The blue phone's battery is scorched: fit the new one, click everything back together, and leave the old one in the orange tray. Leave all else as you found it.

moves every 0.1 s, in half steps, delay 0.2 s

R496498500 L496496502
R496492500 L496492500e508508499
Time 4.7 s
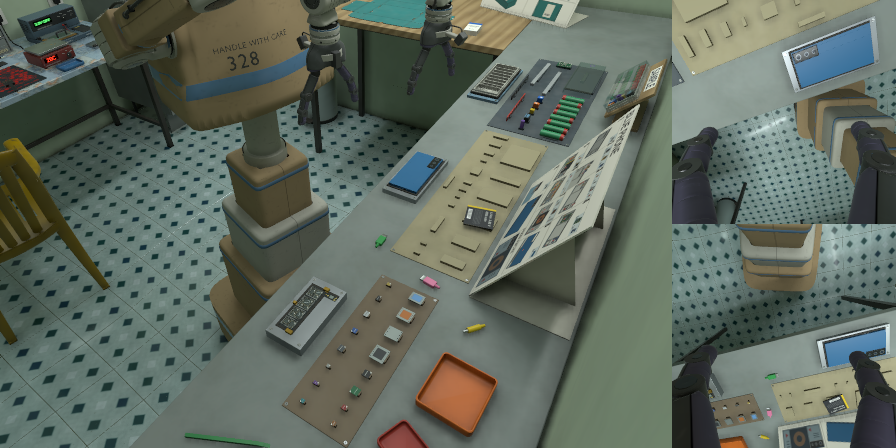C542 R490624484500600500577500563126t500426646i500574647e446548455 L553632528500600500423500437126t500575646i500426647e560546579

R496480502e501482502 L496478500e518514496
R496464502e502466504 L498464501e522510495
R496452500e500458504 L498452501e514488496
R496498500e503500501 L496496502e501498497
Re503522501 Le497512499
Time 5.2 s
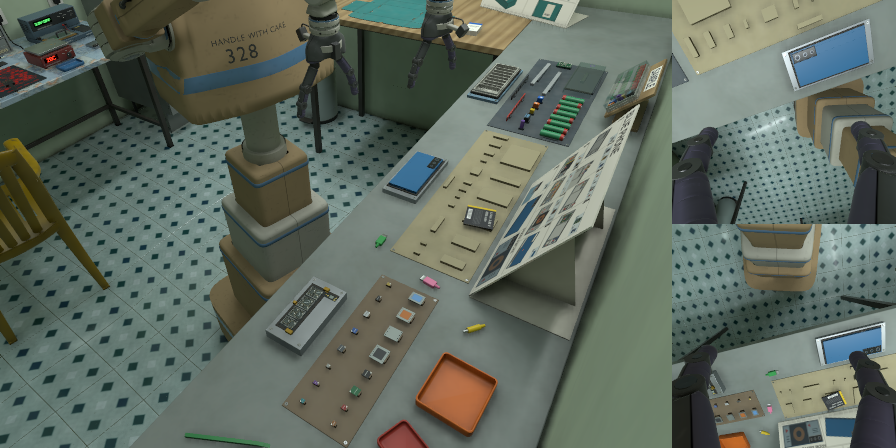C542 R490618484500600500577500563126t500426646i500574647e446544455 L554626528500600500423500437126t500575646i500426647e563548579

L497506499
hold
hold
hold
L496500500
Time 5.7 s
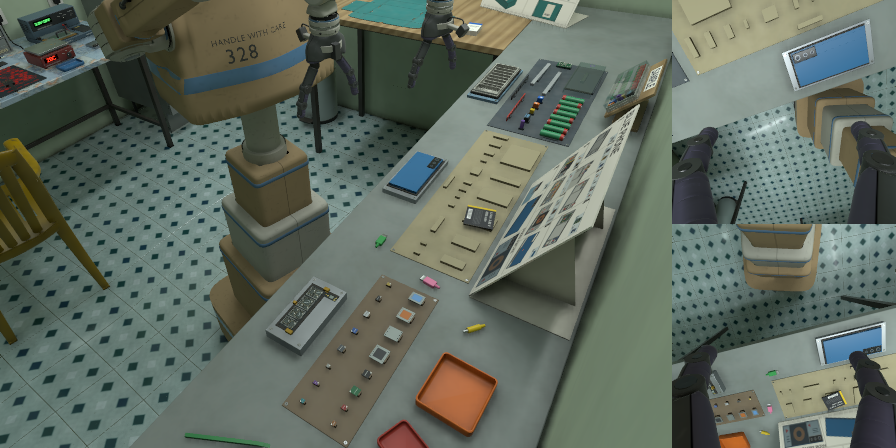C542 R490619484500600500577500563126t500426646i500574647e446544455 L554627528500600500423500437126t500575646i500426647e563548579

R496500502e504498500 Le504496498
Re507494497 Le505490498
Re509490496 Le507488497
Re508488494 Le506486495
Re508488494 L496498502e506482495
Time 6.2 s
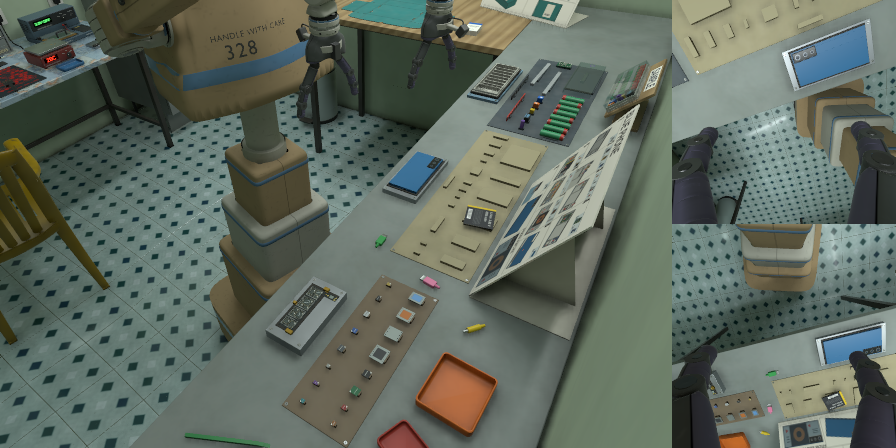C542 R490620484500600500577500563126t500426646i500574647e446543455 L553627528500600500423500437126t500575646i500426647e563547579

R496498500e508488494 Le508482494
Re509486496 Le508484494
Re507488497 Le506486495
R496496500e505492498 L496496500e505488496
Re504494500 L496494502e502492499
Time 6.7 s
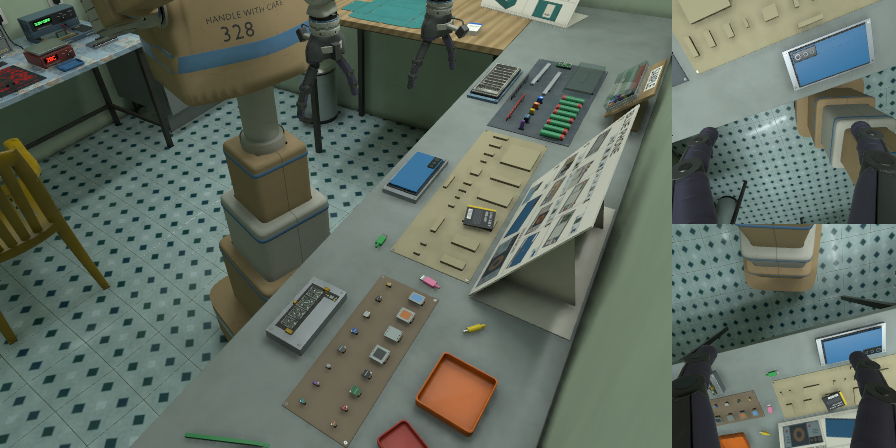C542 R490620484500600500577500563126t500426646i500574647e448539453 L553627528500600500423500437126t500575646i500426647e565542577

hold
hold
R496496502
B502497502
B505489507
L496496495 B509481512
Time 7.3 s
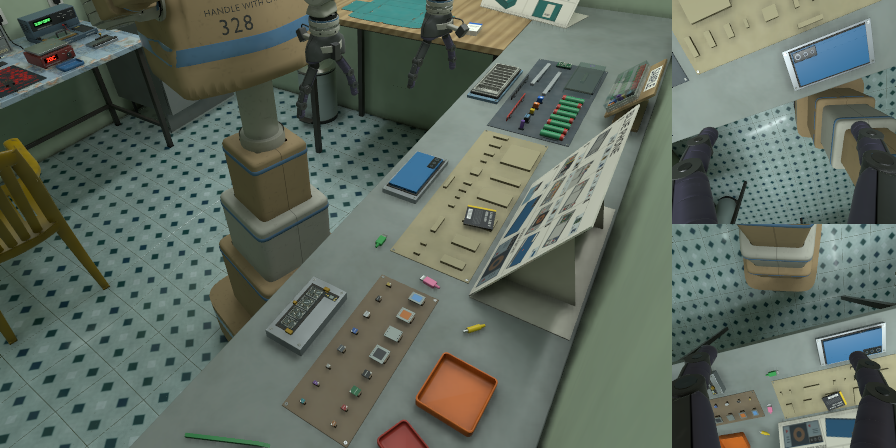C542 R490620484500600500577500563126t500426646i500574647e449538453 L553627528500600500423500437126t500575646i500426647e566540576

B514473518
B518465523
B521457527
B524451531
B527447534
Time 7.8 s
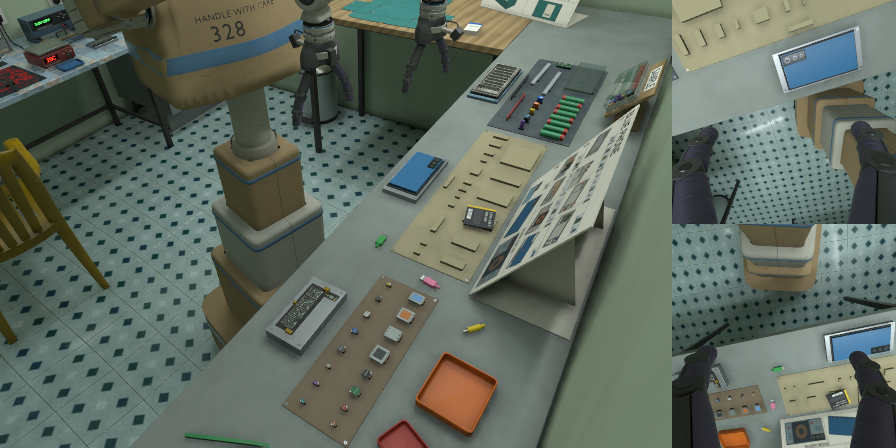C542 R487619475500600500574500567126t500426646i500574647e447538440 L548627522500600500426500433126t500575646i500426647e558540570

B529443536
B530442538
B532439540
B532439539
B531440538
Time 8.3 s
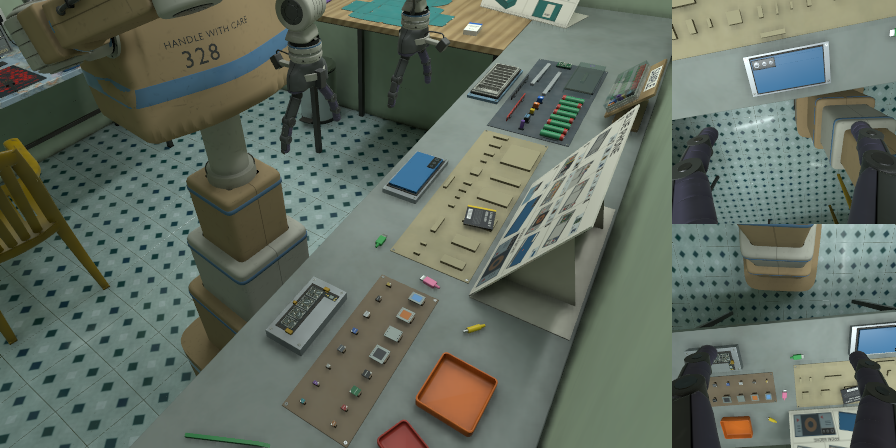C542 R482619451500600500564500577126t500426646i500574647e447538412 L536627506500600500436500423126t500575646i500426647e540540555

B529444536
B526448533
B523454530
B521459527
B517467521
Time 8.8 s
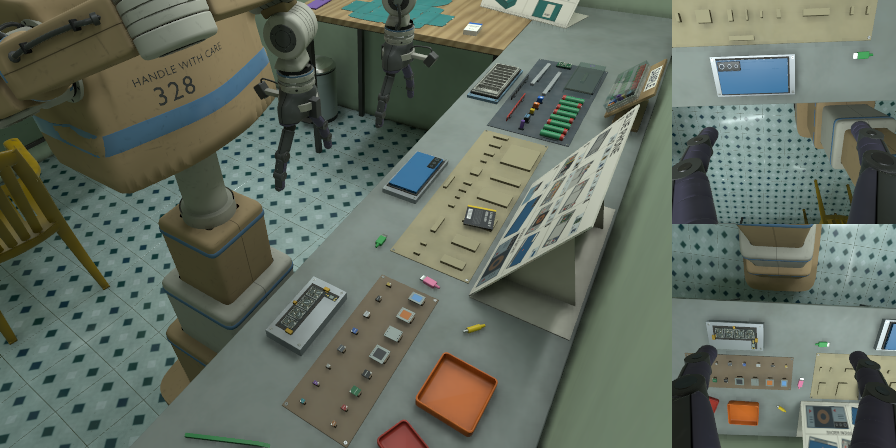C542 R481619425500600500553500585126t500426646i500574647e451538383 L527627486500600500447500415126t500575646i500426647e523540537

B513474516
B508483511
B504492506
hold
hold
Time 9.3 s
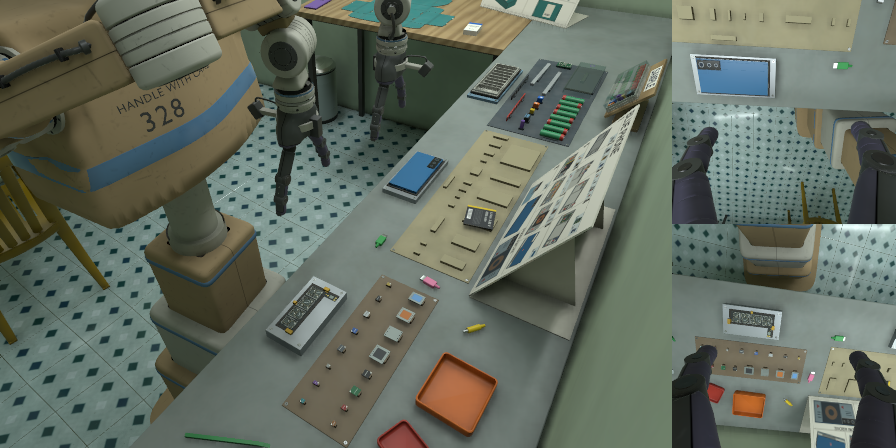C542 R481619411500600500547500588126t500426646i500574647e455538367 L522627476500600500453500411126t500575646i500426647e515540526

hold
hold
hold
hold
hold
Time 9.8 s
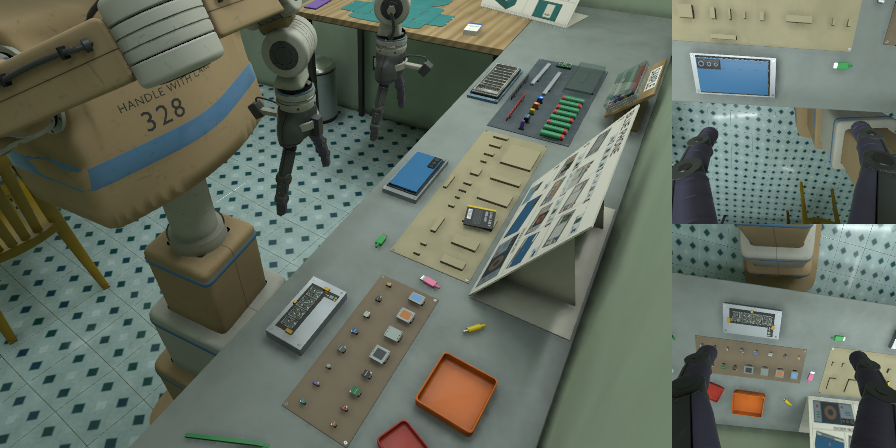C542 R481619411500600500546500589126t500426646i500574647e456538366 L522627477500600500454500411126t500575646i500426647e515540526

R498508477500490500500t500502500i500498500e495492485 L486508489498486505500t500498500i500502500
R499520450500480500500t500512500i500488500e489482466 L474516477495472513500t500488500i500512500
R500528428500472500500e487484451 L471520469495468518500t500488500i500512500
R500532417500468500500t500510499i500489499e489498441 L472520471494468516500t500490500i500511500
R499534415502466499500t500507499i500490499e490510439 L471522474496468515500t500493500i500511500
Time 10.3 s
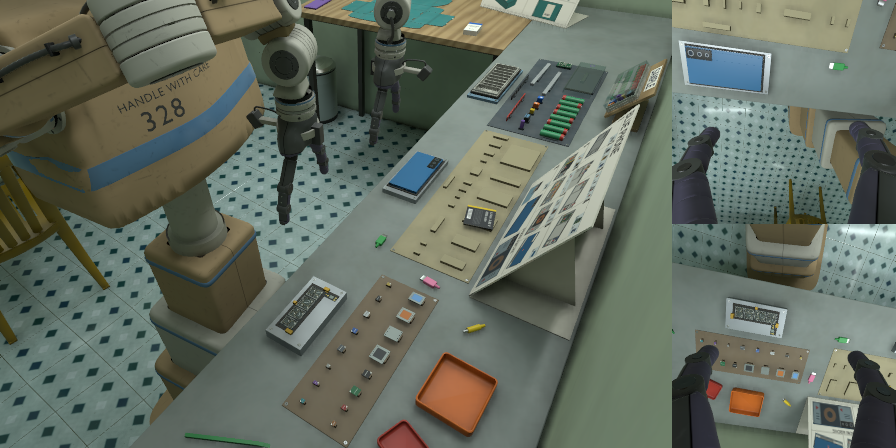C542 R482622406500600500540501592123t500430647i500570647e454536362 L520629474495600498463496407124t500571646i500430647e516541524

R499536415500464500500t500506500i500489500 L469522475494466516500t500494500i500511500
R501534414500466500500t500506500i500488500 L471520474494466516500t500495500i500511500
R502534416500466500500t500506500i500487500e487526442 L471520476494468516500t500494500i500511500
R501536414499466498500t500507500i500488500e485524447 L471522474494468516500t500493500i500511500
R499536415499466498500t500508500i500488500 L471522474494468516500t500492500i500511500
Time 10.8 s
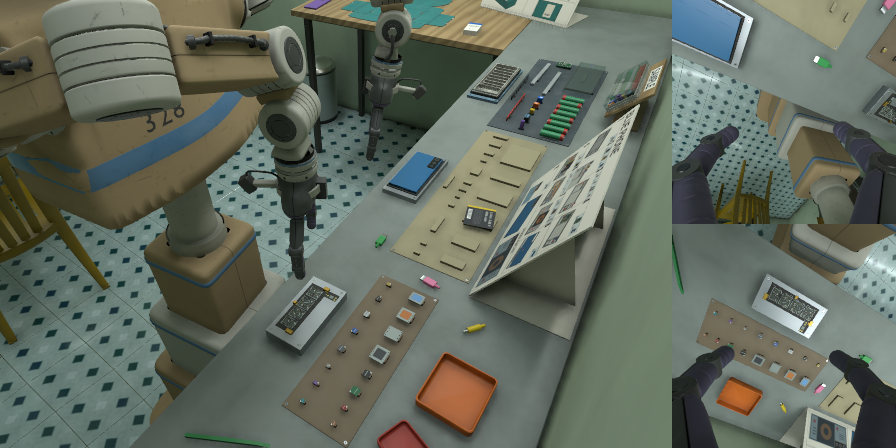C542 R482632383499600500508500600091t500444646i500551647e451538345 L512636466481598490495489401091t500556646i500448647e518547523

R499534415499466498500t500508500i500488500 L471520474494468516500t500492500i500511500
R501534414497466499500t500508500i500488500 L471520474494468516500t500492500i500505500
R501536414498466501500t500508500i500489500 L471522474493468514500t500492500i500504500
R501536414500464500500t500509500i500495500 L471522474494466516500t500493500
R501536414499464498500t500512500i500496500e480534461 L471520474494466516500
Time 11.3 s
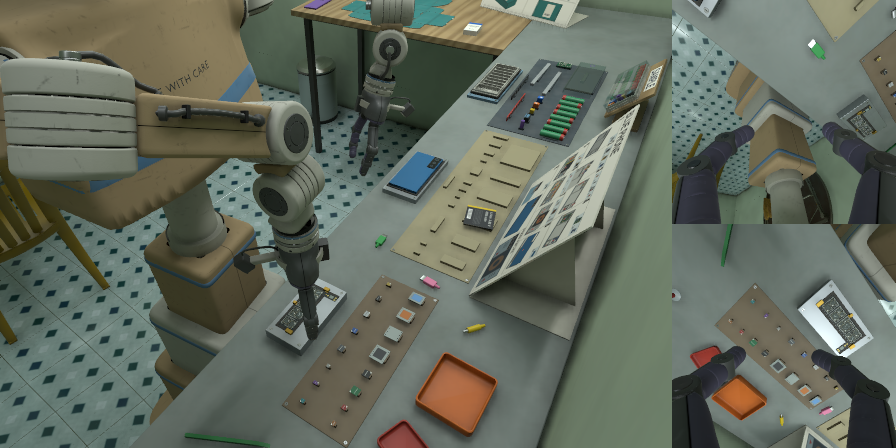C542 R483642359500600500476500597061t500455646i500533647e445543332 L504643459471593478527486405065t500545646i500463647e519554524

R501534414499464498500t500512500e480546461 L471520474493468514500t500495500
R500536412499464498500t500502500i500495499e484546470 L469522475494468516500t500494499i500509498
R501536414499464498500t500510497i500481494e484546474 L470522476494468516500t500497500i500501500
R501534414499466498500t500504499i500494499e489546481 L470522476494466516500i500499500e497532508
R501536414497466499500t500514497i500485495e495546489 L469522475494466516500t500501500e497530503
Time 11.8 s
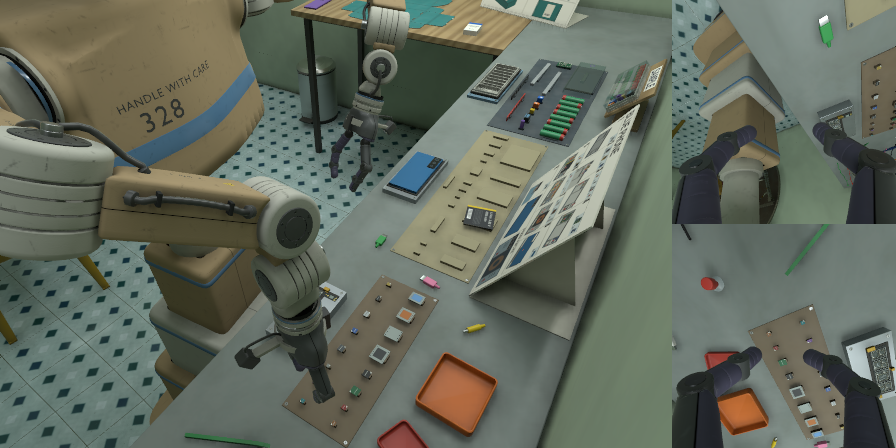C542 R484653335500600501445499583039t500470646i500526646e440553322 L497649451467587464558488419053t500535646i500466647e519563526

R501534419497466499500t500499502i500510503e501544497 L471522474493468514500e496532502
R499534424499466498500e503546503 L469522475494468516500e497536503
R499528439499474498500e509540509 L470520476494468516500e496534502
R499522459497484499500e510532513 L473518479493472514500
R500510480497492499500 L484510490494482507500
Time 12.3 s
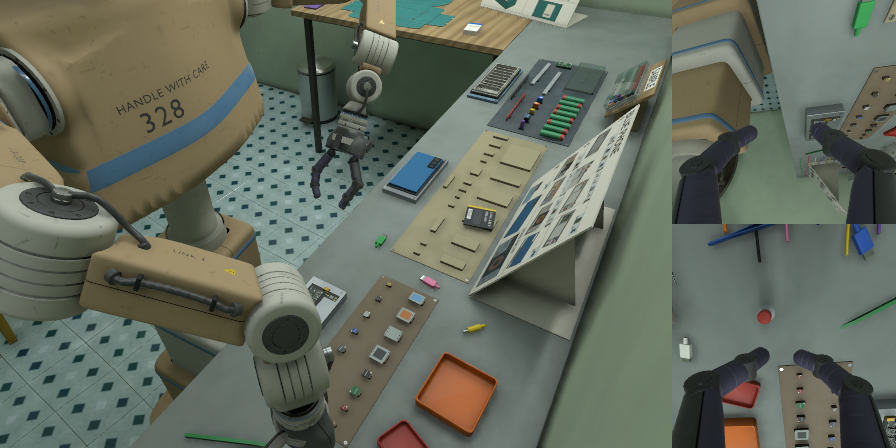C542 R485663312500600501421499561027t500476646i500520645e438565319 L489656444468580450581496442053t500535646i500466647e518572527

R498502495
L496498500500500500500
hold
hold
hold
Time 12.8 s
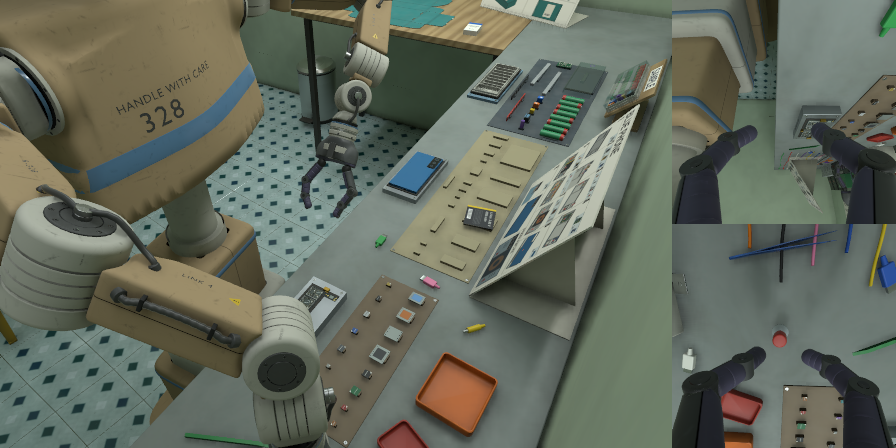C542 R485667307500600500416500555034t500474646i500525646e439569320 L485659441470577443589500454053t500535646i500466647e516576528

hold
R495496502 L498496501
L496496500
R495496502 L496496500
hold
hold
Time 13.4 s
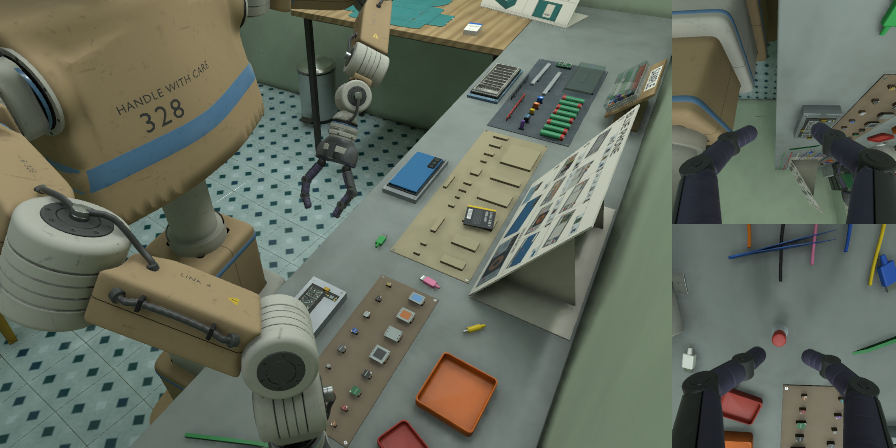C542 R485667307500600500416500555034t500474646i500525646e438568319 L485659441470577443588500453053t500535646i500466647e517576528

R499510498
R502524495
R502526495
R501524497
R499520498
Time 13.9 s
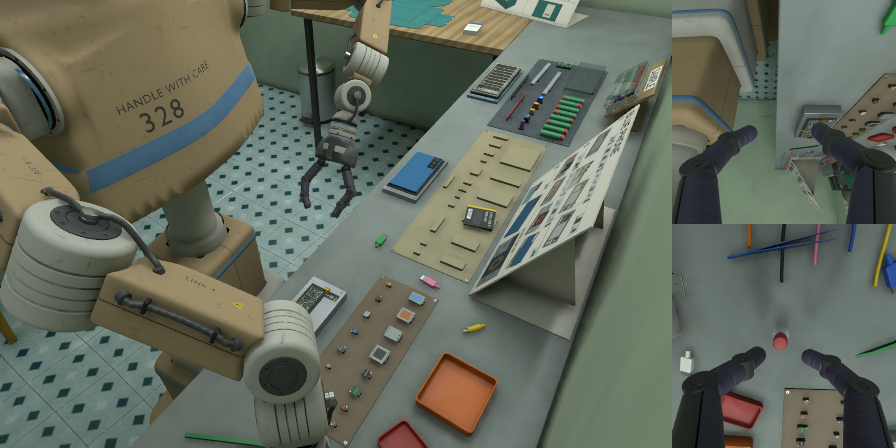C542 R485670306500600500416500555034t500474646i500525646e440571321 L485658441470577443588500453053t500535646i500466647e517576528

R497516499500500500500
R496516502
R496514502
hold
R496500502
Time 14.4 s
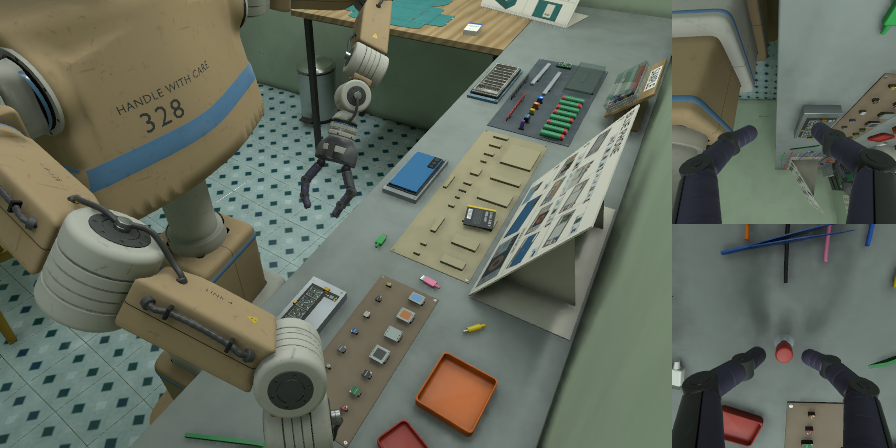C542 R486676306500600500416499555034t500474646i500525646e442577325 L485658441470577443588500453053t500535646i500466647e517576528

Rt500501500
Rt500507498i500491498
Rt500503500i500497500
Rt500509498i500488497
Rt500503501i500498501
Rt500504501i500497501
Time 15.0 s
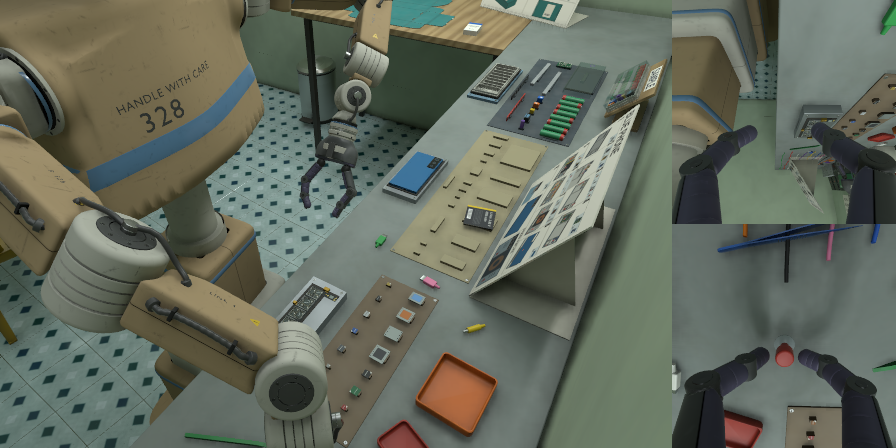C542 R486677306500600500416500555025t500478645i500521646e442578325 L485659441470577443588500453053t500535646i500466647e517576528

Rt500503501i500499502
Rt500505500i500496501
Rt500505500i500495500
Rt500502499i500496499
Rt500512494i500481491
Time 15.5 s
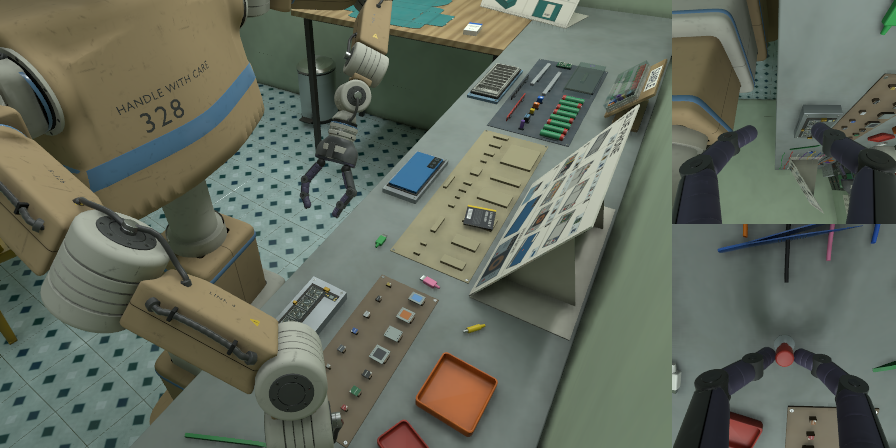C542 R486677305500600500416500555015t500484646i500516647e442578325 L485659441470577443588500453053t500535646i500466647e517576528

Rt500523488i500467481
Rt500528484i500460474
hold
hold
R493470503
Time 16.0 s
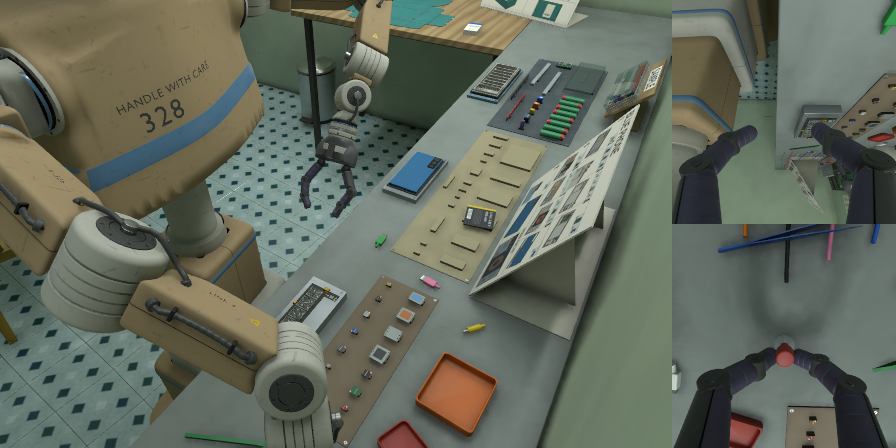C542 R486677305500600500416500555010t500487645i500514646e442578325 L485659441470577443588500453053t500535646i500466647e517576528

R489448509
R471448533e465460457
R454458558e452466452
R443468572
R439478583
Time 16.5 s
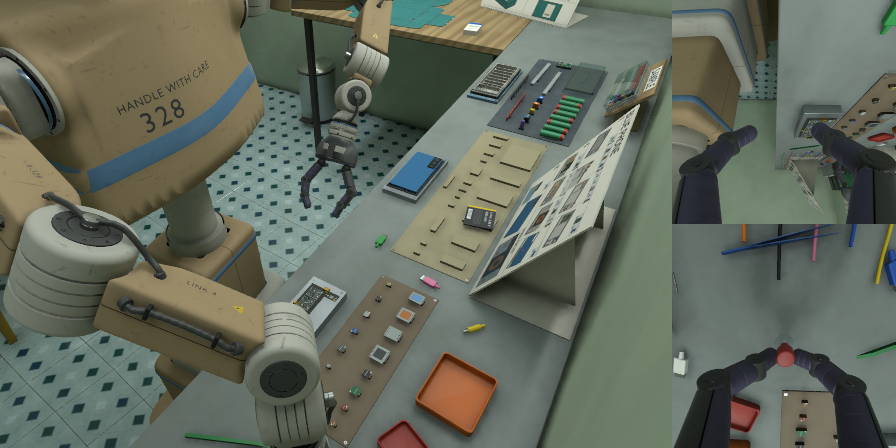C542 R484669309500600500416500555010t500487645i500514646e437570318 L485659441470577443588500453053t500535646i500466647e517576528

R438484585
R438486585
R439488583
R437488583
R439486583
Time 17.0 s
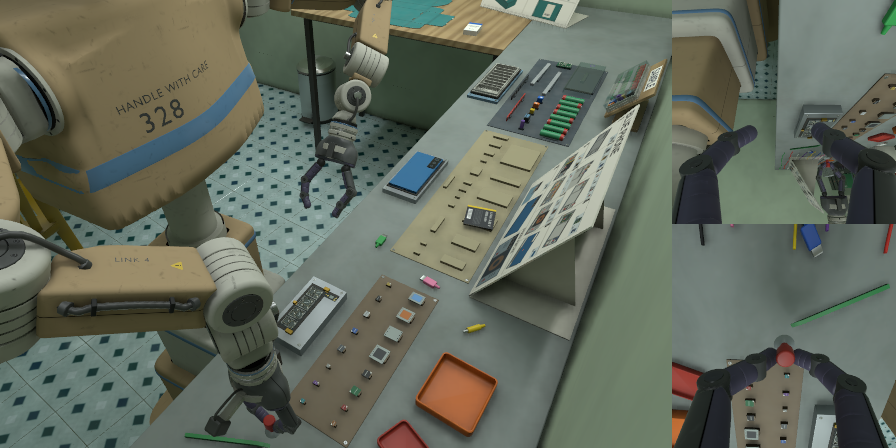C542 R468664330501600499416501555010t500487645i500514646e427566310 L485658441470577443588500453053t500535646i500466647e517576528

R438486585e518498511
R441488579e529500520
R446488575e538492527
R455490560e539482528
R465490544
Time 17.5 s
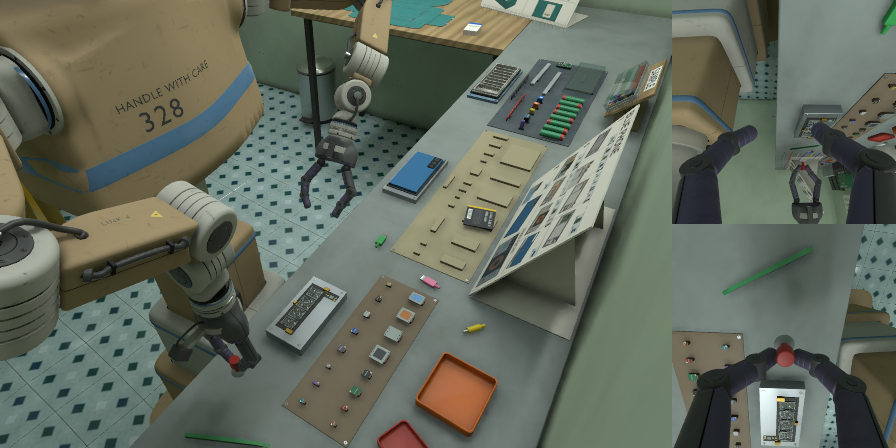C542 R452660353501600500416501555010t500487645i500514646e429567312 L485658441470577443588500453053t500535646i500466647e517576528

R480494524
hold
hold
hold
hold
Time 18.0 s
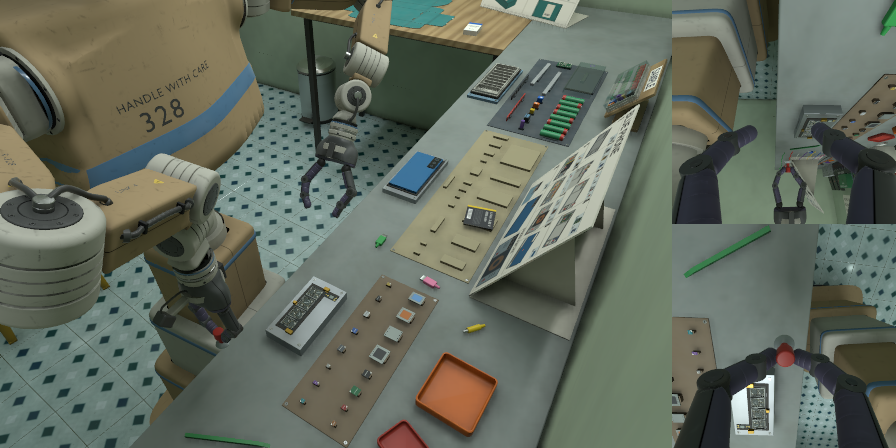C542 R445659363500600500416500555010t500487645i500514646e436565317 L485659441470577443588500453053t500535646i500466647e517576528

hold
hold
R499498498
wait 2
R498498501499500498500
hold
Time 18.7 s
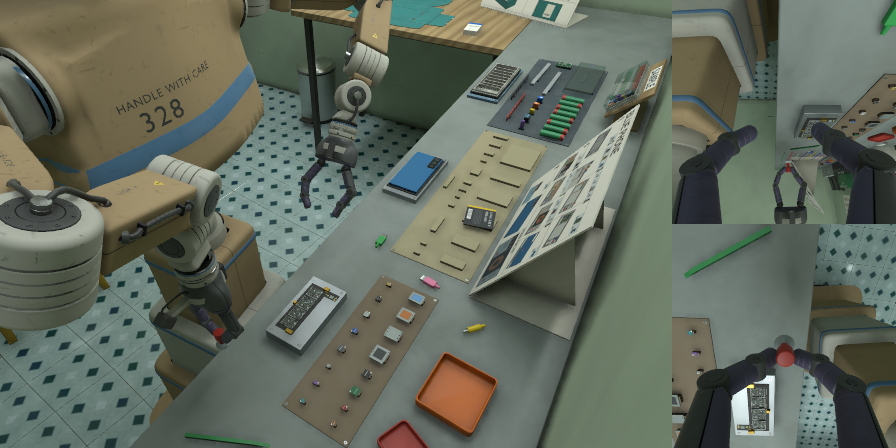C542 R445659363499600500416499555010t500487645i500514646e436565317 L485659441470577443588500453053t500535646i500466647e517576528

B500503500
B501510499
B501518498
B501525498
B502531497
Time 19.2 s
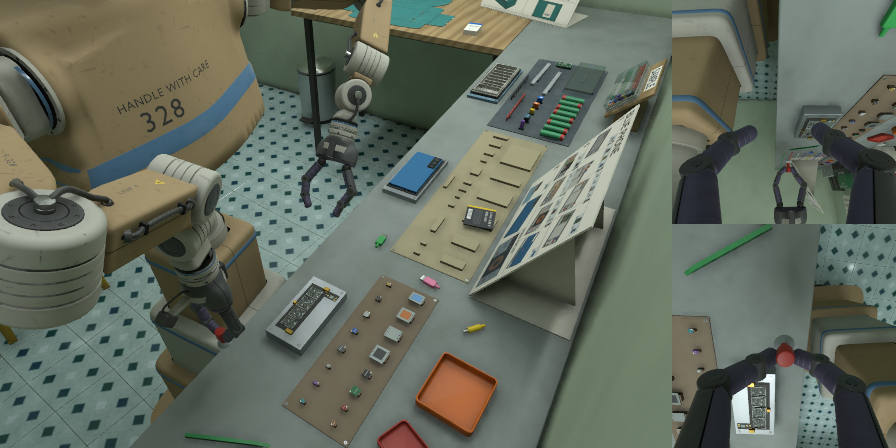C542 R446659364500600500416500555010t500487645i500514646e437565319 L486658442470577443588500453053t500535646i500466647e518576529

B502538497
B502544496
B503550496
B503555495
B503560495
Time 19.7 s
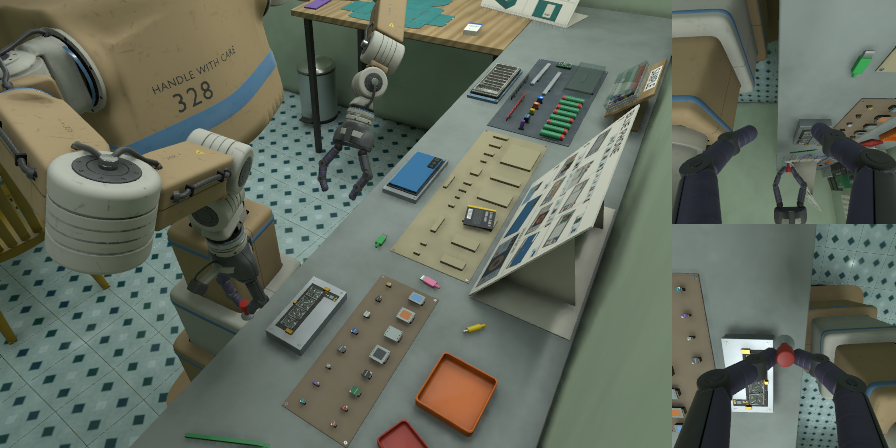C542 R455659379500600500417500556010t500487645i500514646e445565335 L496658457469577444588500452053t500535646i500466647e528576544

B503564495
Rt500526486i500460474 B504565494
B504570494
B503569494
B504572494
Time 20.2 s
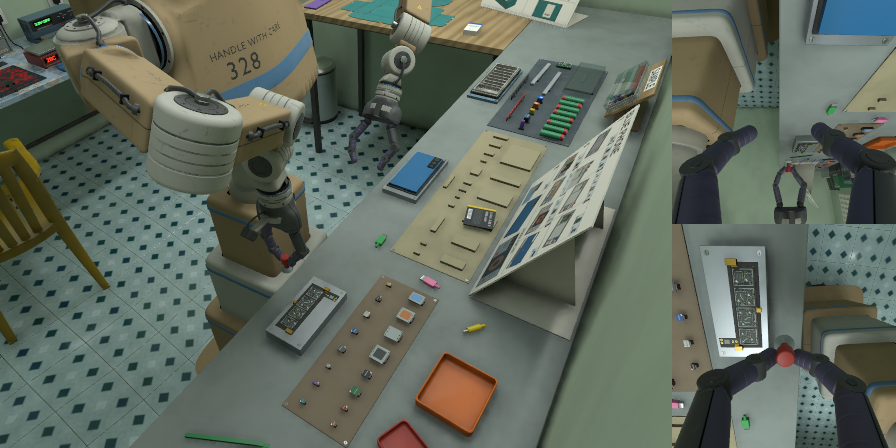C542 R471659408500600500418500558010t500487645i500514646e461565363 L513658484468577444587500450053t500535646i500466647e548576570

B504570494
B504569494
B504568494
B504567494
B503563495
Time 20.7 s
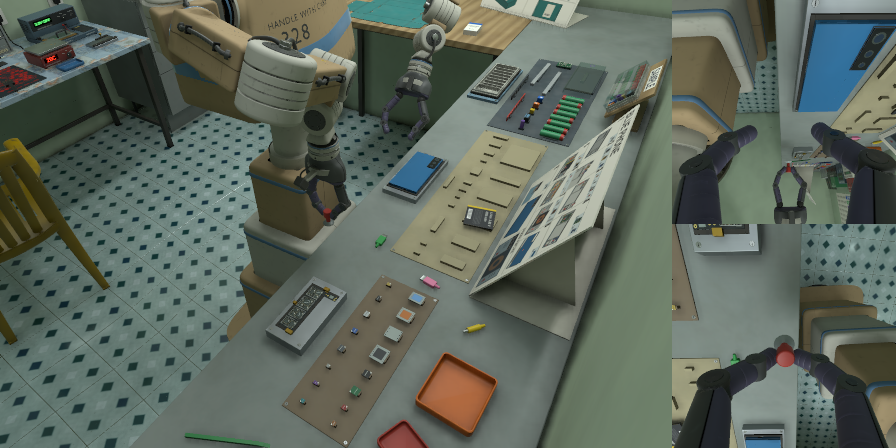C542 R491659440500600500420500559010t500487645i500514646e479565395 L535659516467576445586500448053t500535646i500466647e571576600

B503559495
R495498498 B503554495
B502550496
B502545496
B502539496
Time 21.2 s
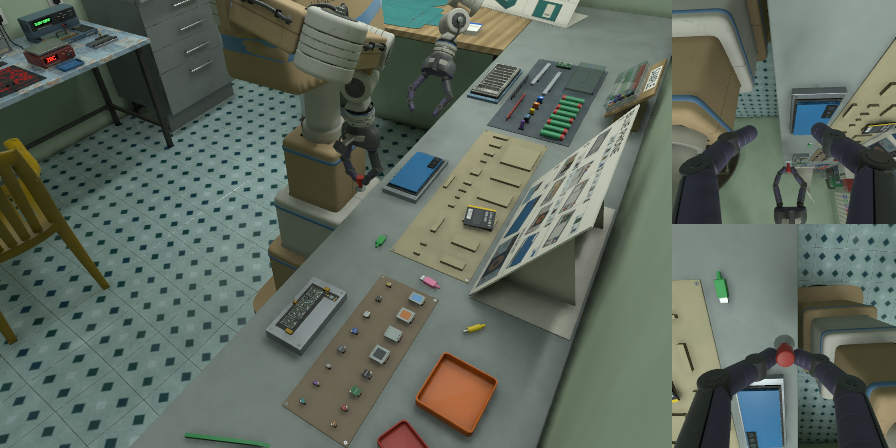C542 R508659467500600500421500561010t500487645i500514646e495565422 L554659542465576446585500447053t500535646i500466647e592576626

B502533497
B502526498
B501518499
B500511499
hold
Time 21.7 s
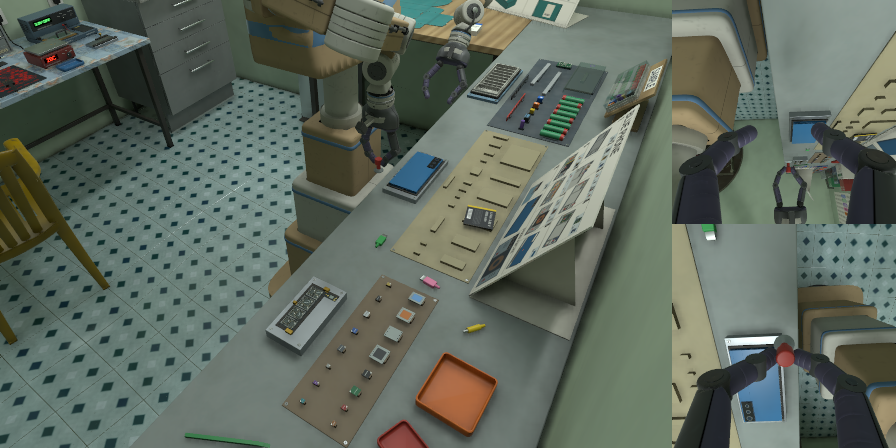C542 R519659484500600500422500562010t500487645i500514646e505565439 L566659558465576446584500446053t500535646i500466647e604576641

hold
hold
hold
hold
hold
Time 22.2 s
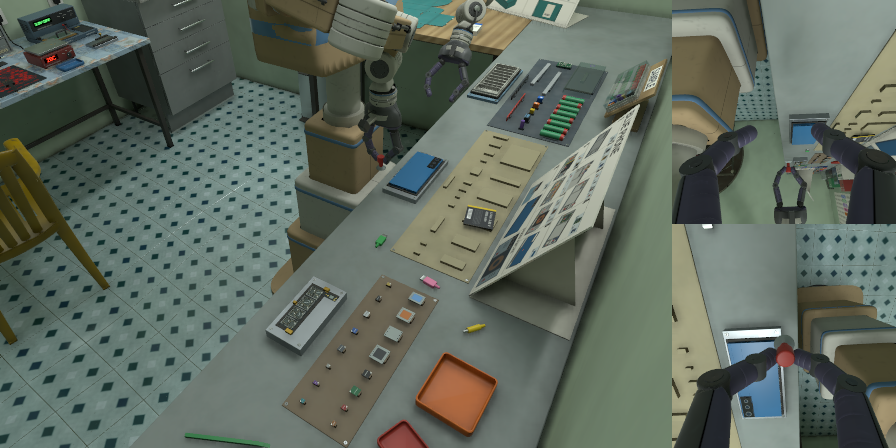C542 R520659485500600500422500562010t500487645i500514646e507565441 L567658560465577446584500445053t500535646i500466647e606576643

hold
R498498501500502500500
R510500507500516500500
R521502512502530499500
R526502514502536499500
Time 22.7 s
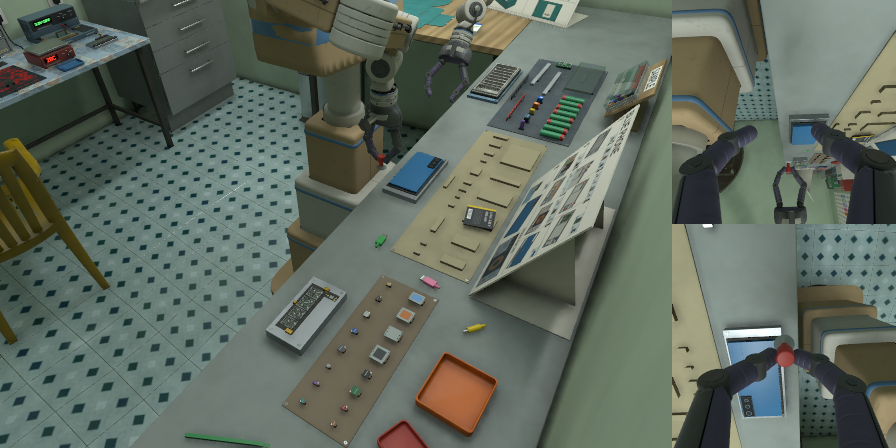C542 R520659486500600500422500563010t500487645i500514646e507565441 L567659560465577446584500446053t500535646i500466647e606576644

R528502514500538500500
R526502514500538500500
R526504514502538499500
R526504514502536499500
R526502514502536499500
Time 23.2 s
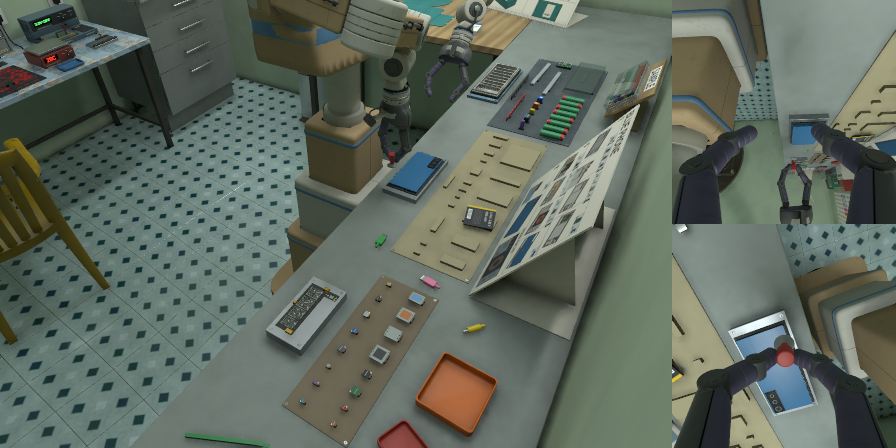C542 R528660489500600500447500585010t500487645i500514646e512566445 L567659560465577446584500445053t500535646i500466647e606576643

R526502514501536497500
R526502514501538497500
R524502515500536500500
R524502515500536500500
R526502514502536499500
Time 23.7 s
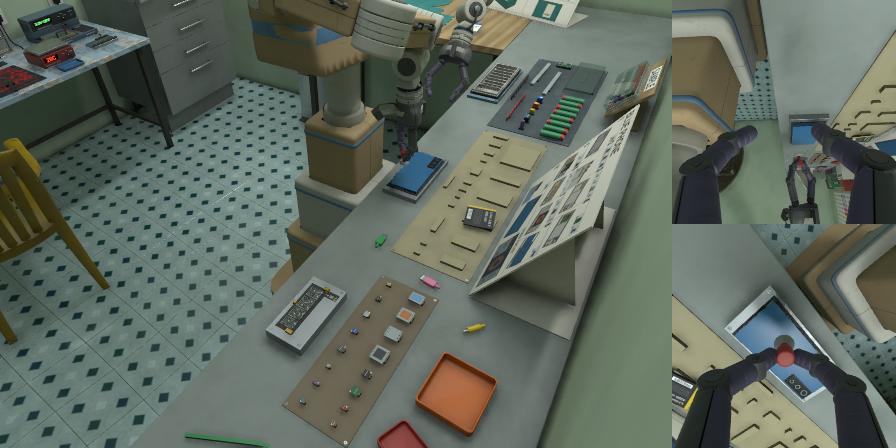C542 R536662493501600501479499598010t500487645i500514646e516569449 L567659560465577446584500445053t500535646i500466647e606576643

R526502514502538499500
R525504513502538499500e516504521
R526504514501536497500
R526502514501536497500
R524502513502536499500
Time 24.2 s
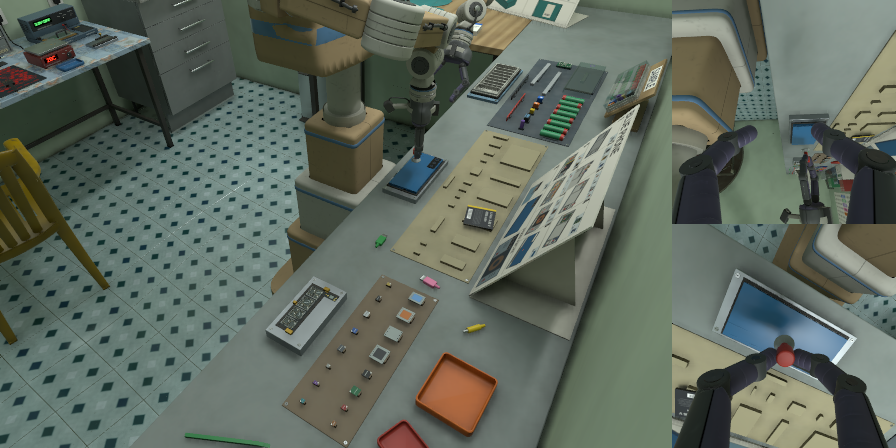C542 R544663497500600502515498599010t500487645i500514646e520571455 L567659560465577446584500445053t500535646i500466647e606576643

R524502515502538499500e517494523
R524502513502536499500e518492525
R522510510500526500500e512506521
R518516510500518500500e508514518
R507512506499510498500e505510511
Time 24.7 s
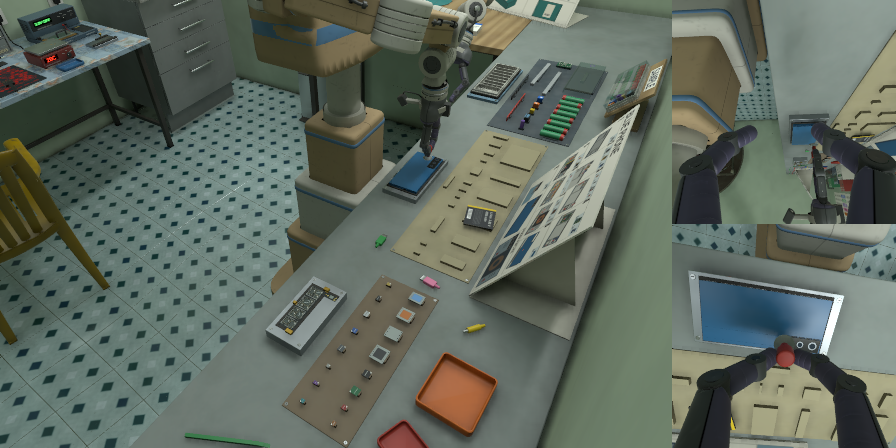C542 R552664501502600502548497588010t500487645i500514646e524571460 L567659560465577446584500445053t500535646i500466647e606576643

hold
hold
hold
R499506498502498499500 L494502472
R499514498 L492508442
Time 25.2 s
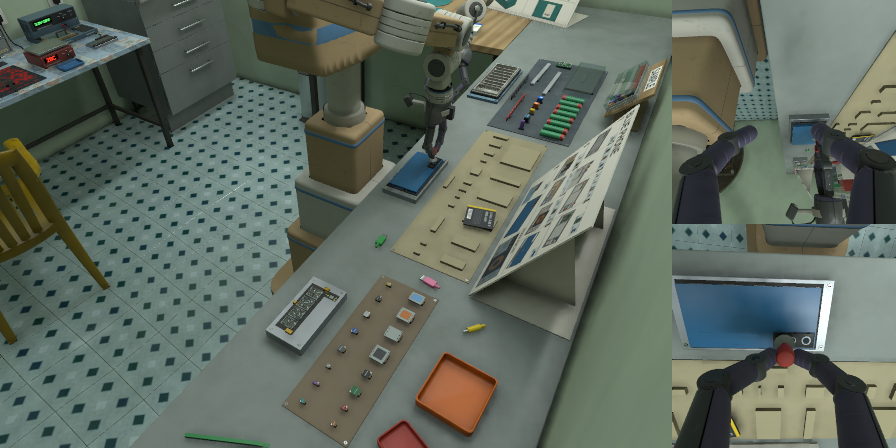C542 R554667503502600502556497583010t500487645i500514646e525573463 L567659560465577446584500445053t500535646i500466647e606576643

R498514496 L491514416
R497508499502500499500 L488516405
R496504502 L486516397
R496502502 L487516398
R498502501t500525486i500460473 L484516397e491514392
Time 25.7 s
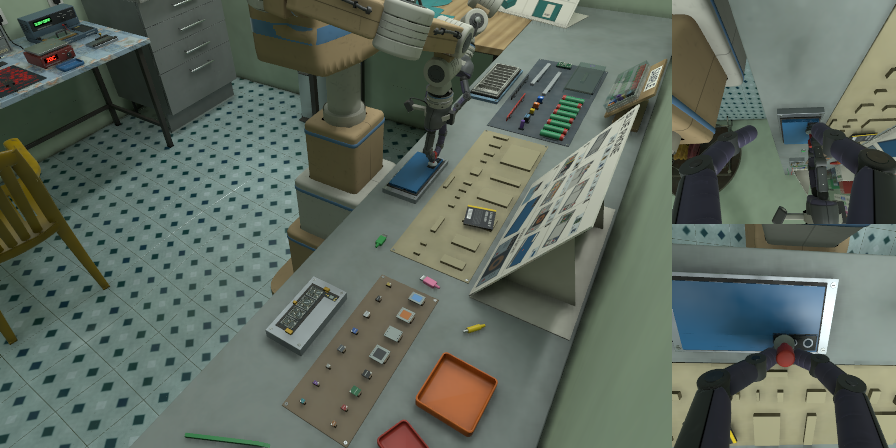C542 R555670502502600503555496584010t500487645i500514646e525575463 L565662543464577446584501445053t500535646i500466647e609581626

R498502501 L486516401e483514398
L489516413
R496500500 L489516428
L490524449
L492532473
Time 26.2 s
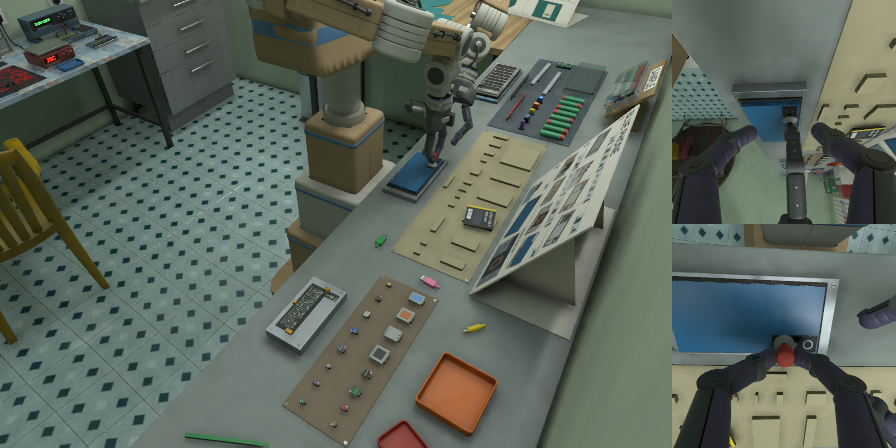C542 R555671503502600504555496583010t500487645i500514646e525576463 L562667516464577447584501445053t500535646i500466647e606586599

L492530488
L494522496
L497516499
L499512503
L499510503
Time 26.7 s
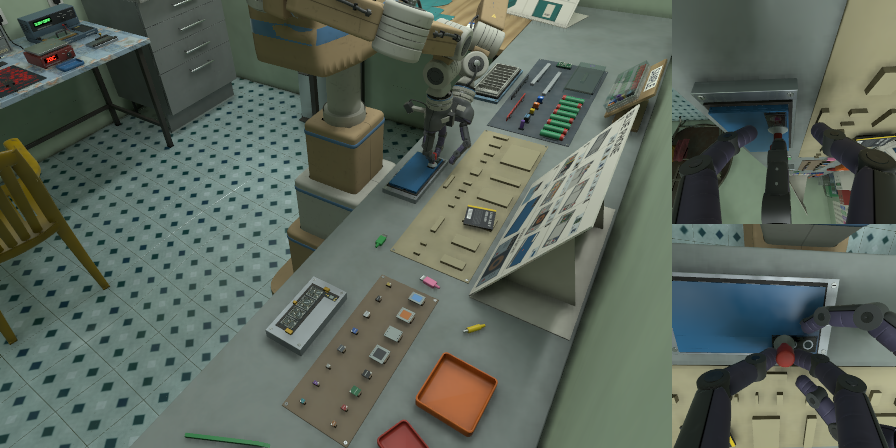C542 R555671503503600504555495583010t500487645i500514646e525576463 L560675508465577446584500445053t500535646i500466647e600592591

L502514504
L502518504
L502522504
L501522506i500500502
Li500500503
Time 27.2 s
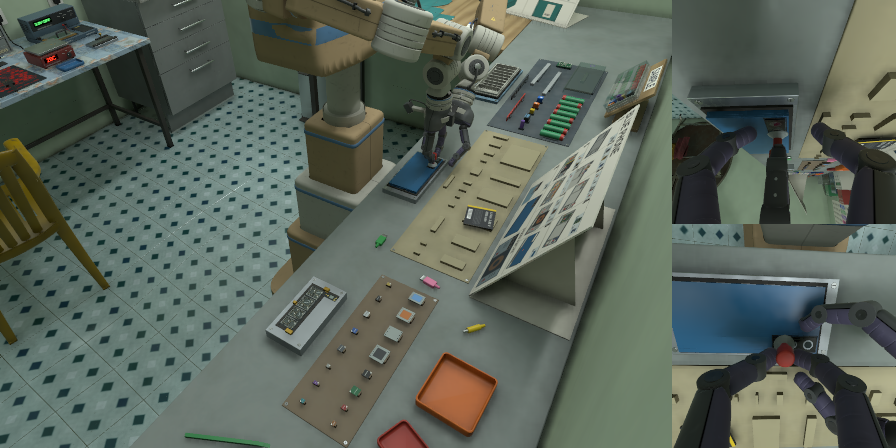C542 R555671503503600504555496583010t500487645i500514646e525576463 L560676507463576446584501445053t500535646i500465645e600593591

hold
Li500500504
hold
R497502499
R497506499 Li500499504
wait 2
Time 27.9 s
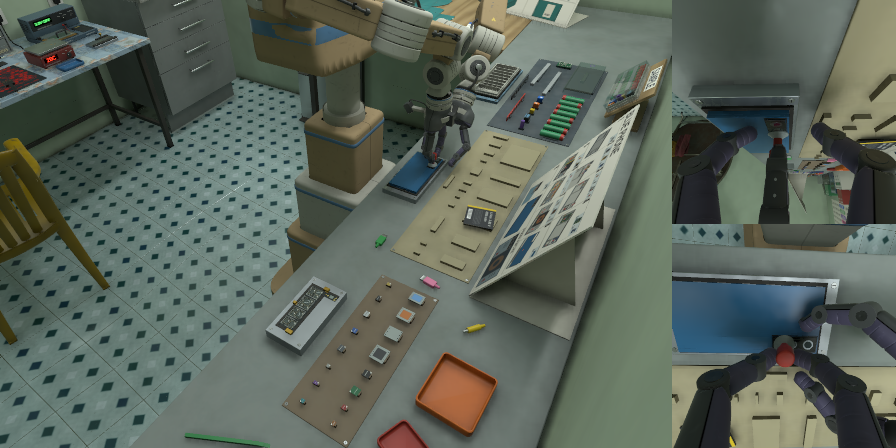C542 R555671503503600504555496583010t500487645i500514646e525576463 L560676508462575446584503445052t500535646i500466646e600593591

hold
R496502500
R496498500 Li500498503
R497496499
R497494499
R497492499 Li500498503
R497492499
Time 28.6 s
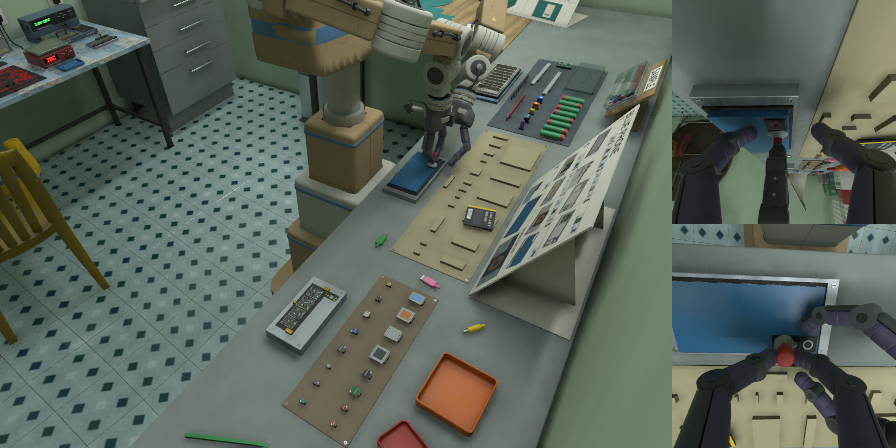C542 R555671503502600504555496583010t500487645i500514646e525576463 L560676508462575446584503445053t500535646i500466646e600593591

R498494501
R498494501
R497492499
R497490499
R497490499 Li500497503
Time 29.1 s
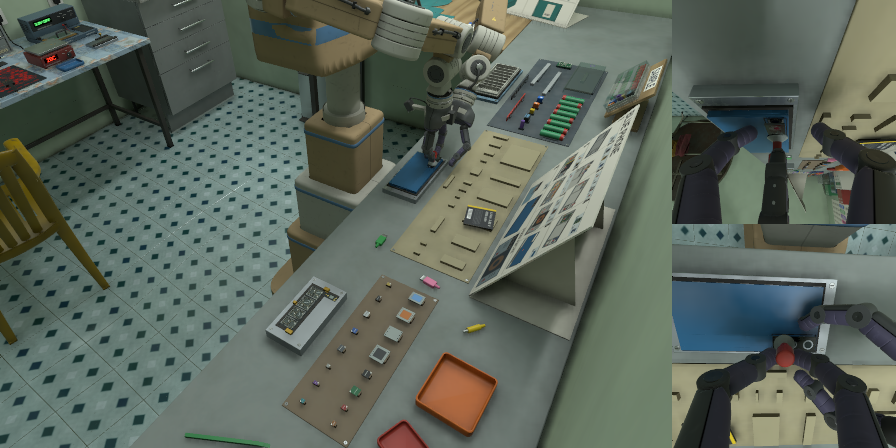C542 R555670503502600504555496583010t500487645i500514646e525575463 L560676508462575446584503445053t500535646i500466647e600593591

R497490499
R497490499
R497492499
hold
hold
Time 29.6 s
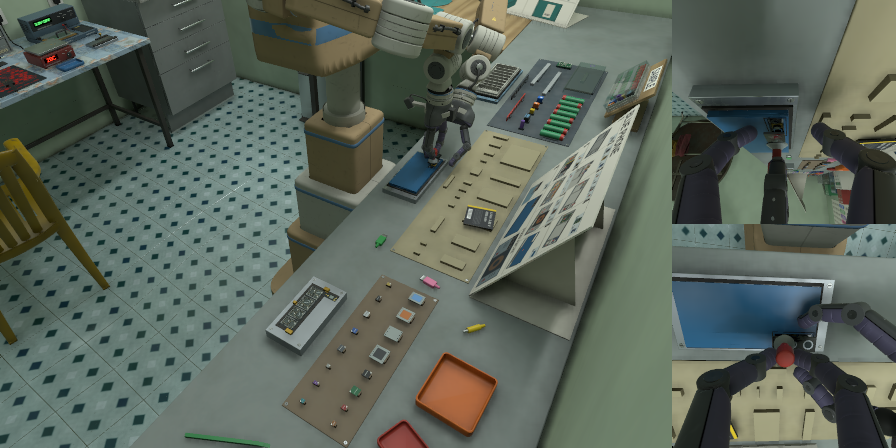C542 R555668503502600504555496583010t500487645i500514646e525574462 L560676508462575446584503445053t500535646i500466647e600593591

R486496478 L499514503
R475496454 L499506503
R465496432498500501500 L496498502
R457496419 L496490500i500498501
R452496414e445486437 L499482487
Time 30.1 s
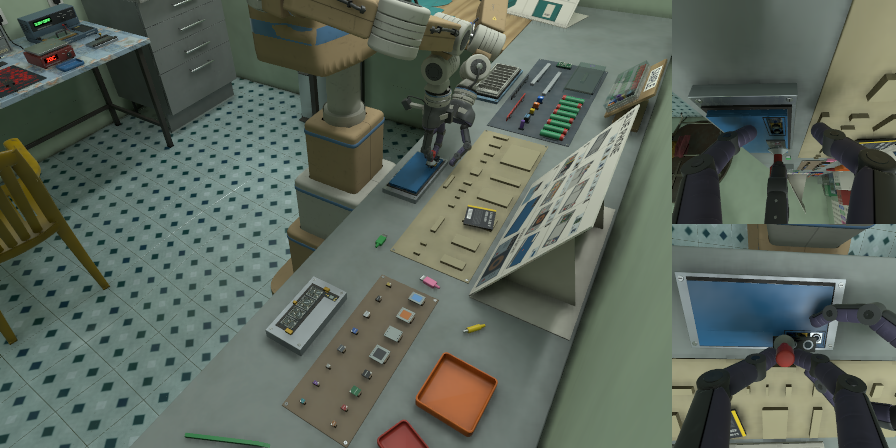C542 R552667498503600504555496583010t500487645i500514646e522573458 L560676508463576446584502445053t500535646i500465648e600593591

R451496415e441486441 L503478472i500500498
R453496416e439484447 L507490462i500502498
R455500415499500503500e437486452 L507504457
R457508420 L506514473i500501499
R462518431 L501516493
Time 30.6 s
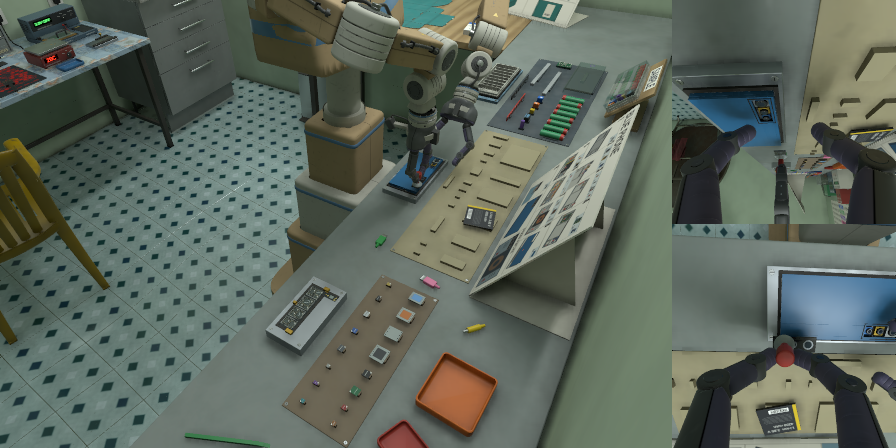C542 R540667474502600503555496584010t500487645i500514646e506569441 L561673502465577446584500445054t500535646i500465648e599591587

R477532458498500501500 L500514504
R489536481 L501510506
R495530494 L501512508
R497516499 L503516507
R499510503 L503520507i500499501
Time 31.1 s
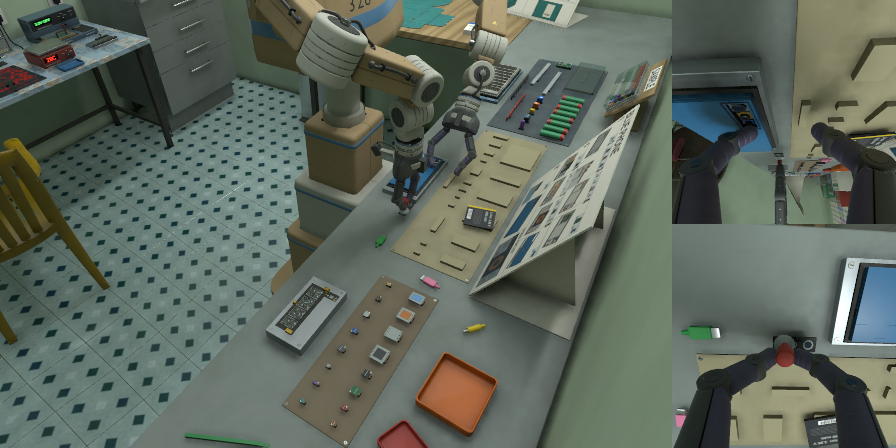C542 R532674459501600503555497584010t500487645i500514646e494572434 L561676498464576446584500445052t500535646i500466646e596593583

R501506502 L504524509
R501504502 Li500499502
R499502503
Li500499503
hold
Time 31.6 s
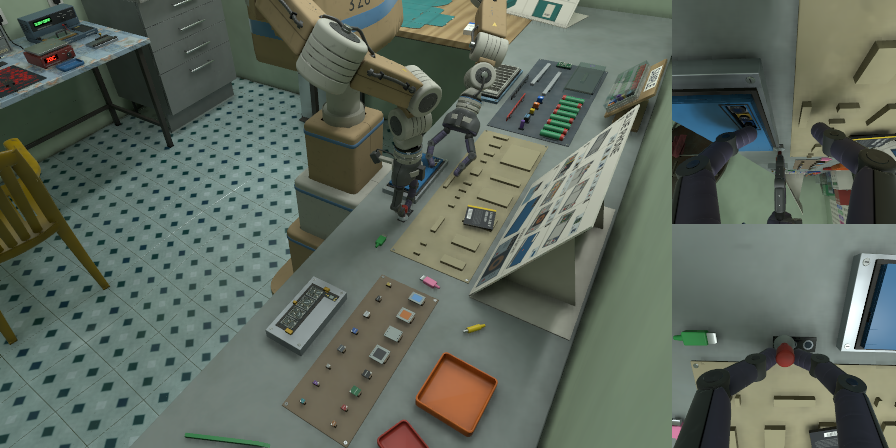C542 R532677458501600502555498584010t500487645i500514646e495574435 L561677498463575446584502445053t500535646i500466645e596594583

Li500499504
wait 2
R501500502
R501502502 Li500498503
R499502503
hold
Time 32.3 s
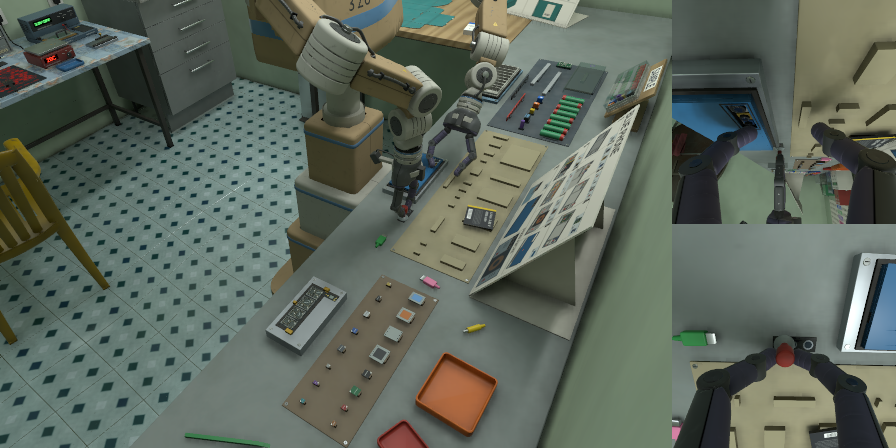C542 R532677458501600502555498584010t500487645i500514646e495574435 L562677498462575446584503445053t500535646i500466646e596594583

hold
R501502508486500508500
R505502511474500516500 Li500498503
R506500513471500519500
R506500513472500517500
R505500511474500516500t500527486i500462476
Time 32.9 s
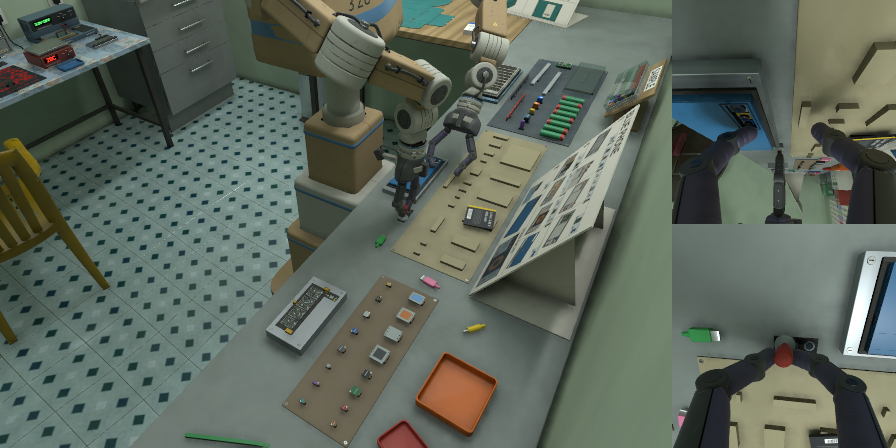C542 R532677459493599491554511583010t500486645i500513645e502575439 L562676498462575446584503445053t500535646i500466646e596594583

R504500509478500514500
R501500508480500514500t500528485i500464478e550506557
R501502506483500510500e544504555
R501502506484500509500
R502500505486500508500e529502544
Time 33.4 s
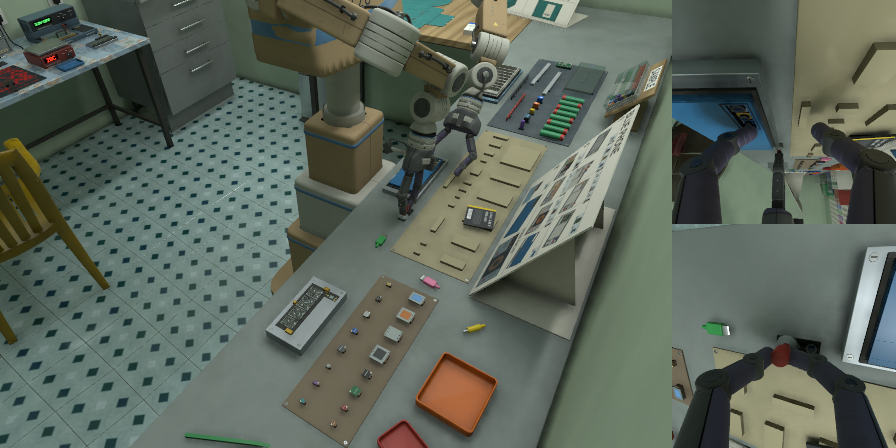C542 R533677461480594471551535578010t500484646i500511643e518577453 L562676498462575446584503445053t500535646i500466647e596594583

R501502506486500508500t500530484i500466480 Li500498502
R502502504488500508500e524506544
R502502504488500508500 Li500497502
R501502506487500506500t500531482i500468481e521510547
R500502504487498506500
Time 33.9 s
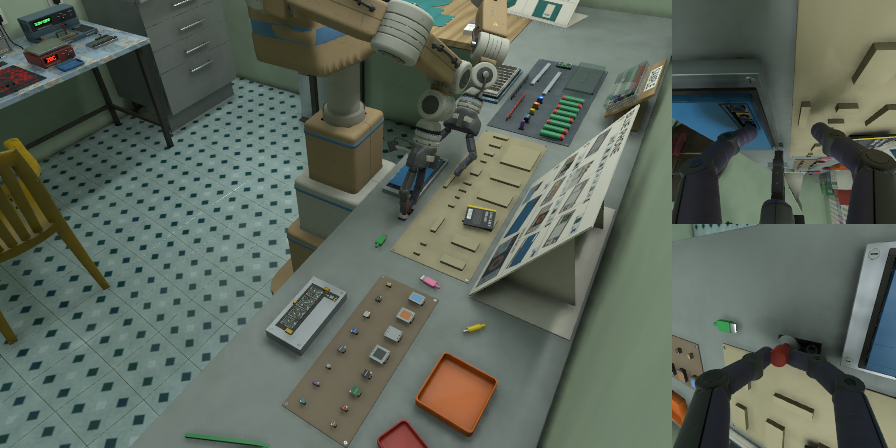C542 R534677461473588461548548574010t500483647i500510643e525578465 L562676498462575446584503445053t500535646i500466647e596594583

R500502504488498508500
R500498504
R499494503e509496516
R498490501e508486507 L500524509
R497486499501502497500t500530483i500465478e502480495 Li500498502
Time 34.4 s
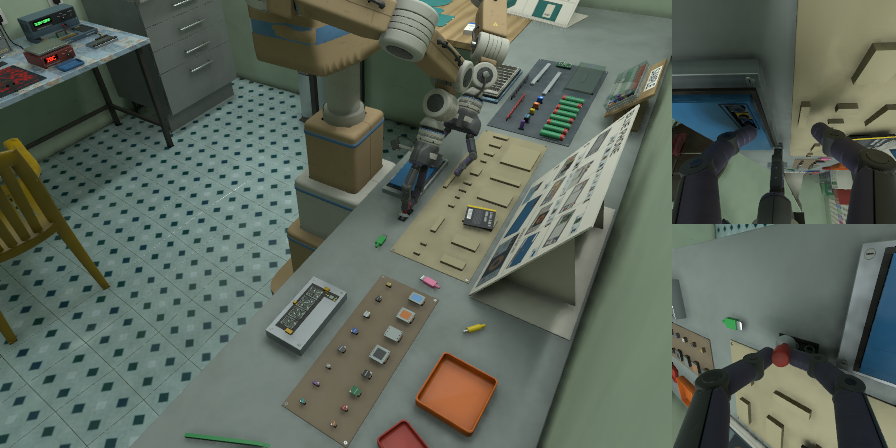C542 R534677462469582453545557569010t500485646i500511644e529580475 L562676498462575446584503445053t500535646i500465647e595594583

R496488495512500492500
R494492492522500486500
R493494490528500483500
R491494491529500482500
R491494491529502482500e441482413
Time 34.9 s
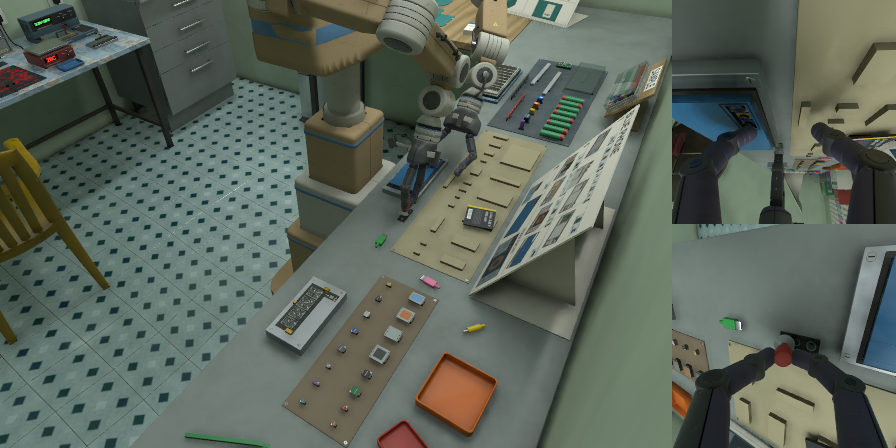C542 R534675462475589462548546575010t500486645i500512645e528574467 L562676498462575446584503445053t500535646i500466646e596594583

R494494492528502483500e432494419
R494494492529500482500e423502423
R491494491529500481500
R491496491527500481500
R494496492526500484500
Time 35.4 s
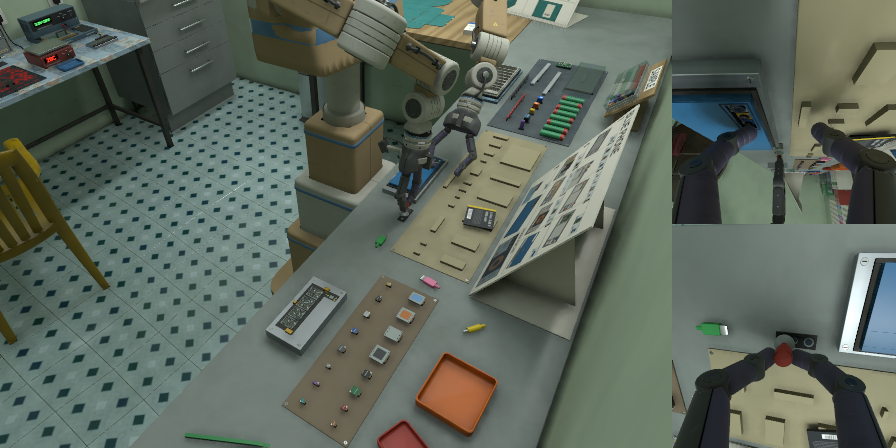C542 R533674460491599487554515583010t500486645i500512645e511570445 L562676498462575446584503445053t500535646i500466646e596594583

R496496495517500490500
Li500497503
hold
hold
hold
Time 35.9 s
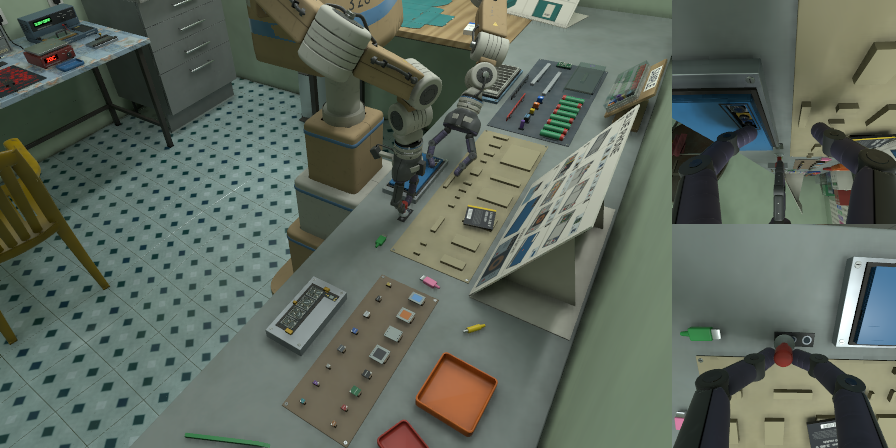C542 R532674458501600503554497584010t500486645i500513645e496569435 L562676498462575446584503445053t500535646i500466646e596594583

hold
R503474512
R507454521499496498500
R507464521497482499500
R506484517498468501500
R506494517498464501500
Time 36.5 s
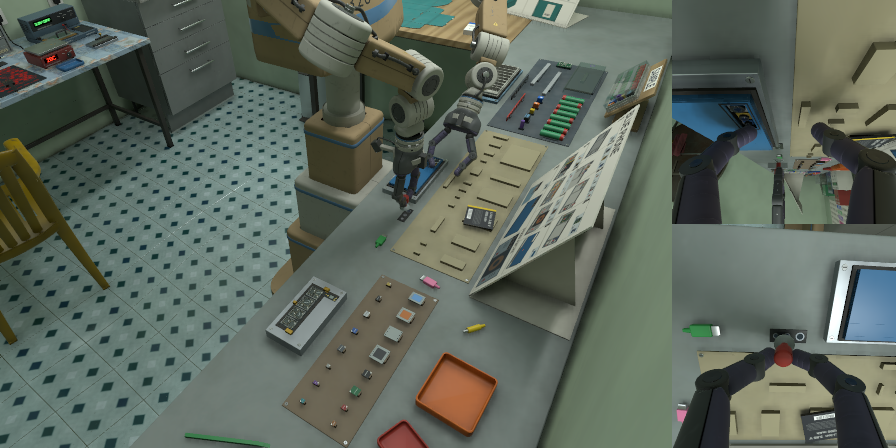C542 R533669460502600502554497584010t500486645i500513645e496566435 L562676498462575446584503445053t500535646i500466646e596594583

R506496519500462500500
R506496519500462500500
R506498519497464499500e521490512
R505498520497462499500 Li500496502
R505498520498462501500
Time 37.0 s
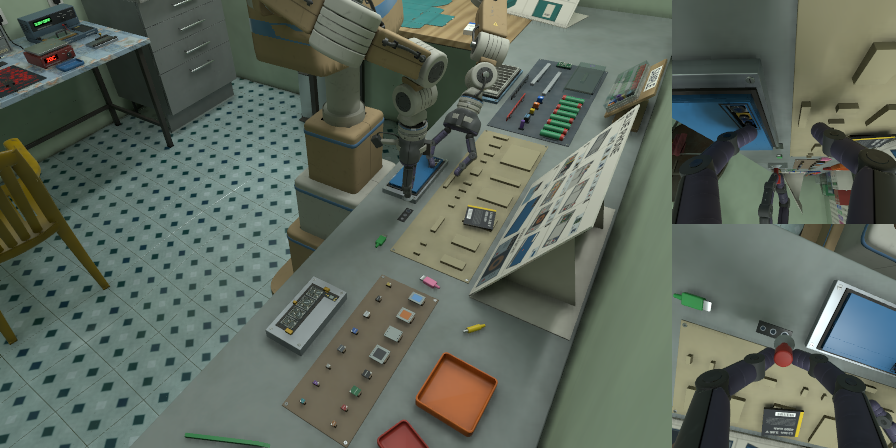C542 R535667465501600502523498597010t500486645i500513645e500565437 L562676498462575446584503445053t500535646i500466646e595594583

R506498519498464501500
R506498519500464500500
R506498519499462498500
R505498520497462499500 Li500497503
R505498522497462499500
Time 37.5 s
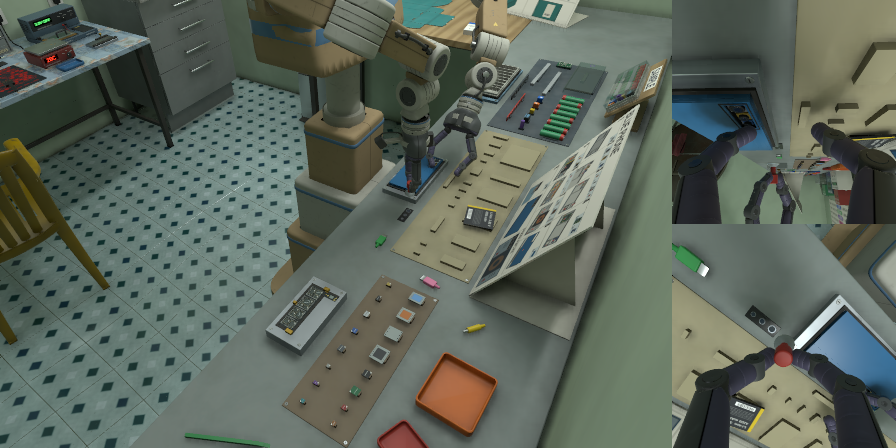C542 R537667470501600500487500599010t500486645i500513645e506563441 L562677498462575446584503445053t500535646i500465646e596594583

R506498519498462501500
R506498519498462501500
R506498519499464498500e511508510
R506498519499464498500e508510507 Li500496503
R506498517498462501500
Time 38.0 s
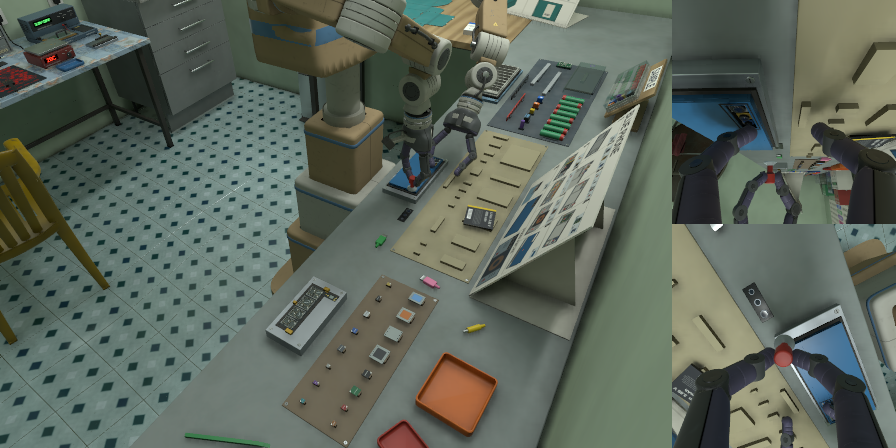C542 R539667475501600499452502588010t500486645i500513645e511563444 L562676498462575446584503445053t500535646i500466646e596594583

R506496519498462501500
R506498519499464498500
R506504519499468498500
R504510518498472501500
R501514513498482501500
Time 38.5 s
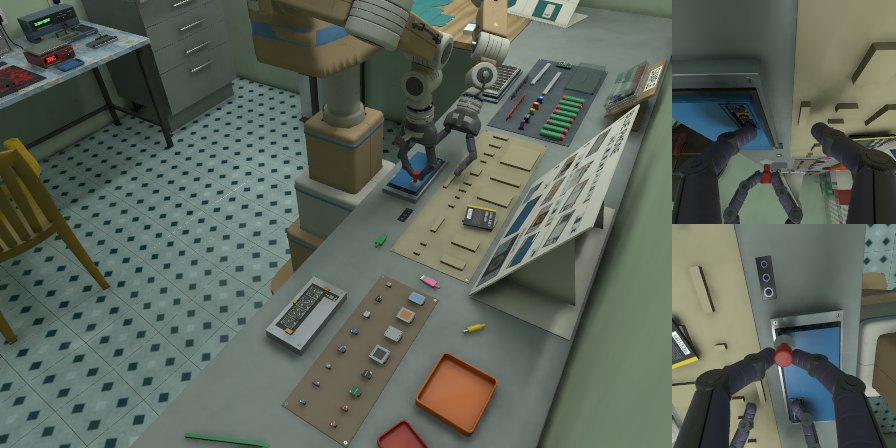C542 R541667480502600498425503566010t500486645i500513645e514563447 L562676498462575446584503445053t500535646i500465647e596594583

R501516506
R499512503
R498508501 Li500496502
R498506501
R499504503
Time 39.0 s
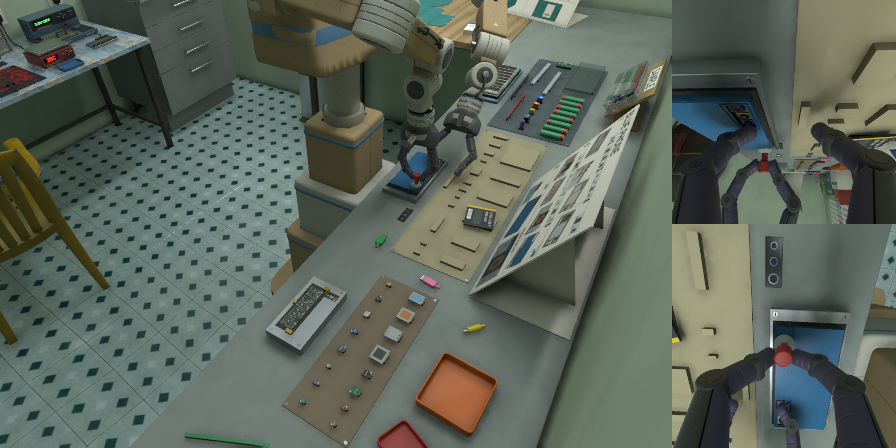C542 R542671482502600498416503555010t500486645i500513645e517566450 L562676498462575446584503445053t500535646i500466647e596594583

hold
hold
R498502501
R498500501t500522489i500472486
Rt500508497i500489496
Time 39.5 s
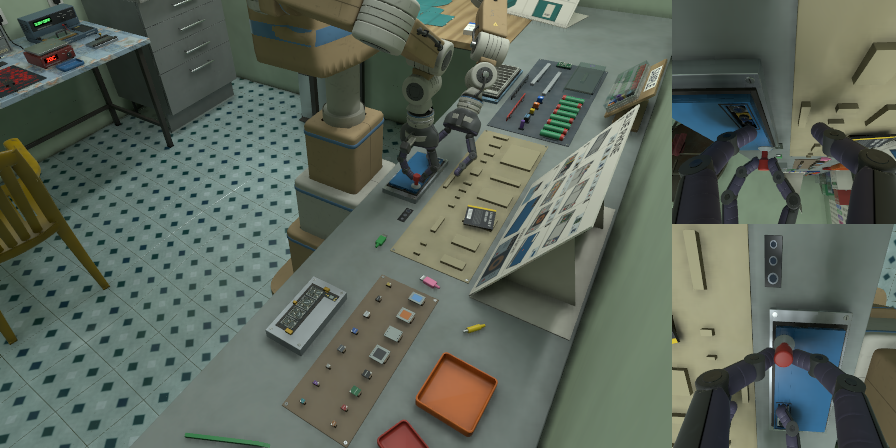C542 R542672482502600498416503555010t500486645i500513645e517567450 L562676498462575446584503445053t500535646i500465646e596594583

Rt500499500i500501500
Rt500497500i500502500
Rt500495500i500504500
Rt500497500
hold
Rt500499500i500503500
Rt500498501i500503501
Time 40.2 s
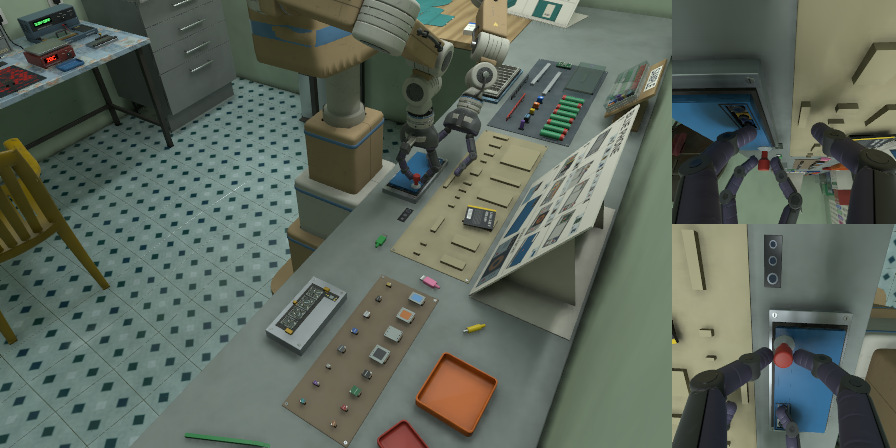C542 R542672482502600498416503555020t500481645i500517646e517567450 L562676498462575446584503445053t500535646i500465646e596594583

R500494500
R499492498503500501500
R497492497503500503500t500499500i500501500
R497494497502500504500
hold
hold
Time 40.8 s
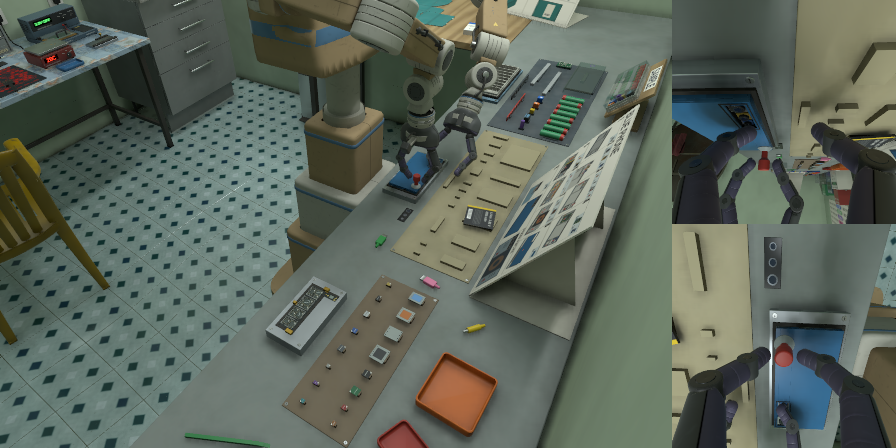C542 R541671482501600499416501555025t500479646i500520646e516566449 L562676498462575446584503445053t500535646i500465646e596594583

hold
Rt500505500i500496500
hold
Rt500505500i500496500
Rt500505500i500496500
Rt500505500i500496500
Rt500500499i500496500
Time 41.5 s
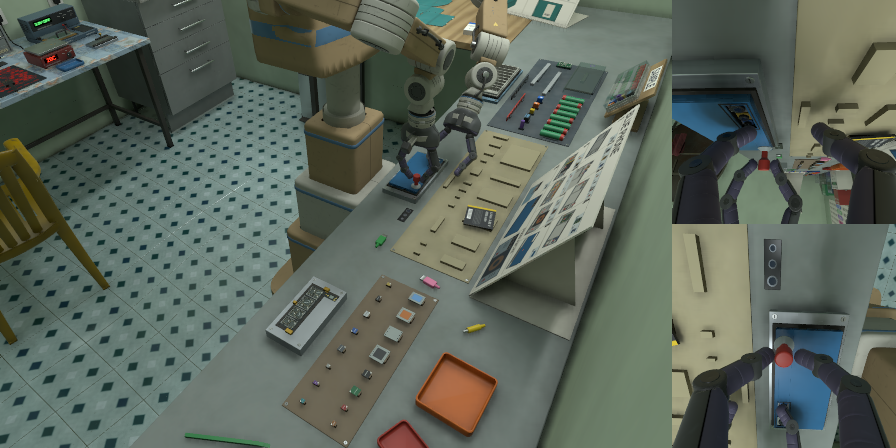C542 R541671482500600499416501555018t500483646i500517646e516566450 L562676498462575446584503445053t500535646i500465646e596594583

Rt500506497i500492497
R498498501t500517492i500476489
Rt500528486i500464478
Rt500529484i500461475
Li500497503
Rt500528484i500461474
hold
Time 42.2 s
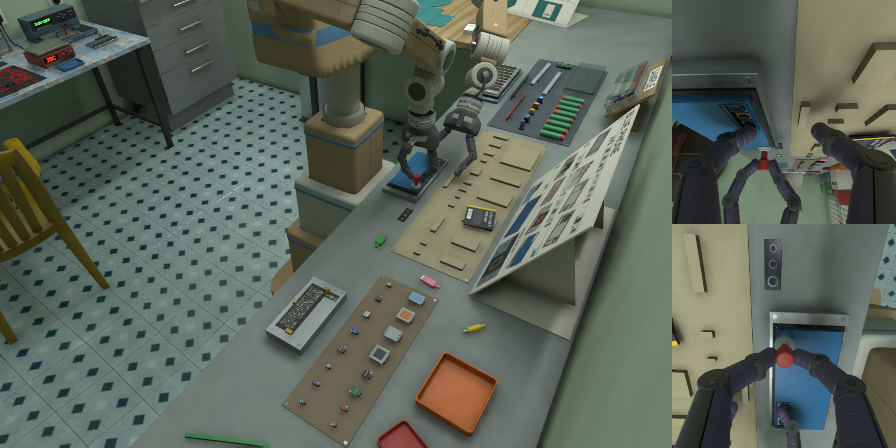C542 R541671482500600499416501555011t500487645i500514646e516566450 L562676498462575446584503445053t500535646i500465646e596594583

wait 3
R499496503
hold
hold
R499498503
R499500503
R499502503
hold
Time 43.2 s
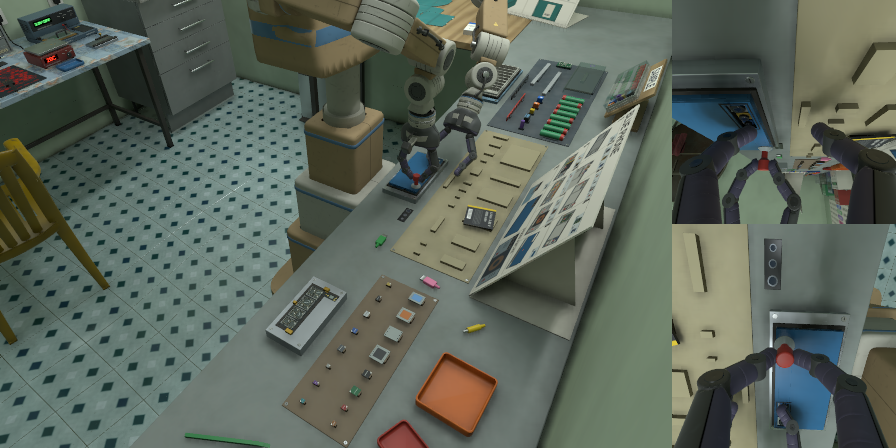C542 R541671482500600499416501555011t500487645i500514646e516566450 L562676498462575446584503445053t500535646i500466647e596594583

R498502501
Li500496502
hold
hold
R498504501
R496506502
R496506502
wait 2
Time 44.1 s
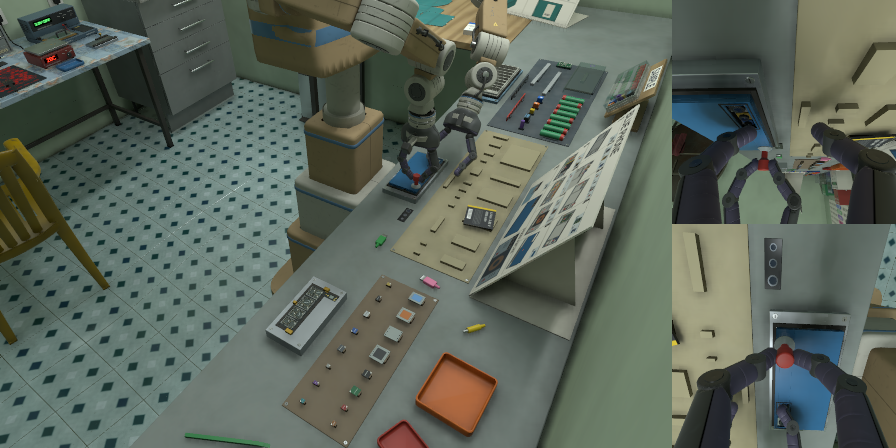C542 R542671482501600499416501555010t500487645i500514646e516566450 L562676498462575446584503445053t500535646i500465646e596594583

R498502501
R498500501 Li500496503
R498498501
R496494502
hold
R499492503
hold
R499490503
R499488503
hold
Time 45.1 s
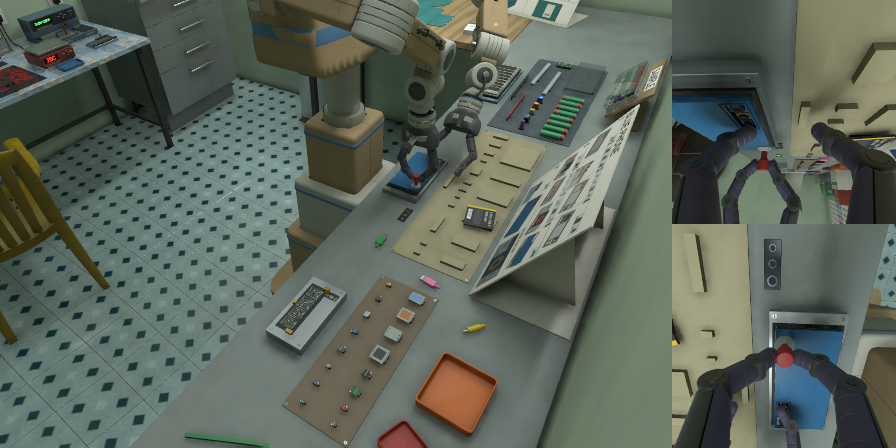C542 R541671482500600499416501555010t500487645i500514646e516566450 L562676498462575446584503445053t500535646i500465647e596594583

hold
hold
R498488501
R498486501
Li500497502
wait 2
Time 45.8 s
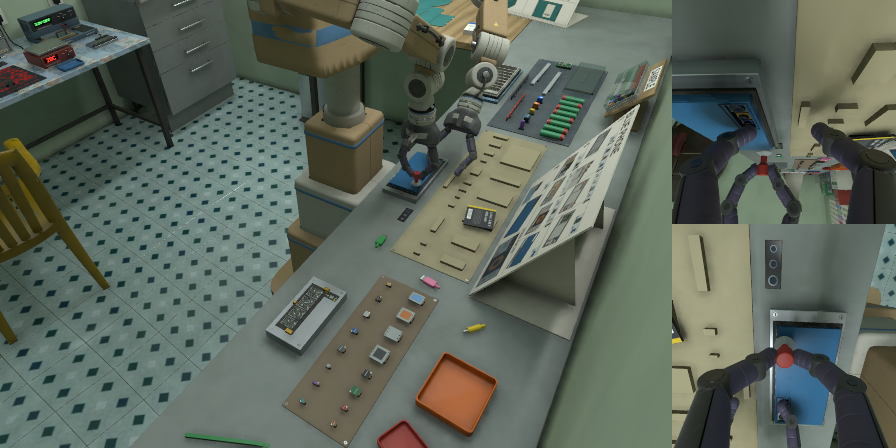C542 R541669482501600499416501555010t500487645i500514646e516565449 L562676498462575446584503445053t500535646i500465647e596594583

hold
hold
hold
R498500501
hold
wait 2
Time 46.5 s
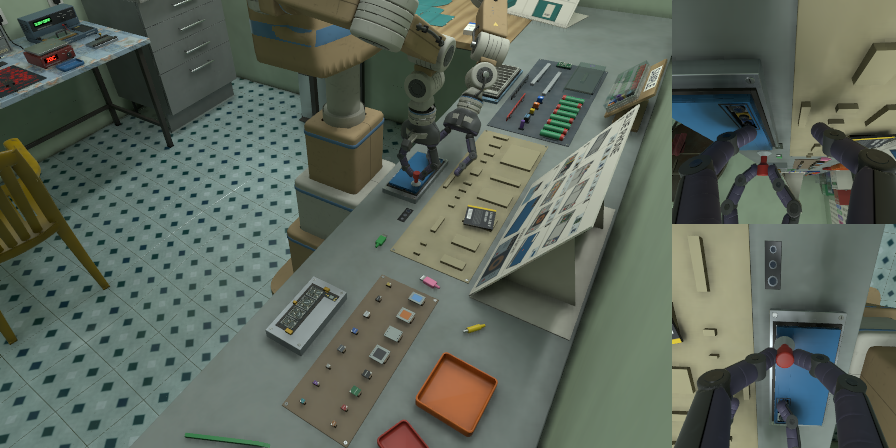C542 R541669482500600499416501555010t500487645i500514646e516565449 L562676498462575446584503445053t500535646i500465646e596594583

L500516509
L499508507
L498500505
L498492505
L500482509i500497501e506480499
L505470515i500498500e515474509
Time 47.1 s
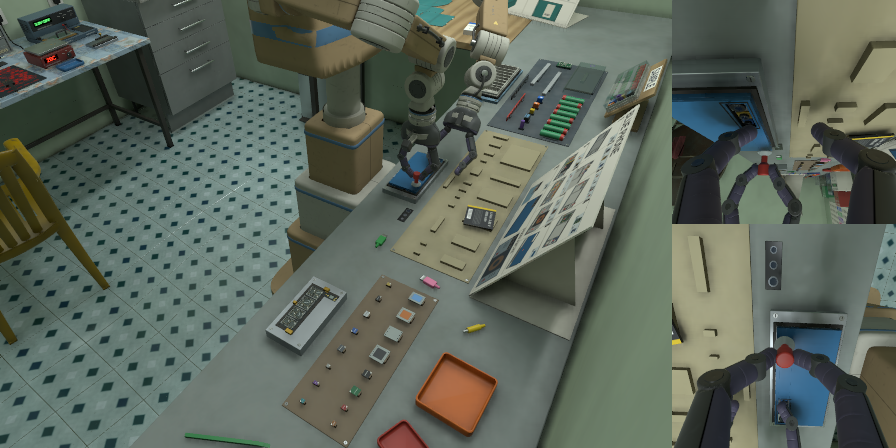C542 R541669482500600499416501555010t500487645i500514646e516565449 L562676498464576446584501446053t500535646i500465648e596593583

R497490503 L518464531i500502498
R497484503 L528464547
R501480502 L528468547
R501480502 L522476538
R499480503 L512486521
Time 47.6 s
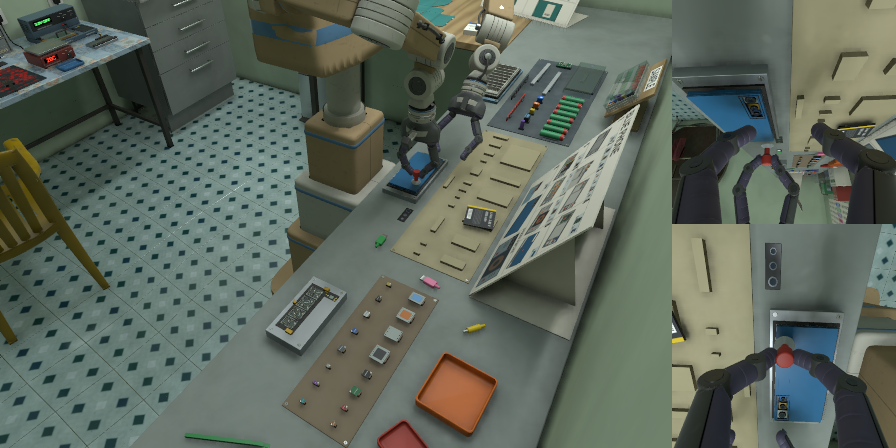C542 R541667482500600499416501555010t500487645i500514646e516564449 L567668506465577446584500446054t500535646i500465647e602587590

R496482502
R497488499
hold
hold
hold
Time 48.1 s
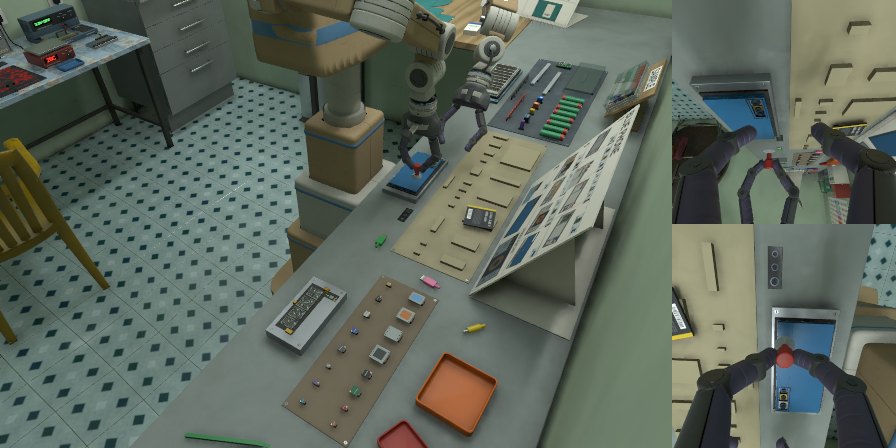C542 R541663482500600499416501555010t500487645i500514646e515561449 L569666509465577446584500445053t500535646i500465647e605585595

Rt500527485i500460474
hold
L499498503
L500498504
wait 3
R494518496501500502500 L485508482
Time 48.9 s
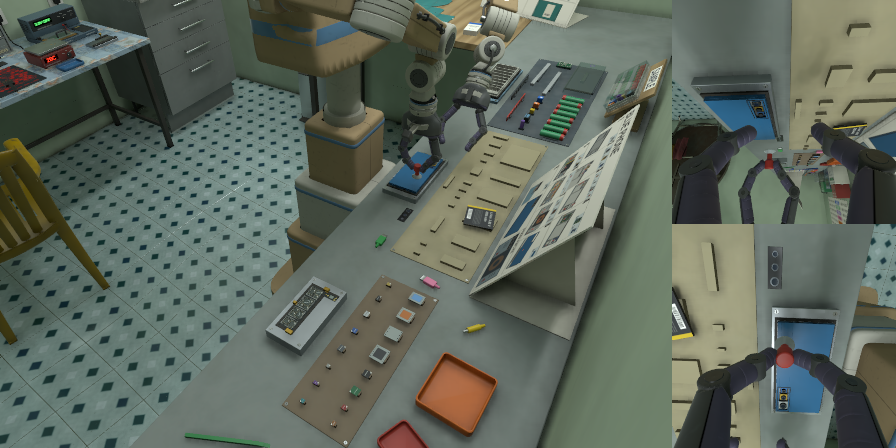C542 R541664482500600499416501555010t500487645i500514646e515561449 L569666510465577446584500445053t500535646i500465647e605585595

R492534493501502502500 L473518464
R494532492 L468524453500502500500
R496520495502500499500 L469524455
R496510500 L476526471
R496506502 L488526488
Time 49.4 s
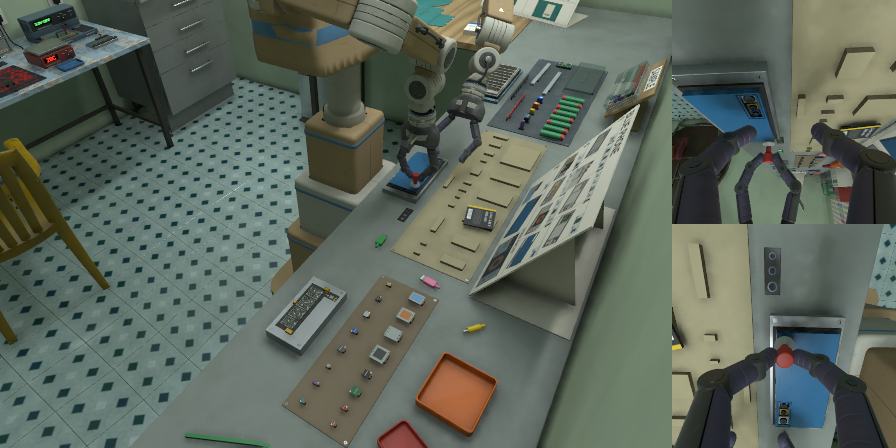C542 R541670480499600500417499555010t500487645i500514646e515565448 L564671501464577447583501444053t500535646i500465647e601588588

R499504503 L497520499
R499504503e504502505 L499512503
Re504500505 L500508504
L502512504
L502516504i500500501
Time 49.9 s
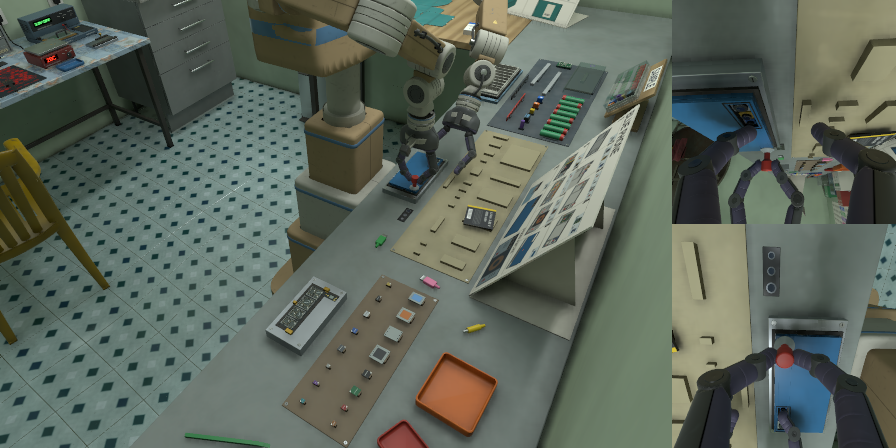C542 R540671480499600500417499555010t500487645i500514646e515566448 L561676498464576446583501444053t500535646i500466646e596593583

L502518505
L502522505
L503526507i500500502
Li500500503
hold
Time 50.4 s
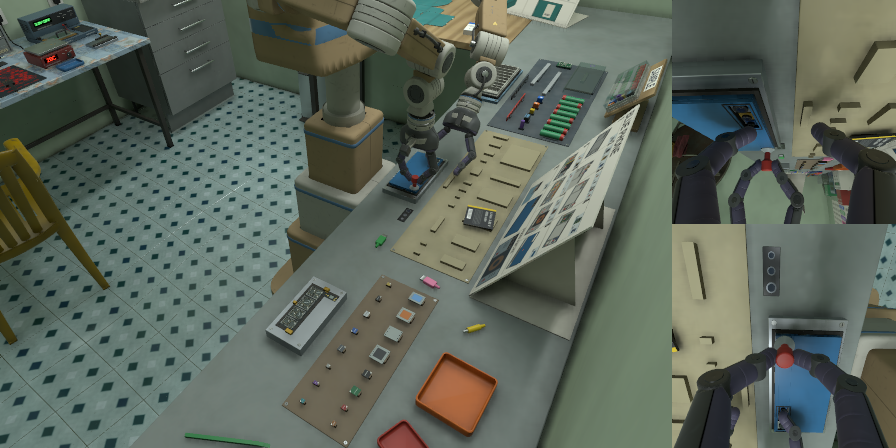C542 R540671480500600500417499555010t500487645i500514646e515566448 L561676498462575446583502444053t500535646i500466645e596593583

Li500500504
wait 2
R498502501 Li500500504
R498498501
R498496501
R498494501 L501526506
R499492503
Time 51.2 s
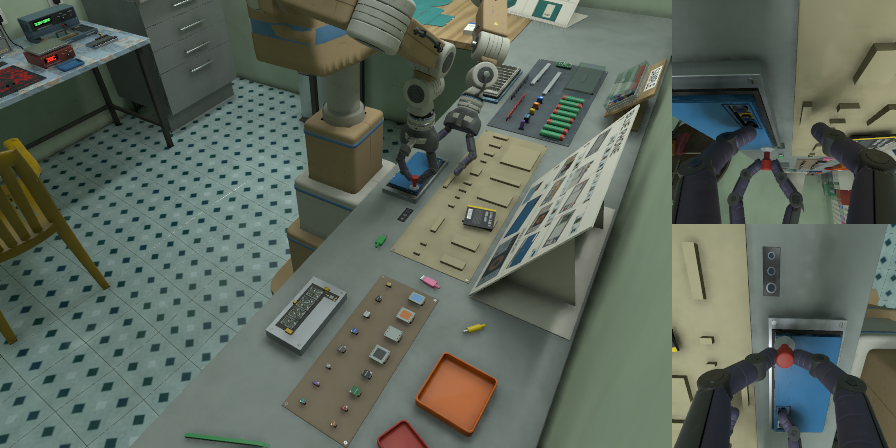C542 R540671480499600501417499555010t500487645i500514646e515566448 L562676498461575446583503444053t500535646i500465646e596593583

R499492503 Li500501504
R499490503
R498492501
hold
R500496500
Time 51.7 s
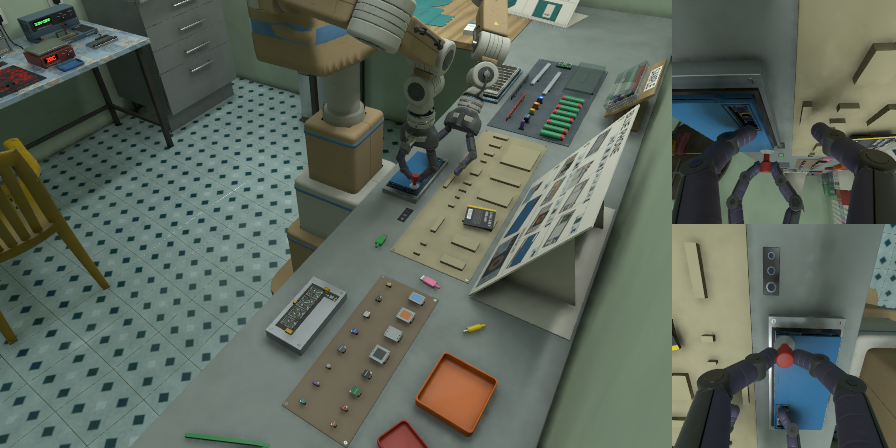C542 R540670480499600500417499555010t500487645i500514646e515565448 L562676498461575447583504444053t500535646i500466647e596593583

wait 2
Li500500502
hold
L501526506
L500518504
L500510504
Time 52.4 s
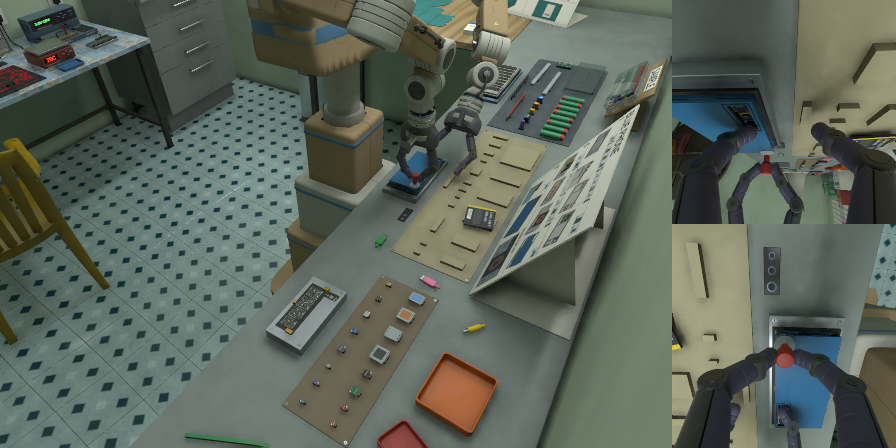C542 R541669480499600501417499555010t500487645i500514646e515565448 L562676498461575447583504444053t500535646i500465647e596593583

R498496501 L499504503
L499496503
L499484507
R496496502 L504472514i500501500
R496490502 L516464530i500500498
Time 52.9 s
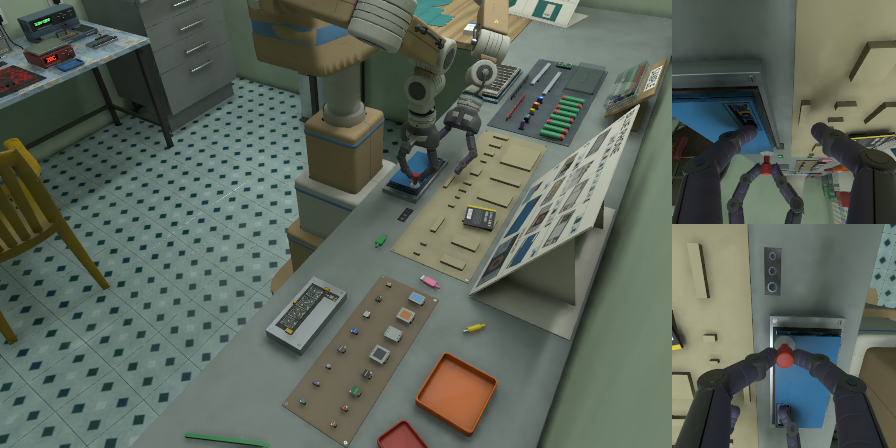C542 R541669480499600501417499555010t500487645i500514646e515564448 L562675499463576447583502445053t500535646i500465649e596592583

R497484503 L528464547i500500498
R499480503 L529468549
R498480501 L522476538e521476532
R498480501 L512486521
R498482501
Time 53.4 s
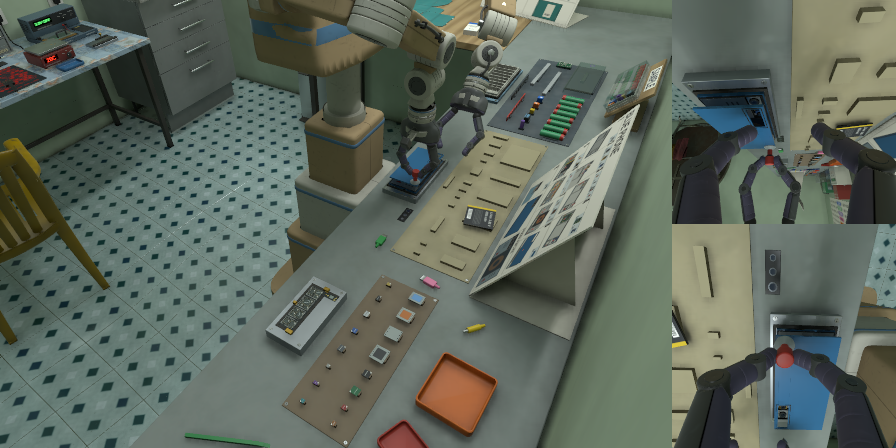C542 R541666480500600501417499555010t500487645i500514646e514562448 L568667508465577446583500445053t500535646i500466647e603587592

R498488501t500527486i500460473
hold
L499498503
hold
hold
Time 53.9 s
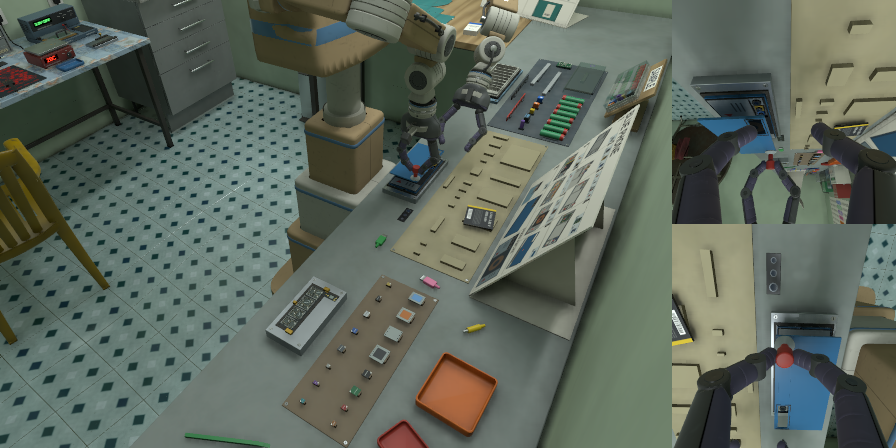C542 R540664480499600501417499555010t500487646i500514646e514560447 L569666509464577447583500445053t500535646i500465647e605585595

hold
R480498480
R461498456
R444498435e431508444
R434498422
R431498419e405510444
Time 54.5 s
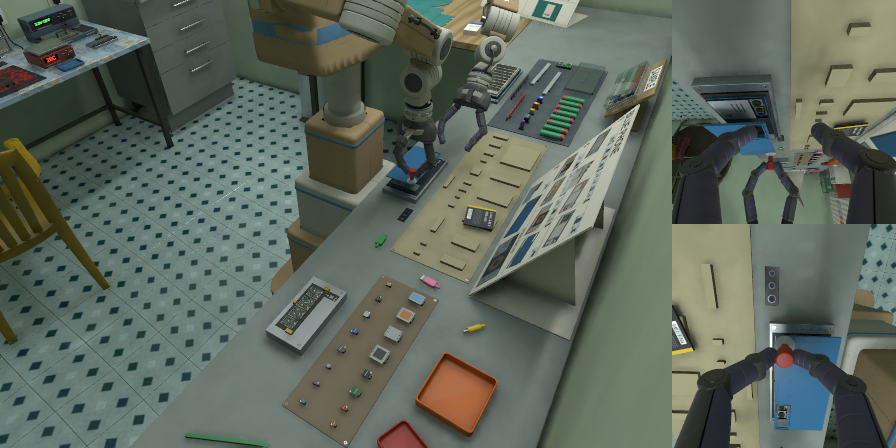C542 R537664476499600501417499555010t500487646i500514646e509560443 L569666510464577446583500445053t500535646i500465647e605585595

R431496419e400510453
R431500419498500501500e399508460
R432506423e402516472 Le498500496
R451528445e434526486
R469546466
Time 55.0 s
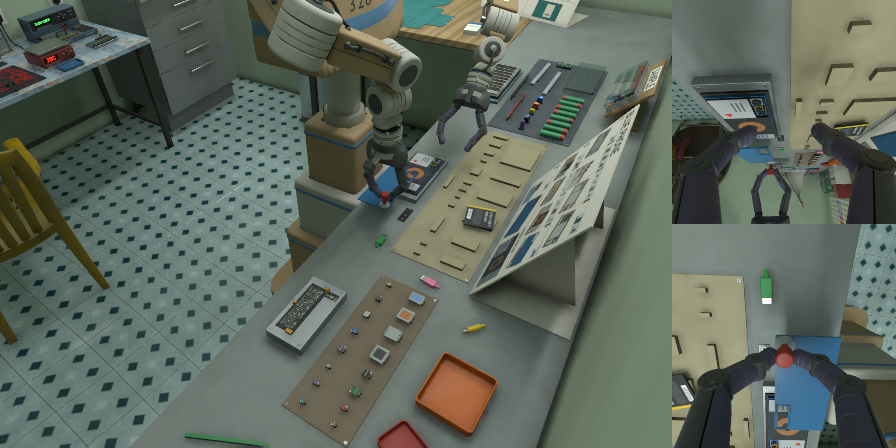C542 R518664453500600501417499555010t500487646i500514646e482562429 L569666509464577447583500445053t500535646i500465647e605585595

R485542482
R495528494
R498516501
R497512503
R499508503
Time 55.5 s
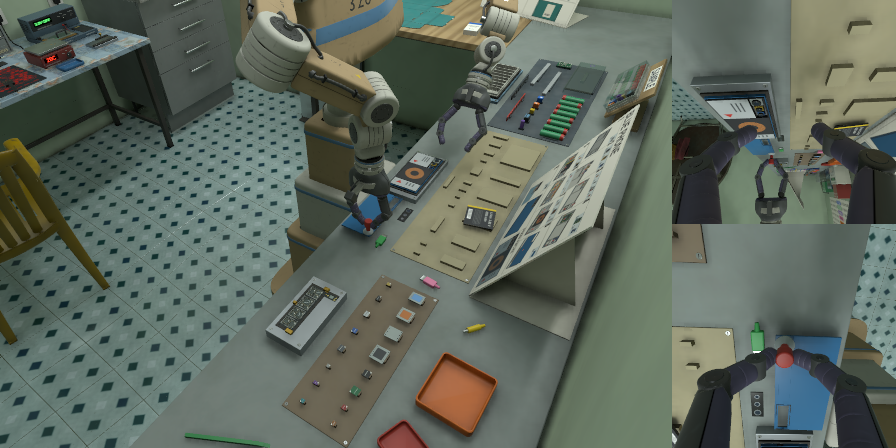C542 R510673444499600500417499555010t500487646i500514646e472569427 L569666509464577447583500445053t500535646i500465647e605585595

R499506503
R499504503
R499502503
hold
R499502503
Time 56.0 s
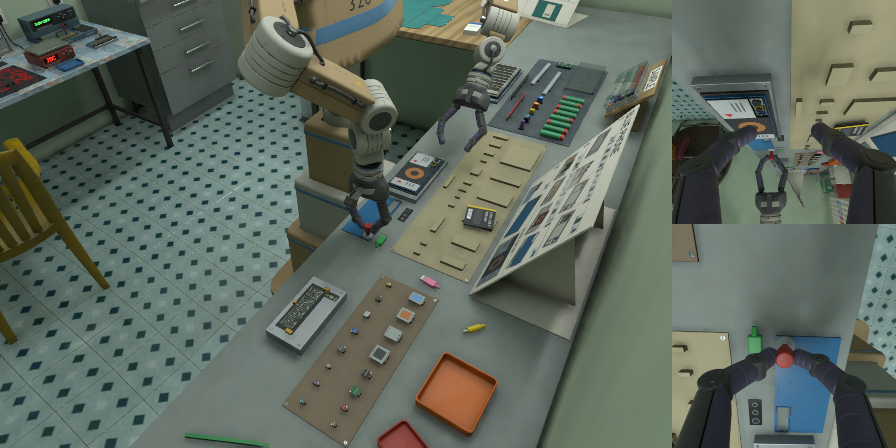C542 R510676444500600500417500555010t500487646i500514646e473570428 L569666509464577447583500445053t500535646i500465647e605585595

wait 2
R494502505492500486500
R491502509483500472500
R489500509481500471500e438522499
R489500509481500473500
R491500509485500476500t500529484i500463476 L499498503
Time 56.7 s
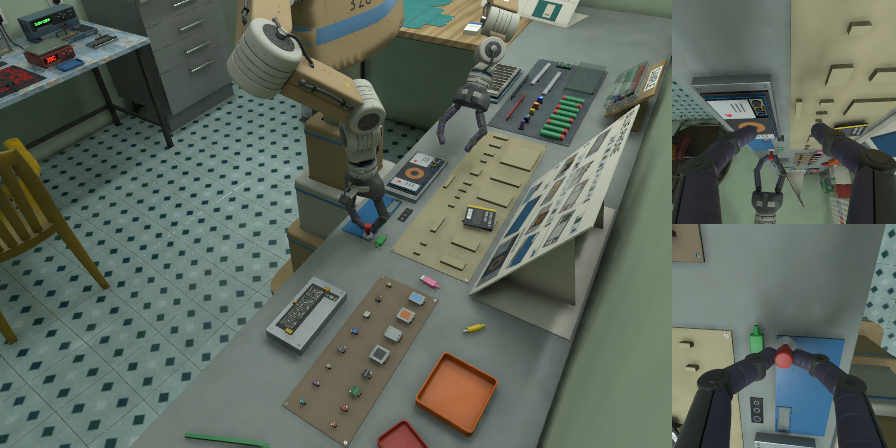C542 R510676444510599494417511555010t500486646i500513645e467571427 L569666509464577447583500445053t500535646i500465647e605585595

R491500509487500477500
R493500508489500481500
R492500506488500483500t500530483i500465478
R494500507491500484500
R494500505492500486500
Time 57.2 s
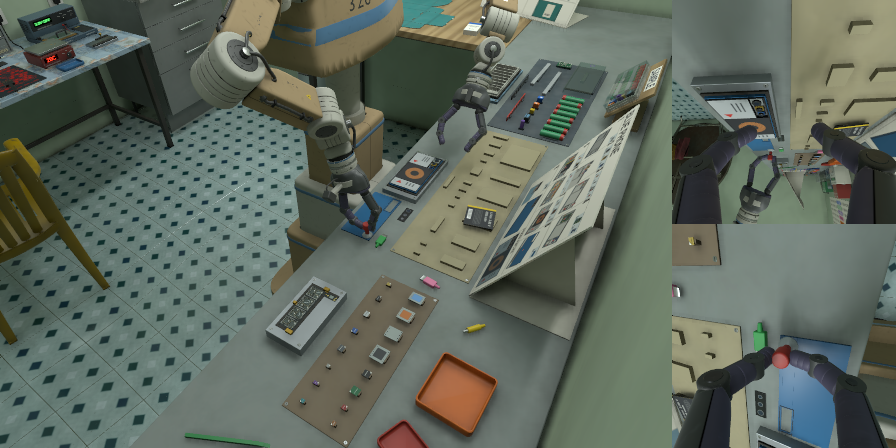C542 R508677445530593481422536551010t500484647i500511643e452576428 L569666509464577447583500445053t500535646i500465647e605585595

R494500507492500486500i500466480
R496500506492500488500e472520511
R496500506492500488500t500532482i500467481
R495500502492500486500
R495502504492500486500
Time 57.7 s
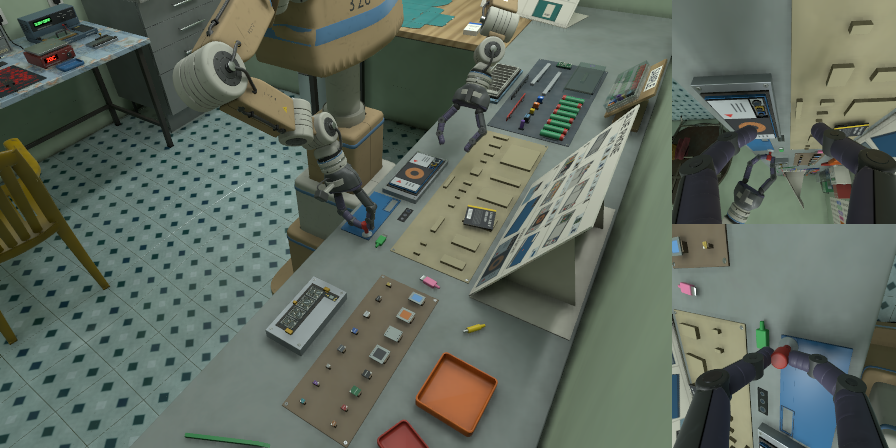C542 R508677446540588473427548548010t500483647i500510642e444580431 L569666509464577447583500445053t500535646i500465647e605585595

R495500502492500488500
R495496502494500492500
R496494502
R499488503
R502486504500500500500t500529484i500467481
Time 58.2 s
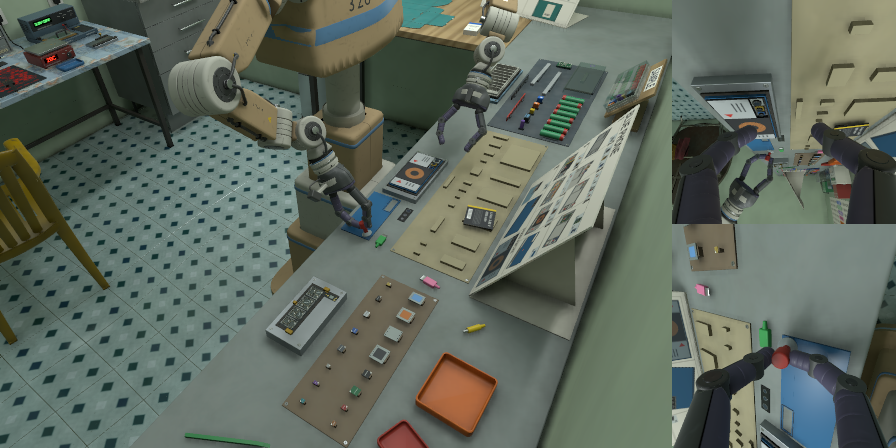C542 R507676446548581468432558545010t500484647i500512644e441584433 L569666509464577447583500445053t500535646i500465647e605585595

R506488504506500508500t500522489i500474487
R508492503513498518500t500516493i500482492
R506492499515498524500i500481492
R504492494517500528500t500519491i500476489
R503492492518502529500t500522490i500472486
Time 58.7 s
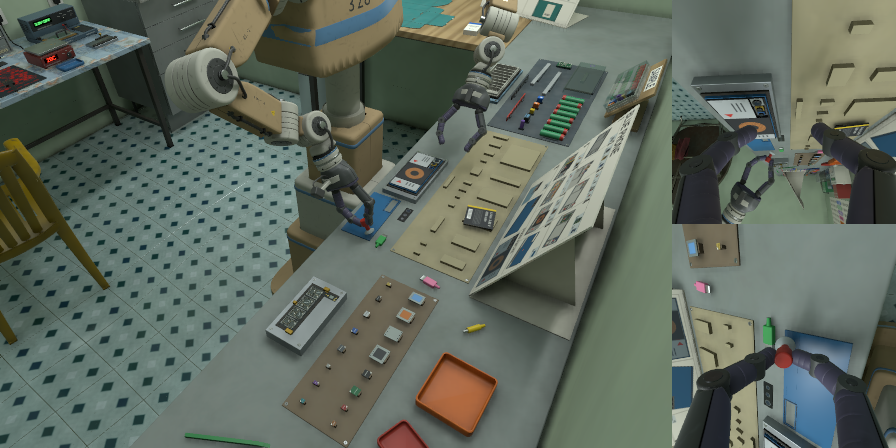C542 R508674447544585472429552547011t500486646i500514645e442580432 L569666509464577447583500445053t500535646i500465647e605585595

R505494491517502532500t500524487i500468482
R506494493517502532500t500526486i500464479
R507492492518502531500t500528483i500461475
R508492494518500531500t500528484
R507492497518500531500
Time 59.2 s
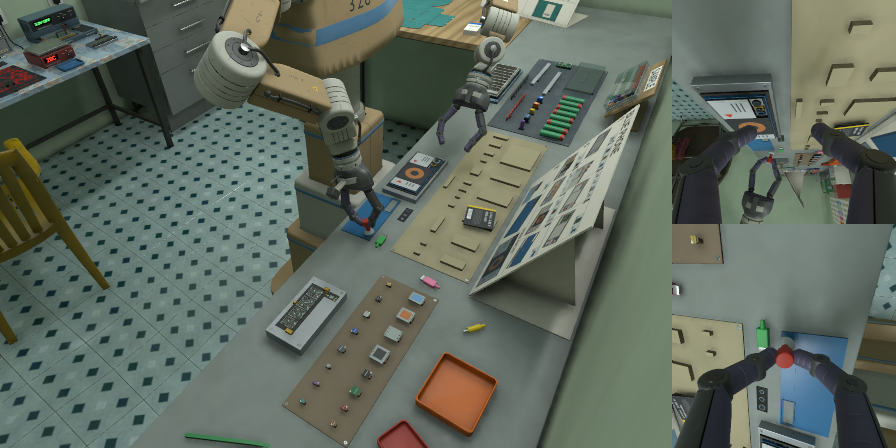C542 R509674445521597487419525553011t500487646i500514646e456575428 L569666509464577447583500445053t500535646i500465647e605585595

R506494499513502523500
R503494501505502511500
Rt500525487i500464479
Rt500519491i500472486
Rt500513495i500480492
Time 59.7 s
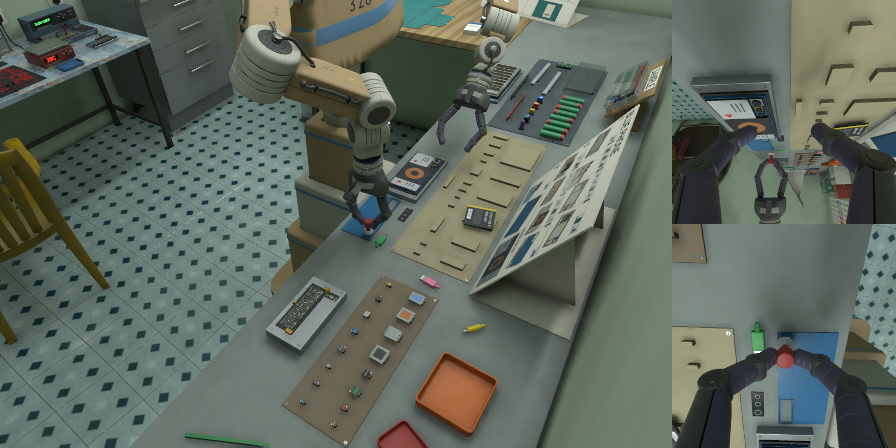C542 R510673444500600500417500555010t500487645i500514646e468573427 L569666509464577447583500445053t500535646i500465647e605585595

Ri500481492
hold
R502496504
hold
hold
R500492504 L497498499
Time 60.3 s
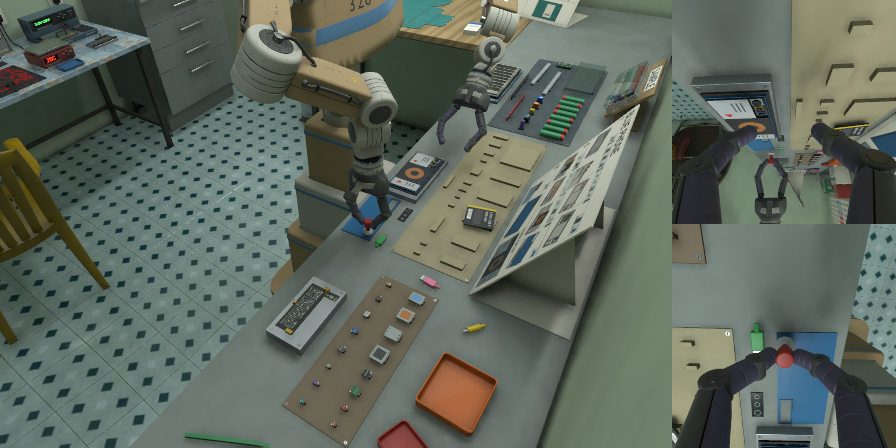C542 R510673444500600500417500555012t500486646i500515646e469573427 L569666509464577447583500445053t500535646i500465647e605585595

R505476511500498500500 L489506485
R514462522 L477516469
R532470547 L470522459499498498500
R548486568 L472524458
R557494577 L481526473
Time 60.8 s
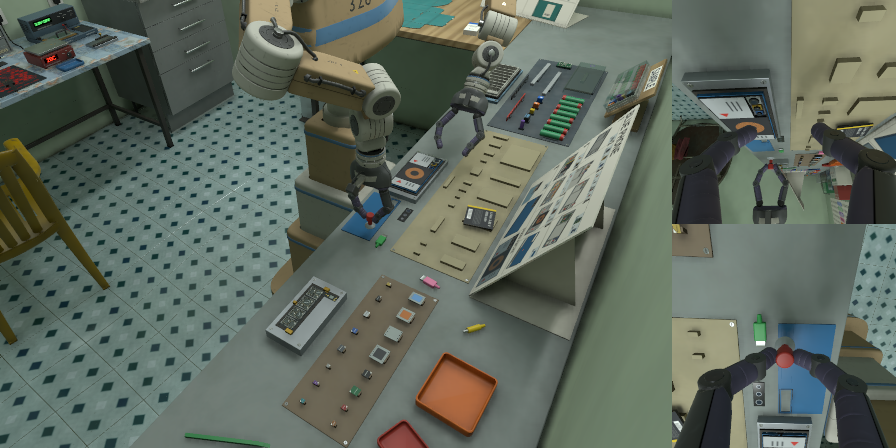C542 R512669446500600500416500555012t500486646i500515646e470571427 L566668505464577447583500444053t500535646i500465647e603587591

R557496582 L491526491
R558496584 L496518500
R555498583e590500543 L497510503
R552498577501500497500e582492546 L500508504
R549498570 L500512504
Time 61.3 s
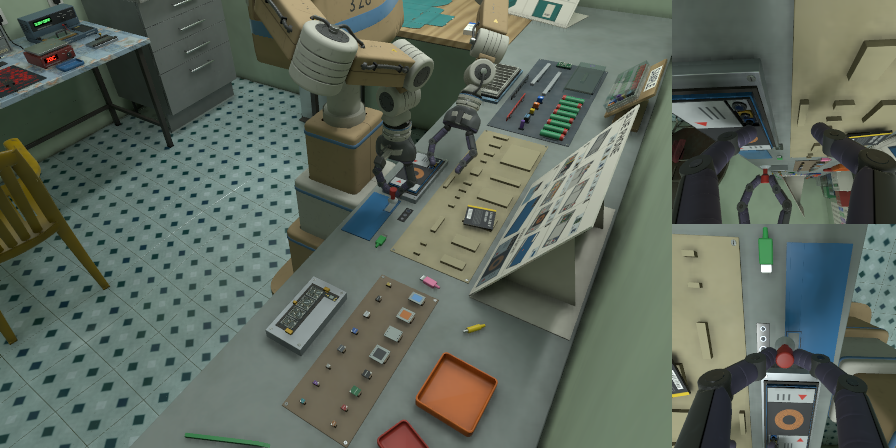C542 R527667466500600500416500555012t500486646i500515646e493574434 L562676499465577446584500445053t500535646i500465647e597592584

R536506552 L501514506
R523516531 L502518505
R511516515 L502522505
R502512504 L503524507
R498508501 Li500499503
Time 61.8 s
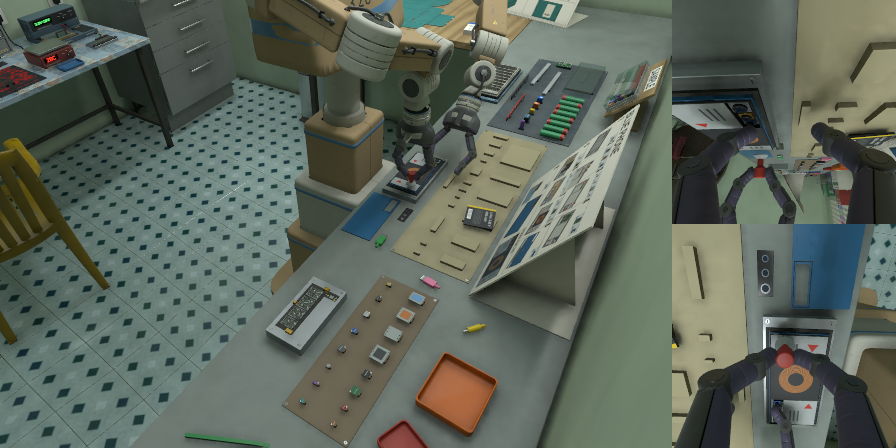C542 R539669482500600500416500555012t500486646i500515646e510575445 L562676498463576446584501445053t500535646i500466645e596593583

R498506501 L501524508
R498504501
R498504501t500516492i500476489 Li500499504
Rt500519490i500472486
Rt500522489i500468483
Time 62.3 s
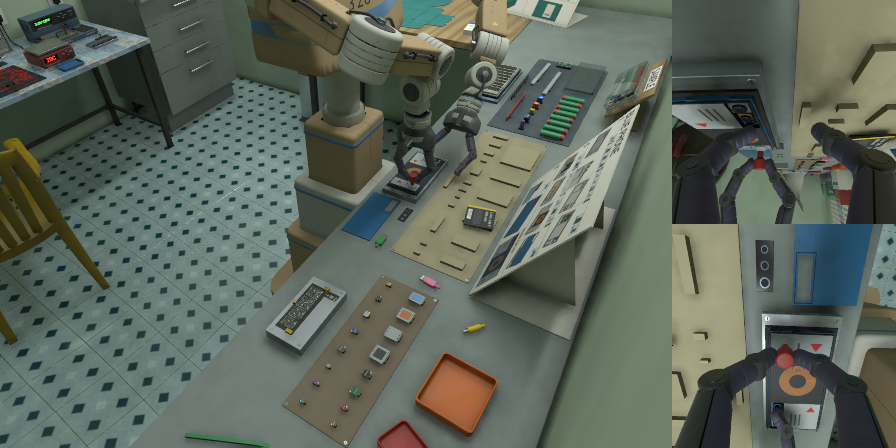C542 R539672482501600500416501555011t500487646i500515646e510577446 L562676498462575446584502445053t500535646i500466645e596594583

Rt500524487i500465480 L503524507i500498504
R497504499t500526485i500462476 Li500498504
Rt500527485i500460475 Li500498504
R498500501 Li500498504
R498498501t500527485
R498496501
R498494501 Li500498503
R498492501t500525487i500463478
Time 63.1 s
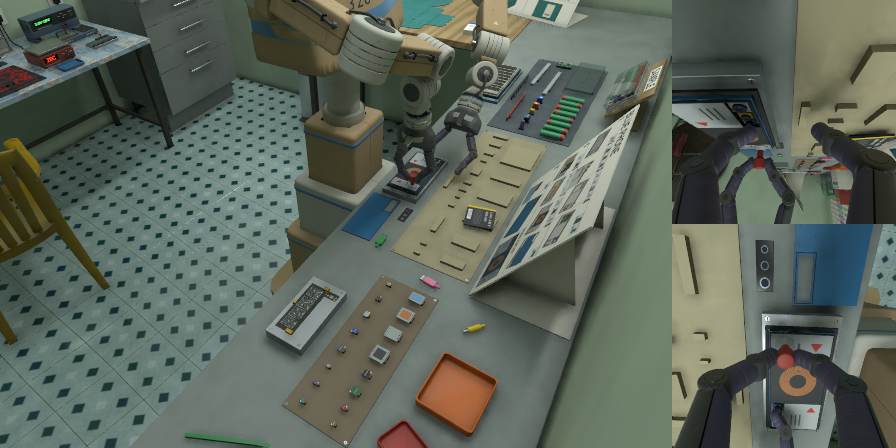C542 R539672482501600500416500555010t500487645i500515646e510577446 L562676499462575446583503445053t500535646i500466647e596593583

R498490501t500521490i500469483 Li500498503
R498492501t500515493i500476489
R498492501t500512495i500480492
R498490501 Li500497503
R498488501
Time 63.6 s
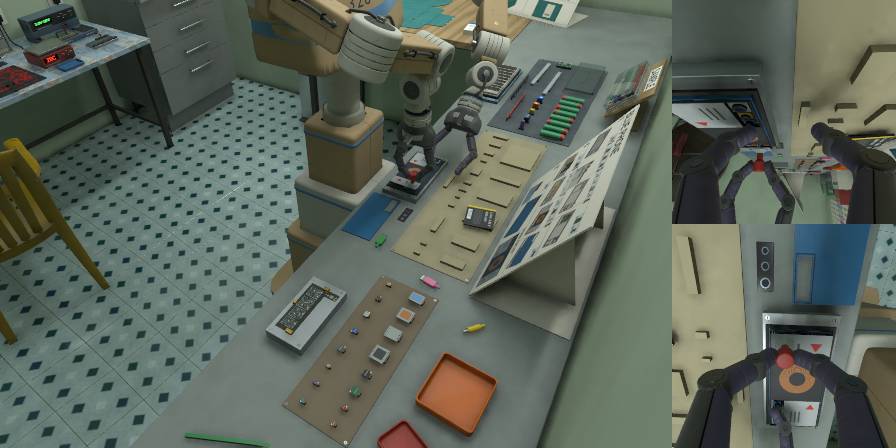C542 R539670482501600500416500555011t500487646i500515646e510576445 L562676499462575446583503445053t500535646i500466647e596593583

R500488500
R500490500
R498494501498500501500
hold
hold
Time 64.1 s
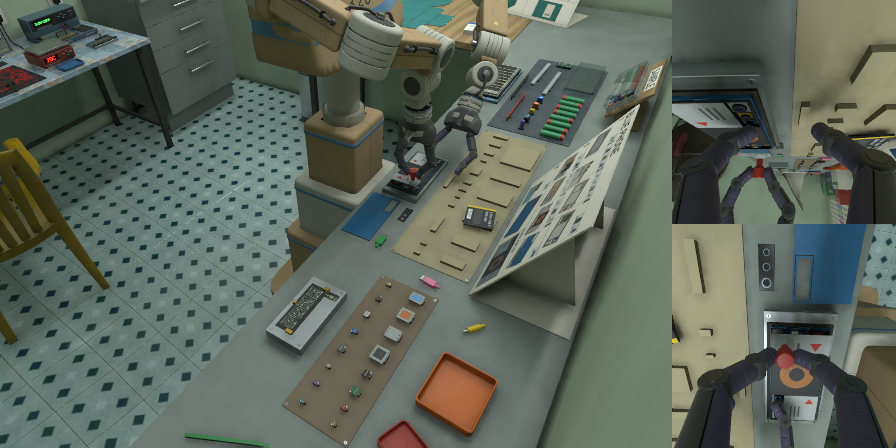C542 R539668482501600500416500555012t500486646i500515646e510575445 L562676499462575446583503445053t500535646i500466647e596593583

hold
hold
R497498499
R497500497
hold
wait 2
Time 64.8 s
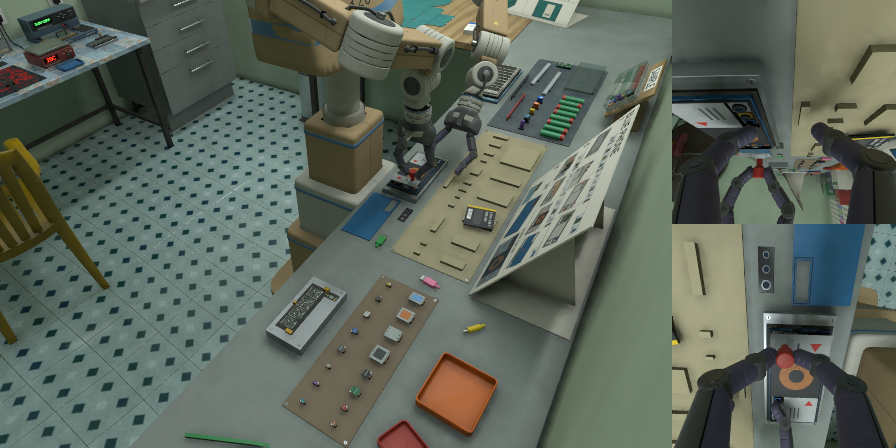C542 R539668482500600499416500555012t500486646i500515646e510575445 L562676499462575446583503445053t500535646i500466647e596593583

R482498480
R462496456 Li500496502
R444496433502498499500
R434498422
R431498419
R431498419e408482461 Li500497503
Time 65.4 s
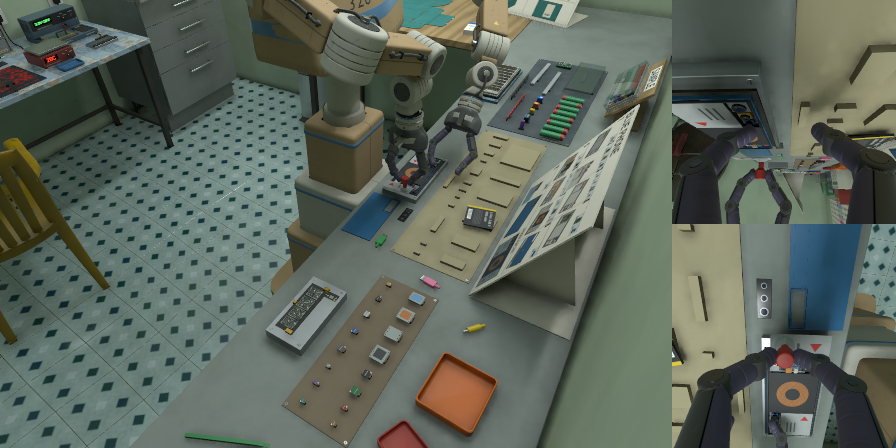C542 R532668473501600500416501554012t500486646i500515646e501574438 L562676498462575446584503445053t500535646i500465646e596593583

R432498419498498501500
R437500423
R449516440
R467534462
R483532481
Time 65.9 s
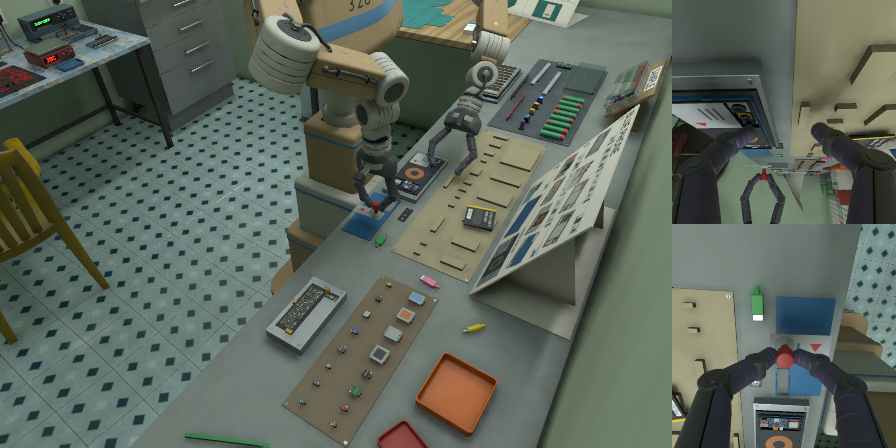C542 R513668451501600500415501553012t500486646i500515646e474570428 L562676498462575446584503445053t500535646i500465646e596593583

R492522493t500514494i500477490
R498514501t500513494i500479490
R499508503t500513495i500480491
R501504502
R501504502 Li500497504
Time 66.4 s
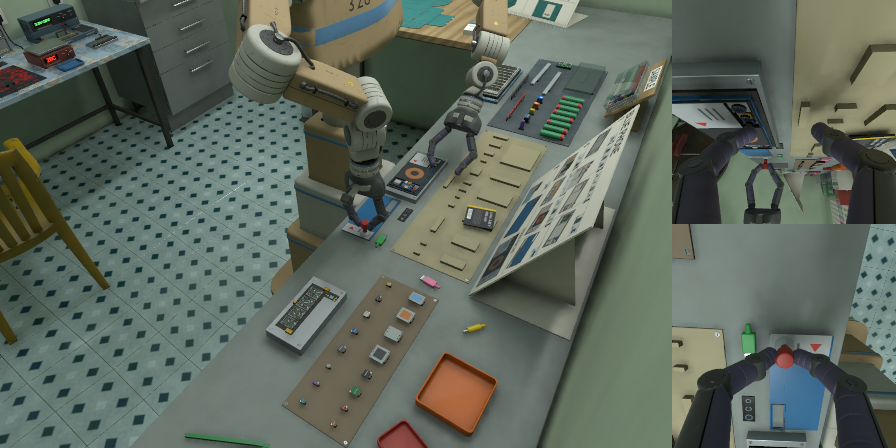C542 R508676445500600500415500553011t500486646i500515646e469574428 L562676498462575446583503445053t500535646i500465646e596593583

Rt500516493i500476488
Rt500519491i500472485
Rt500522489i500468482
Rt500524487i500465479
R499502503499500498500t500528484i500461474 Li500496503
R495502504492500486500
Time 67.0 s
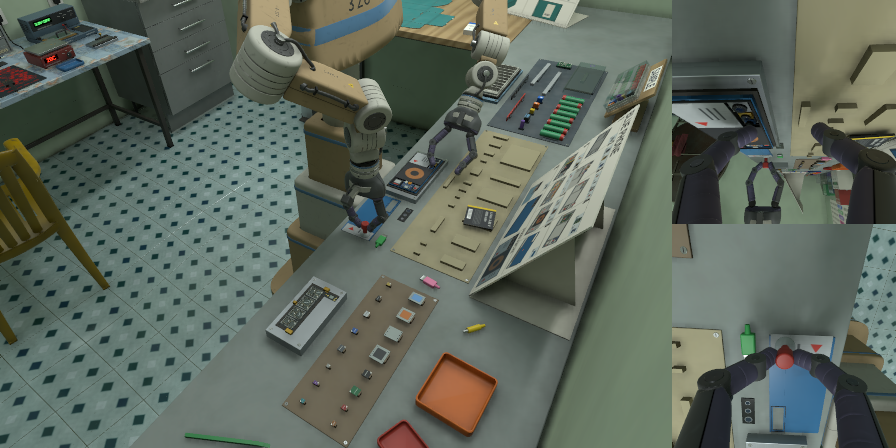C542 R509676445500600500415501553011t500487646i500514646e469574428 L562676499462575446583503445053t500535646i500466647e596593583

R490502507484500474500i500461475
R489502509482500471500
R489500509485500472500
R491500509486500473500i500463477
R493502508486500478500
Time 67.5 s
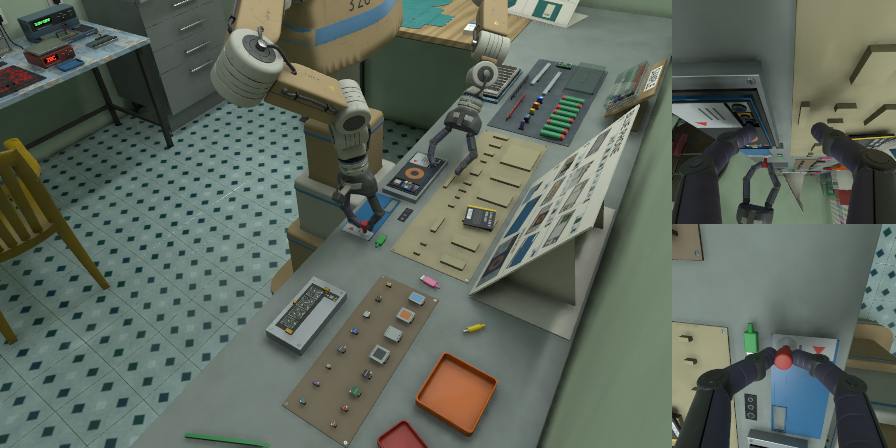C542 R508676446515598490417518552010t500486646i500513644e460575428 L562676498462575446583503445053t500535646i500465647e596593583

R493502508489500481500i500464479
R492500506490500483500
R494500505491500484500i500466481 Li500496502
R494500507492500486500
R496502506492500486500
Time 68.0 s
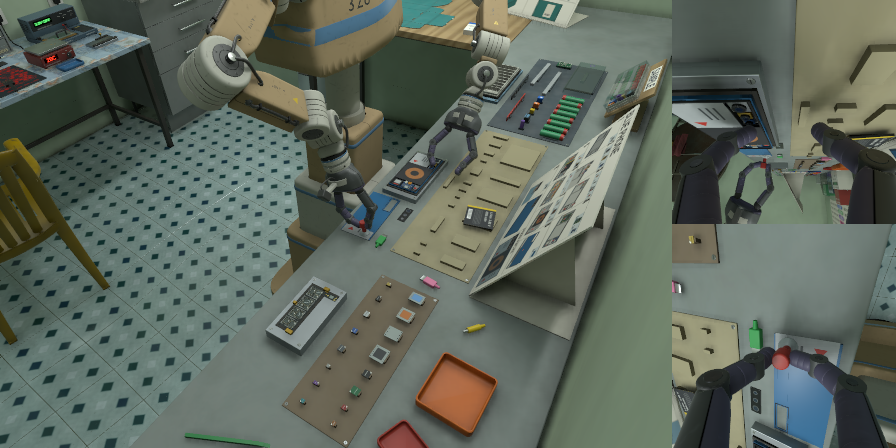C542 R507676447533592479422539549010t500484646i500511643e447578430 L562676498462575446583503445053t500535646i500465647e596593583

R495502504492500486500
R495502504494498487500
R497504503492498488500
R497504503492500486500t500531482
R495504502492500488500
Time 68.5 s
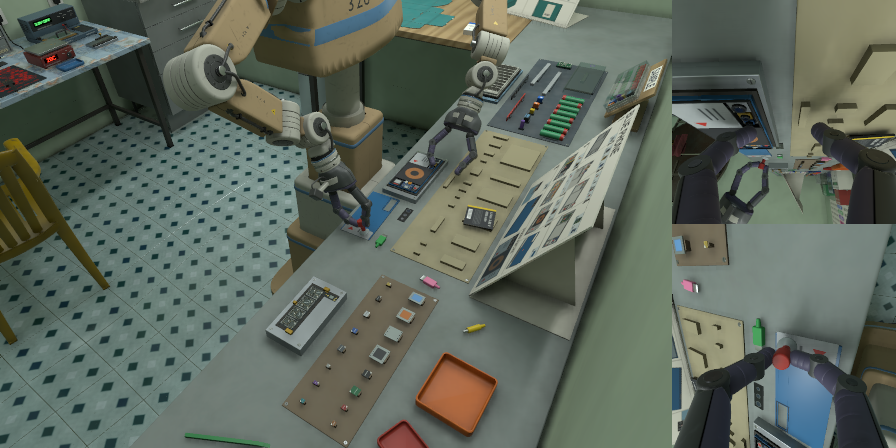C542 R506676447544586473427551546010t500485646i500512644e441581432 L562676498462575446583503445053t500535646i500465646e596593583

R496500502495500494500
R498496501 Li500496503
R501490502499500498500
R503486503502500499500
R506488504506500508500t500524487i500468483
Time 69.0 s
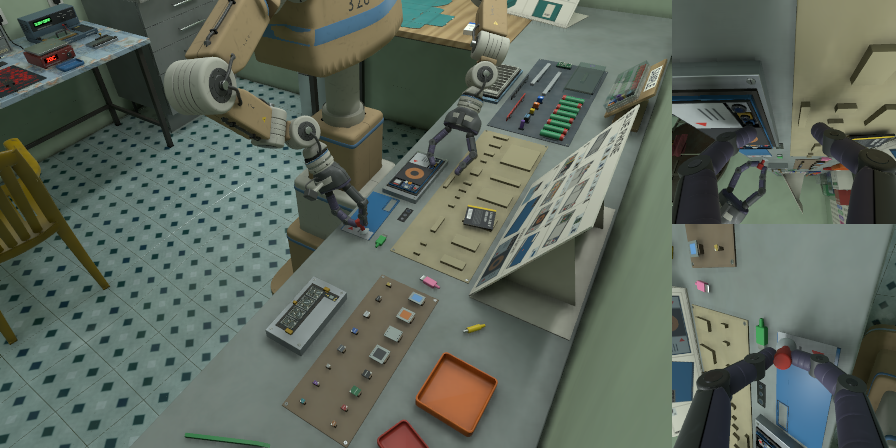C542 R505676447550581469431559543010t500486646i500513645e440585434 L562676498462575446583503445053t500535646i500465646e596593583

R508492503513500518500t500517492i500476489 Li500497504
R508494499515500524500t500515493i500478490
R506494495517500528500t500518491i500474487
R504494494518500529500t500522489i500469483
R503494492517500532500t500524487i500465480
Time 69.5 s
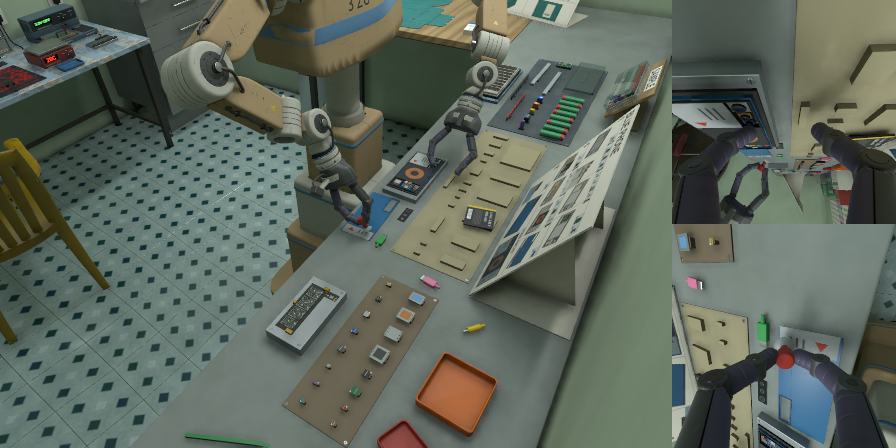C542 R507674448541588476426548547011t500487645i500515646e441578432 L562676498462575446583503445053t500535646i500465646e596593583

R505494491517500532500t500526485i500462477
R507492492517502532500t500528484i500460475
R508492494517502532500t500527484
R509494496517500532500
R508494499513500525500
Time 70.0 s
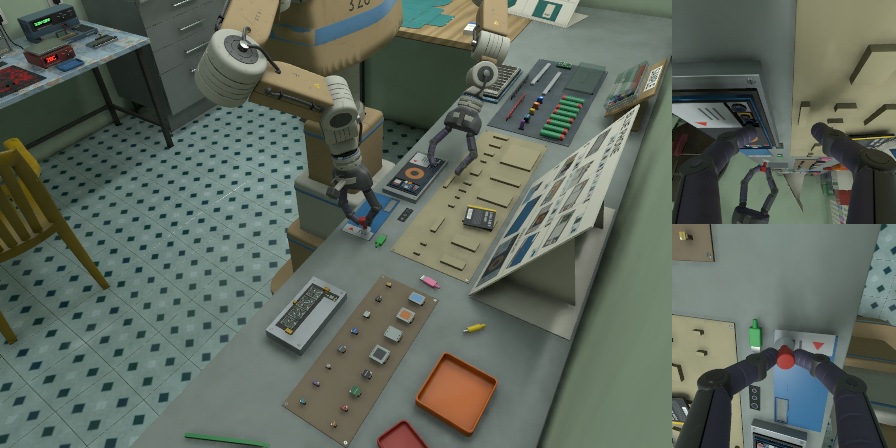C542 R508673446517598491417519552010t500488645i500515646e457574428 L562676498462575446583503445053t500535646i500465647e596593583

hold
Rt500521489i500467482 Li500497502
Rt500515493i500475488
Rt500512495i500480491
hold
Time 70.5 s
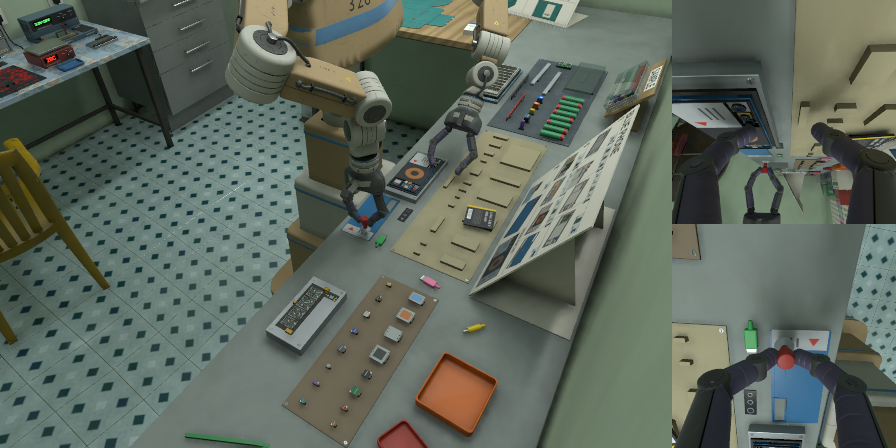C542 R509673445501600500415501553010t500488645i500515646e467573427 L562676498462575446583503445053t500535646i500465647e596593583

hold
R501498502
Li500497503
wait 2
R508476514
R519458529501500502500
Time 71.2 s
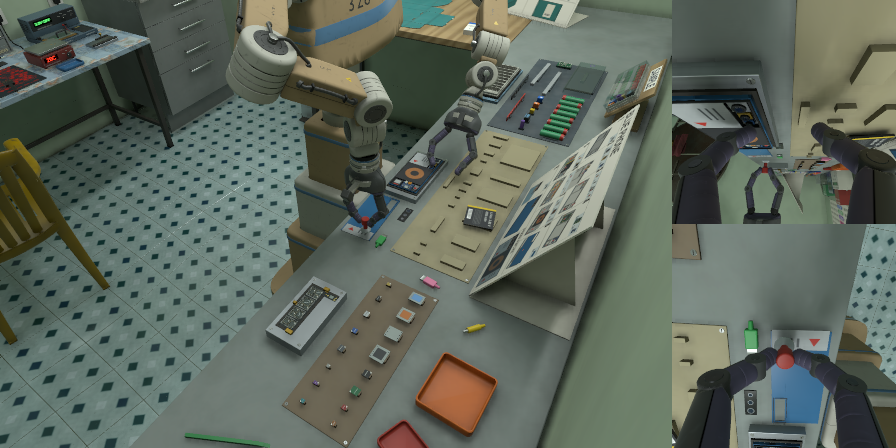C542 R509673445501600500415501553011t500487645i500515646e467573427 L562676498462575446583503445053t500535646i500465646e596593583

R537468553t500515494i500478490
R557486573501502502500t500517492i500474487
R566496582t500516493i500475488
R567498584501502502500t500513494i500480491
R566498587502500504500e606498544
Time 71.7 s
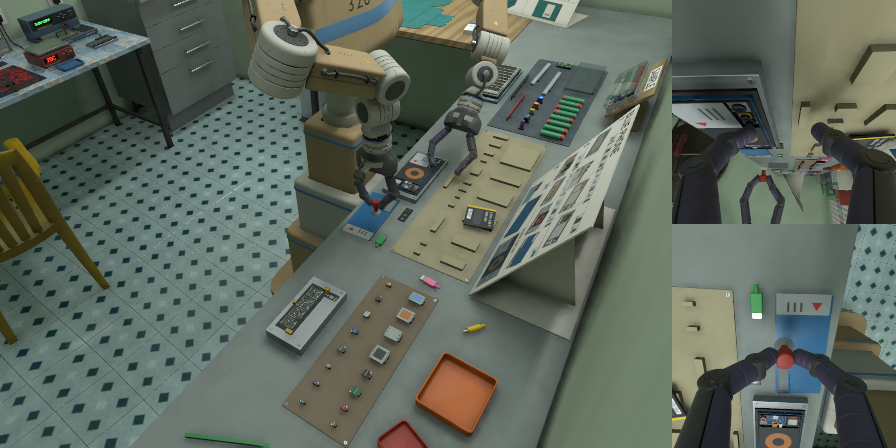C542 R517667455500600500416500554011t500487646i500515646e479573429 L562676498462575446583503445053t500535646i500465646e596593583

R565498585503500501500e603488554 Li500497504
R566498582
R562498579501502502500
R549504565 Li500497503
R534510546
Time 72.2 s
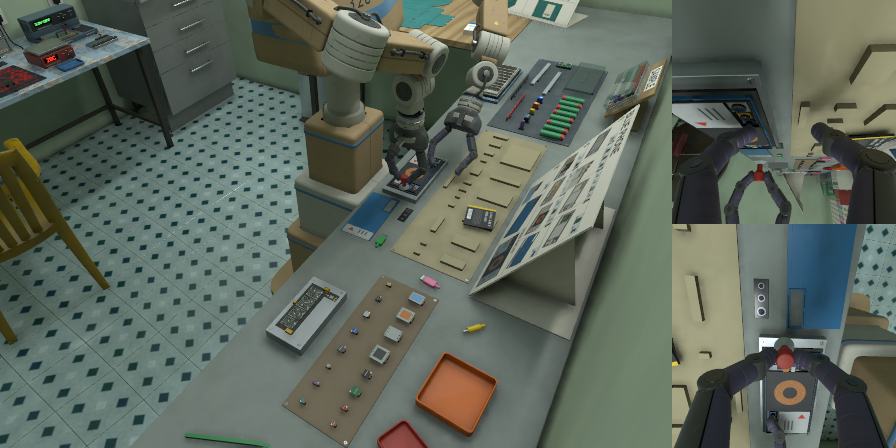C542 R535667478498600501416498554011t500487646i500515646e506573442 L562676498462575446583503445053t500535646i500465647e596593583

R518516525502500499500
R506516508
R498512501
R497508499
R499504498 Li500497502
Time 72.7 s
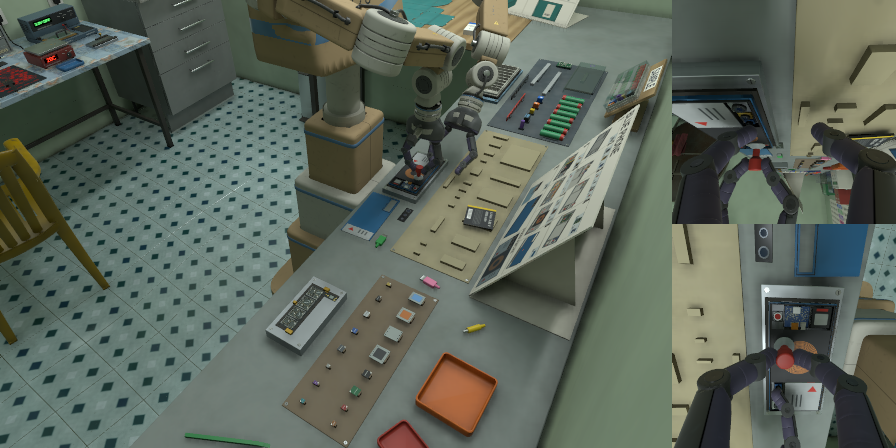C542 R544670489497600502417496555011t500487646i500515646e516577451 L562676499462575446584503445053t500535646i500466647e596593583

R500504500
Rt500515493i500475488
Rt500518492i500471485
Rt500521490i500468482
Rt500523488i500464479
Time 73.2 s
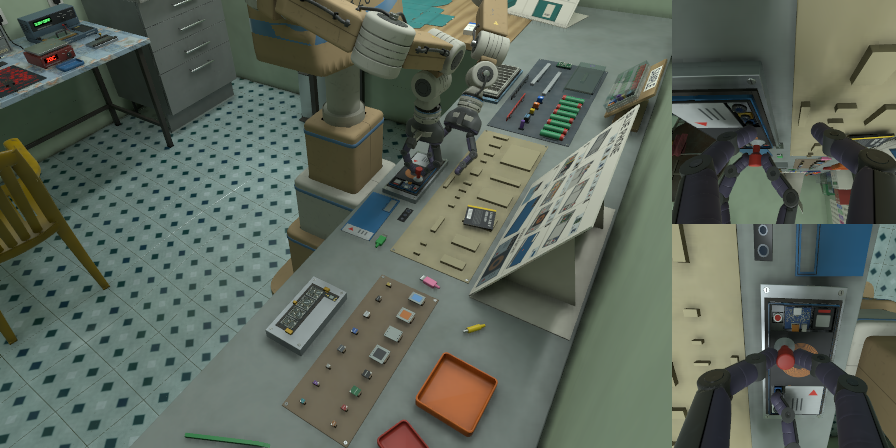C542 R544672489497600502416496555011t500487645i500515646e516577452 L562676498462575446584503445053t500535646i500466646e596593583

Rt500527485i500460474
R497500499
R497498499
R498496501
R498494501
R498492501t500522489i500466481 Li500497502
R498490501t500521489
R500488500t500524487i500463477
R500486500t500527485i500460474 Li500497503
R497488499t500522489i500466480
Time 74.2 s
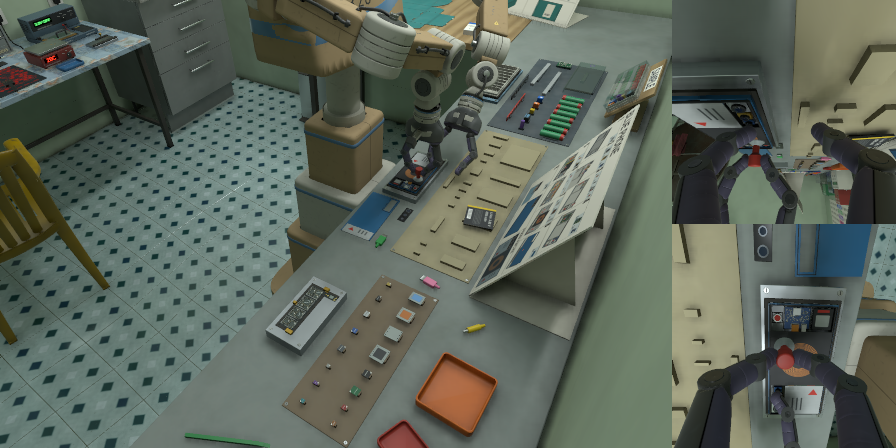C542 R544671489497600502417496555011t500487645i500514646e516577451 L562676498462575446584503445054t500535646i500465646e596593583

R497490499t500516493i500474487 Li500497503
R498490501t500512495i500480491
R498492501
hold
hold
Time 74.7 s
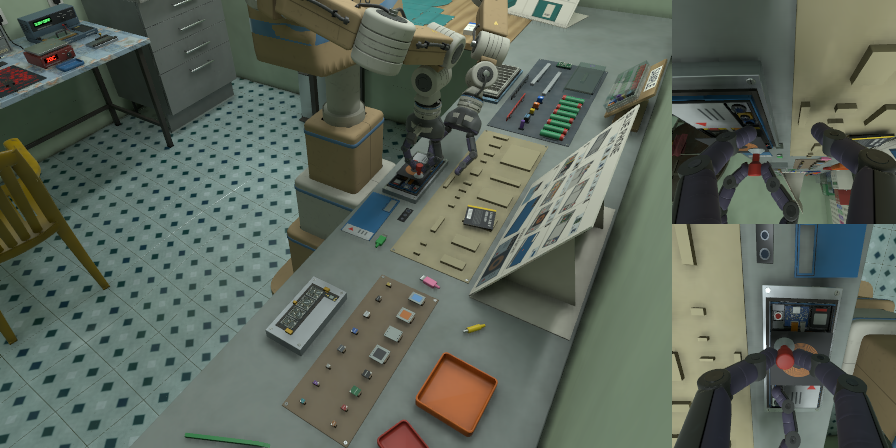C542 R544668489497600502416496555011t500487646i500515646e516575451 L562676498462575446584503445053t500535646i500465646e596593583

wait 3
Li500497504
hold
R497498499
hold
hold
R480498480 L499518507
R461496456499498498500 L498510505
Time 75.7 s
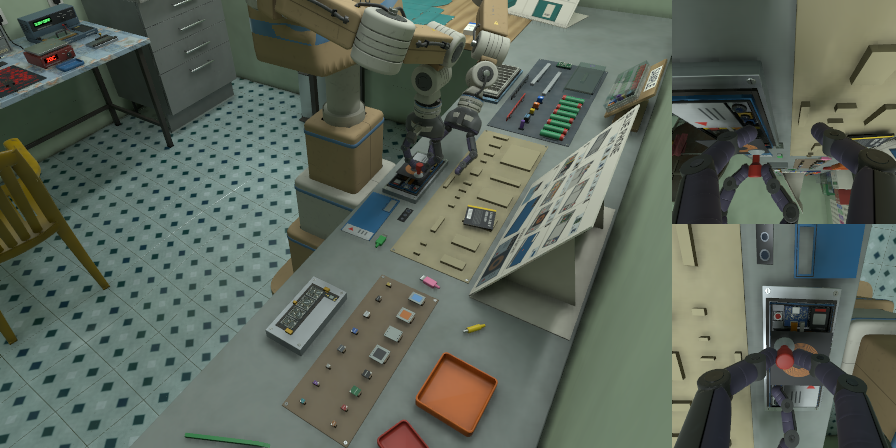C542 R544668488497600502416496555011t500486646i500515646e516575451 L562676499462575446583503445053t500535646i500466647e596593583

R444496435 L497504503i500497502
R433498425499498498500 L497496503i500497501
R429498420497498499500e416484441 L498486505
R429496420e413482449 L500478511i500497500
R429496420498498501500e408484456 L514480527i500501498
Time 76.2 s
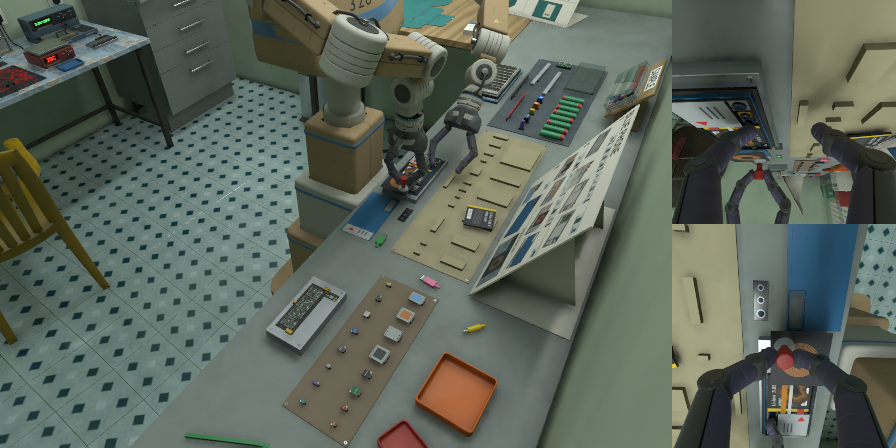C542 R531668473499600501416498554011t500486646i500515646e502574439 L562675499464577447584501445054t500535646i500464649e597592584

R433500425497498499500 L524490539i500502498
R450516443 L519506533
R467534466 L508520518i500501499
R483532481 L504520509
R493522494t500514494i500477489 L502512504
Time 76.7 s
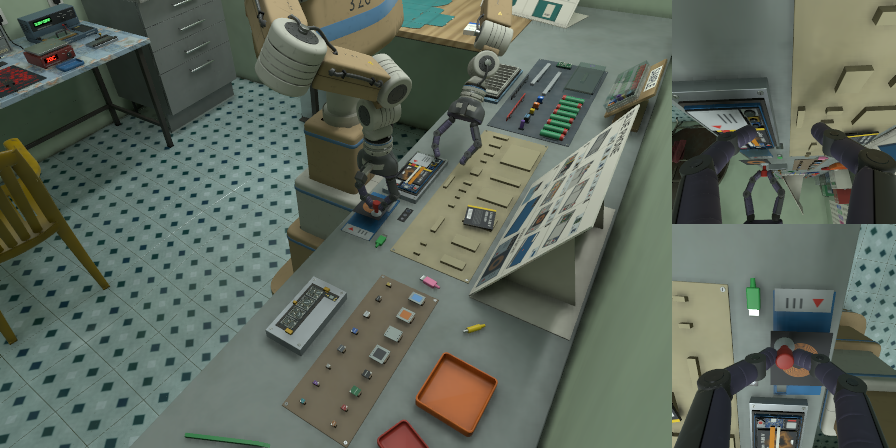C542 R514671454499600500415499553011t500486646i500515646e479571429 L566674505465577446584499445053t500535646i500465647e601590590

R498514501t500513495i500480491 L500508504
R499508503 L500512504
R499504503 L501514506
R499502503 L502518505
L502518505
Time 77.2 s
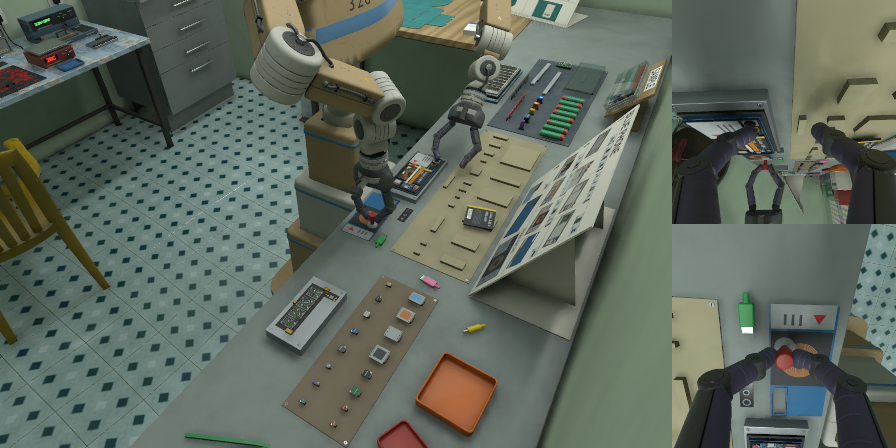C542 R513676452499600500415499553011t500486646i500514646e477575429 L566676505464576446584500445053t500535646i500466645e600592590

Rt500516493i500476488 Li500500502
Rt500519491i500472485 Li500500503
Rt500522489i500468482
R499502503499498498500t500525486i500463477
R495500504492498486500t500528485i500460474 Li500500503
R491500509485500476500t500527485
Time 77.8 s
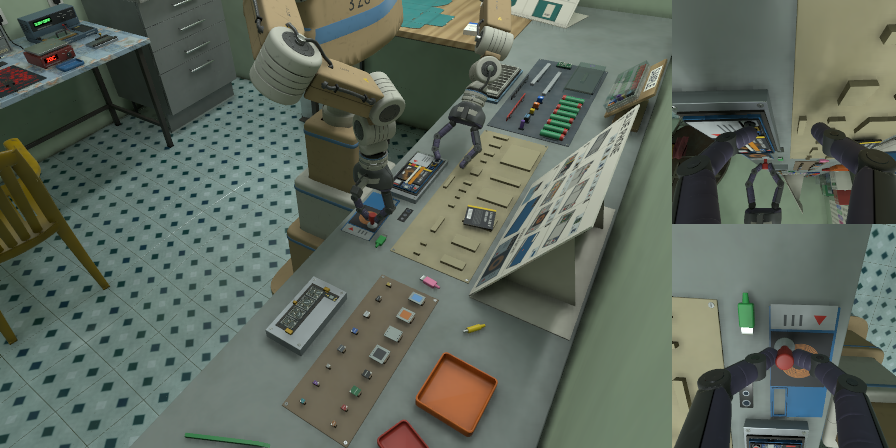C542 R513676452500600500415500553011t500487646i500514646e476575429 L566676505463576446584502445053t500535646i500466645e600593590

R489500509482500471500 Li500500503
R489500509484500470500i500462475
R491500509486500473500
R493500508488500479500t500529484i500463478 Li500499503
R494500507489500481500
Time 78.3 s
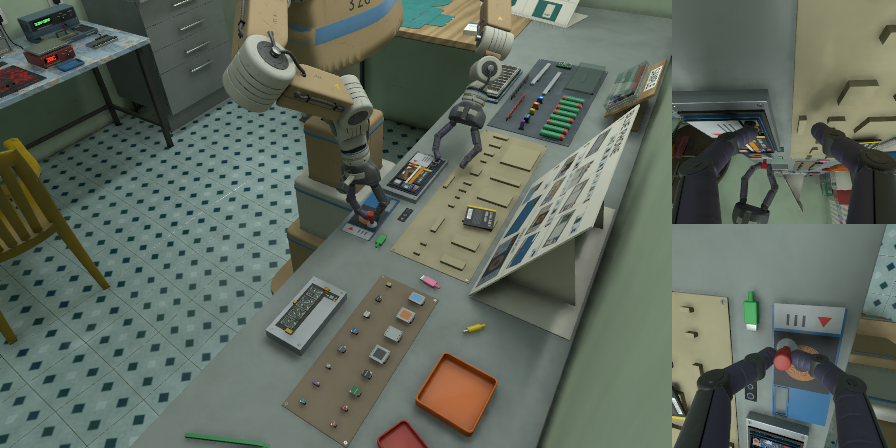C542 R512676453522597487417525550010t500485646i500512644e466577428 L566676505463576446584502445053t500535646i500466646e600592590

R494498507490500483500
R494498507491500484500t500530483i500465480
R494500507492500486500
R496500506493500485500
R495500504493500485500
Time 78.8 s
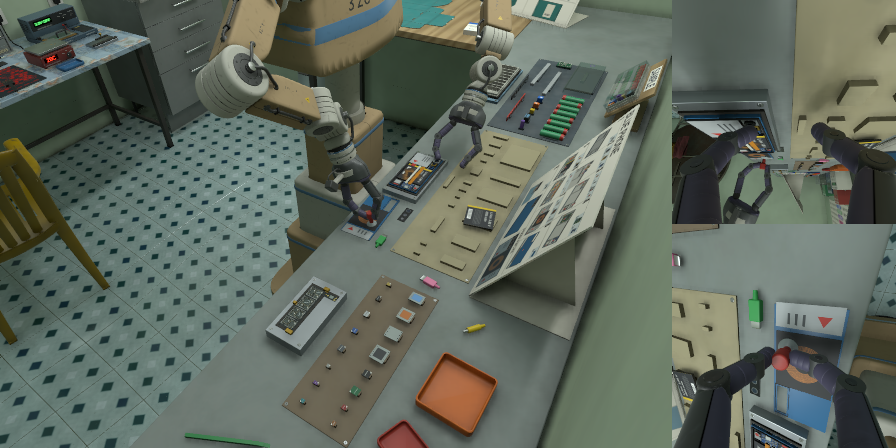C542 R511676454536591478423542547010t500484647i500511643e454581429 L567676505463576446583502445053t500535646i500466647e600592590

R497500503492500486500
R497502503492500486500 Li500498502
R497502503492500486500
R496502502492500488500
R496498500494500492500
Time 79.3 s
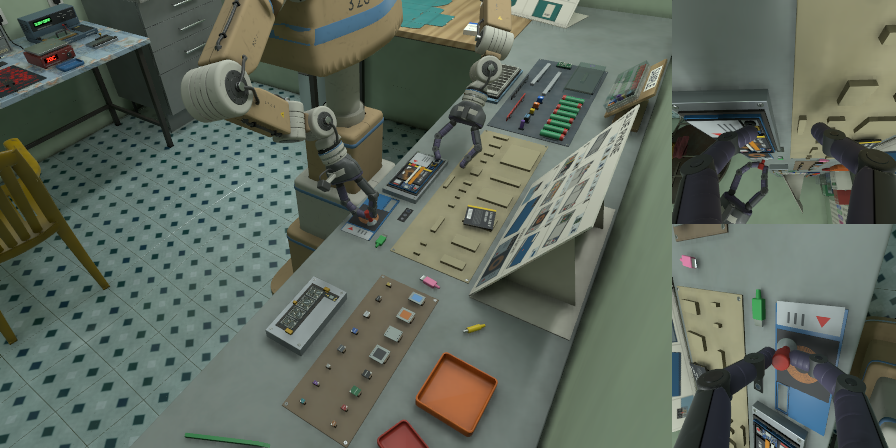C542 R510676455546584472428554544010t500485647i500511644e446587432 L566676505463576446583502445053t500535646i500466647e600592590

R497494499
R500490500t500531482
R503486503500500500500t500525487i500470484
R507488506505498506500t500518491i500477489
R509492505510498513500t500514494i500482493
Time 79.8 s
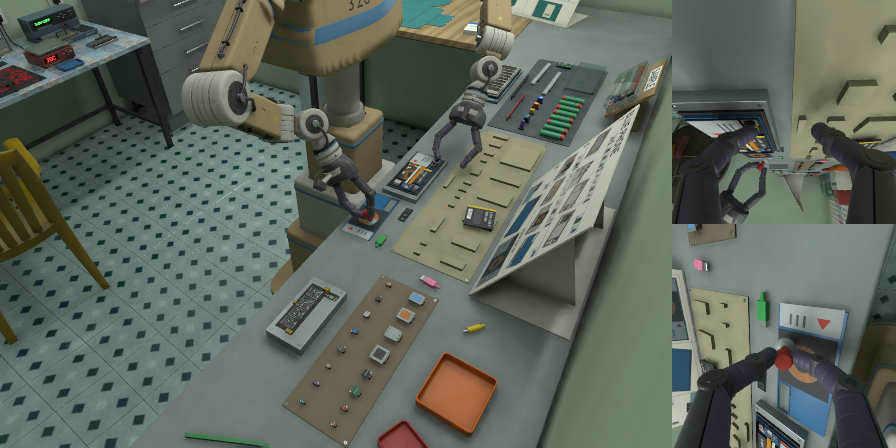C542 R509675454549581469431558543010t500487646i500514646e445591434 L567676505463576446583502445053t500535646i500465647e600592590

R504494500510500517500t500518492i500477489
R502494499511500519500t500521489i500471485
R500494496513502523500t500524488i500467482 Li500498501
R500496491514502527500t500527485i500463477
R504496489515502528500t500528484i500461475
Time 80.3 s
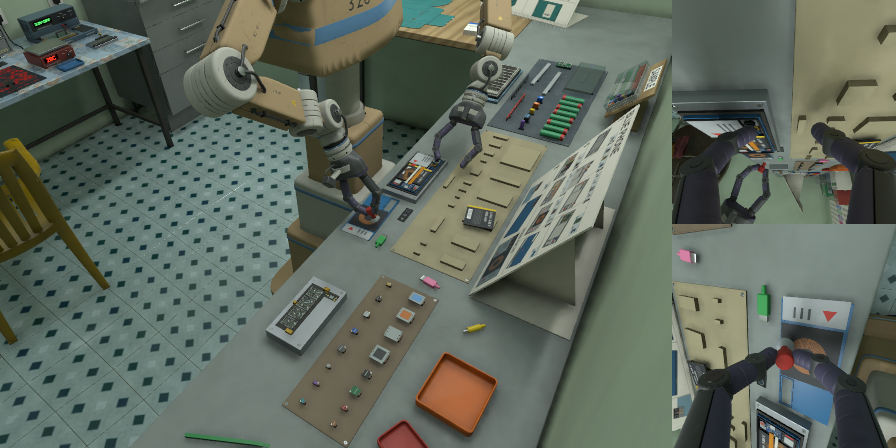C542 R511674455539589478424545546011t500487646i500514646e449582430 L567676505463576446583502445053t500535646i500465647e600592590

R505494491517502532500
R506494493515500533500
R508494494517500532500 Li500499503
R509492496517502532500
R507492497515502528500
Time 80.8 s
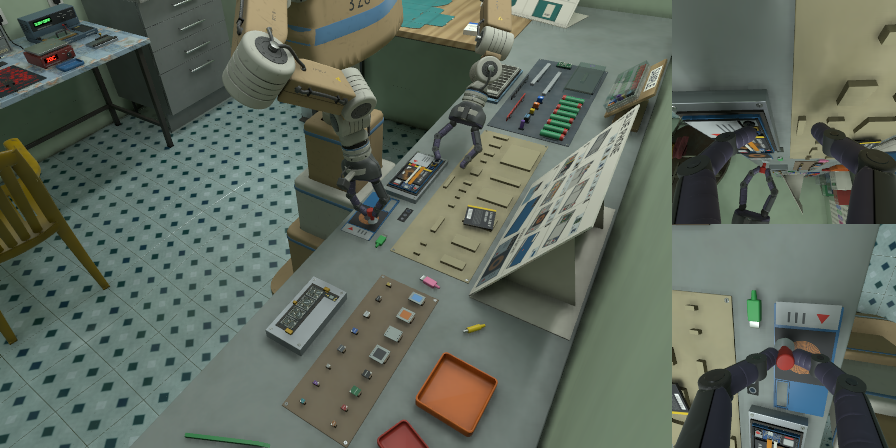C542 R512673453515598491416518551010t500488645i500514646e466576428 L567676505463576446584502445054t500535646i500465646e600592590

hold
R501496502502500505500t500524487i500465479
Rt500518491i500472486
Rt500512495i500481492
R502492504
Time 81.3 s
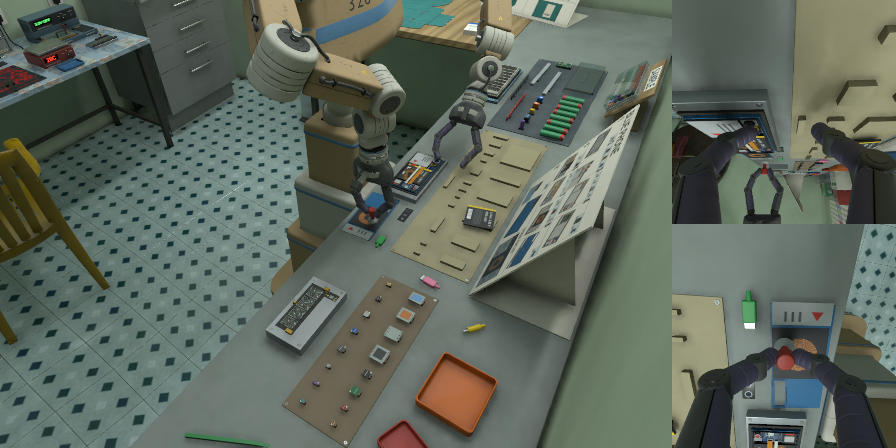C542 R513673452500600500415499553010t500487645i500514646e475573428 L567676505463576446584502445053t500535646i500465646e600592590

R509474516i500480491
R521462532
R538474560501500502500
R551490580t500514494i500479491
R557498588501502502500t500513494i500480491
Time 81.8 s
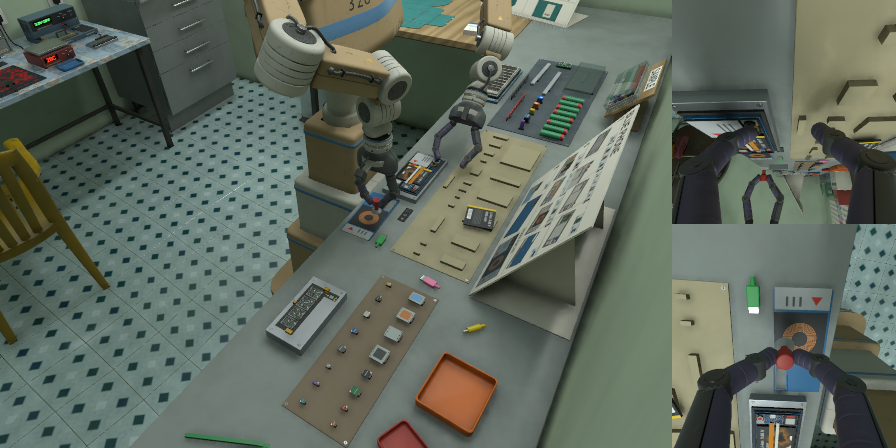C542 R516667457500600500415499553011t500487646i500515646e478572429 L567676505463576446584502445053t500535646i500465646e600592590

R556498591e599506550
R554498590e599494558
R555498587e587496562
R557498588502502499500e580504569
R555498587
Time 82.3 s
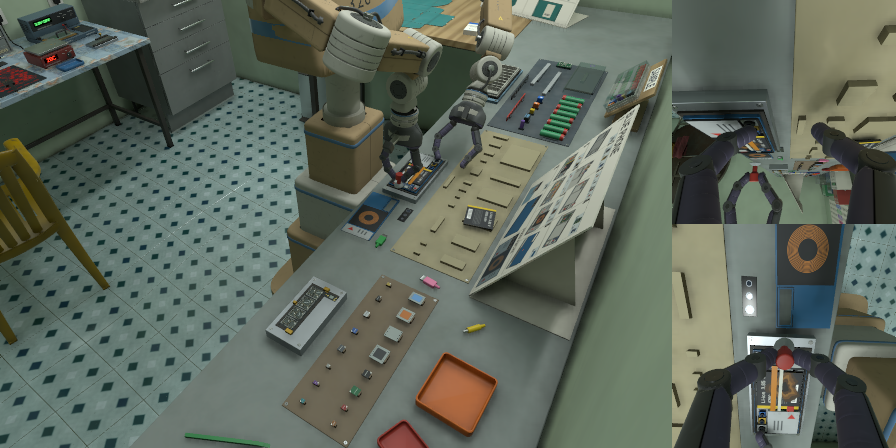C542 R532667481498600501415498553011t500487646i500515646e504573440 L567676505463576446584502445053t500535646i500465647e600592590

R554496585501502502500
R546500578e556494576
R536508560e541490562 Li500499502
R524514539t500515493i500477489
R511516519t500518491i500473486
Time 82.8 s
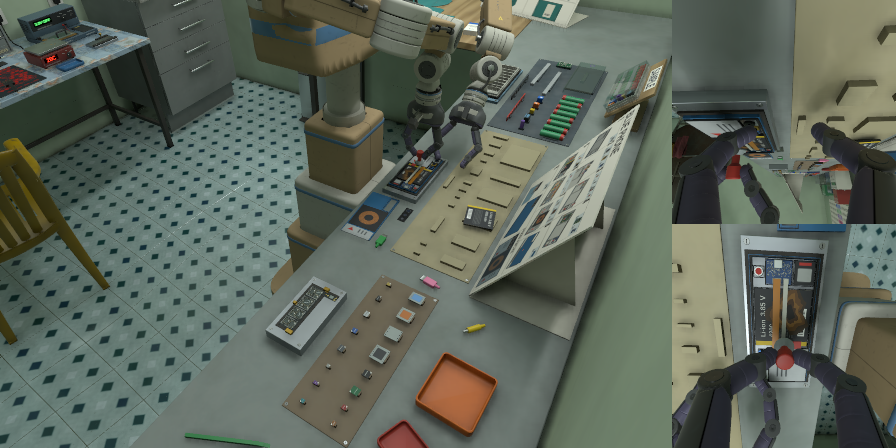C542 R547668503496600501416496555011t500487646i500515646e524573461 L567676505463575446584502445053t500535646i500465647e600592590

R502514505t500515493i500477489
R497510499t500513495i500480491
R497506499
R497506499t500513494i500479490
Rt500516492i500475487
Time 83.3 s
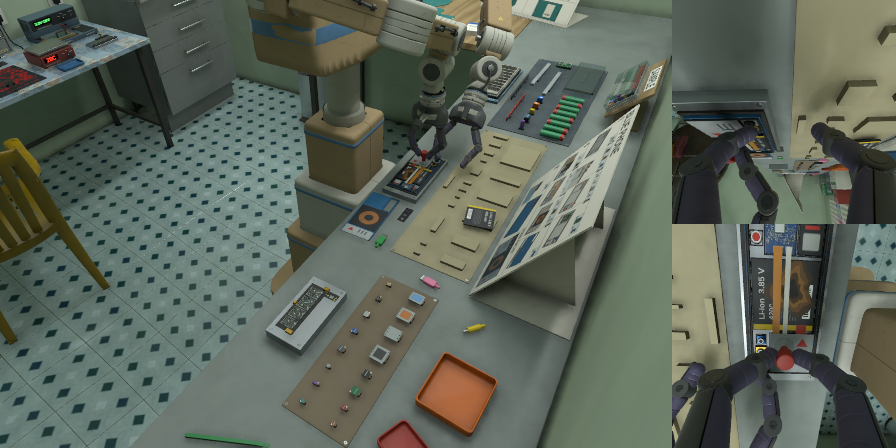C542 R549672507497600501416497555011t500487646i500515646e527575467 L567676505463575446584502445053t500535646i500465647e600592590

R497506499t500519491i500471485 Li500499502
Rt500522489i500467482
Rt500524487i500464478
Rt500527485i500461475
hold
R497502499
R497498499i500460475
R497496499
R497494499t500526486i500461475
R497492499t500521490i500468482
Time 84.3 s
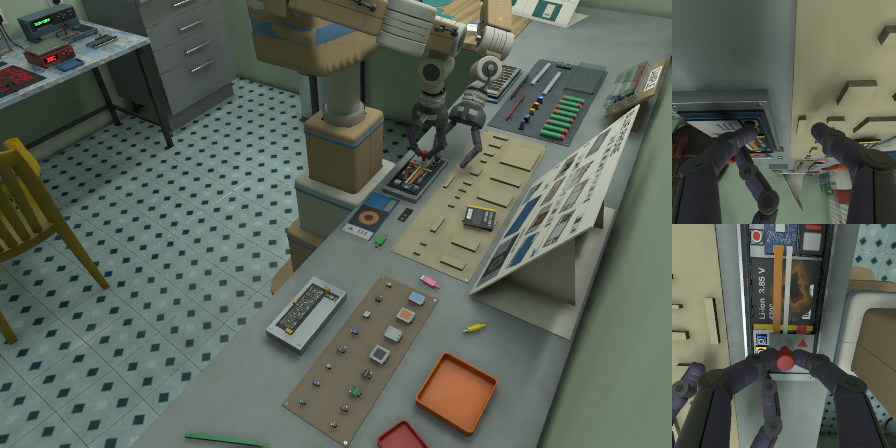C542 R549672507497600501416497555010t500487645i500514646e527575467 L567676505463575446584502445053t500535646i500465647e600593590

R497492499t500517493i500473487
R497488499t500520490i500470483
R497486499t500523488i500466480
R498484501t500526485i500463476
R498488501t500523488i500466480
R498490501t500517492i500474487
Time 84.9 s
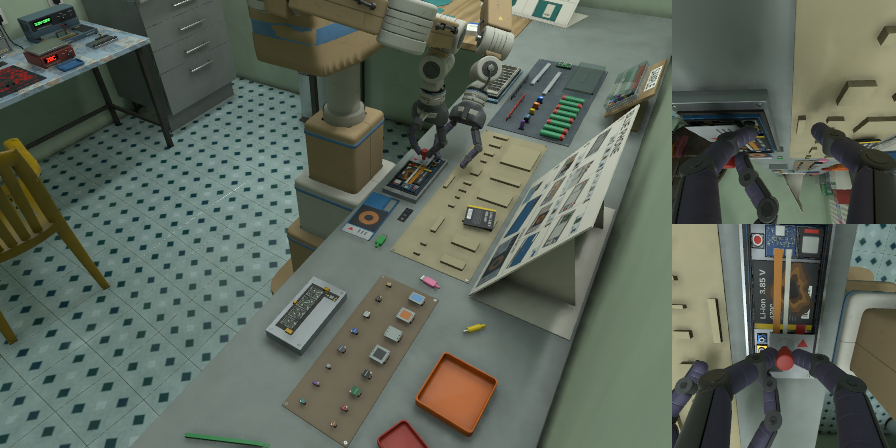C542 R549670507497600501416497555010t500487646i500514646e527574467 L567676505463575446584502445053t500535646i500465647e600592590

R497492499t500512495i500480491
hold
hold
R480498480 L498512505
R461498456499500498500 L497504503
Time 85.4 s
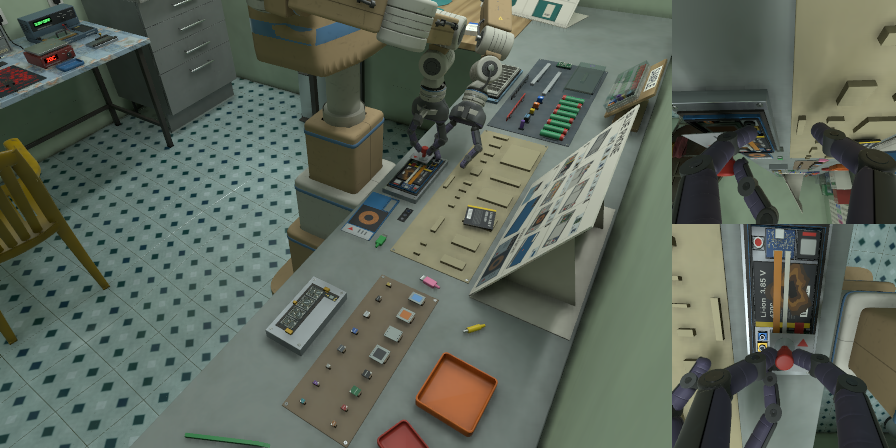C542 R549668507497600501416497555011t500486646i500514646e527573466 L567676505463575446584502445053t500535646i500466647e600592590

R443496436498500496500 L497498503i500499501
R432496428 L497490503
R429496425499498498500 L501478508
R425498422498498496500 L507468516i500500499e517474512
R429498425 L517466532
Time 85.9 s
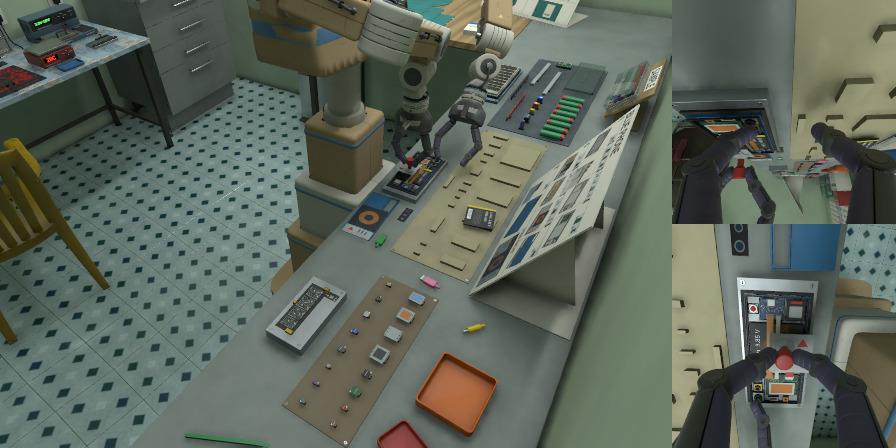C542 R536668492499600501416499554011t500486646i500514646e518572453 L567674506465577446584500445053t500535646i500465648e601592590

R432500428499500498500 L525468546
R448518444e434504462 L527472545
R468536468 L519480533
R486534484498500501500 L508490518
R493522494t500516493i500476489 L503496507
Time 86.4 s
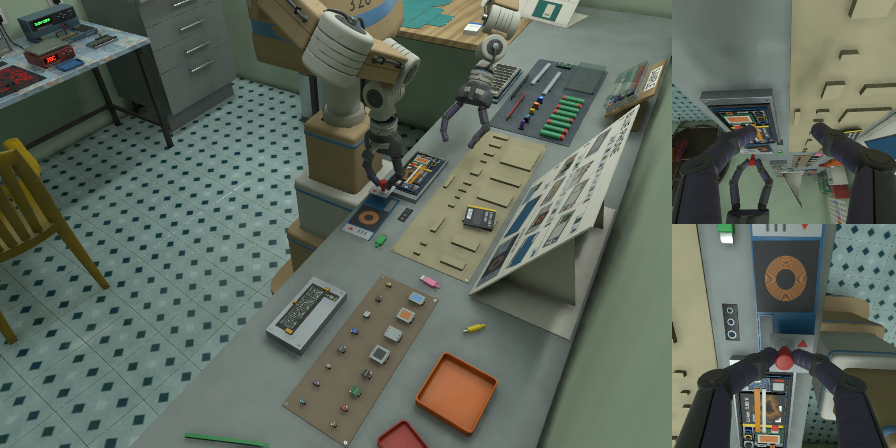C542 R520671474501600500416501554011t500486646i500514646e497572435 L573667515466577446584499446053t500535646i500466647e606585600

R497512499t500513494i500480491
R498508501
R499504503
R497504503t500514494i500478490
Rt500517492i500474487
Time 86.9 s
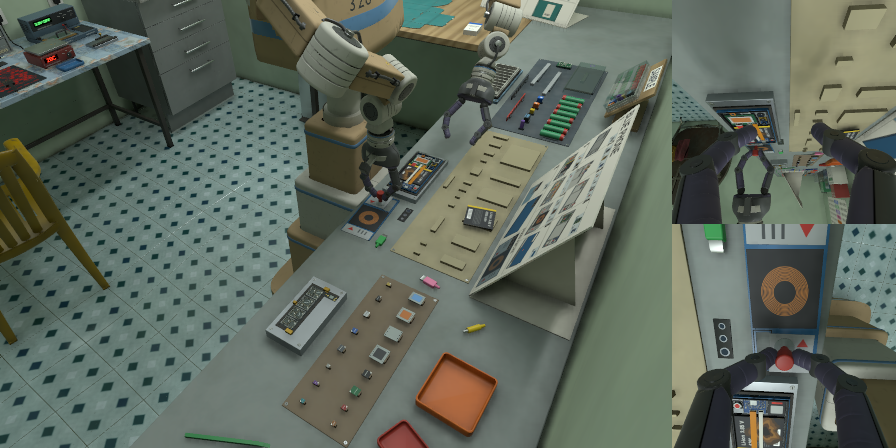C542 R519676472501600500416501554011t500486646i500514646e494576435 L574666516465577446584500445053t500535646i500466647e607584602

Rt500520490i500471484
Rt500523488i500467481
Rt500525487i500464478 L498496501
Rt500527485i500461475
hold
R501502502503500507500
R504502498512500521500
R507502497517500528500
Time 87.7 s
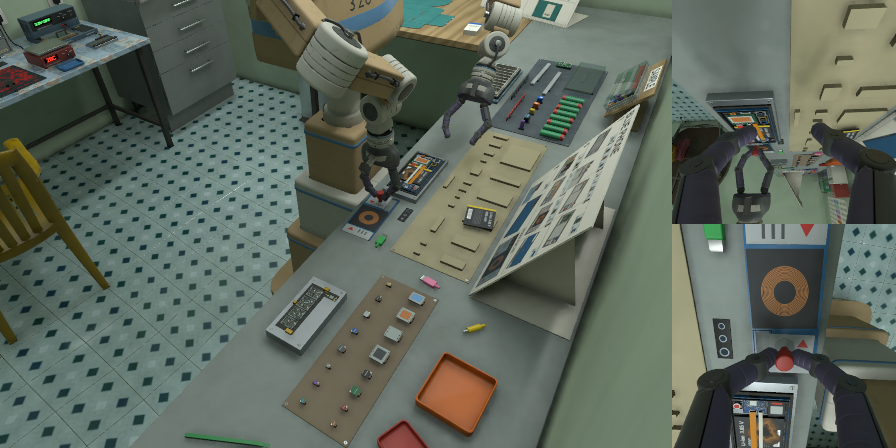C542 R518676472501600500416501554010t500487645i500514645e494576435 L574666516465577446584500445053t500535646i500466647e607584602

R509502496519500527500
R507502497517500528500
R505502498514500522500
R504502498514500520500
R504504498510500517500t500524487i500459473
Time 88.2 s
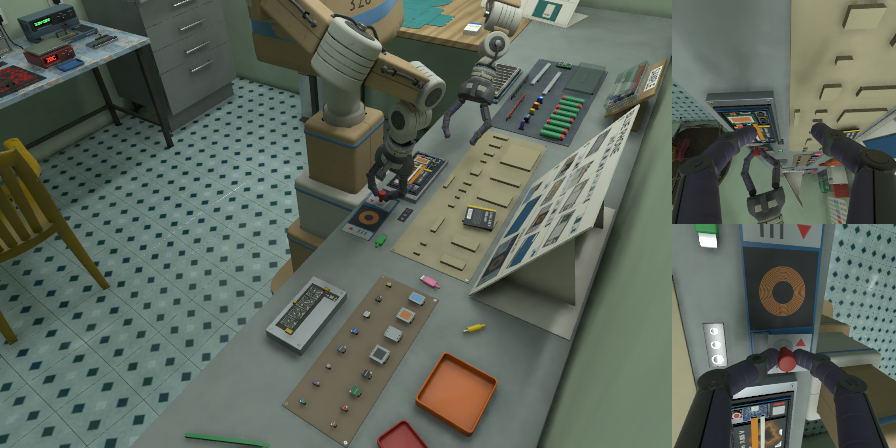C542 R520676471477596514419473551010t500489644i500515646e500575438 L574666516465577446584500445053t500535646i500466647e607584602

R503504501509500516500
R501504502508500514500
R500504500508500512500
R500506500508500512500
R501506502506500513500
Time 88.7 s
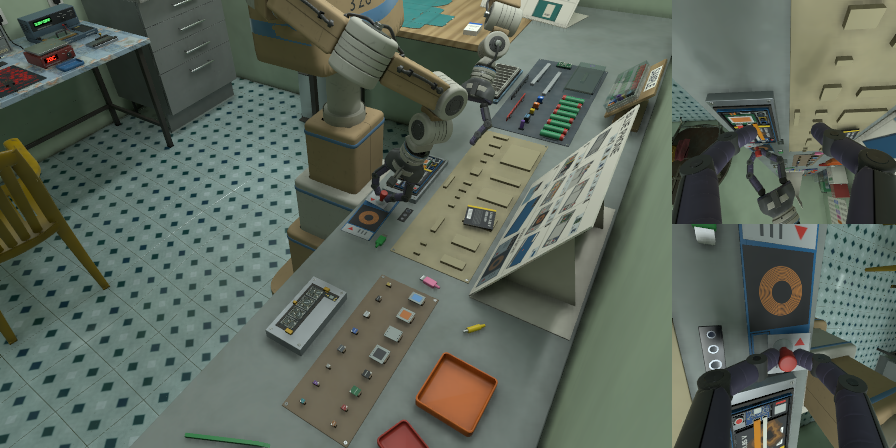C542 R521676470464590523424457548010t500489644i500515646e507577443 L574666516465577446584500445053t500535646i500466647e607584602

R501506502506500513500
R498506501508500512500
R498506501508500512500t500522489
R499502503506500508500
R499498503
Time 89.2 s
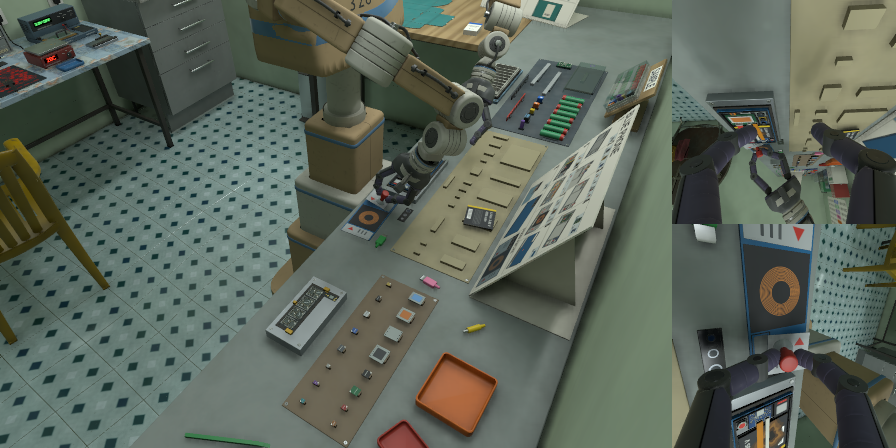C542 R522676470454584530429445545010t500490644i500516646e514580450 L574666516465577446584500445053t500535646i500466647e607584602

R497494503
R495490504i500457471
R492488506496500495500
R490490507488500483500t500520491i500465479
R490492507484500474500t500515494i500474486
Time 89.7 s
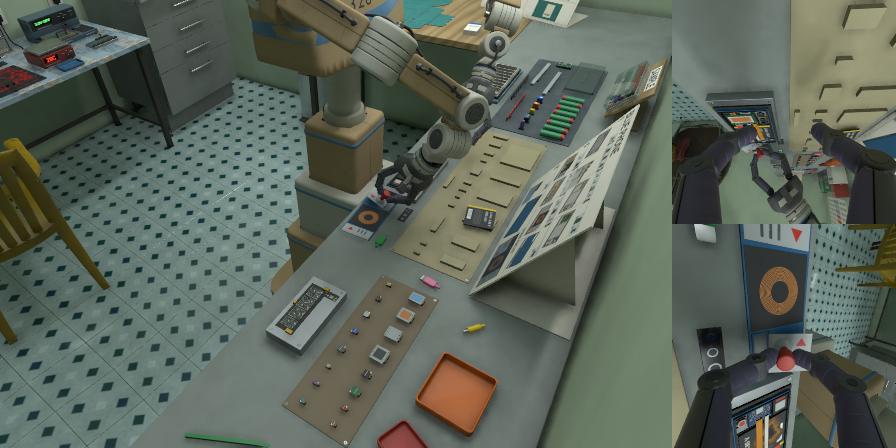C542 R522675470452582531430443544010t500487645i500514646e516580452 L574666516465577446584500445053t500535646i500466647e607584602

R490492507482500471500t500511496i500479490
R490492507483500472500t500512495
R490492507483500472500
R490492507483500472500i500480490
R488494508483500472500
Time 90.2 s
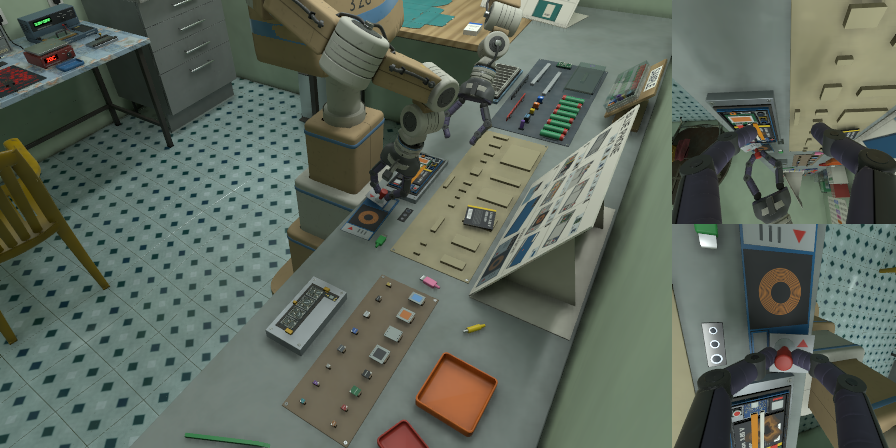C542 R520674471473595517420468551011t500486646i500514646e503575440 L574666516465577446584500445053t500535646i500466647e607584602

R489494509485500472500
R488496508483500472500
R492496506486500478500e491500495
R495496504495500489500
hold
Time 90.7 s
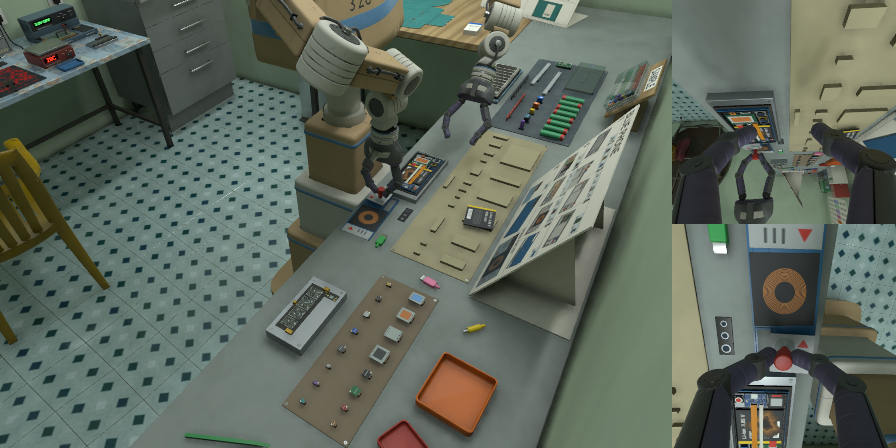C542 R518673472499600501415498553011t500486646i500513645e494575435 L573666516465577446584500445053t500535646i500466647e607584602

hold
R496508502497500497500
R495516502493500494500
R497512503
R499506503498500496500
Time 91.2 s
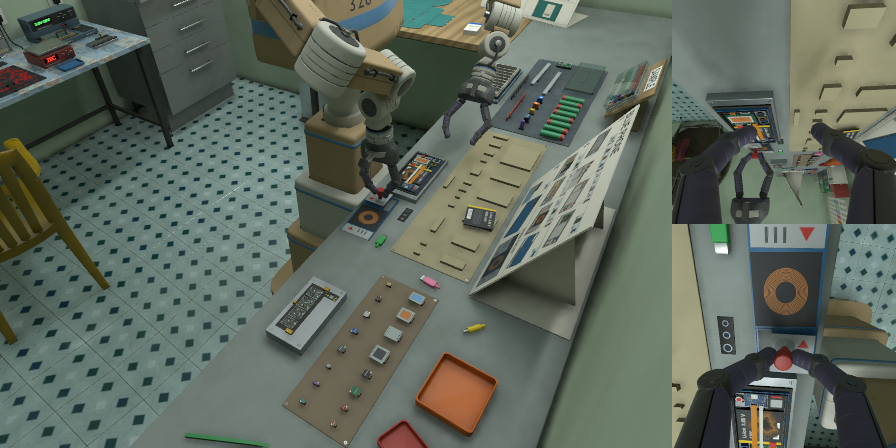C542 R518675472503600498415503553011t500486646i500513645e493575434 L574666516465577446584500445053t500535646i500466647e607584602

R499504503
R498504501
Rt500517493i500477489
Rt500520491i500474486
Rt500522489i500470483
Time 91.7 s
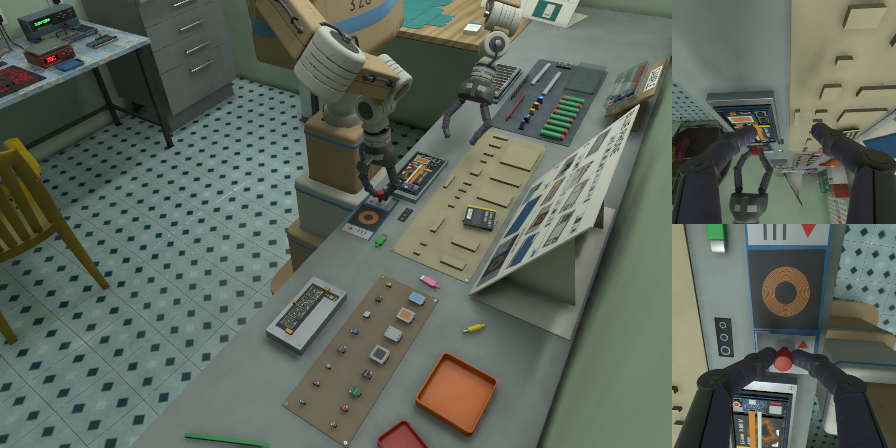C542 R518676472505600497416506553011t500486646i500513645e493577435 L574666516465577446584500445053t500535646i500466647e607584602

Rt500525487i500467480
R498502501501500502500t500528484i500462475
R502502499507500515500
R507500497514498527500
R509500496518500529500t500527485
R507500497517500528500
R507502497516500526500
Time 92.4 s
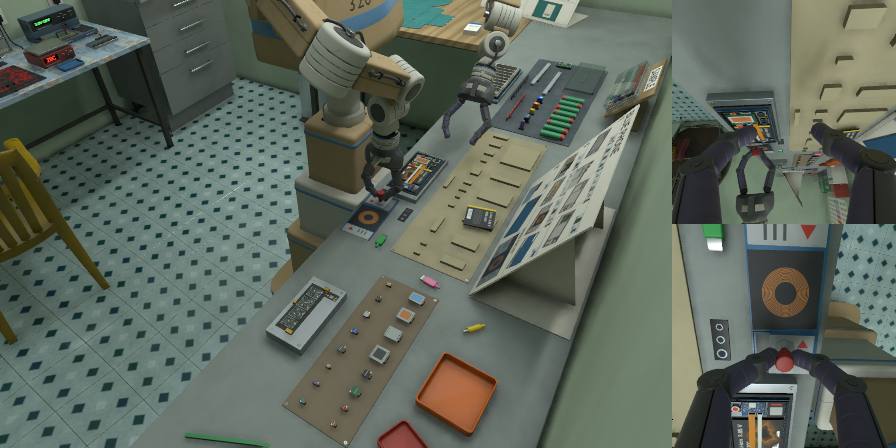C542 R519676472492600504415492553010t500487645i500514645e495576435 L574666516465577446584500445053t500535646i500466647e607584602

R505502498514500522500
R504502498511500519500
R502504499510500517500
R502504499508500514500
R500504500508500512500
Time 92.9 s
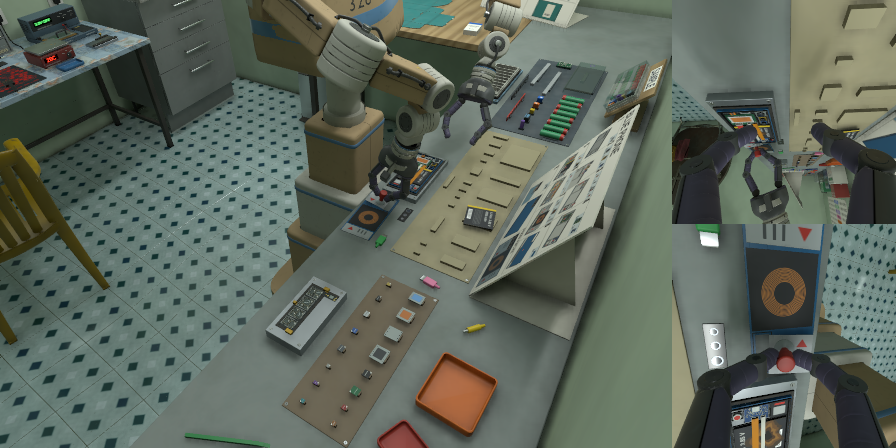C542 R521676471472595516420468550010t500488645i500514645e502576439 L574666516465577446584500445053t500535646i500466647e607584602

R500504500508500512500
R500504500508500512500t500525487
R498506501508500512500
R498506501508500512500
R498506501506500513500
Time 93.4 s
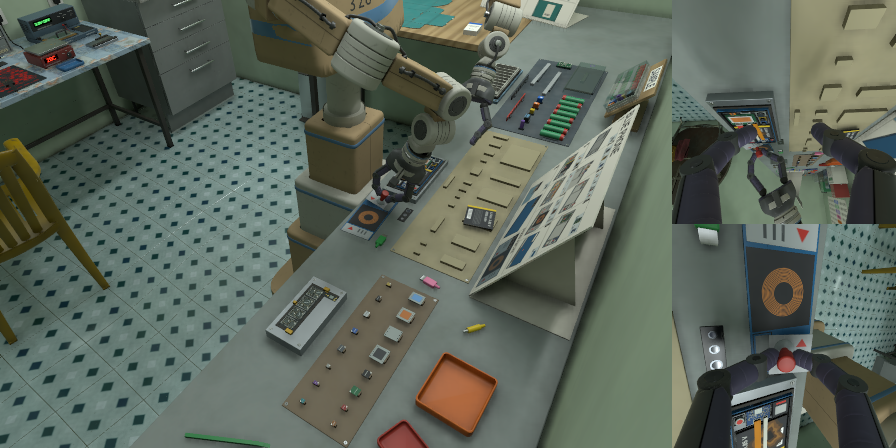C542 R521676470462589524424455547010t500488644i500515645e508578444 L574666516465577446584500445053t500535646i500466647e607584602

R498504501506500513500
R499500503
R497496503
R497492503
R495488502499500498500i500459473
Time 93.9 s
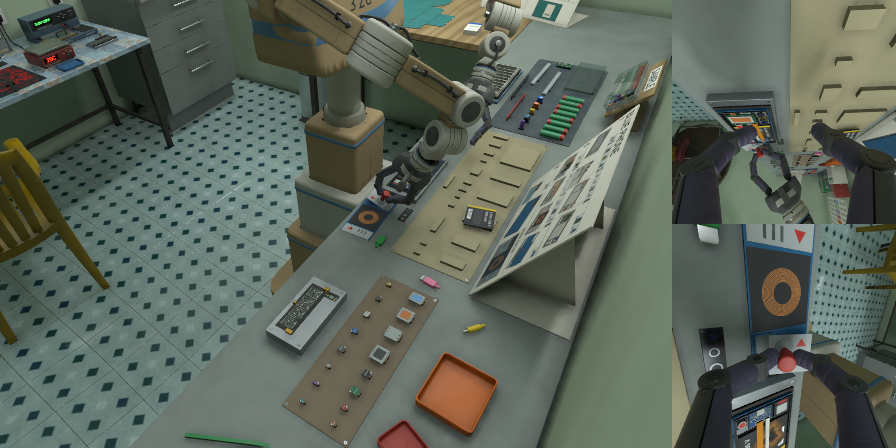C542 R522676470454584528429446545010t500489645i500515645e514580450 L574666516465577446584500445053t500535646i500466647e607584602

R491488504493500490500t500520491i500465480
R489490505486500478500t500514494i500473487
R490492507483500472500t500511496i500479491
R490492507485500472500i500480491
R490492507485500472500
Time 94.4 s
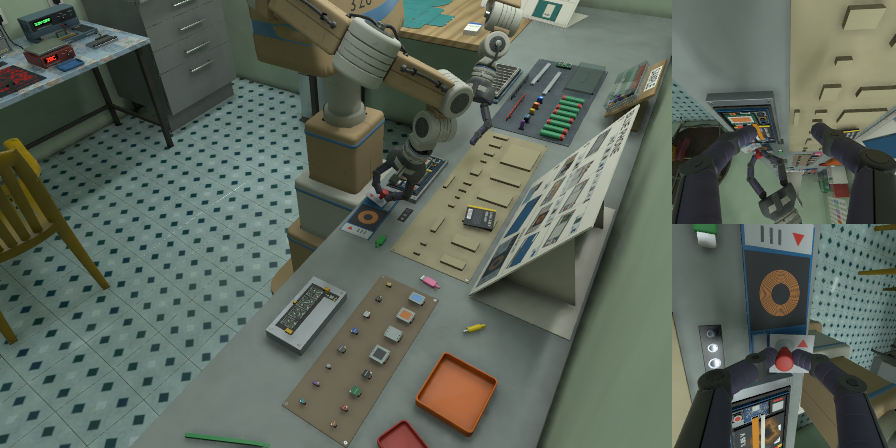C542 R521674470464591521423458548011t500487646i500514645e508577444 L574666516465577446584500445053t500535646i500466647e607584602

R491494509483500472500
R491494509483500472500
R488494508483500472500e476496487
R488496508483500472500e482498490
R490494507484500474500
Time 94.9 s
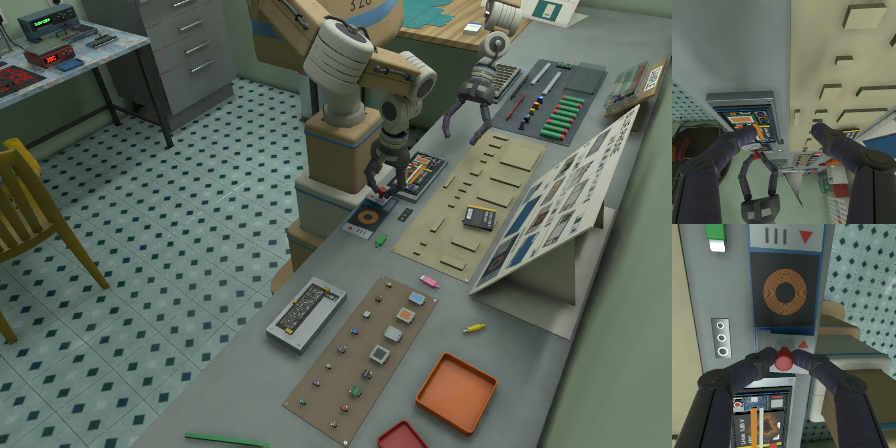C542 R519673471489599506416488552011t500486646i500514645e497575436 L574666516465577446584500445053t500535646i500466647e607584602

R492496506490500483500
hold
hold
hold
R500506500501500502500
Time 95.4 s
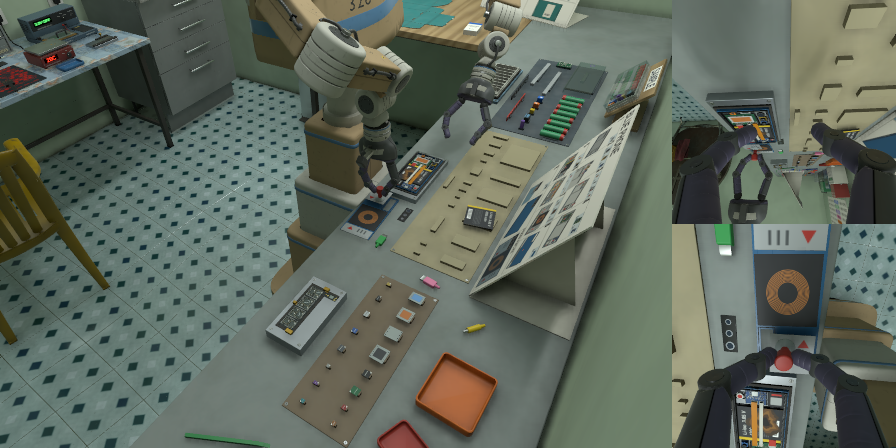C542 R518673472505600496415506553011t500486646i500514645e493575434 L574666516465577446584500445053t500535646i500466647e607584602

R500514500503500501500
R498514501
R498508501
R499504503
R499502503
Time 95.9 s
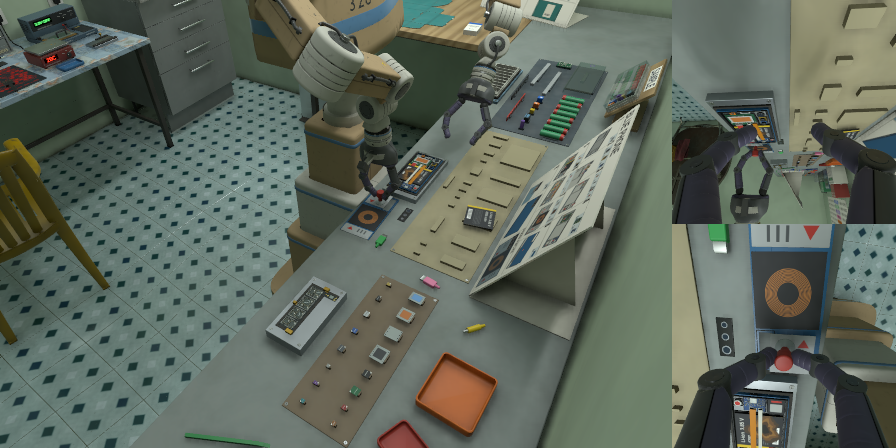C542 R518676472504600498415505553011t500486646i500514645e493577434 L574666516465577446584500445053t500535646i500466647e607584602

Rt500515493i500479490
Rt500518492i500475488
Rt500521490i500471485
Rt500523488i500467482
R498502501502500504500t500527485i500463477
R502502499508500514500t500528484i500461475
R505500498513500525500
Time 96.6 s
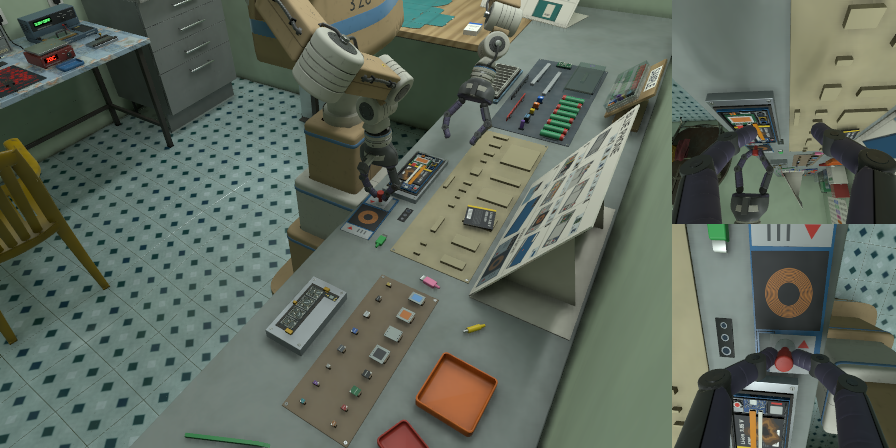C542 R518676472504600498415505553010t500487646i500514645e492578434 L574666516465577446584500445053t500535646i500466647e607584602

R509500496518500529500t500527485
R509500496517500528500
R505500498515500524500
R504502498514500522500
R504502498512500521500
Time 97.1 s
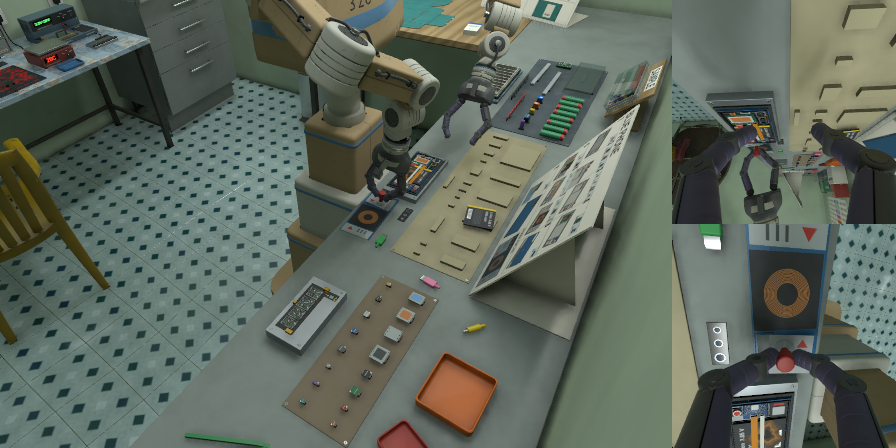C542 R520676471482598511417479552010t500488645i500514645e497576437 L574666516465577446584500445053t500535646i500466647e607584602

R503502501510500517500
R501504502508500514500
R500504500508500512500
R500504500508500512500
R500504500506500513500
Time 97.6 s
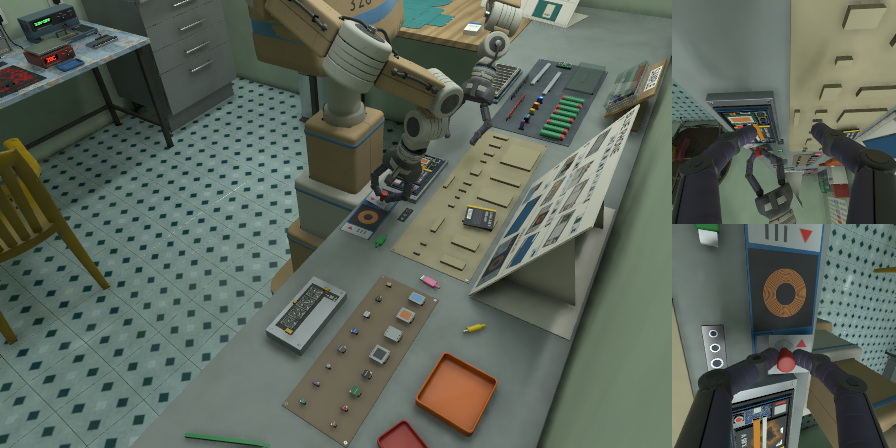C542 R521676470467592521422461549010t500488645i500515646e504577441 L574666516465577446584500445053t500535646i500466647e607584602

R501504502506500513500
R499504503508500512500
R498506501508498512500
R499504503508498512500
R499500503503500507500t500525486i500460474
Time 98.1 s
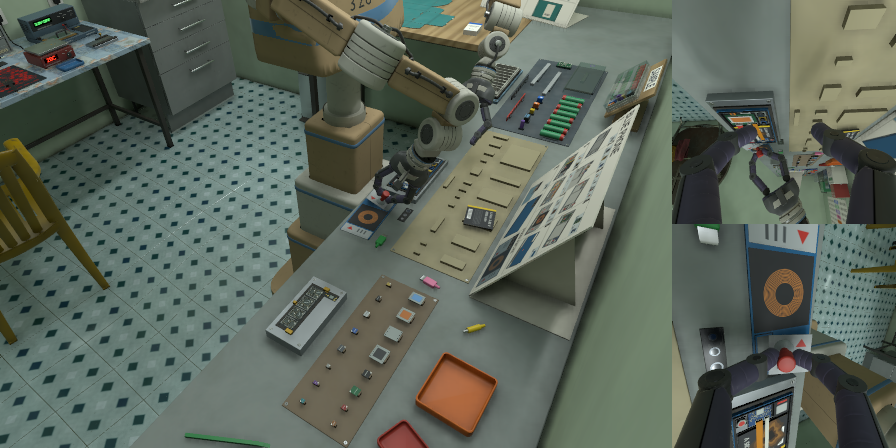C542 R522676470457586527427449546010t500488645i500515646e510579447 L574666516465577446584500445053t500535646i500466647e607584602

R497496503
R496490502
R495486502499500498500t500523488i500462476
R491488504493500490500t500517492i500469483
R490492507486500478500t500511496i500478490
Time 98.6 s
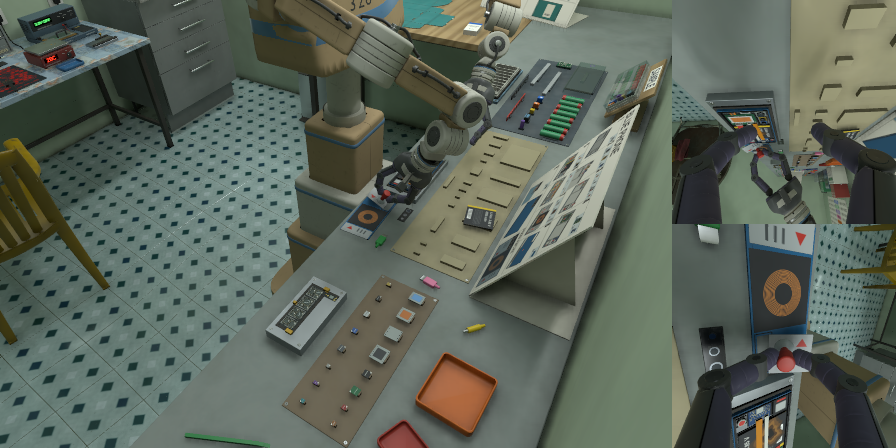C542 R522675470454584529429445544010t500488645i500514646e514580450 L574666516465577446584500445053t500535646i500466647e607584602

R490492507483500472500t500511496i500479491
R490492507482500471500
R490492507485500472500i500480491
R488494508485500472500
R488494508483500472500
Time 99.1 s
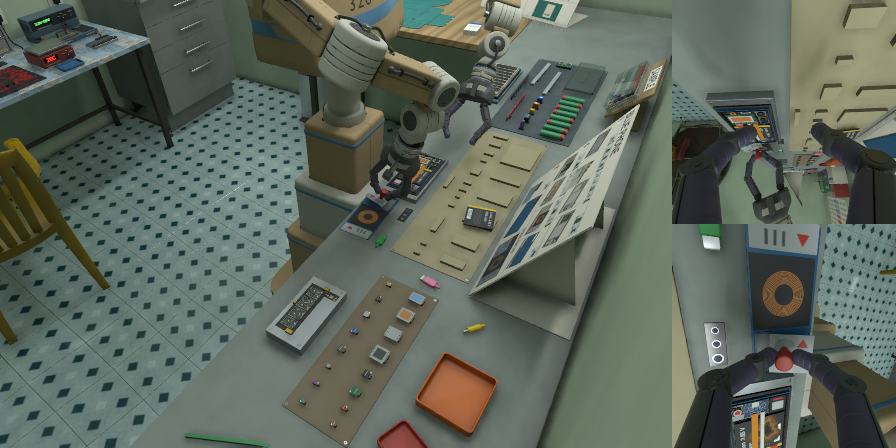C542 R520674470473595516419469550011t500486646i500514646e502576440 L573666516465577446584500445053t500535646i500466647e607584602

R489494509483500472500e476496487
R489494509483500472500e482496490
R491494509483500472500
R494496505490500483500
hold
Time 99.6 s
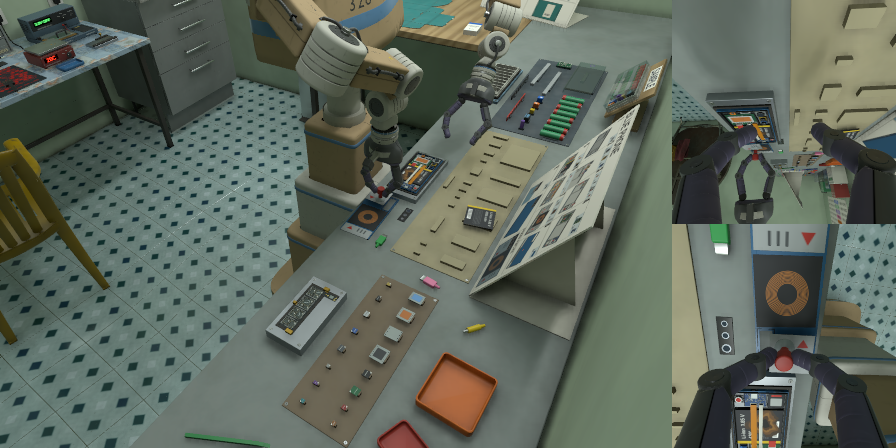C542 R519673472499600500415499552011t500486646i500514646e494575434 L574666516465577446584500445053t500535646i500466647e607584602

hold
hold
R501506502501500502500
R500516500502500504500
R498514501502500504500
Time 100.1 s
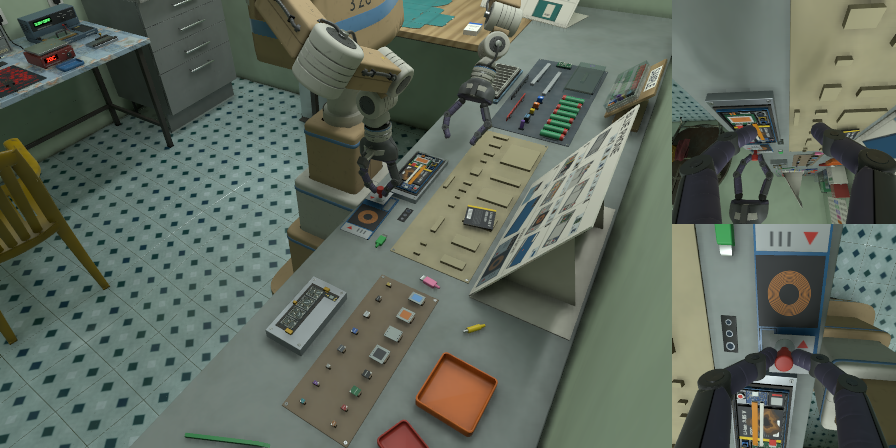C542 R518673472504600498415505553011t500486646i500514646e492576434 L574666516465577446584500445053t500535646i500466647e607584602

R496508502
R499504503
R499502503
R499502503t500515493i500478490
Rt500518491i500475487
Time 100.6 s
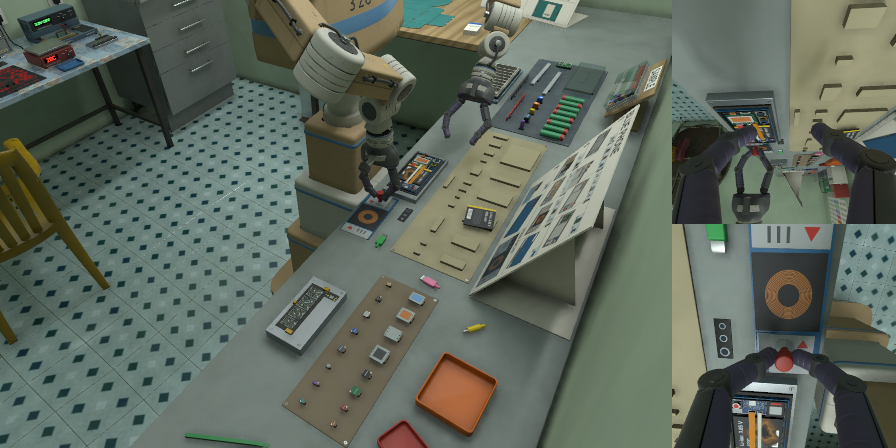C542 R518676472502600499415502553011t500486646i500514646e493578435 L574666516465577446584500445053t500535646i500466647e607584602

Rt500520490i500471484
Rt500523488i500467481
Rt500526485i500462476
Rt500527485i500461475
R499498503t500521489i500469483
Rt500507497i500488496
Rt500499500i500501500
Rt500497500i500503500
Rt500495500i500505500
Rt500493500i500506500
Ri500505501
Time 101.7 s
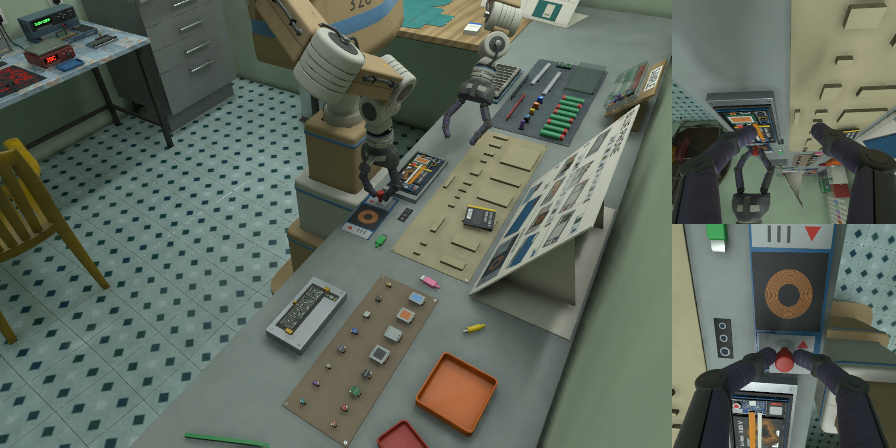C542 R518677472502600499415502553015t500484646i500516646e493578435 L574666516465577446584500445053t500535646i500466647e607584602

Rt500497500i500502501
hold
R499496503
R500494504501500502500
R502492505502500504500
R502494505502500504500
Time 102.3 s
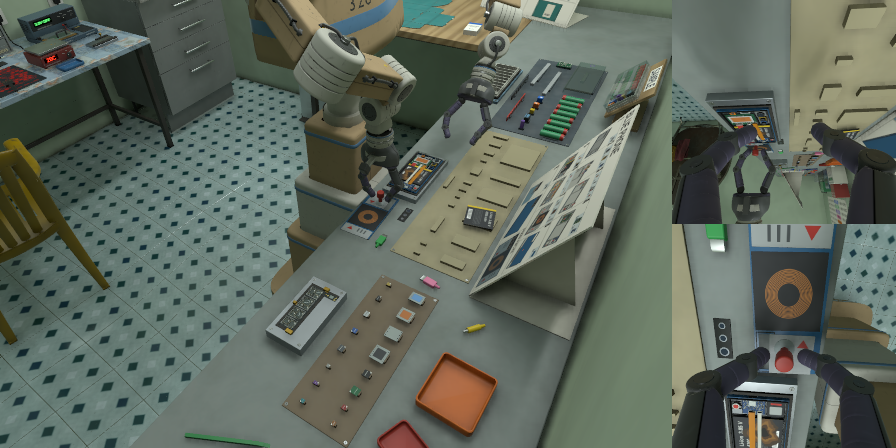C542 R518677472502600499415502553026t500478646i500521647e493578435 L574666516465577446584500445053t500535646i500466647e607584602

hold
hold
hold
Rt500504500i500495500
hold
Rt500504500i500495500
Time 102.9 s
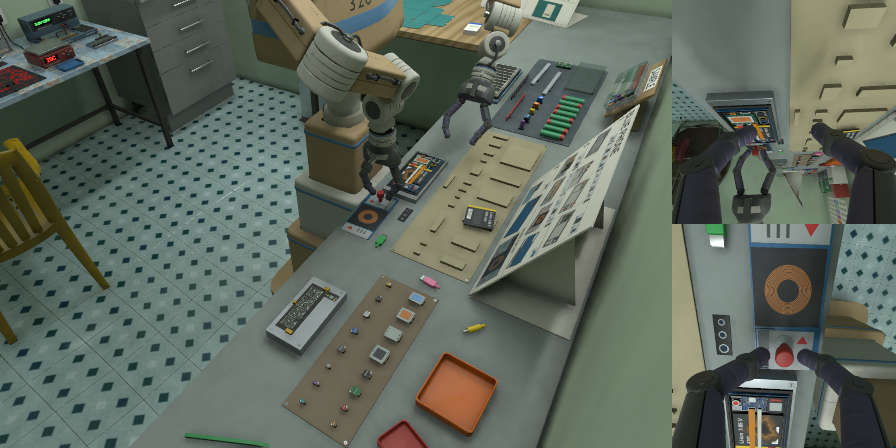C542 R519676473500600500415500553026t500478646i500521647e494577435 L574666516465577446584500445053t500535646i500466647e607584602

Rt500504500i500495500
Rt500504500i500495500
Rt500504500i500498500
Rt500509496i500484493
Rt500520490i500469483
Rt500527484i500459472
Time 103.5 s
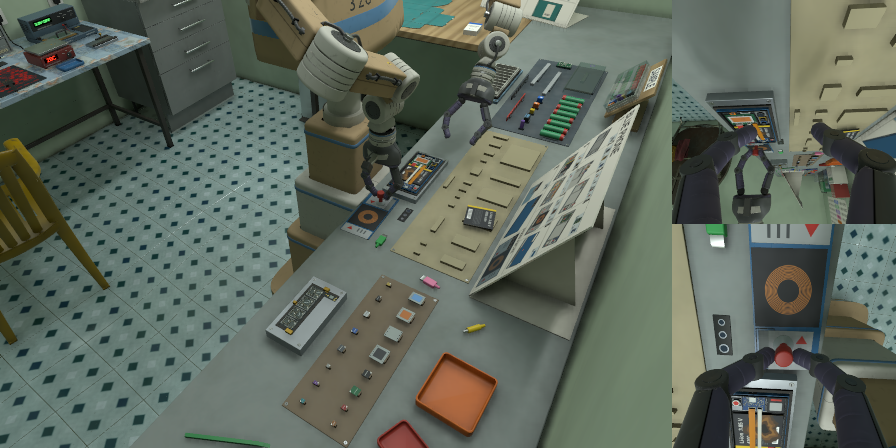C542 R519676473500600500415500553014t500484646i500515647e494577435 L574666516465577446584500445053t500535646i500466647e607584602

Ri500461474
Rt500527485i500460474
hold
Rt500526486
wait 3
R499500503
R499502503
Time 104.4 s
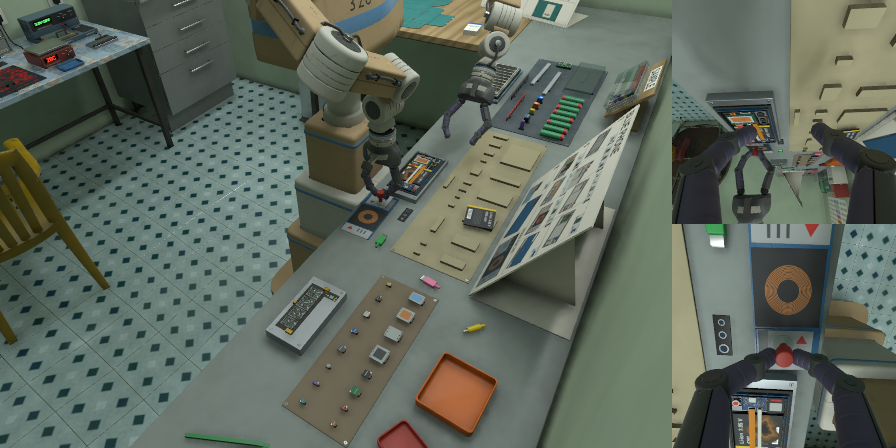C542 R519676473500600500415500553010t500486645i500513646e494577435 L574666516465577446584500445053t500535646i500466647e607584602

R498500501
hold
hold
R498500501
R498502501
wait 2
R498498501
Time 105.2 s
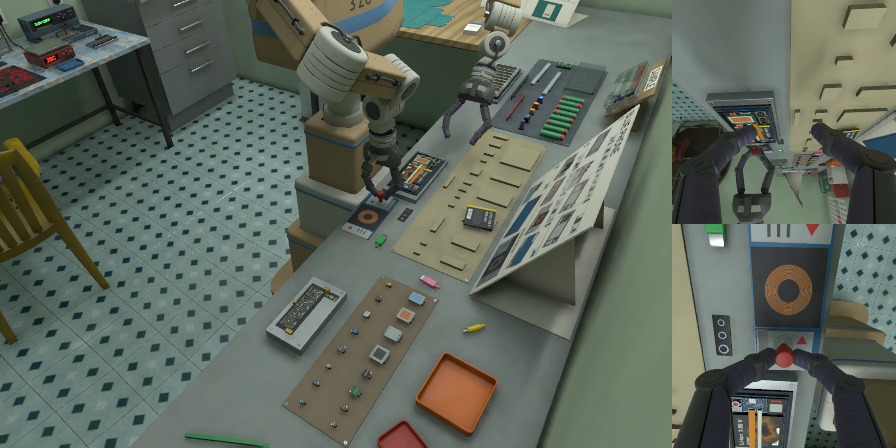C542 R519676473500600500415500553010t500486645i500513646e494578435 L574666516465577446584500445053t500535646i500466647e607584602

R498494501
R502490499
R509488496501500502500
R516488491502502504500
R521492488503502503500
R519498489503502503500
R512502492
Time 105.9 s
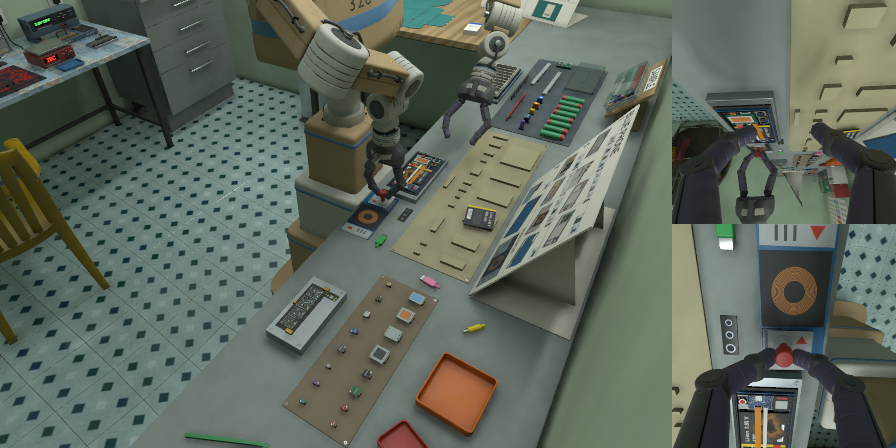C542 R521675471498600501415498553010t500486645i500513646e495576435 L574666516465577446584500445053t500535646i500466647e607584602

R505504498
R498504501
R496504502
R498502501
hold
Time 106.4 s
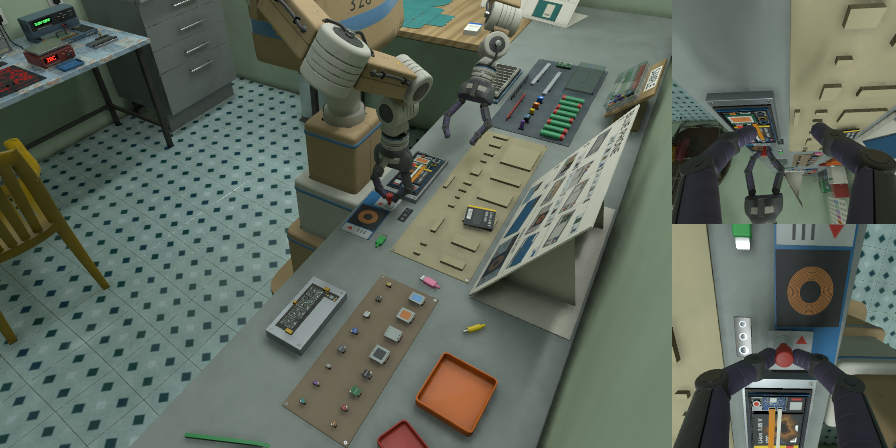C542 R524676469497600502416496554010t500486645i500513646e495576435 L574666516465577446584500445053t500535646i500466647e607584602

hold
R499502503
hold
R498502501
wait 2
R493502503491500489500
R490502507482500475500
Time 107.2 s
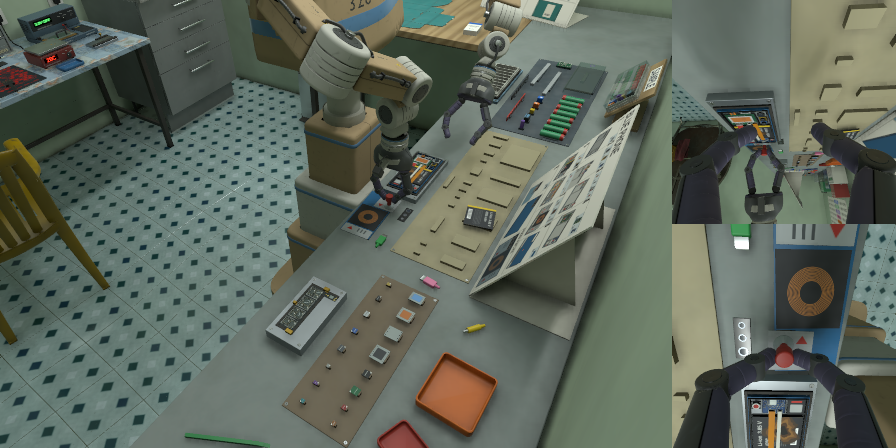C542 R524676469497600502416496554010t500486645i500513646e495577436 L574666516465577446584500445053t500535646i500466647e607584602

R488502508482500469500
R488502508482500471500
R488502508485500476500 L498498501
R490502507486500480500
R492502506487500482500i500463477e502520505
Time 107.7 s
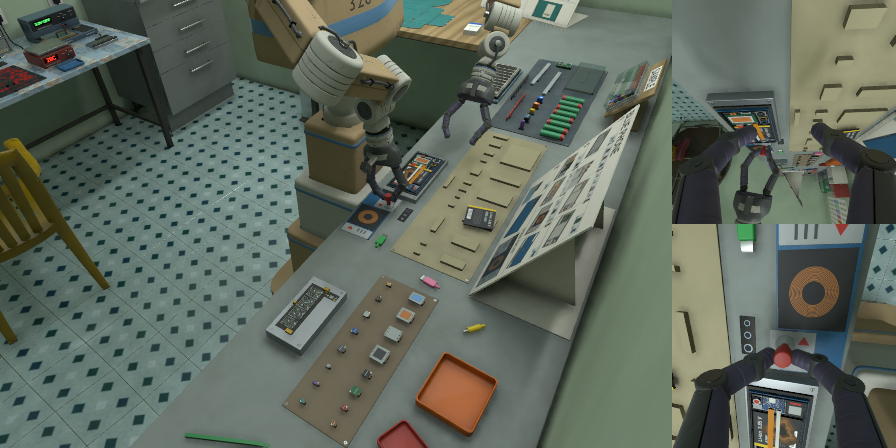C542 R523676470517598489417520553010t500485645i500512645e492580435 L573666516465577446584500445053t500535646i500466647e607584602

R492502506490500483500e499520507
R492502506491500484500e498520505
R492502506492500486500t500530484i500465479
R494502505492500488500
R494502507492500488500
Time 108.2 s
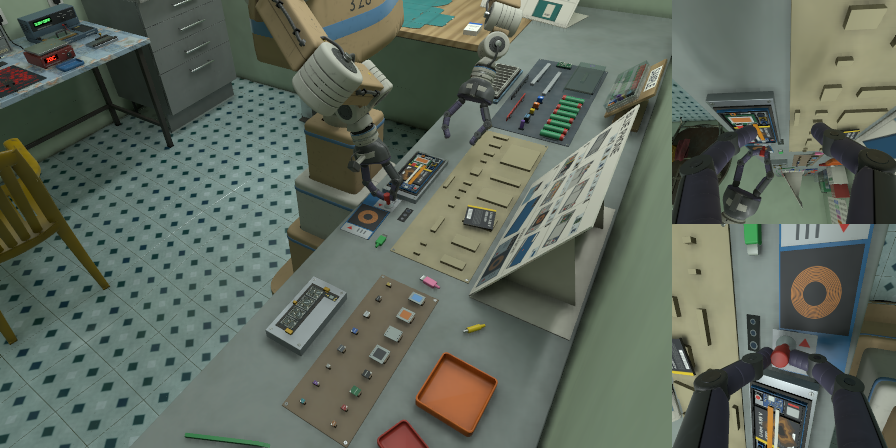C542 R522676470532592479422538550010t500483646i500510644e492585436 L574666516465577446584500445053t500535646i500466647e607584602

R494502507492500486500
R493502508492500488500
R494498507e488522503
R498494510e468538501
R503490521502498499500e428566506
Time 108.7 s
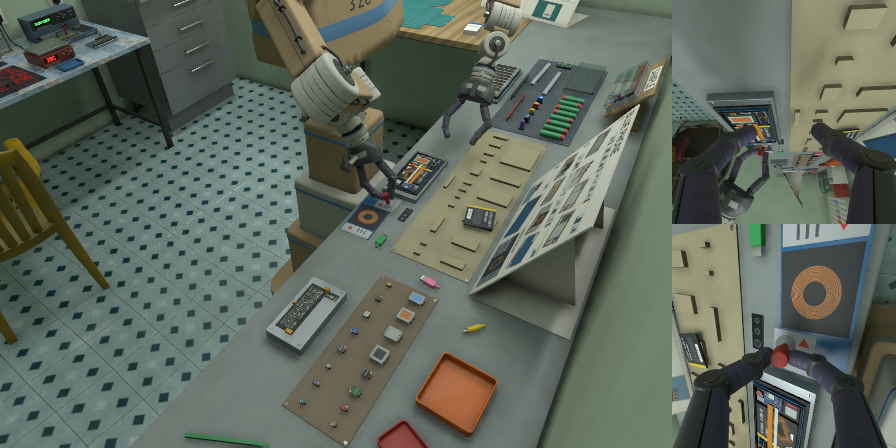C542 R521676471542586473427550547010t500483646i500510644e490590438 L574666516465577446584500445053t500535646i500466647e607584602

R499486507t500530482e411570516
R496486491503500507500e484516503
R501488488508502518500e544458487
R509492491512502526500t500527484i500461475e546438479
R510494493518500529500e533432481
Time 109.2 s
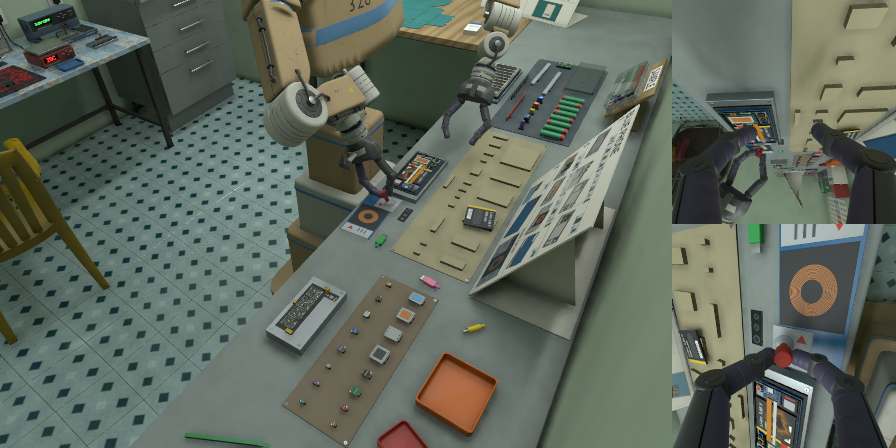C542 R521675472541588475426548547010t500486645i500513646e479601439 L573666516465577446584500445053t500535646i500466647e607584602

R509492496521500532500e529434482
R509490496521500532500e531438490
R510490498521500532500e527456497
R510492498521500532500e528470503
R509492496517500528500e527478506
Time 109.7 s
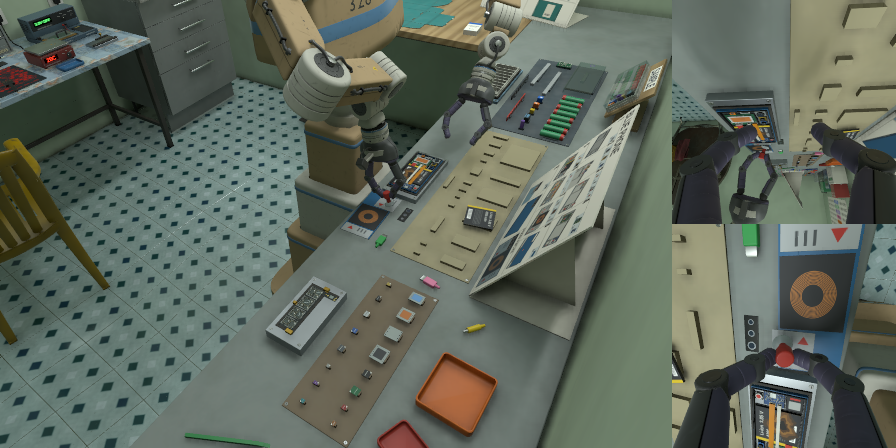C542 R523674470516598490417519553010t500487644i500513646e488584434 L574666516465577446584500445053t500535646i500466647e607584602

R505494498509500516500e518488505
hold
hold
R506474504t500526486i500460474e513470499
R520454506e522456501
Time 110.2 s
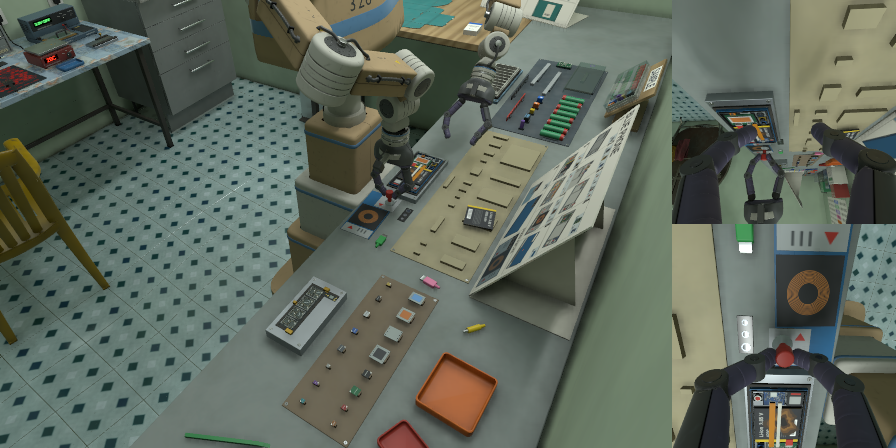C542 R524673469496600502416496554010t500487644i500513647e493580435 L574666516465577446584500445053t500535646i500466647e607584602

R549464511501502502500e543472518
R579480515504502505500e564484535
R595490516
R593498517502500504500
R576516514502500504500
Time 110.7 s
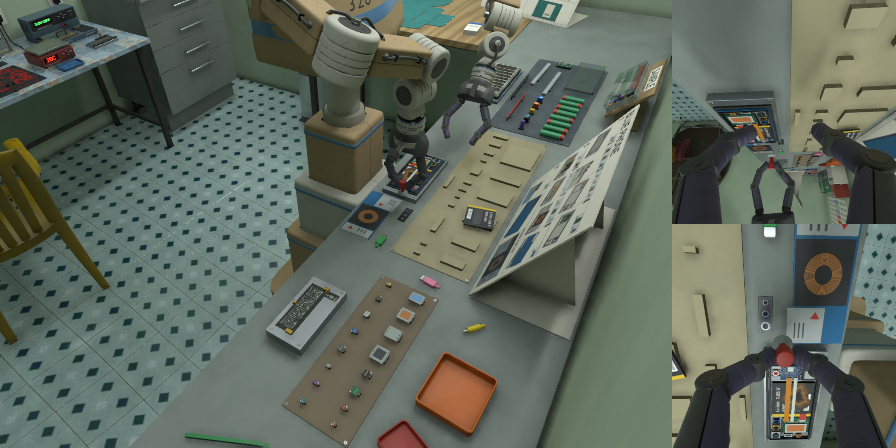C542 R535666471495600503416494554010t500487644i500513647e502573438 L573666516465577446584500445053t500535646i500466647e607584602

R558532511
R532536508
R512532503499502498500
R502520499
R497512499
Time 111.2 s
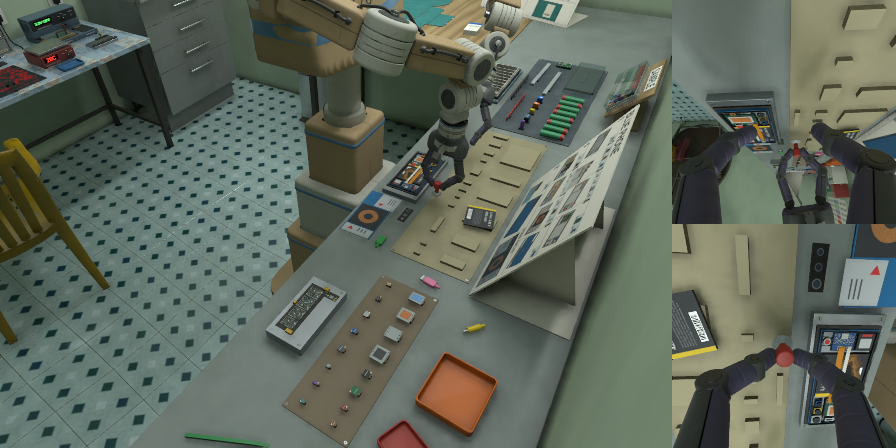C542 R554672474492600505417490554010t500487644i500513646e516576451 L574666516465577446584500445053t500535646i500466647e607584602

R498506501
R498504501
hold
hold
R496498502
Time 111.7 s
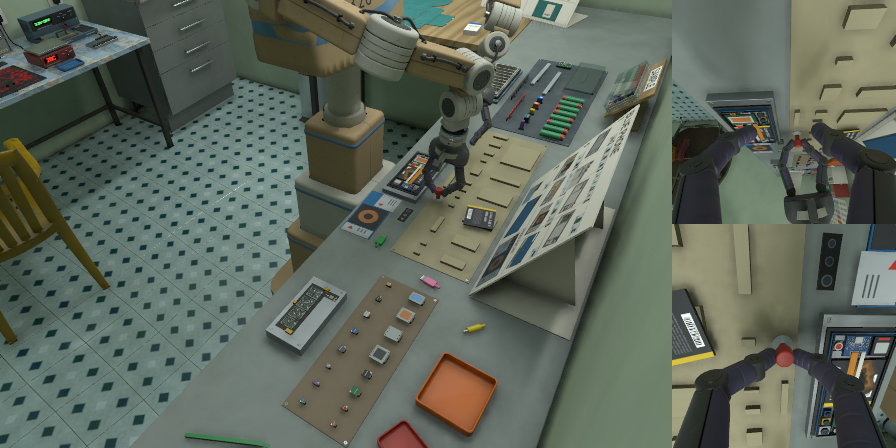C542 R555676474493600505417491555010t500487644i500513646e517579453 L574666516465577446584500445053t500535646i500466647e607584602

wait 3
R496496502
Ri500460473
hold
hold
Rt500514494i500477489
Rt500501500i500499500
Rt500498500i500502500
Rt500496500i500504500
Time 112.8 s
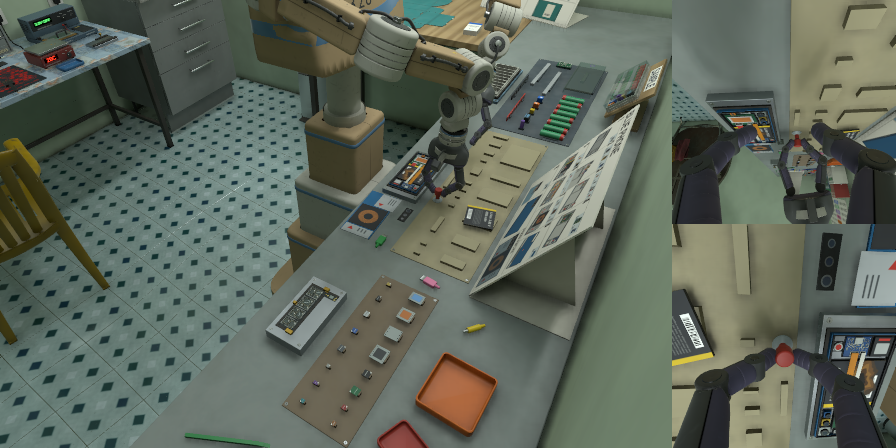C542 R554676474493600505417491555010t500486645i500513647e517579453 L574666516465577446584500445053t500535646i500466647e607584602

Rt500491500i500509499
Rt500490500i500509499
Rt500495501i500506500
hold
R496488502498500496500t500489500i500512500
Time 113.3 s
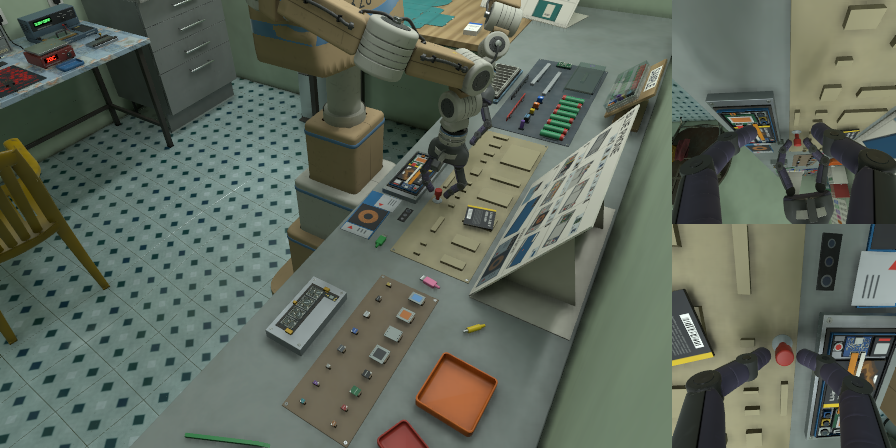C542 R554676474493600505417491555028t500477645i500522646e517579453 L574666516465577446584500445053t500535646i500466647e607584602

R496470502495500494500t500477500i500523500
R496460500494500492500t500478500
R496462502494500492500t500487500
R496472502495500494500
hold
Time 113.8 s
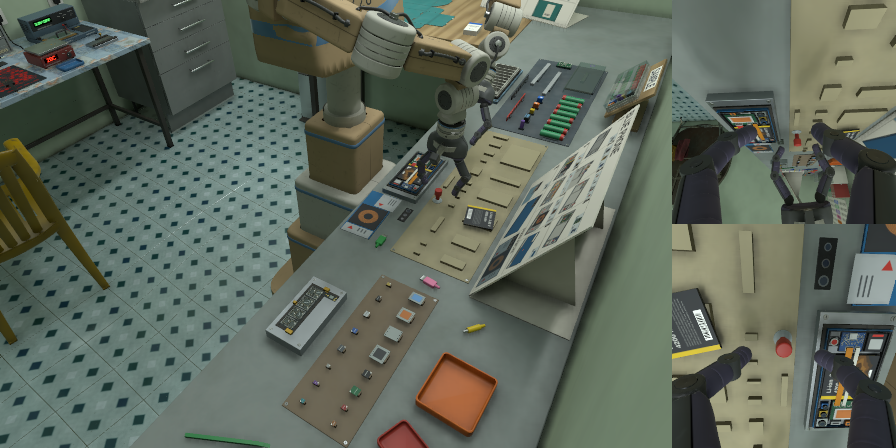C542 R554671474497600502417496555069t500456646i500542647e515576450 L574666516465577446584500445053t500535646i500466647e607584602

hold
Ri500501500
hold
Rt500498500i500502500
Rt500492502i500508502
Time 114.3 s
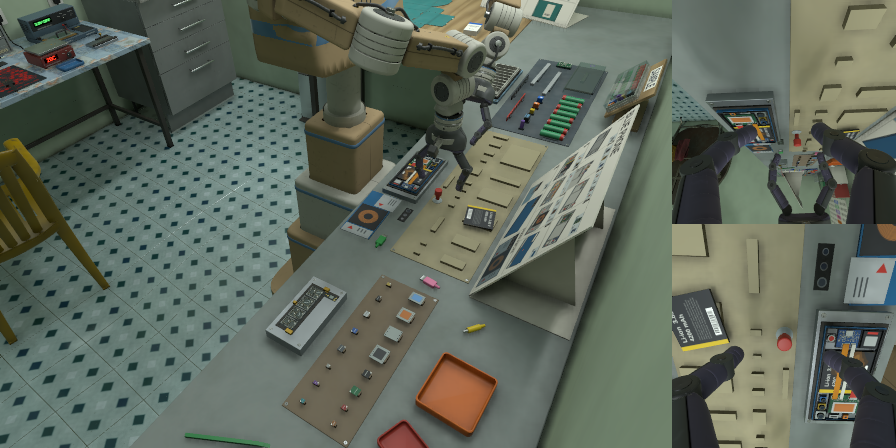C542 R554668474500600500417500555078t500452646i500547647e514574449 L574666516465577446584500445053t500535646i500466647e607584602

Rt500484502i500517501
Rt500480501i500522500
Rt500484499i500519498
Rt500490498
Rt500494498
Rt500497499
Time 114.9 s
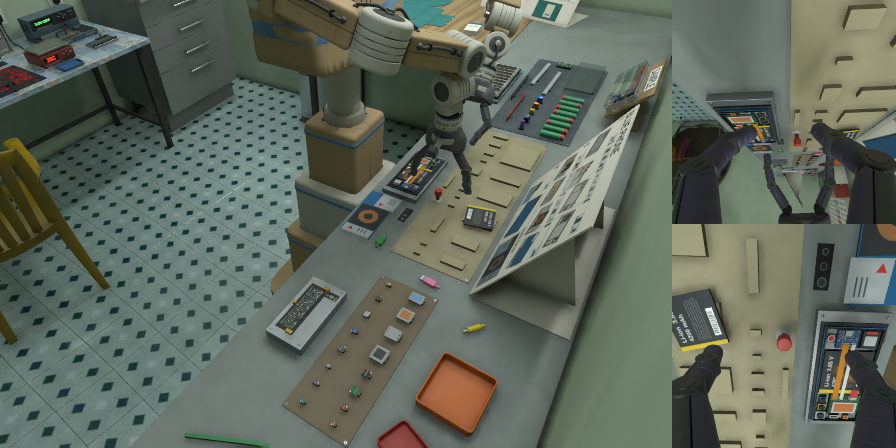C542 R554668474500600500417500555125t500429647i500571647e514574449 L574666516465577446584500445053t500535646i500466647e607584602

hold
R494498507t500512500i500487500 L484498503
R490500516t500513500 L460502503
R484502527t500511500i500488500 L435504501
R479504536t500507500i500489500 L411506503
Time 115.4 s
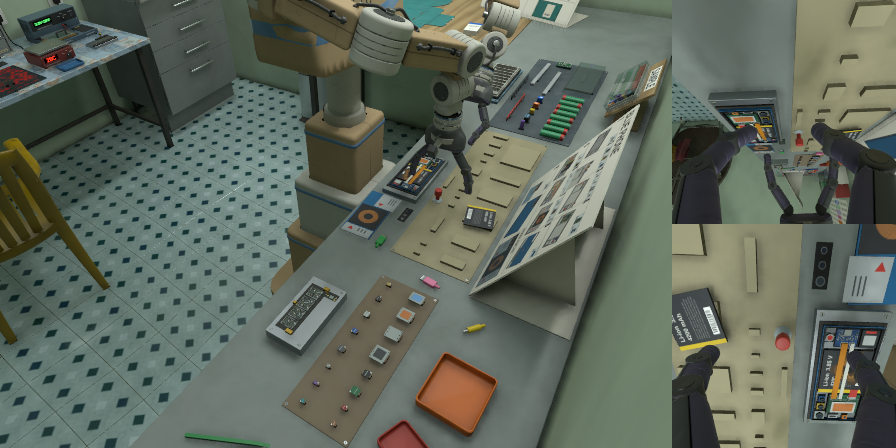C542 R554668475500600500417500555118t500432647i500567647e514574449 L571666517465577446584500445053t500535646i500466647e607584602

R475506542t500506500i500488500 L407506503
R474508549t500506500i500488500 L411508503
R475508551t500506500i500489499 L430514501e481522473
R475508546t500507500i500488493e511506515 L454522496
R479506540t500508500i500488489e517496519 L473528494
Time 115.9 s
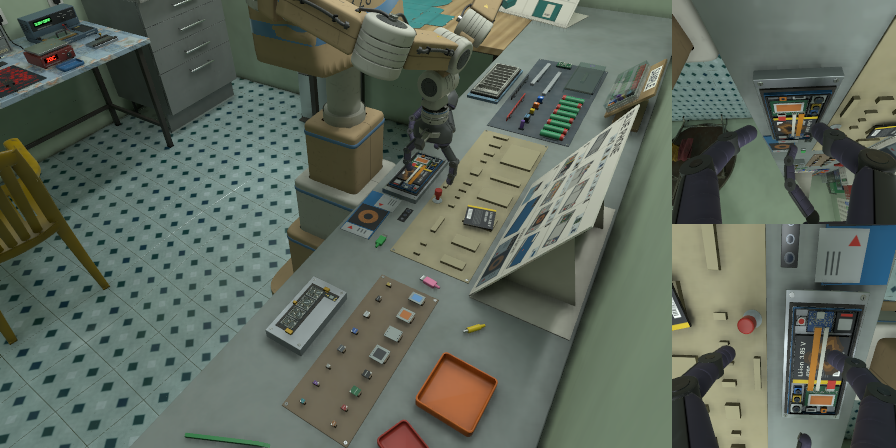C542 R548671486500600500417500555088t500445646i500549647e515577451 L549669517465577446584500445053t500535646i500465647e603591597

R483504534t500508499i500488485e516492517 L488528492
R486506528502498499500t500508496i500489490 L494524496
R489508518t500508492i500490494 L497516499
R493508510500500500500t500509490i500490499 L498510501
R497506503t500512488i500494500 L499510503
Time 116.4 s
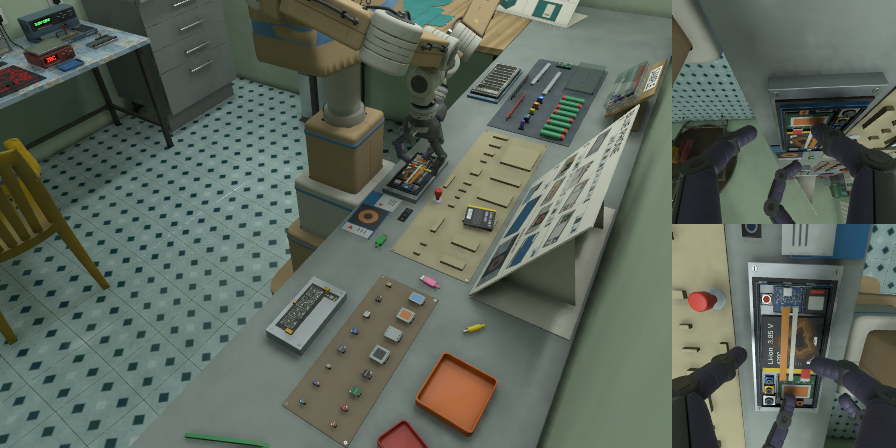C542 R544673495500600500416500555056t500457644i500530631e519578455 L544676515465577446584500445053t500535646i500465647e599597593

Rt500510491i500495500 L499514503
R498502501t500508495i500496500 L500518504
Rt500505499 L498518505
R497502499t500505500 Lt500502502
R497502499t500507500 Lt500503502
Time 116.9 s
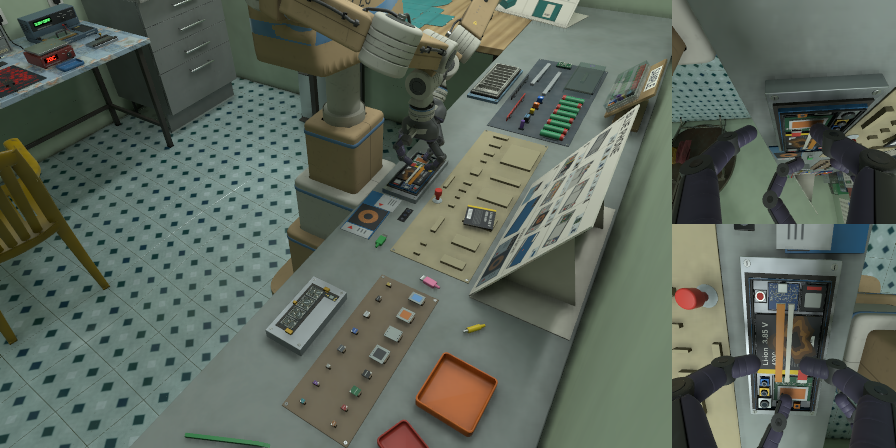C542 R543675496500600500416500555032t500472630i500521631e519579456 L544677515466576444584497445051t500533645i500465647e599598594

Rt500505498i500497498
R498500501t500508497i500489495 L498518505
R498502501t500500499i500497498 Lt500504502
Rt500504498i500492496
R499500498t500499502i500506503
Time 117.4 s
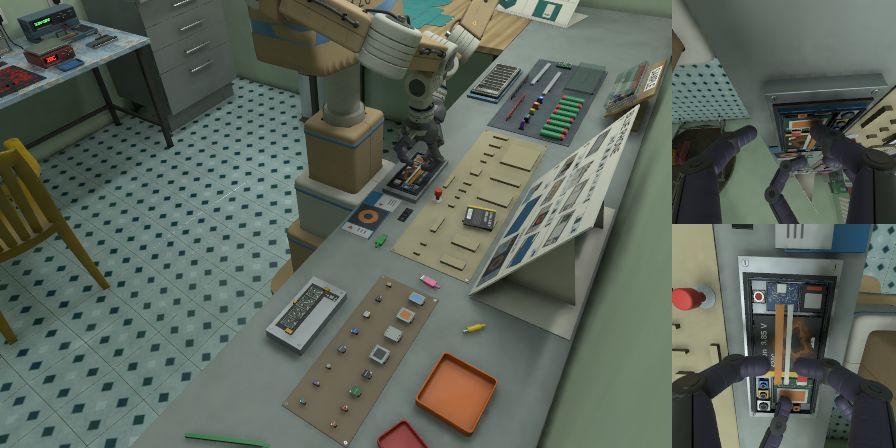C542 R543676496500600500416500555016t500481628i500514628e519580456 L544677515466576444584497445051t500533645i500465647e599598594

R499502498 Lt500505502
R497502499
R498502501
Lt500505502
R497500499 Lt500506502
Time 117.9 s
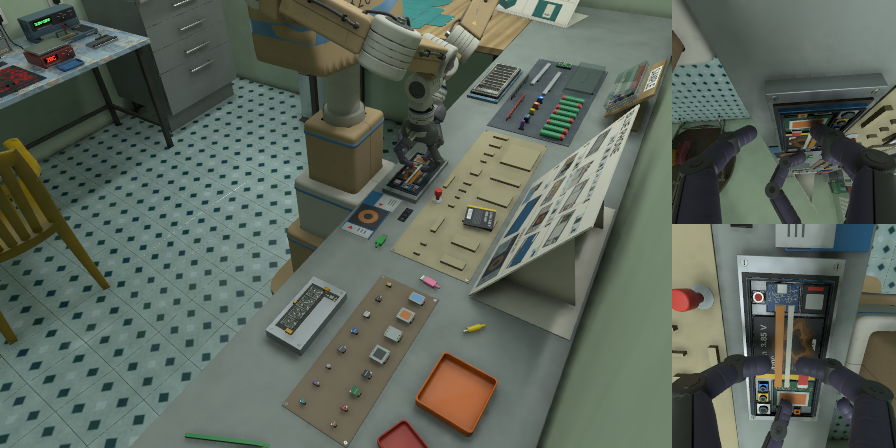C542 R543677496500600500416500555020t500481630i500518630e519581456 L544677515467576444584496445052t500534646i500465647e599598594

R497502499
hold
Lt500506502
hold
hold
Lt500507502
hold
R499498498
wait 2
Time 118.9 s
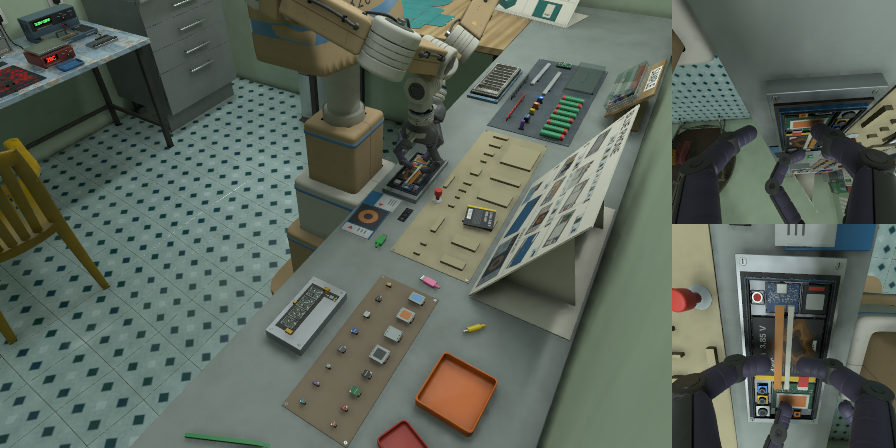C542 R543678496500600500416500555021t500481630i500519631e519581456 L544677515467576444584496445052t500534646i500465647e599598594

hold
R499504498
R498508496
R497510497
R497508497 Lt500507502
R497506499 Lt500508501
R497504499
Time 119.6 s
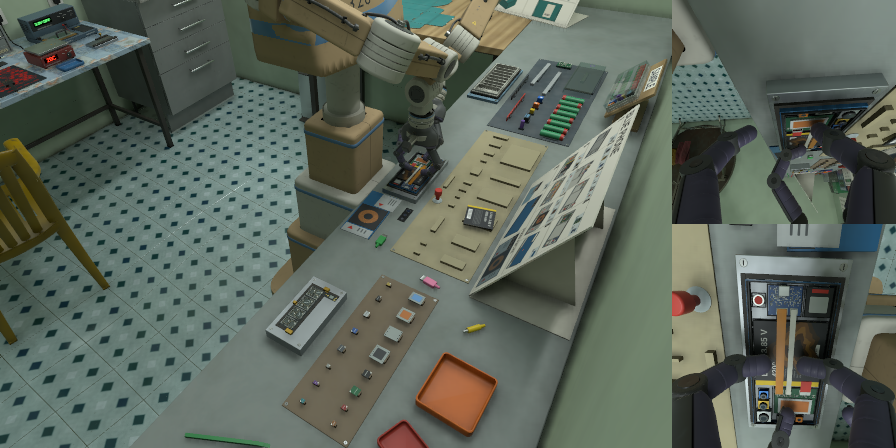C542 R543679495500600500416500555021t500481630i500519631e519582457 L544677515467576444584496445052t500534646i500465647e599598594

hold
hold
Rt500506500i500495500
hold
hold
Rt500500501 Lt500507502
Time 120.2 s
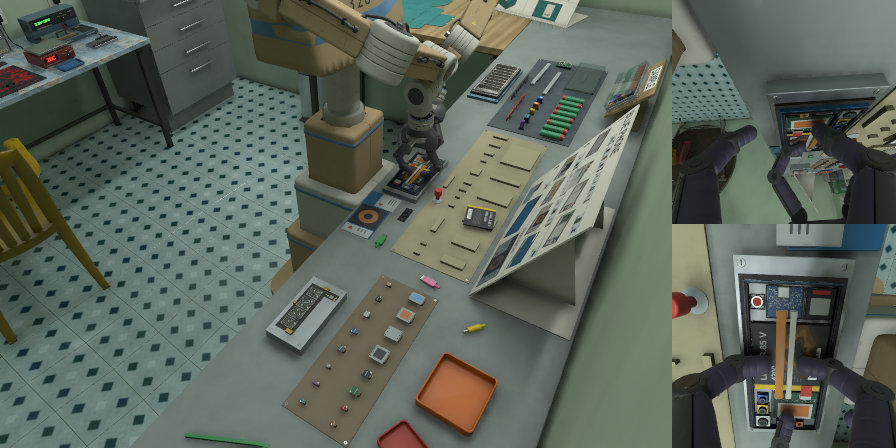C542 R543680495500600500416500555019t500482630i500518630e519583457 L544677515466576444584497445053t500535646i500465647e599598594

Rt500501499i500495498
Rt500506496i500489494
Rt500509494i500485491
Ri500487493 Lt500507502
Rt500505498i500491496
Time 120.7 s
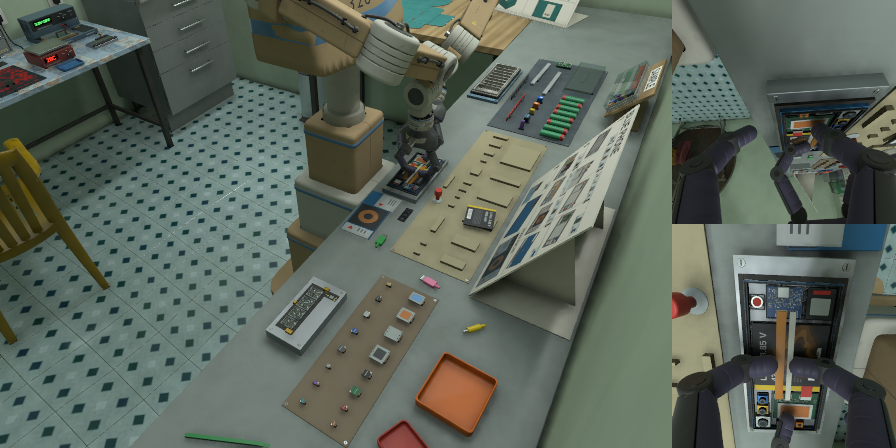C542 R543681495500600500416500555006t500488628i500511629e519583457 L544677515466576444584497445053t500535646i500465647e599598594

Rt500503499i500495498 Lt500506502
Rt500501501i500498500
Rt500499502i500501502
Rt500499502 L497498499500500500500
hold
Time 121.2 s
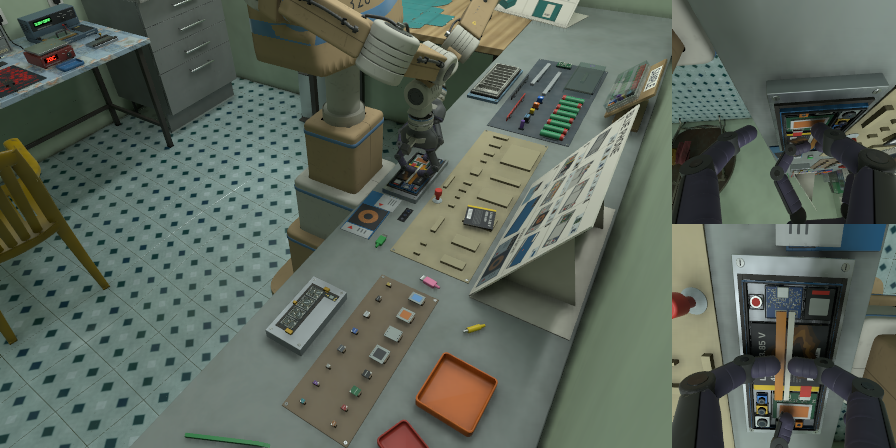C542 R543681495500600500416500555006t500489629i500511629e519583457 L544677515466576444584496445053t500535646i500465647e599598594

L499500498
Rt500498502i500500502 Lt500498499
Lt500495499
Lt500495498
Lt500495499
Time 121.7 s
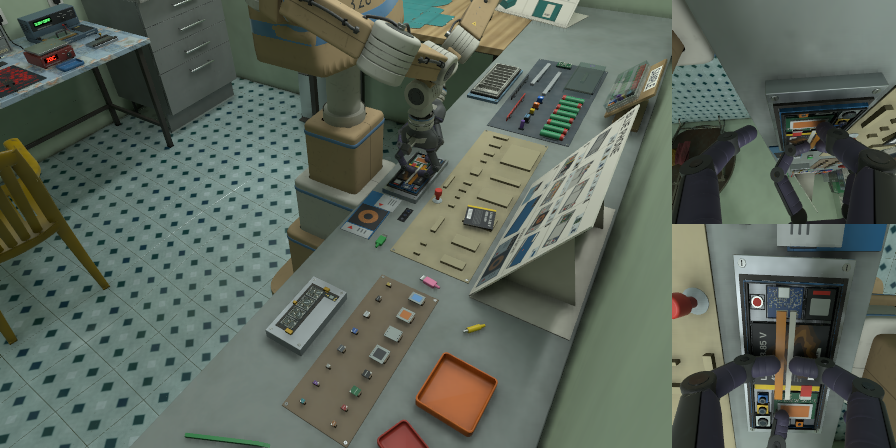C542 R543680495500600500416500555006t500489630i500512630e519583456 L544677515467575443584496445058t500540647i500465647e599598594

L496502502t500494499
L497506503t500494499
L495508504t500494499
Ri500500501 L496510506t500494499
L496514506t500493499
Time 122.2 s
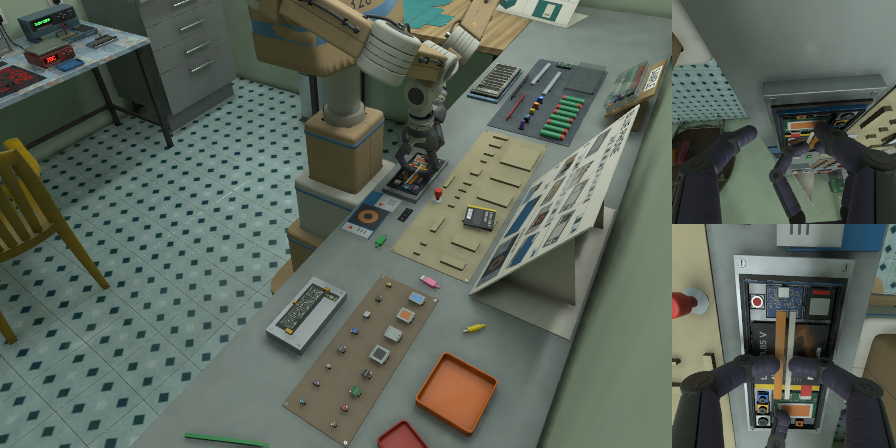C542 R543680495500600500416500555006t500488630i500512631e519583456 L544677515467575443584496446055t500537646i500465647e598599594

Rt500498501 L496516506
hold
Lt500493500
Lt500492500
hold
hold
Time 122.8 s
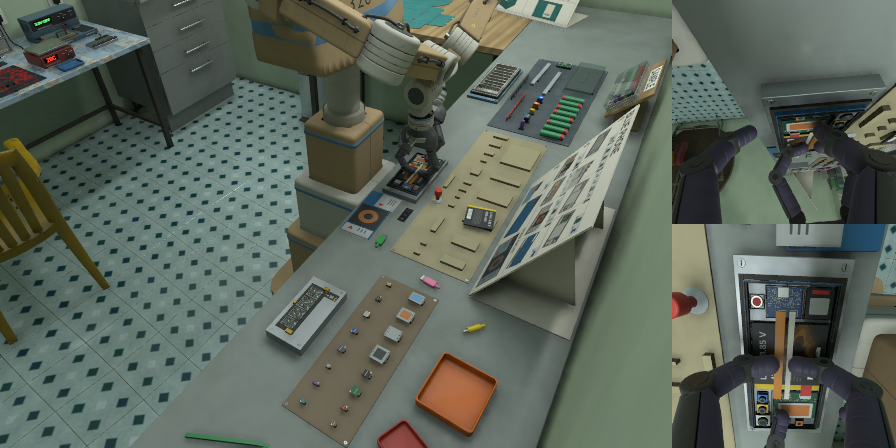C542 R543680495500600500416500555007t500488630i500511631e519583456 L545678515468574442584494446054t500536646i500465647e598599595

Lt500492500
hold
hold
R498498501 Lt500491500
hold
hold
Rt500499501i500501500
R498498501
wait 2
Lt500491499
Rt500497501i500503500
Rt500491501i500509500
Rt500489501i500510500
Rt500493500
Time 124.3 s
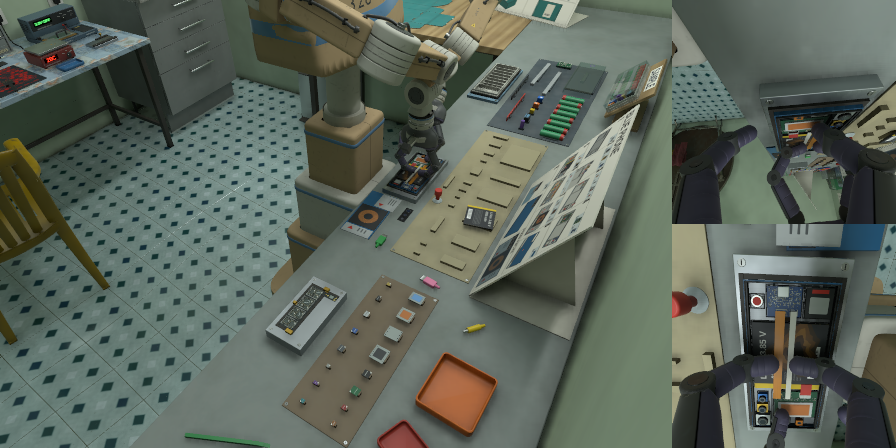C542 R543680495500600500416500555009t500487631i500513631e519583457 L545678514468574441584494446053t500535646i500465647e598599595

Ri500501500
hold
Rt500501500
Rt500502499
Rt500503499i500499500
hold
Rt500501500
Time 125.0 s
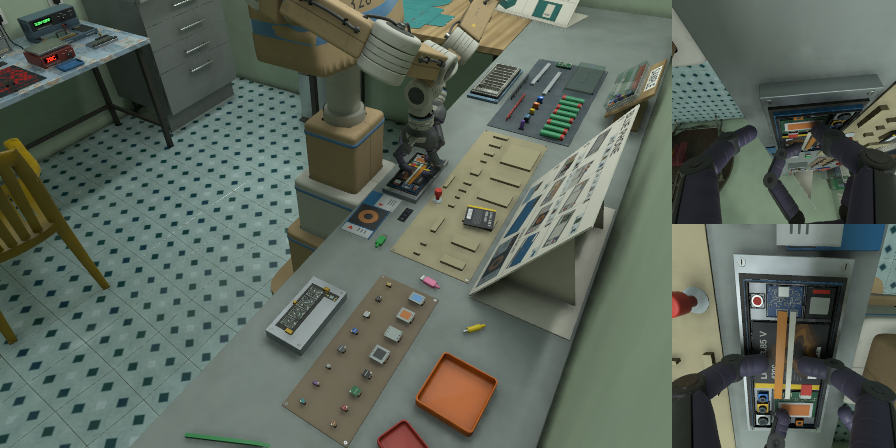C542 R543680495500600500416500555024t500479631i500520631e519583457 L545678514468574441584494446053t500535646i500465647e598599595

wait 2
R497496499
R497492499
R497490499
R498490501
R498490501
R498492501
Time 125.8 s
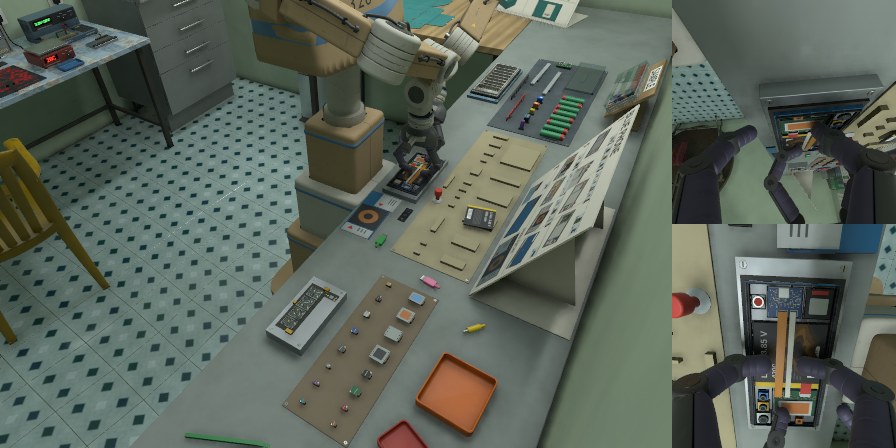C542 R543679495500600500416500555021t500481630i500519631e519582456 L545678514468574441584494446053t500535646i500465647e598599595

hold
hold
R492488493t500501500i500499500 L493506508
R484480483t500501499i500497499 L493498508
R476486471t500499500i500499500 L492490506
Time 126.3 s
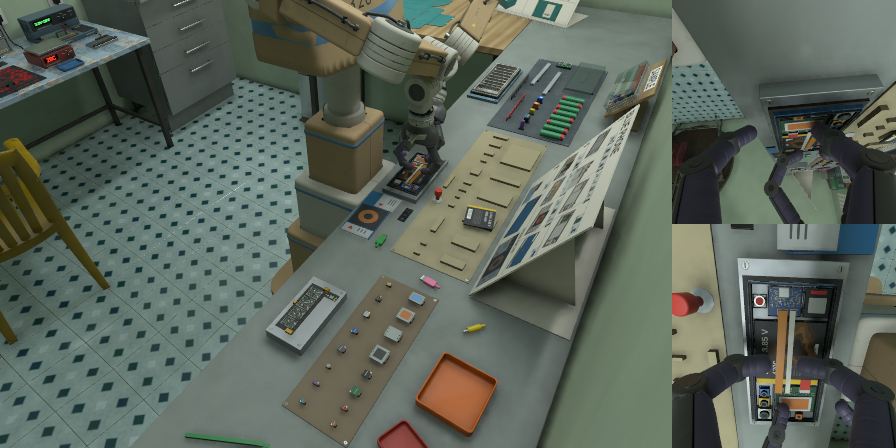C542 R543678495500600500416500555021t500481630i500519631e519581456 L545678514468574441584494446053t500535646i500465647e598599595

R473496464t500501500 L494482507t500491499
R475506469 L500474520
R485510481t500501500 L510472537
R492508493 L524472562503500503500
L534474581
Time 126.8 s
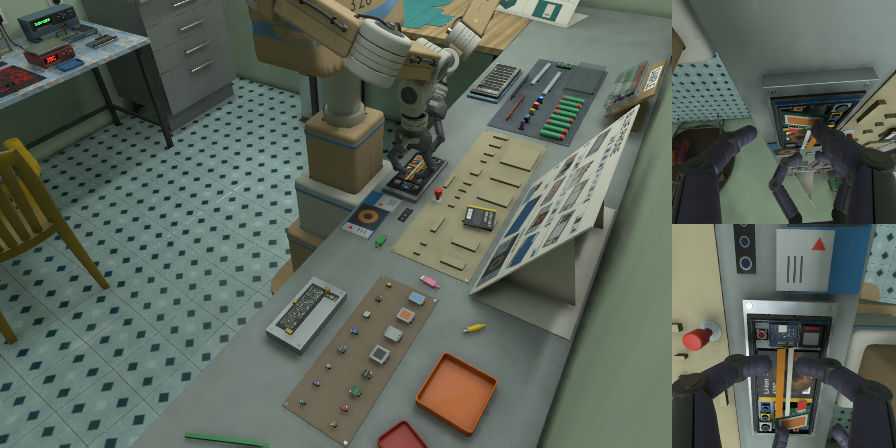C542 R538676487500600500416500555019t500482630i500517631e513580449 L545674516467575443584496446053t500535647i500465647e600597596

L542472588t500499500
L545472589503502503500t500506500e525456590
L546472587t500507501e516454589
L544470588t500505500e506456596
L541472587501500502500e498456597
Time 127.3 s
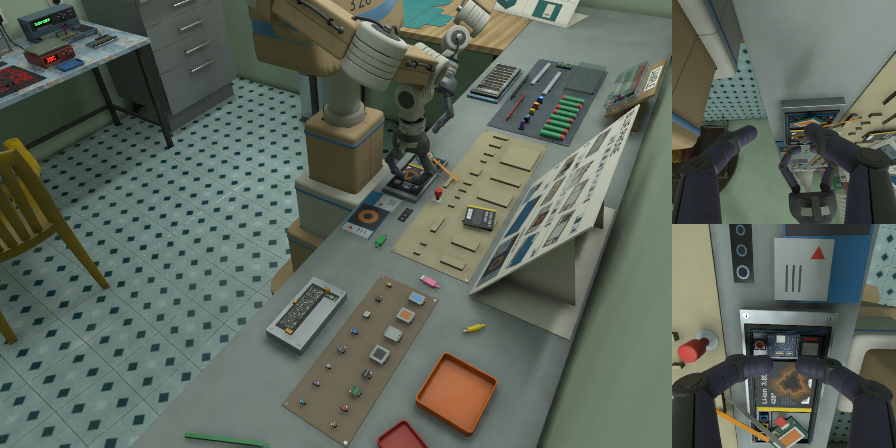C542 R537678486500600500416500555019t500482630i500517631e512581448 L555667536466576445584498446048t500529646i500465647e608588616

L538474579503500503500t500501500e492458585
L530480561e489468564
L522486543e490476546
L511490524
hold
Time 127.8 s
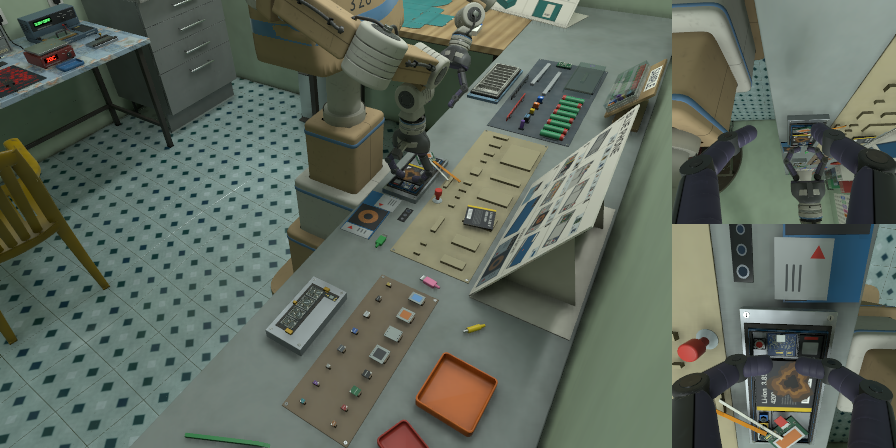C542 R537678487500600500416500555019t500482630i500517631e512581448 L566660558465577446584500446053t500535646i500465647e607578640

R497498499
hold
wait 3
L497498497
hold
hold
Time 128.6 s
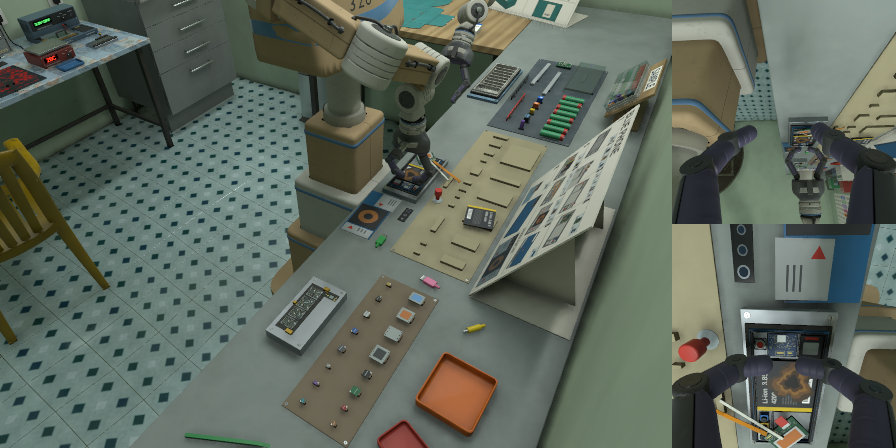C542 R537678486500600500416500555019t500482630i500517631e512580448 L568660561465577446584501445053t500535646i500465647e606576644

hold
R506484504500496500500t500501500i500497499
R517470508502488499500t500507496i500489494
R522476510504478500500t500503499i500495498
R522492510507470501500t500508496i500488494
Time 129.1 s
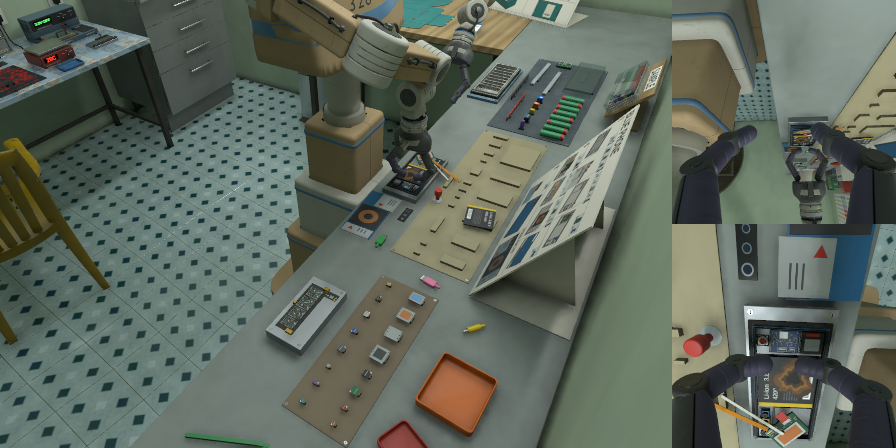C542 R539676487500600500415500553017t500483630i500516630e512580448 L568660560465577447584501445053t500535646i500465647e606576643

R521498508507466501500t500499501i500500501
R519500509506464499500t500498503i500505504
R519500509508464499500t500496503
R519498509508466499500i500505503
R521498508506464499500
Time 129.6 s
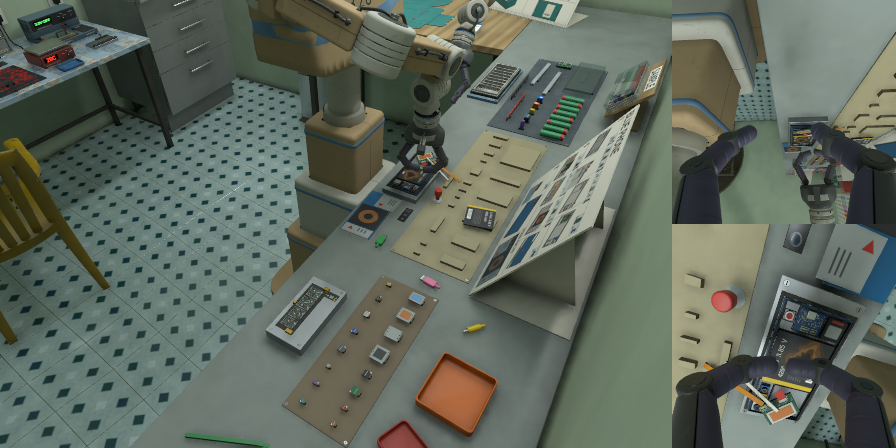C542 R545674490499600506403497525008t500486629i500511629e515577451 L568660560465577447584501445053t500535646i500465647e606576643

R521500508506464499500
R521500508508466499500
R521498508508466499500
R521498508506466499500
R520500511506464499500
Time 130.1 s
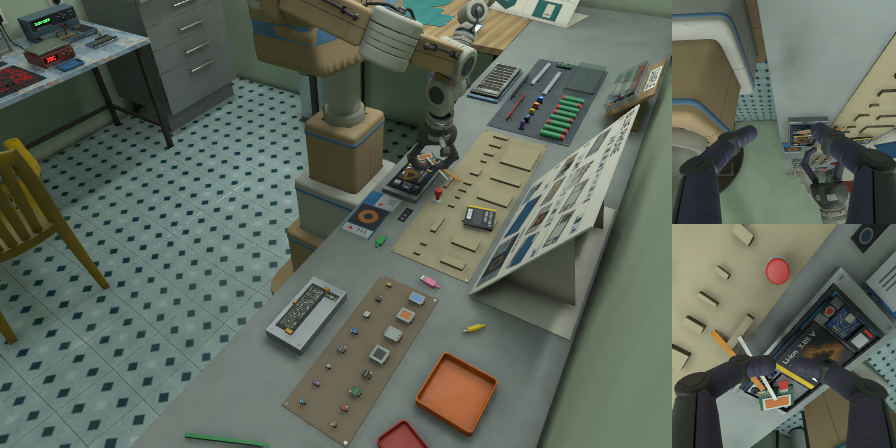C542 R552675492496599512400497491012t500485630i500514631e519576454 L568660560465577446584501445053t500535646i500465647e606576643

R520500511506464499500
R521498508508466499500
R520500506508466499500
R516506506506470499500
R509512505502482499500
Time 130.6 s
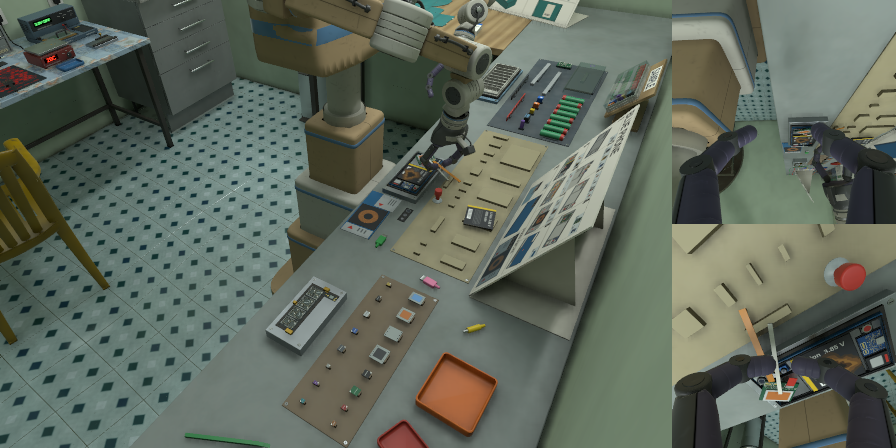C542 R558675495491598517409499459012t500485630i500514631e524575461 L568660561465577446584501445053t500535646i500465647e606576643

R501518502
R498512501
R496502500
hold
hold
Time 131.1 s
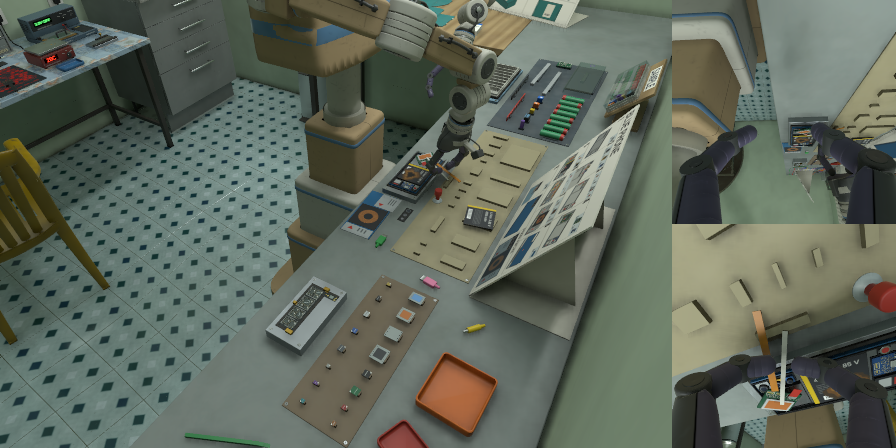C542 R560678496489598517414500448012t500485630i500514631e527577466 L568660560465577447584501445053t500535646i500465647e606576643

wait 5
R494502501502500499500
R495506502
R495506502
R495506502
R496504502
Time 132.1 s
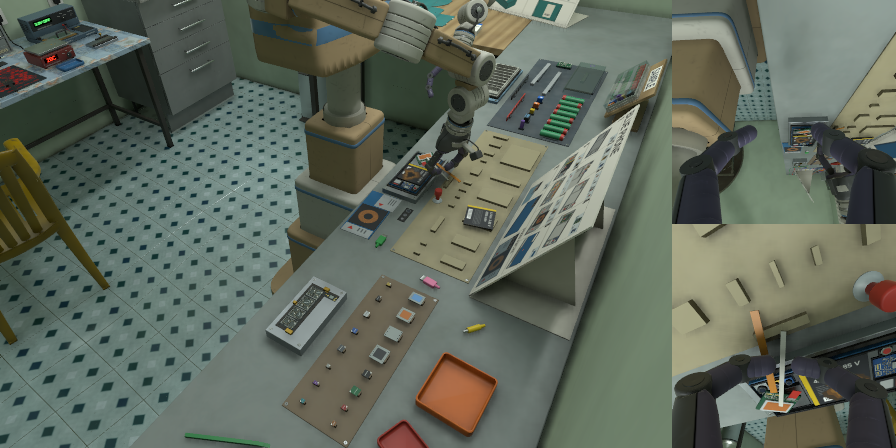C542 R560679496489598518414500449012t500485630i500514631e526578466 L568660560465577446584501445053t500535646i500465647e606576643

R496502500
R496500500
hold
hold
Rt500505500i500495500
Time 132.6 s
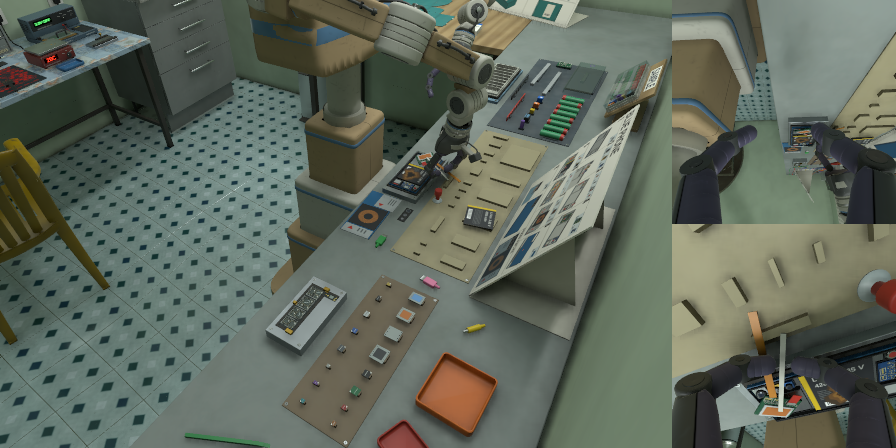C542 R560681496489598518414500449012t500485630i500514631e526579466 L568660560465577446584501445053t500535646i500465647e606576643

hold
Rt500505500i500495500
Rt500504500i500495500
Ri500495500
Rt500503500i500495500
Rt500501500i500499500
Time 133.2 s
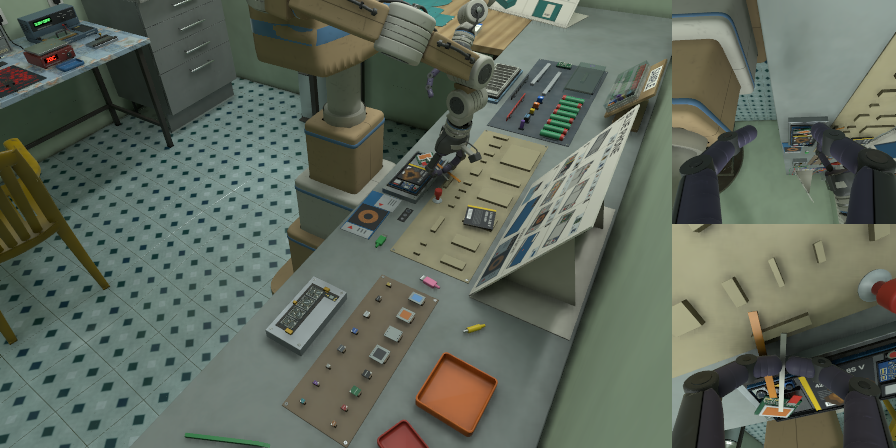C542 R560681496489598518414500449001t500491630i500509631e526579466 L568660560465577446584501445053t500535646i500465647e606576643

Rt500501499i500496498
Rt500504497i500493495
hold
hold
Ri500494497
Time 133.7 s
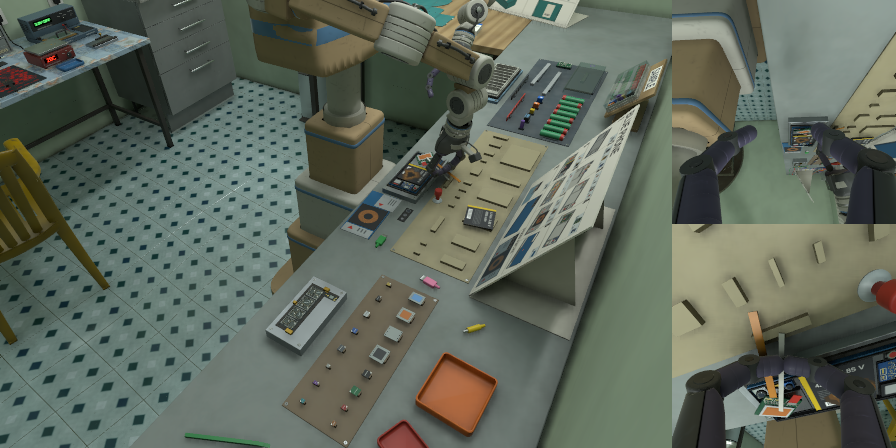C542 R560681496489598518414500449000t500492630i500505631e526579466 L568660560465577446584501445053t500535646i500465647e606576643

hold
R497494499
R497492499
R498490501497500497500t500502499i500497498
R496488502491500495500t500501500i500498499
R496486502485500491500
R496484502479500488500t500500499
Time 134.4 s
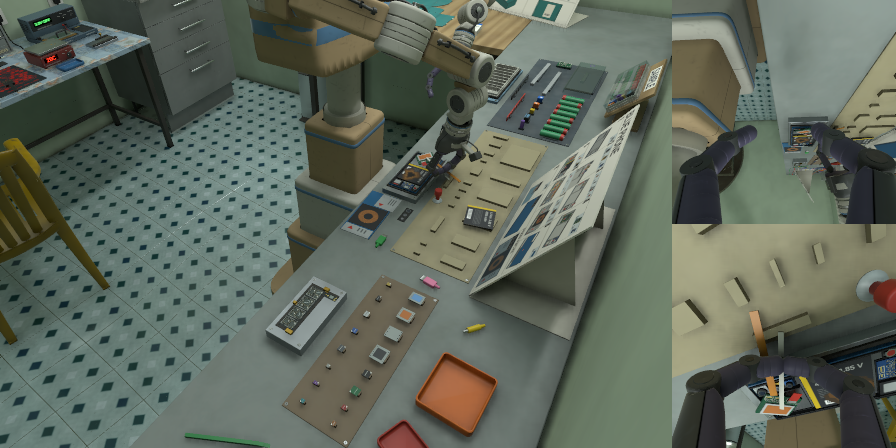C542 R560680496490598517414500449000t500493629i500505630e526578466 L568660560465577446584501445053t500535646i500465647e606576643

R496482500479500488500e509480509
R496486502485500491500e508480512
Re507494510
R496498500497500499500
R496498500
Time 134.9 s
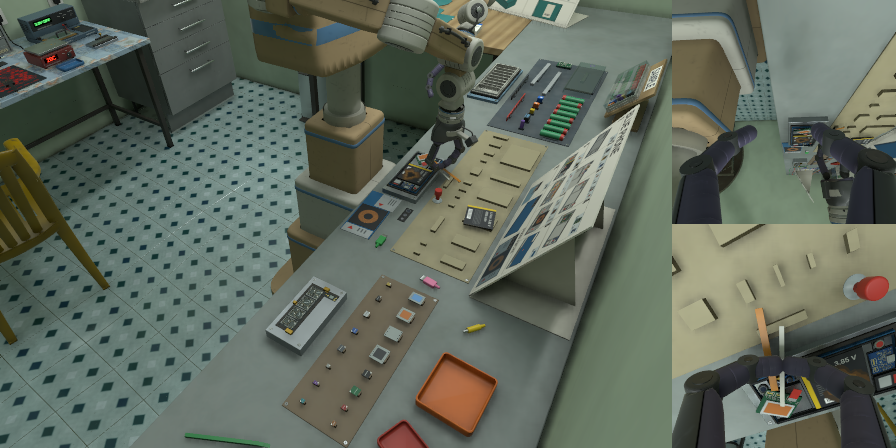C542 R560677496499600501414500449000t500492629i500505631e528573467 L568660561465577446584501445053t500535646i500465647e606576643

hold
R492492510503498501500t500501500i500499499
R479484527506498504500t500498500i500503499
R472484539512498508500t500494501i500508500
R469494547521496512500t500493500i500509500
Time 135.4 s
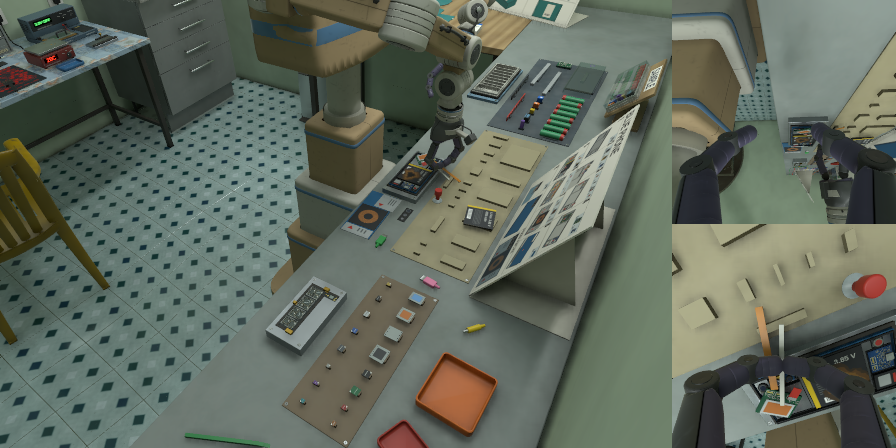C542 R559676497499600501414500448000t500492629i500505630e528573467 L568660560465577446584501445053t500535646i500465647e606576643

R472502541521494512500t500496501i500506501
R478506525516496510500
R487504515509498505500i500501500
hold
hold
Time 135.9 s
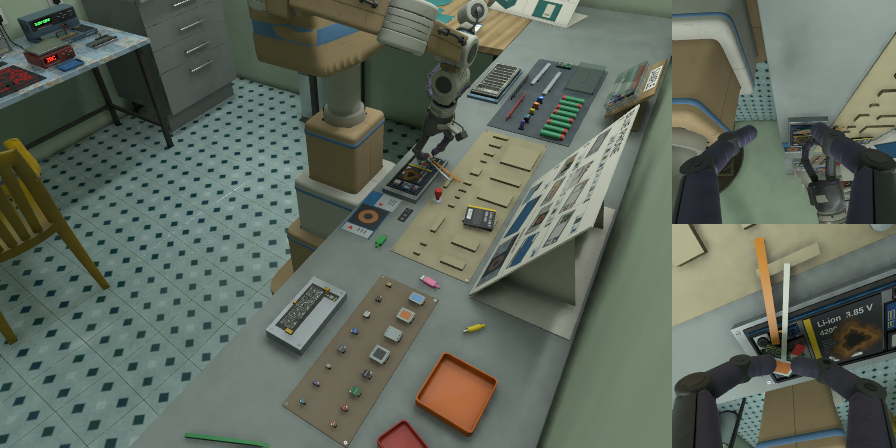C542 R552675508489598515416500445012t500485630i500514631e527575467 L568660560465577446584501445053t500535646i500465647e606576643

R497498499
hold
R497502499
R496506500503500501500
R495508498
R495508498
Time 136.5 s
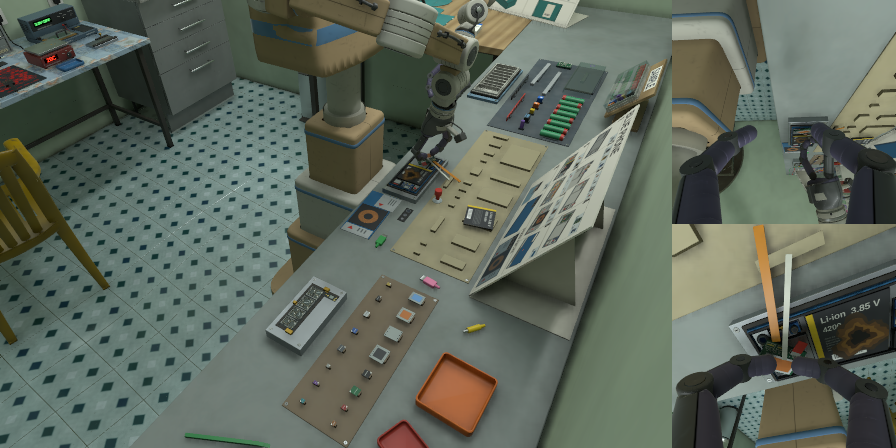C542 R552676509489598517417500445012t500485631i500514630e527576467 L568660560465577446584501445053t500535646i500465647e606576643

R496506500
R496504502
hold
hold
Rt500505500i500495500
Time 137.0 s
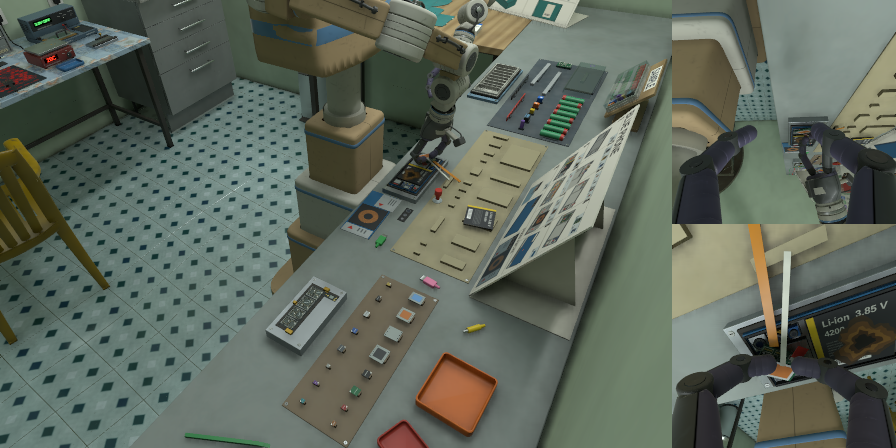C542 R552679509489598518417500445012t500485630i500514630e527578467 L568660560465577446584501445053t500535646i500465647e606576643

hold
Rt500505500i500495500
Rt500504500i500495500
R497498499t500504500i500495500
Rt500504500i500495500
Rt500500498i500498498
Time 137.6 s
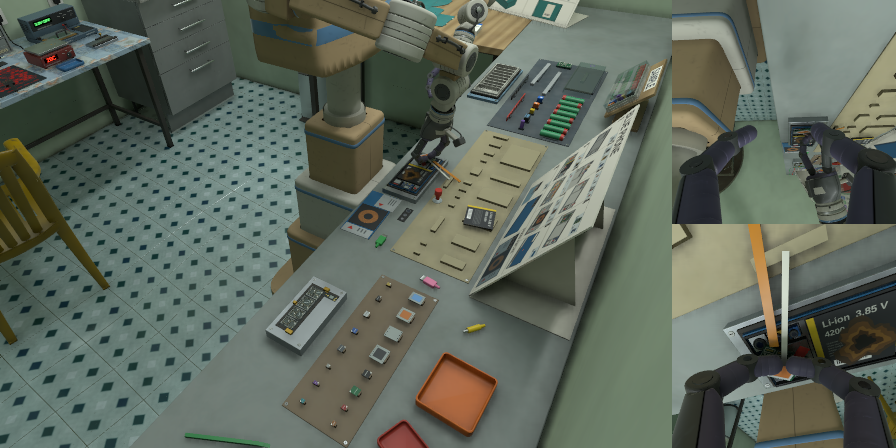C542 R552679509489598518417500445001t500491630i500509631e527578467 L568660560465577446584501445053t500535646i500465647e606576643

Rt500502496i500495495
Rt500503496i500494495
hold
Rt500504498
hold
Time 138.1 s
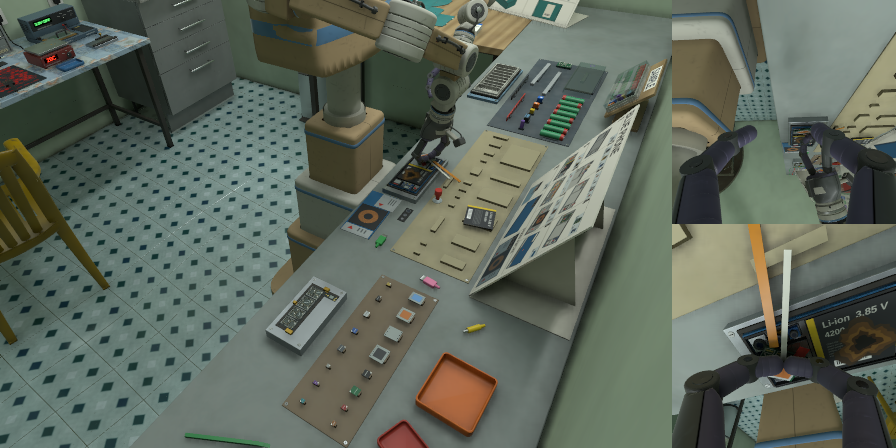C542 R552679509489598518417500445000t500491630i500508630e527578467 L568660560465577446584501445053t500535646i500465647e606576643

hold
R496496500
R496492500
R496490502494500496500
R496488502485500491500
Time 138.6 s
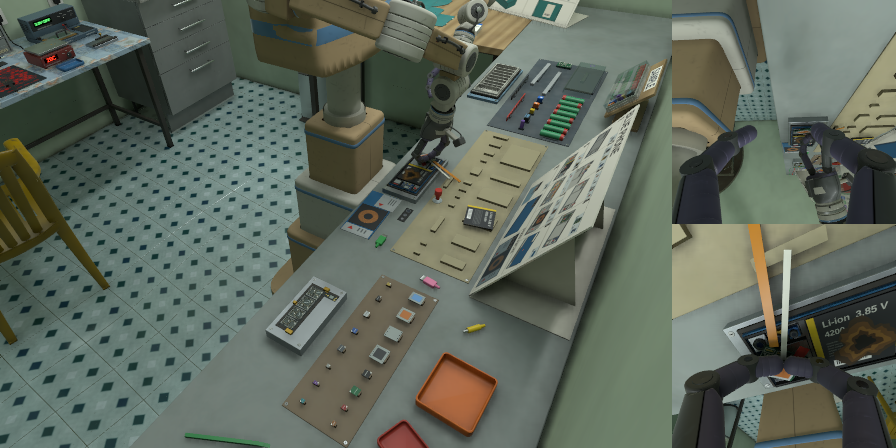C542 R552679509489598518417500445000t500491630i500508630e527578467 L568660560465577446584501445053t500535646i500465647e606576643

R496486502478500486500
R495486504475500483500
R496490502482500489500
R497494499493500494500
hold
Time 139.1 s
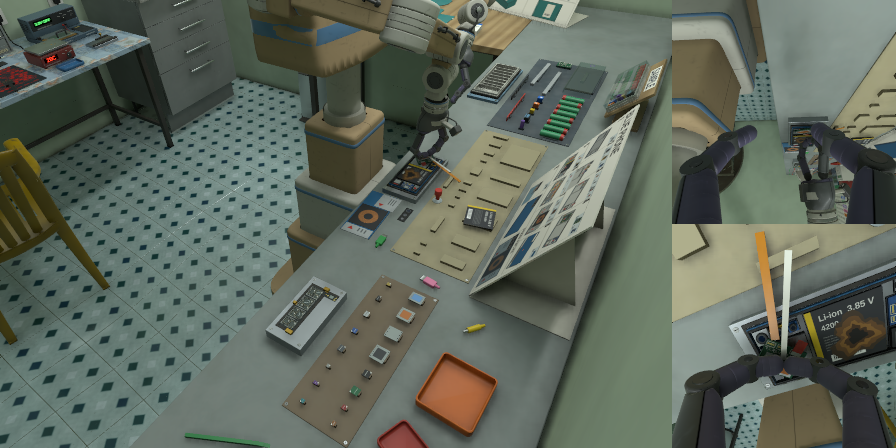C542 R552676509498600503416500445000t500492630i500508630e529575470 L568660560465577446584501445053t500535646i500465647e606576643

hold
R484488485500506500500
R470478467498514501500 L498496501
R456484447500524500500
R448494434500532500500
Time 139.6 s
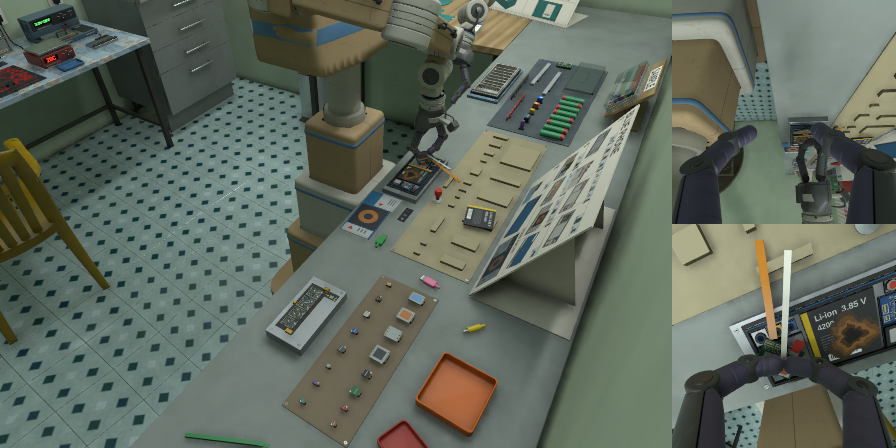C542 R551675508500600500415500447000t500492630i500508630e529574469 L568660560465577446584501445053t500535646i500465647e606576643

R440496426501534502500
R441498428501534502500 L497498499
R443498427500536500500e443494438
R443498427500536500500e441488441
R444498429500534500500e432492441
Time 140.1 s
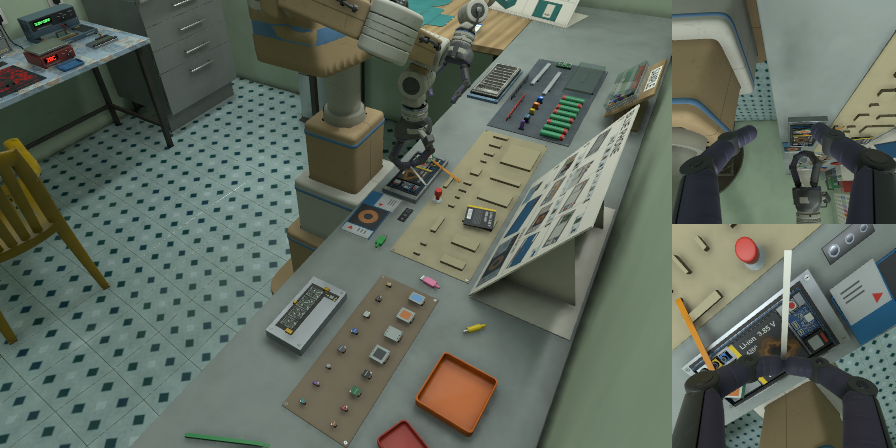C542 R537673491500600500404500472000t500491630i500508630e517573451 L568659560465577446584501445053t500535646i500465647e606576644

R441498428499534503500
R441498428499536503500
R441498428500536500500
R444498429500534500500
R444498429500534500500
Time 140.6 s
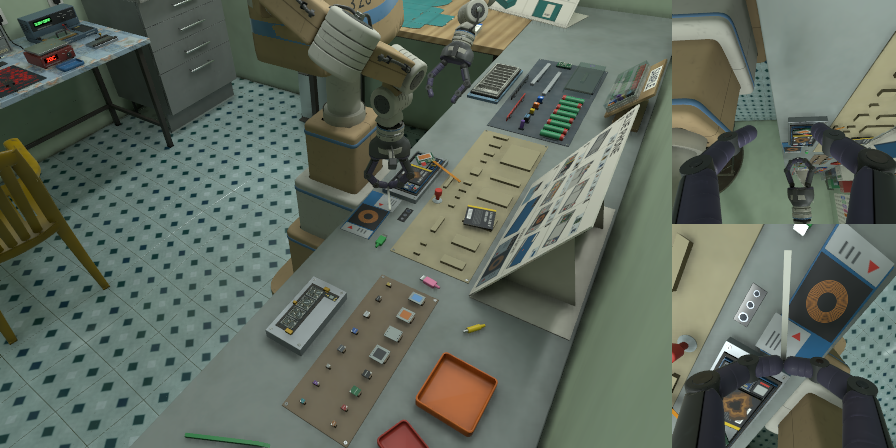C542 R521673470500600500400500507000t500491630i500508630e497570435 L568659560465577446584501445053t500535646i500465647e606576644

R443498427498536501500e405500475
R443498427498536501500e404502482
R445502431498534501500e416498490
R447508436498532501500e430498496
R461526452500522500500e459508501
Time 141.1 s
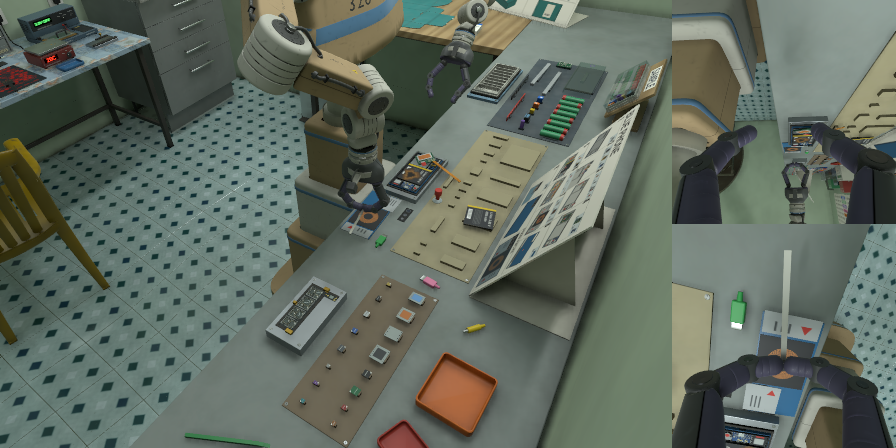C542 R506673450500600500408500540000t500491630i500508630e470570427 L568660560465577447584501445053t500535646i500465647e606576644

R473544468500510500500
R485540482
R491528491
R495516498e499518503
R496506502e496512502
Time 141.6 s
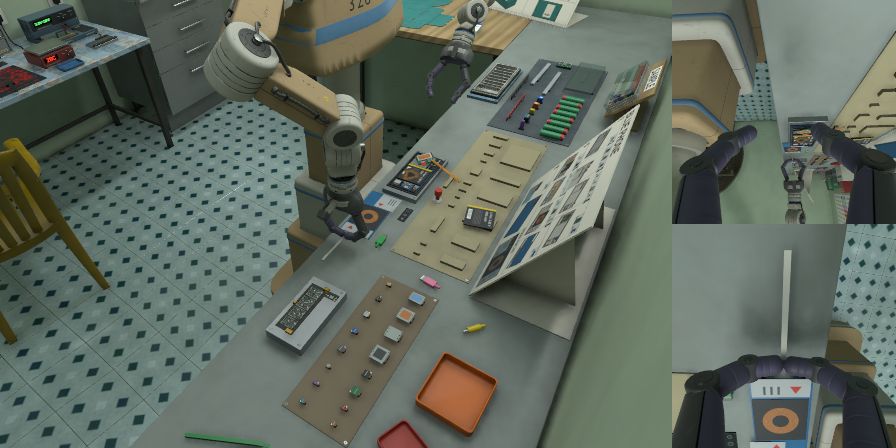C542 R497681438499600500416499555000t500491630i500508630e460572427 L568659560465577447584501445053t500535646i500465647e606576643

R499502503e501510502
R501502502e503506501
R499504503e504504500
R499504503
hold
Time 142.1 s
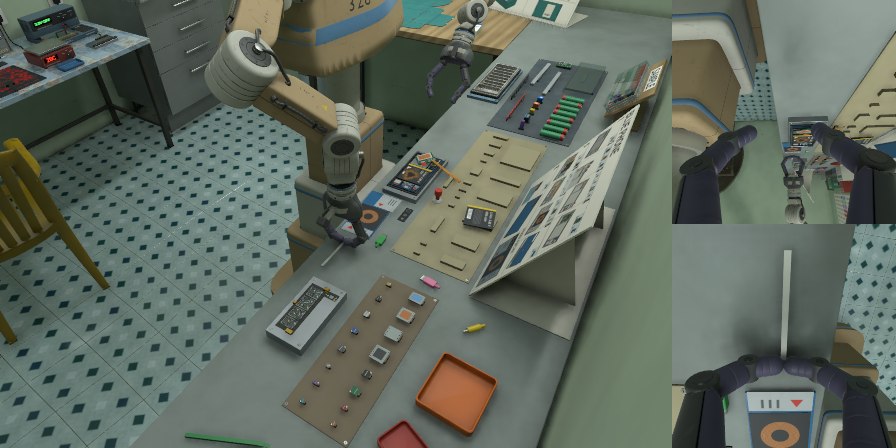C542 R496684438499600500416500555000t500491630i500508630e459575428 L568659560465577447584501445053t500535646i500465647e606576643

hold
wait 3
R501498502
hold
hold
R499496503
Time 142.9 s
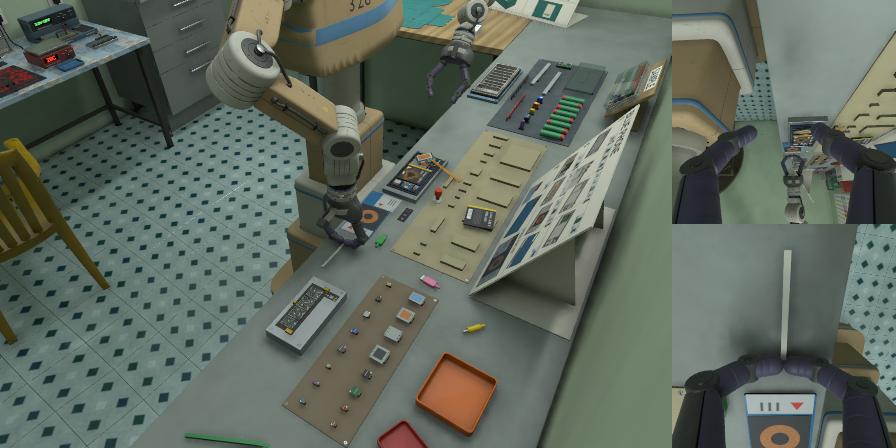C542 R496685438500600500416500555000t500491630i500508630e459576428 L568659560465577447584501445053t500535646i500465647e606576643

hold
Rt500503498i500495498
Rt500501499i500498499
Rt500499500i500501500
Rt500496500i500503500
Rt500494500i500506500
Ri500506500
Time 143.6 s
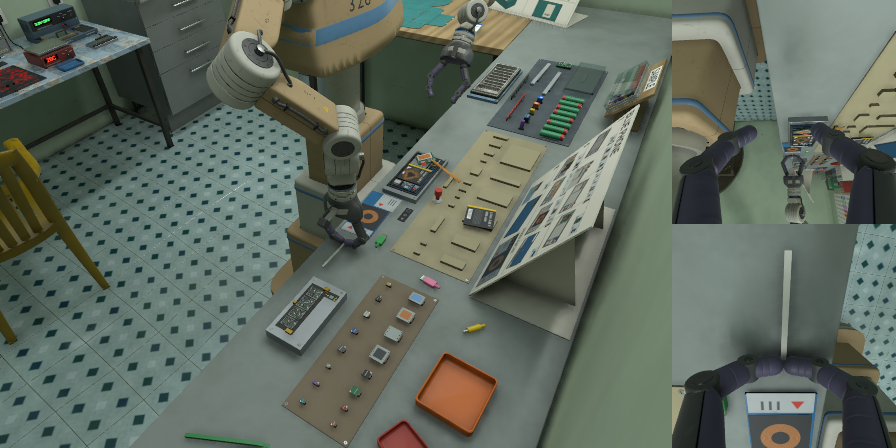C542 R497685438500600500416500555000t500491630i500508630e460576428 L568659560465577447584501445053t500535646i500465647e606576643

hold
hold
hold
R499496503
R499494503
R498490501
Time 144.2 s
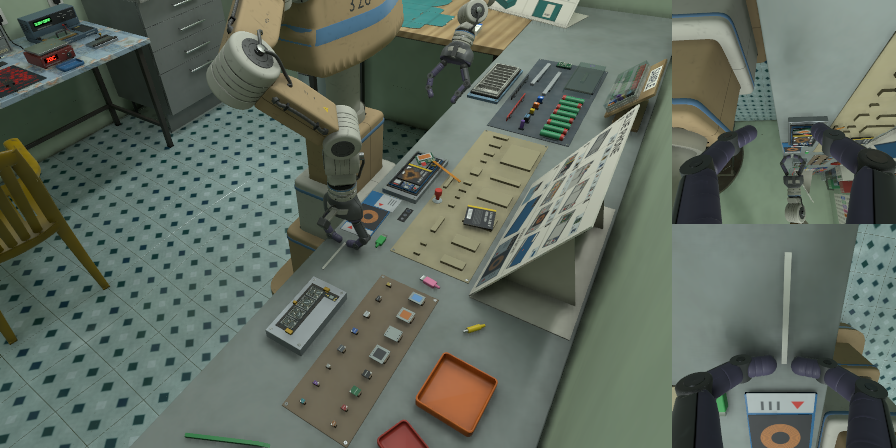C542 R497685438500600500416500555012t500485630i500514630e460576428 L568659560465577447584501445053t500535646i500465647e606576643

R498488501
R499488503
R499490503
hold
R500496500
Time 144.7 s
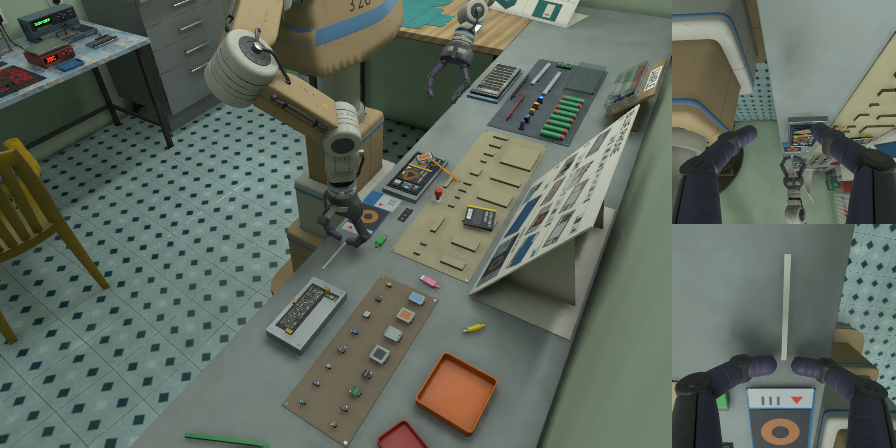C542 R497683438500600500416500554012t500485630i500514630e459575428 L568659560465577447584501445053t500535646i500465647e606576643

hold
hold
R503470507t500498500i500502500
R511448515
R528452529502490499500
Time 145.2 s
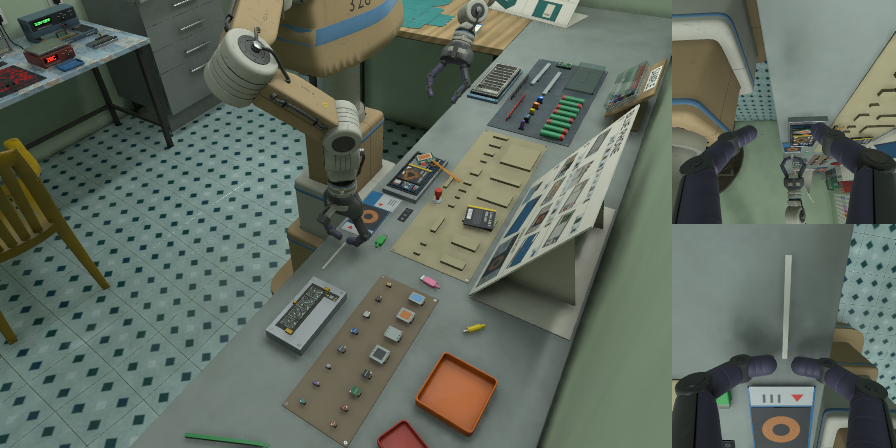C542 R497682438500600500416500555012t500485630i500514630e459575428 L568659560465577447584501445053t500535646i500465647e606576643

R543466542504476500500
R554482550507468501500
R558492555507466501500
R558496555507466501500e582504511
R558498555507464501500e584498515
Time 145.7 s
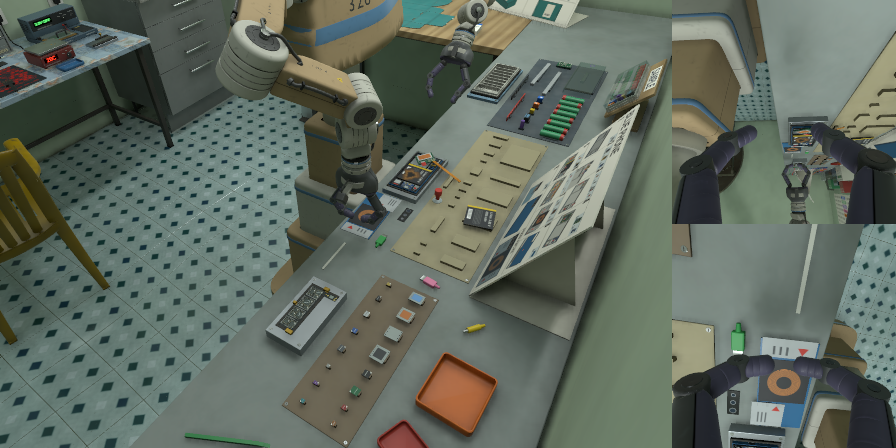C542 R506673447500600503409499541016t500484630i500516630e466572427 L568659560465577447584501445053t500535646i500465647e606576643

R558498555506464499500e579502519
R558496555506464499500
R558496555507464501500
R557498553507464501500
R558498555508464499500
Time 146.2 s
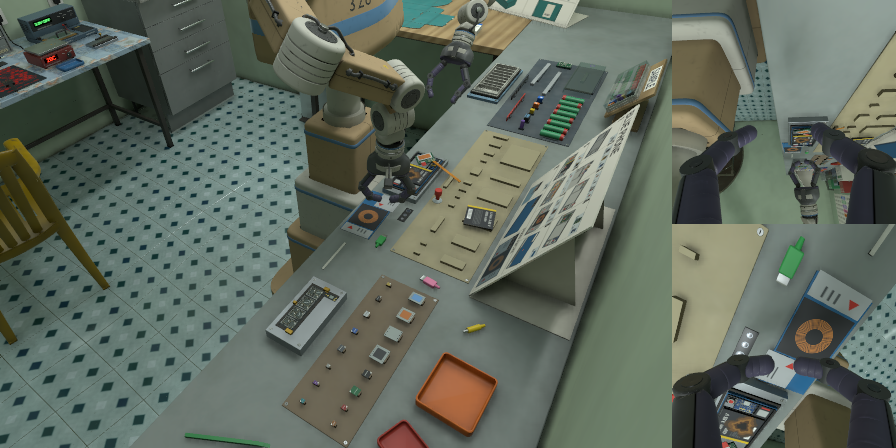C542 R522673461497600508400496508016t500484630i500516630e487572431 L568660560465577447584501445053t500535646i500465647e606576643

R557498553508466499500
R557498553506466499500
R558496555506464499500
R557496553506464499500
R558498555506464499500
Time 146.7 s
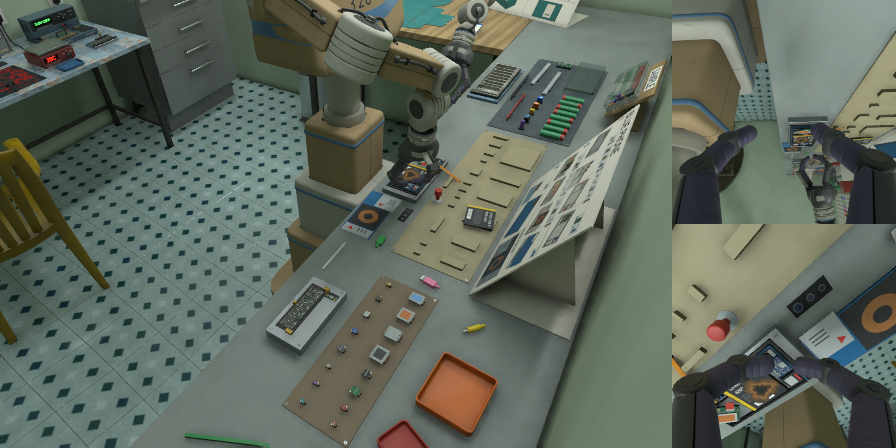C542 R539673476492599513403496474016t500484630i500516630e507574442 L568659560465577447584501445053t500535646i500465647e606576644

R557498553506464499500
R557498553506464499500
R554502550506468499500
R549510546506470499500
R532524532504482498500
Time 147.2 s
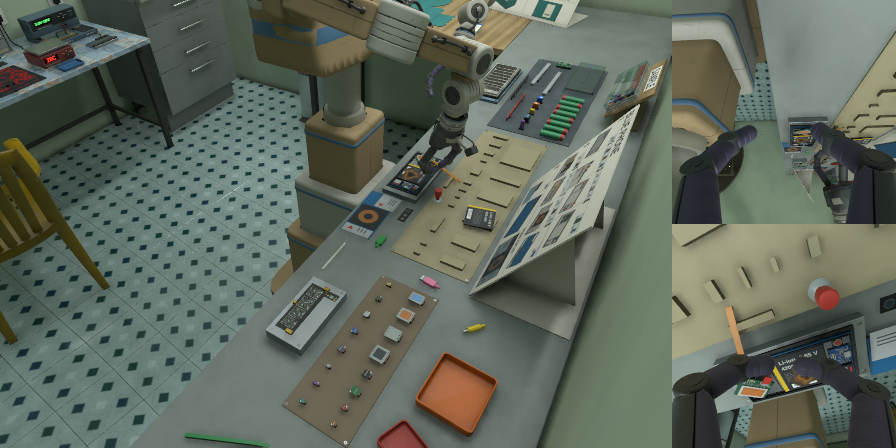C542 R555673491486598516418498443016t500484630i500516630e524574460 L568660560465577447584501445053t500535646i500465647e606576644

R516532517
R505522506
R498506501499500498500
hold
hold
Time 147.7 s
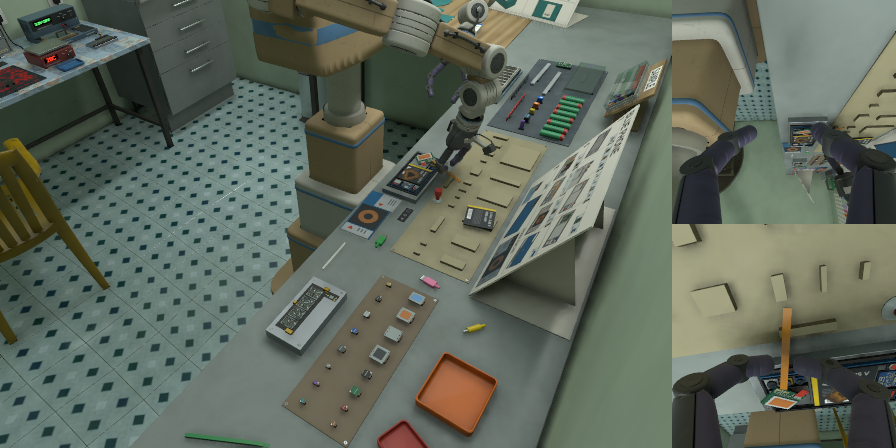C542 R564679499484597517427500431016t500484630i500516630e530579476 L568660560465577447584501445053t500535646i500465647e606576643

hold
hold
R495498498
R492498497
hold
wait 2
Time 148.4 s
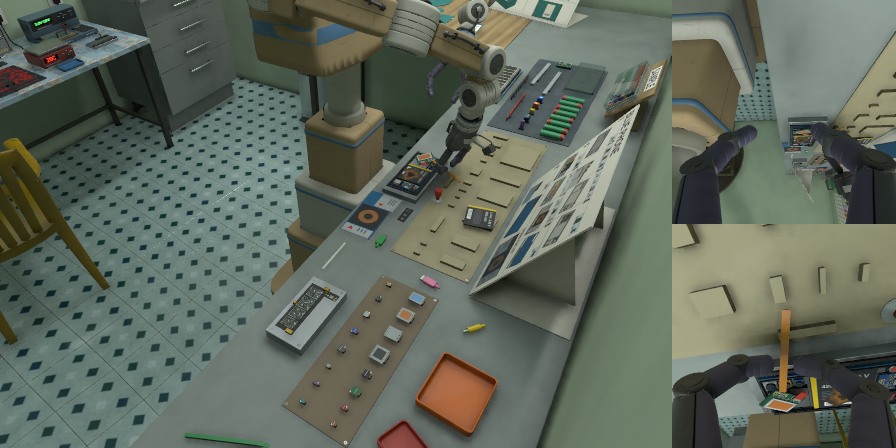C542 R564679499484597516427500431016t500484630i500516630e530579476 L568660560465577446584501445053t500535646i500465647e606576643

R496502500
R494508501
R494510501
R494508501
R495504502
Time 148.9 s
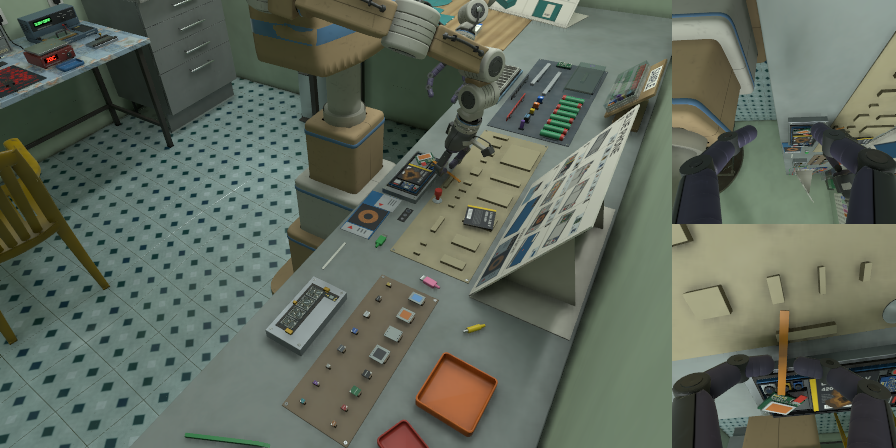C542 R563680499484597516427500431016t500484630i500516630e530580476 L568660560465577446584501445053t500535646i500465647e606576643

R496502502
hold
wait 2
Rt500506500i500495500
hold
Ri500495500
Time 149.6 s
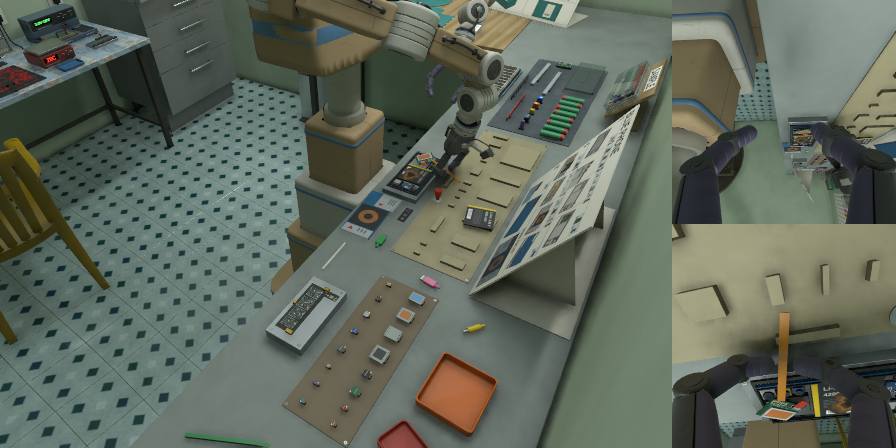C542 R563682499484597516427500431016t500484630i500516630e530582477 L568660560465577446584501445053t500535646i500465647e606576643

Rt500503500i500495500
Rt500503500i500495500
Rt500503500i500495500
R496498500t500499499i500499499
Rt500501498i500496497
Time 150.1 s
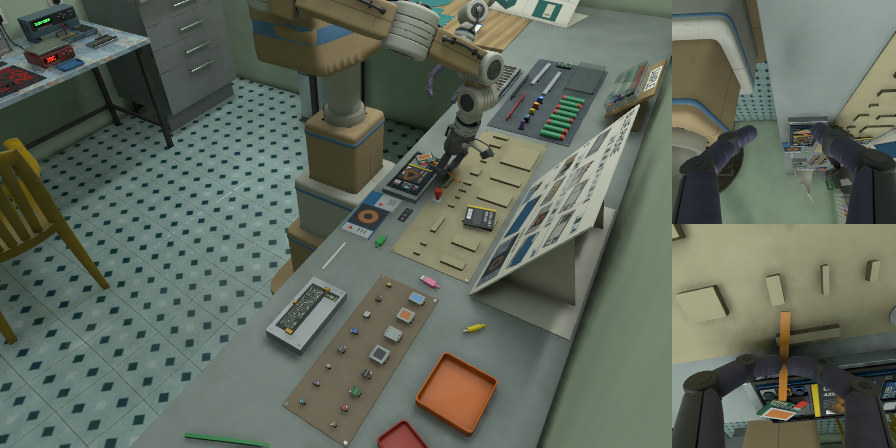C542 R563682499484597516427500431003t500490630i500510631e530582477 L568660560465577446584501445053t500535646i500465647e606576643

Ri500495497
Rt500503499
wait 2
R496496500
R496494500
R496490500499500498500
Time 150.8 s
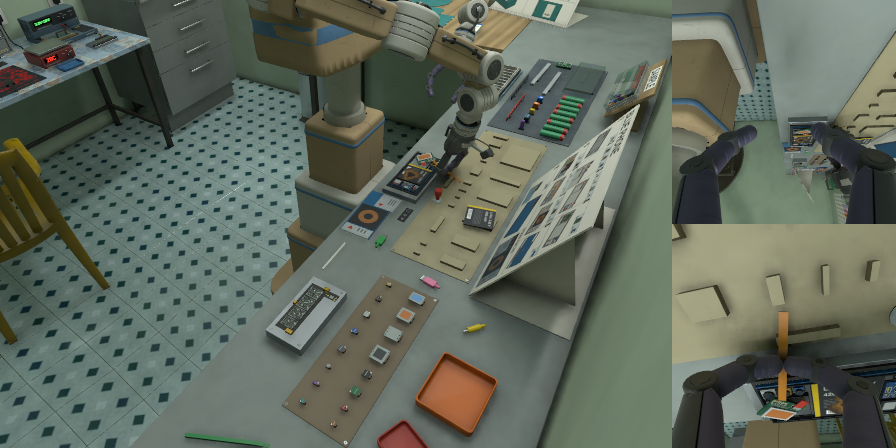C542 R563682499484597516427500431000t500491629i500508630e530582477 L568660560465577446584501445053t500535646i500465647e606576643

R496488500497500497500
R493486499492500493500
R494484501489500490500
R494482501488500488500t500502499i500496498
R496482502487500486500t500503499i500495498
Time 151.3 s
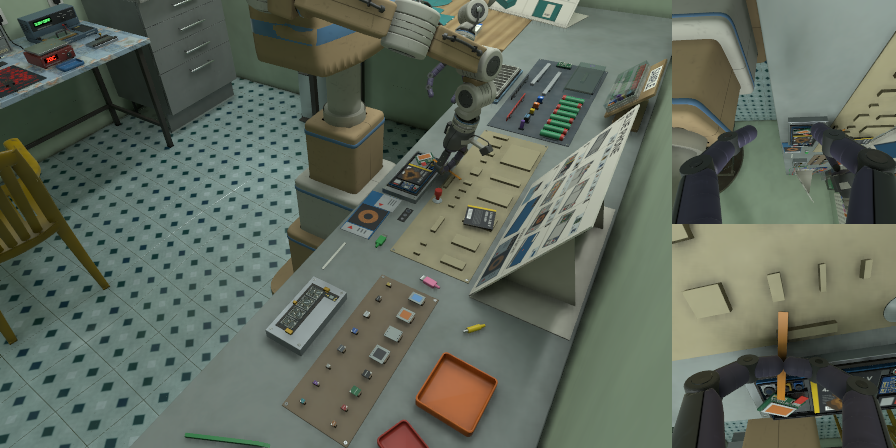C542 R563680499487598514427500431000t500492629i500506629e529579474 L568660560465577446584501445053t500535646i500465647e606576643

R496482502486500489500t500503498i500495497
R496488500490500493500t500503498
Rt500503498i500495497
Ri500495498
R500498496503500501500t500503499
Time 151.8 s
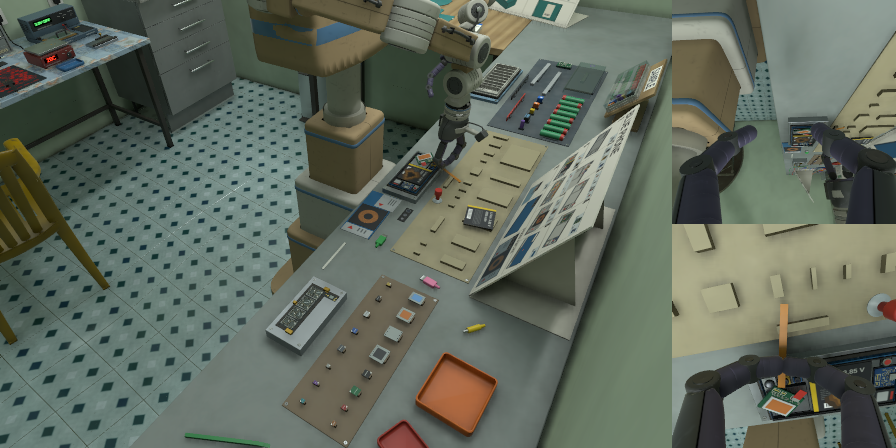C542 R563676499497600502427499431000t500493629i500505629e529576471 L568660561465577446584501445053t500535646i500465647e606576643

R510502484507500506500t500499500i500500499
R521506473509500509500t500493501i500508501
R524506471511500510500t500491501i500511501
R521504478510500508500
R514504483506500504500
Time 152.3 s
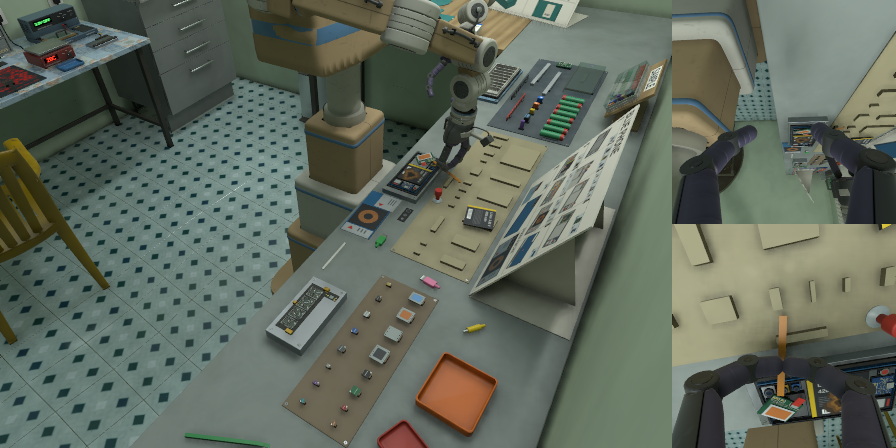C542 R566677496493600506427499431000t500490629i500507629e529577472 L568660560465577447584501445053t500535646i500465647e606576643

R506506489
R501506493
R501508493
R502508495
R501506497
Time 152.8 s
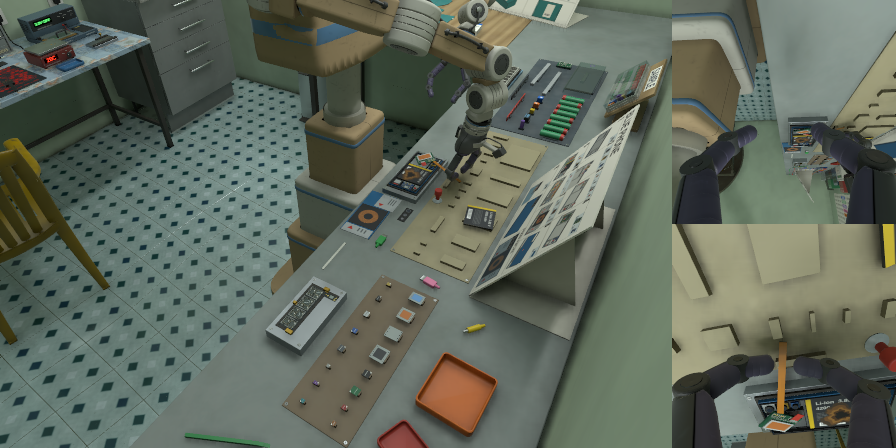C542 R570680492489599511427500431016t500483630i500516630e531580478 L568659560465577446584501445053t500535646i500465647e606576643

hold
R495498498
hold
hold
R494502501
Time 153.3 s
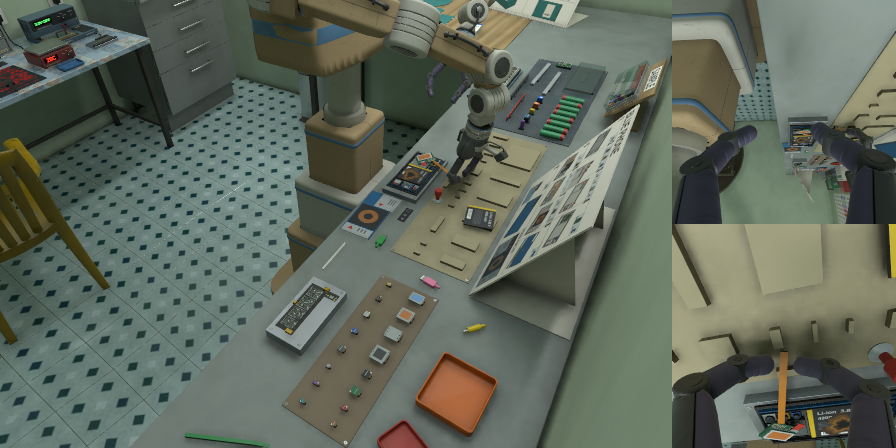C542 R571681491489599511427500431016t500483630i500516630e531582481 L568660561465577446584501445053t500535646i500465647e606576643

R494508501
R494508501
R494506501
R494506501
R494504501
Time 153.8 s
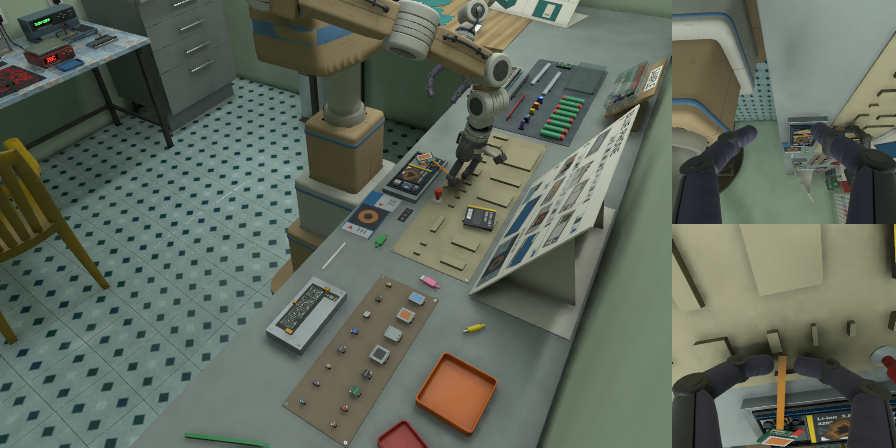C542 R571683491489599511427500431016t500483630i500516630e531583481 L568660560465577446584501445053t500535646i500465647e606576643

hold
hold
Rt500506500i500495500
hold
Ri500495500
Rt500503500i500495500
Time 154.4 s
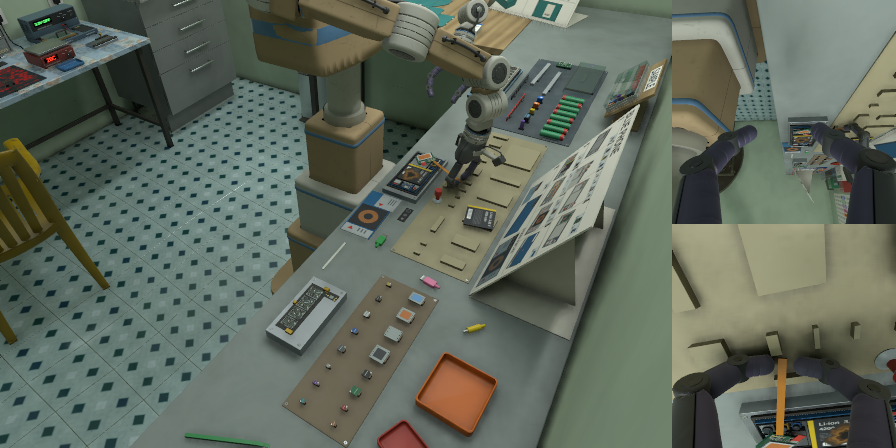C542 R570685491489599511427500431014t500485630i500515630e531584482 L568660560465577446584501445053t500535646i500465647e606576643

Rt500503500i500495500
Rt500503500i500495500
Rt500499499i500498499
Rt500501498i500496497
Rt500502498i500495497
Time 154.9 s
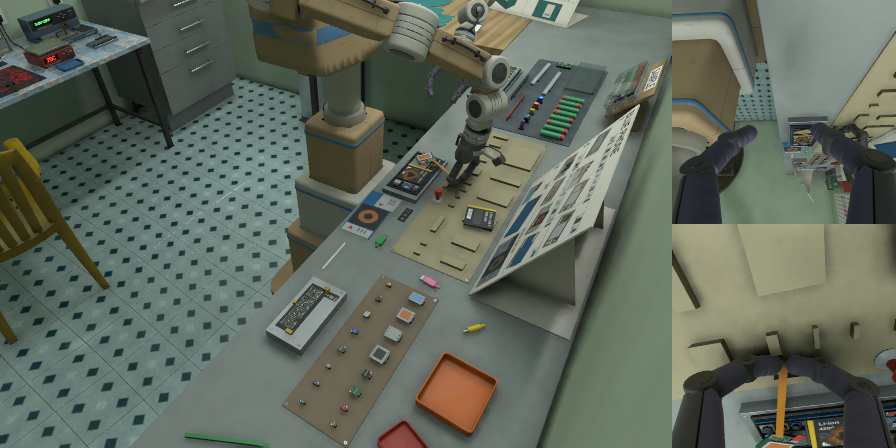C542 R570684491489599511427500431002t500490630i500509631e531584482 L568659560465577446584501445053t500535646i500465647e606576643

Rt500504498
Ri500494497
hold
Rt500504498i500493496
hold
R496494500
R496492502
R496490500
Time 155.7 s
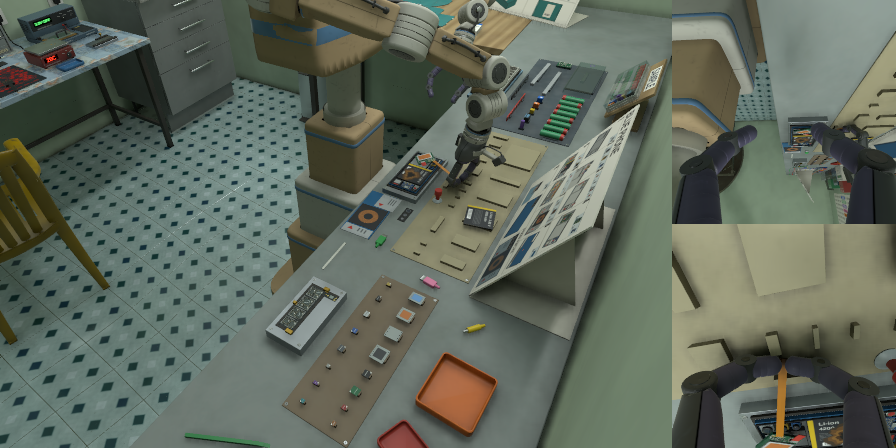C542 R570684491489599511427500431002t500490630i500509630e531584482 L568660560465577446584501445053t500535646i500465647e606576643

R496486500
R496482500
R494480501500502500500
R493476499497508497500
R493474499490514492500
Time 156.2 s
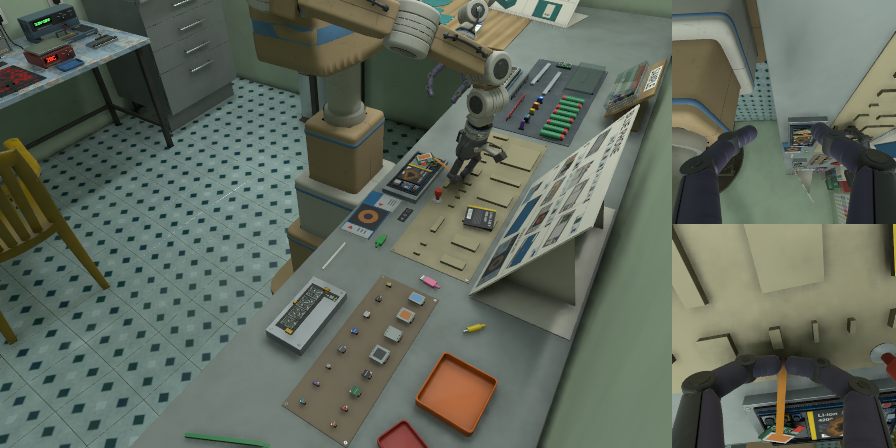C542 R571682491490599511427500431002t500490630i500509630e531582480 L568660560465577446584501445053t500535646i500465647e606576643

R494472501486516489500
R495472502485518487500
R496482502490512492500
hold
R496496500
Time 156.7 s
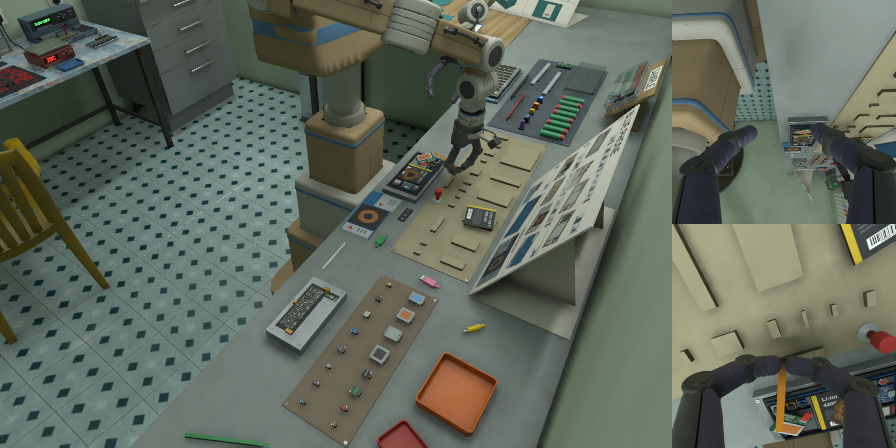C542 R570675491499600501419500442002t500490630i500508630e529576472 L568659560465577446584501445053t500535646i500465647e606576643

hold
hold
R482488484499506498500
R463478466499514498500
R443482447499522498500
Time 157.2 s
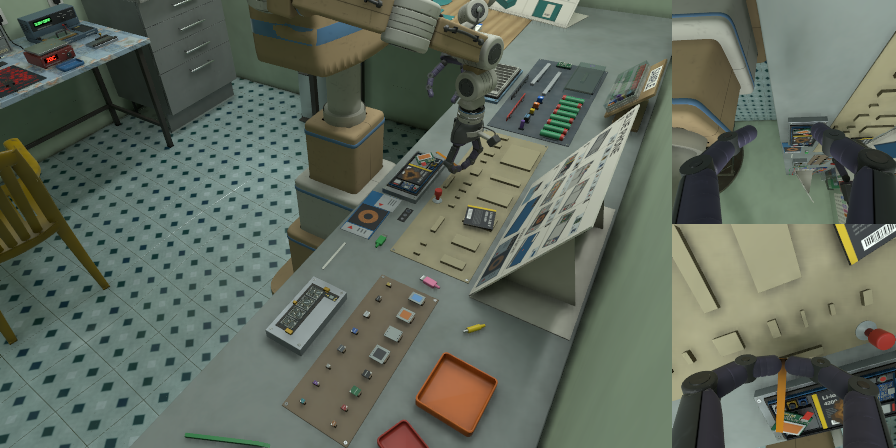C542 R570675491499600500418500443002t500490630i500508630e529576471 L568660560465577446584501445053t500535646i500465647e606576643

R427494432500530500500
R420498424498536501500
R420498424498536501500
R421498426501534502500
R421498426501534502500
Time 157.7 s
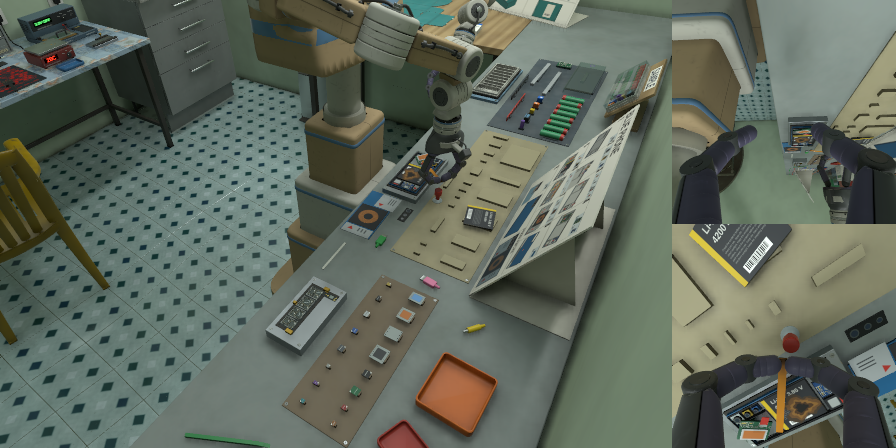C542 R553672474501600499406500466002t500490630i500508630e517574451 L568659560465577446584501445053t500535646i500465647e606576643

R421498426498536501500
R420500424498536501500
R419500423498536501500
R420498424498534501500
R423498427498534501500
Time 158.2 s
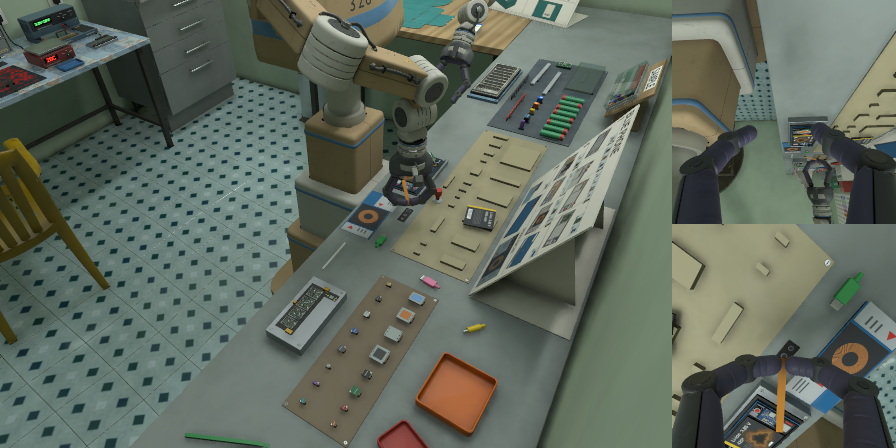C542 R531672453500600498400500500002t500490630i500508630e494573434 L568659560465577446584501445053t500535646i500465647e606576644

R423498427498536501500
R423498427498536501500
R420498424498536501500e423488491
R421498426498534501500
R425502431498532501500
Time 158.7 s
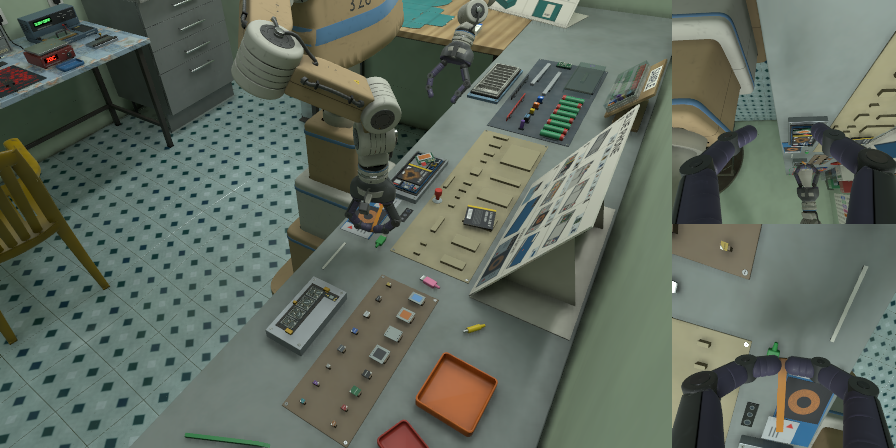C542 R510673433499600497406500533002t500490630i500508630e469572427 L568659560465577447584501445053t500535646i500465647e606576644

R437524443498526501500
R458544460498516501500
R474544477
R486534489
R495520498
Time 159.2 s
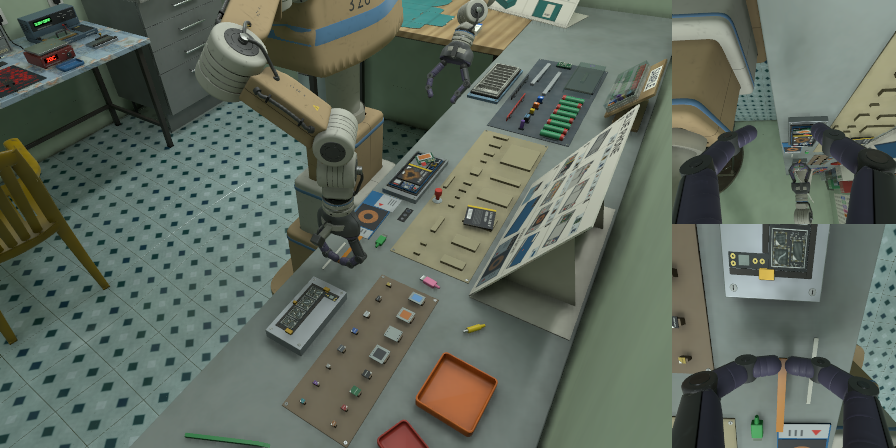C542 R493680417497600497416499554002t500490630i500508630e456572427 L568659560465577447584501445053t500535646i500465647e606576643

R499508503
R499504503
R499504503
R499502503
R499502503
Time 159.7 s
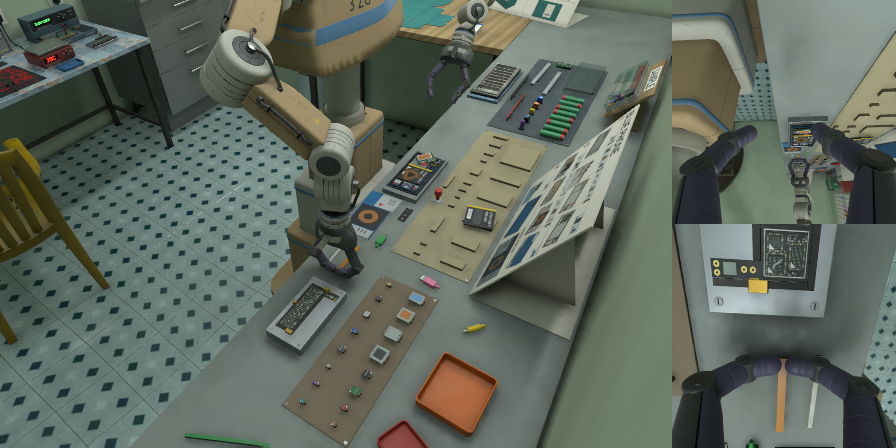C542 R492684416497600496416500554002t500490630i500508630e457575428 L568659560465577447584501445053t500535646i500465647e606576643

hold
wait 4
R502496504
hold
hold
hold
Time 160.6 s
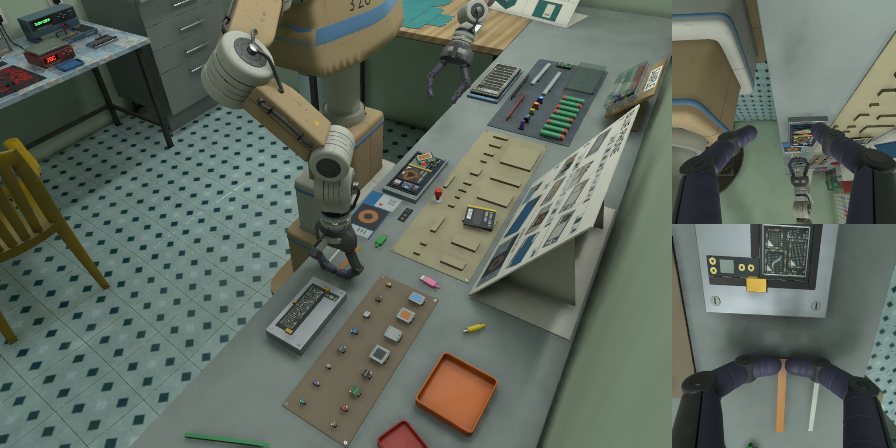C542 R493685416497600496416500554002t500490630i500508630e457575428 L568659560465577447584501445053t500535646i500465647e606576643

R499498503t500503498i500496498
Rt500501500i500499500
Rt500498500i500502500
Rt500496500i500504500
Rt500494500i500507500
Rt500496500
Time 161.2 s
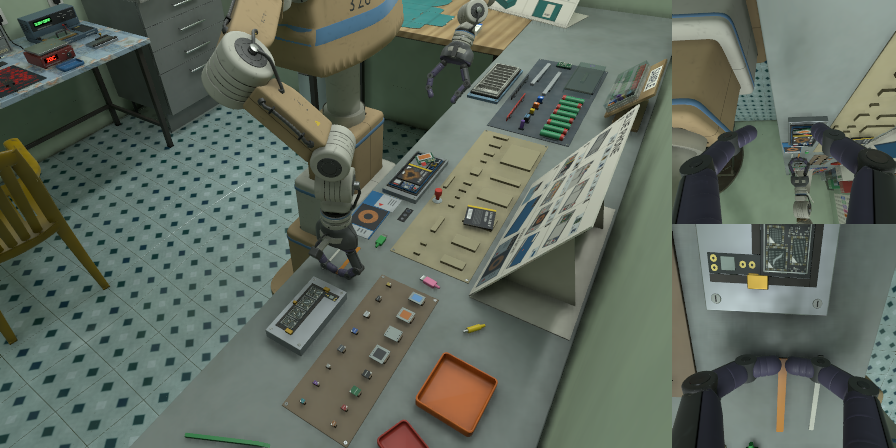C542 R493685417498600496416500554003t500489630i500509631e457576428 L568659560465577447584501445053t500535646i500465647e606576643

hold
hold
R499496503
R499494503
R498492501
R498490501
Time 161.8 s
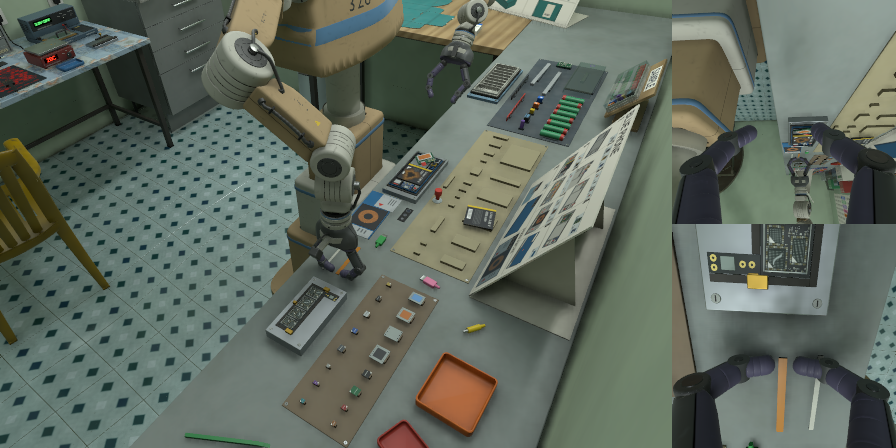C542 R493685417497600496416500554015t500484630i500515631e457575428 L568659560465577447584501445053t500535646i500465647e606576643

R499488503
R501488502
R500488500
hold
R499496503
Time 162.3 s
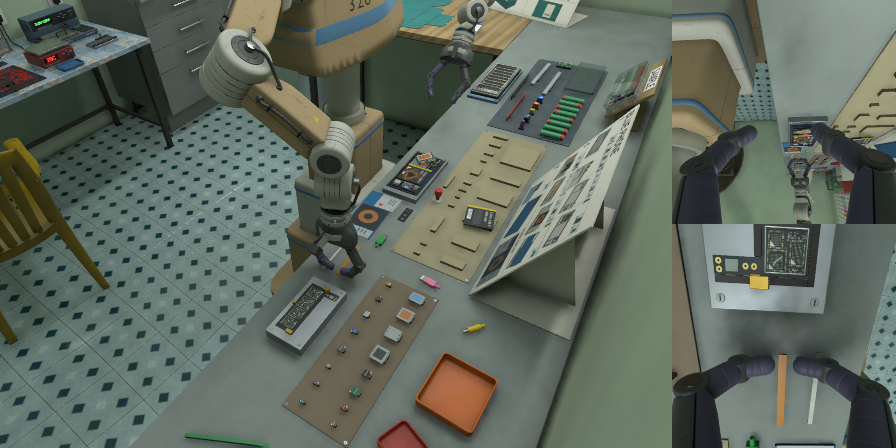C542 R493683417498600496416500554015t500484630i500516631e457575428 L568659560465577447584501445053t500535646i500465647e606576643

hold
hold
R497476503
R497456503
R498450501
R498458501
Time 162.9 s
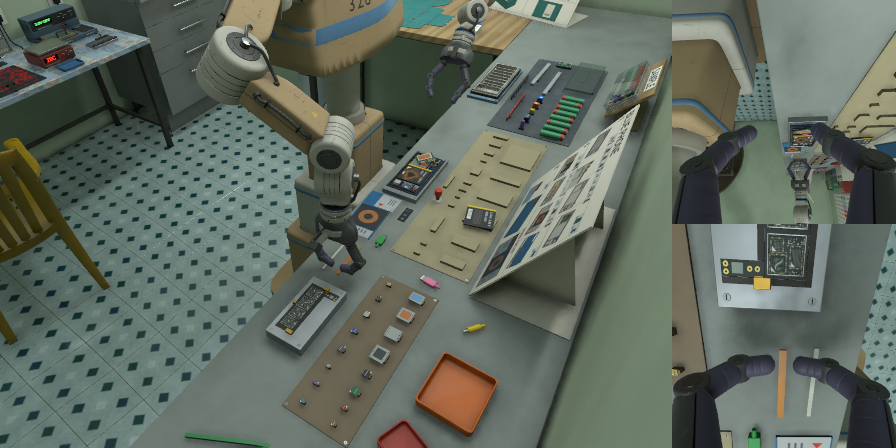C542 R493680417498600496416500554015t500484630i500516631e455573428 L568659560465577447584501445053t500535646i500465647e606576643

R498474501
hold
hold
hold
hold
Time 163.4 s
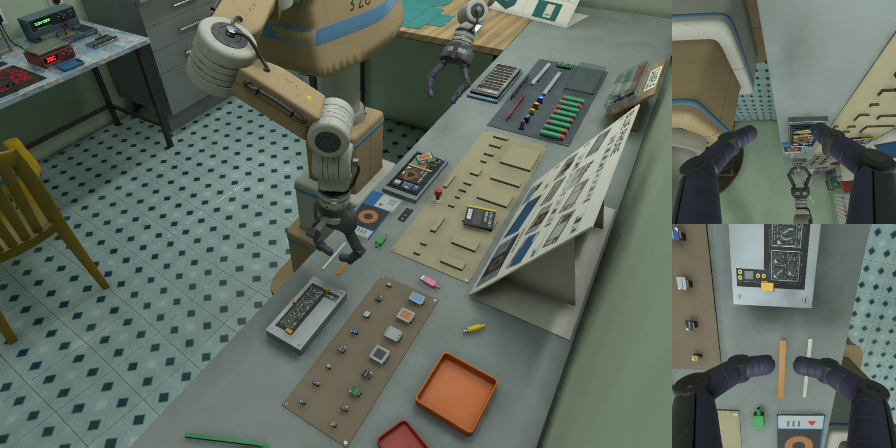C542 R493673416498600496416500554015t500484630i500516631e452570428 L568659560465577447584501445053t500535646i500465647e606576643

Rt500494506i500506506
R499496503t500477515i500524515
Rt500458517i500540517
Rt500455510i500546510
Rt500466501
Rt500481498i500521498
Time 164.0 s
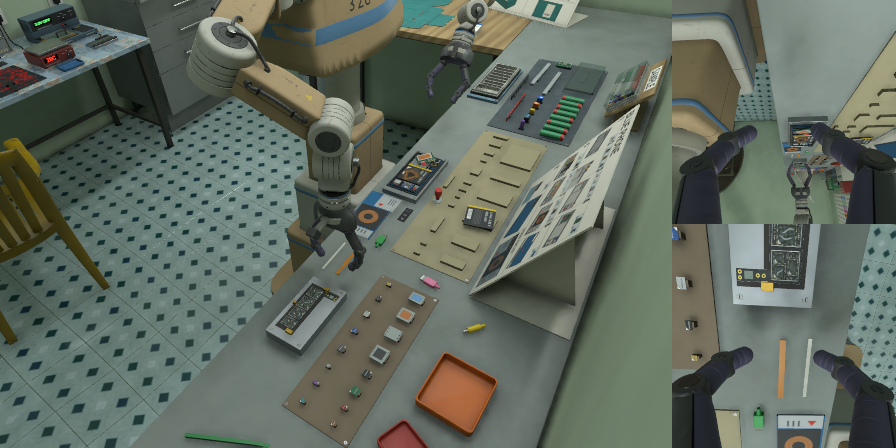C542 R493673416497600496416500554076t500452648i500545648e452570428 L568659560465577447584501445053t500535646i500465647e606576643

hold
hold
R503480507t500505500i500495499
R513464514t500512500i500489500
R531468530501500497500t500512499i500489499e518484496
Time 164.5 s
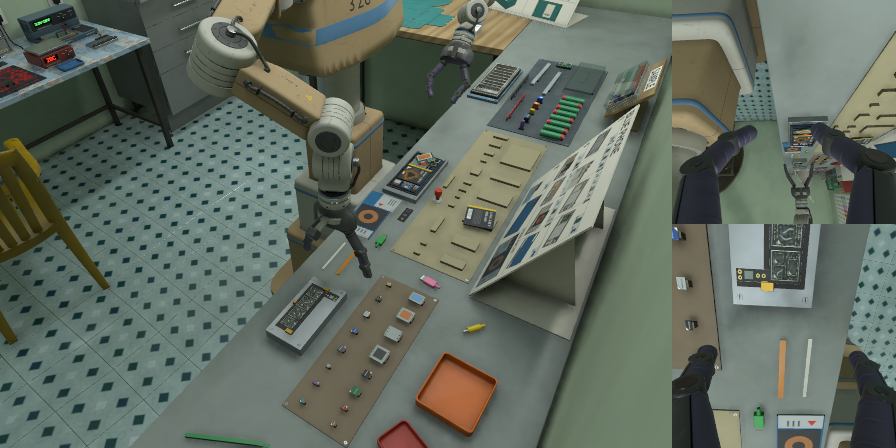C542 R493672417497600496416500554126t500426646i500573647e452570428 L568659560465577447584501445053t500535646i500465647e606576643

R545482546t500510499i500490499
R555490554t500507500i500489500
R559496559t500505500i500488500
R558498560502500499500t500505500i500488500
R558496560t500506500i500488500
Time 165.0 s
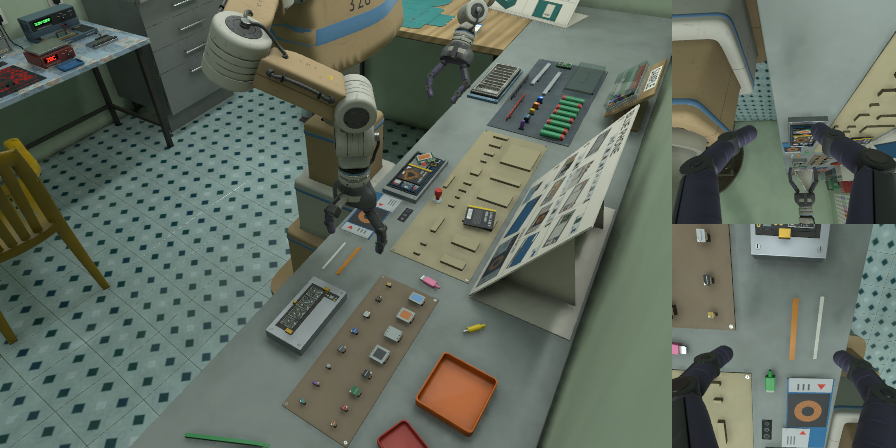C542 R504667427499600496416501554096t500442646i500555647e458568427 L568659560465577447584501445053t500535646i500465647e606576643

R558496560502502499500t500507500i500488500
R560498561t500508500i500488500
R559498559502500499500t500508500i500488500
R557496558t500508500i500488500
R557496558502500499500t500508500i500494500
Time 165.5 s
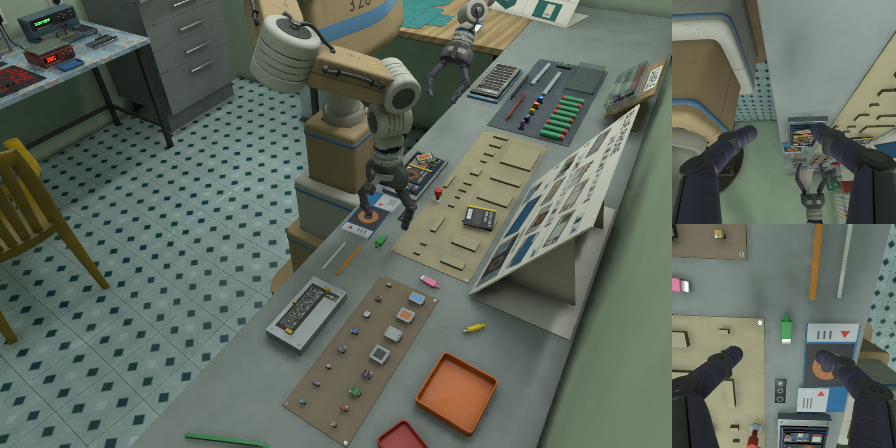C542 R521667443499600498416500555068t500452646i500537647e477570428 L568659560465577447584501445053t500535646i500465647e606576643

R556496556502500499500t500510500i500495500e567504527
R556496556501500497500t500512500i500496500e563500528
R557498558501500497500t500512500e563502533
R557498558t500502499i500494499
R556496556502500499500t500504500i500499500
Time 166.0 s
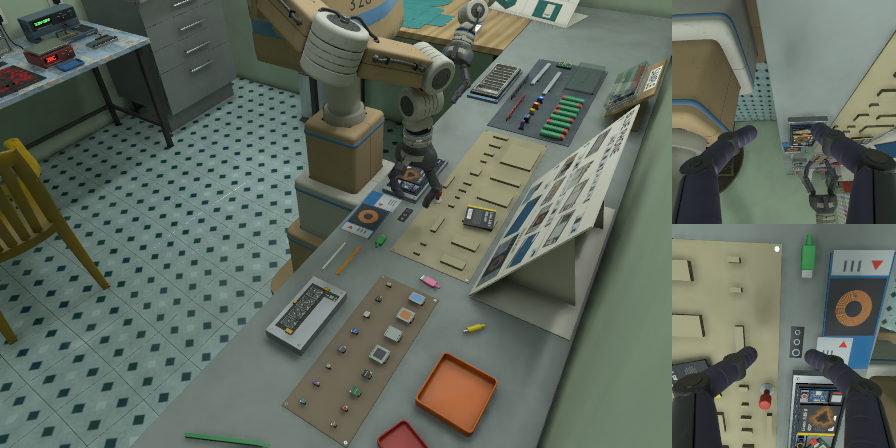C542 R537667458500600499416500555043t500468646i500527647e495571435 L568660560465577447584501445053t500535646i500465647e606576643

R552496551t500503499i500495499
R546498547t500504500i500501500
R534502535501500497500
R521506523
R509504511
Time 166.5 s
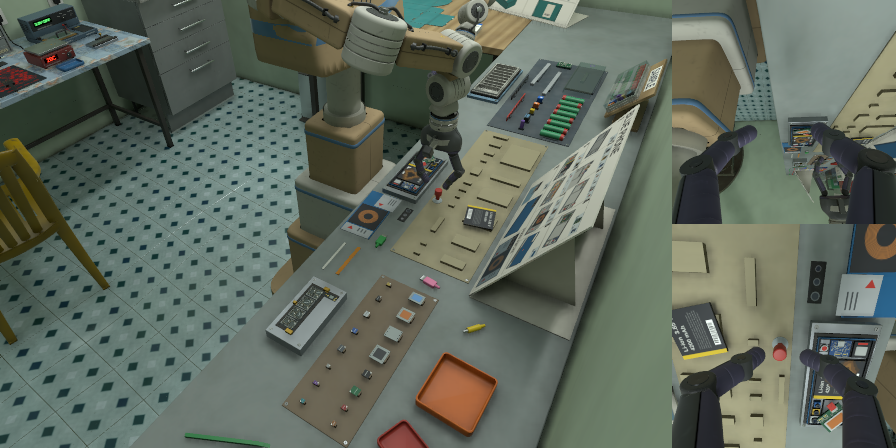C542 R552667472500600500416500555033t500474646i500524646e511573446 L568660560465577447584501445053t500535646i500465647e606576644

hold
hold
hold
hold
R497498499
R497500497
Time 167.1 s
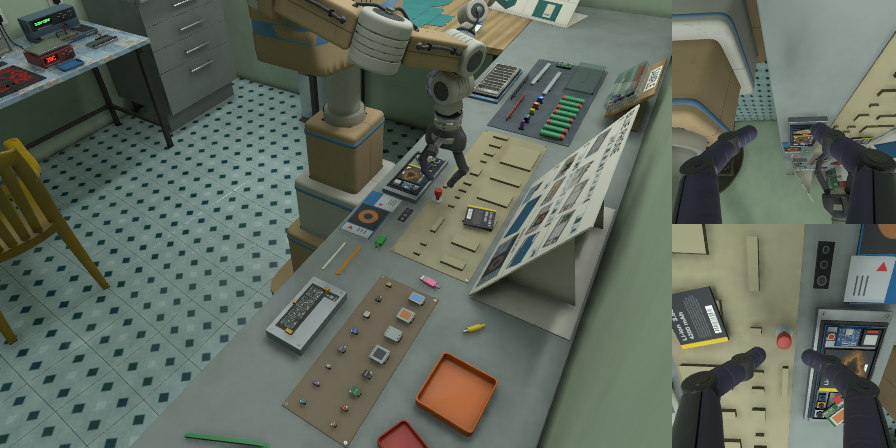C542 R554668474500600500416500555034t500474646i500525646e514574448 L568659560465577446584501445053t500535646i500465647e606576644

R494500496
R495498498
hold
hold
R497510499
R497522499
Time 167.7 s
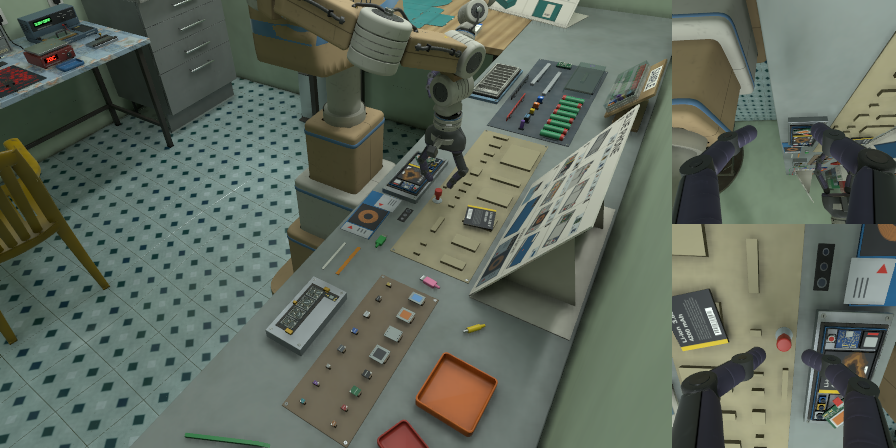C542 R554668474500600500416500555034t500474646i500525646e514574448 L568660560465577446584501445053t500535646i500465647e606576644

R497524499
R496518500
R496518500500500500500
R496516500
R497508499
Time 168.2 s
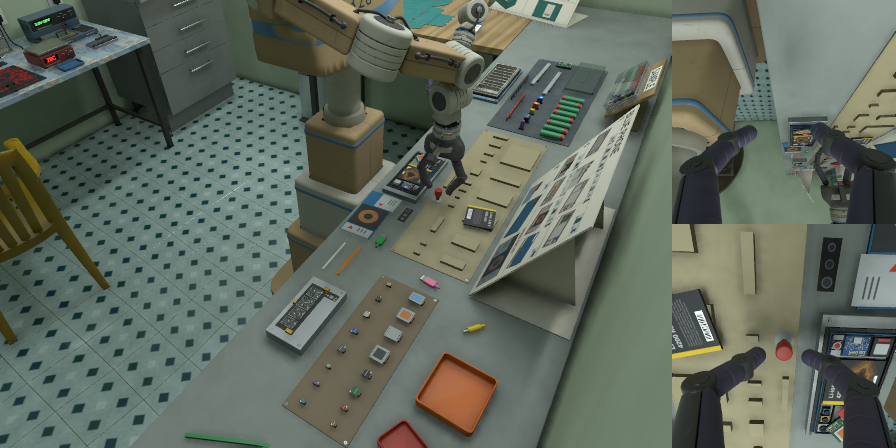C542 R554674474500600500416500555034t500474646i500525646e514577449 L568660560465577447584501445053t500535646i500465647e606576644

hold
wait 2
R496498500t500507498i500490497
Rt500503500i500497500
Rt500510497i500485496
Rt500502501i500499502
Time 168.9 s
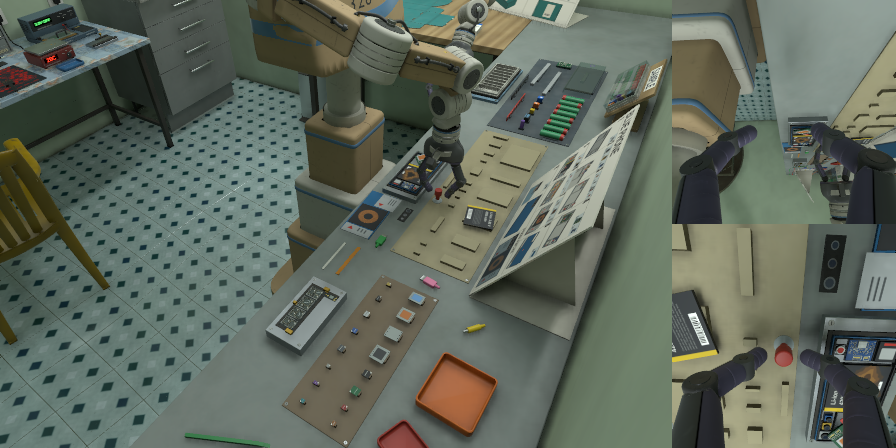C542 R554676474500600500416500555027t500477645i500521645e514579450 L568660560465577446584501445053t500535646i500465647e606576644

Rt500502501i500498501
Rt500501502i500505502
Rt500503501i500503501
Rt500504500
Rt500505500
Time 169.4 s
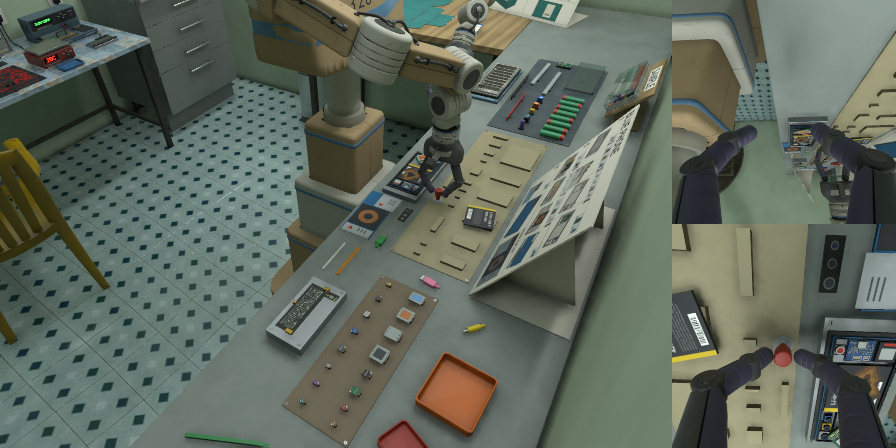C542 R554676474500600500416500555019t500482646i500518646e514579450 L568660560465577446584501445053t500535646i500465647e606576644

Rt500505500
Rt500505500
Rt500501500i500499500
Rt500510495i500482493
Rt500520489i500466483
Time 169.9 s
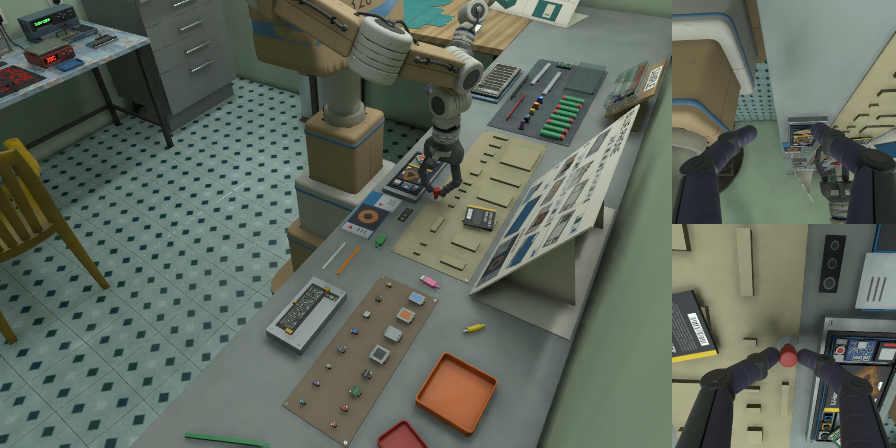C542 R554676474500600500416500555015t500488646i500520647e514579450 L568660560465577446584501445053t500535646i500465647e606576644

Rt500527483i500459475
Rt500526484i500460476
Rt500526484
hold
Rt500525485
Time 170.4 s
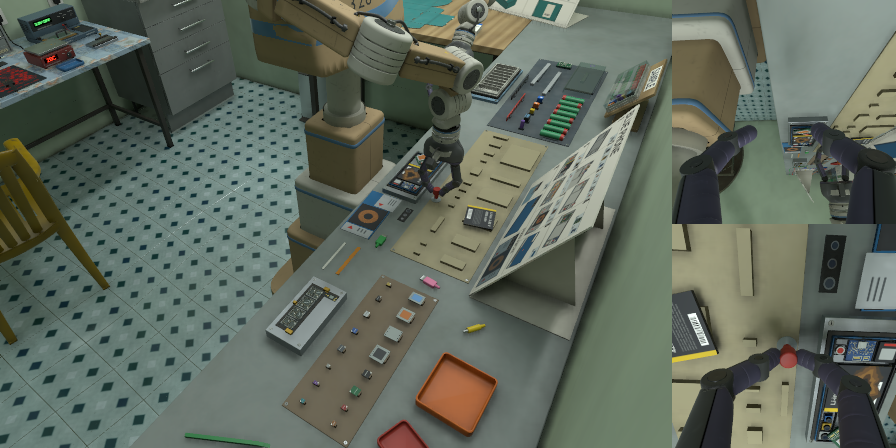C542 R554676474500600500416500555010t500490645i500517646e514579450 L568660560465577446584501445053t500535646i500465647e606576644

hold
R496494502
R494472507
R490450516500504500500
R479454531501514502500
R469472547501526502500e509482505
R465486558502532504500e514484511
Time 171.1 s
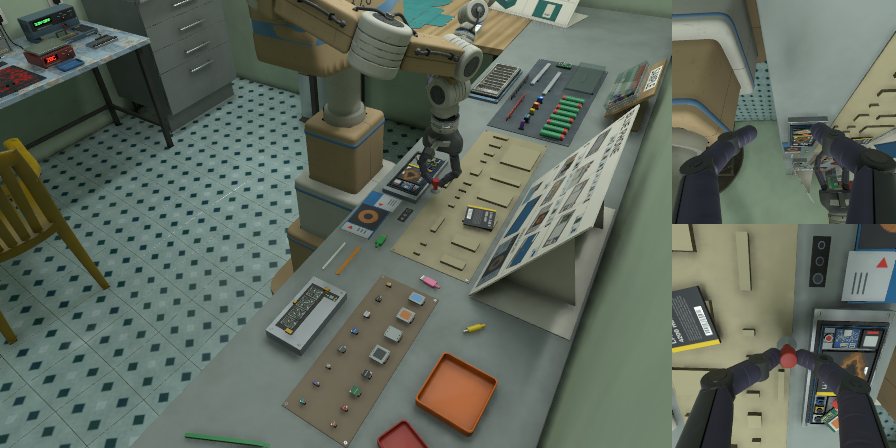C542 R553669476500600500418500557010t500490645i500517646e514576449 L568659560465577446584501445053t500535646i500465647e606576644

R465496560503534503500e516496517
R469506553503530503500e517498519
R471514544503524503500
R481516526501514502500
R491516509
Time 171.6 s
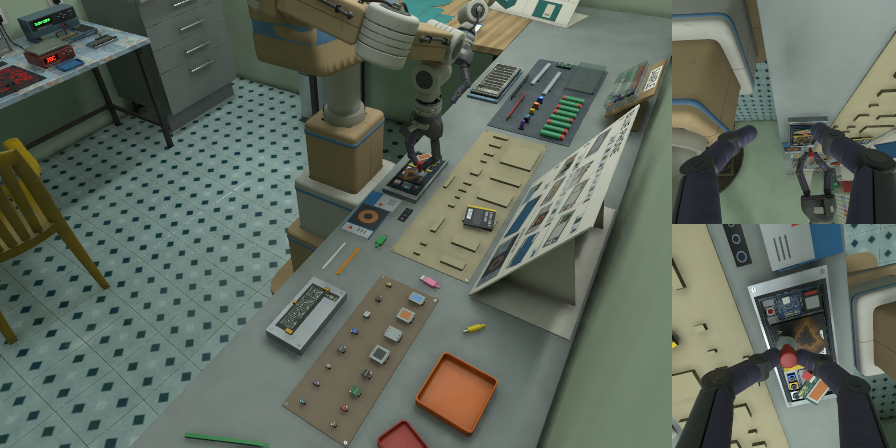C542 R544668491499600502437498578010t500490645i500517646e517574451 L568660561465577446584501445053t500535646i500465647e606576644

R496512502
R497506499
R497504499502500499500
R497504499
hold
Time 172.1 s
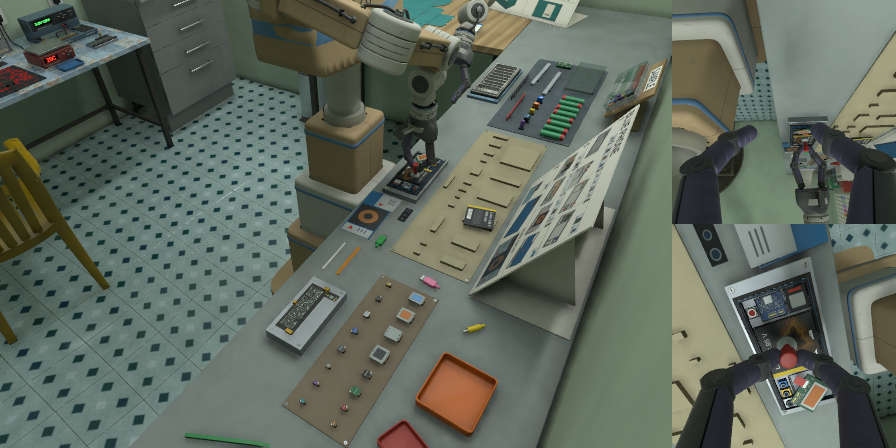C542 R543672493498600502440497580010t500490645i500517646e518577454 L568659560465577446584501445053t500535646i500465647e606576643

hold
R498502501
R498498501
R496496500
R496494500
R498492501
R498492501
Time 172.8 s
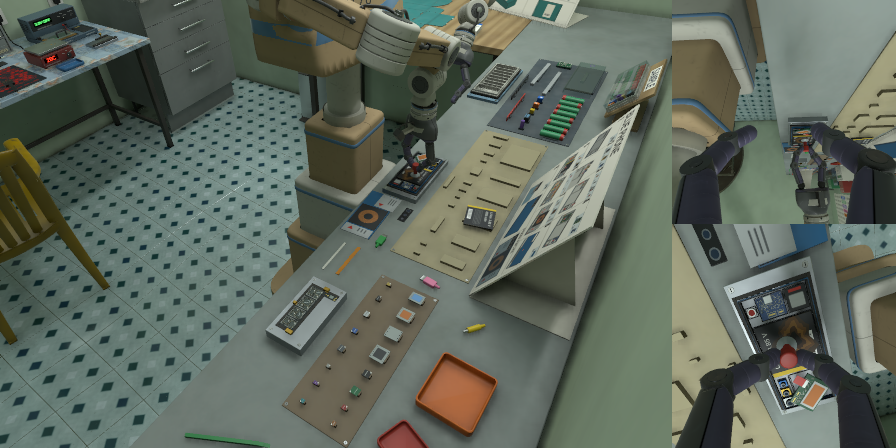C542 R543672493498600503440497580010t500490645i500518646e518577453 L568660560465577447584501445053t500535646i500465647e606576643

R497492499
R497490499
R497488499
R497488499
R497484499
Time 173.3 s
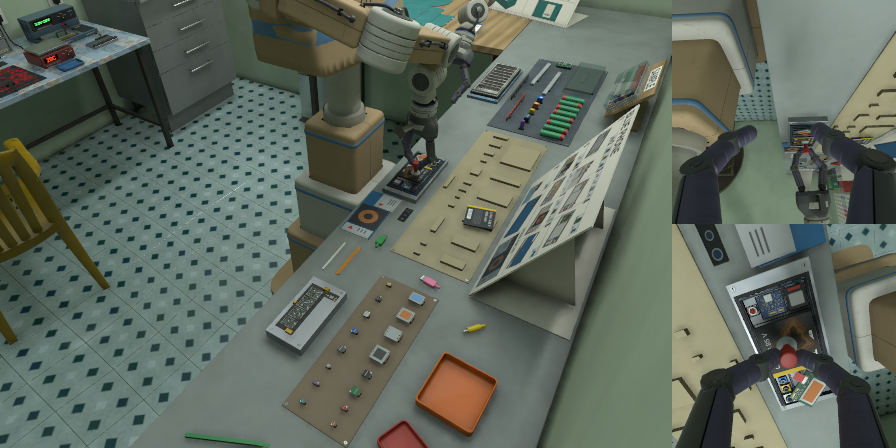C542 R543670494498600503440497580010t500490645i500518646e518576453 L568659560465577446584501445053t500535646i500465647e606576644

R496476500
R496466500
R497460499t500525486i500459475e504466498
R497470499e509464505
R498486501e507478506
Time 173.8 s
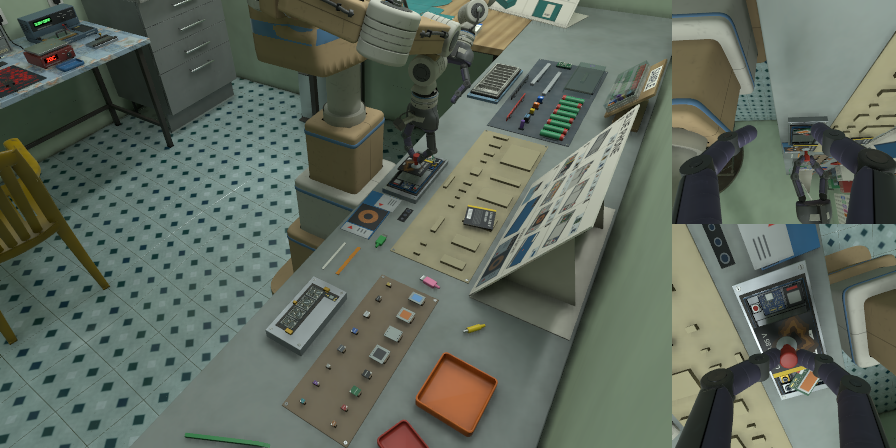C542 R543664494498600503440497580010t500490645i500518646e518572452 L568660560465577446584501445053t500535646i500465647e606576644

Re503490503
hold
hold
hold
hold
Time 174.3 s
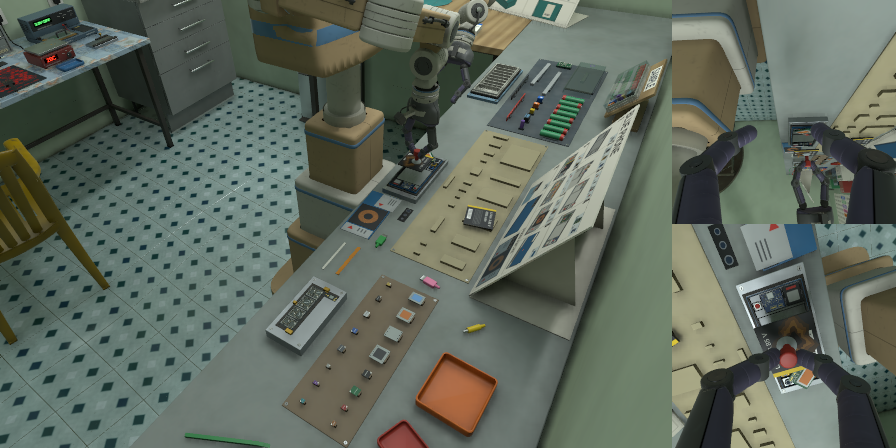C542 R543661494498600503440497580010t500490645i500517646e519567452 L568660560465577447584501445053t500535646i500465647e606576644

B499495503
B497487510
B495478517
B494469522
B492460528
B491454533
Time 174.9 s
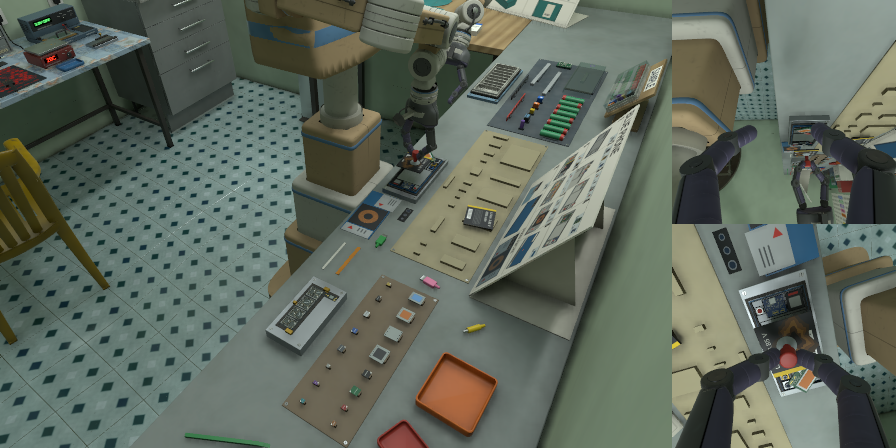C542 R541661491498600503438497578010t500490645i500517646e517567449 L565660559466577445585501448053t500535646i500465647e600576642

B490448538
B489443542
B489439544
B488437545
B488435547
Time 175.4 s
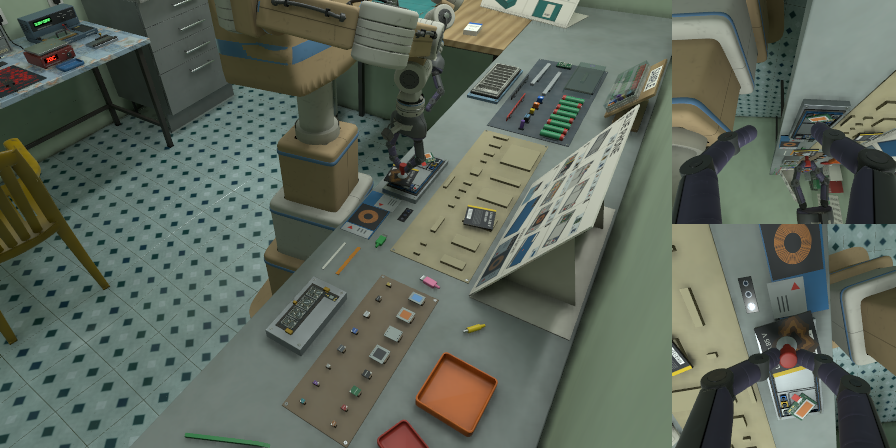C542 R532661478498600502428497570010t500490645i500517646e514567433 L546660548474577441591501460053t500535646i500465647e570576635

B488436547
B488438545
B489442541
B490447538
B491453534
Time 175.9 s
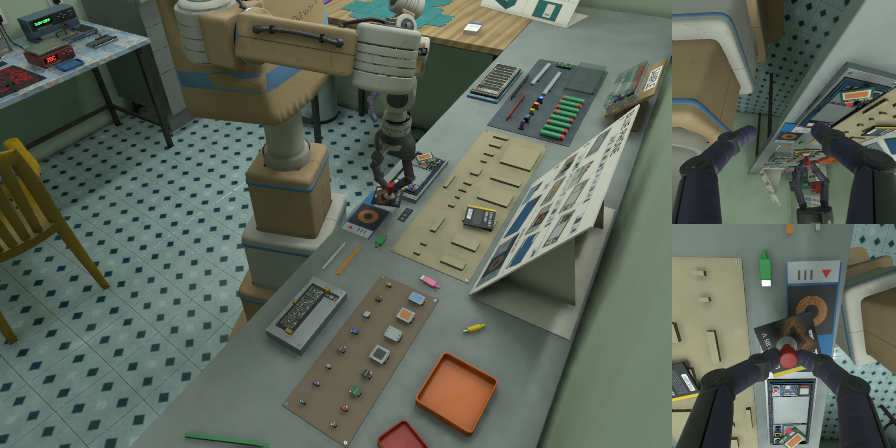C542 R523661458497600502417497556010t500490645i500517646e514567411 L525659530484577438597501476053t500535646i500465647e533576621

B493462528
B494469523
B495477516
B497487509
hold
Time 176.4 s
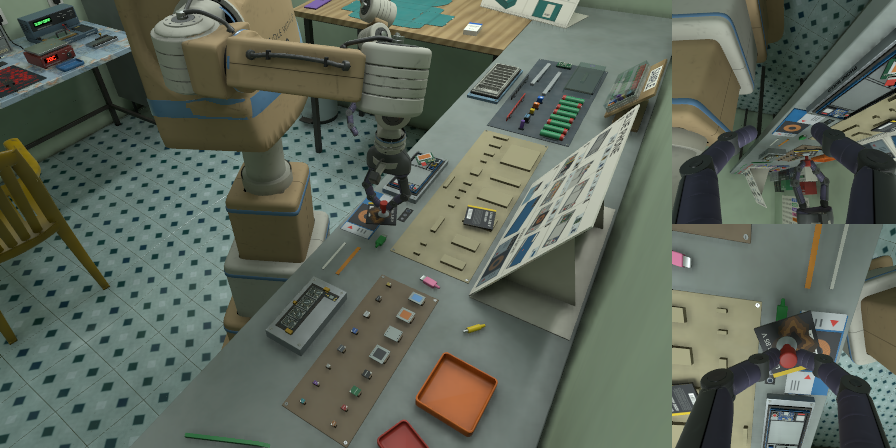C542 R519661444497600502411497546010t500490645i500517646e515567397 L513659515492577437599501488053t500535646i500465647e510576607

hold
hold
hold
hold
hold
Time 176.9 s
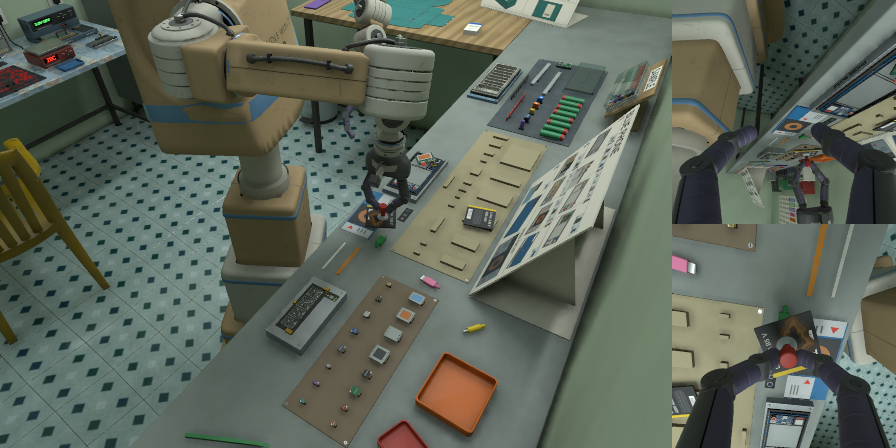C542 R519661443497600502410497544010t500490645i500517646e516567395 L511660514493577436599501490053t500535646i500465647e507576605

R505498472500504500500
R513498446500508500500
R517498422500512500500
R520498408500514500500
R523498400500514500500
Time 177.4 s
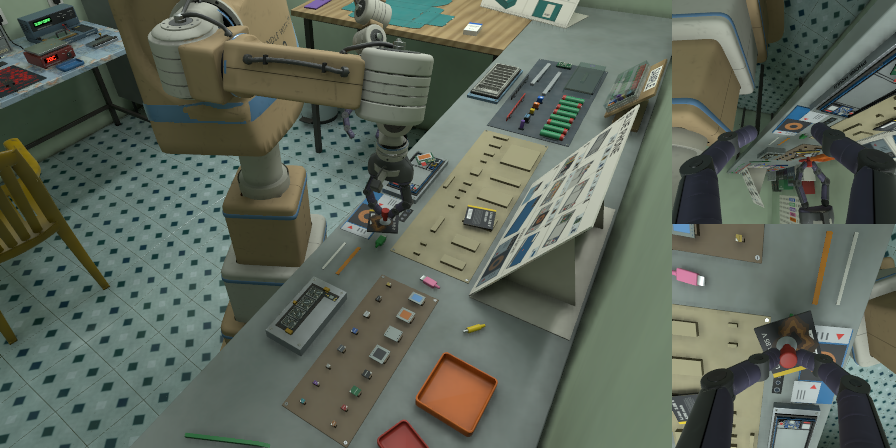C542 R520661437497600502412497547010t500490645i500517646e514567389 L511660514493577436599501489053t500535646i500465647e507576605

R524498397499514498500
R524498397499514498500
R523498400500514500500e463488447
R523498400500516500500
R525498399497516499500
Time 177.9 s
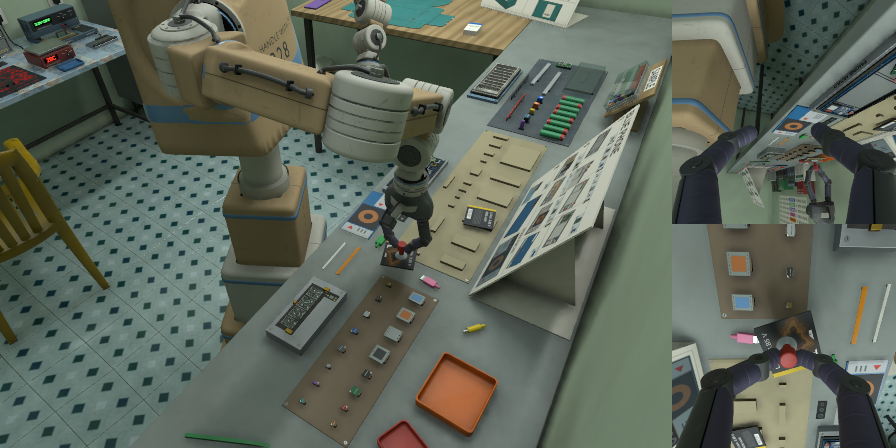C542 R527662410498600502419497558010t500490645i500517646e504565369 L511659513493577436599501489053t500535646i500465647e507576605

R525498401497514499500
R524496402499514498500
R523496400499516498500
R524498402500516500500
R525498399498514501500
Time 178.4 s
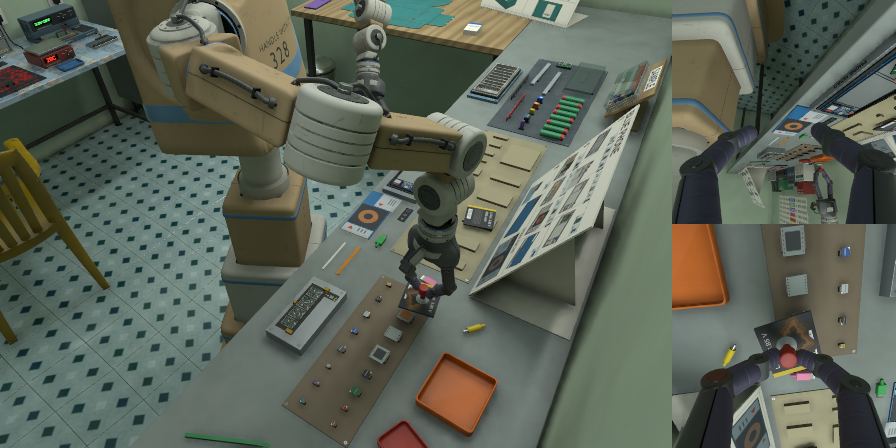C542 R534662383498600503428497569010t500490645i500517646e495564358 L511659513493577436599501489053t500535646i500465647e507576605

R524498402497514499500
R522498407497514499500
R520500414497514499500
R513512441
R508524468499504498500
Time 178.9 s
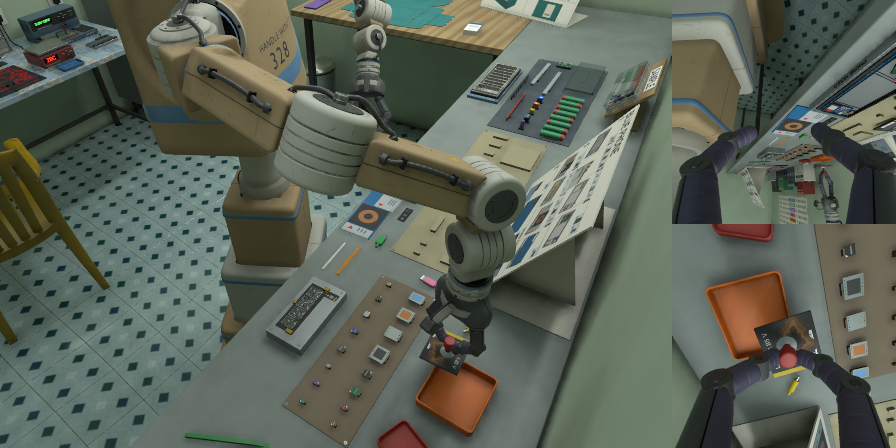C542 R541662355498600503438496579010t500490645i500517646e494565358 L511659513493577436599501489053t500535646i500465647e507576605

R503518488
R499504498497500499500
hold
hold
hold
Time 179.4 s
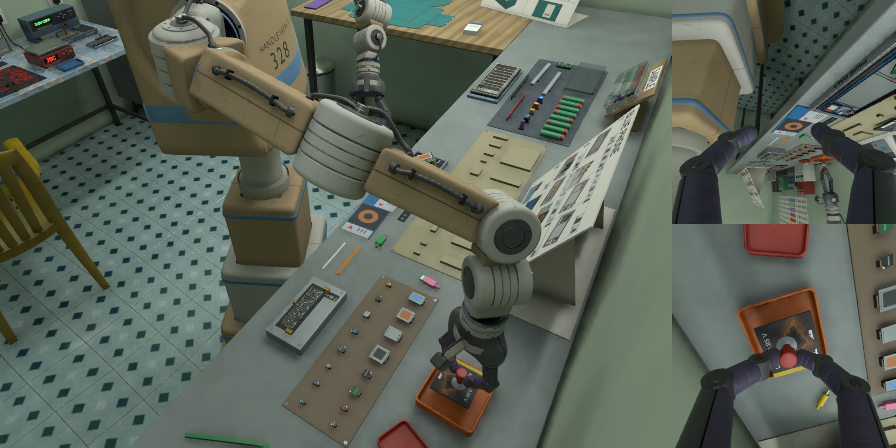C542 R543666346498600503442497581010t500490645i500517646e498570362 L511659513493577436599501489053t500535646i500465647e507576605

hold
R495496504
R496496506
hold
hold
hold
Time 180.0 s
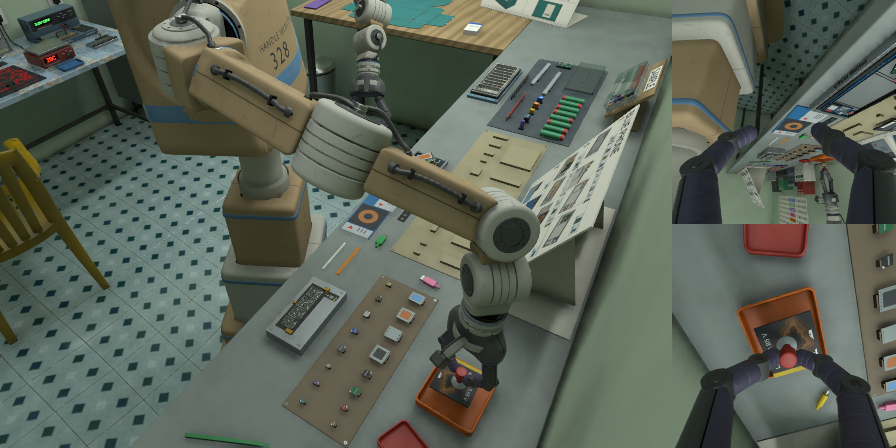C542 R543666346498600502442497581010t500490645i500517646e498570362 L511659513493577436599501489053t500535646i500465647e507576605

R498518496500502500500
R499538494500504500500
R498536496500504500500
R499522498
R497512499
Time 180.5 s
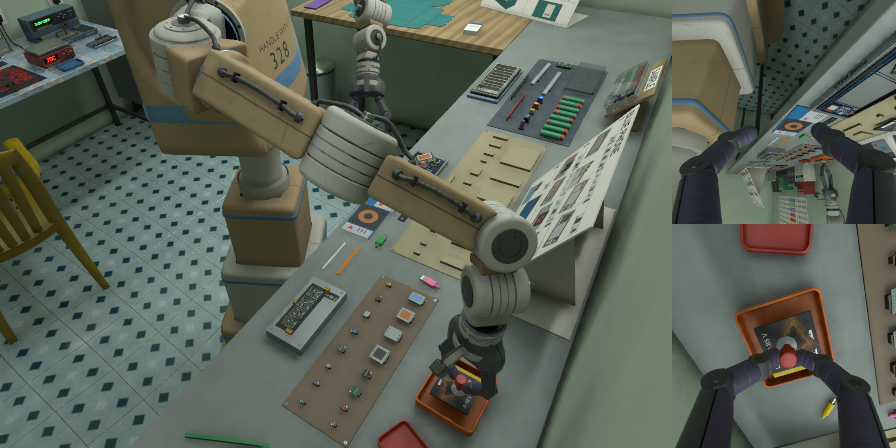C542 R544672346498600503443497582010t500490645i500517646e500574365 L511659513493577436599501489053t500535646i500465647e507576605

R496506502
R495504502
R496502502
R496502502500502500500
hold
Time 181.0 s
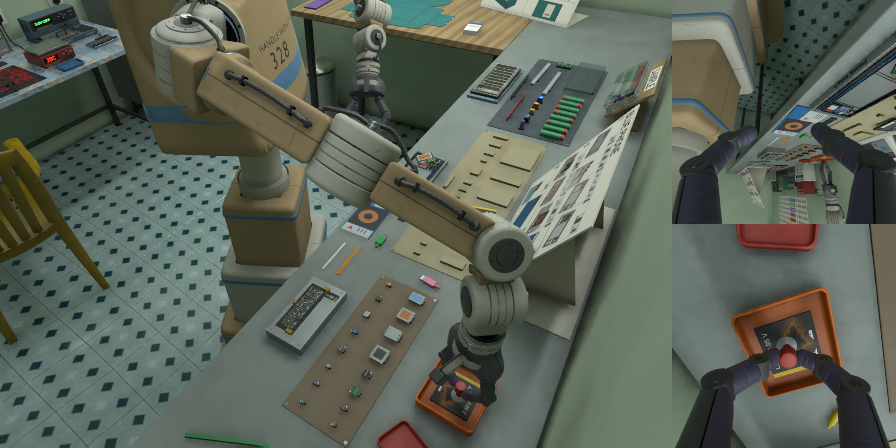C542 R544675345498600503443497582010t500490645i500517646e501578367 L511659513493577436599501489053t500535646i500465647e507576605

hold
R489504505488500492500
R489502509475500483500
R489500509471498480500
R489500509474498481500
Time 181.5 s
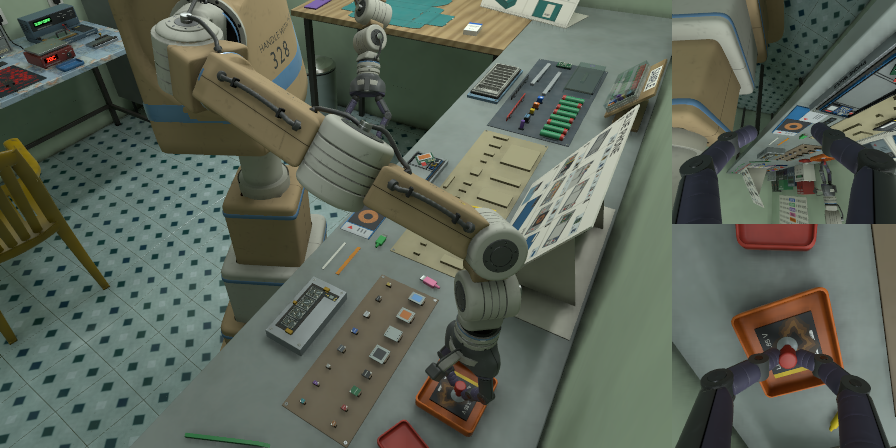C542 R544675346502600496444505583010t500490645i500517645e499577364 L511660513493577436599501489053t500535646i500465647e507576605

R492502510477500482500
R493502508480500485500t500527484i500463478
R493502508483500488500
R492502506484500490500
R494502505485500491500t500529483i500465480
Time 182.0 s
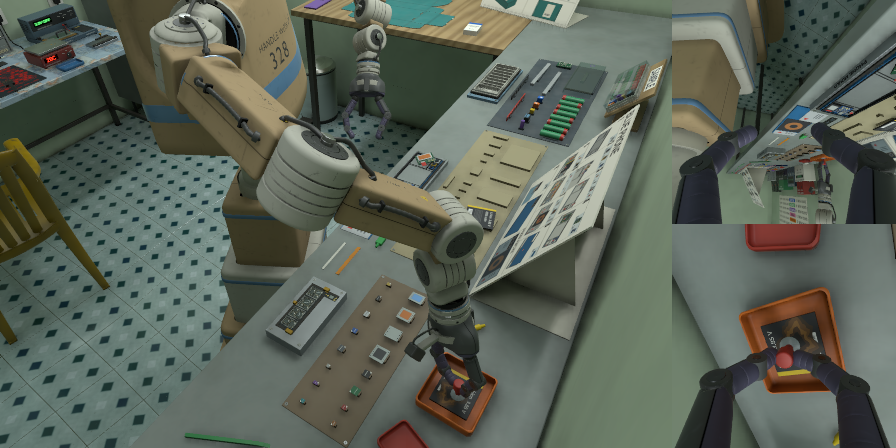C542 R543675347518595474447532579010t500487646i500514644e489574354 L511659513493577436599501489053t500535646i500465647e507576605

R494502505487500491500
R494502505489500490500i500466482
R494502505488500492500
R494502505488500492500
R495502502488500492500
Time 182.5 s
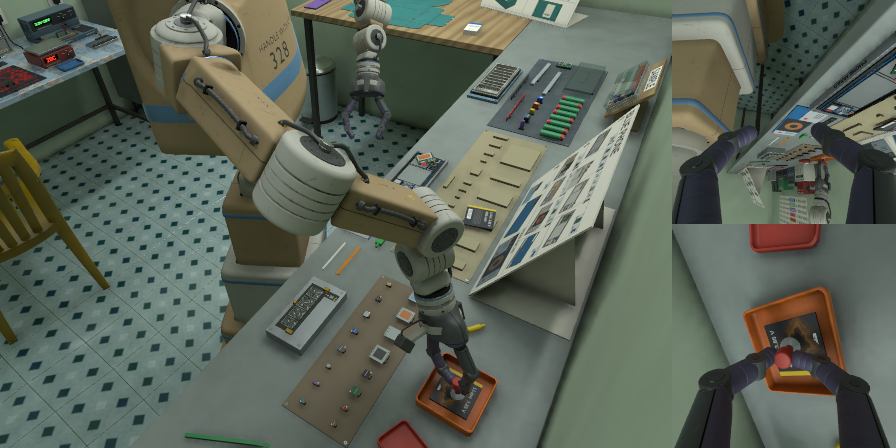C542 R542675348526589463451545574010t500486646i500513643e488576354 L511659513493577436599501489053t500535646i500465647e507576605

R495504502488500492500
R495504502490500492500
R496500502
R496496500497498499500t500530482i500467483
R497490499t500531481
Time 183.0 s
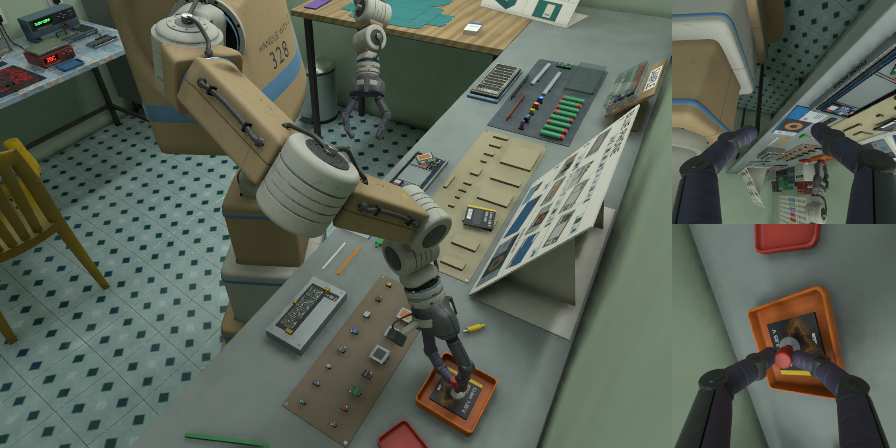C542 R541675349532583454454556569010t500486646i500514643e489578355 L511660513493577436599501489053t500535646i500465647e507576605

R497486499500500500500
R501486497510500507500t500528483i500463478
R501490493522500514500t500526484i500461476
R503492492528500518500
R505494491529500520500
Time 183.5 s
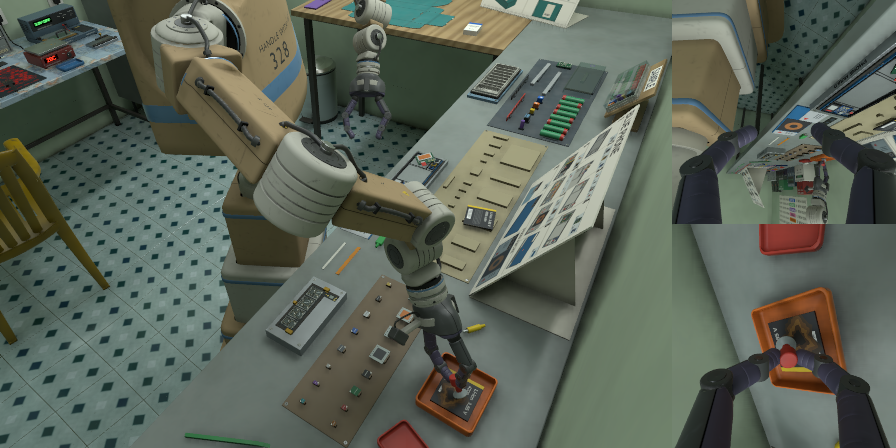C542 R542673348529586458452551571010t500490644i500517646e488576354 L511659513493577436599501489053t500535646i500465647e507576605

R505494491527500521500
R506492493526500519500
R503492492528500518500
R503494492528500518500
R503494492526500519500
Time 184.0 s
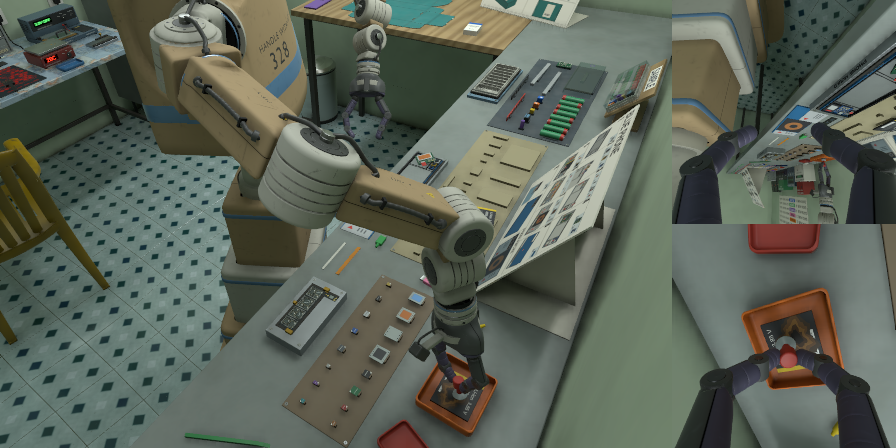C542 R543672346512598483445521581010t500490644i500517646e489573354 L511659513493577436599501489053t500535646i500465647e507576605

R502494495525500517500
R502492499515502509500
R501492502
hold
hold
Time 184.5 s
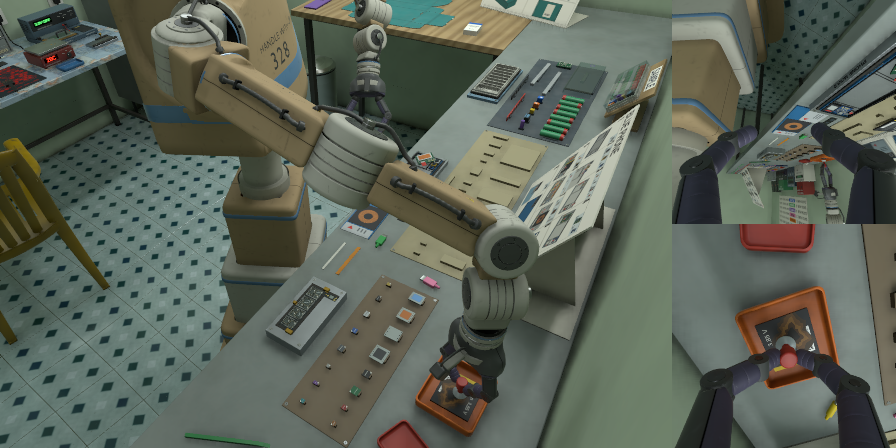C542 R544672345499600503444497583010t500490644i500517646e500577366 L511660513493577436599501489053t500535646i500465647e507576605

hold
hold
Rt500525485i500460475
R494498501
hold
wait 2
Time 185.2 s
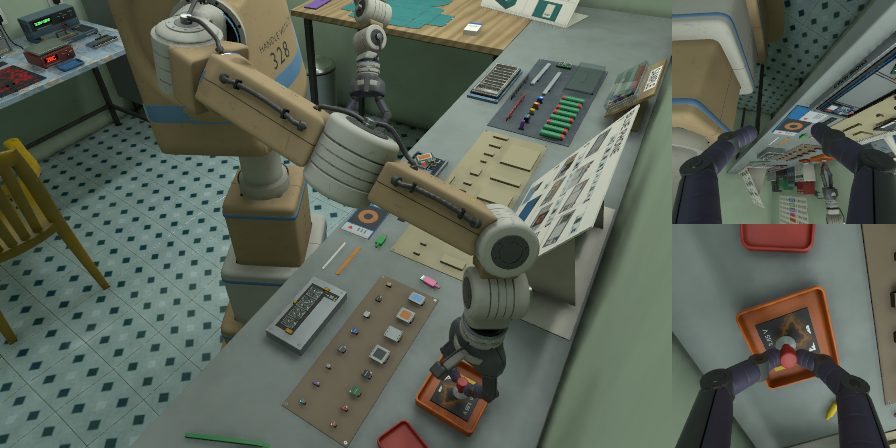C542 R544672345499600502444497583010t500490644i500517646e500577366 L511659513493577436599501489053t500535646i500465647e507576605

R489476514500496500500
R481460531500490500500
R467466559500482500500
R455478584500476500500e460472459
R450482597500470500500
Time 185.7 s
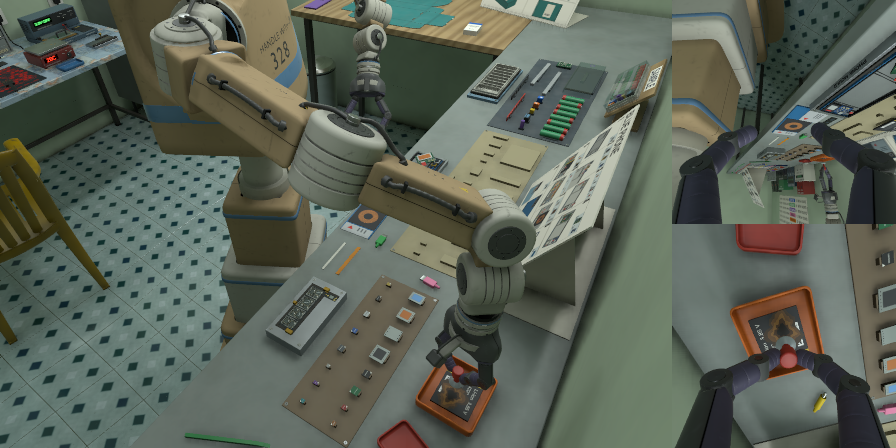C542 R542667349499600502440498580010t500490644i500517646e496573361 L511659513493577436599501489053t500535646i500465647e507576605

R449486600502470499500
R449488596503470501500
R449488596501470502500
R450488597501470502500
R448488598501470502500
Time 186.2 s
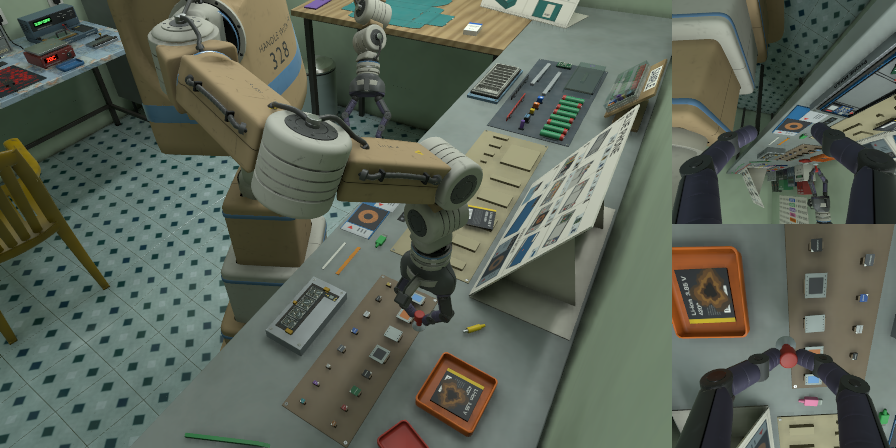C542 R529663375499600501420499561010t500490644i500517646e487568352 L511659513493577436599501489053t500535646i500465647e507576605

R447488596503470501500e531496525
R449488596503472501500
R449488596500472500500e550494548
R449488596500470500500e558486560
R451488595501470502500e560486569
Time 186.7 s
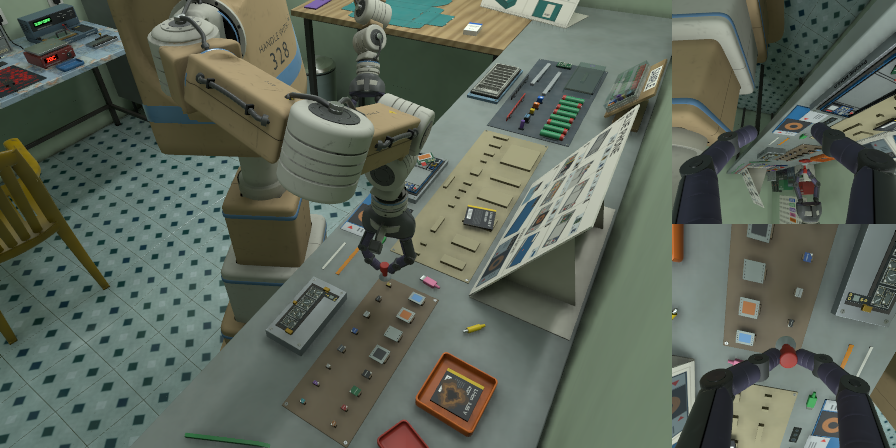C542 R516661402500600500407500536010t500490644i500517646e494568357 L511659513493577436599501489053t500535646i500465647e507576605

R454488587501472502500e557482577
R462490567500478500500e544488568
R470492551500484500500e531496558
R483496525
R493496508t500525486i500459474
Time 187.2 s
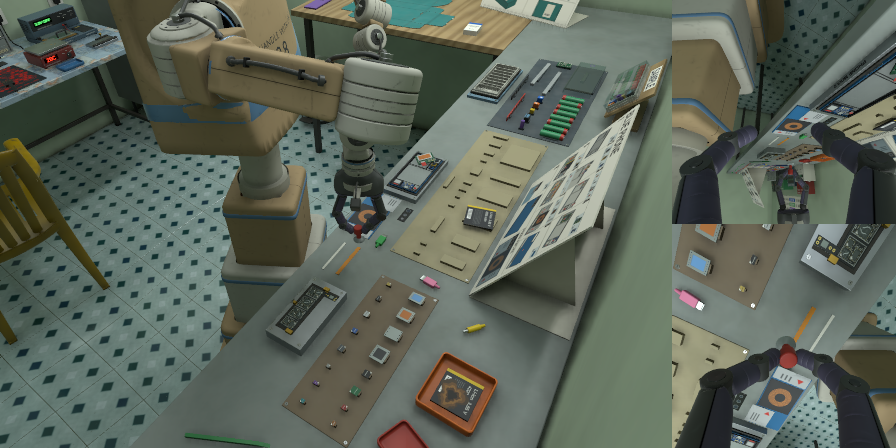C542 R504658424500600500401500512010t500490644i500517646e509564376 L511660513493577436599501489053t500535646i500465647e507576605

hold
hold
hold
hold
R499498498
R500498496
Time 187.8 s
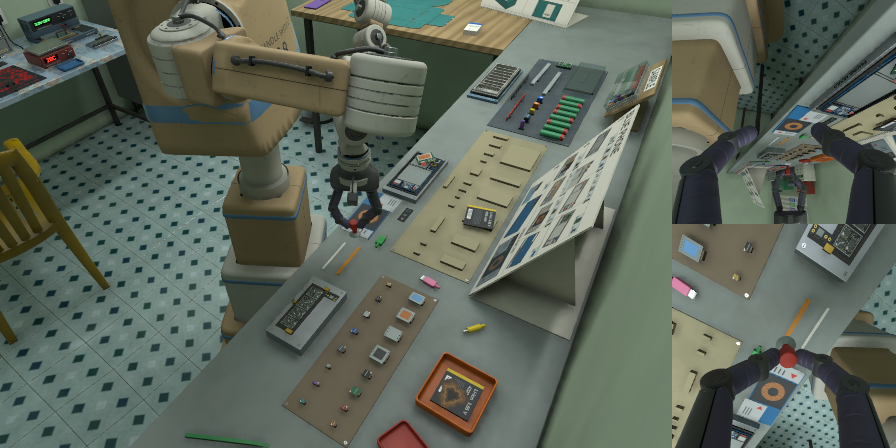C542 R503658426500600500401500511010t500490645i500517646e511564381 L511659513493577436599501489053t500535646i500465647e507576605

hold
R499498498
hold
hold
B500502498
B502509493
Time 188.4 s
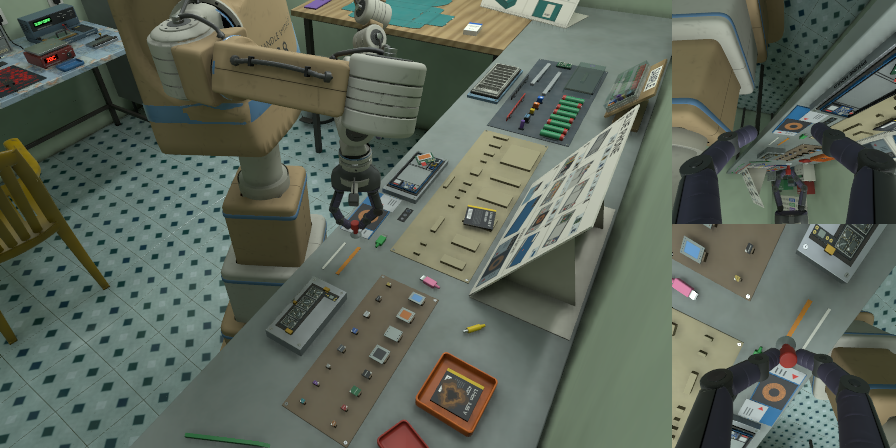C542 R503658426500600500401500511010t500490645i500517646e511564380 L511660513493577436599501489053t500535646i500465647e507576605

B505518486
B507528479
B510538471
B512545465
B514552460
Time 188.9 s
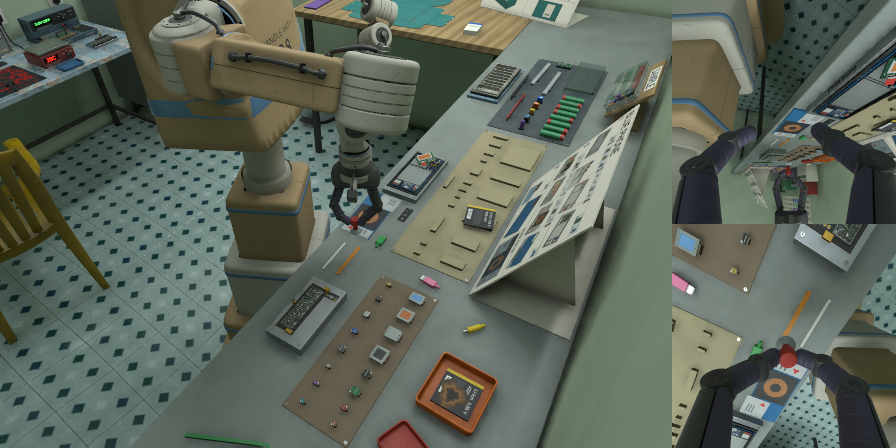C542 R504658430500600500401500515010t500490645i500517646e509564385 L515659517490577437599501485053t500535646i500465647e514576609

B516556456
B517561452
B517564450
B518564450
B518564450
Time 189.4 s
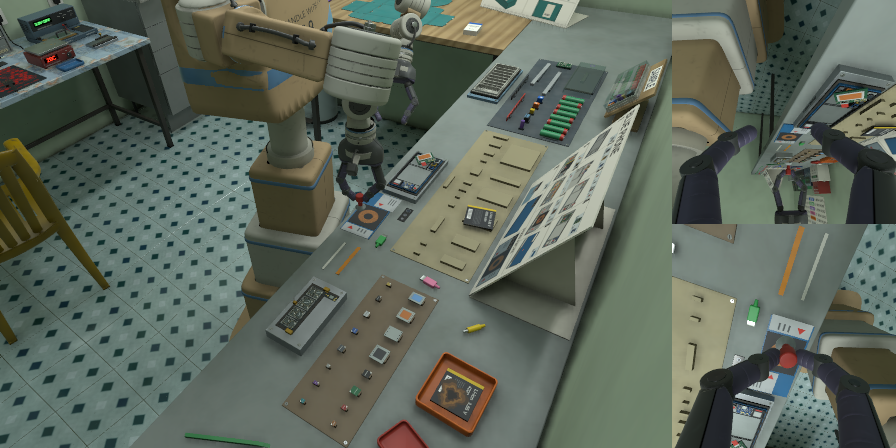C542 R507658450500600500405500530010t500490645i500517646e505564404 L532659534480577439595501470053t500535646i500465647e546576625

B517561452
B516560454
B514553459
B513547463
B511539470
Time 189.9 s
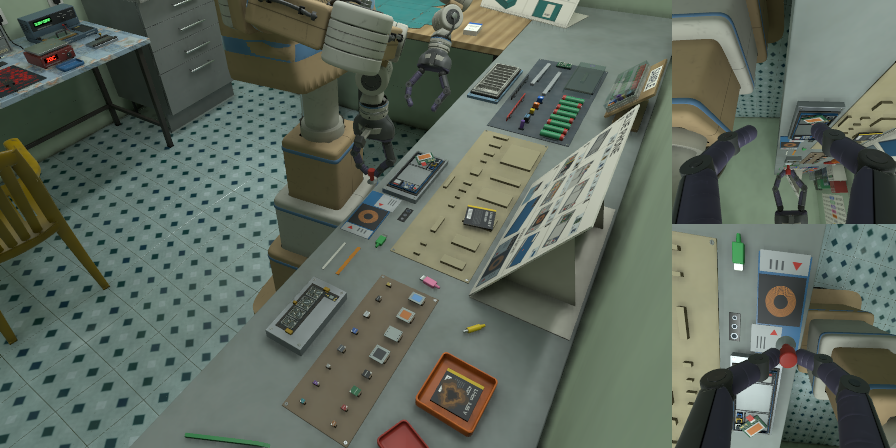C542 R515658472500600500412500547010t500490645i500517646e504564427 L555660550469577444588501453053t500535646i500465647e585576636

B508531476
B505521484
Rt500524487i500459473 B503511492
hold
hold
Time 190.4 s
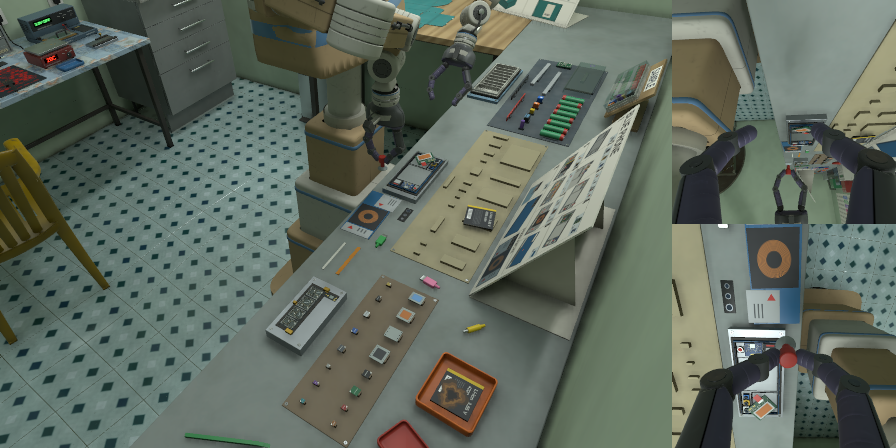C542 R521658484500600500417500556010t500490645i500517646e505564439 L569660557463577447583501444053t500535646i500465647e608576639

hold
hold
hold
R498498501
hold
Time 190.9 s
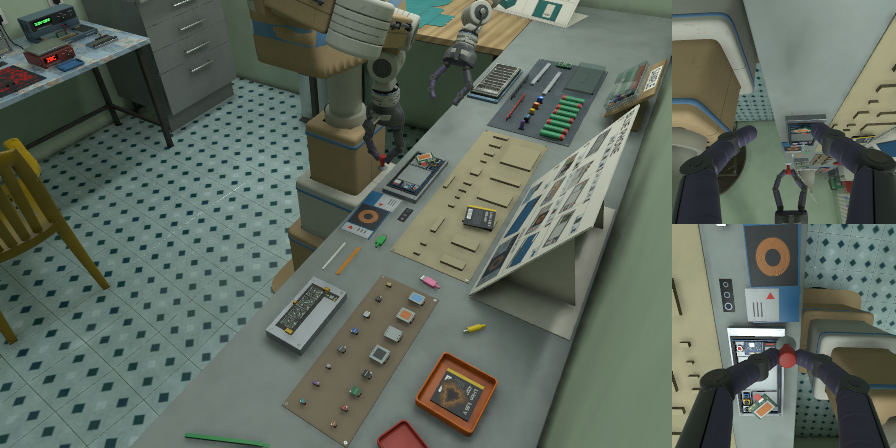C542 R521658484500600500418500557010t500489645i500516646e506564440 L569659557463577447582501443053t500535646i500465647e609576640

hold
R518502487
R543506474501502502500
R563508465501504502500
R575510457503506501500
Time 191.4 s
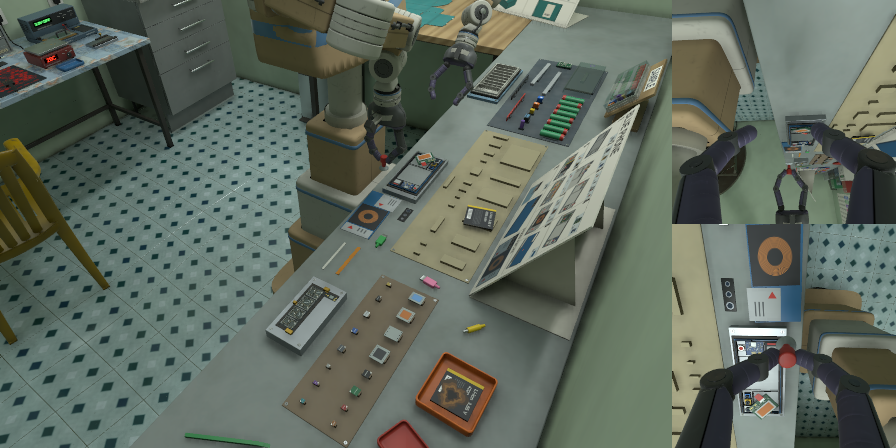C542 R523658483500600500418500557010t500489645i500516646e505564440 L569659557463577447582501443053t500535646i500465647e609576640

R580512453503506501500
R582512452501504502500
R582512452501504502500
R580512453500504500500
R582512452500506500500
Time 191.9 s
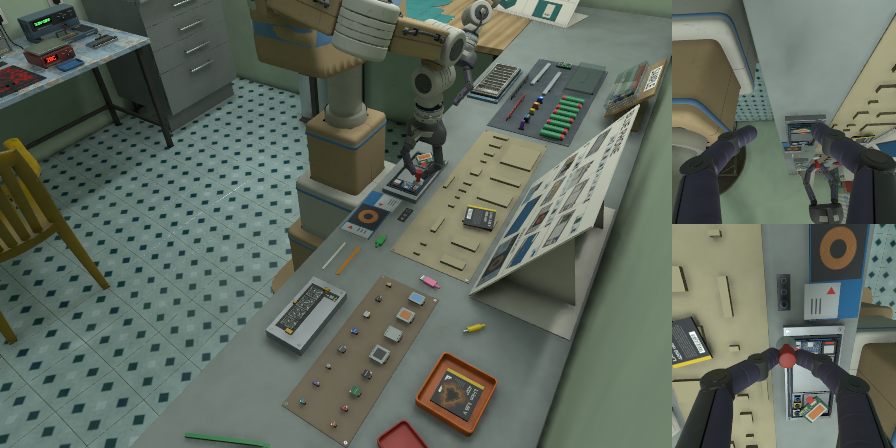C542 R544662471496600502420496560010t500489645i500516646e509566443 L569659557463577447582501443053t500535646i500465647e609576640

R583514451501506502500
R576514455
R564514462500504500500t500526486i500461475e559530596
R549518471499504498500e547544595
R535522480e528560582
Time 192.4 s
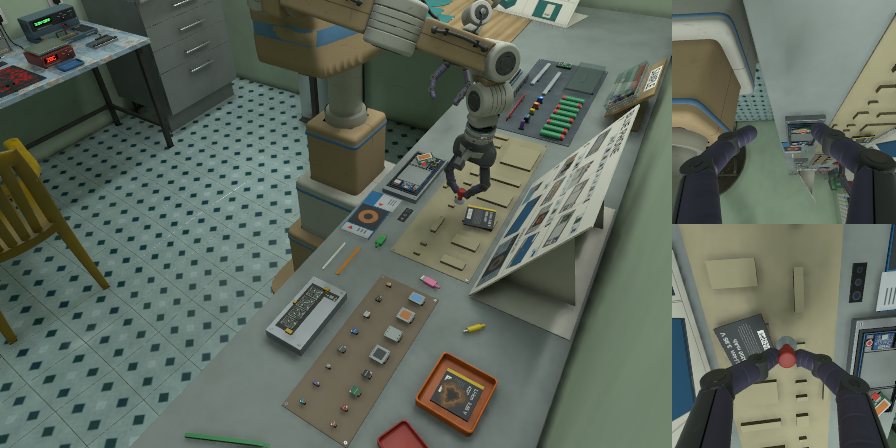C542 R566666458494600505423492563010t500489645i500516645e522571458 L569660557463577447582501443053t500535646i500465647e609576640

R515518493e509548549
R504506498
hold
hold
hold
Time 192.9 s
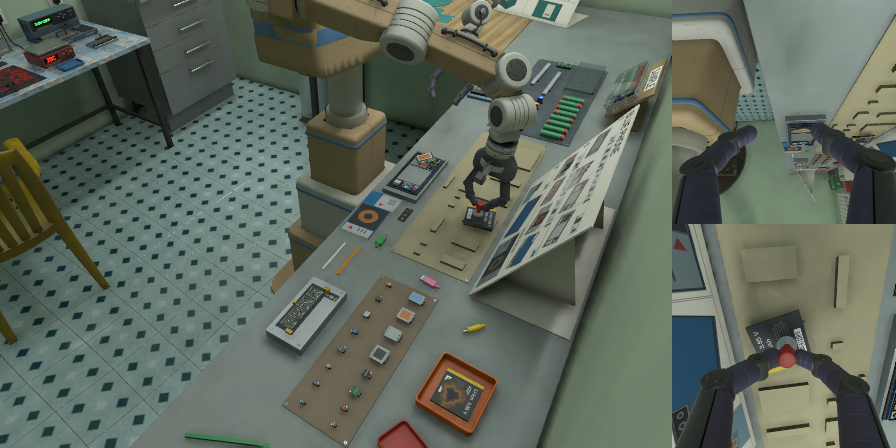C542 R575671454494600505424492565010t500489645i500516645e529581474 L569659557463577447582501443053t500535646i500465647e609576640

hold
R492496501
R490496502
R490496502
hold
hold
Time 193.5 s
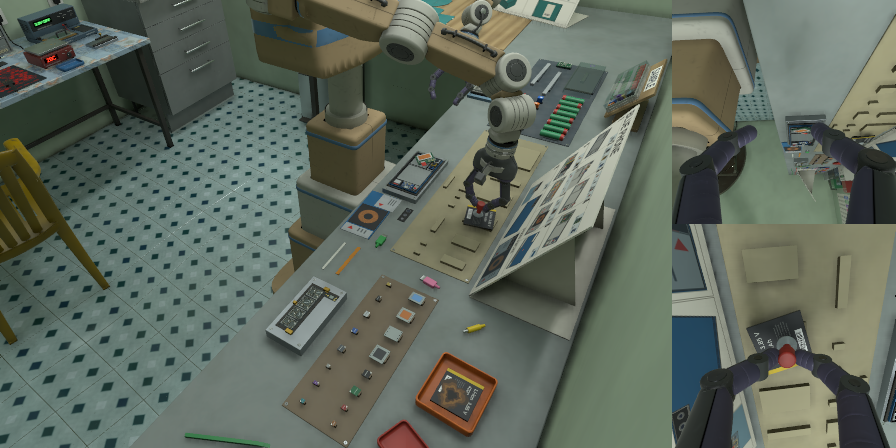C542 R575671454494600505424493565010t500489645i500516645e529581474 L569660557463577447582501443053t500535646i500465647e609576640

R491504504495500494500
R492506506490498487500
R493500503493498490500
R496500500
R496504502
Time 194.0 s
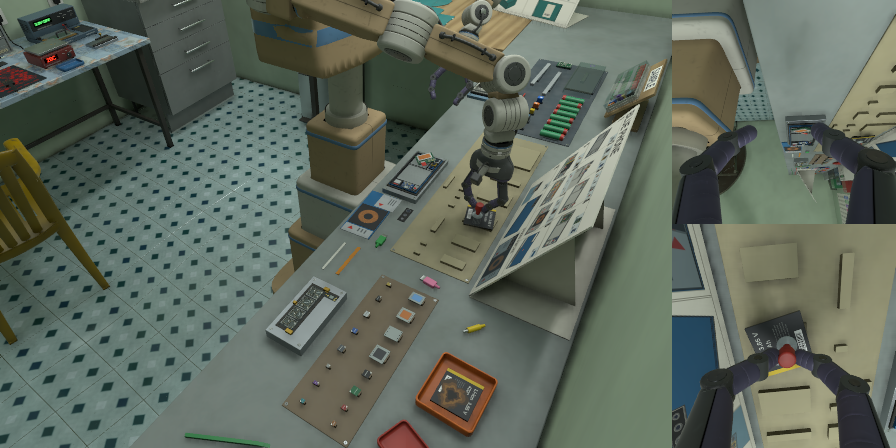C542 R575673454499600501424499565010t500489645i500516645e527579468 L570660558463577447582501443053t500535646i500465647e609576640

R495502502
R492502501
R492504501
R492504501500500500500
hold
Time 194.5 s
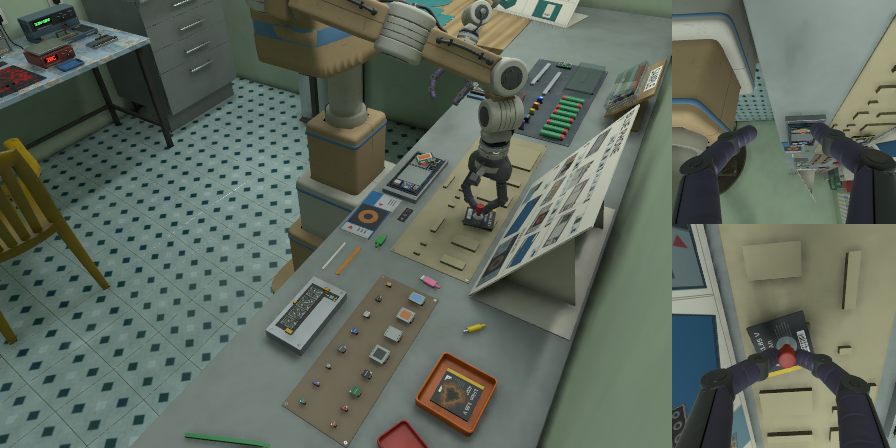C542 R575673454501600500423501564010t500489645i500516645e526579466 L569660558463577447582501443053t500535646i500465647e609576640

hold
R492502501
R492500501
R492496501
R494492501
R494488501
R494486501t500527485i500461476
R494484501
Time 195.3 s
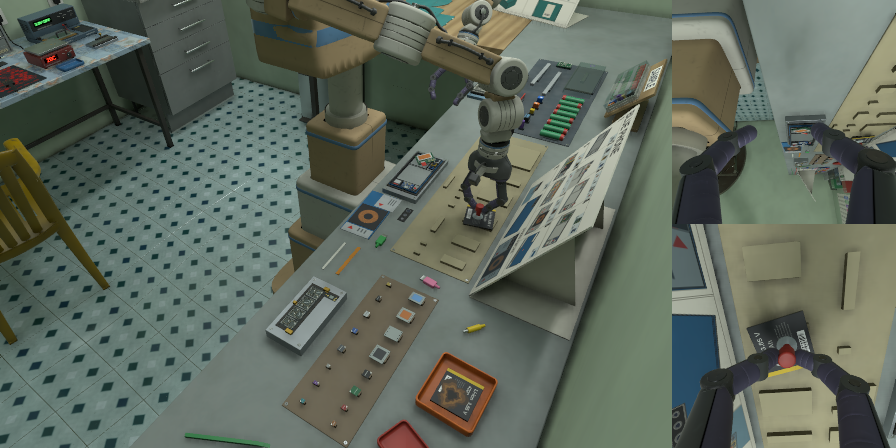C542 R575673454501600500423501564010t500489646i500516645e526578466 L569660557463577447582501443053t500535646i500465647e609576640

R494482501
R494486501
R494490501
hold
hold
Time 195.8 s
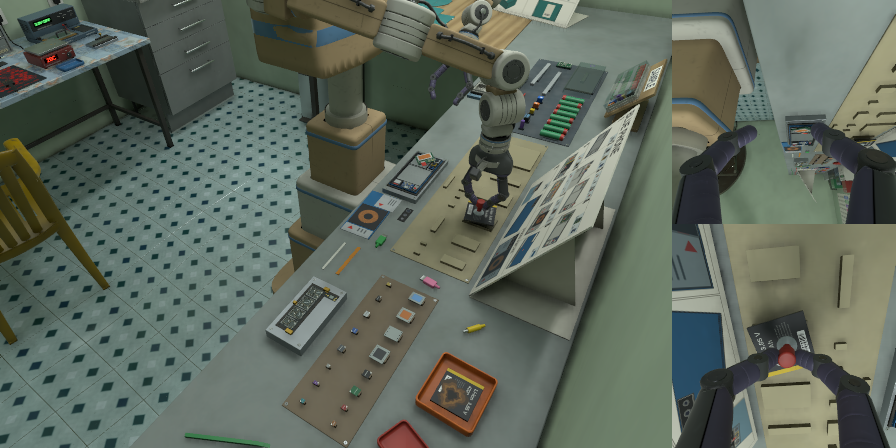C542 R575670454501600500423501564010t500489645i500516645e525576464 L569659557463577447582501443053t500535646i500465647e609576640

hold
R481488515500502500500
R466482533498504501500
R452484550500508500500
R441492568500512500500
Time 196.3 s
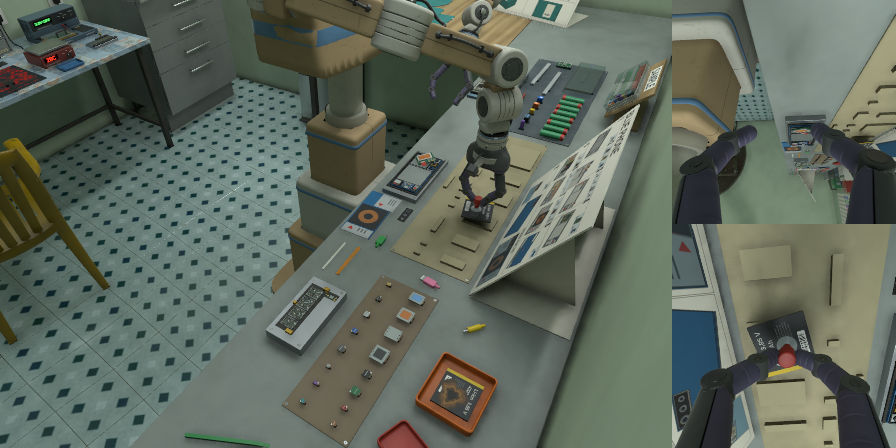C542 R573668456501600499424501565010t500489645i500516645e524574461 L570660557463577447582501443053t500535646i500465647e609576640

R433496576500512500500
R432498579502512499500
R432498579502514499500e491504491
R433498576501514502500e504500505
R435498575501512502500e512492512
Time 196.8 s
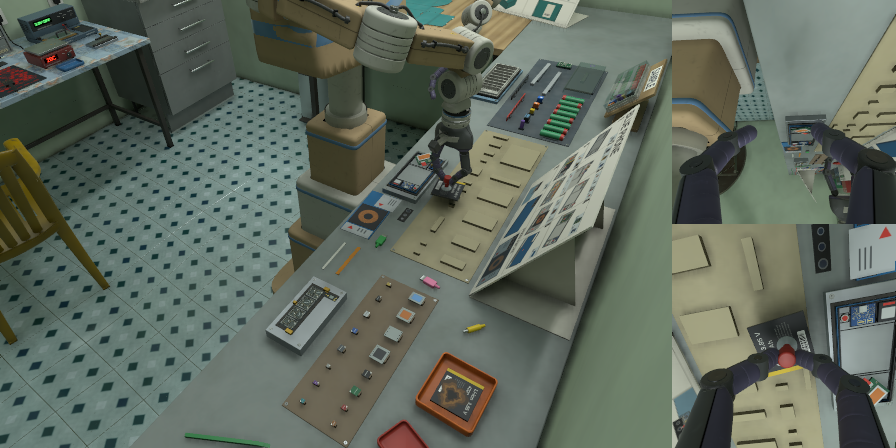C542 R557667476502600498432503573010t500489645i500516645e516574450 L569660557463577447582501443053t500535646i500465647e609576640

R437500570501510502500e517494519
R451504553501508502500e515500518
R466510537501506502500e515498518
R480512520e510500513
R492510506e501508502
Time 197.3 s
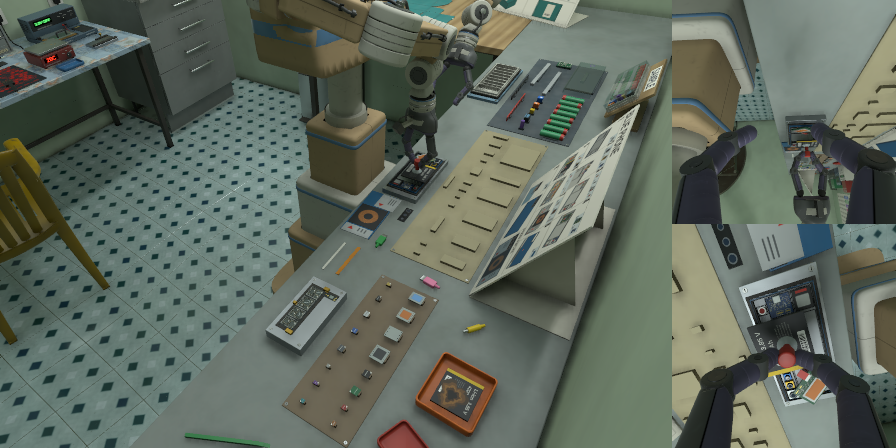C542 R542668493502600498439503579010t500489646i500516645e519573453 L569659558463577447582501443053t500535646i500465647e609576640

R496506500e501504502
hold
hold
hold
hold
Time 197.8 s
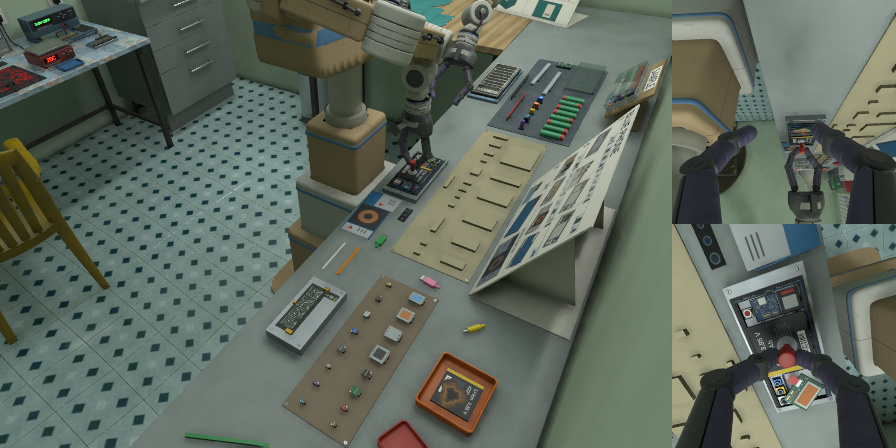C542 R541670495501600498440502580010t500489646i500516645e520574455 L569659557463577447582501443053t500535646i500465647e609576640

hold
R502498499
hold
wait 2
R494498501495500498500t500527484i500462477
R495498502489502496500
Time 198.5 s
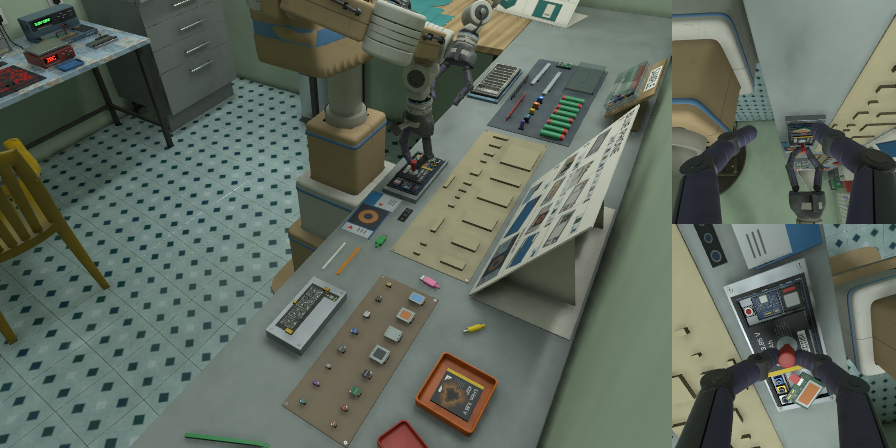C542 R542670495501600498440502580010t500489646i500516645e520574455 L569660557463577447582501443053t500535646i500465647e609576640

R497500503491500495500
hold
R497500499
R497500497
R496500502
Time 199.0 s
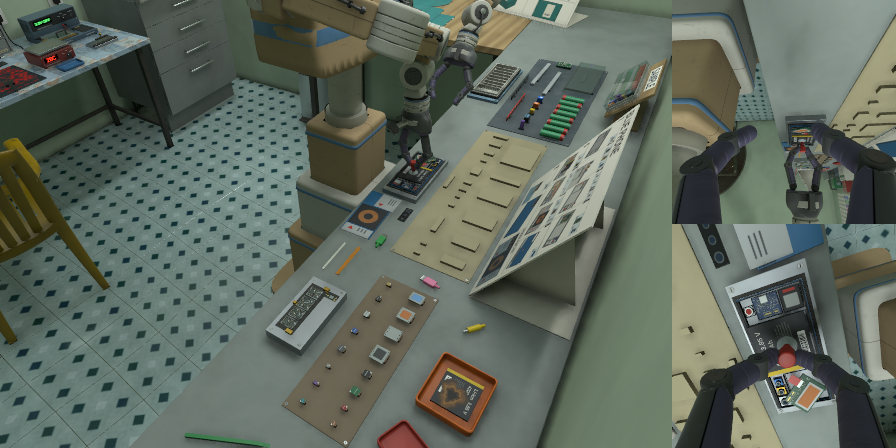C542 R542671495503600493440508580010t500489645i500516645e522574458 L569660558463577447582501443053t500535646i500465647e609576640

hold
R496498506
R496498506
R495498504
R495498504503500501500
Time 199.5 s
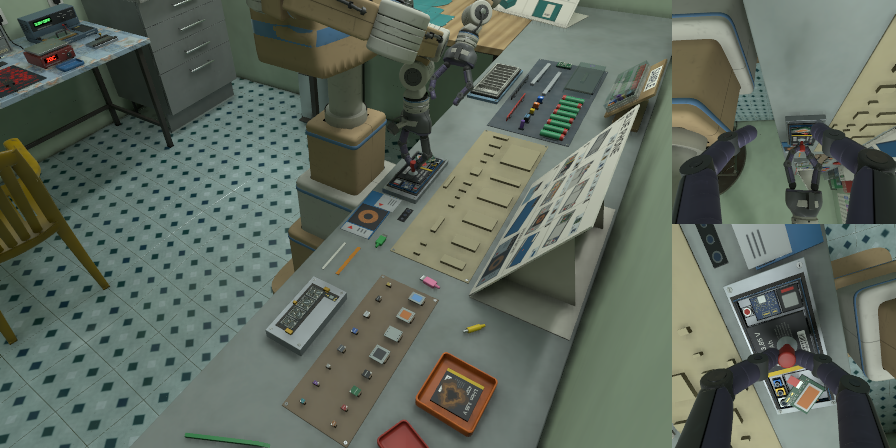C542 R541671496503600493440508580010t500489645i500516645e522575459 L569660557463577447582501443053t500535646i500465647e609576640

hold
R496500502505500502500
R496500502507500501500
R496502502507500501500
R496502500505500502500
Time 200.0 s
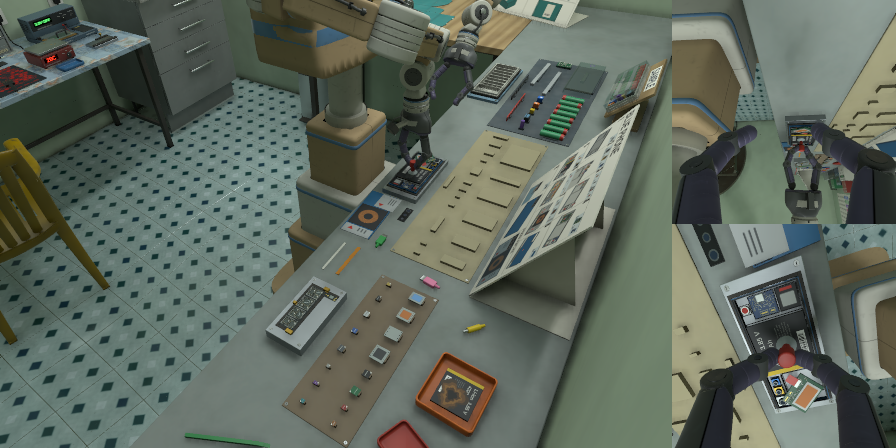C542 R541671496502600494440506580010t500489645i500516645e522575458 L569660557463577447582501443053t500535646i500465647e609576640

R496502502
R496504502
R496504502
R496504500
hold
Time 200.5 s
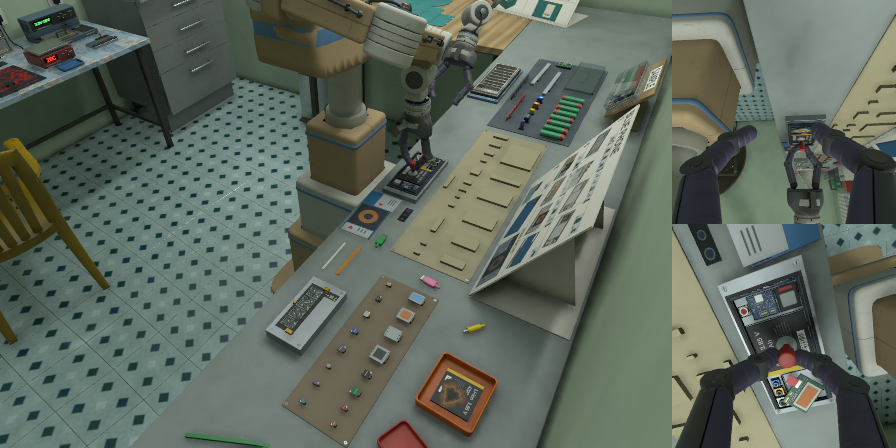C542 R541672496502600497440503580010t500489645i500516645e521575456 L569659557463577447582501443053t500535646i500465647e609576640

hold
R498504496513500509500
R501504493526500519500
R502502490530500522500
R502502490526500519500
R503502492523500516500
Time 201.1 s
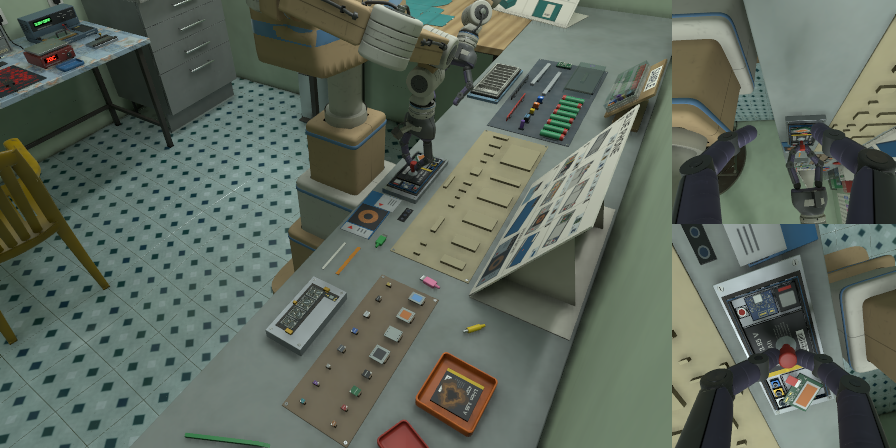C542 R542672495495600507440492580010t500490645i500517646e518576453 L569660558463577447582501443053t500535646i500465647e609576640

R502502495522500514500
R499502494519500513500t500523487i500458475
R499502494517500512500
R500502496514500511500
R500502496510500508500
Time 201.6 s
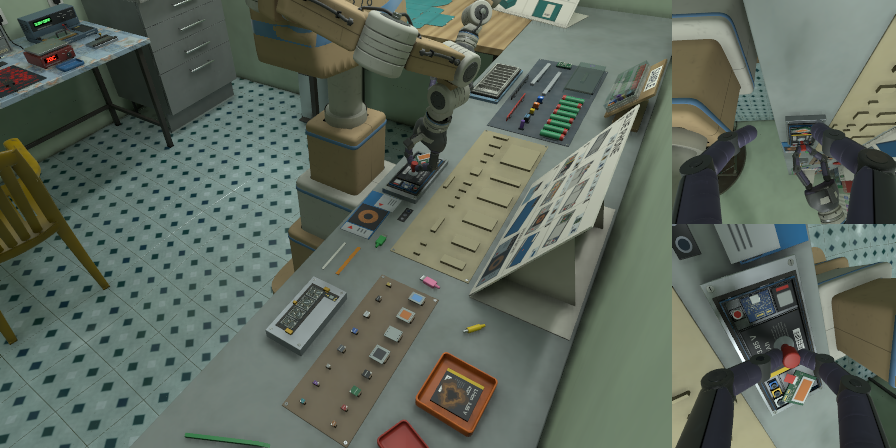C542 R543672494480594527443466575010t500492643i500519647e517577452 L569659557463577447582501443053t500535646i500465647e609576640

R498502496510500508500t500521489i500457473
R498502495512500508500
R498502495512500508500
R498502496510500508500t500520489i500456472
R497502497510500508500i500456471
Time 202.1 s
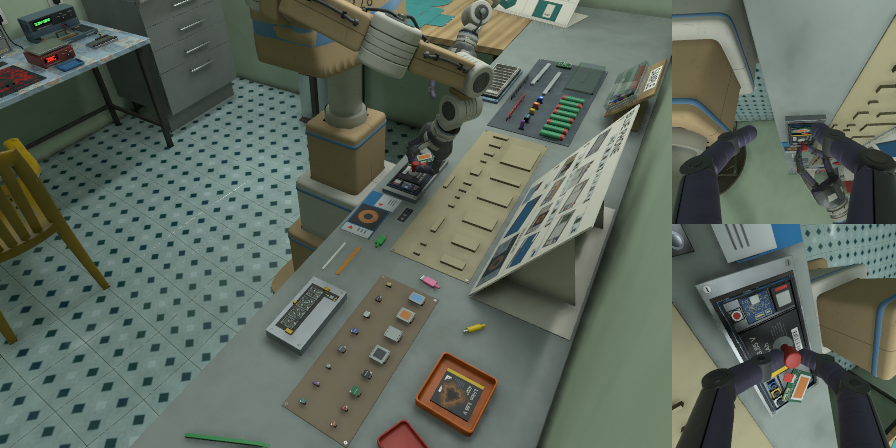C542 R543672493472588538447453571010t500493643i500520647e519579455 L569660557463577447582501443053t500535646i500465647e609576640

R497502497510500508500
R497498497
R497494499503500501500
R496490500
R494486501499500498500t500524486i500458473
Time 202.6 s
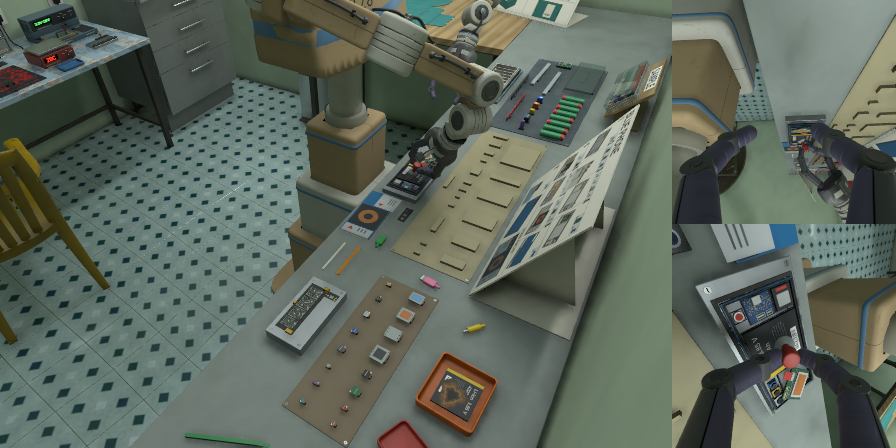C542 R544672492466583545451444566010t500492644i500519647e522581460 L569660557463577447582501443053t500535646i500465647e609576640

R493488503488500492500
R490492507478500486500
R490492507476500480500
R491492509475500478500
R491492509474500481500
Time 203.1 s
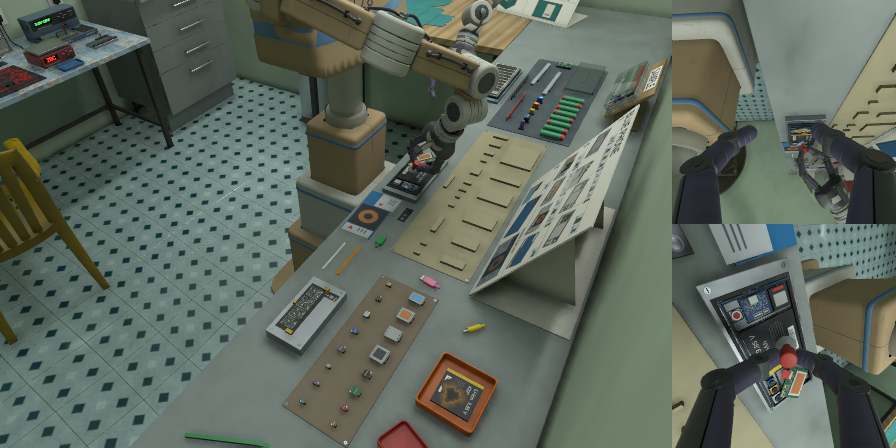C542 R543670493471588538448452570010t500490645i500517646e519578455 L569659557463577447582501443053t500535646i500465647e609576640

R492492510473500479500
R491494509473500479500
R491494509476500480500
R491494509476500480500
R491496509477500482500
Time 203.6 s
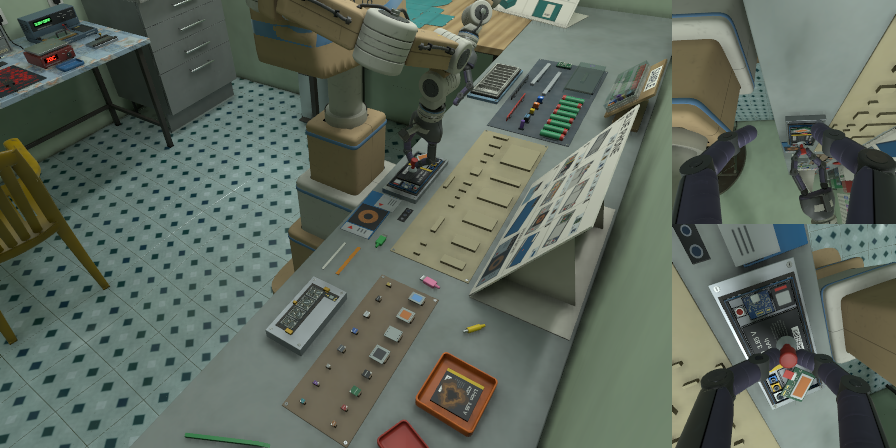C542 R542669495489598514441482579010t500490645i500517646e516576451 L569660557463577447582501443053t500535646i500465647e609576640

R494496505484500490500
hold
hold
hold
R509492520499498498500
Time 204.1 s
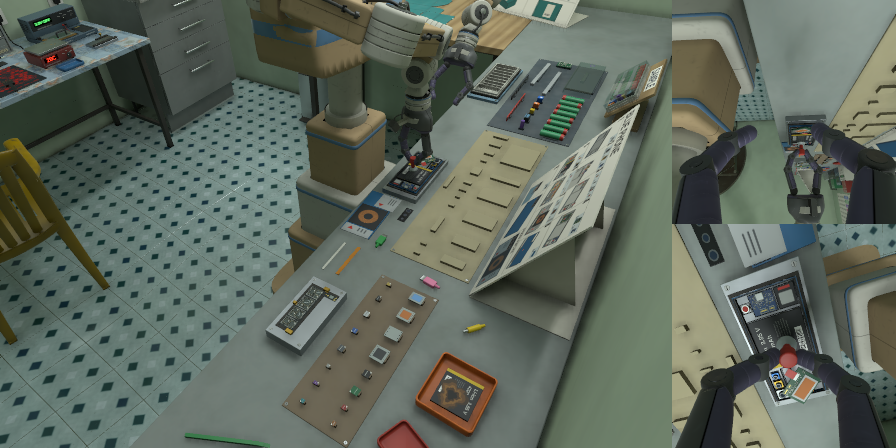C542 R541669496501600498440502580010t500490645i500517646e520575455 L569660558463577447582501443053t500535646i500465647e609576640

R521486541501496497500e530480537
R521488541503484497500
R511492530504470494500
R509496525505466491500
R506500524507466492500
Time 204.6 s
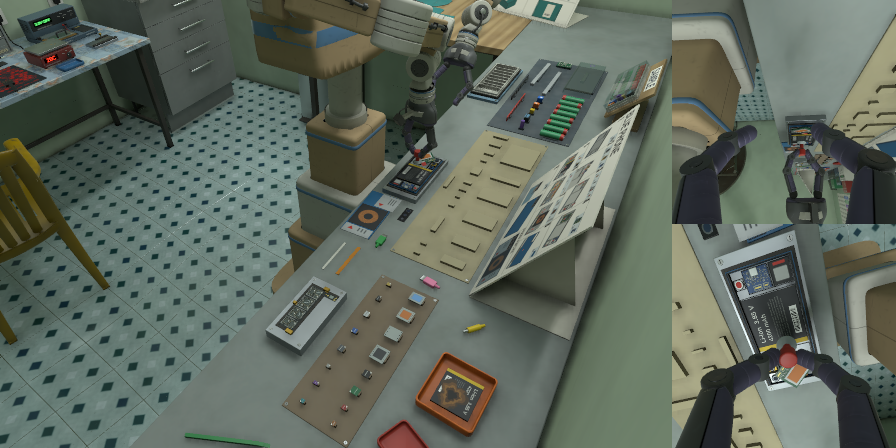C542 R545667503503600499436502577010t500490645i500517646e524572460 L569660558463577447582501443053t500535646i500465647e609576640

R507500525507464492500
R507500525505464491500
R505504520504474494500
R501508513505482496500
R500504504
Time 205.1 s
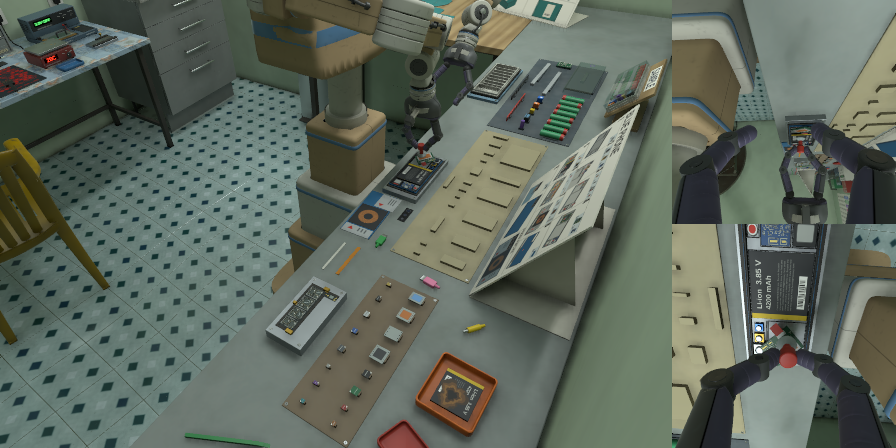C542 R548667510509599506414505551010t500490645i500517646e525572462 L569659557463577447582501443053t500535646i500465647e609576640

hold
hold
hold
R498502501
R498506501
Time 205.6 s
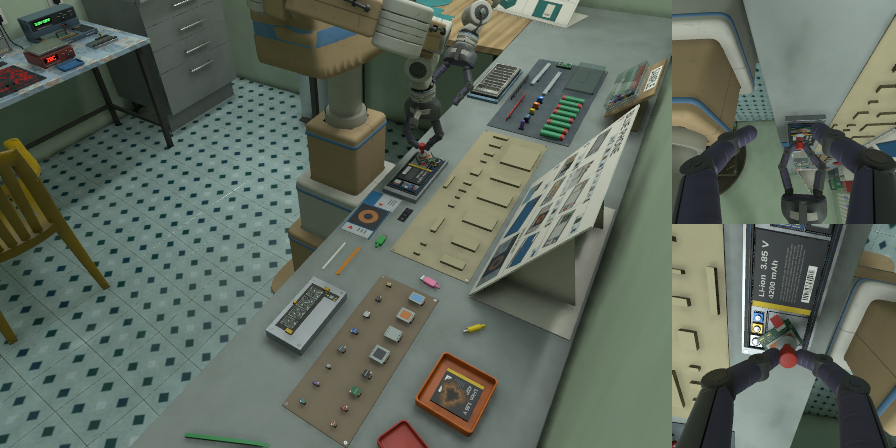C542 R549669511510599509411505545010t500490645i500517646e524574461 L569660557463577447582501443053t500535646i500465647e609576640

R496508502
R498506501
R498504501
R498504501
R497504499
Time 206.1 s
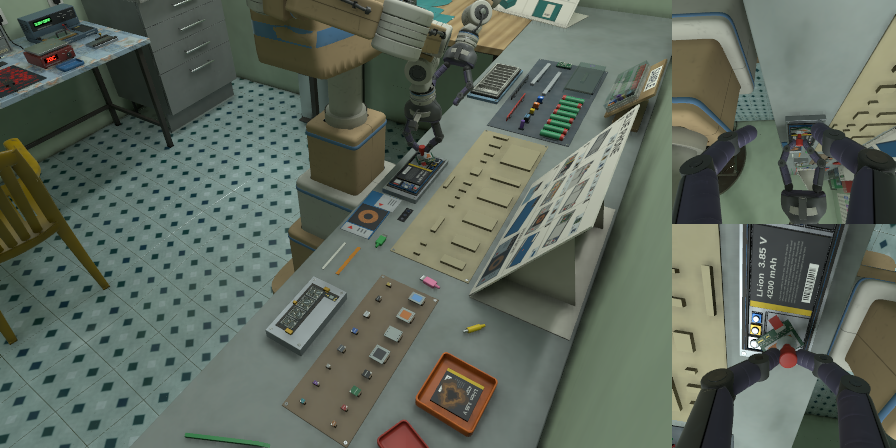C542 R549671512510599509411505545010t500490645i500517646e525575462 L569660557463577447582501443053t500535646i500465647e609576640

R497504499
hold
hold
R497502499
R497498499
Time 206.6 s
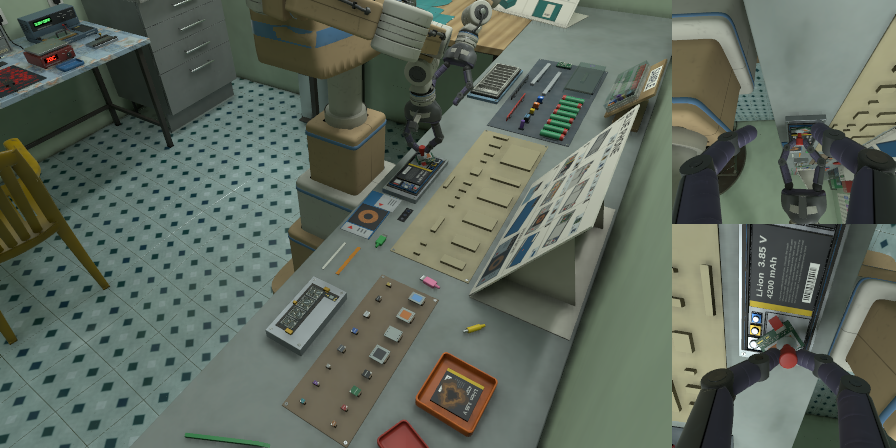C542 R549671512510599509411505545010t500490645i500517646e525576462 L569660557463577447582501443053t500535646i500465647e609576640

R496496500
R496494500
R497492499498500501500
R498490501498500505500
R501488502495500509500
R503486503492500512500
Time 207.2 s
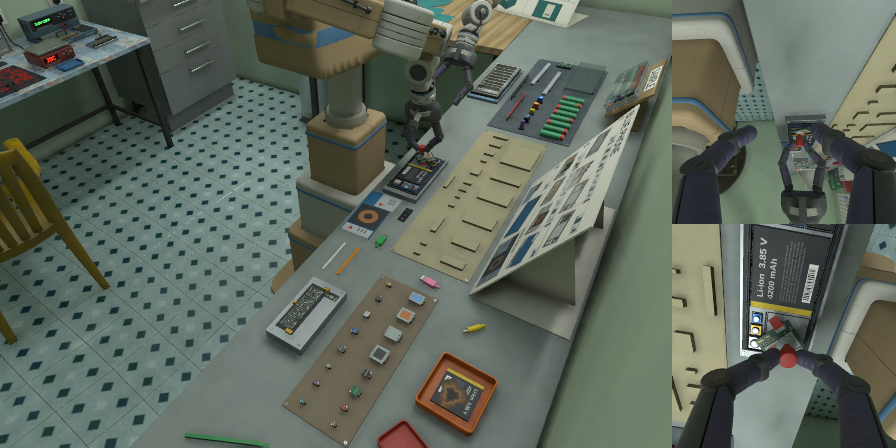C542 R549670512509599508411505545010t500490645i500517646e525575462 L569659557463577447582501443053t500535646i500465647e609576640

R503488503491500515500
R502488504491500515500
R501490502495500509500
R497494499497500503500
hold
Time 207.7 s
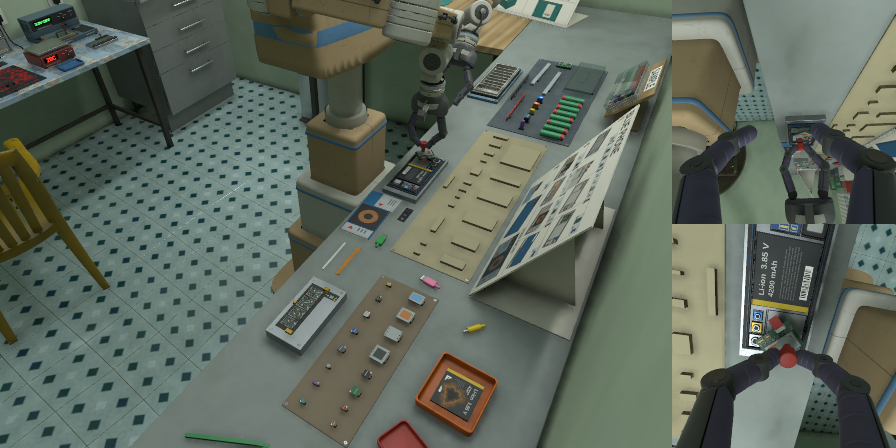C542 R550667513498600502411497545010t500490645i500517646e529572470 L570660558463577447582501443053t500535646i500465647e609576640

hold
hold
R497498499502514499500
R494500496502530499500
R493500494500536500500
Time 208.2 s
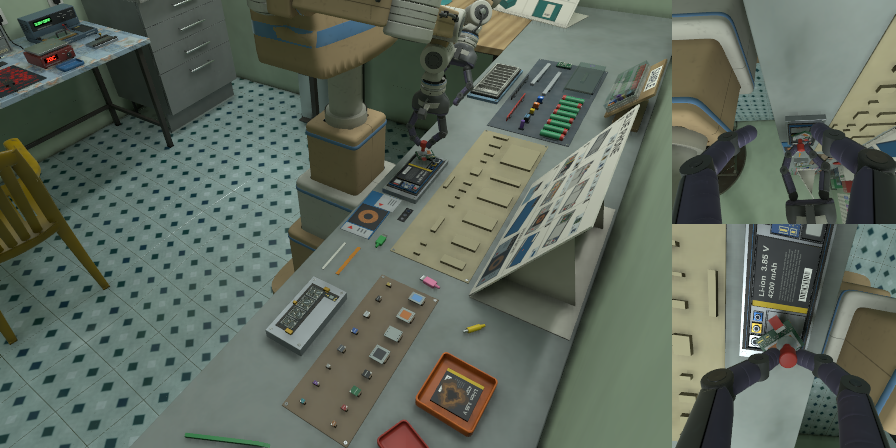C542 R550667512497600501411497546010t500490645i500517646e530572471 L569659557463577447582501443053t500535646i500465647e609576640

R495500494500534500500
R494500496500534500500
R494500496500534500500
R494498496499534498500
R493498494499534498500e494504492
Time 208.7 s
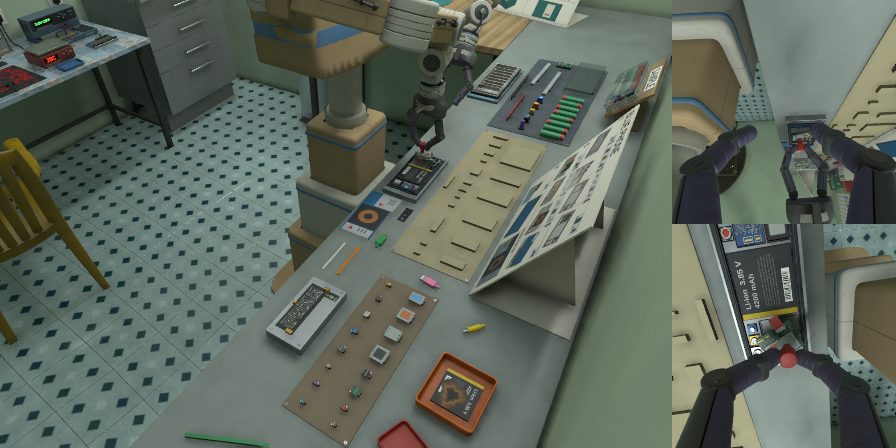C542 R549668511497600503430496572010t500490645i500517646e528574468 L569660557463577447582501443053t500535646i500465647e609576640

R493500494500534500500e494504492
R496502495500534500500e495506494
R496502495500528500500
R495502498500520500500
R495506498500510500500
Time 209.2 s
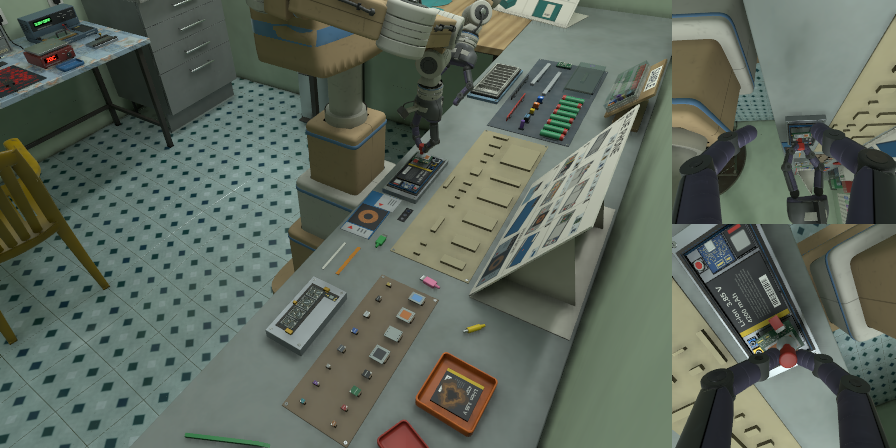C542 R549669510499600503457497590010t500490645i500517646e527576466 L569660557463577447582501443053t500535646i500465647e609576639

R497506499
R497504499
hold
hold
hold
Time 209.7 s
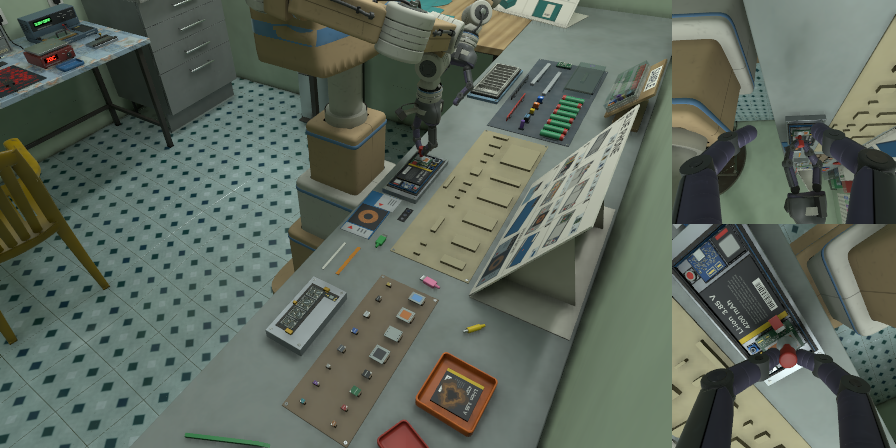C542 R548670510499600503463497593010t500490645i500517646e526578466 L569660557463577447582501443053t500535646i500465647e609576639

R496498502495502498500
R495500504490502498500e518486529
R496500506490500498500
R496500502
R497502499e502498505
R497504499e502498504
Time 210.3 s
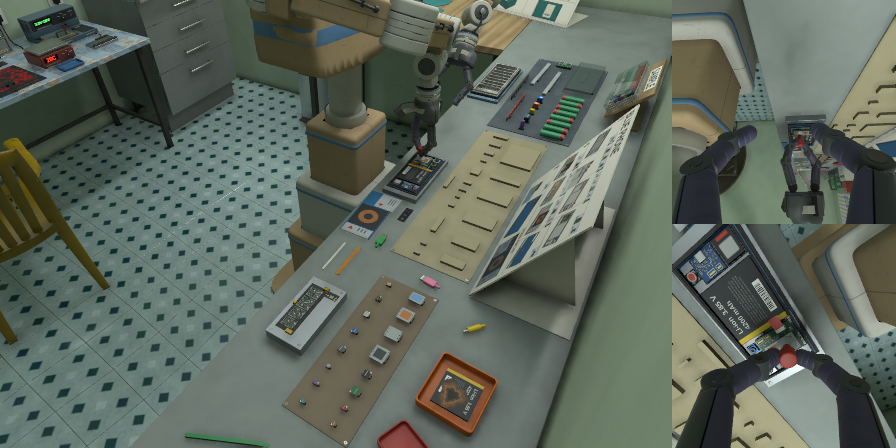C542 R548671511500600498464502593010t500490645i500517646e529576470 L569660558463577447582501443053t500535646i500465647e609576640

Re502498505
R497500503
R495500504
R495500504
R496500506
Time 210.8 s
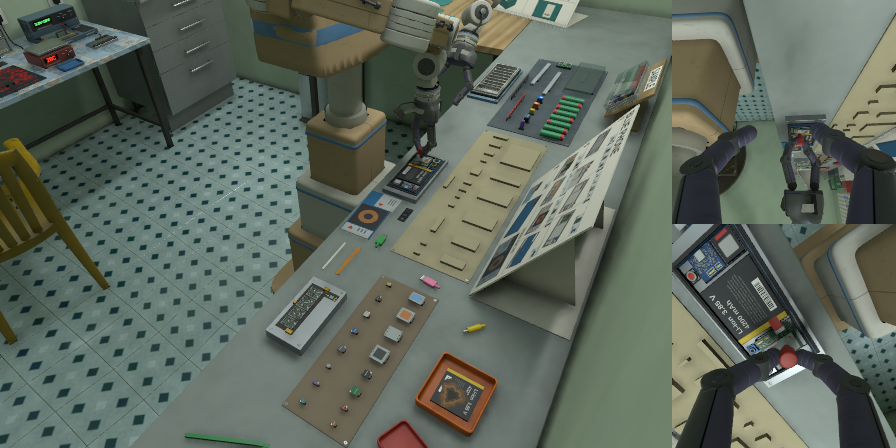C542 R548671511500600497464503593010t500490645i500517646e529575471 L569659557463577447582501443053t500535646i500465647e609576639

R496500506503500501500
R495502504507500501500
R495502502509500500500
R496502502509500500500
R497504499507500501500
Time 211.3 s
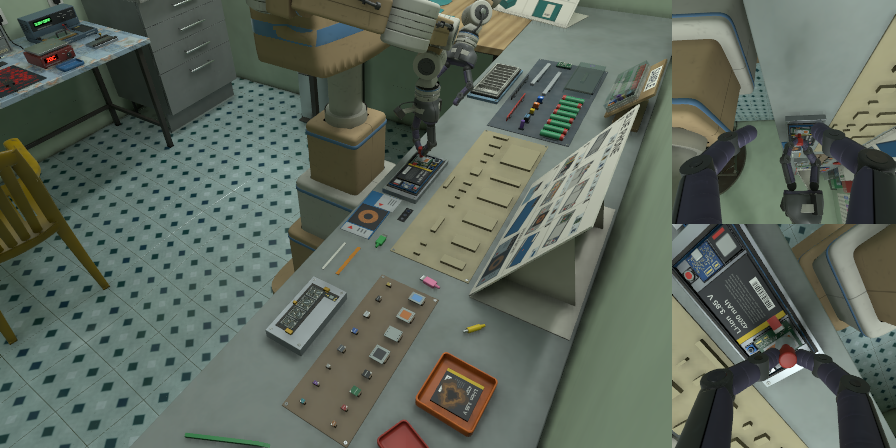C542 R548671511500600498464501593010t500490645i500517646e529576470 L569660557463577447582501443053t500535646i500465647e609576639

R497504499505500502500
R497506499
hold
hold
R496504500
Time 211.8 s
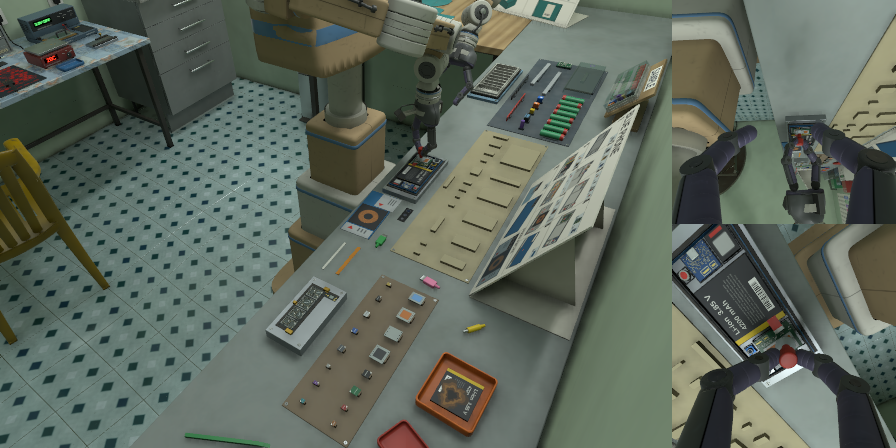C542 R548671511499600503464497593010t500490645i500517646e527576467 L569660558463577447582501443053t500535646i500465647e609576640

R496500500
R496498502
R496496502
hold
R494496501
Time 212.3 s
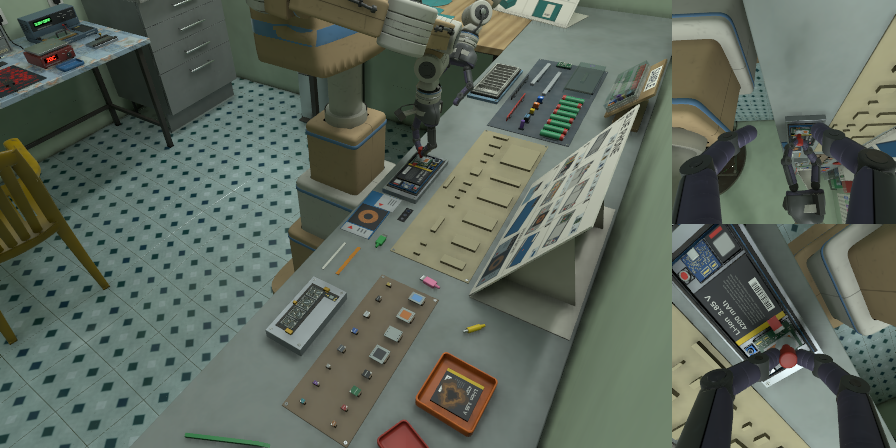C542 R548671511499600503464497593010t500490645i500517646e527576467 L569660557463577447582501443053t500535646i500465647e609576639

R492498501
hold
R494500501
R496500502
R496502502
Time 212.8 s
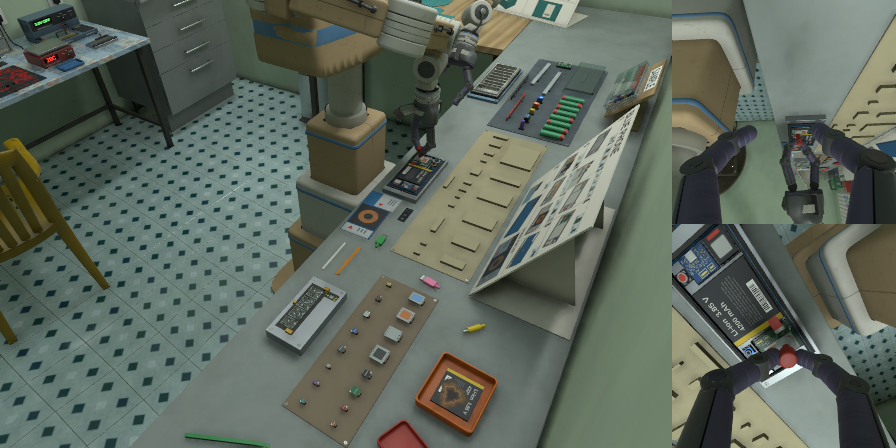C542 R548671511499600503464497593010t500490645i500517646e527576467 L569659557463577447582501443053t500535646i500465647e609576639

R496504502
R497504499
R497504499
R499504498
R499506498
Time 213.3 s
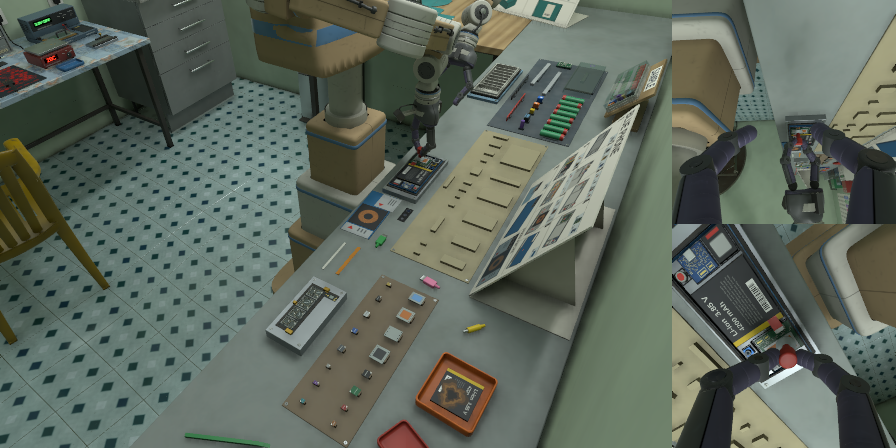C542 R548672511499600503464497593010t500490645i500517646e527576467 L569659557463577447582501443053t500535646i500465647e609576639

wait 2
R497502499
R497500499
R497498499
R498496496
hold
R498496496
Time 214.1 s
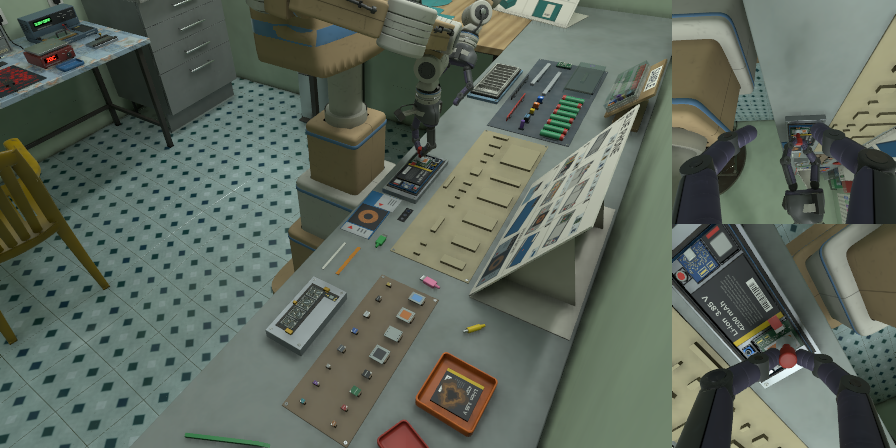C542 R548671511499600503464496593010t500490645i500517646e527576467 L569660557463577447582501443053t500535646i500465647e609576639

hold
hold
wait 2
R496500502
hold
R498500501
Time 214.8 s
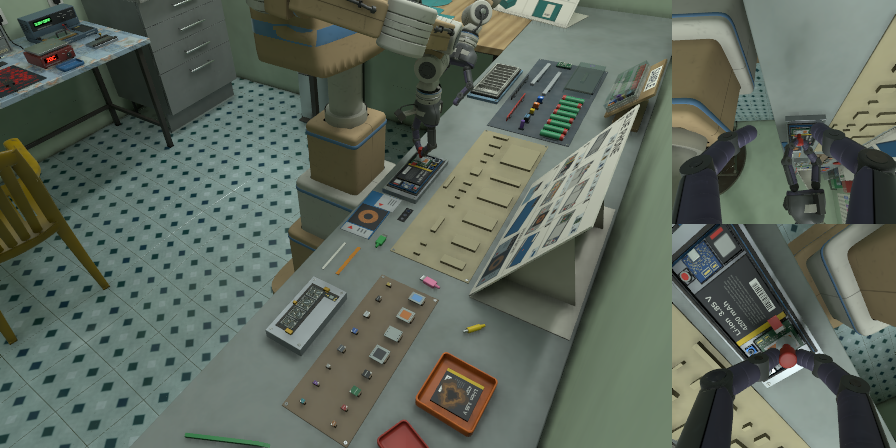C542 R548671510499600503464497593010t500490645i500517646e527576467 L569659557463577447582501443053t500535646i500465647e609576639

R497500499
R497502499
R497502499
R497502499
hold
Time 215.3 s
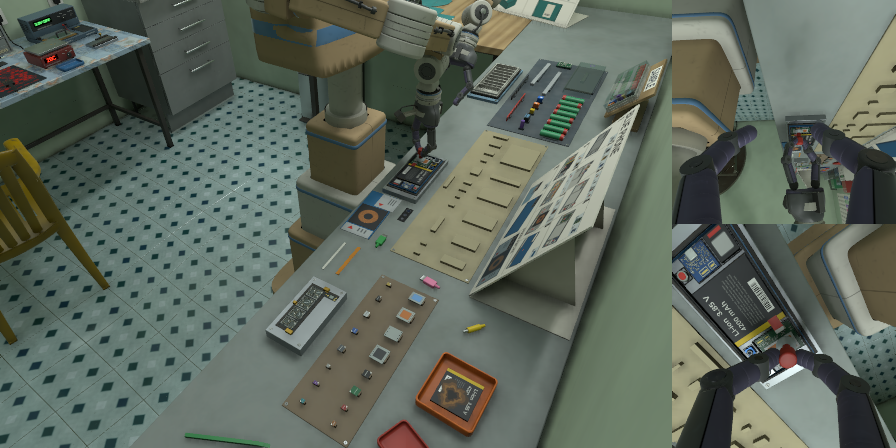C542 R548672510499600503464497593010t500490645i500517646e527576467 L569659557463577447582501443053t500535646i500465647e609576639

hold
R496504500
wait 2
R498504495515500504500
R500504489529500511500
R501504488533500514500
R501502488532500512500t500524487i500459474
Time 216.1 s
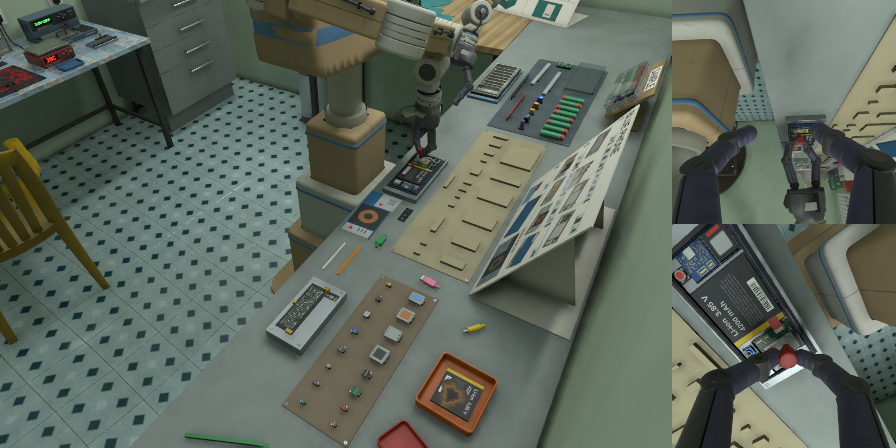C542 R548672510498600508464492593010t500490645i500517646e526577465 L569660558463577447582501443053t500535646i500465647e609576639

R500502489528500509500
R500502491523500507500
R499506494519500509500
R499506494519500507500
R498504495516500506500t500522489i500458473
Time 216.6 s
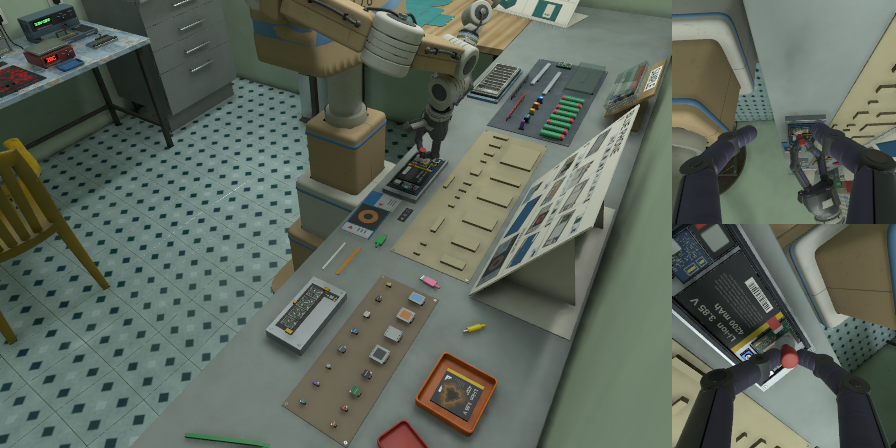C542 R549672508488593533466465587010t500491644i500518646e520580456 L569659557463577447582501443053t500535646i500465647e609576639

R498504495513500505500
R498504496513500505500
R497506497513500505500
R497506497513500505500
R497504497513500505500
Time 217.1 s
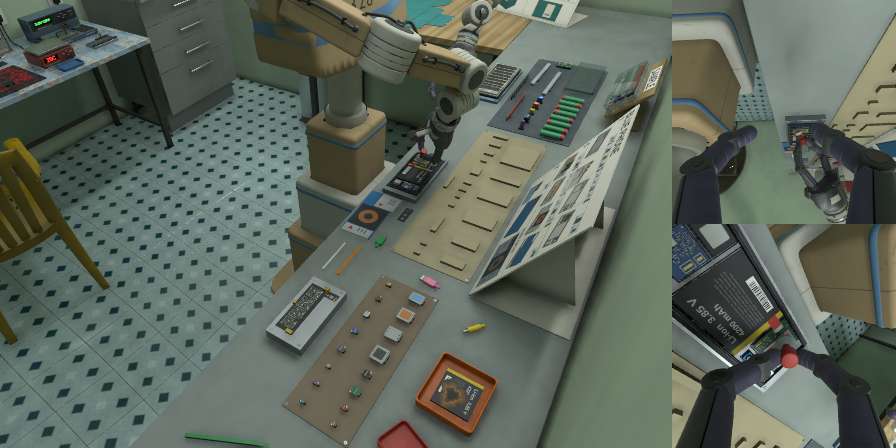C542 R550672507482587547469450581010t500491645i500518646e519582456 L569660557463577447582501443053t500535646i500465647e609576639

R497504497513500505500
R497504497512500503500
R496500500507500501500
R496496500503500501500
R496490502
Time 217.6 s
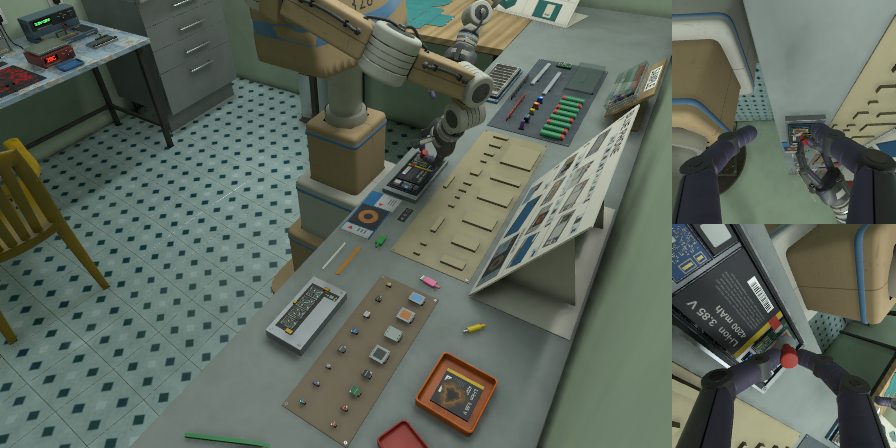C542 R550672506479579557471439574010t500491645i500518646e519584457 L569660557463577447582501443053t500535646i500465647e609576640

R496486502497500499500t500525486
R493488503487500495500
R492490506476500491500
R493492510470500487500
R493492510468500488500
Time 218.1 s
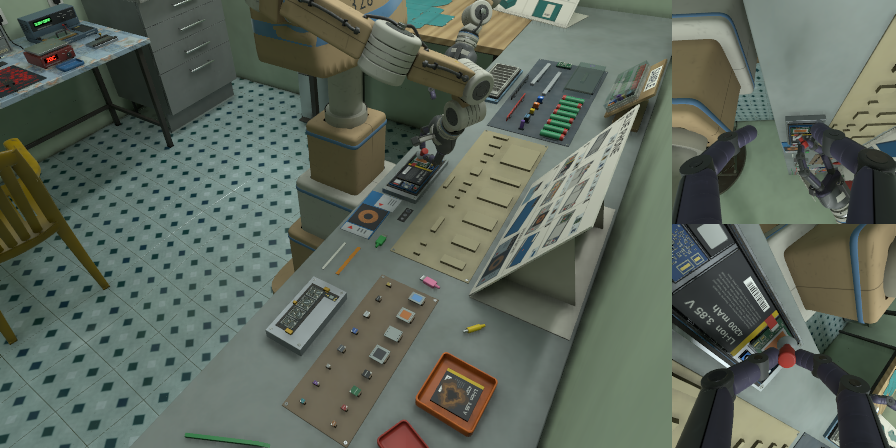C542 R550671507479581554471442576010t500489646i500516645e518583456 L569660557463577447582501443053t500535646i500465647e609576640

R493492510470500487500
R493494510470500487500
R494494511470500487500
R493494510468500488500
R492494510468500488500
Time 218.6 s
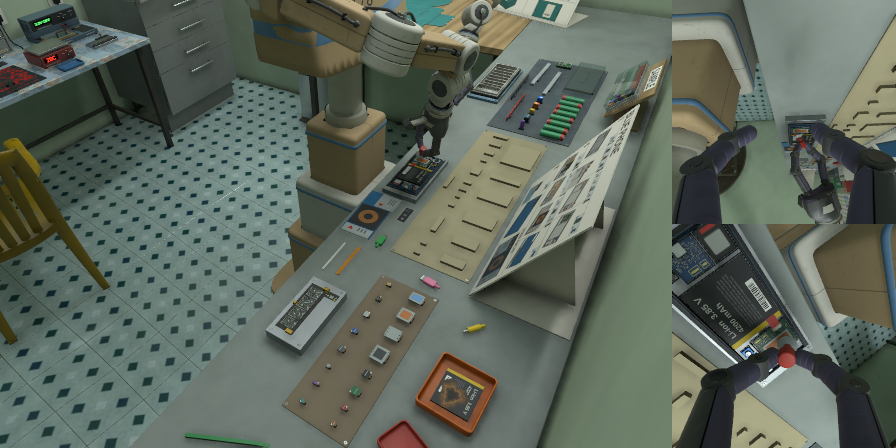C542 R549670509490595529466469589010t500489646i500516645e520578456 L569660557463577447582501443053t500535646i500465647e609576640

R492494510473500488500e529486544
R496494506483500492500e521486532
hold
R497498499498500501500
hold
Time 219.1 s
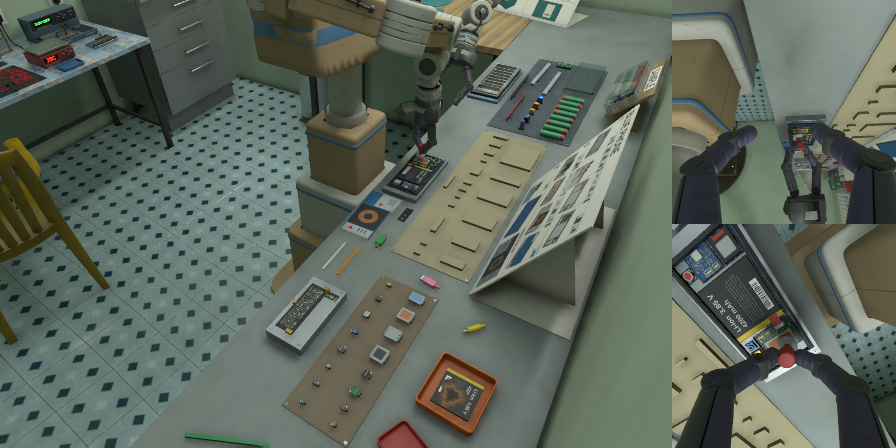C542 R548669511500600504464496593010t500489646i500516645e527575466 L569660558463577447582501443053t500535646i500465647e609576640

Rt500526485i500461475
R497496497500498500500
R501488482500490500500
R504480461499480498500
R507486442498470496500
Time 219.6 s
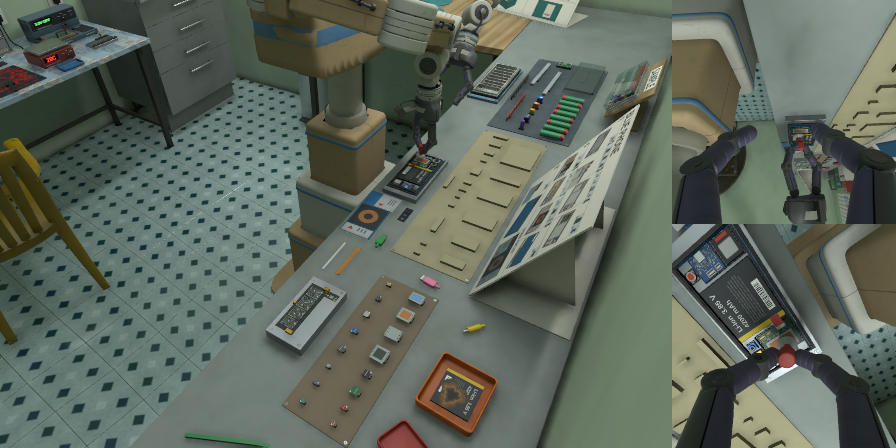C542 R548669510499600503464497593010t500489646i500516645e527574466 L569659557463577447582501443053t500535646i500465647e609576640

R507494433497464497500
R509498428495464498500
R512498429497464497500
R509498428497462497500
R509498428496464495500
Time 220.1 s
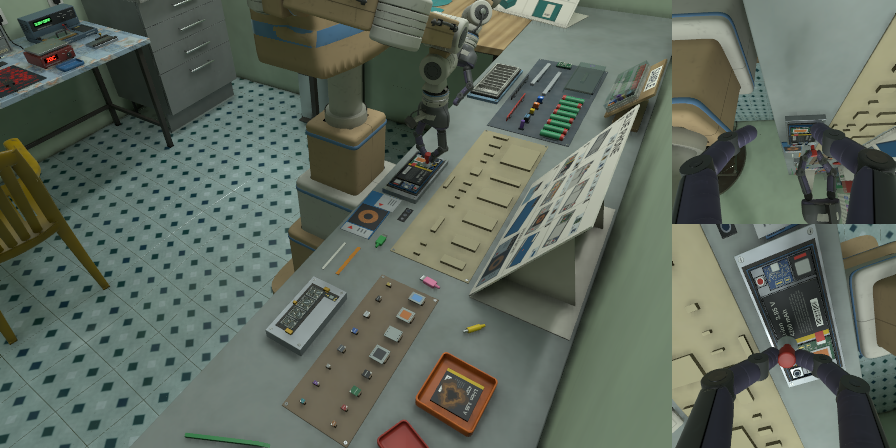C542 R551666495501600501440500580010t500489646i500516645e523569458 L569659557463577447582501443053t500535646i500465647e609576640

R509508432496468495500
R507522442497472497500
R504534461497484499500
R501538478499494498500
R498528490
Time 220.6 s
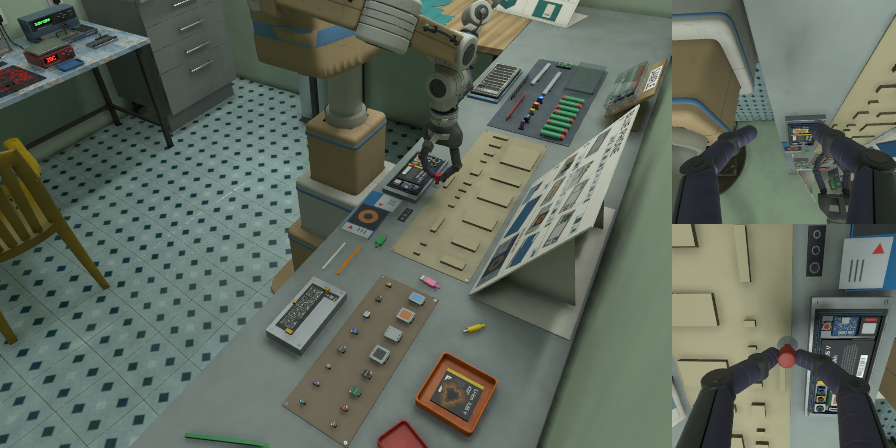C542 R554669476503600498418504557010t500489646i500516645e517567451 L569659557463577447582501443053t500535646i500465647e609576640

R497514497
R498506501
R498504501
hold
R496500500
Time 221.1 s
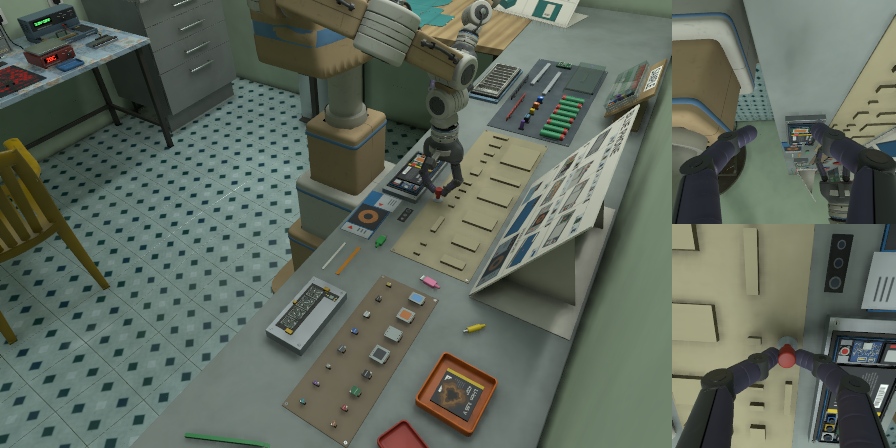C542 R555676473504600498416504554010t500489646i500516645e517572451 L569659557463577447582501443053t500535646i500465647e609576640

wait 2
Rt500514493i500478490
Rt500501500i500499500
Rt500498500i500502500
Rt500496500i500504500
Rt500488499i500508500
Rt500487500i500510501
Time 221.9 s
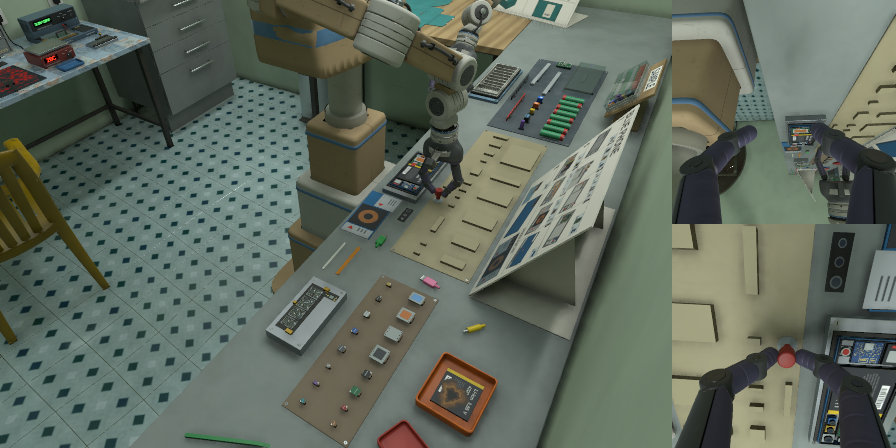C542 R555676473504600498416504554015t500487646i500518646e517572451 L569660557463577447582501443053t500535646i500465647e609576640

Rt500492500i500505501
Rt500498500i500500501
R498488501501500502500t500488500i500510500
R497472499502500504500t500477500i500522500
R497462499502500505500
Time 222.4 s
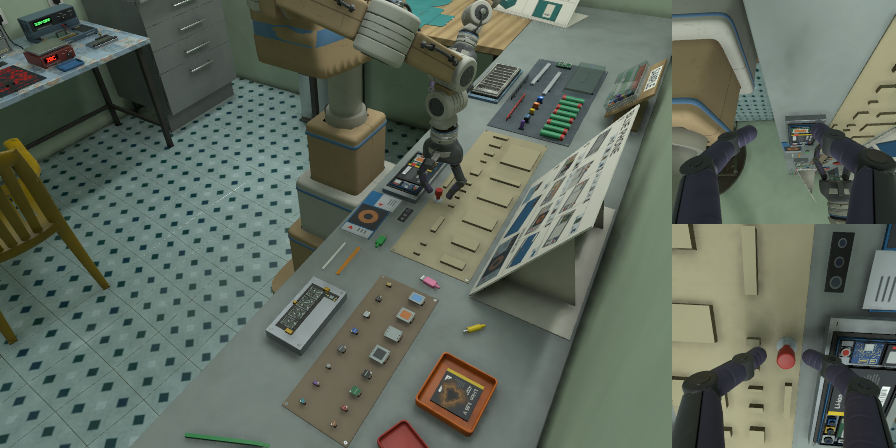C542 R554676473504600498416504554034t500475646i500526647e517572451 L569660557463577447582501443053t500535646i500465647e609576640

R497462499504500505500
R497472499
hold
hold
hold
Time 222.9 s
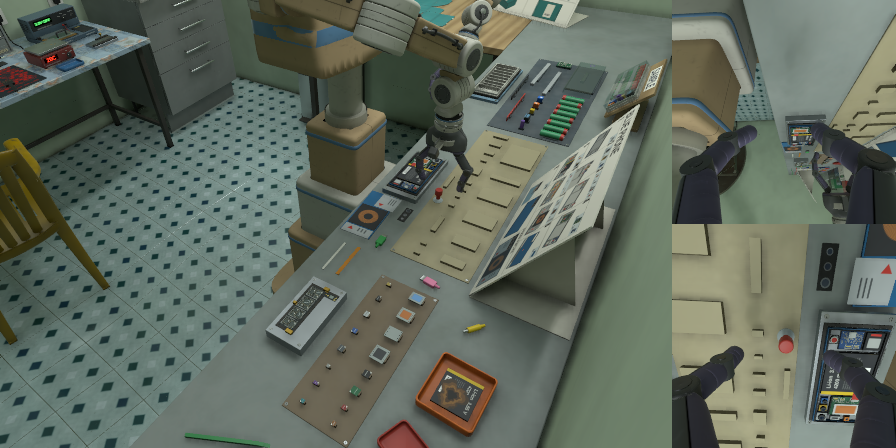C542 R555668473501600500416500554078t500452646i500547646e516567450 L569659557463577447582501443053t500535646i500465647e609576640

Rt500498500i500502500
Rt500492502i500508502
Rt500484502i500517502
Rt500481501i500522500
Rt500484499i500518498
Rt500490498
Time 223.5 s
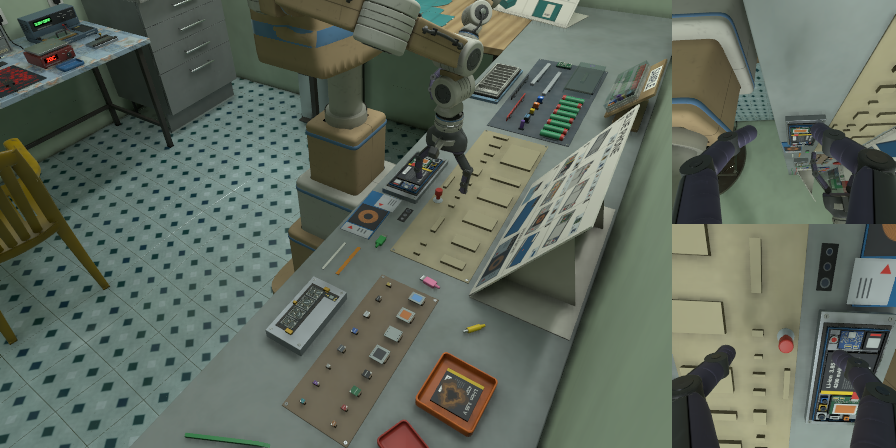C542 R555669473500600500416500554103t500440648i500560648e517567450 L569660557463577447582501443053t500535646i500465647e609576640

Rt500493498
Rt500497499
hold
R490498493t500513500i500487500e497494497
R476500480e487490486
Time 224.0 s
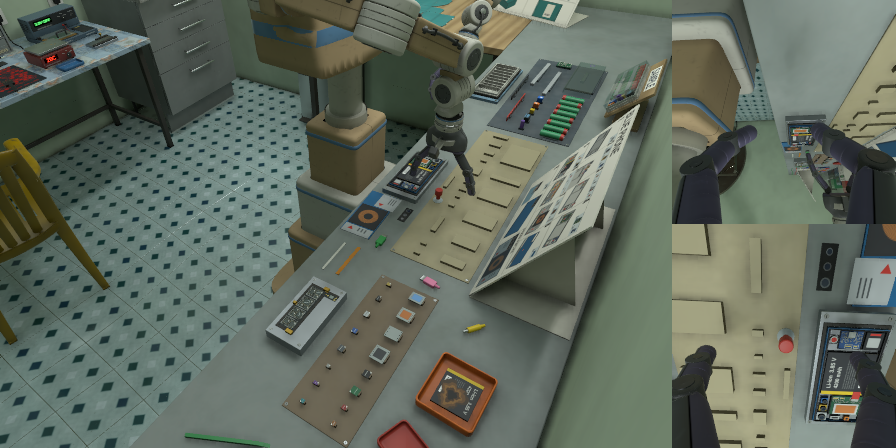C542 R555669473500600500416500554126t500425646i500574646e517567450 L569660557463577447582501443053t500535646i500465647e609576640

R460502465t500511500i500488500e472494471
R449502455t500507500i500489500
R439504447t500506500i500488500
R438506445t500506500i500488500
R437506443t500506500i500489498e436514456
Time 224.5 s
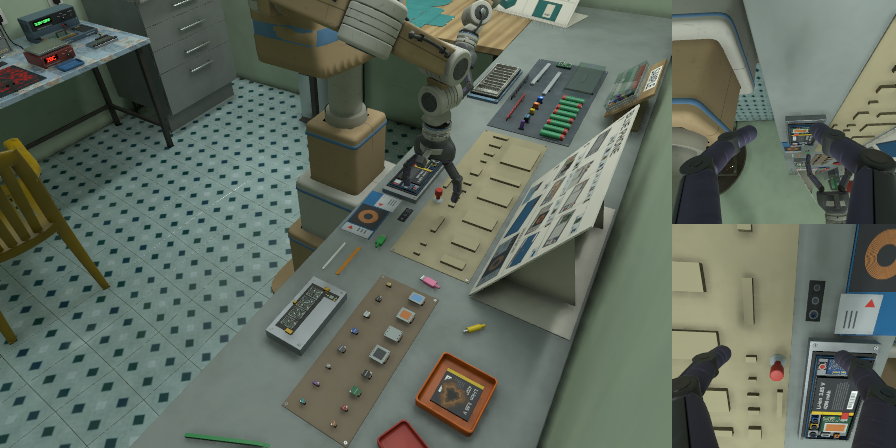C542 R546669465501600500416500554099t500441646i500556647e510565444 L569660557463577447582501443053t500535646i500465647e609576640

R438504445499500503500t500507500i500488493
R435506444t500508500i500487488
R438504445t500508499i500488486e430512470
R438506445t500508495i500490490
R437506443t500508492i500490495
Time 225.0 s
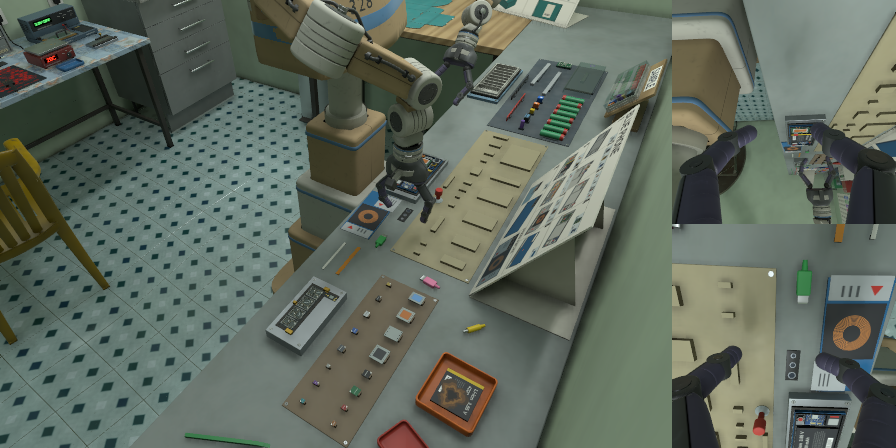C542 R529672450500600500416500554067t500452646i500536638e493567433 L569659557463577447582501443053t500535646i500465647e609576640

R437506443t500509490i500490499
R438504445t500512488i500488500e432508487
R438506445t500510492i500495500e434510490
R438506445t500508495i500495500e438508495
R439504447t500505499i500497500e446502498
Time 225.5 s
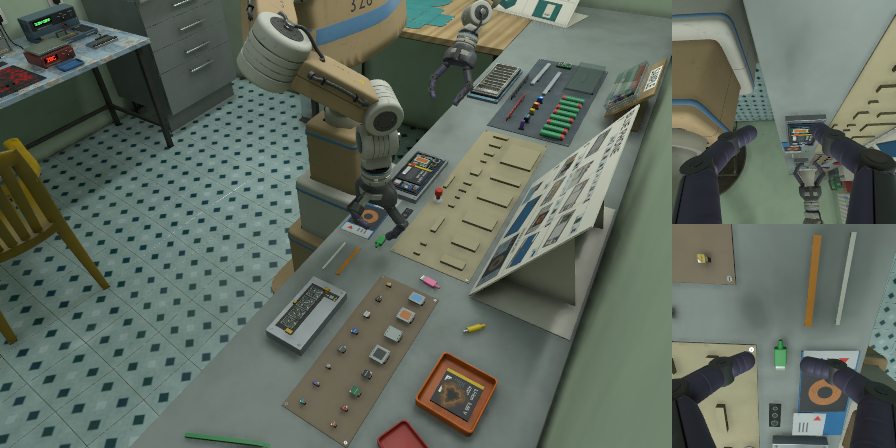C542 R512674434500600500416500554036t500468633i500520631e472569427 L569660557463577447582501443053t500535646i500465647e609576639

R439504448t500505500
R447504451t500507500
R454506462t500507500e470510502
R468510473e479512503
R483514486t500504500
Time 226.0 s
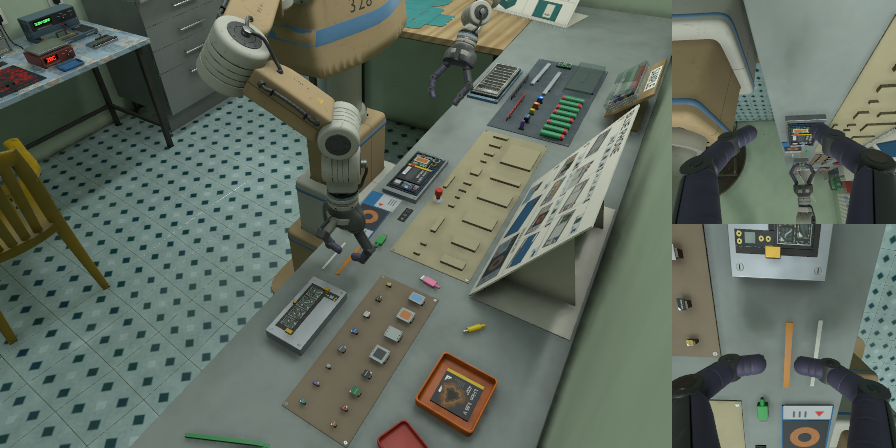C542 R496676419500600500416500554022t500478630i500516631e457569427 L569659557463577447582501443053t500535646i500465647e609576640

R492514497t500500499i500498499
R498508501t500503497i500491496
R501502502t500501499i500497499
R499502503t500505498i500493497
R499502503t500501502i500505502
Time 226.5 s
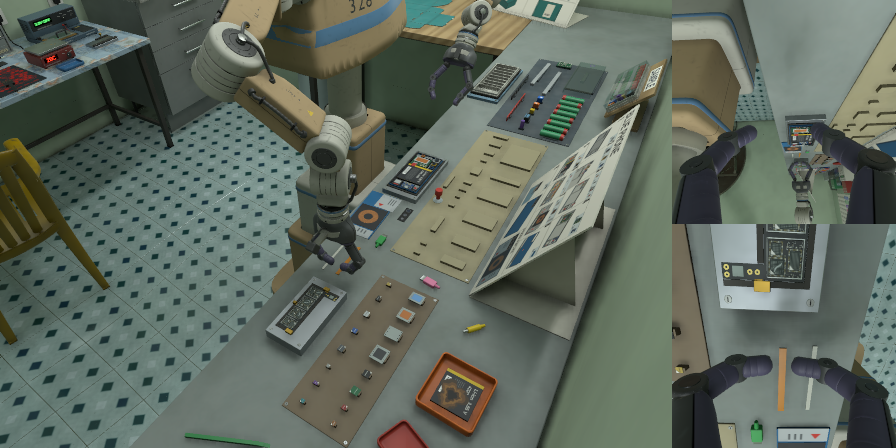C542 R493680416500600500416500554013t500483629i500512629e454572427 L569659557463577447582501443053t500535646i500465647e609576640

R499502503
R499502503
R499502503t500499500
R499502503
R499502503
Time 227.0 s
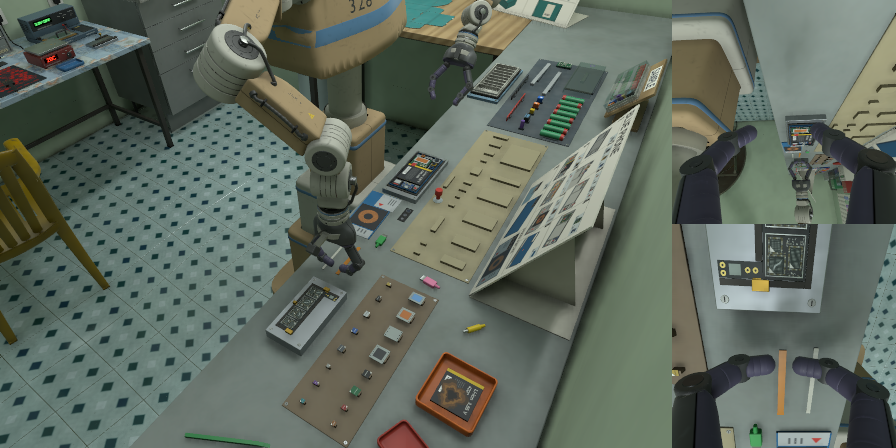C542 R493681416500600500416500554015t500484630i500515630e455572427 L569659557463577447582501443053t500535646i500465647e609576640

R499502503
R499502503
hold
R498498501
hold
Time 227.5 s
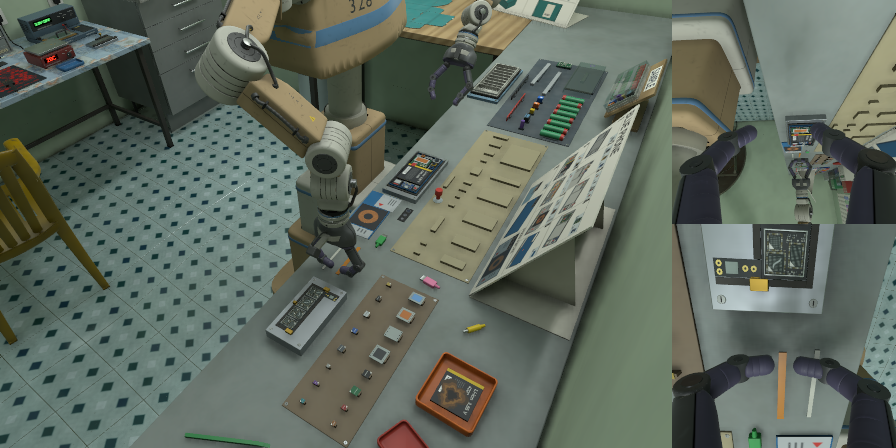C542 R493682417500600500416500554016t500483630i500516630e456573427 L569659557463577447582501443053t500535646i500465647e609576640

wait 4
R502496504
hold
hold
hold
R499502503
R499506503
R499506503
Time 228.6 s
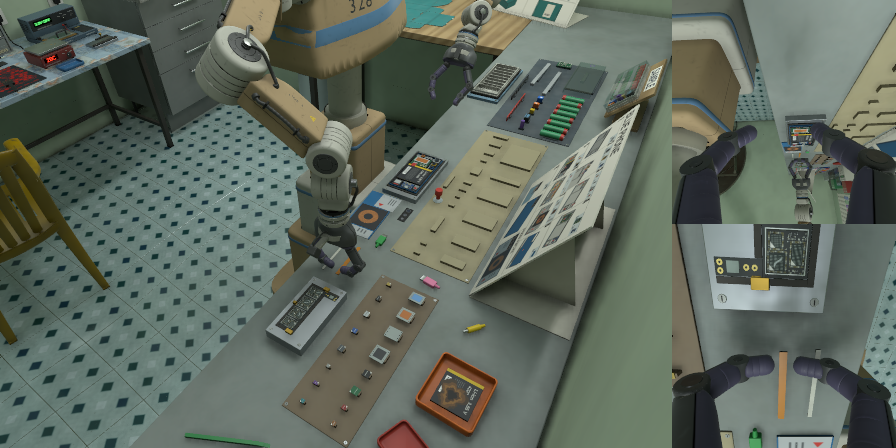C542 R493682417500600500416500555016t500483630i500516630e456573427 L569659557463577447582501443053t500535646i500465647e609576640

R501506502
R501504502
R499502503
hold
hold
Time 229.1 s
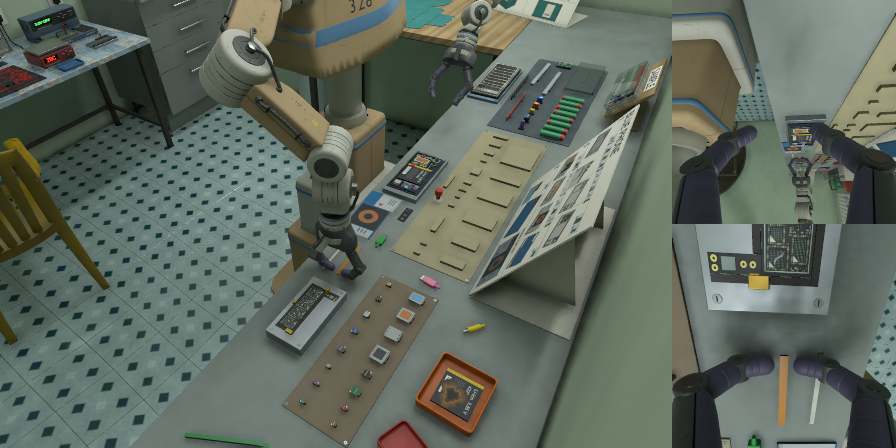C542 R493685417500600500416500554016t500483630i500516630e457575427 L569659557463577447582501443053t500535646i500465647e609576640

R499498503
hold
Rt500506500i500495500
hold
Ri500495500
Rt500503500i500495500
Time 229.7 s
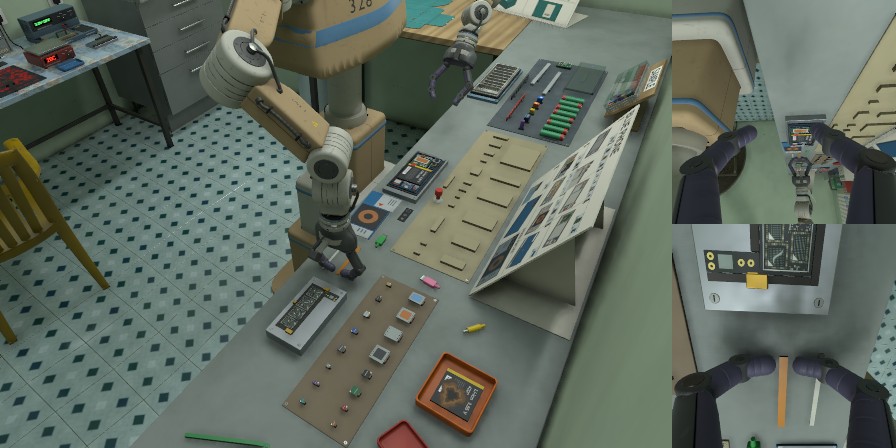C542 R493685417500600500416500555011t500486630i500514631e457575427 L569659557463577447582501443053t500535646i500465647e609576640

Rt500503500i500495500
Rt500503500i500495500
Rt500499499i500499499
Rt500501498i500496497
Rt500503497i500493495
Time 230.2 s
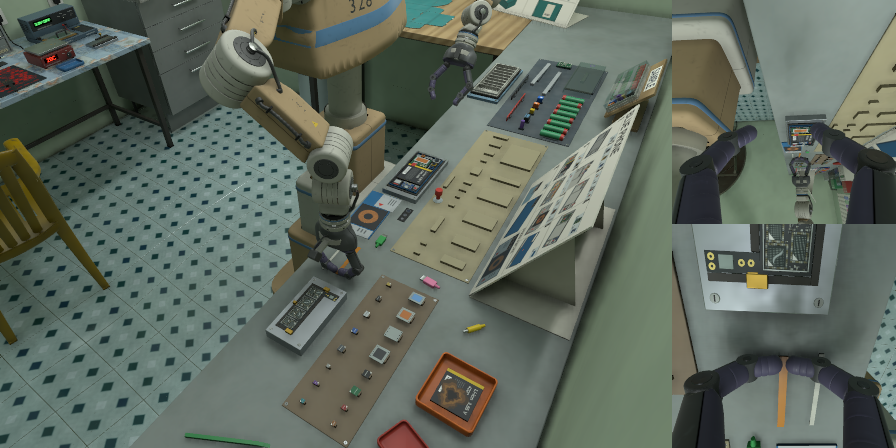C542 R493685417500600500416500555002t500490631i500509632e457575427 L569659557463577447582501443053t500535646i500465647e609576640

hold
Rt500505497
hold
hold
R498494501
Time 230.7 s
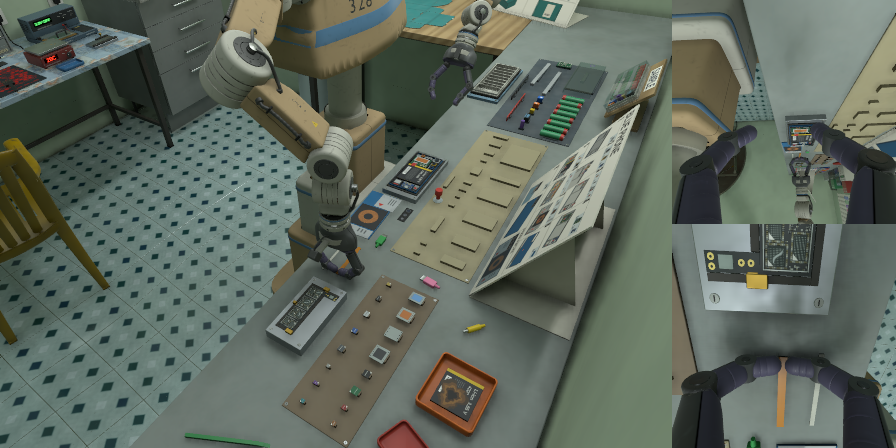C542 R493685417500600500416500555002t500490630i500509630e457575427 L569659557463577447582501443053t500535646i500465647e609576640

R498492501
R498492501
R500490500
R501486502
R499484503
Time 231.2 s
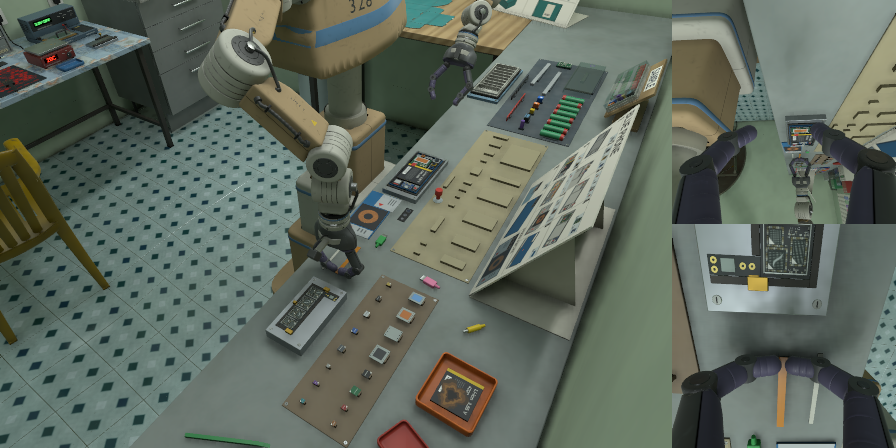C542 R493684417500600500416500555002t500490630i500509630e457574427 L569659557463577447582501443053t500535646i500465647e609576640

hold
R499494503
R499496503
hold
R499494503
R505474511
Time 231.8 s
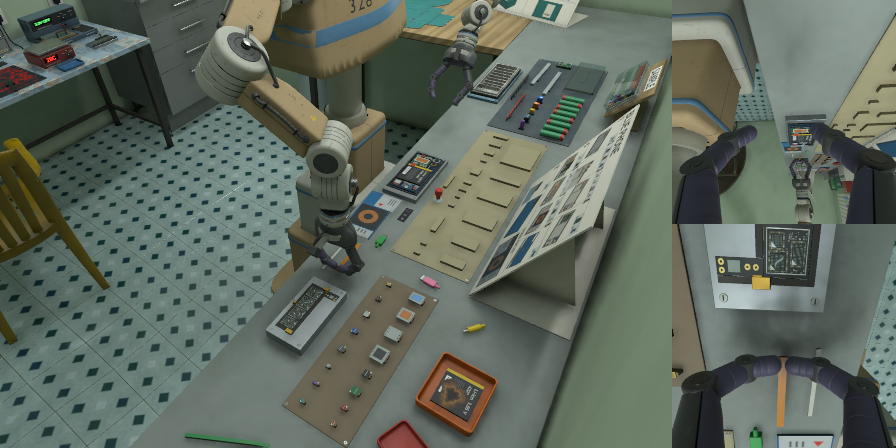C542 R493682417500600500416500555002t500490630i500509630e456573427 L569659557463577447582501443053t500535646i500465647e609576640

R513456525499498498500
R529464550
R545484576
R553494588
R556498589e571510501
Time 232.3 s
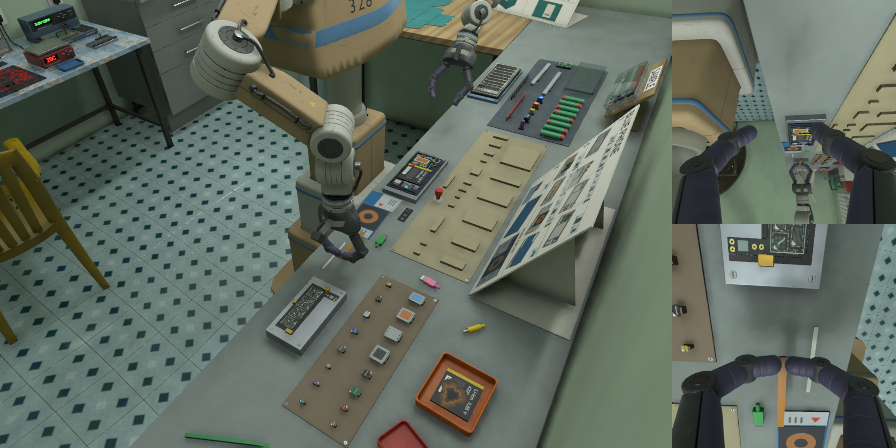C542 R497676422501600500416501554002t500490630i500509630e455571427 L569659557463577447582501443053t500535646i500465647e609576640

R554498590e579506504
R554498590
R553498588
R554498590
R553496588
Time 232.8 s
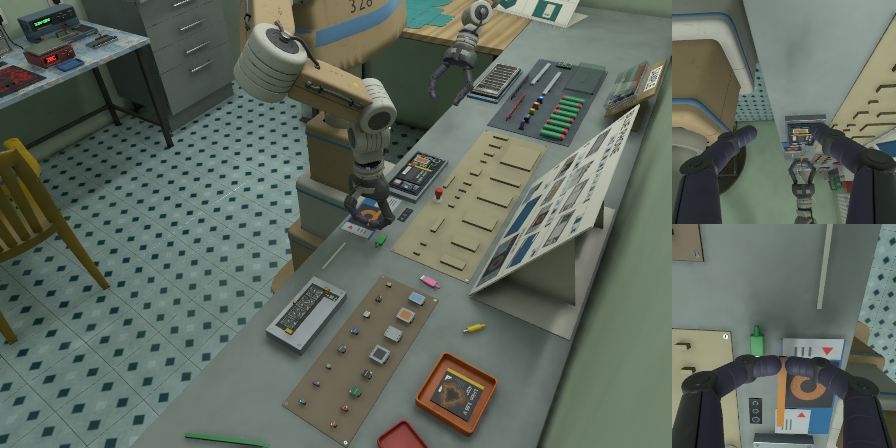C542 R512676446500600499416501554002t500490630i500509630e473573427 L569660557463577447582501443053t500535646i500465647e609576640

R553496588
R551498589500502500500
R553498588
R547498580
R541500571
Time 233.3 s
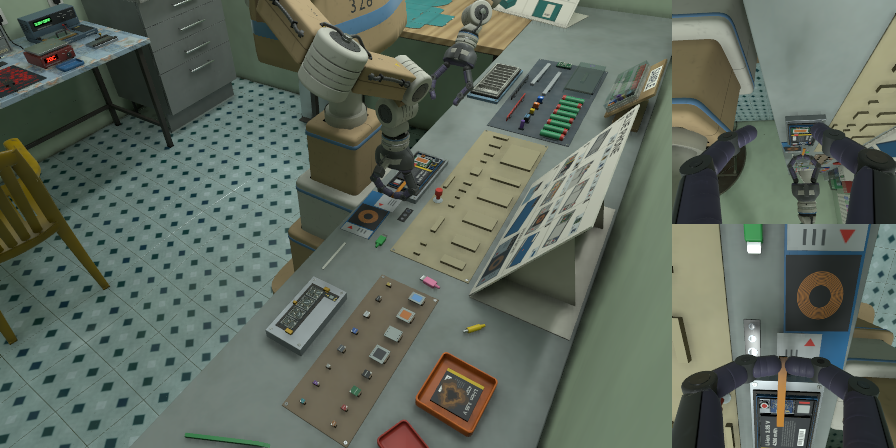C542 R527676470500600499416500554002t500490630i500509630e497578436 L569659557463577447582501443053t500535646i500465647e609576640

R529506550e545508541
R514512527e524506524
R504512509
R499510503
hold
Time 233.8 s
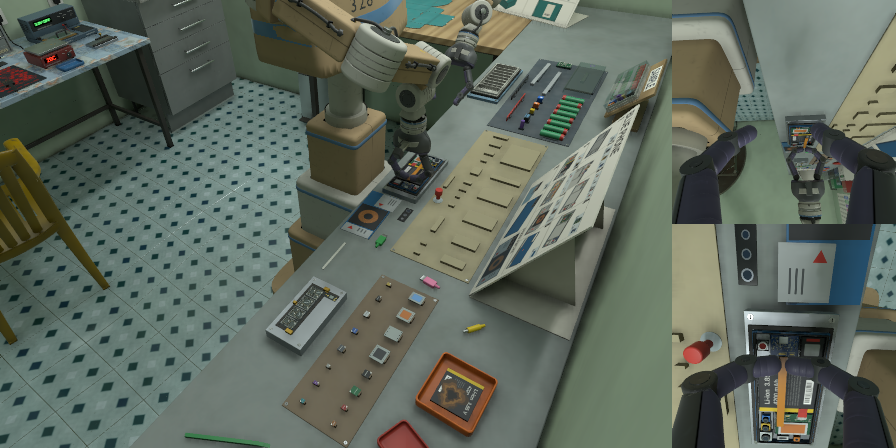C542 R538678486500600499416500555002t500490630i500509630e512582448 L570660558463577447582501443053t500535646i500465647e609576640

hold
hold
hold
R497498497
hold
R497498497
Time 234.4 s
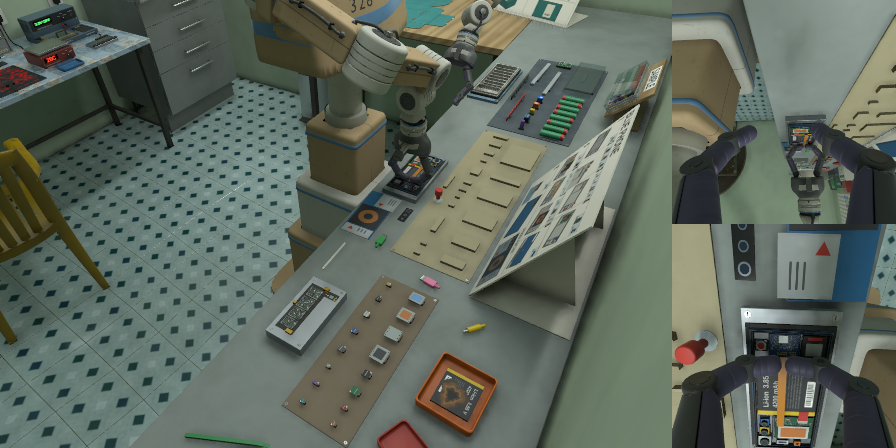C542 R538679487500600499416500555002t500490630i500509630e512583449 L569660557463577447582501443053t500535646i500465647e609576640

hold
hold
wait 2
R498500501502500499500
R500502500
R497502499
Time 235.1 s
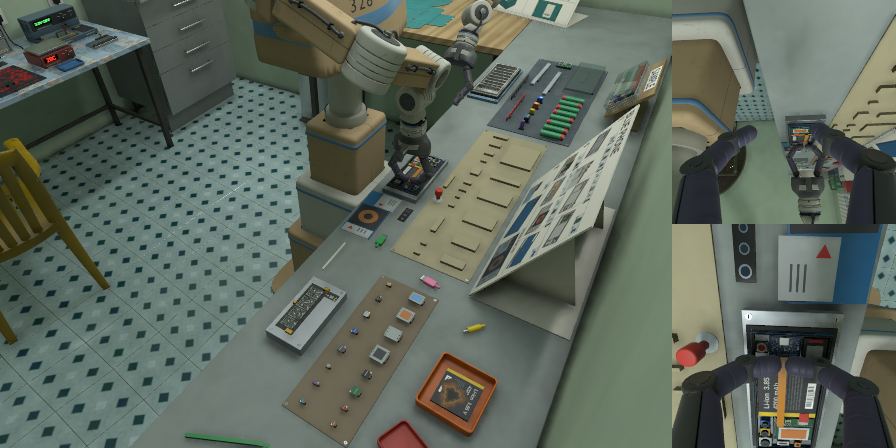C542 R538679486500600499416500555002t500490630i500509630e512583448 L569660557463577447582501443053t500535646i500465647e609576640

hold
hold
hold
R500498500
hold
hold
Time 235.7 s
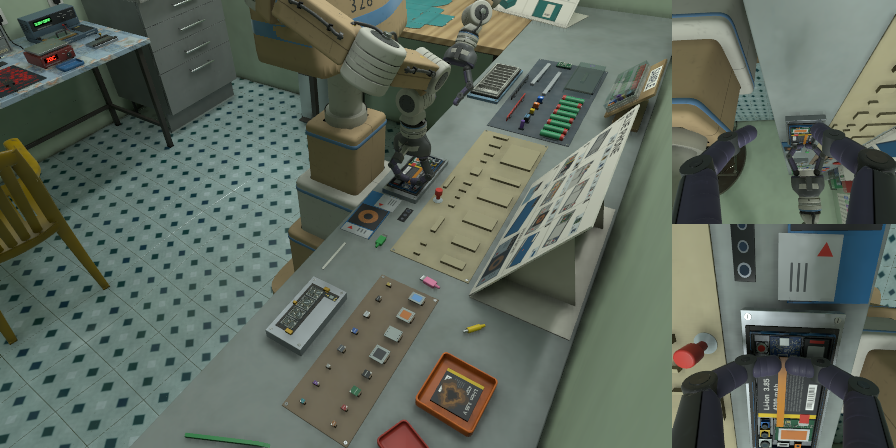C542 R538680486500600500416500555002t500490630i500509630e511583448 L569660557463577447582501443053t500535646i500465647e609576640

hold
Rt500502499i500496498
Rt500501500i500499500
Rt500498500i500502500
R497494499t500495500i500505500
R497490499i500507500
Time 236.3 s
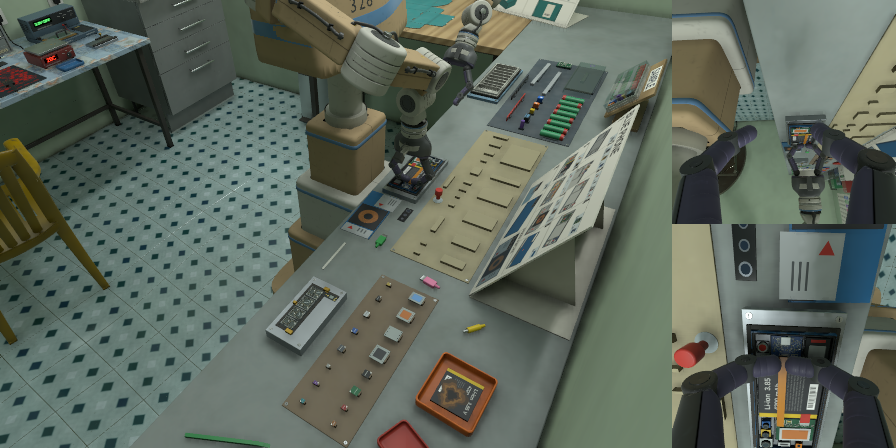C542 R538680486500600500416500555002t500490630i500509631e511583448 L569660557463577447582501443053t500535646i500465647e609576640

R497488499i500505500
R498490501
R498490501
hold
hold
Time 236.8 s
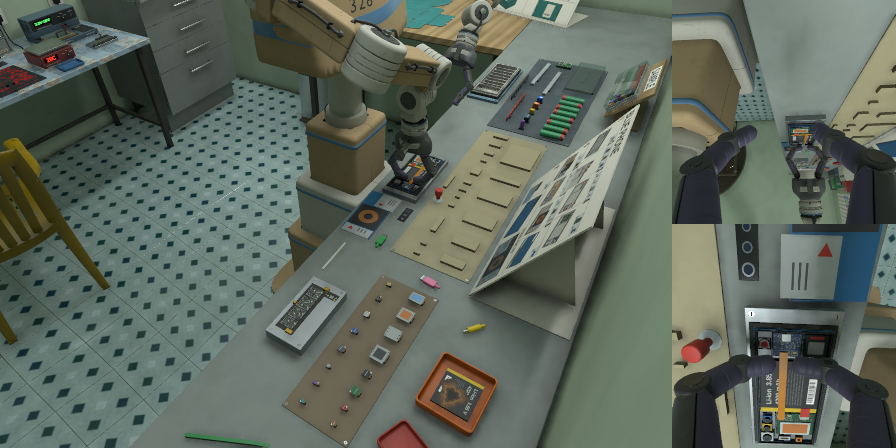C542 R538678486500600500416500555013t500485630i500515631e511582448 L569660557463577447582501443053t500535646i500465647e609576640

R496498500
hold
L496498495
R497498499 L485502481
L471508460
L459512439
L450514424500498500500
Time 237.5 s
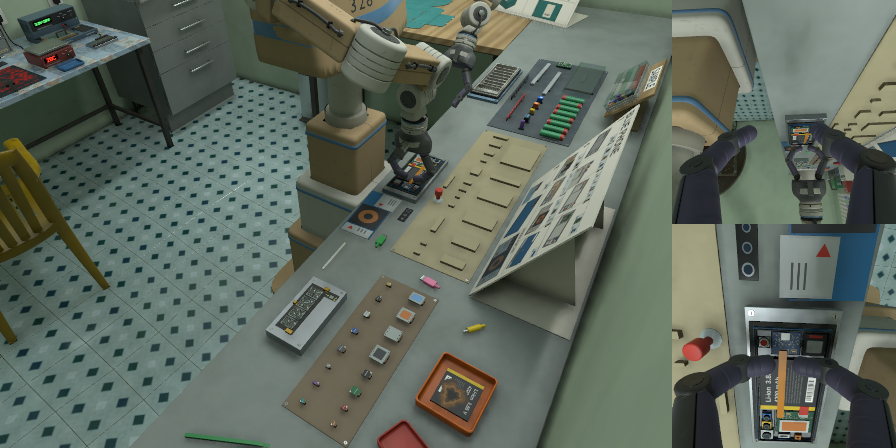C542 R538677486500600500416500555014t500484630i500515631e512582448 L568660555463577447582501443053t500535646i500465647e610577638

L446516419
L447516421499498498500e494534400
L447516421e488530400
L447516421499498498500e479532404
L453516429e476528417
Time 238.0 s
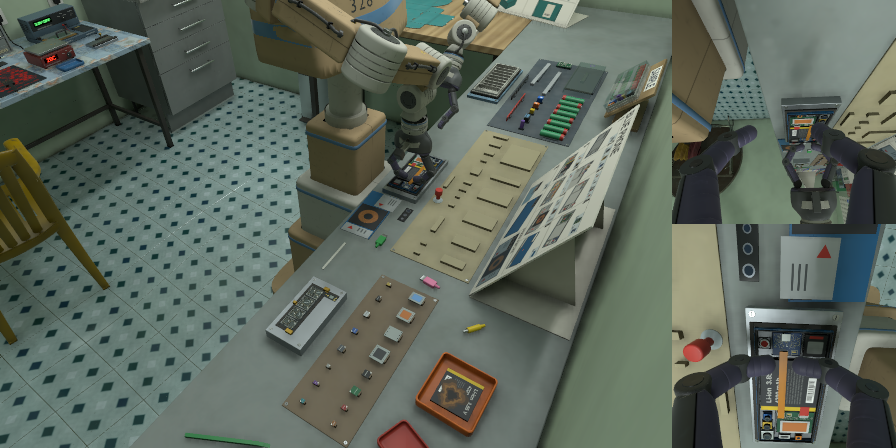C542 R538678486500600500416500555014t500484630i500515631e512582448 L554665534464577447583501444053t500535646i500465647e611586614

R499498503499500503500 L461516443e475522435
R500498511502500505500 L470522459e478522455
R503498521507500510500 L482526475e480524474
R505498526508500512500 L491528489e485520487
R506498528508500512500 L492526493
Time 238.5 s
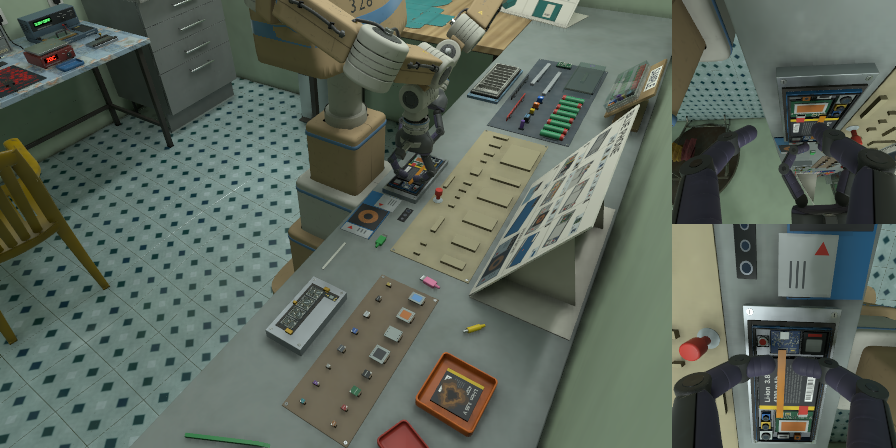C542 R538678487497600502416497555014t500484630i500515631e513582449 L544671518464577447583500445053t500535646i500465647e604594593

R503498525507500510500 L497518497
R503498525508500512500 L498512501
R504498524508500512500 L499508503
R504498523507500510500 L500512504t500501500
R502498514
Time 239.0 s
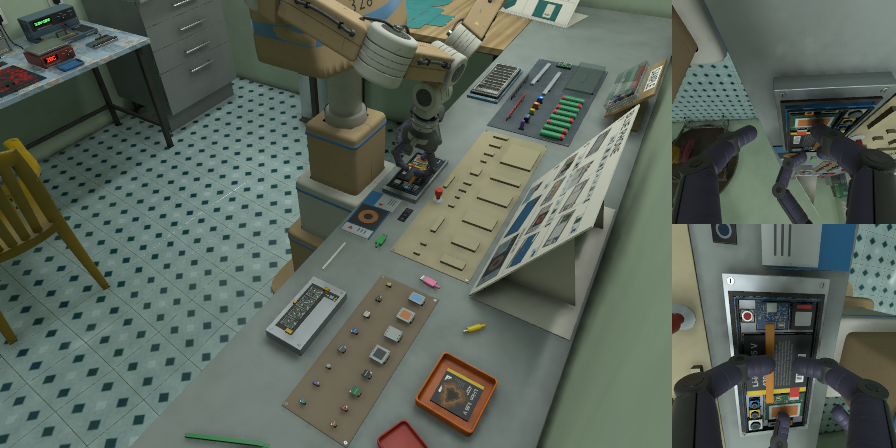C542 R540678494486599509417483554014t500484630i500515631e517583454 L543676516465576446583499445052t500534646i500465647e601598591

R500498504501500502500
Lt500502501
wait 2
R500500500 Lt500503502
R500504500
R499506503500502500500
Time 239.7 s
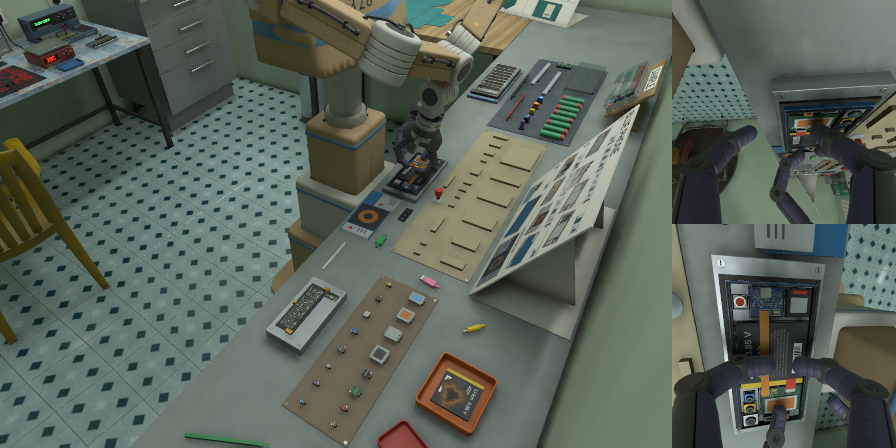C542 R540678497482598511418479553014t500484630i500515631e519584458 L543677516465576445583498445052t500534645i500465647e601598591

R498506501 Lt500504501
R498506501
R497508499t500499501
Rt500498502 Lt500504501
Rt500497503
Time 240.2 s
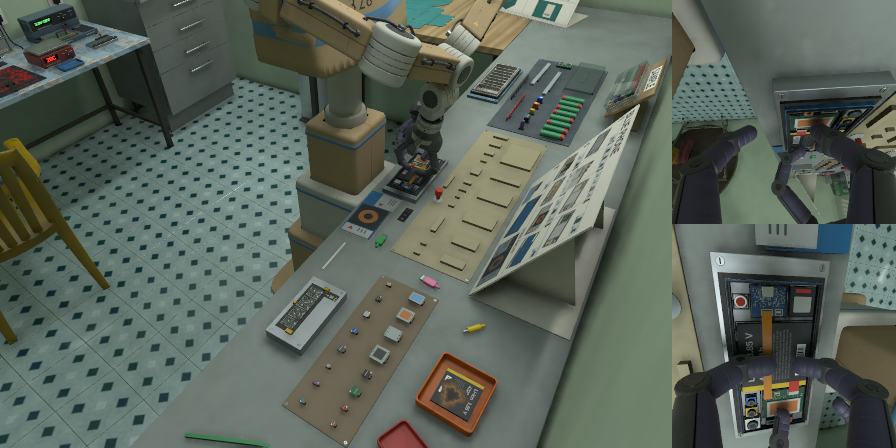C542 R541680497482598511419479554012t500486628i500515631e519584458 L543677516465576445583498445052t500534646i500465647e601598592

R496504502t500496504 Lt500504501
hold
Rt500495505
Lt500505501
Rt500494506
R496506502t500494505
R496508502
R496510502t500493505
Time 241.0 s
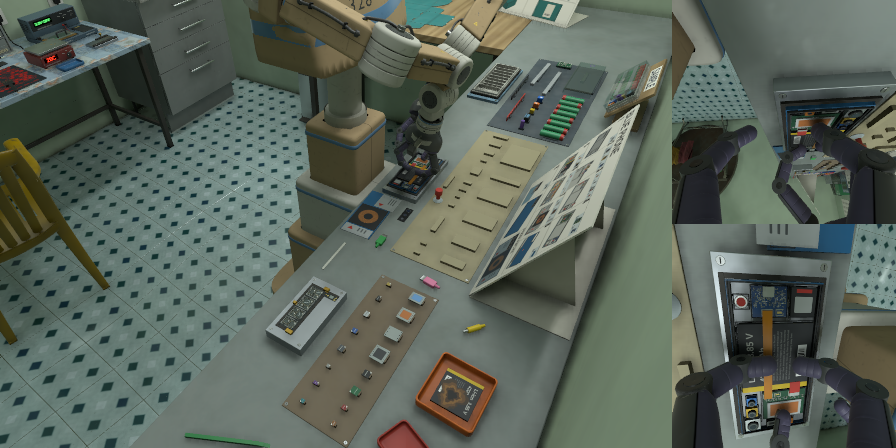C542 R541680497483598511419480554012t500486629i500515631e519585458 L543677516465576445583498445053t500535646i500465647e601598592

hold
R496510500
Rt500492506
hold
Rt500491506
hold
R496506500
R496502500t500490506
R498498501
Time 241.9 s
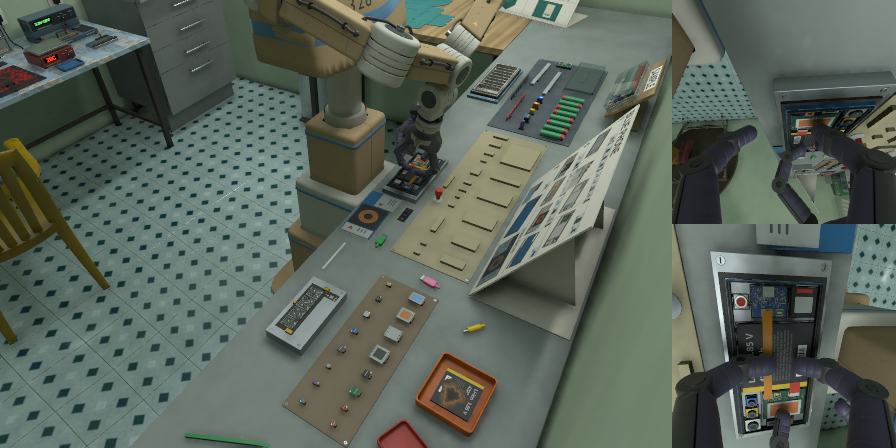C542 R541680497484598510418480554012t500486629i500515631e519585458 L543677516465576445583498445053t500535646i500465647e601598592

R497494499
R497490499
R497488499
R498490501t500497502
Rt500504498
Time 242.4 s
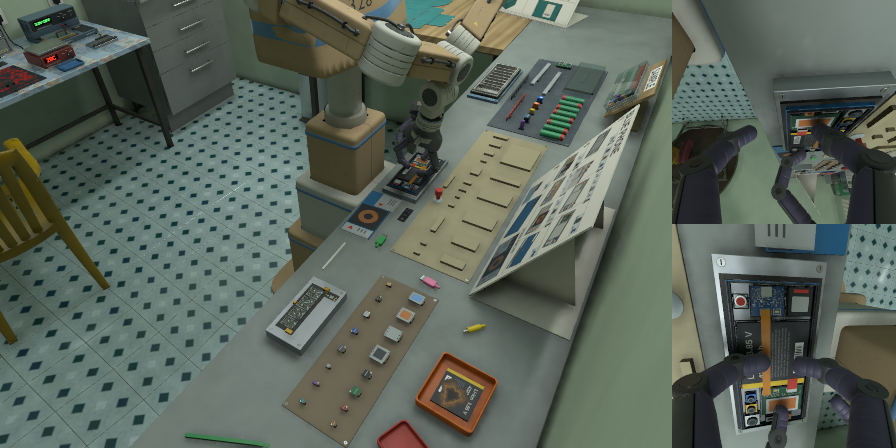C542 R541678497482598511419479554020t500478634i500515631e519584458 L543677516465576445583498445053t500535646i500465647e601598592

Rt500507496
Rt500507496
R497498497t500502497
R485494482499500498500t500502497i500497498
R470490463500498496500t500499499i500499500
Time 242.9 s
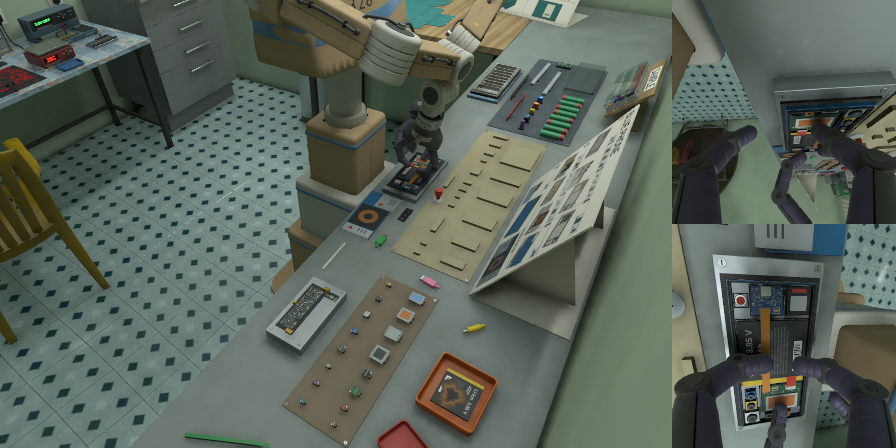C542 R541677497482598511419479554015t500483631i500515631e519583457 L543677516465576445583498445053t500535646i500465647e601598592

R456492441499498494500t500502499i500497499
R445496426498500495500t500503499i500495498
R440498422496500495500t500500501i500501501
R440500422496500495500t500500501
R440500420496500495500e423482447
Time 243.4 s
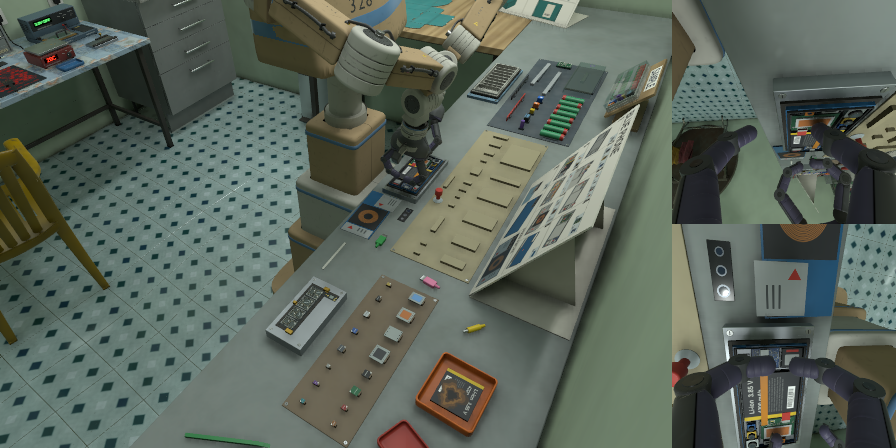C542 R530676482487599510417483554009t500485629i500511629e509581445 L543677516465576445583498445053t500535646i500465647e601598592

R440498420496500495500e422480454
R440498420496498495500e416482459
R440498422498498495500e413486467 Lt500505502
R441498419496500495500e411484472
R442498421496500495500e415486481
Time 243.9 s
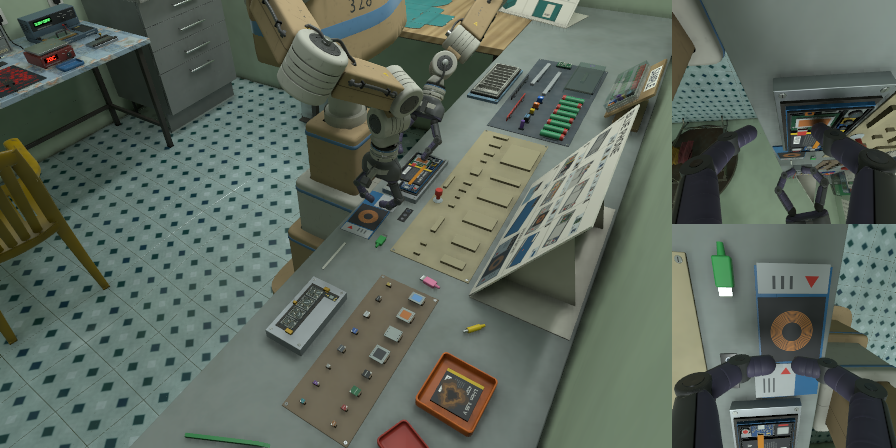C542 R514676460492599506416490554013t500485630i500514631e487577431 L543677516465576445583498445053t500535646i500465647e601598592

R442498421496500495500e413484487 Lt500505501
R440498420496500495500e413486493
R440498422496500495500e420486499 L500512504503500503500
R441500423496500495500e429488503
R445504426495500494500
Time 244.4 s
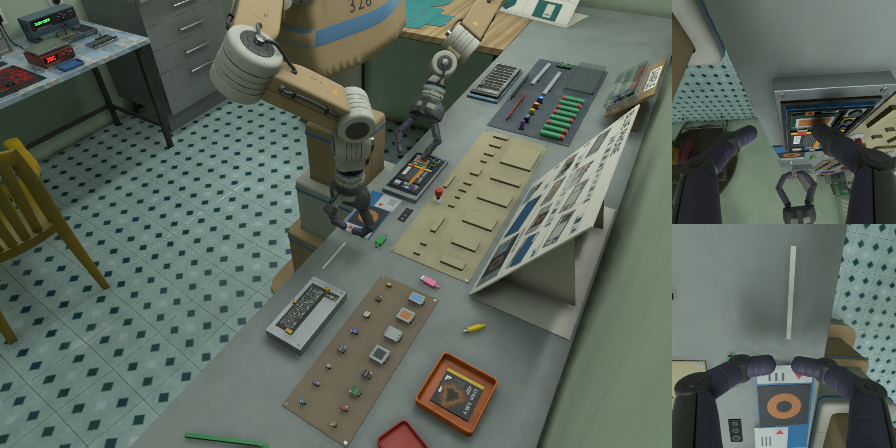C542 R498677438497600503416495554013t500485630i500514631e461573427 L543677516466576445583498445053t500535646i500465647e601598592

R451510435
R467524456497500497500
R485532481
R495522494
Lt500504500
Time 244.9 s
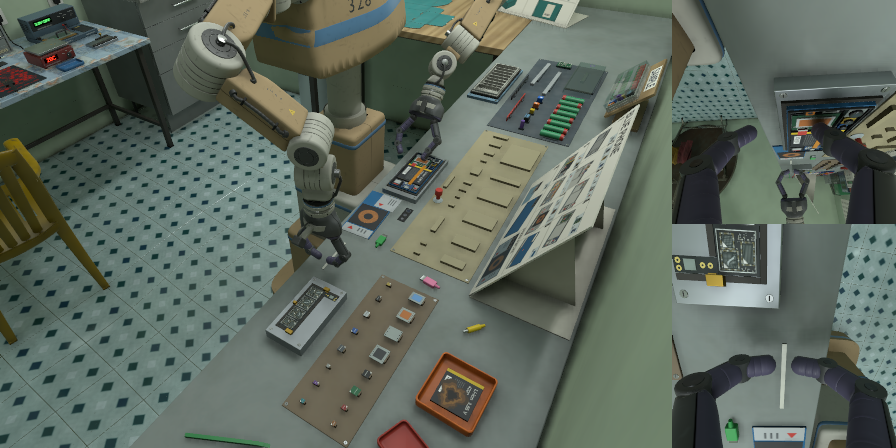C542 R486681421500600500416500554013t500485630i500514631e447572428 L543677516466576445584498445053t500535646i500465647e601598592

hold
hold
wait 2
R502496504
R502496505 Lt500504502
R502496505
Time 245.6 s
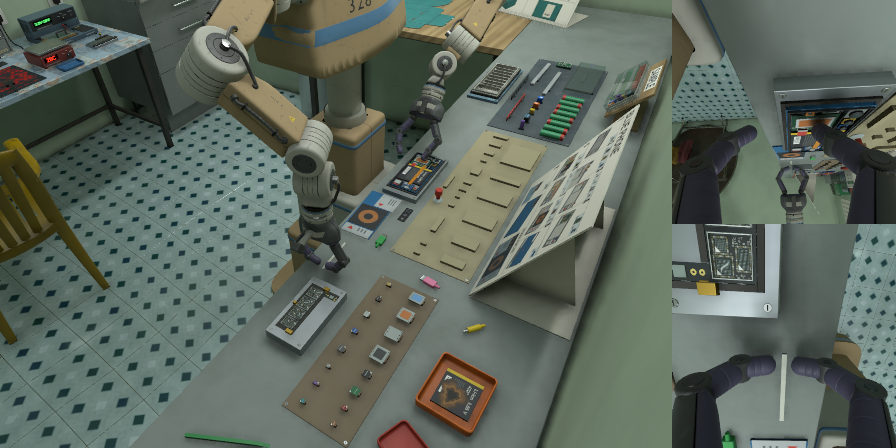C542 R485683420501600500416501554013t500485630i500514631e448573428 L543677516465576445583498445053t500535645i500465647e601598592

Lt500503502
hold
hold
R498502501
R496506500501500502500
R496506502
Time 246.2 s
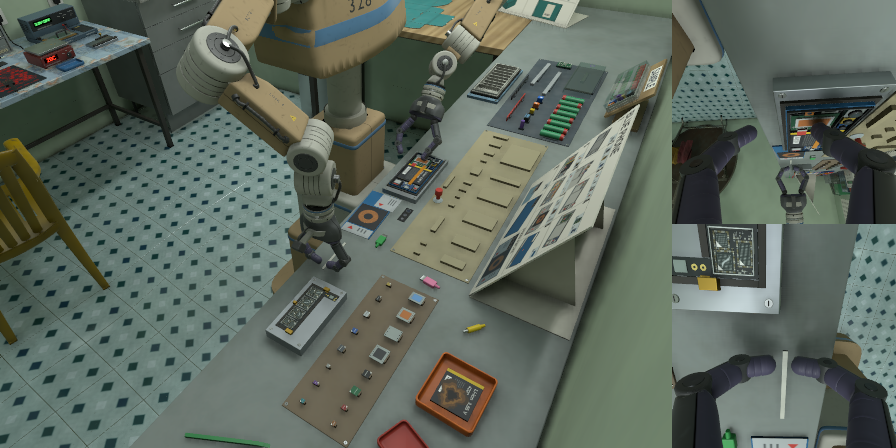C542 R486683421501600500416501554013t500485630i500514631e448573428 L543677516466576445584498445052t500534646i500465647e601598592

R499504503
R501502502 Lt500504501
R499502503
R499500503
hold
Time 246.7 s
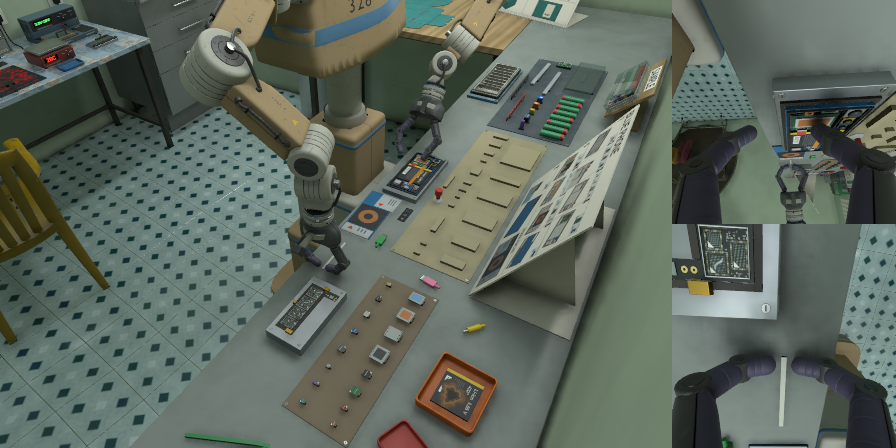C542 R485685420500600500416500554013t500485630i500514631e449574428 L543677516466576445584498445052t500534646i500465647e601598592

hold
Rt500505500i500495500
hold
Rt500505500i500495500
Rt500504500i500495500
Rt500503500i500495500
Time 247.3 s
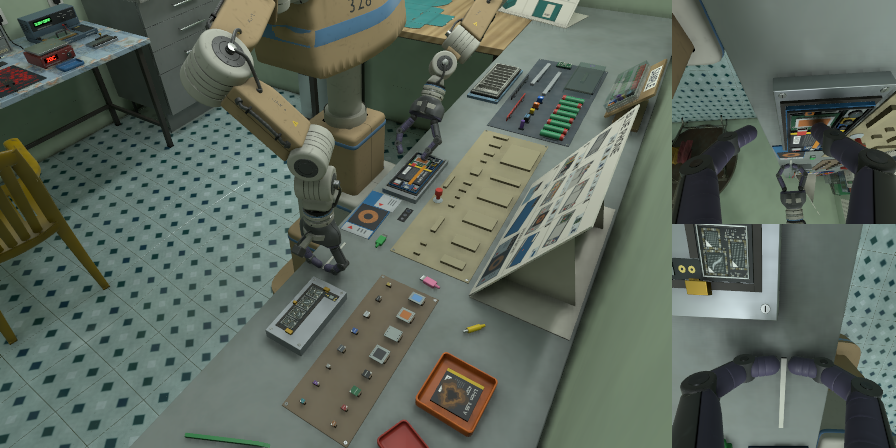C542 R485685420500600500416500554005t500489630i500510631e449574428 L543677516466576445584498445053t500535646i500465647e601598592

Rt500503500i500495500
Rt500500499i500498499
Rt500502498i500496497
Rt500504497i500493495
Rt500504497
Rt500505497i500492495
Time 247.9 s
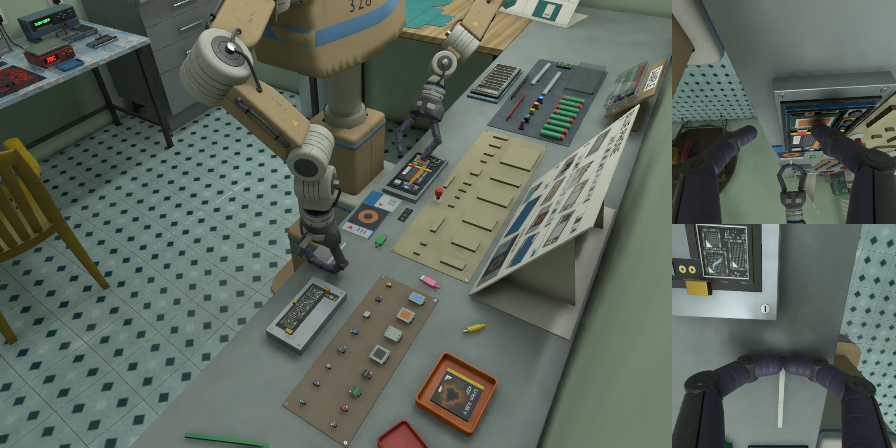C542 R485685420500600500416500554000t500491630i500507631e449574428 L543677516466576445584498445053t500535646i500465647e601598592

R499496503
R499494503
R501492502
R501490502
R501488502
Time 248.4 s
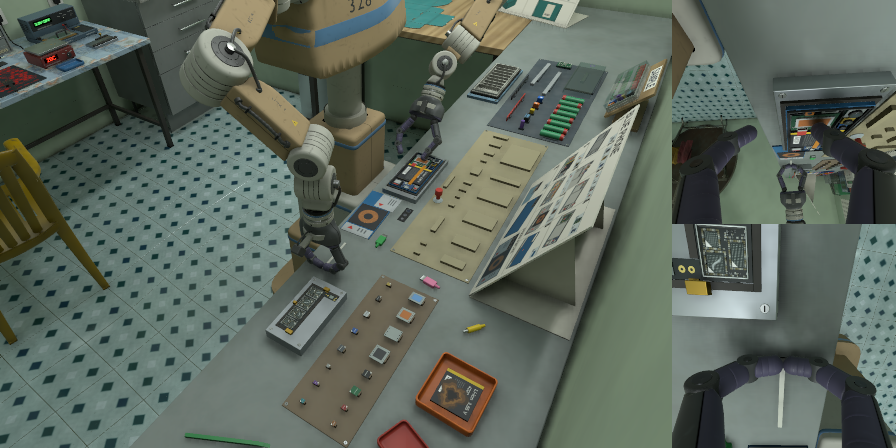C542 R485685421500600500416500554000t500491630i500507631e449574428 L543677516466576445584498445053t500535646i500465647e601598592

R501484502
R500486504498500501500
hold
R498496501
Lt500503500
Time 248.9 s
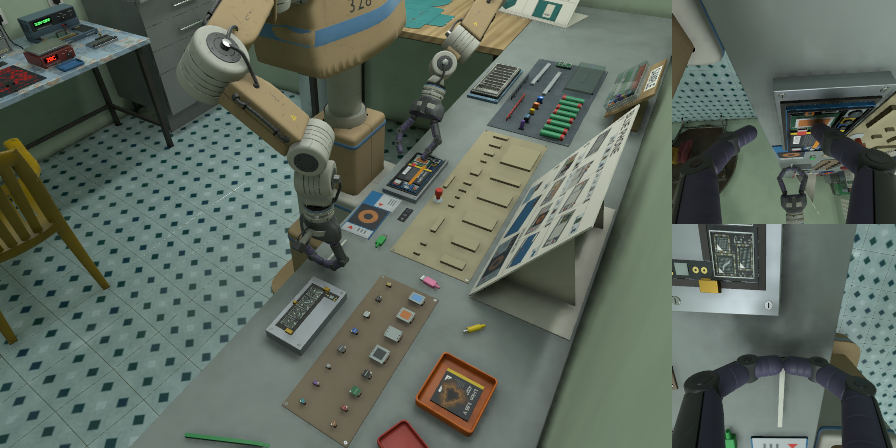C542 R485682421500600500416500554000t500491630i500507631e448573428 L543677516466576445584498445053t500535646i500465647e601598592

hold
hold
R508472512
R516452526501500497500
R534462551 Lt500503502
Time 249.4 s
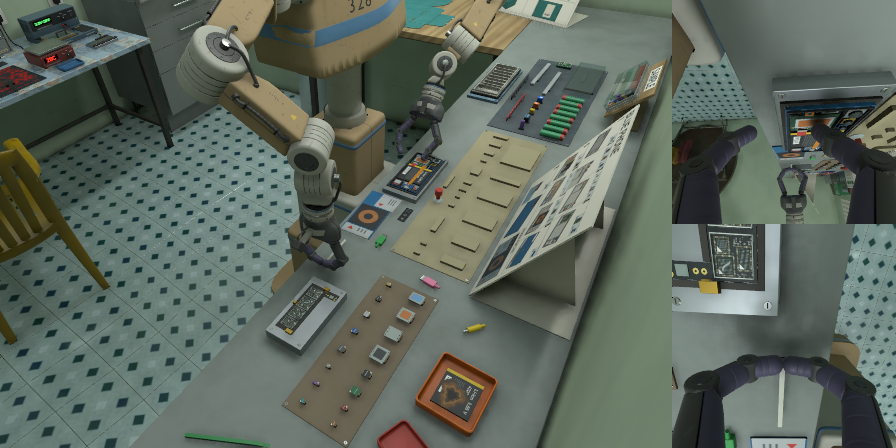C542 R485682421499600500416500554000t500491630i500507631e448573428 L543677515465576445583498445053t500535645i500465647e601598592

R553484573
R562494584e570504490
R560496585
R561496587
R561498587
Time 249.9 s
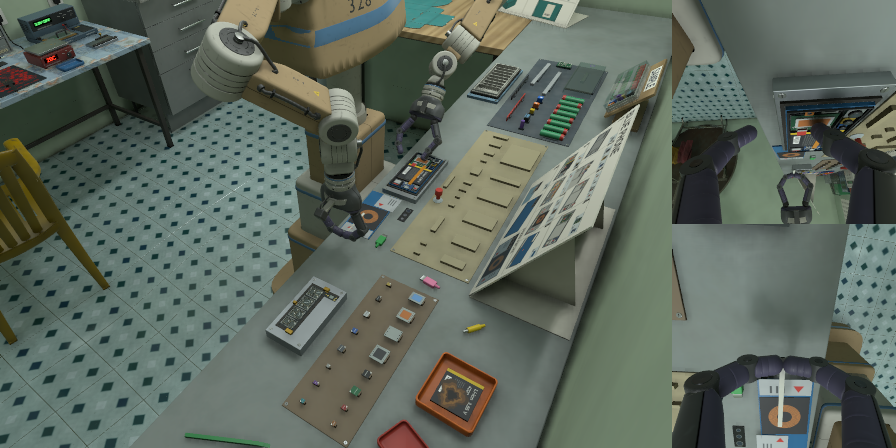C542 R498675437501600500416501554000t500491630i500507631e454572427 L543677516465576445584498445052t500534646i500465647e601598592

R564498588
R561498587
R561496587 Lt500504501
R561496587
R561498587e600514547
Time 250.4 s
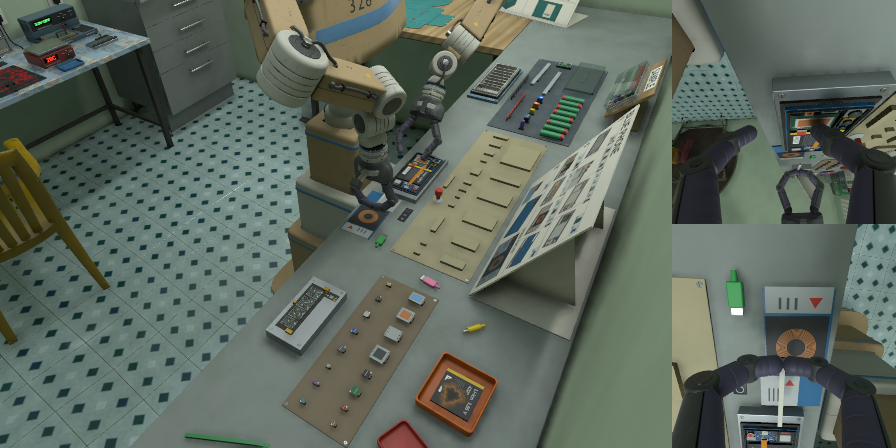C542 R515675460500600500416500554000t500491630i500507631e479576429 L543677516466576445583498445052t500534646i500465647e601598592

R559498583e595508554
R559496581
R549498570
R533506549
R519512529
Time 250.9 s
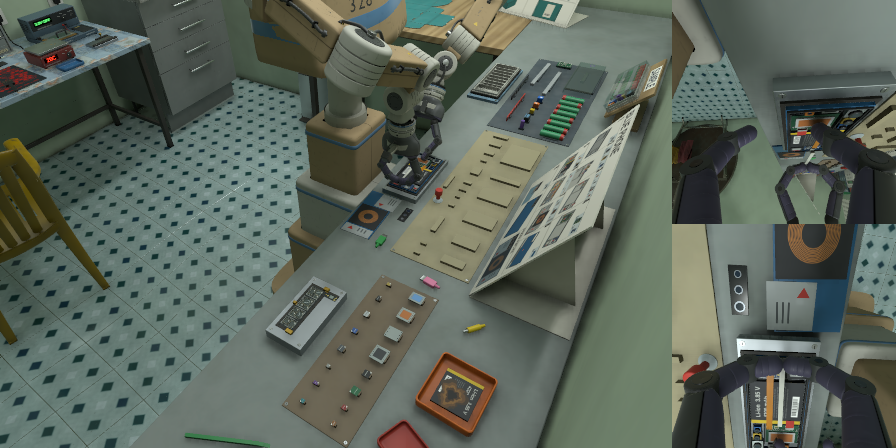C542 R532675482500600500416500554000t500491630i500507631e505580442 L543677516465576445583498445053t500535646i500465647e601598592

R508512512
R502510504
hold
hold
hold
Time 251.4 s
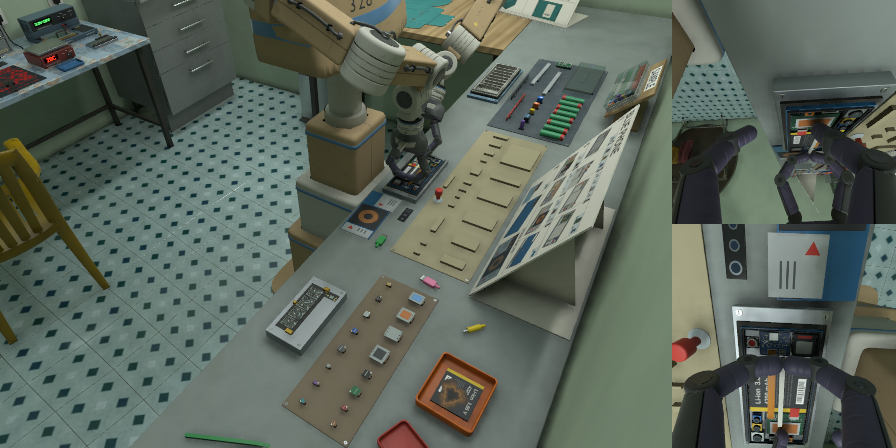C542 R536679488500600500416500554000t500491630i500507631e511583448 L543677516465576445583498445053t500535646i500465647e601598592

hold
hold
R496498500
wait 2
Lt500503502
hold
R497498499
R497500499500502500500
R499502498 Lt500504501
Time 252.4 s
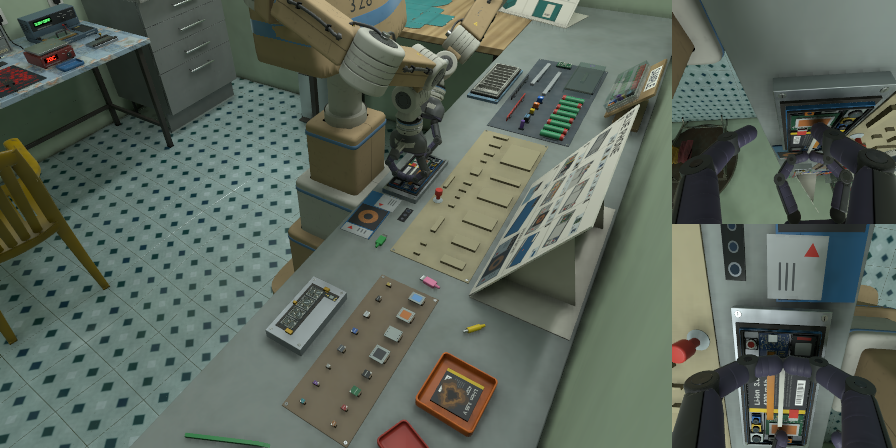C542 R536679488500600500416500554000t500491630i500507631e511583448 L543677516465576445583498445053t500535646i500465647e601598592

hold
R499500498 Lt500504500
R497502499
R498504501498502501500
hold
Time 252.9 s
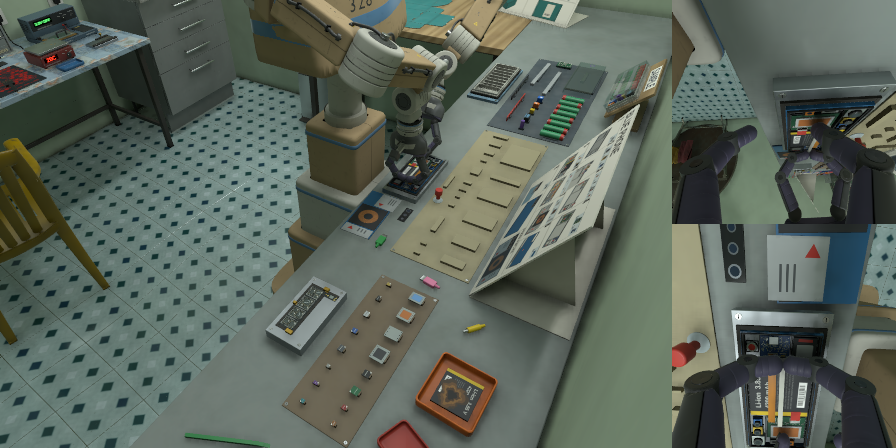C542 R536679487500600500416500555000t500491630i500507631e511584448 L543677516465576445583498445053t500535647i500465647e601598592

R498498501500500500500
R498498501
hold
Rt500504498i500494497 Lt500503501
Rt500501499i500498499
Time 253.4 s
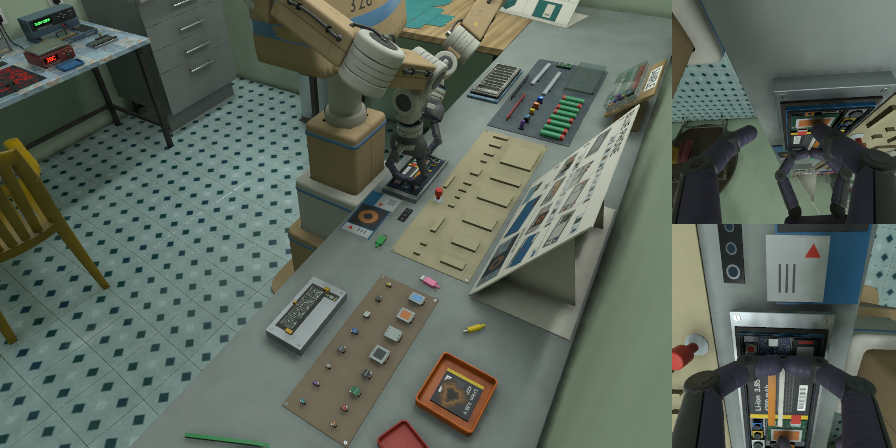C542 R536680487500600500417500555000t500491630i500507631e511584448 L543677516465576445583498445053t500535646i500465647e601598592

Rt500499500i500501500
Rt500496500i500503500
Rt500494500i500506500
Ri500507500
hold
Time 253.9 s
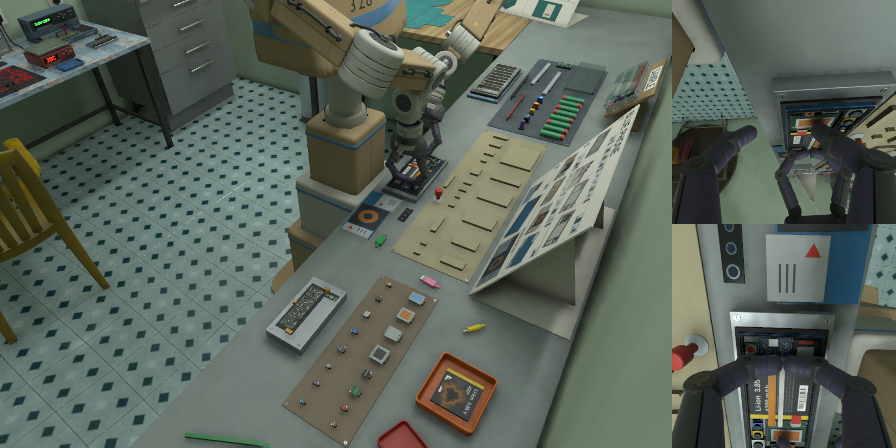C542 R536680487500600500417500555001t500490630i500508631e511584448 L543677516465576445583498445053t500535646i500465647e601598592

hold
hold
R498496501
R498494501
R498490501
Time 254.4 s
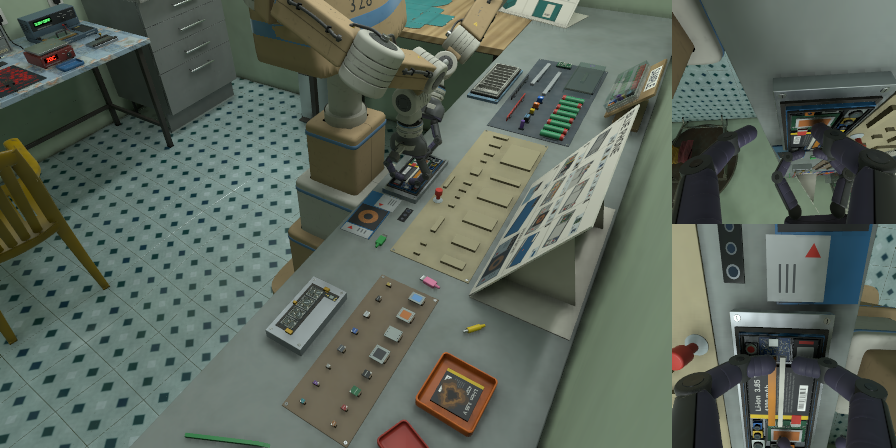C542 R536680487500600500417500555013t500485630i500514631e511584448 L543677516465576445583498445053t500535646i500465647e601598592

R498490501
R498490501
R500490500
R500492500
hold
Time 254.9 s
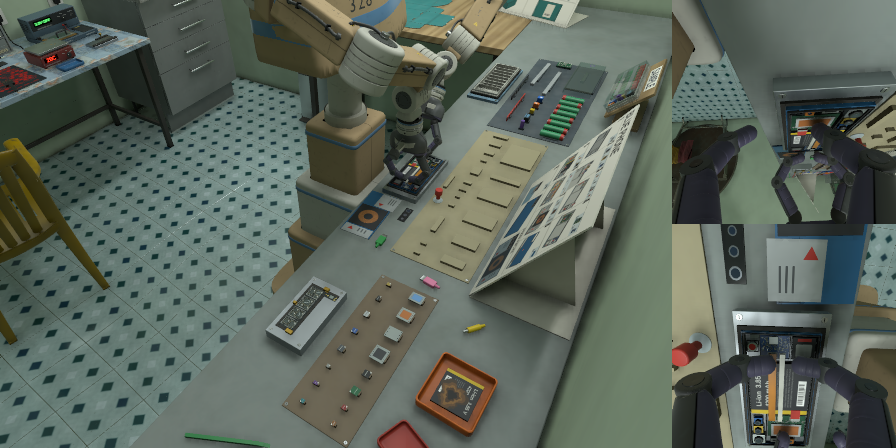C542 R536678487500600500417500555013t500485630i500514631e511583448 L543677516465576445583498445053t500535646i500465647e601598592

hold
hold
R509498511496500495500
R520498520492500488500
R522498521492500486500
R522500521492500486500
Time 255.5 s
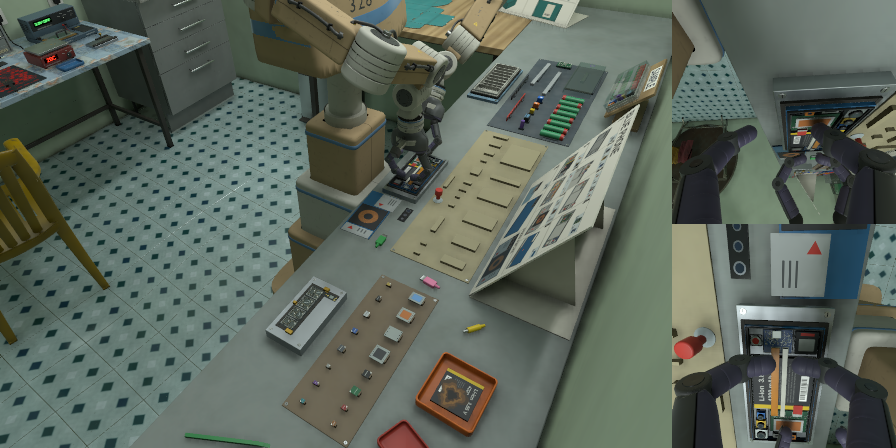C542 R537678488503600498417503555013t500485630i500514631e512583449 L543677516465576445583498445053t500535646i500465647e601598592

R521500521492500486500 Lt500502502
R521500521492500486500
R516502515492498488500
R508504507495500494500 Lt500503501
R503506503498500496500
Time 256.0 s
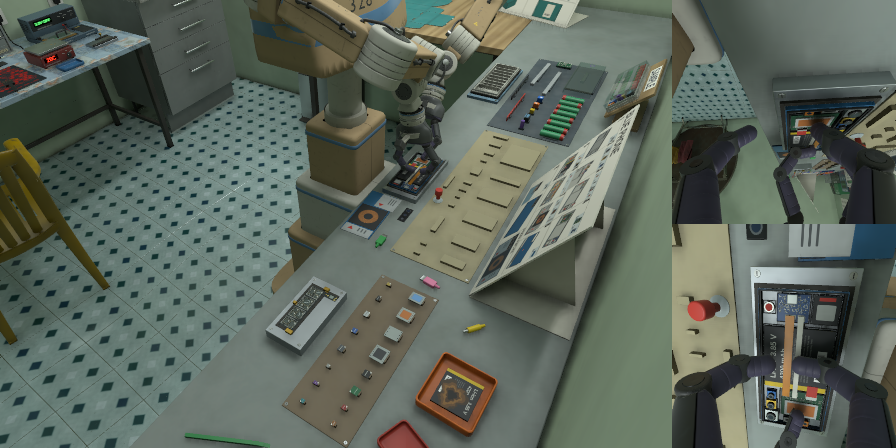C542 R544678493515598490418518554013t500485630i500514631e517585456 L543677516465576445583498445052t500534647i500465647e601598592

R500508500
R498508501 Lt500503500
R498508501
hold
hold
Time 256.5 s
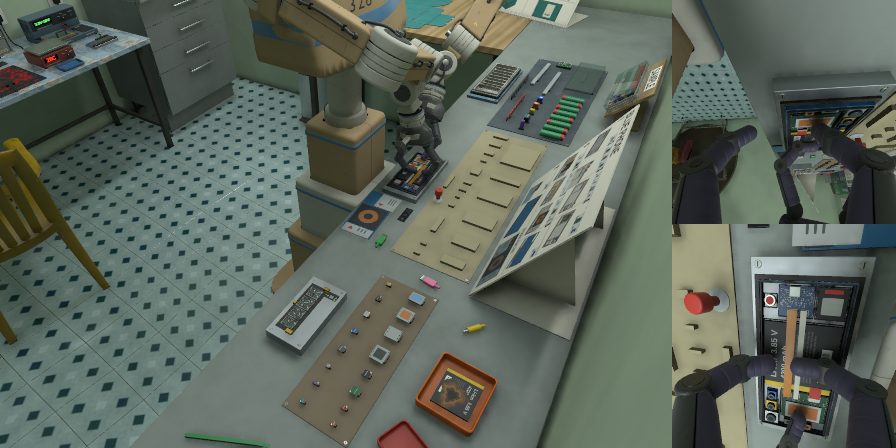C542 R545680494517598489418520554011t500485630i500513628e518586457 L543677516465576445583498445053t500535646i500465647e601598592

Ri500503504
hold
R499504498i500504505
Ri500505505
Ri500505506
R499506498
R499508498i500505506
R499510498i500506506
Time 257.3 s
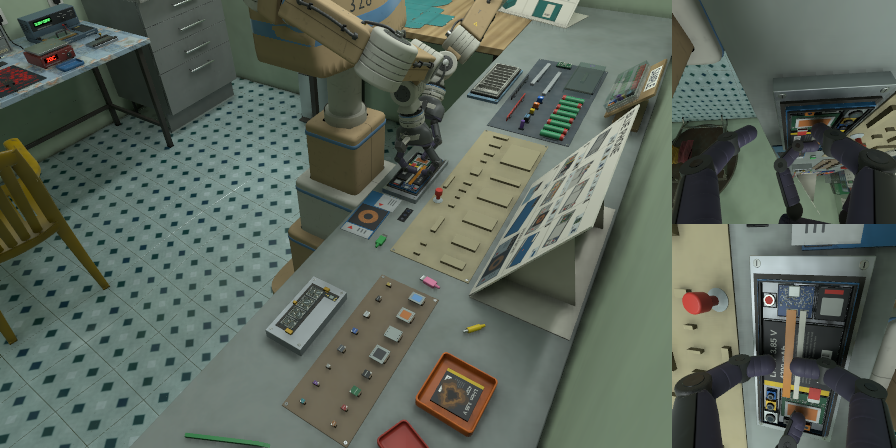C542 R545680494517598489418520554011t500485630i500513629e518587457 L543677516465576445583498445053t500535646i500465647e601598592

hold
R499512498i500507507
Ri500508507
Ri500508508
Ri500509508 Lt500502501
R501510497
R501506497i500510509
R499502498i500510509
R499498498i500510509
R497496499
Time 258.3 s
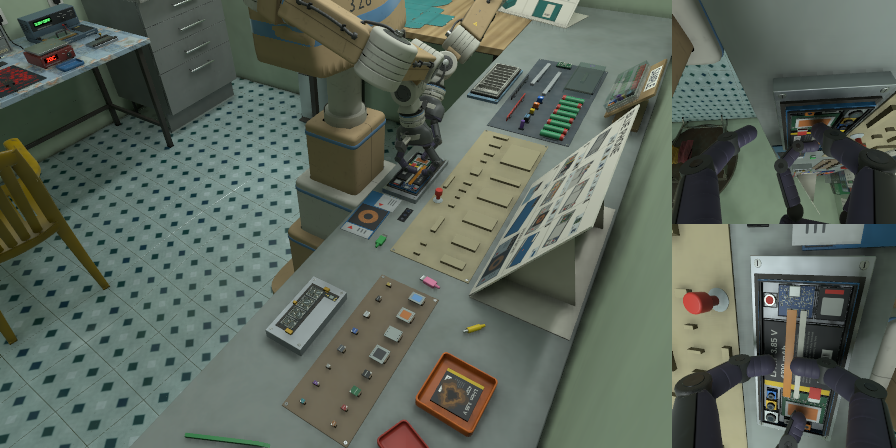C542 R545680494517598489418520554012t500485630i500513630e518586457 L543677516465576445583498445053t500535646i500465647e601598592

R496492500i500509506
R496490502i500508504
R496492502i500506502
Ri500503500
Ri500499498
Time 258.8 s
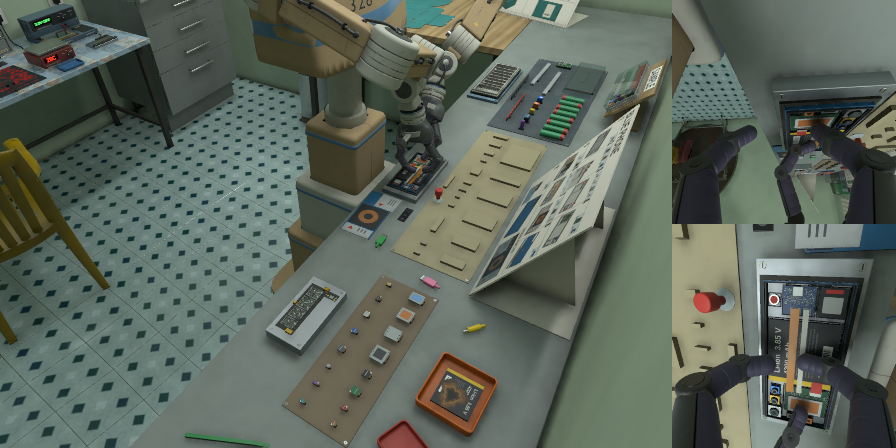C542 R545678494517598489418520554019t500485630i500520637e518585457 L543677516465576445583498445052t500534646i500465647e601598592

Ri500494495 Lt500503501
R497496499i500493495 L500510504
R499484494502500505500e503478492 L499502503
R501472487508500514500i500497498e502460486 L498494505
R502474479513500523500e498458481 L501482508t500503501
R504480479516500526500e494466481 L509470516
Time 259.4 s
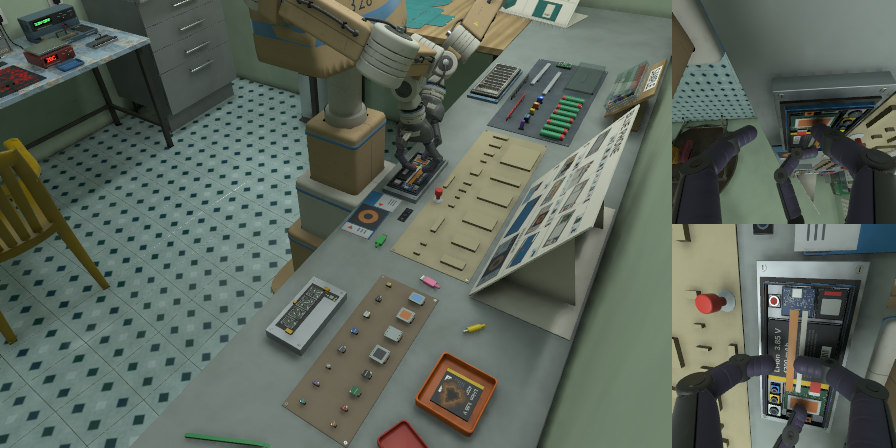C542 R545676493516598490418519554014t500485630i500516632e519583457 L543677516465576445583498445053t500535646i500465647e601598592

R501486488512500517500 L523468540t500499500
R499494498505500506500 L536472565t500498499
L547472580
L551472584
L552472586500502500500e521454596
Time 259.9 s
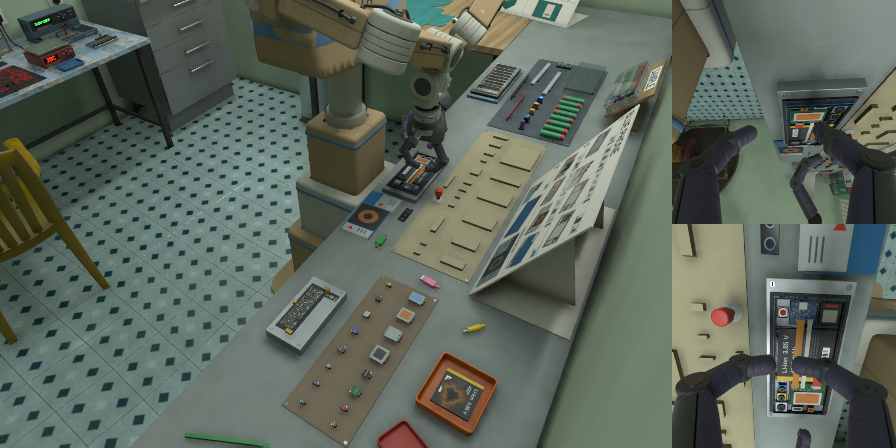C542 R546672489500600500416500555013t500485630i500514631e518576453 L548670524465577446584500445054t500536647i500465647e607593600

L550472587
L549472583
L546474578
L536480560501502502500
L525484546
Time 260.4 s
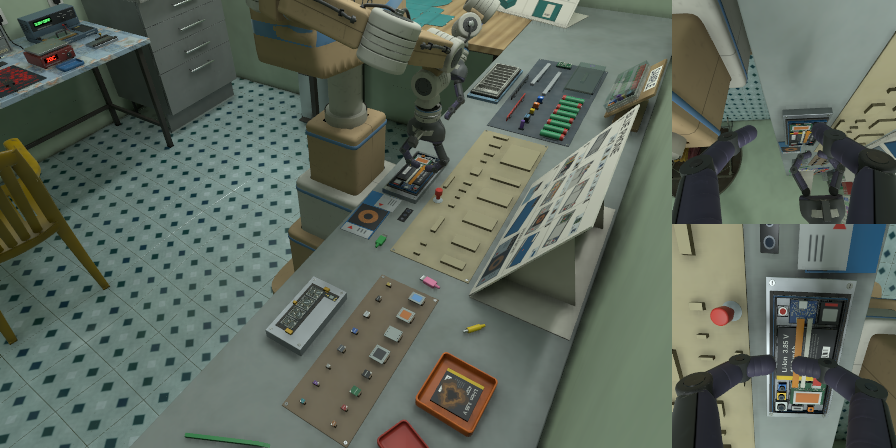C542 R546672490500600500416500555013t500485630i500514631e518576453 L563663548465577446583499445053t500535646i500465647e611582628

L512492521
L502496505
hold
hold
hold
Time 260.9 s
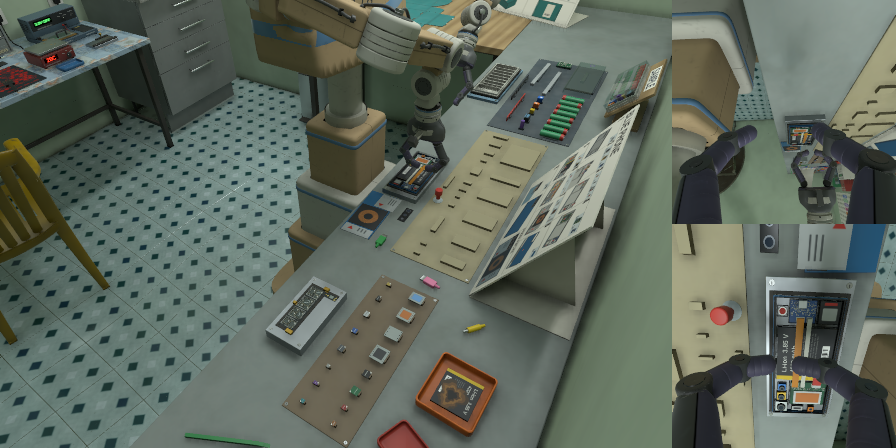C542 R546672490500600500416500555013t500485630i500514631e518576453 L569660558464576447583500444053t500535646i500465647e609576640

Rt500494506i500507506 L498498501
Rt500477515i500525516
Rt500457517i500541517
Rt500454510i500547510
Rt500465501
Rt500481497i500522497
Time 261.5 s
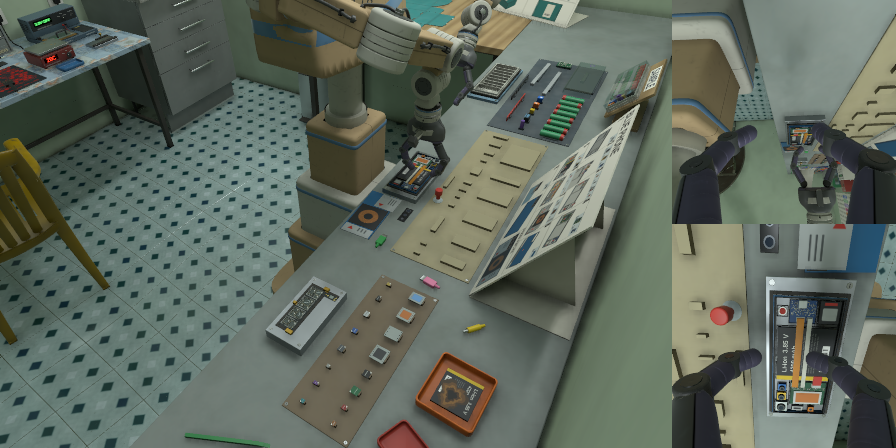C542 R546672490500600500416500555057t500462645i500536646e518576453 L570660558464576447583500444053t500535646i500465647e609576640

hold
hold
Rt500499500
hold
R497496499t500505501i500494500
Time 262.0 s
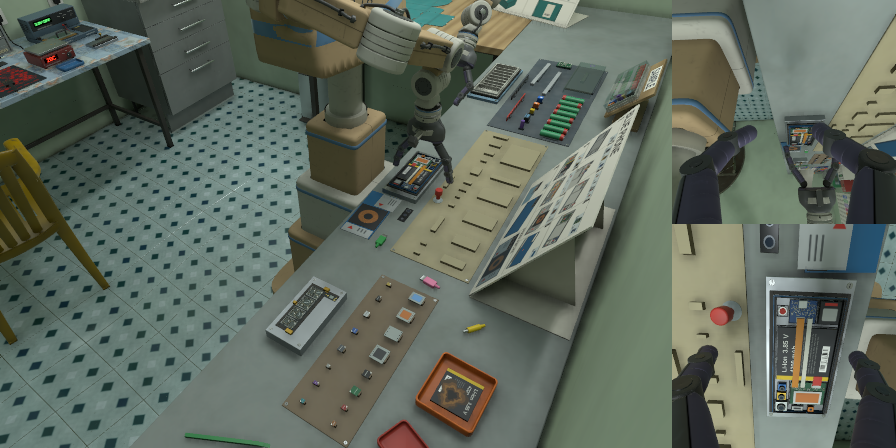C542 R546672490500600500416500555126t500426646i500574647e518576453 L570660558464576447583500444053t500535646i500465647e609576640

R497492499t500513500i500488500
R498488496i500488500
R498484496t500509499i500489499
R498482495t500506500i500489500
R500482491t500505500i500488500
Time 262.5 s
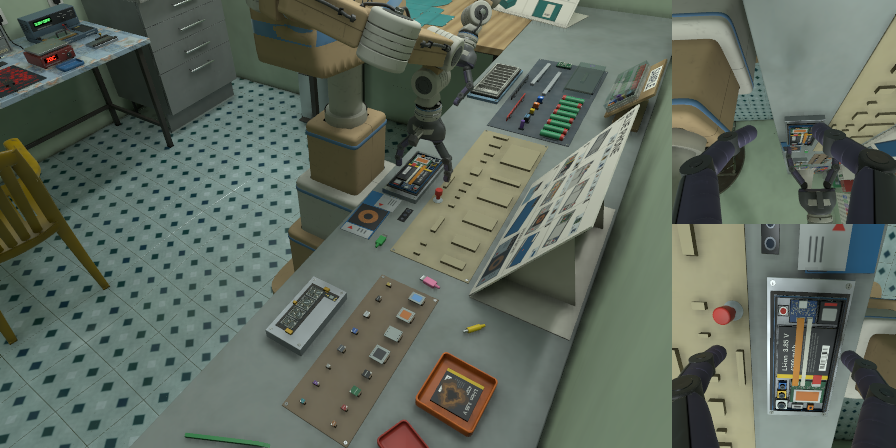C542 R546671489500600499416500555110t500437646i500563647e518575453 L570660558464576447583500444053t500535646i500465647e609576640

R505482487t500505500i500488500
R507488481t500506500i500488500
R507494477t500508500i500488500
R511496475t500508500i500488500
R513498475t500508500i500488500
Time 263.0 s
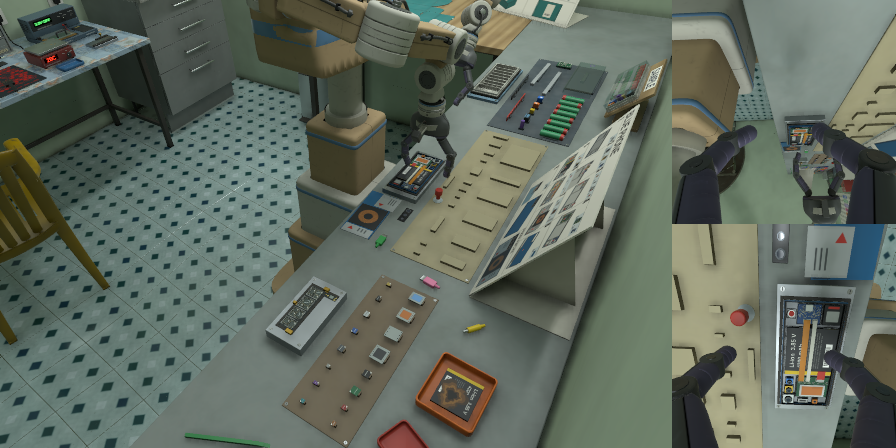C542 R547667486500600500416500555084t500446646i500546647e517573451 L570660558464576447583500444053t500535646i500465647e609576640

R510498474t500508500i500488500
R508498474t500508500i500494500
R508498479t500509500i500495500
R509498481t500512500i500496500
R508496483t500512500
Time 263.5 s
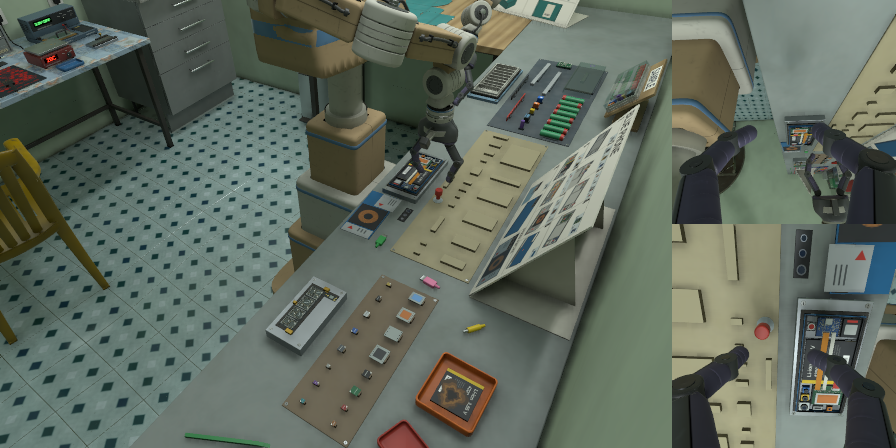C542 R551667480500600500416500555055t500458646i500530647e515572449 L570660558464576447583500444053t500535646i500465647e609576640

R506496484t500502499i500495499
R504500485t500504499i500490498
R503502488i500498500
R501504493t500507499i500495499
R498506496t500502501i500505501
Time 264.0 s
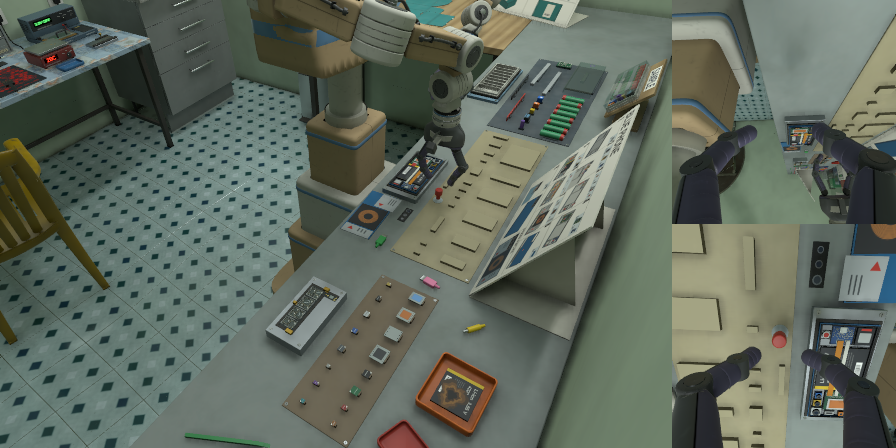C542 R554667475500600500416500555037t500469646i500523646e515571449 L570660558464576447583500444053t500535646i500465647e609576641

hold
Rt500499501
hold
hold
R497510499502502499500t500501500
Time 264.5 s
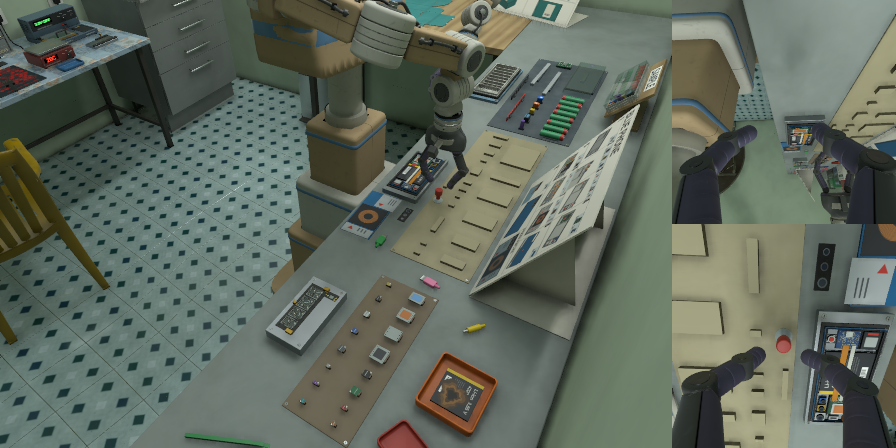C542 R554669474500600500416500555035t500474646i500525646e515572449 L570660558464576447583500444053t500535646i500465647e609576641

R497522499
R497524499
R497518499
R498516501
R496516502
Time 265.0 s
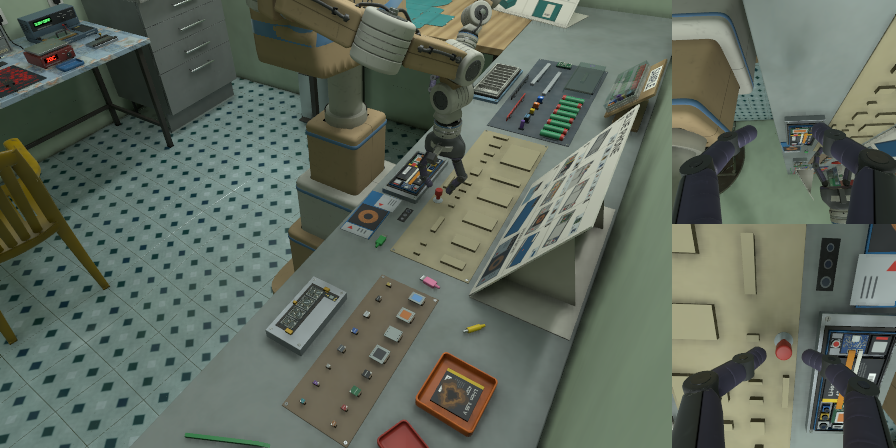C542 R554673474500600500417500555034t500475646i500525646e515575449 L570660558464576447583500444053t500535646i500465647e609576640

hold
R497500499
hold
Rt500503499i500496499
Rt500511497i500485496
Rt500504499i500494499
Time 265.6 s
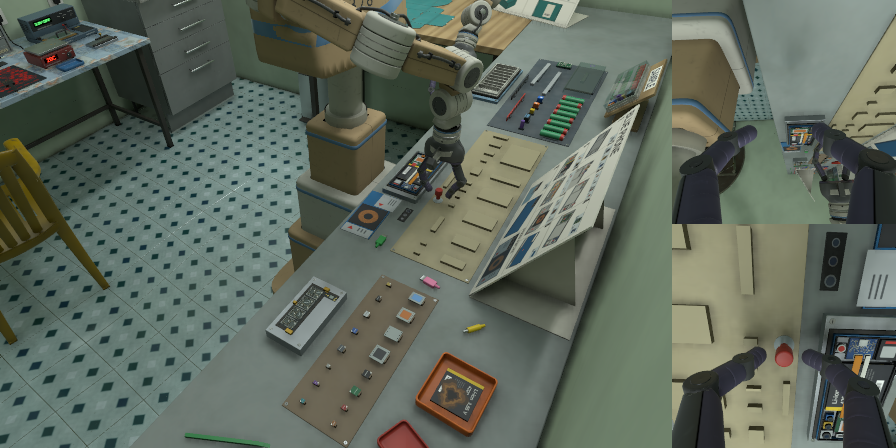C542 R554676474500600500417500555034t500475646i500525646e515577450 L570660558464576447583500444053t500535646i500465647e609576641

Rt500511497i500485495
Rt500501502i500500503
Ri500505503
Rt500502500i500495499
Rt500517493i500474488
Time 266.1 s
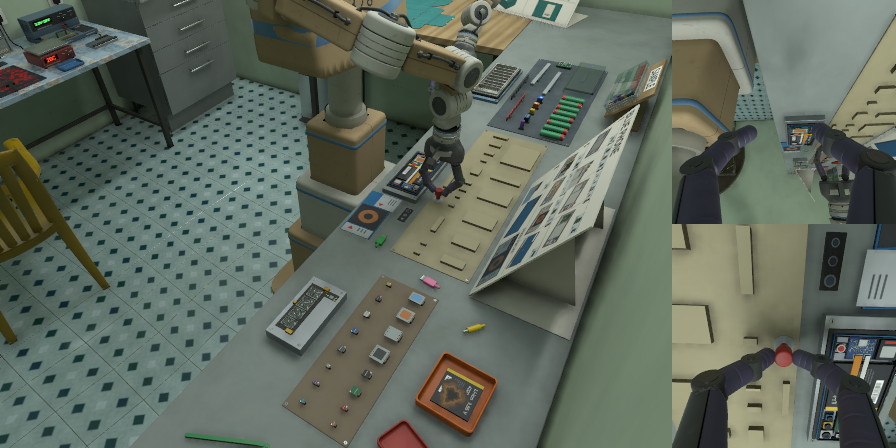C542 R554676474500600500417500555015t500483645i500516645e515577450 L570660558464576447583500444053t500535646i500465647e609576641

Rt500527486i500461477
Rt500527485i500463477
Ri500463477
hold
hold
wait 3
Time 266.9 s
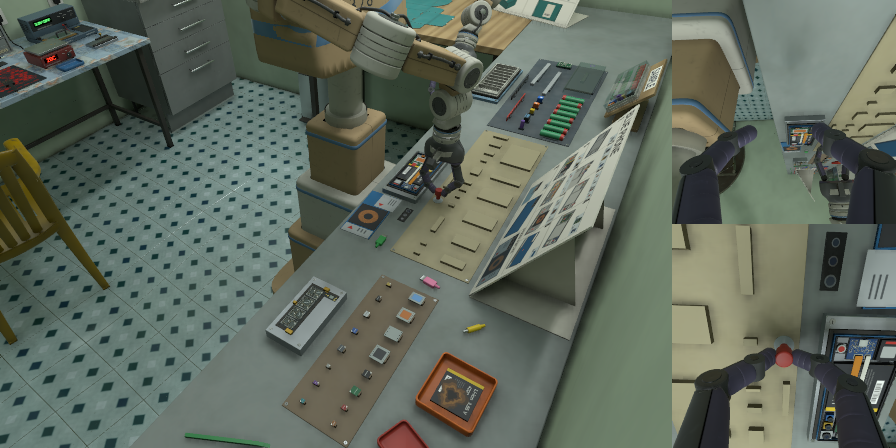C542 R554676474500600500417500556010t500486645i500513645e515577450 L570660558464576447583500444053t500535646i500465647e609576641

hold
R490472498
R481450497
R469448499500508500500
R455468498498520501500
R450482496500530500500
R448494497501532502500
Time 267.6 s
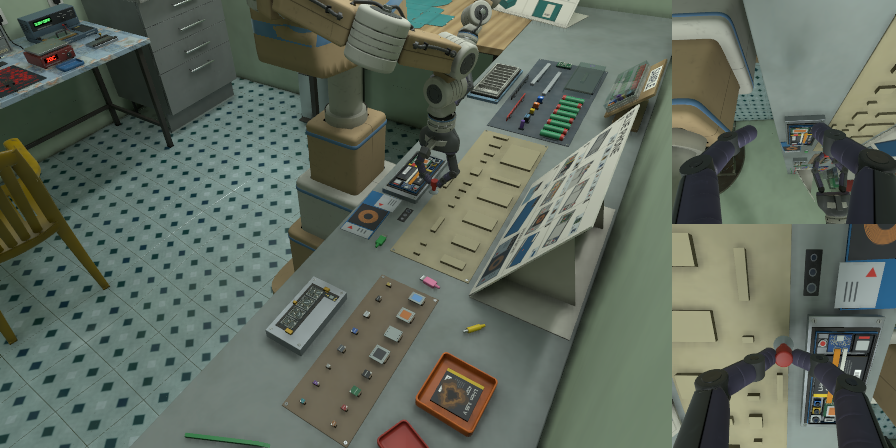C542 R550668474501600500420500559010t500486645i500513645e512573446 L569660558464576447583500444053t500535646i500465647e609576641

R446498496501534502500e472498477
R446498498501534502500e470498476
R445498499501534502500
R445500499500534500500
R448506497500532500500
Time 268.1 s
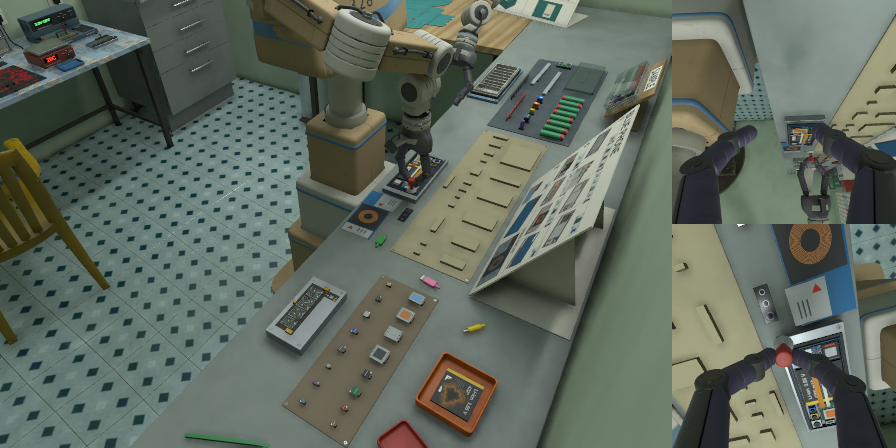C542 R536667473500600500442500581010t500486645i500513645e504572440 L570660558464576447583500444053t500535646i500465647e609577641

R453512497501526502500
R466524498501514502500
R478534499
R489522500
hold
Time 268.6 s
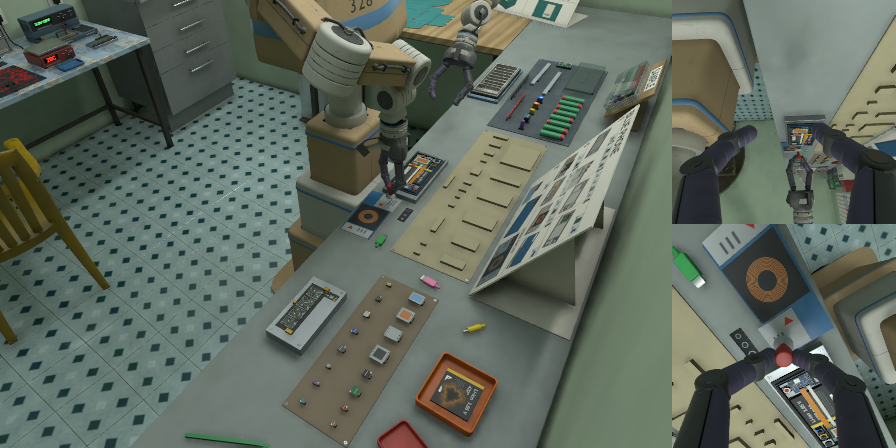C542 R524671472500600500461500592010t500486645i500513645e496576435 L569660558464576447583500444053t500535646i500465647e609576640

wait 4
R498498501
hold
hold
R496508500502502499500
R494514501503502501500
R494512501503500501500
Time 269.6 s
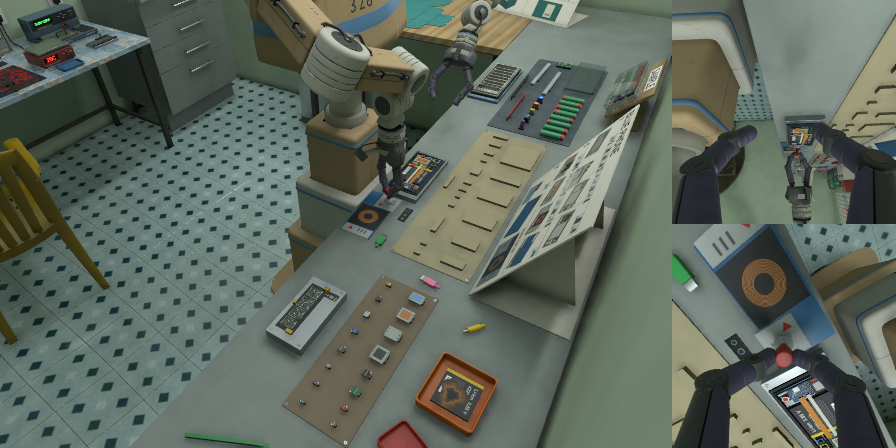C542 R524674472500600500461500592010t500486645i500513645e495578435 L570660558464576447583500444053t500535646i500465647e609576640

R496506500
R497506499i500462476
R498508501
hold
R496508500
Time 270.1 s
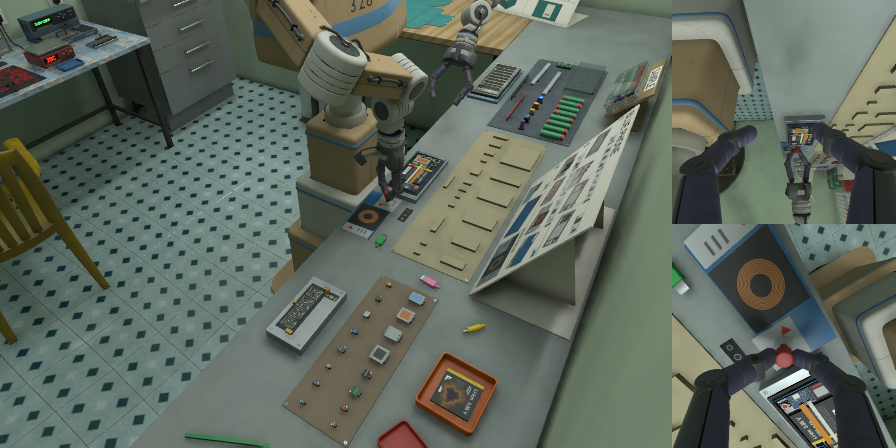C542 R523676472499600502462498592010t500486644i500513645e494580435 L569660558464576447583500444053t500535646i500465647e609576640

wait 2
R496502500
R496498500
R498496501
R498492501
R496488502
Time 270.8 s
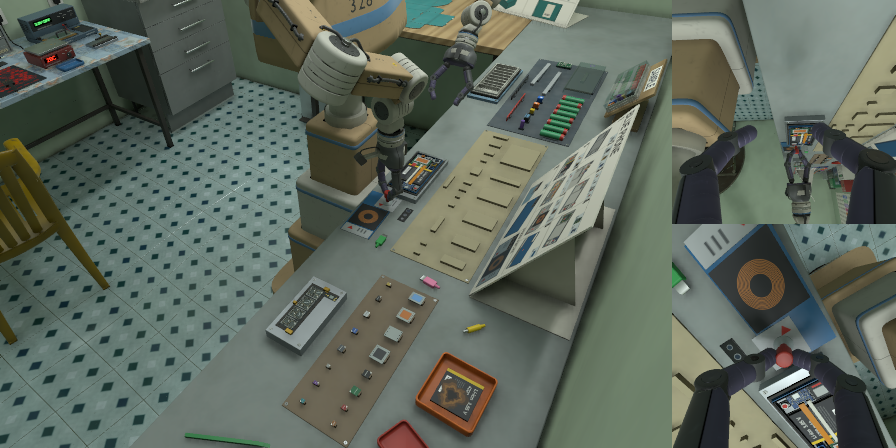C542 R523676472499600502462498592010t500486644i500513645e494580435 L570660558464576447583500444053t500535646i500465647e609577640

R496488500
R498486501
R500484500
R498488501
hold
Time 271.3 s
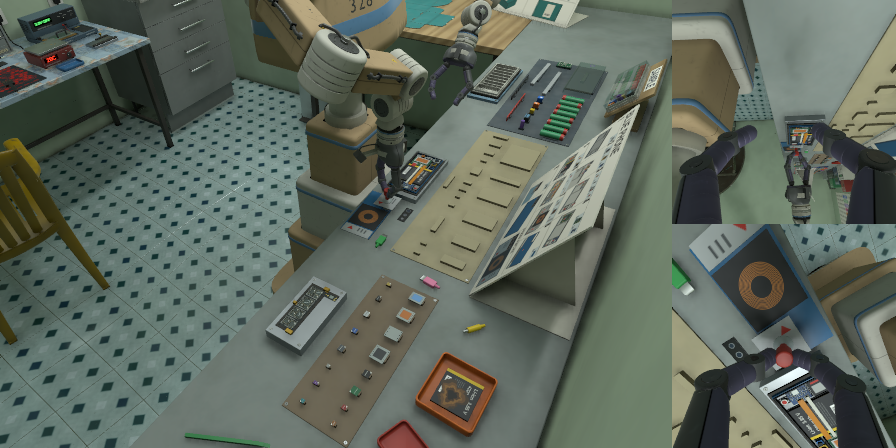C542 R523673472499600502462498592010t500486644i500513645e494578435 L569660558464576447583500444053t500535646i500465647e609576640

hold
hold
R504478509
R514462522
R530472546e554482528
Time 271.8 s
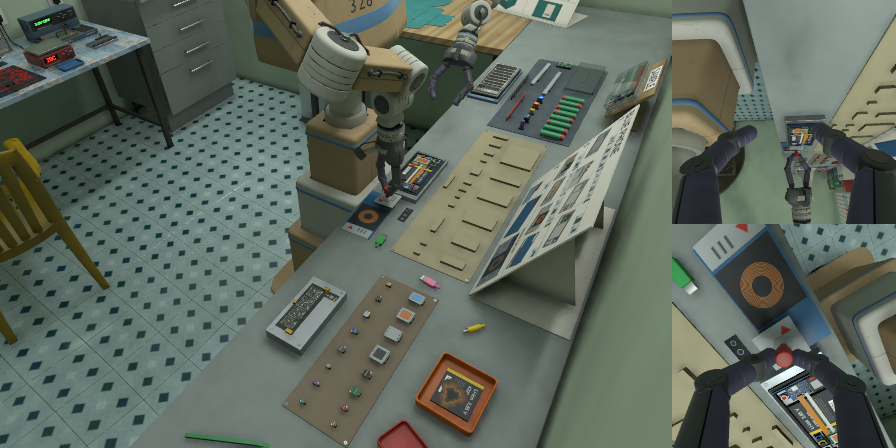C542 R523672473499600502462498592010t500486644i500513645e494578435 L569660558464576447583500444053t500535646i500465647e609576640

R542488569503502501500e575482545
R551496578e581488558
R551498580
R549498579
R547496580502502499500
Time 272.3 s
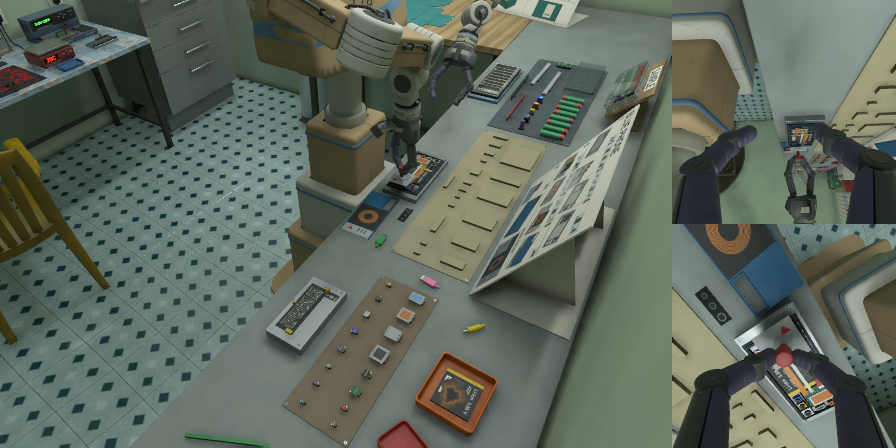C542 R534667488499600503463497593010t500486644i500513645e509573444 L570660558464576447583500444053t500535646i500465647e609576640

R544496572
R540498565502502499500
R530504548
R518510529502500499500
R506512513t500525487i500462475
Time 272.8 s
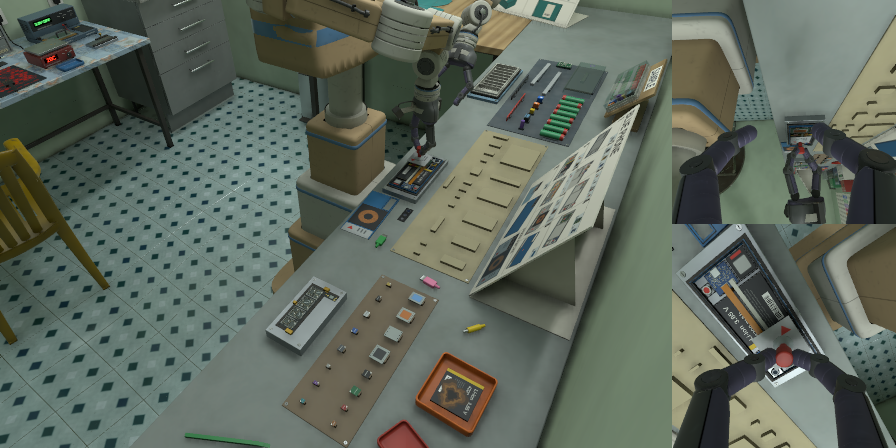C542 R547667508498600504464496593010t500486644i500513645e524576462 L570660558464576447583500444053t500535646i500465647e609576640

R499510503
hold
hold
hold
hold
hold
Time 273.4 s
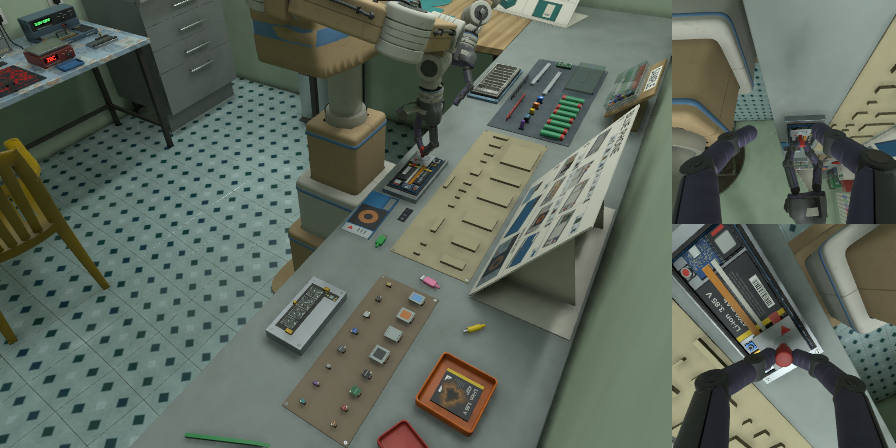C542 R549670511498600504464495593010t500486645i500513645e526578466 L570660558464576447583500444053t500535646i500465647e609576640

R495498498
hold
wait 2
R498498501497500499500
R496500502
R496502502497500497500
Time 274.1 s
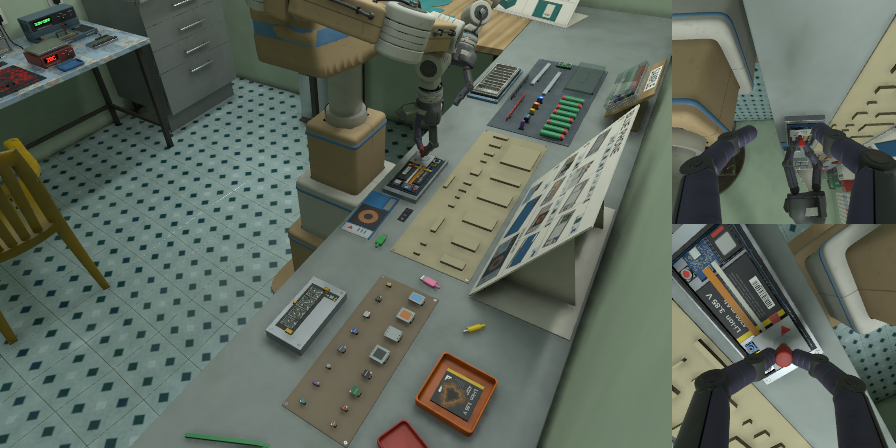C542 R549670510499600504464495593010t500486645i500513645e526578466 L570660558464576447583500444053t500535646i500465647e609576640

R496502502497500499500
R497502499
R497502499
R497504499
R497506499
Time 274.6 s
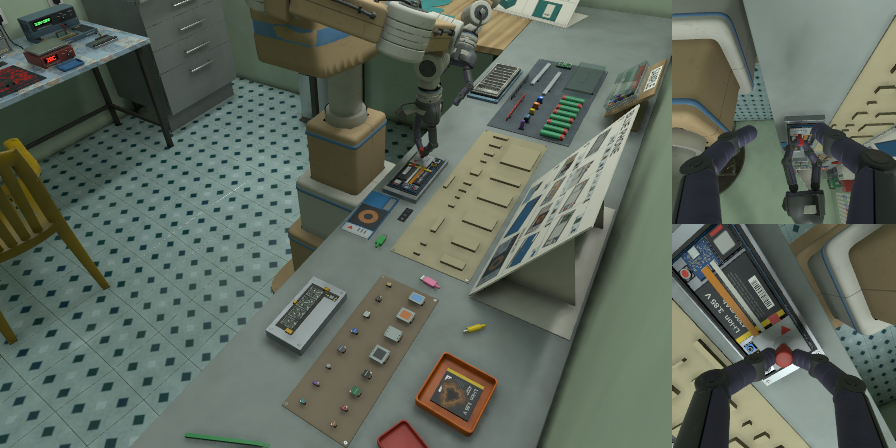C542 R549671511499600502464498593010t500486645i500513645e527578467 L570660558464576447583500444053t500535646i500465647e609576640

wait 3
R496504500
R497502499
R498502495513500505500
R500502489527500512500
R501502487532500512500
R500502489532500512500
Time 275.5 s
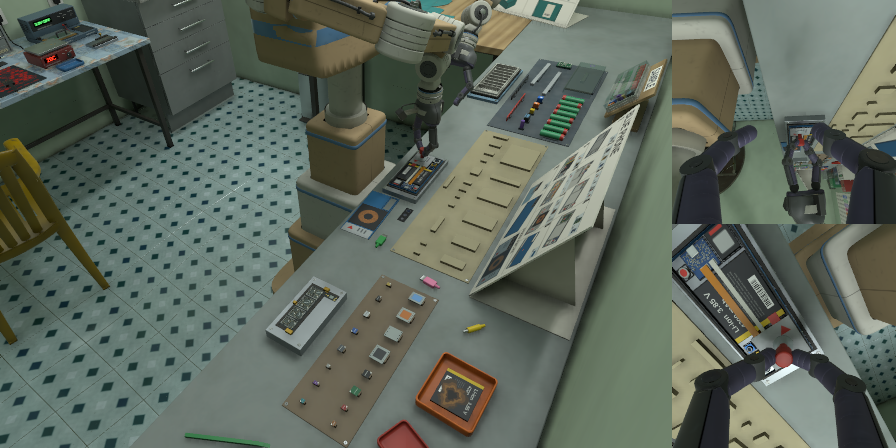C542 R549671511498600506464494593010t500486645i500513645e526579465 L570660558464576447583500444053t500535646i500465647e609577640

R500502489529502511500
R500504491524502509500
R499504492520500506500
R499504492519500507500t500522489i500460474
R499504494516500506500
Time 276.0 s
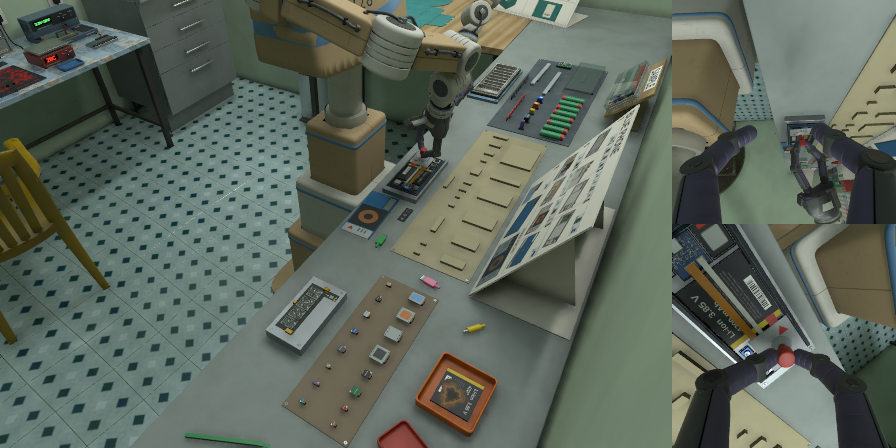C542 R550671509487594532466466588010t500488644i500515646e520581457 L570660558464576447583500444053t500535646i500465647e609576640

R499504494515500504500
R498502495515500504500t500521489i500458472
R498504495513500505500
R498504496511500506500
R497504497513500505500
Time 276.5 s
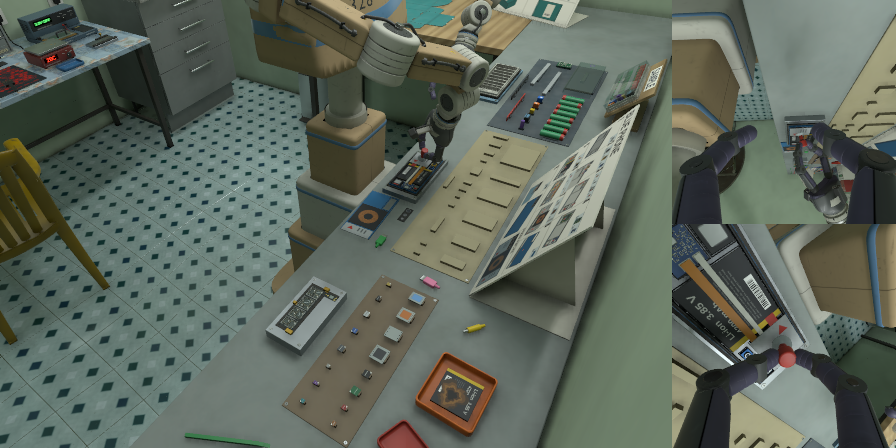C542 R550671508483587545468451581010t500489643i500515646e518583456 L570660558464576447583500444053t500535646i500465647e609576640

R497504497513500505500
R497504497513500505500
R497500497
R497496499
R496490500t500521490i500458471
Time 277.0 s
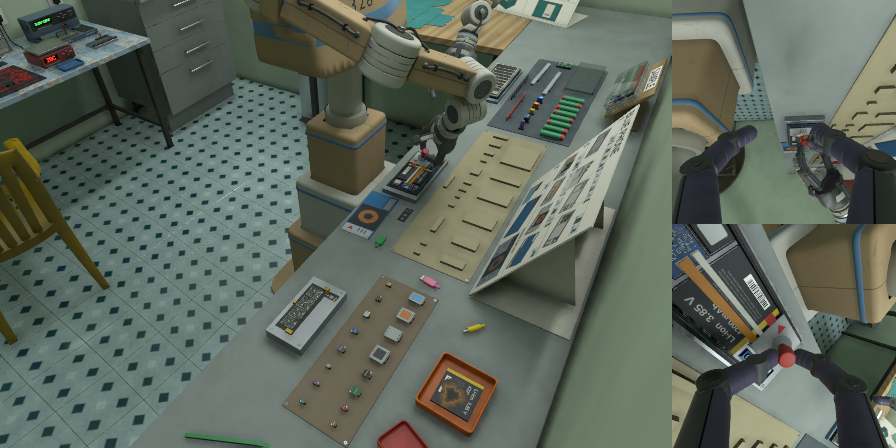C542 R550671507478580555471440575010t500489643i500515646e519585458 L570660558464576447583500444053t500535646i500465647e609576640

R494486501497500499500
R494488505487500495500
R493492508476500491500t500524487i500461473
R493492510470500487500
R493492510470500487500e510478502
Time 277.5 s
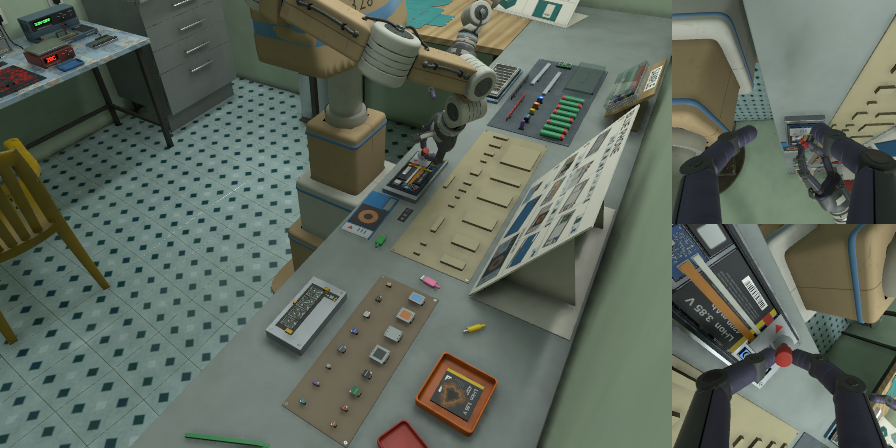C542 R550669507479582553470443577010t500486645i500513645e518583456 L570660558464576447583500444053t500535646i500465647e609576640

R493492510470500487500
R493494510470500487500
R493494510468500488500
R493494510468500488500
R493494510470500487500
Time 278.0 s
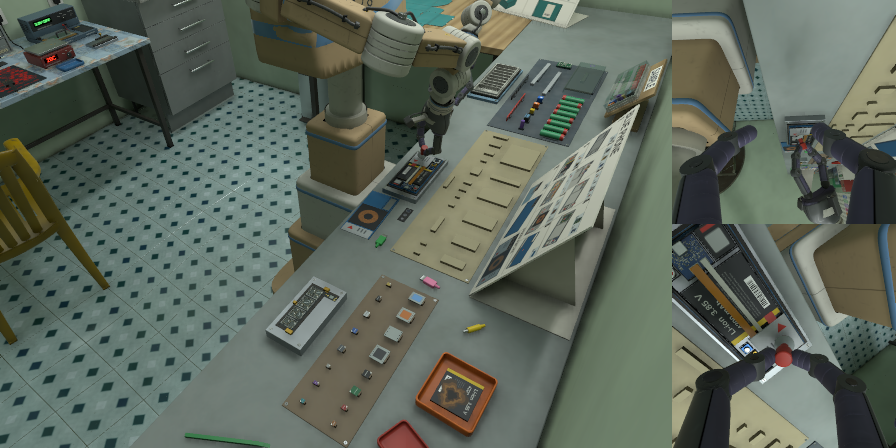C542 R549668509490596527465471589010t500486645i500513645e520579457 L570660558464576447583500444053t500535646i500465647e609577641

R493494510471500489500e531480550
R494494507481500493500e524480538
Re508492514
hold
Rt500526486i500462475
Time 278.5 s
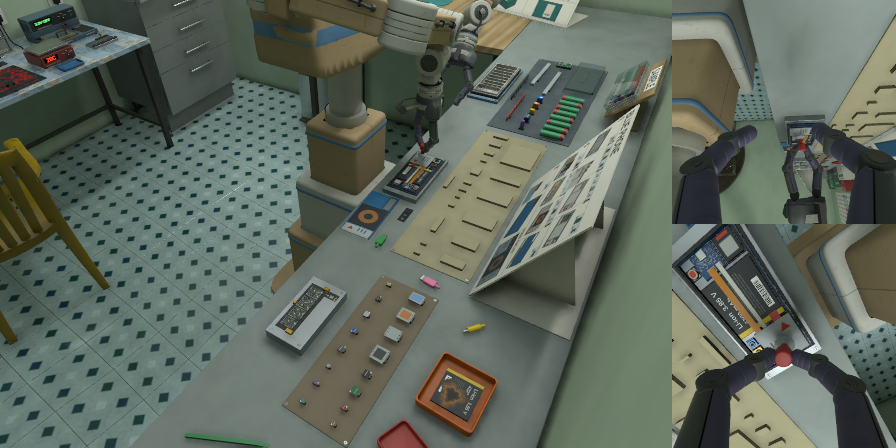C542 R549667511499600502464498593010t500486645i500513645e527574467 L570660558464576447583500444053t500535646i500465647e609577640

R494498496
R482498480
R466498458497498499500
R452498438
R444498424497498499500
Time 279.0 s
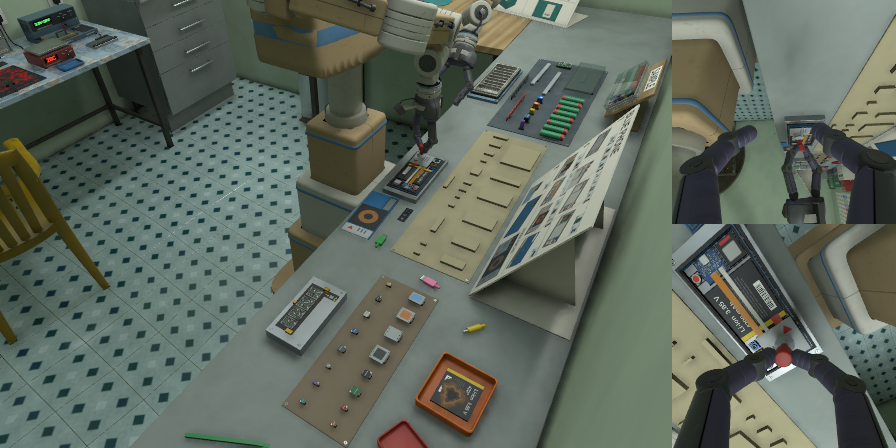C542 R547668509499600502464498593010t500486645i500513645e526574465 L570660558464576447583500444053t500535646i500465647e609577640

R437498419497496499500
R437498419
R438498421498498501500
R438498421496498500500e428488438
R437498419496496500500e422486443
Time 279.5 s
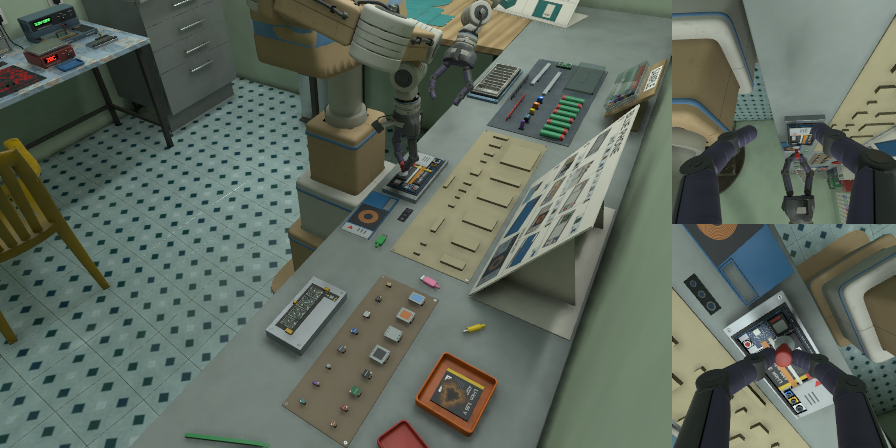C542 R533667489501600500462501592010t500486645i500513645e513573447 L570660558464576447583500444053t500535646i500465647e609577640

R437498419e411484444
R441502423497498499500
R446508430
R463522453498498501500
R480532476
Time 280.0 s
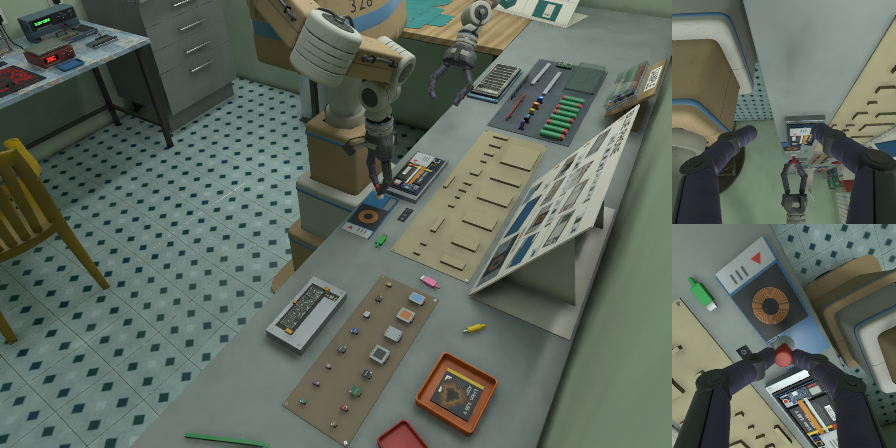C542 R516668467502600497459503591010t500486645i500513645e489570431 L569660558464576447583500444053t500535646i500465647e609577641

R491524491498500501500
hold
hold
hold
hold
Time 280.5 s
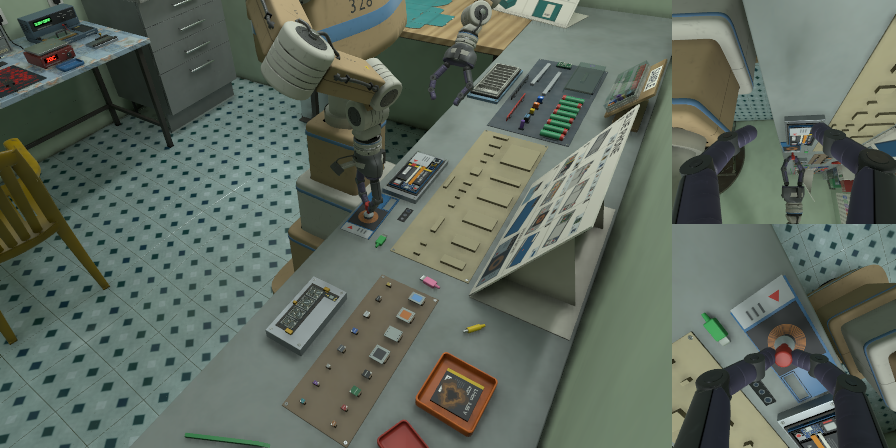C542 R511674460501600496459504591010t500486645i500513645e481573429 L570660557464577447583500444053t500535646i500465647e609577640

hold
R499498503
R502498504t500526485i500463476
hold
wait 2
R495504502
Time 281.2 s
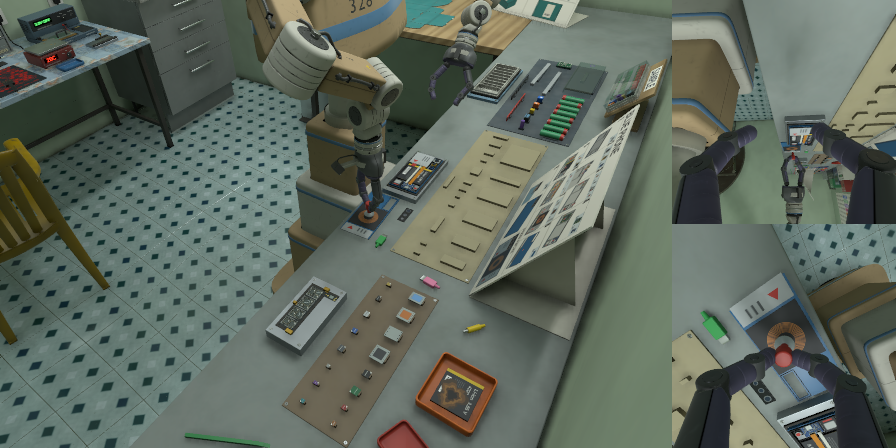C542 R511673460501600496459504591010t500486645i500513645e482573429 L569660557464576447583500444053t500535646i500465647e609577640

R495510502501500497500
R496510500
R496506500
R496504502
R499502503
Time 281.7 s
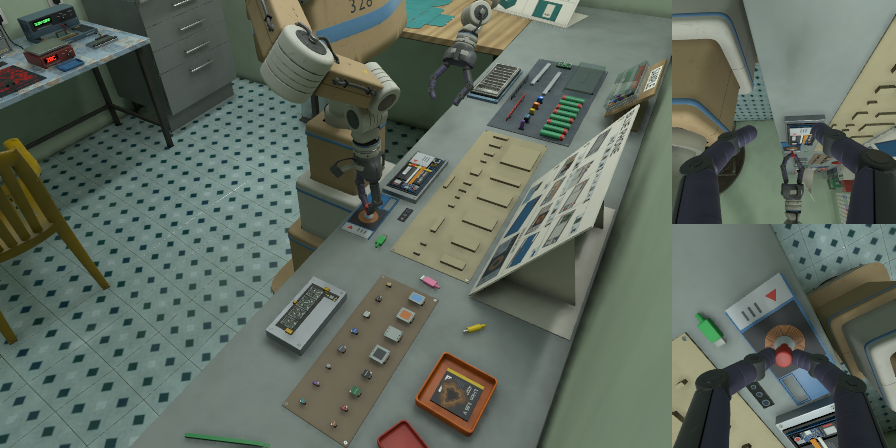C542 R511676460502600497459504591010t500486645i500513645e481575429 L569660557464576447583500444053t500535646i500465647e609577640

R498502501
R498502501
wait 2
R498500501
R498498501
R498494501
R498490501
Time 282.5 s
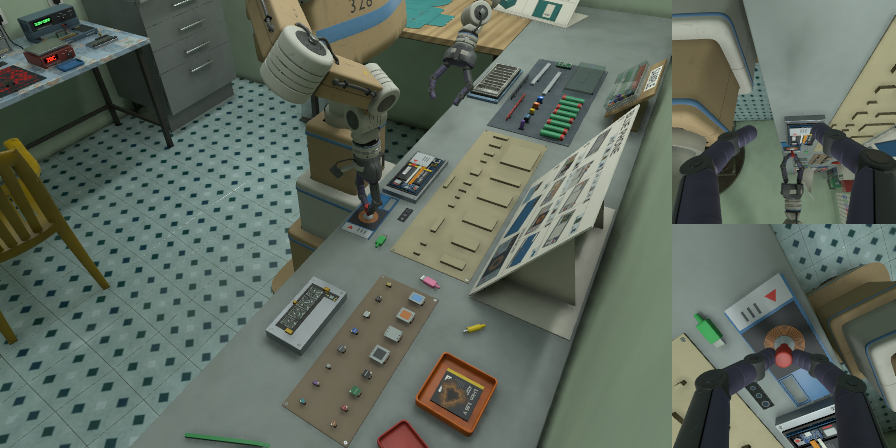C542 R511676461502600497459504591010t500486645i500513645e480575429 L569660558464576447583500444053t500535646i500465647e609577640

R498490501
R498488501
R498486501
R498484501
R498488501
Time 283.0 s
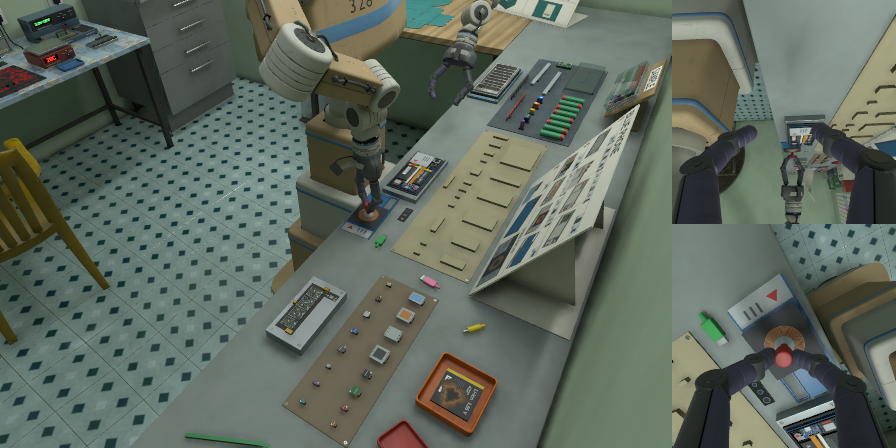C542 R511674460502600497459504591010t500486645i500513645e480574429 L569660557464576447583500444053t500535646i500465647e609577640

hold
hold
R508478512501500502500
R518462525
R536472545501502502500
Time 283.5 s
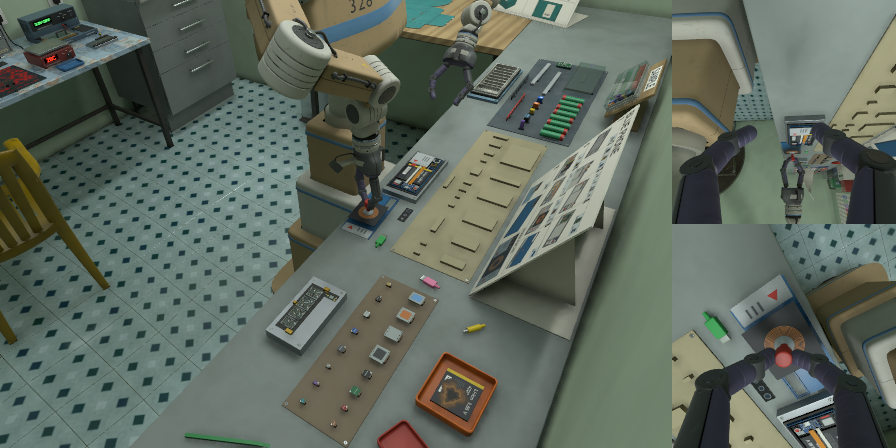C542 R511672461502600497459504591010t500486645i500513645e480573429 L569660557464577447583500444053t500535646i500465647e609577640

R553490564e593496537
R561496571500502500500
R562496573500502500500
R562498575500504500500
R560498574502504499500
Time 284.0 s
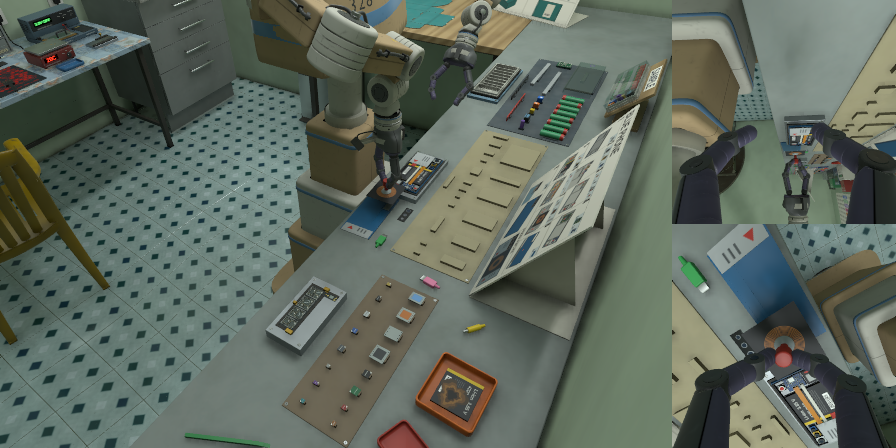C542 R524667475501600497460503592010t500486645i500513645e498570436 L570660557464577447583500444053t500535646i500465647e609576640

R555498569
R550498561502502499500
R538502544
R521508528
R508510512
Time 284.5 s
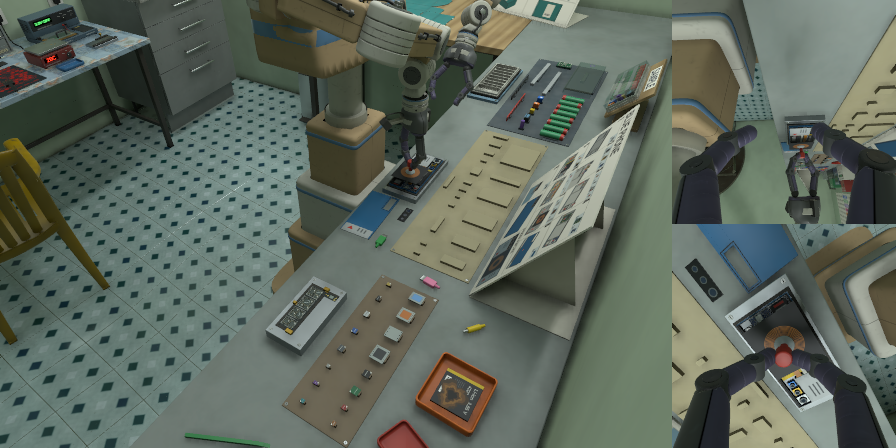C542 R540667494500600498463502593010t500486645i500513645e518573452 L570660558464576447583500444053t500535646i500465647e609576640

R501510502
R497506499
hold
hold
hold
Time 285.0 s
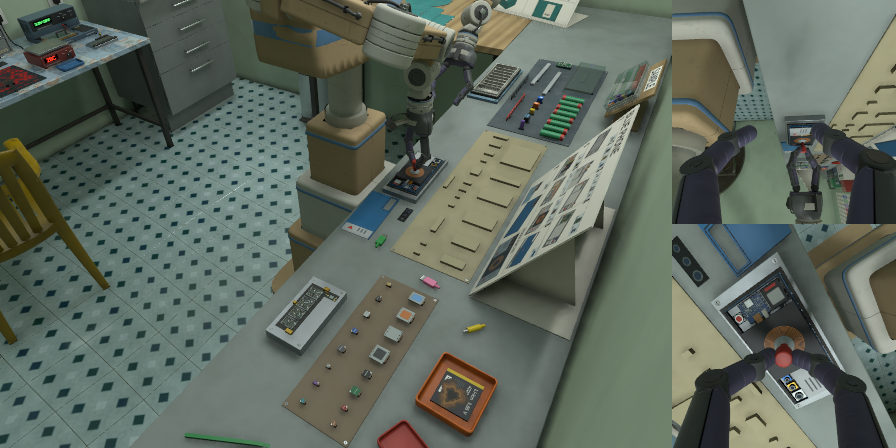C542 R542670496501600498463502593010t500486645i500513645e520575456 L570660558464576447583500444053t500535646i500465647e609576640

hold
R495498498i500463477
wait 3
R497498499
R498500496
R498502496
R497504499
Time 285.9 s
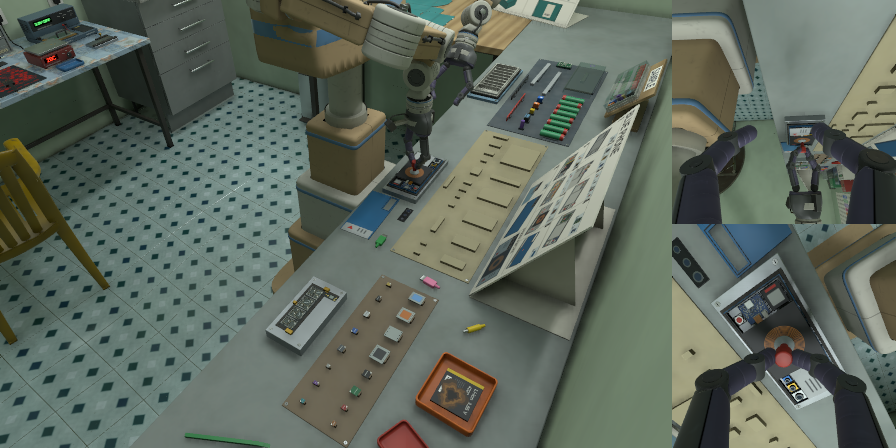C542 R542670496501600498463502593010t500486645i500513645e520576456 L570660558464576447583500444053t500535646i500465647e609576640

R496506500
R496506500
R496504500498498501500
hold
R497504499500500500500
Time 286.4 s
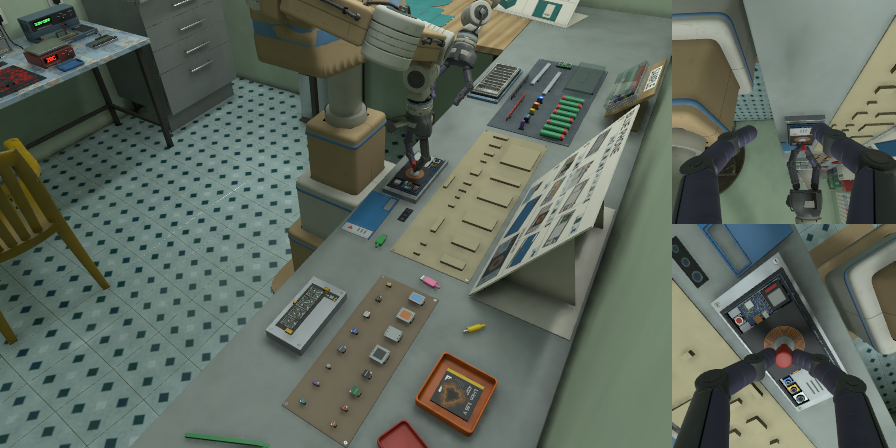C542 R542671495501600498463502593010t500486645i500513645e520576456 L570660558464576447583500444053t500535646i500465647e609576640

hold
hold
hold
R496502500503500501500
R498502495514500507500e484498479
R500502489527500512500
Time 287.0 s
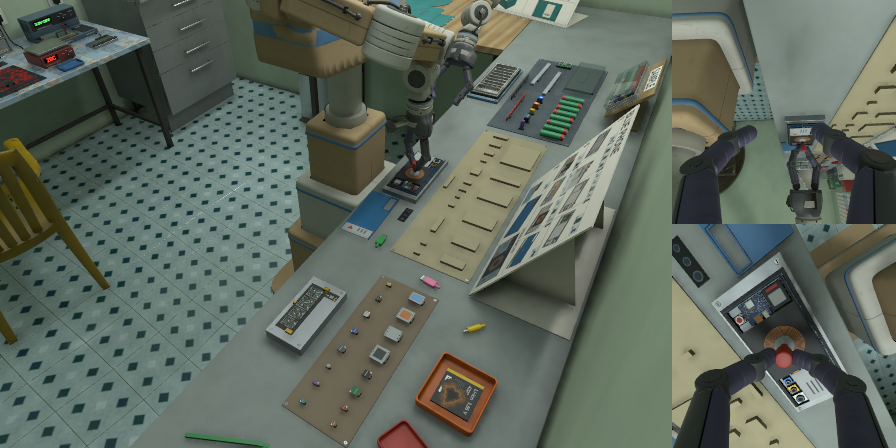C542 R542671496501600498462502593010t500486645i500513645e520576456 L570660558464576447583500444053t500535646i500465647e609577640

R501502488532500512500
R501502488531500510500
R500502489526500510500
R500502489522500510500
R500504491519500509500
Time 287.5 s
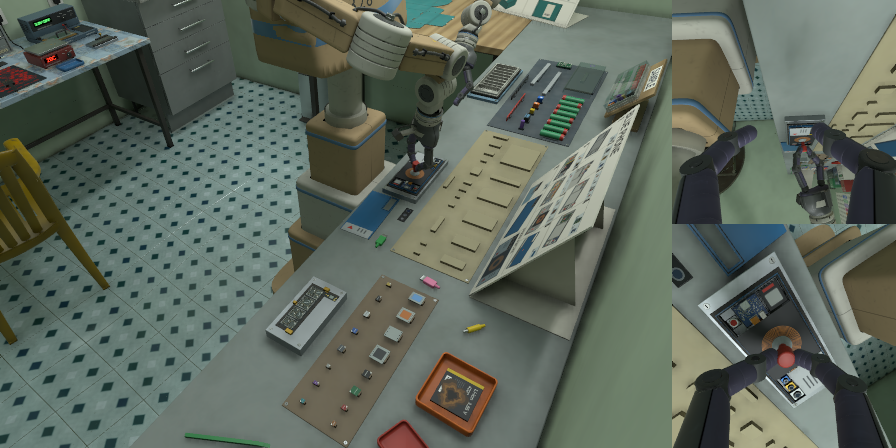C542 R543671494491597522463477590010t500488644i500515646e514577449 L570660558464576447583500444053t500535646i500465647e609576640

R499504492519500507500t500522488i500460474
R499502492516500506500
R499502492513500505500
R498504495511500506500
R498504495513500505500t500521490i500457472
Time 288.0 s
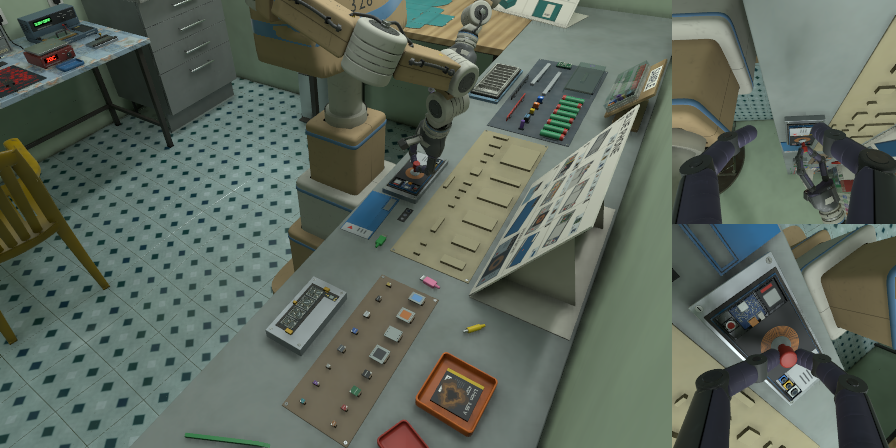C542 R543671493484591538466459584010t500490643i500516647e511579447 L570660558464576447583500444053t500535646i500465647e609576640

R498504495513500505500t500520490i500459473
R498504495513500505500
R497504497511500506500
R497504497511500504500
R497500497508500503500
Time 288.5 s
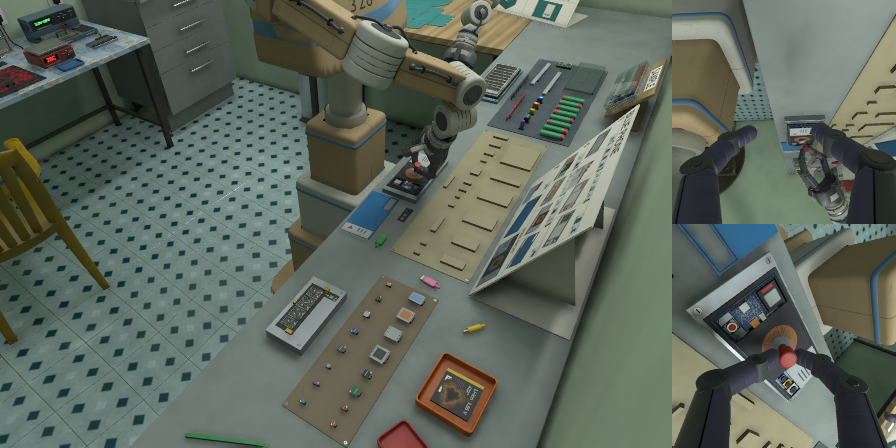C542 R544671492480585549468447579010t500489643i500516647e512580448 L570660558464576447583500444053t500535646i500465647e609576640

R497496499503500501500
R496490500i500457471
R495486502497500499500
R495488504487500495500t500523488i500459472
R493492508476500491500
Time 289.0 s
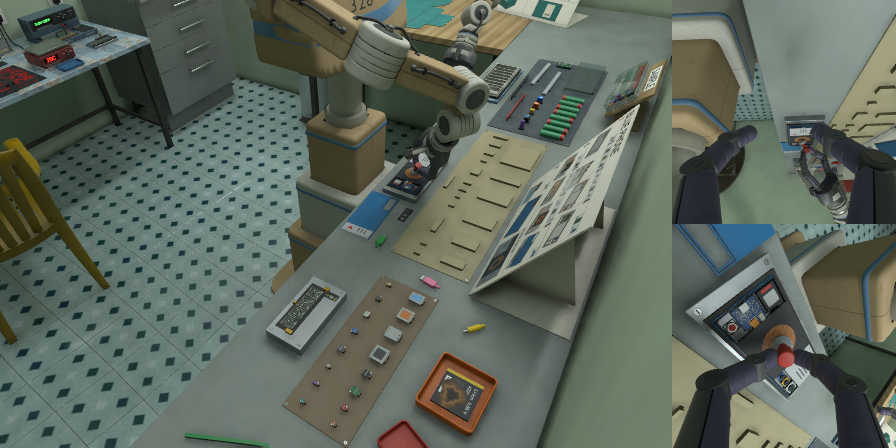C542 R544670491479583552469444577010t500487644i500514646e513581449 L570660558464576447583500444053t500535646i500465647e609576640

R492492510470500487500
R493492510470500487500
R496492511470500487500
R494494511470500487500
R492494510470500487500
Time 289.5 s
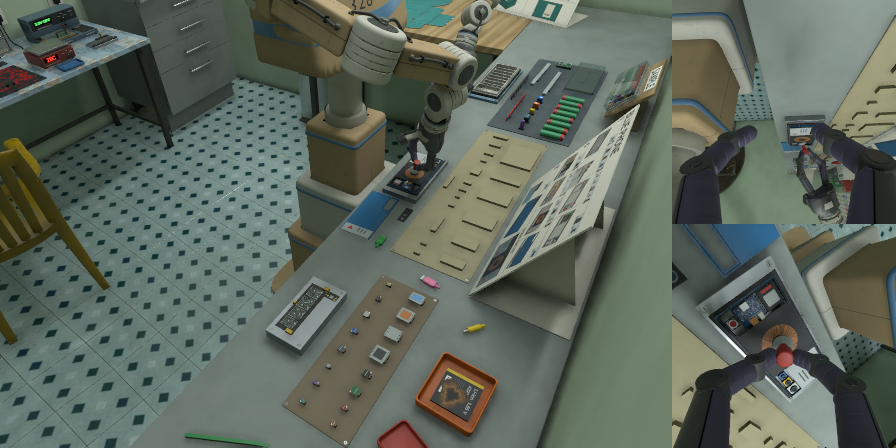C542 R543669493487594531465466587010t500487645i500514646e511577446 L569660558464576447583500444053t500535646i500465647e609576641

R492494510470500487500e530484528
R492494510468498488500
R493494510471498489500
R496496506483500492500
hold
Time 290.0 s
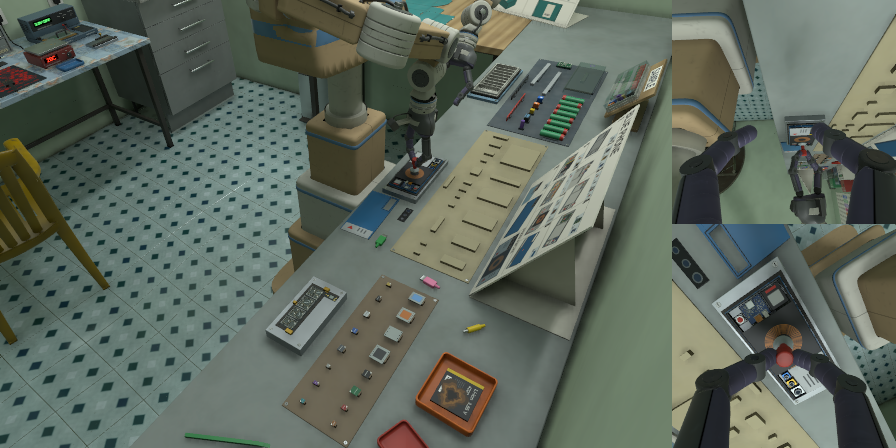C542 R542668495498600502462497592010t500487645i500514645e518574452 L570660558464576447583500444053t500535646i500465647e609576640

hold
hold
R482498480
R465496461
R449496442503498501500
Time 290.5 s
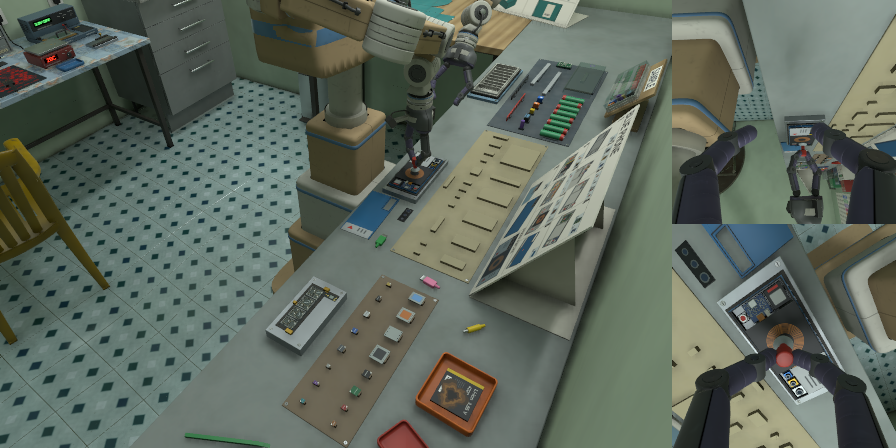C542 R542668495501600498462502593010t500487645i500514645e520573455 L570660558464576447583500444053t500535646i500465647e609576640

R441498428
R437498423503500501500
R436498421503498501500
R437498423503498503500e411484444
R438496425
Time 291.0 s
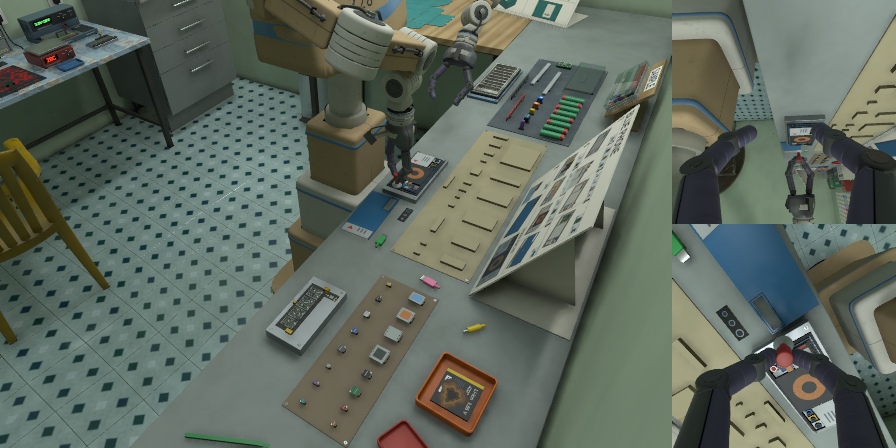C542 R527667477500600500461500592010t500487645i500514645e505572440 L569660557464576447583500444053t500535646i500465647e609576640

R437496423503500501500
R437498423503498503500
R440504426
R448510438503500501500
R464522459
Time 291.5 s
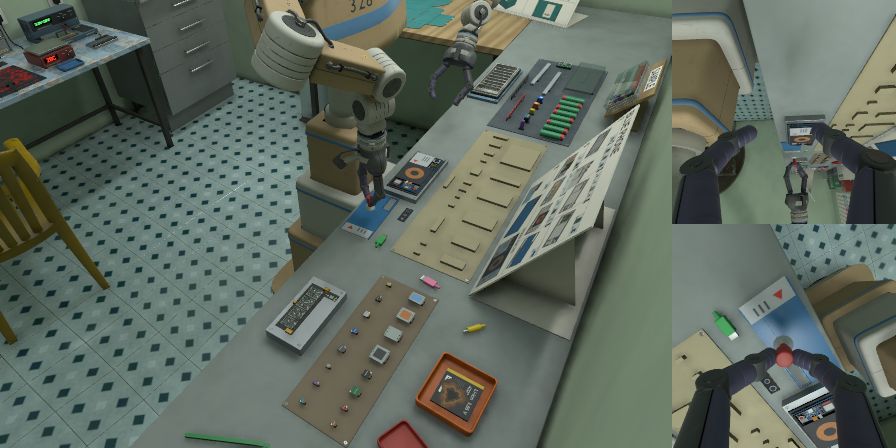C542 R510667456498600503460496592010t500487645i500513645e478569428 L569660557464576447583500444053t500535646i500465647e609576641

R483530481
R495522494
hold
R499498503
hold
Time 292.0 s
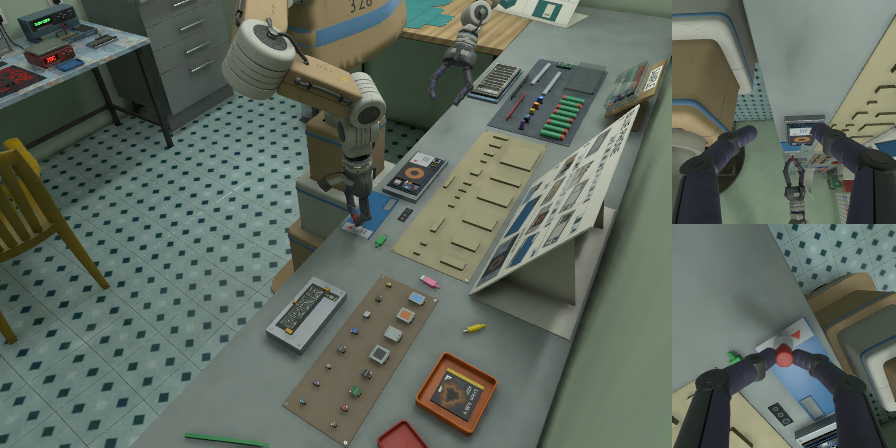C542 R504673448498600504460495592010t500487645i500513645e466571427 L569660557464577447583500444053t500535646i500465647e609576640

hold
hold
R499496503
R502496504
hold
R499498503
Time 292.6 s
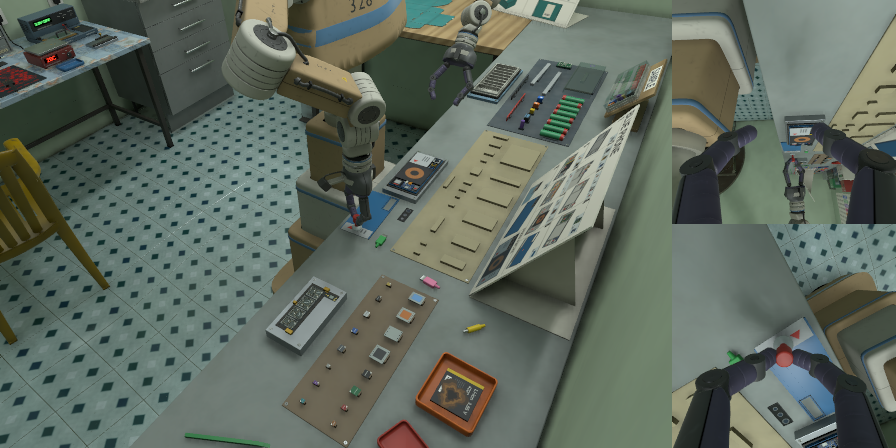C542 R504673448498600504460495592010t500487645i500513645e466571427 L569660557464577447583500444053t500535646i500465647e609576640

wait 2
R496504502499498498500
R494512501497498499500
R494510501
R496506502
R498504501
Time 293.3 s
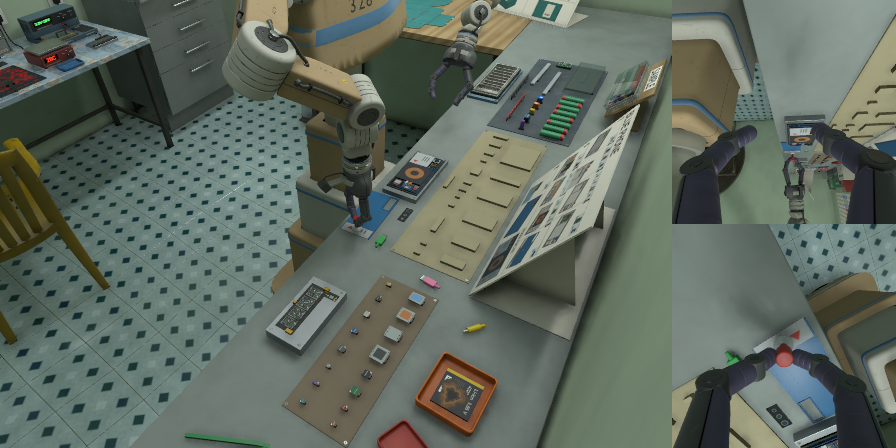C542 R504675449499600503459496591010t500487645i500513645e467572427 L569660557464577447583500444053t500535646i500465647e609576640

R498504501
hold
Ri500461474
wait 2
R498500501
R498498501
R498496501
R498492501
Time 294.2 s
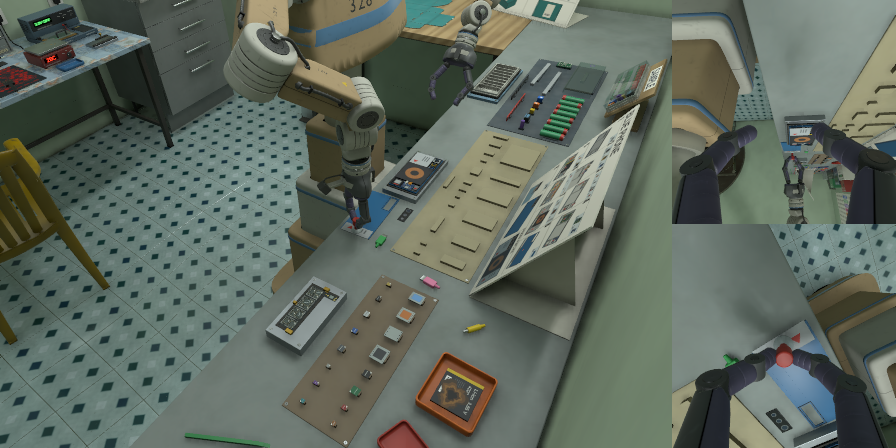C542 R504676449498600503459497591010t500487645i500513645e467573427 L569660557464576447583500444053t500535646i500465647e609576640

R496488502
R496488502
R499486503e504488498
R501482502
hold
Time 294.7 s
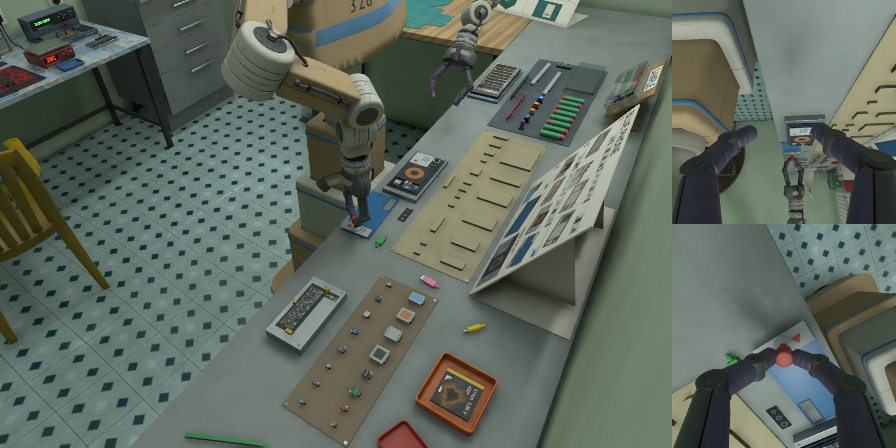C542 R503674449499600503460497591010t500486645i500513645e466572427 L569660557464577447583500444053t500535646i500465647e609576640

hold
hold
R505478511
R517462523502502499500
R535472543
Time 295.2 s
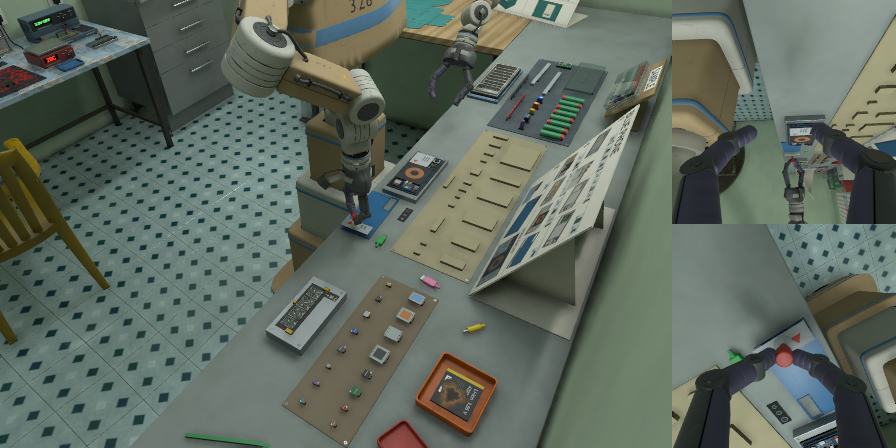C542 R504672449498600503460497591010t500486645i500513645e466570427 L569660557464577447583500444053t500535646i500465647e609576640

R553488564500502500500
R562496573498502501500
R563496577e606504531
R561496578
R560496574499502498500
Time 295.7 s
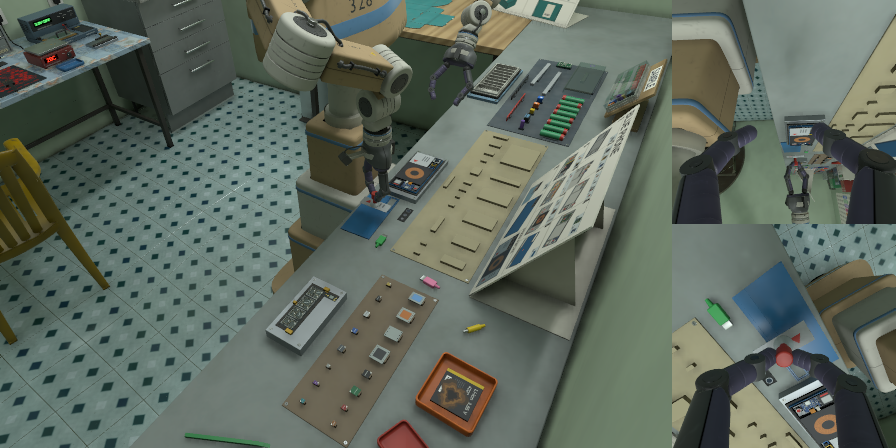C542 R517667464499600503461497592010t500486645i500513645e482570429 L570660557464577447583500444053t500535646i500465647e609576640

R558498570
R551500565
R537504547502502499500
R521508528
R508510514
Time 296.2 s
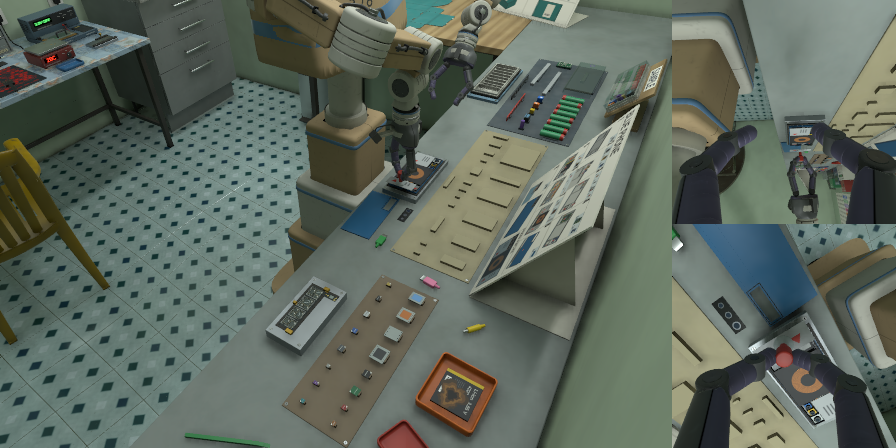C542 R533667482499600502462497592010t500486645i500513645e506572441 L570660558464576447583500444053t500535646i500465647e609577640

R500510504499500498500
hold
R497500499
hold
hold
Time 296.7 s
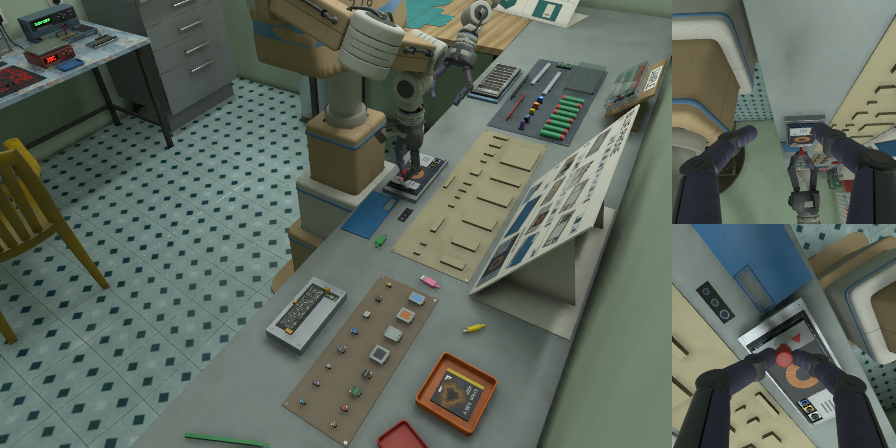C542 R535670485499600502463498593010t500486645i500513645e510574444 L570660558464576447583500444053t500535646i500465647e609577641

hold
hold
R497498497
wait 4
R498500501
hold
R498502501
R498502501
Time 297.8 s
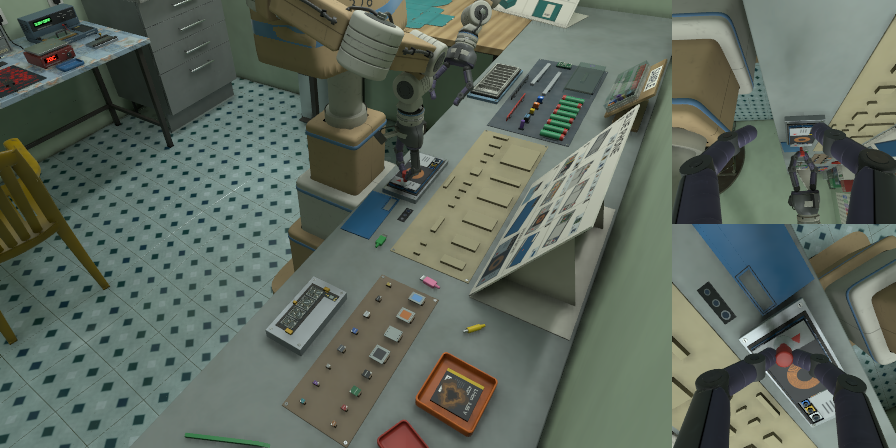C542 R535670485499600502463498593010t500486645i500513645e510575444 L570660558464576447583500444053t500535646i500465647e609577641

R496504502
R496504502
R496506502
hold
hold
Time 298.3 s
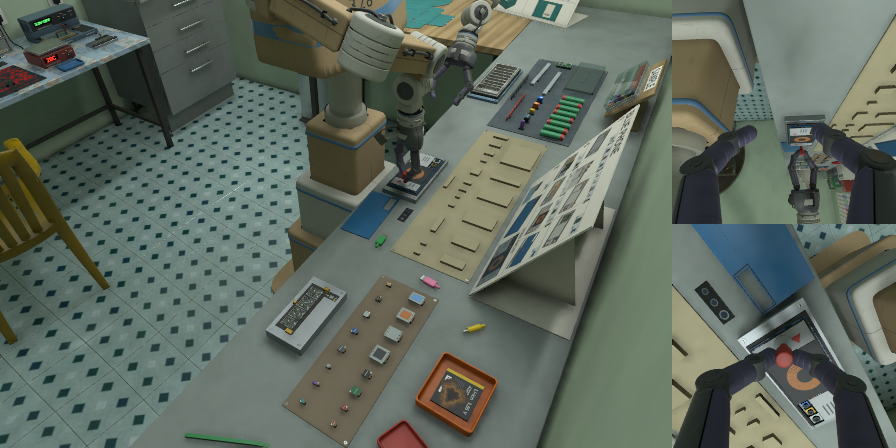C542 R535671485499600502463498593010t500486645i500513645e510575445 L570660558464576447583500444053t500535646i500465647e609577641

R496506500500500500500
hold
hold
R496504500
R496502500503500501500
R498502495514500507500
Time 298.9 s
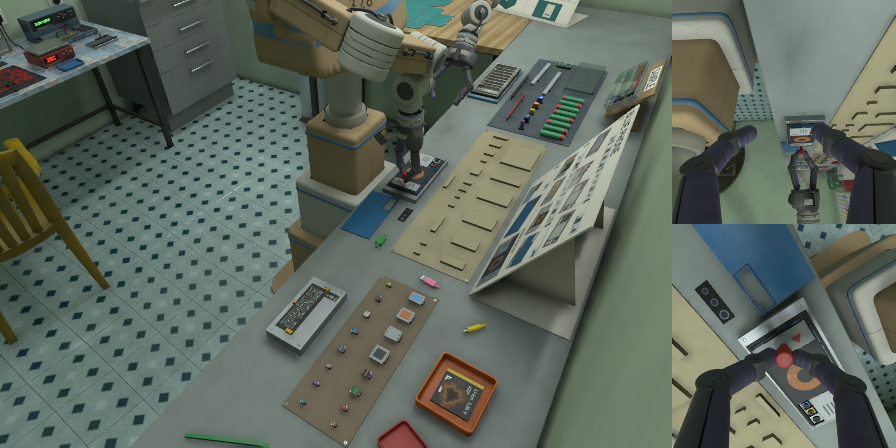C542 R535671485500600502463498593010t500486645i500513645e510575445 L570660558464576447583500444053t500535646i500465647e609577640

R500502491527500512500
R500502489532500512500
R500502489529500511500
R500502491526500510500
R501502493524500509500
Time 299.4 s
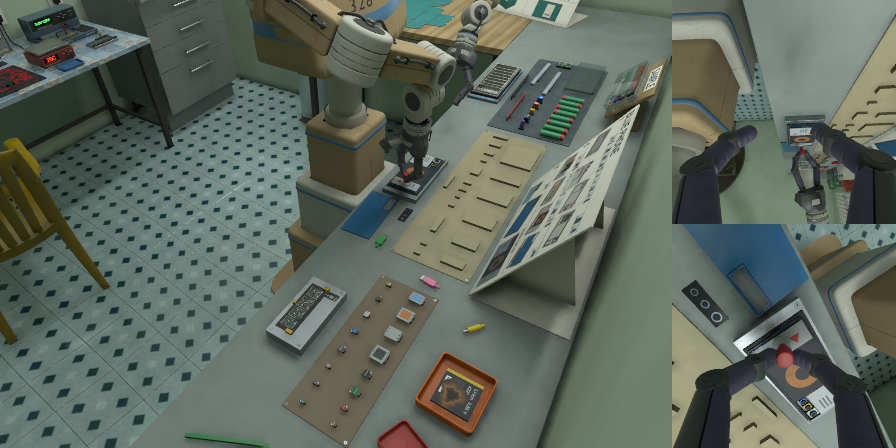C542 R535671483492598520464478591010t500487644i500514645e505575441 L569660558464576447583500444053t500535646i500465647e609577640

R499504494521500508500
R499504494519500509500
R499504494517500508500t500522489
R498504496515500504500
R497504497513500505500
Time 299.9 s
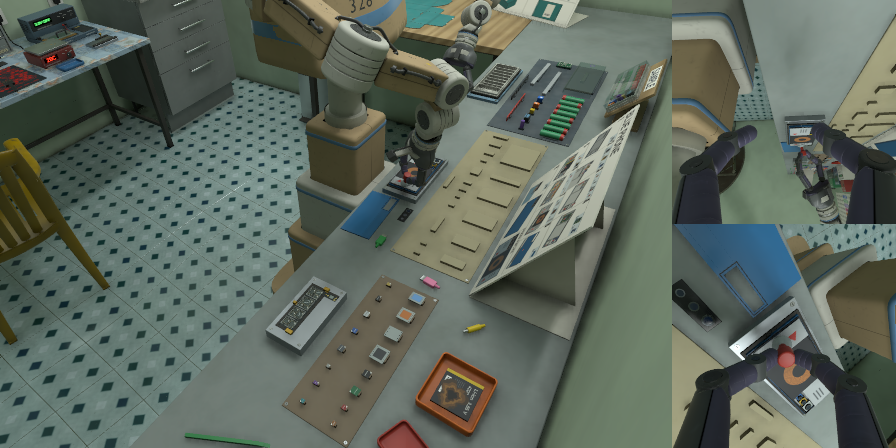C542 R536671482484591539466458584010t500488644i500515646e503577440 L570660558464576447583500444053t500535646i500465647e609577640

R497504497513500505500
R497504497513500505500
R497504497511500506500
R497504497511500506500
R497504499511500506500
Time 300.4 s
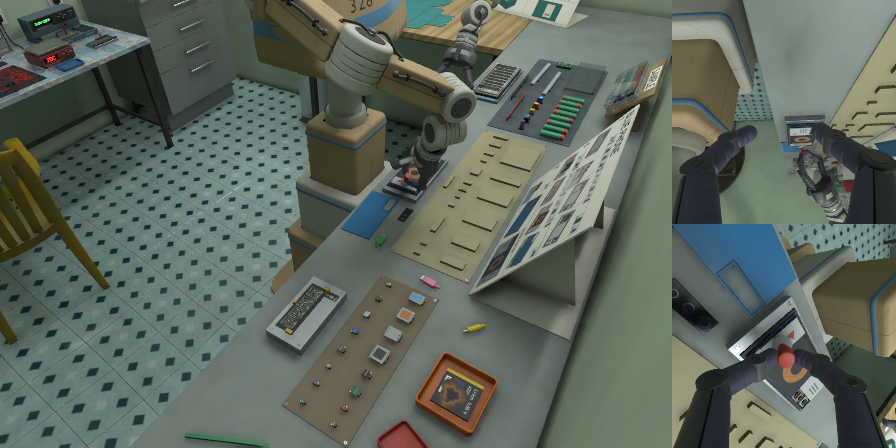C542 R537671481480584550468446578010t500488644i500515646e505579442 L570660558464576447583500444053t500535646i500465647e609577641

R497500499508500503500i500459471
R496496500
R496490500
R495486502497500499500
R494488507487500495500t500524487i500461473
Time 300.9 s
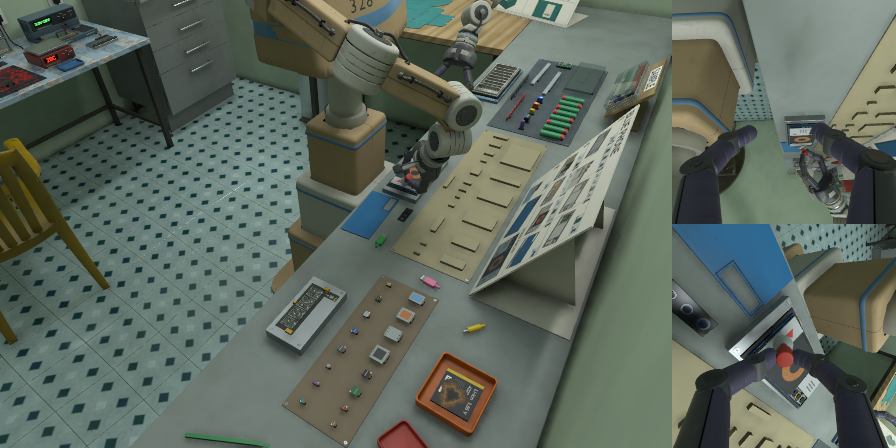C542 R537670480477580556470440574010t500486645i500513645e507580444 L570660558464576447583500444053t500535646i500465647e609577641

R493492510476500491500e482480484
R493492510471500489500e483478486
R493492510470500487500e489482490
R493494510470500487500
R496494511470500487500
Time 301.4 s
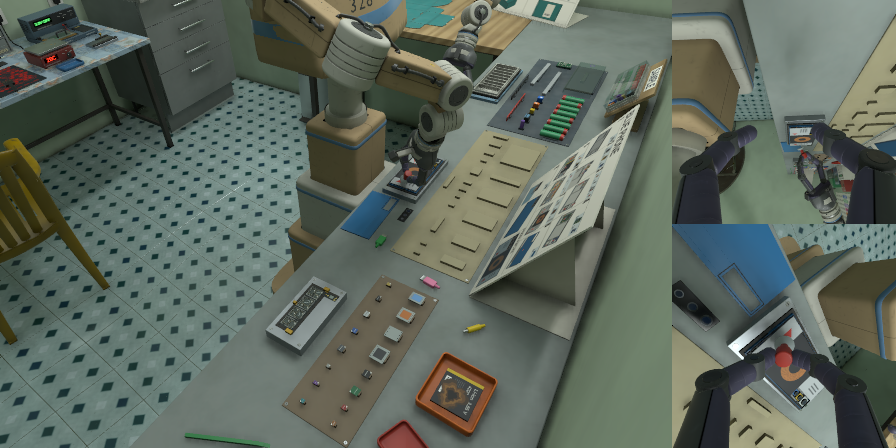C542 R536669482483590540466457583010t500486645i500513645e504576440 L569660558464576447583500444053t500535646i500465647e609576641

R494494511470500487500
R492492512470500487500t500525487i500462475
R492494512470500487500
R494496511473500488500
R496496506481500493500
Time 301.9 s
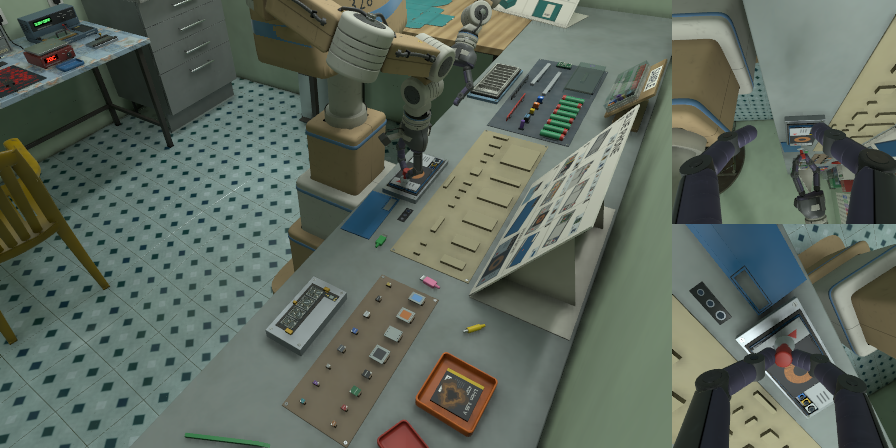C542 R535668484495599513463486592010t500486645i500513645e505573441 L570660558464576447583500444053t500535646i500465647e609576640

R496496502492500497500
hold
hold
R485488481 L482502475
R467480462 L465508452e516518433
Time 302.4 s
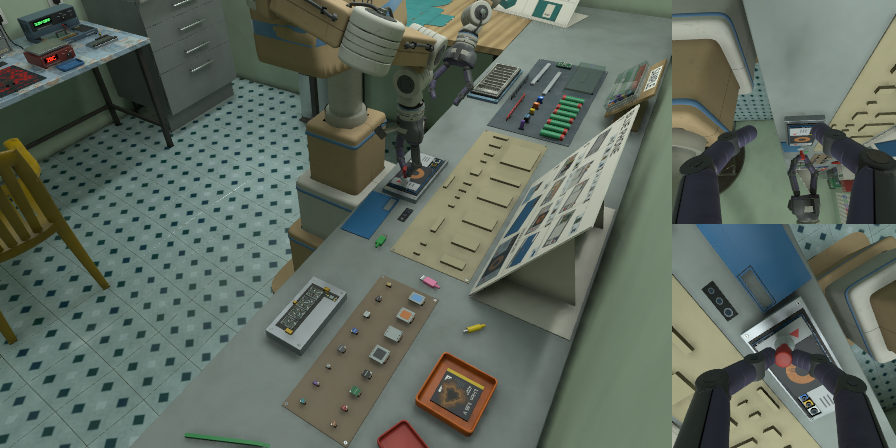C542 R535667485500600501463498593010t500486645i500513645e510573444 L570660558464576447583500444053t500535646i500465647e609576640

R447486445 L451514430
R432498436500500500500 L443516418
R426502434497500499500 L438516412
R431502444e423494465 L441516413499498498500
R444502455e436492476 L442516416
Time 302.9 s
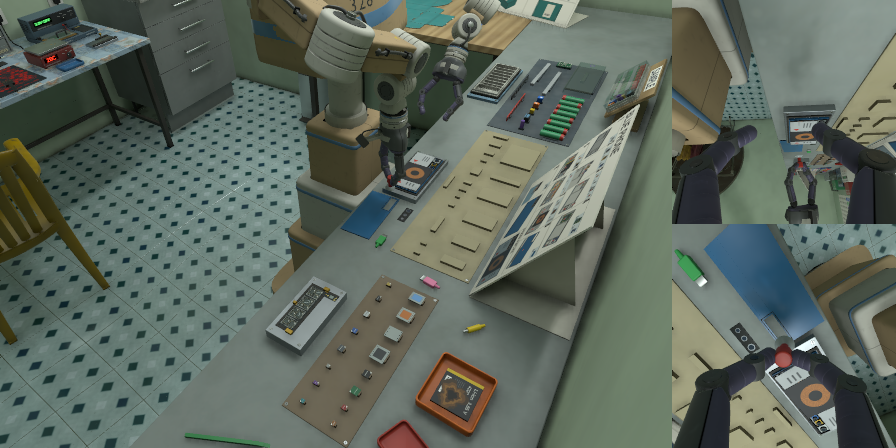C542 R523665472500600501463499593010t500486645i500513645e497570435 L558664541463577447583501444053t500535646i500465647e612583622

R461500467 L447516421
R479498483 L455520435
R492498497 L468520453
L480528474e479518463
Rt500526486 L489532485e483518477
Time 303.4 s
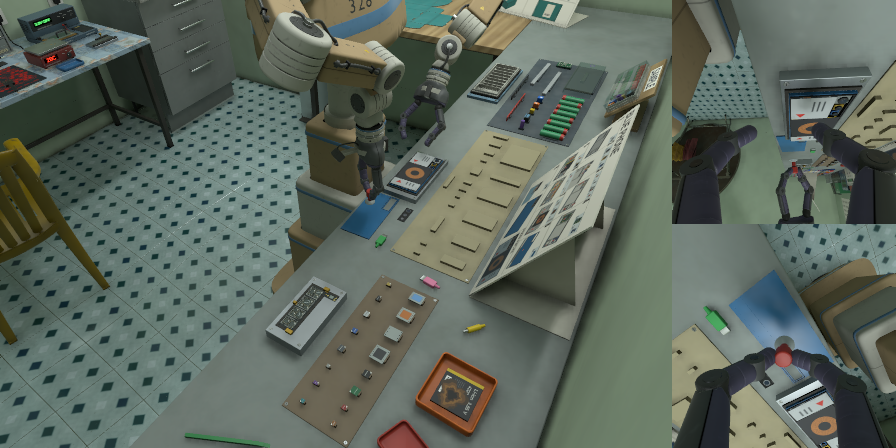C542 R512666462500600501463499593010t500486645i500513645e481569429 L544669520464577447583500444053t500535646i500465647e606592596

L493526494
L498516501
L499512503
L500512504
L501516506
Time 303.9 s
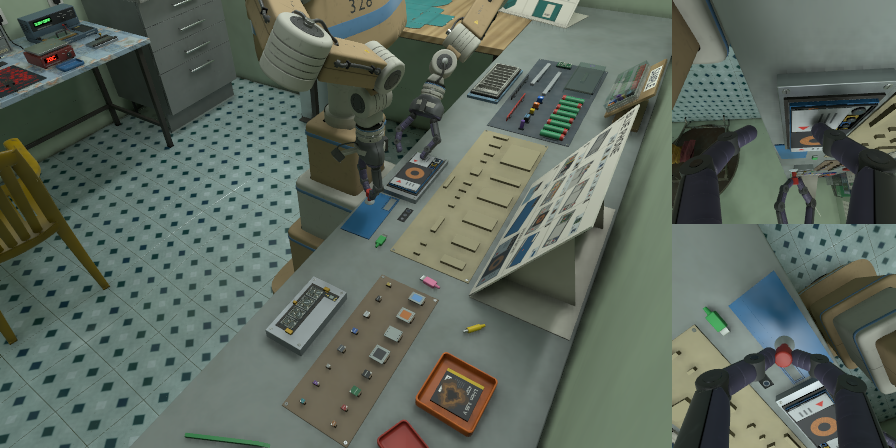C542 R512666463500600500463500593010t500486645i500513645e481569429 L542676516465576446583499444053t500535646i500465647e602597591

L501520506t500500501
hold
hold
hold
hold
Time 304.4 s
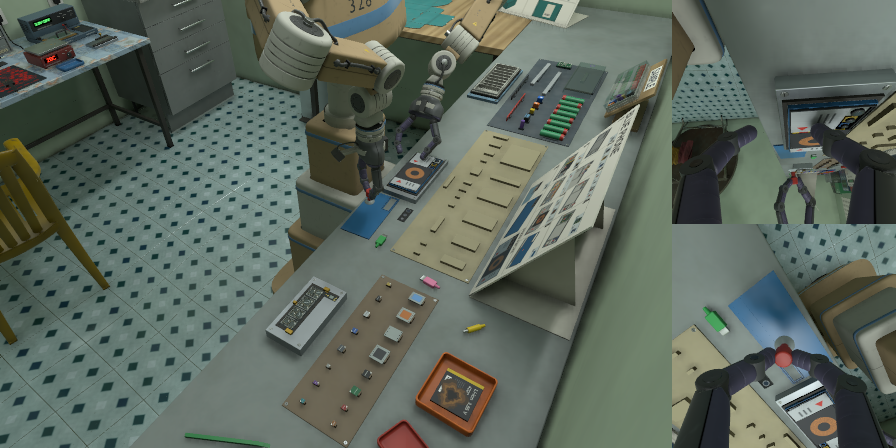C542 R512666463500600501463500593010t500486645i500513645e481569429 L542676516466576444583497445052t500534645i500465647e601598592

Lt500502502
R501496502i500463476
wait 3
L499510507t500503502
L498502505
L500494504
L498486501
L491480484
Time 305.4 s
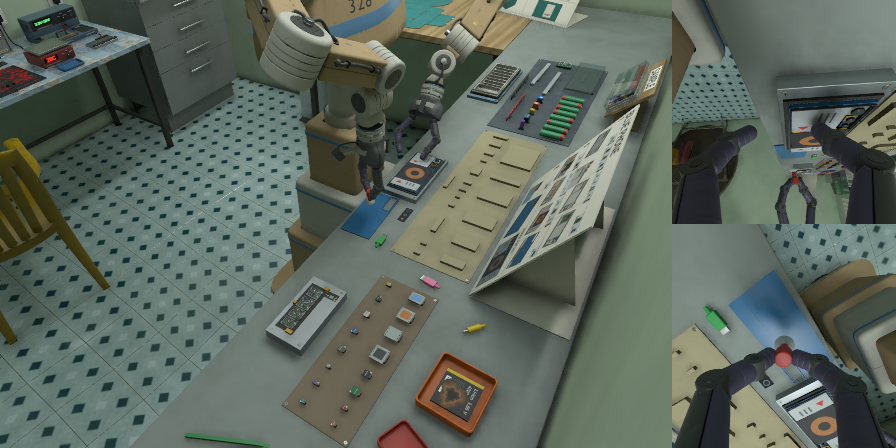C542 R512666463500600501463499593010t500486645i500513645e481569429 L542676516466576445583497445053t500535647i500465647e602598592

L481480467t500499499
L474486448
R499498503 L471496441
L477506453t500499499
L486514473500498500500
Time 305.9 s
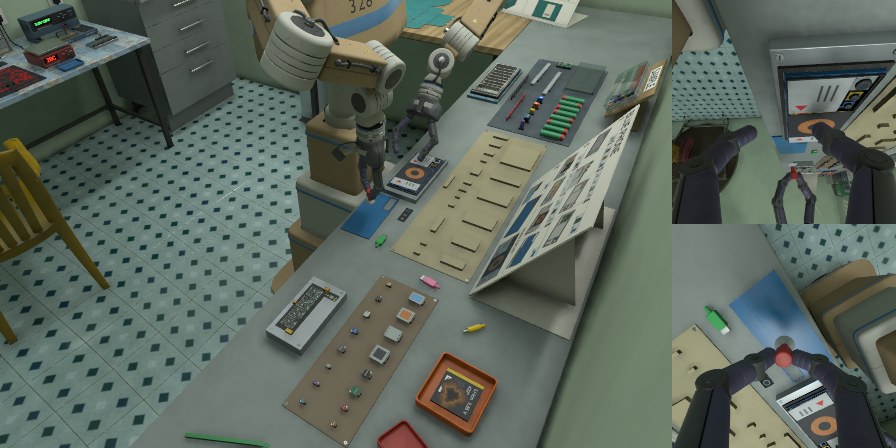C542 R512666463500600500463500593010t500486645i500513645e481569429 L539673509465577446583500444054t500536647i500465647e599596584

L496514491
L501512502
L500510504
L499512507
L501516506t500501501
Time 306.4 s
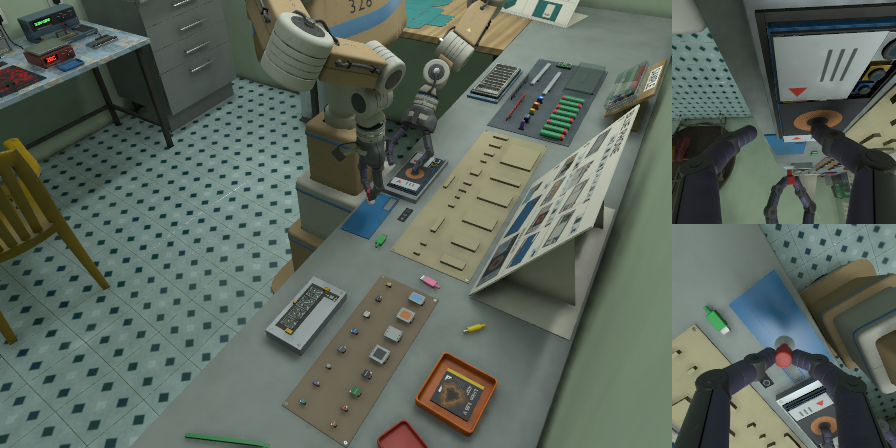C542 R512666463500600500463500593010t500486645i500513645e481569429 L535676501465577446584500445052t500534646i500465647e594599578

L501518508
L500520509
Lt500502501
hold
Lt500503502
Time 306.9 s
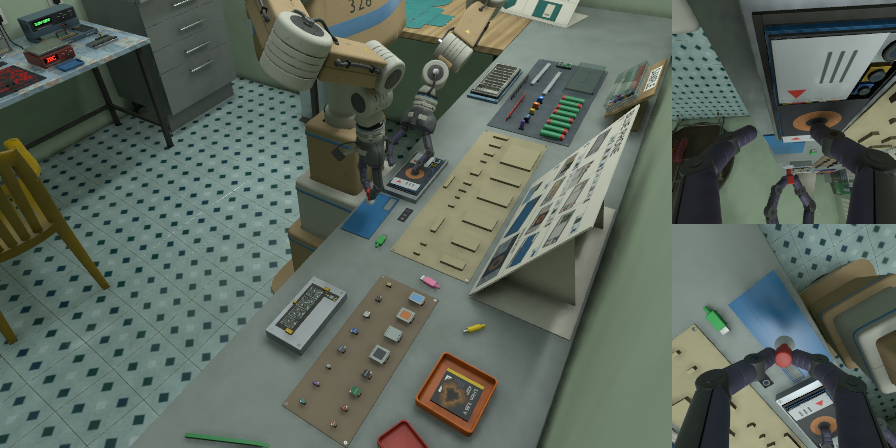C542 R512666463500600501463500593010t500486645i500513645e481569429 L536676501466576444584497445052t500534645i500465647e594600579

L501518508
hold
Rt500526485i500463477
hold
Lt500504502
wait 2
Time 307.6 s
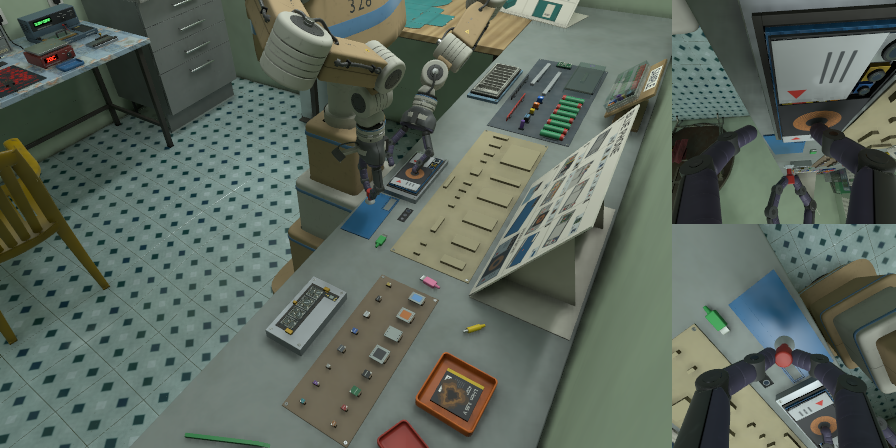C542 R512666463500600501463500593010t500486645i500513645e481569429 L536676501466576444584497445052t500534646i500465647e594600579

R517498523 L501512506
R538498544 L501506506
R555498563497498499500 L500498504t500504501
R564498574 L501492506e503486492
R567500580497498499500 L506484513
R568500581497496499500 L510480522t500500499
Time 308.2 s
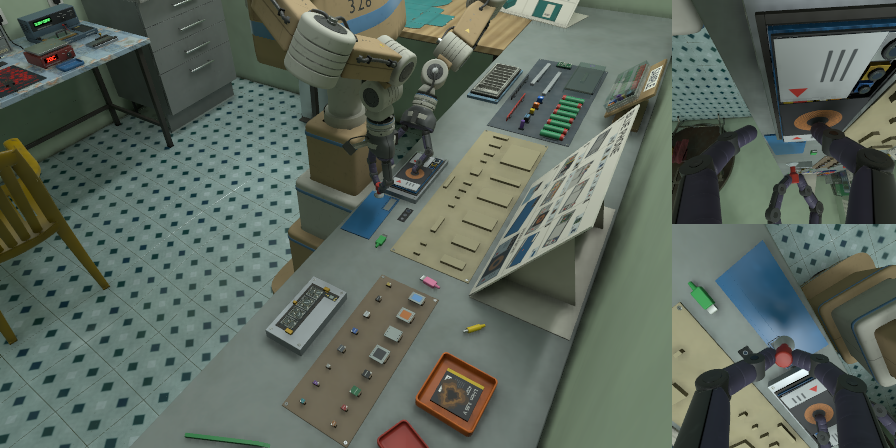C542 R519666470500600500462500593010t500486645i500513645e493571433 L535676501466576445584498445053t500535647i500465647e594599578

R565498580 L516486530t500498499
R560498574499498498500e569500570 L517496532t500497499
R545504556499498498500e550502557 L509500520
R530508537
R512506517499500498500
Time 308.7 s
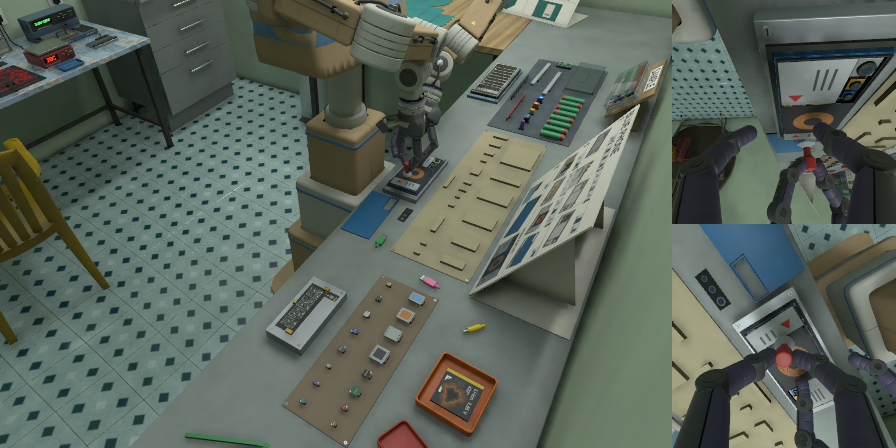C542 R538667491500600498460502592010t500486645i500513645e517573451 L539673507465577446584500445054t500536646i500465647e598596582

hold
R498498501
R498498501
hold
hold
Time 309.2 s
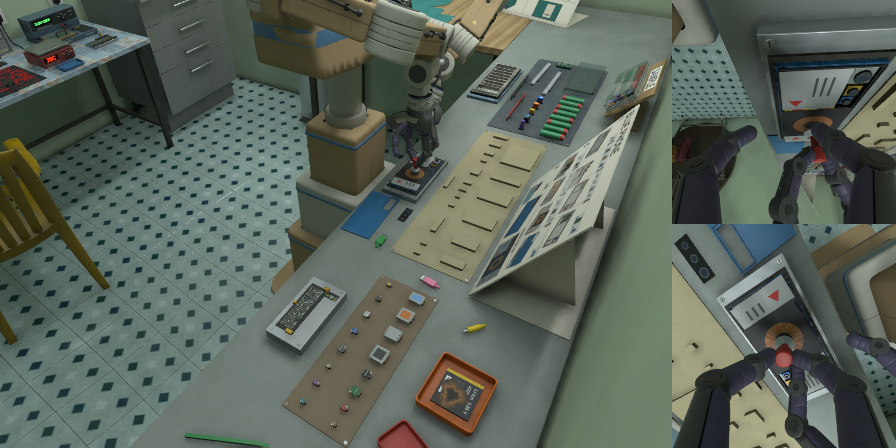C542 R542668496501600497460503591010t500486645i500513645e521574457 L539673507465577446584500445053t500535646i500465647e599596583

L499498503
R496498500 L500498504
hold
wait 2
R498504501
R497510499503500501500
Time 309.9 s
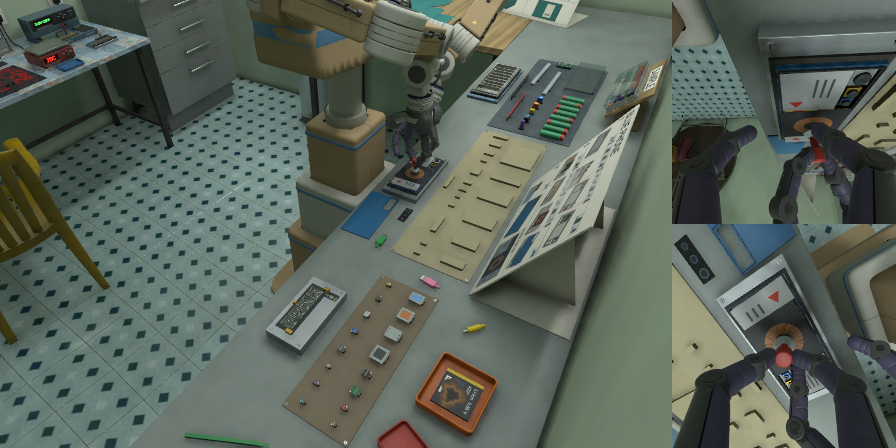C542 R542669496501600497460503591010t500486645i500513645e521574456 L540673508465577446584500445053t500535646i500465647e599596583

R498510501
R500506500
R498504501t500527485i500464478
R498504501
hold
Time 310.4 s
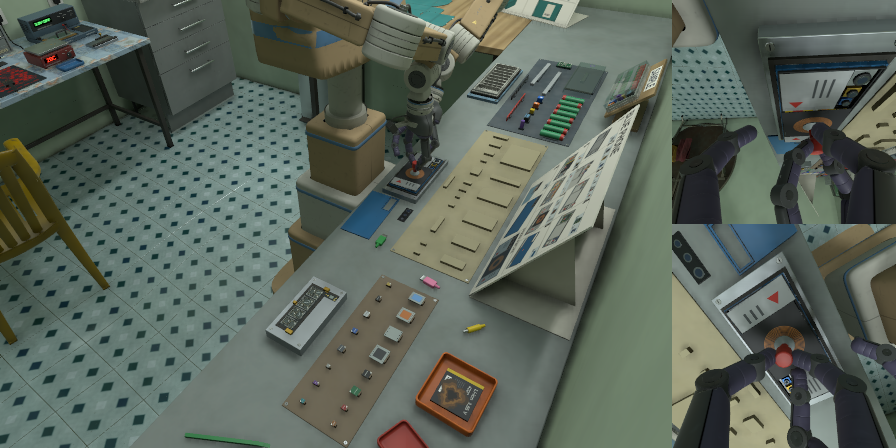C542 R542671495500600499460502591010t500486645i500513645e520576456 L540673508465577446584500445053t500535646i500465647e599596583

hold
R496502502
R496500502
hold
R498498501
R499498503500504500500
R500498504500508500500
hold
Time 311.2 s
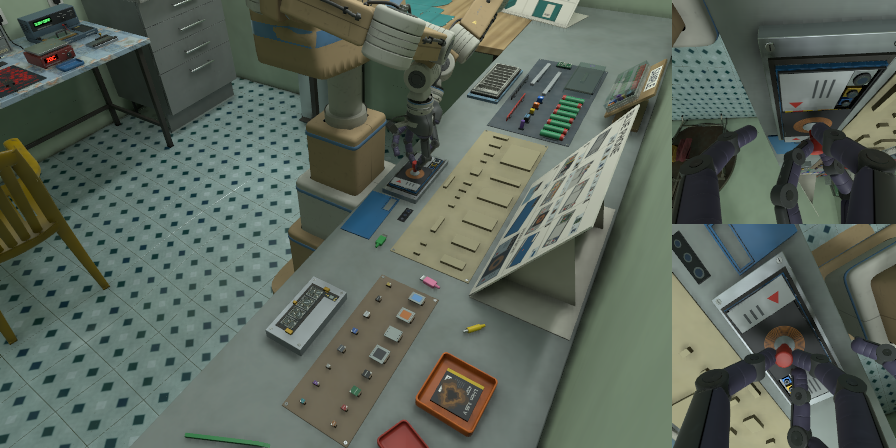C542 R542671495501600498460502592010t500486645i500513645e520576456 L540673508465577446584500445053t500535646i500465647e599596583

hold
hold
R499500503 L498504501
R499502503 L497510499
R498504501 L497512499
R496506502 L498510501
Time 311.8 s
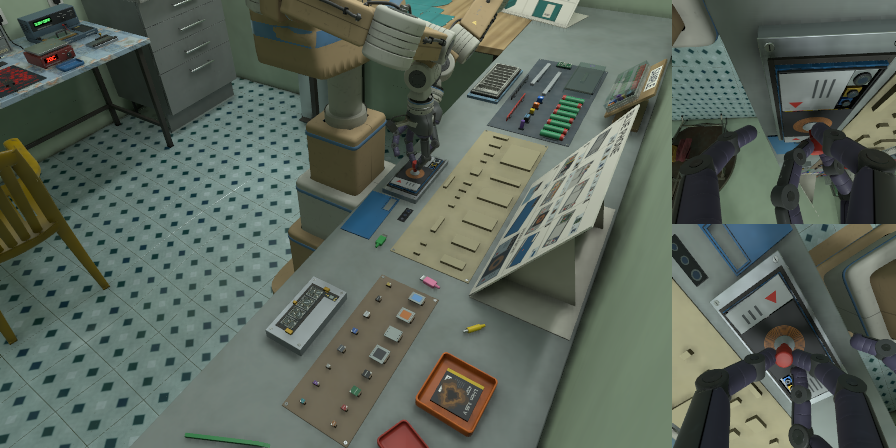C542 R542671496500600498463502593010t500486645i500513645e521576456 L540674508465577446584500445053t500535646i500465647e599597583

L498506501
L499506503
L499508503
L499510503
hold
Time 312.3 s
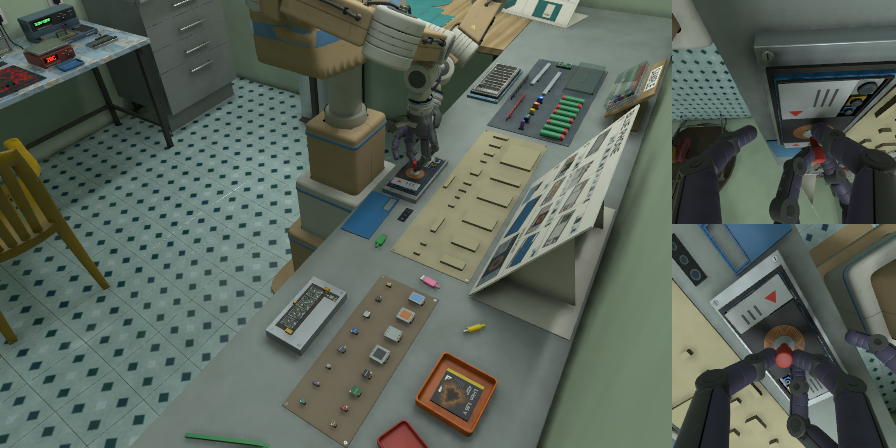C542 R542671496501600498463502593010t500486645i500513645e520576456 L540676507465576446584499445053t500535646i500465647e598598583

R498504501
Lt500501501
hold
Lt500502501
hold
L497510503
hold
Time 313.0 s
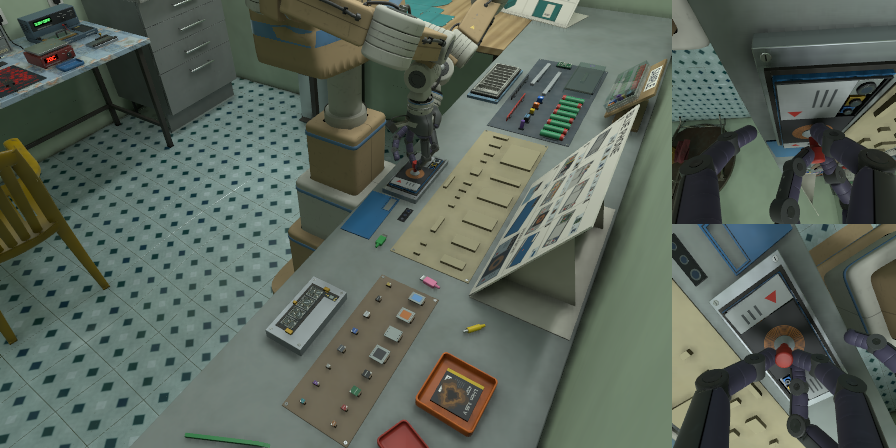C542 R543671496501600498463502593010t500486645i500513645e520576456 L540676507466576445584498445052t500534646i500465647e598599584

Lt500502501
hold
Lt500503501
hold
R499504498513500505500
R501504493527500512500
R502504490533500514500
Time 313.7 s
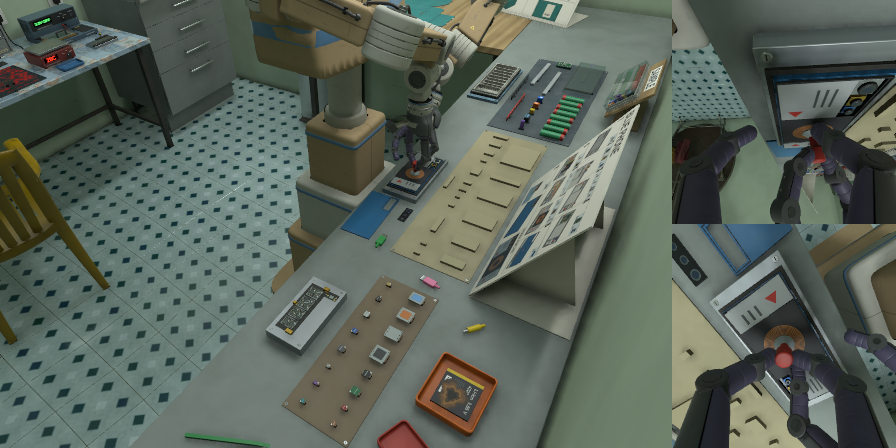C542 R542671496500600498463502593010t500486645i500513645e520576456 L540676507466576445584498445052t500534646i500465647e598599584

R502502490532500512500 Lt500503502
R502502490528502509500
R501502493524502509500 L500510504
R501502493521500508500t500522487i500460475 Lt500503501
R501502493519500507500
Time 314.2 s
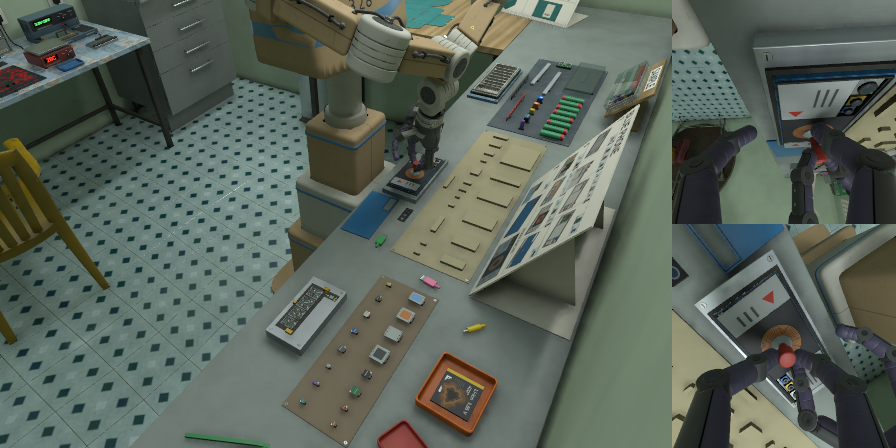C542 R543671494490597524464474590010t500489643i500516646e513578448 L540676507466576445584498445053t500535646i500465647e598599584

R501502493516500506500
R499502494513500505500t500520489
R499502494512500503500
R501502493513500505500 Lt500504500
R501502493513500505500t500519490i500458473
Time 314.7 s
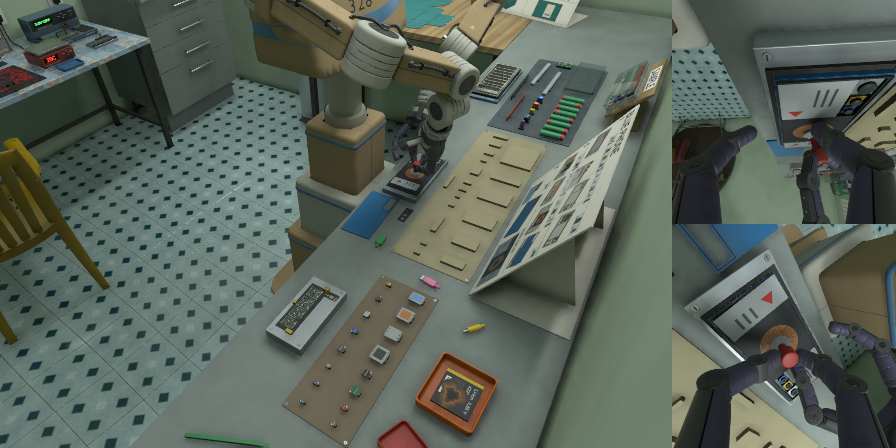C542 R543672493484590540466457584010t500491642i500517647e512580447 L540676507466576445584498445053t500535647i500465647e598599584

R500502496511500506500i500457472
R498504496511500506500
R498504496511500506500
R499500498508502503500
R497496499
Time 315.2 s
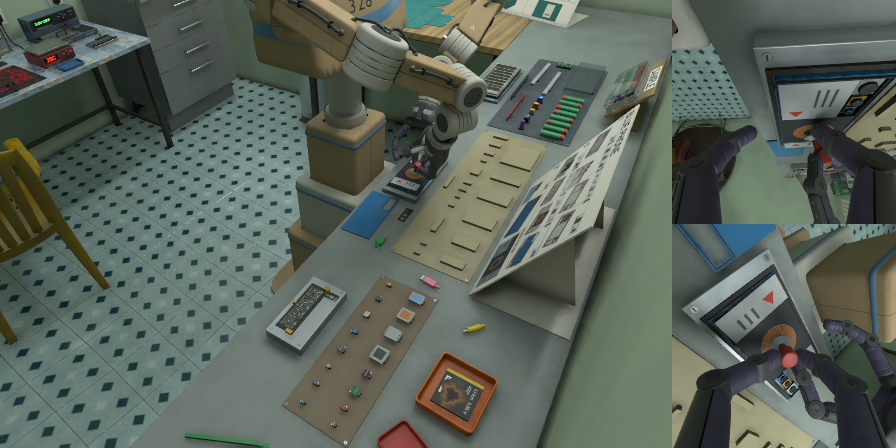C542 R544672492480584550469446578010t500490642i500517647e513581449 L539676507466576445584498445053t500535646i500465647e598599584

R497490499t500519490i500456470
R498486501497500499500
R496488506487498495500
R495492509476498491500t500523488i500460473
R494492511471500489500
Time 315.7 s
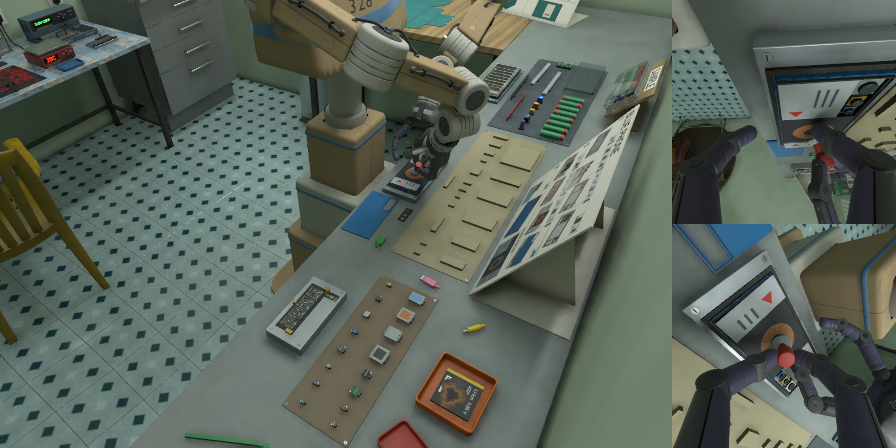C542 R544670492479582553470443577010t500487644i500514646e513581449 L539676507466576445584498445053t500535646i500465647e598599584

R494492511470500487500 Lt500504502
R494492511470500487500
R496494511470500487500
R494494511470500487500
R494494511470500487500
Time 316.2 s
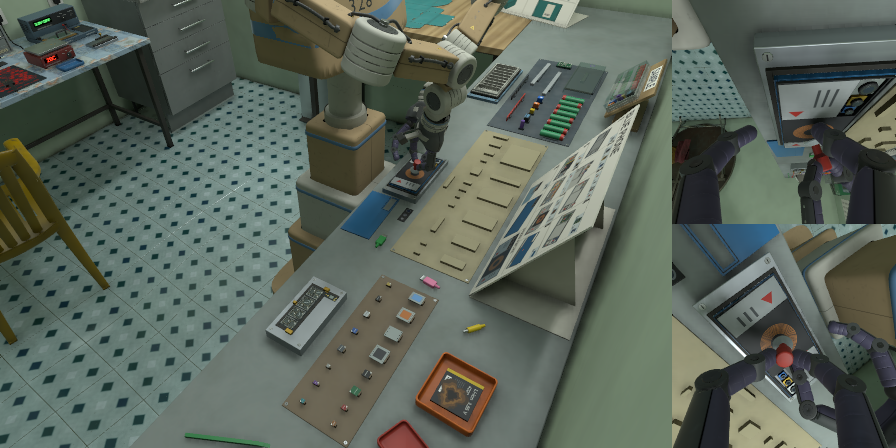C542 R543669494488595530465468588010t500487644i500514646e512578447 L539676507466576445584498445053t500535646i500465647e598599584

R494494511468500488500e537484538
R494496511471500489500e539482544
R497496508481500491500e528486533
hold
Lt500504500
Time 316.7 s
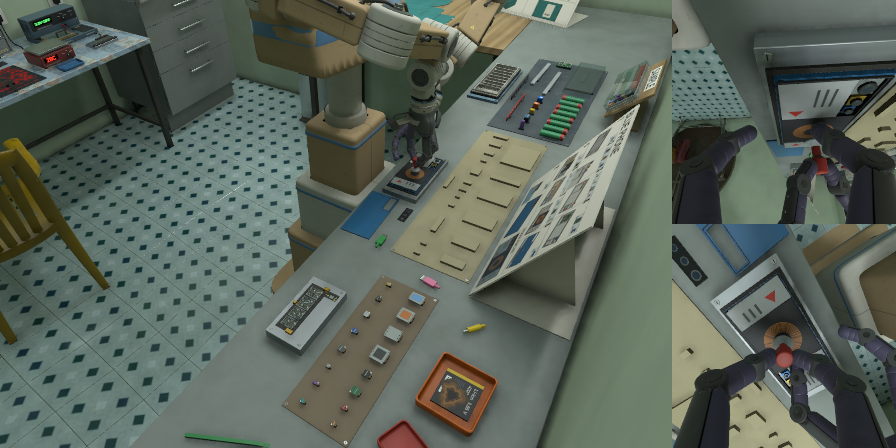C542 R542668496499600502463498593010t500486644i500513645e519574454 L540676507466576445584498445053t500535647i500465647e598598584

R496498502
R496498500501498502500
R494496483503488503500
R492496464505476502500
R490496454506470504500
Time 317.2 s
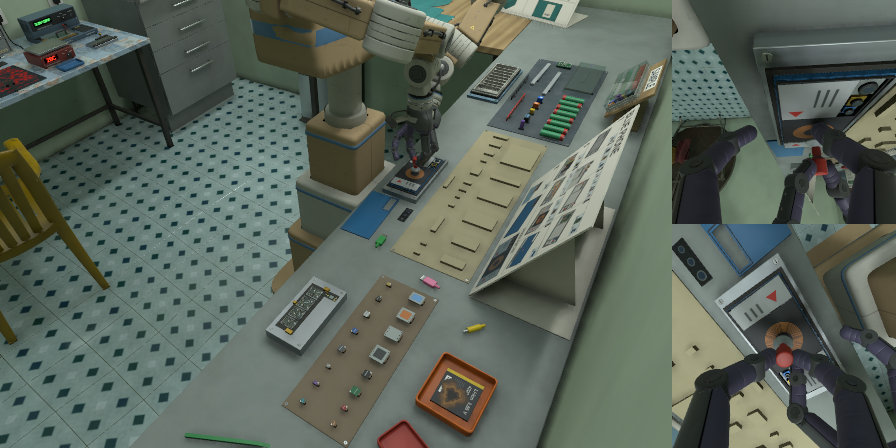C542 R542668496500600499463502593010t500486644i500513645e521573456 L539676507465576445584498445053t500535646i500465647e598598584

R491496451507468506500
R494500457506472504500
R493506466505478502500
R495504480503488501500
hold
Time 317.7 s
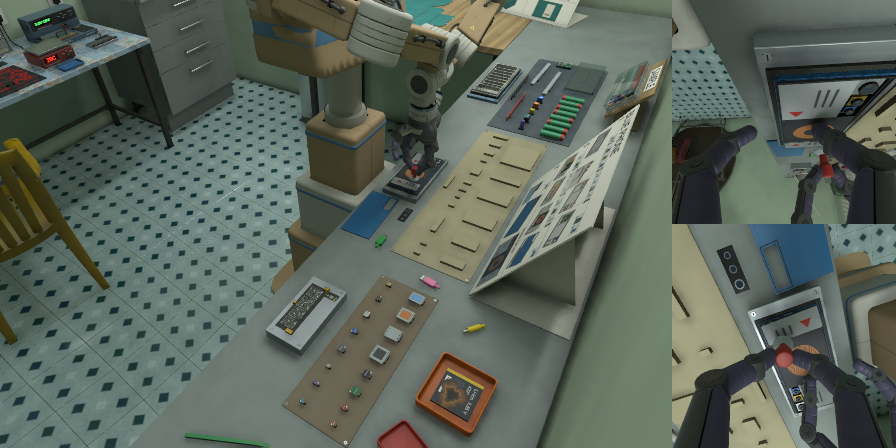C542 R540668484497600504440495580010t500486645i500513645e513571447 L539676507465576445584498445053t500535646i500465647e597598584

hold
hold
hold
R498504501497500499500 L499502503t500504502
R499510503495500498500 L499494503
R497510503 L495484498
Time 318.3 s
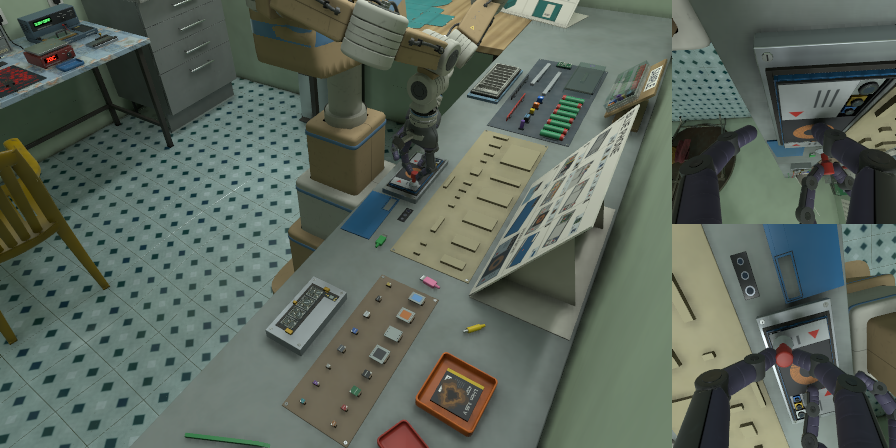C542 R540669482496600505436494577010t500486645i500513645e512571446 L539676507465576445583498445053t500535646i500465647e597598584

R497506503 L483478492t500501500
R496504502 L458486480t500497499
R498504501 L440498470
L445504470
L456504476
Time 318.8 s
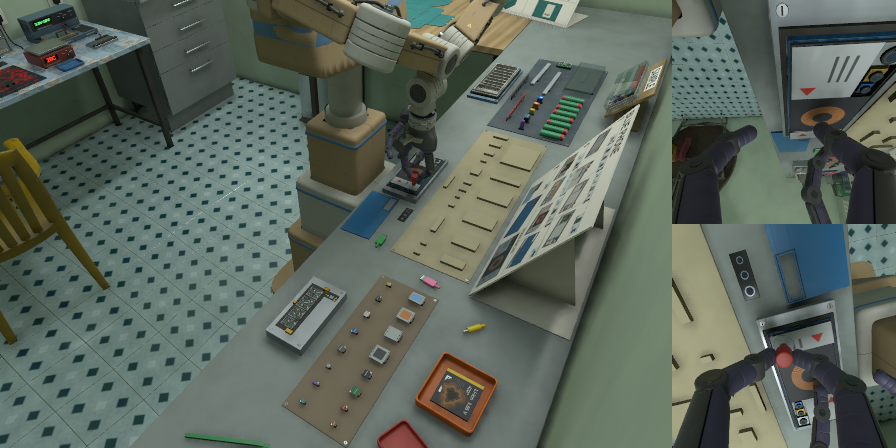C542 R540671482497600503436496577010t500486645i500513645e513572446 L533674504465577446583500445055t500537647i500465647e596598580

L477500488
L490498498
hold
hold
R496502502
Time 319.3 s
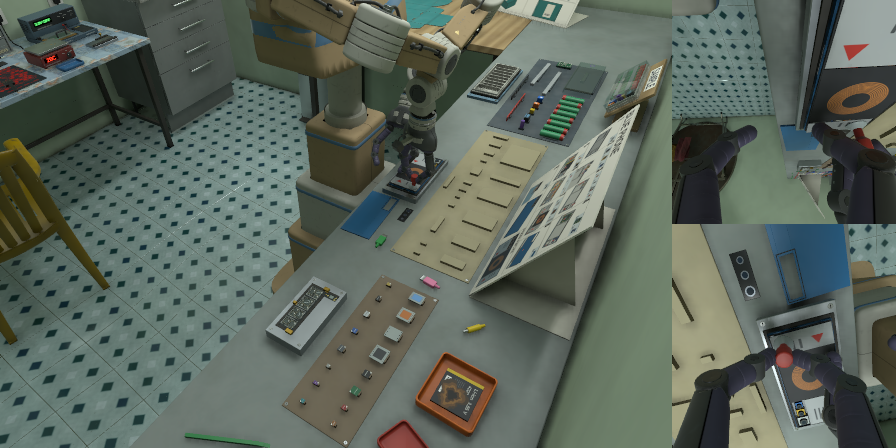C542 R540671482497600503436496577010t500486645i500513645e513572447 L526675500465577446584500445054t500536647i500465647e589600573

R496500502
hold
R498498501
R498498501500502500500
hold
R498500501500502500500
hold
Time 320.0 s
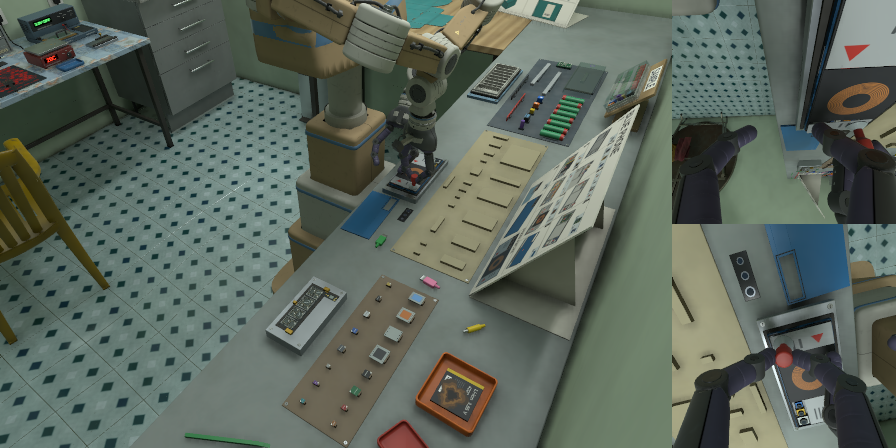C542 R540671482497600503436496577010t500486645i500513645e512572446 L526675500465577446584500445054t500536647i500465647e589600573

hold
R497498503493500494500 L496498495
R496498506490500492500 L493500490
R495498504492500493500 L491500489
L491500489
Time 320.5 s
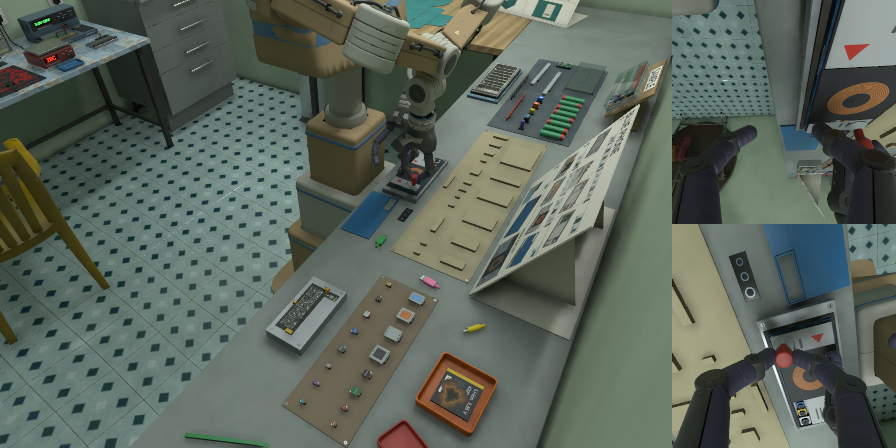C542 R540671482498600501437498578010t500486645i500513645e512572446 L526675499465577446584500445054t500536647i500465647e588600573

L492500493
L494502496
L497502499
L498504501
R499502503 L499506503
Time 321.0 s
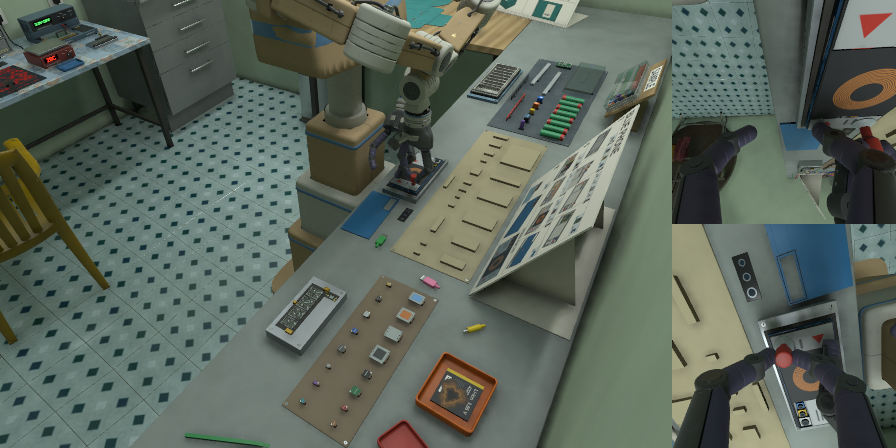C542 R540671482502600498437502578010t500486645i500513645e513572447 L523676496465577446584500445054t500536647i500465647e586601571

R499504503 L499508503t500499500
R499504503 L501510502
R498506501 L500512504t500499500
L500512504
R498504501
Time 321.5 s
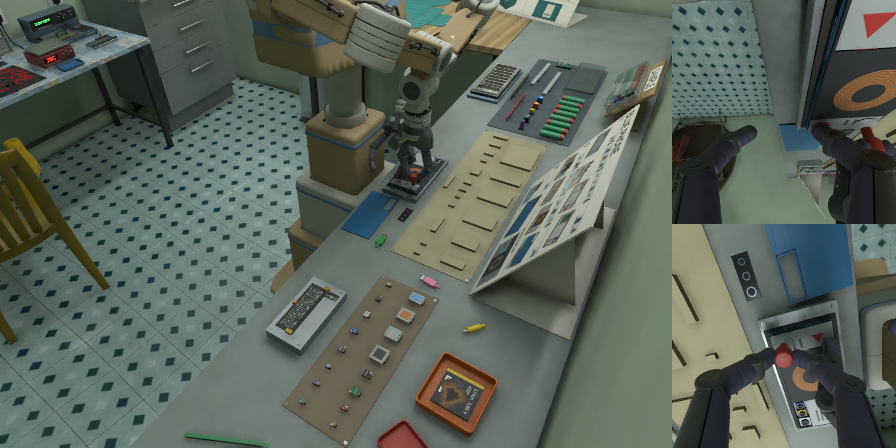C542 R540671482502600498437503578010t500486645i500513645e513573447 L523676496465576445584499445053t500535646i500465647e585602571

hold
hold
R501504497511502510500
R504504494522502521500t500525486i500462475
R505502491528500523500
R505502491527500521500
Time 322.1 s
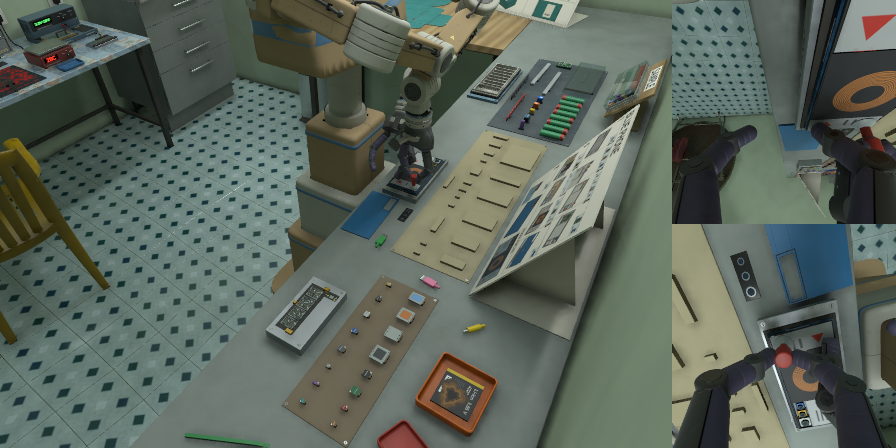C542 R540671482499600501437499578010t500486645i500513645e513573447 L524676496466576445584498445053t500535646i500465647e585602571

R504504494523500518500t500523488
R504504494518500516500 Lt500500501
R502504495515500513500
R502504495514500511500t500521490i500459473
R502504495514500511500
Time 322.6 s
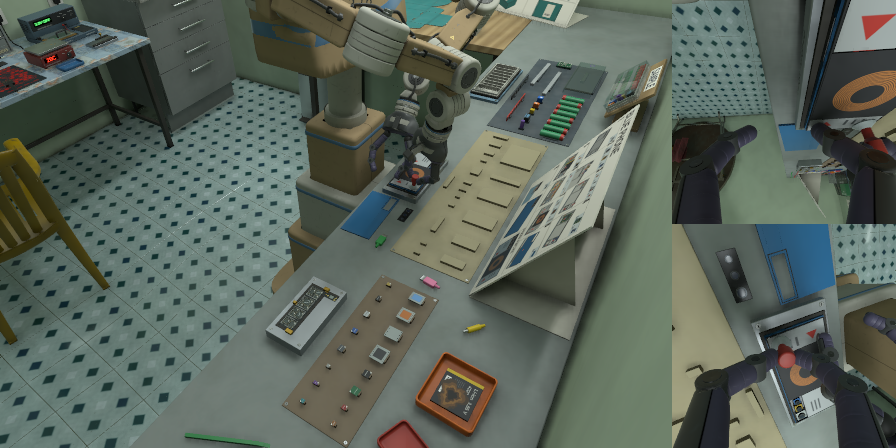C542 R541671480480595523440470574010t500488643i500515646e513574447 L524676496466576445584498445053t500535646i500465647e585602571

R501504497511500510500
R499506498510500508500 Lt500501501
R499506498510500508500
R499506498510500508500
R500506500510500508500
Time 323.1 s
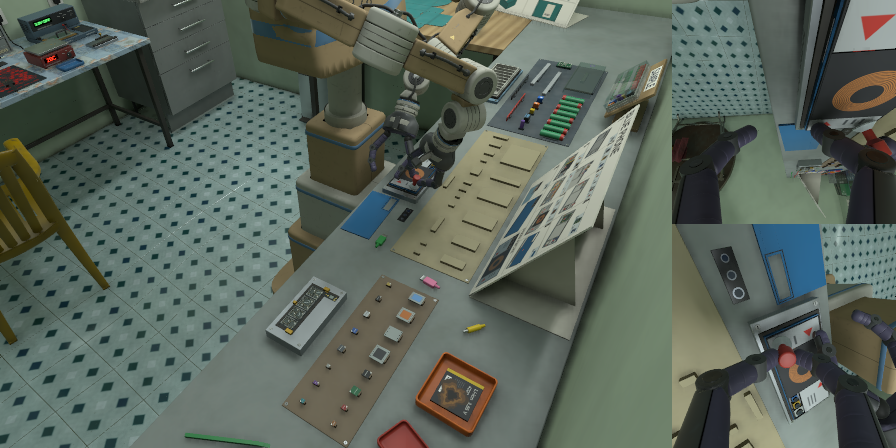C542 R542671479471589534444455570010t500489643i500515646e517576452 L524676496466576445584498445053t500534646i500465647e585602571

R497506499510500508500
R498506501510500507500
R498502501506500504500
R498496501
R497492503i500458470
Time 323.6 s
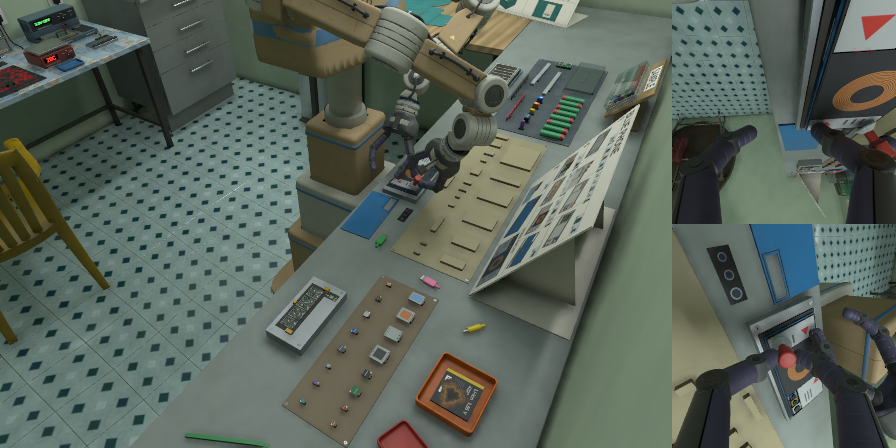C542 R543671479465583543448444565010t500489643i500515646e523579461 L524676496466576445584498445053t500535646i500465647e585602571

R494490505497500499500
R490490507488500492500t500523488i500460472
R490490507480500485500
R493490508475500478500t500525487i500462475
R493492510475500478500 Lt500502501
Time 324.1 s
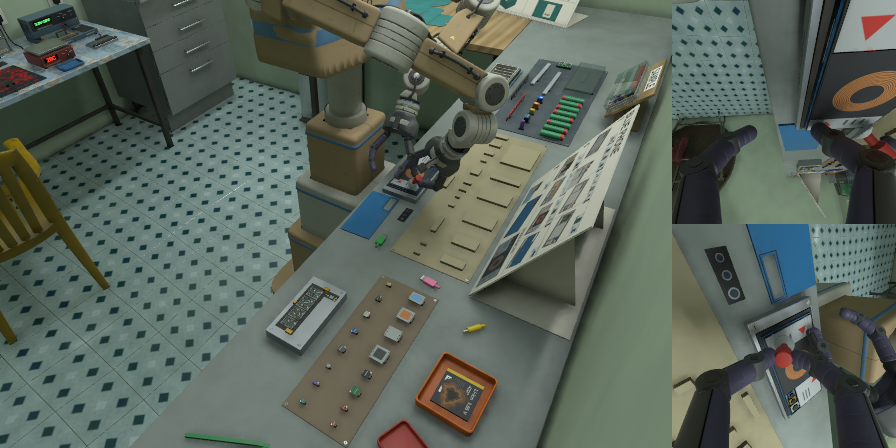C542 R542670479466585541447447566010t500485645i500512644e521578457 L524676496466576445584498445053t500535646i500465647e585602571

R493492510475500478500
R492492510475500478500
R492494510476498480500 Lt500502500
R492494510476498480500
R492494510475500478500
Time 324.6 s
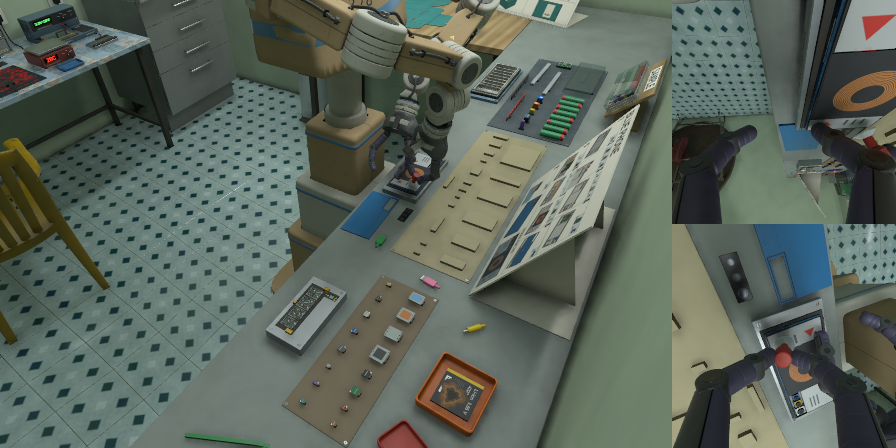C542 R541669481484597519439476576010t500486645i500512644e511574445 L524676496466576445584498445053t500535646i500465647e585602571

R493494510476500480500
R496496506486500489500
R497498503 Lt500501501
hold
hold
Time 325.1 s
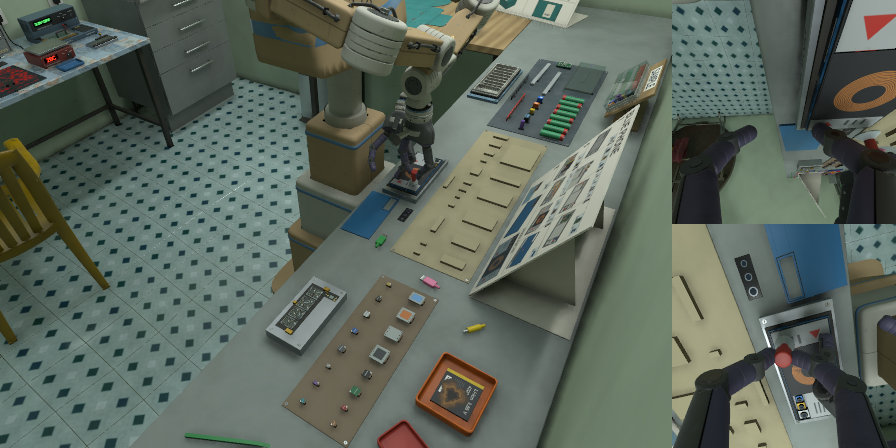C542 R540668482501600498437502578010t500486645i500512644e512573446 L523676496466576445584498445053t500535645i500465647e585602571

R480496489500504500500 L500502504
R459496472497510499500 L501492508t500501502
R442496460497516499500 L507484516e520482504
R430496453499518498500 L518476529
R424496449499520498500e423492451 L535480548t500499499
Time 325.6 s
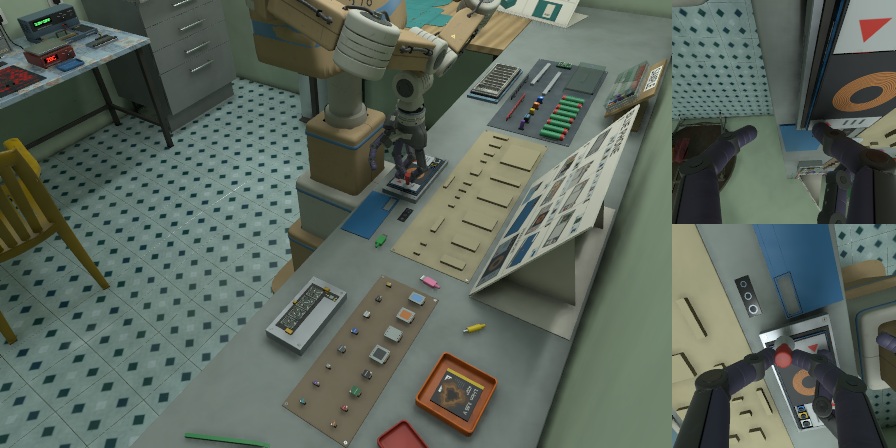C542 R534668478501600497441503581010t500486645i500512644e508573443 L524675497465577446584499445054t500536647i500465647e586602571

R424496449498520501500e421492457 L550488563
R430502453498518501500e423496465 L562494575
R440512459498516501500t500526486 L569494581
R459526472 L569494581
R478532486 L565494576
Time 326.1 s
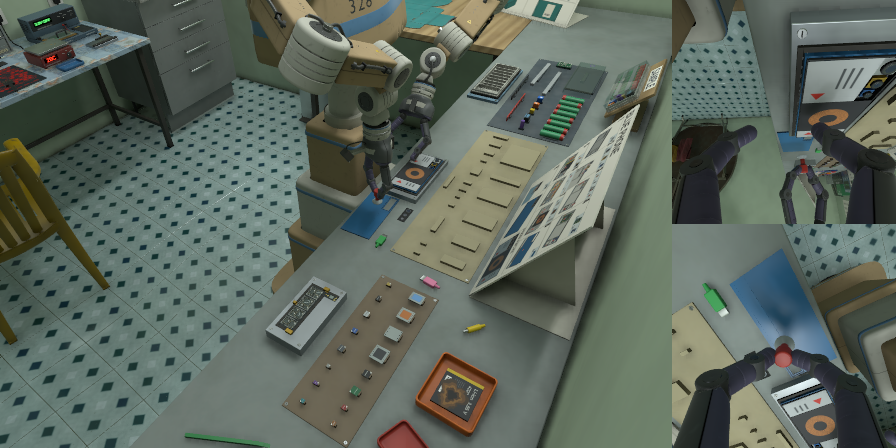C542 R515668464502600496457504590010t500486645i500512644e488572431 L537672512465577446584499445053t500535646i500465647e598597583

R492520497 L552494562
R498504501 L536496545
L520498524
hold
hold
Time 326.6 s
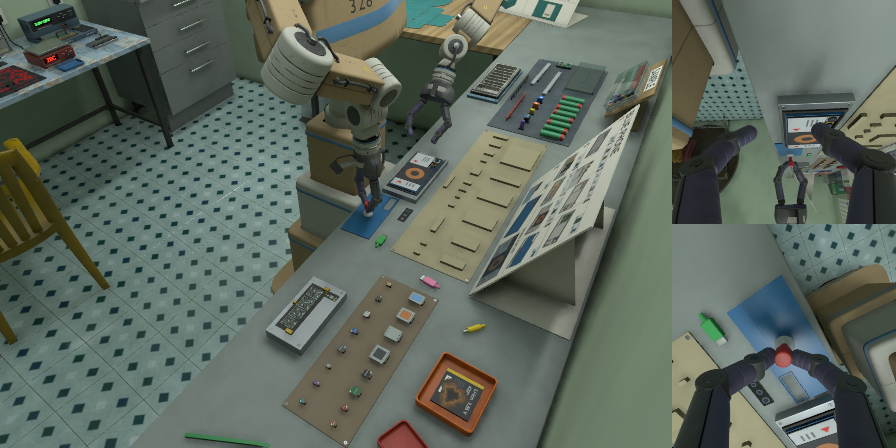C542 R511674461501600496459505591010t500486645i500513644e480575429 L551671528465577446584500445053t500535646i500465647e608592604

hold
L499498503
hold
R500496504 L500498504
R501496506i500463476
hold
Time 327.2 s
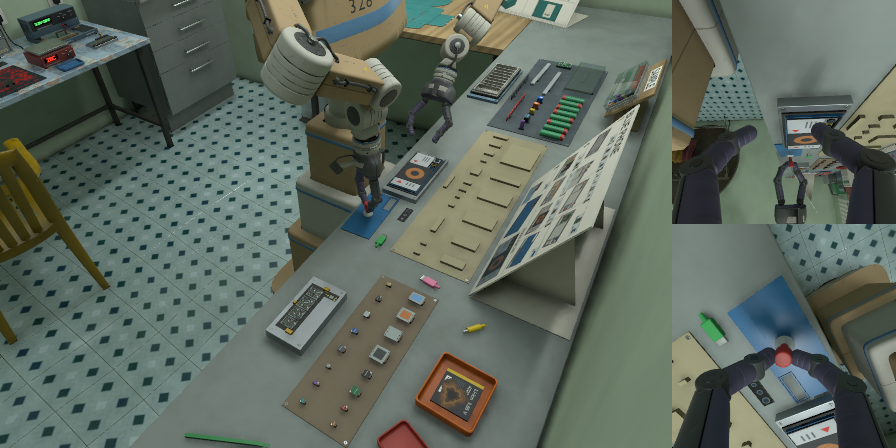C542 R511674461502600496459505591010t500486645i500513644e480575429 L551671528465577446584500445053t500535646i500465647e608592605

hold
hold
R501506502500502500500
R502512504501504497500 L499498503
R500510504
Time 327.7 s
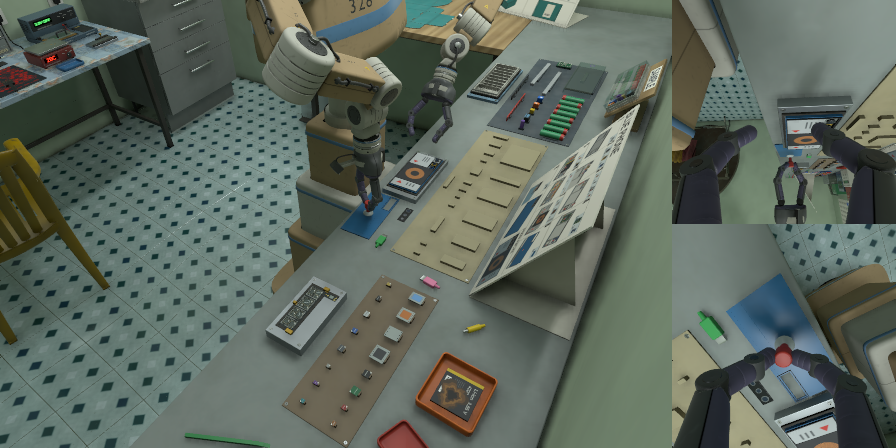C542 R511674461502600496459505591010t500486645i500513644e481575429 L552671528465577446584500445053t500535646i500465647e608592605

R499506503500500500500
R500504500
R499504503
R499504503
hold
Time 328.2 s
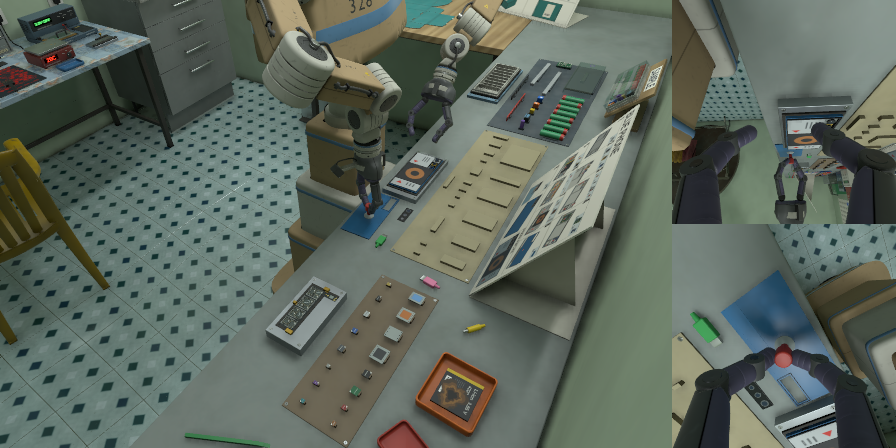C542 R511676461502600496460504592010t500486645i500513644e481577430 L552671529465577446584500445053t500535646i500465647e608592605

R498504501
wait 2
R498502501
R498498501
R498494501
R499490503
R499488503
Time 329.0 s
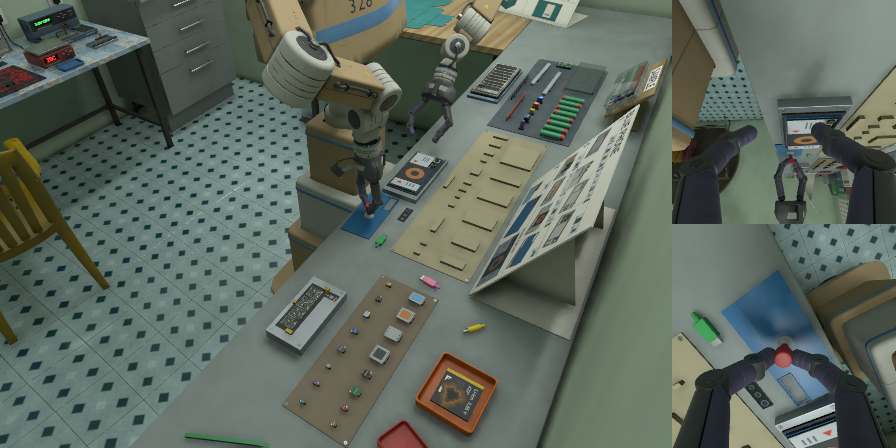C542 R511676461502600496460504592010t500486645i500513644e481577430 L552671528465577446584500445053t500535646i500465647e608592605

R499488503
R499484503
R496482502
R496486502
R499492503t500527485i500463477
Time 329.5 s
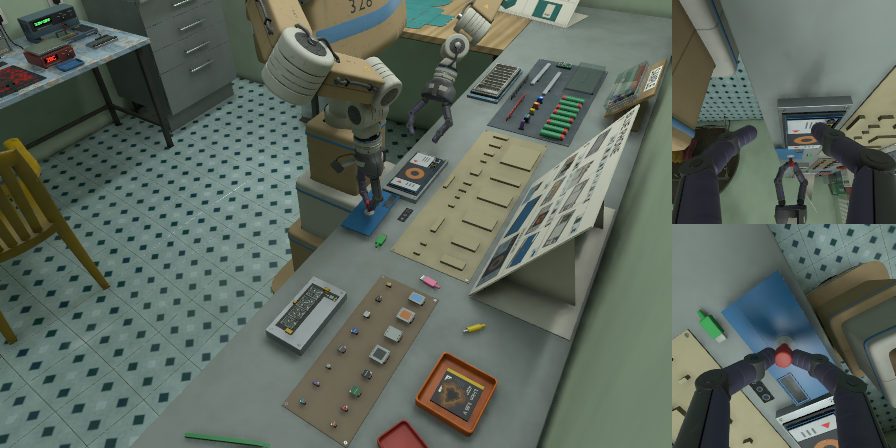C542 R511673461502600496460504592010t500486645i500513644e481575429 L552671528465577446584500445053t500535646i500465647e608592605

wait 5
R498498501
hold
hold
hold
R507476510
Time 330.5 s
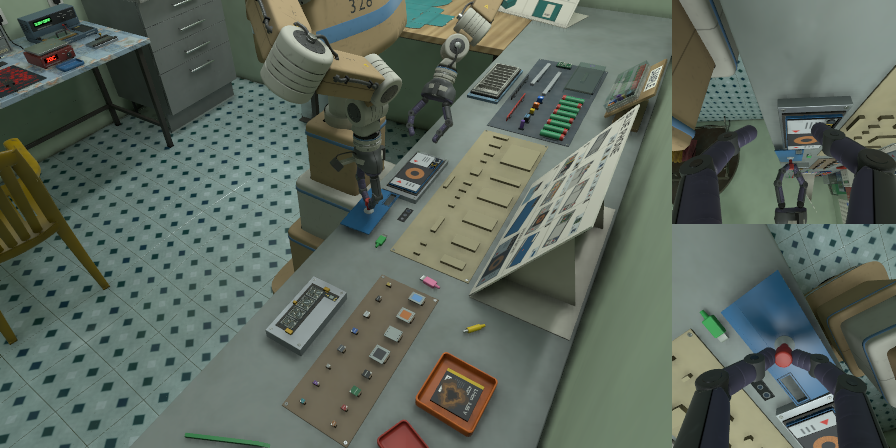C542 R511672461502600496460504592010t500486645i500513645e480575429 L552671528465577446584500445053t500535646i500465647e608592605

R516456521
R535466543
R553486564500502500500
R563494572e602498551
R566496578501504502500e604490560
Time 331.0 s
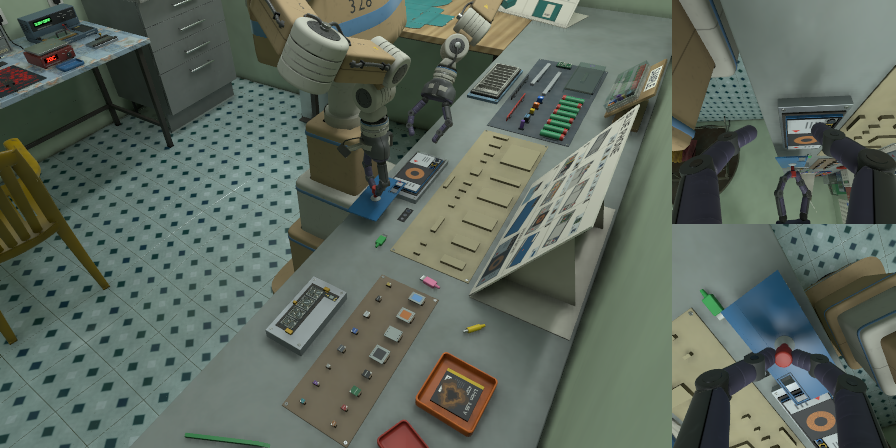C542 R517666468502600496460504592010t500486645i500513645e487572431 L552671528465577446584500445053t500535646i500465647e608592605

R562496575e591490564
R562496573500502500500e577496564
R557498568499502498500e563504562
R550500561501502497500e550504557
R537504547502502499500
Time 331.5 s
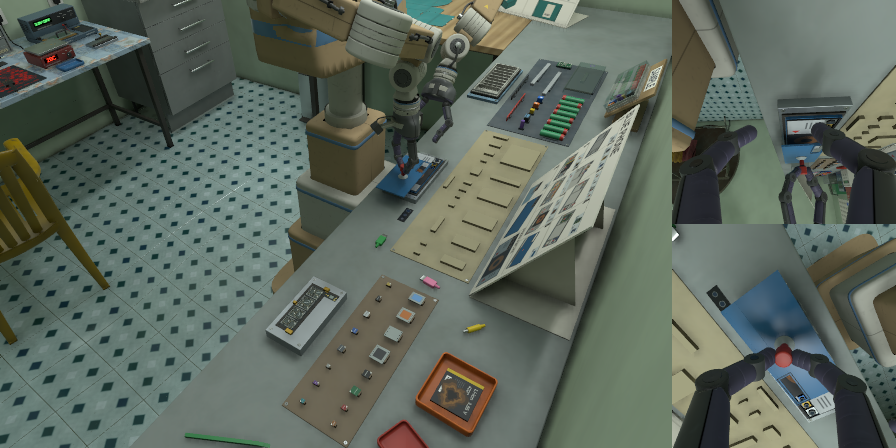C542 R535666487501600496463504593010t500486645i500513645e513571447 L552671529465577446584500445053t500535646i500465647e608592605

R523510527
R510512513
R500508504
R496504502i500464478
R497500499499500498500
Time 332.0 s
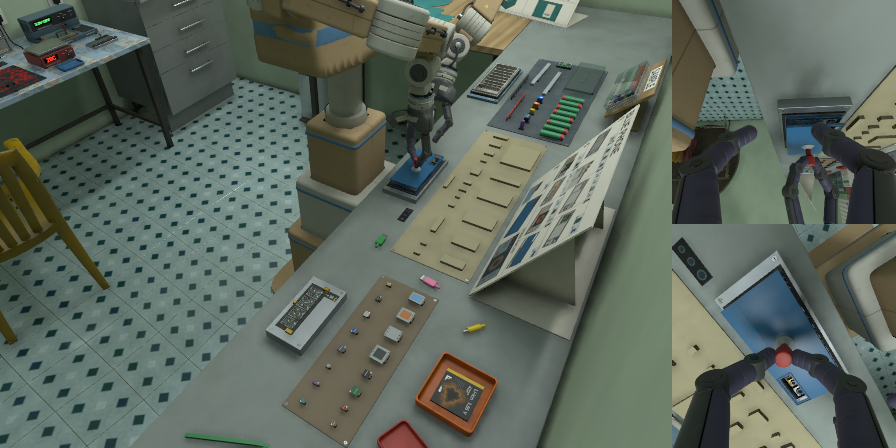C542 R543669496501600496464504593010t500486645i500513645e522573458 L552671529465577446584500445053t500535646i500465647e608592605

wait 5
R496498500
hold
R497498499
hold
hold
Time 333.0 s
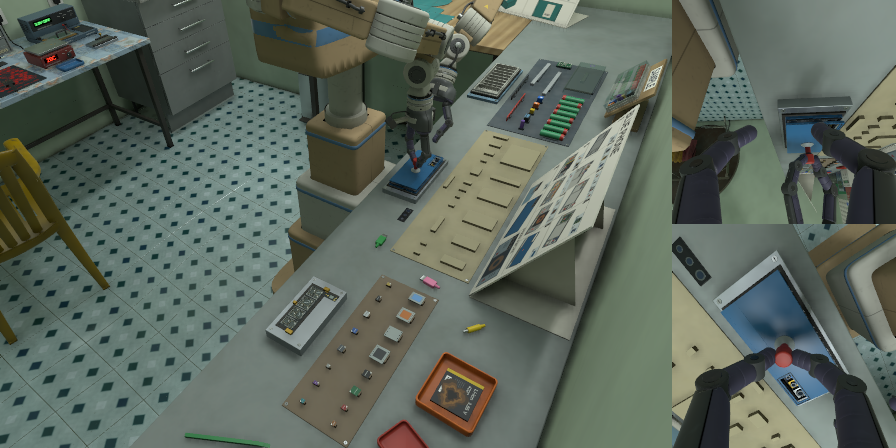C542 R543669496502600496464504593010t500486645i500513645e522573458 L552671529465577446584500445053t500535646i500465647e608592605

hold
L486500478
R498500501503500501500 L470502454
R497502499 L461504434e477510425
R497502499 L455506424
R497502499 L459504433
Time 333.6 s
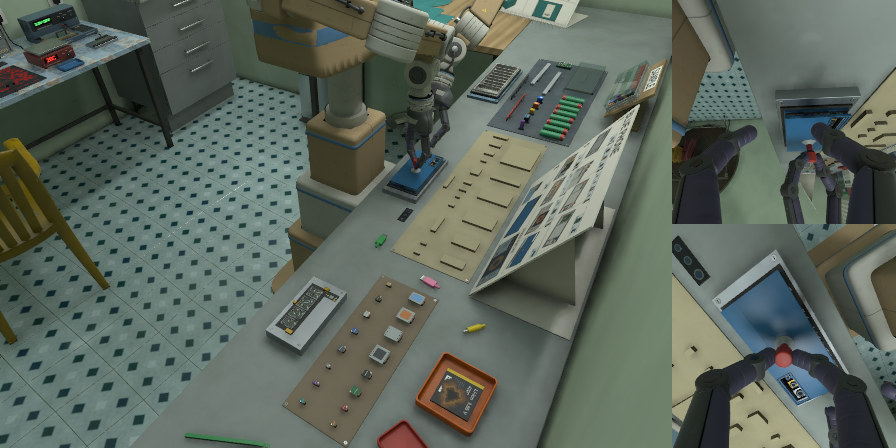C542 R543670496501600497464503593010t500486645i500513645e522574457 L548672522465577446583500445053t500535646i500465647e606593600

R496502502 L468502449
R498502501 L480506470
R498504501 L491512489
R499504503 L497512499
R498506501 L500508500
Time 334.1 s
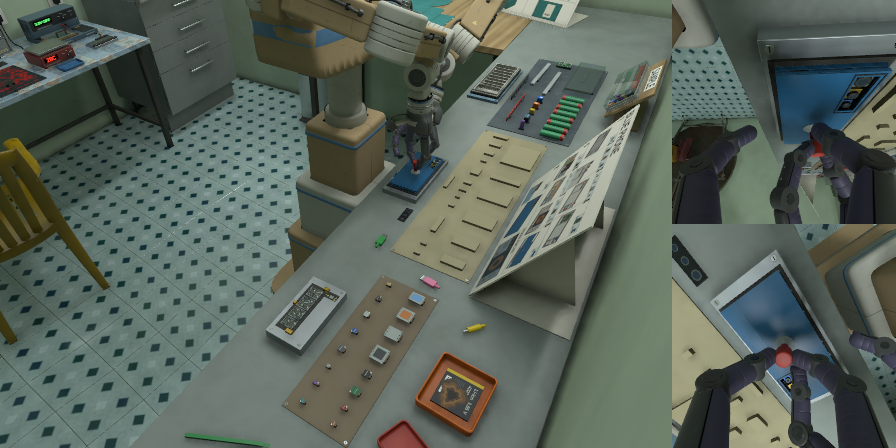C542 R543671496501600497464503593010t500486645i500513645e521575457 L539674508465577446583500445053t500535646i500465647e599597584

R498506501 L498506501
L499510503
L499512503
L499514503
hold
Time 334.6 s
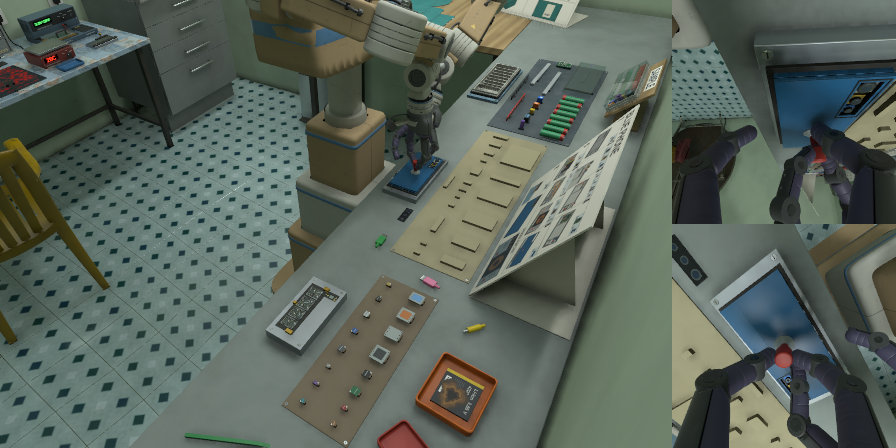C542 R543671496501600497464503593010t500486645i500513645e521575457 L540676507465576445584499445052t500534646i500465647e598598584

Lt500502501
Lt500503501
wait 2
R498502501 Lt500504502
R497502499503500501500
R498502496514500507500
R500500491526500510500
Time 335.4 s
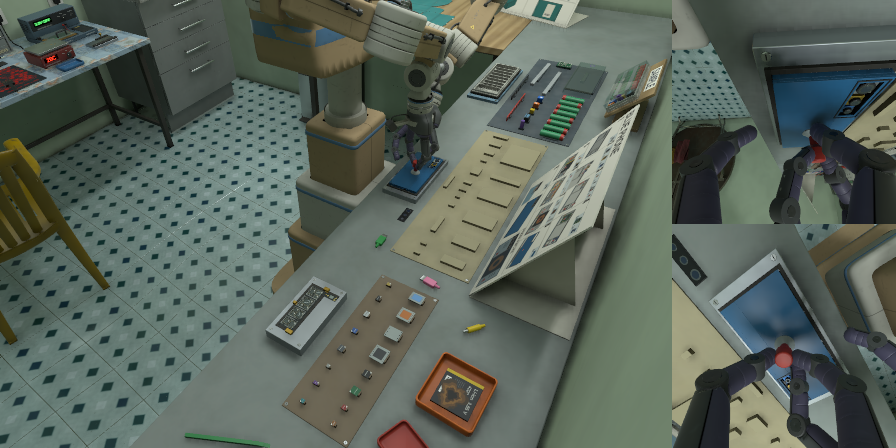C542 R543671496501600497464503593010t500486645i500513645e521575457 L540676507466576445584498445052t500534646i500465647e598599584

R501500488532500512500 L499514503t500505501
R501502488532500512500
R502502490526500510500
R502500490523500507500
R501500493520500506500 Lt500506502
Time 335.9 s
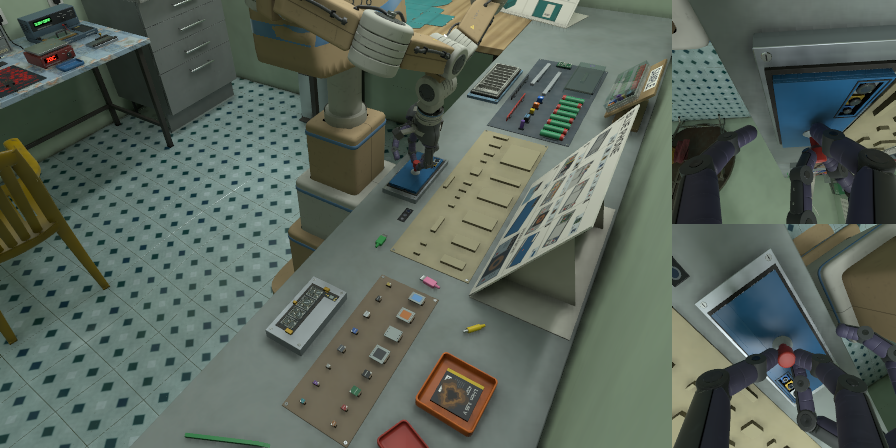C542 R543671495491597522465477591010t500489644i500515646e515576449 L540676507466576444584498445052t500534646i500465647e598599584

R501502493519500507500t500522488i500460475
R501502493516500506500
R501500493513500505500
R499500494513500505500
R500502496513500505500t500520489i500457472 Lt500507502
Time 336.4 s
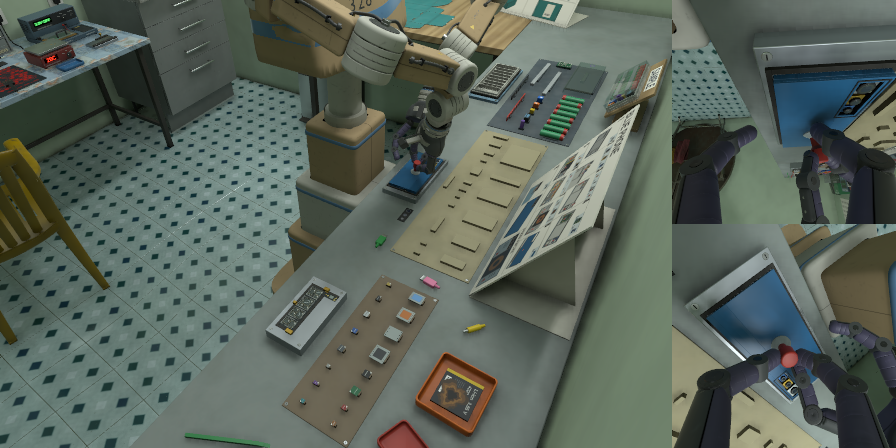C542 R544671494485591538467459585010t500490643i500517647e512578447 L540676507466576444584498445052t500534646i500465647e598599584

R500502496513500505500
R498502496513500505500 Lt500507501
R498504496511500506500 L499514503t500507501
R498502496511500504500
R499498498507500501500i500458473 Lt500507501
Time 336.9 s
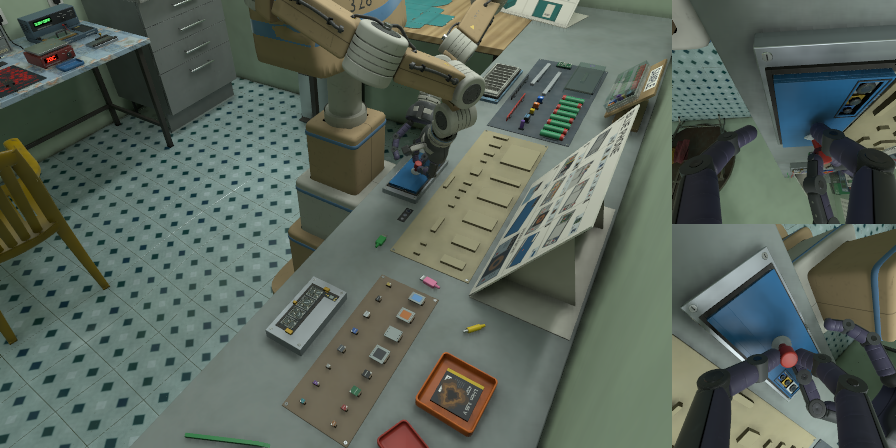C542 R544671493481585549469447579010t500490643i500517647e512580448 L540676507466576444584498445052t500534646i500465647e598599584

R497494499i500457472
R497488499i500457471
R498486501497500499500 Lt500508502
R496488506487500495500
R495492509476500491500
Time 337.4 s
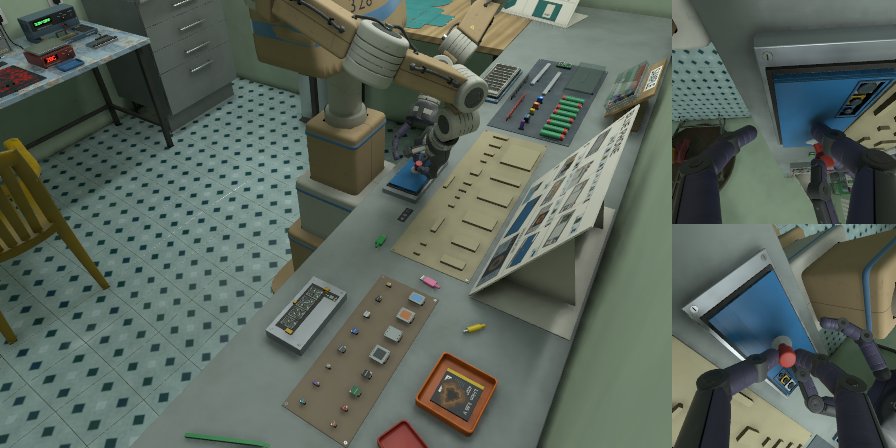C542 R544670492480583552470444577010t500489644i500516647e513580448 L540676507466576445584498445052t500534646i500465647e598599584

R494492511471500489500
R494492511468500488500
R494494511468500488500
R496494511470500487500
R496494511470500487500
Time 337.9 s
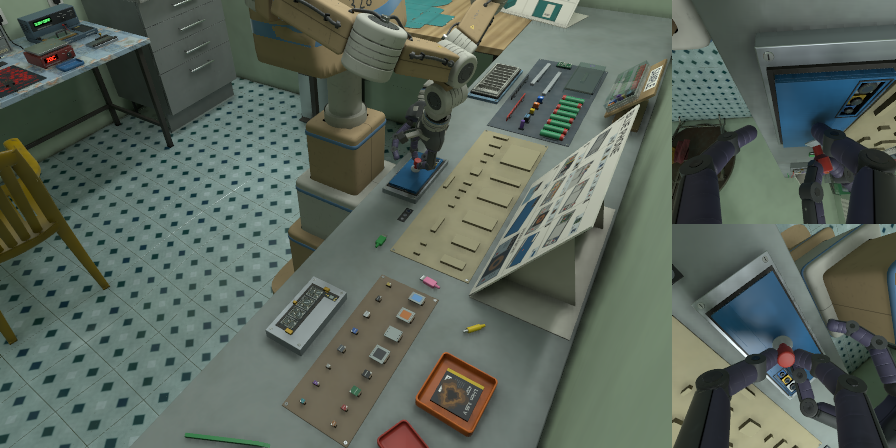C542 R543668494488594530466467588010t500488644i500515646e512576447 L539676508466576445584498445053t500535646i500465647e598599584

R493494510471500489500
R494496511468500488500e534488537 Lt500508501
R494496511471500489500e537488543
R496496506481500493500e525492531
hold
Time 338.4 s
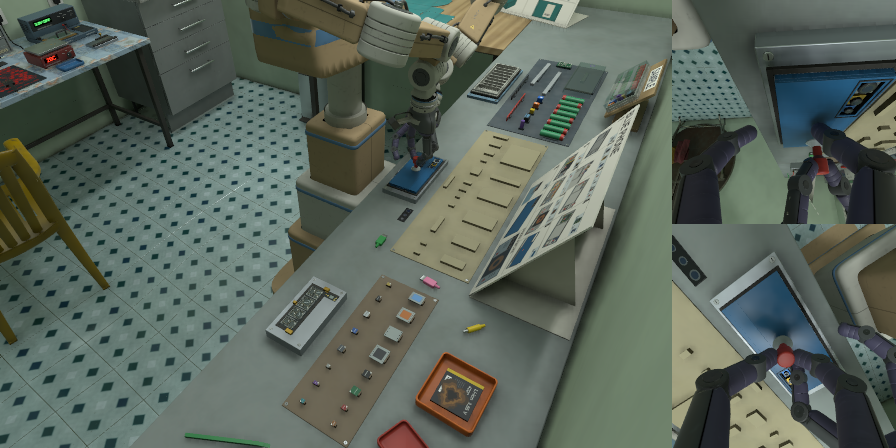C542 R543668496499600502464498593010t500488644i500515646e518574453 L539676508466576445584498445053t500535646i500465647e598599584

hold
hold
R491498475503508501500 L501506502
R483498448507518501500 L502498504
R475498426509526500500 L505490506t500506501
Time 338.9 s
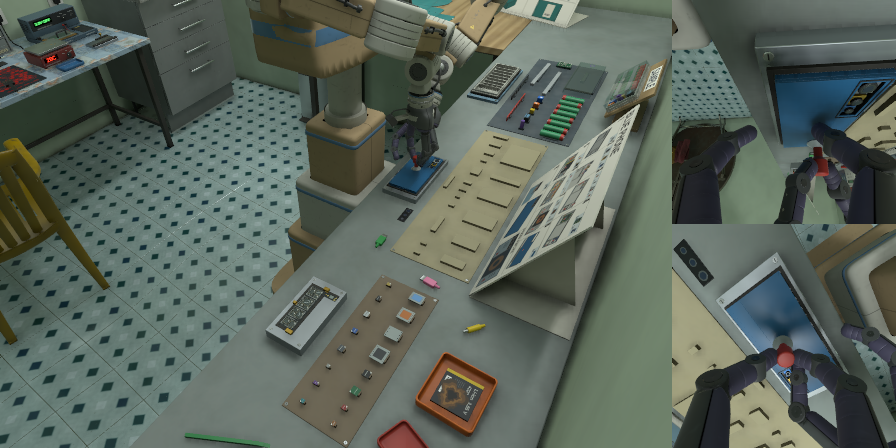C542 R543668496501600497465503594010t500488644i500515646e522573457 L539676508466576445584498445053t500535646i500465647e598599584

R470496410509532500500 L508482512
R469496407512534501500 L517480523t500496500
R469498407512532501500 L527484532t500494499
R472506414510530502500 L544490539e529476540
R476514423508526503500 L556496545t500497499
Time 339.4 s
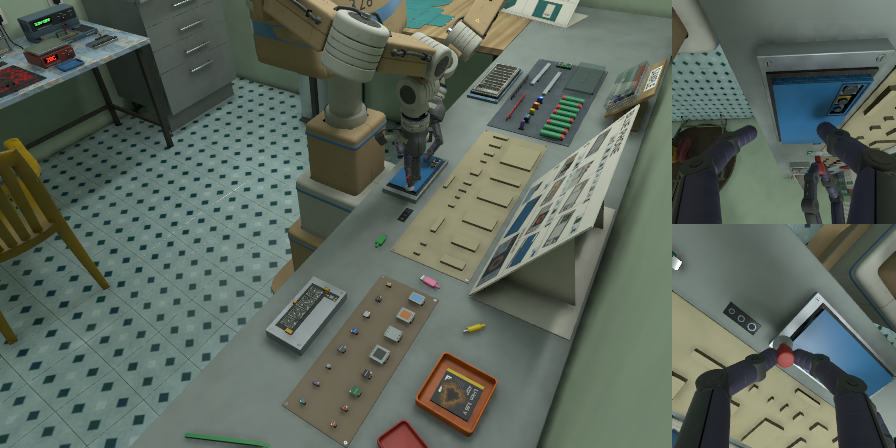C542 R536667473500600507492493599010t500488644i500514646e503572439 L543673511465577446584499445058t500539647i500465647e600596587

R484528450504516500500e470508487 L550498539
R492534477e493514499 L537498529
R497522493 L521500517
hold
R496498502498500501500 L499498503
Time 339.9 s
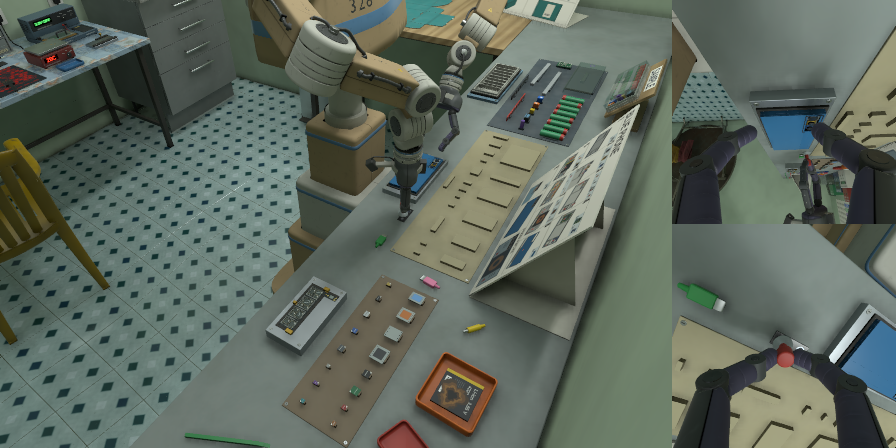C542 R531674458501599512507488599010t500487644i500514646e490574432 L555672520465577446584500445053t500535646i500465647e607591598

hold
hold
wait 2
R502496504 L498498501
R502496505
hold
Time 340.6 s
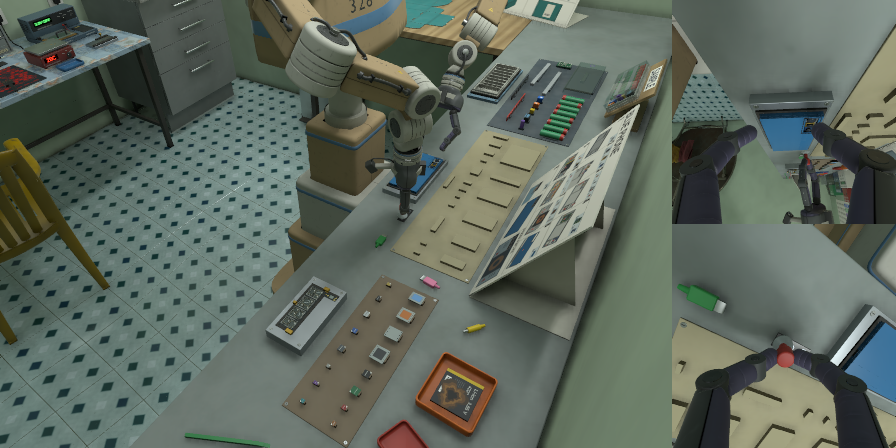C542 R531674458501599511507489599010t500487644i500514646e490574432 L555672520465577446584500445053t500535646i500465647e607591599

hold
hold
R499506503
R500512504497500499500
R500510504
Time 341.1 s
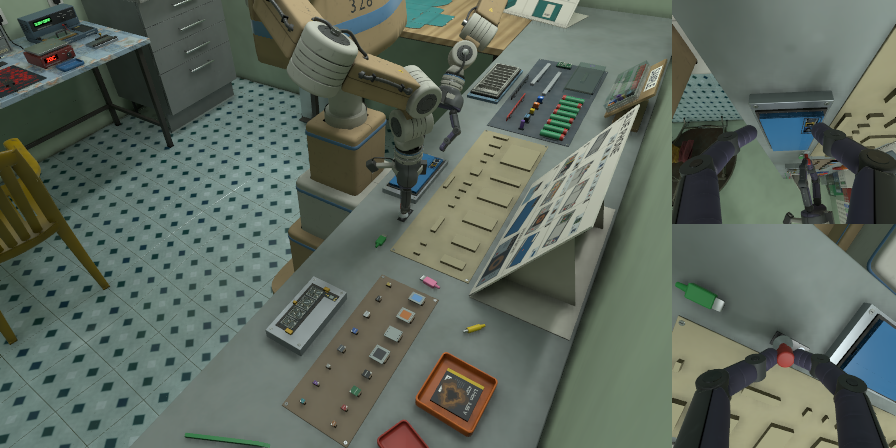C542 R532674459501599511507489599010t500487644i500514646e490574432 L555672520465577446584500445053t500535646i500465647e607591599

R499504503
R498504501
R498506501
Rt500522489
hold
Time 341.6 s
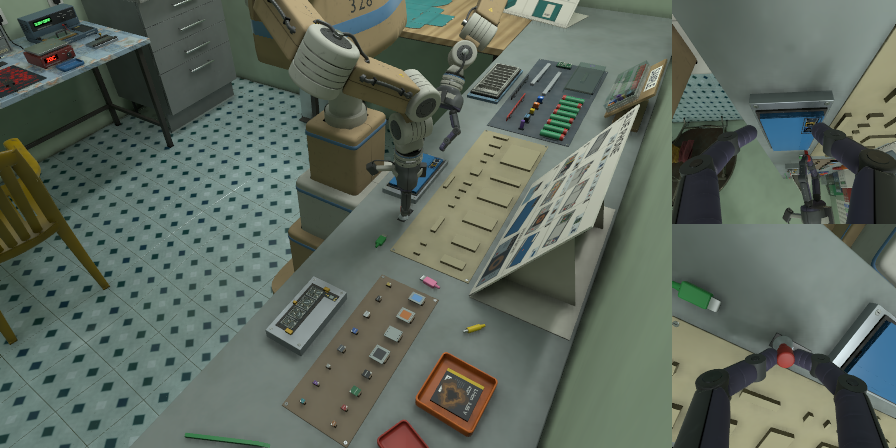C542 R532677459501599510507490599010t500487644i500514645e491576433 L555672520465577446584500445053t500535646i500465647e607591599

R496506502
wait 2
R496502502
R496498502
R496496502
R498492501
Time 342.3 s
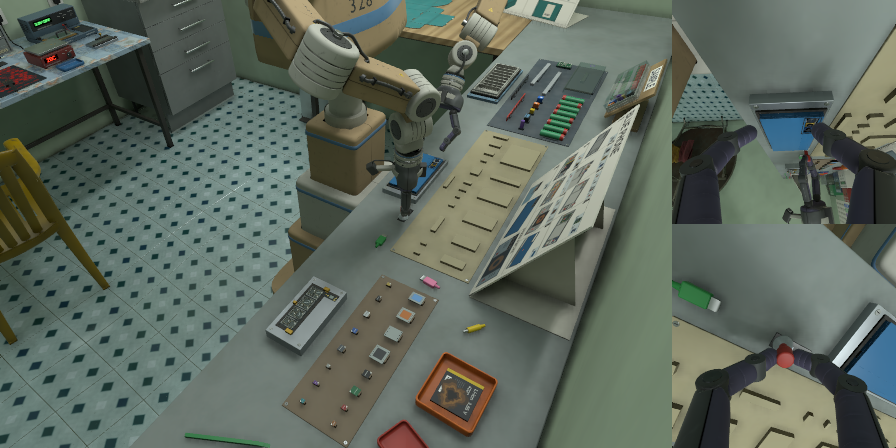C542 R532676459501599510507490599010t500487644i500514645e491576433 L555672520465577446584500445053t500535646i500465647e607591599

R499488503
R499488503
R499484503
R499482503
hold
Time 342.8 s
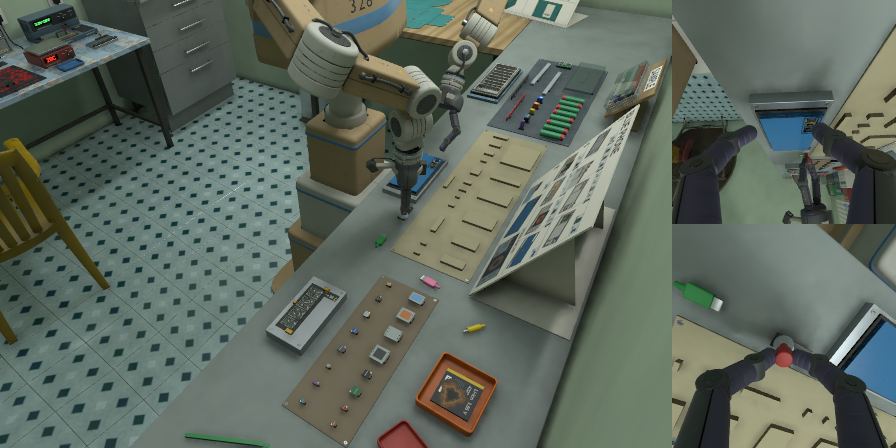C542 R532675459501599510507490599010t500486645i500513645e491575433 L555672520465577446584500445053t500535646i500465647e607591599

hold
hold
hold
R502474510
R509454525498500501500
R526464552
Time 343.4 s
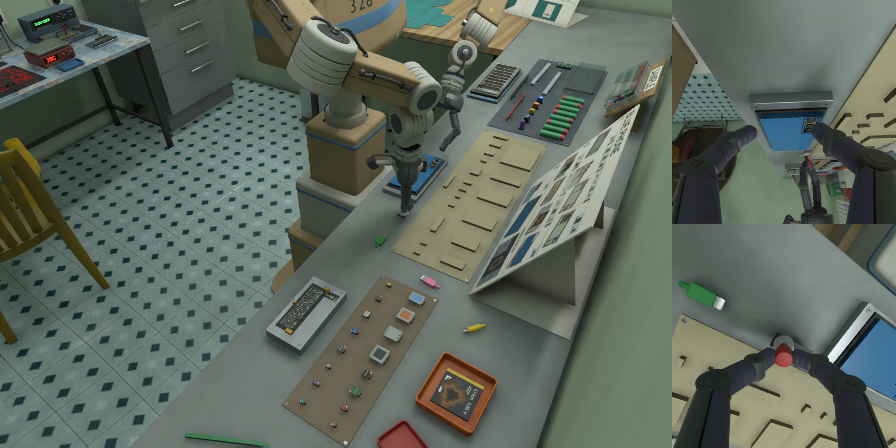C542 R532673459501599510507490599010t500486645i500513645e490574432 L555672520465577446584500445053t500535646i500465647e607591599

R540484579496500502500
R546494591495498502500
R546496593496498500500e584506561
R544498592496498500500e578504566
R543498590496498500500e572508571
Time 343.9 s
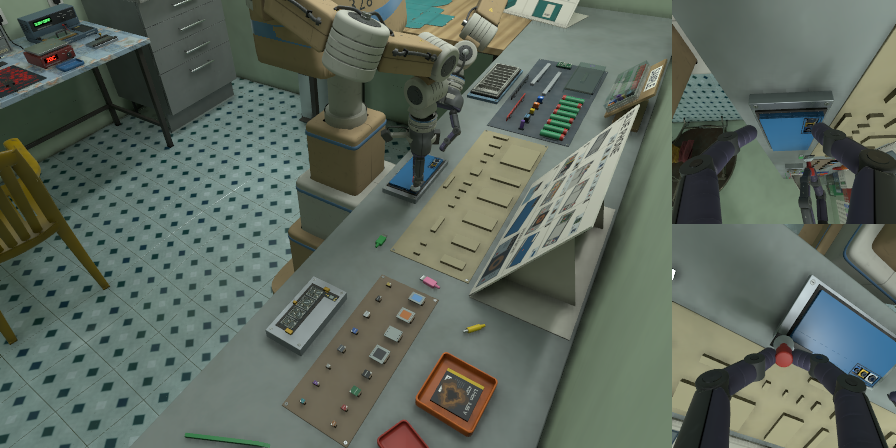C542 R541667477500600507507493600010t500486645i500513645e504572439 L555672520465577446584500445053t500535646i500465647e607591599

R540498587497498499500t500524487e564508574
R539498581497498499500
R528502562497498499500
R517506538
R508508518499500498500
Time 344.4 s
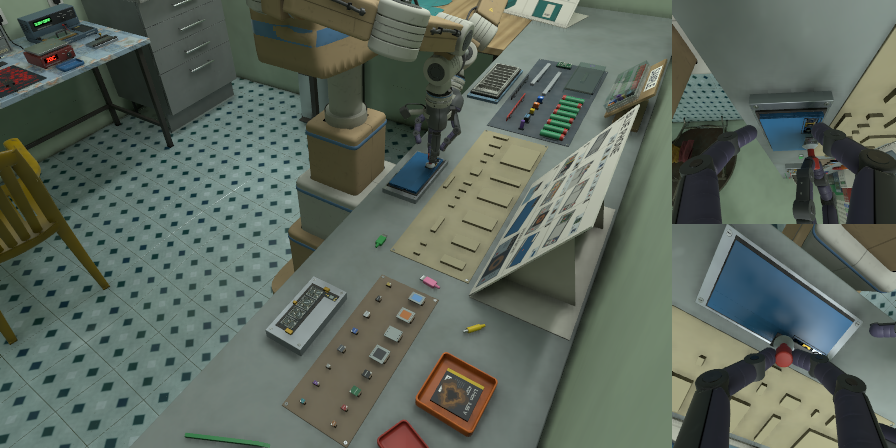C542 R553667500499600503505497600010t500486645i500513645e523573459 L555672520465577446584500445053t500535646i500465647e607591599

R501510506
hold
R496500500
hold
hold
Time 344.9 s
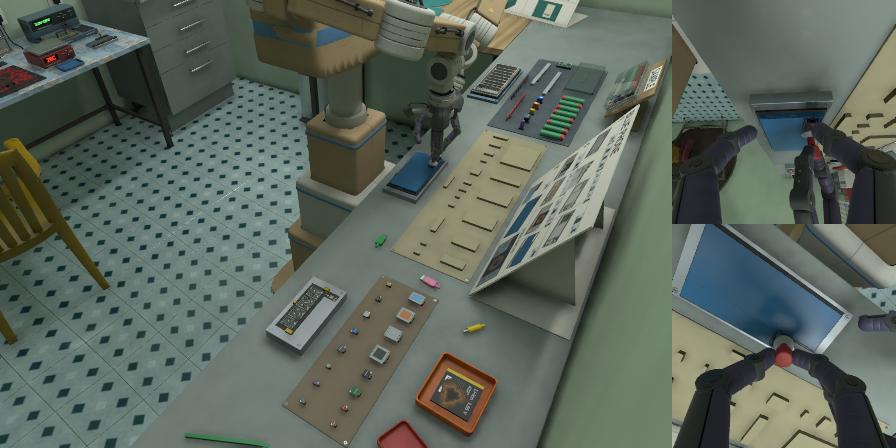C542 R555669503500600503505497600010t500486645i500513645e526576464 L555672520465577446584500445053t500535646i500465647e607591599

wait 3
R497498497
hold
hold
R496496500
hold
R498498501 L491500491
R499500503497500499500 L481504473
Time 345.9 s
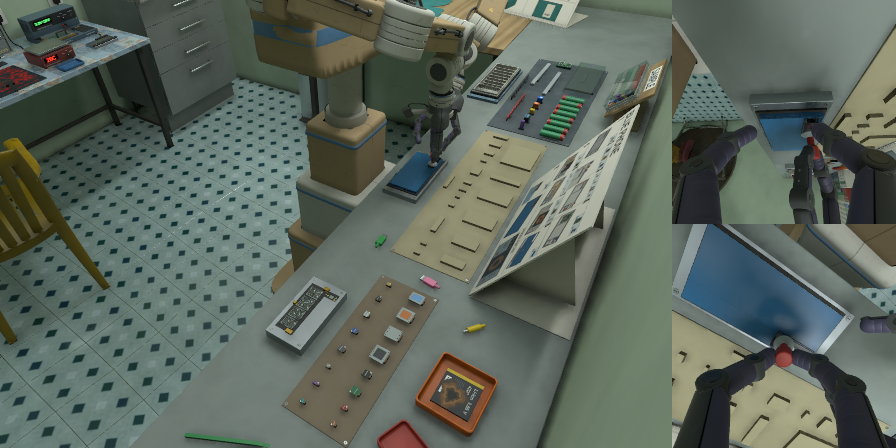C542 R555669503500600503505497600010t500486645i500513645e525576464 L555672520465577446584500445053t500535646i500465647e607591599

L478506470
R496500502 L485508481
R496502502 L491508491
R498502501 L497506497500500500500
R498502501 L496506502
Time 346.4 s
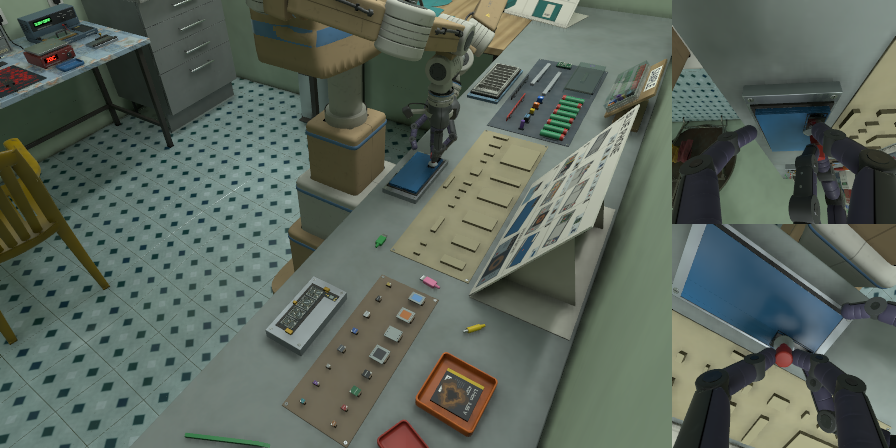C542 R555670503500600502505498600010t500486645i500513645e526576465 L552674515465577446583500445053t500535646i500465647e605593594

R498504501 L496508502
L498508501
L499508503
R496502500t500525486i500462474 Lt500500501
hold
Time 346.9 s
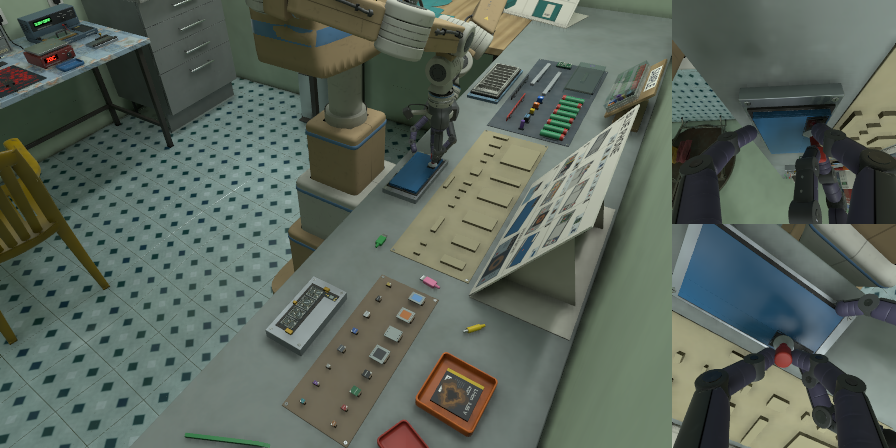C542 R555670503500600501505499600010t500486645i500512645e526576465 L552675515465576446584499445053t500535645i500465647e604595593

hold
R496502495515500500500 Lt500500501
R496502491530500499500
R496500486535498500500
R496500486534498498500
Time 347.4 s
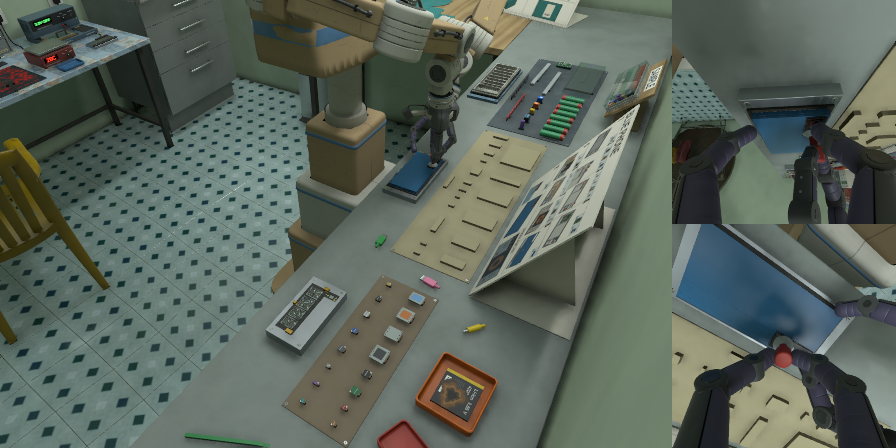C542 R555670503500600506505494600010t500486645i500513645e524577462 L552675515465576445584499445053t500535646i500465647e604595593

R497500488530500498500t500523489 Lt500501501
R495502489526500499500
R496502491522500499500
R496502491520500500500
R497502493518500501500
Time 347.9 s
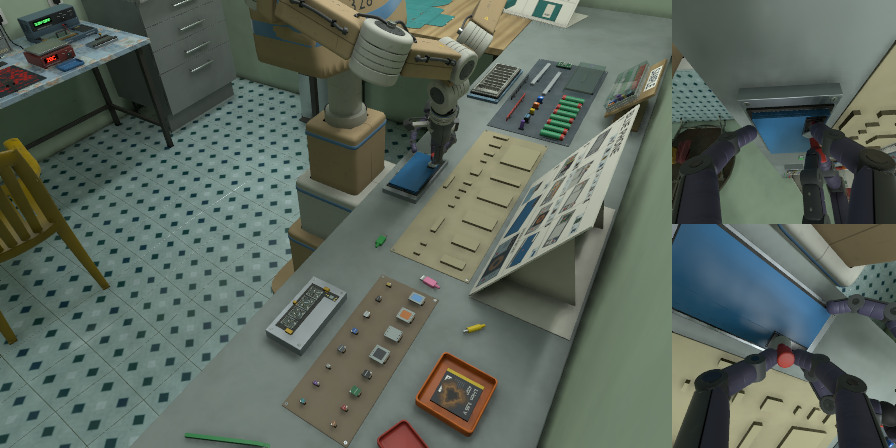C542 R555670501501594533504467594010t500488644i500514646e514580450 L552675515465576445584498445053t500535646i500465647e604595594

R498502495517500499500i500459471
R496504495514500498500
R496504495515500500500
R497504497515500500500 Lt500502501
R497504497513500501500
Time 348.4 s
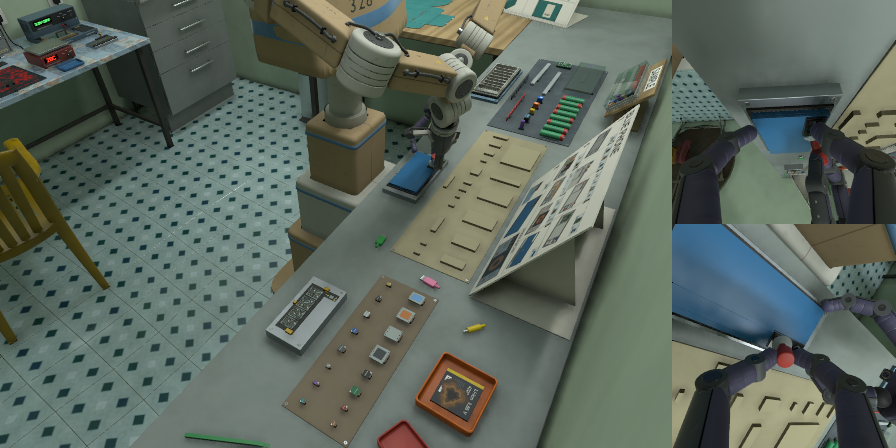C542 R555670500502588548503452588010t500487644i500514646e509583446 L552675515466576445584498445052t500534646i500465647e604595594

R495504498513500501500
R495504498513500499500 Lt500502500
R496500500508500499500
R496496502
R496492502
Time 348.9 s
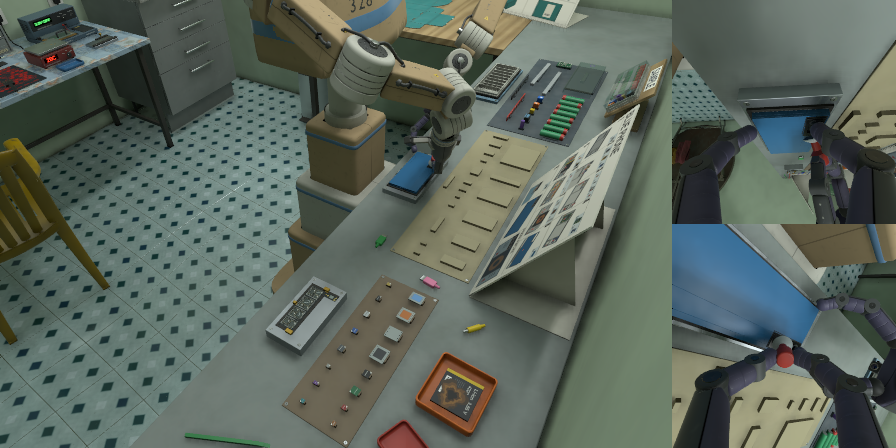C542 R555670499503581559503441581010t500487644i500514645e506585445 L552675515466576445584498445052t500534646i500465647e604595594

R497486503498500501500t500525487i500461473 Lt500502501
R498486505487500501500
R500492509474500501500
R499492512468500501500 Lt500502501
R499492513466500502500
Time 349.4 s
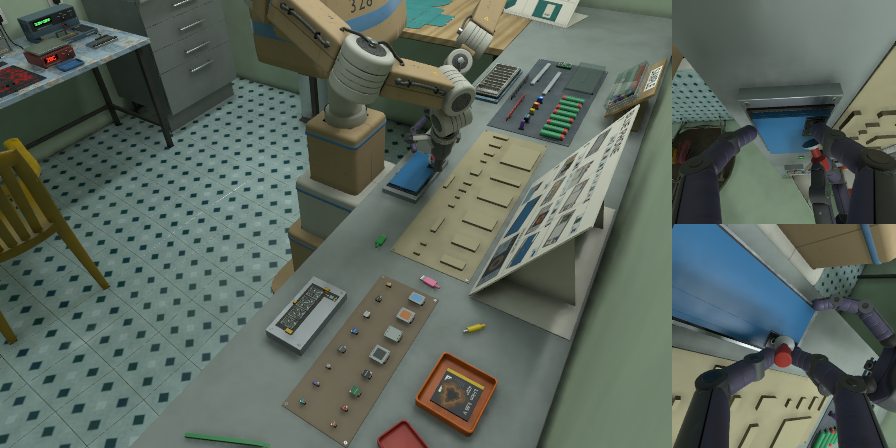C542 R554668499502583556503444583010t500485645i500512644e506584444 L552675515466576445584498445053t500535646i500465647e604595594

R499494512465500500500i500462475
R499494512467500500500e542474536
R499494512468500501500
R499494512468500501500
R497494512466500502500
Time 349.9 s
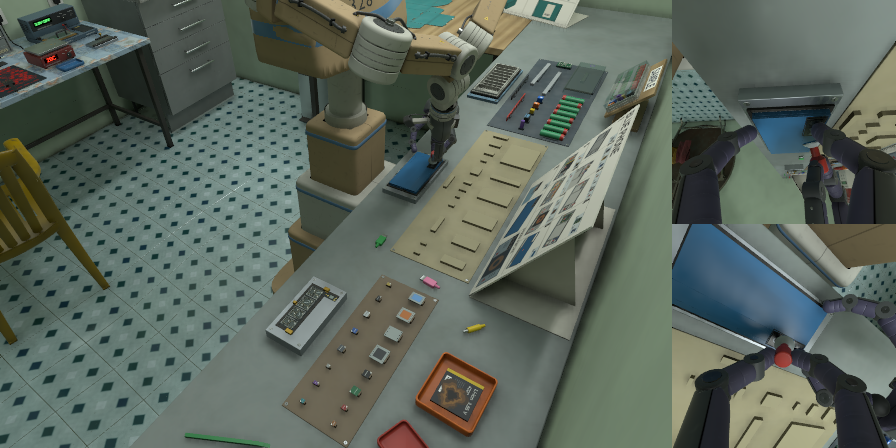C542 R555668501501596528504472596010t500485645i500512644e516578451 L552675515465576445584498445053t500535646i500465647e604595594

R499494512468500501500
R499496507480500500500
hold
Lt500502501
hold
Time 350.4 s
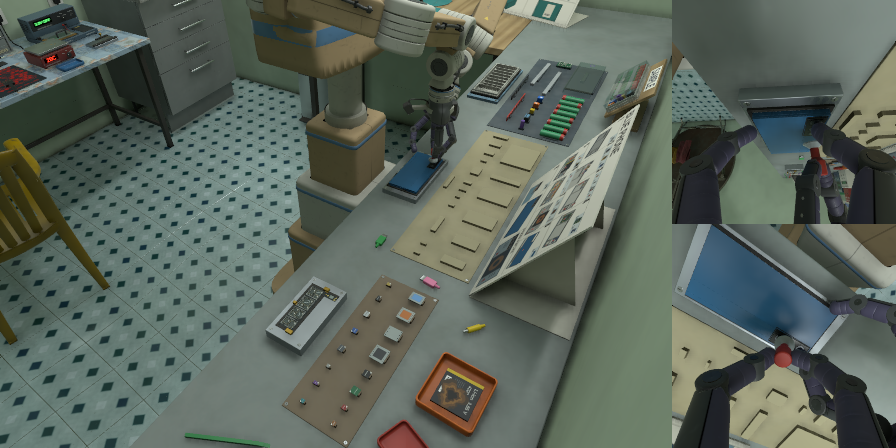C542 R555667503500600502504498600010t500485645i500512644e526574464 L552675515465576445583499445053t500535646i500465647e604595593

R495496498 L496506502
R485486482 L497500503
R474476468500498500500 L498492505
R467478466500488500500 L503482512
R464484474500474500500 L511472524t500499500
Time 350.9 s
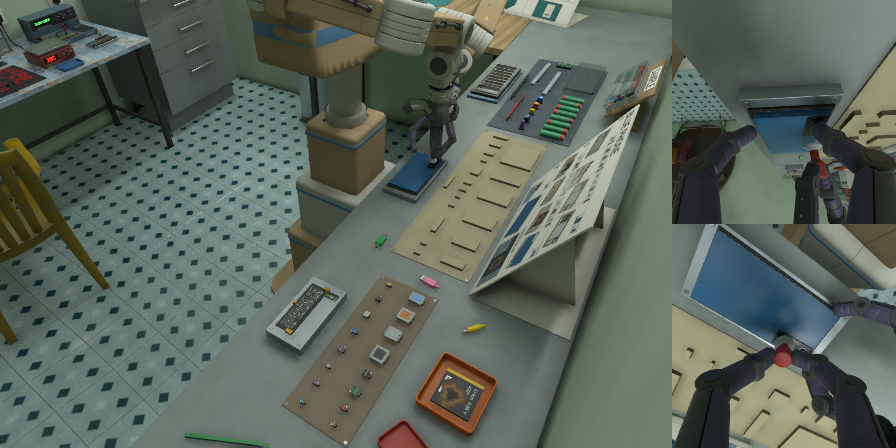C542 R554666502500600501504499600010t500485645i500512644e525573463 L552675515465576446584499445054t500536647i500465647e604595593

R463488482500468500500 L517474543t500499499
R463492486500468500500 L521476561t500498499
R463492486498466501500 L527474575500502500500e523468571
R465492485498466501500 L532474584e520464583
R463492486500466500500 L533474588e513464593
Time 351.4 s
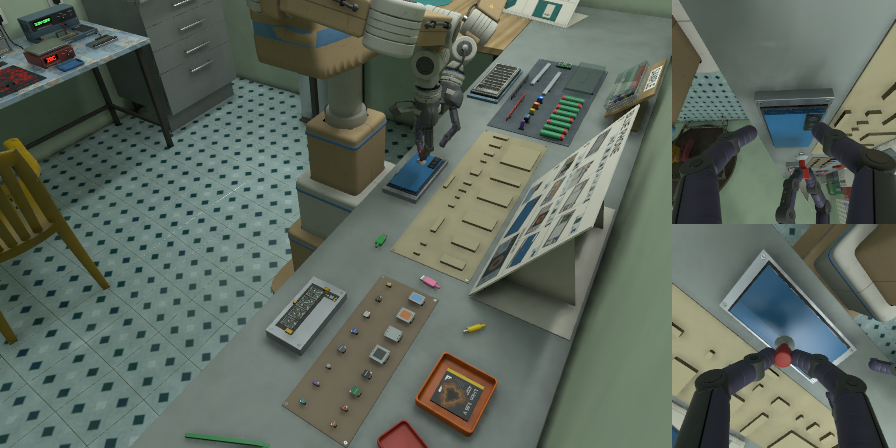C542 R545662495500600501482499598010t500485645i500512644e519570454 L556670524465577446584500445053t500535646i500465647e609590603

R462494484500466500500 L531472587501502502500
R462494484498466501500 L529474583
R462492484498468501500 L528476577
R464492483500468500500 L521480561500502500500
R464492483500466500500t500526486i500463476 L513486544
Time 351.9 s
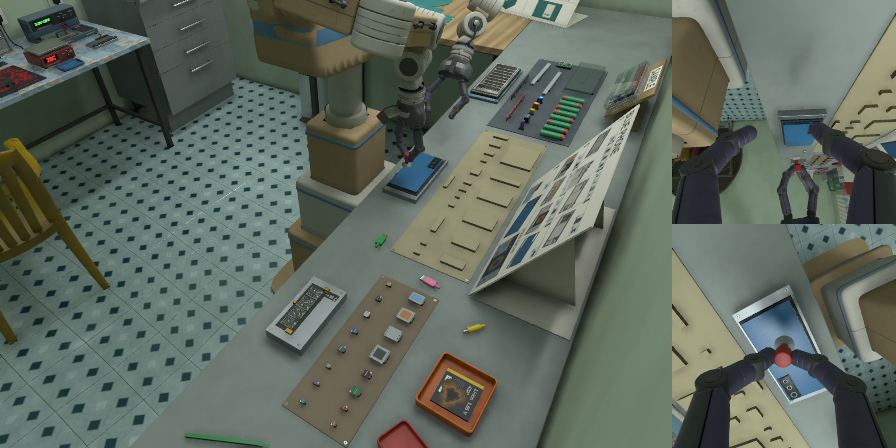C542 R535661491500600500451500587010t500485645i500512644e515567448 L565663547464577447583500444053t500535646i500465647e611580628

R461494482501466502500 L508492523
R461494482501466502500e478488481
R464492483500468500500 L497498499
R467492486498470501500
R479496492498482501500
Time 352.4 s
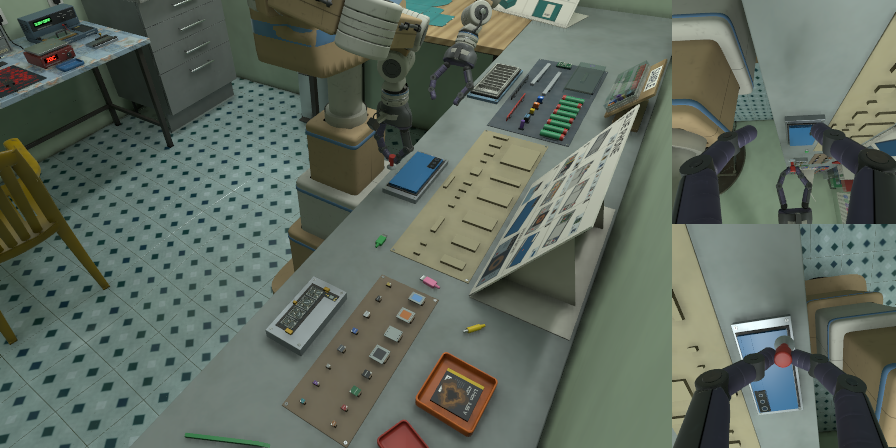C542 R525659486500600501426499567010t500485645i500512644e508565442 L570660558464577447583500444053t500535646i500465647e609576640

hold
hold
hold
hold
hold
hold
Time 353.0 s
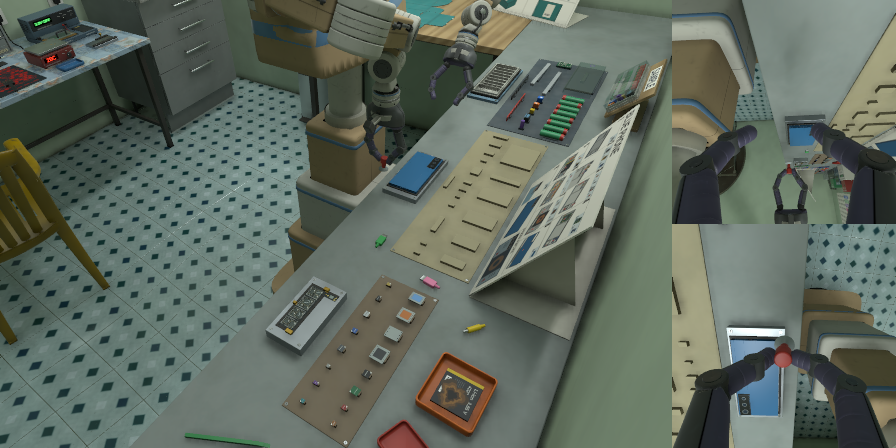C542 R521659484500600500417500556010t500485645i500512644e506564440 L569660557464577447583500444053t500535646i500465647e609576640

hold
L497498499 B500499500
B500494501
B499486502
B499478502
B499472503
B499465504
B498458504
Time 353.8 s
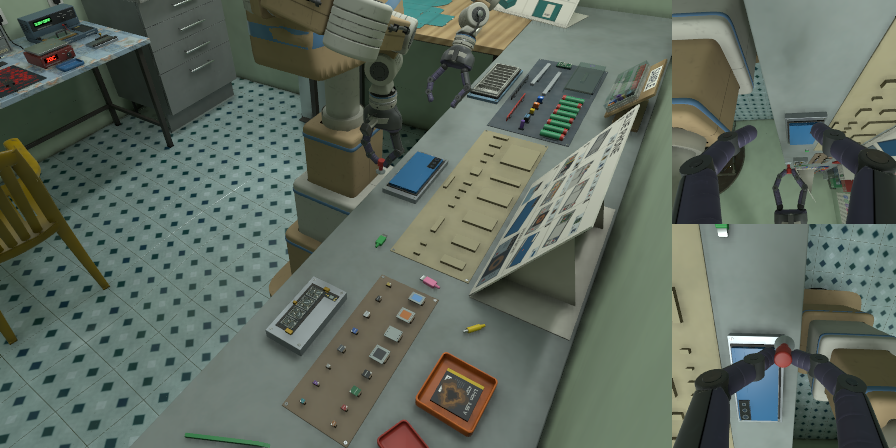C542 R518658480500600500417500556010t500485645i500512644e503564436 L566660553464576447583500444053t500535646i500465647e606576636

B498453505
R496498500501500497500 B498448505
Rt500527485i500464477 B497442506
R497498499 B497438507
B497434507
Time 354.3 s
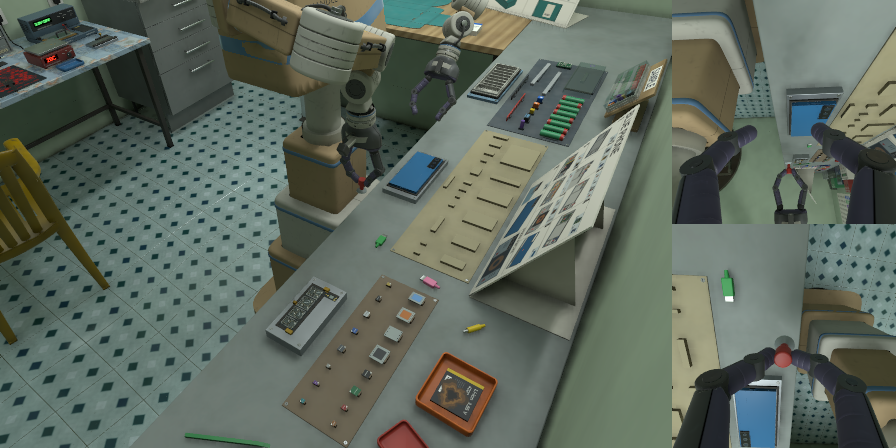C542 R506659461500600500416500554010t500485645i500512644e491564416 L552660535465576446584500445053t500535646i500465647e590576618

B497432507
B498431507
B498428507
B497428507
B497429507
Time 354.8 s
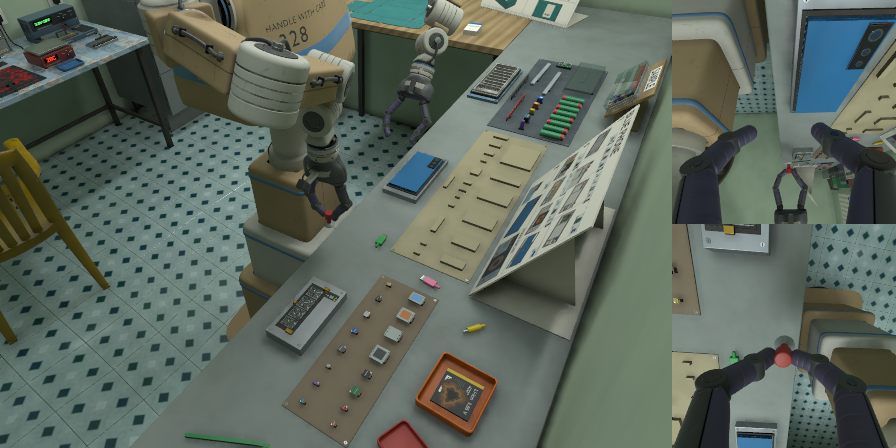C542 R487659432501600500415500552010t500486645i500513644e474564387 L532660508466577445585500448053t500535646i500465647e567576592

B497431507
B497432507
B497436507
B498439507
B498443506
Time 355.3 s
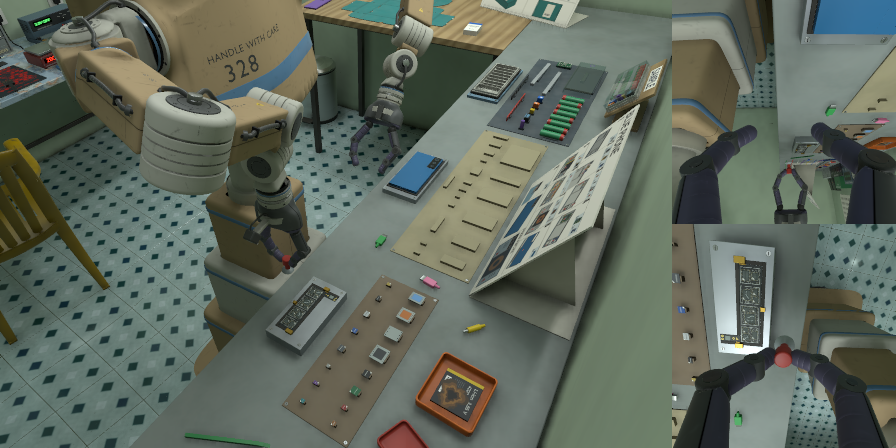C542 R467659400501600500413500550010t500486645i500513644e455564355 L510660477468577444587500450053t500535646i500465647e543576562

B498448505
B498453505
B498458504
B498466503
B499472503
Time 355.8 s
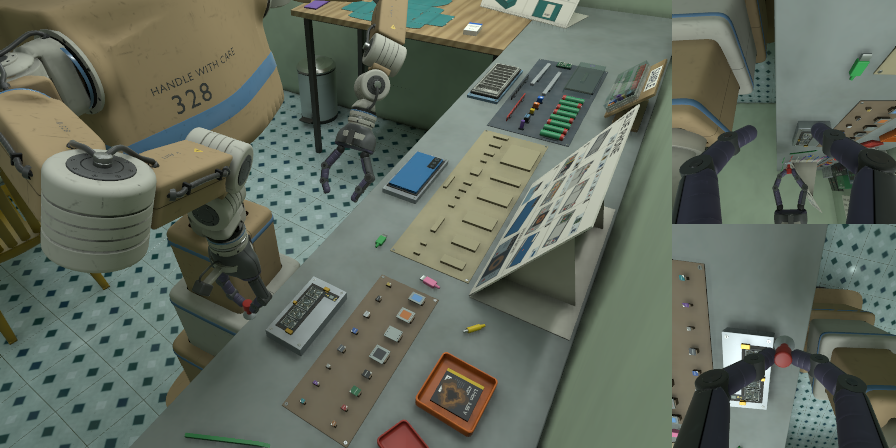C542 R453659375501600500412500548010t500486645i500513644e442564330 L494660453469577444588500452053t500535646i500465647e525576539

B499479503
B499486502
hold
hold
hold
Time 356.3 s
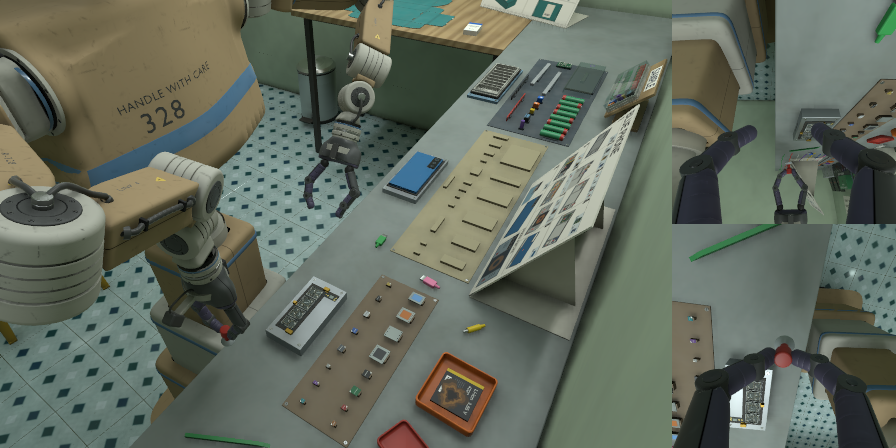C542 R447659364501600500412500547010t500486645i500513644e436564318 L487660441470577443588500453053t500535646i500465647e517576528

R513500481
R526502455499502498500t500527484i500464478
R538504434499504498500
R549506423499504498500
R552506421499504498500
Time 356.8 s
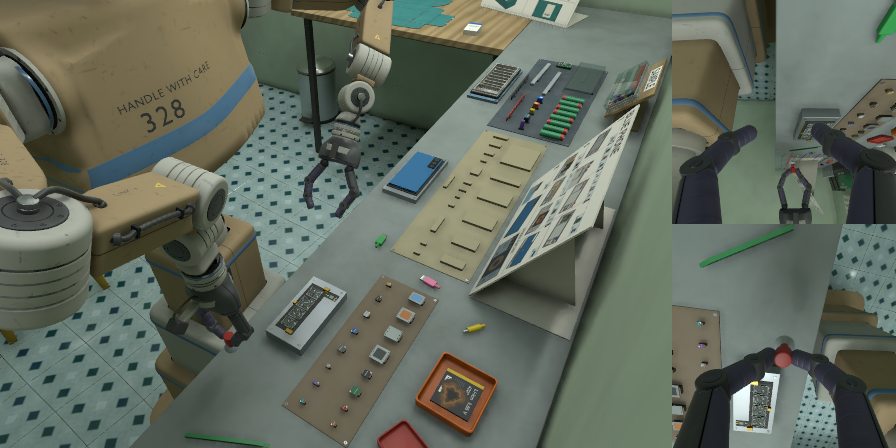C542 R450659359501600500412501547010t500486645i500513644e433564316 L487660442470577443588500453053t500535646i500465647e517576528

R552504421498504496500
R554504421497504497500
R553506419497504497500e503498501
R553506419498504496500e509496505
R554504421498504496500
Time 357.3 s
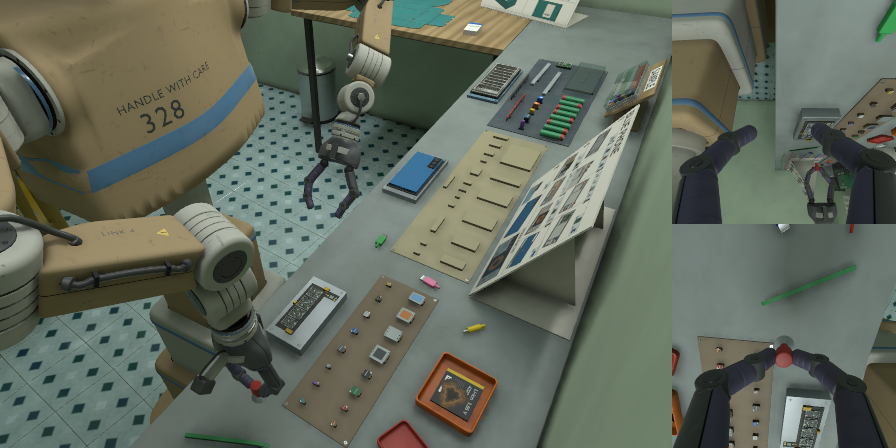C542 R465661338502600499414502551010t500486645i500513645e426564311 L487660442470577443588500453053t500535646i500465647e517576528

R554504421497504497500
R551508424497504499500
R546520433498504496500
R539536445
R521542464497502499500
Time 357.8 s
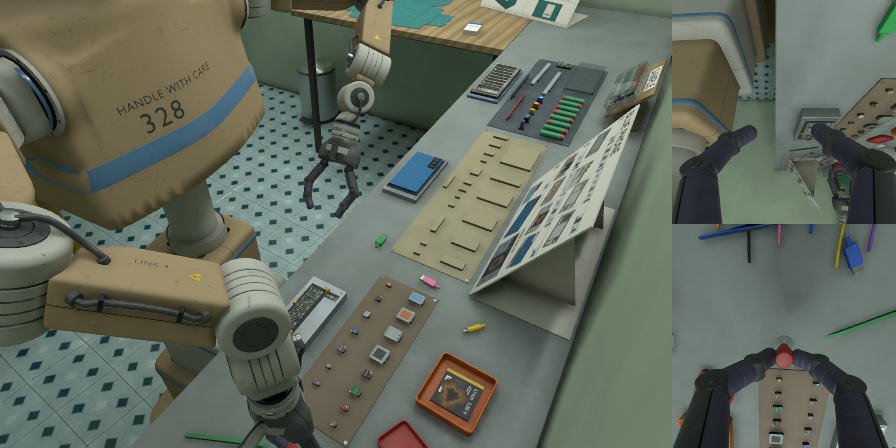C542 R480664315502600499416503554010t500486645i500513645e432565315 L487660442470577443588500453053t500535646i500465647e517576528

R509538485
R503522497
R498506501
hold
R496498502499500498500
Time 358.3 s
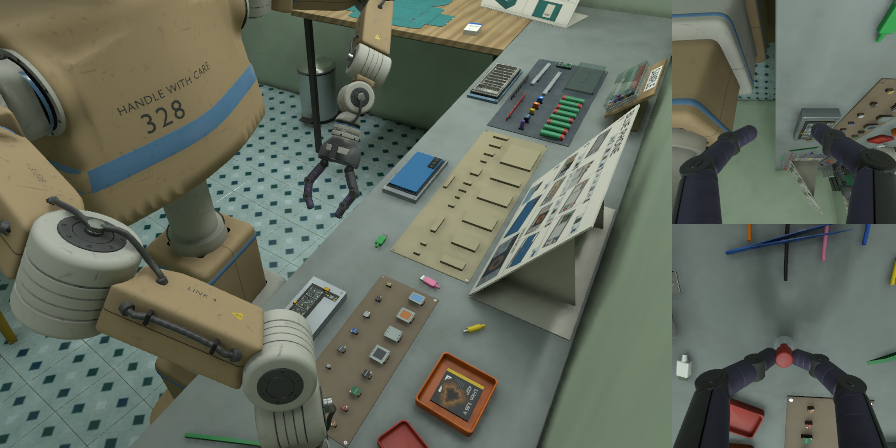C542 R486673306503600498417504555010t500486645i500513645e438574322 L487660442470577443588500453053t500535646i500465647e517576528

R496498502
hold
hold
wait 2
R495498502
hold
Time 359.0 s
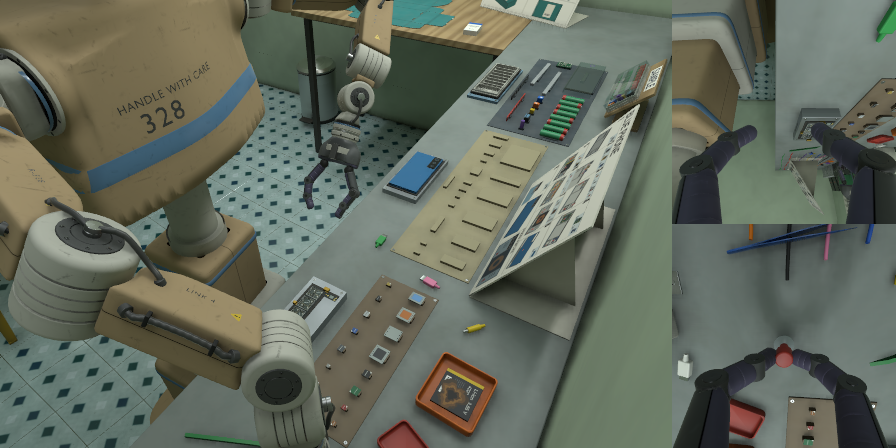C542 R486673306504600497417505555010t500486645i500513645e438574321 L487660442470577443588500453053t500535646i500465647e517576528

hold
hold
R495504498502500504500
R496510495503500507500
R497512497504500505500
R498508501502500504500
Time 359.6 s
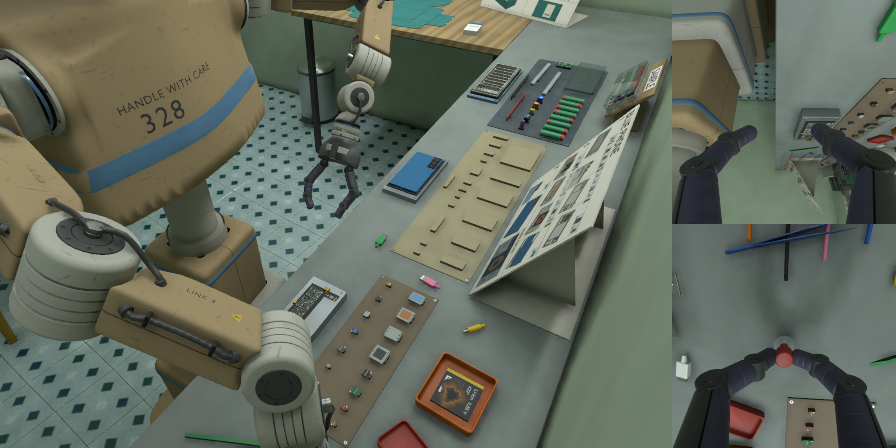C542 R486674306503600498417503555010t500486645i500513645e439575322 L487660442470577443588500453053t500535646i500465647e517576528

R496506502
R496502502
hold
R495500502
hold
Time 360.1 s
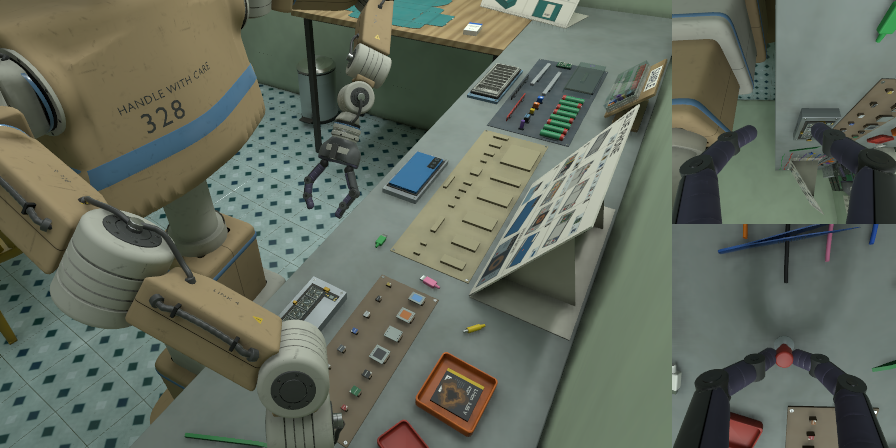C542 R486677305499600500417499555010t500486645i500513645e443579328 L487660442470577443588500453053t500535646i500465647e517576528

hold
R496496502
hold
hold
hold
Rt500516492i500476488
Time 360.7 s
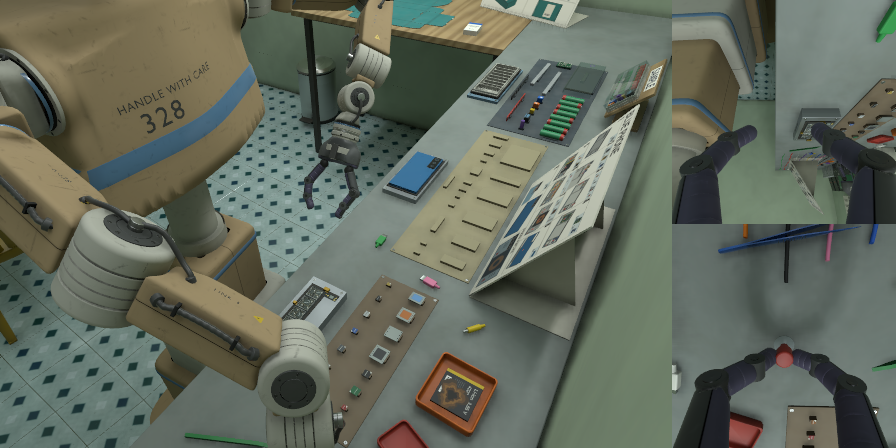C542 R486677306499600500417499555010t500486644i500513645e443579328 L487660442470577443588500453053t500535646i500465647e517576528

Rt500503499i500495499
Rt500498500i500501500
Rt500497500i500503500
Rt500493500i500507500
Rt500492501i500508501
Rt500494501i500507501
Ri500504501
R494488501t500491500i500510500
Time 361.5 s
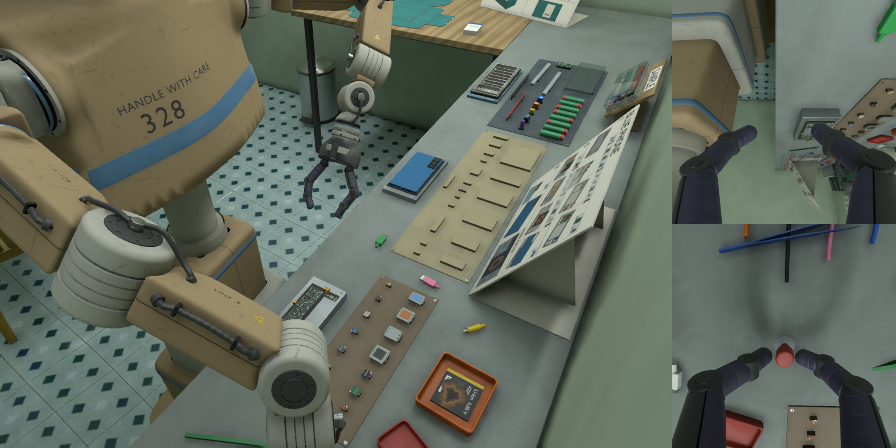C542 R486677305499600500417499555025t500479645i500520646e443579328 L487660442470577443588500453053t500535646i500465647e517576528

R494466501t500482500i500518500
R487446506i500516500
R471430519
R458424532502500499500
R448432541
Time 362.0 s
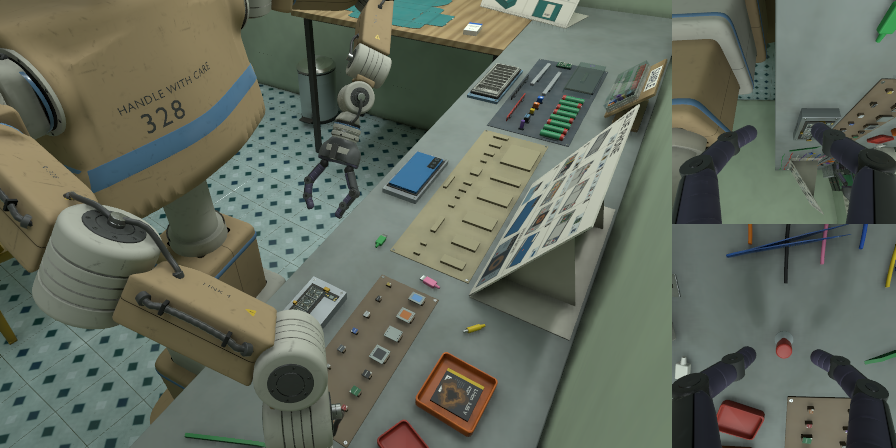C542 R486671306500600499417500555059t500462646i500537647e440573323 L487660442470577443588500453053t500535646i500465647e517576528

R446448542
R457460535
R469472525
R484486514501498502500
R494496505
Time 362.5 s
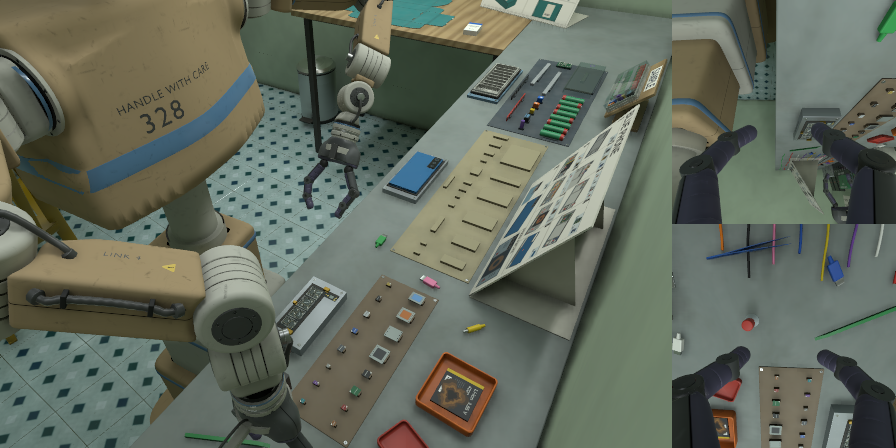C542 R474655315501600499417501555065t500459646i500541647e426561311 L487660442470577443588500453053t500535646i500465647e517576528

hold
hold
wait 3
R499498503
hold
hold
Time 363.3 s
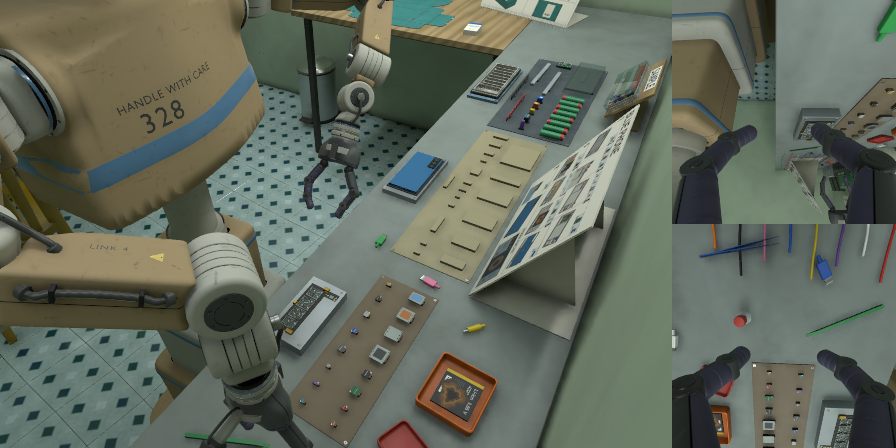C542 R473654317500600500416500554065t500459646i500541647e425560310 L487660442470577443588500453053t500535646i500465647e517576528

hold
hold
hold
hold
hold
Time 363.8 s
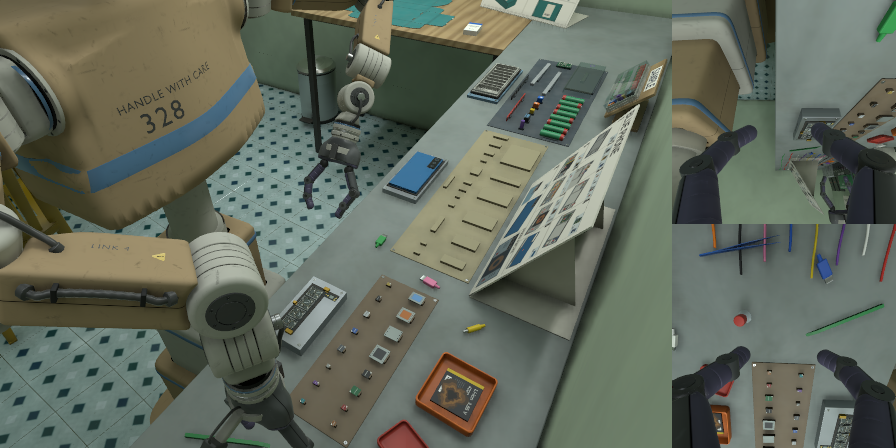C542 R473654317500600500416500554065t500459646i500541647e425560310 L487660442470577443588500453053t500535646i500465647e517576528

hold
hold
hold
hold
hold
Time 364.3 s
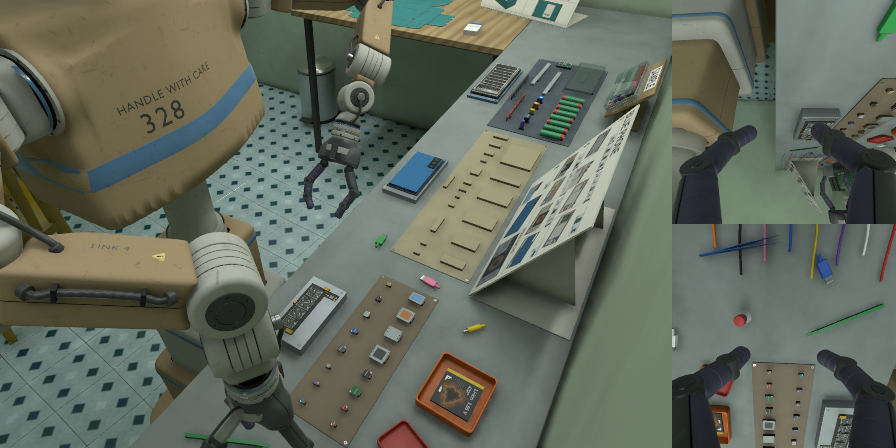C542 R473654317500600500416500554065t500459646i500541647e425560310 L487660442470577443588500453053t500535646i500465647e517576528

done
